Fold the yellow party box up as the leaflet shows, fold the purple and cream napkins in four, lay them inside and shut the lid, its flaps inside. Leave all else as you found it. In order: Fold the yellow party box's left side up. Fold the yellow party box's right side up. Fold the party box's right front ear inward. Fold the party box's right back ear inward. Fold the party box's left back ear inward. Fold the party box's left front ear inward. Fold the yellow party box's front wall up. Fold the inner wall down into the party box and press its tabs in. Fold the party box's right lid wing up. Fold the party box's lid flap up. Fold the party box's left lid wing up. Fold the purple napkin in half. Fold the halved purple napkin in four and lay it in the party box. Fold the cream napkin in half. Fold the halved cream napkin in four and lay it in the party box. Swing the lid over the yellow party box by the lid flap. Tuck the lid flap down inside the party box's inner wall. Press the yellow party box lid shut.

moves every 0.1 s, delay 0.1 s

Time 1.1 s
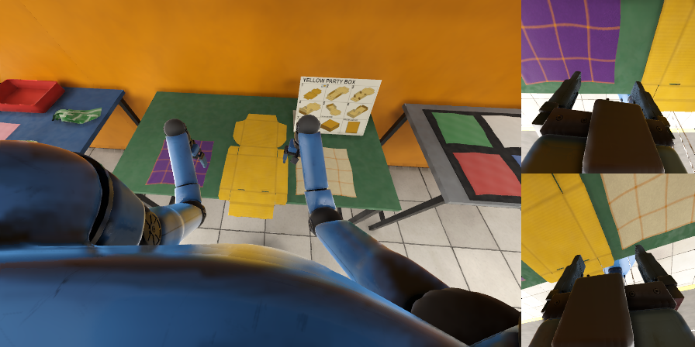C561 R537672358500600500597500475094e546637283 L419683366500600500597500474094e439646292

hold
R498501500501498500500 L502500500
R495503501502495501500 L505502500
R491505502502491502500 L509504501500499500500
R487506504503487503500 L512505502500498500500
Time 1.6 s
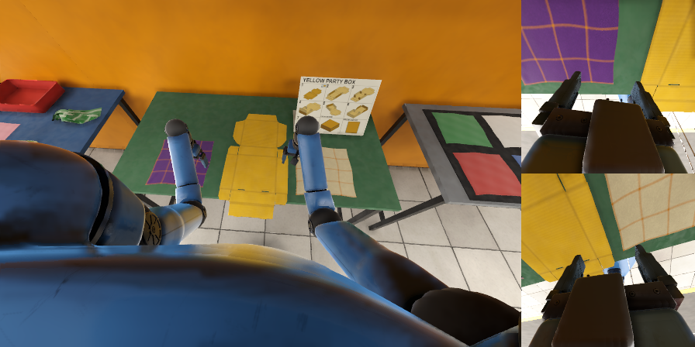C561 R535673359499600502598501480094e546637282 L420684366500600500597500475094e439646292

R486508504504485503500 L513505502500498499500
R485508504505485503500 L514505502500498499500
R484508504505484503500 L515506502
R485508504505484503500 L514506502500498500500
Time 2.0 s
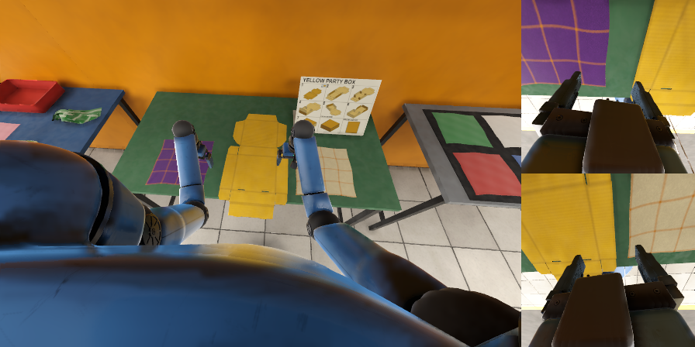C561 R529676361494600507600506502094e545638280 L426686367501600500597499478094e441646291

R485508504505485504500 L514506502
R485508503504485504500 L514505502500498499500
R485508503504485503500 L514505502
R485508504505485503500 L514506502500498500500
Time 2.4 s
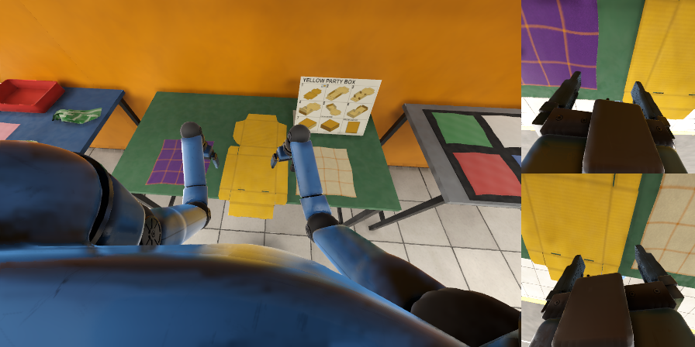C561 R522680362486598511596510527094e544639279 L432689368501600500598499480094e443647291

R485508504505485503500 L514506502500498500500
R485508503504485503500 L514506502
R485508503504485503500 L514505502500498499500
R485508503505485503500 L514505502
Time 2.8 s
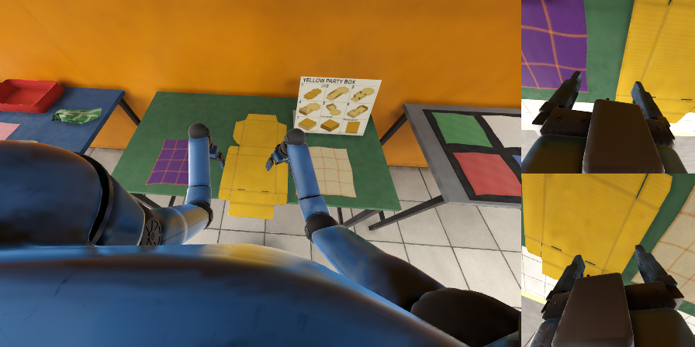C561 R515684364479597514586512549094e543639278 L439692369501600500598499483094e445647291

R485507503505485504500 L513506502500498499500
R485507503504485504500 L513506502
R485507504504485503500 L514505502500499500500
R484508503505485503500 L514505502500498500500
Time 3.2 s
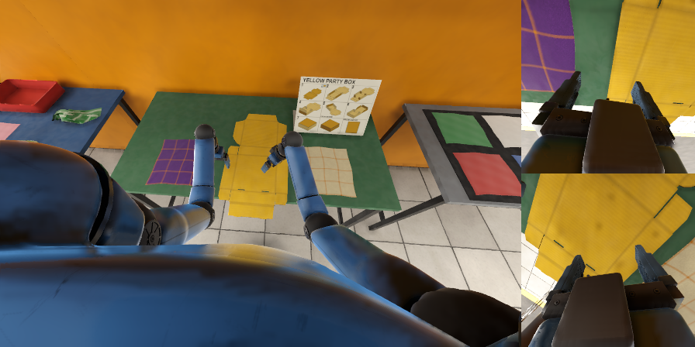C561 R509687366471595514572512568094e542639279 L445694370502600499599498485094e446647291

R485508502505485503500 L514506502
R485508502504485503500 L514506502500498499500
R485507503504484503500 L513506502
R485507503505484503500 L513508502500499500500
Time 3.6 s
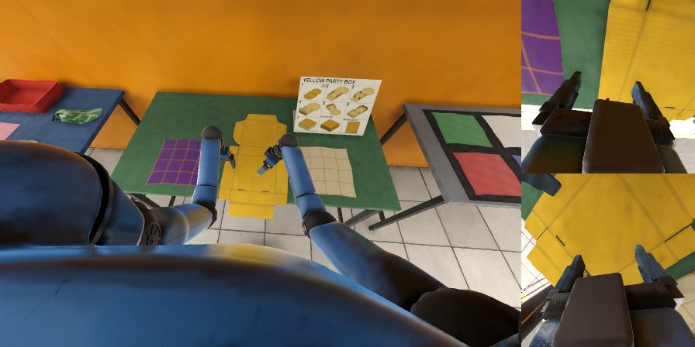C561 R502691367463592513554510584094e541637281 L451697371503600499599497488094e448647292

R485508503505485504500 L512509502501498500500
R485508502504485504500 L510510501
R485508502504485503500 L508512501500499499500
R485510502505485503500 L505514501
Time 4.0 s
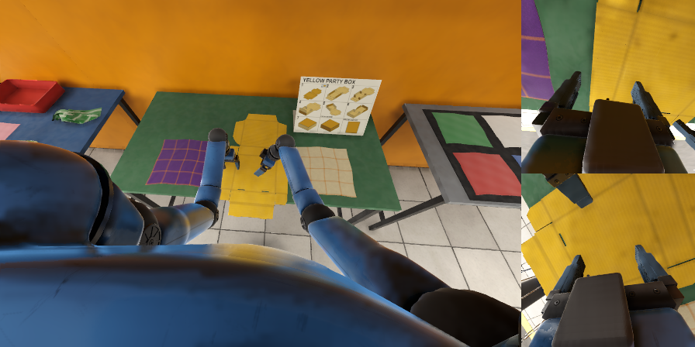C561 R495695368456589509531506595094e540635285 L456702372503600500599497490094e449647292

R486514503505486503500 L502514500
R487518502504487503500 L501513500
R491520501502491502500 L500511499
R496521500501496501500 L500509500
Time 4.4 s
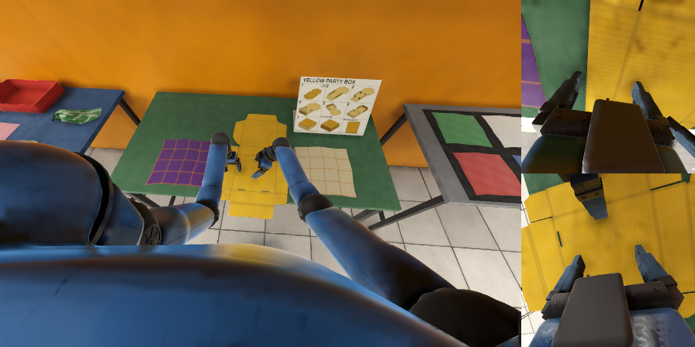C561 R489702369450587505511501599094e537629291 L457708372504600500599496491094e450646293

R499518500 L500507499
R500513500 L500504500
R501507500 L500502500
L500501500
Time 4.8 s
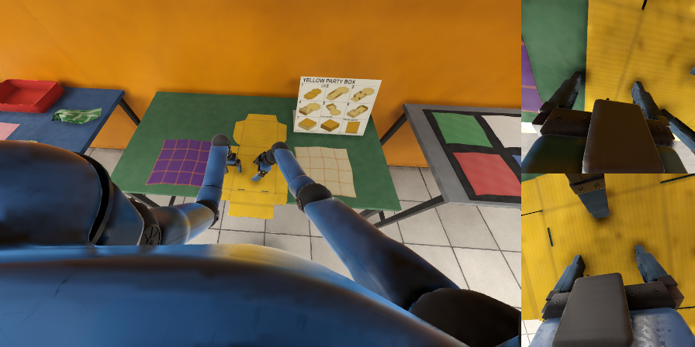C561 R489709369450586505509500600094e536623297 L457711372504600500599496491094e450646293

hold
hold
R500503499 L502500500
R500504499 L503500500
L503500500
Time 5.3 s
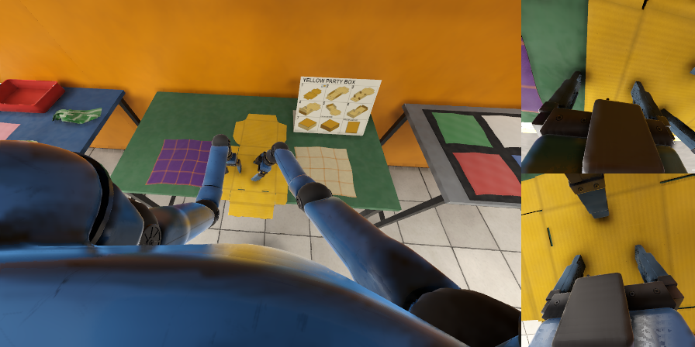C561 R489709370450586505509500600094e536623297 L457711372503600500599497491094e450646293

L503500500
L503501500
L503501501
L502500501
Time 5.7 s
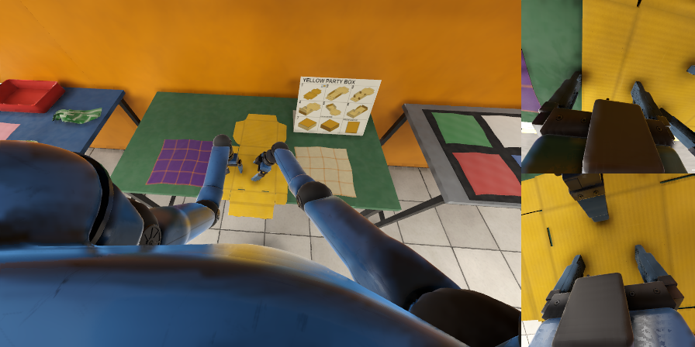C561 R489709370450586505509500600094e536622298 L458711372504600500599496491094e450646293

L502500501
R500504499
hold
L502499501
L502498501
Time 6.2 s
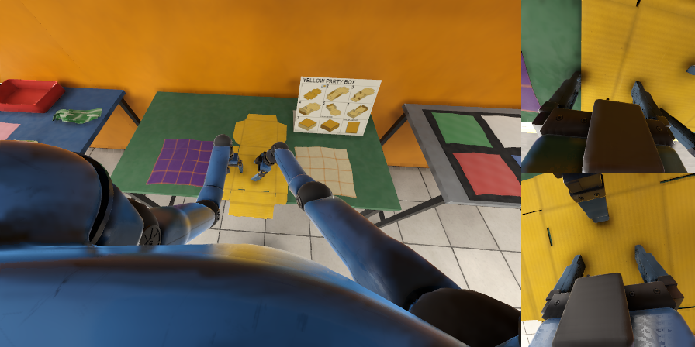C561 R489709370450586505509500600094e536622298 L459711372503600500600497491094e451646293

L502497501500500499500
L502496501500500497500
L502494501500500495500
L502493501499500493500
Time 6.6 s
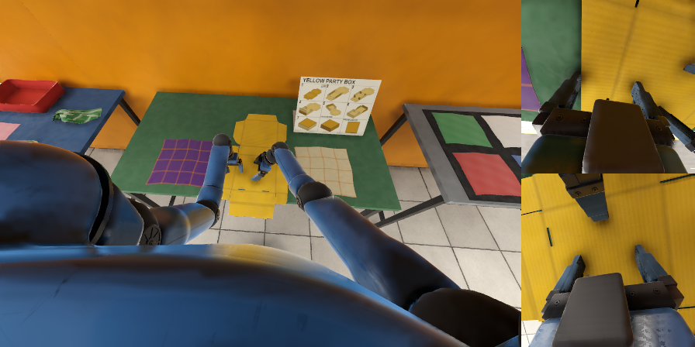C561 R489709370450586505509500600094e536622298 L459709372506600500599494491094e450646293

L502491501499500492500
L502490501499500491500
L503489501499500490500
L502489501499500489500
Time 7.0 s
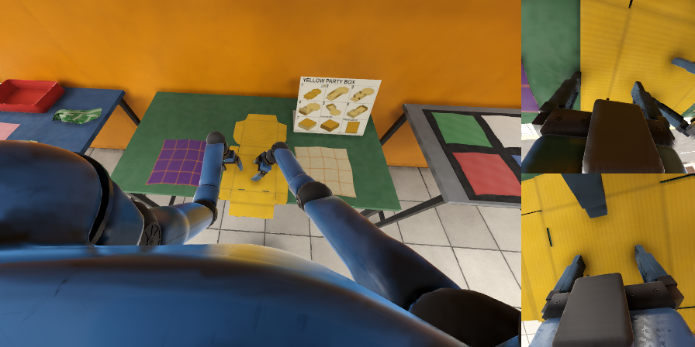C561 R489709370450586505509500600094e536622298 L459705372518598498598482491094e448646293

L501489500499500488500
L501490500499500489500
L501494501499500493500
hold
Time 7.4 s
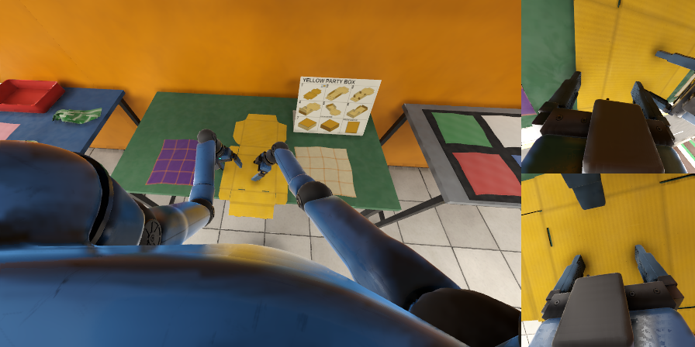C561 R489709370450586505509500600094e536622298 L460701372533594497594466491094e446646294

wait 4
L499501501
hold
L500501501
hold
hold
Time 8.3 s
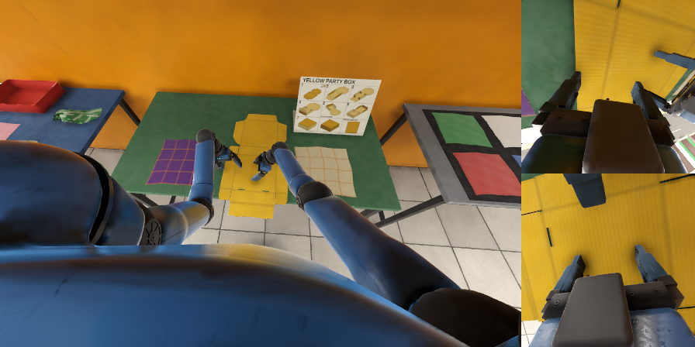C561 R489709370450586505509500600094e536622298 L460701372534594497593466491094e445646295

L499503501500500503500
L498506501501500507500
L497510501501500511500
L496512501501500513500
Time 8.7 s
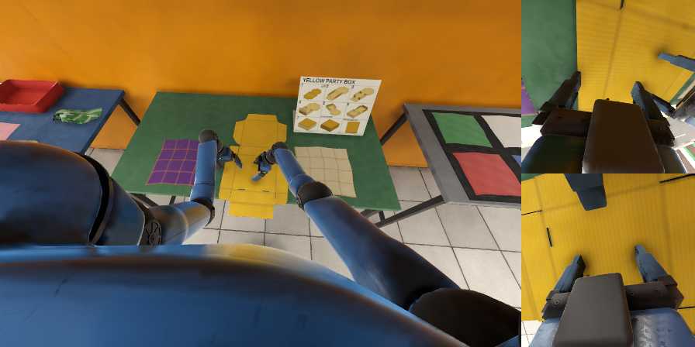C561 R489709370450586505509500600094e536622298 L460702372527596498596472491094e446646294

L496513500501500514500
L496513501501500514500
L497513501501500510500
L499513501501500506500
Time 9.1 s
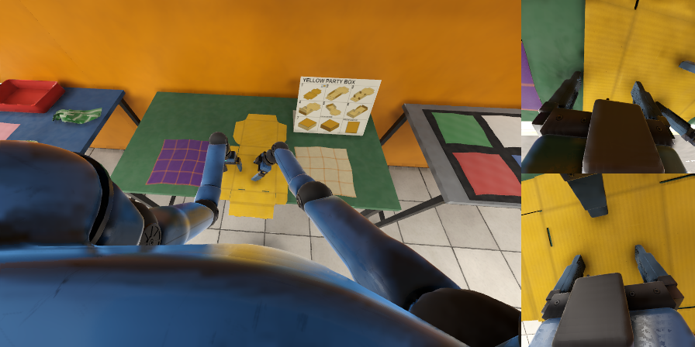C561 R489709370450586505509500600094e535622298 L458708373508600499599492491094e449646293

L501508500500500503500
L502503500
L503501501
L503501500
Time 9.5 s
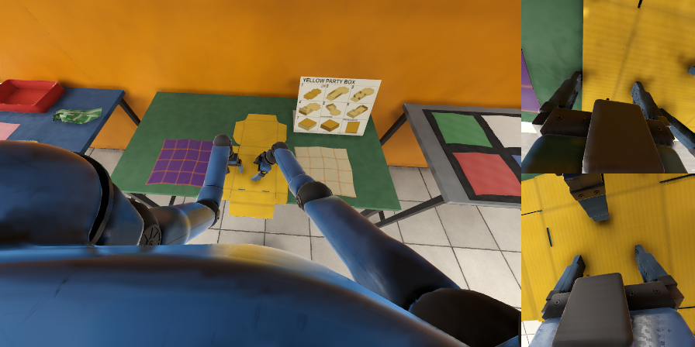C561 R489709370450586505509500600094e536622298 L458711372503600500600497491094e450646293

L503501500
L503501500
L504501500
hold
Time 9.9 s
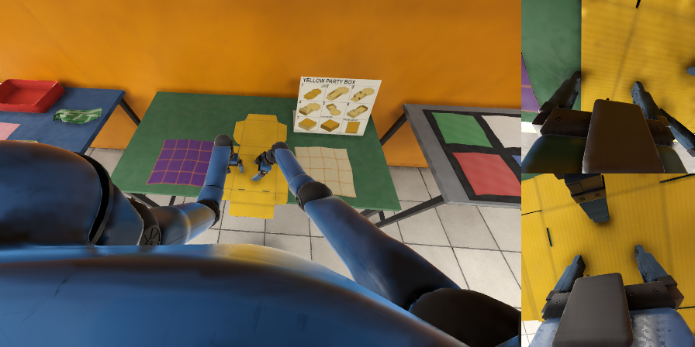C561 R489709370450587505509500600094e536622298 L459711372503600500600497491094e451646293

L504501500
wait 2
L504500500
L504499500
L504498500
L503497500500500498500
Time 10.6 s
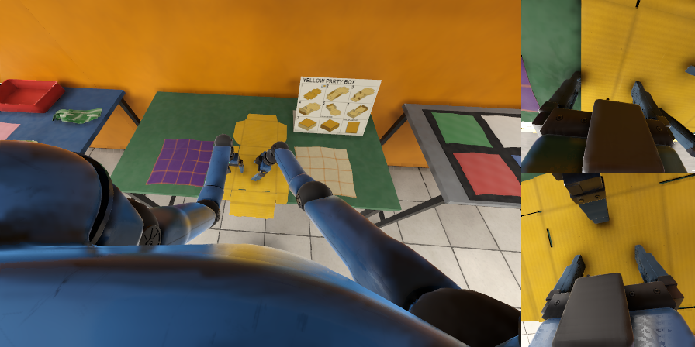C561 R489709370450587505509500600094e536622298 L459710372503600500600497491094e451646293

L503496500500500497500
L503495500499500496500
L503494500499500494500
L503493501500500492500
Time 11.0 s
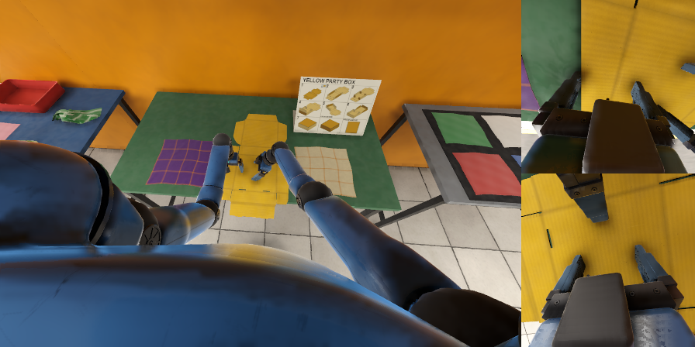C561 R489709370450587505509500600094e536622298 L460709372507600499599493491094e450646293

L503492501499501491500
L503490501499501491500
L503489501499500489500
L504488501499500488500
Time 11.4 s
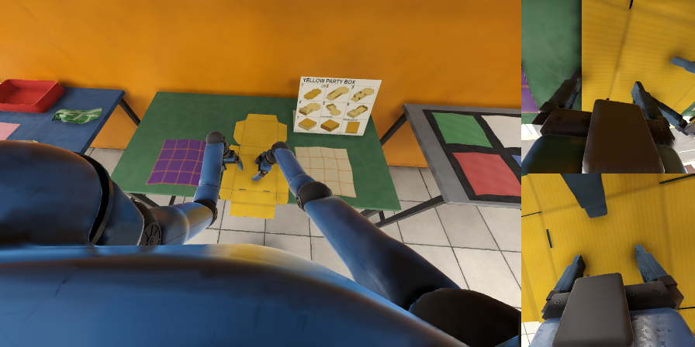C561 R489709370450587505509500600094e536622298 L460705372519598498598481491094e448646293

L502489501499500488500
L502491500499500489500
L501495500
L500498501500500498500
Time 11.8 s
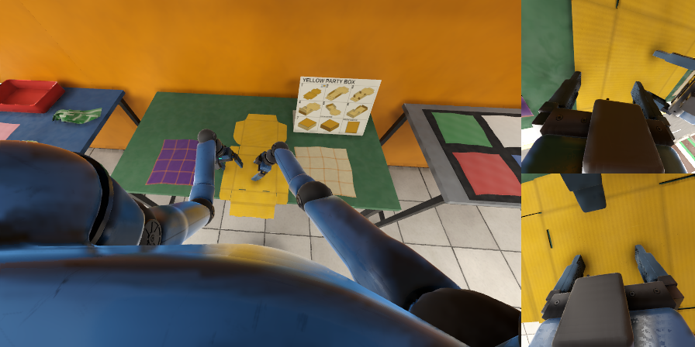C561 R489709370450586505509500600094e536622298 L461701372535594497593465491094e446646294

hold
hold
R499504496 L498500495500500499500
R498504493 L496500490500500497500
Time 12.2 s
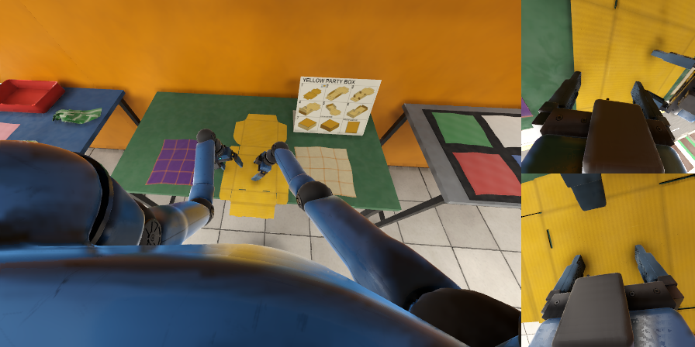C561 R489709370450586505509500600094e535622298 L461700372536593497593464491094e445646294

R498504490 L494500483501499496500
R498504488 L493498479502499495500
R498504486 L493498477501499495500
R498504486 L493498478501499495500
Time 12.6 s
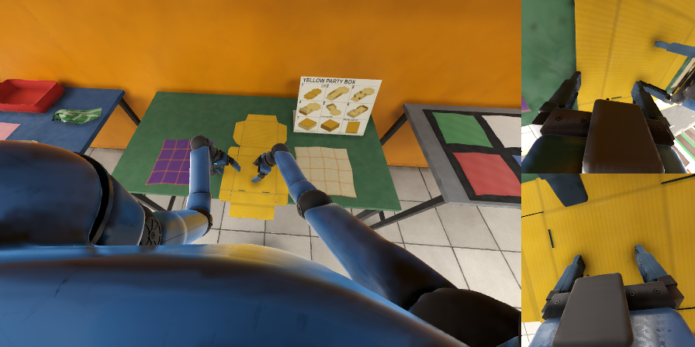C561 R488709367450586505509500600094e536627293 L459700364542591499591458492094e444648286

R498504487 L493499477501499495500
R498504488 L493499477501499495500
R499504488 L493499478501499495500
R499504487 L492499478501499495500
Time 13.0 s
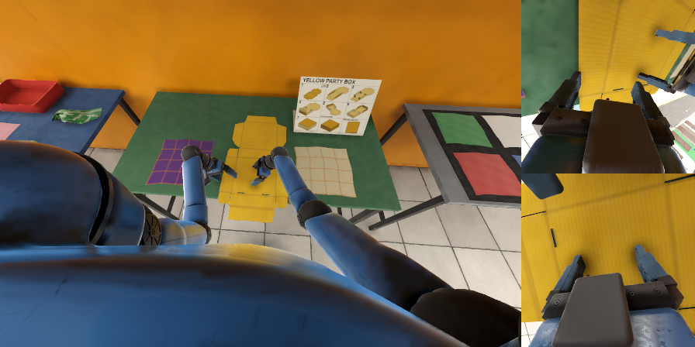C561 R488709363450586505509500600094e537632287 L455699354548587501587452492094e444651276

R499504487 L492498477501499495500
R498504487 L493498477501499495500
R498504487 L493498478501499495500
R499504487 L493498478501499495500
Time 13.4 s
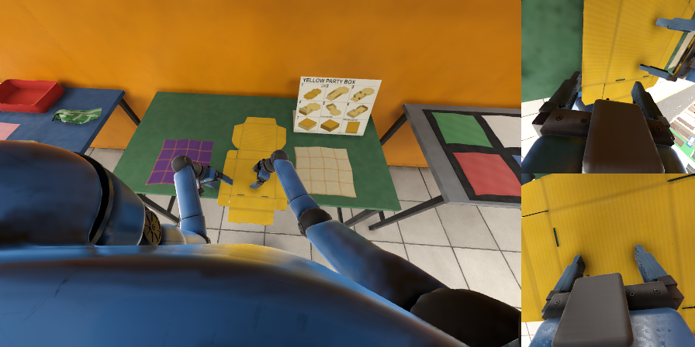C561 R487709358450586505509500600093e538636282 L452698344555583504583445493094e445652267

R499504487 L493499478501499495500
R499504487 L493499478501499495500
R499504487 L493501478501499495500
R499504488 L494504479501499495500
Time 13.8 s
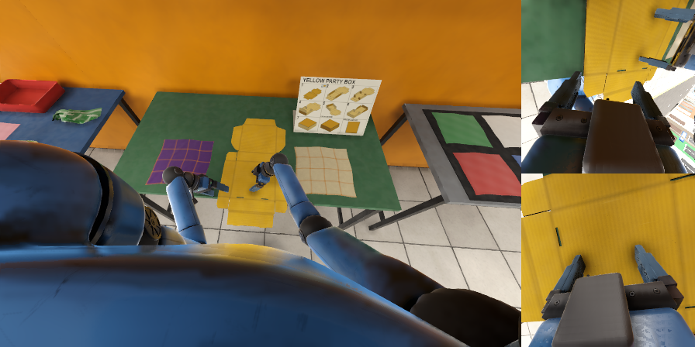C561 R487709354450586505509500600094e538639277 L449698334561579507579439493094e448653259

R499504488 L496511485
R499504489 L499517492500500499500
R499504491 L500517497
R499504492 L501514499500500500500
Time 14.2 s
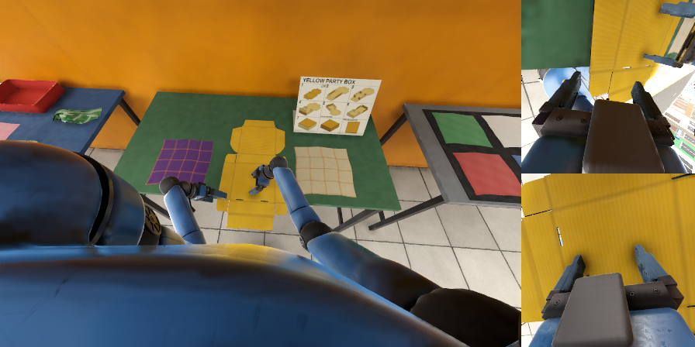C561 R486709350450586505509500600093e539642273 L447703329565576508576436493094e450653256

R499504493 L501510500
R499504494 L501507500
hold
hold
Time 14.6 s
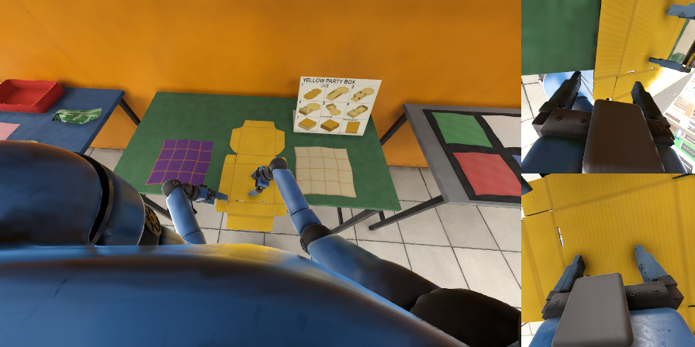C561 R486709349450586505509500600094e539643272 L448707328565576508576436493094e450653255

hold
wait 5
L507500499497503500500
L515501499494505500500
L518501499494505500500
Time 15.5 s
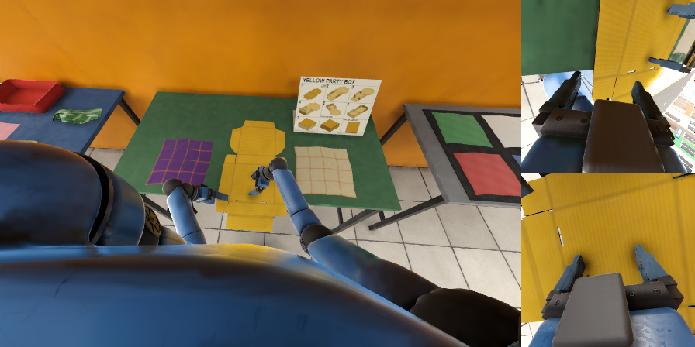C561 R486709349450586505509500600094e539643271 L449707328565576505576436493094e450653256

R500504497 L516500499495504501500
L508497500
L502493500499501499500
L500490500
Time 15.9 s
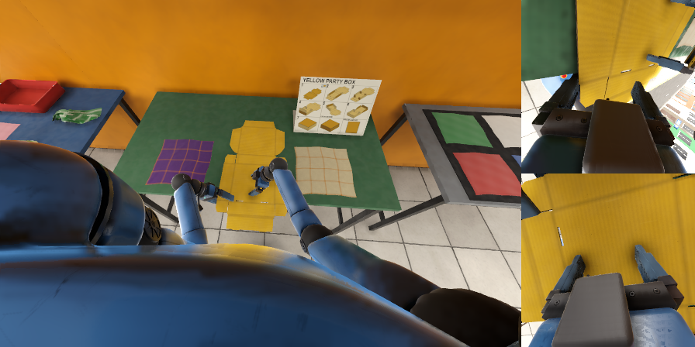C561 R486709349450586505509500600094e539643271 L455707328563577496577436493094e449653257

L499490501
L499490501
L500489501
L502490502
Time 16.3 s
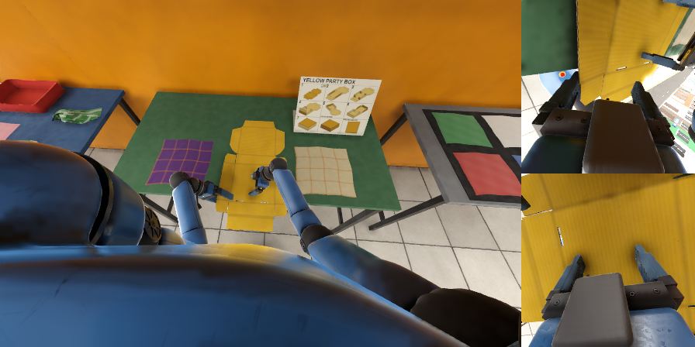C561 R486709349450586505509500600094e539643271 L455703328564576496576435493094e449653257

L503490503
L503490505
L504490506
L506491506501500502500
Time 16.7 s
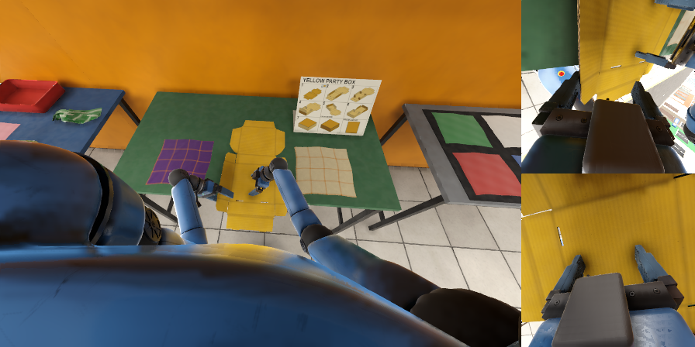C561 R486708349450586505509500600094e539643271 L456699329564576495576436494094e449653258

L507492506501500503500
L508493506502500504500
L509493506503500504500
L509494503502500504500
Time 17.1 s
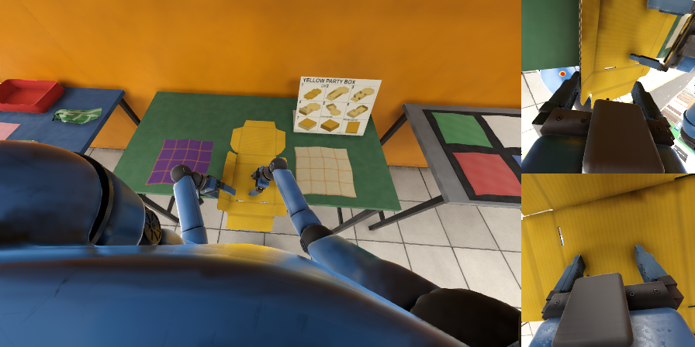C561 R486709349450586505509500600093e539643271 L458696331561579496579439494094e448653257

L509495502502500504500
L510496501503499504500
L510497501503499504500
L511497500502500504500
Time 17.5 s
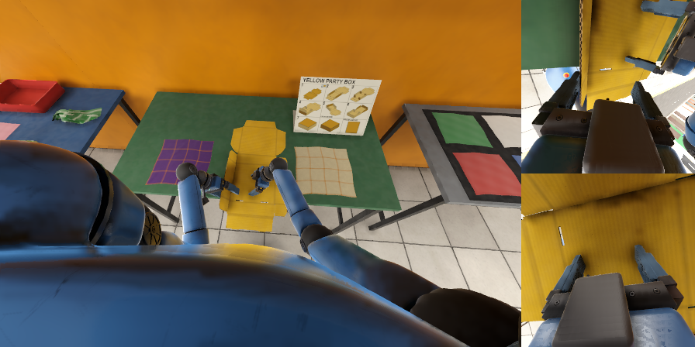C561 R486709349450586505509500600093e539643271 L462694331555583499583445493094e449653255

L511498500502500504500
L512499500502499504500
L512500499502499503500
L512502498501500503500
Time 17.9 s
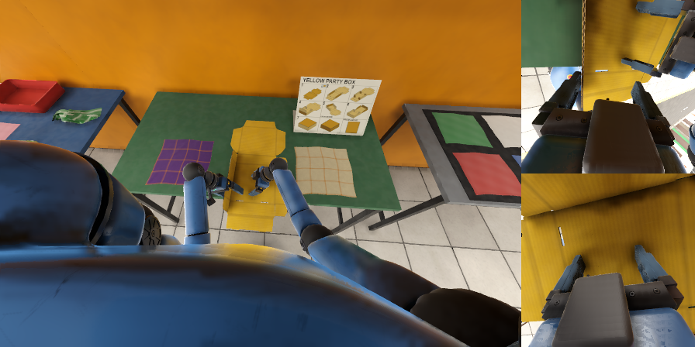C561 R486709349450586505509500600094e539643271 L466693331549587502587452492094e449652252

L512503499500500504500
L512504499500500504500
L511505499500500503500
L511506499500500503500
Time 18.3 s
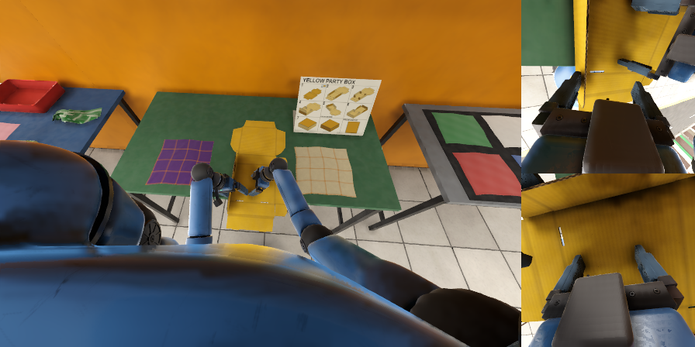C561 R486709349450586505509500600094e539643271 L471694331542590503590458491094e448652250

L510507499500500504500
L508507499500500504500
L505505500500500503500
L499502500
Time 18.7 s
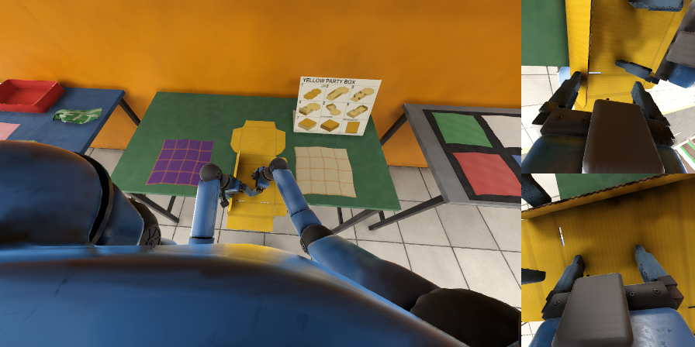C561 R486709349450586505509500600094e539643271 L474696331536593504593464491094e447652250

L494499500500500500500
L491498501
L489498501
L489499501
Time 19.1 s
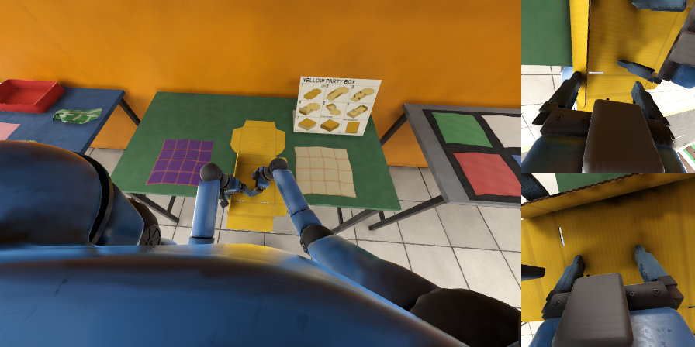C561 R486709349450586505509500600094e539643271 L472695331534594504594466491094e447652250

L489500501
L490501501
L491502502
L492502502
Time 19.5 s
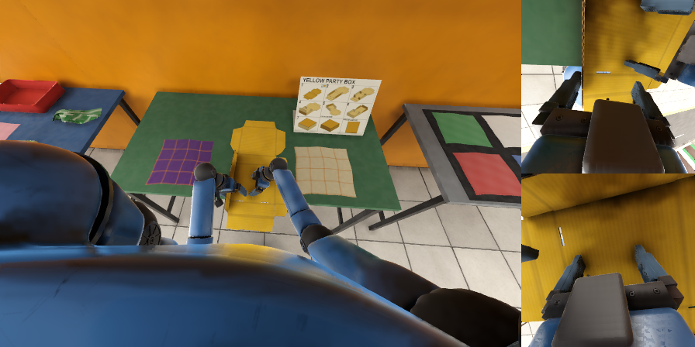C561 R486709349450586505509500600094e539643271 L467695331535594504594466491094e448652250

L494501501
L497501501
hold
hold
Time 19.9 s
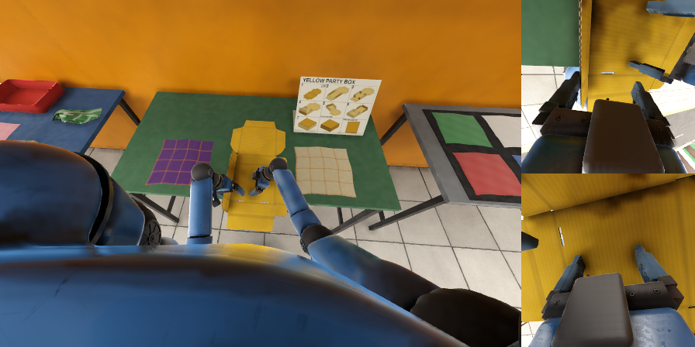C561 R486709349450586505509500600094e539643271 L465696331535594504593466491094e448652250

L500500500
L499500500
L495500500
L491501501
L489501502
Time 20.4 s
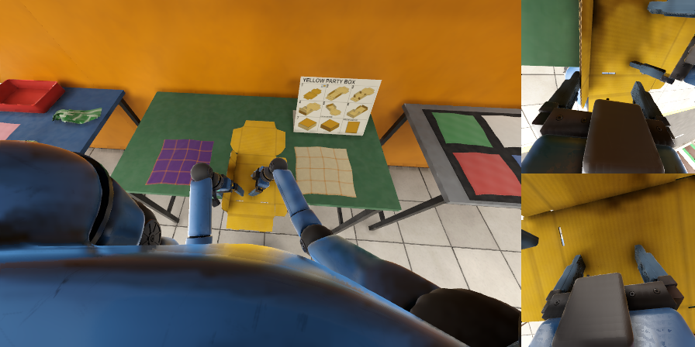C561 R486709349450586505509500600094e539643271 L464696331535594504593466491094e448652250

L488501501
L488501501
L489501501
L494501501
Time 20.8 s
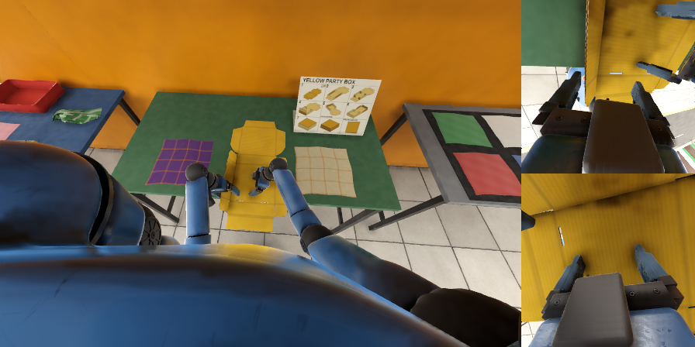C561 R486709349450586505509500600094e539643271 L459696332535594504593466491094e449652251

hold
hold
L490504501500500500460
L483508502500500500460
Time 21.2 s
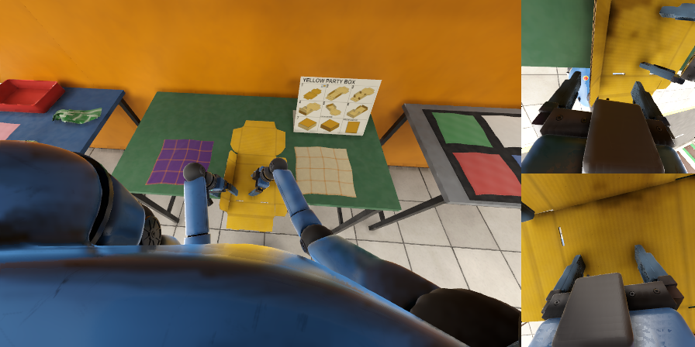C561 R486709349450586505509500600094e539643271 L458696332535594504593466491094e449652252

L492506501500500500460
L504502500
L510500500500500500460
L511499500500500500468
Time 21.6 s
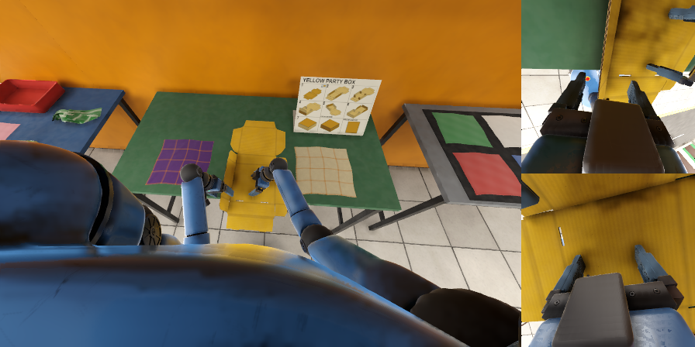C561 R486709349450586505509500600094e539643271 L455699332535594504593466491072e449652252

L511498500
L512497500
L513497501
L513498501
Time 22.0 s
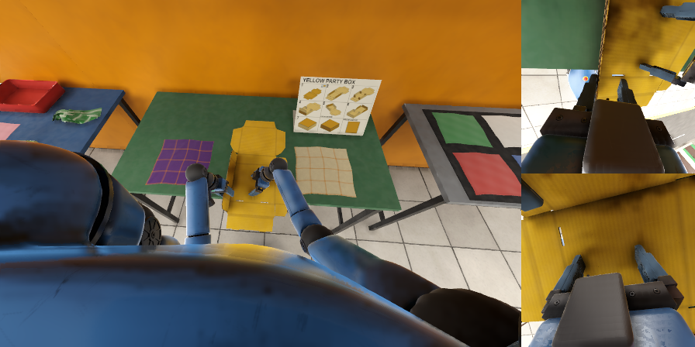C561 R486709349450586505509500600094e539643271 L460698332535594504594466491040e449652251

L513500500
L513502500
L513504499499500499500
L512505499499500497500
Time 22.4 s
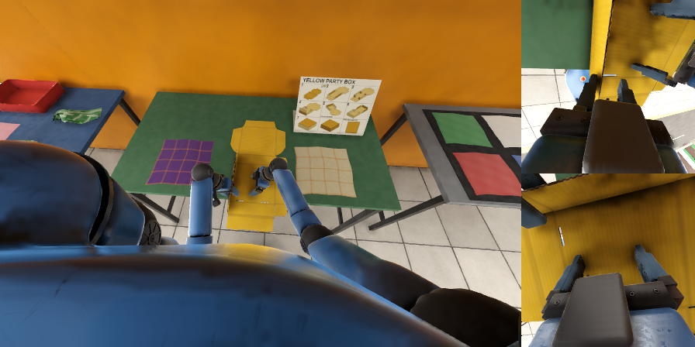C561 R486709349450586505509500600094e539643271 L465697332534594504594466491040e448652251

L511507499500500496500
L509509499500499495500
L509510499499499495500
L507511500499500495500
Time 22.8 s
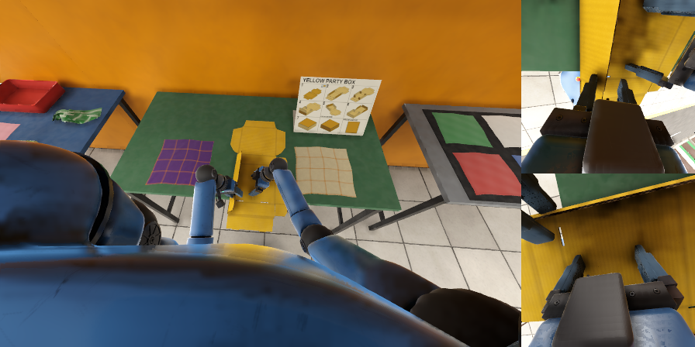C561 R486709349450586505509500600094e539643271 L470700332539592504592462491040e448652250

L506511500499500495500
L504512500500500495500
L504514500500500495500
L505516500
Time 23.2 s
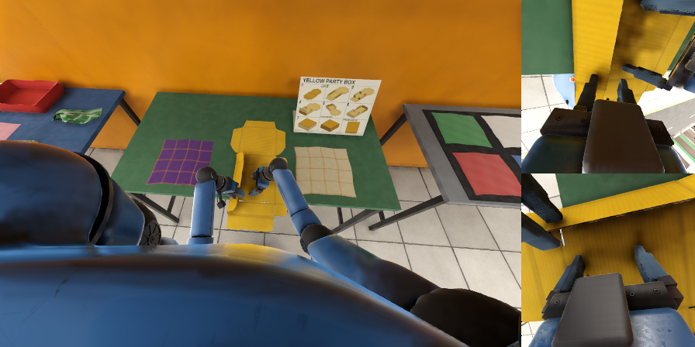C561 R486709349450586505509500600094e539643272 L472702332544590503589456491039e448652251

L504517500499500498500
L504517500
hold
hold
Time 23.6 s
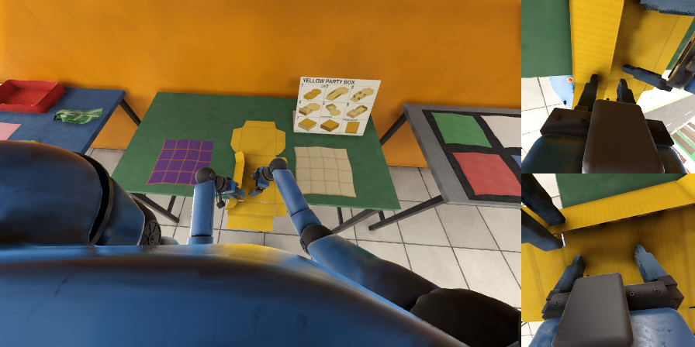C561 R486709349450586505509499600094e539643273 L472703333546589502588454492038e448652252

hold
hold
L502511500501500500500
L502507500501500501500
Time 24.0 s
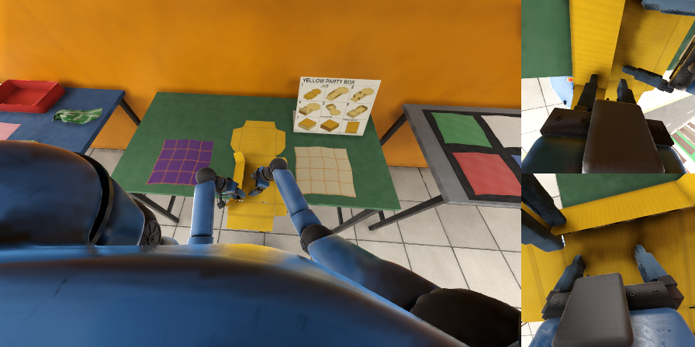C561 R486709349450586505509499600094e539643272 L472703332546589502589454492039e448652252

L500501500501500502500
L498495500501500502500
L496492500500500504500
L494490501500500505500
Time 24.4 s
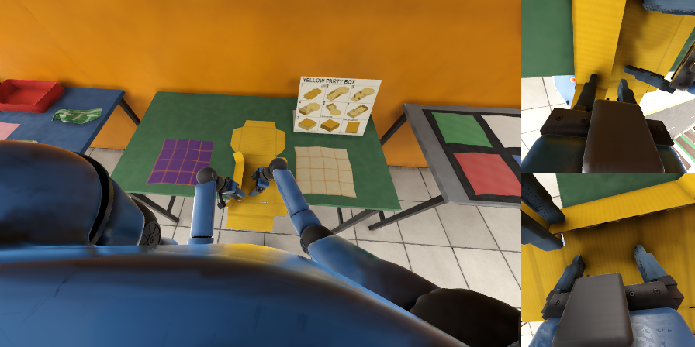C561 R486709348450586505509500600094e540643271 L471702332542591503590458491040e448652250

L490490502501500505500
L488491502501500504500
L486494502500500504500
L485496502500500505500
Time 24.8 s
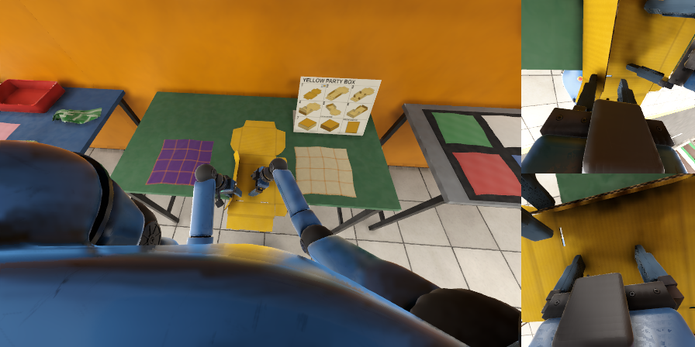C561 R486709348450586505509500600094e539643271 L467698332535593504593465491040e448652250

L486498502501500505500
L488500502501500504500
L491501502500500503500
L493501501500500503500
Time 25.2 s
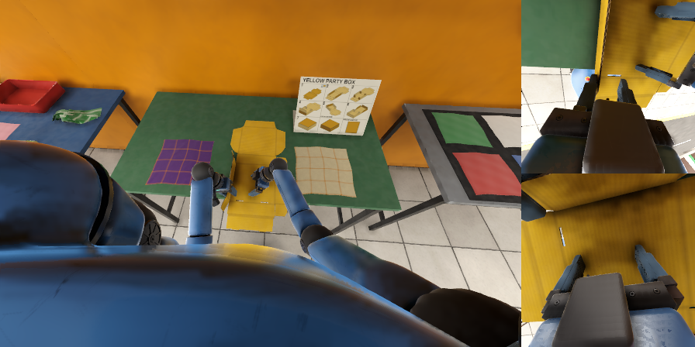C561 R486709348450586505509500600094e539643271 L462697332529596505595472491040e448652251

L496501501
hold
hold
hold
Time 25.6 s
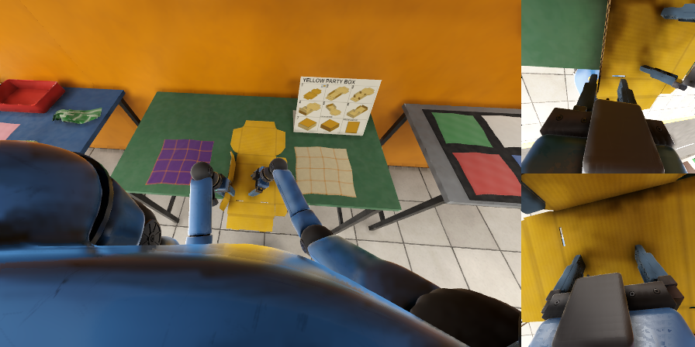C561 R486709348450586505509500600094e539643271 L460697333526596505596474490040e448652251

R503496499 L497492501500499500540
R508488498499501500500 L496484502500500500540
R512480496497505501500 L500481506501506500540
R516479492495509502500 L506482511502511500540
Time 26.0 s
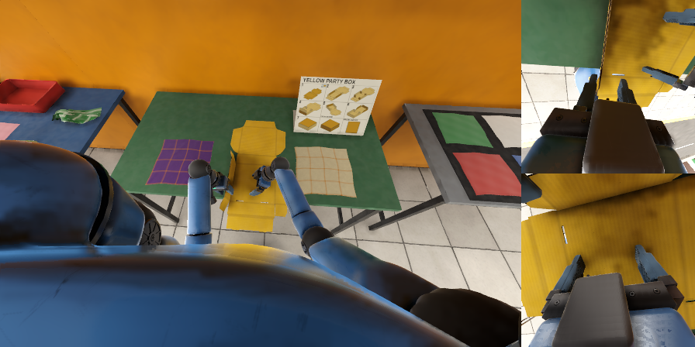C561 R488705347450586505511501599094e540644269 L459692333526596505596474490040e448652251

R516485491493512502500 L511489515503514501540
R514492491492513503500 L514497516503516501536
R513496491491513503500 L515501516503516501500
R513498491491513503500 L515501517503516500500
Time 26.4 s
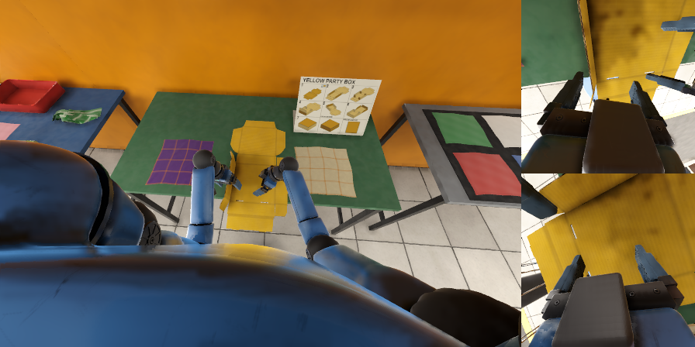C561 R495699344447585505528512595094e544646264 L464689340526596503592476468093e448653260

R512497491492514503500 L515502517503516500500
R512497490492514503500 L515502516504515501500
R512497490492513503500 L515501516504515501500
R512497491492513503500 L515500516503516501500
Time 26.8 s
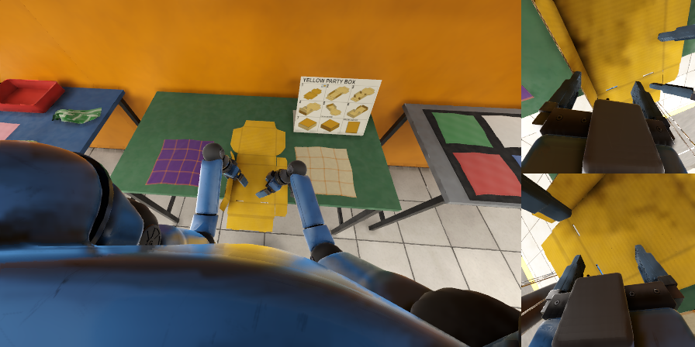C561 R500698339444583505547526585094e547649258 L470690347526597502581479446094e448652268

R512497491491513503500 L515501516503516500500
R513497491491514503500 L514502515504515500500
R512498491492514503500 L512503512504515501500
R512497491492513503500 L511504510503516501500
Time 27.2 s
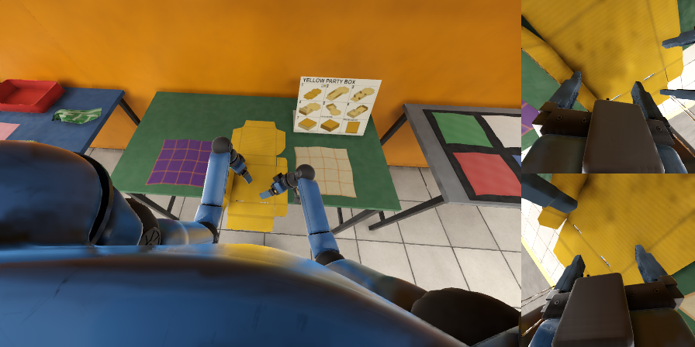C561 R506697335442581507561538569094e549650253 L477690354525597500566483427094e450651275

R512498491492513503500 L511504508503516500500
R513498491492514503500 L510505508504515500500
R513499491491513503500 L509506506504515501500
R513500491492513503500 L509506505503516501500
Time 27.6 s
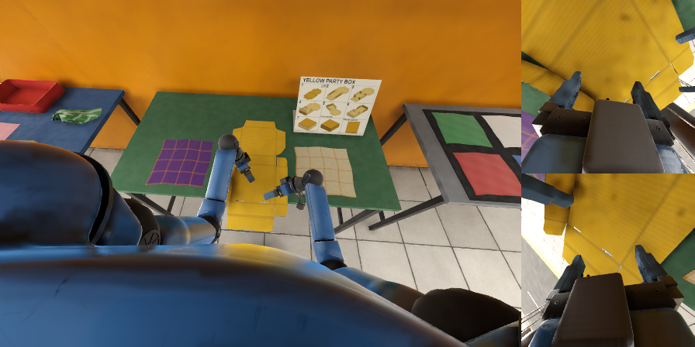C561 R511696331440579509572549549094e551651247 L481693358524597499546488412094e452650280

R512501491492513503500 L509506505503516501500
R513501491492514503500 L508506505504515500500
R513501491491514503500 L508506505504515500500
R513501491492513503500 L509507505503516501500
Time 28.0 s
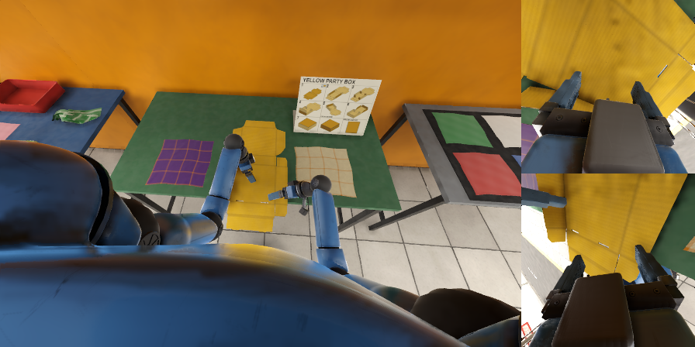C561 R517696327438578512577557527094e552652241 L485695360523597499524493403094e453649283

R513502491492513503500 L509508505503516501500
R513504492492513503500 L508510504503515501500
R512507492492513502500 L507514504503514500500
R510511493493511502500 L507518504503512500500
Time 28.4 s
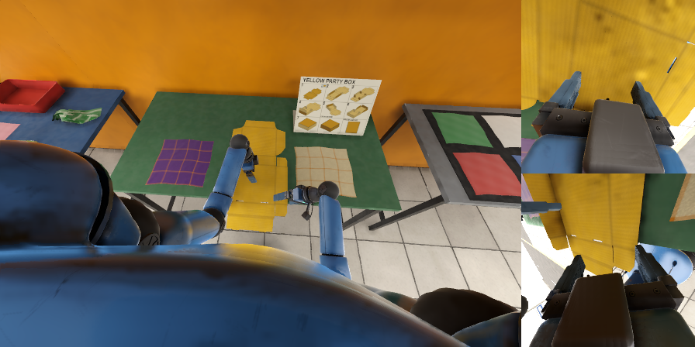C561 R523698324437576515578563504094e552653236 L489700362521598498500498400094e455648286

R505517495496507502500 L504520502502508500500
R501520498498503501500 L501520500
R500517500 L500517500
R500511500 L500512500
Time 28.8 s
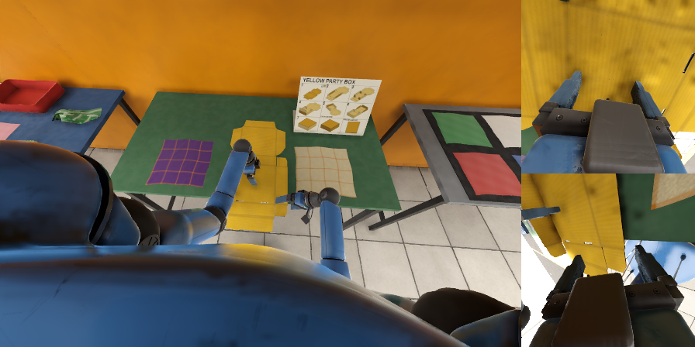C561 R525705322437576516576565493094e552653234 L491708363521598498490500400094e456648287

R499505500 L500505500
hold
R500500501
hold
R500501500500500500460
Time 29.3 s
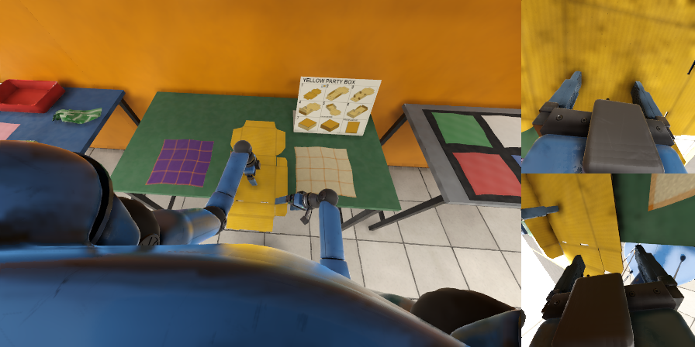C561 R524707322437576516576565493094e552653234 L491710363521598498491500400094e456648288

R501508501499499500460
R500514502497497500460
R492511503496496500500
R485503503495496500460
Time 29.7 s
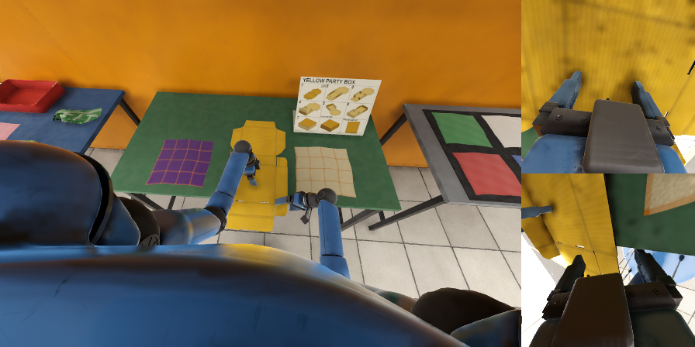C561 R524711323436576512576565493084e552653237 L491710363521598498491500400094e456648288

R490496502497498500471
R498492500
R501491499
R501489501 L500504499
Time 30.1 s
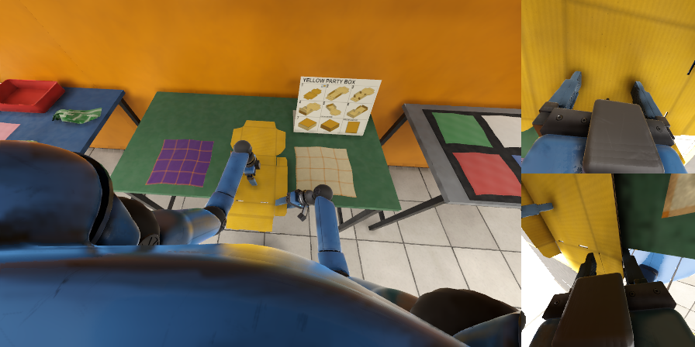C561 R521709323436577508576564493049e553652240 L491710363521598498490500400094e456648288

R500488501
R499488502
R498488505500500499500
R497487508500500498500
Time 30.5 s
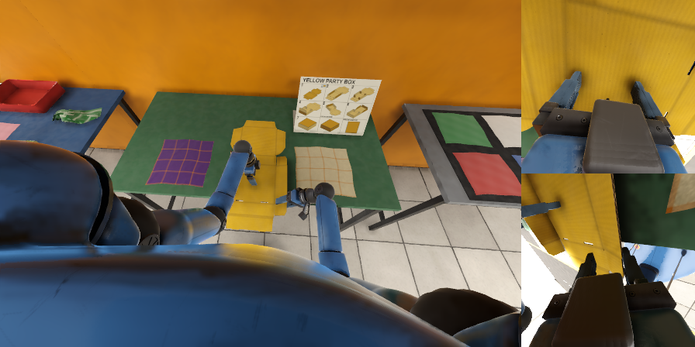C561 R521705323436577508576564493049e552652240 L490709363521598498491500400094e456648288

R494487510500500497500 L500505499500500500500
R492488512500500495500
R491489512500500494500
R490491511500500494500
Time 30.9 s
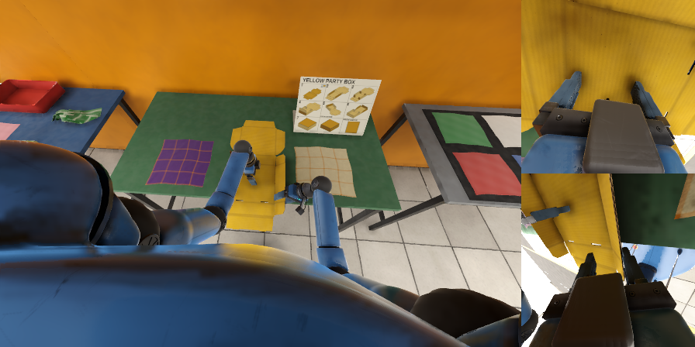C561 R519700327441581507580559492049e552652242 L490710364520598498491500400094e456648288

R488492508500500494500
R487493506501500494500
R487495505501500494500
R486496504501501494500
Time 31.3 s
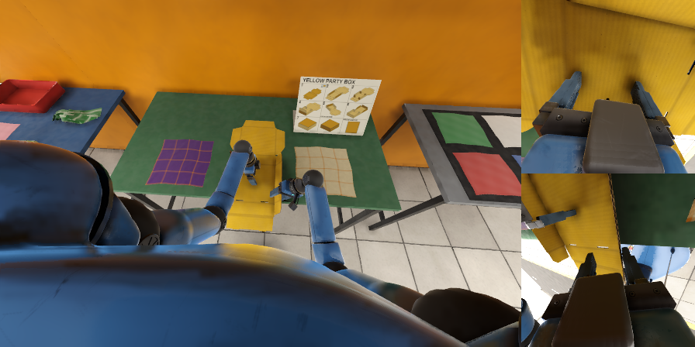C561 R514697329450586507586551492049e551652246 L490710364520598498491500400094e456648288

R485498503500501494500
R485500503500500494500
R485503503500500496500
R485504503
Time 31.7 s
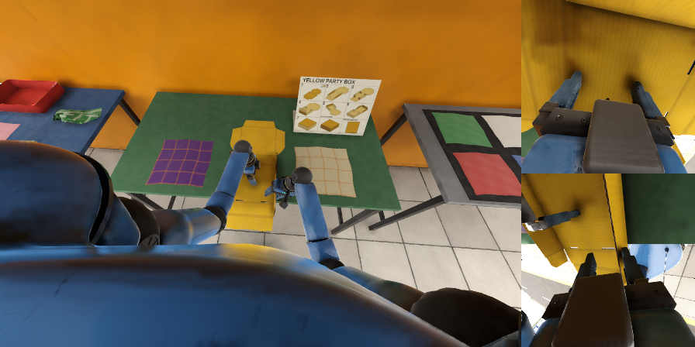C561 R509696330458591507590542491049e549651248 L490710364520598498490500400094e456648288

R487505502
R488507502
R489509502501500502500
R490510501501500503500
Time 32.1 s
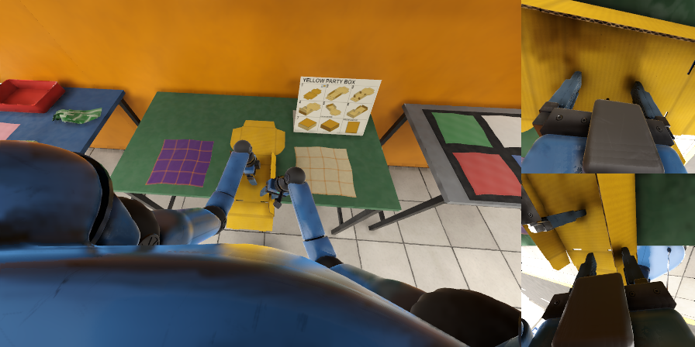C561 R503698331459591507590542491048e547651250 L490710364520598498490500400094e456648288

R492511501
R493511501500500502500
R495512501500500502500
R495514501500500502500
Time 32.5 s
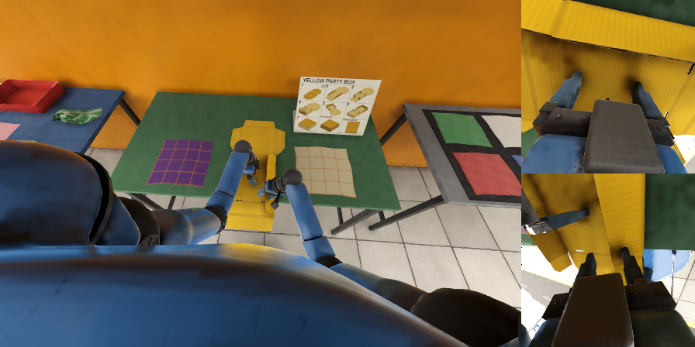C561 R500701332456589508589545492048e547651250 L490710364520598498490500400093e456648289

R495515501500500502500
R495517501 L500504499
hold
R496516500
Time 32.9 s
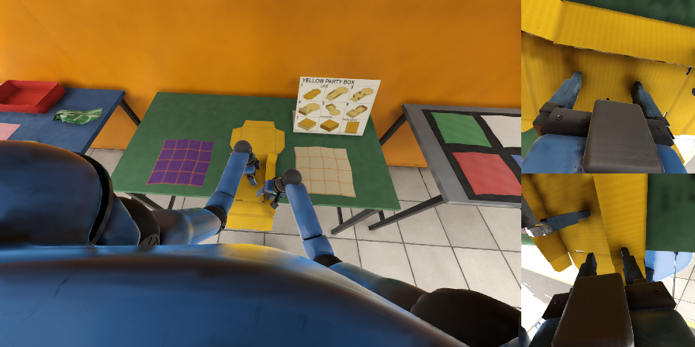C561 R500702332455589507589546492047e547651252 L490710364520598498490500400093e456648289

R497516500501500502500
R497514500
R498512500501501500500
R499509500500501499500
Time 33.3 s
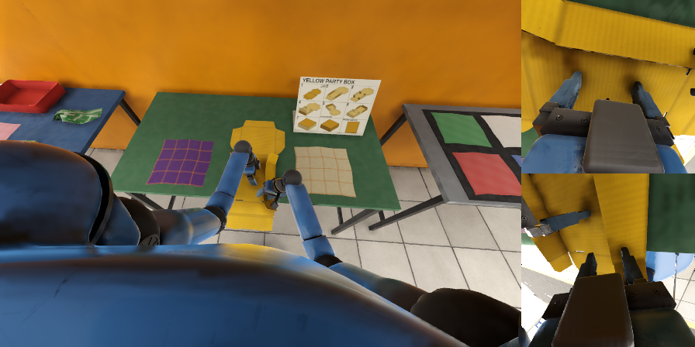C561 R499702332454589507588546492047e547651251 L490710364521598498490500400093e456648289

R501504500500500498500
R503499500500500496500
R506494499500500495500
R509491499500500494500
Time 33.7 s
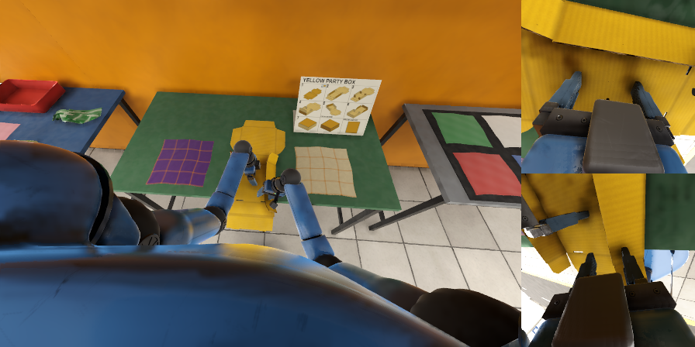C561 R501701331459591507591541491048e547651251 L491710363521598498490500400094e456648288

R511492499500500494500
R513493499500500493500
R515495499499500493500
R515497499499500493500
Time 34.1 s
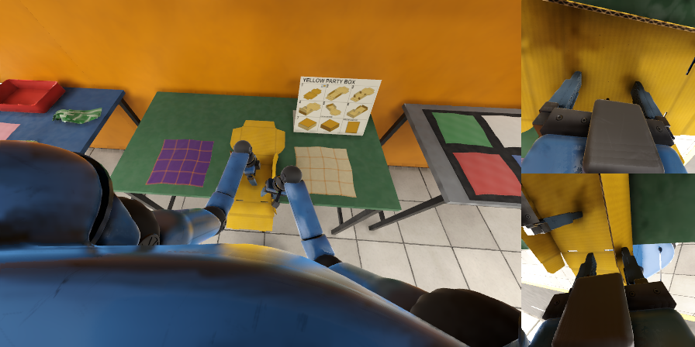C561 R506697331468595507594532491048e547651251 L491710363521598498490500400094e456648288

R515499500499500493500
R514500500499500493500
R512500500500500494500
R508500499500500495500
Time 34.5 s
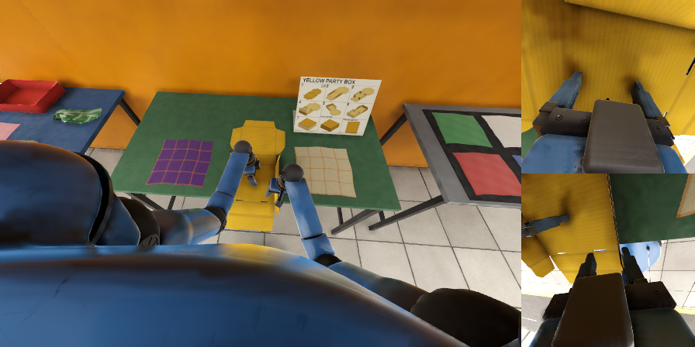C561 R512696330478597506597522491048e547651251 L491710363521598498490500400094e456648288

R504500499
hold
hold
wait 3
R500501502
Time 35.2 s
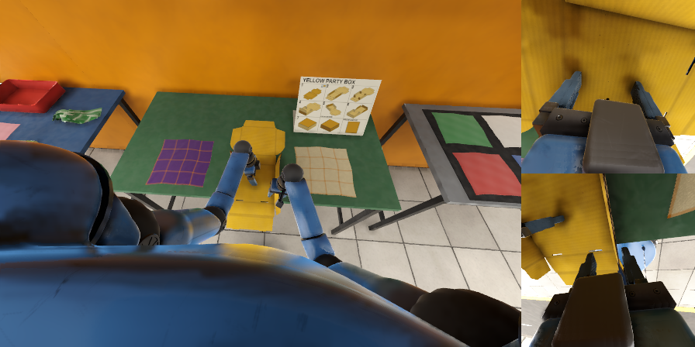C561 R514696330481598506598519491048e547651251 L491710363521598498490500400094e456648288

hold
hold
hold
R500493500
R501486499
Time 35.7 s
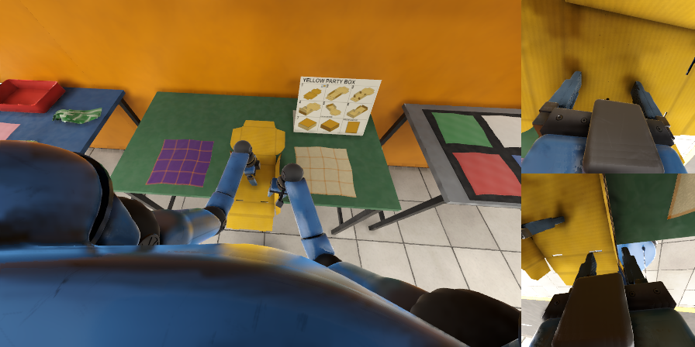C561 R514696330481598506598519491048e546651251 L491710363521598498490500400094e456648288

R509485495501500499500
R519488490501500497500
R526495486502499496500
R529501485502499496500
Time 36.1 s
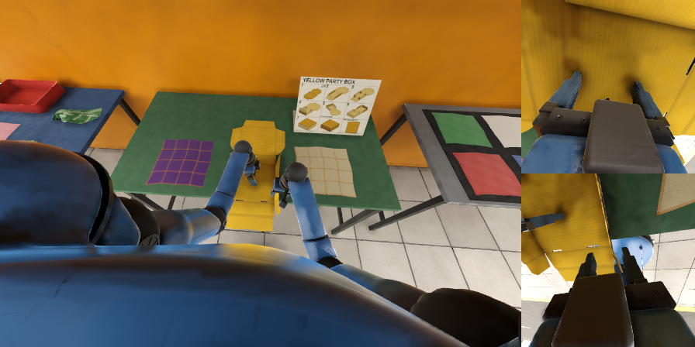C561 R518690328483598507598517491048e548651249 L491710363521598498490500400094e456648288

R530504484502500496500
R528507484502500496500
R519517486502500497500
R509526489
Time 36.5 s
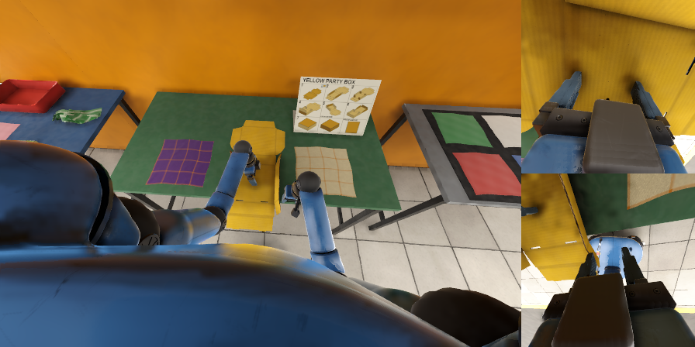C561 R531692320489599510599512492048e551653238 L491710363521598498490500400094e456648288

R503531491500500499500
R499530493
R492519499
R485506505
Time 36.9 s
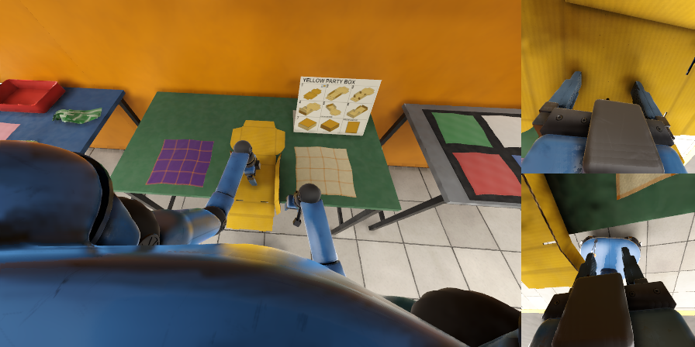C561 R533704316490599511599510492048e552653231 L491710363521598498490500400094e456648288

R481500503
R480500497
R481500495
R483500497500500500503
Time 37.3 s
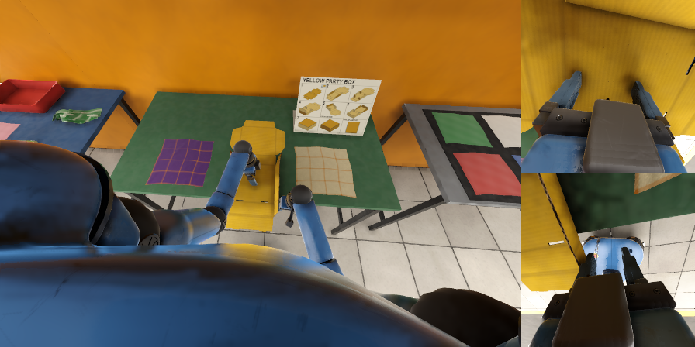C561 R526706316491599511599510492048e552653233 L491710363521598498490500400094e456648288

R484500501500500500503
R484500505500499501503
R484500510500499501503
R484499514500500500500
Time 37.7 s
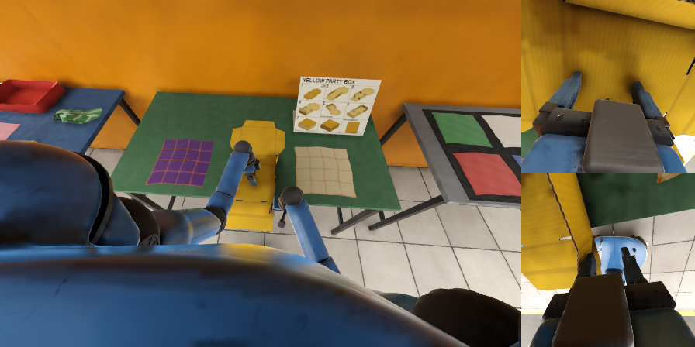C561 R518706316491599511599510493051e551653235 L490710363521598498490500400094e456648288

R487499516
R491500517
R495500517
R498500517
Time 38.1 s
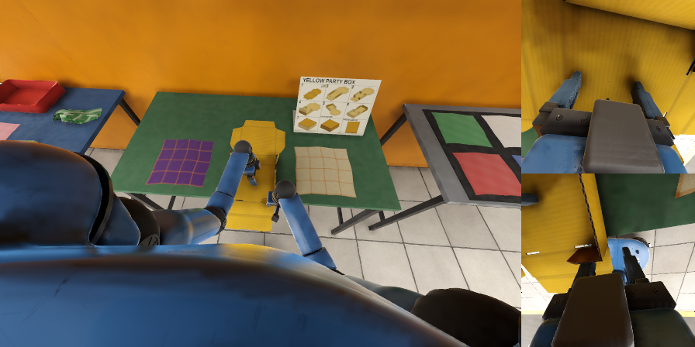C561 R513706322491599511599510493051e548652242 L491710363521598498490500400094e456648288

R501500516
R503500515
R503500514
R502500512
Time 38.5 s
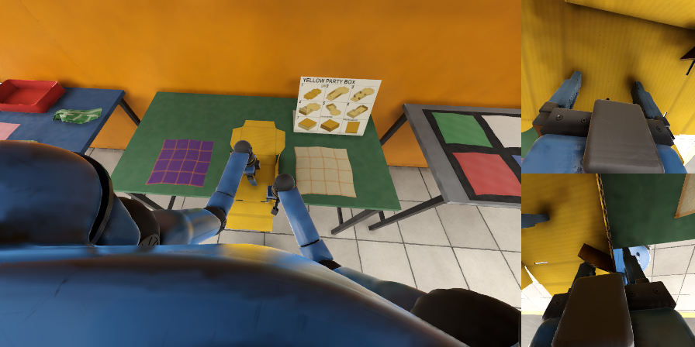C561 R513706329491599511599510493051e546651248 L491710363521598498490500400094e456648288

R503500510
R504500509
R503500506
hold
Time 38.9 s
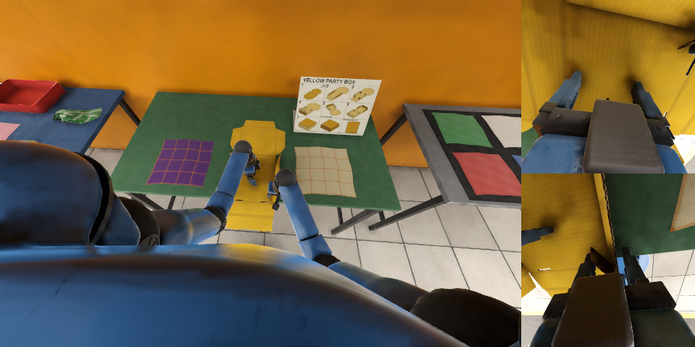C561 R514706333491599511599510493051e545650251 L491710363521598498490500400094e456648288

hold
R500500502500500500460
R500500504500500500460
R500501504500500500460
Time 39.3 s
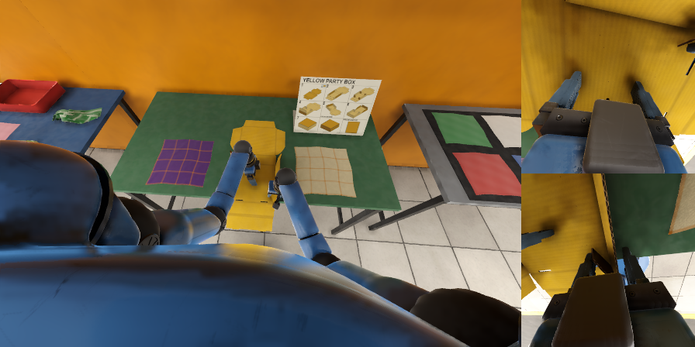C561 R515706334490599511599510493051e545650252 L491710363521598498490500400094e456648288

hold
hold
R500499500500500500470
hold
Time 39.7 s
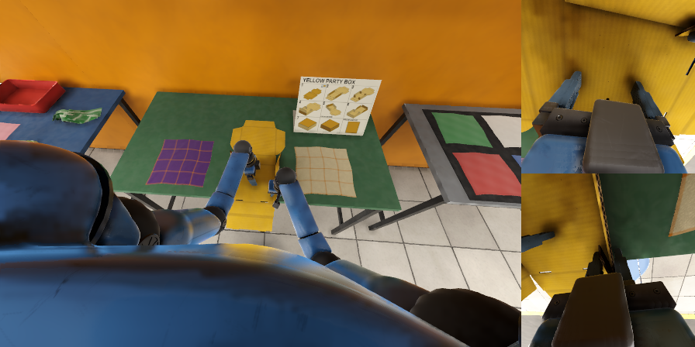C561 R515706335490599511599510493017e545650253 L491710363521598498490500400094e456648288

hold
R501500500
R501500500500501500495
hold
hold
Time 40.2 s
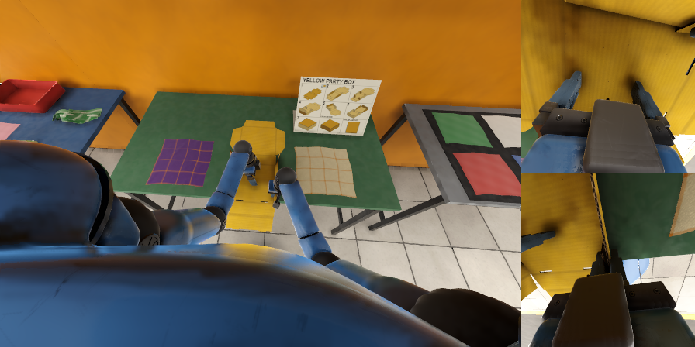C561 R515706335490599511599511493013e545650252 L491710363521598498490500400094e456648288

R501500500500501499537
R501499500
R501498500
R501496500
R500492501
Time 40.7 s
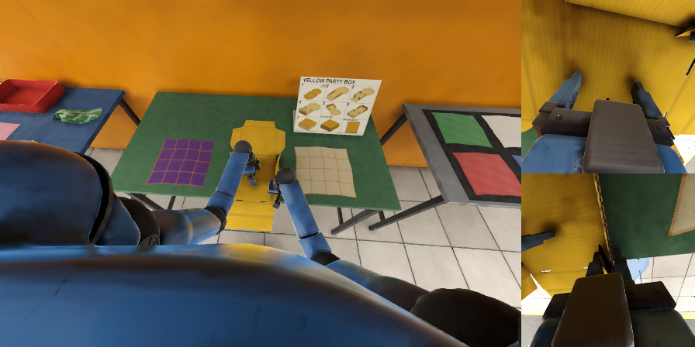C561 R515705335490599512599511493031e545650252 L491710363521598498490500400094e456648288

R500485501
R500474503
R502467505
R508473517501500500500
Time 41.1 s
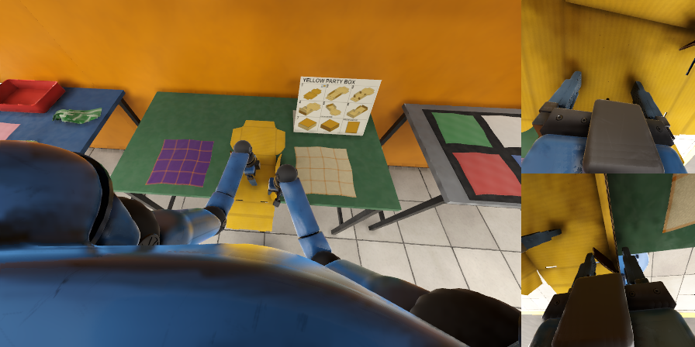C561 R515698335491599512599510493050e545650253 L491710363521598498490500400094e456648288

R513485530503500500500
R515495537503500500500
R516499538503500500500
R516500538504501499500
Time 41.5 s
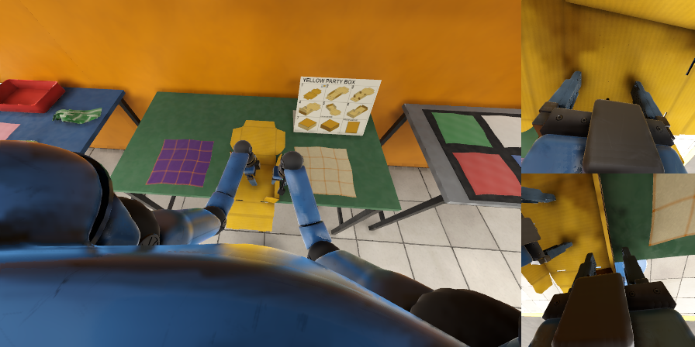C561 R520690346490598515599511493050e545647262 L491710363521598498490500400094e456648288

R516500538504501499500
R516500538504500500500
R517499538505500500500
R517499538505501499500
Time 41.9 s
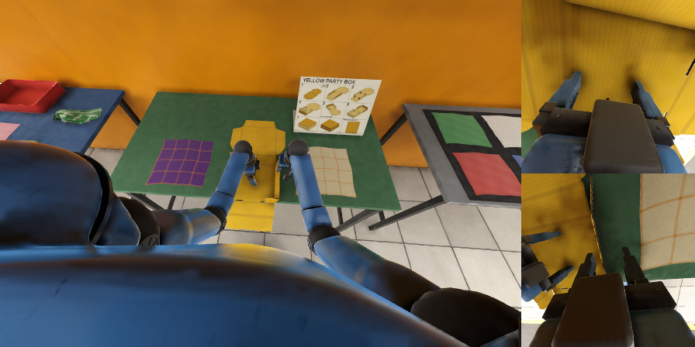C561 R527690363491598520599511493050e545643273 L491710363521598498490500400094e456648288

R516500538504501499500
R516500538504500500500
R516502537504500500500
R513513530503500500500
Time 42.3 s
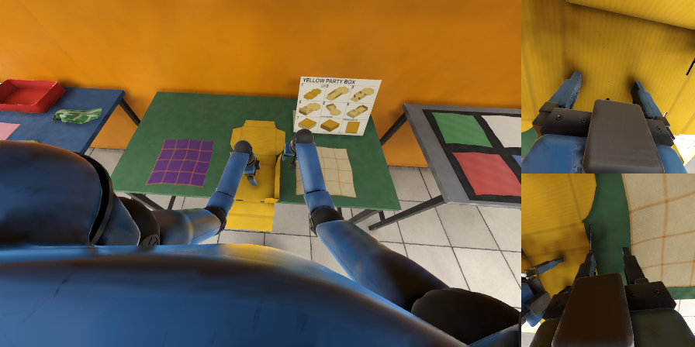C561 R534690379492596526599511493050e547636285 L491710363521598498490500400094e456648288

R508524521502500500500
R504533511
R500536503
R492524497
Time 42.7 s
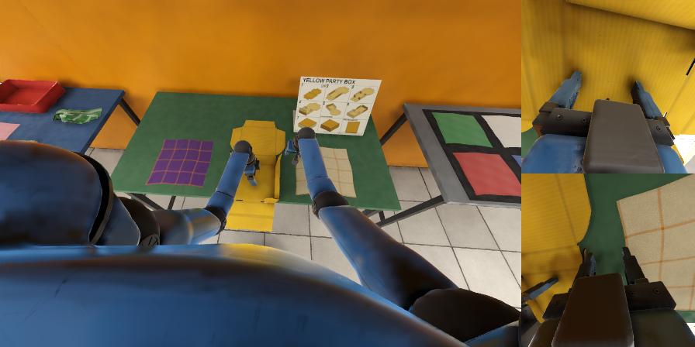C561 R538699389492595529599511493050e548628294 L491710363521598498490500400094e456648288

R484508496
R480501501
R480501507
R482500508
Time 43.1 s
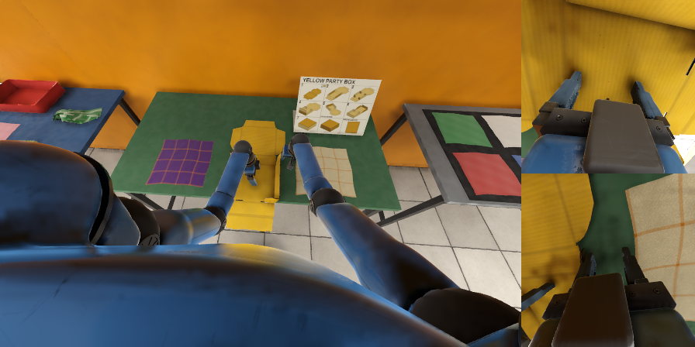C561 R533705389492595529599511493050e545627296 L491710363521598498490500400094e456648288

R483500506
R484500502
R484500499
R483500493
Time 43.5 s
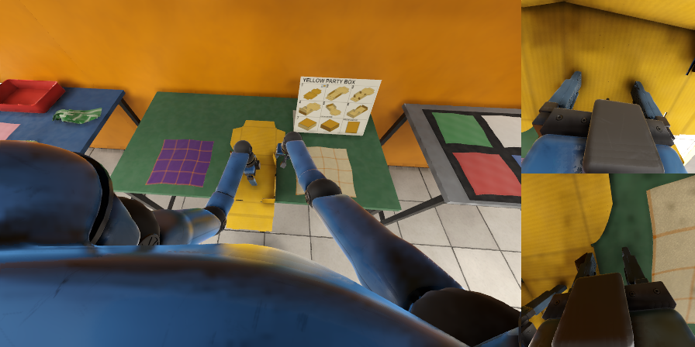C561 R525705391492595530599511493050e542622300 L491710363521598498490500400094e456648288

R483500489
R485501487
R489501486
R493501485
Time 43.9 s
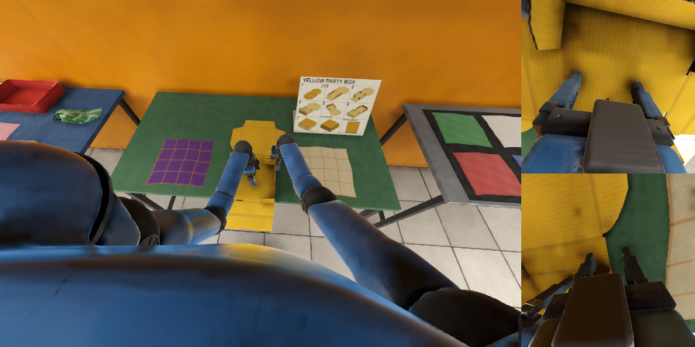C561 R519705387492595530599511493050e539626295 L491710363521598498490500400094e456648288

R495502485
R499501485
R501501485
R501501487
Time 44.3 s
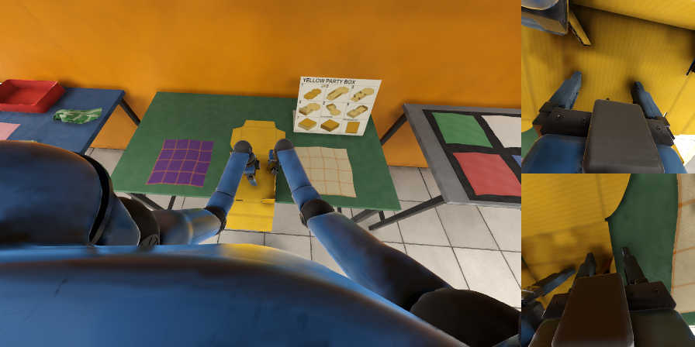C561 R516705380492595529599511493050e539633287 L491710363521598498490500400094e456648288

R501500490
R502500491
R502501492
R502501496
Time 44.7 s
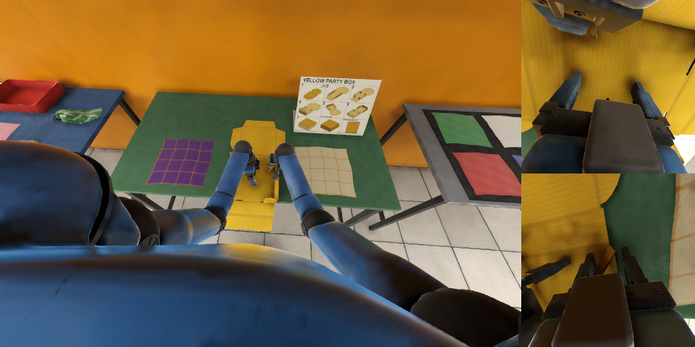C561 R517705375492595529599511493050e540638281 L491710363521598498490500400094e456648288

hold
hold
hold
R500500500501500500460
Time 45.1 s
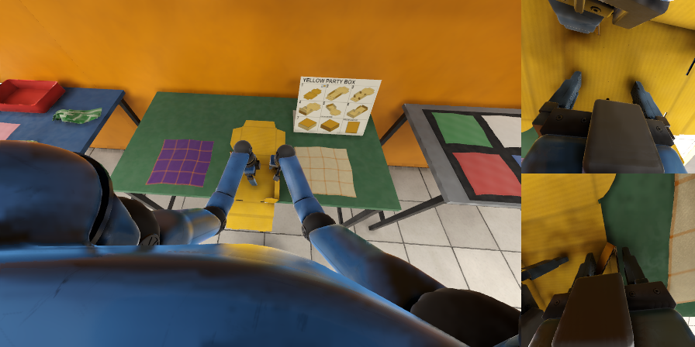C561 R518705374492595529599511493050e541638280 L491710363521598498490500400094e456648288

hold
hold
hold
hold
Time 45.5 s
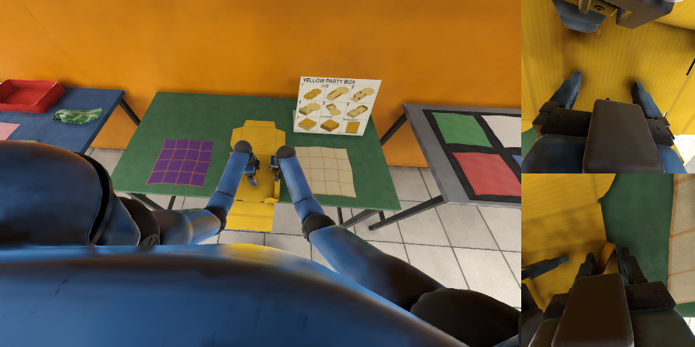C561 R518705373492595530599511493042e541639279 L491710363521598498490500400094e456648288

hold
hold
hold
R500501501499500499496
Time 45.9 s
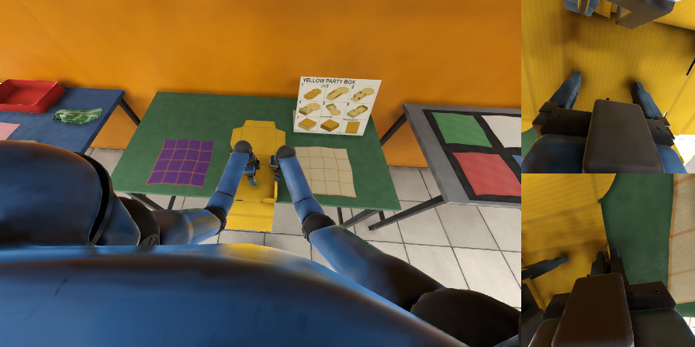C561 R518705373492595530599511493013e541639279 L491710363521598498490500400094e456648288

hold
R500501501500500500500
hold
hold
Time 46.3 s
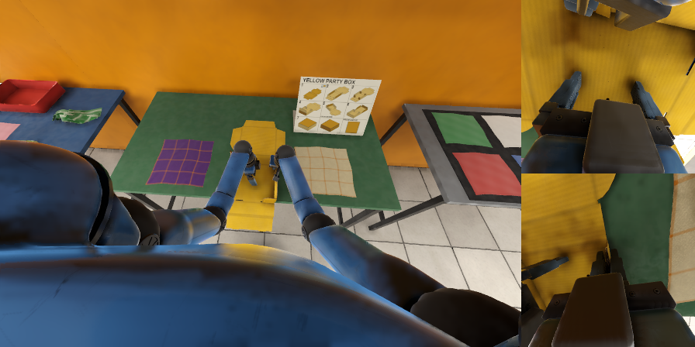C561 R517705374492595530599511492013e541639279 L491710363521598498490500400094e456648288

hold
R500500501500500500540 L500504499500500500460
R500500501500500500540 L500504499500500500460
R500498501500499500540 L500504499500500500460
R500494501500499500540 L500504500500500500460
R500488501500500499540
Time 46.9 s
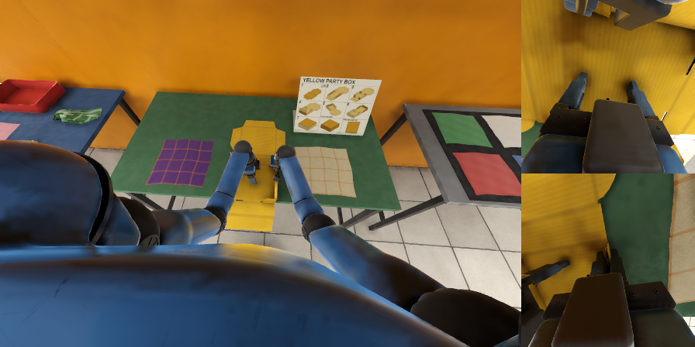C561 R517705373492595530599511493018e541639279 L491710363520598498490500400068e456648288

R500484500500500499540
R500480500500500500540 L500502499
R500479500499500500540 L500499499
R500480500499499500500 L500492499
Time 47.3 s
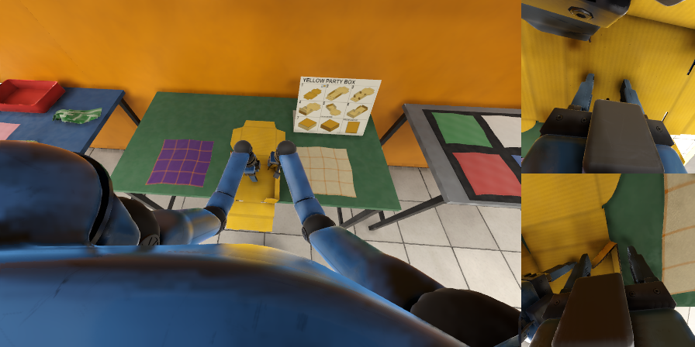C561 R518697374492595530599510493076e541639278 L491710363520598498490500400050e456648288

R498483500500498500500 L500482500
R495488499500493499500 L500471500
R491492498500487499500 L499464500500498500500
R490495498500485499500 L494467503499494500500
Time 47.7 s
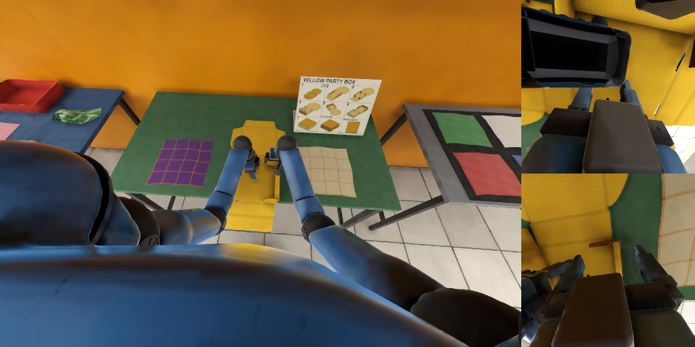C561 R516691373491595529600509501094e541639278 L491700363521598498491500400050e456648287

R490498498500485499500 L488475508499489500500
R490500498500485499500 L485486511499485500500
R490501498500485498500 L483495512498484499500
R490501497500485498500 L482499512498483499500
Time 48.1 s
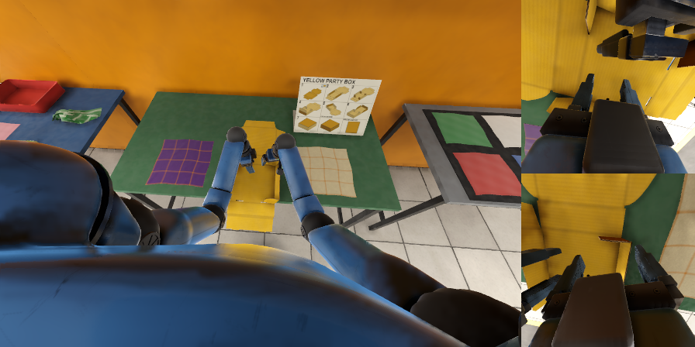C561 R512690372486595526597508524094e540638279 L485691366521598500509499400050e455647289

R490500497500485499500 L482499512499483500500
R490500497500485499500 L482499512499483500500
R490500497500485499500 L483500512498483500500
R490501497500485499500 L482500512498483500500
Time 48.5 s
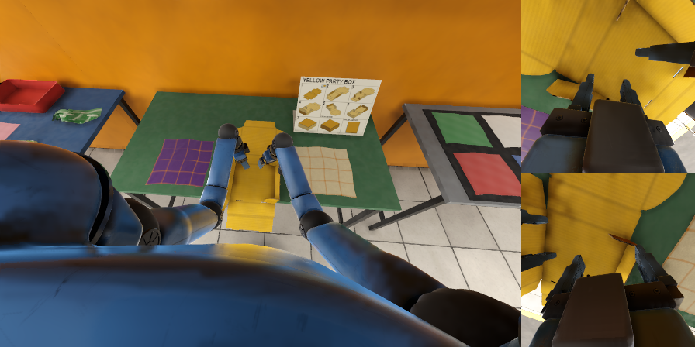C561 R507690371482596523589505545094e539637281 L477691372521598504534496406050e453647291

R490501498500485498500 L482499512499483500500
R490501498500485498500 L482499512499483500500
R491501497500485499500 L482500512499483500500
R491501497500485499500 L482499512498483500500
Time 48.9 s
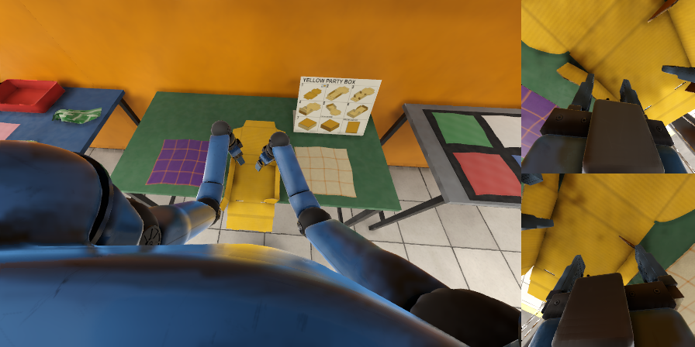C561 R503691370480596518576503565094e537636282 L469691377520598507558494418050e451646294

R491502497500485499500 L483499511498483500500
R491503497500485499500 L483499511499483500500
R490503497500486498500 L482500512499483500500
R490503498500485498500 L482499512499483500500
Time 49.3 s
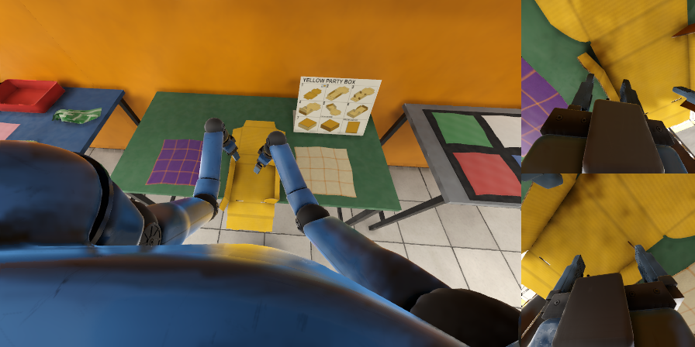C561 R499692369478597513559502581094e536634284 L462691382518598509577492436050e449644297

R491504497500485499500 L482499512499483500500
R491504497500485499500 L482500511498483500500
R491503497500485499500 L482499512498483500500
R491504497500485499500 L482499512499484500500
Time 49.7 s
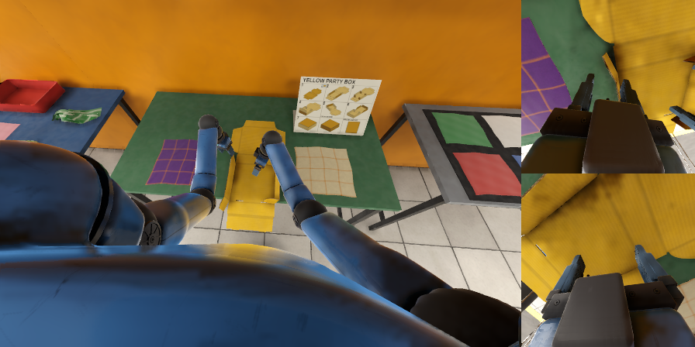C561 R494693368478597508539501592094e533632287 L454690388516598511591490459050e447642301

R491506497500485498500 L482499511499484500500
R490509497500485498500 L482502511499483500500
R491513497500486499500 L483507511499484500500
R494519499501490499500 L487516508499488500500
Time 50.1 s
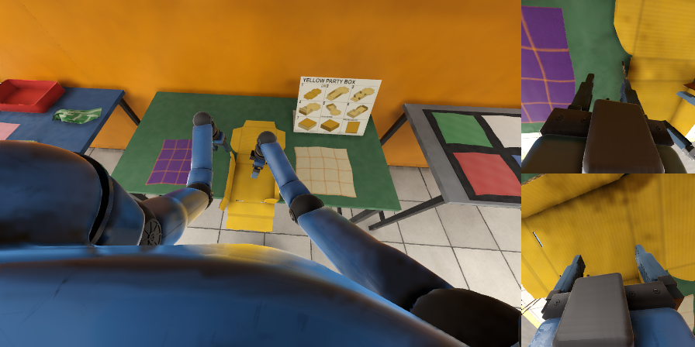C561 R490697366479598503517500599094e531628290 L446691393513598513598489483050e444640305

R497525499500495499500 L492525504499493500500
R499525499500498500500 L497527502
R500520499 L500522501
R500514500 L501516499
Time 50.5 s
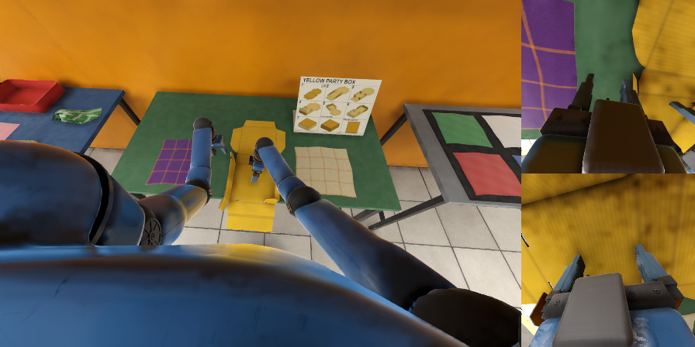C561 R489707366479598502509500600094e528623294 L443702395512598513599489493050e443638308

R500509500 L502511498
R500505500 L508505496
L515501495
L519501500
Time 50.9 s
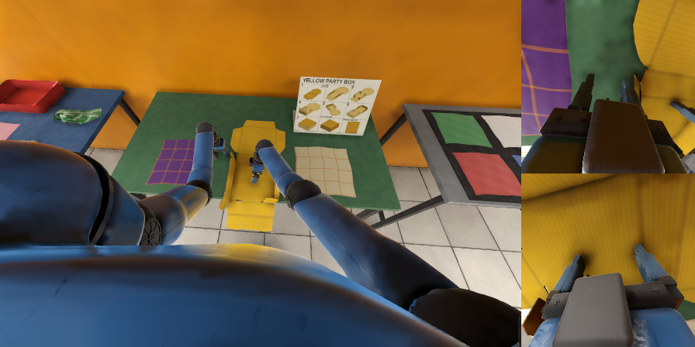C561 R489710367479598502509500600094e527619298 L445705394512598513599489492050e444639308

L520501505
L518500506
L517500504
L516500500500499500500
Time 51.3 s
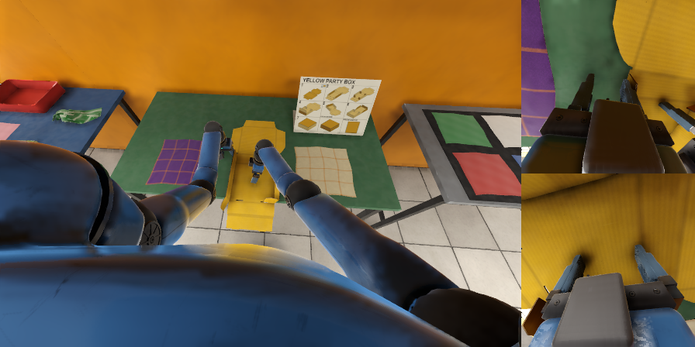C561 R489710367479598502509500600094e527619298 L453705395512598513599489492050e447639308

L516500496
L515501492
L514501488
L514501483
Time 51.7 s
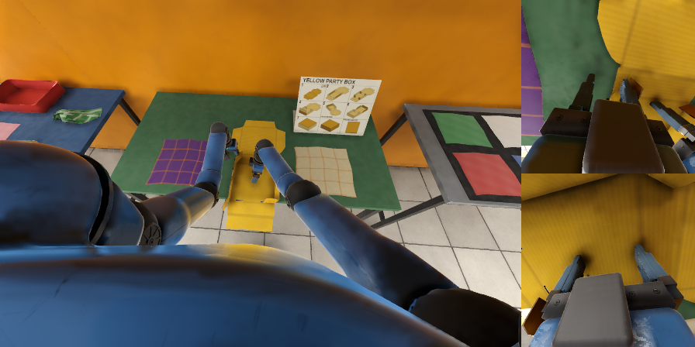C561 R489710367480598502510500600092e527620298 L459705394511598514599490494048e450640307

L513502481
L510502481
L507502481
L503502481
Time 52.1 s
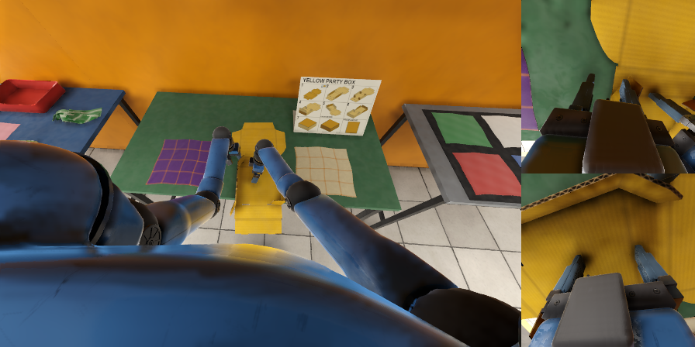C561 R489710367481598503510499600093e527620297 L462705387511598514599490494048e450643300

L501502481
L500502483
L500502484
L499502485
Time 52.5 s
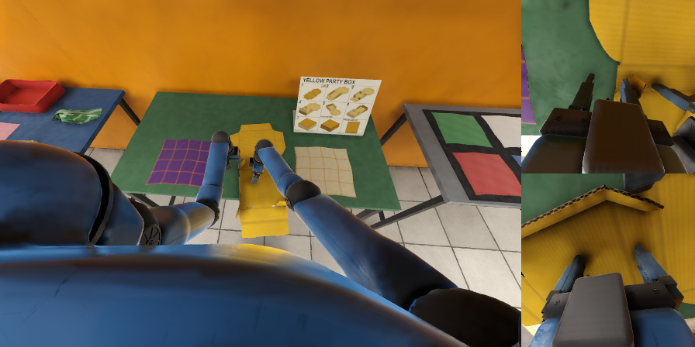C561 R489710367480598502510500600093e527620298 L462705381511598514599489494049e450646294

L499503487
L499503491
hold
hold
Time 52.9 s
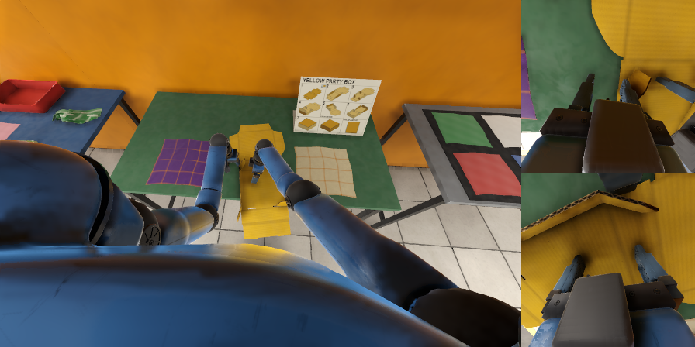C561 R489710367480598502509500600094e527620298 L461705378512598514599489494049e450648290

hold
L497502500
L491502501
L487501505
R500504499 L485500508
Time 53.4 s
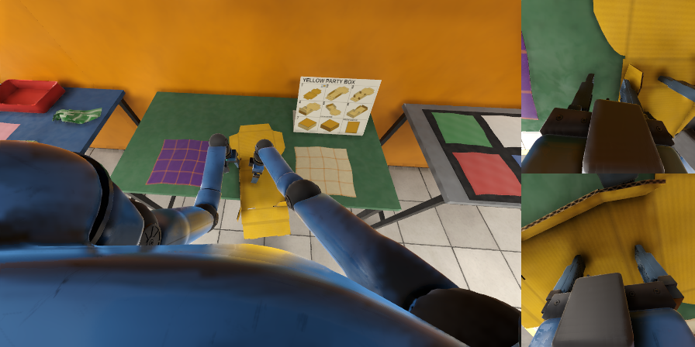C561 R489710367480598502509500600094e527619298 L459705377512598513599489493050e449647290

R500501499 L489501506500500500500
R500498498 L494501502500498499500
R502494497500498500500 L495500501500497498500
R506490494500496500500 L494500500500496497500
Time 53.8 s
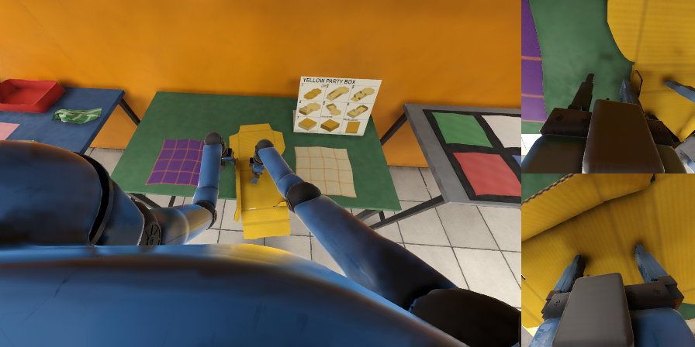C561 R489709366480598502509500600094e528621296 L455706379512598513599488494050e448647291

R509492491500494501500 L494500499500496497500
R511498488500493501500 L494500499500496497500
R512500489500492500500 L494500500500495497500
R512501489500492500500 L493501500500495497500
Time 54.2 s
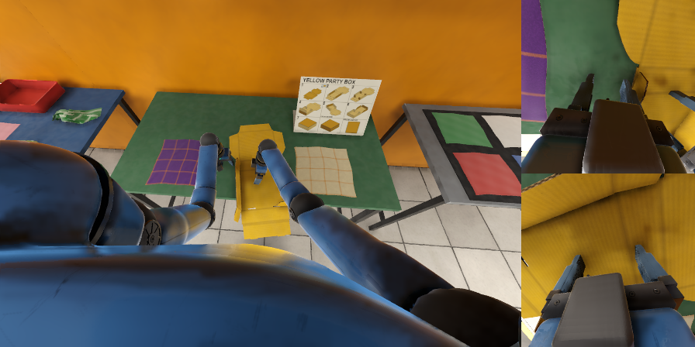C561 R492707363479598501501500600094e531628290 L452706379516598514599484500050e446647291

R510503491500494500500 L493501500500496497500
R508506493500495500500 L495501500500497497500
R504507496 L496500500500497498500
R501508498 L496500500500497499500
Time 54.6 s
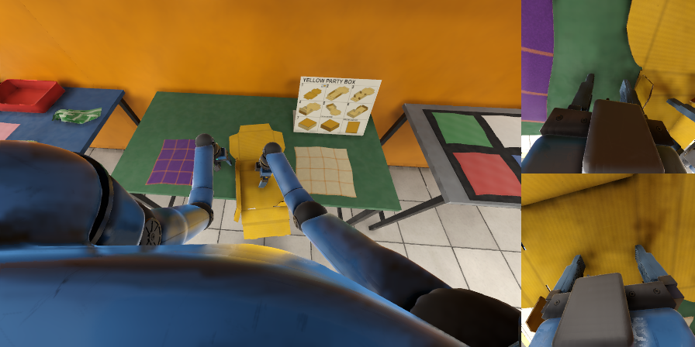C561 R497708359479598498491500600094e534633286 L450706379520597515598479506050e445647291

R500507500 L497500500500498499500
R500505500
hold
R500506500
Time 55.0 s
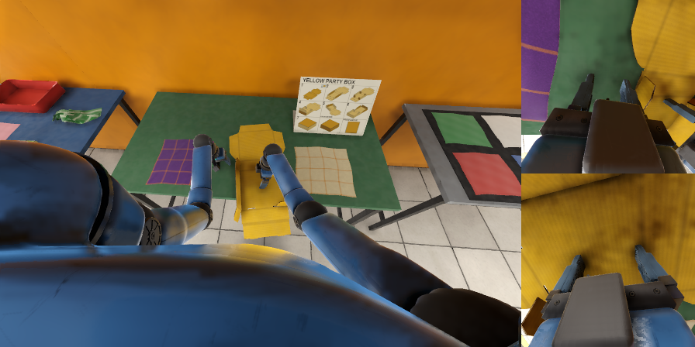C561 R497710359479598498490500600094e534632287 L448706380521597516597478509050e444647291

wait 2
R500506500500500500500
L499501501
hold
L500501502
hold
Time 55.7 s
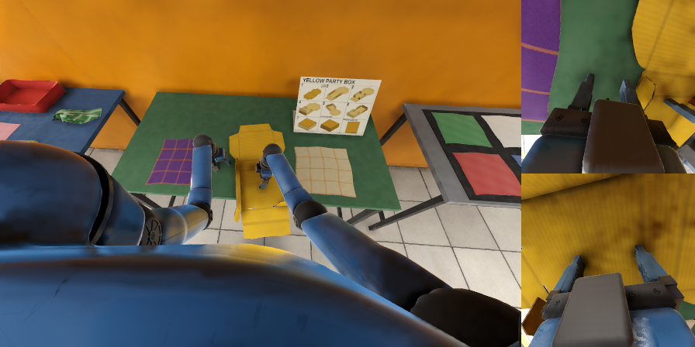C561 R497710359479598498490500600094e534632287 L448706380521597516597478509050e444647291

hold
hold
L507501499
L514501497
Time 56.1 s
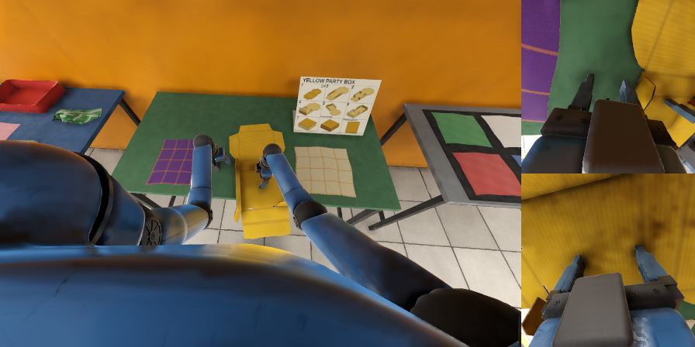C561 R497710359479598498490500600094e534632287 L448706380521597516597478509050e444647292

L514501500
L512500505
L511500507
L510501506
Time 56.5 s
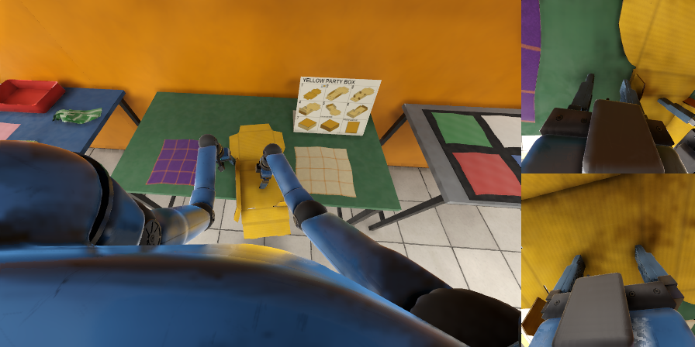C561 R497710359479598498490500600094e534632287 L454706380520597516597478509050e446647291

L509501505
L509500504
L510500503
L511501502
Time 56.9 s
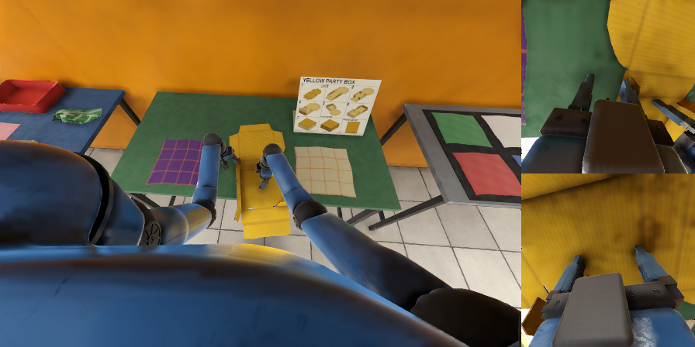C561 R497710359479598498490500600094e534632287 L459706382520597516597478509050e447647293

L512501501
L512501499
L514500495500500501500
L515500492500500503500
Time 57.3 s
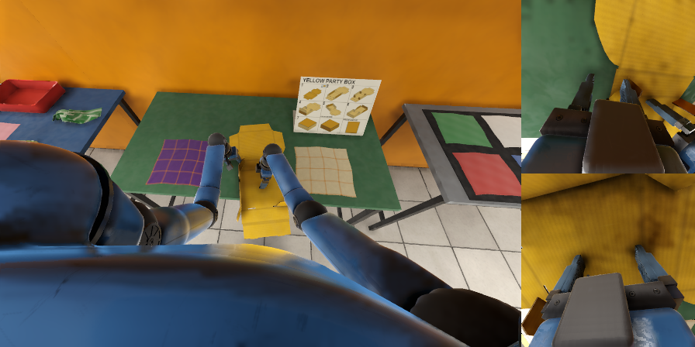C561 R497710359479598498490500600094e534632287 L464706381520597516597478509050e449647293

L510500494
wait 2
L502501499
L502501499500500500507
L500501501
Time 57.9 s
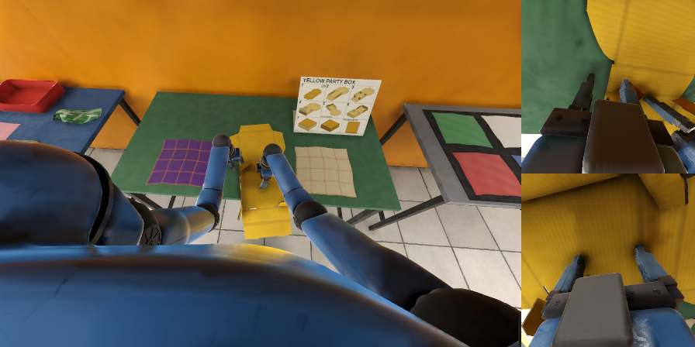C561 R498710359480598498491500600094e534632287 L467706379518597516598481510049e450647290

L498501504
L497501507
L493500510499501500500
L491501511498501500500
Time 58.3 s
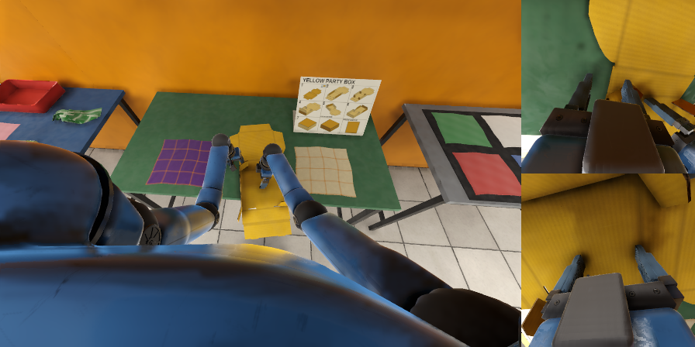C561 R497710359480598498491500600094e534632287 L466706381518597516598481510056e450647292

L491501511496501500500
L494502507493501500500
L496501504491501500500
L498501502490502500500
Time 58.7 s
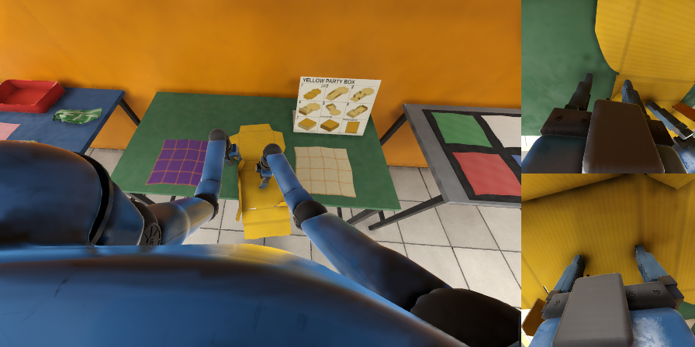C561 R497710359480598498491500600094e534632287 L462706384518598510598481510056e449644299

L499501502489502499500
L499502501489502499500
L500502501490502500500
L505501498494501500500
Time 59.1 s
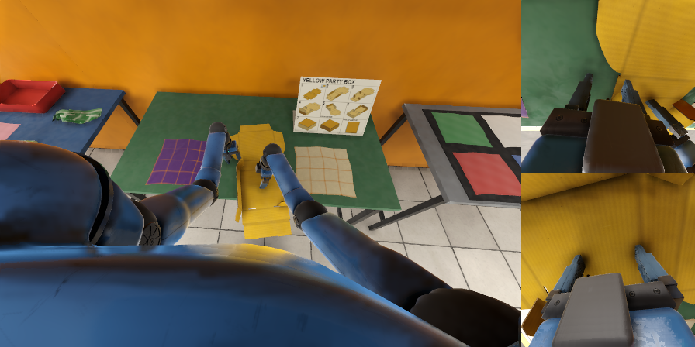C561 R497710359480598498491500600094e534632287 L462707385519598494598482510056e449638310

L510500496
L511500493
L510500491
L508501489
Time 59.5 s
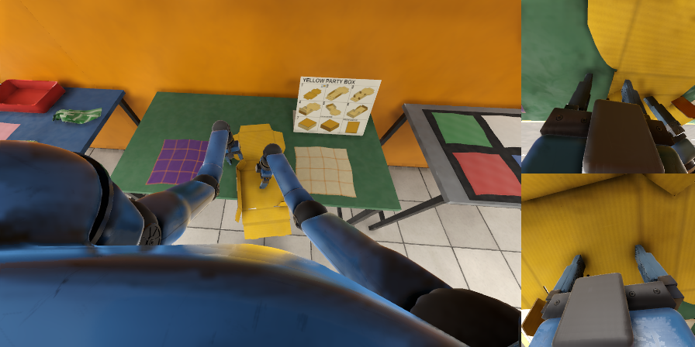C561 R497710359480598498491500600094e534632287 L465707383519598488598482510056e450637311

L507501489
L505501488
L503501488
L501501492
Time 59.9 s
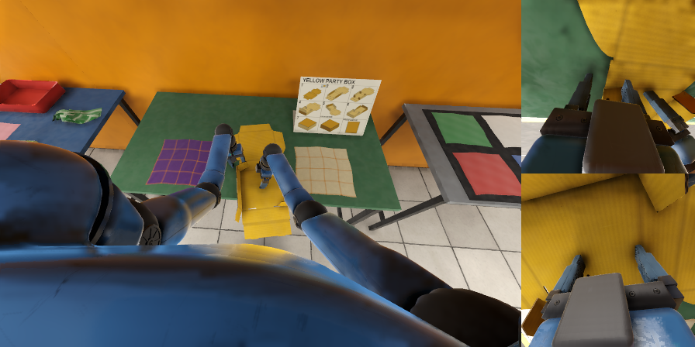C561 R497710359480598498491500600094e534632287 L468706378519598488598482510056e451640306

hold
L499501501
hold
hold
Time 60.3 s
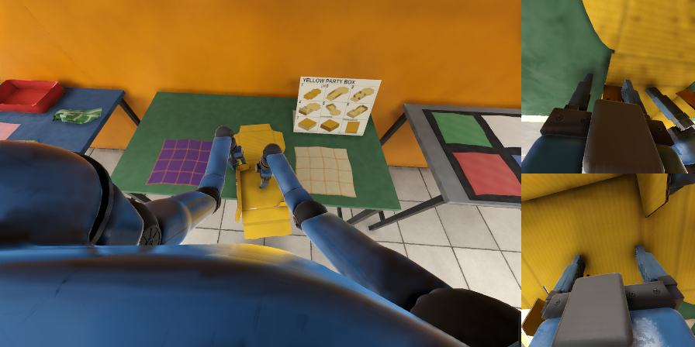C561 R497710359480598498491500600094e534632287 L468707375519598488598482510056e451642303

hold
L500500494
L500499488
L499500487
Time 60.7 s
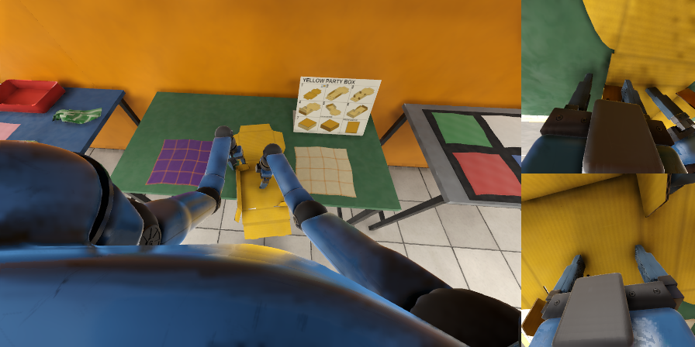C561 R497710359480598498491500600094e534632287 L468706374519598488598482510056e451642302

L498501488499500500500
L498501488
L499500489
L499501489
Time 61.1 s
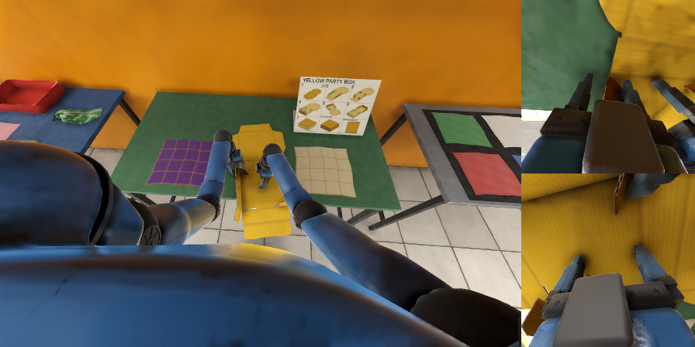C561 R497710359480598498491500600094e534632287 L468706369519598488598482510056e450645296

L499500490500500501500
L500498491503499504500
L501496493506499507500
L501497496504500506500
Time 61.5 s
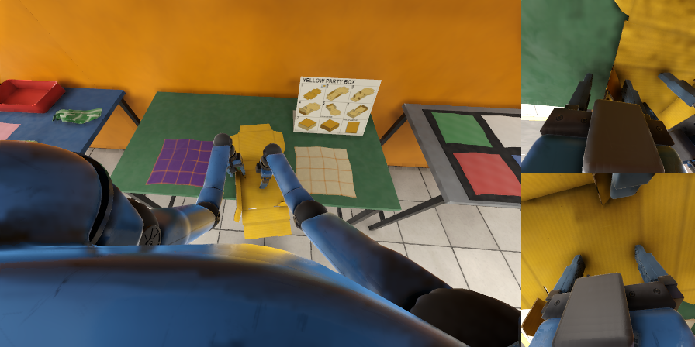C561 R497710359480598498491500600094e534632287 L468706364516598490598485511056e451647290

hold
L500501501500500500500
hold
hold
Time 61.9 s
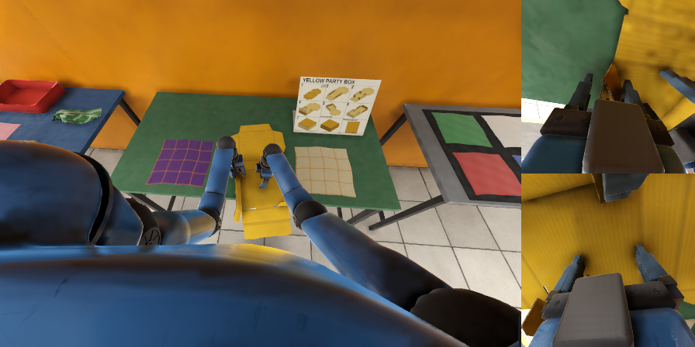C561 R497710359480598498491500600094e534632287 L468705363511599494599490510056e451648287

L499500501500500500460
L499500501500500500460
L500501501500500500460
hold
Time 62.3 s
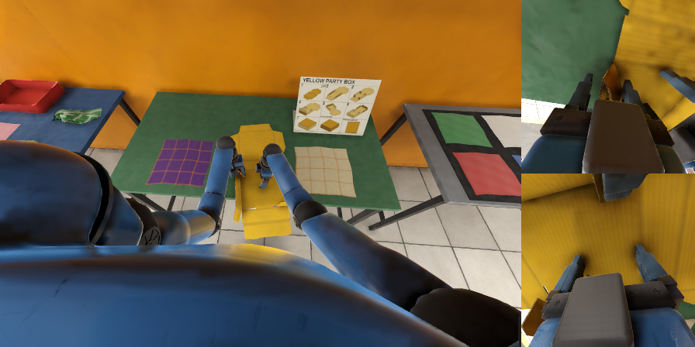C561 R497710359480598498491500600094e534632287 L468705363511599495599489510055e451649287

L500501501500500500470
hold
hold
hold
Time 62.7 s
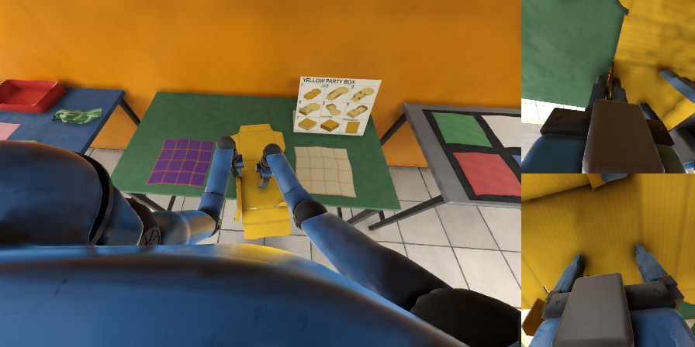C561 R497710359480598498491500600094e534632287 L468705363511599495599489510017e451649287

hold
hold
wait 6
L498501501499500501540
L498501501499500501540
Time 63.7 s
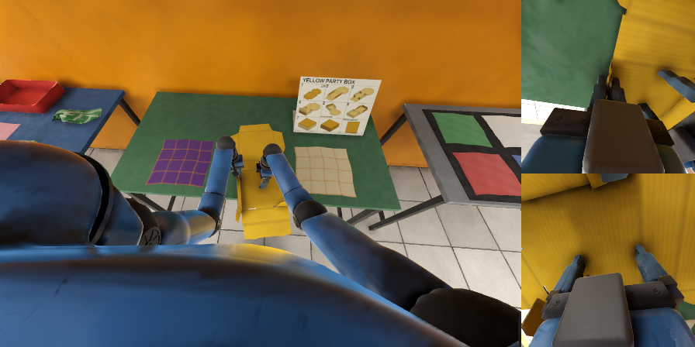C561 R497710359479598498491500600094e534632287 L468705363512599495599489511014e451649287

L498501501500501501540
L498501501500501501540
L499500501500500501535
hold
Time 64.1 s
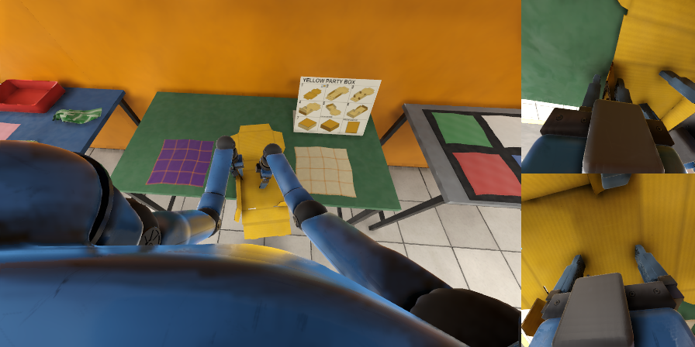C561 R497710359479598498491500600094e534632287 L468705363512599495599489510036e451649287

hold
hold
hold
hold
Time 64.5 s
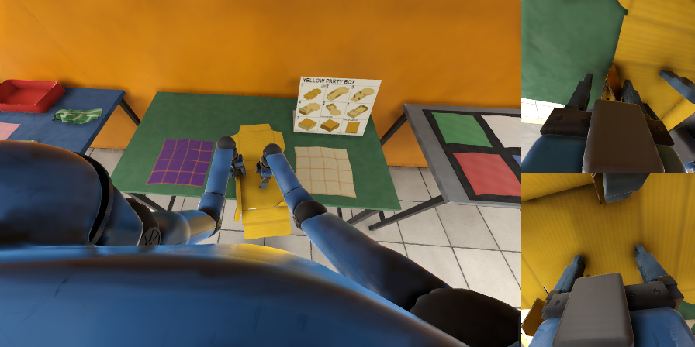C561 R497710359479598498491500600094e534632287 L468705363511599495599490511057e451649287

hold
L500500501
L500497501
L500493501
L500485501
L500473500
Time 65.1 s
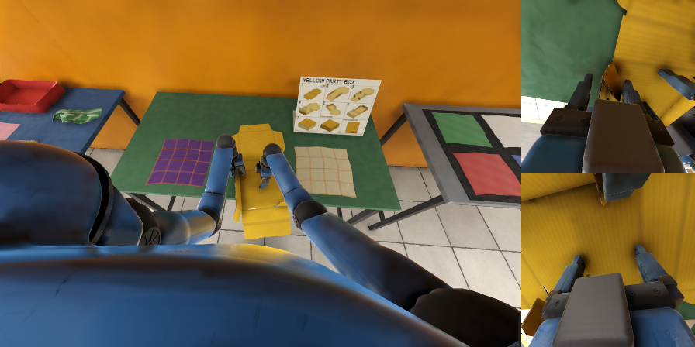C561 R497710359479598498491500600094e534632287 L468702363511599495599490511057e451648287

L499468495
L496475483
L494485472501500499500
L493495466
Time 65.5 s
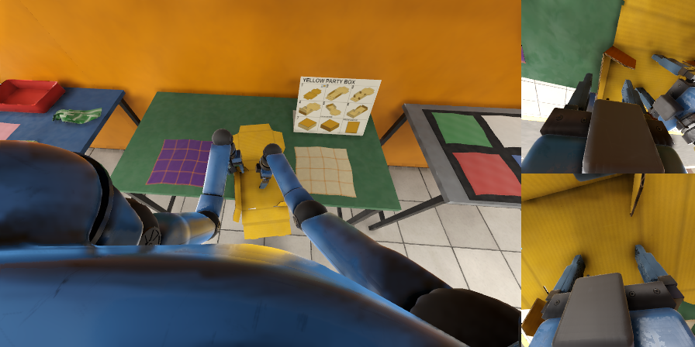C561 R497710359479598498491500600094e534632287 L467690358511599496599489511057e451649285

L492500464501500500500
L492501464501500500500
L492501463501500499500
L492502463502500499500
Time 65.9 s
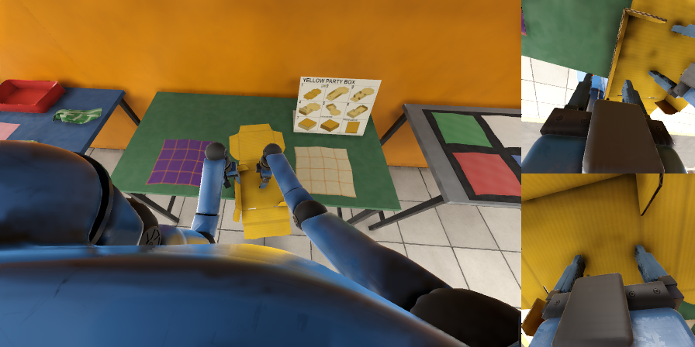C561 R497710359479598498491500600094e534632287 L464689341512599498599488510057e449652268

L492502464
L492501464501500500500
L492501463502500500500
L492501463
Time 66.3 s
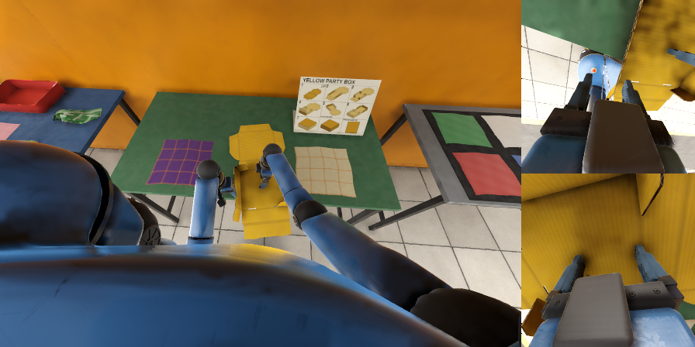C561 R497710359479598498491500600094e534632287 L460690325513599501599487510057e447652250

L493502464501500499500
L493502464502500499500
L493508468
L495521478
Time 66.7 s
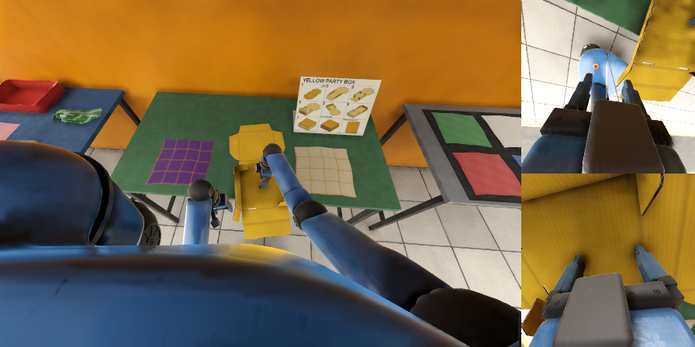C561 R497710359479598498491500600094e534632287 L457690308514599504599486510057e447648230

L497531488500499500500
L498536495
L503531498500500500500
L511516498
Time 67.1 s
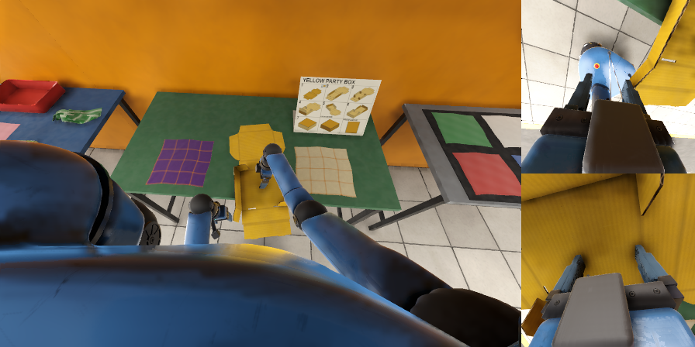C561 R497710359479598498491500600094e534632287 L456704303514599505598486510057e448644221

L516504497501500500500
L517500498503500499500
L517502498504500499500
L517504499504500499500
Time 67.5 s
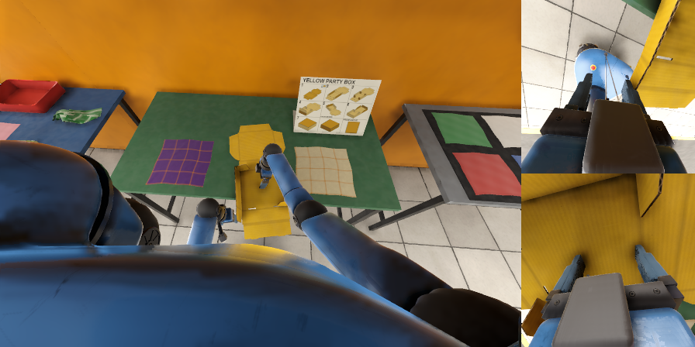C561 R497710359479598498490500600094e534632287 L462705303515598509598484510056e442643219

L516506500503500500500
L515506501503500500500
L514507503502500501500
L512506506
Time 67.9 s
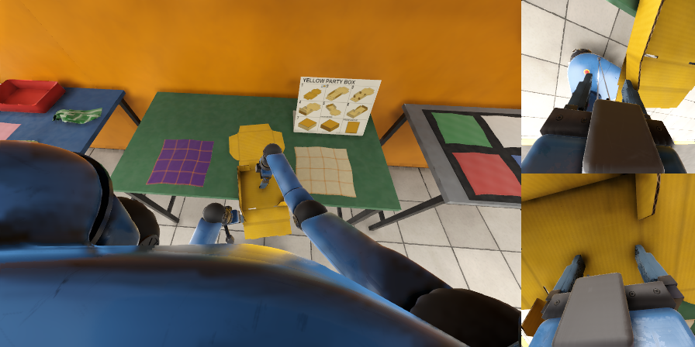C561 R497710359479598499490499599094e534632288 L469706303517597516598482510057e435642219

L511502511
L510500512
L508500513
L505500514
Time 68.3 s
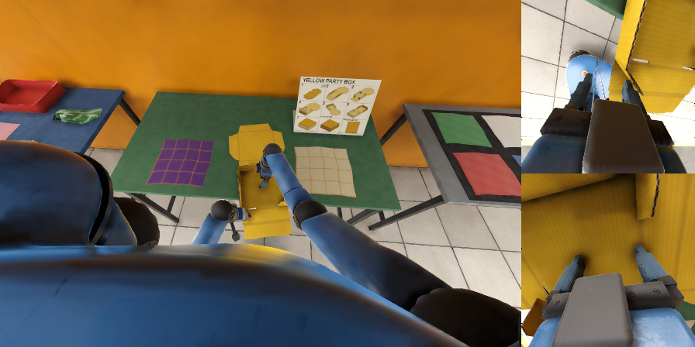C561 R497710359479598498490500599094e534632287 L474707307515598516598483510057e432644224

L503500515
L501500515
L499501512
L499501507
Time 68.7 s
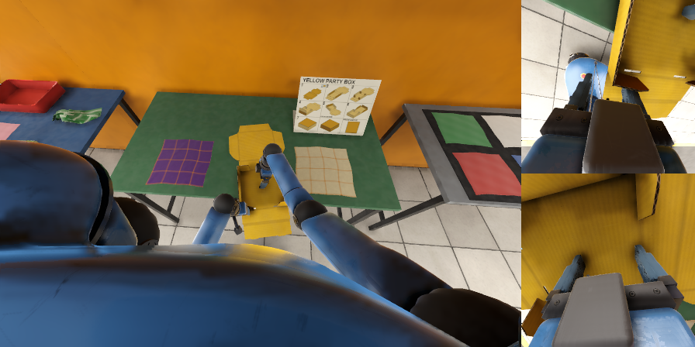C561 R497710359479598498490500599094e534632287 L475707312515598515598483510057e435647229

L500500503
hold
hold
hold
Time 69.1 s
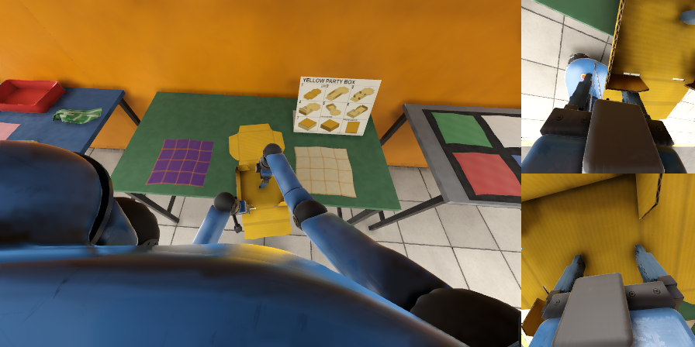C561 R497710359479598498490500599094e534632287 L475707313515598515598483510057e436647230

L501499506
L501499510
L499499512500499500500
L497500512
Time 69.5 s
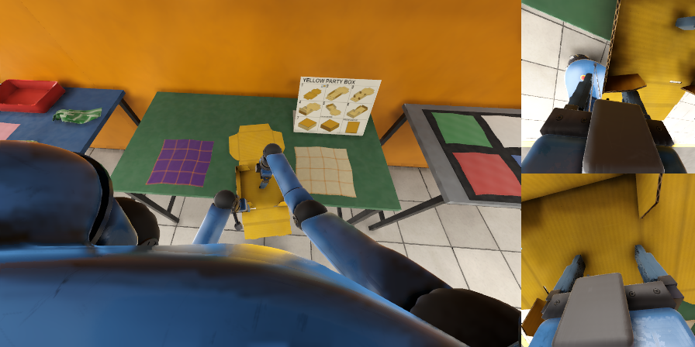C561 R497710359479598498490500599094e534632287 L475706316515598516598483510057e437648232

L496501513
L496501512
L496500511
L497499511499500500500
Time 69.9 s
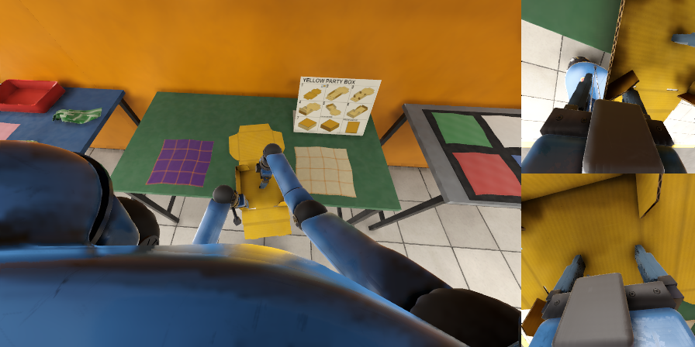C561 R497710359479598498490500600094e534632287 L473706321515598516598483510057e440649235

L499498511496501503500
L500496510493501506500
L500496506494500505500
hold
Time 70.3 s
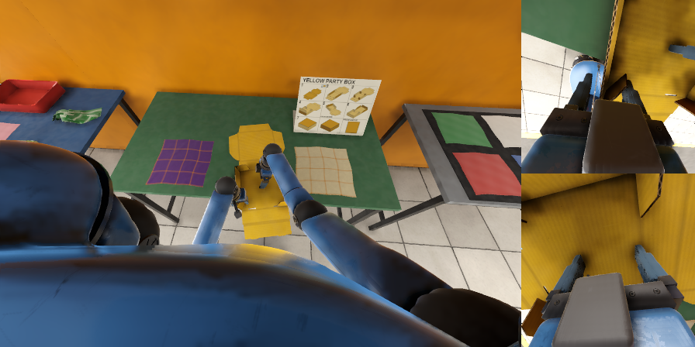C561 R497710359479598498490500599094e534632287 L473705325510599509599489510057e442651243

hold
L500501500
hold
hold
L500500501500500500460
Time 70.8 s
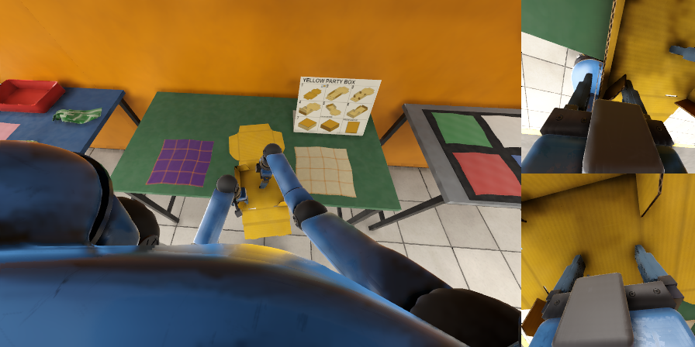C561 R497710359479598498490500600094e534632287 L473705325510599508599490511057e443651244

L500500501500500500460
L500500501500500500460
hold
L500501501500500500462
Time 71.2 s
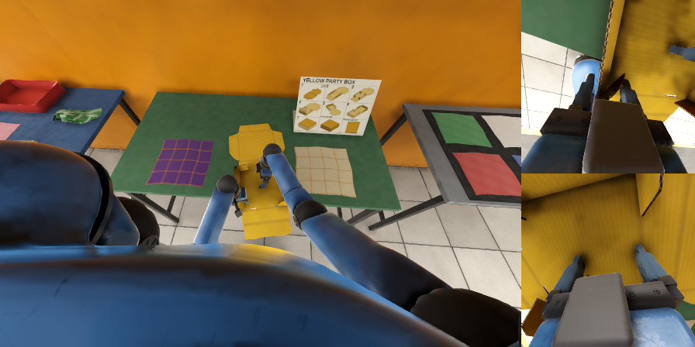C561 R497710359479598498490500600094e534632287 L473705325510599508599490511041e443651244

hold
hold
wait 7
L499500500500500500540
L499500500500500500540
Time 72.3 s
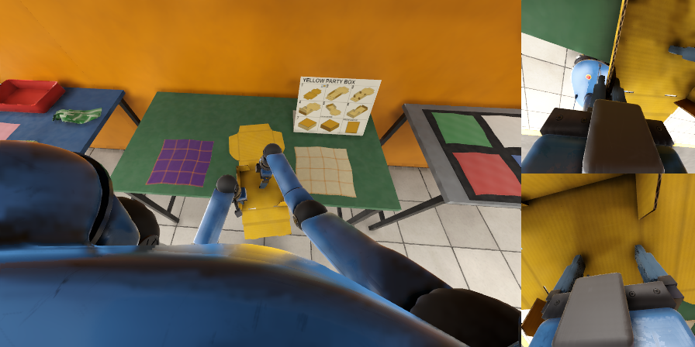C561 R497710359479598498490500600094e534632287 L473705325510599508599489510014e443651244

L499500500500500501540
L499500500500500501540
L500500500499499500540
L500500501500499500540
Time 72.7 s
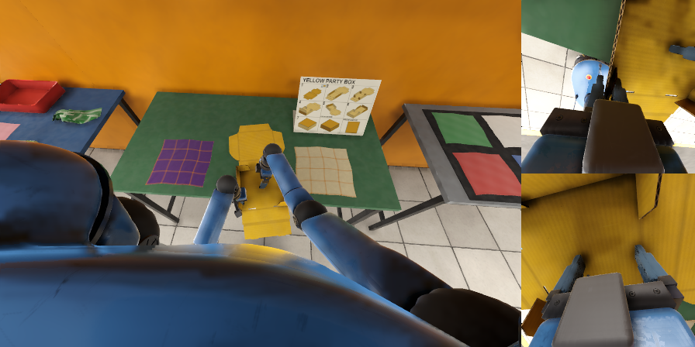C561 R497710359479598498490500600094e534632287 L473705325510599508599489510026e443651244

L500501502500500500540
L500501501500500500540
L500500501
hold
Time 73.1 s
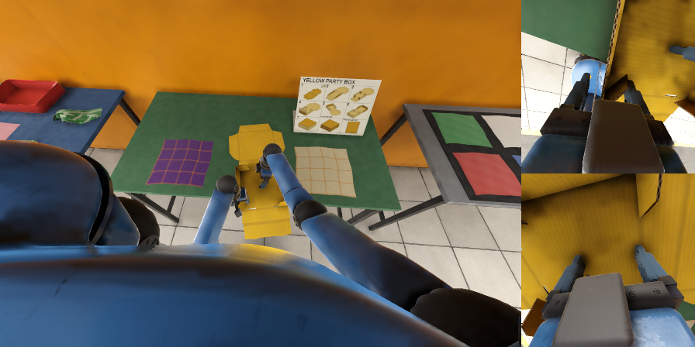C561 R497710359479598498490500600094e534632287 L473705325510599508599489511072e443651244

hold
hold
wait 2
L500500501
L500499501
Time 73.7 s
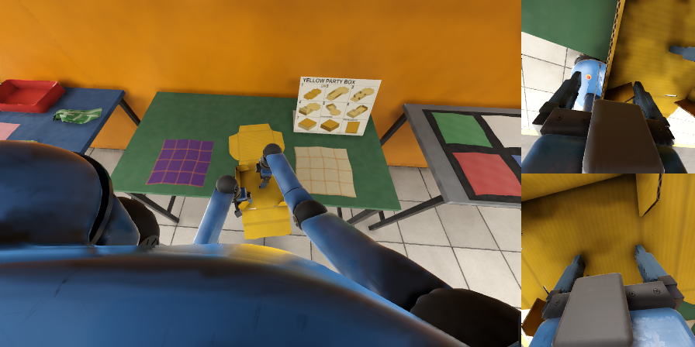C561 R497710359479598498490500600094e534632287 L473705325510599508599489511094e443651244

L500496501
L500491501
L500485501
L500479501
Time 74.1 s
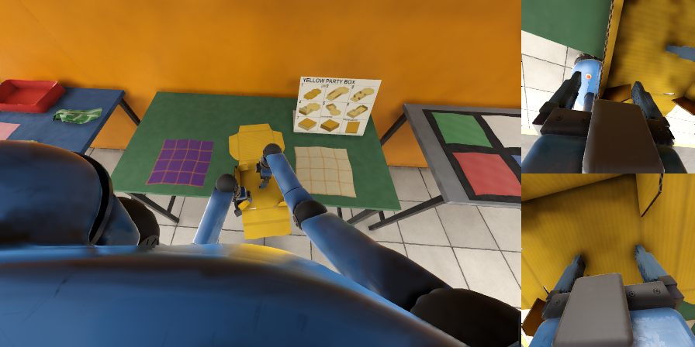C561 R497710359479598498490500600094e534632287 L473702325510599508599489511094e443651244

L500476500
L500476501
L500482501
L500492501
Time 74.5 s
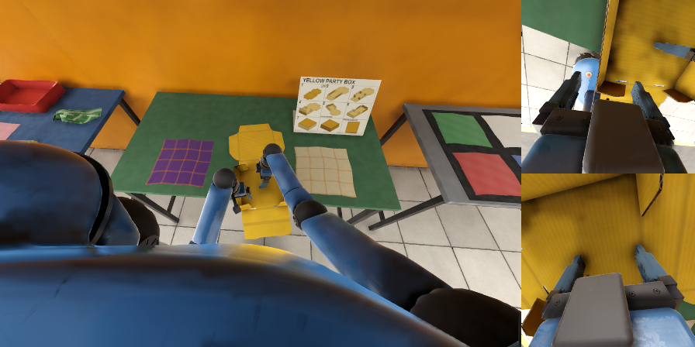C561 R497710359479598498490500600094e534632287 L473692325510599509599489511094e443652246

hold
hold
R501498499500500500460 L495497507
R501490499500500500460 L491494514500501500500
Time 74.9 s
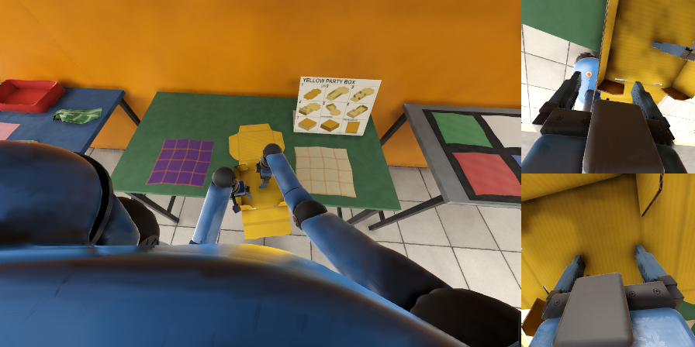C561 R497710359479598498490500599094e534632287 L472690325510599508599489511094e443652246

R500478501500500500460 L491493518500506500500
R500469500 L493494519501511500500
R500466499 L498496516502514500500
R501467498500500500466 L502499512503515500500
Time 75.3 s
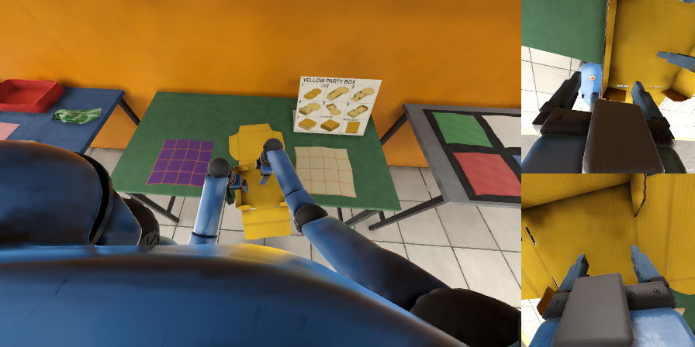C561 R497699358479598498490500599073e535634284 L469687332511599508599489499094e446652252

R506472492500500502500 L505500511503516500500
R512480484499500503500 L506500510502516500500
R517489478499500504500 L507501509502516500500
R520496475499500505500 L507501508503516500500
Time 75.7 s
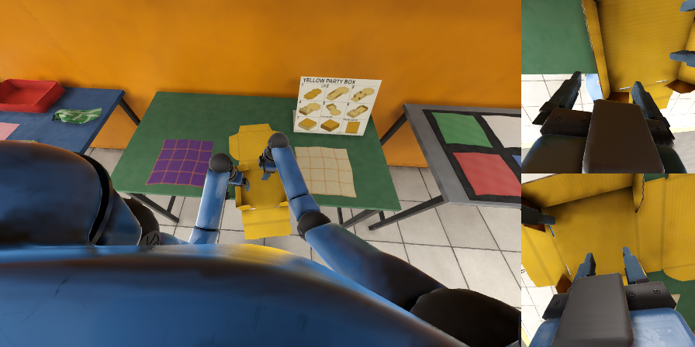C561 R501688354476597498490499600046e537637280 L471688337514599509596489475094e447653257

R521500474499500506500 L507501508503516500500
R520500474499500506500 L507500509503515499500
R520500474499500505500 L506500509502515499500
R520500475499500505500 L506501508502516500500
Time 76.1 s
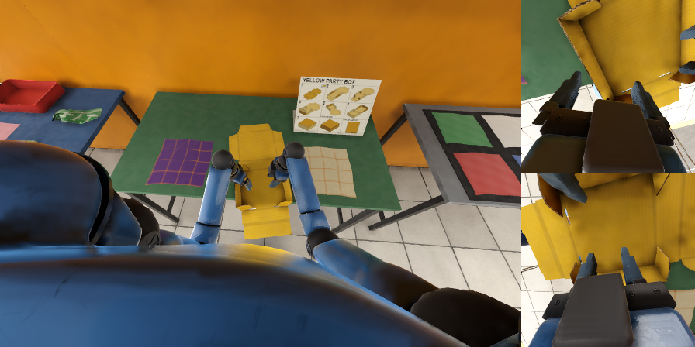C561 R510688342468595497490499600046e544645268 L474688341516598509587490452094e448653260

R520500475499499505500 L506501509502516500500
R521500474499499505500 L507501509502516500500
R521500474499500506500 L507501508503516500500
R520500474499500506500 L506501508503516499500
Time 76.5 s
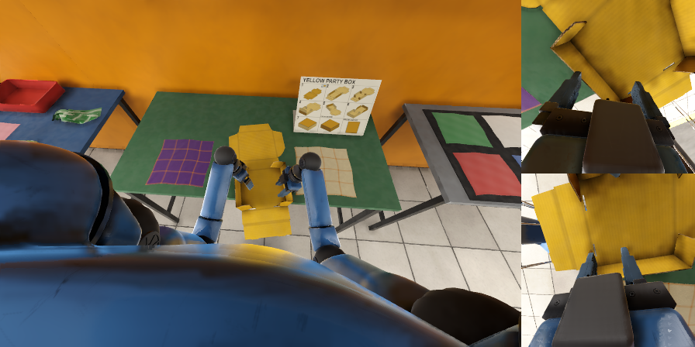C561 R519687331461592496490500599046e549649257 L477689345518598508573492432094e449653265

R520499474499500505500 L506500508502515499500
R520499474499500505500 L506500509502515500500
R520500475499500505500 L506501509503516500500
R520501475499499505500 L506501508503516500500
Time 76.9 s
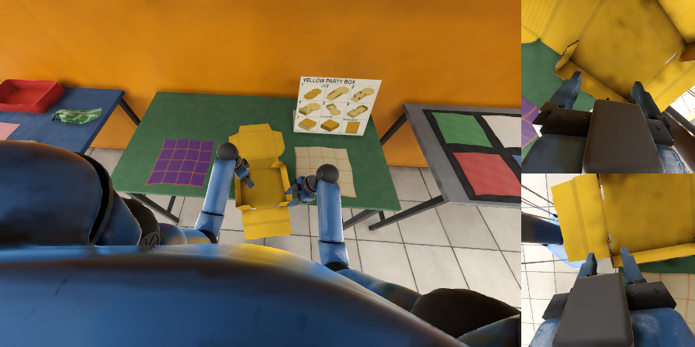C561 R528687320453588496490500600046e552652245 L480689349521598506554494416094e450652269

R519505474499499504500 L507501509502516500500
R517510475499500504500 L507501509502516499500
R512518478 L508501509502515499500
R508524482 L510503509502515500500
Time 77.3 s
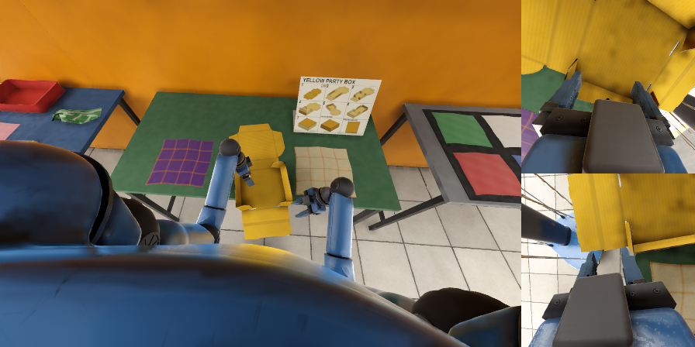C561 R536690309447585495490500599046e553653235 L483689353523597504532497405094e451651274

R506528483 L516506511503515500500
R505529484 L522509512502513500500
R502530487 L526514511501508500500
R498531492 L527520509
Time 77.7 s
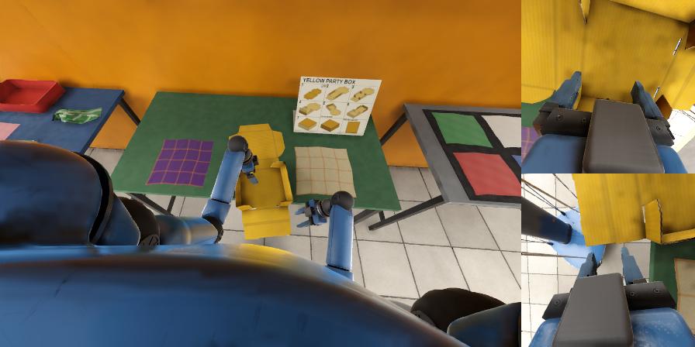C561 R538703301447585494489500599046e551653228 L491693358524597502511500401094e454650280

R494530495 L519526506
R492527499 L509529503
R492522500 L503526501
R493517501 L501522500
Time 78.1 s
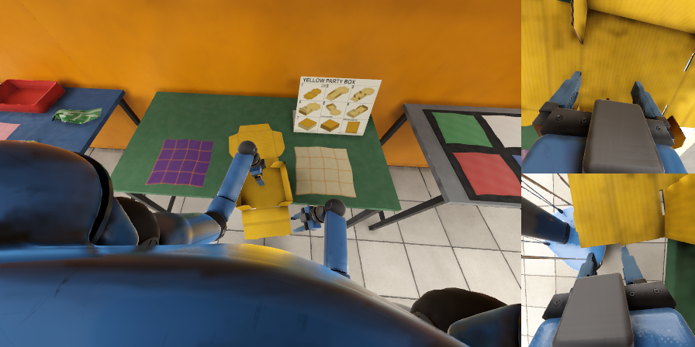C561 R536716300447585494489500599046e551652226 L498705360524597502510500401094e456649283

R495513500 L500516499
R497509500 L500510499
L500506499
hold
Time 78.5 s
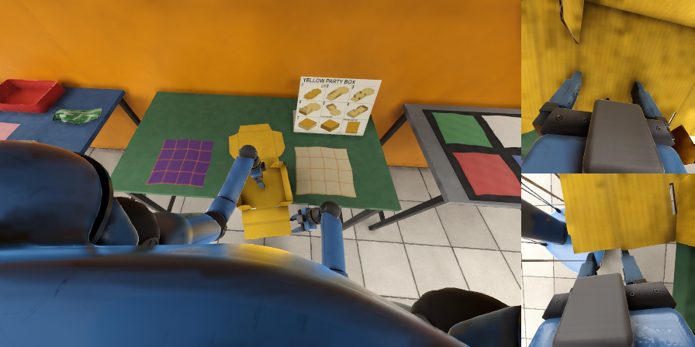C561 R534721300447585494489500599046e551653227 L498710360524597503510500401093e457649284

R500500501
hold
hold
R496501500
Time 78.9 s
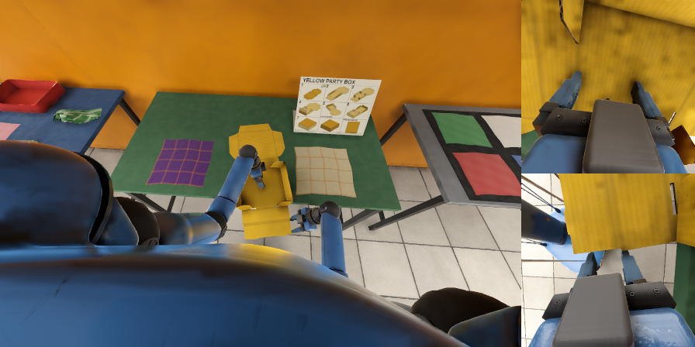C561 R534721300448585494490500599046e551653227 L498710360524597503511500401093e457649284

R493503500
R492502499
R493499499
R496494500
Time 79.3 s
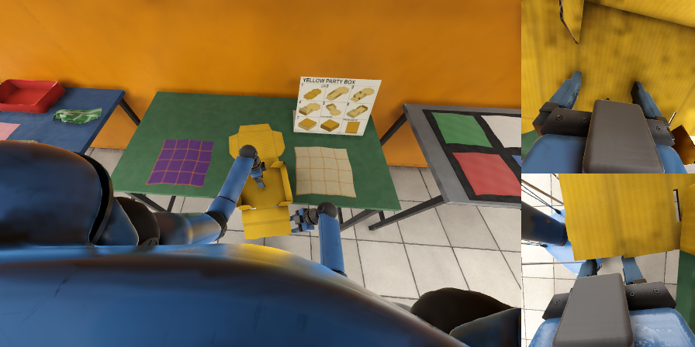C561 R531721300448585494490500599046e551653227 L498710360524597503511500401093e457649284

R499491501
R499489502
R499488504
R499488505
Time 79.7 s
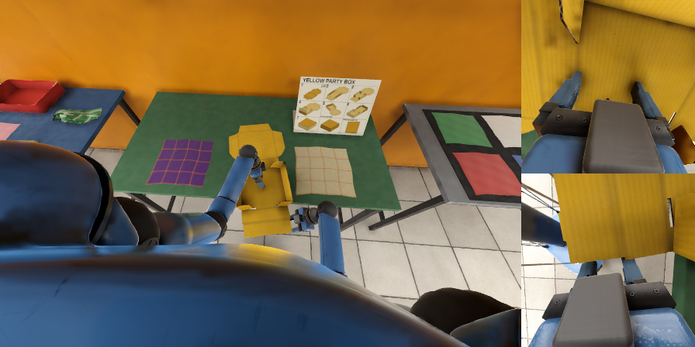C561 R530718300448585494490501599046e551652226 L498710360523597502510500401093e457649284

R499488507
R498489508503501501500 L500506500
R497490510506503501500
R497491512507503501500
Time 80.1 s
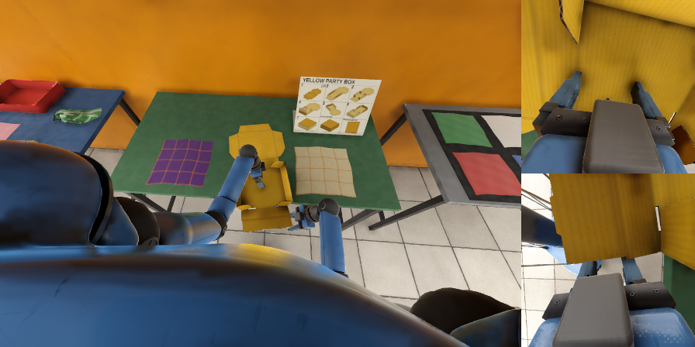C561 R530714302447585497491498600046e551652226 L498710360523597502510500401093e457649284

R497491513506503501500
R497492514506503501500
R497494514507503501500
R497495514507503500500
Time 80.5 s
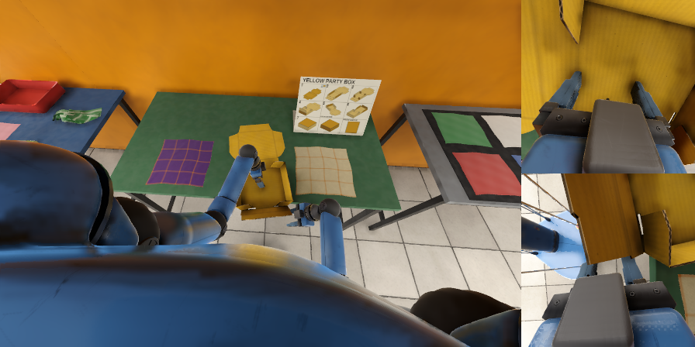C561 R529711307446584507497490599046e551652224 L498710361523597502510500400093e457649285

R497496514506503500500
R497497514505503501500
R498498514505503501500
R499499510
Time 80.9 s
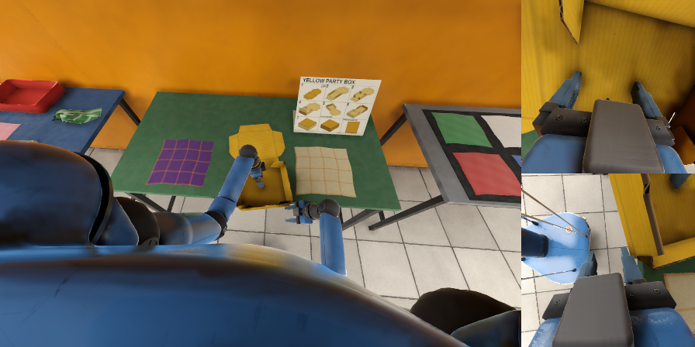C561 R528709311446583516502482598046e551652223 L498710361524597503510500401093e457649285

hold
hold
hold
R495497502503502498500
R491493501506503496500
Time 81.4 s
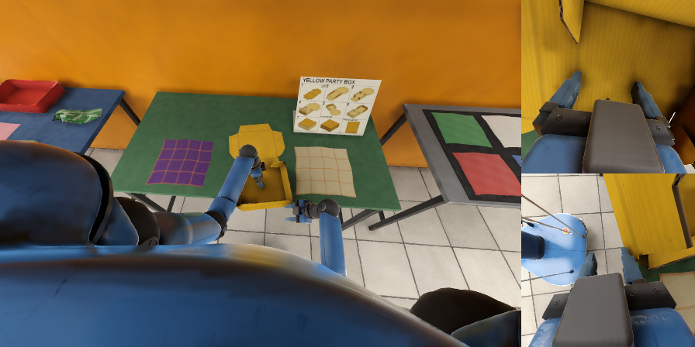C561 R528709313446582518502480598046e551652223 L498710361524597503510500401093e457649285

R489492501507503496500
R489491502507504496500
R489491503510505493500
R488491505513505489500
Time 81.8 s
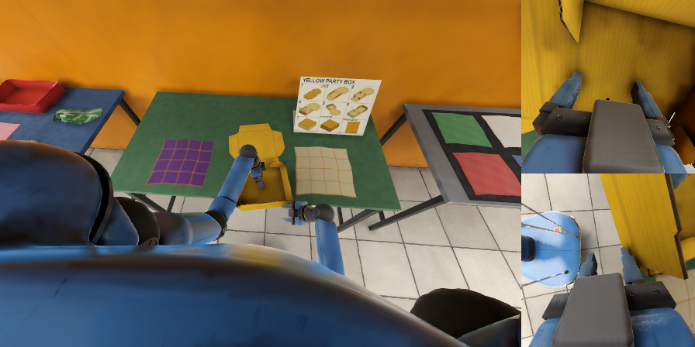C561 R524706312452583528506471596045e552651216 L498710361524597503510500401093e457649285

R487490504514504488500
R486489504513503488500
R486489503511503488500
R487489503509502488500
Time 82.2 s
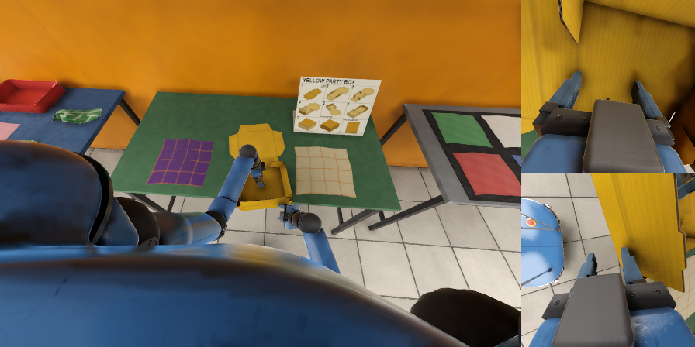C561 R519702313470583546505453588046e559650209 L498710361524597503510500401093e457649285

R488490503508501488500
R489490504506500488500
R491488506504500489500
R492487508503500490500
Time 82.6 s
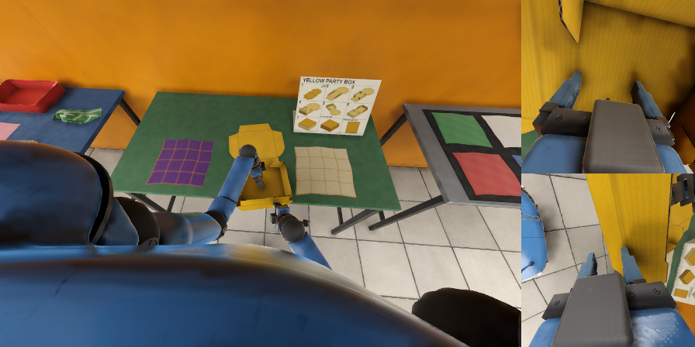C561 R513698313486581557497442582046e564650213 L498710361524597503510500401093e457649285

R492490508501500494500
R491493509
R490496510
R489498511
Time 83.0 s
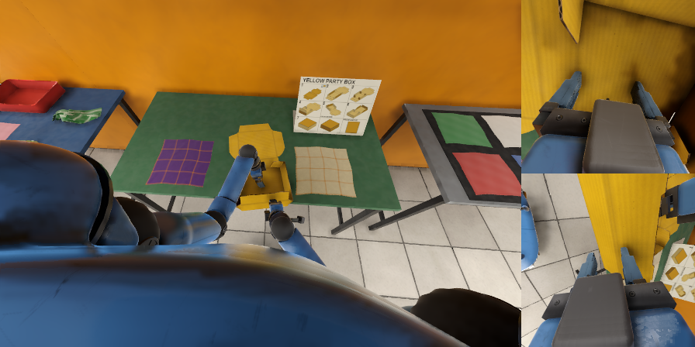C561 R510694316494581559492441580046e562651219 L498710361524597503510500401093e457649284

R492500511
R496501511
R498501508
hold
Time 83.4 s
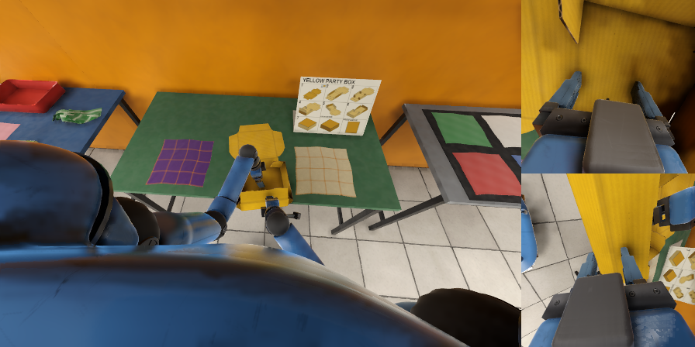C561 R507693320494581559492441580045e559652223 L498710361523597503510500401093e457649285

hold
hold
R500497502
R500493502
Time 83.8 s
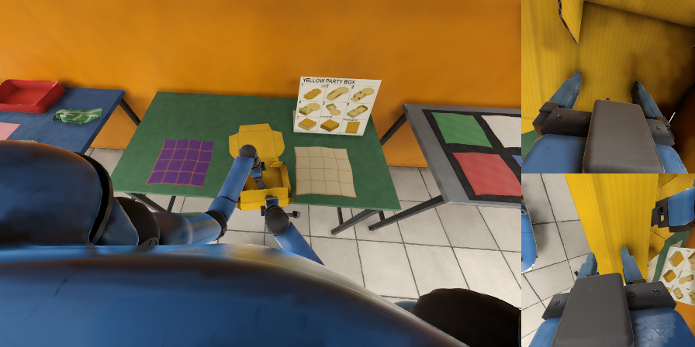C561 R507693320494581559492441580046e559652223 L498710361524597503510500401093e457649285

R500491502
R501491502
R501491503
R501493503
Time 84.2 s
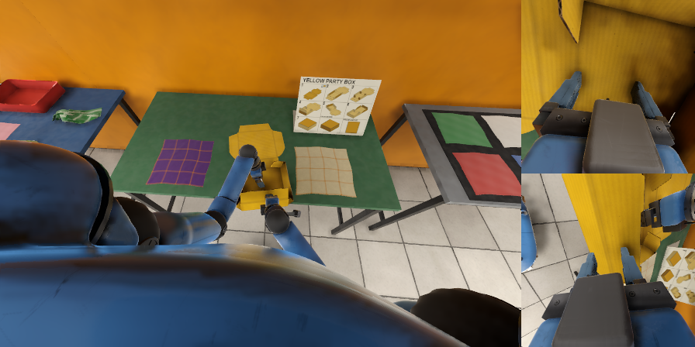C561 R507689320493581559492441580046e559652223 L498710361524597503510500401093e457649285

R501498504
R501503505
R501506505
R501508504
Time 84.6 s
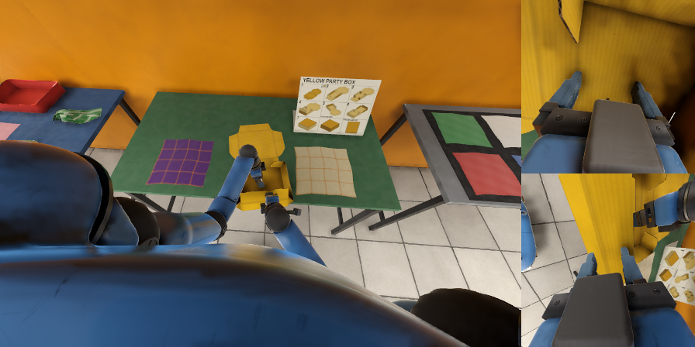C561 R507688321493581559492441580046e558652224 L498710361524597503510500401093e457649285

R501509504
R501510503499500499500
R501510504
R501509504
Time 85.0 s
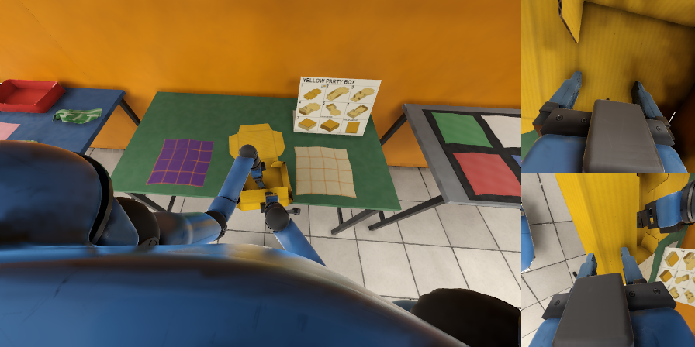C561 R506690323494580559492440580047e558652225 L498710361524597503510500401093e457649285

R501509503496500500500
R501508502494500499500
R501508502494500499500
R501508501494500499500
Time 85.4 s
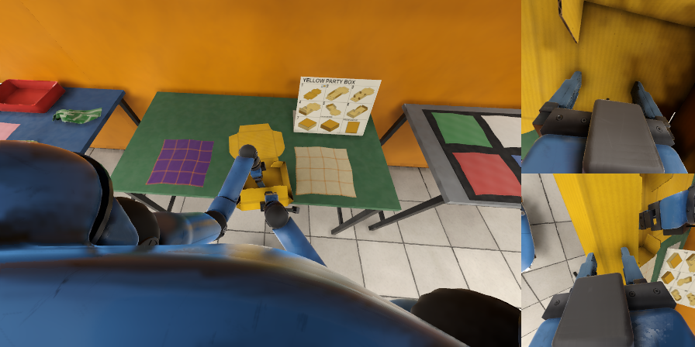C561 R506692324494582557491442581047e556652226 L498710361524597503510500401093e457649285

hold
R501505500
hold
hold
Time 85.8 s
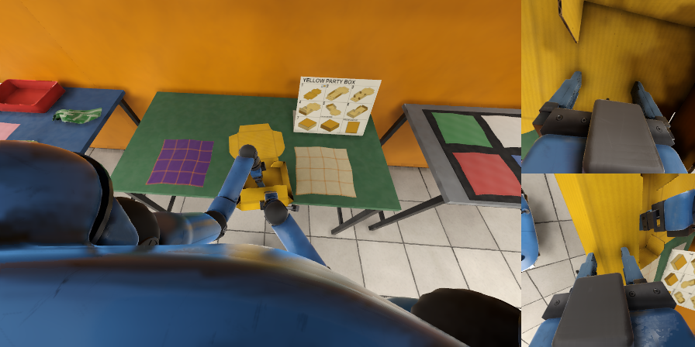C561 R506693325494584554491445583047e555653228 L498710361524597503510500401093e457649284

R502505498497500500500
R502504496496500499500
R502505495495500499500
R502505496495500499500
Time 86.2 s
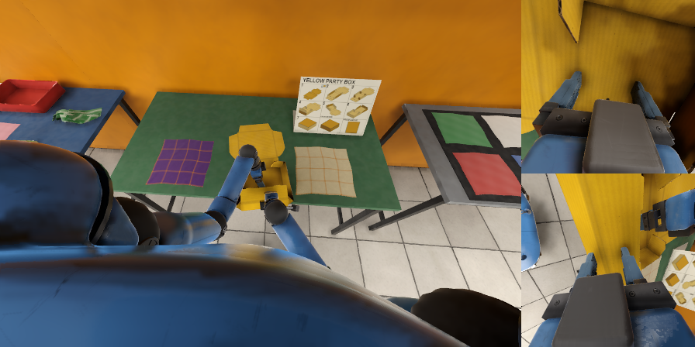C561 R506693324494584553491446584047e555653228 L498710361524597503510500401093e457649285

R502505496495500499500
R502506497494500499500
R501507498493500499500
R501507499493500499500
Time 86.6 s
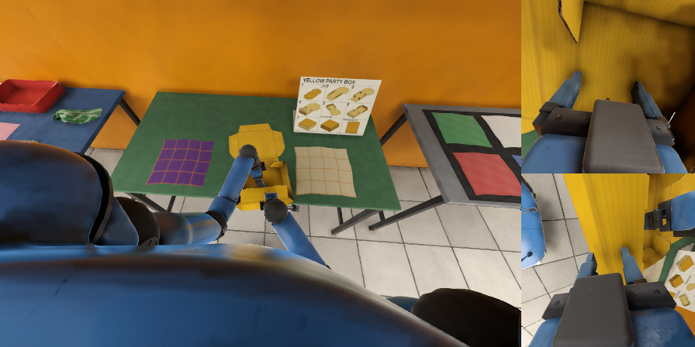C561 R506693323495587549491451587047e554653229 L498710361524597503510500401093e457649285

R502507499493500499500
R502508499494500499500
R502507499495500499500
R502506499
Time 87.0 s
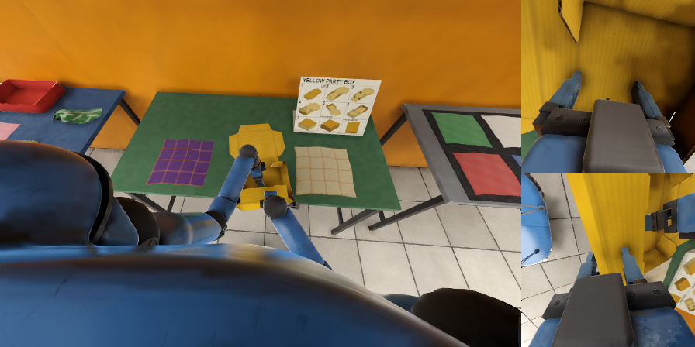C561 R506694323495590543491456589047e552653232 L498710361524597503510500401093e457649284

hold
hold
R502503498500500500500
R502499498502500500500
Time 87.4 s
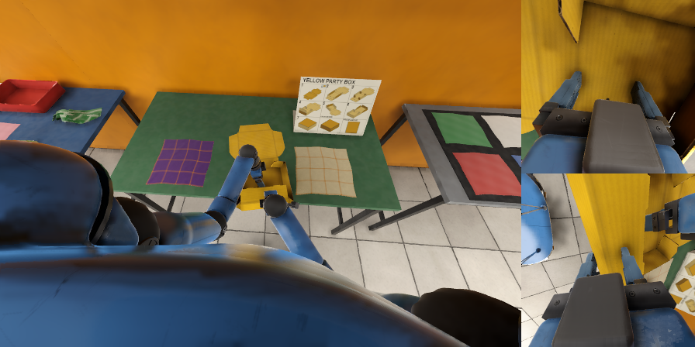C561 R506694323495591542491457590047e552653232 L498710361524597503510500401093e457649285

R502496498503500500500
R502494499505500500500
R501493499506500501500
R501492499506500501500
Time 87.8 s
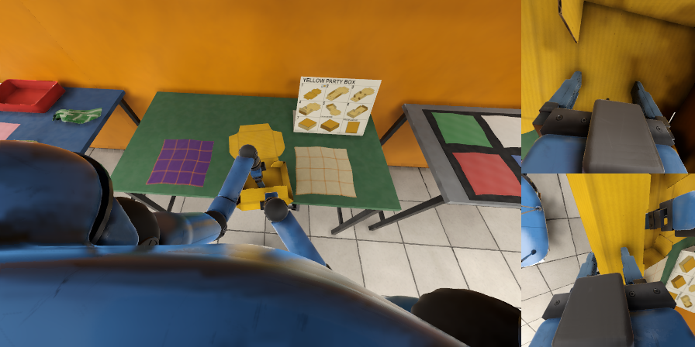C561 R507692322495588548490452587046e554653229 L498710361524597503510500401093e457649285

R501493499506500501500
R501493499506500501500
R501494498506500500500
R500495499505500500500
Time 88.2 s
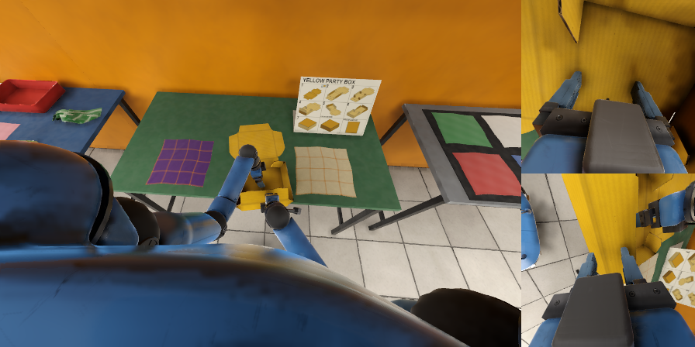C561 R507688321494583556491444582046e558652225 L498710361524597503510500401093e457649284

R500497500
hold
hold
hold
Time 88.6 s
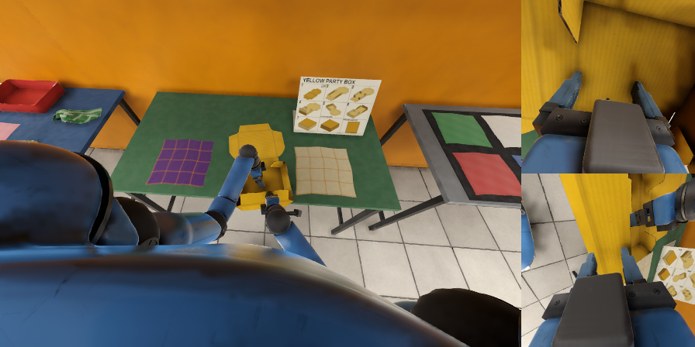C561 R507686320493580560491440579046e559652223 L498710361524597503510500401093e457649284

R501502500500500500510
R501503499
R500504500
R500504503
R500503506499500500500
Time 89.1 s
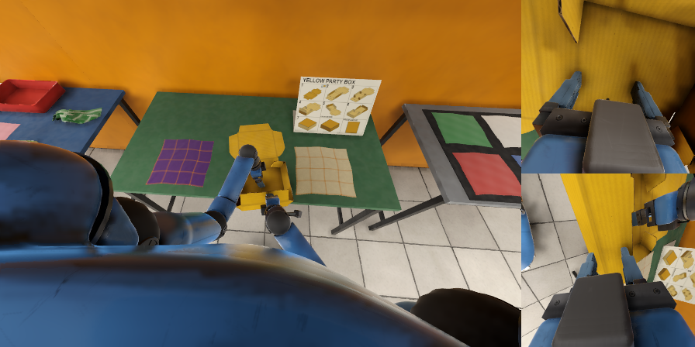C561 R507687320493580560491440579047e559652223 L498710361524597503510500401093e457649284

R500503507498501500500
R499504507495501500500
R499504507493500499500
R500505507493500499500
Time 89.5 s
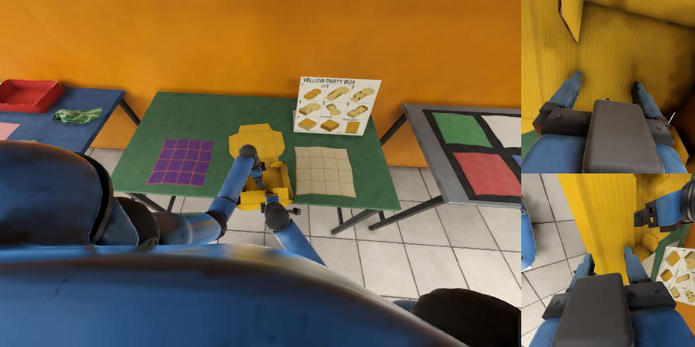C561 R507689322494582557492443581056e557652225 L498710361524597503510500401093e457649284

R500505507493500499500
R500506506492500499500
R500506506491500499500
R500507505491500499500
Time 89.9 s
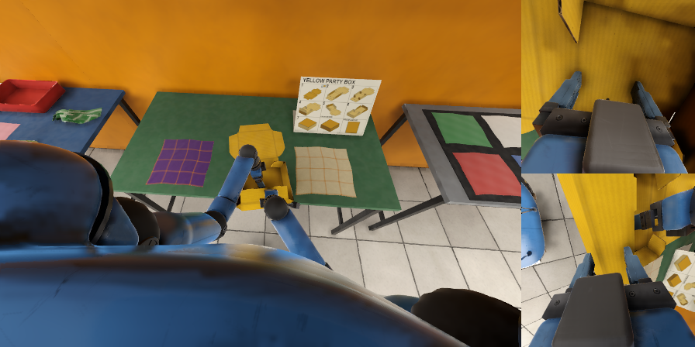C561 R506690325495588548491452587056e553653231 L498710361524597503510500401093e457649284

R500508505490500499500
R500507504489500499500
R500507502488500499500
R500508501488500499500
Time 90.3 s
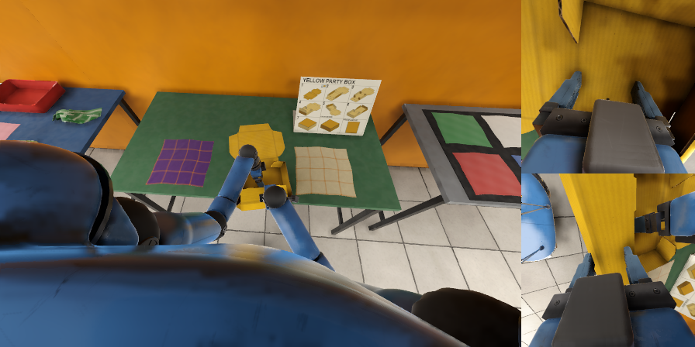C561 R506692327496593535490464593056e548652239 L498710361524597503510500401093e457649285

R500509501488500498500
R501508500492500499500
hold
hold
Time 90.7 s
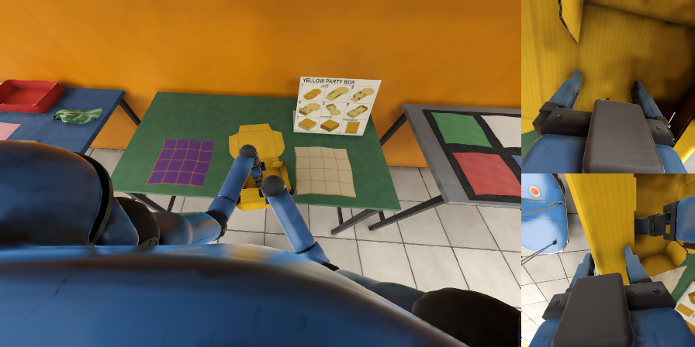C561 R506693327497597523490477597056e545652245 L498710361524597503510500401093e457649285

hold
hold
hold
hold
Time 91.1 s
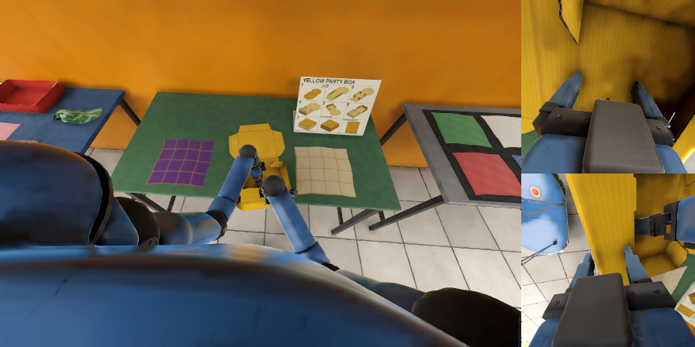C561 R506693327497597523490477597056e545652245 L498710361524597503510500401093e457649285

hold
hold
hold
hold
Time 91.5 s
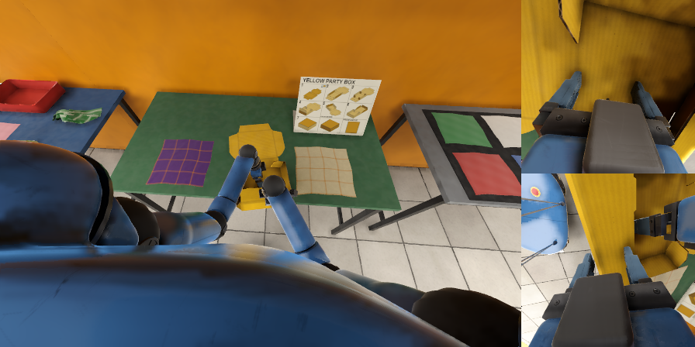C561 R506693327497597523490477597056e545652245 L498710361524597503510500401093e457649285

hold
hold
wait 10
R501506499
R501505497
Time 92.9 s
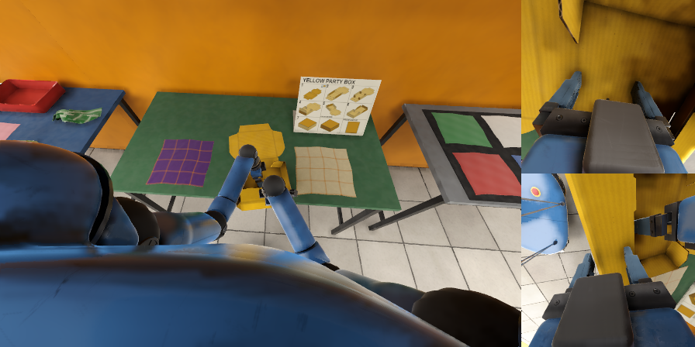C561 R506693327497597523490477597056e545652245 L498710361524597503510500401093e457649285

R501505496
R501504495
R501504494
R501504494
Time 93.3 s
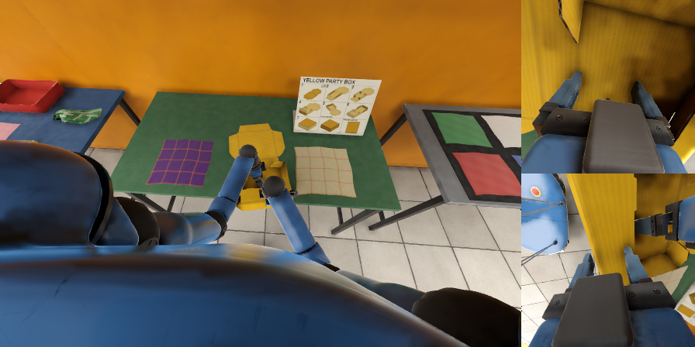C561 R506693326497597523490477597057e545652244 L498710361524597503510500401093e457649284

R501504495
R501503496
R501504496
R501504497
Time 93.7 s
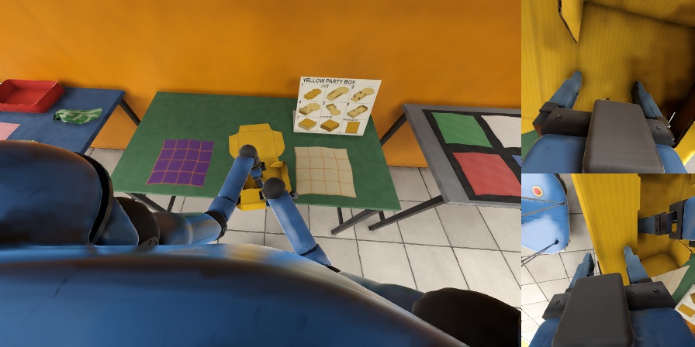C561 R506693325497597523490477597057e546652243 L498710361524597503510500401093e457649284

hold
hold
hold
R501502497501500500500
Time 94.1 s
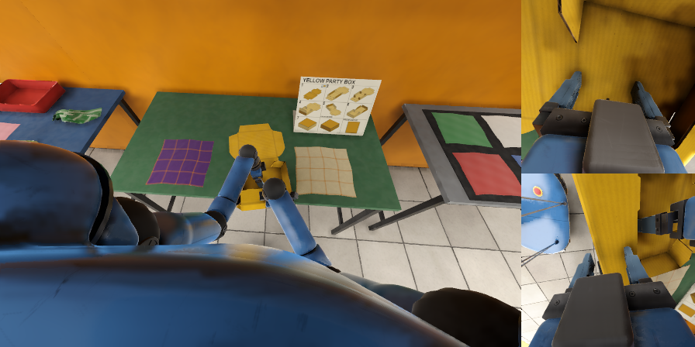C561 R506693324497597523490477597057e546652243 L498710361524597503510500401093e457649284

R501499496504500500500
R501496496508500501500
R501494495511500501500
R501493493513500501500
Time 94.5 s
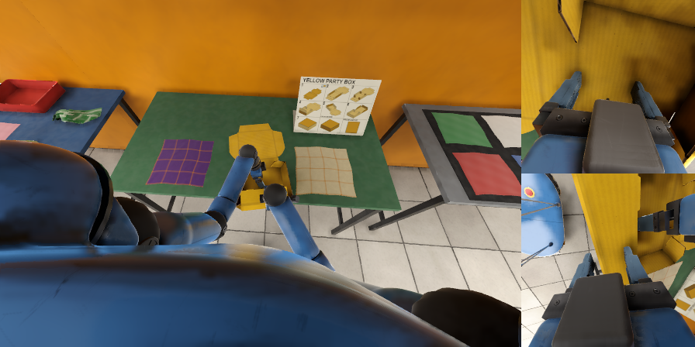C561 R507691323496595532490468594056e548652239 L498710361524597503510500401093e457649284

R501492492513500501500
R501492491511500502500
R501494489509500502500
R502496487507500501500
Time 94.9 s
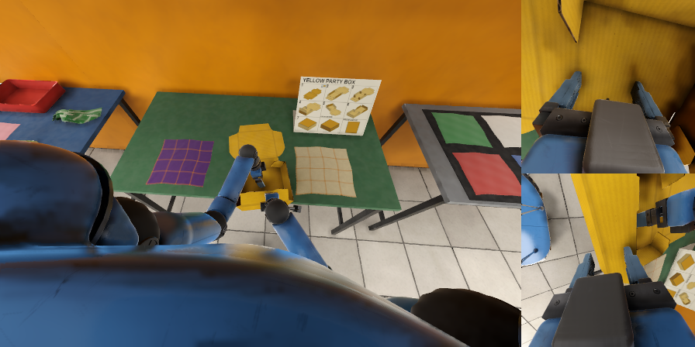C561 R507688319495587548491451587056e555653228 L498710361524597503510500401093e457649285

R502498485505500500500
R502500484503500500500
R502502483
R502503481
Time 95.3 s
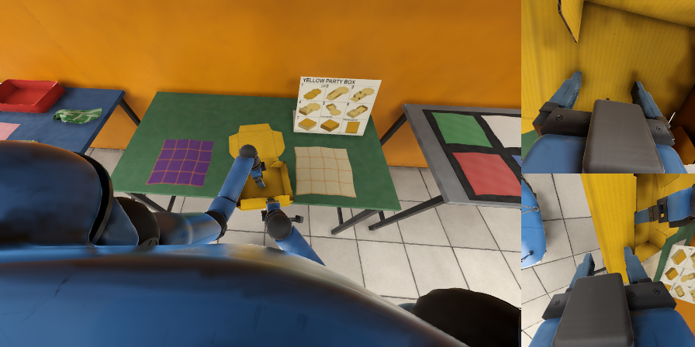C561 R508687311494584554491445583056e562651221 L498710361524597503510500401093e457649284

R502504481
R503504482
R503504483
R501503488
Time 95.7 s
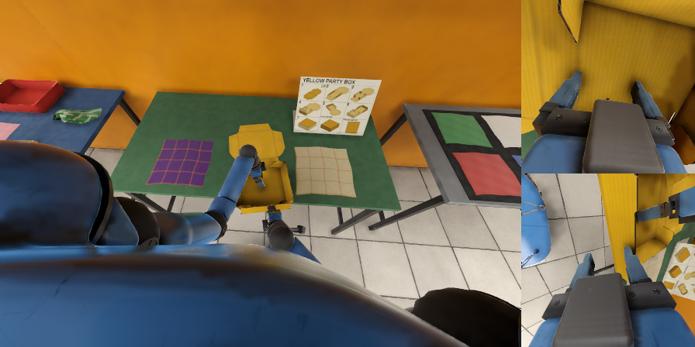C561 R509688303494584554491445583056e568650216 L498710361524597503510500401093e457649284

R500501494
R501501498
hold
hold
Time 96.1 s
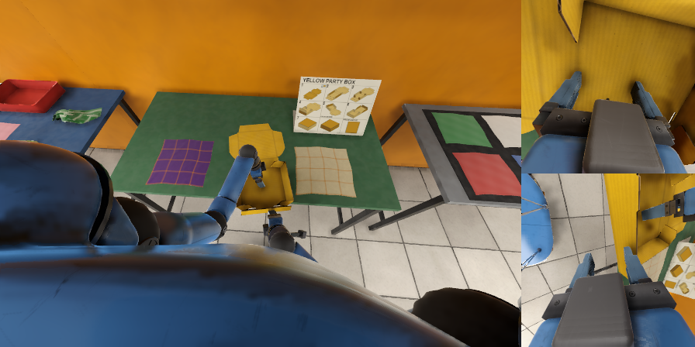C561 R509689300494584554491445583056e571649215 L498710361524597503510500401093e457649284

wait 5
R500500500
R501500500499501501500 L500502498
R503501500498503503500 L500494498
R505501500497506506500 L500481499
R507500499496509508500 L500467500
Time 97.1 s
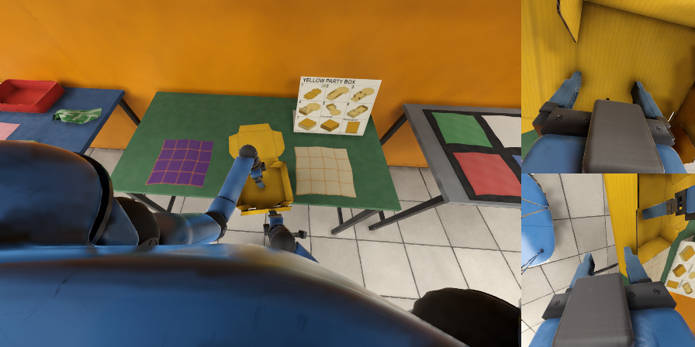C561 R510689299494585553494447584056e571649214 L498709360524597502510500401094e457649283

R509501499494511509500 L499463500500498500500
R510501499494511510500 L497467500499494500500
R510501499494511510500 L494475501499490501500
R509502499494510510500 L492486502498486502500
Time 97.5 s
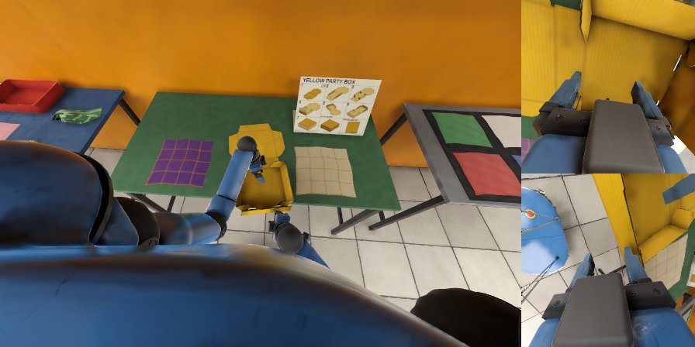C561 R513689299489587547514454588056e570648210 L497694360524597503515500401094e457649284

R508502499494510510500 L492494501498484502500
R509501499494511510500 L492498501498484502500
R509501499494511510500 L491499501498484502500
R509501499494511510500 L491499501498483503500
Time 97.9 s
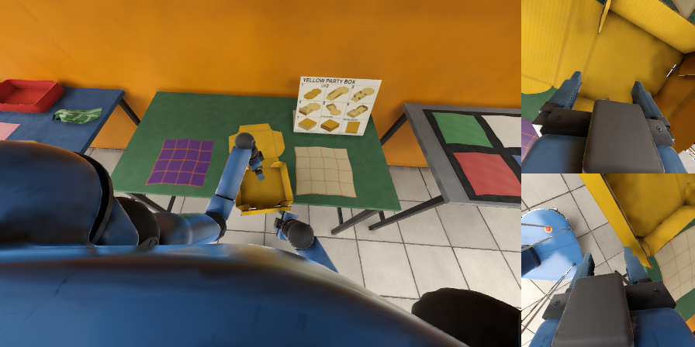C561 R517690299483589541535466588056e567648206 L494690360520598506537498407094e456649283

R509501500494511510500 L491500501498483503500
R509501501494511510500 L491500501498484502500
R507501501494511510500 L491500501498484502500
R507501501494511510500 L491500502498483502500
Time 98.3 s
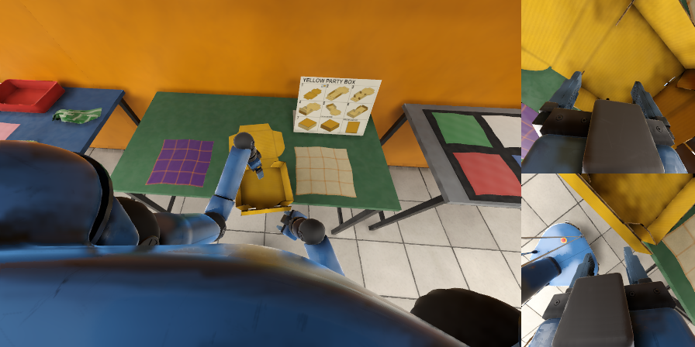C561 R521690299475590537553481583056e562647203 L490690361515599507559497419094e456649283

R507501501494510510500 L491500502498483502500
R506500502494510510500 L491500501498484502500
R505500503494511510500 L491500500498484503500
R505500503494511510500 L491500501498484503500
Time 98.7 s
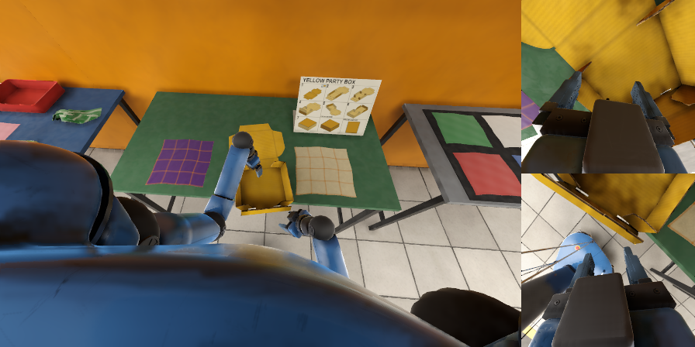C561 R524691299467588533568498574056e557647202 L486690362510599507578497437094e456649283

R505500503494511510500 L491500501498484502500
R505500503494511510500 L491500501498484502500
R505500504494511510500 L491500500498484502500
R504500505494510510500 L491500500498483502500
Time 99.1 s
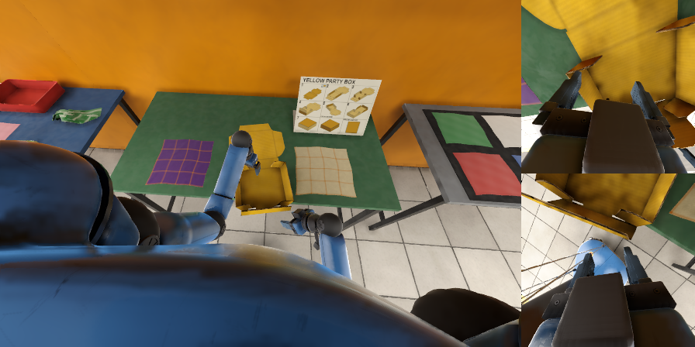C561 R526691301459585531578516560056e553648203 L482690362504600506591498459094e456649284

R504501504494510510500 L491500500498483502500
R504501504494511510500 L492500501498484503500
R505500504494511510500 L492501501498484503500
R505499504494511510500 L491503500498484502500
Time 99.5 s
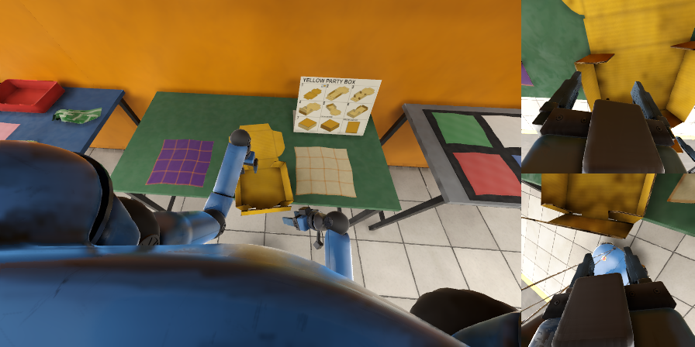C561 R528691303450581531583533545056e549649205 L478690362500600503599501483094e456648286

R504499505494511510500 L491508500499485502500
R504500505494511510500 L493516500499486502500
R504500504495510509500 L495524500499490501500
R504500504495509509500 L498530500
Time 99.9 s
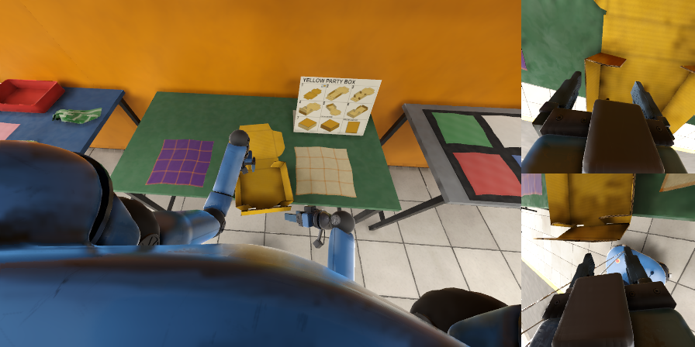C561 R530691305443576533582550527056e547649208 L475694362496600500600504507094e455648286

R504500504495508508500 L499531500500499500500
R504500503496507507500 L500527500
R502500502497506505500 L500520500
R501499502498504503500 L500514500
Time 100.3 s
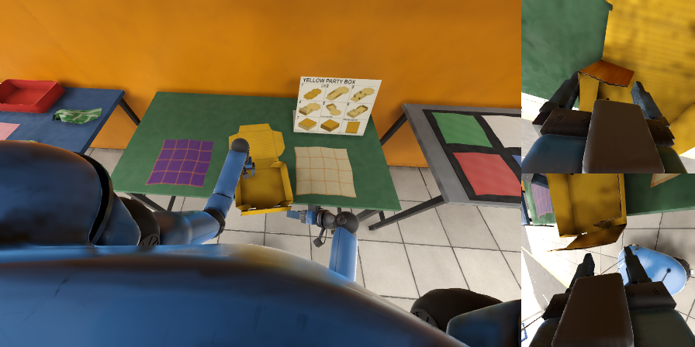C561 R532691306439571535578561513056e545650209 L474707362496600499599504511094e455648286

R501500501499503502500 L500509500
R501500501499501501500
hold
hold
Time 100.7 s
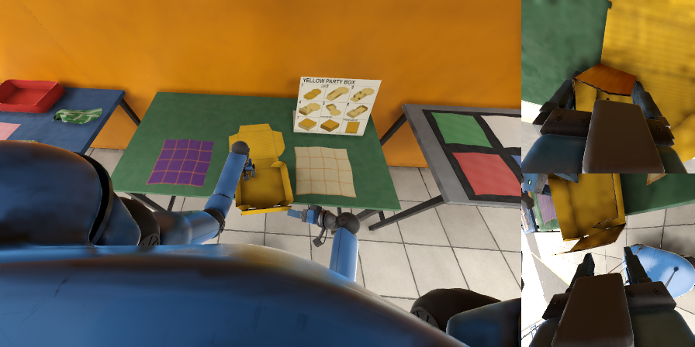C561 R532691307438569536576564508056e545650211 L474710363497600500599503511093e455648287

hold
R500500501500500500514 L501505500499500502475
L504505500
L507506500500500502500
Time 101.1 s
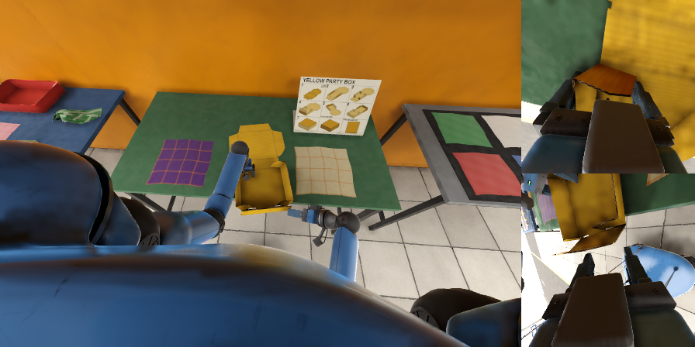C561 R532691307438569536576564508056e545650211 L474710363498600500599502511093e455648286

L508506500
L504506500
L500506499
hold
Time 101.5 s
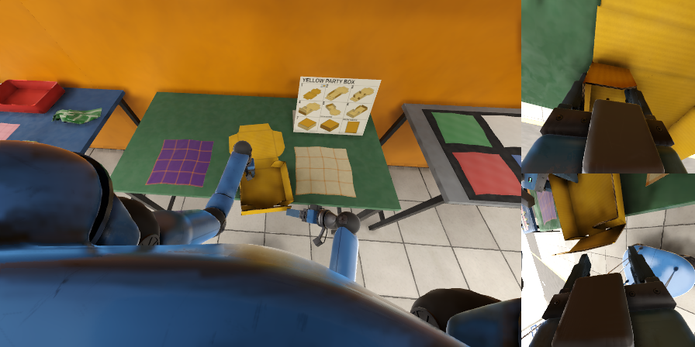C561 R532691307438569536576564508070e545650210 L477710364498600500599502511068e455648287

hold
hold
hold
R500500508
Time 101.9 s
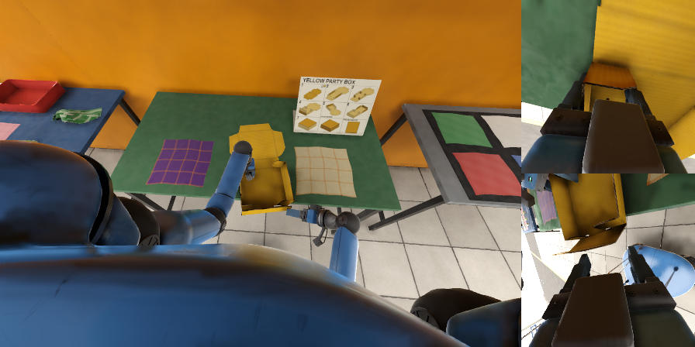C561 R532691307438569536576564508070e545650210 L477710364498600500599502511068e456648287

R499500516
R498498519
R498496519
R498497519
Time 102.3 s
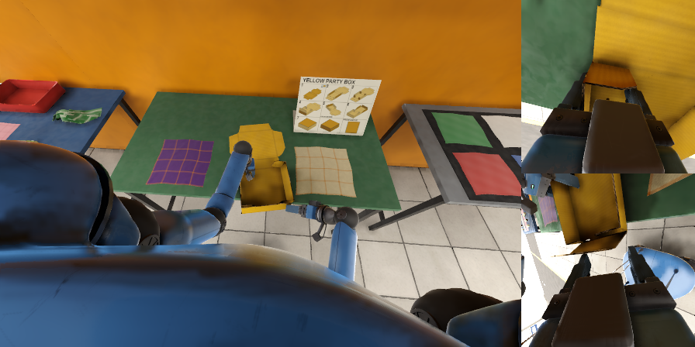C561 R532690312438569536576564508070e547651215 L477710364498600500599502511068e456648287

R498498520
R499499521
R498501521
R498503520
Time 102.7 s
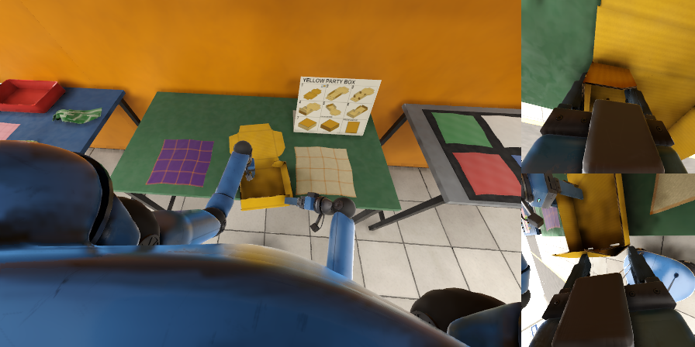C561 R531689321438569536576564508070e550652222 L477710364498600500599502511068e456648287

R498504518
R497504514
R495503510
R493503508
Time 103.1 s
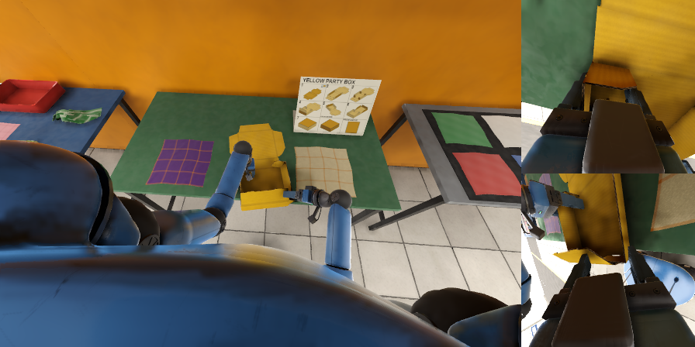C561 R530691328438569536576564508070e551653229 L477710364498600500599502511068e456648287

R490504506
R489505506
R490505506
R492505506499500500500
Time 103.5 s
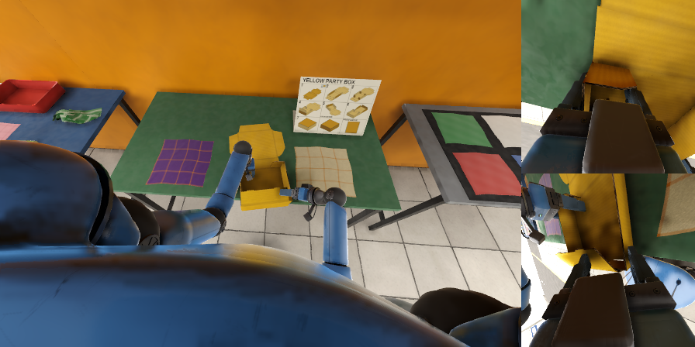C561 R526692331438569536576564508070e552653231 L477710364498600500599502511068e456648287

R493505507499499500500
R496504505499499500500
hold
hold
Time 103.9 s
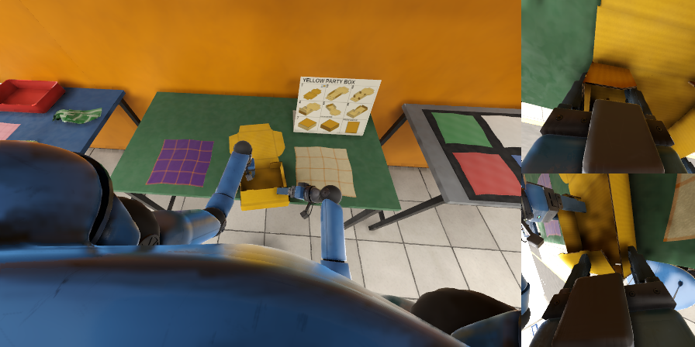C561 R524694333437570535576564508070e552653233 L477710364498600500599502511068e456648287

R498505505496497498500
R496507509492494497500
R496507509491493496500
R497506507491493495500
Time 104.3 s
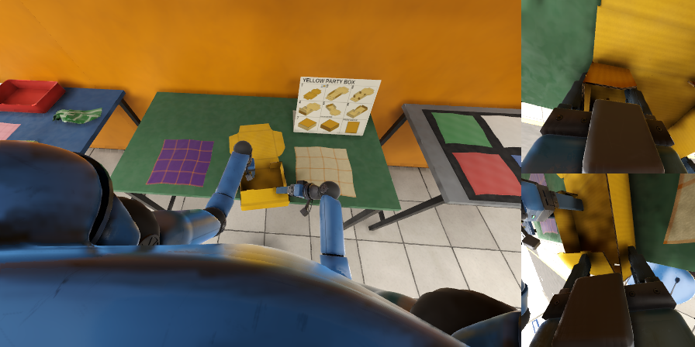C561 R523695334437573528577563508070e552653239 L477710364497600500599502511068e456648288

R498506505491493494500
R498506504491493494500
R497506503491493493500
R497507503491494492500
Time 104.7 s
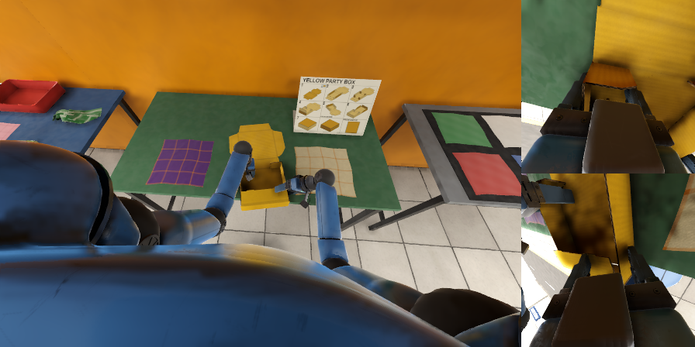C561 R522697336441580511581558509070e553651250 L477710364497600500599502511068e456648287

R498508502492495492500
R498508502493496492500
R498507501496497492500
R498507501499499492500
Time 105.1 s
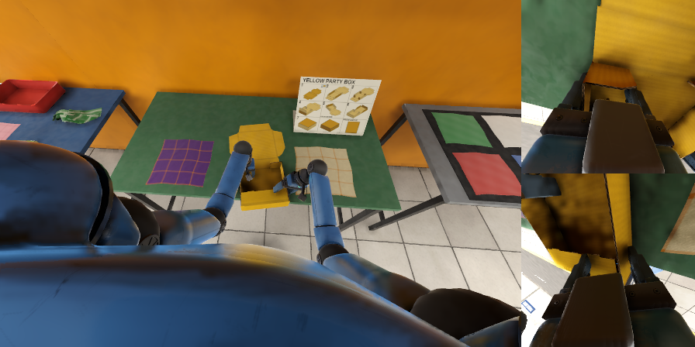C561 R521699337450587496586550509070e552649259 L477710364497600500599502511068e456648287

R498508500501500493500
R499509499501501494500
R499509498500500495500
R499507498500500495500
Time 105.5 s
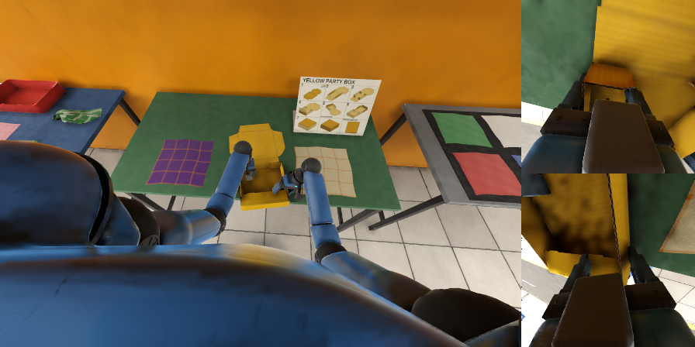C561 R521702336459591496590542510070e550649260 L477710364497600500599502511069e456648287

R499505499
hold
hold
R503502500501500494500
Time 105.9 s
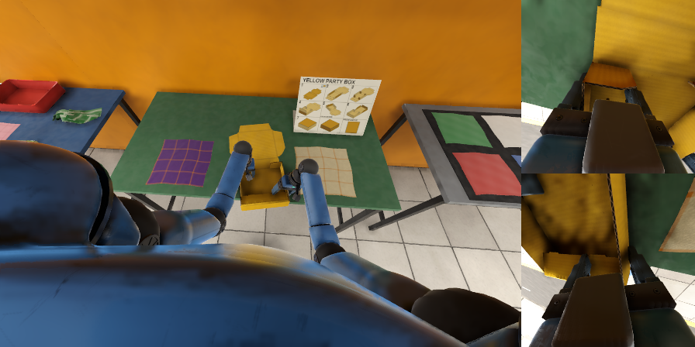C561 R521703336462593496592538510070e550649259 L477710364497600500599502511069e456648287

R506500500501500488500
R509500500501502485500
R511499499501504485500
R511499497500507486500
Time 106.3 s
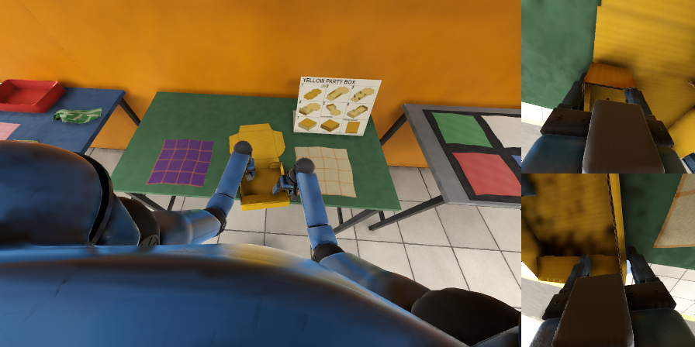C561 R523702336475597498596525509071e549649259 L478710364498600500599502511069e456648287

R510499497499510486500
R508500496499511489500
R506501496500510492500
R505502496500510494500
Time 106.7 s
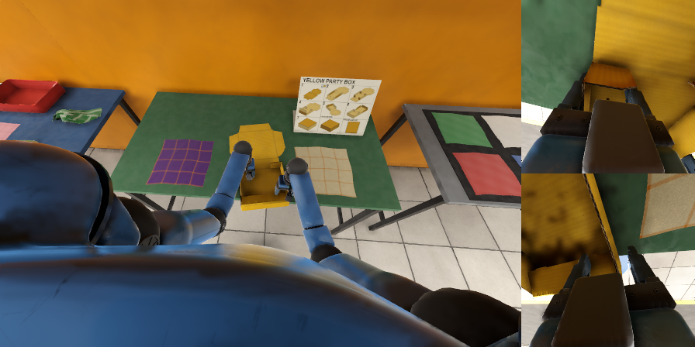C561 R526701335493600500600507495070e547649258 L477710364498600500599502511069e456648287

R504502496499511495500
R504502495499512497500
R504502495500514498500
R503502494500515499500
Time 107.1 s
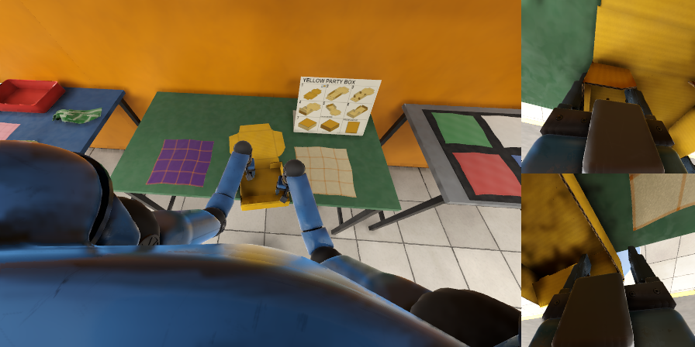C561 R527701333499600500598501479071e546649256 L477710364498600500599502511069e456648287

R502502494499515499500
R502503494499515499500
R502503494499515500500
R501502494499516500500
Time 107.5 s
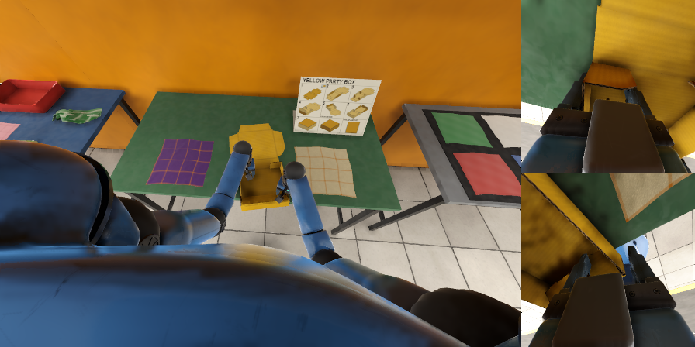C561 R527701331500600501590501457070e547650254 L477710364498600500599502511069e456648287

R500502494499516499500
R500502494499515499500
R499502494499515500500
R499502494499515500500
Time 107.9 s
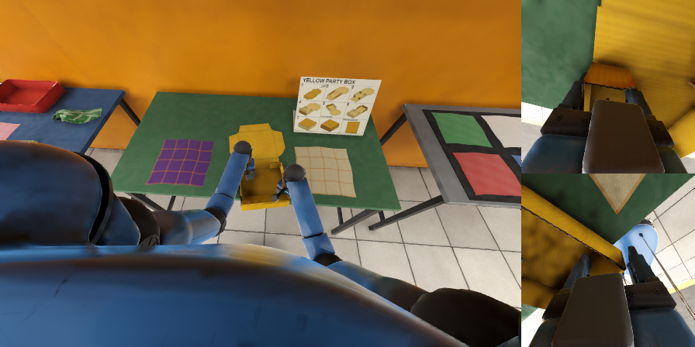C561 R527701329500600501578501437070e547650252 L477710364498600500599502511069e456648287

R498502495499515500500
R498502495499514499500
R497502495499514499500
R496503495499514500500
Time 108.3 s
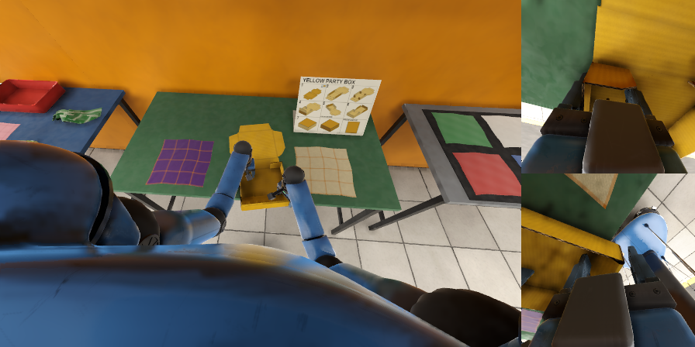C561 R526701327500600501562501421070e547651250 L477710364498600500599502511069e456648287

R496503495499513500500
R495502495499513500500
R495502496499514500500
R494502495499515500500
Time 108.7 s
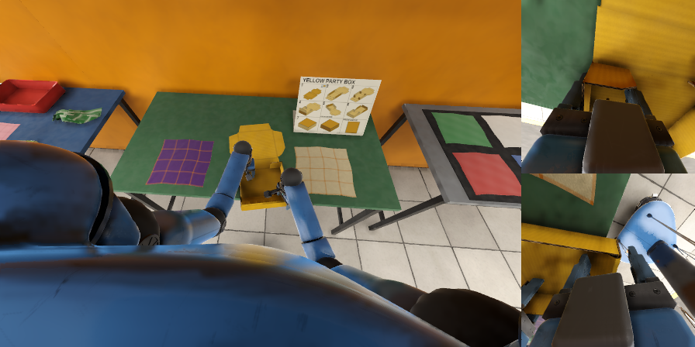C561 R524701325500600501544500410070e547651249 L477710364498600500599502511069e456648287

R493502495500517500500
R492502495499518501500
R492502495499517501500
R495502497499510500500
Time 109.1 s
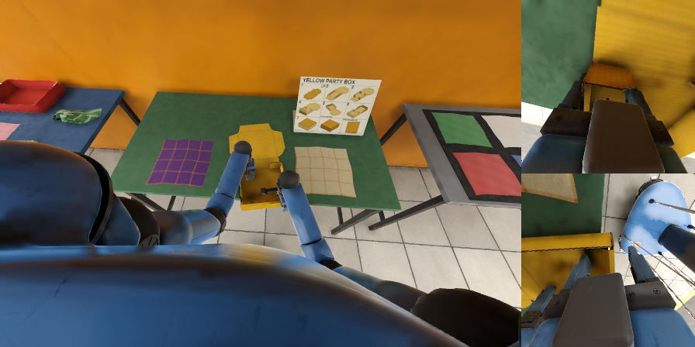C561 R522702323500600501520501402070e547651248 L477710364498600500599502511069e456648287

R498502499499503500500
hold
hold
R500502499499500500464
hold
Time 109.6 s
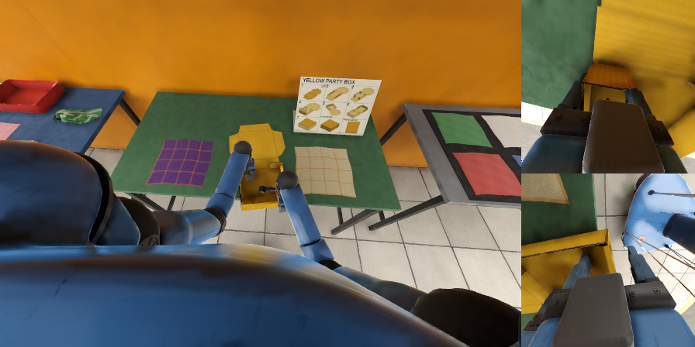C561 R520702323500600501510501401070e547651247 L477710364498600500599502511069e456648287

hold
hold
hold
hold
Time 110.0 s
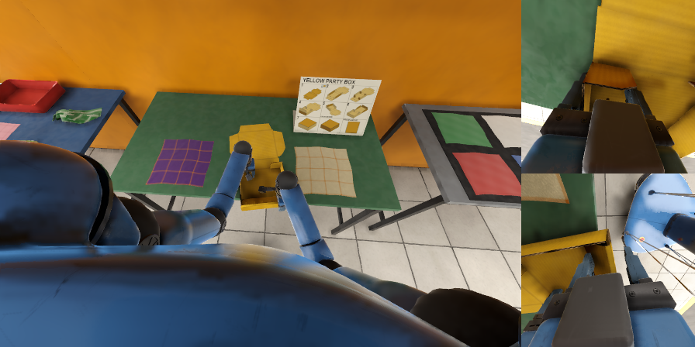C561 R520702323500600501510501401050e547651247 L477710363498600500599502510069e456648287

hold
hold
R501501500
R501501502
R500502504
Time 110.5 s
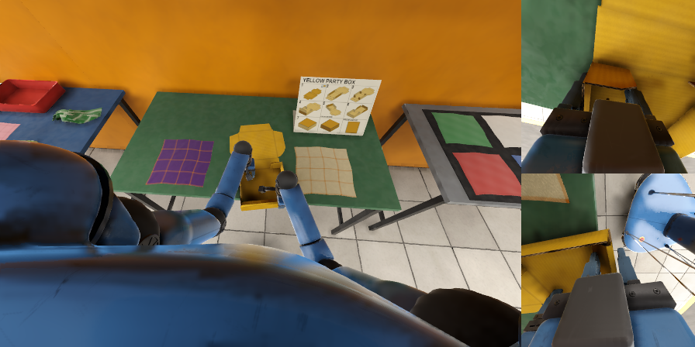C561 R520702323500600501510501401035e547651248 L477710363498600500599502510069e456648287

R500503505
R500503506
R500504506
R500505506
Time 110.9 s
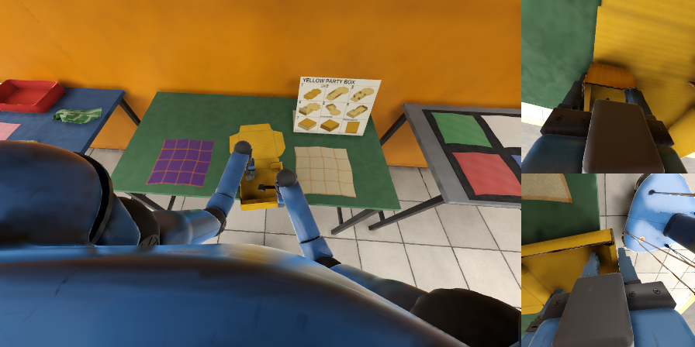C561 R520702325500600500510500401036e546651250 L477710364498600500599502510069e456648288

hold
hold
hold
R500505503500500500490
R500507502500500500490
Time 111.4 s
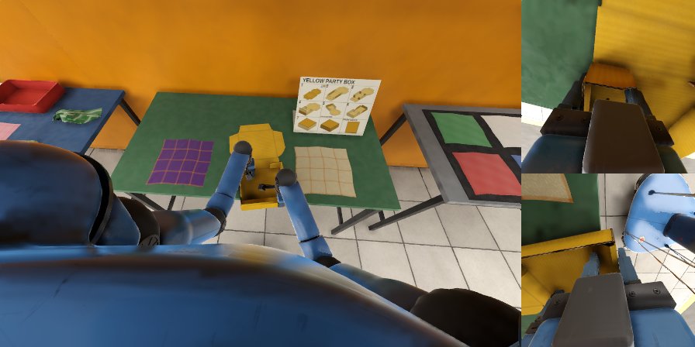C561 R520702325500600500510500401036e546651251 L477710364498600501599502511069e456648288

R500507500500500500490
R500507500500500501490
R500507500
R500506502
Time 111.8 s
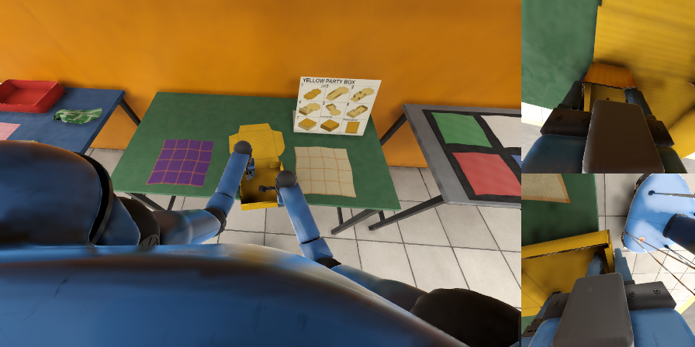C561 R520704324500600500511500401023e546651249 L477710364497600501599502511069e456648288

hold
hold
hold
R500504501500500500490
R501504500500500500490
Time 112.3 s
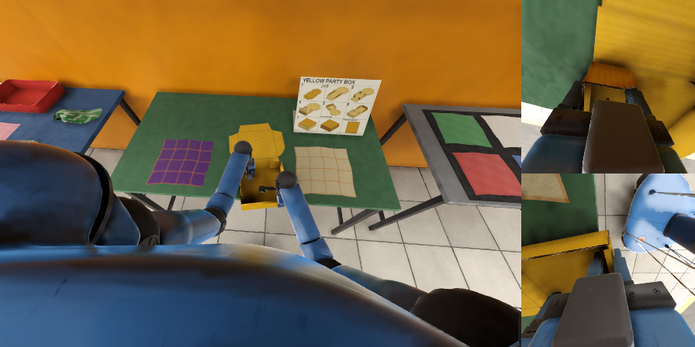C561 R520704324500600500511500401022e546651249 L477710364497600501599503511069e456648288

R501504499499500500490
R500503499500500500491
R500503499499500500491
R500503499498501500492
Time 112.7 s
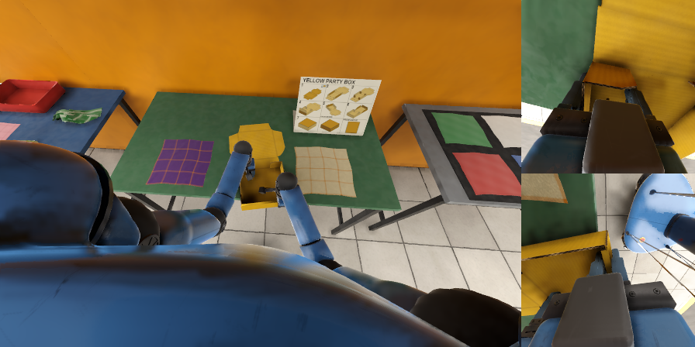C561 R520705323500600502511502401015e547651247 L477710364497600501599502511069e456648287

R500503499498501500493
R500503499498500499493
hold
hold
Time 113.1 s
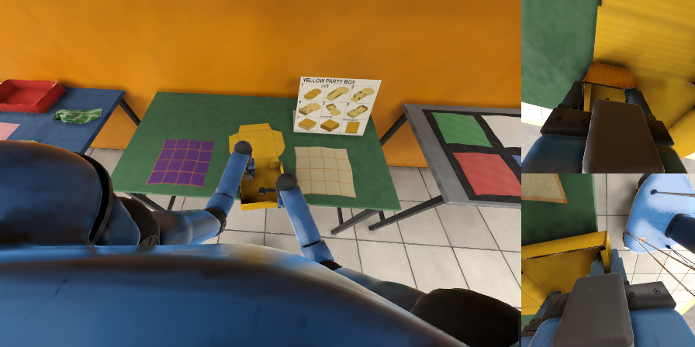C561 R520705323500600502511502401014e547651247 L477710364497600501599502511069e456648287

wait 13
R500502499
R500501499
R501500499
R501499499
R501498499
hold
R501498500
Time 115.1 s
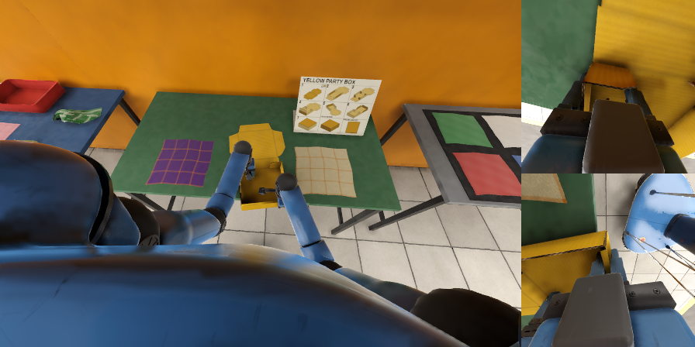C561 R520704322500600501511501401013e547651247 L477710364498600500599502511069e456648287

hold
R500498501500500500500
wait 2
R501499501500500500505
R501500501
R500501501
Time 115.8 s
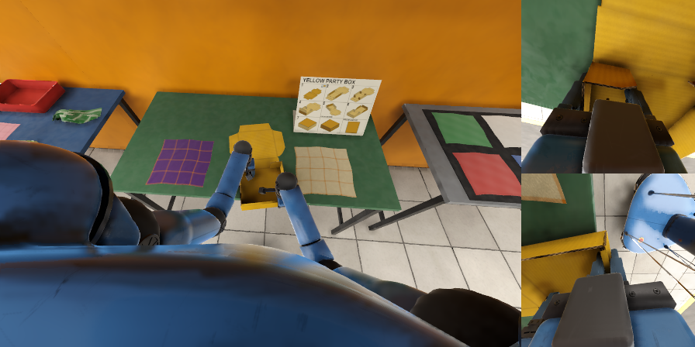C561 R520704322500600500511500401013e547651247 L477710364498600500599502511069e456648287

R500502501
R500503501
R500504501
R500505501
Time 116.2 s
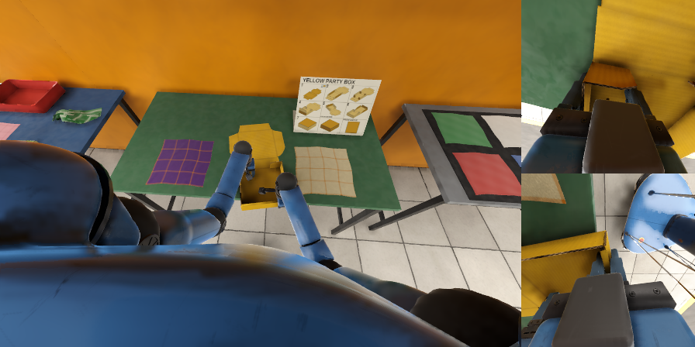C561 R520705322500600500511500401013e547651247 L477710364498600501599502511069e456648287

R500507501
R500508500
R500510500
R500511500
R500511500499500500505
hold
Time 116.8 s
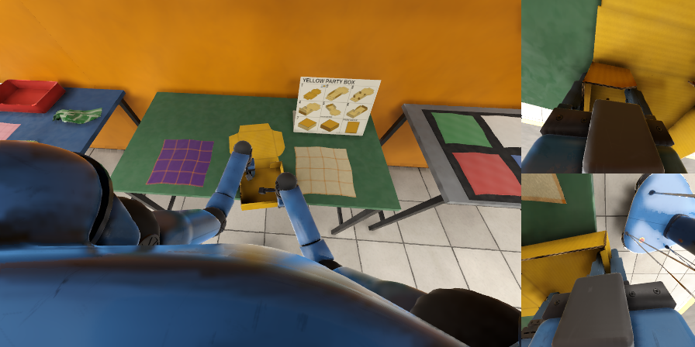C561 R520705323500600501511501401013e547651248 L477710364498600501599502511069e456648288

hold
hold
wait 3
R501508500499501500523
R501507500
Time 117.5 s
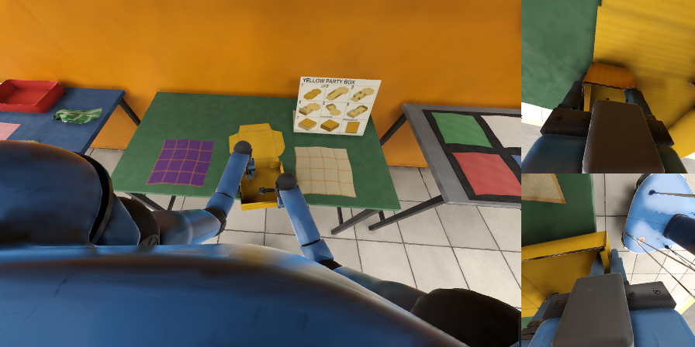C561 R520705323500600501511501401013e547651248 L477710364498600501599502511069e456648288

R500500501500500500500
R500497500
R500496500
R500497500
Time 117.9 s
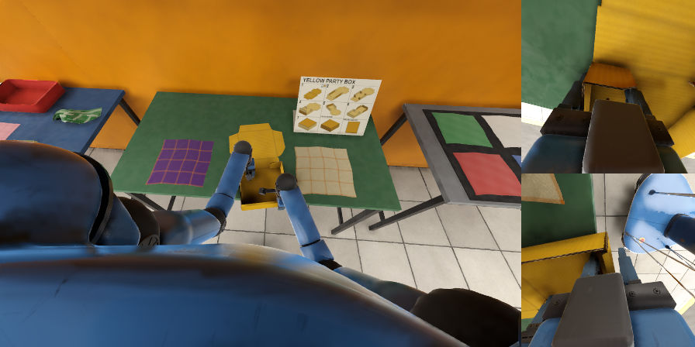C561 R520706322500600500510500401037e547651247 L477710364498600500599502511068e456648287

R500498500
R500498500
hold
R500500500
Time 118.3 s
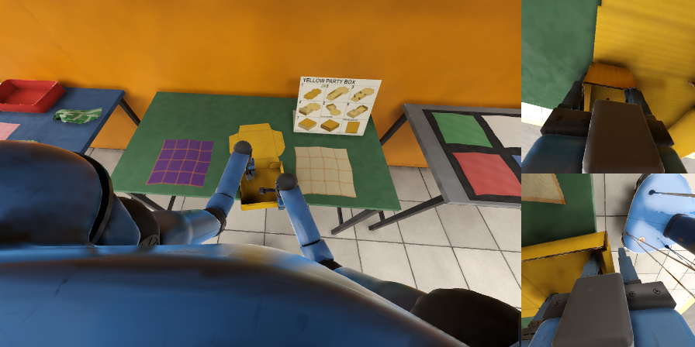C561 R520705322500600500510500401037e547651247 L477710364498600500599502511068e456648287

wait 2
R500500500499500500463
hold
R500501500500500500500
hold
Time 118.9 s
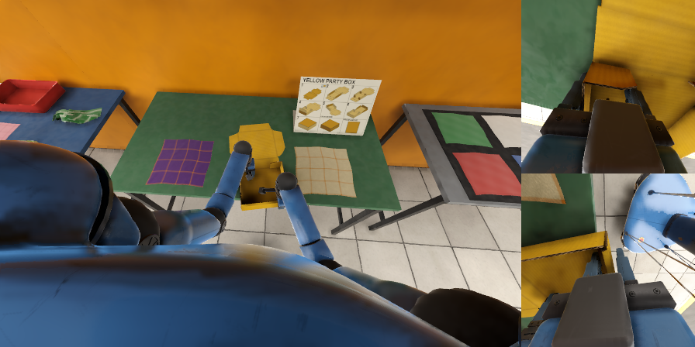C561 R520705322500600500510500401023e547651247 L477710364498600500599502511068e456648287

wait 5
R500499501
hold
hold
R500498501
hold
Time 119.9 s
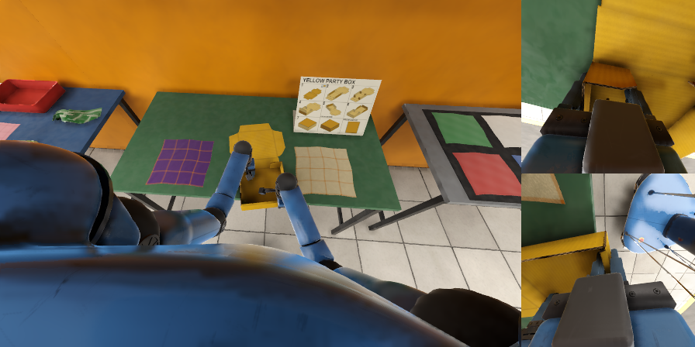C561 R520705322500600500511500401013e547651247 L477710364498600500599502511068e456648287

R500498501
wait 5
R500498501
hold
R500498501
hold
hold
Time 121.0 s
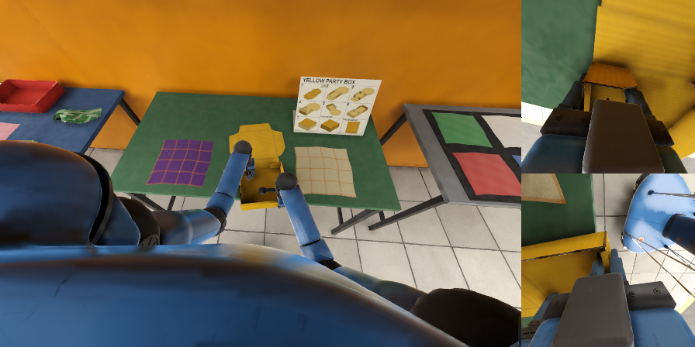C561 R520704322500600500511500401012e547651247 L477710364498600500599502511068e456648287

L498505498499500502512
L497503498
L496500498
L494495499
R500499500 L495488499
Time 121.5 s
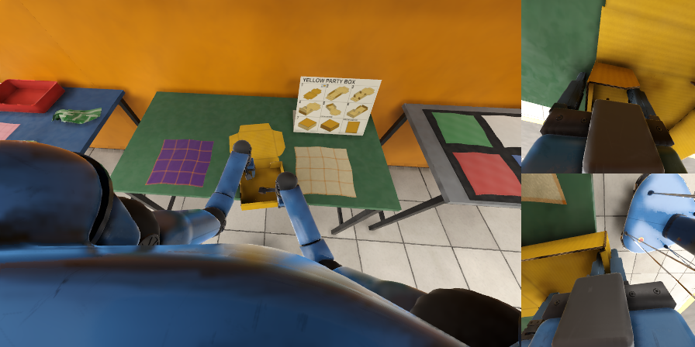C561 R520704322500600500510500401012e547651247 L476710363497600499599503511081e456648287

L495481500
L497475500
L498471500
L497469500
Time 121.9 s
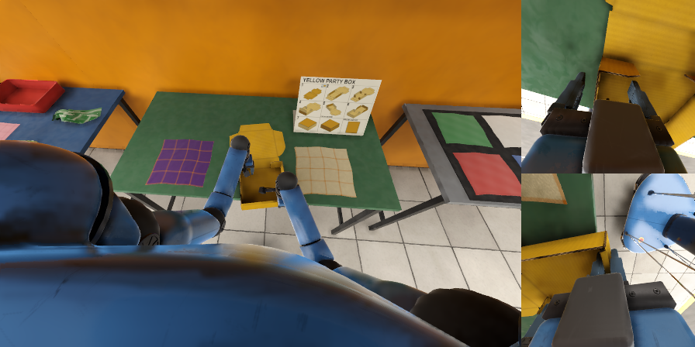C561 R520704322500600500510500401012e547651247 L475701363496600499599504511080e455648286

L497470500
L499481500
hold
hold
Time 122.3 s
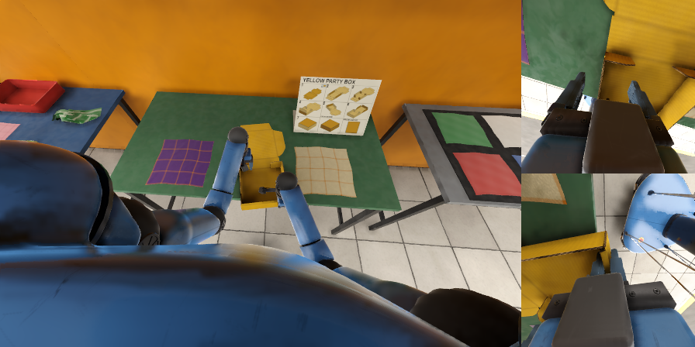C561 R520704322500600500510500401012e547651247 L474690363496600499599504511080e455648288

hold
hold
hold
L500499499
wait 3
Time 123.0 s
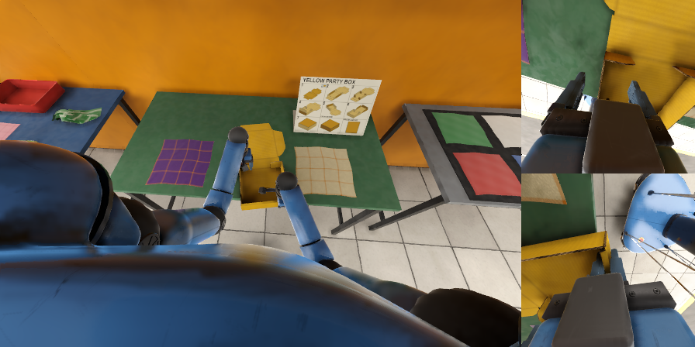C561 R520704322500600500510500401012e547651247 L474690363496600499599504511080e456648288

R498500501 L498499498501507500460
R496500503500501500500 L496498496502514499460
R495499503500502500500 L495498495502516498460
R496499503 L495498495502516498500
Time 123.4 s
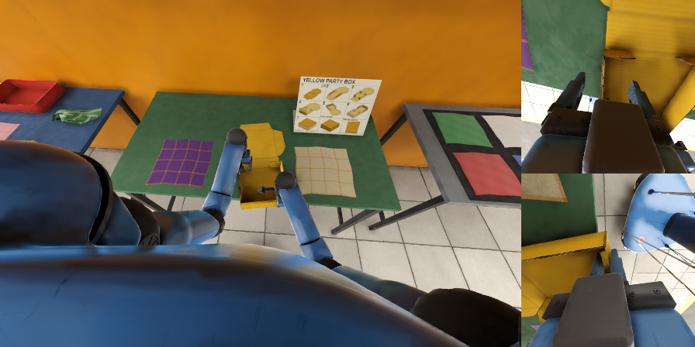C561 R519704323500600500509500400012e546651248 L473690362497600501600503497080e455648286

R496500503501501500500 L496498496502515498500
R496500503 L496498496502515498460
R496499503500501500500 L496497496502516499460
R496499504500502501500 L496497495502516499460
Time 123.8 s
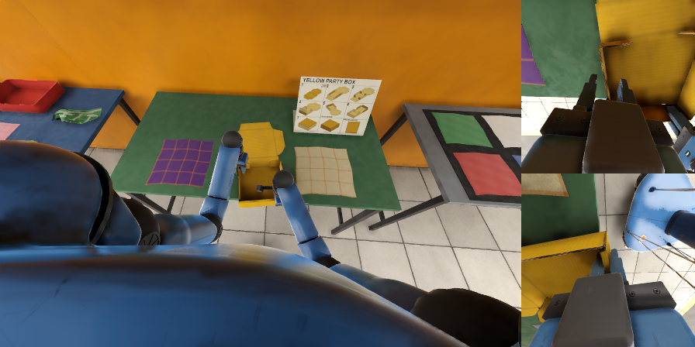C561 R518704324500600500508500400012e545651249 L471689360501600505596500474040e453650282

R496500503 L496498495502516498500
R496500503501501500500 L496498496502515498500
R496499503501501500500 L495498495502515499500
R496499503500502500500 L496497495502516499500
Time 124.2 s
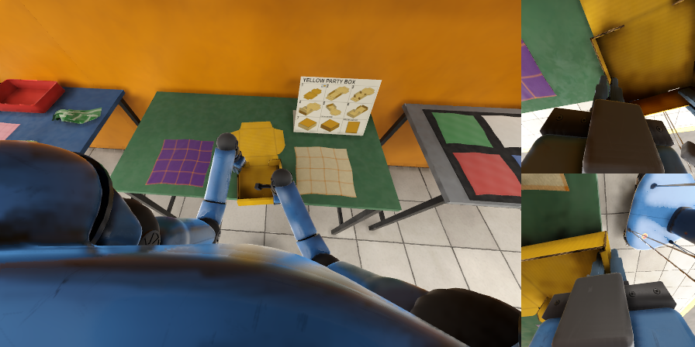C561 R516704326500600500506500400012e545650251 L469688358505600507587499451000e452651278

R496500503 L496498495502516498500
R496500503 L496498495502515498500
R496499503501501500500 L496498495502515498500
R496499503500502500500 L496497496502516498500
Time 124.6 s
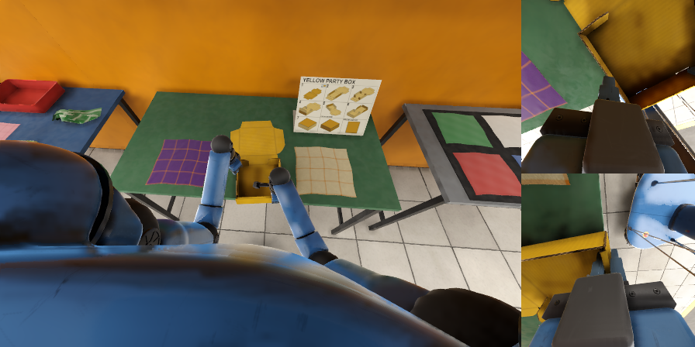C561 R514704327500600500504500400012e544650253 L467687356509599509573499432000e450651275

R496500503 L496498495501516499500
R496500503501501500500 L496498494501516499500
R496500504501501500500 L496498495502515498500
R495499504500502500500 L496497495502515498500
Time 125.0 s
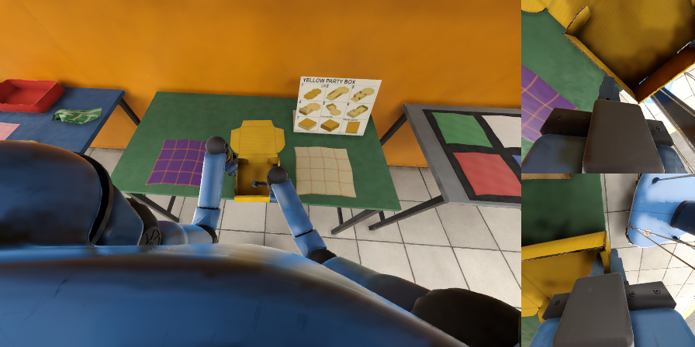C561 R512704328500600500502500400012e543649254 L465686354514599508554499416000e449652273

R495499503 L496498494502516499500
R496500503 L497498494502516499500
R496500503500501501500 L497498494502515498500
R496499503500502500500 L497499493502515498500
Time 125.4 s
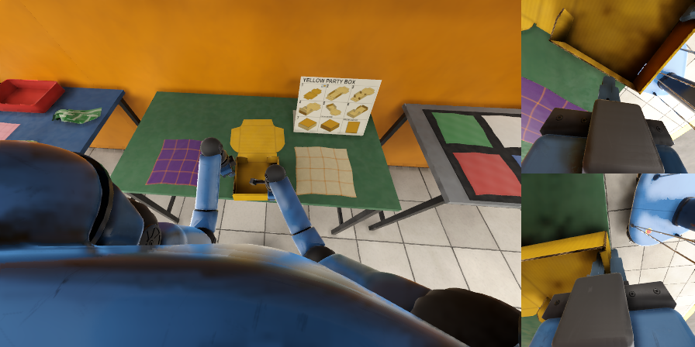C561 R510704330500600500500500400012e542649256 L464685351518598508533501405000e449652271

R496499503 L498499492502516498500
R496500503501501500500 L498499491502516498500
R496500503 L500501489502516499500
R496499503500501500500 L502503487502514499500
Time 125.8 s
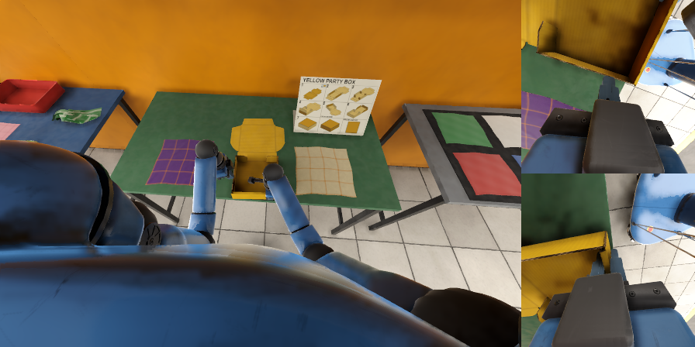C561 R509704331500600500498500400012e541648258 L463685348523597506509504400000e448652268

R496499503500502500500 L506506484501510499500
R497500503 L510508483
R497500502 L511508485500501500500
R498499502500501500500 L509507488
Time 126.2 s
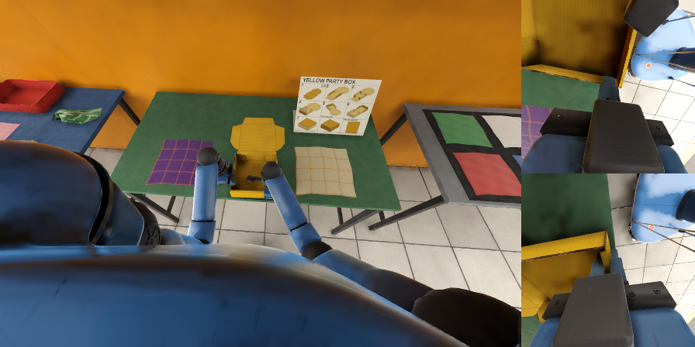C561 R507704333500600500496500400012e540647260 L466688341524597504497505400000e448653262

L506505491
R499500501 L504503494
L502501497
hold
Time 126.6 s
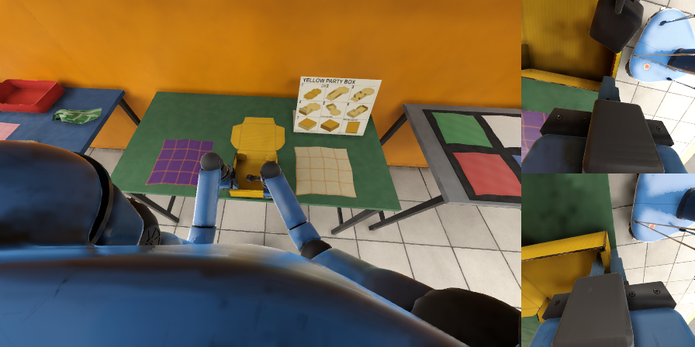C561 R506704333500600500495500400012e539647261 L468690337524597504497505400000e448653258

L500500500
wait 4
R500500499
hold
hold
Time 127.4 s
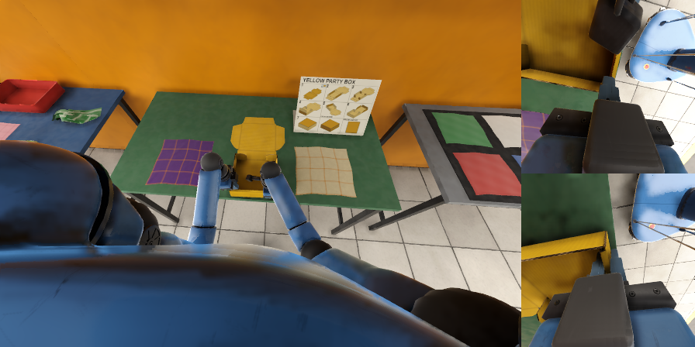C561 R506705333500600500495500400012e539647260 L468690337524597504497505400000e448653258

hold
R500500500500500500506 L500503498
L501506497
L501506498
L500504500
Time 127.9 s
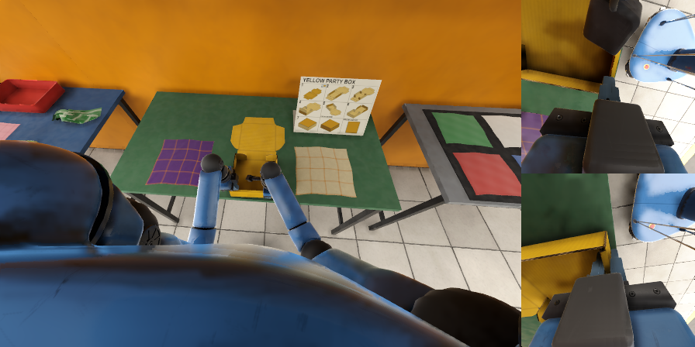C561 R506705333500600500495500400013e539647260 L469692337524597504497505400000e448653257

L500503500
L500502500
L500502500
L500502500
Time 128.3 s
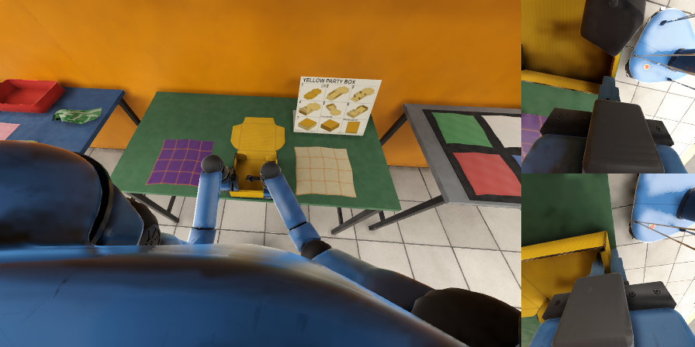C561 R506705333501600500495500400013e539647260 L469693337524597504497505400000e447653256

L500502500
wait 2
L500502500
L500504500
L500505500
L500506500
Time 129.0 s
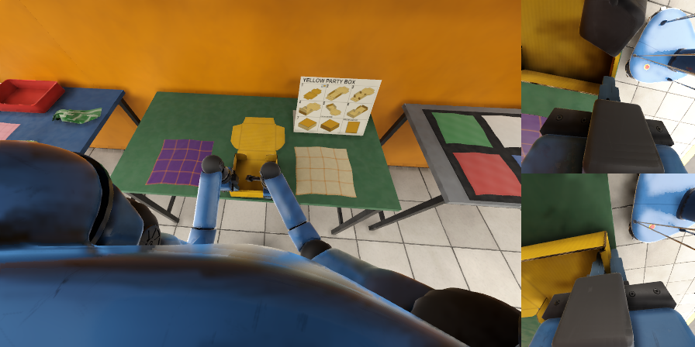C561 R506705333501600500495500400013e539647261 L469693337524597504497505400000e447653257

L500507500
L500508500
L500509500
L500510500
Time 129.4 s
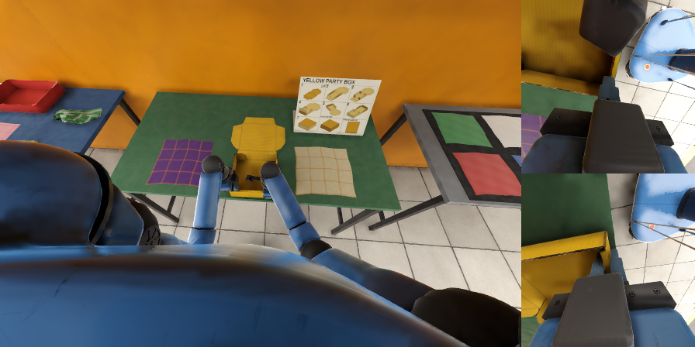C561 R506705333501600500495500400013e539647261 L468694337524597505496506400000e447653257

hold
hold
hold
hold
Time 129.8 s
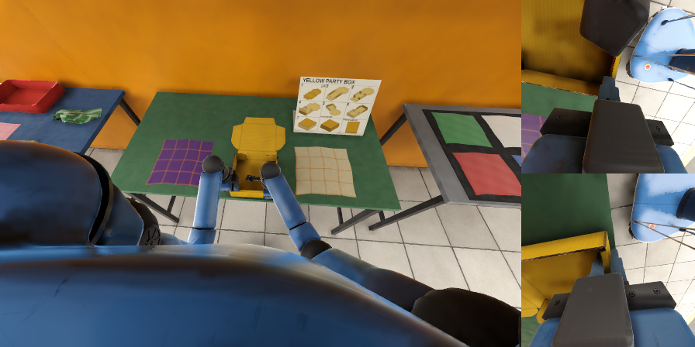C561 R506705333500600500495500400013e539647261 L468694338524597505497506400000e447653257

hold
R500499501500500500490
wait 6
R500499501500500501523
hold
hold
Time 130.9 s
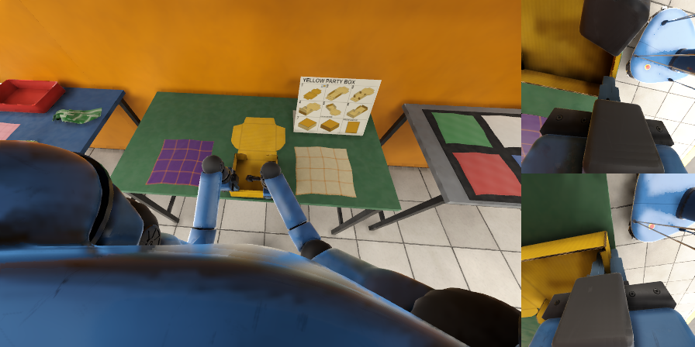C561 R506705333500600500495500400013e539647261 L469694338524597505497506400000e447653257

hold
hold
R499500500500500500500
hold
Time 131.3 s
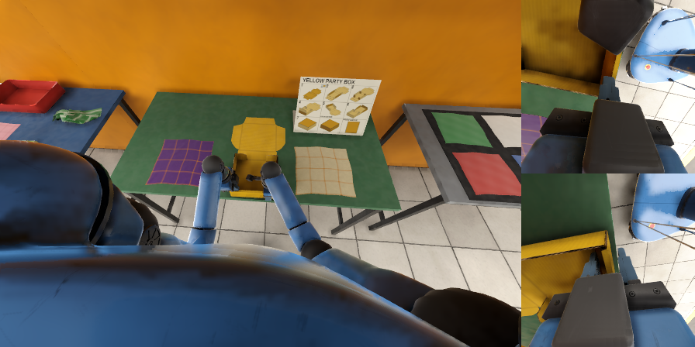C561 R506704334500600500495500400036e539647261 L468694338524597505497506400000e447653257

hold
hold
hold
hold
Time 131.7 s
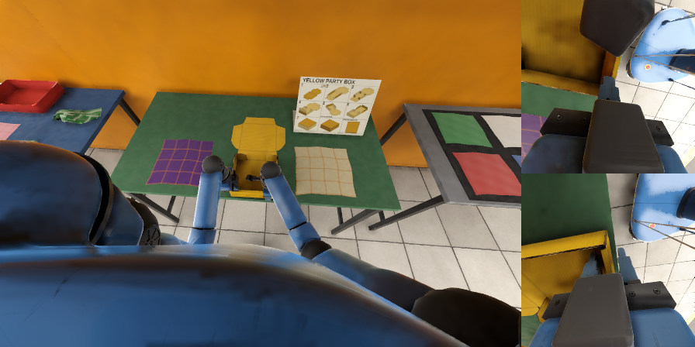C561 R506704333500600500495500400036e539647261 L468694338524597505497506400000e447653257

hold
hold
R500501501
R499501502
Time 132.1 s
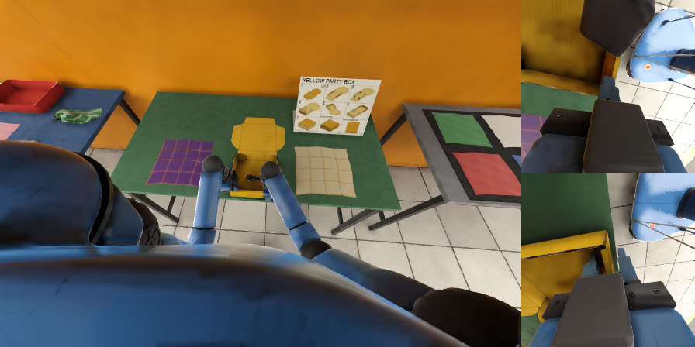C561 R506704333500600500495500400036e539647261 L468694338524597505497506400000e447653257

hold
hold
hold
hold
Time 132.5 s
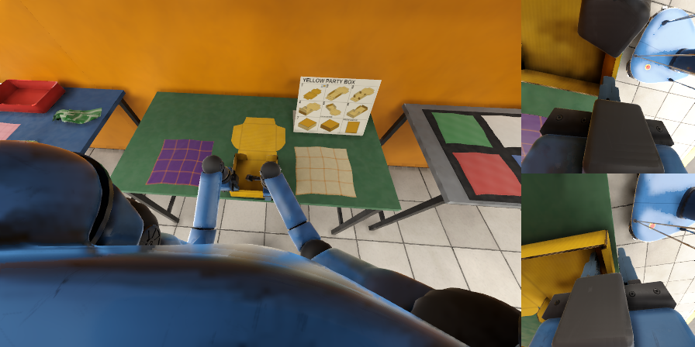C561 R506705334500600500495500400036e539647261 L468694338524597505497506400000e447653257

R500505501500500500486
R500509501
R500510500
R500510500
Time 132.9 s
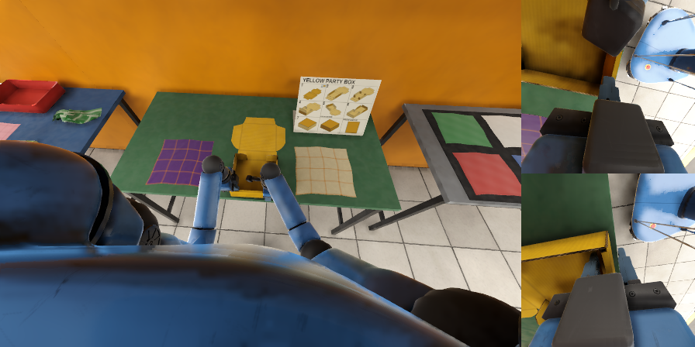C561 R506707334500600500495500400031e539647261 L468694338524597505497506400000e447653257

hold
hold
hold
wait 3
R500502500499500500478 L500501498
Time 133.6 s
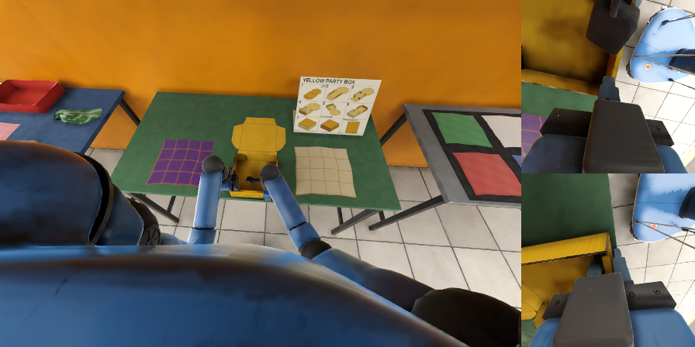C561 R506709334500600501494501400022e539647261 L468694338524597505497506400000e447653257

L500496498
L500495500
hold
hold
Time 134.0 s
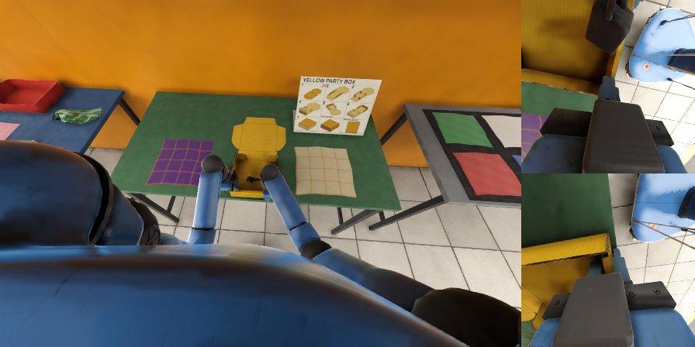C561 R506709333500600500494500400016e539647260 L469693337524597504497505400000e448653256

hold
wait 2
R500500499498499500500
R500499497495499500500
R500499496493500500500
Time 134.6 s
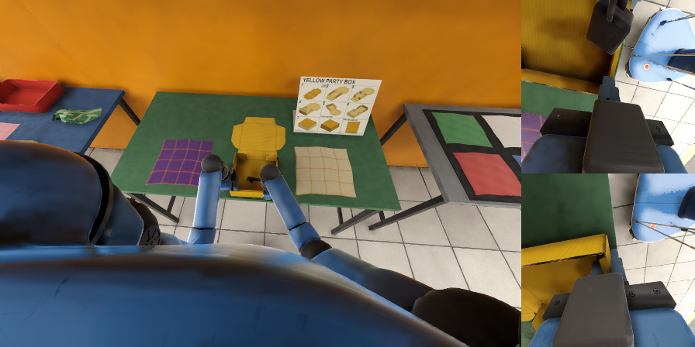C561 R506709333500600499495499400013e539647261 L469692337524597504497505400000e447653257

R500501496493500500500
hold
R500502497495499500500
hold
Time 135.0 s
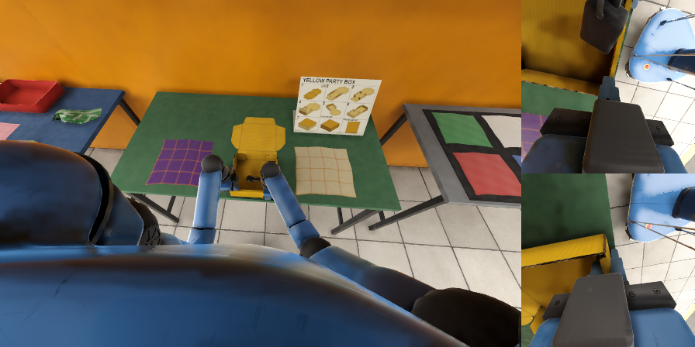C561 R506708333500600496494495400013e538646262 L469692337524597504497505400000e447653257

hold
L500505500
L500509500
L500511500
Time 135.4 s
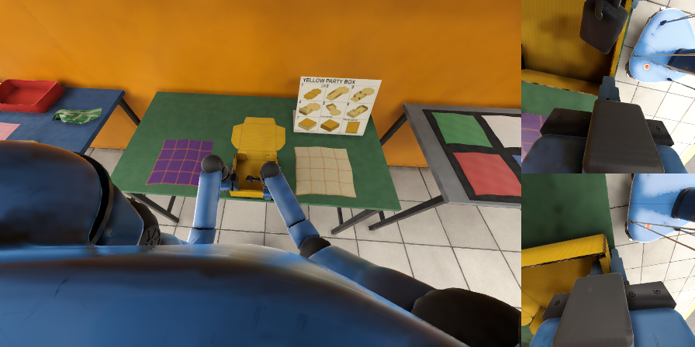C561 R506709333500600495495495400014e538646263 L468693337524597504497505400000e447653257

L500513501
L500514501
hold
hold
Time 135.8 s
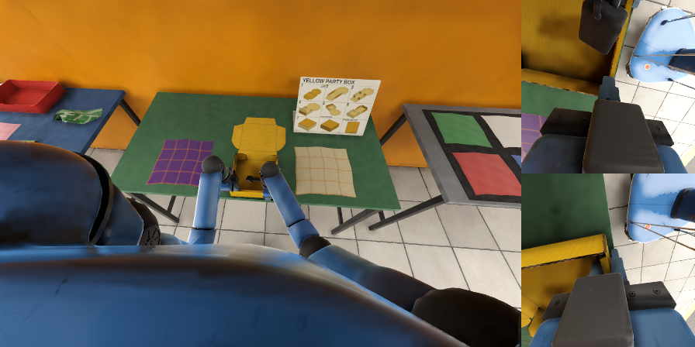C561 R506709333500600494494494400014e538646264 L468694338524597505497506400000e447653258

R500499500497499500524
hold
hold
R500500500
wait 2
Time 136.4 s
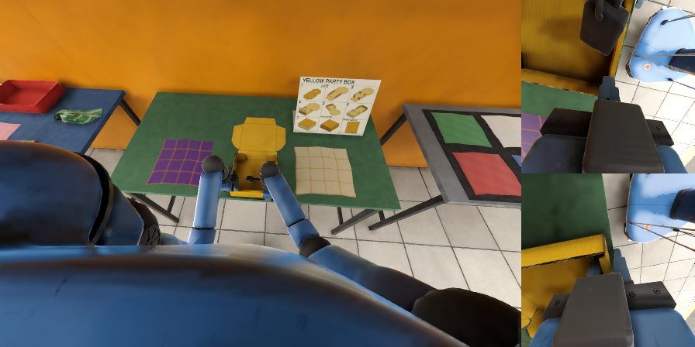C561 R506709333500600493495493400029e538646264 L468694338524597505497506400000e447653258

hold
hold
hold
hold
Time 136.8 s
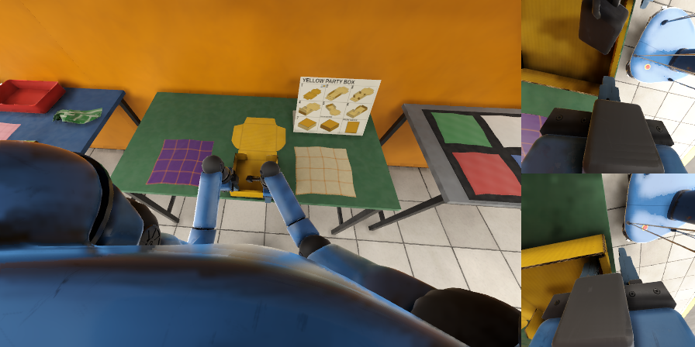C561 R506709333500600492495492400038e538646265 L468694338524597505497506400000e447653258

hold
hold
R499501503
hold
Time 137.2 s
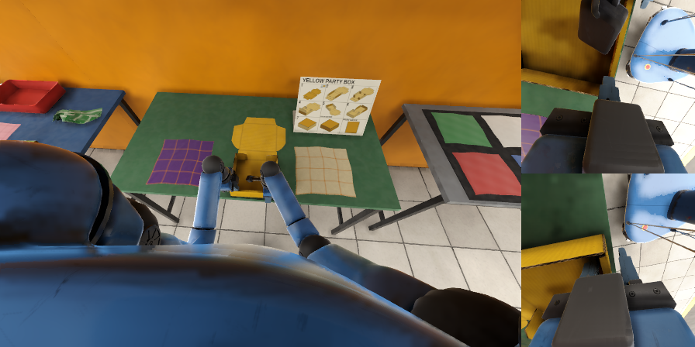C561 R506709333500600492495492400038e538646265 L468694338524597505497506400000e447653258

R500501503
hold
hold
R499501502 L500509500
L500506500
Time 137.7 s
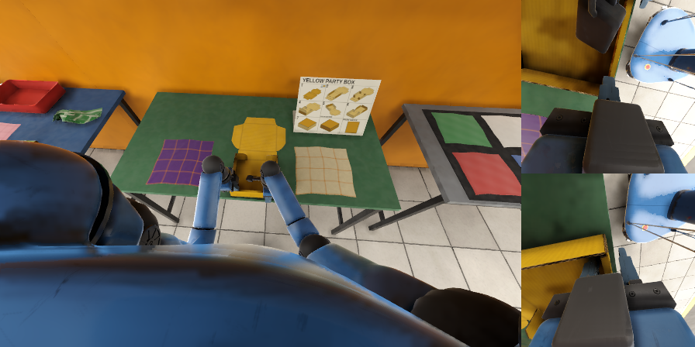C561 R506709333500600492495492400038e538646265 L468694338524597505497506400000e447653257

L500503501
L500500501
L500497501
L500495500
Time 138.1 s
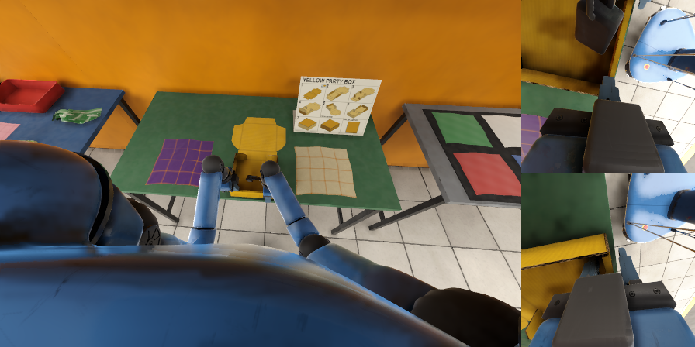C561 R506709332500600492495492400038e538646264 L469693337524597504497505400000e447653256

hold
L500498499
hold
L500500500
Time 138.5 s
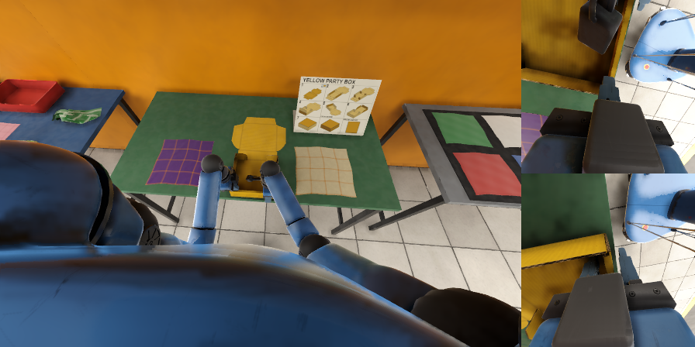C561 R506709332500600492495492400038e538646264 L469692337524597504497505400000e447653257

L500501500
L500505499
L500509498
L500511499
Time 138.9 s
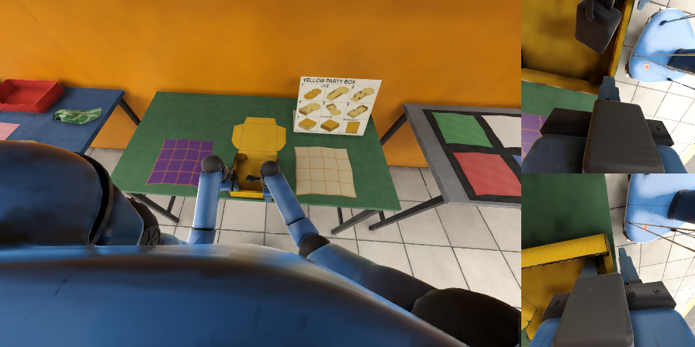C561 R506709332500600492495492400038e538646264 L469693336524597504497505400000e447653256

L500512499
L500515499
L500518499
hold
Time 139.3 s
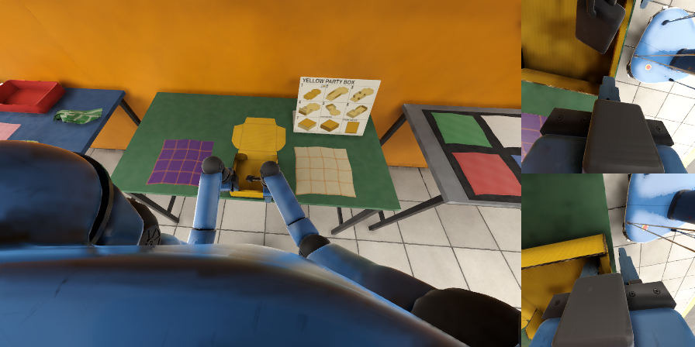C560 R506709333500600492495492400038e538646266 L468694338524597506497507400000e447653257

R499501503499500500500 L500518498
hold
hold
R500501502
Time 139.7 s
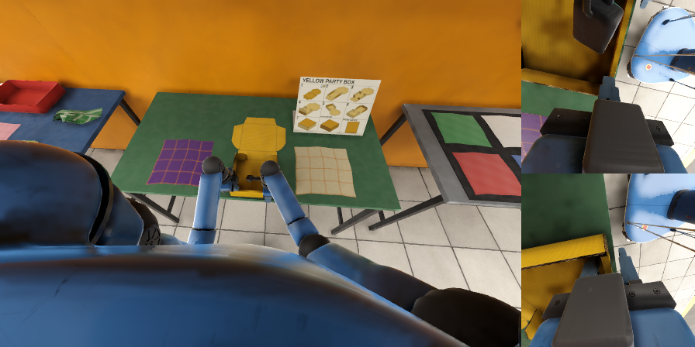C561 R506709333500600492495492400038e537645266 L468694338524597506497507400000e447653257

hold
L500515498
L500509498
L500502498
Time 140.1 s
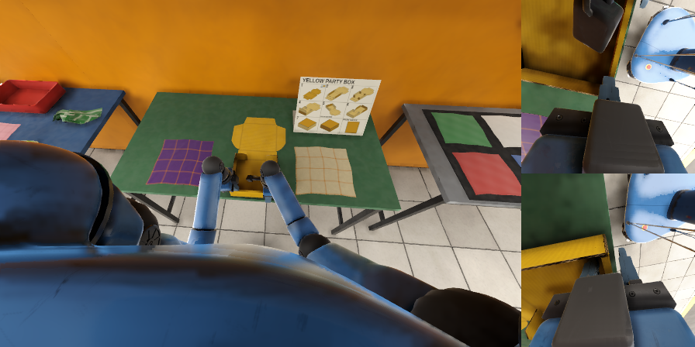C561 R506709333500600492495492400038e537645266 L468694338524597506497507400000e447653257

L500494499
L500489499
L500491499
hold
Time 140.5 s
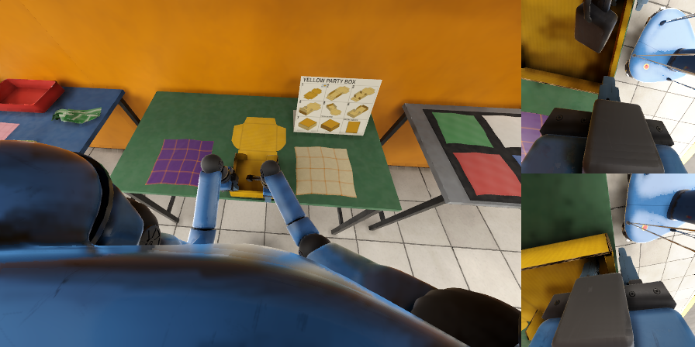C561 R506709332500600491495491401038e538645264 L469691336524597504497505400000e448653256

hold
hold
hold
hold
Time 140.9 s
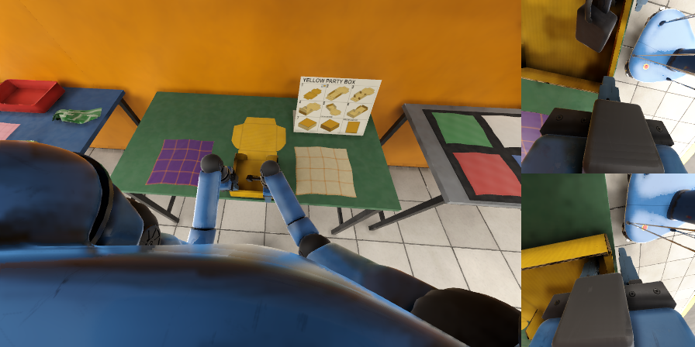C561 R506709332500600491495491401038e538645264 L468691336524597504497505400000e447653256

L500500500
hold
hold
R500492500502500500503 L498498500500498500540
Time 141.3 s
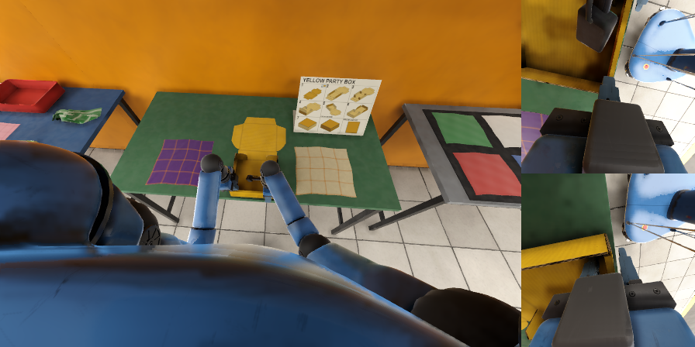C561 R506709333500600491495491401038e538645265 L468691336524597504497505400000e447653256

R500482502505501500500 L495496500500494500500
R500472503508501500500 L492494500500490499500
R502464503509500500500 L491493499500488499500
R507462501508500499500 L493492498499487500500
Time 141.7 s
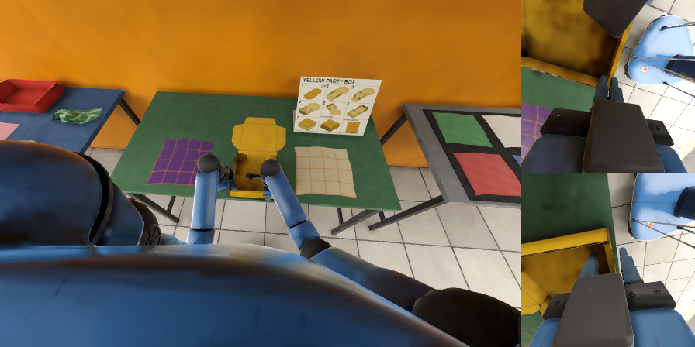C561 R506700333500600500494500400041e539647261 L466689336524597507508505400015e448653255

R511466500506498499500 L496494498499487500500
R515476501505493500500 L498495499500487500500
R517487502504488501500 L500496499500487500500
R515494502504485500500 L501496498500487500500
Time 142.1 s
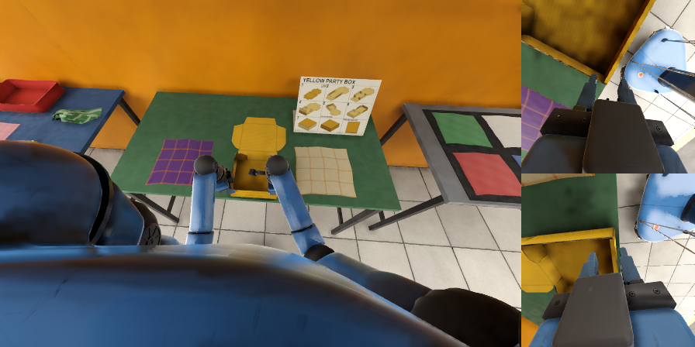C561 R512687334499600510501510401041e541648257 L464686336523597511527504404040e448653253

R513496503505485500500 L502496498499487500500
R513497503505485500500 L503497498499487499500
R513497503505485501500 L503497498500486499500
R512497503505485501500 L503497497500486500500
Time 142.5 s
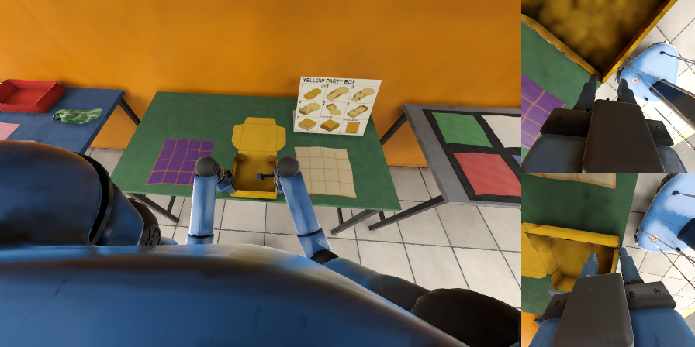C561 R517685335496599517524517405041e544650254 L465685335521597514546503411040e447652251

R512497503505485500500 L503497498500487500500
R512497503505485500500 L503497498499487500500
R513497502505485501500 L503497497499487500500
R512497503505485501500 L504497497500487499500
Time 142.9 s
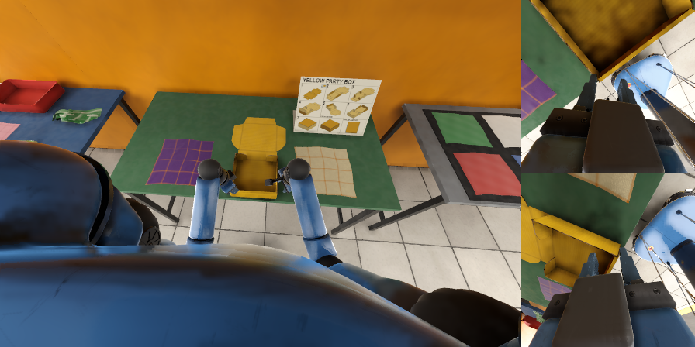C561 R523683337490597522545524414041e547651250 L466683334517597518564503423040e446652249

R512497503505485500500 L503497498500487499500
R512497502505485500500 L503497498500487500500
R512497503505485501500 L503497498500487500500
R512497503505485501500 L503496498499487499500
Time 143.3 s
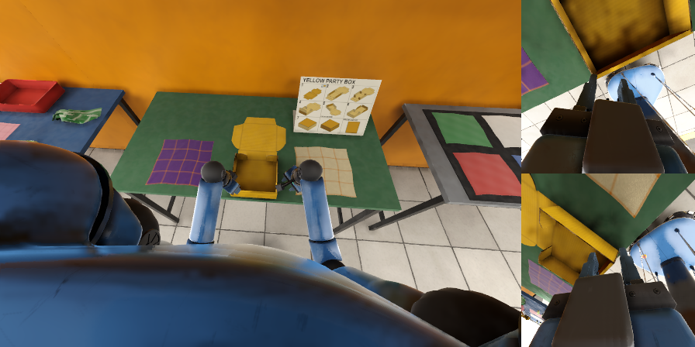C561 R528682338483595527563531429041e549651247 L468682333514597521578502437040e445652247

R512497502505485500500 L503496497499487499500
R512496502505485500500 L503497497500487500500
R512496502505486501500 L503498497500487500500
R512497502505486501500 L503497498500487500500
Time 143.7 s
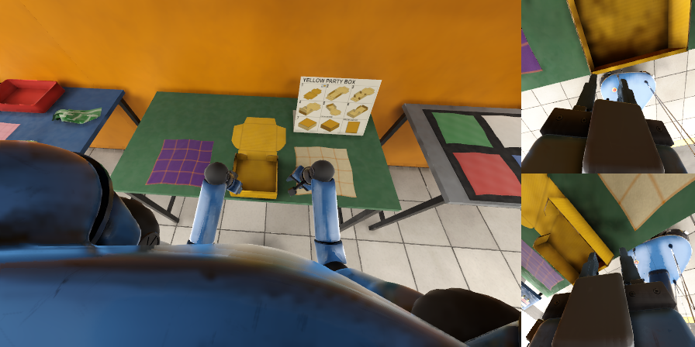C561 R534680339476593529577536448041e551652246 L469681332510597523589501454040e444652246

R512497502505485500500 L503497498499487500500
R512496502505485500500 L503497498499487499500
R512496502505485500500 L503497497500487499500
R511497502504486500500 L503497497500488500500
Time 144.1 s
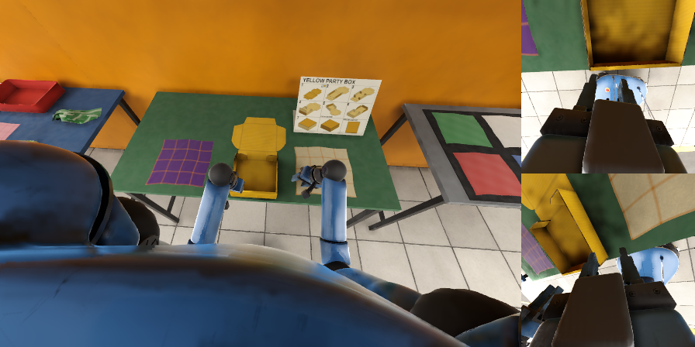C561 R539679340469590530586540470041e553652246 L471679331506597524596500473040e444652246

R510497502504487501500 L503497497500489500500
R508498501504489501500 L502497498500490500500
R507498501503491500500 L502498498499492500500
R505498501502494500500 L501499499499495500500
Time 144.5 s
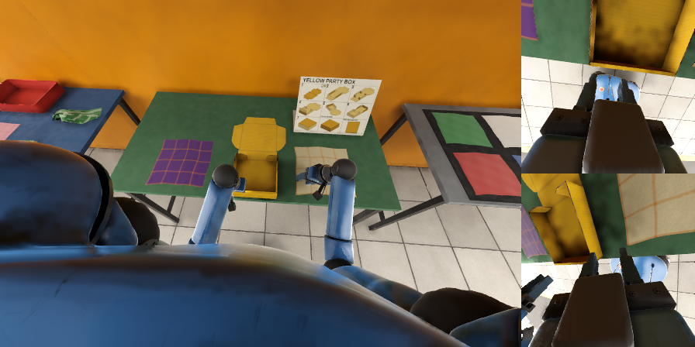C561 R543678340462588529590542489041e554651248 L472678330502597524599500490040e443652247

R503499501501496500500 L500499500500497500500
R502500500
hold
hold
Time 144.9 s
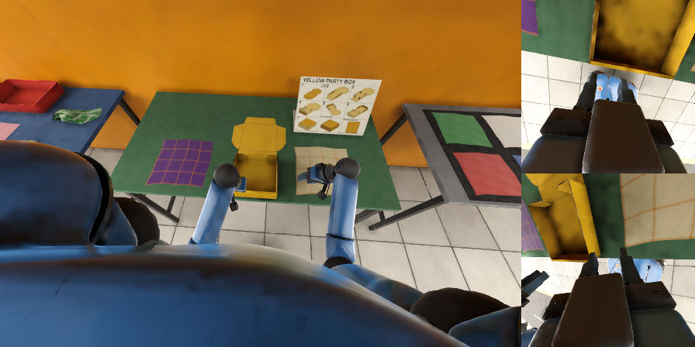C561 R544678341461588528590542494041e555651249 L472678330501597524600500494040e443652247

hold
hold
R500499499 L500500499
R500499497
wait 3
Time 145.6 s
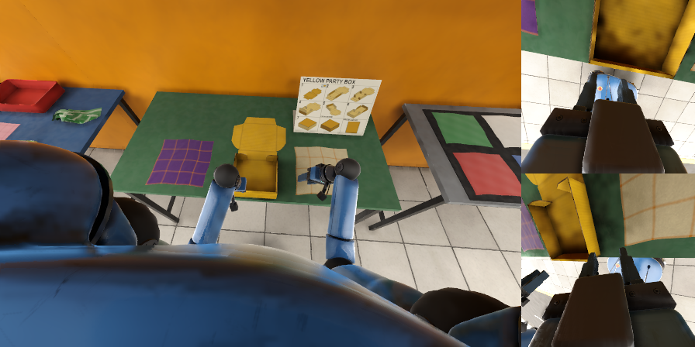C561 R544677340461588528590542494041e555651249 L472678329501597524600500493040e443652247

hold
R500505500e500505500 L500505500e500505500
R500513500e500513500 L500513500e500513500
R500519500e500519500 L500519500e500519500
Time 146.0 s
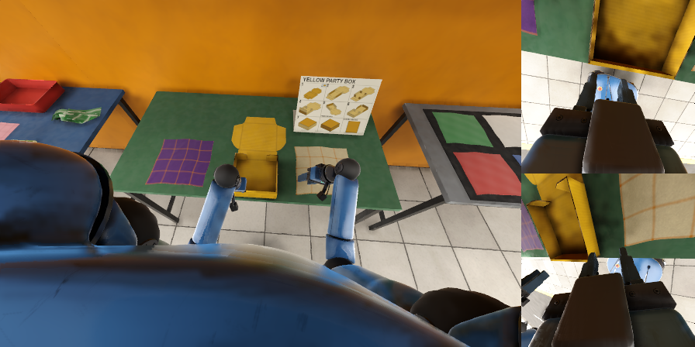C561 R544678340461588528590542494041e555650249 L472678329501597524600500493040e443651247

R500521500e500521499 L500521500e500521500
R500519500e500521500 L500519500e500521500
R500513500e500516501 L500513499e500516501
hold
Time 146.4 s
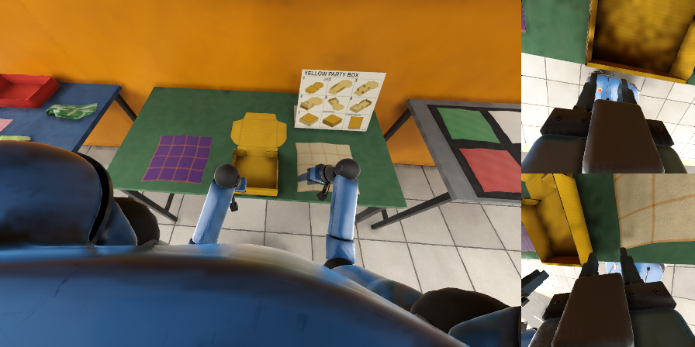C561 R544678340461588528590542494041e555650248 L472678329501597524600500493040e443651247

hold
L500500500
hold
hold
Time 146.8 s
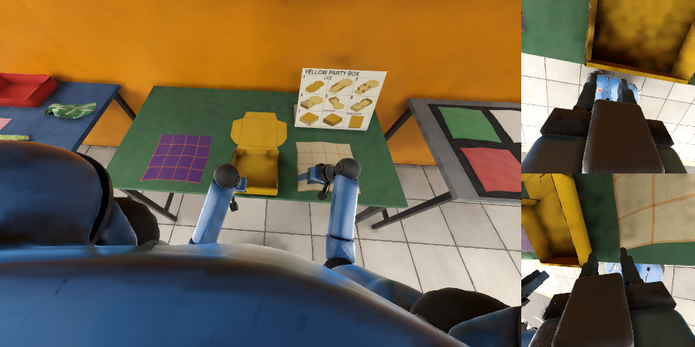C561 R544677340461588528590542494041e555651249 L472678329501597524600500493040e443652247

B501500500
B504502500
B511505500
B518509500
B524511500
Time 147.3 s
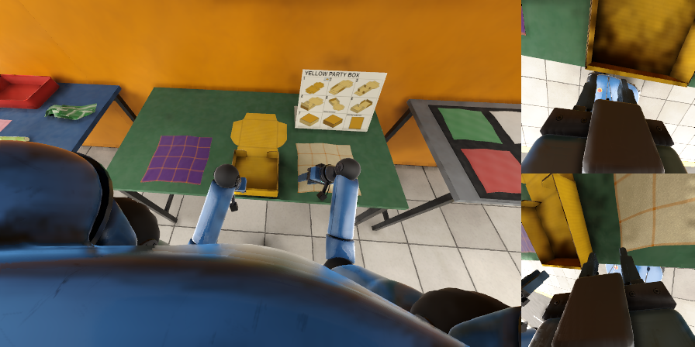C560 R544677341461587529590542494041e555651249 L472677330501597525600500493040e442652247

B529514500
L500501502 B533516500
B535517500
B537517500
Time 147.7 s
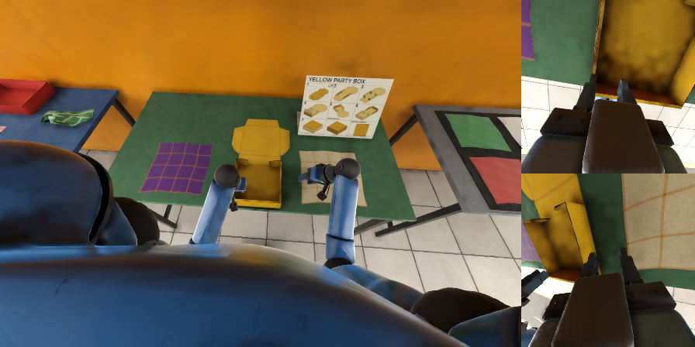C561 R544677340461588528590542494041e555651246 L472678329501597524600500493040e443652245

B537517500
B537517500
B534516500
B531515499
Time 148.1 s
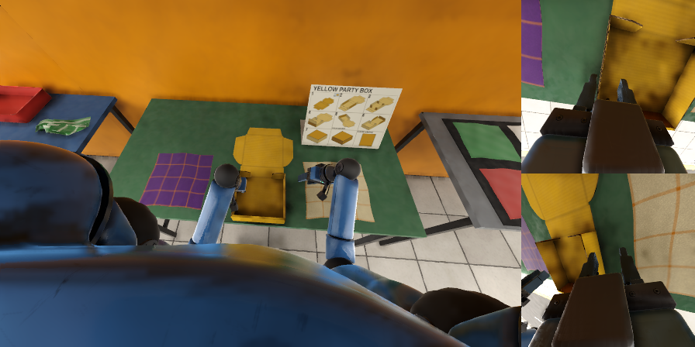C561 R544677340461588528590542494041e555651246 L472678329501597524600500493040e443652245

B527513499
B522511500
B516507501
B509504500
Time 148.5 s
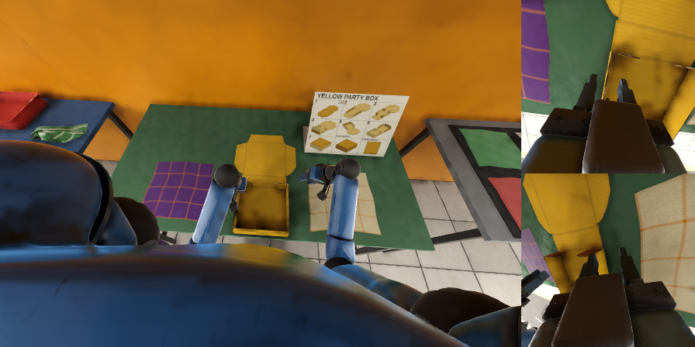C561 R544677340461588528590542494041e555651247 L472678329501597524600500493040e443652245

hold
hold
hold
hold
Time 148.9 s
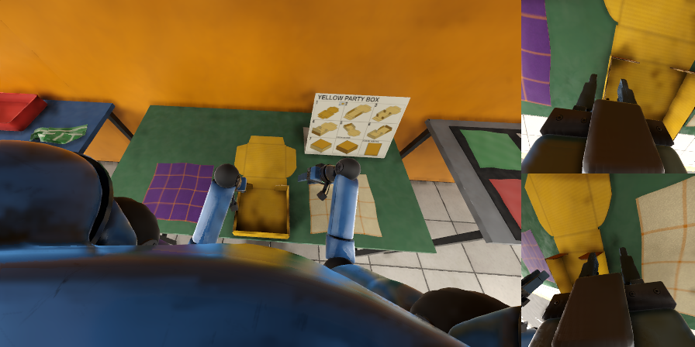C561 R544677340461588528590542494041e555651249 L472678329501597524600500493040e443652247

hold
hold
hold
hold
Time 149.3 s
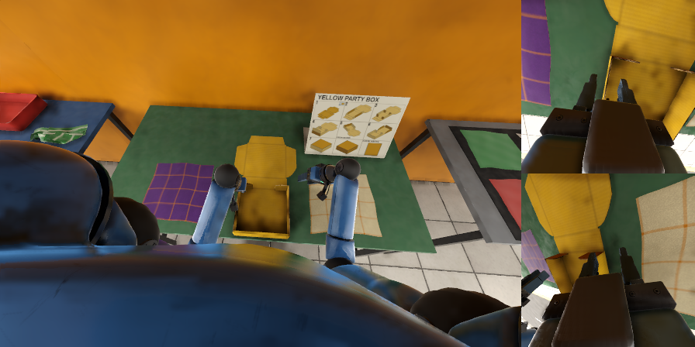C561 R544677340461588528590542494041e555651248 L472678329501597524600500493040e443652247

hold
R499501507500500502515 L500502499
R498503516499499504500 L500506500499500500500
R498505526498498506500 L500510500
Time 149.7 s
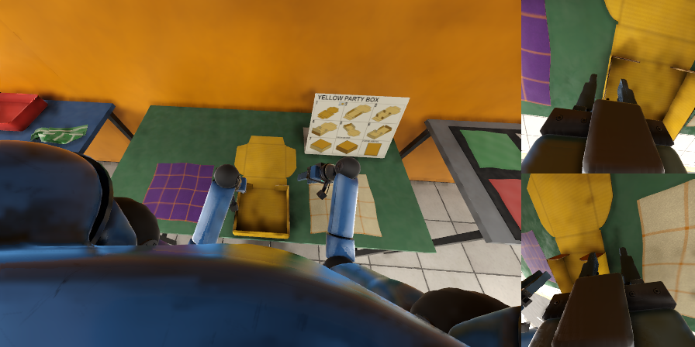C561 R544678342459587528590544494041e555651250 L472679329501597524600500493040e443652247

R498507533497498507500 L500512500498500500500
R497507535497498508500 L500513499498500500500
R497506535498498508500 L500512499498500500500
R498506535498498508500 L499512498
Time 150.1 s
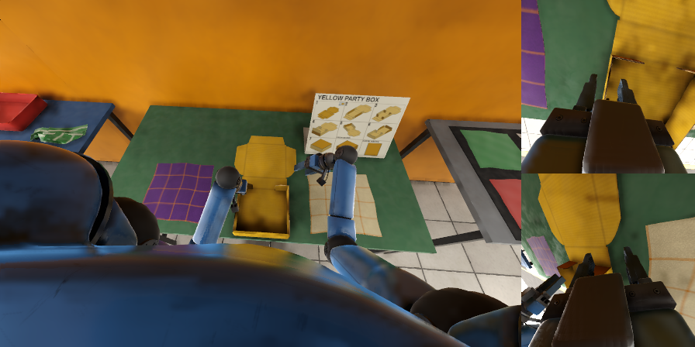C561 R543681356449583523584554495056e558647263 L472684329501598521600500493040e442652246

R497507534498498508500 L499512499499499500500
R497510531498499507500 L500512499498499500500
R498514525498499506500 L500511500
R499517515 L500509500499500500500
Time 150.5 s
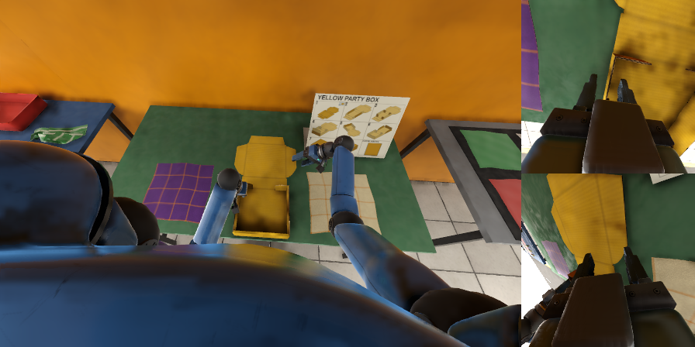C561 R542685371439577518578563496056e562638280 L472689328501598519600500494040e442652246

R500518506500500501500 L500507499
R500515500 L500504499499500500500
R500510499 L500503499
R500505500
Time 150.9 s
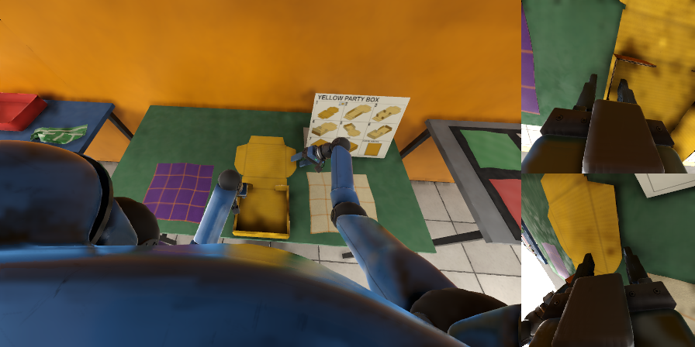C561 R542692373437576517576565496056e563634286 L472692329501598517600500494040e442652246

hold
R500500500
hold
L500500500500500500493
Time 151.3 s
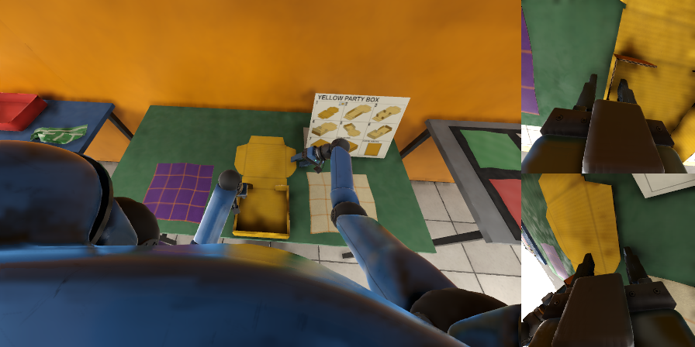C561 R542693373437576518576564496056e563634286 L472693328501598517600500494040e442652245

hold
hold
L500499500
L500499500500500500493
hold
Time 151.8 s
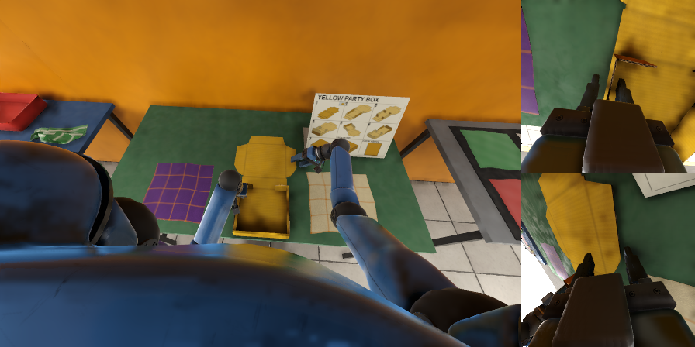C561 R542693373437576518576564496056e563634286 L472693328501598517600500494033e442652246

L500500499500500500493
hold
L500500500500500500493
hold
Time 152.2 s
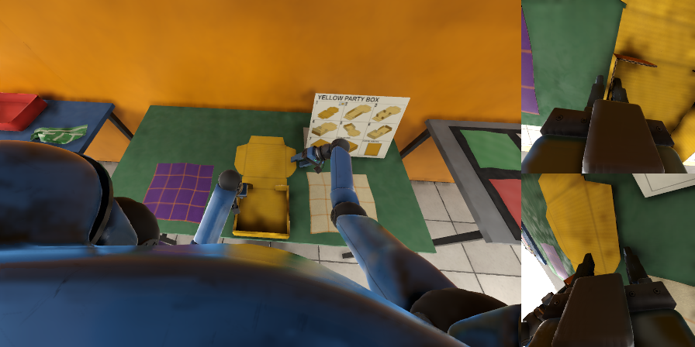C561 R542693373437576518576564496056e563634286 L472693328501598517600500494019e442652246

L500500500500500500496
hold
L500499500500500500497
hold
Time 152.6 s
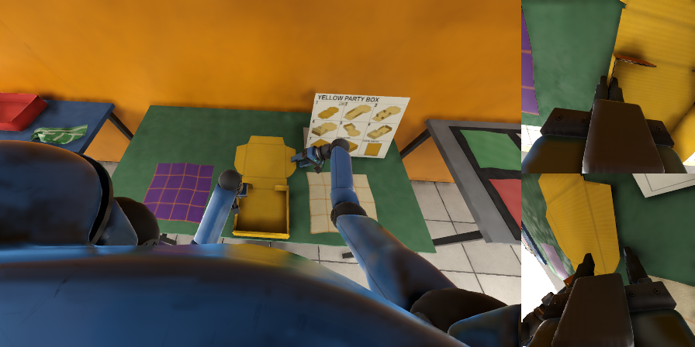C561 R542693373437576518576564496056e563634286 L472693328501598517600500494008e442652246

hold
L500500500
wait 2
L500494498504500500500
L500488497508500500500
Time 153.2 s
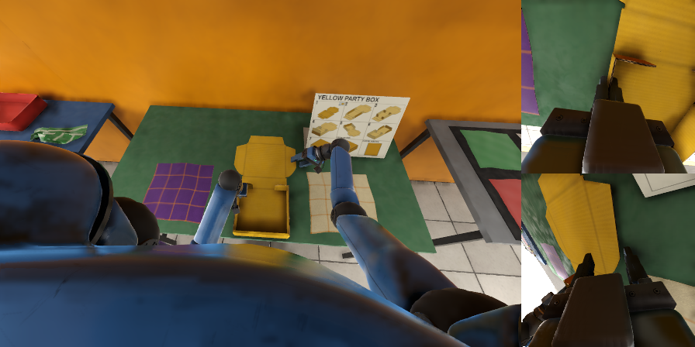C561 R542693373437576518576564496056e563634286 L472693329501598517600500494007e442652246

L499486496509500499500
L499487497509500499500
L500492498506500500500
hold
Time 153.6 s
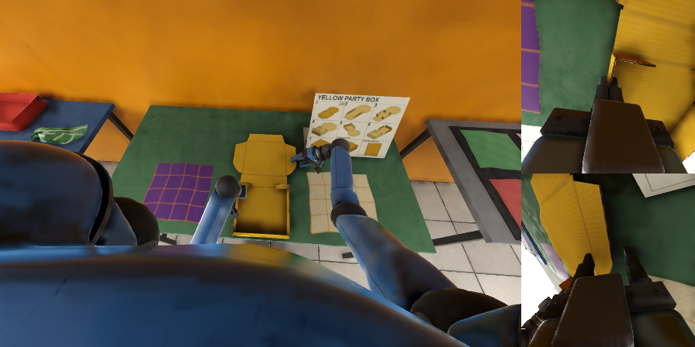C561 R542693373437576518576564496056e563634286 L472687327502596529600500494007e439650239

hold
hold
hold
R493500500
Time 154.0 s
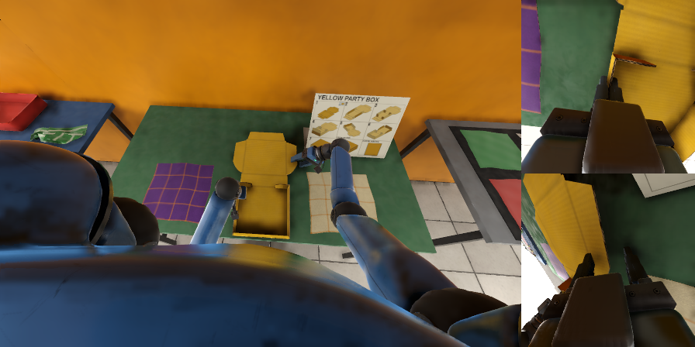C561 R542693373437576518576564495056e563634286 L472687327502595531600500494007e438650238

R486500501
R483500501
R484500501
R490500500 L500499500501500500500
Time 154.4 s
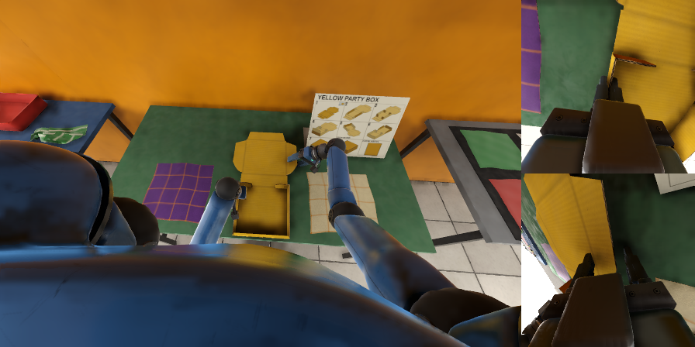C561 R537693374437576518576564496056e561634286 L472687327502595531600500494007e438650239

hold
hold
hold
R500500500 L500506501497500500500
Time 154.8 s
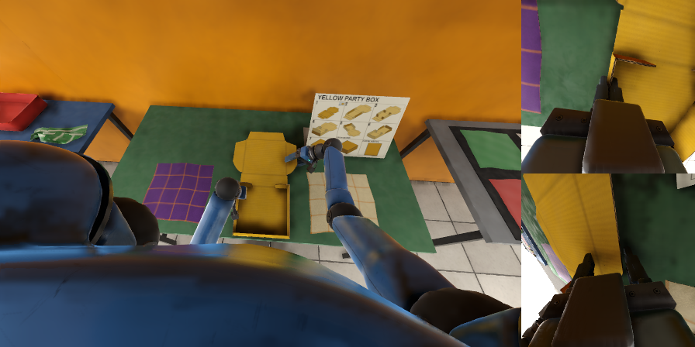C561 R534693374437576518576564496056e560635286 L472687327502595531600500494007e438650238

L500511503493500501500
L500513504491500501500
R500500500 L500512503492500500500
L500507501495500500500
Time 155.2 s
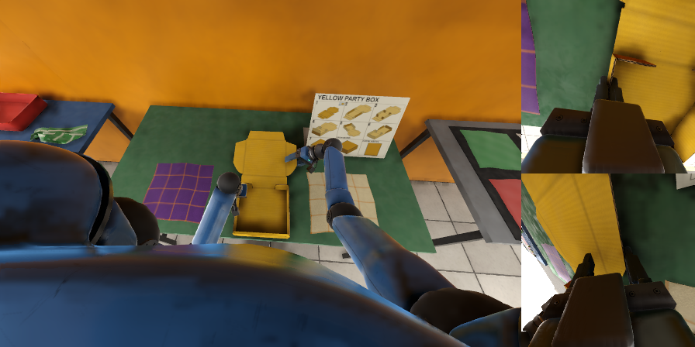C561 R534693374437576518576564496056e560635286 L472691328501598521600500494007e441651243

hold
hold
L500499500500500501523
hold
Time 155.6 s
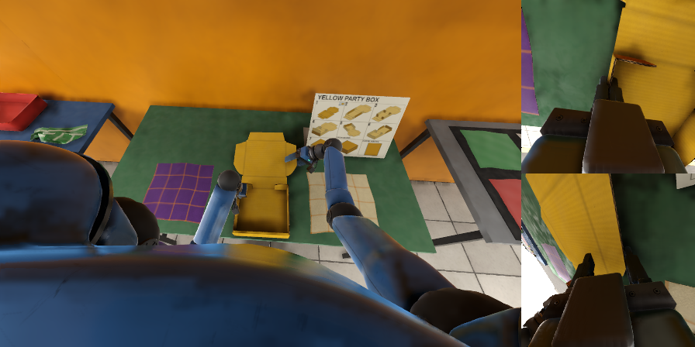C561 R534693374437576518576564496056e560635286 L472692328501598518600500494007e442651245

hold
hold
hold
hold
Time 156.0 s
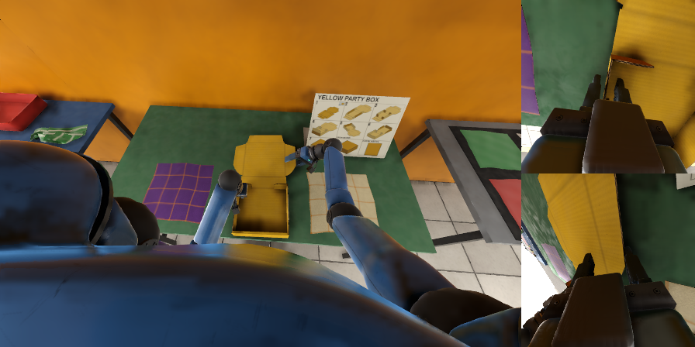C561 R534693374437576518576564496056e560635285 L472692328501598518600500494030e442651245

hold
hold
L500492500
L500483500
L502474503500500499500
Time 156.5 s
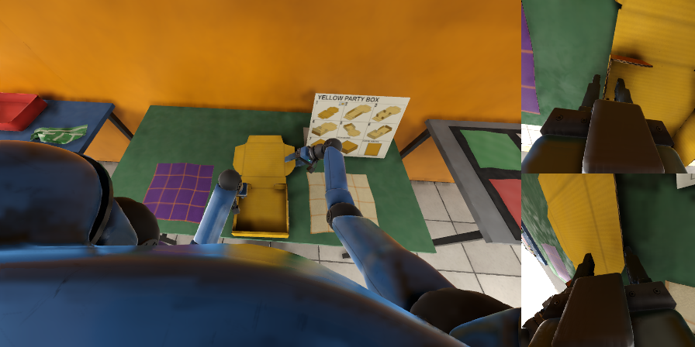C561 R534693374437576518576564496056e560635286 L472691328501598518600500494030e442652246

L504470507
L510477517499500497500
L516487527499500495500
L518494531500500495500
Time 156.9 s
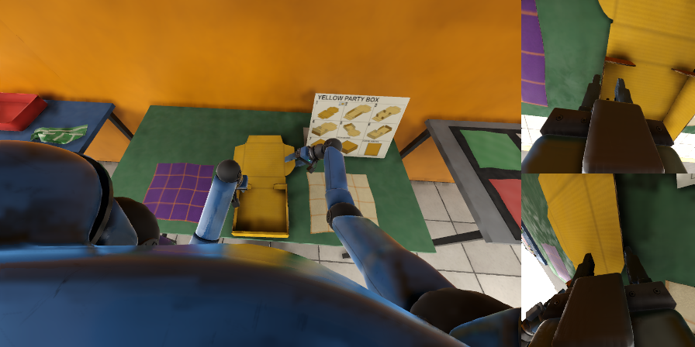C561 R534693374437576518576564496056e560635286 L474680333503598517600498494030e445652253

L518497530500500495500
L511498518
L503499506
L500500499500500499500
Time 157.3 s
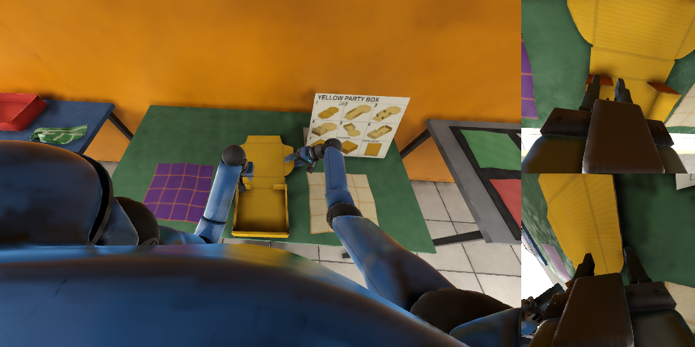C561 R534693374437576518576564495056e560635285 L481678344510598517599491494030e450652265

hold
hold
L501499503500500500470
L508499514500500498500
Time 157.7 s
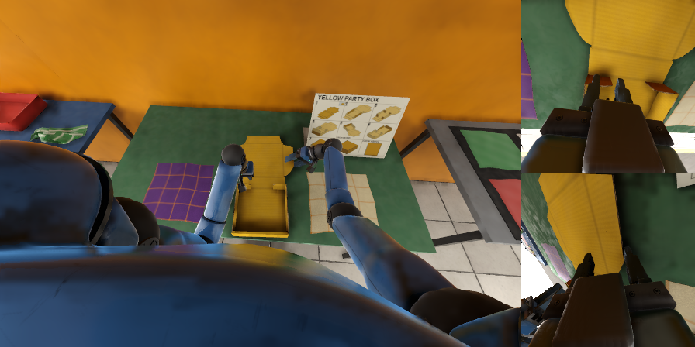C561 R534693374437576518576564496056e560635286 L481678344511598517599490494030e450652265

L516498526500500495500
L519499532500500494500
L520502532500500494500
L519508530499500494500
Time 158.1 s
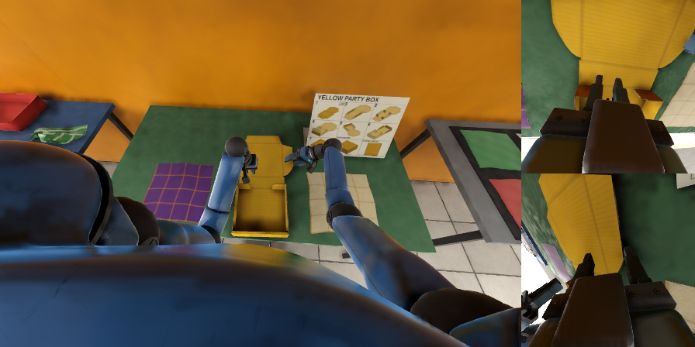C561 R534693374437576518576564496056e560635286 L487678354516597516599485494015e453651274

L519512529499500494500
L518514528499500494500
L518515528499500494500
L517516526499500495500
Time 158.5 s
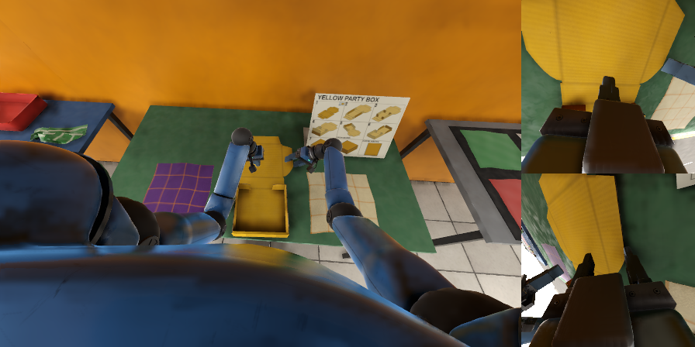C561 R534693374437576518576564496056e560635286 L495683366525596514597476494000e456648285

L514516522499500496500
L510516514500500497500
L505517507500500498500
L502514502
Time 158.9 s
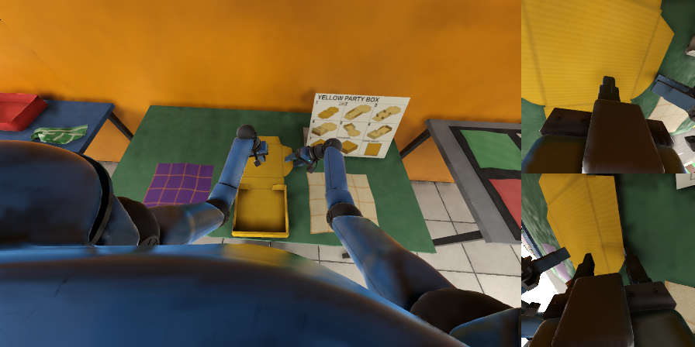C561 R534693374437576518576564495056e560635285 L501690376530594512595470495000e459645293

L500510500
L500508500
L500507500
L500507500
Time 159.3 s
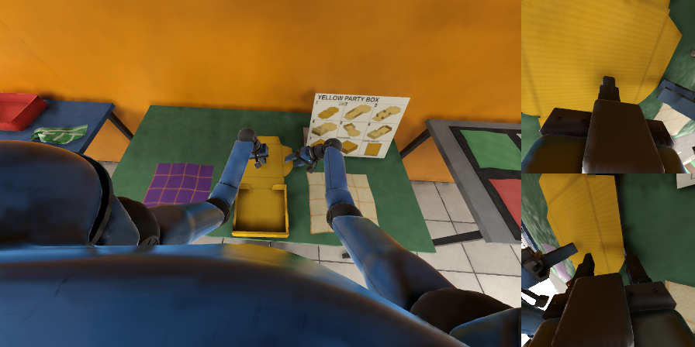C561 R534693374437576518576564496056e560635286 L502695377531594512595469495000e459645294

L500508499
L500507500
L500506500
L499506500
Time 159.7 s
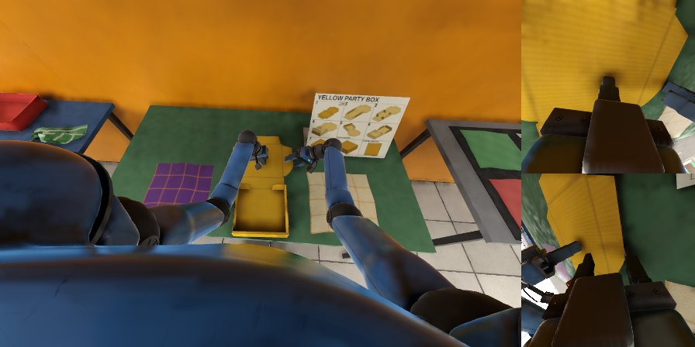C561 R534693374437576518576564496056e560635286 L502698377531594512595469495000e459645294

hold
hold
R503499501 L500497500500500500536
R506497500 L499488499
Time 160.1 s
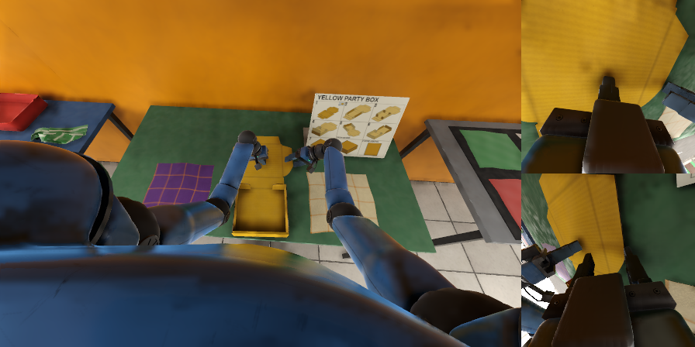C561 R534693374437576518576564496056e560635286 L502699377532594512595469495000e459645294

R507496500500501502500 L498476498500500501500
R507495499500502504500 L495468494501500502500
R505496499500502505500 L488471486502500503500
R503498500500502505500 L481480479502499504500
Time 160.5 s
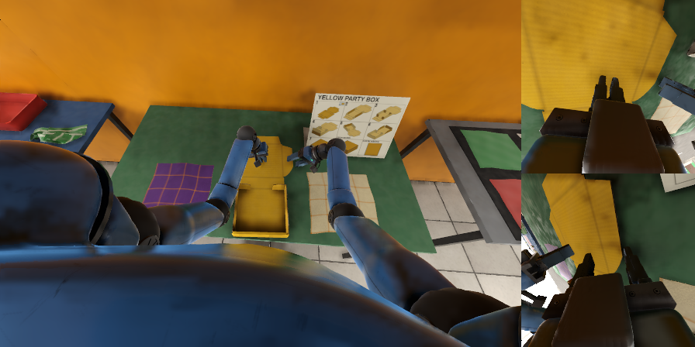C561 R537692373435574519574567494056e562635285 L501690375530594513595470495018e459646292

R502498501500502505500 L476486476502498504500
R502499501500503505500 L475487476502499505500
R501499501500503505500 L475488475502499506500
R501499501500502506500 L476489474502498505500
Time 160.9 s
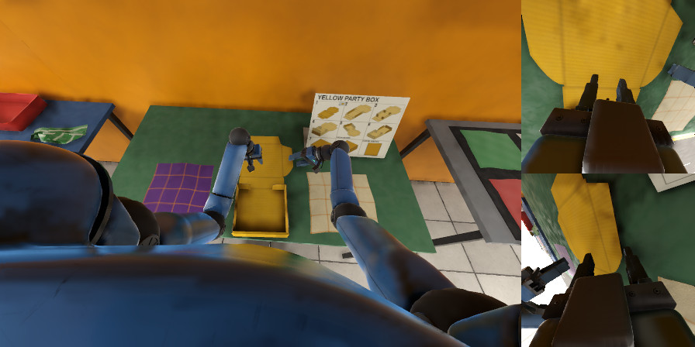C561 R538691374430569521569572492056e563634285 L491682366524596517597477495036e455649283

R502499501500502506500 L478491472502499505500
R502499501500503505500 L480494470501500506500
R501499501500503505500 L482498468499500506500
R501499500500502505500 L483500466499500506500
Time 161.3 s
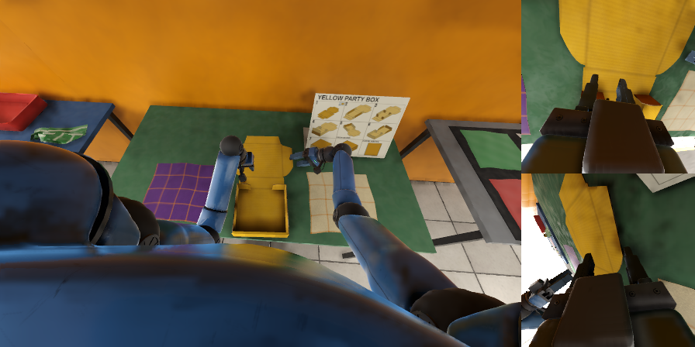C561 R539691375426563524562578489056e565634285 L481678354516597520599485496036e451652271

R501499501500502505500 L483500466499500507500
R501499501500503506500 L483501466498500507500
R501500501500503506500 L484503467498500506500
R501500500500502505500 L485507469499500505500
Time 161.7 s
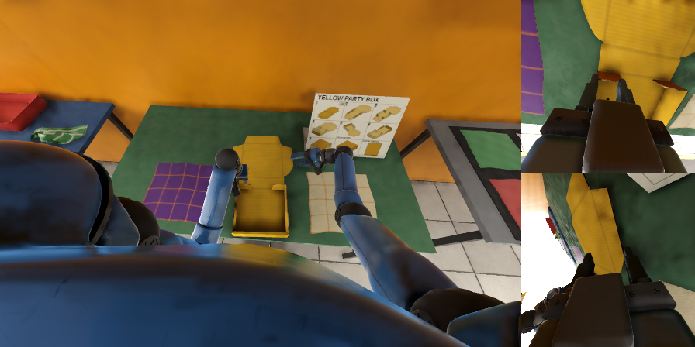C561 R539690375422556526555583487056e566634286 L474678339506598519600494497036e447653258

R501499501500502505500 L490517479500500504500
R501499501500502505500 L495525490
R501500501499502504500 L498525497
R501500501500502503500 L500521499
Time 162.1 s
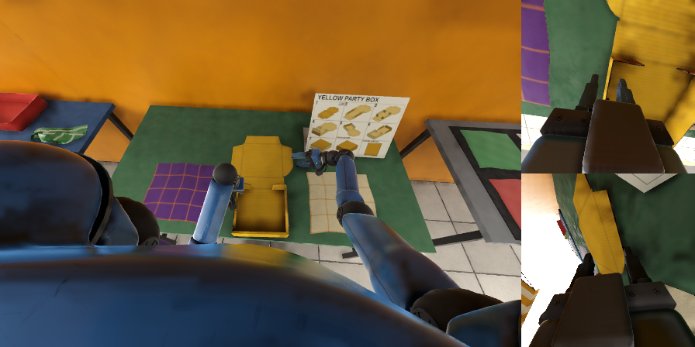C561 R540690375418550529548587485056e568633287 L469685330501598518600500496036e444652247

R501500500500501502500 L500516500
L500510500
R500499500500500501500 L500505499
hold
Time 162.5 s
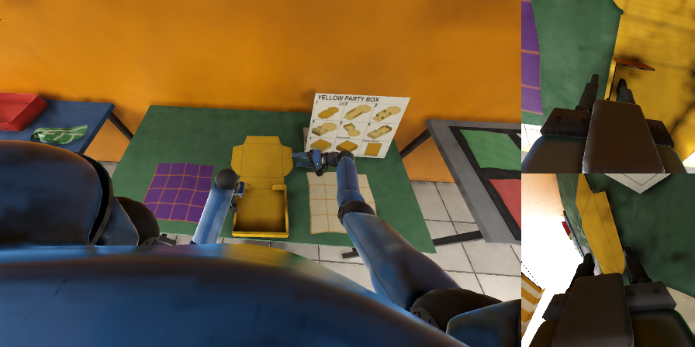C561 R540690375417547530544588484056e568632287 L469692329501598518600500497036e443651245

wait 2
L500499500500500500493
hold
L500500500
hold
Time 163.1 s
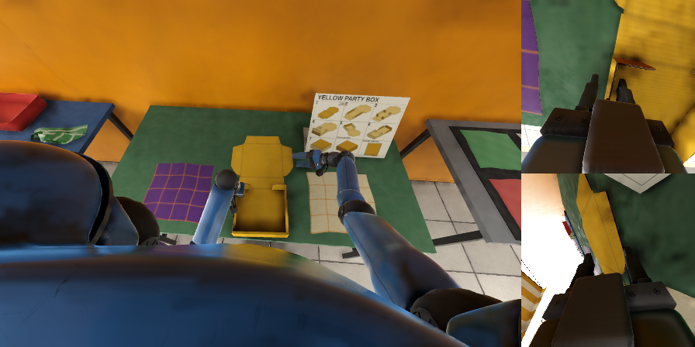C561 R540690375417547530544588484056e568632287 L469692329501598518600500497036e443651245

hold
L500500500500500500493
hold
L500499500500500500493
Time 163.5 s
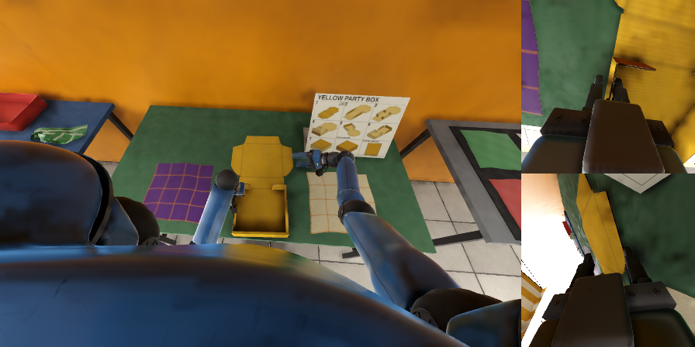C561 R540690375417547530544588484056e568632287 L469693329501598518600500497022e443651245

hold
L500500500500500500494
L500500500
L500500500500500500497
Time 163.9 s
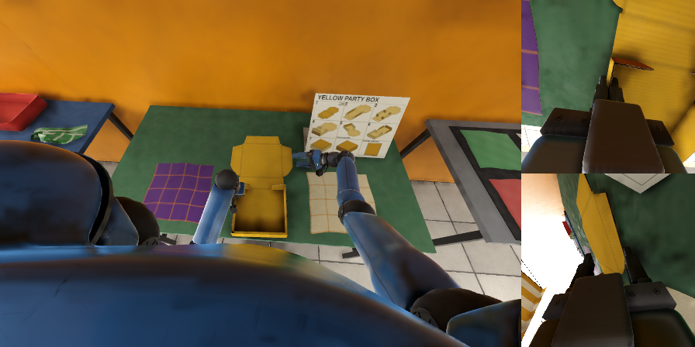C561 R540690375417547530544588484056e568632287 L469693329501598518600500497008e443651245

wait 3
L500500500500500500497
hold
hold
L500494499503500500500
L500489497507500500500
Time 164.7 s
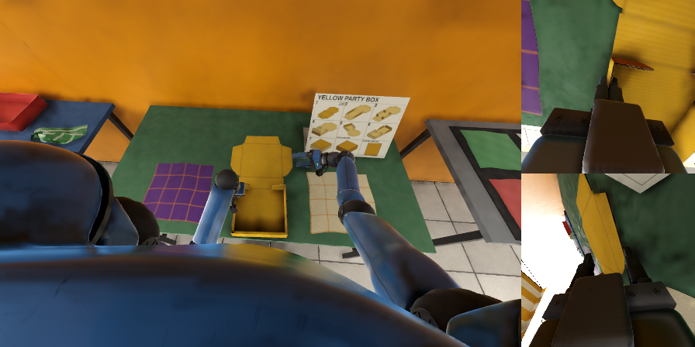C561 R540690375417547530544588484056e568632287 L469692329501598518600500497007e443651245

L500487496509500500500
L500487497508500500500
L500491498505500500500
hold
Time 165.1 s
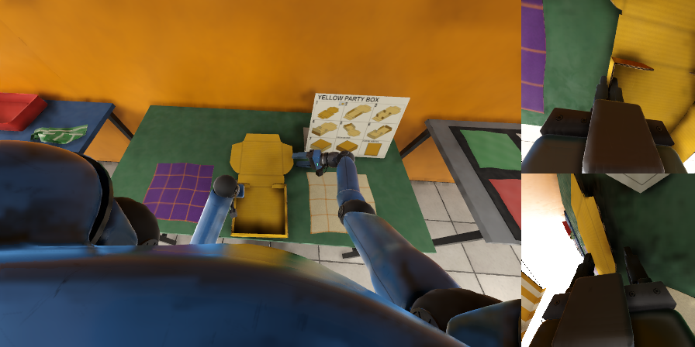C561 R540690376417547530544588484056e568632287 L469687328501596529600500497007e440650239

hold
L500500500500500499500
L500500500
hold
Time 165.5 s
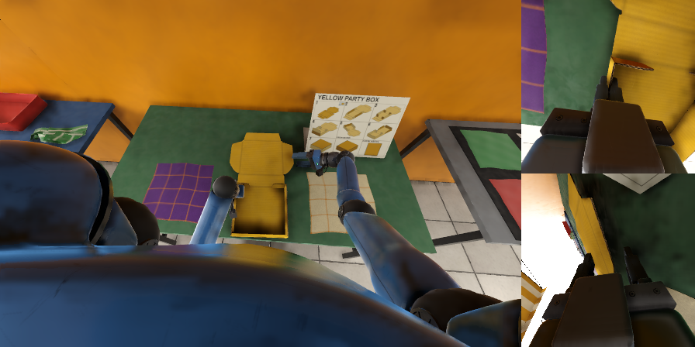C561 R540691375417547530544588484056e568632287 L469687328501595530600500497007e439650238

R499499500
R491500503
R483501506
R480502508
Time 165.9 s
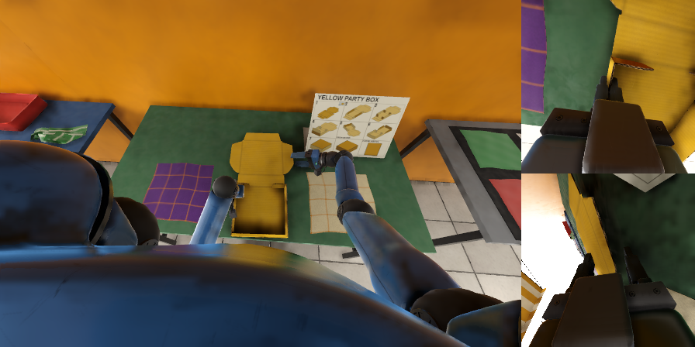C561 R537691376417547530544588484056e567632287 L469687328501595530600500497007e439650238

R480502507
R488500504
R496499501
hold
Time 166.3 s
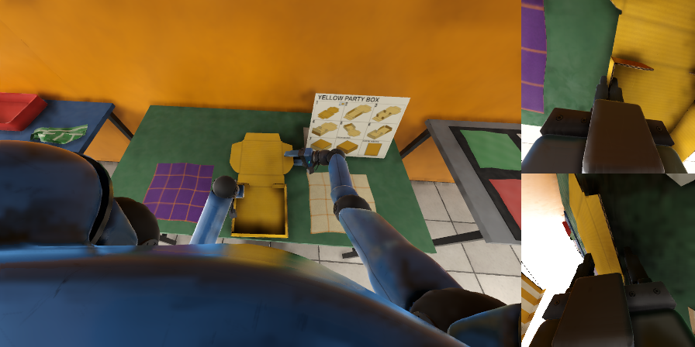C561 R531691379417547530544588484056e565630290 L469687328501595530600500497007e439650238

hold
L500505501497500500500
L500510503494500500500
L500512503492500500500
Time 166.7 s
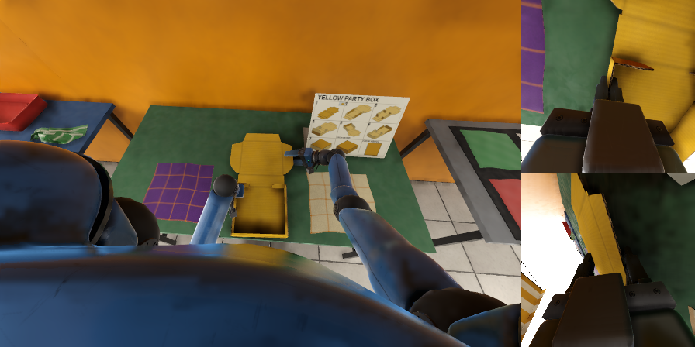C561 R531691379417547530544588484056e565630290 L469689328501596527600500497007e440650240

L500511503492500500500
L500506501495500501500
hold
hold
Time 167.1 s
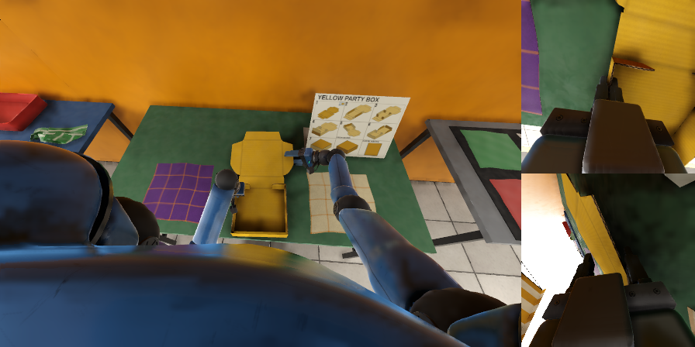C561 R531691379417547530544588484056e565630290 L469692329501598518600500497007e443651245

L500500500
L500500500499500500517
R500500500
hold
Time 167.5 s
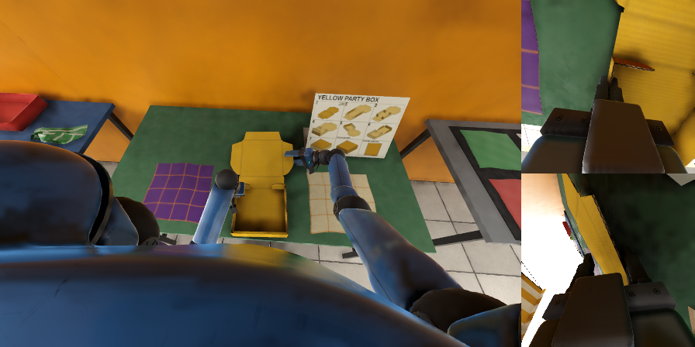C561 R531691379417547530544588484056e565630290 L469692329501598518600500497007e443651245

hold
hold
hold
L500500500
hold
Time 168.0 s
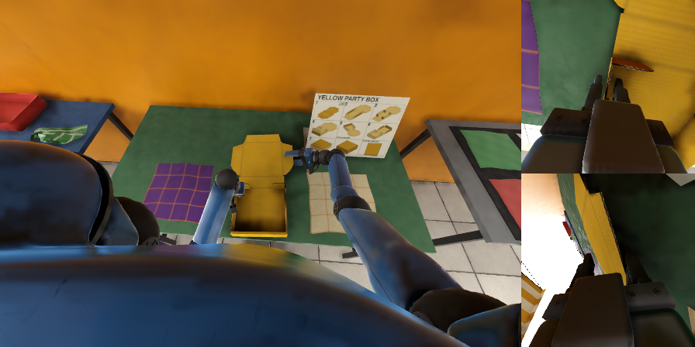C561 R531691379417547530544588484056e565630290 L469692329500598517600500497024e443652245

hold
L500483500
L501467502
L506468513501500498500
L512478524501500496500
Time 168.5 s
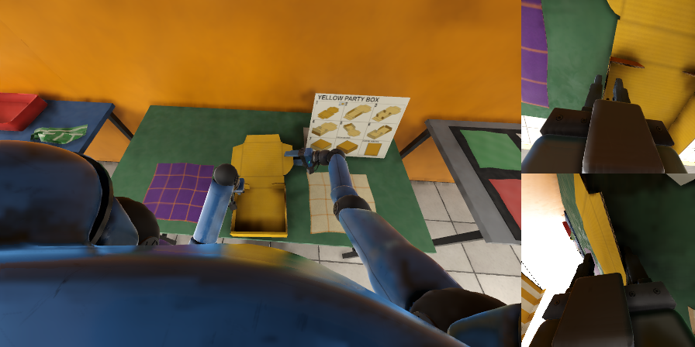C561 R531691379417547530544588484056e565630290 L470683330501598518600500497024e444652248

L515486532501500494500
L516491534501500494500
L510496521
L503498506500500499500
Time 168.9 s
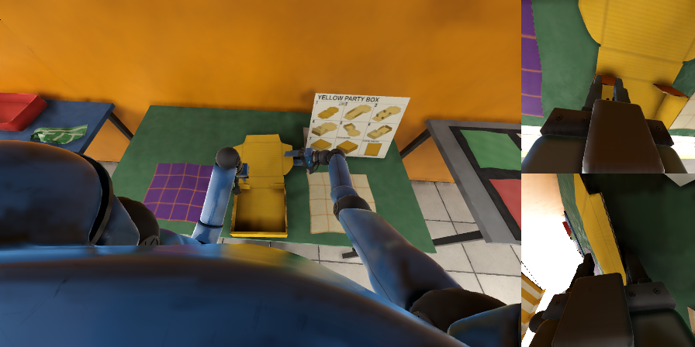C561 R531691379417547530544588484056e565630290 L476678343509598519600492497024e448653261

L500499499
hold
hold
hold
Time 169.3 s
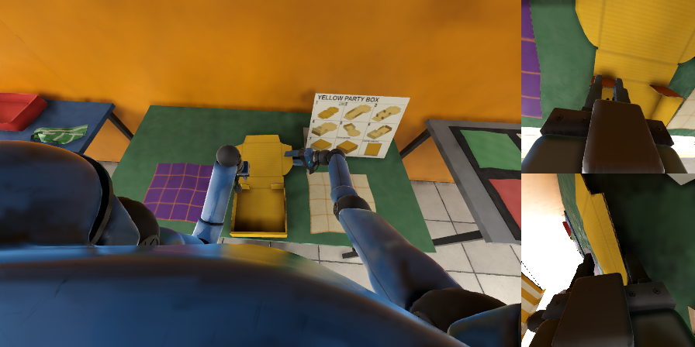C561 R531691379417547530544588484056e565630290 L476678344509598519600491497024e449653263

L510502515499500497476
L519503529499500494500
L522502534499500493500
L523502533498501492500
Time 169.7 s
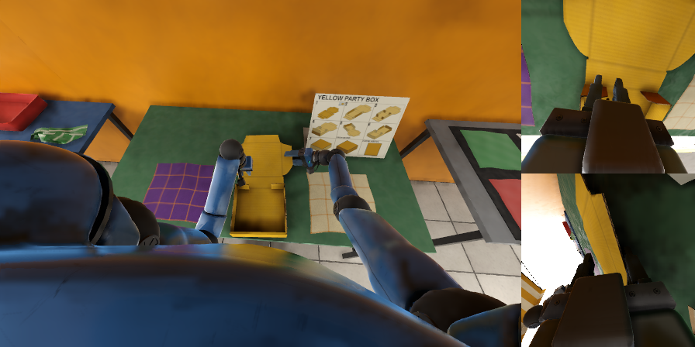C561 R531691379417547530544588484056e565630290 L482679352515597518599486497024e451652269

L522503533498501492500
L521506532499500493500
L520512530499500494500
L518518528499500495500
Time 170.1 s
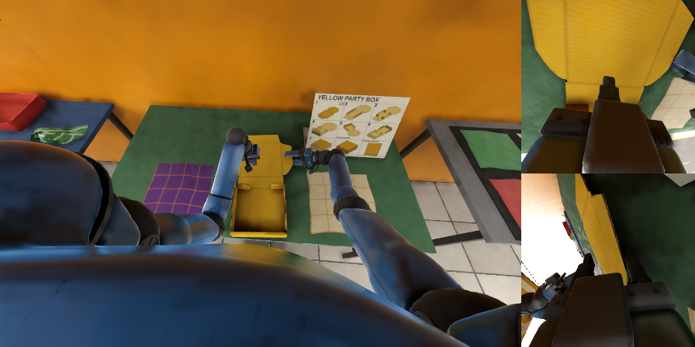C561 R531691379417547530544588484056e565630290 L491681366525596515597475497000e455649283

L516523526500500496500
L514525523500500496500
L508520514
L502514504
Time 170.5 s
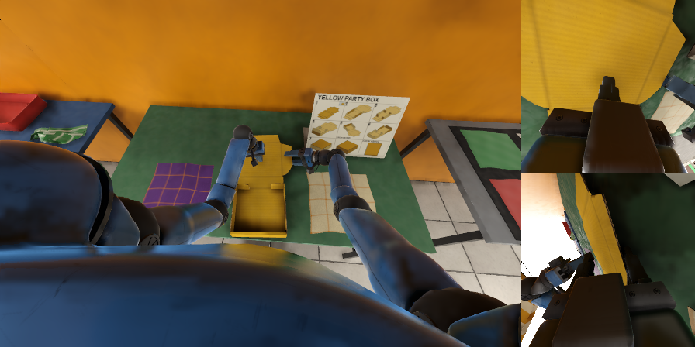C561 R531691379417547530544588484056e565630290 L498691377531594513595469497000e457646293

L500511499
L500511499
L500514499
L500515499
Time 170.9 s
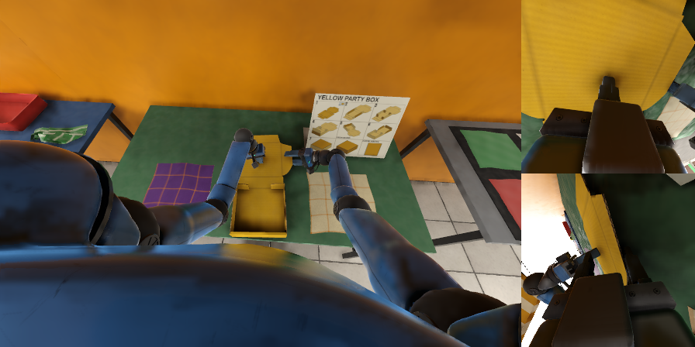C561 R531691379417547530544588484056e565630290 L498696378531594513595469497000e458646293

L499512499
hold
hold
hold
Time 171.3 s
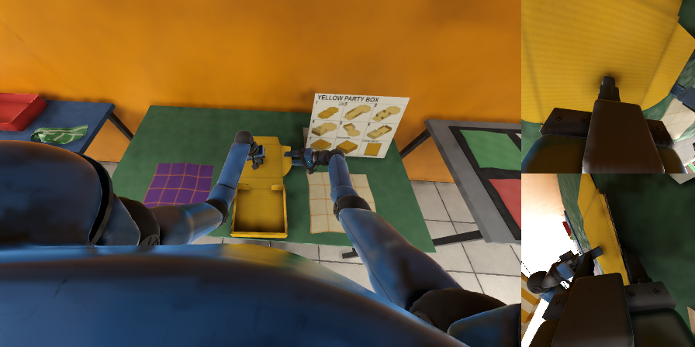C561 R531691379417547530544589484057e564630291 L498699378531594514595469497000e457646293

R500496501498498495479
R500494501497496490500
R498492501496495487500
R496491500495494486500
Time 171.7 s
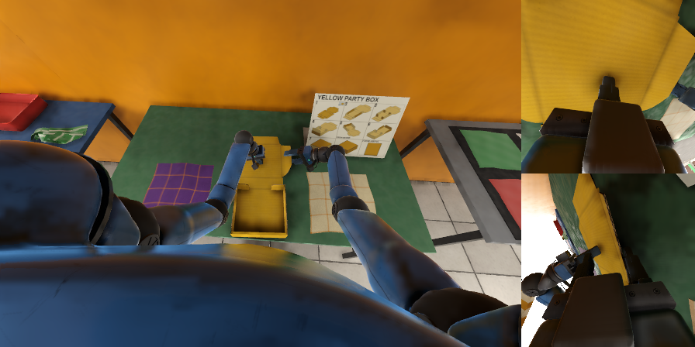C561 R531690379421555526553583484057e563631290 L498699378531594514595469497000e457646293

R493491500496493486500
R489491501497493487500
R484492501497494489500
R481494501498495491500
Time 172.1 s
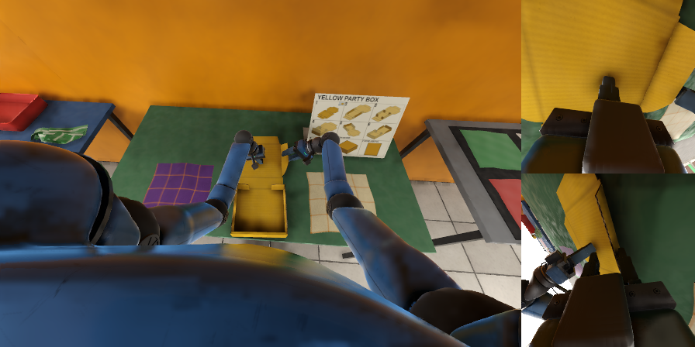C561 R527687379432572515571569485037e559630292 L498698378531594514595469497000e457646293

R478498501499497495500 L500507499
R477501501 L500506499499501500500
R478506501
R479511501
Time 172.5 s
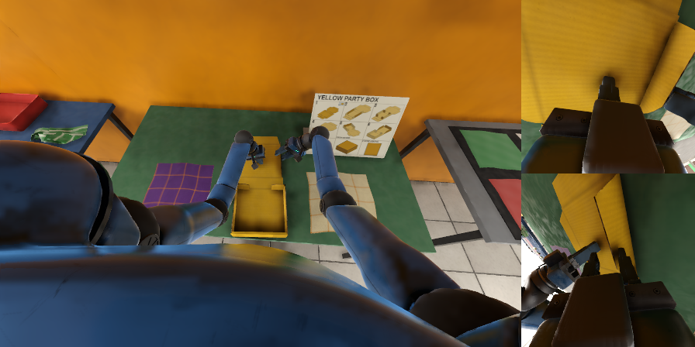C561 R519686379437577511576564487036e554629294 L498699378531594513595469497000e458645294

R482514501
R485516501
R489516500
R493515500
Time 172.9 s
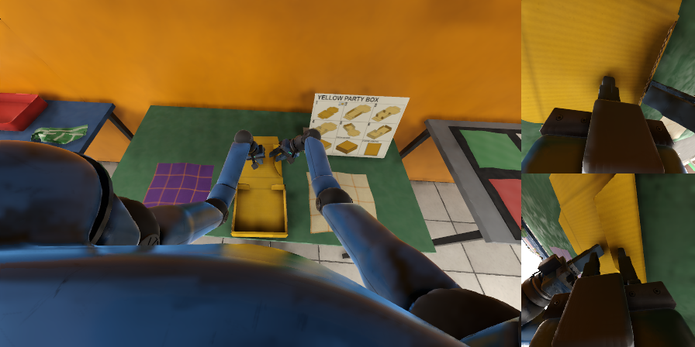C561 R512690380437577511576564487036e551627295 L498699378532594513595469496000e458645294

R495513500
R497510500
R498508500
hold
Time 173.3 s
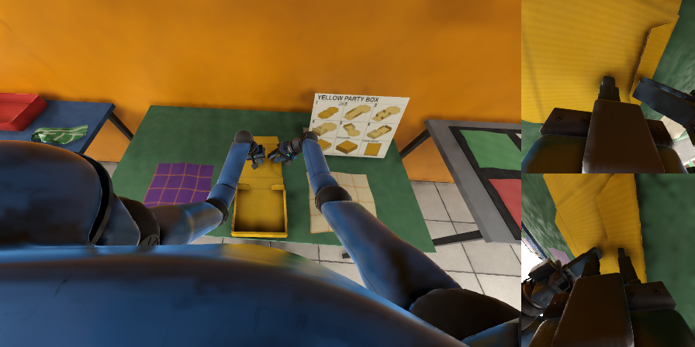C561 R511694380437577511576564487036e550626297 L498699378532594513595469496000e458645294

hold
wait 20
R500500500
R502494500
R506489500499500499500
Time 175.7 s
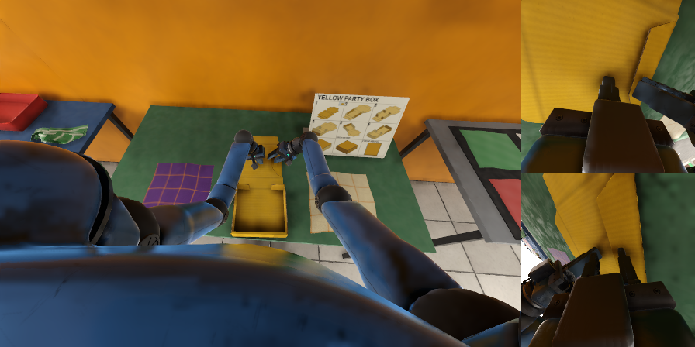C561 R511693380437577511576564487036e550626297 L498699378532594513595469496000e458645294

R511487500499500496500
R515488500499501493500
R517492499498500490500
R519496499498500488500
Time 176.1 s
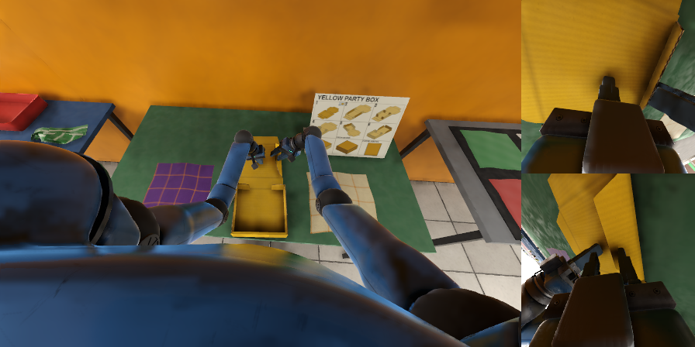C561 R516687379442581511580559486036e551628294 L498699378532594513595469496000e458645294

R520499501498500488500
R519505500497500488500
R517507500498500489500
R510505500499500493500
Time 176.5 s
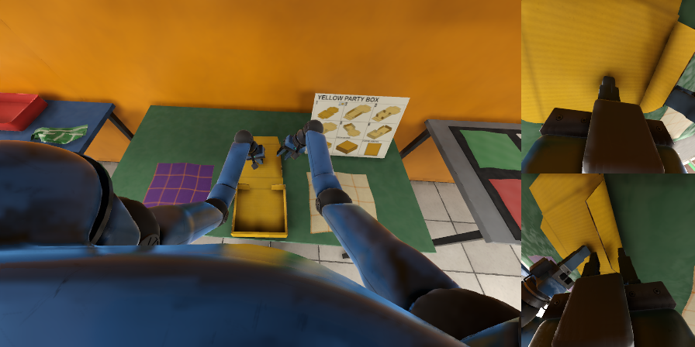C561 R524687379458590508589543484036e551627295 L498699378532594513595469496000e458645294

hold
hold
R500501501
hold
R499501501501499497500
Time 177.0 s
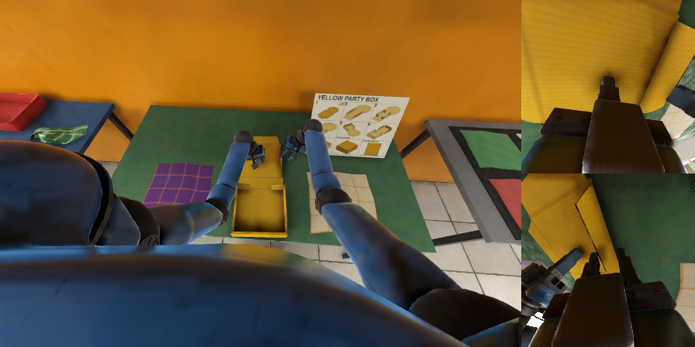C561 R527688379463593507591537484036e550627295 L498699378532594513595469496000e458645294

R497502502502498494500
R495504503502498490500
R496506503503497487500
R497507503504496486500
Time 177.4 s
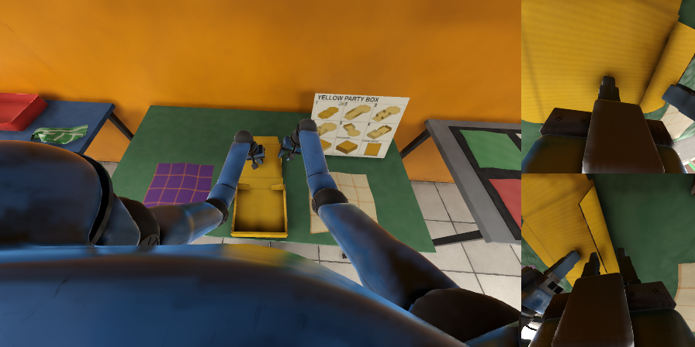C561 R525689379474596509595527487036e548627295 L498699378532594513595469496000e458645294

R499509503504497486500
R500509502504497486500
R500509502503497488500
R500507502503498490500
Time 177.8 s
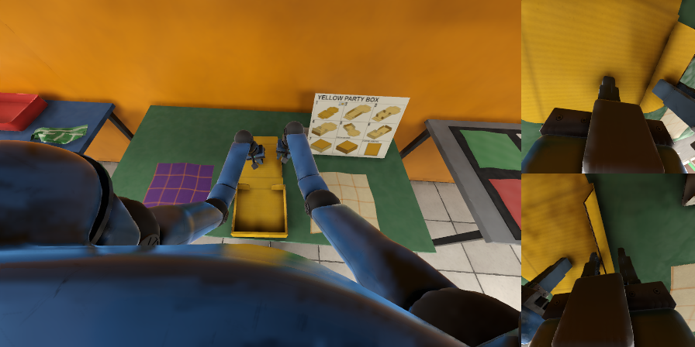C561 R525692380494599514600507494036e542628294 L498699378532594513595469496000e458645294

R500505503503498492500
R500504502502498494500
R501503501501499496500
R500502501500500498500
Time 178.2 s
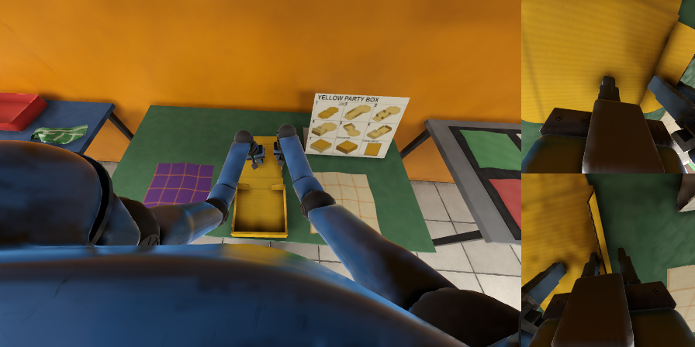C561 R525694381504598517600496497036e539628293 L498699378532594513595469496000e458645294

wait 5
R500501501
hold
R500501502
hold
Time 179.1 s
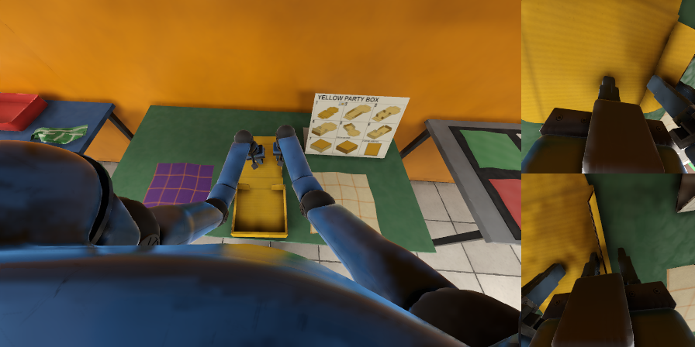C561 R525694381505598517600495496036e539628293 L498699378532594513595469496000e458645294

hold
R500501500500500500464
hold
hold
R500500501
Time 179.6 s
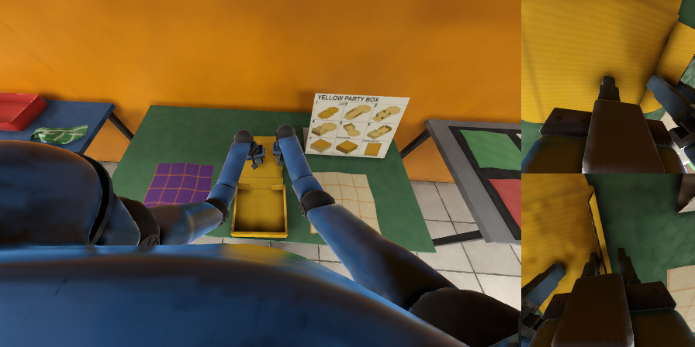C561 R525695381505598517600495496032e539628294 L498699378532594513595469496000e458645294

hold
hold
hold
hold
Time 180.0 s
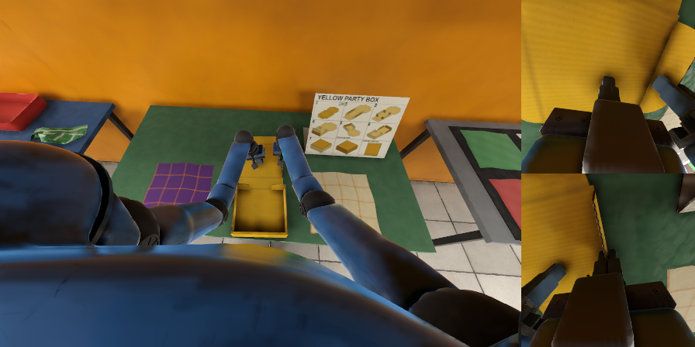C561 R525695381505598517600496497006e539628294 L498699378532594513595469496000e458645294

hold
L498498499
L496488500
L492478505501498498500
L491472510501496495500
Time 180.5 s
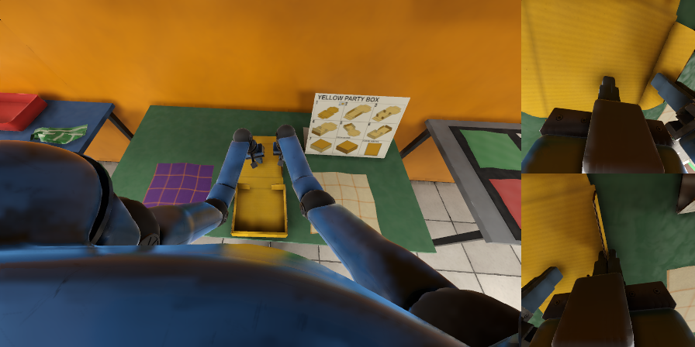C561 R525694381505598517600495497006e539628293 L497695378532594513595468497000e457645293

L493481507
hold
hold
hold
L495497511501496494540
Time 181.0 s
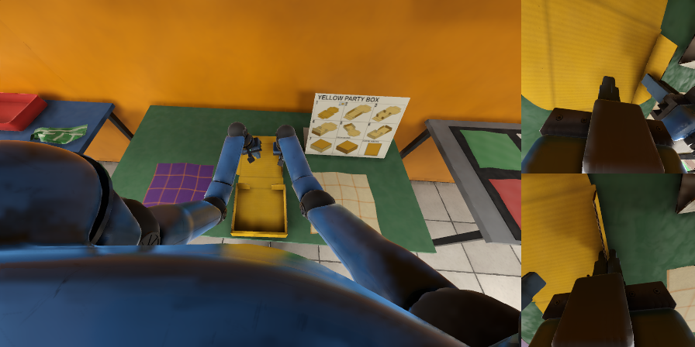C561 R525695381505598517600495497006e539628293 L495689380535593515594465500000e456645295

L489494522502492488540
L486493527502491487540
L487493527502491487540
L487494526502491487540
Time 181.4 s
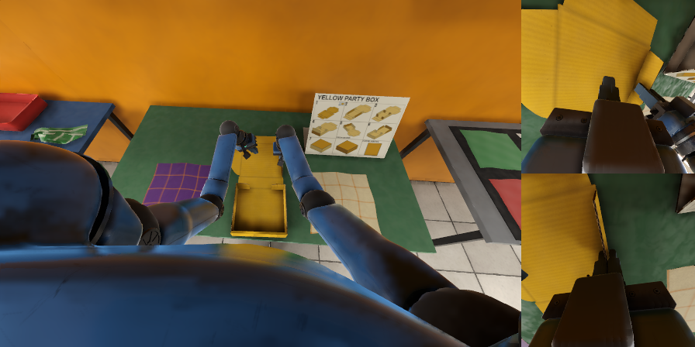C561 R525695381505598517600495497006e539628293 L491687388546587520588452507000e453644298

L487494525502491487540
L487493526502491487540
L487494526502491487528
L487494526502491487500
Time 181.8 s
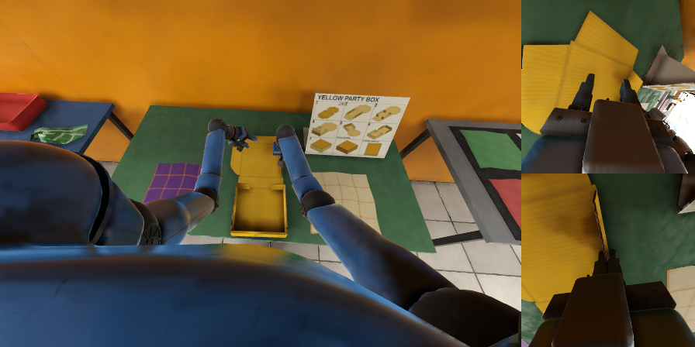C561 R525695381505598517600495497006e539628293 L485684400559576529574435517057e449642303

L486494526502491487500
L486493526502491487500
L486494525502491487500
L487499524502491488500
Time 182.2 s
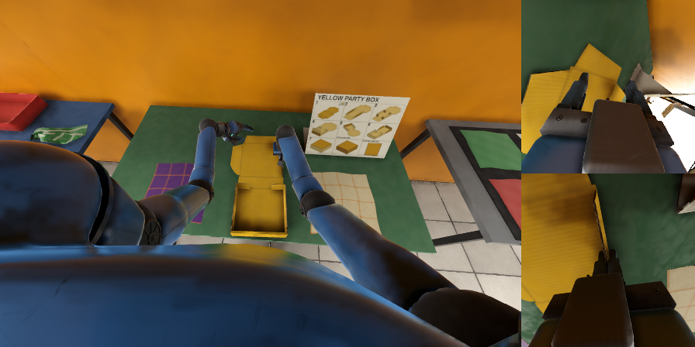C561 R525695381505598517600495497006e539628293 L480681411568562540557422524070e445638309

L489506521502492490500
L493513512501495494500
L497518504
L500516501
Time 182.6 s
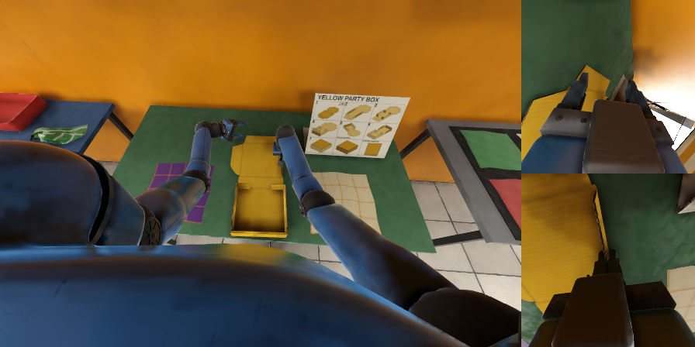C561 R525695381505598517600495497006e539628293 L475684420572550548542414528070e442633315

L500511500500500500500
L500505499
L500502499
hold
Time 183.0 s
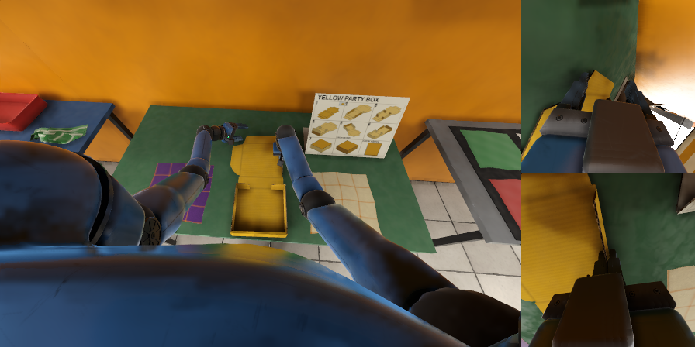C561 R525695381505598517600495496006e539628293 L475689420572550549542413528070e441631317

hold
R500496500501500499500
R500491499503500499500
R500489499503500500500
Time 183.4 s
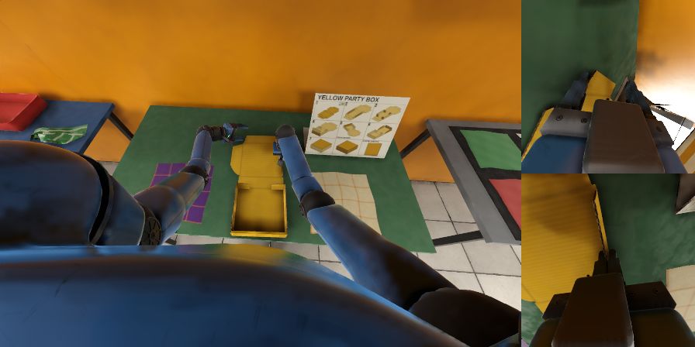C561 R525693381506598518600495496006e539628293 L475689420572550549542413528070e441631317

R500488498503500500500
R501488498503500500500
R501490499503500500500
R500494500502500500500
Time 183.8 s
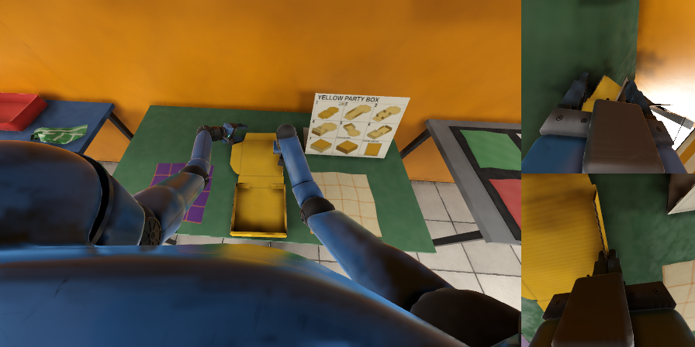C561 R525688380506597523600495496006e539631289 L475689420572550549542413528070e441631317

R500498500
hold
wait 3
R500498499
hold
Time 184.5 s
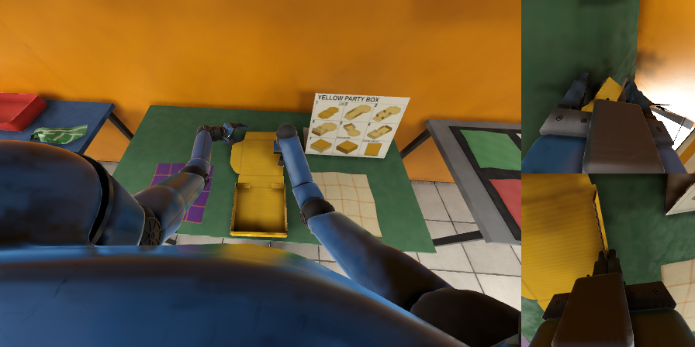C561 R525688380506597524600495496006e539632288 L475689420572550549542413528070e441631317

hold
R500500500
hold
L501500501
L508500504
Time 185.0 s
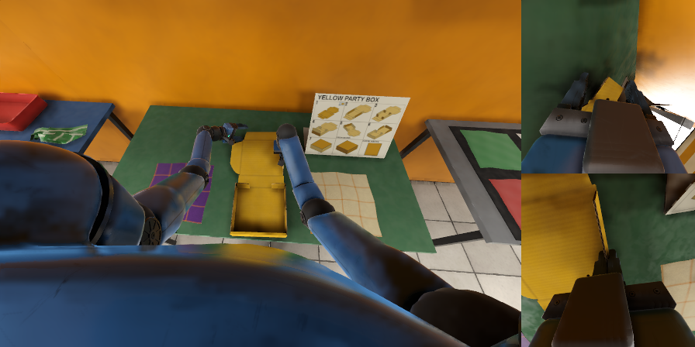C561 R525687380506597524600495496006e539632288 L475689420572550549542413528070e441631317

L515500507
L518501509
L518501508
L511500505
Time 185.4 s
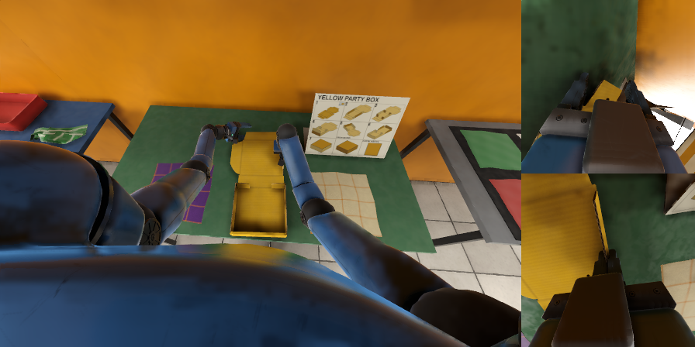C561 R525687380506597524600495496006e539632288 L480690423572550548542413528070e443628322

hold
hold
hold
hold
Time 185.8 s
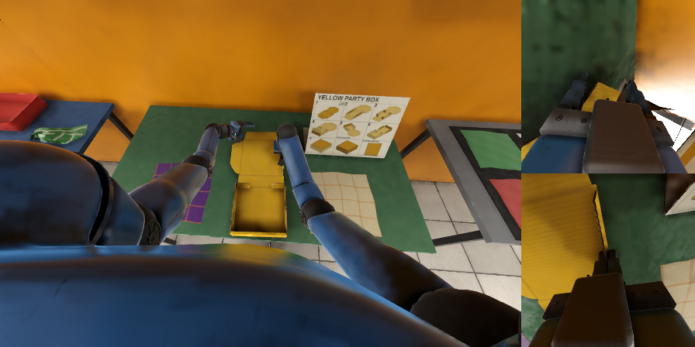C561 R525687380506597524600495496006e539632288 L483690424572550549542413528070e444626324

R500506500498500500500
R500513501496500500500
R500515501495500500500
R500514501496500500500
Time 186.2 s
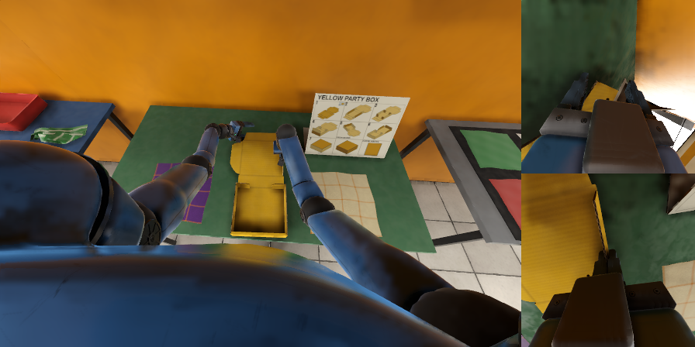C561 R525690380506598521600495496006e539630290 L483690424572550549542413528070e444626324

R500509500497500500500
hold
hold
hold
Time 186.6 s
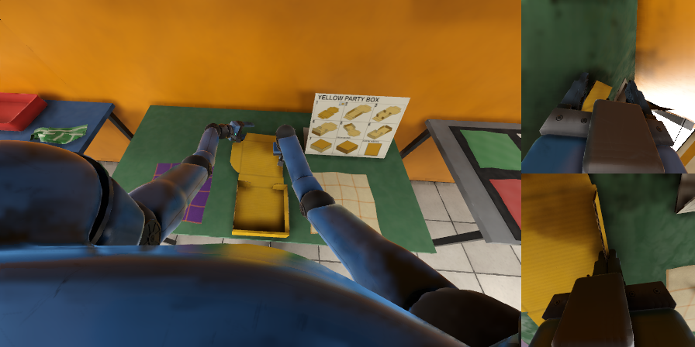C561 R525694381506598517600495496006e539628293 L483690424572550549542413528070e445626323

hold
R500500500500500500518
hold
hold
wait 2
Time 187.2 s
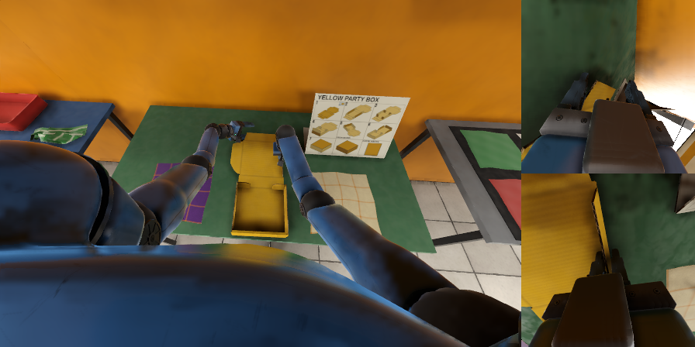C561 R525694381506598517600495496023e539628293 L483690424572550549542413528070e444626324

hold
hold
hold
R500485500
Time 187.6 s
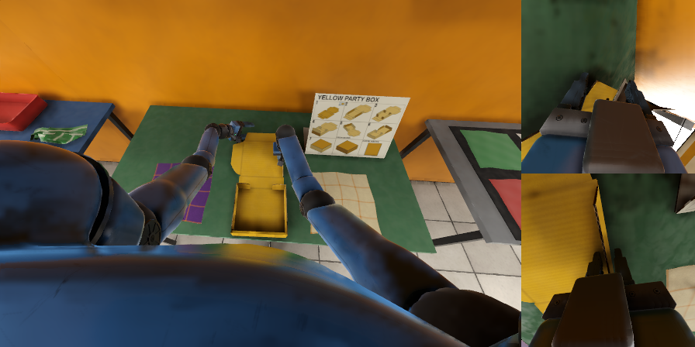C561 R525694381506598517600495496024e539628293 L483690424572550549542413528070e444626324

R499472500500500501500
R495469499501500503500
R490473498501500505500
R482481498502500508500
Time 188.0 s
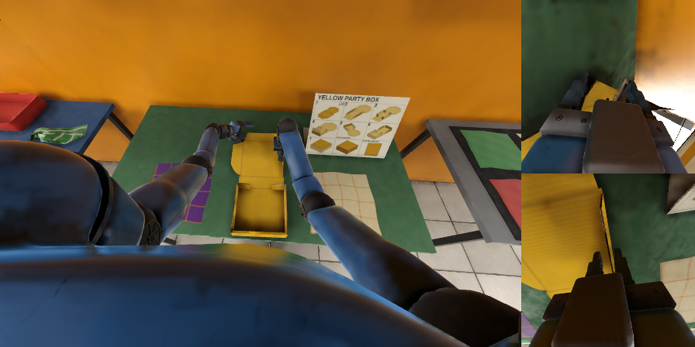C561 R524684380503598518600498496024e539629292 L483690424572550549542413528070e444626324

R478490499503500510500
R485496499502500507500
R495499500
R499500500
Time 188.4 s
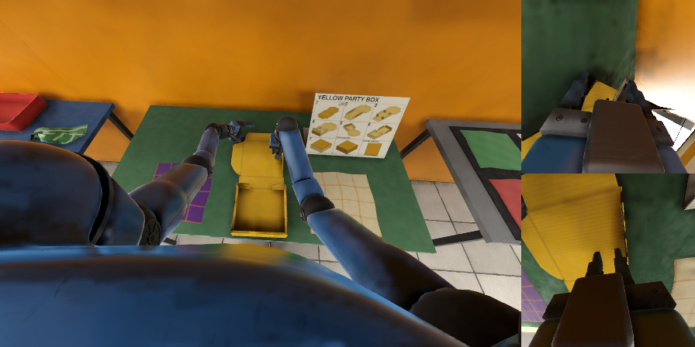C561 R517680380492597521600509497024e539630290 L483690424572550549542413528070e445626324

hold
R498500500500500501476
R486501500500500506500
R472502501501500510500
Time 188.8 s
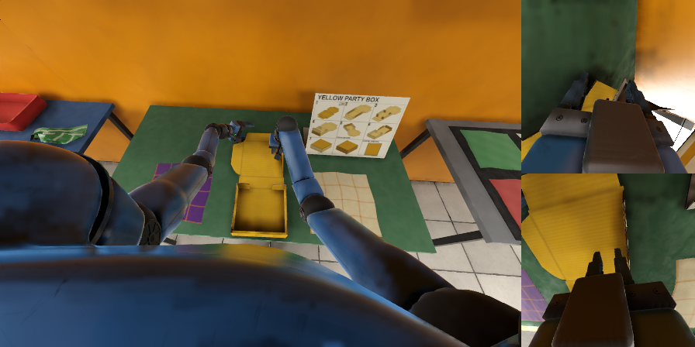C561 R515680380490597521599511497024e539630290 L483690424572550549542413528070e444626324

R466502501502500512500
R465503501502500513500
R467508500501500514500
R470513500501500513500
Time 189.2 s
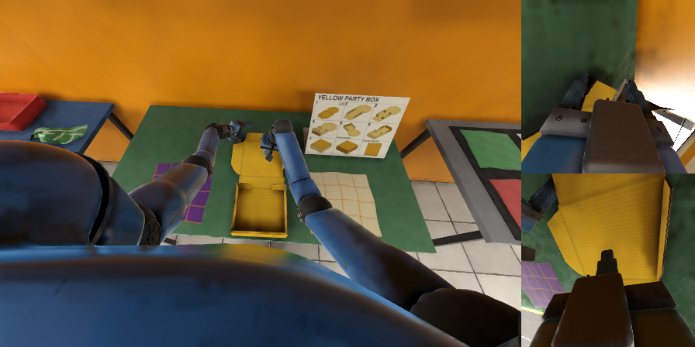C561 R501681381473593523596529497000e537630290 L483690424572550549542413528070e445626324

R475520501501500511500
R481523501500500509500
R489519500500500506500
R496514499
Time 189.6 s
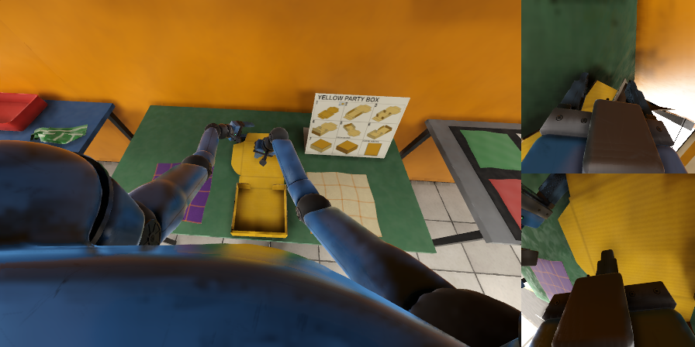C561 R491690381459588523590543497000e536629291 L483690424572550549542413528070e444626324

R500511499
R501511500
R501513500
R500515500
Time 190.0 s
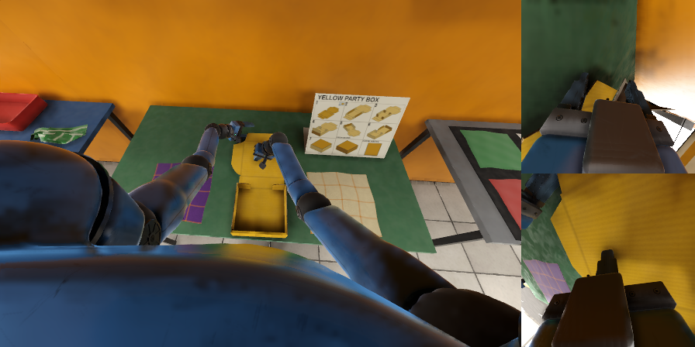C561 R490696381458587524590544497000e536628292 L483690424572550549542413528070e444626324

R500512499
hold
hold
R500509499 L505493504499501500500
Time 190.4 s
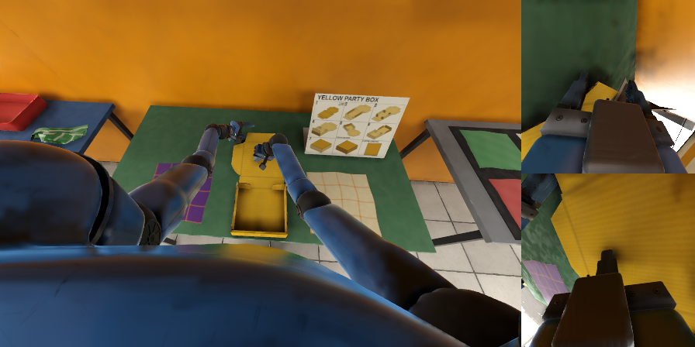C561 R490697382457587524590545497000e536627293 L483690425571550549542413527071e444626324

R500510499 L509487507498501501500
L509486505498501502500
L507488499497501503500
L504492493497500503500
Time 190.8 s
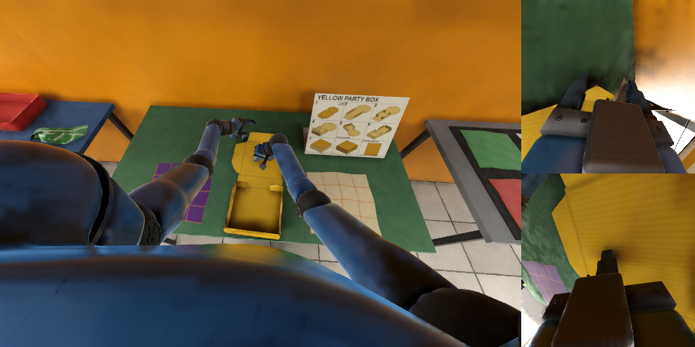C561 R490698382458587524590544497000e535627293 L485686426570553547545415529071e445626324

L503493491497500503500
L503496488497500503500
L503499486497500503500
L503501485495501504500
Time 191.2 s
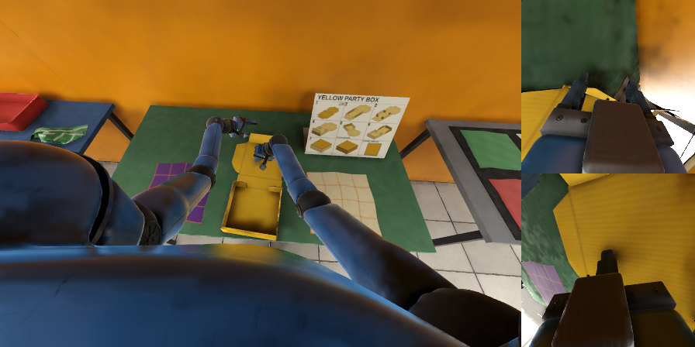C561 R491698382458587524590544497000e536627293 L486683422567559546550419531070e447631318

L504504484494501504500
L504505484495500504500
L504504485496500503500
L504503486496501502500
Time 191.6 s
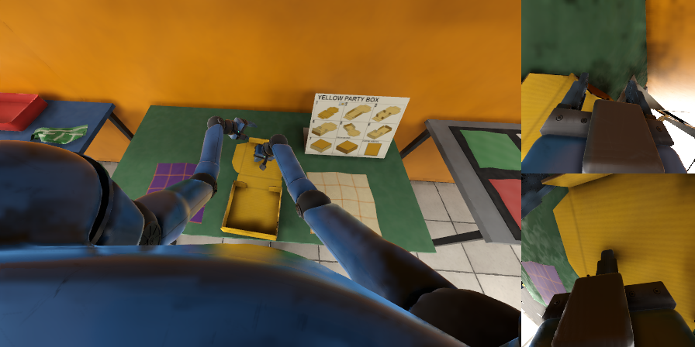C561 R491698382458588524590544497000e536627293 L485684417562566543556425535070e448635313

L504501488496501502500
L504500489496500502500
L504500491496500501500
L504501494
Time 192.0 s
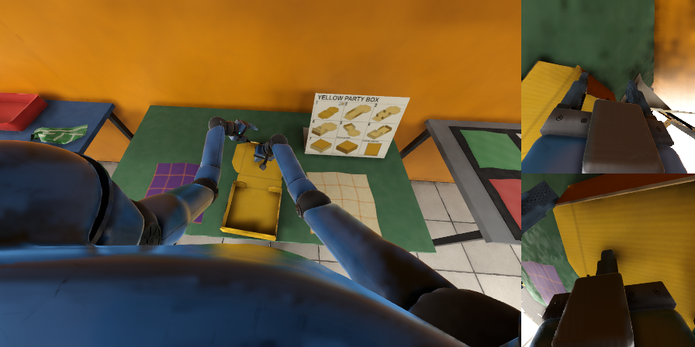C561 R491698382458588524590544497000e536627293 L486684413558570541560429537071e449638309

hold
hold
hold
L502500506500500496500
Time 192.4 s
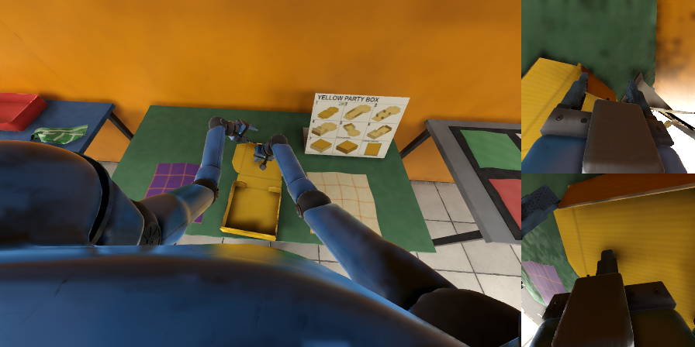C561 R491698382458588524590544497000e536627293 L486684412558571540560429538070e449638309

L501499514502500494500
L499501520503500493500
L497502522504500492500
L490500520504500492500
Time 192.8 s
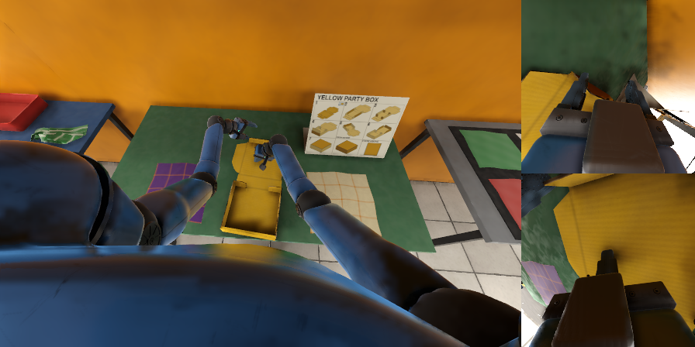C561 R490698382458587524590544497000e535627294 L485683419564564542554423535070e448635314

L483497515504500494500
L478495505503502496500
L477495495502504497500
L476494491501504498500
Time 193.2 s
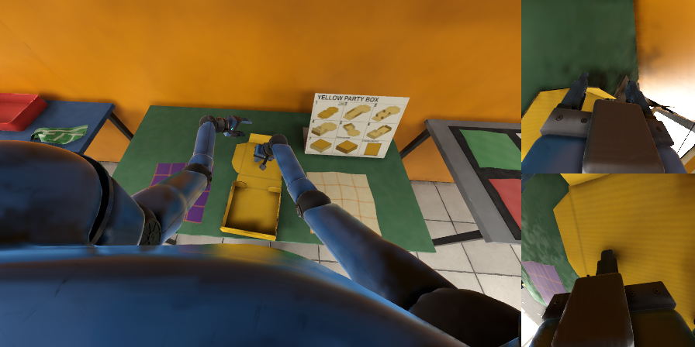C561 R490698382458587524590544497000e535627293 L478682422570556544548417530070e444630319

L478495491501504498500
L487498495
L496500499
hold
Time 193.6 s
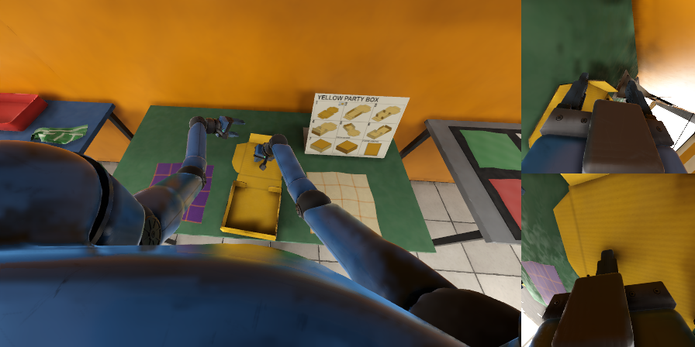C561 R491698382458587524590544497000e535627293 L471680419573554542547416526070e439632318

hold
hold
hold
L499502502
L499502503
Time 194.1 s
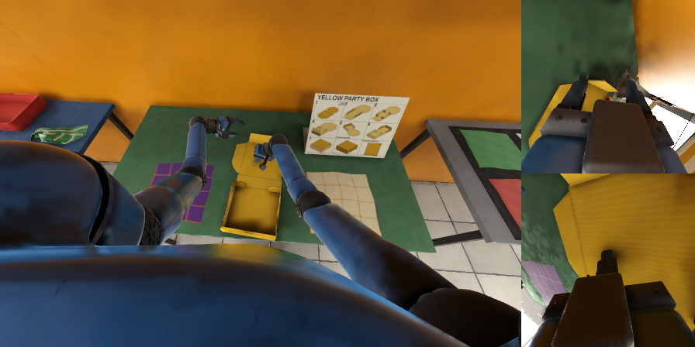C561 R490698382458587524590544497000e535627293 L471680419573554542547416526070e439632317

hold
hold
hold
R499498499 L497502497500502500486
R499488499 L494503492500503499500
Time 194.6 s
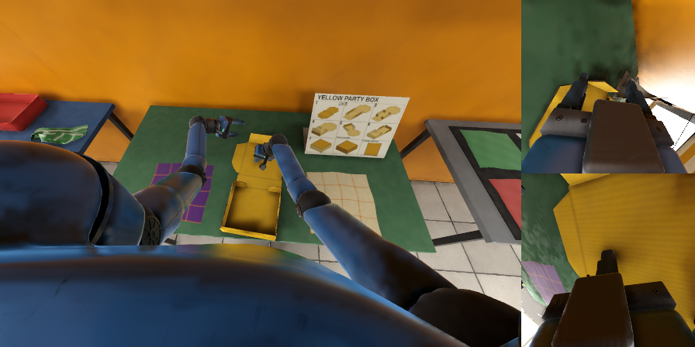C561 R490698382458587524590544497000e535627293 L470680420573554542547416526070e439631318

R501475499500501499500 L490504487500504498500
R504467499500501498500 L490503484501505499500
R503477499 L493500489
R502492499 L498499496500501500500
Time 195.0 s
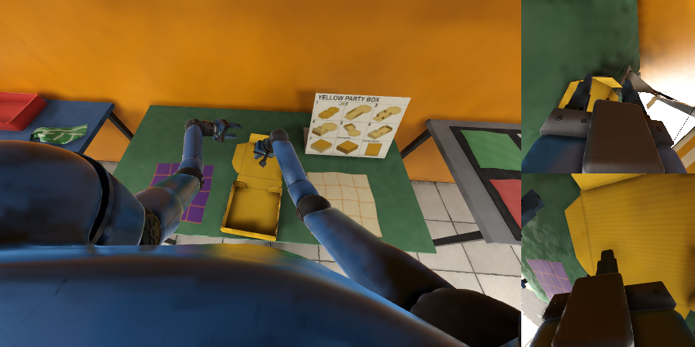C561 R491689381459588524590543496000e536630290 L467681414576553538548415523056e437632315

hold
hold
hold
hold
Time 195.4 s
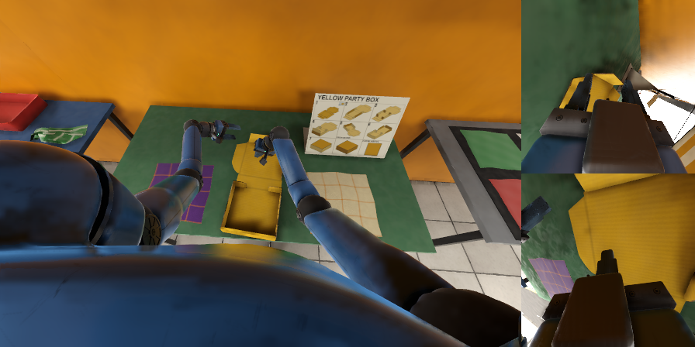C561 R492687381460588524590542496000e536630290 L466681413576553537548415523056e436633315

hold
hold
hold
L500500499
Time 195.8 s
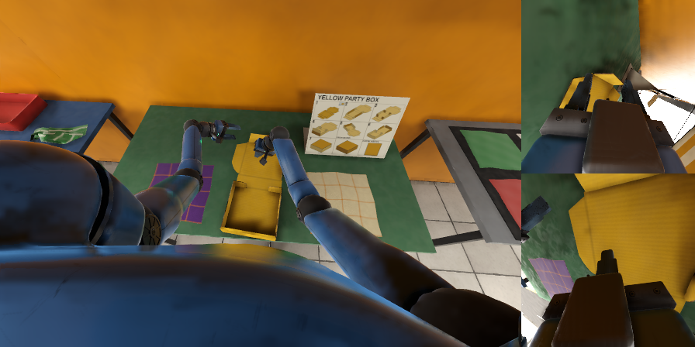C561 R492687381460588524590542496000e536630290 L466681413576553537548415523056e437633315

hold
L500499499
L501499499
hold
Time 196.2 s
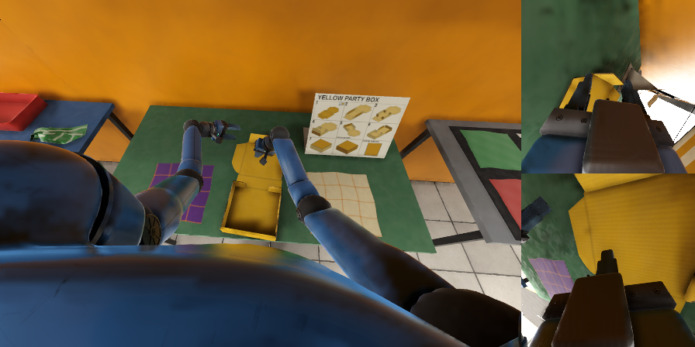C561 R492687381460588524590542496000e536630290 L466681413576553537548415523056e437633315

hold
R516493499499502495536 L495502492500503499500
R532486497498505489500 L489503484501505498500
R539485496497506486500 L487504481501506498500
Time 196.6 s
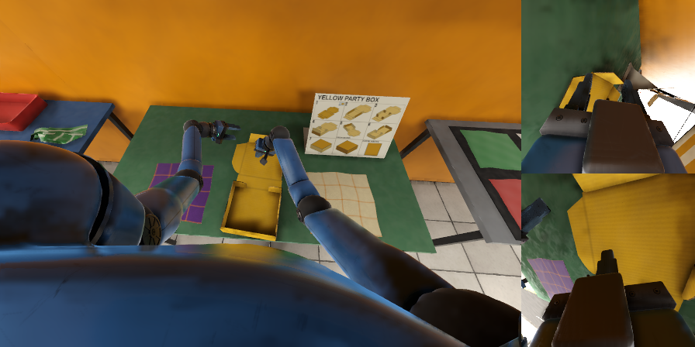C561 R494686381462590524592540495000e537630289 L466681412577553535548415522056e436633314

R540487496497506485500 L489504481501506498500
R540490496497505485500 L491505480501506498500
R539493496496504485500 L494508479500507499500
R537498496496503484500 L497509479500508499500
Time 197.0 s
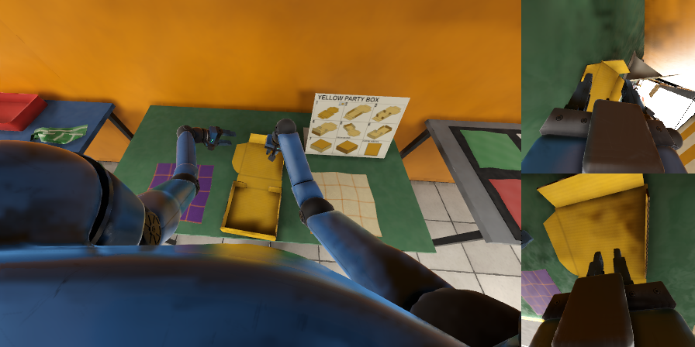C561 R511680379484596522597519486029e539631289 L461684403582549529547413516056e433635311

R532505497496501485500 L499509479500508499500
R521517497497500490500 L499508480500508499500
R511526498499500495500 L498507481500507499500
R505527499500500500500 L499506484500506499500
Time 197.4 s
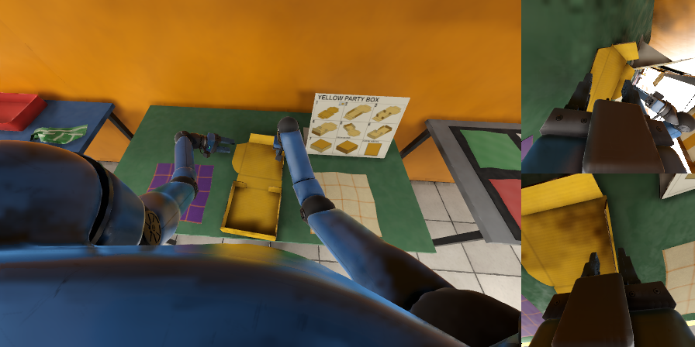C561 R525683378504598517599499483036e539631290 L460688394585548519547412510056e432636310

R503522500500500503500 L500505487500505499500
R502516499501500503500 L500503491
R501511499501500502500 L499503494500502500500
hold
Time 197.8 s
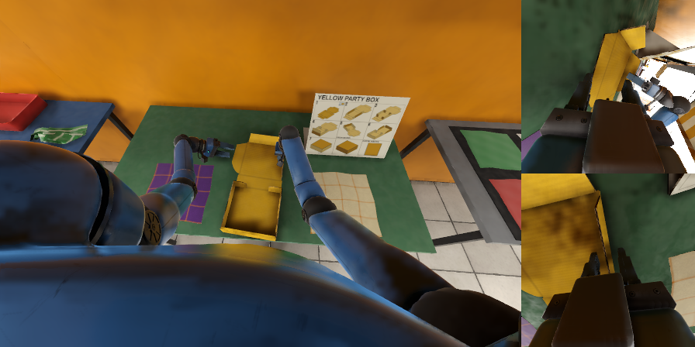C561 R526693377502598517599501483036e541631289 L459690388587547514546412507056e432637308

L500500499
R500500500
hold
R500500500500500500464
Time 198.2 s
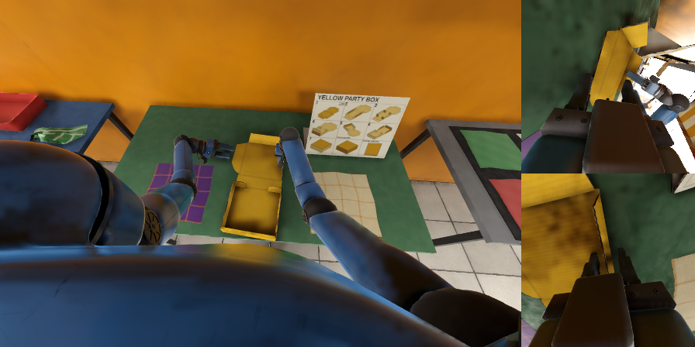C561 R526694377502598518599501483036e541632289 L459690388587547512547412506056e432636308

hold
hold
hold
hold
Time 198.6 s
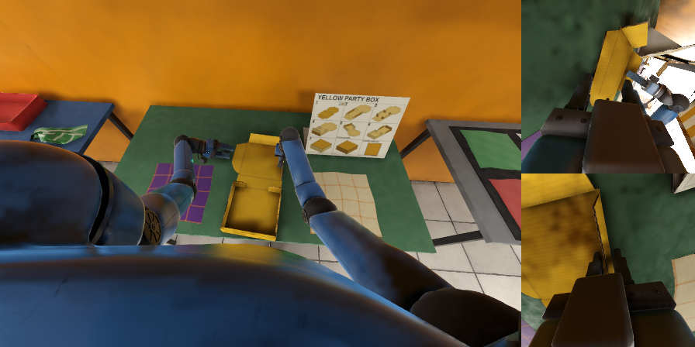C561 R526695377502598518599501483016e541632289 L459690388587547512547412506056e432636308

hold
hold
hold
R500494499502501500500
R500488499503501500500
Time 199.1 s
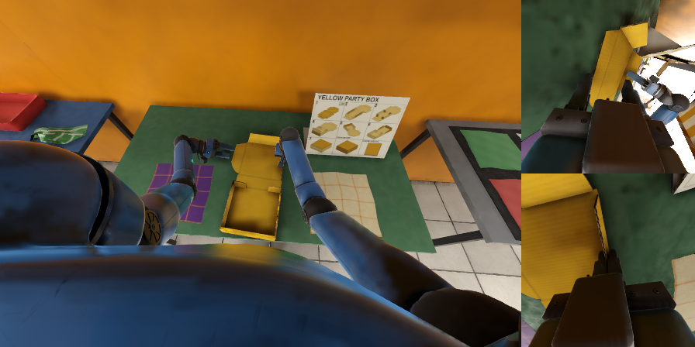C561 R526694377502598518599501483006e541632289 L459690388587547512547412506056e431636308

R500485498504500500500
R500485498504500499500
R500486498504500499500
R499487499504500499500
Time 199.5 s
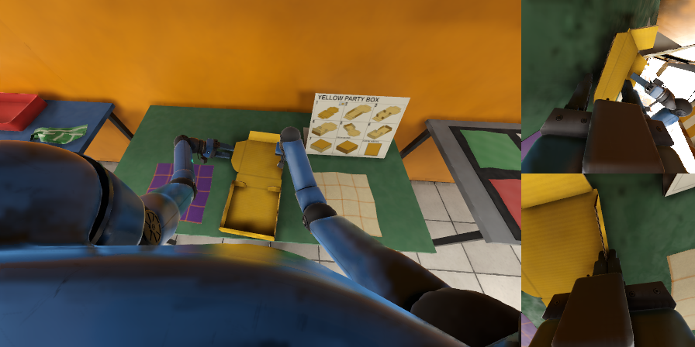C561 R526689377502597523598502483006e541635285 L459690388587547512547412506056e431636308

R500493499
R500497500
hold
hold
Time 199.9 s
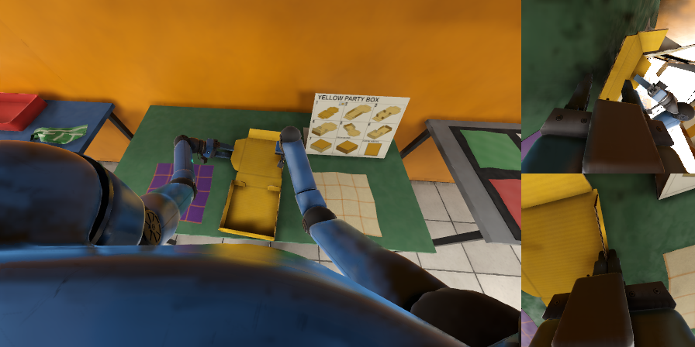C561 R526685376503596526598501483006e541636283 L459690388587547512547412506056e432636308

L510500501
L520501502
L523501502
L521501503
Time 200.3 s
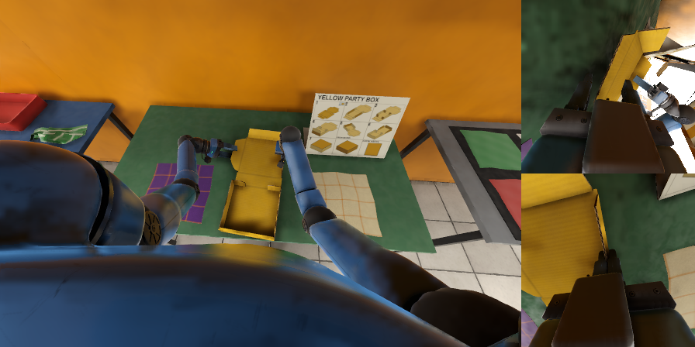C561 R526685376503596526598501483006e541636283 L465691388587547512547412506056e434637308

L513501502
hold
hold
hold
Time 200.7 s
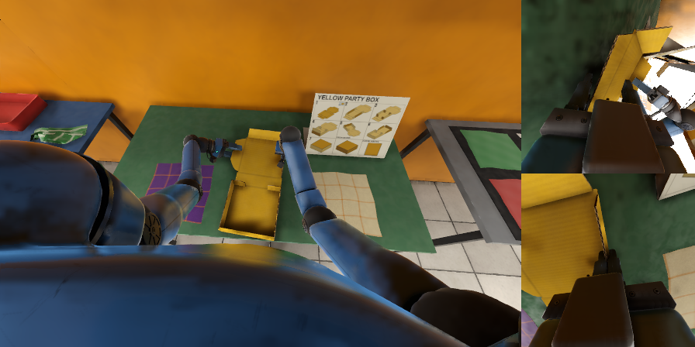C561 R526685376503596526598502483006e541636283 L469691389587547512547412506056e436638308

hold
hold
R500505500498500501500
R500511501497500501500
R500513501496500501500
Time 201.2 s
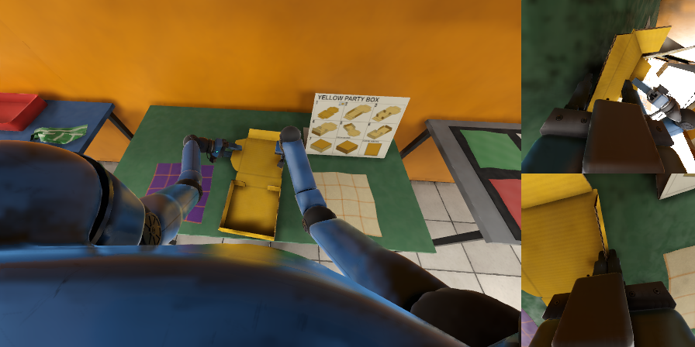C561 R526686377503597525598502483006e541635284 L469691389587547512547412506056e436638308

R500513501496500501500
R500513501496500501500
R501512501496500500500
R501507500
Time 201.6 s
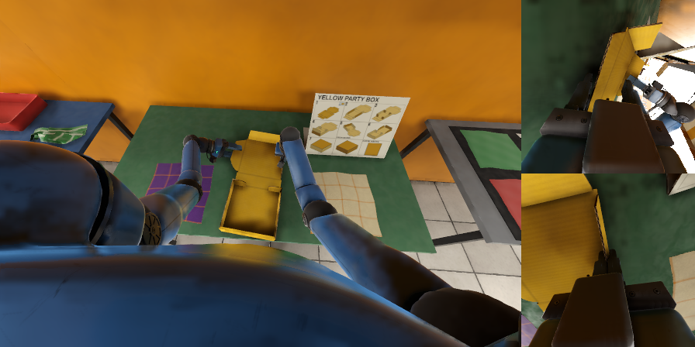C561 R526692377501598519598502483006e541633287 L469691389587547512547412507056e436638308

hold
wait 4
R500500499
hold
hold
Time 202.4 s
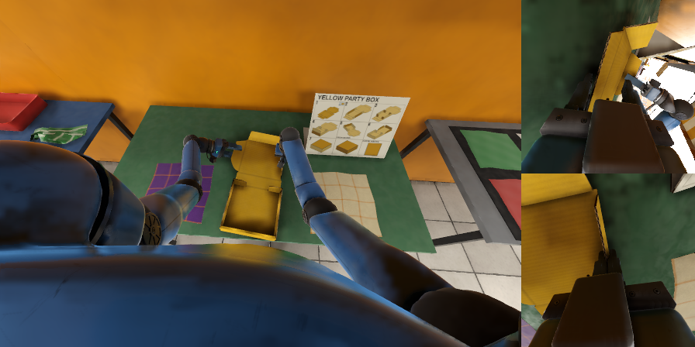C561 R526694377502598517598502483006e541632289 L469691389587547512547412506056e436638308

hold
R500500500500500500518
hold
hold
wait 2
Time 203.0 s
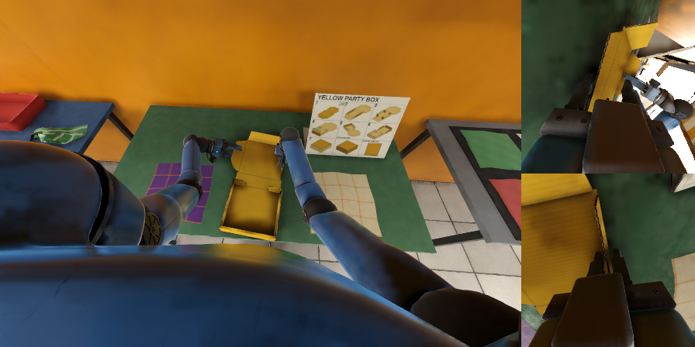C561 R526694377501598517598502483025e541632289 L469691389587547512547412506056e436638308

hold
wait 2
R500486500
R500474500
R497470500500500501500
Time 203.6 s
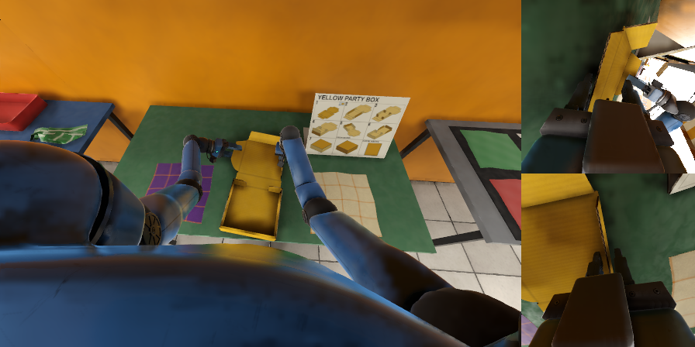C561 R526690377501598518598502483024e541632288 L469691389587547512547412506056e436638308

R493473500500500502500
R484480503501500504500
R477489504501500506500
R483495503
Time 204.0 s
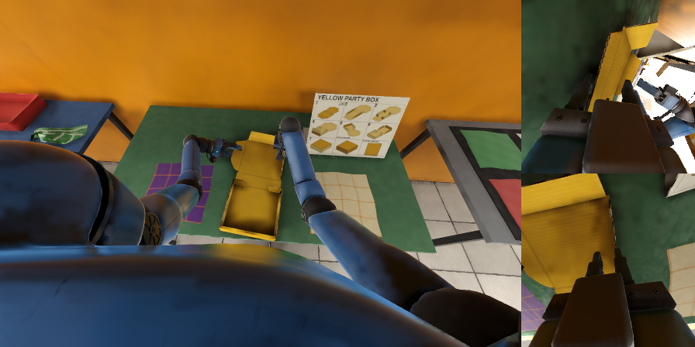C561 R521680378497598519598506483024e540631289 L469691389587547512547412506056e436638308

R493498501
hold
hold
R487501502500500506476
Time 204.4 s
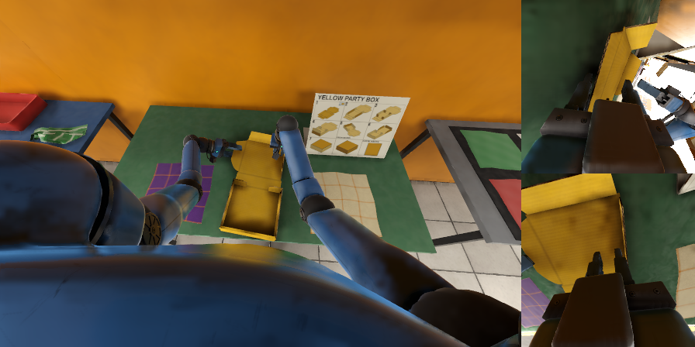C561 R518680379495598519598508483024e539630290 L469691389587547512547412506056e436638308

R474504504501500512500
R469509505501500513500
R471514505501500511500
R477520504502500509500
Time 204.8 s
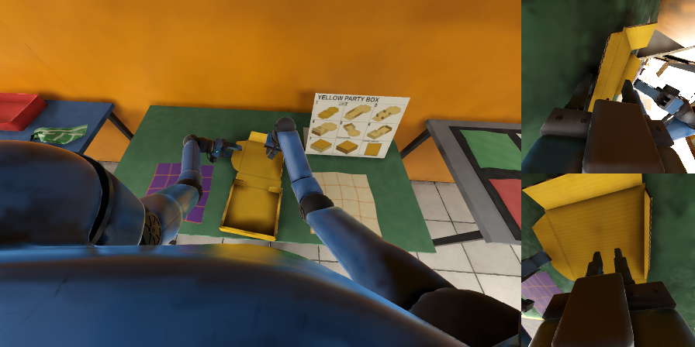C561 R508683380480596519596523483022e538629291 L469691389587547512547412506056e436638308

R484525502501500506500
R491527501501500503500
R497524500
R500522499
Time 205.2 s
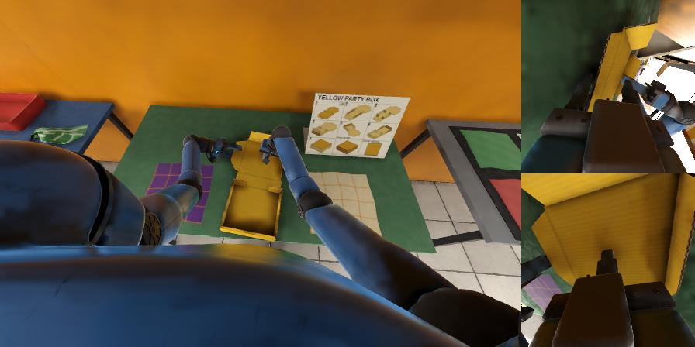C561 R502694382473594521594531483000e537628292 L469691389587547512547412506056e436638308

R501517500
R501511499
hold
R501508499
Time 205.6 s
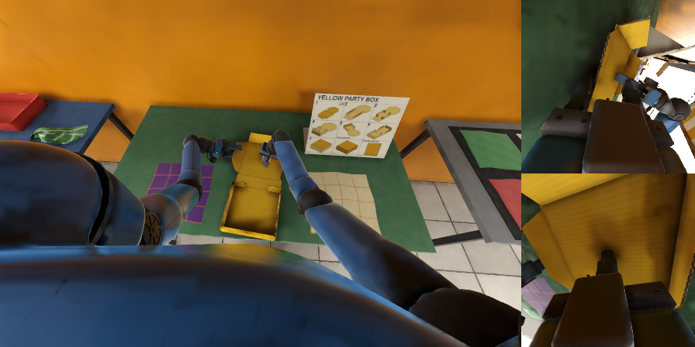C561 R501698382472594521593531483000e537627294 L469691389587547513547412506057e436638309

hold
hold
hold
hold
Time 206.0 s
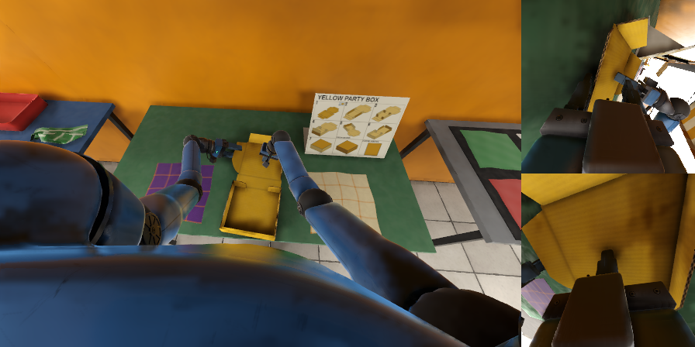C561 R501699382472594521593531483000e537626294 L469691389587547513547412506057e436638308

hold
L501497501499502505480
L501494501499504509500
L501493501499504510500
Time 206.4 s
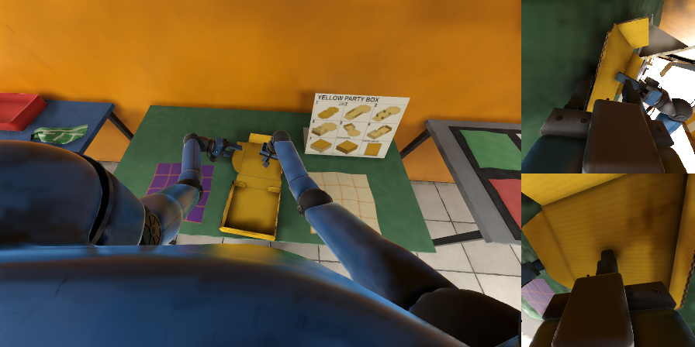C561 R501698382472594521593531483000e537626294 L470691389585551510551414506057e436638308

L501495500499504509500
L501495500499505508500
L503494500499505508500
L507493499499506510500
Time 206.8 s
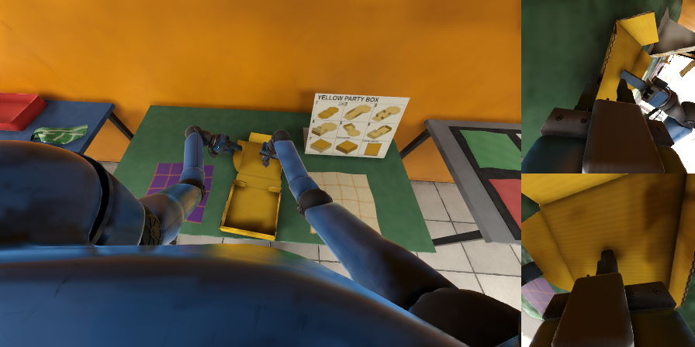C561 R501698382472594521593531483000e537627294 L470689389578563504563422503038e438638309

L510492498499508512500
L515492497500508511500
L519494497500507508500
L521497497500504504500
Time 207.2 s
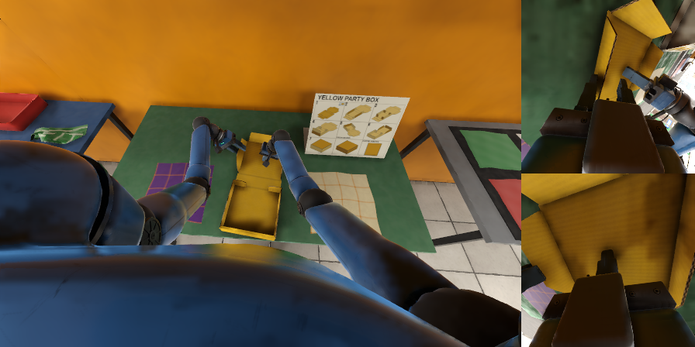C561 R502698382472594521593531483000e537627294 L475686387566575497575434495038e443637310

L523500497
L522505496499500500500
L520510496
L517514497
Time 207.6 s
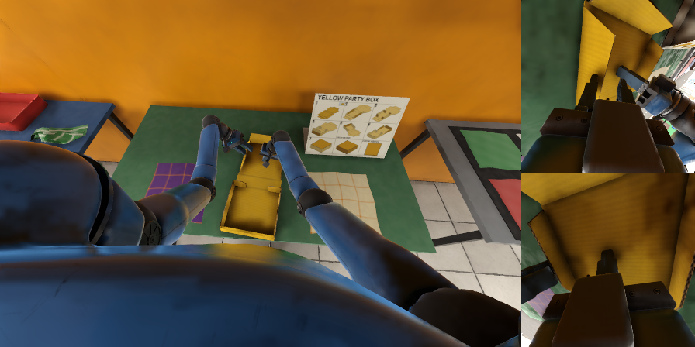C561 R502699382473594522594531483000e537626294 L483686386563577495577437493037e447638310

L514516498
L511516498
L508514499
L505512499
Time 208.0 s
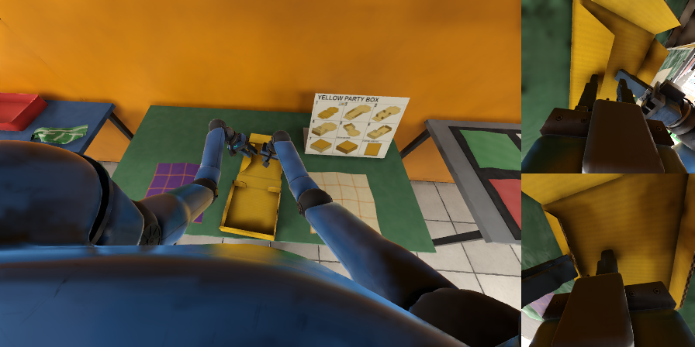C561 R502699382473594522594531483000e537626294 L488692385563577495577437493037e449638309

L504510499
hold
hold
hold
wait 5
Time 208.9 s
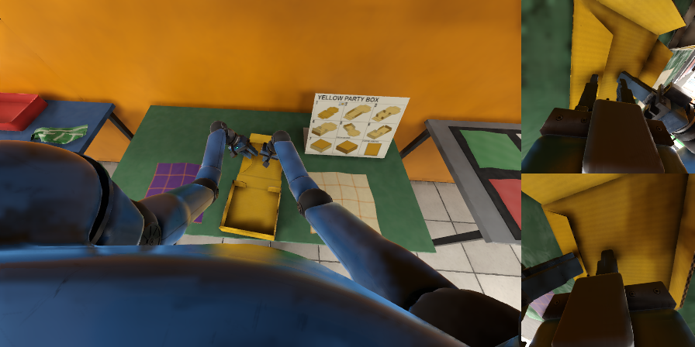C561 R502699382473594522594531483000e537627294 L489694385563577495577437493037e449638309

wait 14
L502500500
L500495500
L495489501500500501500
L490485501500500503500
L486486502500500505500
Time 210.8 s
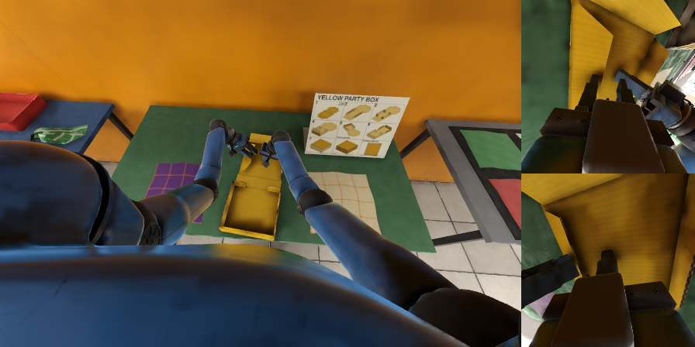C561 R501698382473594522594531483000e537627294 L488690385562578495578437493037e449638309

L483489503500500506500
L481491504501500506500
L480492504501500506500
L479489504500500507500
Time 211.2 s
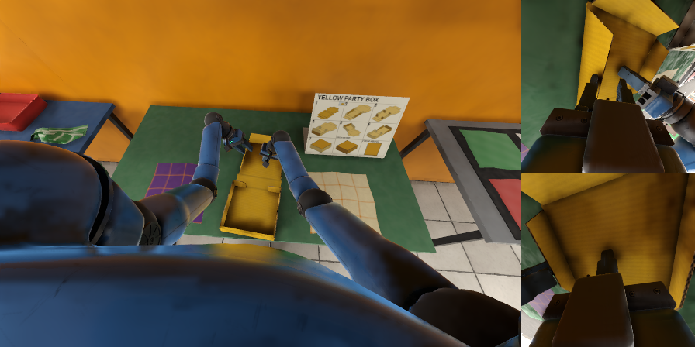C561 R501699382473594522594531483000e537627294 L480685386555583496583444493037e448638309

L480487504500500508500
L488491503500500506500
L496497502500500502500
hold
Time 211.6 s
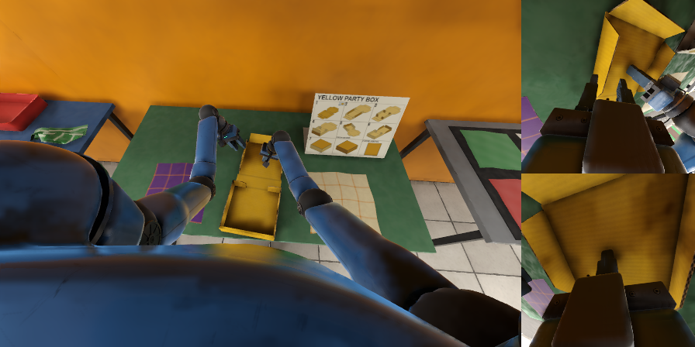C561 R502699382473594522594531483000e537626294 L473680388547588496588453492037e447637311

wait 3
L500501501
hold
L500501501
hold
hold
R500499497 L499499499501503501500
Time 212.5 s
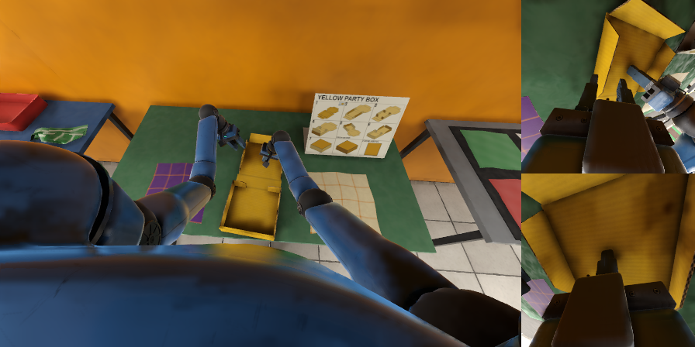C561 R502699382473594522594531483000e537626294 L473680388547588496588453492037e447637311

R500492496 L499497497503507502500
R500481496 L499495494504511502500
R500475495 L498493492505512502500
R500483496 L499494494503508502500
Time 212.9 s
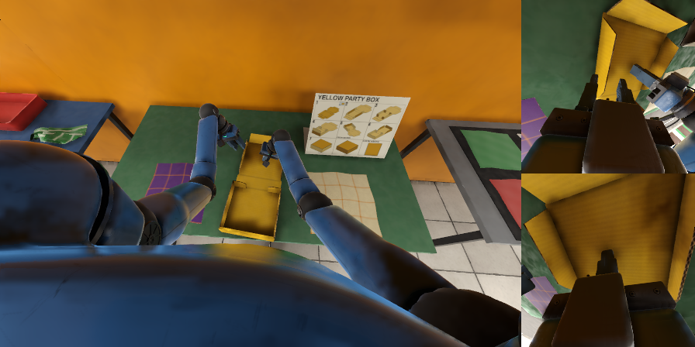C561 R502695380473594521594531483000e537629291 L472679386545589495588455482037e447637309

R500494498 L500498497501503501500
hold
hold
hold
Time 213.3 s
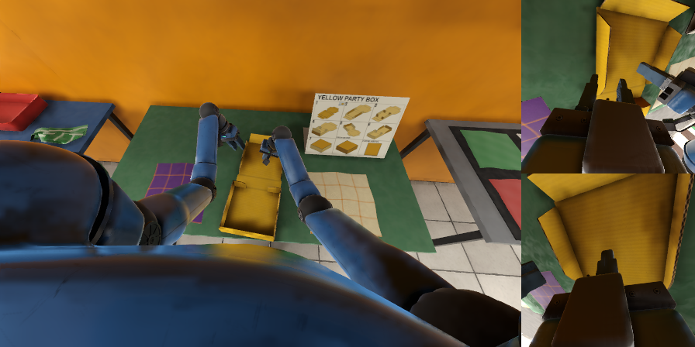C561 R501690380473594521594531483000e537630290 L472677385543590495587457474037e447638309

hold
L500499499
L500499498
hold
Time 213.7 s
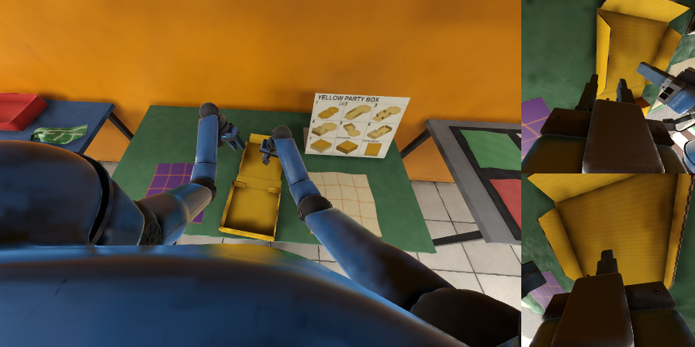C561 R502690380473594521594531483000e537630290 L472678385543590495587457474037e447638309

L500500500
hold
R500500500
R500493499500499500540 L499498498501504500506
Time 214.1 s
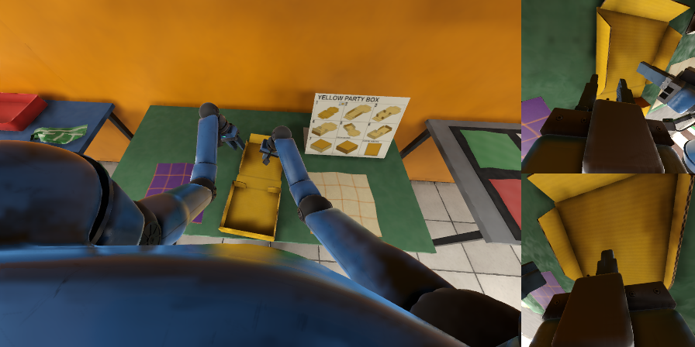C561 R502690380473594521594531483000e537630290 L472677385543590495587457474037e447638309

R500481496500499500540 L499495494504510502500
R502475492500498499540 L499494491506513503500
R505477486500495497540 L500495490506514503500
R507483483500492496538 L500496491506515503500
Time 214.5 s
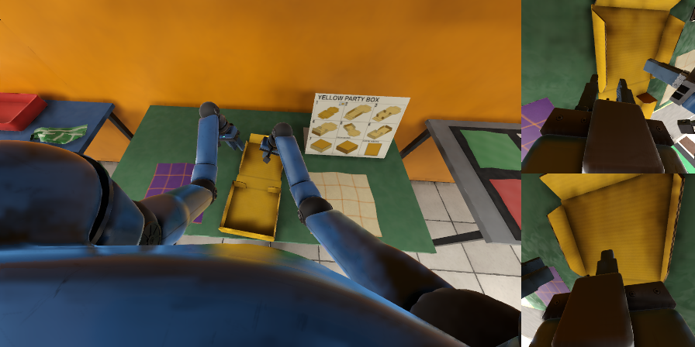C561 R502684378473594521594530485004e538631288 L472676382540592494584461462037e448639307

R509490483501491495500 L500498491506515503500
R510496483501490494500 L501499492505515503500
R510499483500490494500 L502500492505515503500
R510500483500490494500 L502499491506515503500
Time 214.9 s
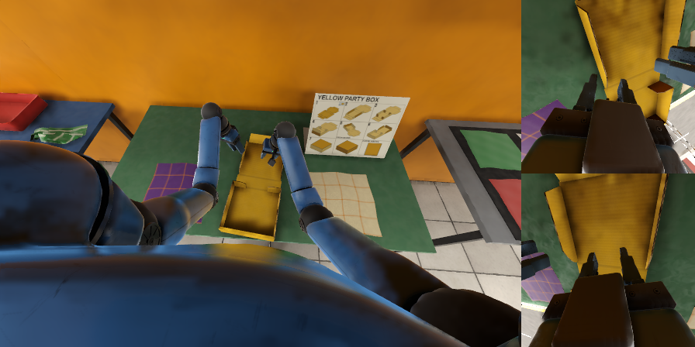C561 R506678371478596519597523498042e539635283 L472675379534594494574469441043e449640305

R510500483501489494500 L502500491506515503500
R510500483501489494500 L502500491506514503500
R510499484501490494500 L503500491506514503500
R510500484501490494500 L503501491506515503500
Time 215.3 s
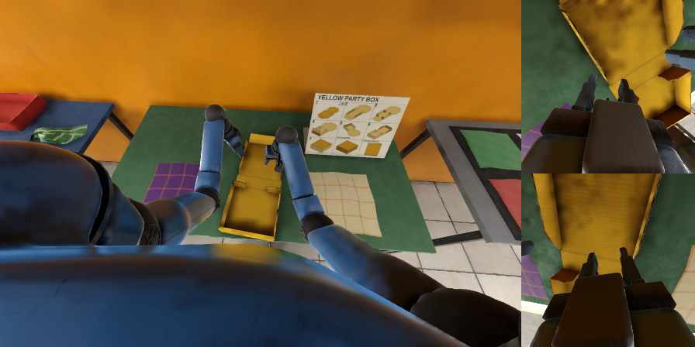C561 R510678363484597517598514514042e540639278 L473675375529596496560478423043e451642301

R510500483500490494500 L502502492506515503500
R510499483500490495500 L502501492506515503500
R510500483501490495500 L503501492505515503500
R510500484501490494500 L503501492505514503500
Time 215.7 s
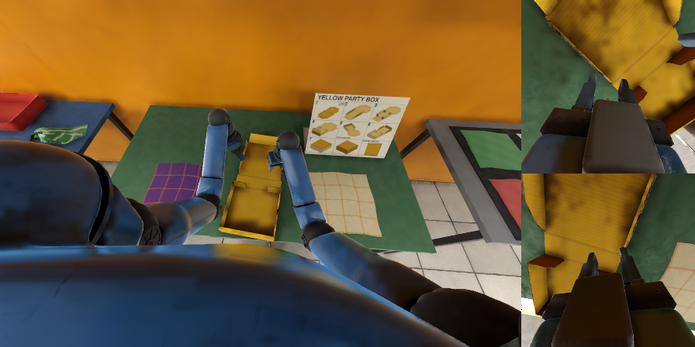C561 R514678356489598516595506529042e541642273 L474676371524597499541489409043e452644297

R510499484501490494500 L503501491506514503500
R510499483501490494500 L503501491506515503500
R510500484501490494500 L503500492506515503500
R509500484500490494500 L503501493506514503500
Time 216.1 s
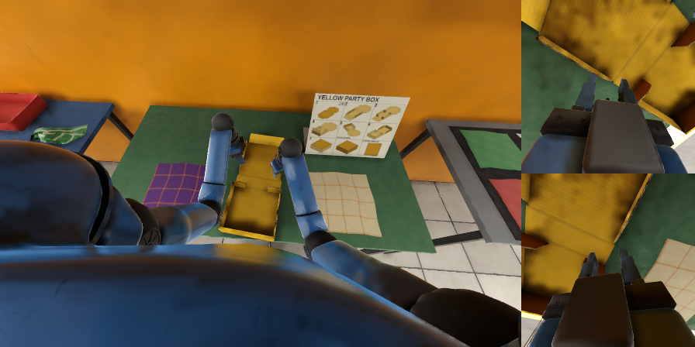C561 R519678349496599516590497544042e542645266 L475676368519598502520498402043e453646292

R510499484500490494500 L503501492506514503500
R510499483501490494500 L503501492506515503500
R510500483501490494500 L503500492506515503500
R510499484501490494500 L503501492505515503500
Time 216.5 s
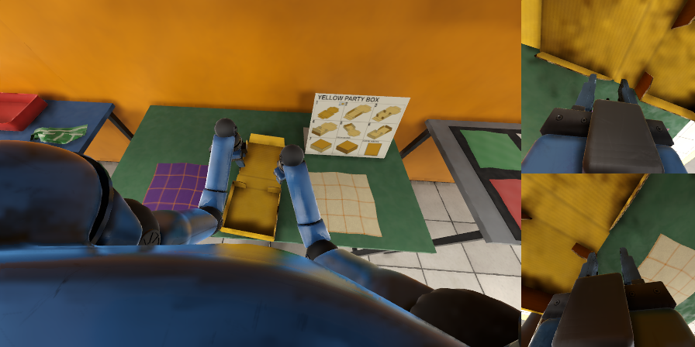C561 R523678341502598517581488557042e544648260 L476676364516598508497508400043e453648287

R510499484501490494500 L503501492506514503500
R510500484500490494500 L503501492506514502500
R510500484500490494500 L503500492506515503500
R509499485501490495500 L503500493506514503500
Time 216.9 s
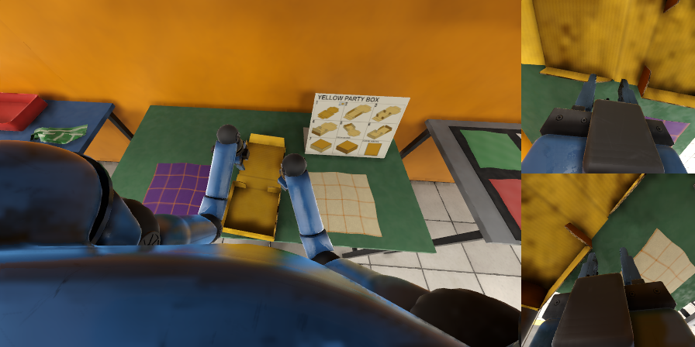C561 R528678334508598519570481569042e545650252 L478677361514598513475516405043e453650281

R509499485501491495500 L503501493505513502500
R508499487501492495500 L503501493504512502500
R506500490500493496500 L502500495504510502500
R505500493500495497500 L502500496503507502500
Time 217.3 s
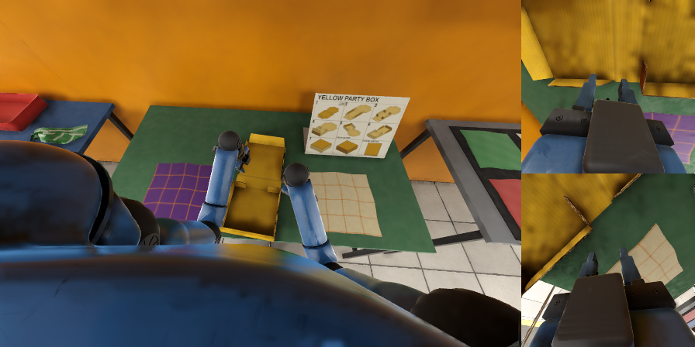C561 R532677328513597522558474577042e547652245 L479677358513597518455522413043e452651276

R504499495500497498500 L501500497502505501500
R502500496500498499500 L501500499501503500500
hold
L500500500
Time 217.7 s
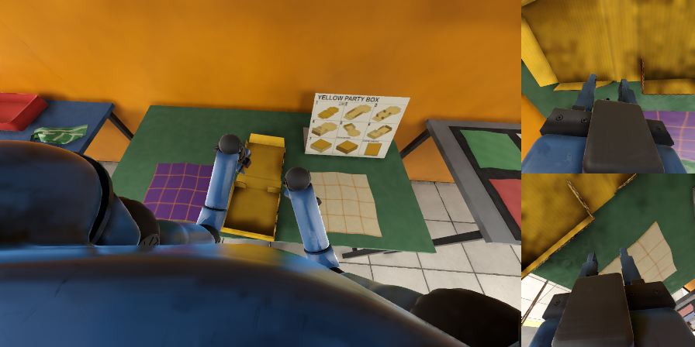C561 R533677325515596523552473581042e548652242 L479677356513597520448524418043e452651274

hold
hold
B500503503
B500510512
B500521526
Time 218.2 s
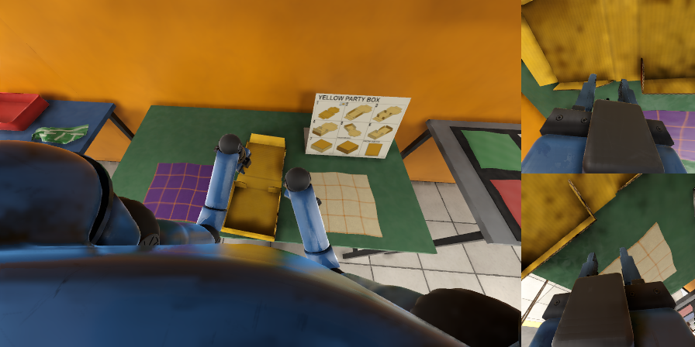C561 R533677325514596523552473581042e548652242 L479677357513597520448524418043e452651274

R497499501 B499532539
B498541549
B498547557
B497551563
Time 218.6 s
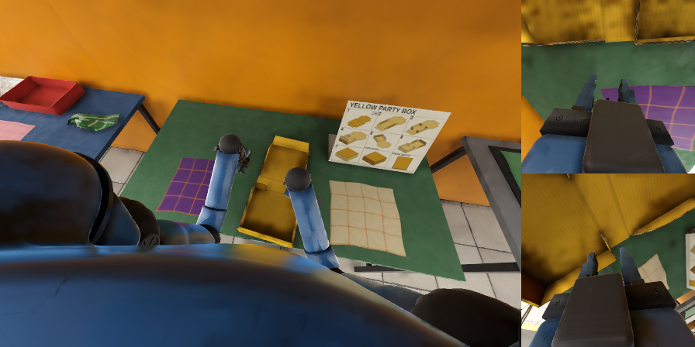C561 R533677325514596523552473581042e551652240 L479677356513597520448524418043e455651274

B497553566
B497552565
B497549562
B497545555
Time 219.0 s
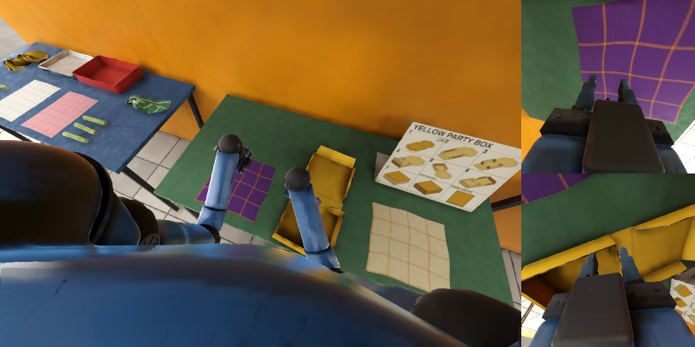C561 R533677325515596523552473581042e552652240 L480677356513597520448524418043e456651274

B498538547
B499528536
B500518523
B500508510
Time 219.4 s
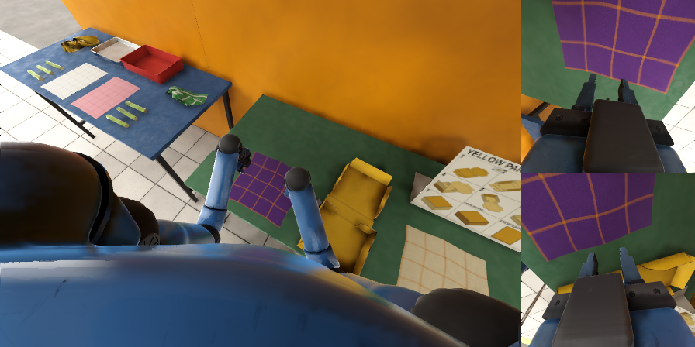C561 R534677325515596523552472581042e551652241 L480678356514597520448525418043e455651273

hold
L503499499
hold
hold
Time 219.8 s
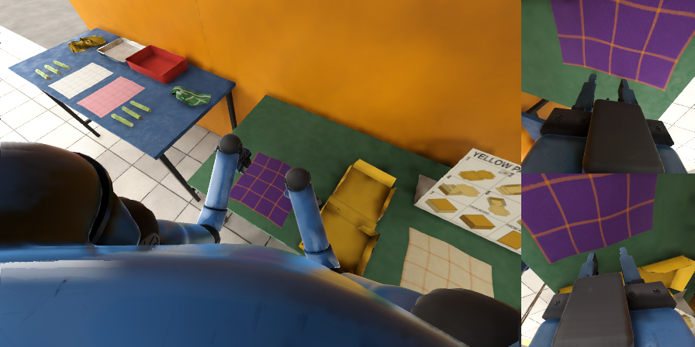C561 R533677325514596523552473581042e547652243 L479677357513597520448524418043e451651274

hold
hold
hold
hold
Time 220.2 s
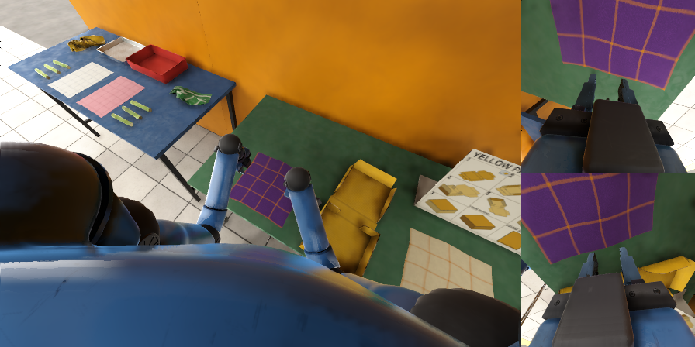C561 R534677325515596523552473581042e549652242 L480677356513597520448524418043e452651273

hold
R501505501498500501500 L500505501498500501500
R501511502495500503500 L500511502496501503500
R502518503492500505500 L502518504493501505500
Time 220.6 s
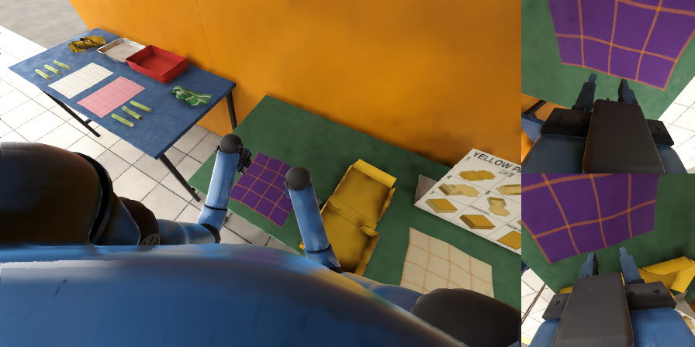C561 R534679326513597521553475581042e548652243 L479679357512598518447522418043e452651274

R503522503490500506500 L503522505491501506500
R503524504490500507500 L503524505491502506500
R503524504490499507500 L502523505492502506500
R502523503492499505500 L501522503494501504500
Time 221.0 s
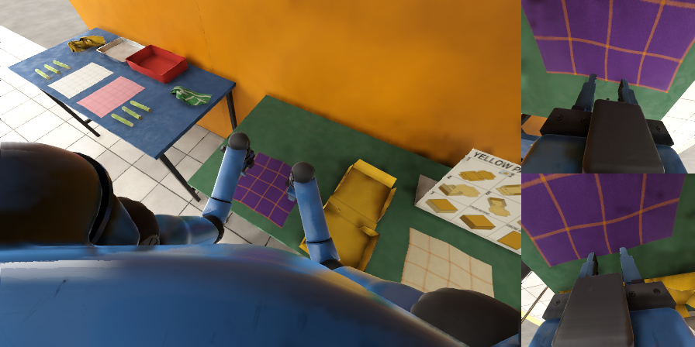C561 R535689327504600506554492584042e548651247 L481689359504600505444507417043e454650280

R501520501495500503500 L501521502496500503500
R500517500 L501518501
R500514500 L500514500
R500511500 L500510499
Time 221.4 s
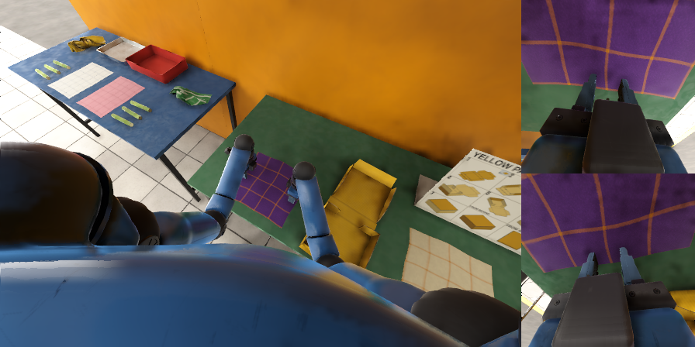C561 R535697328500600500554500584042e549651250 L481698360500600500444500417043e456649284

R500507500 L500507499
hold
L500502500499500500497
L500502500499501500490
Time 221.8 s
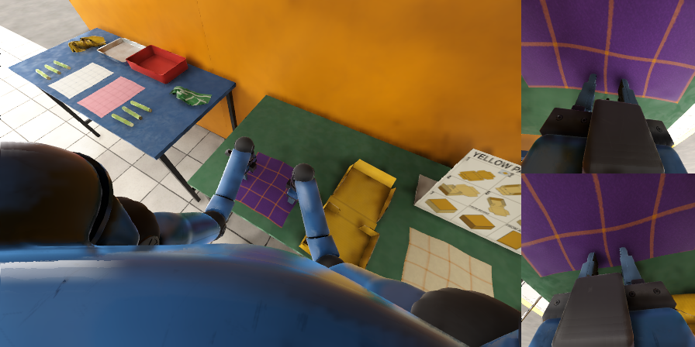C561 R535700328500600500554500584042e549651250 L481700360500600501444500417043e456649284

L499502500500500500490
L500502500500500500490
L500502500500500500505
L500502500500500500509
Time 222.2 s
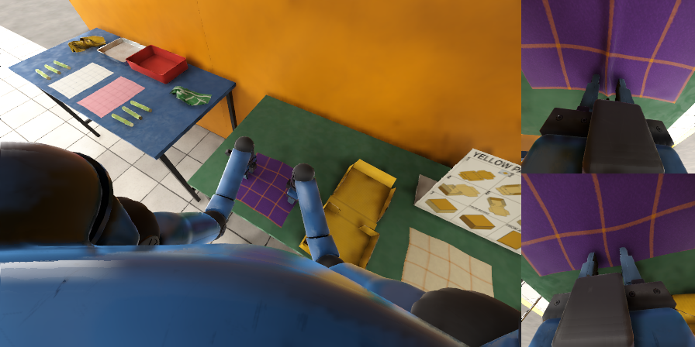C561 R535700328500600500554500584042e549651250 L481700360500600500443500418033e456649284

hold
hold
hold
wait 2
R500502499500500500497 L499502500500500500497
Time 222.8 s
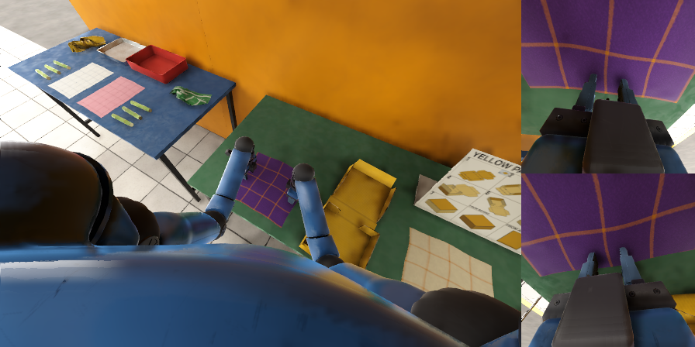C561 R535700328500600500554500584042e549651250 L481700360499600500443500418042e456649284

hold
L500502500499500500497
hold
L499502499500500500497
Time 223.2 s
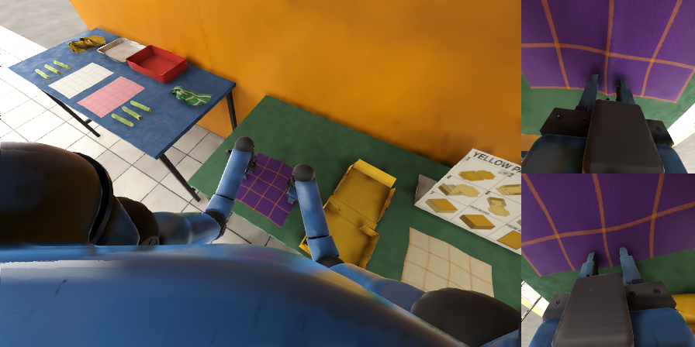C561 R535700328500600500554500584042e549651250 L481700360499600500443500418036e456649285

R500502500500500500497
L500502500500500500497
R500502500500500500497 L500502500
L500502500500500500497
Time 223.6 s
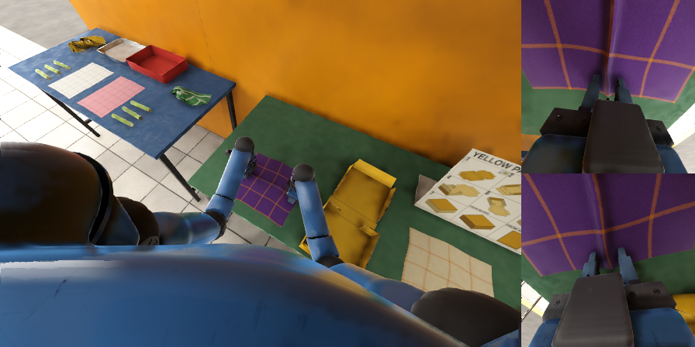C561 R535700328500600500554500584037e549651250 L481700360500600501443500418030e456649284

R500502500500500500497
L500502500499500500497
R500502500500500500497
L500502500500500500497
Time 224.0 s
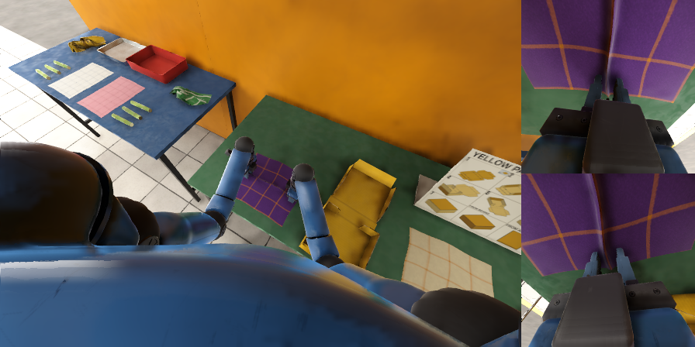C561 R535700328500600500554500584031e549651250 L481700360499600500443500418024e456649285

R500502500500500500497
L499502500500500500497
R500502500500500500497
L500502500500500500497
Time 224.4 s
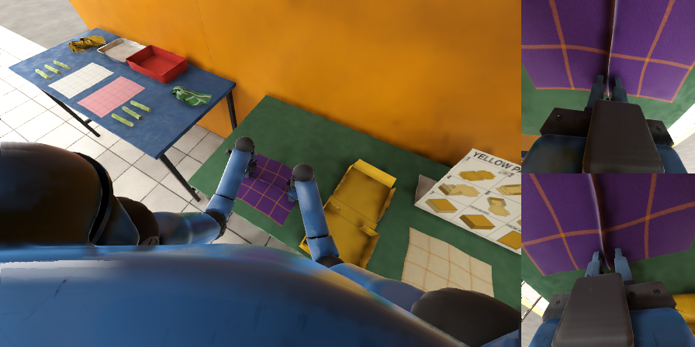C561 R535700328500600500554500584025e549651250 L481700360500600501443500418019e456649284

R500502500500500500497
L500502500499500500497
R501502500500500500497
L499502500500499500497
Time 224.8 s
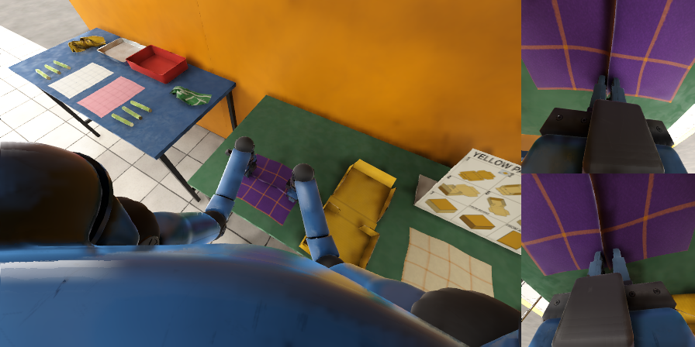C561 R535700328500600500554500584020e549651250 L481700360499600500443500418013e456649285

R500502500500500500497
L500502499500500500497
R500502499499500500497
L500502500499500500497
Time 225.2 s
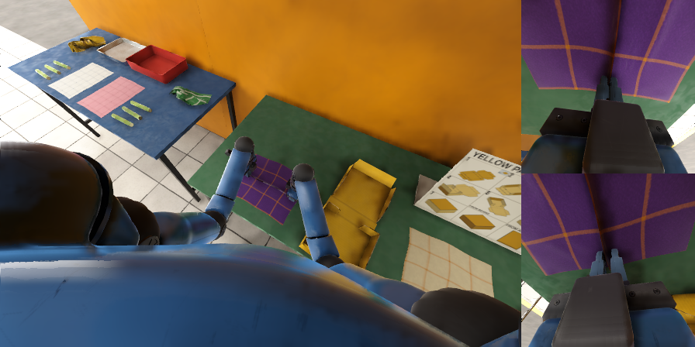C561 R535700328500600500554500584014e549651250 L481700360500600501443500418005e456649284

R500502500500500500497
hold
R500502500500500500497
hold
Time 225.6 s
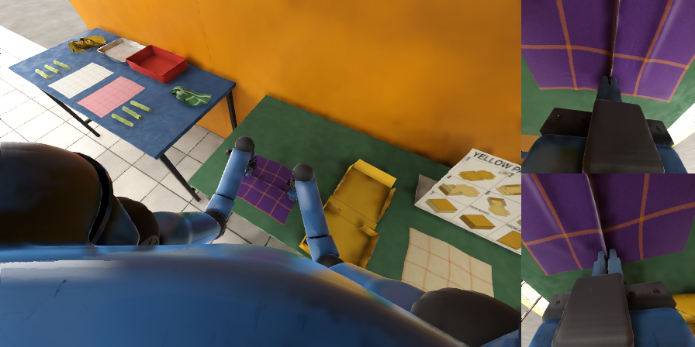C561 R535700328500600500554500584008e549651250 L481700360500600500443500418002e456649285

L499502500500500500508
hold
hold
hold
hold
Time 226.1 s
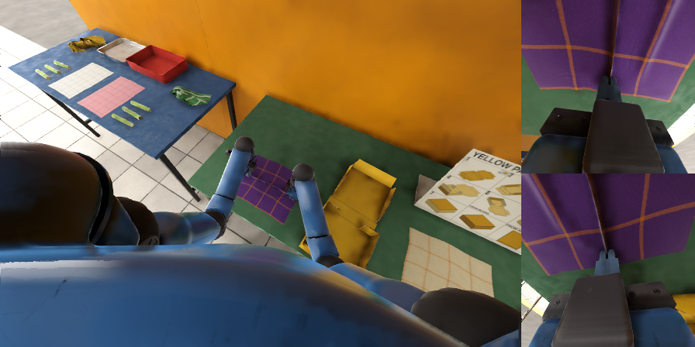C561 R535700328500600500554500584002e549651250 L481700360500600500443500418002e456649285

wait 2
R500496500501500500500 L500496500501500499500
R501489500502500499500 L500489500502500498500
R500480500503500498500 L500480500503500498500
R500474499505500497500 L500473500505500497500
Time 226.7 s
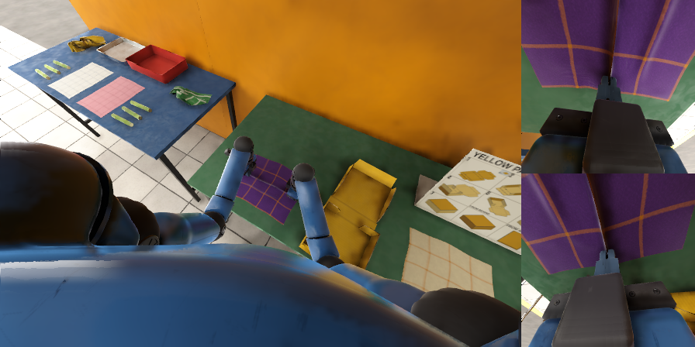C561 R535697328501600501554498584002e549651249 L481697359501600502443502418002e456649283

R501472499507500496500 L500471500506500496500
R501471500507500495500 L500471500507500495500
R501471501508500494500 L501472501509500495500
R501472502510500494500 L501472503510499494500
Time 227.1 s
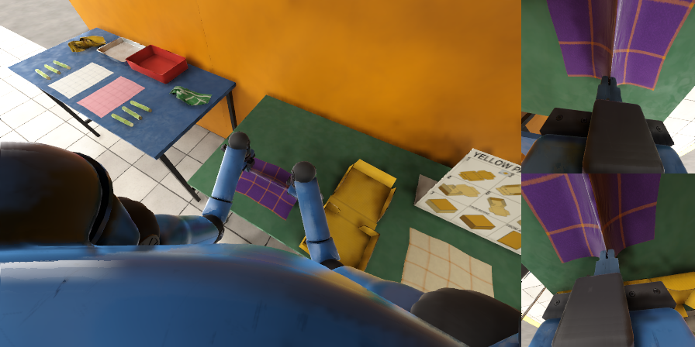C561 R535685328507599511553487584002e548651248 L481685360507599511444513418002e454650281

R501472502510500493500 L501472503510499493500
R501472501510500493500 L501472502510500493500
R501473501510500493500 L501473502510500494500
R501475501509500494500 L501475502509499494500
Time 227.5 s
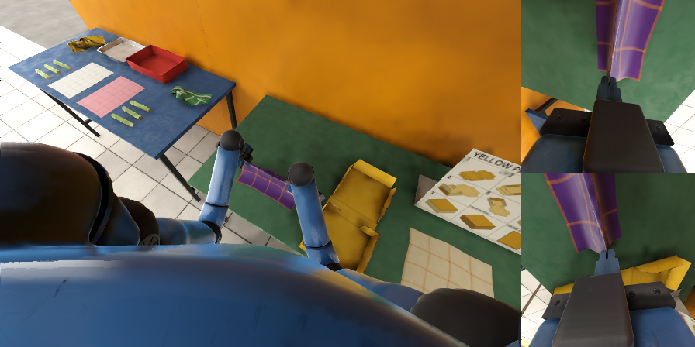C561 R536673329516595526551470580002e548652245 L482673361517595526447531421002e452651276

R501479501508500495500 L501479502508499495500
R501484501506500496500 L500484501506500496500
R501488500504500497500 L500488501504500497500
R500492500503500498500 L500491501503500498500
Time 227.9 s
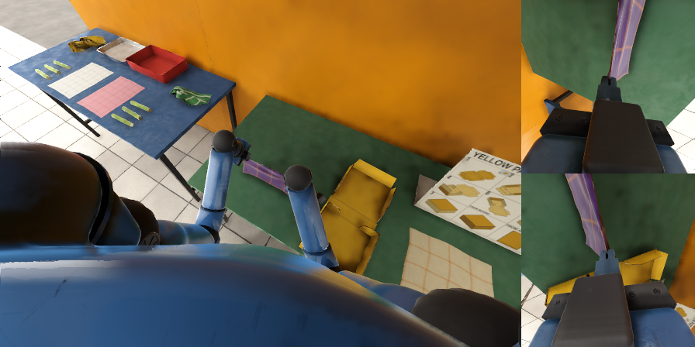C561 R536663329523590537548456576002e547652244 L482663361524590537450544425002e451652273

R500496500
L500499500501500500500
hold
hold
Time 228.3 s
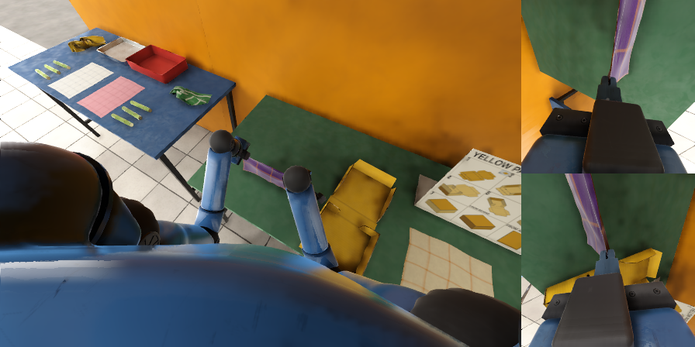C561 R536661329525588539548453575002e547652244 L482661362525588540451547427002e451652273

hold
hold
hold
hold
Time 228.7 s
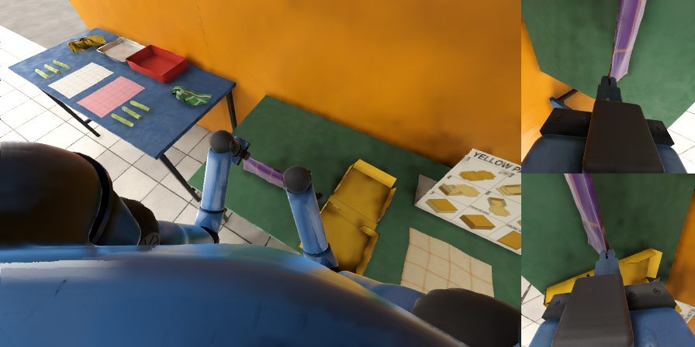C561 R536661329525589539548453575002e547652244 L482661362525588540451547427002e451652272

hold
hold
hold
hold
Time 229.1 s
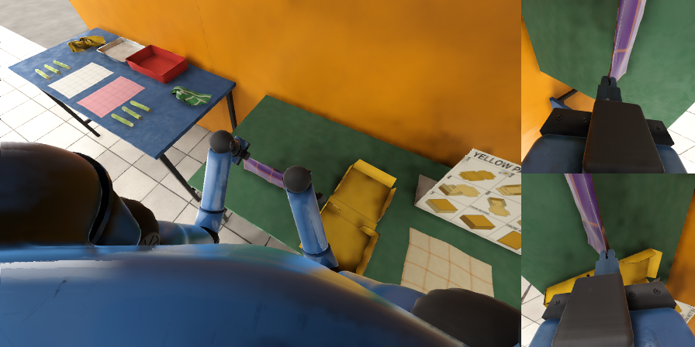C561 R536661329525589539548454575002e547652244 L482661362525588540451547427002e451652272

hold
R500500499
R498502496499500500500 L497503496499500501500
R495504492498500501500 L495506493497500502500
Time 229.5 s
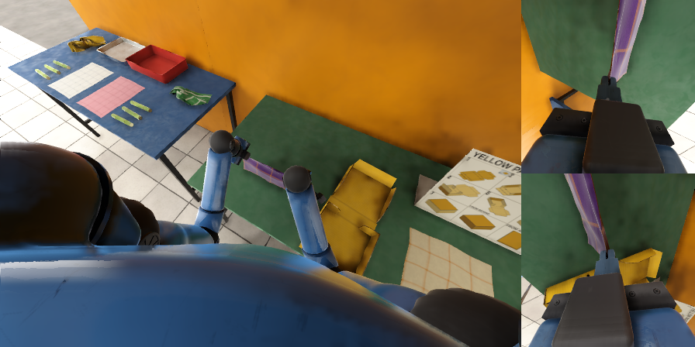C561 R536661329525589539548454575002e547652243 L482661362525588540451547427002e451652272

R492508488496500502500 L494511491495500503500
R492512486495500503500 L494515491494500504500
R497516493494500504500 L498517498493500504500
R502518503493500505500 L504517506493500504500
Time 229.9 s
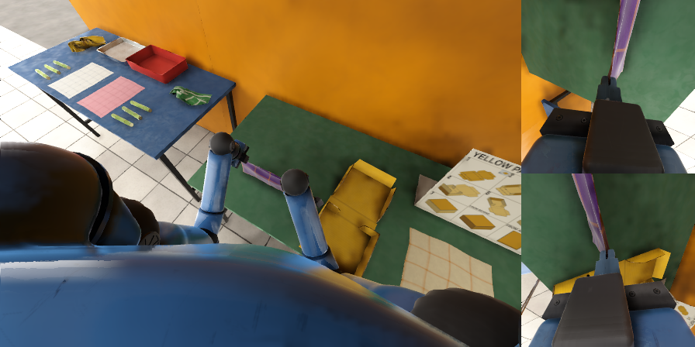C561 R533665324522591535549459577002e548652241 L480666358521592534449540424002e451652271

R506518510493500505500 L507517511494500504500
R508517513494500504500 L508516513494500505500
R509515513494500504500 L508514513494500504500
R509514512494500504500 L508513513494500504500
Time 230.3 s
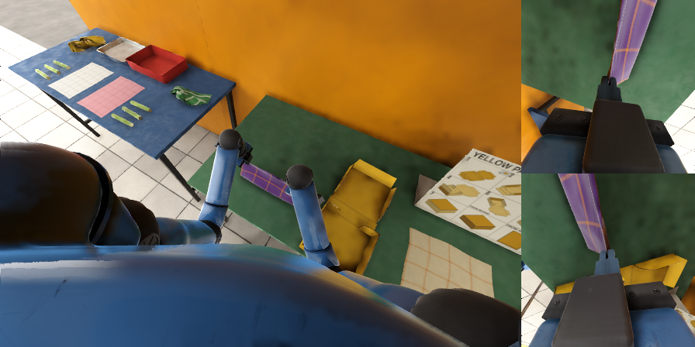C561 R535673327516595525551470580002e548652244 L482673362515596524447529420002e453651278

R508514512493500504500 L508513512494500504500
R508514513493500504500 L508513512494500504500
R509514513493500504500 L508514513494499504500
R509514513493500505500 L508514513493499505500
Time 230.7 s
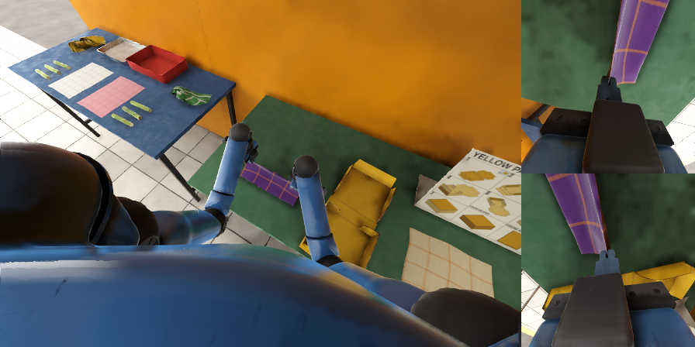C561 R539679333510598515553482583002e548650252 L486679368510598514445517418002e457648287

R508513512493500505500 L507514512493500505500
R508513512492500505500 L507513512492500505500
R508514512492500505500 L507513512492500505500
R508514512492500505500 L508513513493500505500
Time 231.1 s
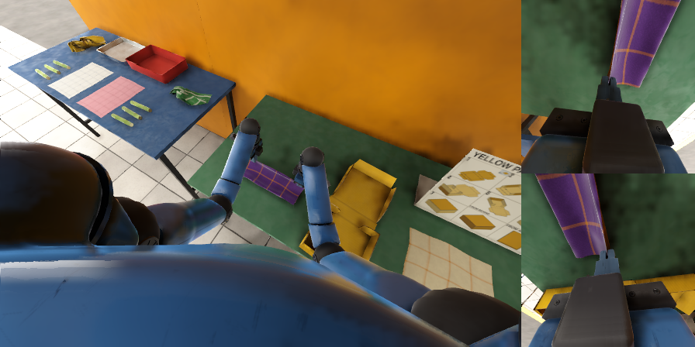C561 R542686339502600503554496584002e549648260 L489686373502600503445503417002e462643298

R508513512492500505500 L508513513492500505500
R508513512492500505500 L507512512492500506500
R508512512492500505500 L507512512493500505500
R507510511492500505500 L507511511493500505500
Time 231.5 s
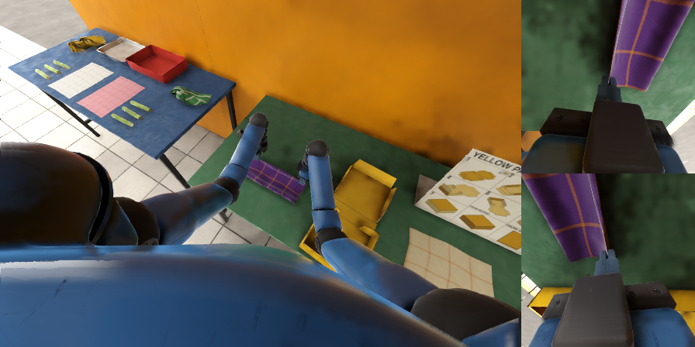C561 R546692344494599491553511584002e551644271 L493692379494599490445488417002e467635310

R506508509493500504500 L506508509494500504500
R505506507495500503500 L504506507495500503500
R504504505497500502500 L502505504496500502500
R503503503498500501500 L502502503498500502500
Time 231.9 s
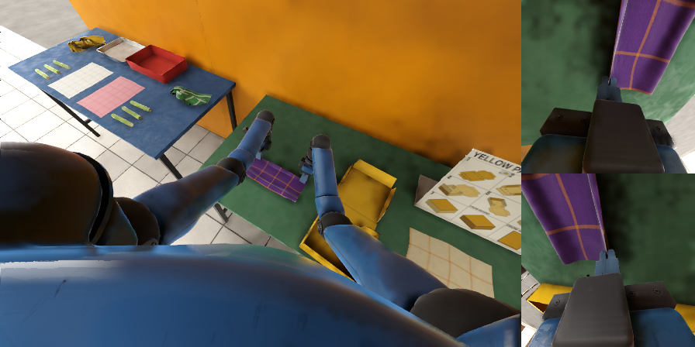C561 R549696348487597480552524582002e553639280 L495696383488597481446477419002e473623321

L501501501499500501500
hold
R500499499500500500500
hold
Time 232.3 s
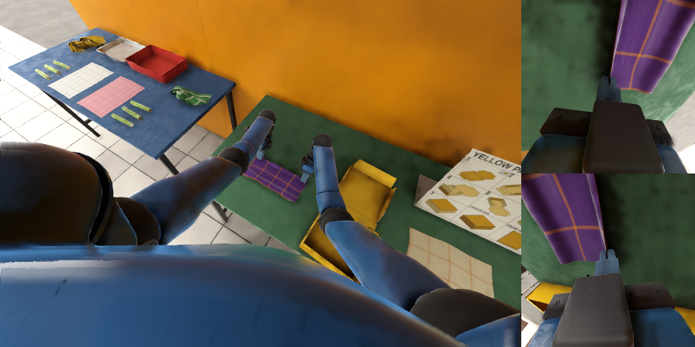C561 R549697350486597478552526582002e554637282 L496697383486597478447474419002e475618325

R500500500
hold
R501499502 L501499502501500500500
R503499504501500499500 L502499504502500499500
R505500508503500498500 L504500507503500499500
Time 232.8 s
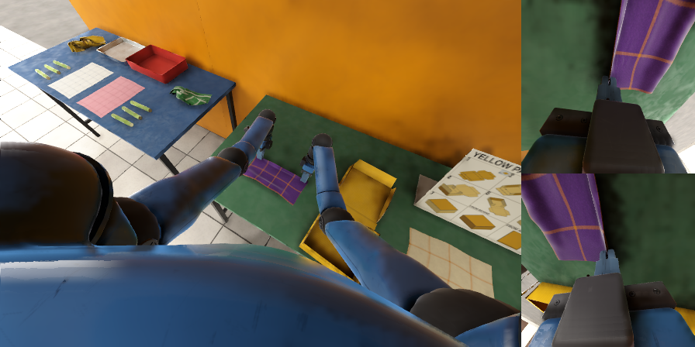C561 R549697350486597478552526582002e554637283 L496697384486597479447475419002e475618325

R507500510504500498500 L505500508503500498500
R508500511504500498500 L506499510504501498500
R507500511504500497500 L505500509504500498500
R507499511504500497500 L506500509504500497500
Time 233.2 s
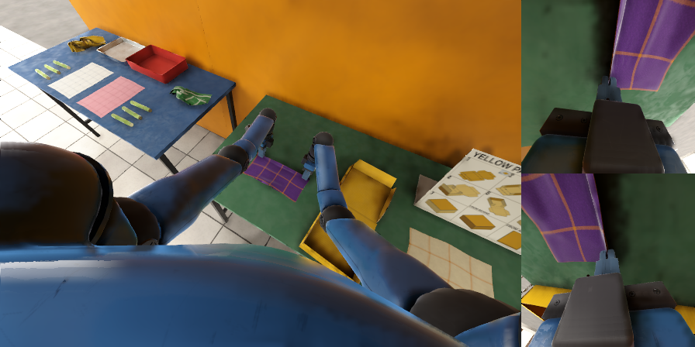C561 R552697354489598483552520583002e555636284 L499697387489598483446480418002e476616326

R507499510504500497500 L505500509504500497500
R505500506 L503499506
hold
hold
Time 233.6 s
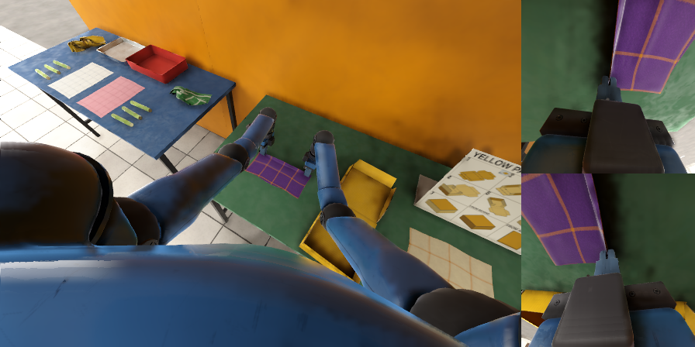C561 R555697358492599488553514584002e555635285 L501697391493599488445486417002e476615327

L500500500
R500499500
hold
hold
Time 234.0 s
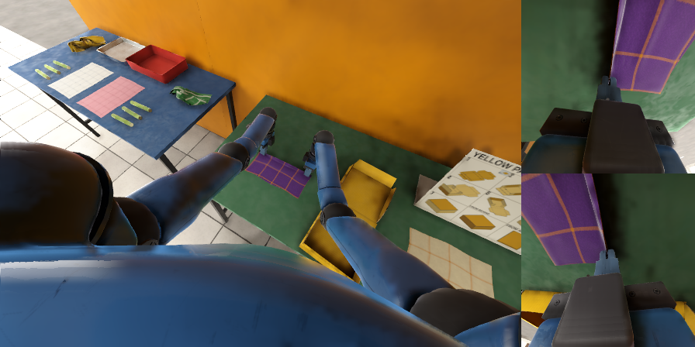C561 R555697358492599488553514584002e555635285 L501697391493599488445486417002e476615328

R500500499500500500528 L499500500500500500528
hold
hold
L500499500
hold
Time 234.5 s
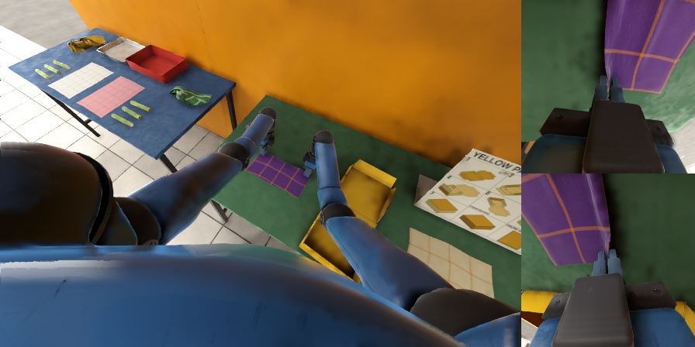C561 R555697358492599488553514584014e555635285 L501697391493599488445486417016e476615328

hold
hold
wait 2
R500491500 L500491499
R500482500 L499482497
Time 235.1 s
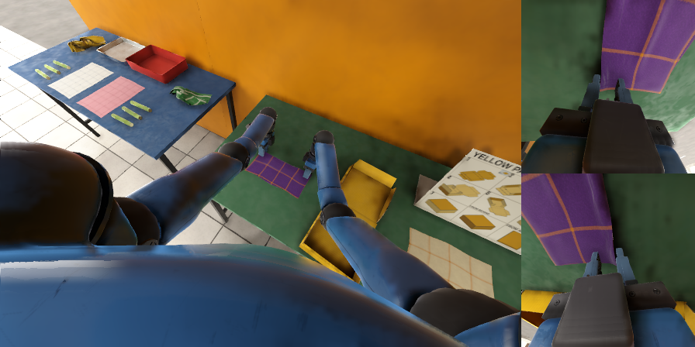C561 R555697358492599488553514584030e555635285 L501697391493599488445486417030e476615328

R498476501501496500500 L498476493502496499500
R496474502502491500500 L498474489503492498500
R495480504503488501500 L498480485504489498500
R495488504504487501500 L498489485505487497500
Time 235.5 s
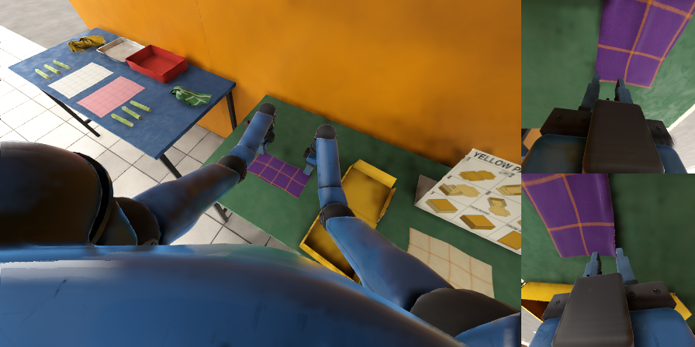C561 R554687359493599490548512587030e554635285 L500687388495599490450489414030e473624320

R496495503502491501500 L499496490503491498500
hold
R500500500500500500500
hold
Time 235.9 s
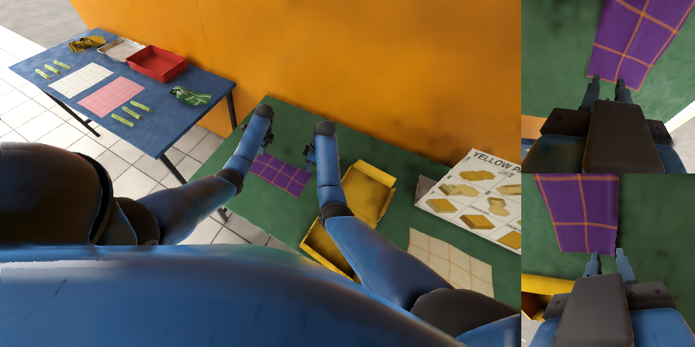C561 R553684360493599492536510593030e554635286 L500684384498600495461495408030e470631314

hold
R497498502502494500514 L499498492502494498514
R495496504504487501500 L499496486504487497500
R494495505504485501500 L498496483505485497500
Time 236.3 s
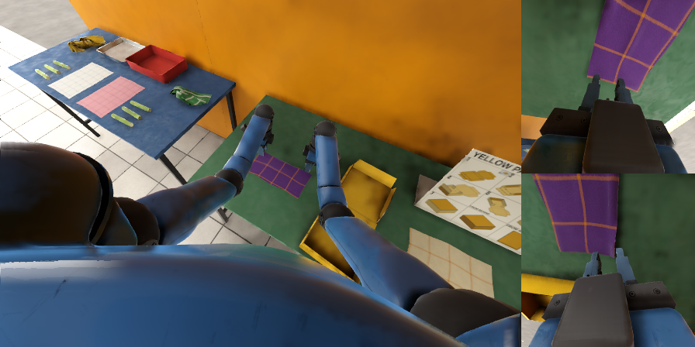C561 R552684360493600493533509594030e553635285 L500684383500600495464496407030e469632312

R493495505504485501500 L498496483506485497500
R493496505504485501500 L499497484505485497500
R493498505503485501500 L499497485504485497500
R492498505503485501500 L501497485504485497500
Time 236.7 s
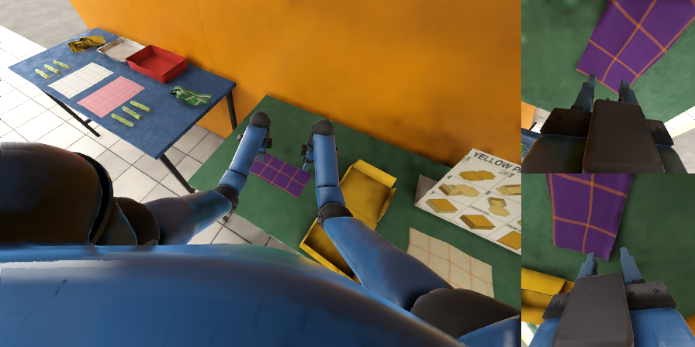C561 R549682363493600497510503599044e553635285 L499682376504600504487505401044e466640302

R492498505503485500500 L502498485503485497500
R492498505503485500500 L503499486502485497500
R491498505502485500500 L504499487501484497500
R491499505502485500500 L506499488500484497500
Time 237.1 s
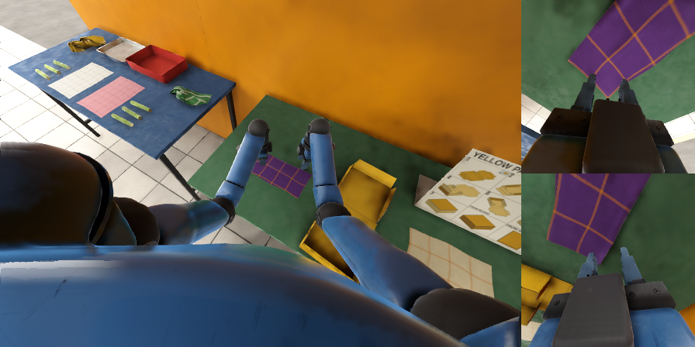C561 R546682365493600500487499599044e551635286 L500682370507599511510510401044e463645293

R491500505502485501500 L507500488500485498500
R490500505501485501500 L508501488500485498500
R490500505501485500500 L508501488499484498500
R490500505502484500500 L508500489499484497500
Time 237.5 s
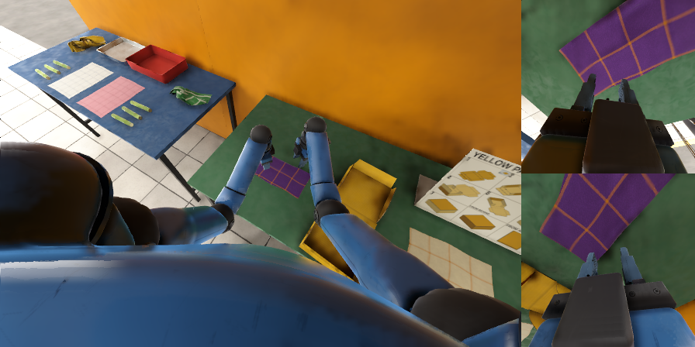C561 R542682367492600500464497593044e550633288 L503682364508599513534509406044e463646288

R490500505502484500500 L508501489499484497500
R490500505501485500500 L508501488499485498500
R490501504501485500500 L508500488499485498500
R490501504501485500500 L508500488499484497500
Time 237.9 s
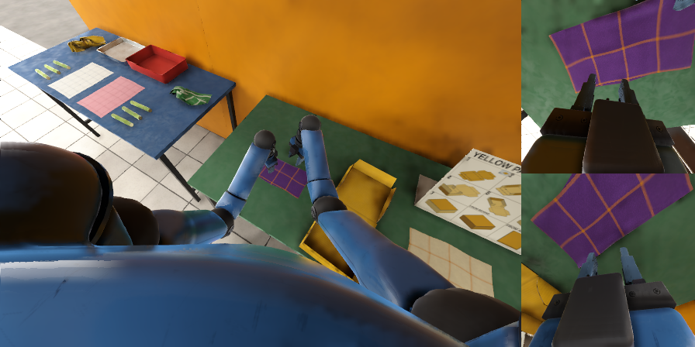C561 R537682370492600500443495582044e548631290 L506682359508599514556507418044e463648285

R490500505502485500500 L508501489499484497500
R490499505502486500500 L507501490499486498500
R491500504501487500500 L506500490499487498500
R493500503501489500500 L505500491499488498500
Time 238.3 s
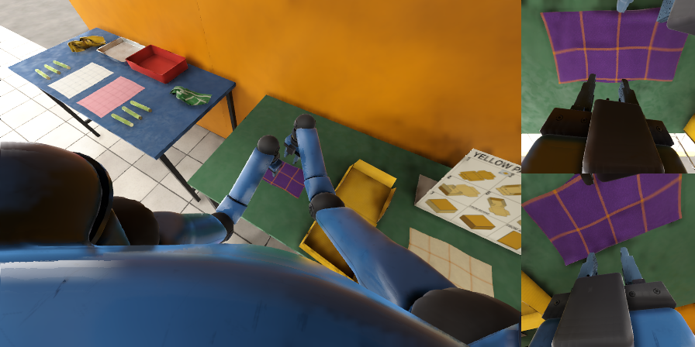C561 R533682372492600501426493567044e546630292 L510682354509599514574503433044e463648282

R494500503501491500500 L505500493499491498500
R496500502501493500500 L504500495500494499500
R497500502500496500500 L502500497500496499500
R499500500500498500500 L501500498
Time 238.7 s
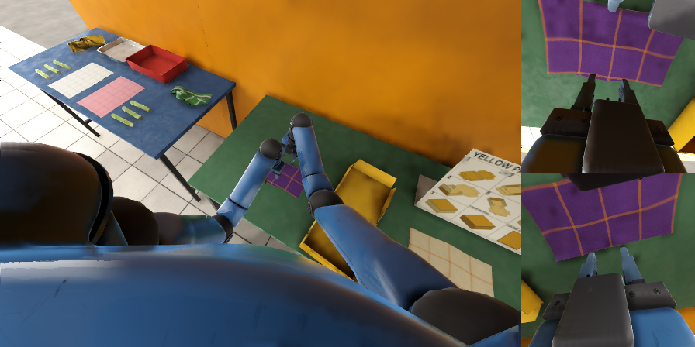C561 R530682373492600501417493555044e545628293 L512682351509598515583501444044e463649280

L500500499500499500500
L500500500
R500500500
R499502500 L500501500
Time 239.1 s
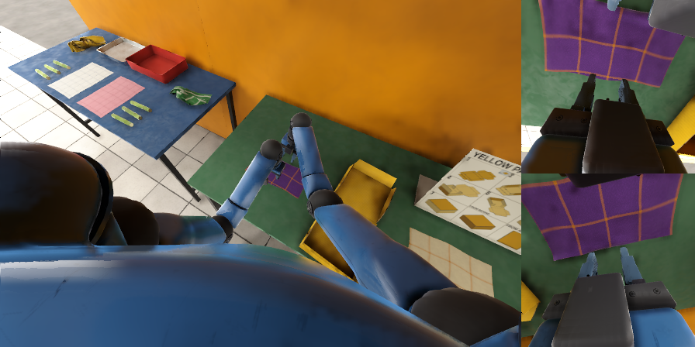C561 R530682373492600501416493554044e544628294 L512683351509598515584500446044e462649280

R496510500498500499500 L501510501498500501500
R493520499496500497500 L502521503496500502500
R493525499496500497500 L502525504496500502500
R493525500497500498500 L502526503497500502500
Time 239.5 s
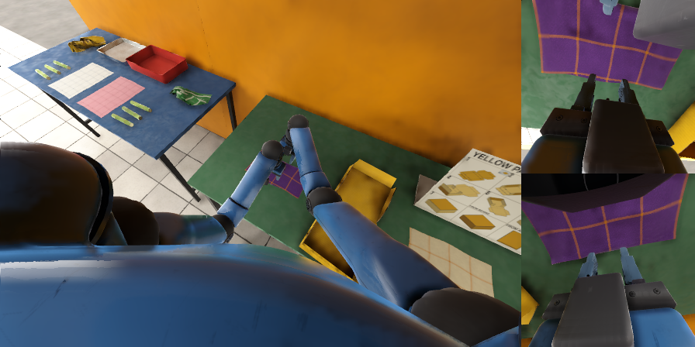C561 R528687373494600498416496554044e543626296 L512687352508599512584500446044e463649281

R495526499498500499500 L502525502
R498524499 L501523500
R500514499 L500514499500500500500
R500504500500500500500
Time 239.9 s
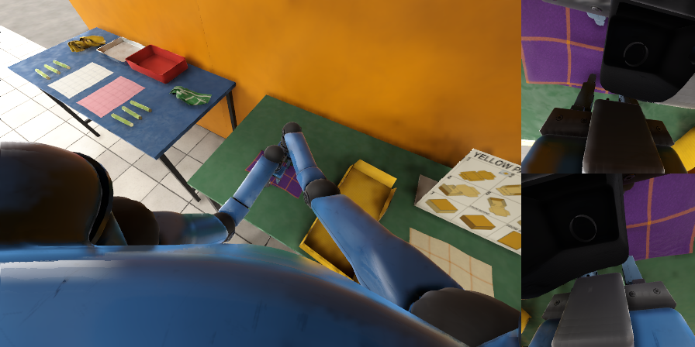C561 R526699373496600494416500554044e541621299 L513698352506599509584500446044e464648282

hold
hold
R500501500500500500497 L500502500500500500497
R500501500500500500496
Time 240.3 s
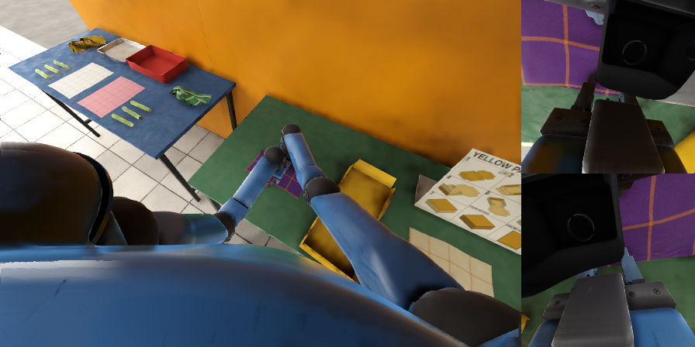C561 R526699373496600494416500554044e541621300 L513699353506599509584500446044e464648282

R500501500500500500508
R500501500500500500497 L500502500500500500496
L500502500500500500497
hold
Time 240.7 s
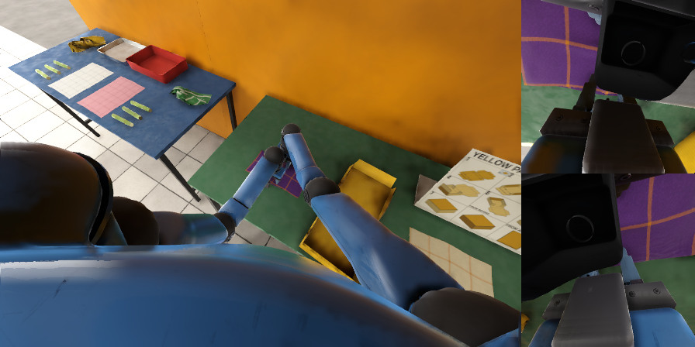C561 R526699373496600494416500554041e541621300 L513699353506599509584500446041e464648282

L499502500500500500497
R501501500499500500497
L500502500500500500497
R501501500500500500497
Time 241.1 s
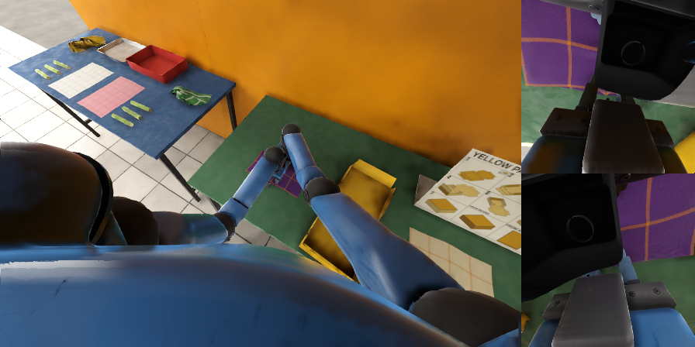C561 R526699373496600494416500554035e541620301 L513699353506599509584500446036e464648282

L500502500500500501497
R500501500500500500497
L500502500500500500497
R500501500500500500497
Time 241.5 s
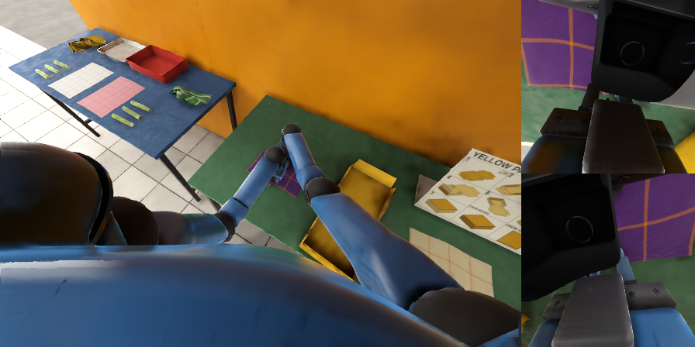C561 R526699373496600494416500554030e541621300 L513699353505599509584501446030e464648283

L499502500500500500497
R501501500499500500497
L499502500500500500497
R500501500500500500497
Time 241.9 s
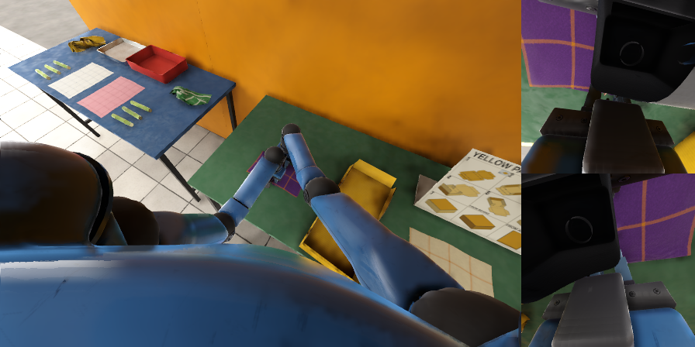C561 R526699373496600494416500554024e541620301 L513699353506599509584500446025e464648283

L499502500500500500497
R501501499500500500497
L500502500500500500497
R500501500500500500497
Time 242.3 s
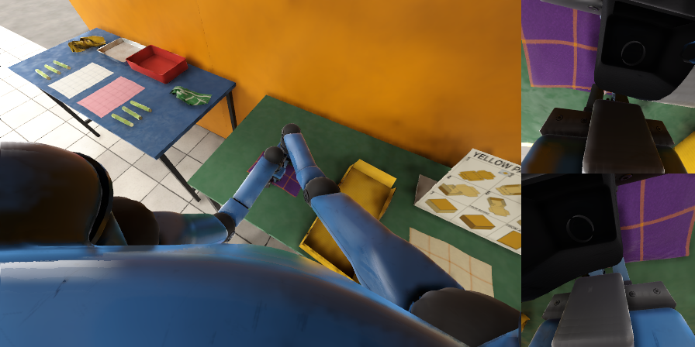C561 R526699373496600494416500554018e541621300 L513699353506599509584500446020e464648282

R500501500 L500502499499500500497
R500501500499500500497
L499502500500500500497
R500501500500500500497
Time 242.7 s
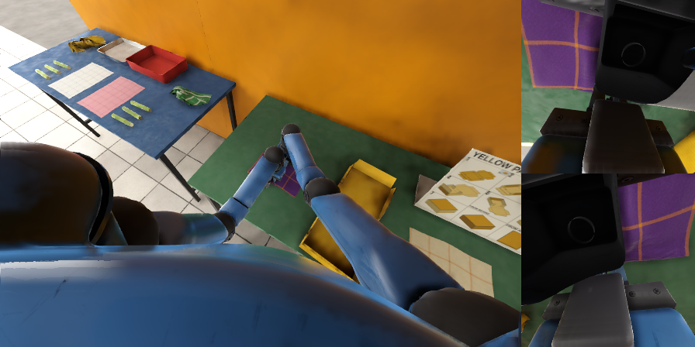C561 R526699373496600494416500554013e541621300 L513699353506599509584500446014e464648283

L499502500500500501497
R501501500500500500497
L500502500500500500497
R500501500500500500497
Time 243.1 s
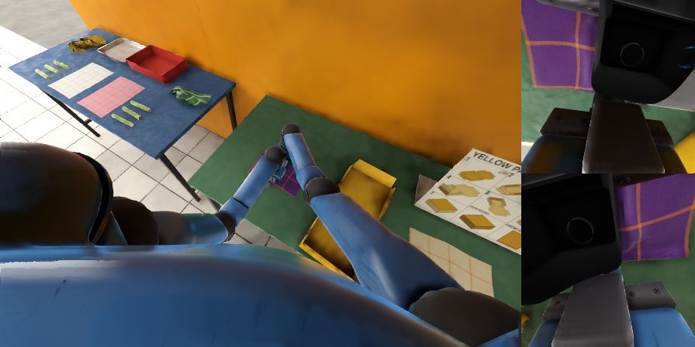C561 R526699373496600494416500554005e541621300 L513699353505599509584500446009e464648283

hold
hold
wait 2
R500500500499500500508 L499501500
R500496500e500494501 L499497500e500495499
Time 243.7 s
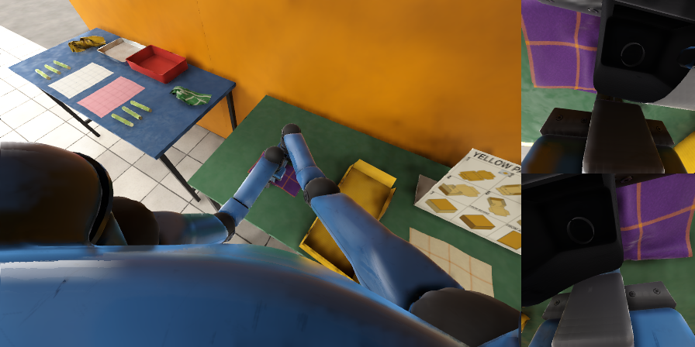C561 R526699373497600495416500554002e541621300 L513699353506599509584500446003e464648283

R500488500e501487500 L500489500e500487499
R500479500e501483498 L500480500e500481500
R500473499e501483497 L500474499e500479500
R500475499e501482498 L500475499e500480500
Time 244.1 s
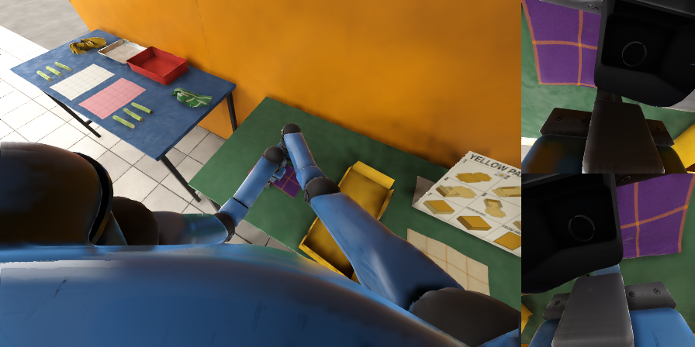C561 R526699373496600494416500554002e541621300 L513699352506599509584500446003e464648282

R500480500e500481500 L500479499e500480500
R500482500e500481500 L500481500e500481500
R500483500e501481500 L500482500e500481500
R500482500e501481500 L500482500e500480500
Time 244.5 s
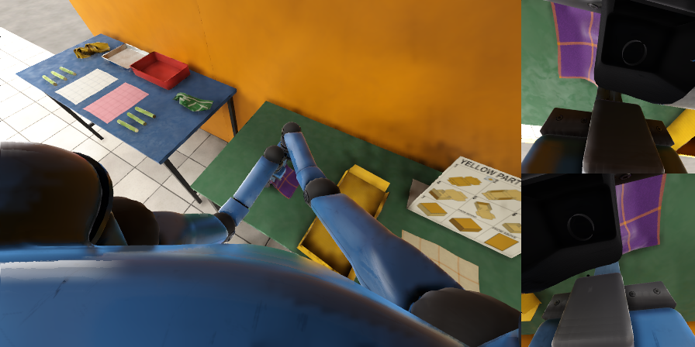C561 R526698373497600494416500554002e541621300 L513698352506599509584500446003e464648282

R500484500e500479501 L500485500e500480500
R500491500e500483502 L500491500e500485500
Re500492502 Le500493500
hold
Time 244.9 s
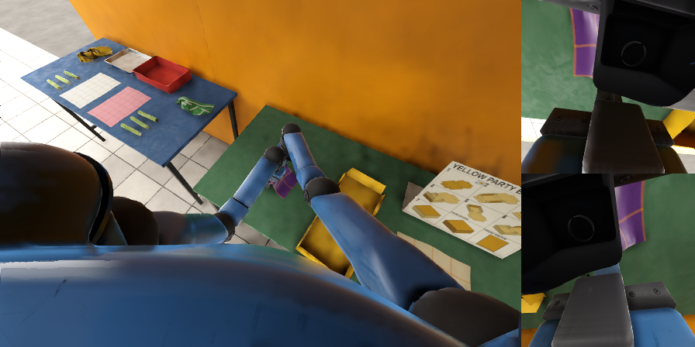C561 R526699373497600494416500554002e541620300 L513699353506599509584500446003e464648282

L500500500
hold
hold
R500493499 L500493499
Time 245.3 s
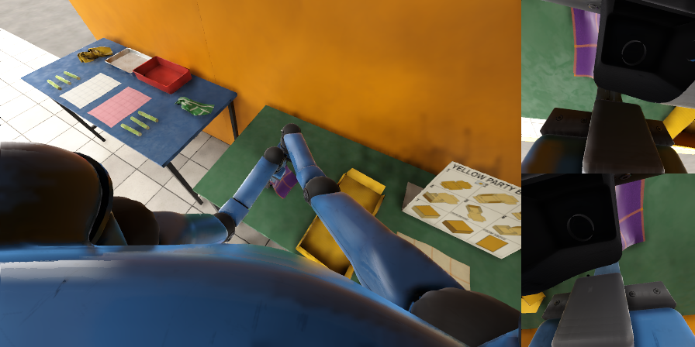C561 R526700373497600494416501554002e541620300 L513700352506599509584500446003e464648282

R500485499 L500486499
R499478498 L499478498
R498475495500501500500 L497474496
R493478488 L492478489500501500500
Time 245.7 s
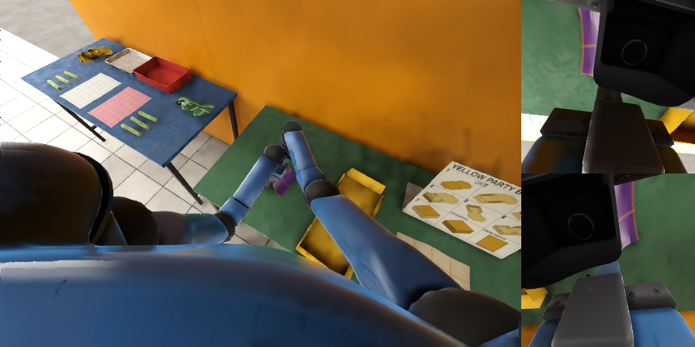C561 R526694373497600494416500554002e541623298 L513694352506599509584500446003e464648282

R488486480500501500500 L486486481500502500500
R485492475500502500500 L483492476
R484497473 L483497475499502500500
R484499474500502500500 L483499475
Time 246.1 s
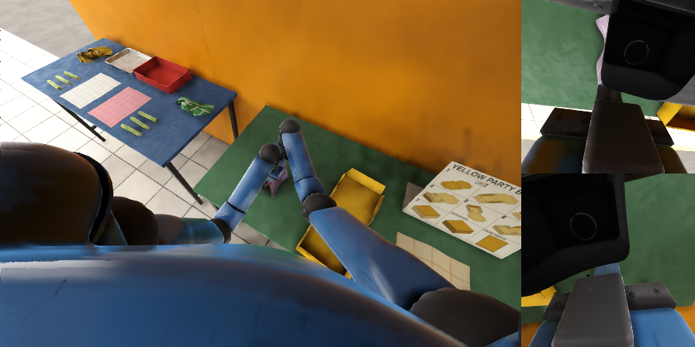C561 R522687365496600495417500556002e540630290 L508687345506599509583500445003e460650276

R484500475499502500500 L483500475500502501500
R484500475499502501500 L483500475500502501500
R484500475500502501500 L484500475500502500500
R485500475500502500500 L484500477500502500500
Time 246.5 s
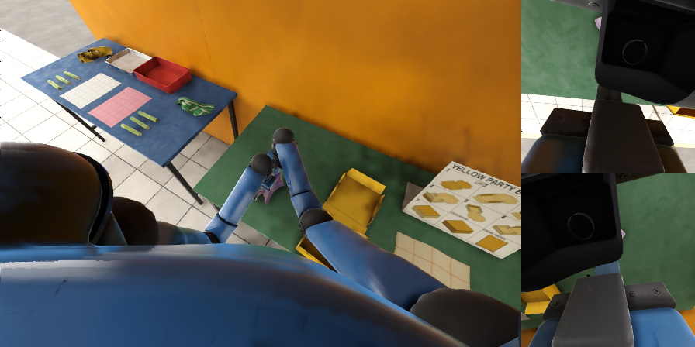C561 R515687354496600495419500558002e538637281 L500687334506599509581500442003e453652266

R487500477 L485500479
R489500481500501500500 L488499482499501500500
R491499486 L491499485499501500500
R493500490500501500500 L493500490
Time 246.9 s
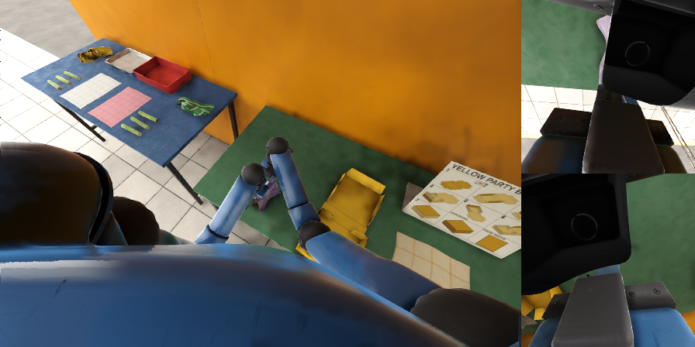C561 R509687344496600495420499560002e538642273 L494687325506599508580500440003e447653258

R495500493 L495501493500501500500
hold
hold
L500499500
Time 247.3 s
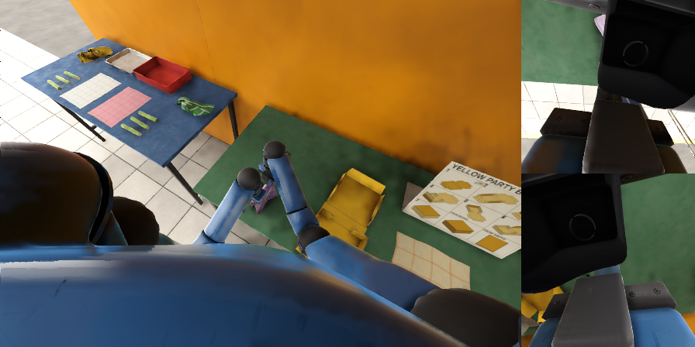C561 R506687341496600495420499561002e537643270 L492687321507599508579500439003e444652254

hold
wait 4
B499499500
B498494500
B496486500
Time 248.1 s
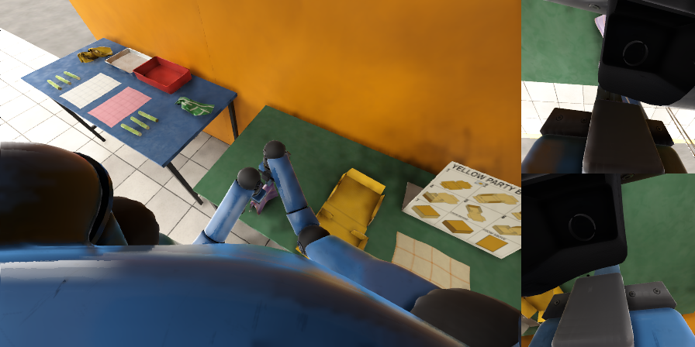C561 R506687341496600495420500561002e537643270 L492687321507599508579500439003e444652254

B493478500
B491471500
B489465500
B488460500
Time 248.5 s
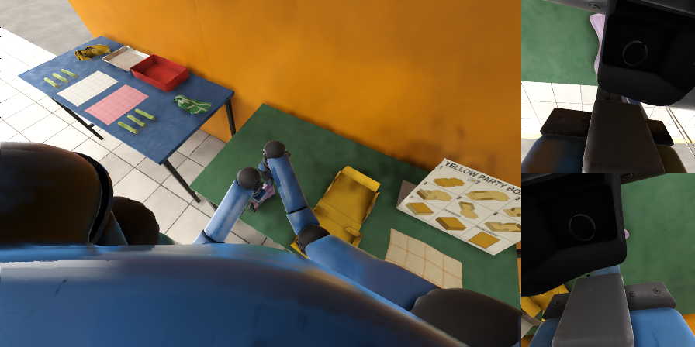C561 R507687340496600495420500560002e538643270 L492687321507599508579499439003e445652253

B486456500
B485453500
B484451500
B484449500
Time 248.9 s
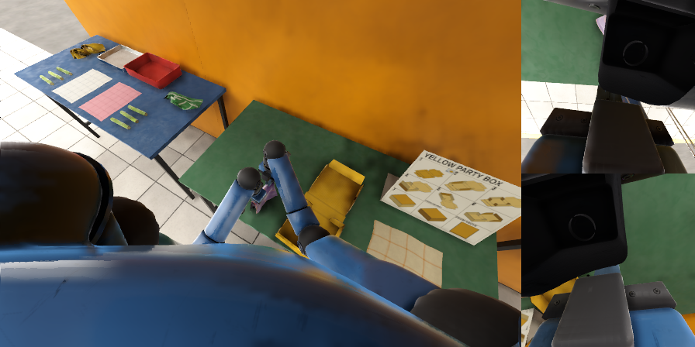C561 R507687341496600495420500561002e537643270 L492687321507599508579500439003e444652254

B484449500
B485450500
B485452500
B486455500
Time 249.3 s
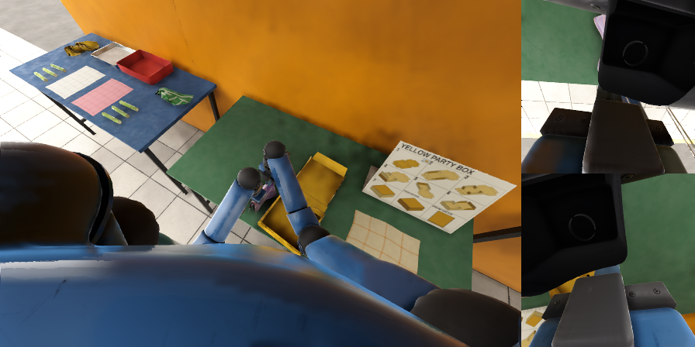C561 R506687341496600495420499561002e537643271 L491687322506599508579500439003e444653255

B487459500
B489464500
B490469500
B492476500
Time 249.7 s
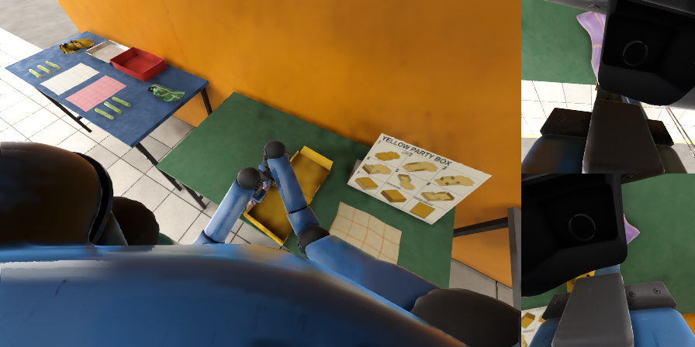C561 R506687341495600495420499561002e537643271 L491687322506599508579500439003e444653255

B494483500
B497490500
hold
hold
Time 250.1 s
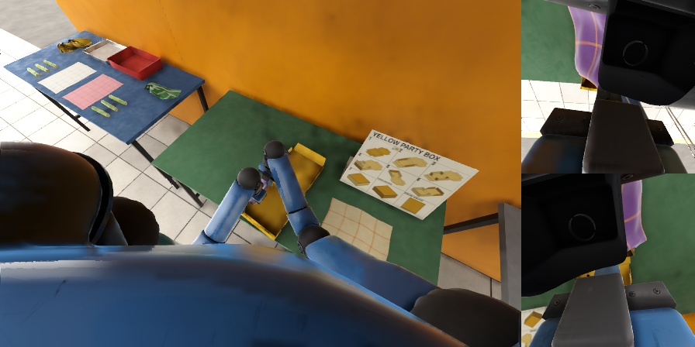C561 R506687341495600495420499561002e536643271 L491687322506599508579500439003e443653255

hold
hold
hold
hold
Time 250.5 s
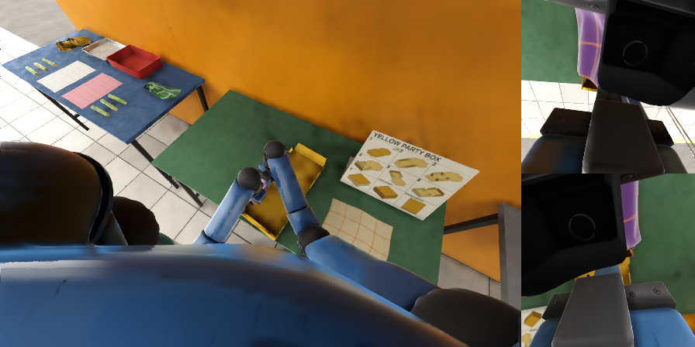C561 R507687341496600495420500561002e538643270 L492687321507599508579500439003e445652254

hold
hold
hold
hold
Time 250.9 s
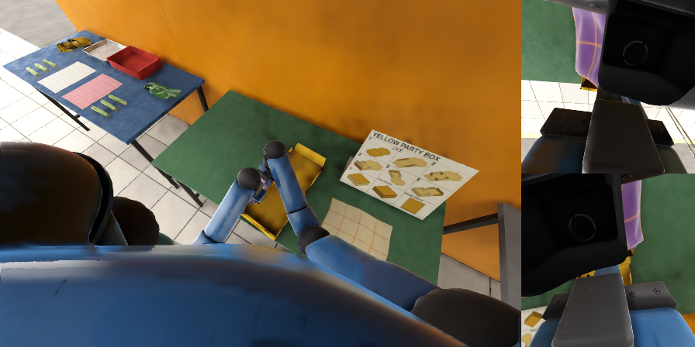C561 R506687341496600495420499561002e537643271 L492687321506599508579500439003e444652254

hold
R503503498 L503503498
R505507496 L505507496
R507512494501500501500 L507512494501500501500
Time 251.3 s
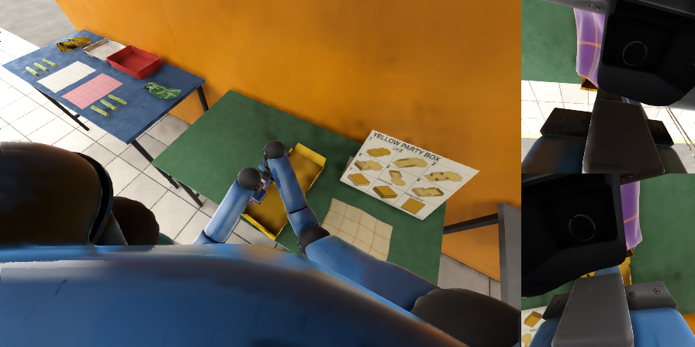C561 R507687341496600495420500560002e538643270 L492687321507599508579500439003e444652254

R509515493 L509515493501500502500
R511516492501500502500 L510516492501500502500
R511515492501500502500 L511515492502500502500
R511515491501500502500 L511515491502500502500
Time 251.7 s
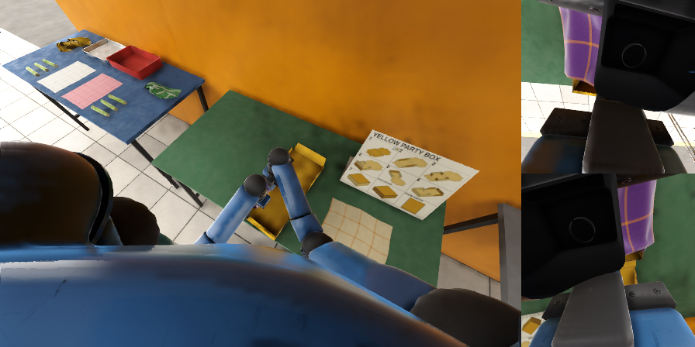C561 R511693338494600496420497560002e540646265 L496693318504599509579502439003e443652253

R512515491502500502500 L512514491502500502500
R512513491502500503500 L512513491502500502500
R512513490503500503500 L512513490502500503500
R512513490503500504500 L512513490503500504500
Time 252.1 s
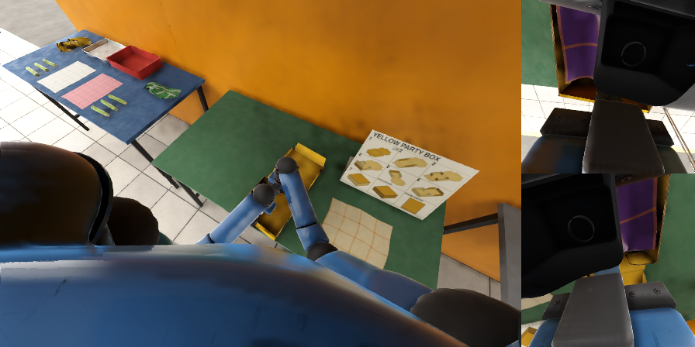C561 R516700334490600499420493560002e544648258 L501700315500599513579507440003e442652254

R512513491503500504500 L512513491503500504500
R512513491503500504500 L512513491503500504500
R512514492503500504500 L512513491503500504500
R511514492504500504500 L511514492503500504500
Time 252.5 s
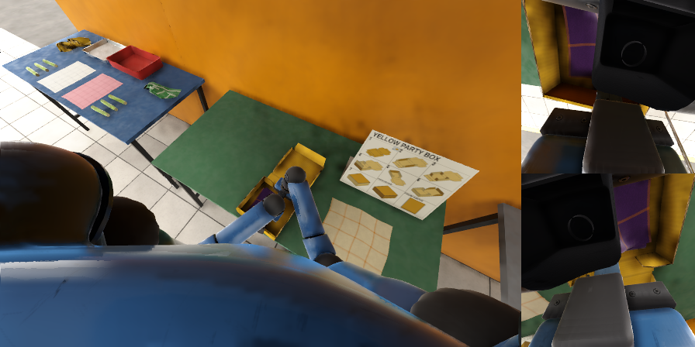C561 R521706330484599503421485560002e548651250 L506706310494598517579515440003e443653256

R510515492504500505500 L510514492504500504500
R510514492504500505500 L509514493504500504500
R508513493504500505500 L508513494503500505500
R506511495503500504500 L507511495503500504500
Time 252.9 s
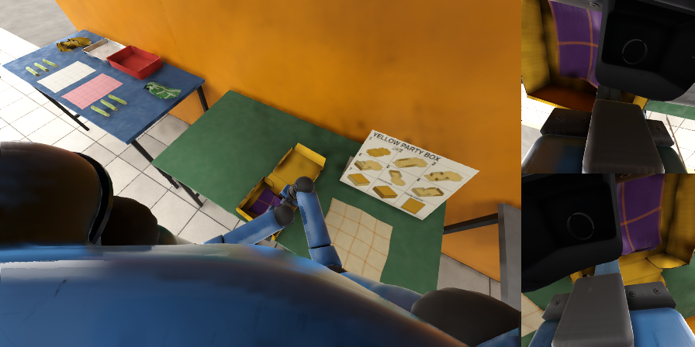C561 R526712326477597509422477559002e550652242 L511712307488597523577524441003e446653258

R506509496502501503500 L506508496502500503500
R504507497502501502500 L503506497501500502500
R502505498502500502500 L502505498501500502500
R501502499
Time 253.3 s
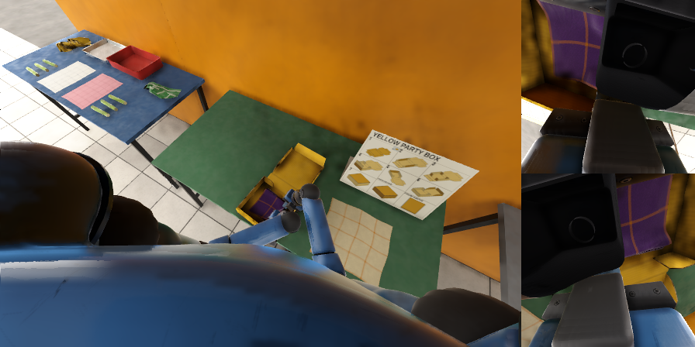C561 R528716324472595513424470558002e551652238 L513716305483595526576530442003e450653260

hold
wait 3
R500500500500500500520 L500500499500500500519
hold
hold
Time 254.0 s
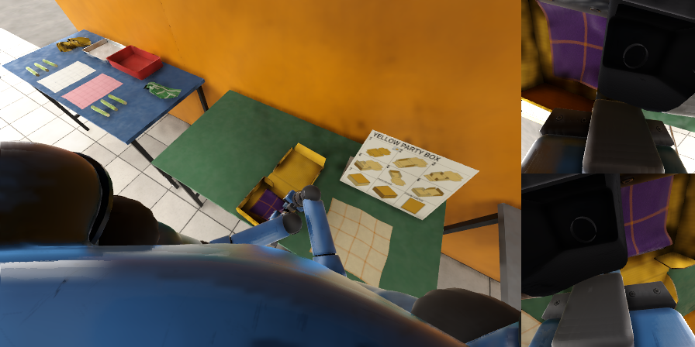C561 R528717324471595513424469558002e552653237 L514717305482595527576531443003e450653260

hold
hold
hold
hold
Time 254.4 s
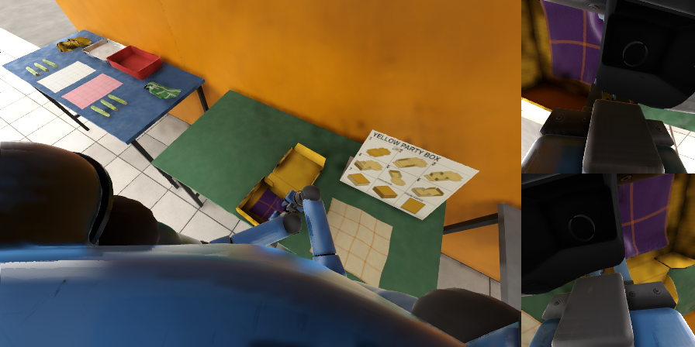C561 R528717324471595513425469558022e552653237 L514717305482595527576531443022e450653260

hold
R500494499499500499500 L501493500499500499500
R501486499498500497500 L501486499498500497500
R502479499496500495500 L502480498497500495500
R502474498495500494500 L502474498496500494500
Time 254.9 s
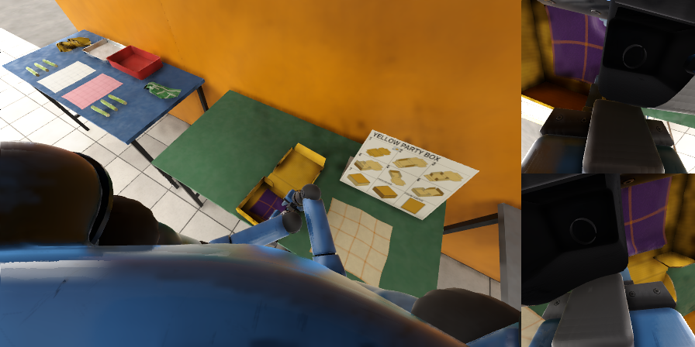C561 R528714324473596512424471558022e551653237 L514714305484595525576529442022e449653260

R501471499495500493500 L501471499495500494500
R501471500494500492500 L500472500494500493500
R500471500493500492500 L500472500494500492500
R500473500494500493500 L500473500494500492500
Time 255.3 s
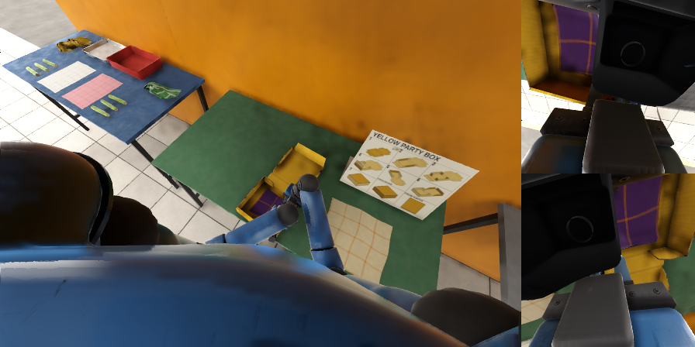C561 R529702323483598505422484560022e550652242 L515702304493598518579516440022e447653259

R500484500496500495500 L500484500
L500495500499500499500
R500500499
hold
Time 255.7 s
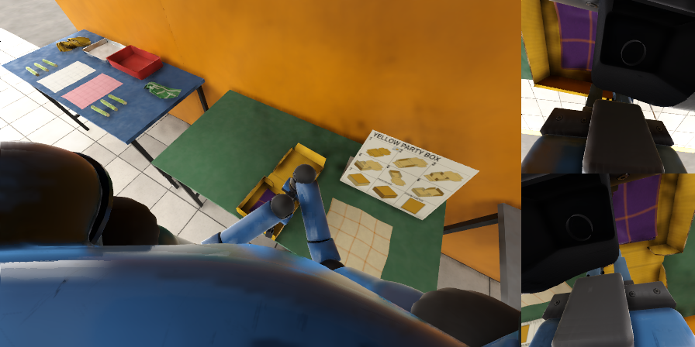C561 R529695323491600499421494561022e549651247 L515695304501599512579507440022e446653258

R502500500500500500520 L499500501500501500520
R508500500500503500500 L496500504500503500500
R517499501500507500500 L491499507499507501500
R528499501500511499500 L486499512499511501500
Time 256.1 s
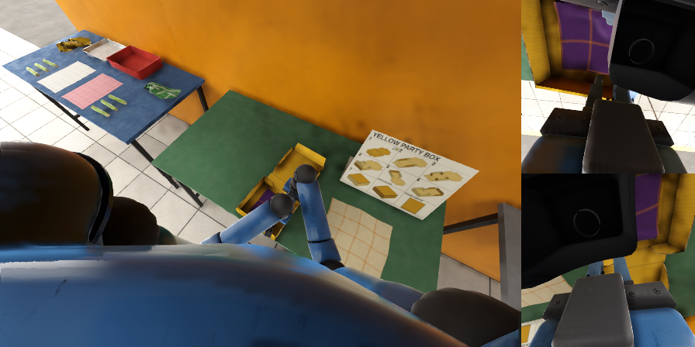C561 R531695323491600499422493562022e549651247 L514695305501599512578507438022e446653258

R537499502500514499500 L484498516499514501500
R538498503501516499500 L487498517499515502500
R536498505501516498500 L492498517499516502500
R532498507500516498500 L497498517499516502500
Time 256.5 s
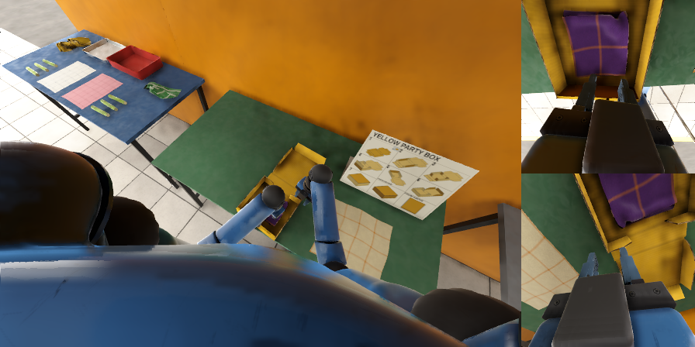C561 R545694324491600501436494577042e552652246 L508694311501599510564507424042e445653257

R528498510500516498500 L500499518499515502500
R525498511500516498500 L503499518499515502500
R524498512500516498500 L505498517499516502500
R523498513501516498500 L507497518499516501500
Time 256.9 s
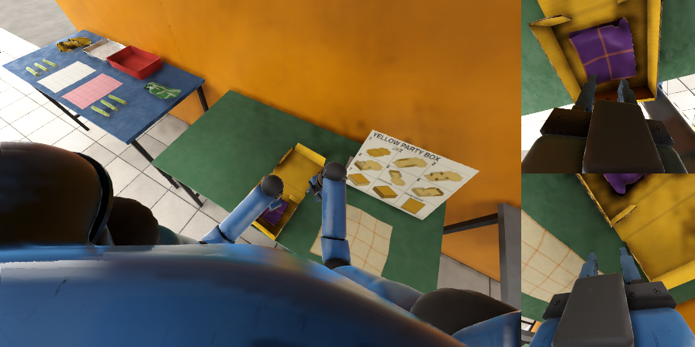C561 R558693328494600503456495590042e554651249 L507694319501600508544507410042e450653261

R523498513501515498500 L507498518499515501500
R521498512500514498500 L506499516499514502500
R519498511500514499500 L506498515500514502500
R516499509501512499500 L505498513500511501500
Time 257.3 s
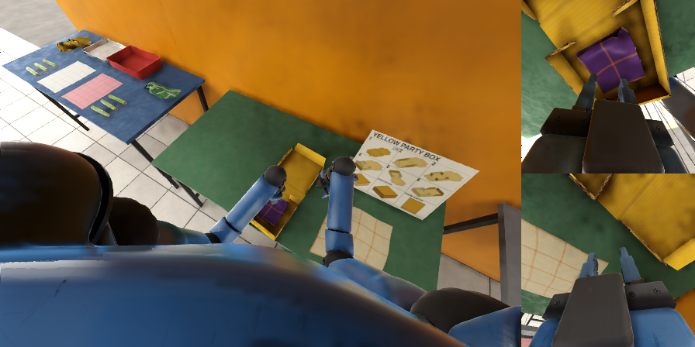C561 R568693334498600504478495598042e556650254 L510693327500600506522506403042e456652267

R513499507501509499500 L503499510499509501500
R509498505500506499500 L502499507499507500500
R506499503500504499500 L501499504500504500500
R503500501 L501499502
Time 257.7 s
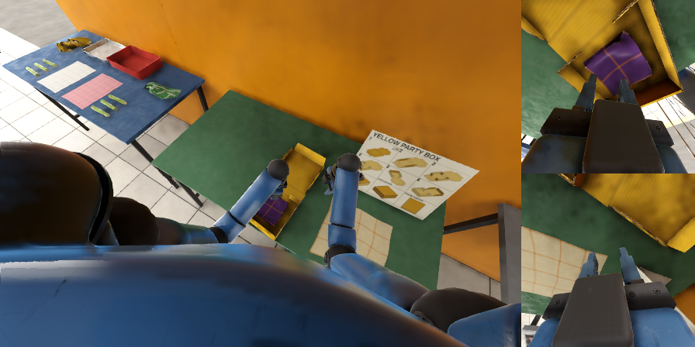C561 R574692337499600505493495600042e558649258 L512693331500600505507505400042e459651271

R501499500500501500500 L501499501500501500500
R500499500 L500500500
hold
R500500500
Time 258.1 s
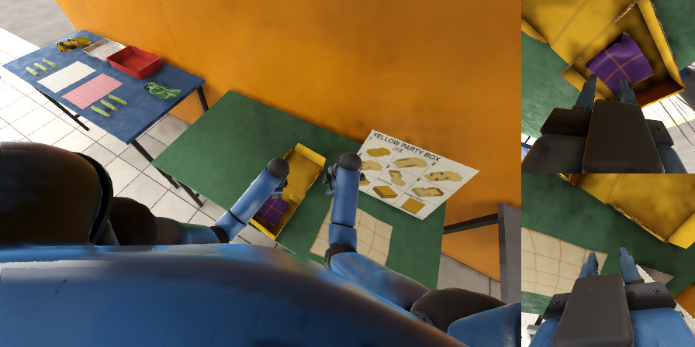C561 R575692337500600505495495600042e558649258 L512692332500600505505505400042e459651272

hold
B500500497
B500499488
B501498475
B501497462
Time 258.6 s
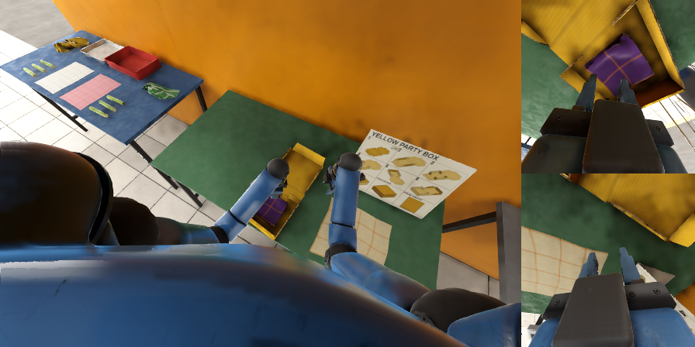C561 R575692337500600505495495600042e558649258 L512693332500600505505505400042e460651272

B502496450
B502495441
B502495434
B502494429
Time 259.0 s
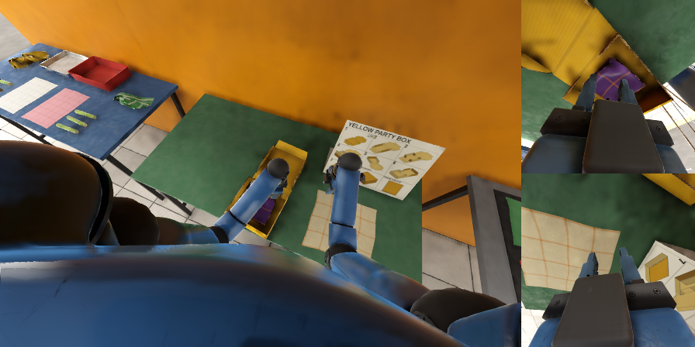C561 R575692337500600505495495600042e558649258 L512693332500600505505505400042e459651272

L500499499 B502494426
B502494426
B502495429
B502495434
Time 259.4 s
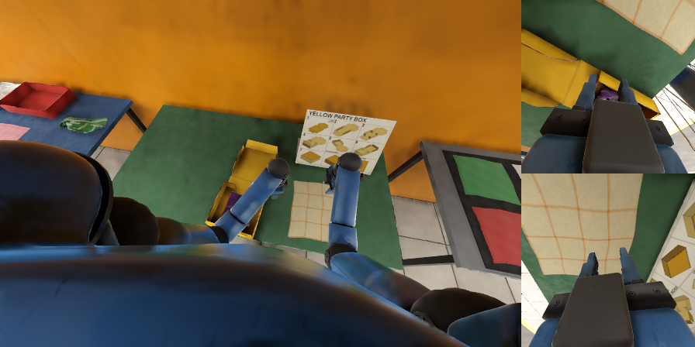C561 R575692337500600505495495600042e558649258 L512692332500600505505505400042e459651272

B502496442
B501496451
B501497462
B501498475
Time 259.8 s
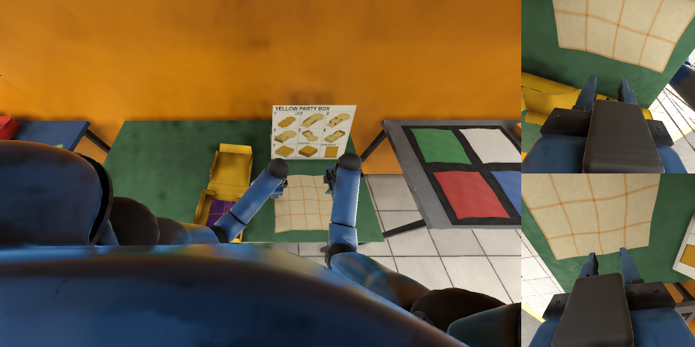C561 R575692337500600505495495600042e558649258 L512692332500600505505505400042e459651272

B501499488
hold
hold
hold
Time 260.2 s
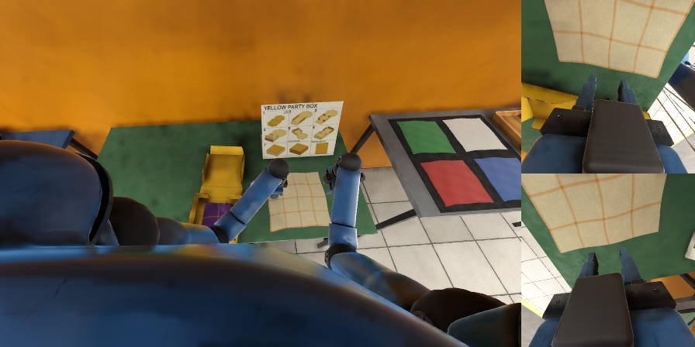C561 R575692337500600505495495600042e558649258 L512692332500600505505505400042e459651272

hold
hold
hold
R500503500 L500503500
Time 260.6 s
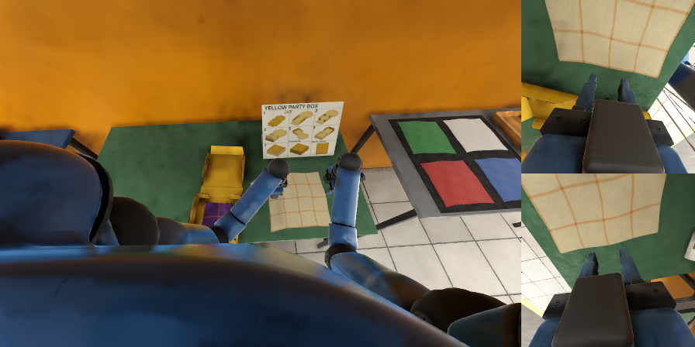C561 R575692337500600505495495600042e558649258 L512692332500600505505505400042e459651272

R500509500e500509500 L500509500e500509500
R500517500e500518500 L500517500e500518500
R500523500e500522500 L500523500e500522500
R500525500e500521499 L500525500e499521499
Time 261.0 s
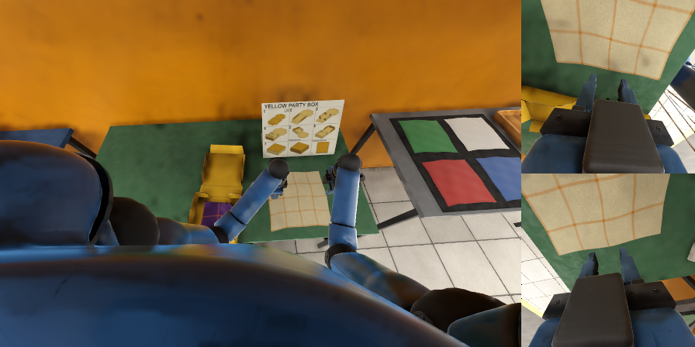C561 R575693337500600505495495600042e558649258 L512693332500600505505505400042e459651272

R500522500e500520499 L500522500e500520500
R500519499e500520500 L500519500e500520500
R500518499e500520500 L500518500e500520500
R500519500e500520500 L500519500e500520500
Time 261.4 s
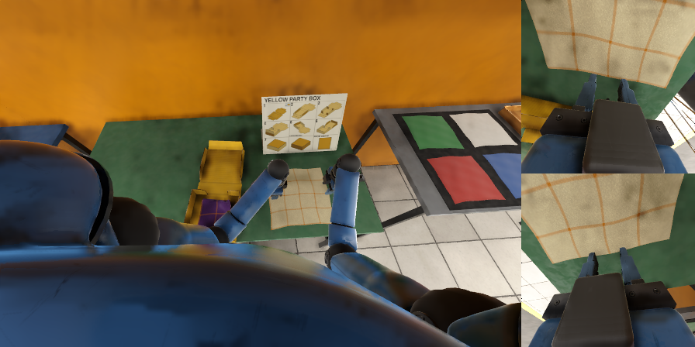C561 R575694337500600505495495600042e558649258 L512694332500600505505505400042e459651271

R500516500e500520501 L500516500e501520501
R500509500e500515501 L500509500e501516501
hold
hold
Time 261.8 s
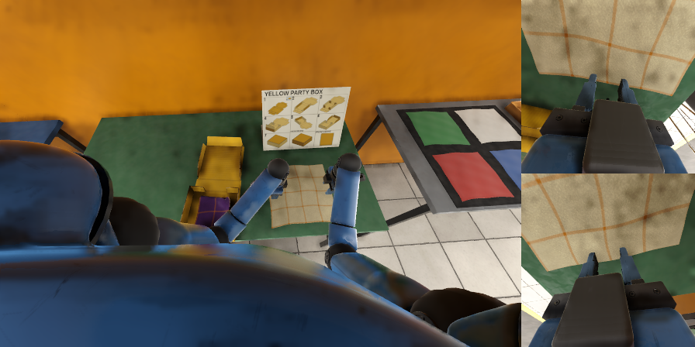C561 R575692337500600505495495600042e558649258 L512692332500600505505505400042e459651272

hold
hold
R500502500 L500502500
R501508500498499500500 L502508500498500500500
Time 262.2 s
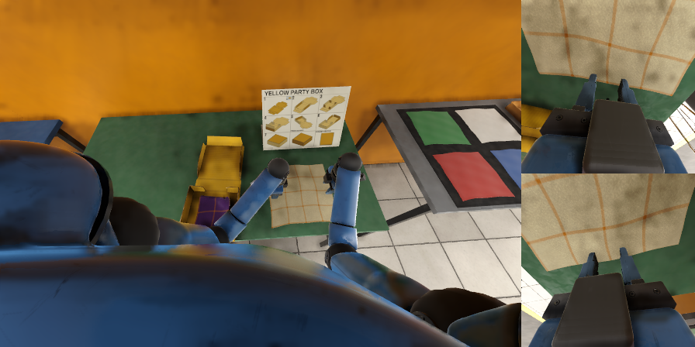C561 R575692337500600505495495600042e558649258 L512692332500600505505505400042e459651272

R502514500496499500500 L503514500496500500500
R503517500496499500500 L502516500496500500500
R502517500 L501516500
R500510499 L500510500
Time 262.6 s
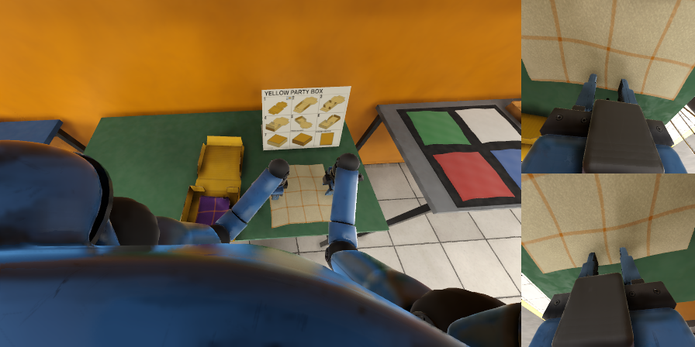C561 R576697337500600500494500600042e558648260 L513698332500600500505500400042e460651273

R499503499
hold
L500502500
R500503499499500500497 L500502500500500500497
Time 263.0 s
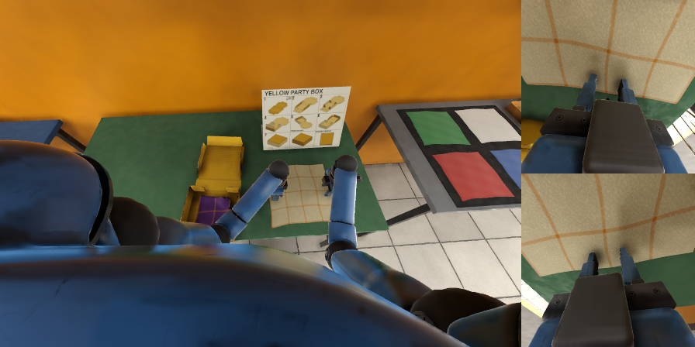C561 R576700338500600500494500600042e559648260 L514700332500600500505500400042e460651274

hold
hold
R500502499500500500508 L500502500500500500497
R500502500500500500497
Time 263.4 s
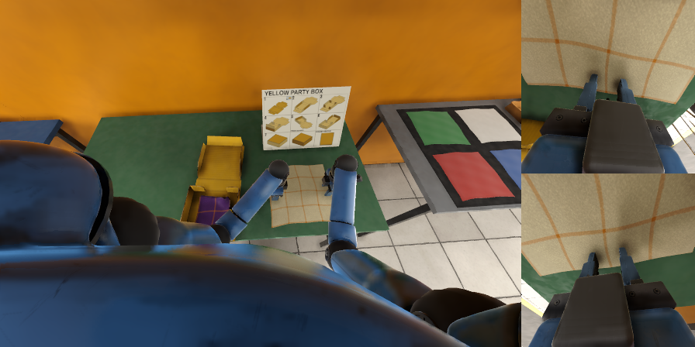C561 R576700338500600500493500600039e559648260 L514700332500600500505500400039e461651273

L500502500500500500497
hold
R500502500500500501497 L500502500500500500497
hold
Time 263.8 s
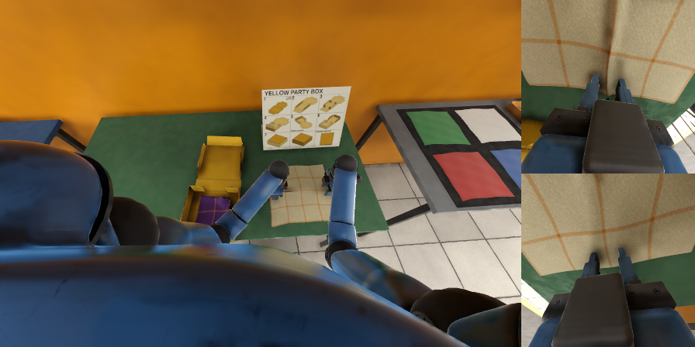C561 R576700338501600500493500600036e558648260 L514700332500600500505500400033e460651273

R500502499499500500497 L500502500500500500497
hold
R500503500500500500497 L500502500500500500497
hold
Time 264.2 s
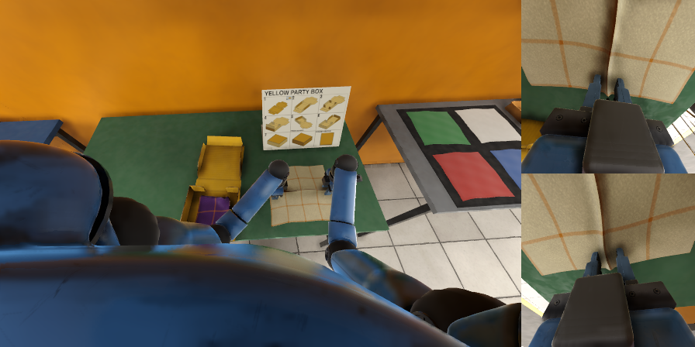C561 R576700338500600500493500600030e559648260 L514700332500600500505500400028e460651273

R500502499500500501497 L500502500500500500497
hold
R500503500499500500497 L500502501500500500497
hold
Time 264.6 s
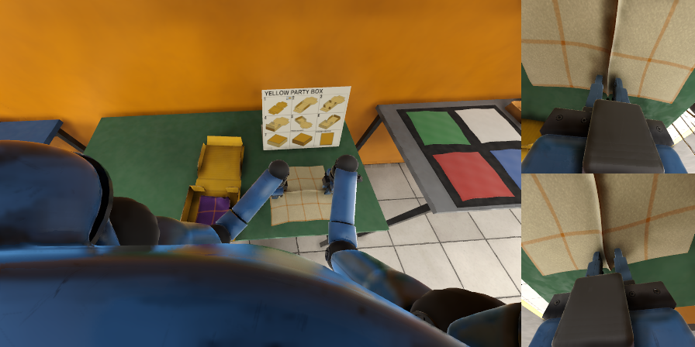C561 R576700338500600500493500600025e559648260 L514700332500600500505500400022e460651273

R499502500500500500497 L500502500500500500497
hold
R500502499500500501497 L500502500500500500497
hold
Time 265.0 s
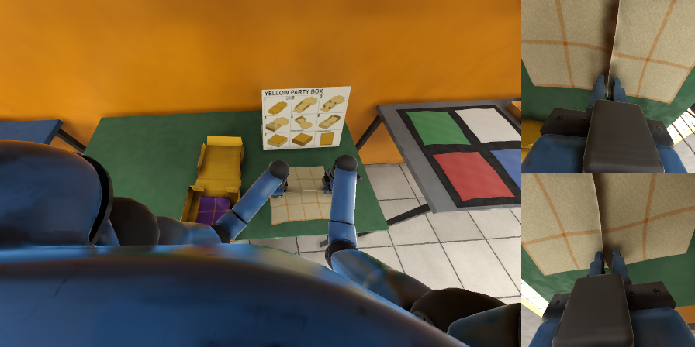C561 R576700338501600500493500600019e558648260 L514700332500600500505500400016e460651273

R500503500500500500497 L500502500500500500497
hold
R500502500499500500497 L499502501500500500497
hold
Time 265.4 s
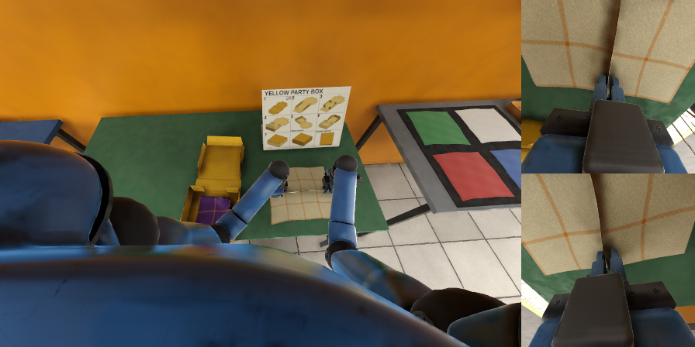C561 R576700338500600500493500600013e559648260 L514700332500600500505500400011e461651274

R500502500500501500497 L500502500500500500497
L500502500
R500502499500500501497
hold
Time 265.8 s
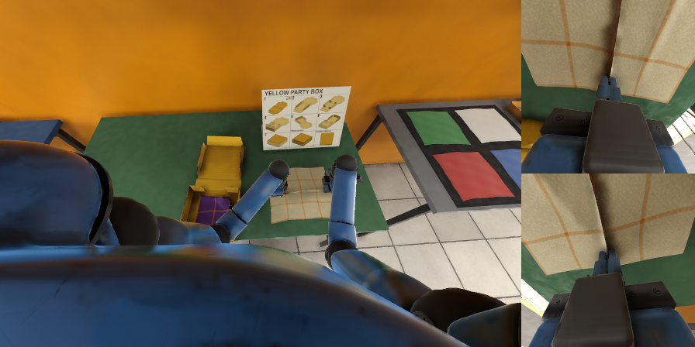C561 R576700338501600500494500600006e558648260 L514700332500600500505500400002e460651273

hold
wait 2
R500496500501500500508 L500496501501500500500
R500489500503500500500 L500489501503500500500
R500480501505501500500 L499479501506500500500
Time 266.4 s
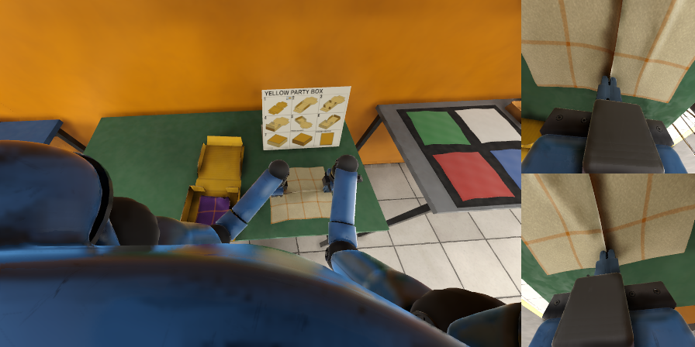C561 R576699337500600501494499600002e558648260 L514699332500600501505501400002e460651273

R500474501507501500500 L499472502508500500500
R500471502509501501500 L499470503509500501500
R500471504509501501500 L499471505509500501500
R500471507510500500500 L499471508510500500500
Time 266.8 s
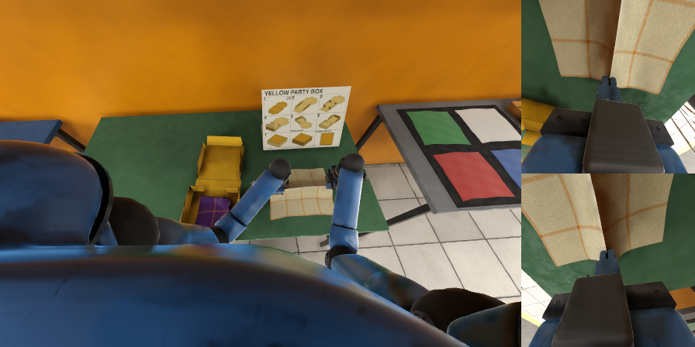C561 R576688338499599511495489599002e558649256 L513688333499599512505512401002e460651271

R500472510511500500500 L500472511511500500500
R500473512511500501500 L499473513511500501500
R500474513511500501500 L499473515511500501500
R500475517509500500500 L499476518509500501500
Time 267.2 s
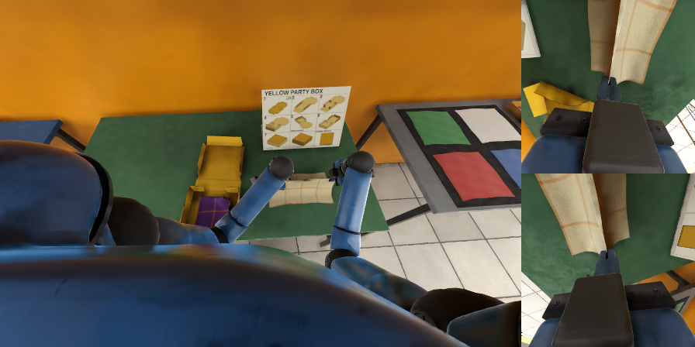C561 R576676342499596527495473596002e558650255 L513676338499596528505528404002e460651271

R499478520507500500500 L499480521507500501500
R499483524506500500500 L499484525505500501500
R499487526 L498487528503500500500
R499489527502500500500 L498489528502500500500
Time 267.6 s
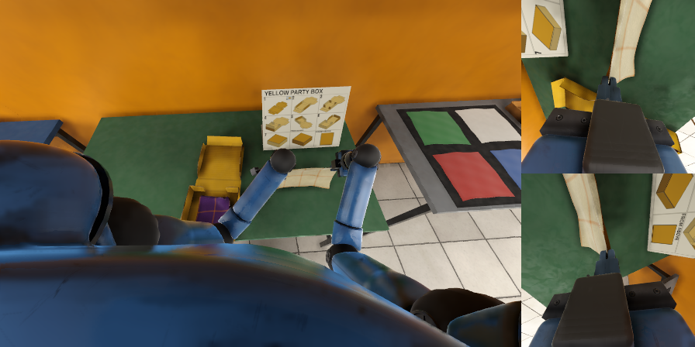C561 R576666351498592538496462592002e559648259 L513666347498592538504538408002e464650275

R499491528 L498492528
R498494528 L498494528
R498495528 L498495529
R499497527 L499497529
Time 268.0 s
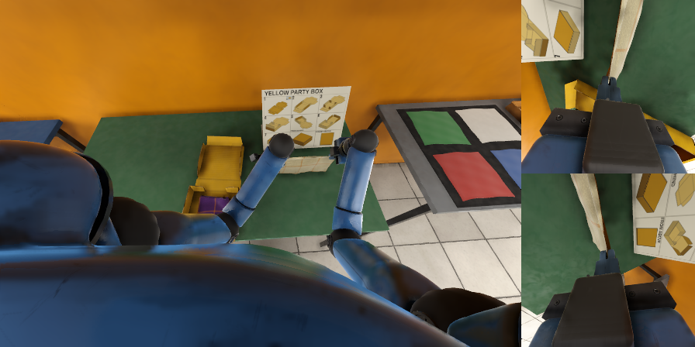C561 R575663363498592539495460592002e560644270 L512663359498592539504539408002e468647283

R499499527499500500500 L499499528499500500500
R499500526 L498500526
R499499524499500500500 L498500524
R499499520 L499499520499500500500
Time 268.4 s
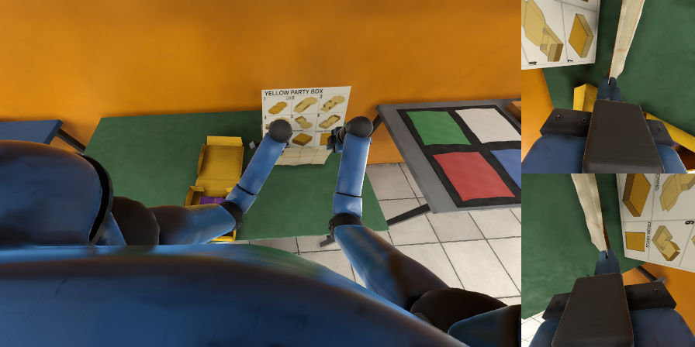C561 R574662375498592538496462592002e561638280 L511662372498592538504538408002e471644291

R499499516 L499499516
R500499511 L499500511
R500499507 L499499508
hold
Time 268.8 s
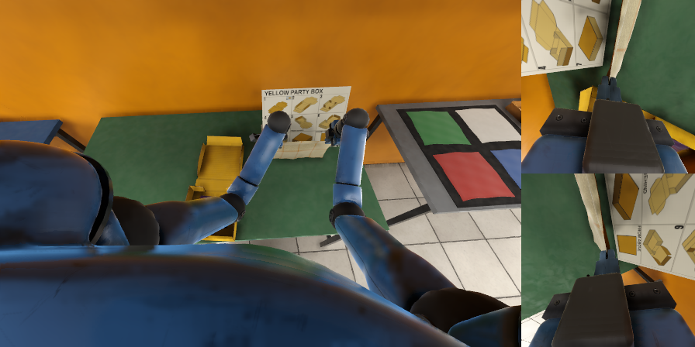C561 R574662382498593538496462593002e562634286 L511662379498593537504537407002e472641296

hold
L500500500
hold
R500500500
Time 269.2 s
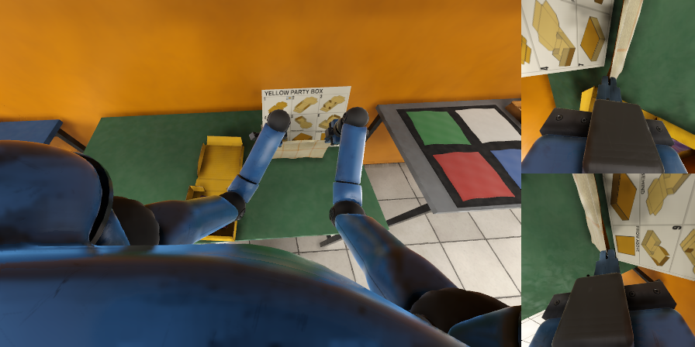C561 R574662383498593538496462592002e562633287 L511662380498593537504537407002e472641297

hold
hold
hold
hold
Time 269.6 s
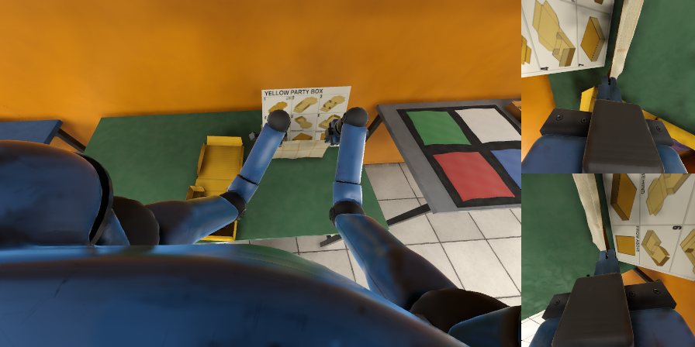C561 R574662383498593538496462592002e562633287 L511662380498593537504538407002e472641297

hold
hold
hold
R500503497 L500503497
R501507494 L500507494
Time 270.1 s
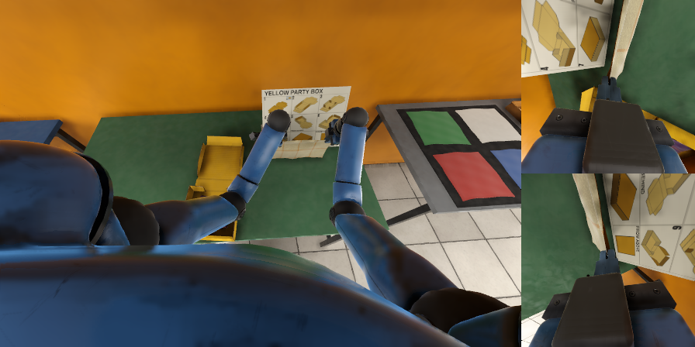C561 R574662383498593538496462592002e562633287 L511662380498593537504538407002e472641297

R501511491 L500511491
R501514489 L500514488
R501515487 L500515487501500500500
R501514487501500500500 L501514487
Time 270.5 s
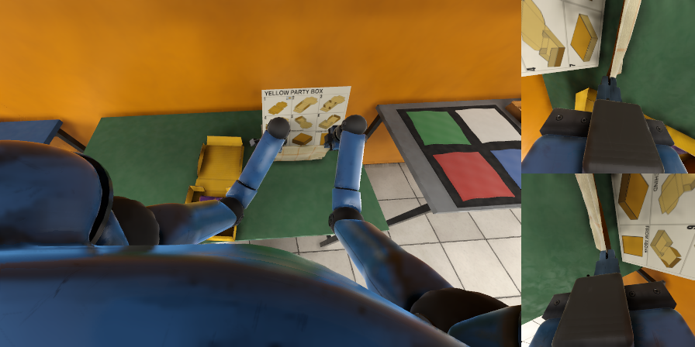C561 R574668379498593538496462592002e561636283 L511668376498593538504538407002e471643294

R501514486 L501514486502500500500
R500514486502500500500 L500514486
R500514486503500500500 L500514485502500500500
R501513486 L500513486502500500500
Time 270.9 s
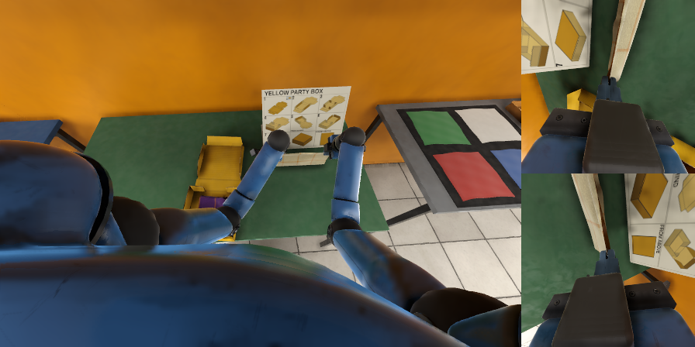C561 R574674373498592540496460591002e561641275 L511674370498592540504540408002e468646287

R501513486502500500500 L500513486502500501500
R501513486503500500500 L501513486503500500500
R501513485 L501513485503500500500
R501512485502500500500 L500512486503500500500
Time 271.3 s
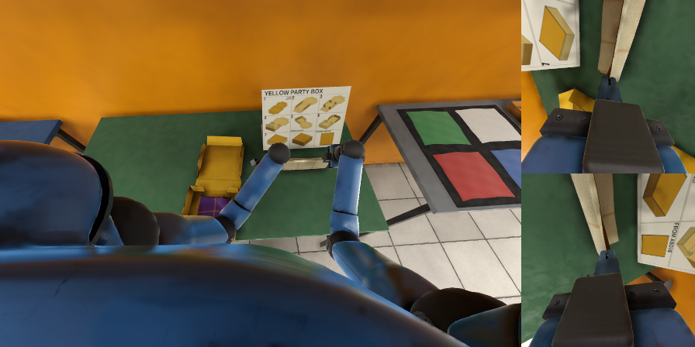C561 R575680367498590543496457590002e560645267 L512680364498590544504544410002e464649280

R501512485503500500500 L500512485503500500500
R501512485503500500500 L500512485502500500500
R501512485503501500500 L501512485503500501500
R501512485503501500500 L501512485503500501500
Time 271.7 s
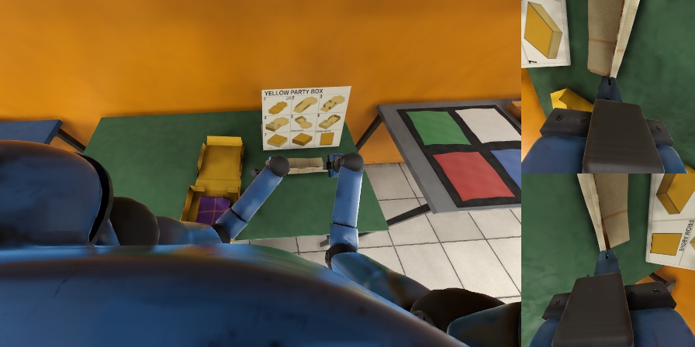C561 R575685360498588547496453588002e558649258 L512685358498588547504547412002e461651273

R501512485503500500500 L500512484503500500500
R501511485503500500500 L500511485503500500500
R500511485504500500500 L501511485503500500500
R500510484504500500500 L500510484504500500500
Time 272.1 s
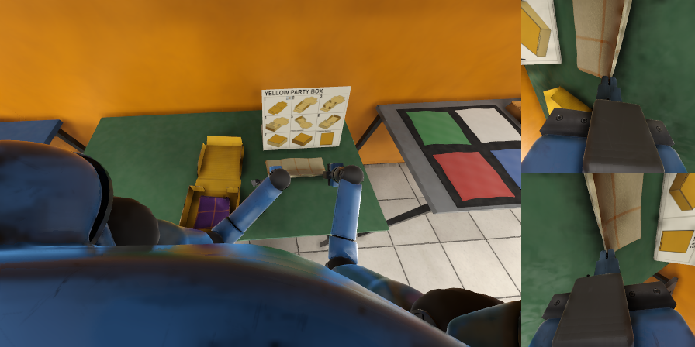C561 R575690354498586551496449586002e556651249 L512690351497586551504551414002e456652267

R501510483504500500500 L500509484504500500500
R501509484504500500500 L501509483504500500500
R501507484503500500500 L501507484503500500500
R501505484502500500500 L501505485502500500500
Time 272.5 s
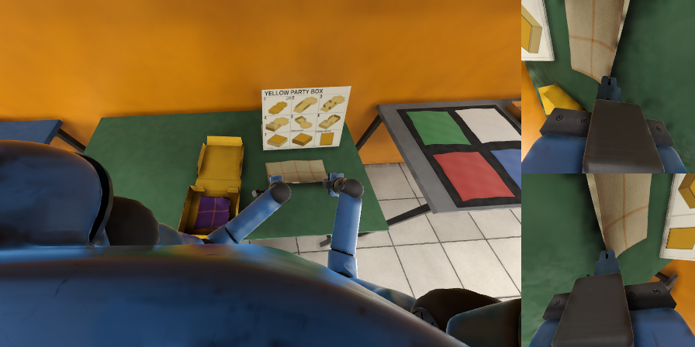C561 R576695347497583556496444583002e554652239 L513695344498583556504556417002e452653262

R501503486 L500504486
R501502489 L500502488
R500501492 L500501492
R500501494 L500501495
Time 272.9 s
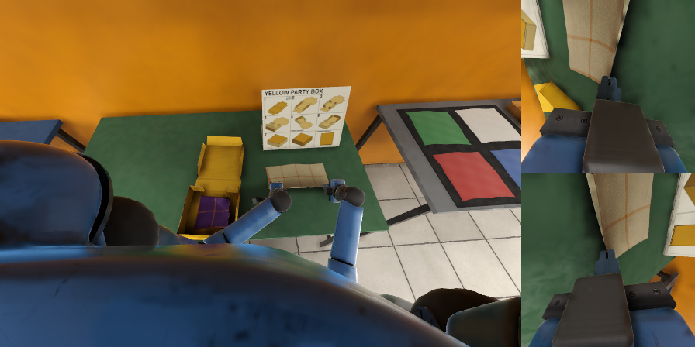C561 R576696341497582557496443582002e552653232 L513696338498582557504558418002e448653260

L500500497
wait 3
R500500500500500500520 L500500500500500500520
hold
hold
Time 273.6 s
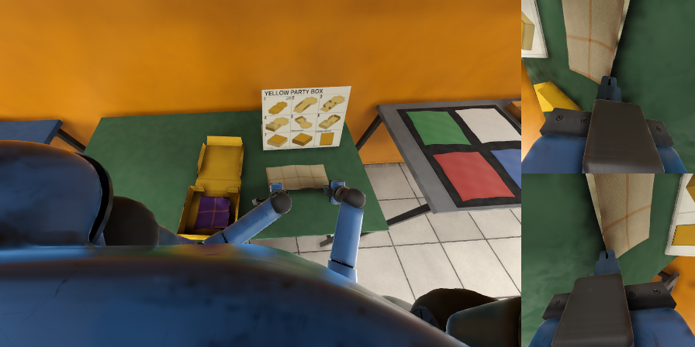C561 R576696340497582557496443582002e552653231 L513696337498582557504557418002e448653259

hold
hold
hold
hold
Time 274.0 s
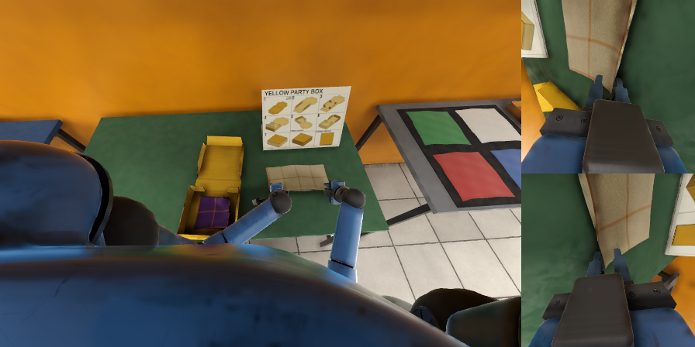C561 R576696340497582557496443582022e552653231 L513696337498582557504557418022e448653259

hold
R500494494 L500494495
R500487488 L500487489
R499481485499503501500 L502481486498503502500
R497479484497506503500 L503478488496507503500
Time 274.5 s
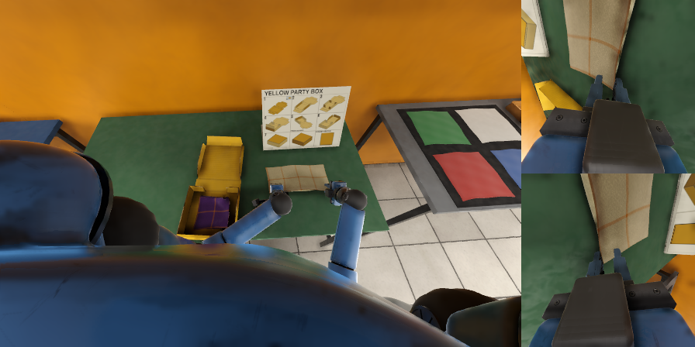C561 R576694337497582557496443582022e551653229 L513694335498582557504557418022e447653258

R495483489495509505500 L503481497495510504500
R494490495495511505500 L503488505495511504500
R496495499497507503500 L503495506496507502500
R498498500
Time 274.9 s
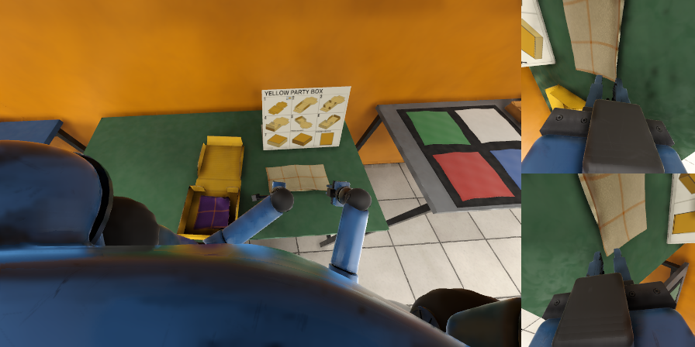C561 R574686333499585552510448585022e551653228 L514686333501585552489552415022e449653260

hold
R500499500500500501500 L499499499
hold
R500500500
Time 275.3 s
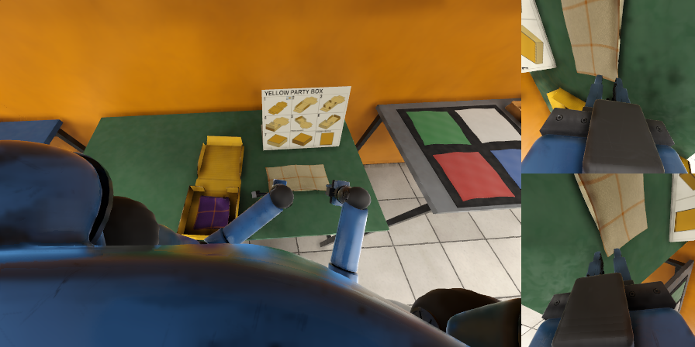C561 R574686333499586552513449585022e551653228 L515685333501586550488550414022e449653260

hold
hold
R500500500
R500500501
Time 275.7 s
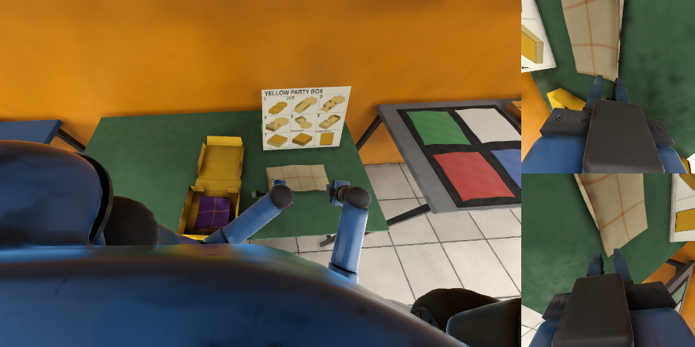C561 R574686332499586551513449585022e551653228 L515685333501586551488550414022e449653260

hold
hold
hold
R496497500497505502522 L502497505497506503522
R493494500495511505500 L503494510495511505500
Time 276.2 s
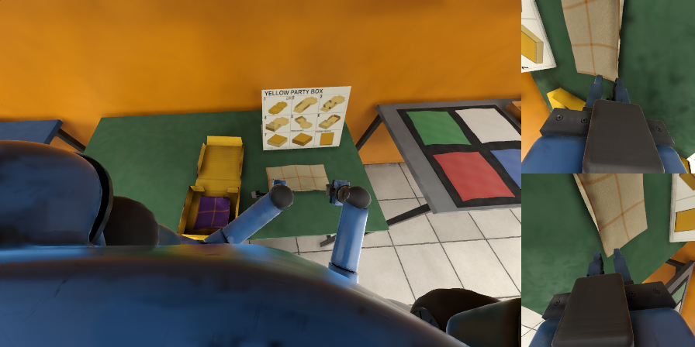C561 R574686333499586551513449585022e551653228 L515686333501586551488550414022e449653260

R492494501494513506500 L504493512494513505500
R492495501494512506500 L503494512493513505500
R491494501494512506500 L503494512493513504500
R491495501494512506500 L504494512494513504500
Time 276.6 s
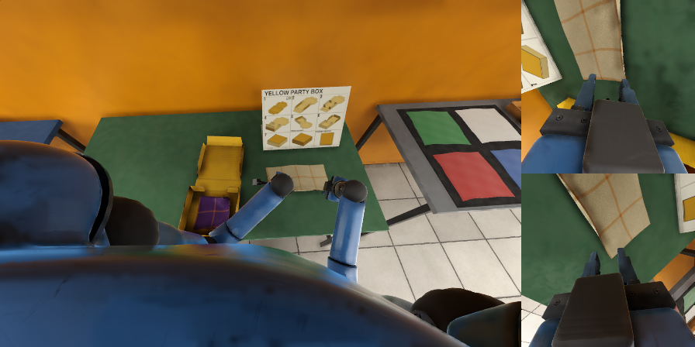C561 R570684333500590544532458585042e552653232 L516683338503591542468541414044e455652265

R490496501495513506500 L505495512494513504500
R491496501495513505500 L506496512494513504500
R490497502495513505500 L507497512495513504500
R490498502496513505500 L509498512495514503500
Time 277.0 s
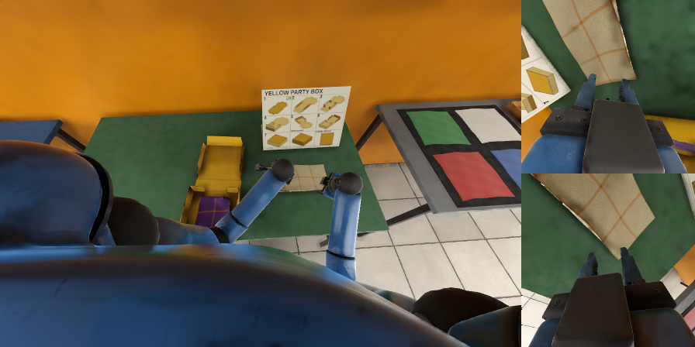C561 R566682334500593537551468580044e553653237 L518681343505595532449530419044e461651272

R489499502496513505500 L510499512496515502500
R489499502497514505500 L511500513496514502500
R489500502497514504500 L512501513496514502500
R489500502497514504500 L512501512496515502500
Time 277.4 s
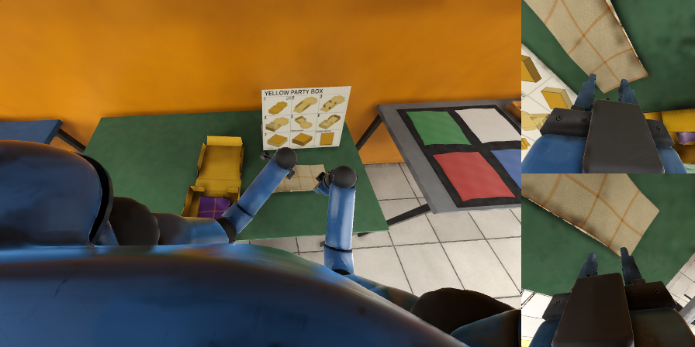C561 R562681335500595531569477569044e553652241 L522681349507597524432523431044e466649279

R488500503497514504500 L512501512496515501500
R488501502497514504500 L512500512496514501500
R488501502497514504500 L512500512496514501500
R488500502498514504500 L512501512496514501500
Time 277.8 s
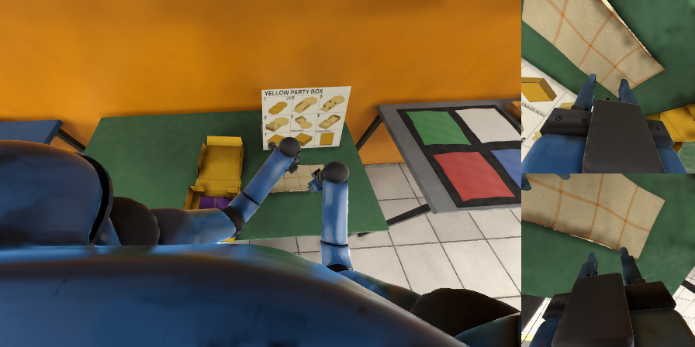C561 R556682336501596527583484553044e552652245 L528681354509598516417517447044e472645287

R488500502498514503500 L512501513496515502500
R489501502497514503500 L511500513497515502500
R489501502497514504500 L511500512497514501500
R488501502498514504500 L511501512496514501500
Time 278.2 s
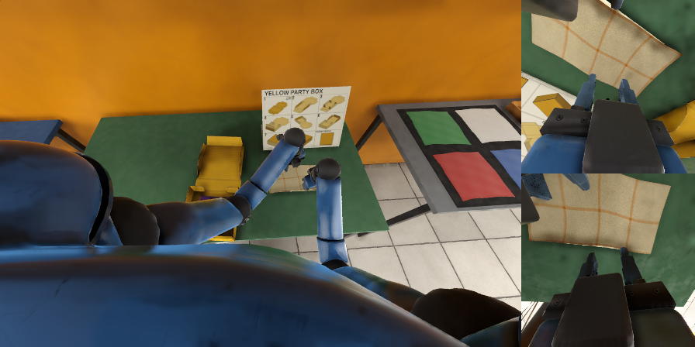C561 R551682337501597523594491534044e552651248 L533682360509599508407512466044e478640295

R488501502498513504500 L511501512496513501500
R490501502498512503500 L510500511497512501500
R492500502498510503500 L508500509497511501500
R493500501498508502500 L507500507498509501500
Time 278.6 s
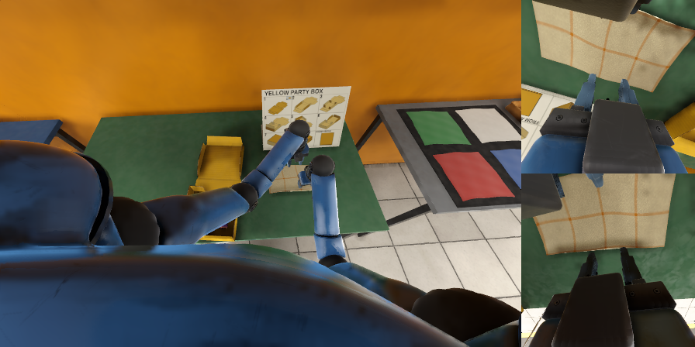C561 R546683338500598519599497514044e551651251 L538682365508600501402508485044e483633303

R495500501499506502500 L505500505499506501500
R496500500499504501500 L503500503499504500500
hold
hold
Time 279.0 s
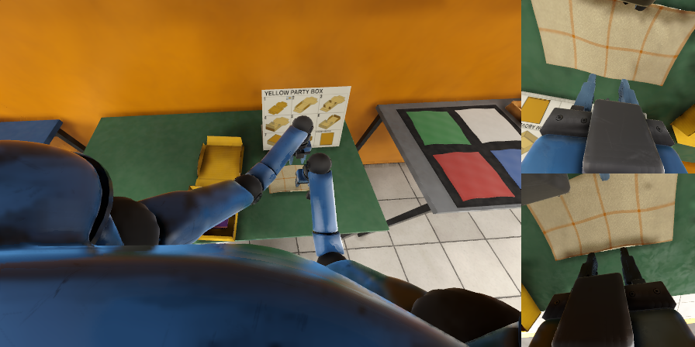C561 R544683338500599517600500505044e550650253 L540683368507600497400507495044e486629307

L500499500
hold
R500500500 L500500500
R500504502 L501504499500499501500
R500509503499499500500 L501510498499499502500
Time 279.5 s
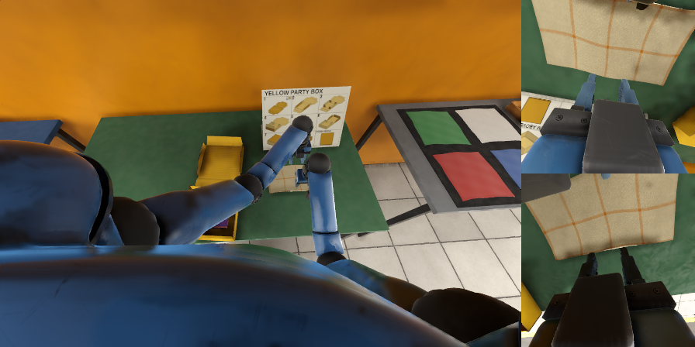C561 R544683338500599517600500505044e550650253 L540683368507600497400507495044e486629307

R501515505497497500500 L502516497498498503500
R501519507496497500500 L504520497498497503500
R500521507496498500500 L504522497498497503500
R500522505497498500500 L503522497498498503500
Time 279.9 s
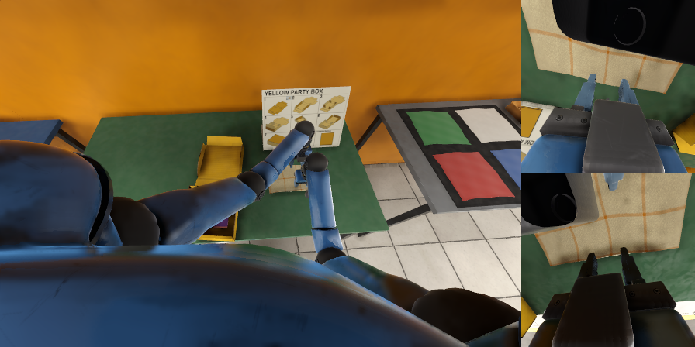C561 R544690341499599512600500508044e550650255 L542691367503600494400502492044e488627308

R500522503 L501521498
R500521501 L500520499
R500513499 L500512499
hold
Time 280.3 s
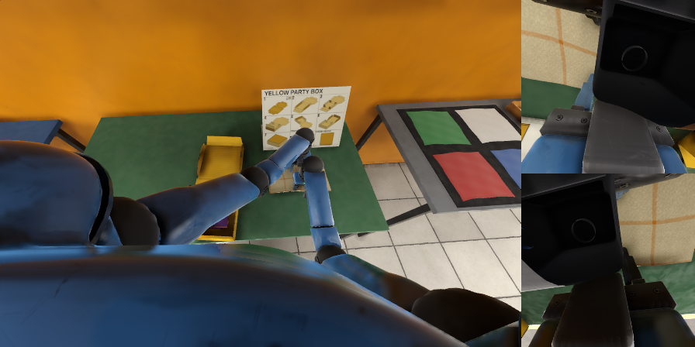C561 R544699342499599510600500509044e550649257 L542699366501600493400500490044e491623311

hold
hold
R500503499499500500497 L499503500500500500497
L499503500500500500508
hold
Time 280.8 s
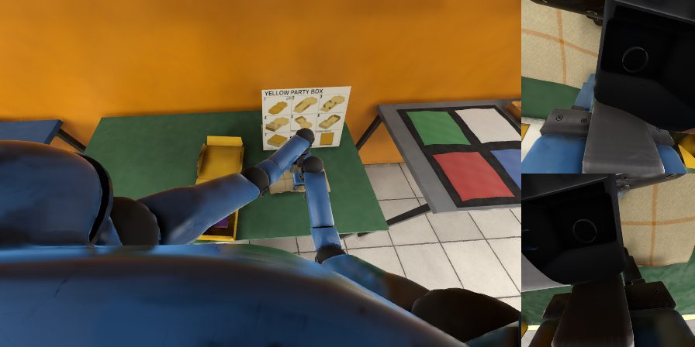C561 R544699342499599510600500509044e550649257 L542699366501600493400500490044e491623311

R500503500500500500497
hold
R501503499500500500497 L500502500499500500497
hold
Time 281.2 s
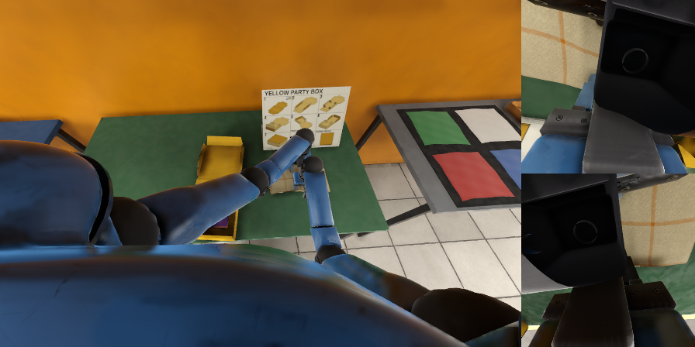C561 R544699342499599510600500509039e550649257 L542699366501600494400500490043e491623311

R501503500500500500497
hold
R500503499500500500497 L499503500500500500497
hold
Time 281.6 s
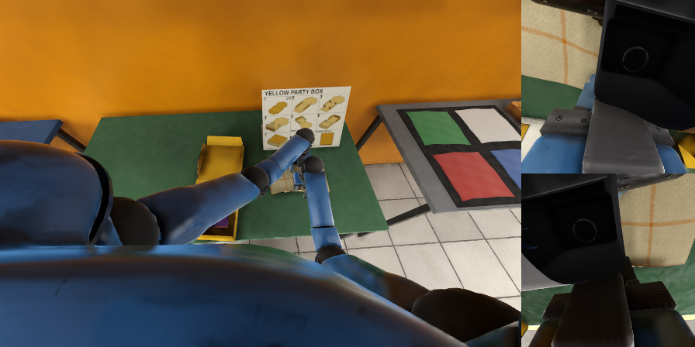C561 R544699342499599511600500509033e550649257 L542699366501600493400500490040e492623311

R501503500499500500497 L499503500500500500497
hold
R500503499500500500497 L500503500499500500497
hold
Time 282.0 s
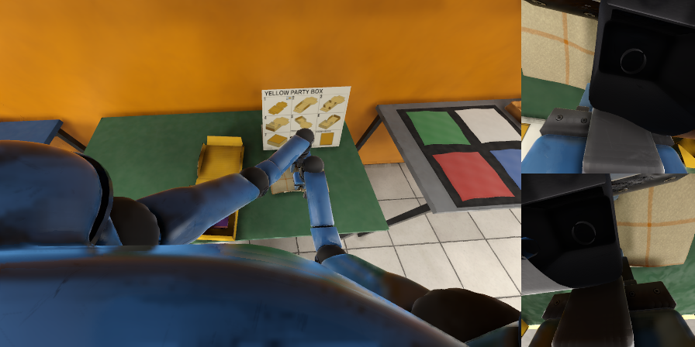C561 R544699342499599510600500509028e550649258 L542699366501600494400500490034e491623311

R501503500500500500497 L500503500500500500497
hold
R500503499499500500497 L499502500499500500497
hold
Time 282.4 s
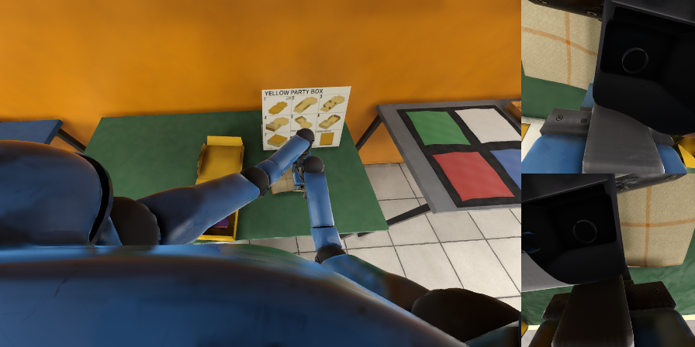C561 R544699342499599511600500509022e551649257 L542699366501600494400500490029e492623311

R500503500500500500497 L500503500500500500497
hold
R501503499500500500497 L499502500500500500497
hold
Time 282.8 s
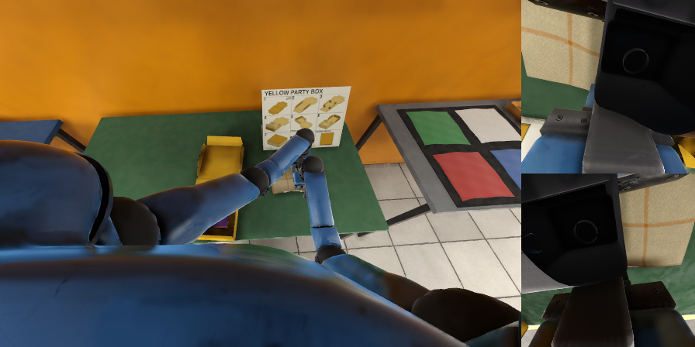C561 R544699342499599511600500509017e550649257 L542699366501600494400500490023e491623311

R501503500500500500497 L499503500499500500497
hold
R500503499500500500497 L500503500500500500497
hold
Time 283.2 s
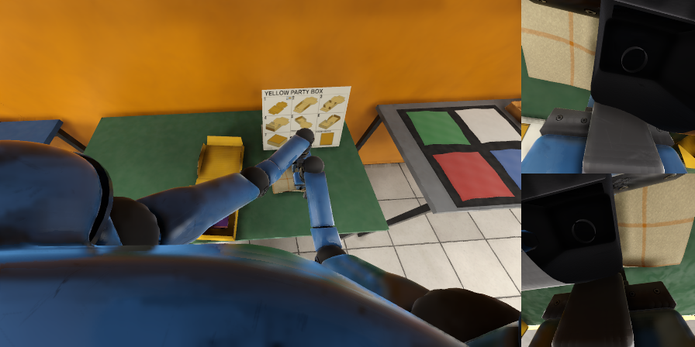C561 R544699342499599511600500510012e551649257 L542699366501600493400500490017e491623311

R501503500499500499497 L499502500499500500497
hold
L500503500500500501497
hold
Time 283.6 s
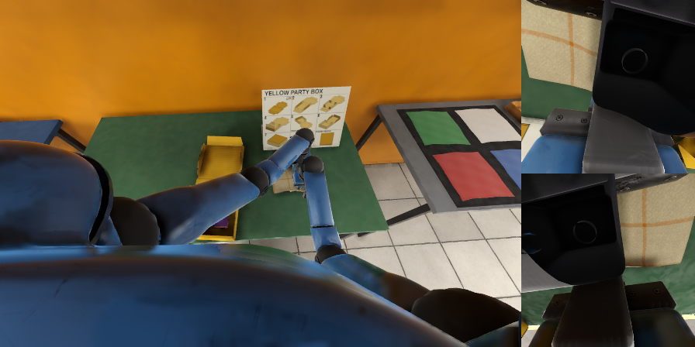C561 R544699342499599510600500510005e550649257 L542699366501600493400500490012e491623311

hold
hold
hold
R501503499500500500504 L500503500499500499497
hold
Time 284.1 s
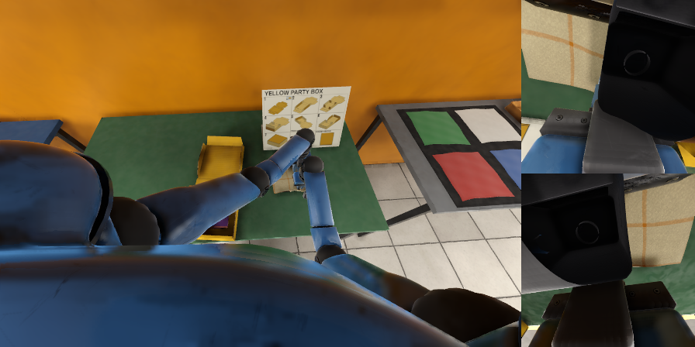C561 R544699343499599511600500510005e550649257 L542699366500600494400500490010e492623311

L499502500500500500497
hold
hold
R500504499499500500504
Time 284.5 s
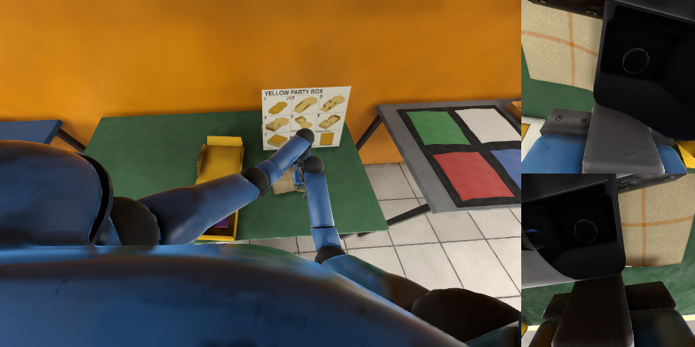C561 R544699342499599511600500510004e550649257 L542699366501600494400500490003e491623311

hold
L500503500499500500504
hold
hold
R500503499 L499502500
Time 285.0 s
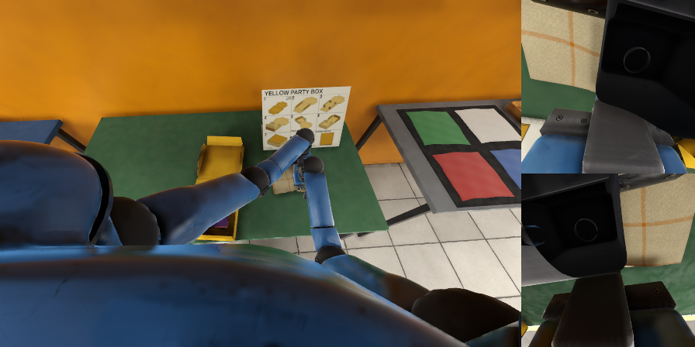C561 R544699343499599511600500510003e550649257 L542699366501600493400500490004e492623311

R500499499e500495500 L499498500e500496500
R500492499e500488500 L499490500e500487500
R500482500e500481501 L500481501e500481500
R500474499e500479501 L500474500e500480499
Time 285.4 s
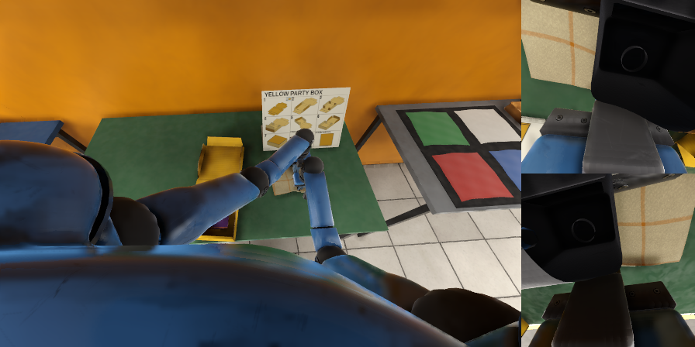C561 R544700342499599510600500510003e550649256 L542700365501600493400500490004e491623310

R500473499e500479501 L500473499e499480499
R500477499e500479500 L499477499e500480499
R500480500e500479500 L500480500e500480500
R500481500e500480500 L500481501e500479500
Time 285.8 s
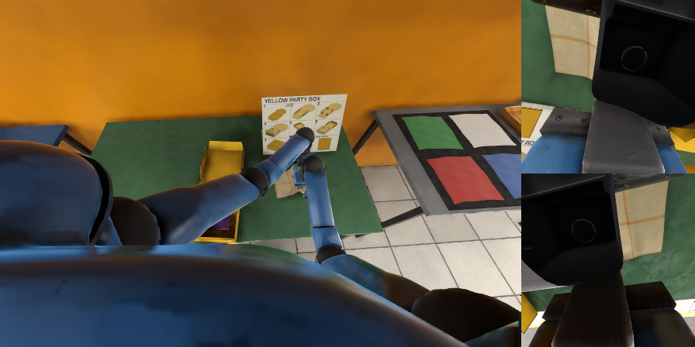C561 R544698342499599510600500510003e550649257 L542698366501600493400500490004e491624310

R500482500e500480500 L500482501e501479500
R500486500e500480499 L500486500e501478501
Le501487501
hold
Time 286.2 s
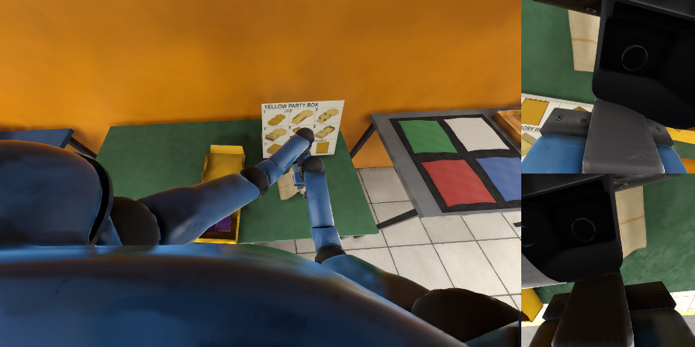C561 R544699342499599510600500510003e550649256 L542699366501600493400500490004e491623310

hold
hold
hold
hold
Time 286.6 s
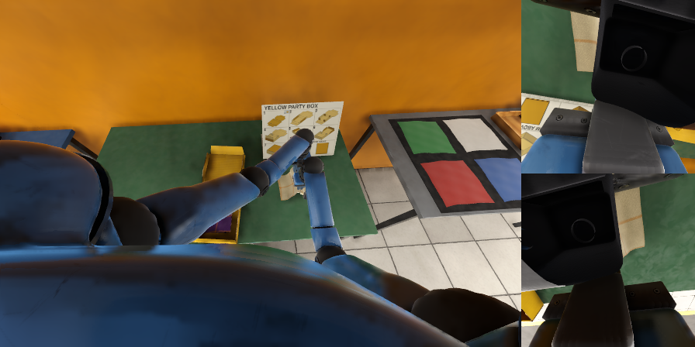C561 R544700342499599510600500510003e550649256 L542700366501600493400500490004e491623311

R500492499 L500492500
R500485499 L500484499
R500478498 L500477498
R501473495 L501473495
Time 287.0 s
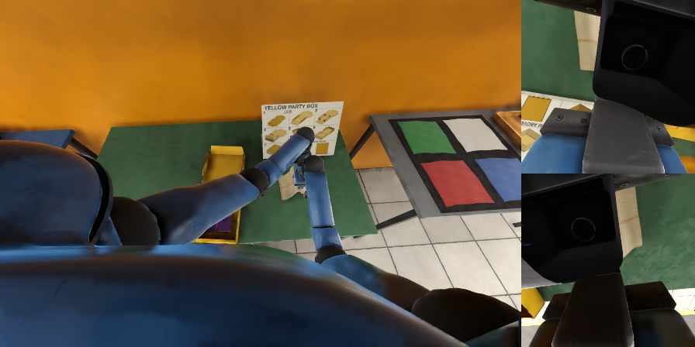C561 R544697342499599511600500510003e550649257 L542697366501600493400500490004e491624310

R504477486499501500500 L505477486500501500500
R507485477499502500500 L509486477500503501500
R509492472500503500500 L512492472500503501500
R510496470500503500500 L512496470500503500500
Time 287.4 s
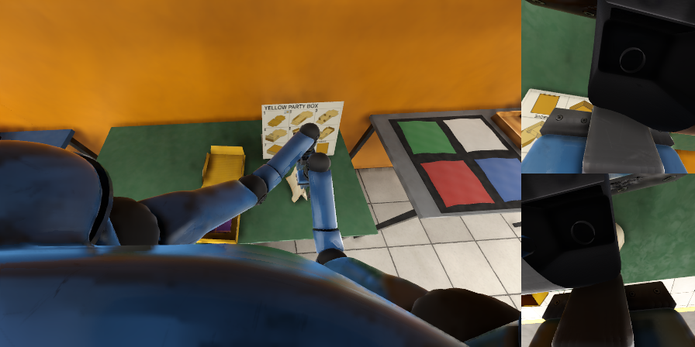C561 R546687336499599510600500508003e551650253 L544687360501600493400500492004e490628305

R510499469500503500500 L512499470500503500500
R509499470500504500500 L512500471500503500500
R509499471499504500500 L511499471500503500500
R509500471499503499500 L511499471500503500500
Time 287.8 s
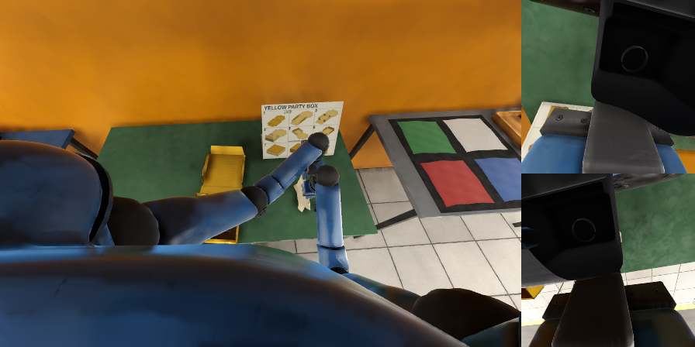C561 R550686323499599511600500503003e552652241 L550686347500600494400500497004e490632298

R509500472500503499500 L511500472499503500500
R508499474500502500500 L510499475499503500500
R506499478499502500500 L509499479500503500500
R505500482499502500500 L507500483
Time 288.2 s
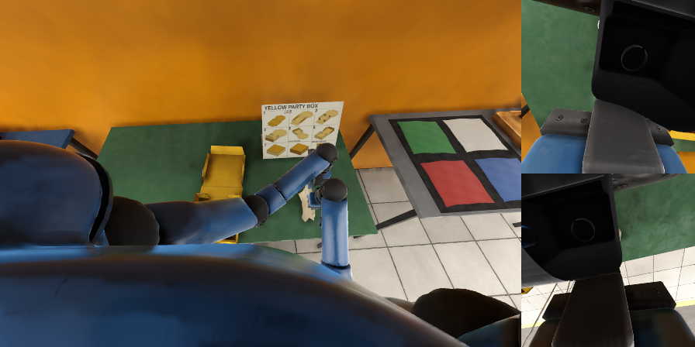C561 R554686311500599511600500499003e552653229 L554686335500600493400500502004e491635291

R504500487 L505499488500501500500
R503500492500501500500 L503499493
R501500496 L501500497
L500500499
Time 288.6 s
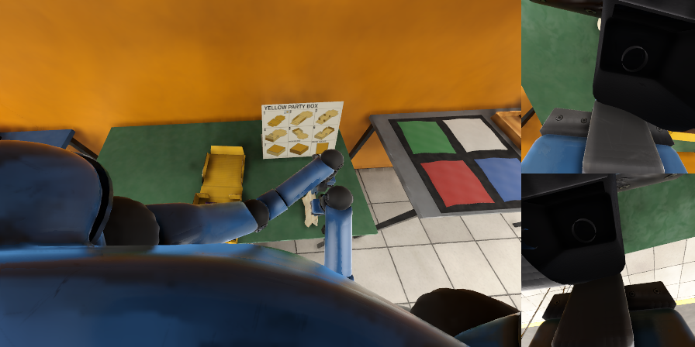C561 R556686305500599510600500497003e551652223 L557686329499600493400499503004e491636289

hold
hold
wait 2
B499504500
B497510500
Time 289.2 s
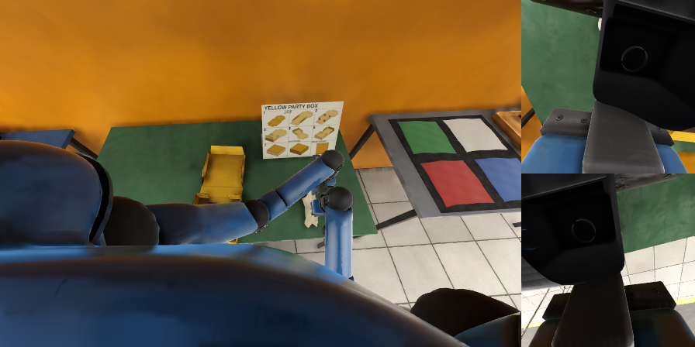C561 R556686305500599510600500496003e551652223 L557686329499600493400499503004e491636288

B494517500
B492523500
B490529500
B488534500
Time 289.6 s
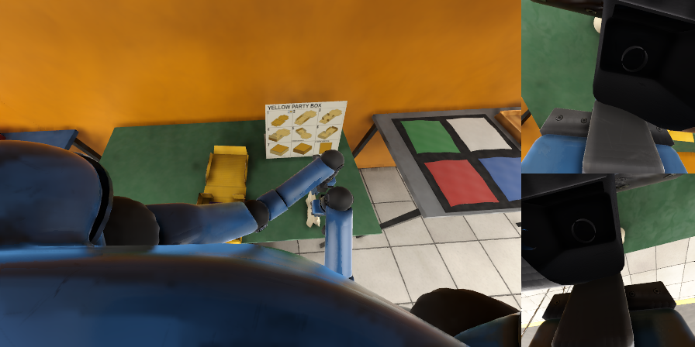C561 R555686305500599510600500496003e550652223 L556686329499600493400499504004e490636288

B486539500
B485543500
B484546500
B483549500
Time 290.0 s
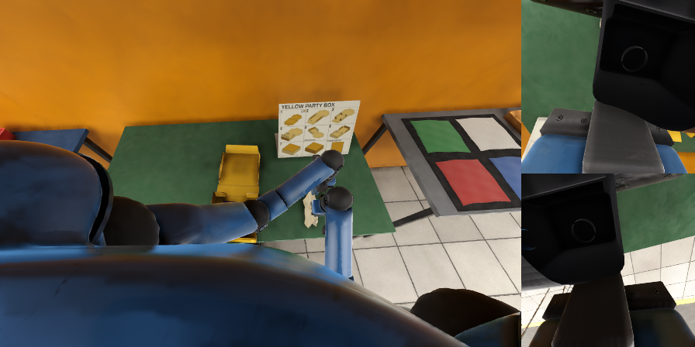C561 R556686305500599510600500496003e551652223 L556686329499600493400499503004e491636288

R499499499 B482551500
B481552500
B481552501
B482552501
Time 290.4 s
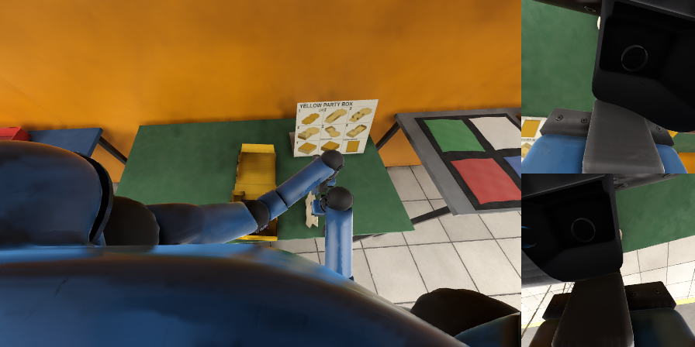C561 R556686305500599510600500496003e551652223 L557686329499600493400499503004e491636288

B482551500
B483549499
B484547500
B485543500
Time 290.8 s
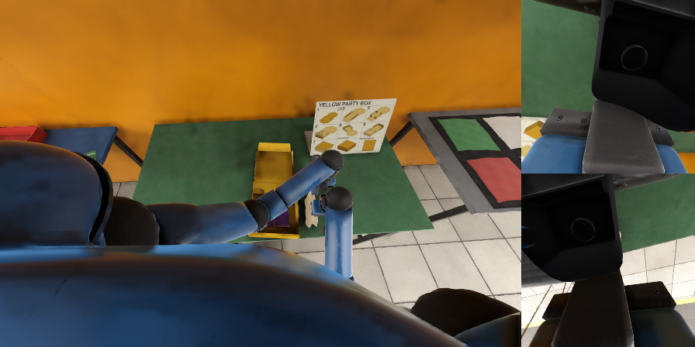C561 R556686305501599510600500496003e552652223 L557686329499600493400500503004e491636288

B486538500
B488533500
B490529500
B492523500
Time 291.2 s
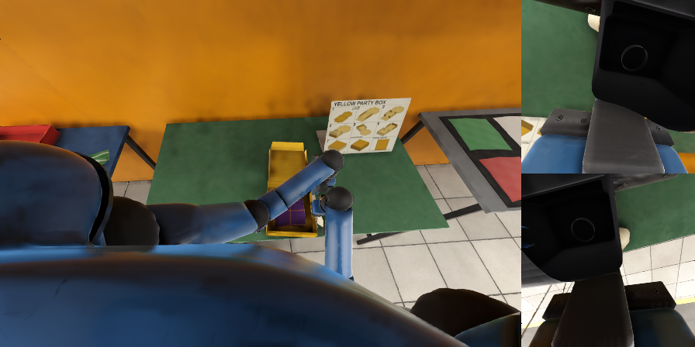C561 R556686305501599510600500496003e552652223 L557686329500600493400500503004e492636289

B495517500
B497510500
hold
hold
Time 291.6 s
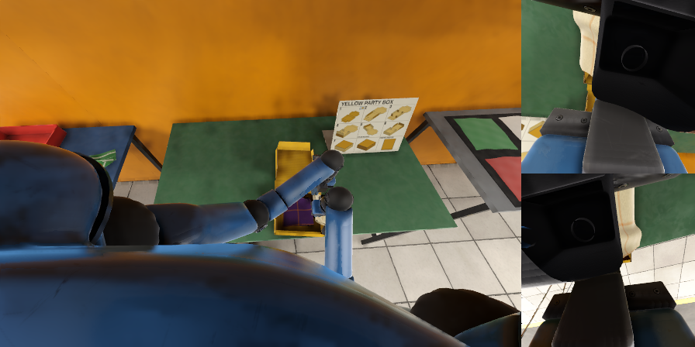C561 R556686305501599510600500496003e552652223 L557686329500600493400500503004e492636288

hold
hold
hold
hold
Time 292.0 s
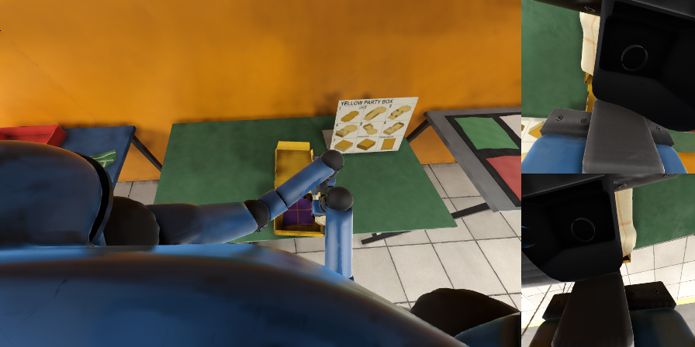C561 R556686305500599510600500496003e551652223 L556686329499600493400499503004e490636289

hold
hold
hold
hold
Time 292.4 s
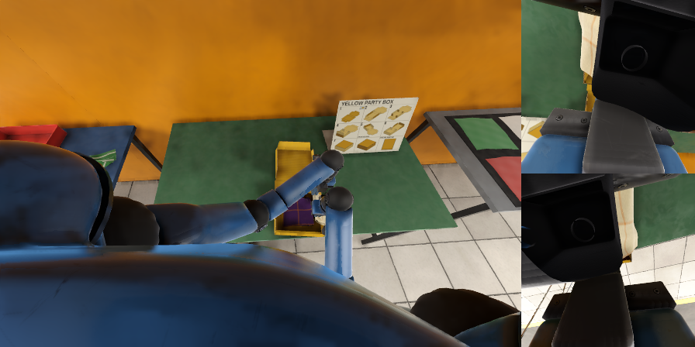C561 R556686305501599510600500496003e552652223 L557686329499600493400500503004e492636288

hold
hold
hold
R497503500 L497503500
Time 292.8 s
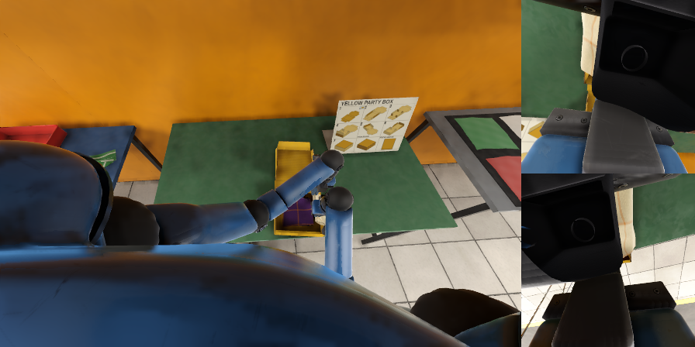C561 R556686305500599510600500496003e551652223 L557686329499600493400499503004e491636288

R494507500500500499500 L494507500500500499500
R490511500 L490511501
R488514501500500499500 L488513501499500498500
R487515501500500498500 L487514501
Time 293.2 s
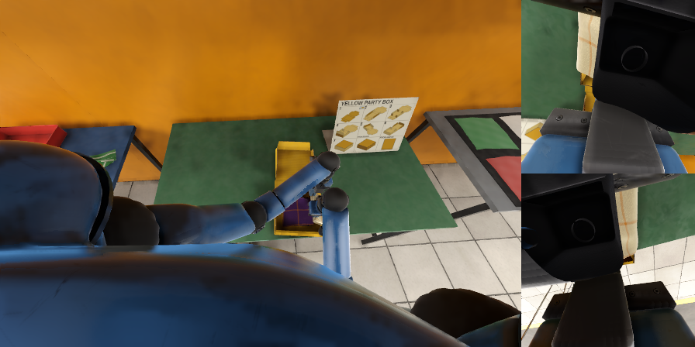C561 R553689305501599510600499496003e552652222 L554689329500600493400500503004e489638288

R486515501501500498500 L486515501500500498500
R485514501501500498500 L486514501500500497500
R485513500500500497500 L485513501500500496500
R485512500500500496500 L484512501499500496500
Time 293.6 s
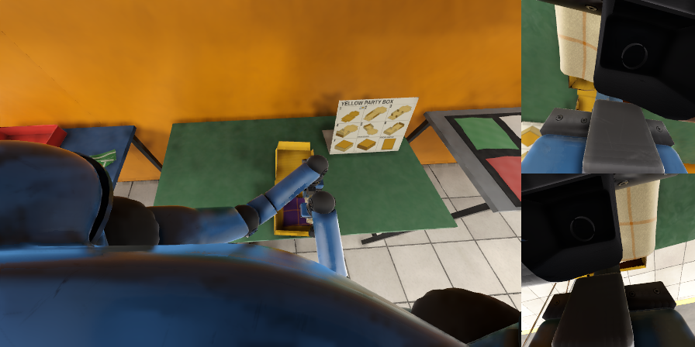C561 R547695305505599511600496496003e553652221 L548695329504600492400504503004e483641286

R484511501501500496500 L484512501499501496500
R484511500501500496500 L484512501500500496500
R485511500500500496500 L485511501500500495500
R485512500500500496500 L485512500499500495500
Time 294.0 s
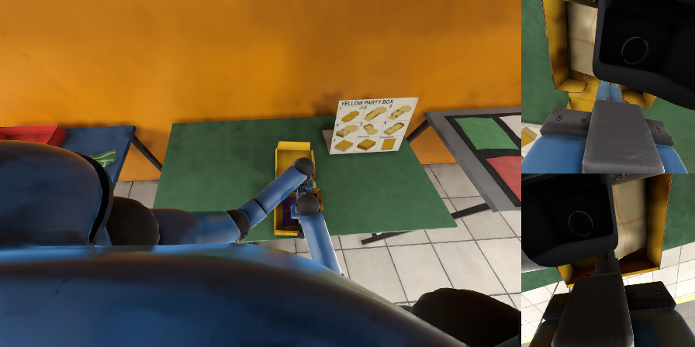C561 R541701306511599512599489496003e554652222 L541701330510599491401510504004e475645283

R485513500501500495500 L486512500499500495500
R485513500501500495500 L486513501499500495500
R486513500500500495500 L486513501499500495500
R487512500500500495500 L487512501499500494500
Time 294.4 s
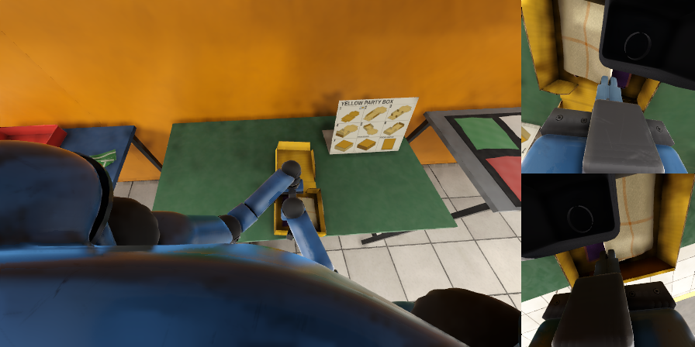C561 R534706306519597513598482496003e555652225 L535706330517598489402518503004e468648280

R489511501501500495500 L488512501500500494500
R491510500500499495500 L491510500500500495500
R492508500500499496500 L493508500500500496500
R495505500500500497500 L495506500500501497500
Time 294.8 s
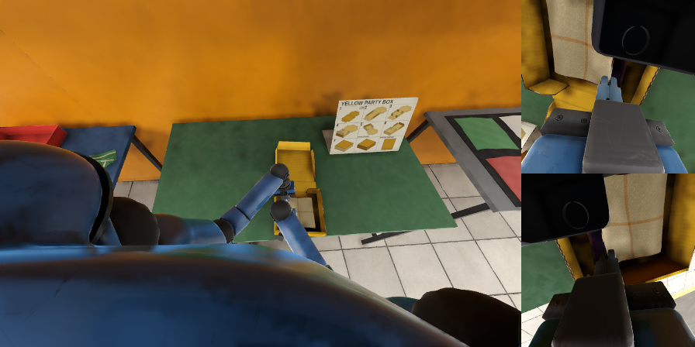C561 R529712306526596513596474496003e553653229 L530711330526596488404526503004e463650277

R497504500500500498500 L497504500
R498502500500500499500 L498502500500500499500
hold
hold
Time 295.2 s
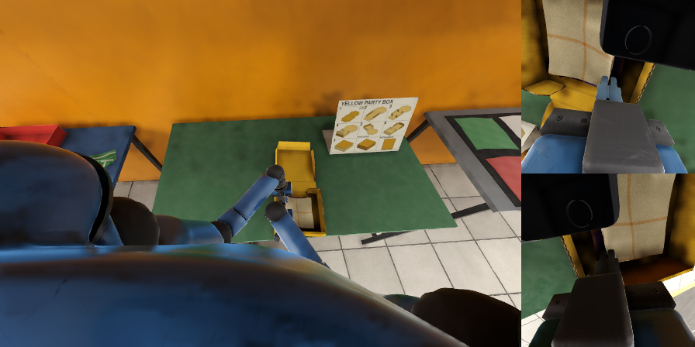C561 R527714306530595513596471497003e552653231 L528714330528595488404529504004e461650276

hold
R500499500500500500519 L500499500500500500519
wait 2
R500500499
L500500500
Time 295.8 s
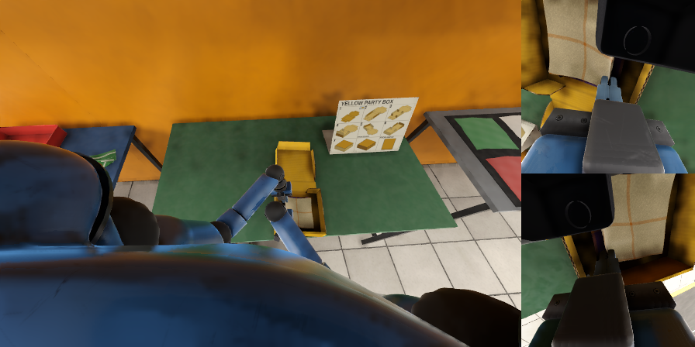C561 R527713306529595513596471497006e552653231 L528713330529595488404529504004e461650276

R500500500
hold
hold
R497486500501500503500 L497486500500500503500
R495472500501500506500 L495473500500500506500
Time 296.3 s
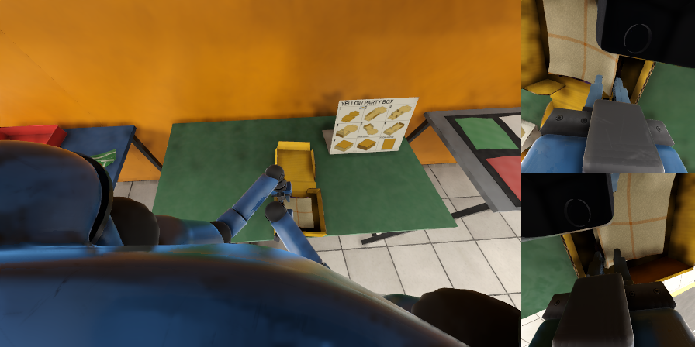C561 R527714306530595513596471497022e552653231 L528713330529595488404529504023e461650276

R495468500500500508500 L496467500500500508500
R497469499500500509500 L497468499500500510500
R499468500500500511500 L499468500500500512500
R500470500500500512500 L500470500500500512500
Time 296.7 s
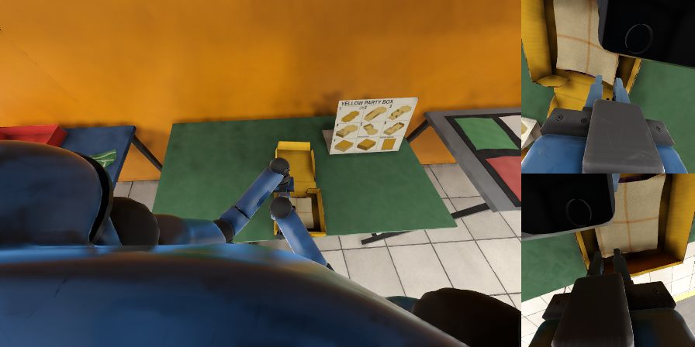C561 R525700306518597514598482496022e554653229 L526700330518598488402518504023e464650277

R501482500500500507500 L501481500500500507500
R500495500500500502500 L500494500
hold
hold
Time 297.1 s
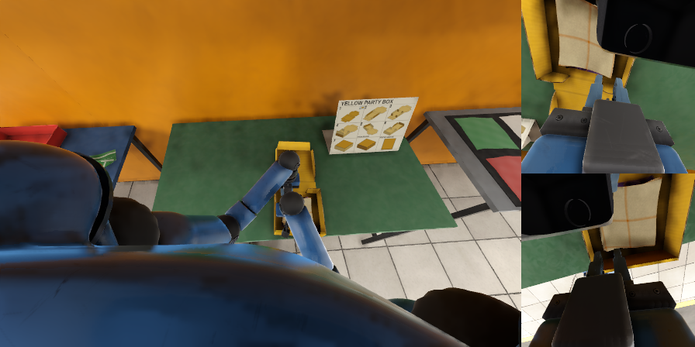C561 R525692306507599515600493496022e554653227 L526692330507599489400507504023e467648280

hold
hold
B501497502
B503487508
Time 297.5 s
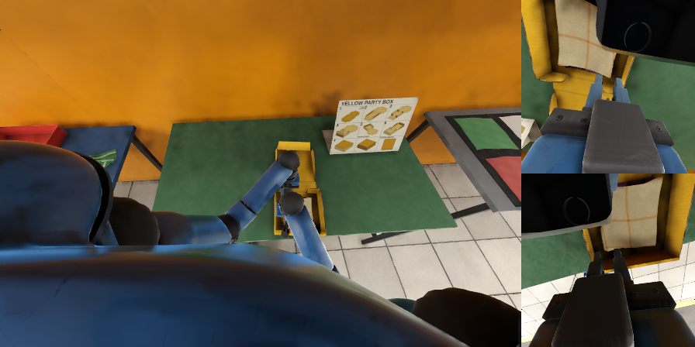C561 R525692306507599515600493496022e554653227 L526692330507599488400507504023e468648280

B507474516
L503500500500500501500 B511461523
R506500500 B514451529
L506501500 B516445533
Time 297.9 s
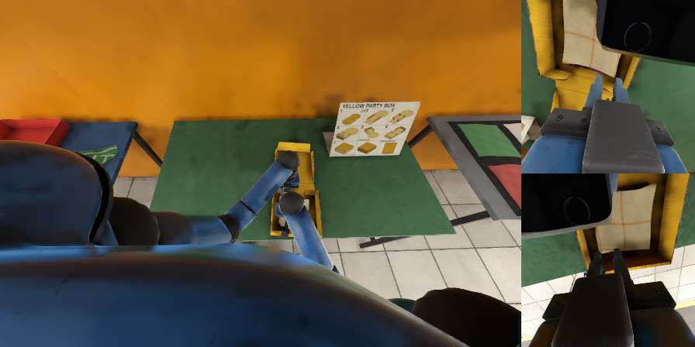C561 R527692306508599515600492496022e557653228 L527692331507599489400508503023e471648280

B517443535
B517444535
B516449532
B513457527
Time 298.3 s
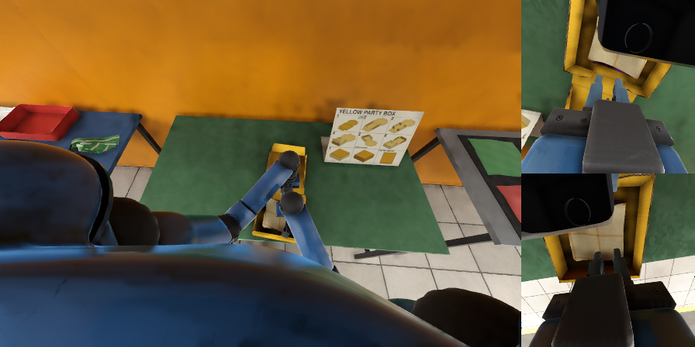C561 R525692306507599515600493496022e553653228 L526692331506599489400506504023e467648281

B510467521
B506479514
B502491506
hold
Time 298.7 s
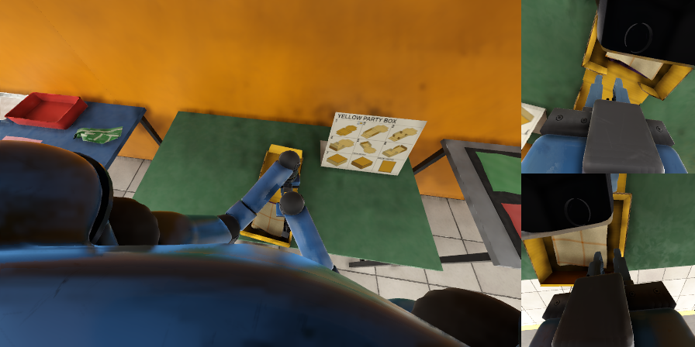C561 R525692306507599515600494496022e552653227 L525692330506599488400506504023e466648280

hold
hold
hold
hold
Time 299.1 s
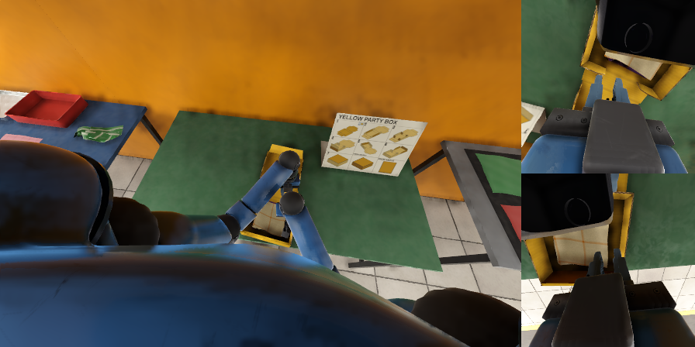C561 R526692306508599515600493496022e555653227 L527692330507599488400507504023e469648281

R503497496501497502504 L502499508500497499514 B500500500
R501494491503493503500 L500497517499494498500
R499490486505490504500 L498495527499491496500
R499487484506488505500 L498494534499488495500
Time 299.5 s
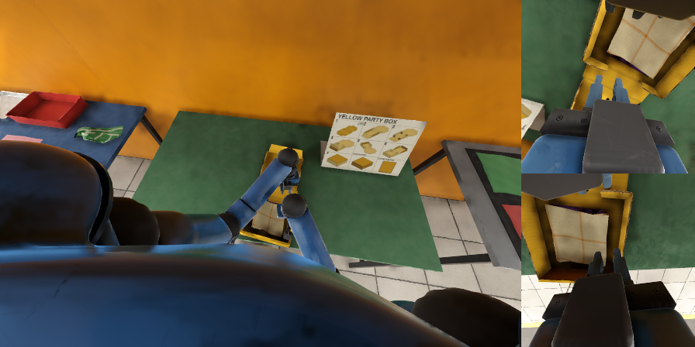C561 R525691304504598517600495501022e555652224 L526692334508599488400508499023e468647282

R500487483506486505500 L499494537498487495500
R501489485506486505500 L500494538498486495500
R501490487506486506500 L500495537499486495500
R500491489506486506500 L500495535499487494500
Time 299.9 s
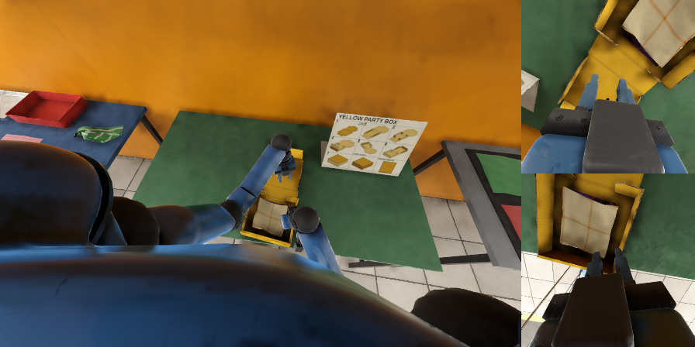C561 R526685297493596526598502521026e561650212 L526689350518598488403515479037e470644292

R498492490506486506500 L499494532499487494500
R498493490507486506500 L499494529499487495500
R499493491507486505500 L500495527498487495500
R499493492506486505500 L500496526498487495500
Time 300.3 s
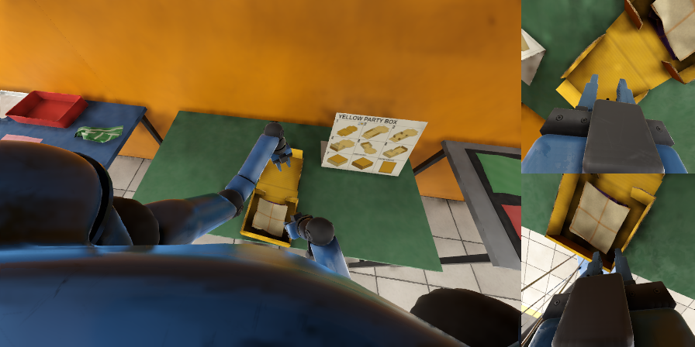C561 R526682293478592532590507542026e562646200 L526687364528595490411522460037e471640300

R499494493506486506500 L500496526499487495500
R499494493506486506500 L500496525499487495500
R498494493506486506500 L500495525499487494500
R498494492506486506500 L499496525499486494500
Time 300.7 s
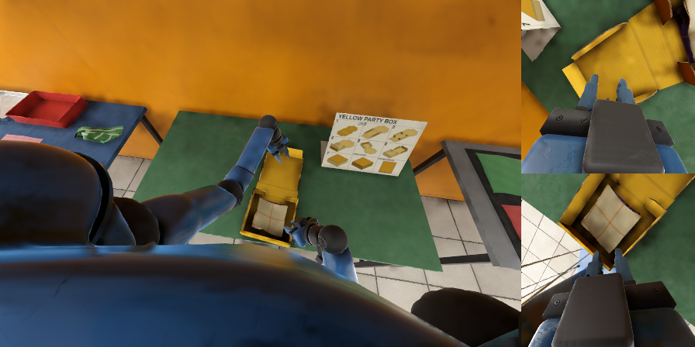C561 R525679289463587534579510561026e557643192 L526685376537593494423528443037e470636307

R498495492506486505500 L499495525498486495500
R498495493506486505500 L500496525498487495500
R499494493506486506500 L500495526499487495500
R499494493507486506500 L499496525499487495500
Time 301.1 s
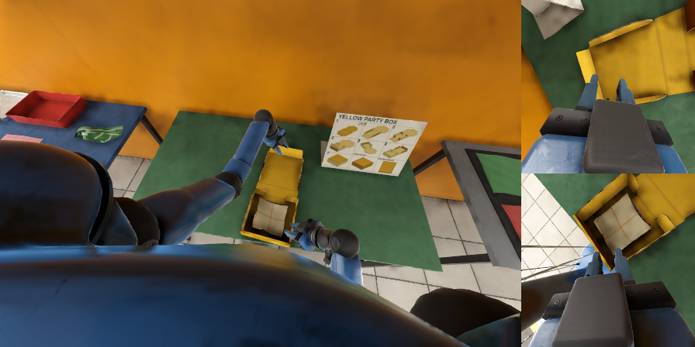C561 R524677286449580532563509577026e549642189 L526684387546589500439531427037e469632313

R499494492507486506500 L500496525499487495500
R499494492506486506500 L499496525499487495500
R499494493505486505500 L499495524498488495500
R499495493505487504500 L500496522499488495500
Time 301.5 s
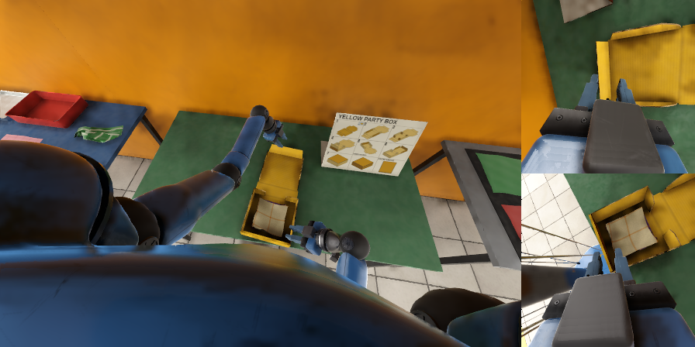C561 R524674283436571528544505589026e540642190 L526682398551585508457534416037e469628318

R500496494505490504500 L500497519499490496500
R500497495504492504500 L499497514499492497500
R500497496502494502500 L499497511500494498500
R499498497501496501500 L500499506500497499500
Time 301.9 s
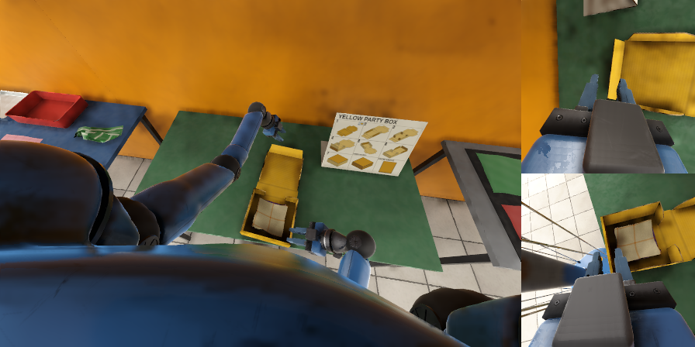C561 R524672280427565522529501596026e537643194 L525680407555582514473534410037e468624322

L500499503500498499500
hold
L500500500500500500500
hold
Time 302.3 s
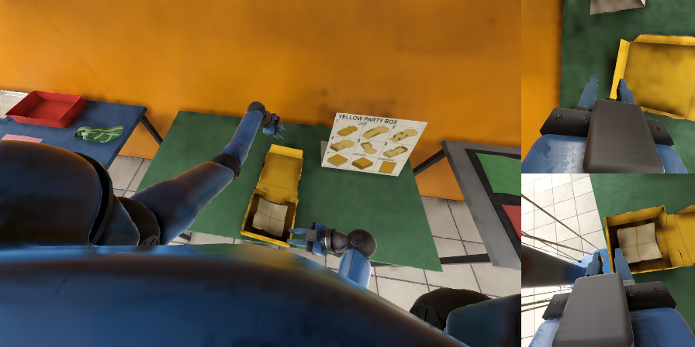C561 R523672280426564519526500597026e537643195 L525680408556581516477534409037e468623323

hold
hold
R500504500e500505501 L500503500e500504500
R500511500e499512501 L500511500e500512500
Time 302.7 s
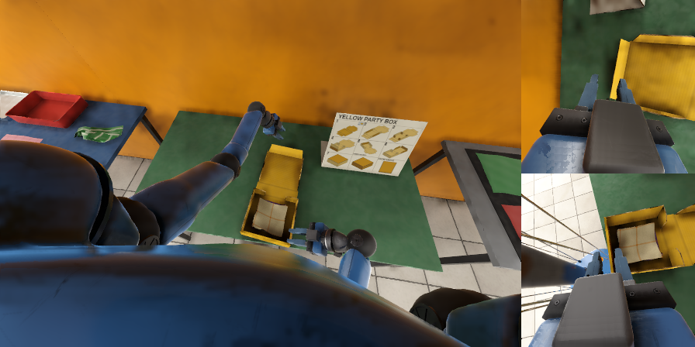C561 R523672280426564520526500597026e537643195 L525680409556582516476534409037e468623324

R500518500e499519501 L500519500e500519500
R500524500e499521500 L500524500e500521500
R500527500e499521500 L500526500e500520501
R500523500e499520500 L500522500e500520501
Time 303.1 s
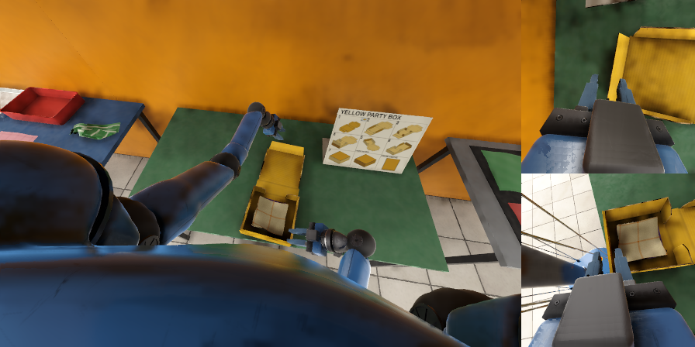C561 R523673280426564520526500597026e537642195 L525682408556582516476534409037e468621324

R500520499e500520501 L500520500e500520500
R500520499e500521501 L500520500e500520500
R500520500e500521501 L500520500e500521500
R500520500e500521501 L500519500e500521500
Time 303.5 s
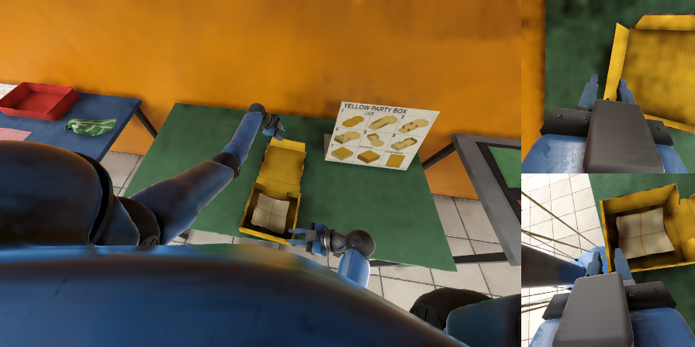C561 R523673280426564519526500597026e537642195 L525682409556582516476534409037e469621324

R500517500e500521501 L500517500e500521499
R500510500e500517501 L500510500e500518499
hold
hold
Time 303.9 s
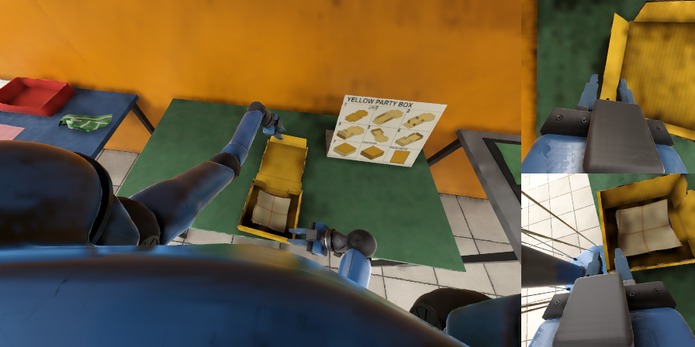C561 R523671280426564519526500597026e537643195 L525680409556582516476534409037e468622323

L500500499
hold
hold
R495507500 L504506500
R490514499 L508512500500501500500
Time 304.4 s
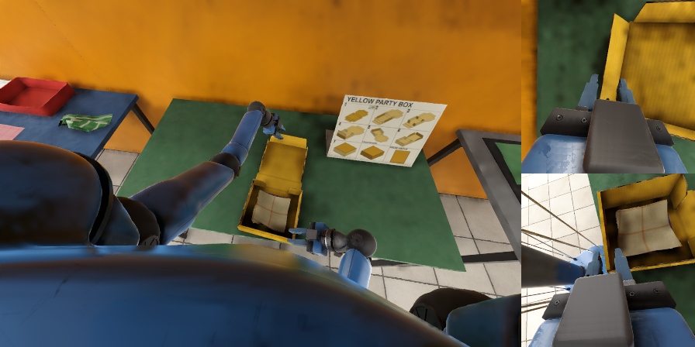C561 R523672280426564520526500597026e537644195 L526680409556582516476534409037e468623324

R490517499 L510513501
R491518500501500500500 L509513502
R493519500 L509513503
R496517500 L508513502
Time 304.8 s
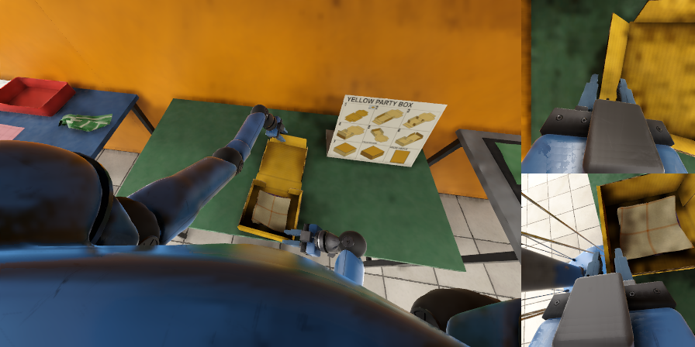C561 R519679280426564520526500597026e540643192 L529686409556582515475534409037e471618327

R498510500 L505507501
hold
R500500500 L500500500
R500500500
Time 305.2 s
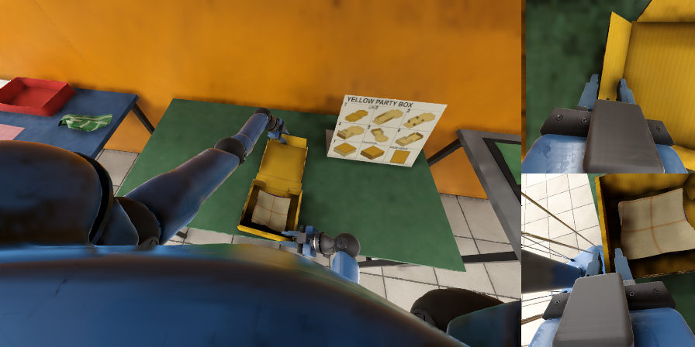C561 R518683280426564520526500597026e541642191 L532689410556582515475534409037e473612330

hold
R500500500500500500474
hold
hold
hold
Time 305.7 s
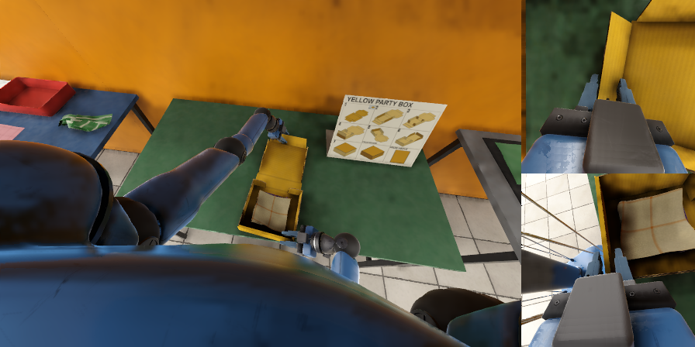C561 R518683280426564520526499597025e541642191 L532689410556582516475534409037e473612330

hold
hold
hold
hold
L500500499
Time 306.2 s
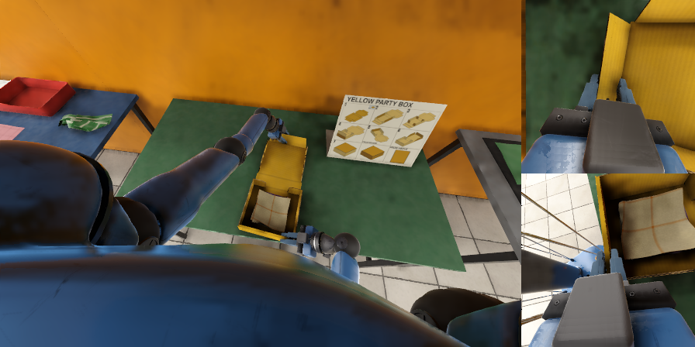C561 R518683280426564520526500597013e541642191 L532689410556582516475534409037e473612330

L499501496
L498503492
L497505489
L496507487
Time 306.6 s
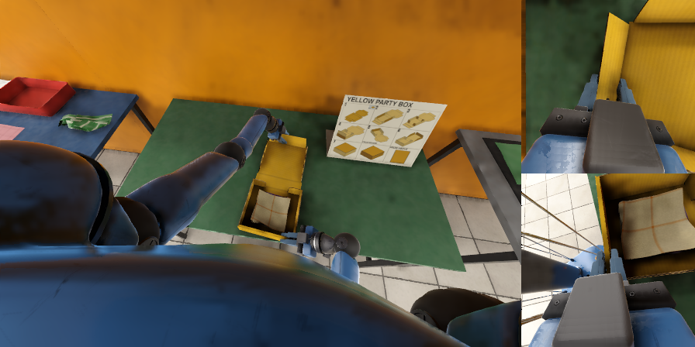C561 R518684280426564520526500597013e541642191 L531689409556581516476535410038e472616328

L496510486
L496513486
L497514488
hold
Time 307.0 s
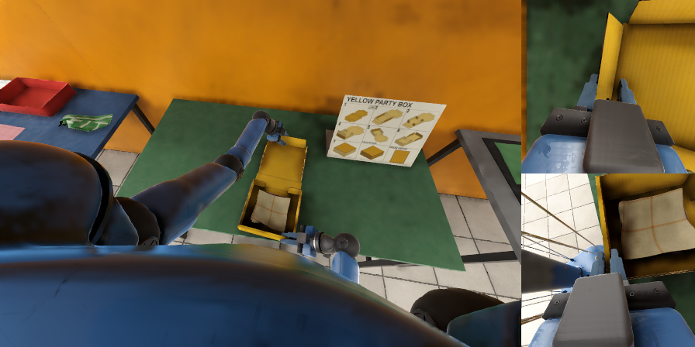C561 R518684280426564520526499597013e541642192 L530688406556581518476537410039e471624323

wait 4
R500500502
hold
hold
L498515493496501501461
hold
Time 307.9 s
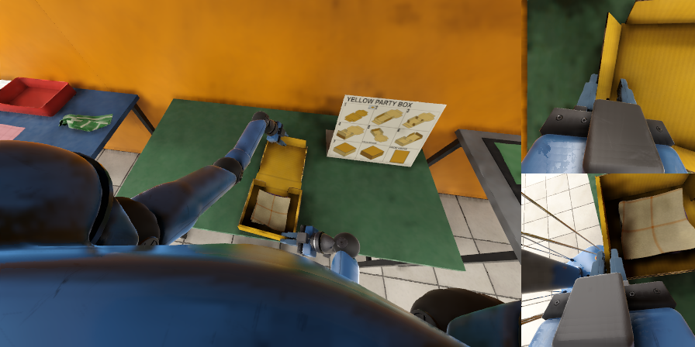C561 R518684280426564520526499597013e541643192 L530688406556580519476538411039e470625322

hold
hold
L498519493
R500500502
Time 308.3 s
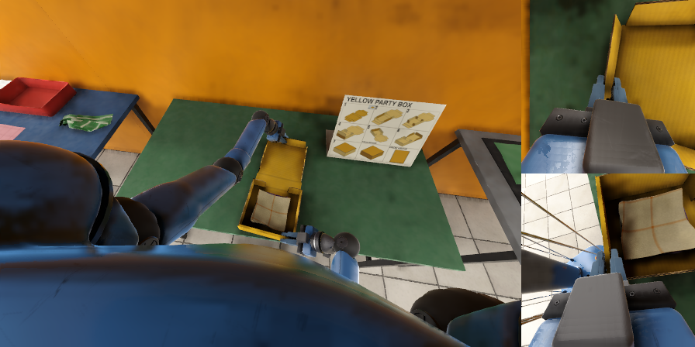C560 R518684281426564520526499597013e541643193 L530686406557580519475538411011e470625322

hold
R500501502498500501500
hold
hold
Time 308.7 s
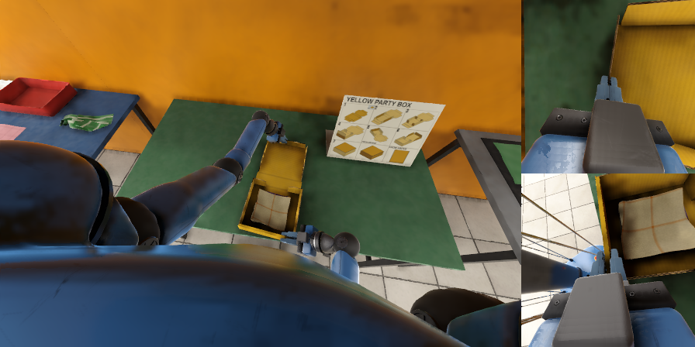C560 R518683282426564521526498597013e542643194 L530687405556581516475535410004e470625323

hold
hold
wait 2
L500515500
L500510499
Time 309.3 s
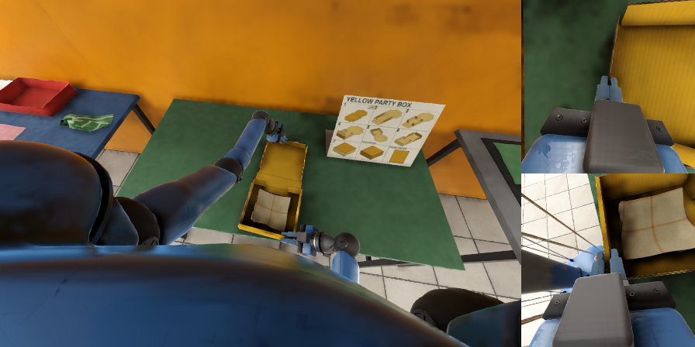C560 R518683282426564521526498597013e542643194 L530687405556581516475535410004e471625323

L500506498
L499502497
hold
hold
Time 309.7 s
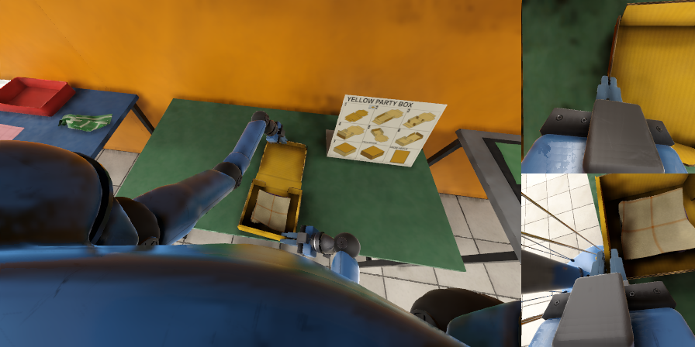C561 R518683280426564520526500597013e541642191 L529686402555582516475535410003e469628318

hold
R500500501 L500496499
R500500502 L500490499501501499500
R501500503 L500483499502501499500
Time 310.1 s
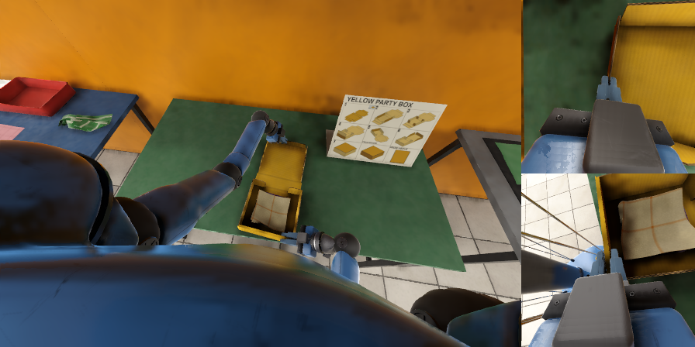C561 R518683280426564520526500597013e541642191 L529685402556582516475535410003e469628318

L500479498503501499500
R500500502 L500477497503501498500
R500500503 L499477496503501498500
R501500503 L499477496503501498500
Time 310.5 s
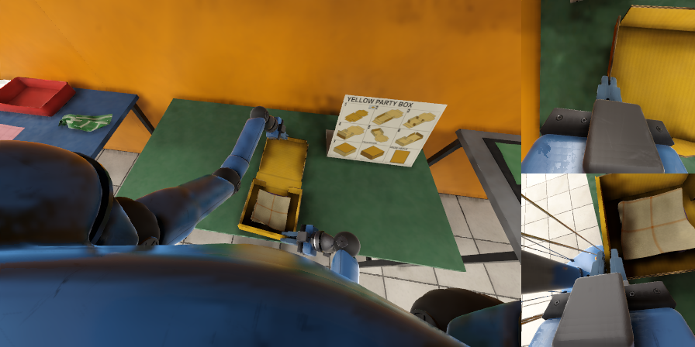C561 R518683281426564520526500597013e541643192 L529676401557580521476540411002e468631315

R501500503 L499478495503501499500
R500500503 L499477494503501498500
R500500503 L498478493503501498500
R501500504 L498478493503501498500
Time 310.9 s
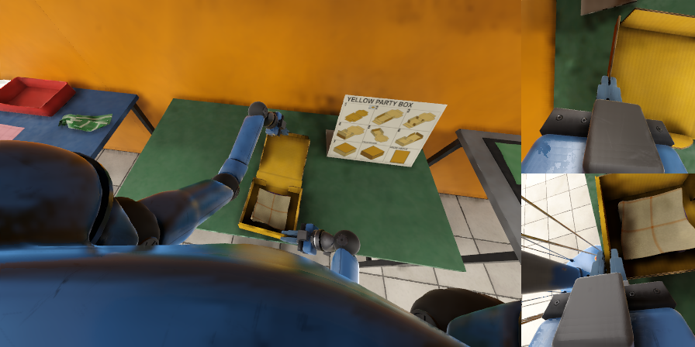C561 R518683282426564520526500597013e542643193 L528666399558578525477545414002e467634311

R501500506 L499478494504501498500
R501500507 L499479494504501498500
R501500507 L498480494503501498500
R501500507 L498480493503501499500
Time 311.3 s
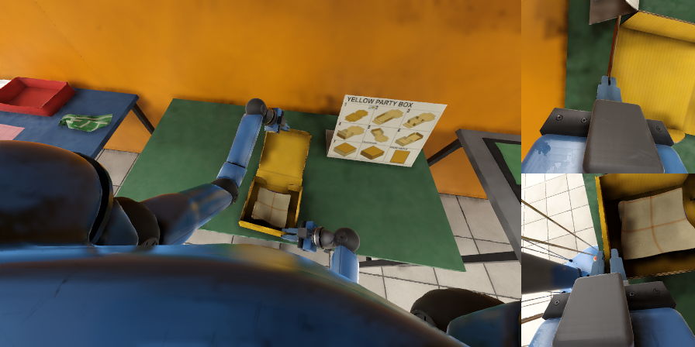C561 R519683284426564520526500597013e542644195 L528656397559575530478551417002e466636308

R501500507 L498480492504501498500
R501500506 L497480491504501498500
R501500506 L497481491504501499500
R501499507 L497481491504501498500
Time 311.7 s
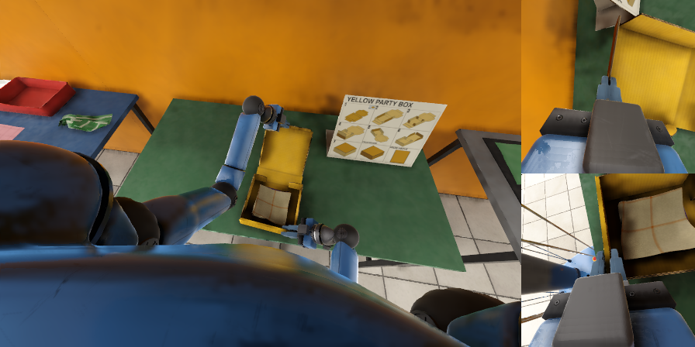C561 R519683287426564520526500597013e543646197 L526648393560572535479556420002e465638305

R501499509 L497482492504501498500
R501500510 L497483492504501499500
R502500509 L497484491504501499500
R502500509 L497484491504501498500
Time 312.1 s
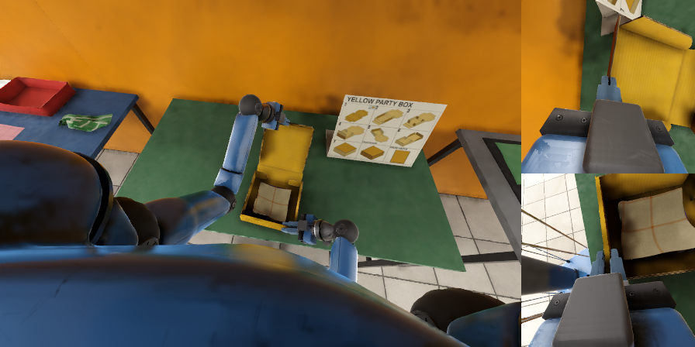C561 R520683291426564520526500597013e544647201 L525640389562568539479562424002e464640302

R502500510 L497485490504501498500
R501500510 L497486489504501498500
R502499510 L497487489504501498500
R502499510 L497488490504501499500
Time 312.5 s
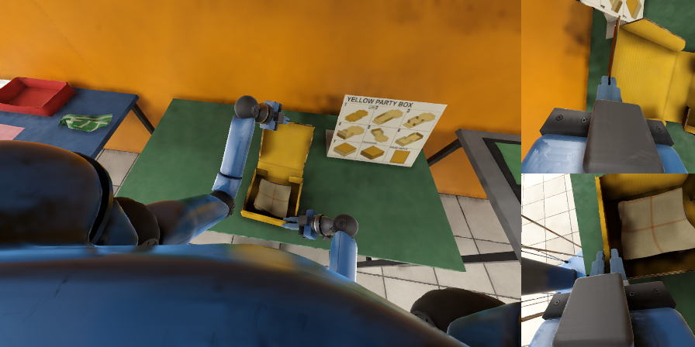C561 R521683295426564520526500597013e546649205 L523633385563564544481568429002e463642299

R502500512 L497488490504501499500
R502500513 L496489491504501499500
R502499514 L496490491504501498500
R502499514 L496491491504501498500
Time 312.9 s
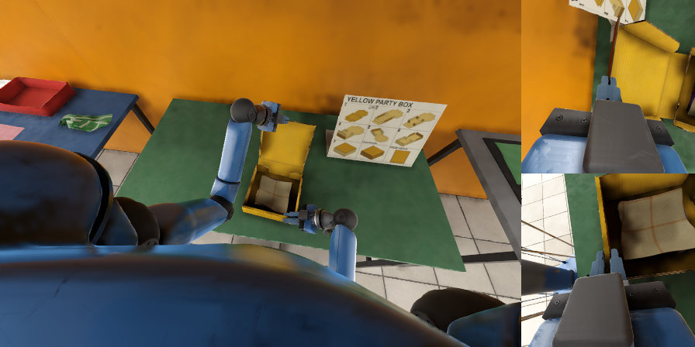C561 R522683300426564520526500597013e547650210 L522628381564560548482572433002e462644296

R502500514 L497492490504501499500
R502500514 L497493490504501499500
R503499514 L496494490504501499500
R503499515 L496495491504501499500
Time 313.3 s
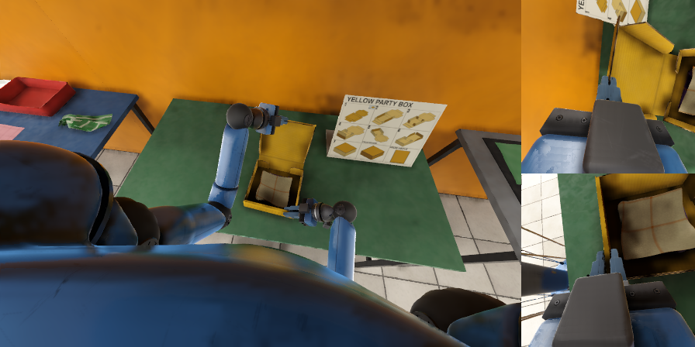C561 R523683306426564520526500597013e548651216 L520625377565555552483577439002e460646292

R503500515 L496496491504501499500
R503500516 L496497491504501499500
R503499516 L496498490504501499500
R503499516 L497499491504501499500
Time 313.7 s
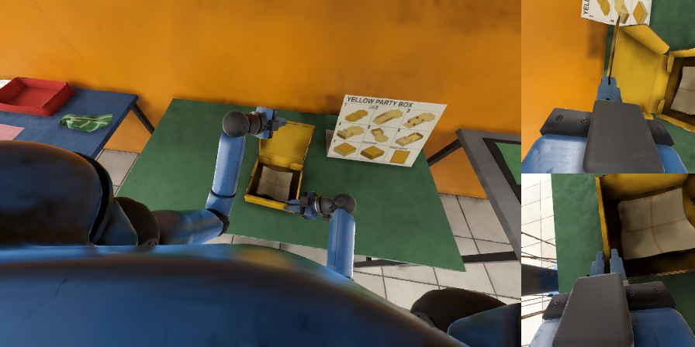C561 R524683313426564520525500597013e550652223 L518623373566550556485582444002e458648287

R503499516 L497500491504501499500
R503500517 L496501491504501499500
R503500516 L496502491504501499500
R502499515 L496503490504501499500
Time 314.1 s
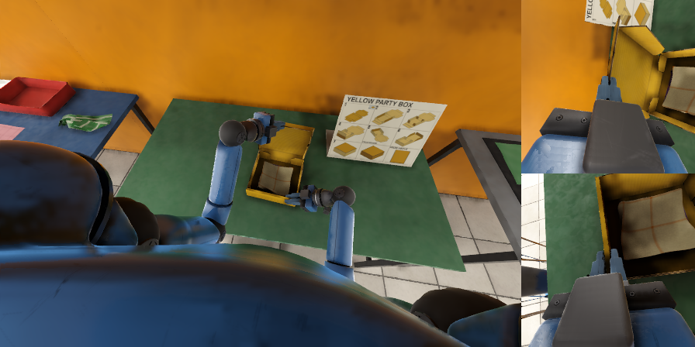C561 R525683320426564520525500597013e552653230 L517623369567545559487586450002e456650280

R502499514 L496505489504501499500
R502499513 L495505488504501499500
R503500512 L496506488504501499500
R503500512 L496507489503501499500
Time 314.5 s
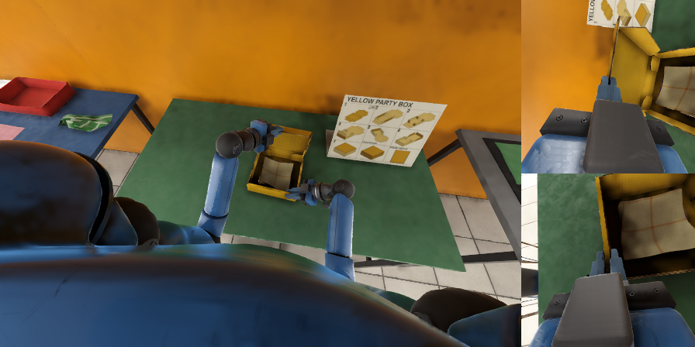C561 R526683326426564520526500597013e553653236 L515624364568539562489590457002e452652271

R502499511 L497507491503501499500
R502499509 L497507492503501499500
R502500507 L498506494502501500500
R501500505 L498505496501501500500
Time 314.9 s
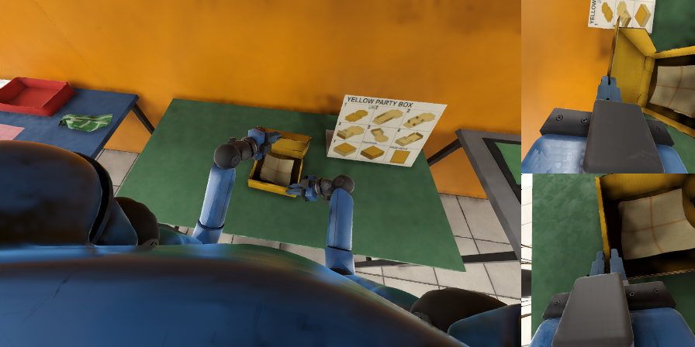C561 R527683331426564520526500597013e554652241 L513627361569534564490592462002e449653262

R501499504 L499504497
hold
hold
hold
R500500501 L499503498501501500500
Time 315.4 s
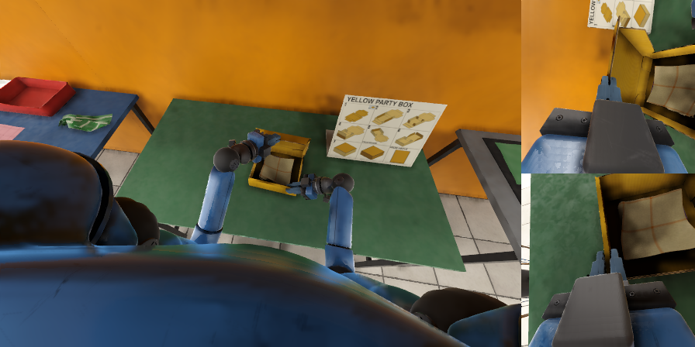C561 R527683332426564520526500597013e554652243 L513628359569533565490592463002e448653259

R501500503 L498505495502501500500
R501499504 L497508491502501500500
R501499505 L497511489503501499500
R501500506 L496512489504501499500
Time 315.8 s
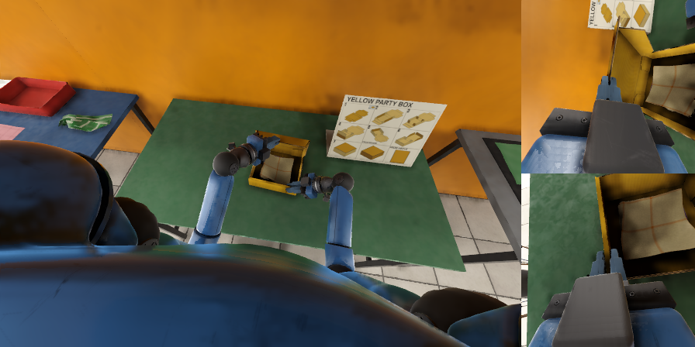C561 R527683333426564520526500597013e554652244 L512630357569531566491594466002e446653255

R501500505 L496512489504501499500
R501500503 L497513488504501499500
R501500502 L497514487504501499500
L496515487504501499500
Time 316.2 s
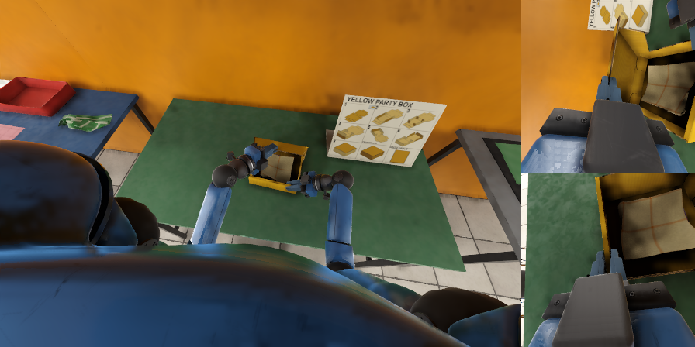C561 R527683335426564520526500597013e555652246 L511635352570524567493596473002e442651244

L496515487504501499500
L496515487504501500500
R501500500 L497515488504501500500
L497515489504501499500
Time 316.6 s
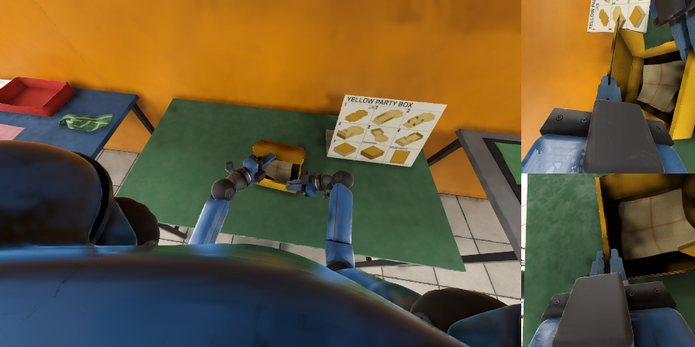C561 R527683336426564520526500597013e555652246 L509642347570518569495598479002e437649235

L497514490503501499500
L498512491503501500500
L498510494502501500500
L498508495501501500500
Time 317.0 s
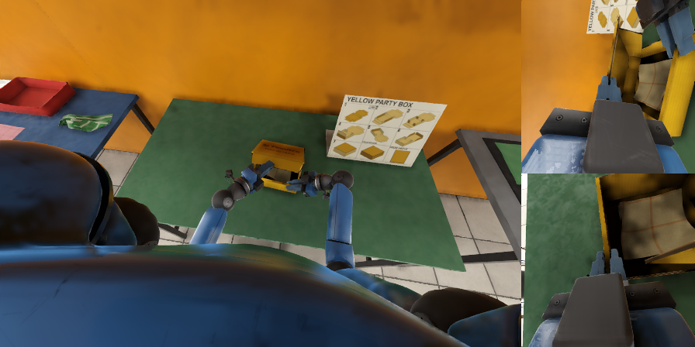C561 R527683336426564520526500597013e555652246 L508648342570513570496599485002e434646229

L499505497501501500500
hold
hold
hold
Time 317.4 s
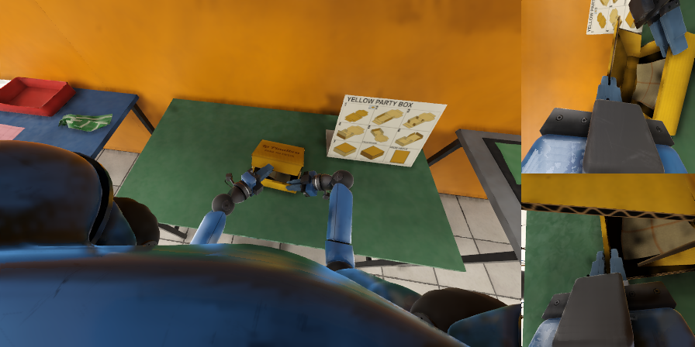C561 R527683336426564520526500597013e555652246 L507650341571512570497599487002e433646227

R501500500500500500513
hold
hold
hold
hold
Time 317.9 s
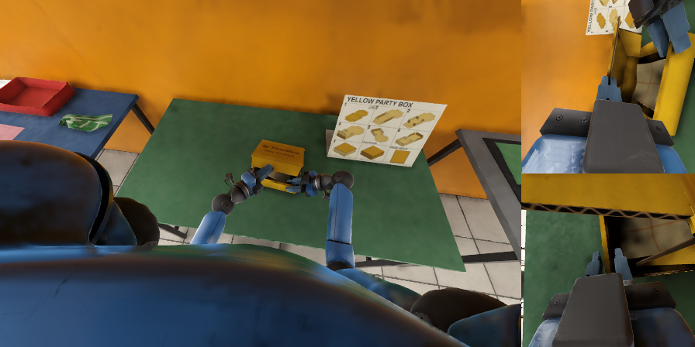C561 R528683336426564520526500597026e555652246 L507650341571512569496599487002e433646227

hold
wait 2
R504496498
R512489496
R518485495
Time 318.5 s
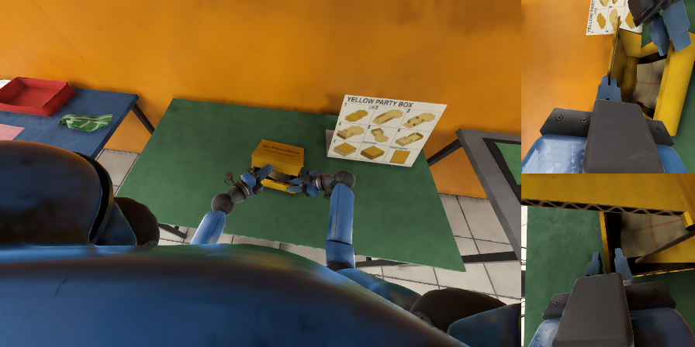C561 R529682335426564520526500597026e555652246 L507650341571512569496599487002e434646227

R519484495
R519483495
R519483495
R514488496
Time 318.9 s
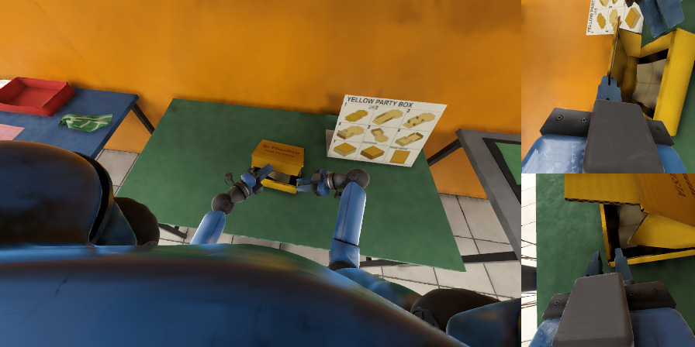C561 R538675333426564520526500597026e556651246 L507650341571512569496599487002e434646227

R506494498
hold
R500500501
hold
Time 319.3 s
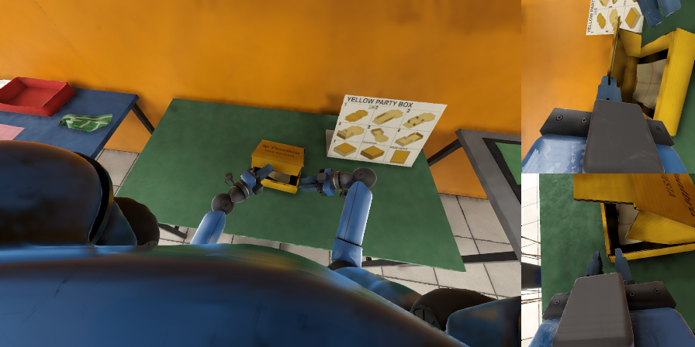C561 R540672332426564520526500597026e557651247 L507650341571512569496599487002e434646227

R505496505501502497474 L500502499
R514489513503505492500 L499504498
R520484520504507488500 L499507496
R519484524504507486500 L499510495
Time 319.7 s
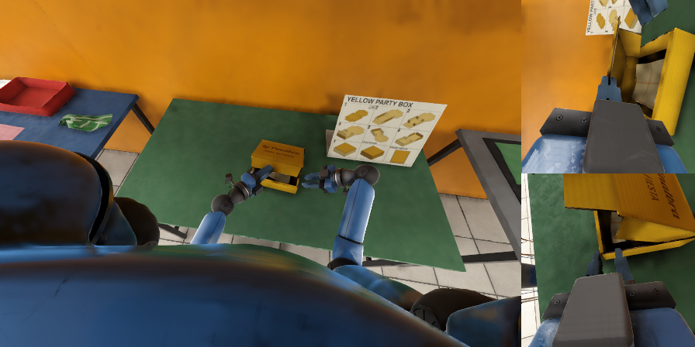C561 R544669336432569526530495595024e558651248 L507651340571512569496599487002e433645227

R515486527503506486500 L498512495
R509488530501504485500 L498511495
R504490532500503484500 L499510496
R501491533499502484500 L499509497
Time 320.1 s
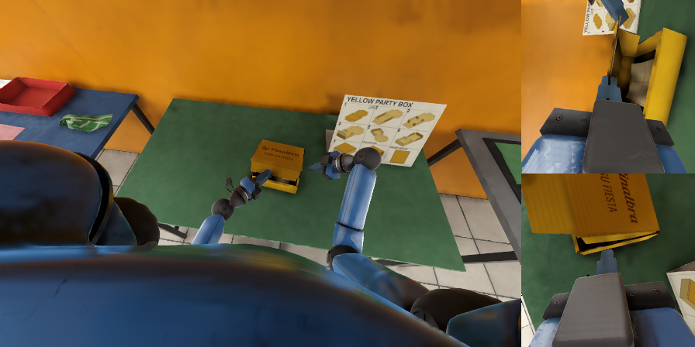C561 R550663348451581532535484592000e559649257 L507656338571512569497599487002e432644225

R497493533499502485500 L499507497
R492494532498501485500 L499504498
R485496530496501485500 L500502499
R478498527495500485500
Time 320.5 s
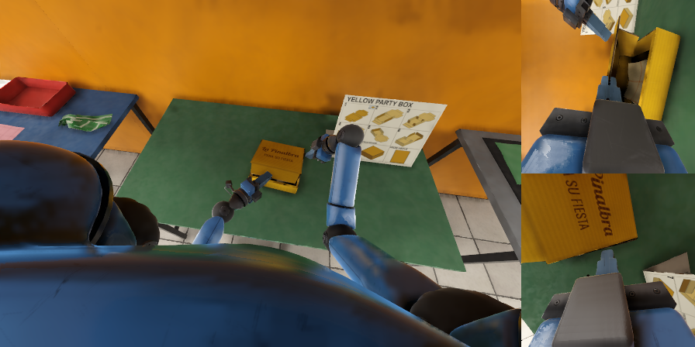C561 R548661363472591531533479592000e557643272 L506658337571512569496599487002e431644224

R471500524494499485500 L500501500
R467503523493499486500
R467508521492500489500
R470513519492500492500
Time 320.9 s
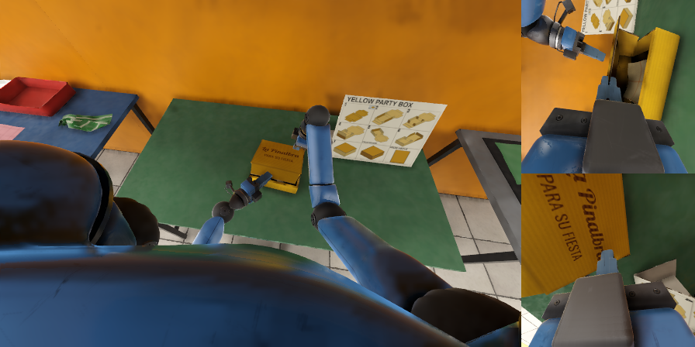C561 R535662374492598521528482594000e548635286 L506659337571512569496599487002e432644224

R475515517493500494500
R481515514494499496500
R486513509495499498500
R490510506497500499500
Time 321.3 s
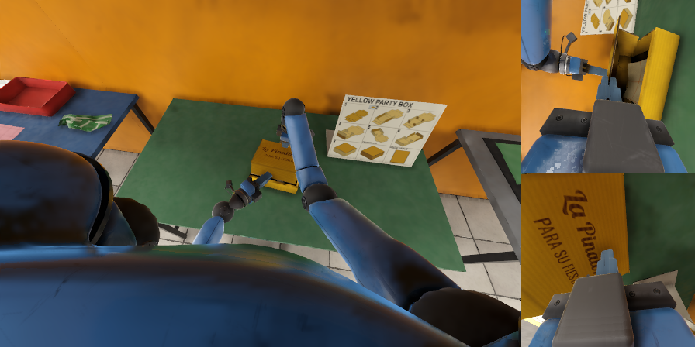C561 R525668380501600509526491596000e540624297 L506659337571512569496599487002e432644224

R495506504498500499500
R498502501
hold
hold
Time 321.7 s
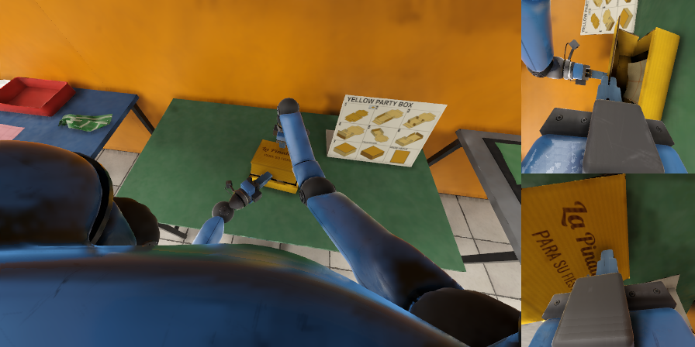C561 R522671382502600507526493596000e538620300 L506659337571512569496599487002e432644224

hold
hold
hold
R500499499
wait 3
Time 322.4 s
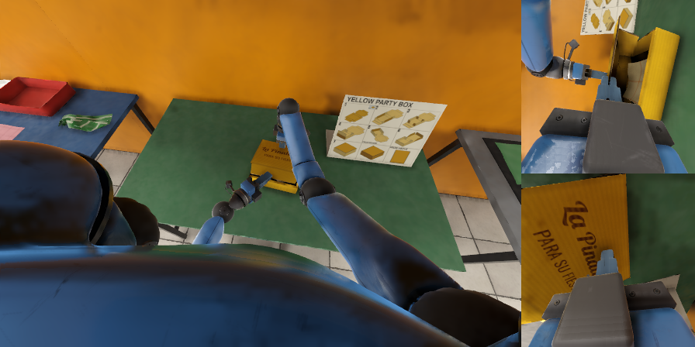C561 R522670381502600507526493596000e538621300 L506659337571512569496599487002e432644224

R501503500
R501505499
R501506499
R500506499
R500506499
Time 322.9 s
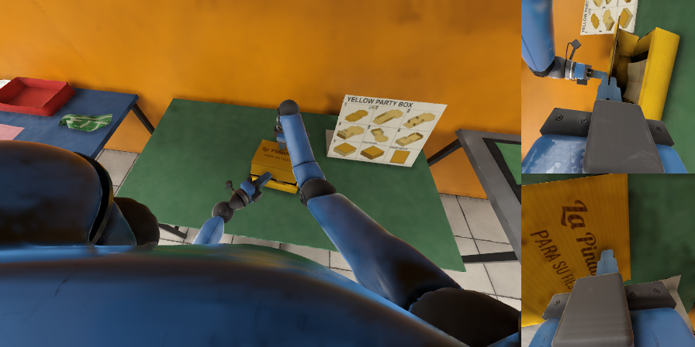C561 R523672381502600507526493596000e538621299 L506659337571512569496599487002e432644224

R500506499
hold
hold
hold
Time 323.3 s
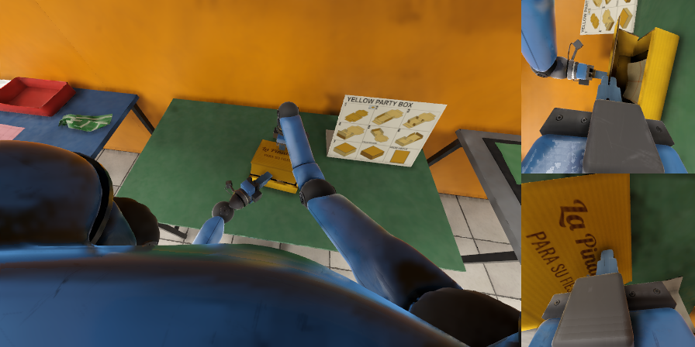C561 R523674381502600507526493596000e538621299 L506659337571512569496599486002e432644224

L500500500500500500540
L500500500500500500540
L500499500500500500540
L500499500500500500540
L500500500500500500540
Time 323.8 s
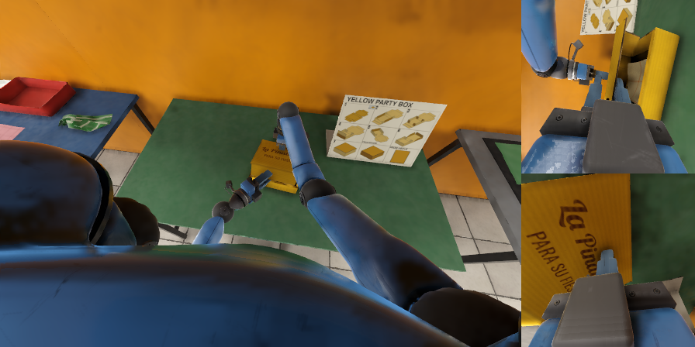C561 R523674381502600507526493596000e538621299 L506659337571512569496599487032e432644224

L500500500500500500540
L500500500500500500540
L500500500500500500540
L500500501500500500537
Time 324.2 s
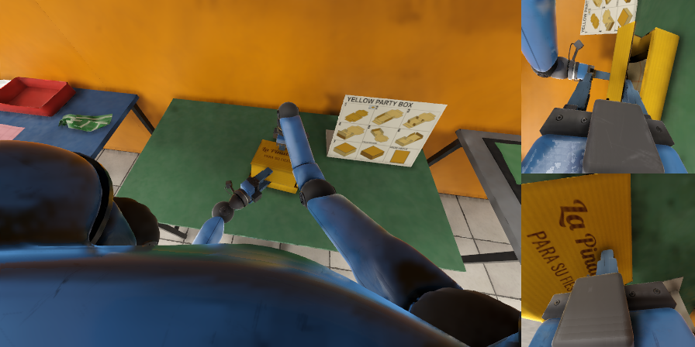C561 R523674381502600507526493596000e538621299 L506659337571512569496599487065e431644224

hold
hold
hold
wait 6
L499500498
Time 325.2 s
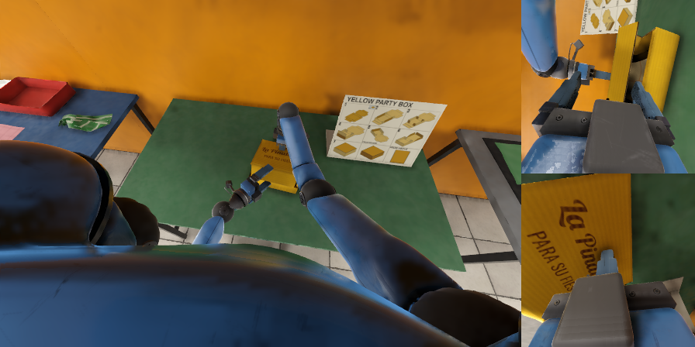C561 R523674381502600507526493596000e538621299 L506659337571512569496599487094e432644224

L496499496
L494499493499499501500
L493500490497498502500
L495502490495497503500
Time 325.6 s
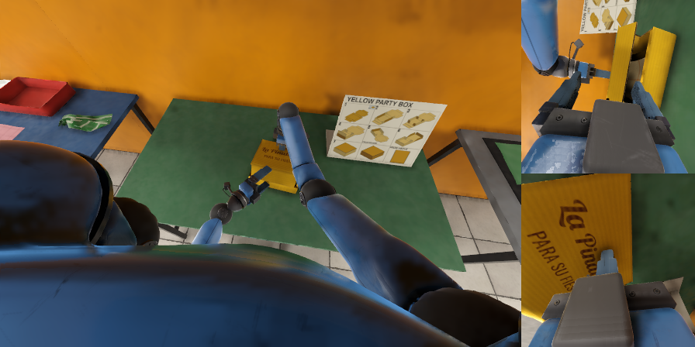C561 R523674381502600507526493596000e538621299 L504659335570514570495599485094e431643222

L498503493493497504500
L501504495492497504500
L502504495491496504500
L502504495492496504500
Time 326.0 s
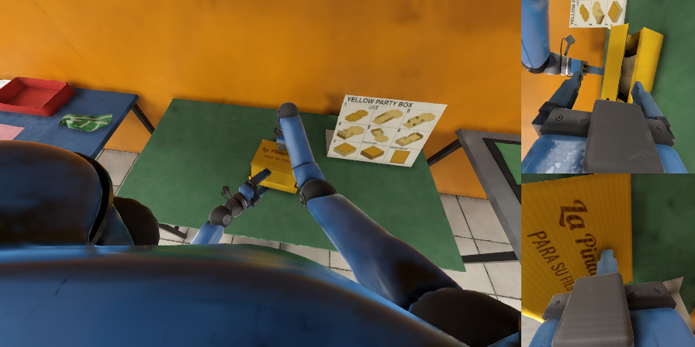C561 R523674381502600507526493596000e538621299 L504660331566525571491596474094e427641220

L501503497493496504500
L501504496491495505500
L502506494488494506500
L502506494487493507500
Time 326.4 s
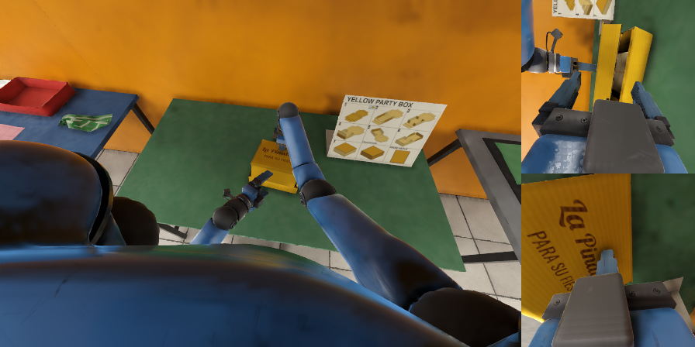C561 R523674381502600507526493596000e538621299 L505662329559539571486591461094e421641224

L502506496487493507500
L502506497488494506500
L503505497489494506500
L503505497489494506500
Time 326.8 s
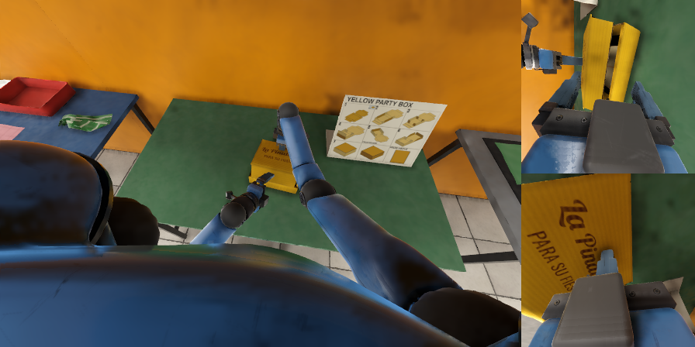C561 R523674381502600507526493596000e538621299 L505665327547557567482581443094e421644232

L503505497488495506500
L503505497488495506500
L503505497489495506500
L503504496489495506500
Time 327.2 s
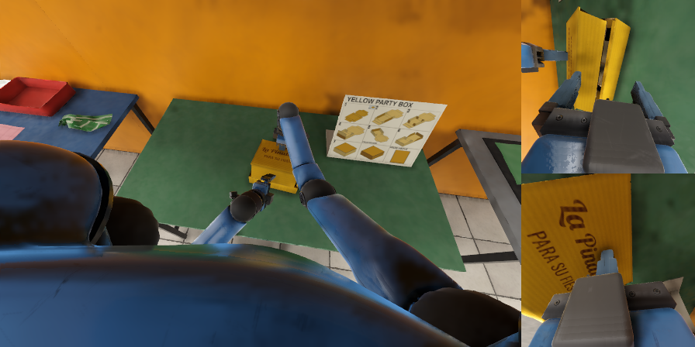C561 R523674381502600507526493596000e538621299 L507667326536572559481568429094e426648241

L502504496490495506500
L502504497491495505500
L502503498492496504500
L502502498494497503500
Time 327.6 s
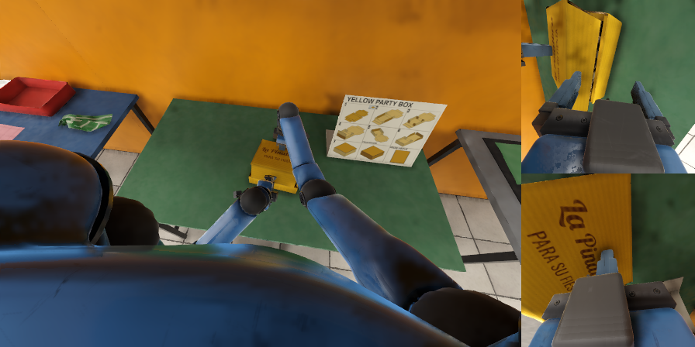C561 R523674381502600507526493596000e538621299 L508669325526583550482555419094e434651248

L501501499496498502500
L500501499497499502500
hold
L500500500500500500500
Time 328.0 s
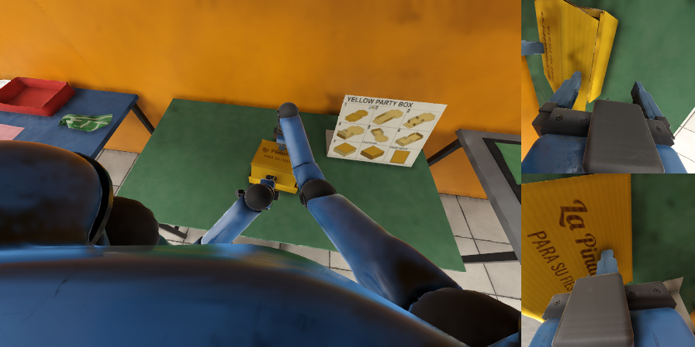C561 R523674381502600507526493596000e538621299 L508669324521586546482549415094e438652252

hold
hold
L500503500
L499506500500501500500
L499508500
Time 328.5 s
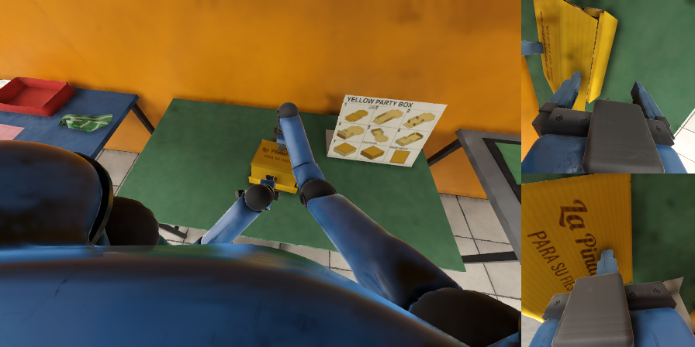C561 R523674381502600507526493596000e538621299 L508670324522586546482550415094e438652252

L500508501
L501507502
L501506502
L501505502
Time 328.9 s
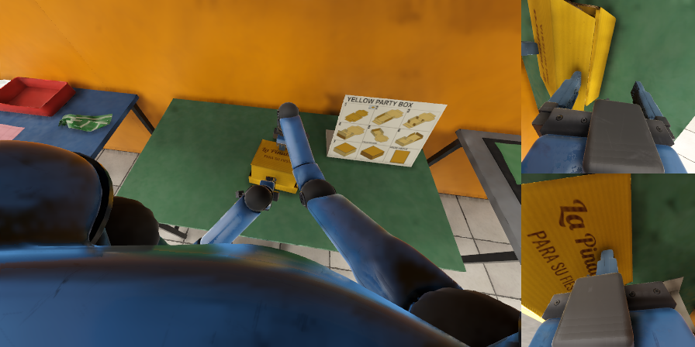C561 R523674381502600507526493596000e538621299 L508673325522586546481550415094e437652251

L501505502
R500500500 L501505502
L501505503
R500501500 L501504504
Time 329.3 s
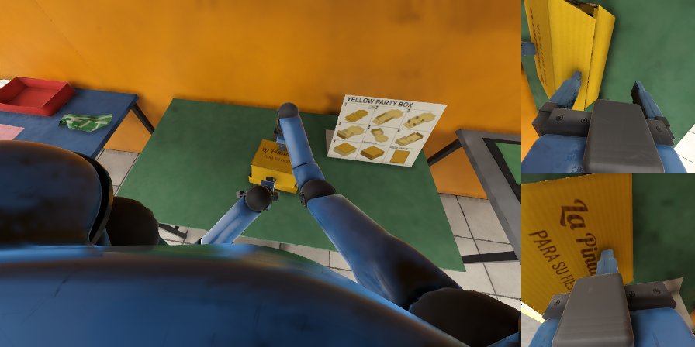C561 R523674381502600507526493596000e538621299 L508676326522586546482550415094e437652250

L501504504
L501504504
L501503504
R500501500 L501502504
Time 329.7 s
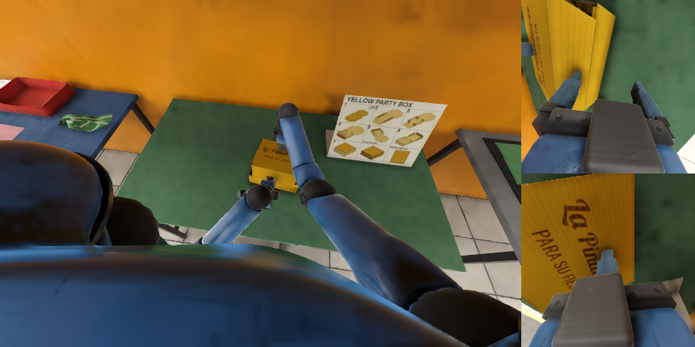C561 R523675381502600507526493596000e538621299 L509678327522586546481550415094e438652251

L501502503
L501501503
L501501502
hold
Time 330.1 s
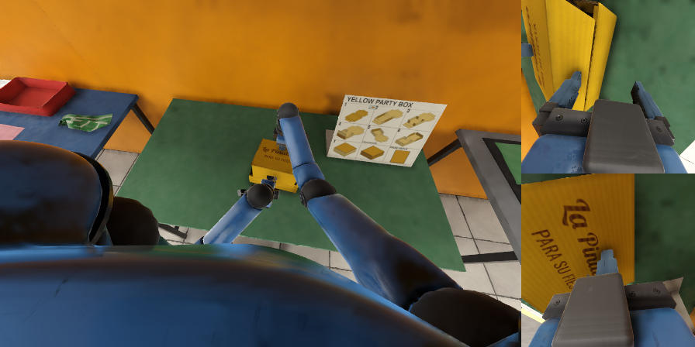C561 R523675381502600507526493596000e538621299 L509678328522586546482550415094e439652251

hold
hold
R500497502502500502500
R501493506504501504500
R504494515506501505500
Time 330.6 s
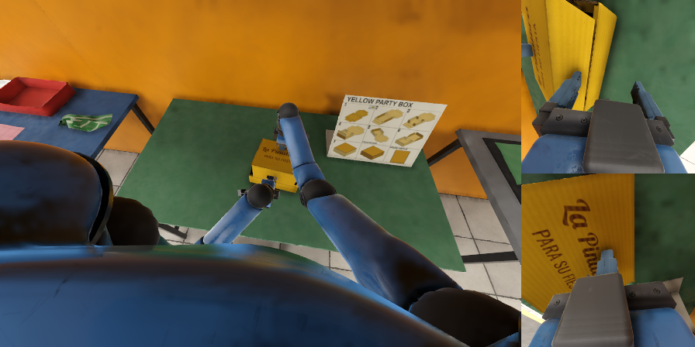C561 R523674381501600508526492596000e538622299 L509678328522586546482550415094e439652251

R506497523507501505500
R507500527508500506500
R507502528508500506500
R507503527507501505500
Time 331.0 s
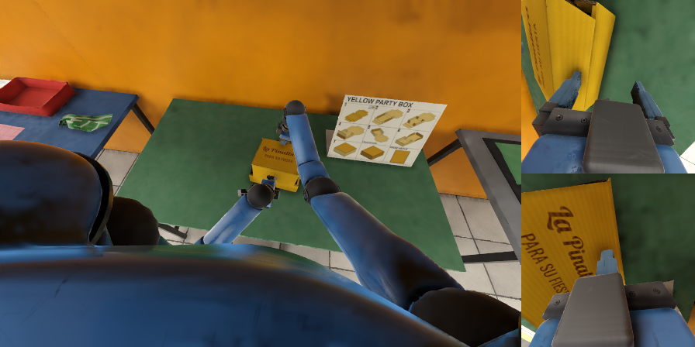C561 R525673390493598518527485595000e541620301 L509678329522586546482550415094e439652251

R506505524506501505500
R505511515505500503500
R502518507
R500519502501500501500
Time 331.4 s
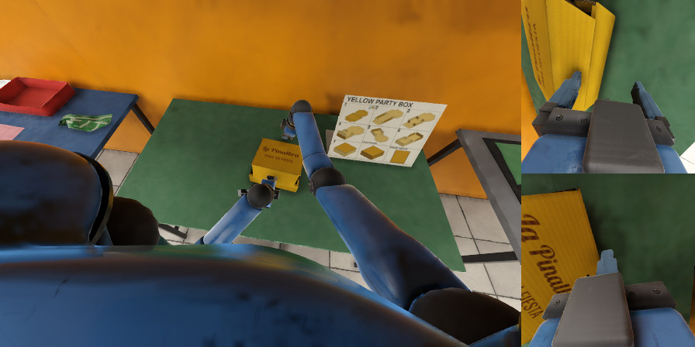C561 R528676400486595526530478593000e544615305 L509678328522586546481550415094e439652251

R500514500
R500510500
R500507500
R500503500
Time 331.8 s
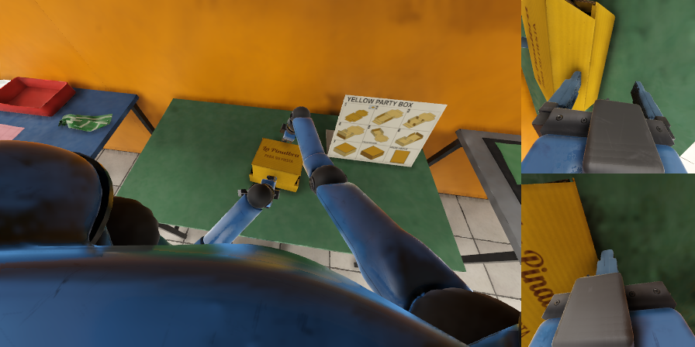C561 R528683400486595527530478593000e544613306 L509678328522586546481550415094e439652251

hold
R500500500
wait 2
R499499499 L500501502
R499498497 L500502503500499500500
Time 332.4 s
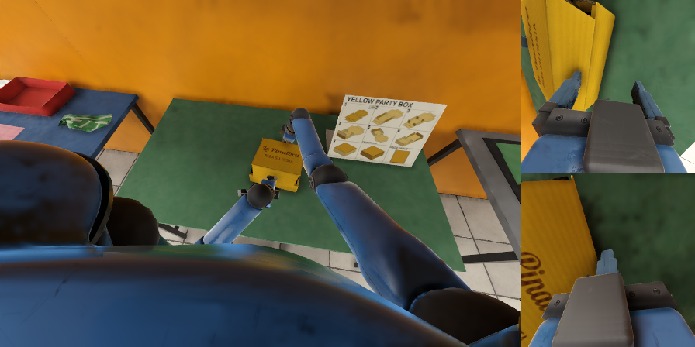C561 R528684400486595527530478593000e544613306 L509678328522586546481550415094e439652251

L500501503
R500499498 L500499502
L501499502
L501499503
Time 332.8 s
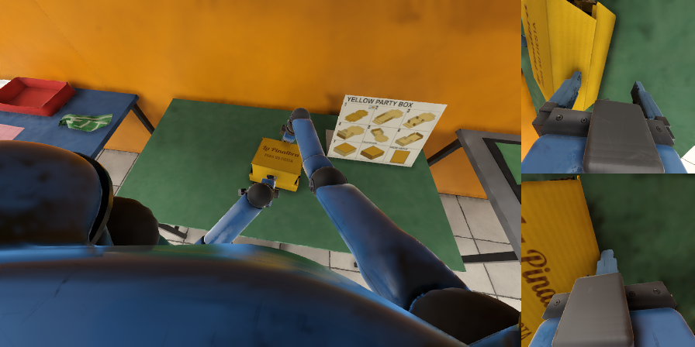C561 R527683400486595527530478593000e544615305 L509679330522586546482550415094e439652252

L501500504
L501502504
L501502504
L501502504
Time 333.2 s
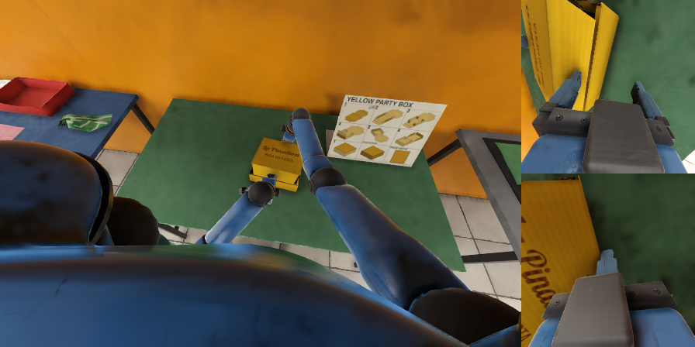C561 R527684399486595527530478593000e544615305 L509679331522586546482550415094e440652252

L501502504
L501502503
L501502503
L501502503
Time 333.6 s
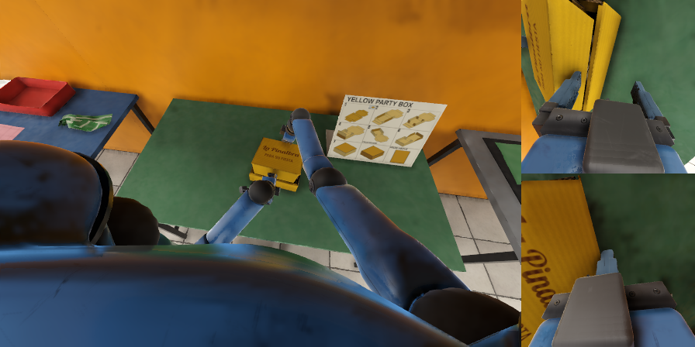C561 R527684400486595527530478593000e544615305 L510680332522586546482550415094e441652253

L501501503
L501501502
hold
L500501501
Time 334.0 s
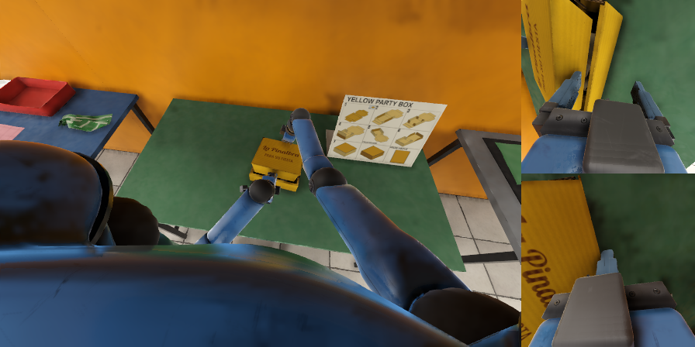C561 R527684400486595527530478593000e544615305 L510681334522586546482550415094e442652253

hold
hold
hold
L500502500
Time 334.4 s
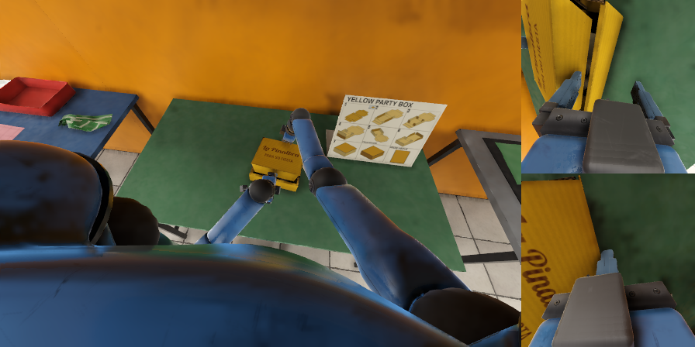C561 R527684400486595527530478593000e544615305 L510681334522586546482550415094e442652253

L500503500
L500504500
L500505500
L500505500
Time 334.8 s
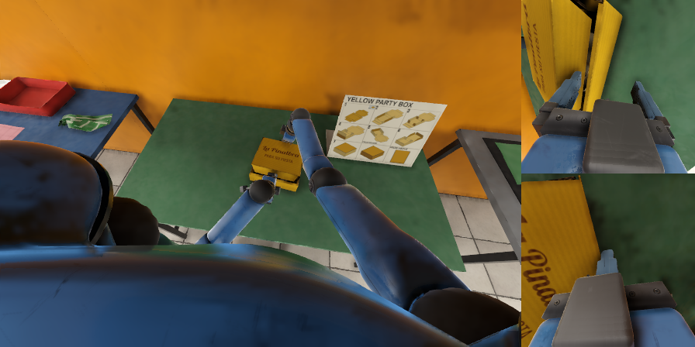C561 R527684400486595527530478593000e544615305 L510682334522586546482550415094e442652253

L500505500
L500504500
L500503500
L500502500
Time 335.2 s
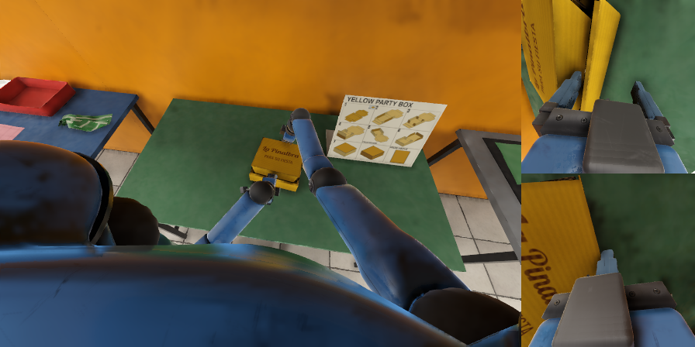C561 R527684400486595527530478593000e544615305 L510684334522586546482550415094e441652253

L500502500
hold
hold
hold
L500500498
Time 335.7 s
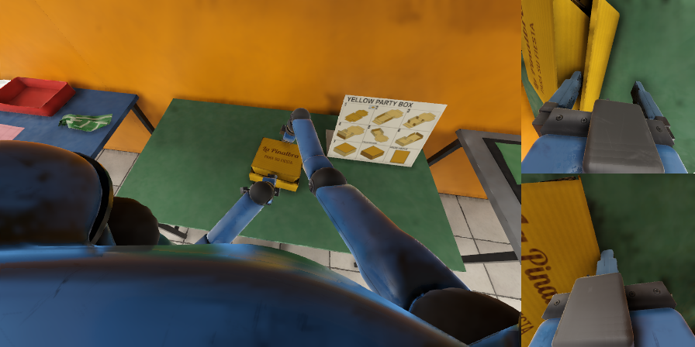C561 R527684400486595527530478593000e544615305 L510684334522586546482550415094e441652253

L499499496
L499499495
L498497494
L498488496499500501500
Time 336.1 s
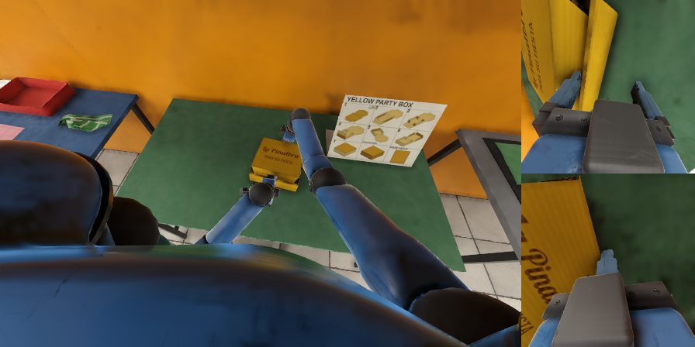C561 R527684400486595527530478593000e544615305 L510684332522586546482550415094e440652252

L498479499498501503500
L499475500498501504500
R500500500 L500475502498500504500
L501480508496500503500
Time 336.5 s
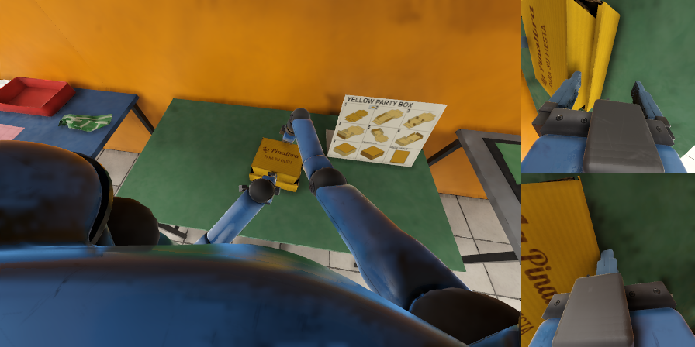C561 R527683399486595527530478593000e544615305 L509676331519588544480548414094e443652254

L503486514495500503500
L505492519494500503500
L505497520494500502500
L503499514
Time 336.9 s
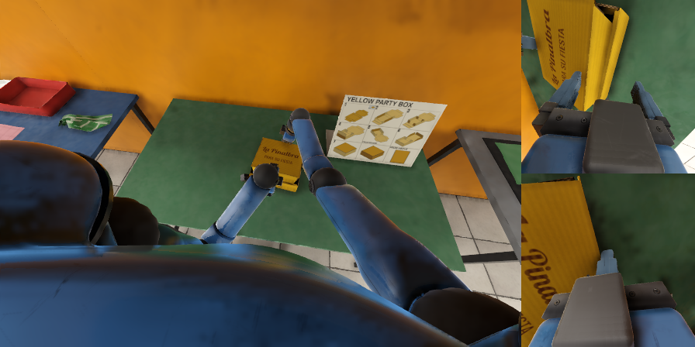C561 R527684399486595527530478593000e544615305 L510670337515591538478540411094e452653264

L501500504499500500500
hold
L500499499
hold
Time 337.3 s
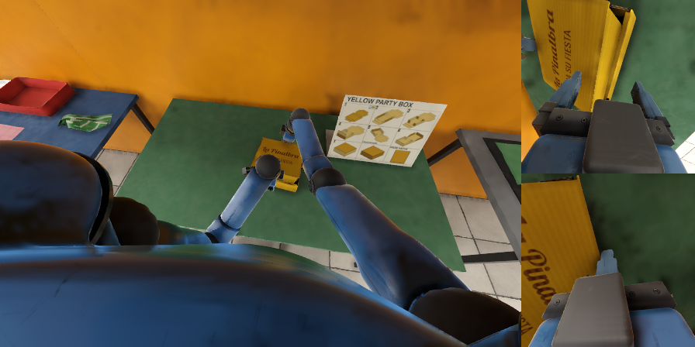C561 R527684399486595527530478593000e544615305 L511670340514593535477537410094e455652267

hold
L500502500
L500505500
L500507500
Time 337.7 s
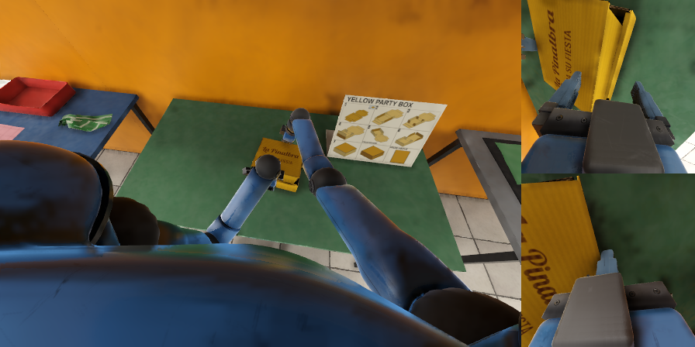C561 R527684399486595527530478593000e544615305 L511670340515593535477537410094e455652267

L499509499
L499511499
L499511499
L500510499
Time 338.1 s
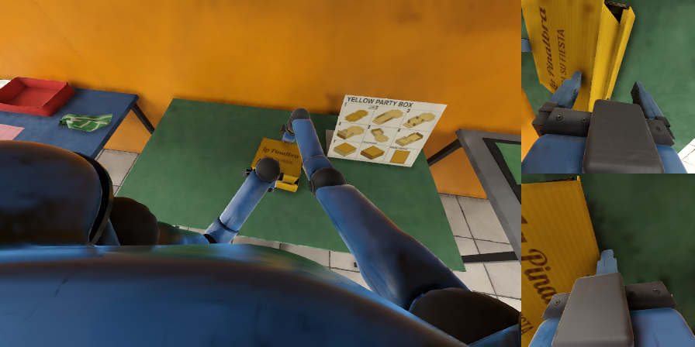C561 R527684399486595527530478593000e544615305 L511674340515593535477538410094e453652266

L500511499
L500511498
L499510498
L499510499
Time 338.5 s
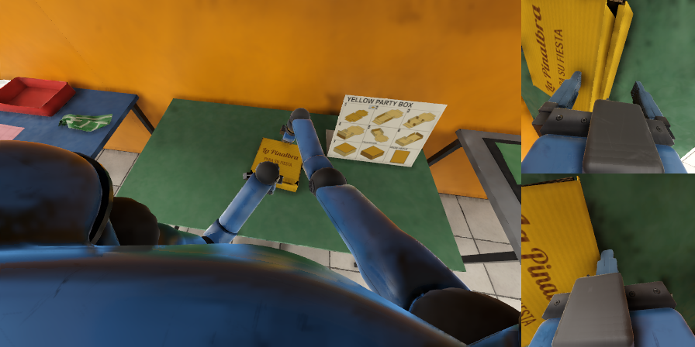C561 R527684399486595527530478593000e544615305 L511679340515592535477538410094e452652264

L500509500
L500507499
L500506499
L500505500
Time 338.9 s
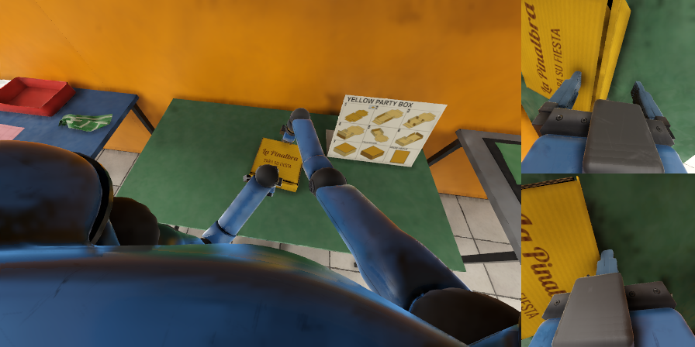C561 R527684399486595527530478593000e544615305 L511683340515593535477538410094e451653263

L500503500
hold
hold
R502488503 L500502500
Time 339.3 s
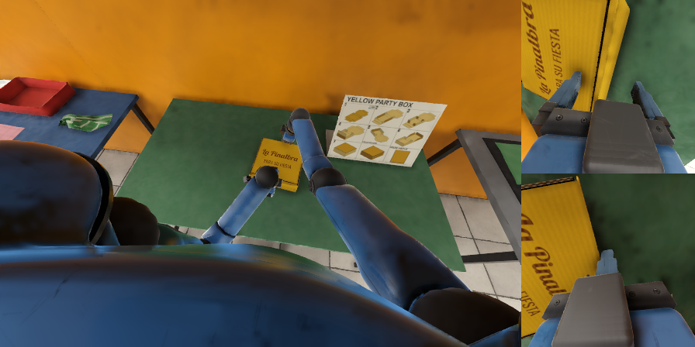C561 R527684399486595527530478593000e544615305 L511684340515592535477538410094e450653262

R504476505
R505471502 L500501500
R505474497
R503484497
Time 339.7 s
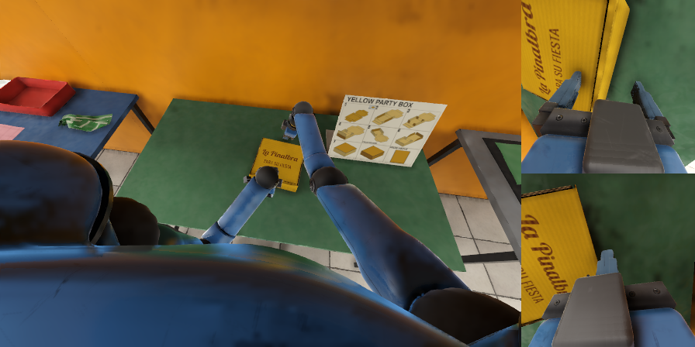C561 R529675401486595528530478593000e545615305 L511685339515592535477538410094e450653262

R501494499
hold
hold
hold
hold
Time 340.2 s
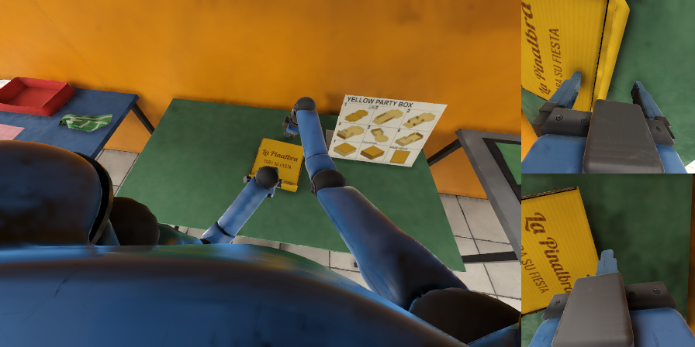C561 R530671400486595527530478593000e545616304 L511685339515593535477538410094e450653262

R505498493500500499540
R512496485501499499540
R519495476501498499540
R523493470501498499540
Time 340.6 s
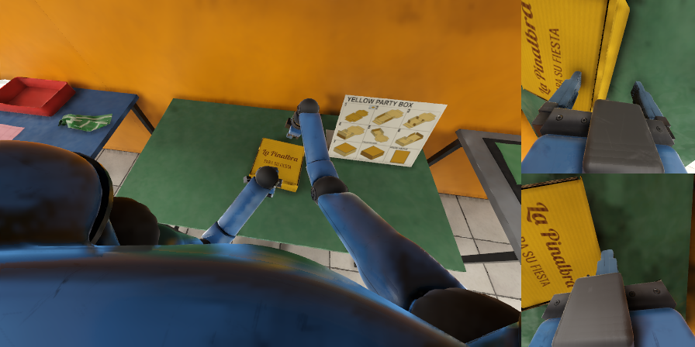C561 R533670395486595528529477593003e547621301 L511685339515593535477538410094e451653262

R525492467502498499540
R525493466502497499540
R525493467501497498540
R524493467501498498540
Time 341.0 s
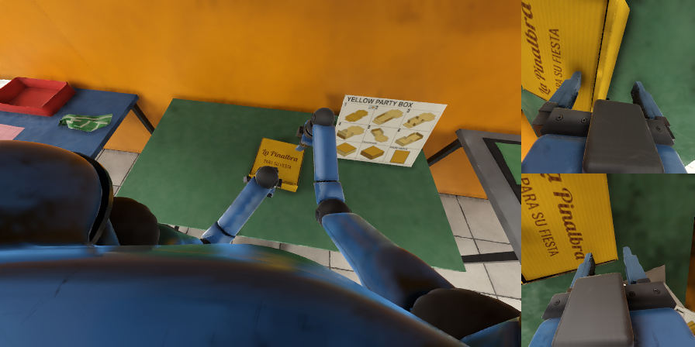C561 R544667381487594530525473593060e551633288 L511685340515593535477537410094e450653262

R525493467502498499500
R526494467502498499500
R527496468502499498500
R527498469503500498500
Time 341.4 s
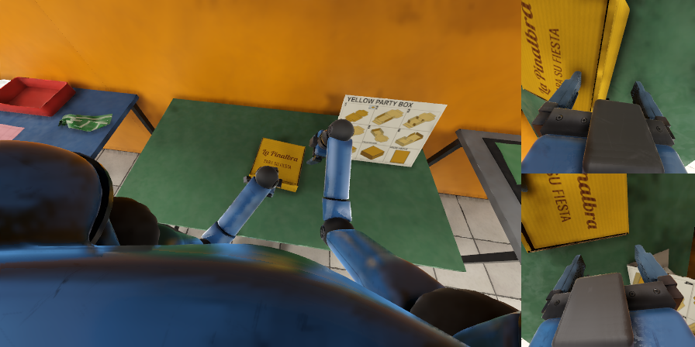C561 R555664366488594533522470593093e555641276 L511685340515593535477537410094e450653262

R528500469503500498500
R527501469503501498500
R525500471503501498500
R524500473503501498500
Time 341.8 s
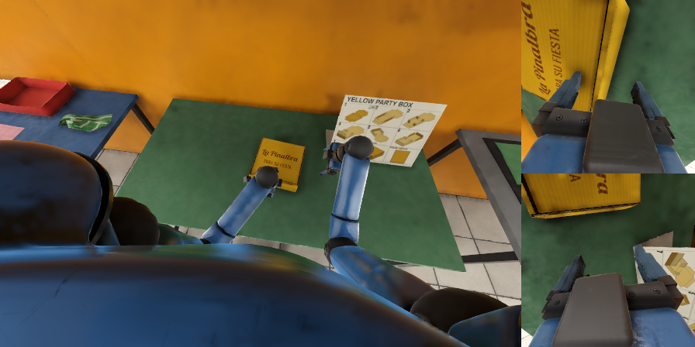C561 R567663353491592538521464591093e558647263 L511685340515593535477537410094e450653262

R520500477503500498500
R516501482502500499500
R512500487501501499500
R508500492501501499500
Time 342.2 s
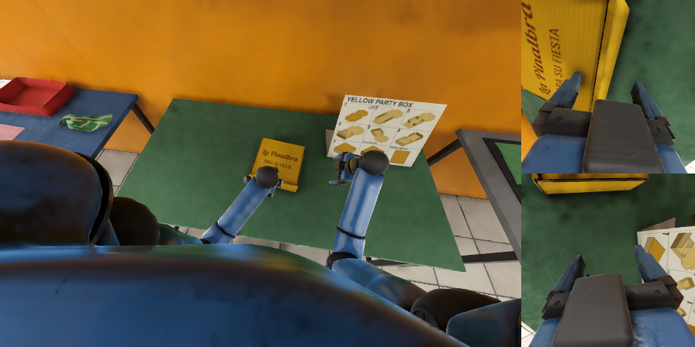C561 R575663343493591542521460589093e558650253 L511685340515593535477538410094e450653262

R504500496
hold
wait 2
L500499500
L500498500
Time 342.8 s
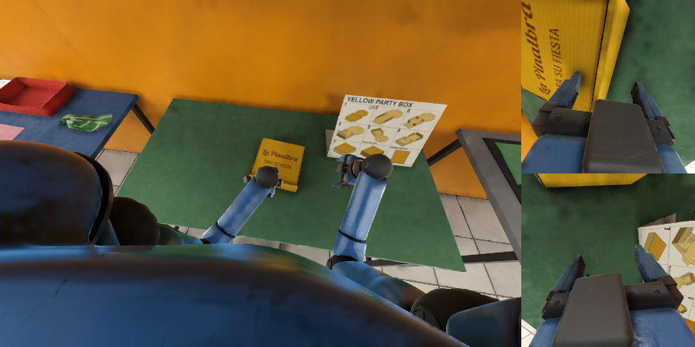C561 R577663342494590543521459589093e558650251 L511685340515593535477538410094e450653262

L500496500
L500494499
L498489499
L496484499
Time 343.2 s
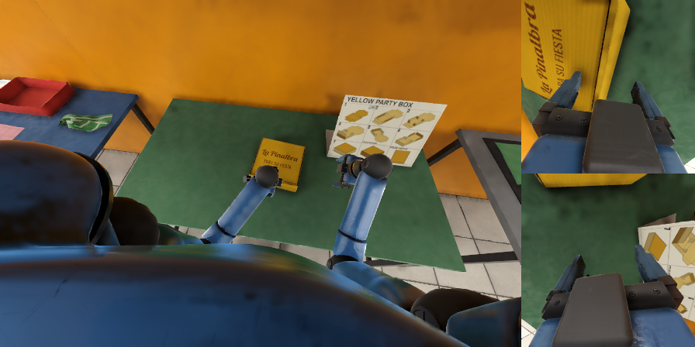C561 R577664342494590543521459589093e558650251 L511683339515593535477538410094e451653262

L494479499
L493476499
L492477499
L491480499
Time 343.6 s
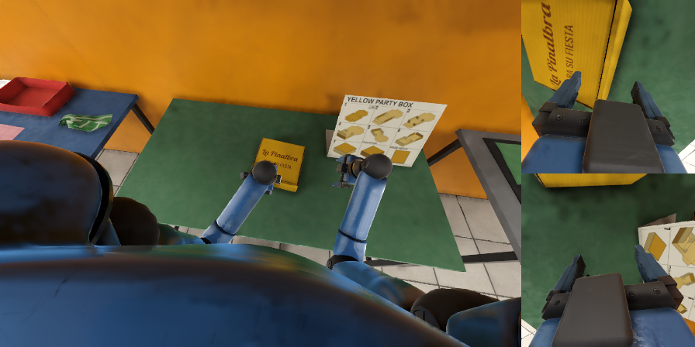C561 R577663342494590543521459589093e558650251 L508675339515593535477538410094e451653263

L493487499
L495493499
hold
L499499500
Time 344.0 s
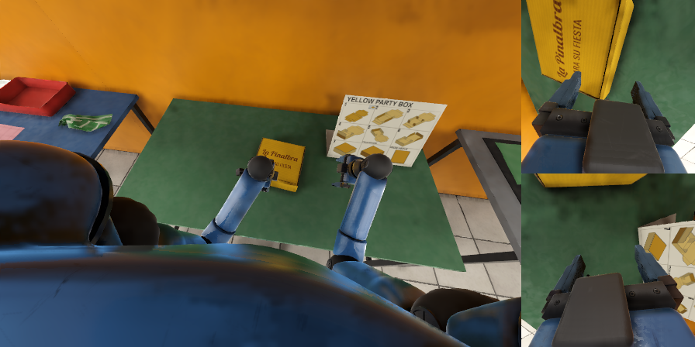C561 R577663342494590543521459589093e558650251 L505668339515592535477538410094e452652264

hold
hold
L492498502
L481497505501499499500
L470496509501498499500
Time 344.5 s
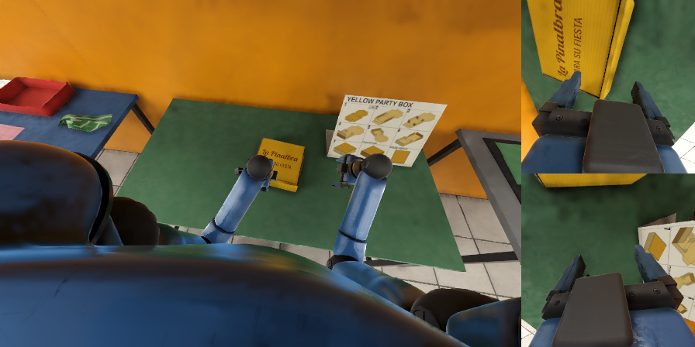C561 R577664342494590543521459589093e558650251 L504668339515593535477537410094e451652264

L462494511501498499500
L459494511501497498500
L459494511502497498500
L459493511502497499500
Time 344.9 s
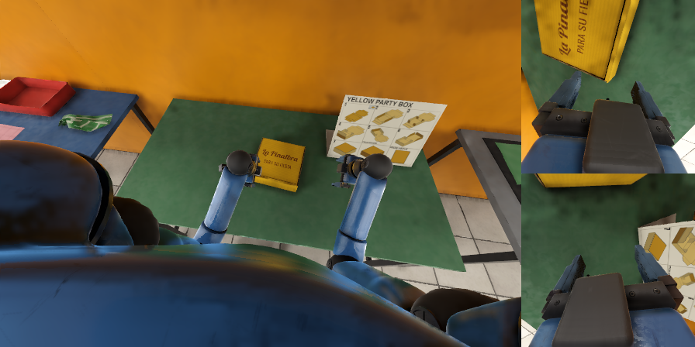C561 R577663342494590543521459589093e558650251 L488666343516592537481539410094e448653260

L459494511502497499500
L461494511
L464495510501498499500
L470495509501497499500
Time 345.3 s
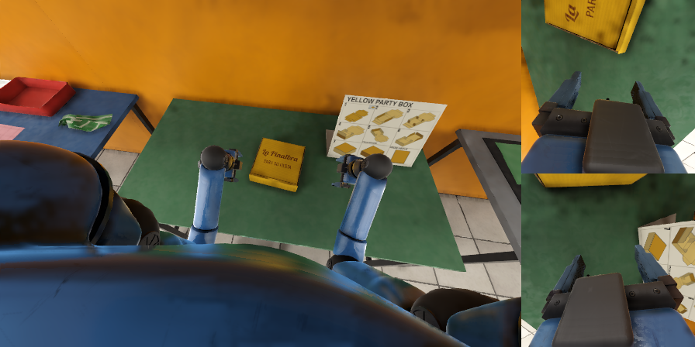C561 R577663342494590543521459589093e558650251 L471663348517590540485542410094e448653259

L476496507
L483497505501499500500
L489498503501499500500
L495499501
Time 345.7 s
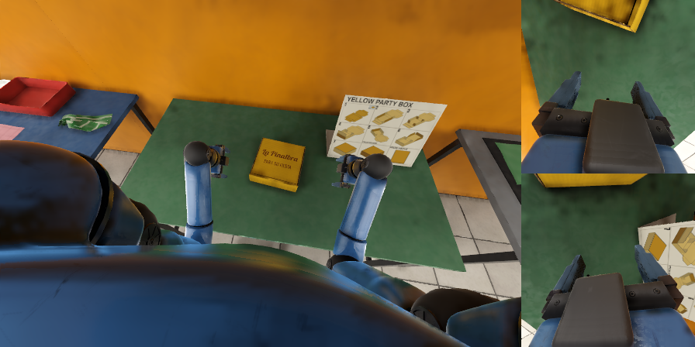C561 R577664342494590543521459589093e558650251 L460661352517590541488543411094e448653261

hold
hold
L500500500
hold
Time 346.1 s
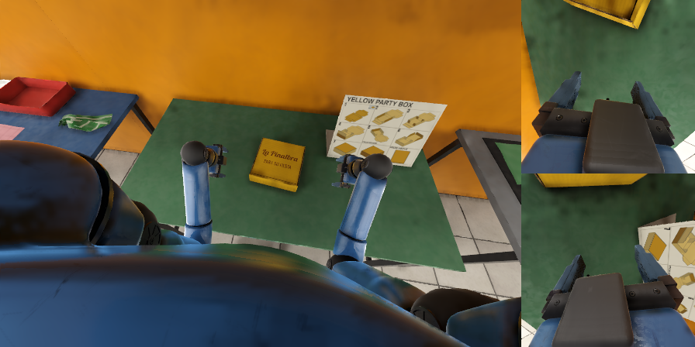C561 R577663342494590543521459589093e558650251 L458661352517589542489544411094e448653261

hold
hold
hold
hold
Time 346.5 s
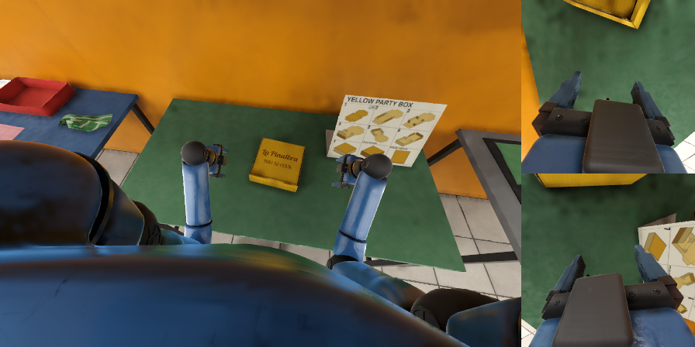C561 R577663342494590543521459589093e558650251 L458661352516589542489544411094e448653261

hold
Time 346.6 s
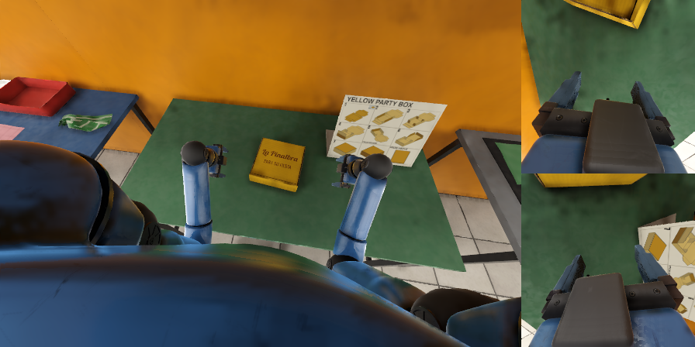C561 R577663342494590543521459589093e558650251 L458661352516589542489544411094e448653261

hold
hold
hold
hold
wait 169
done
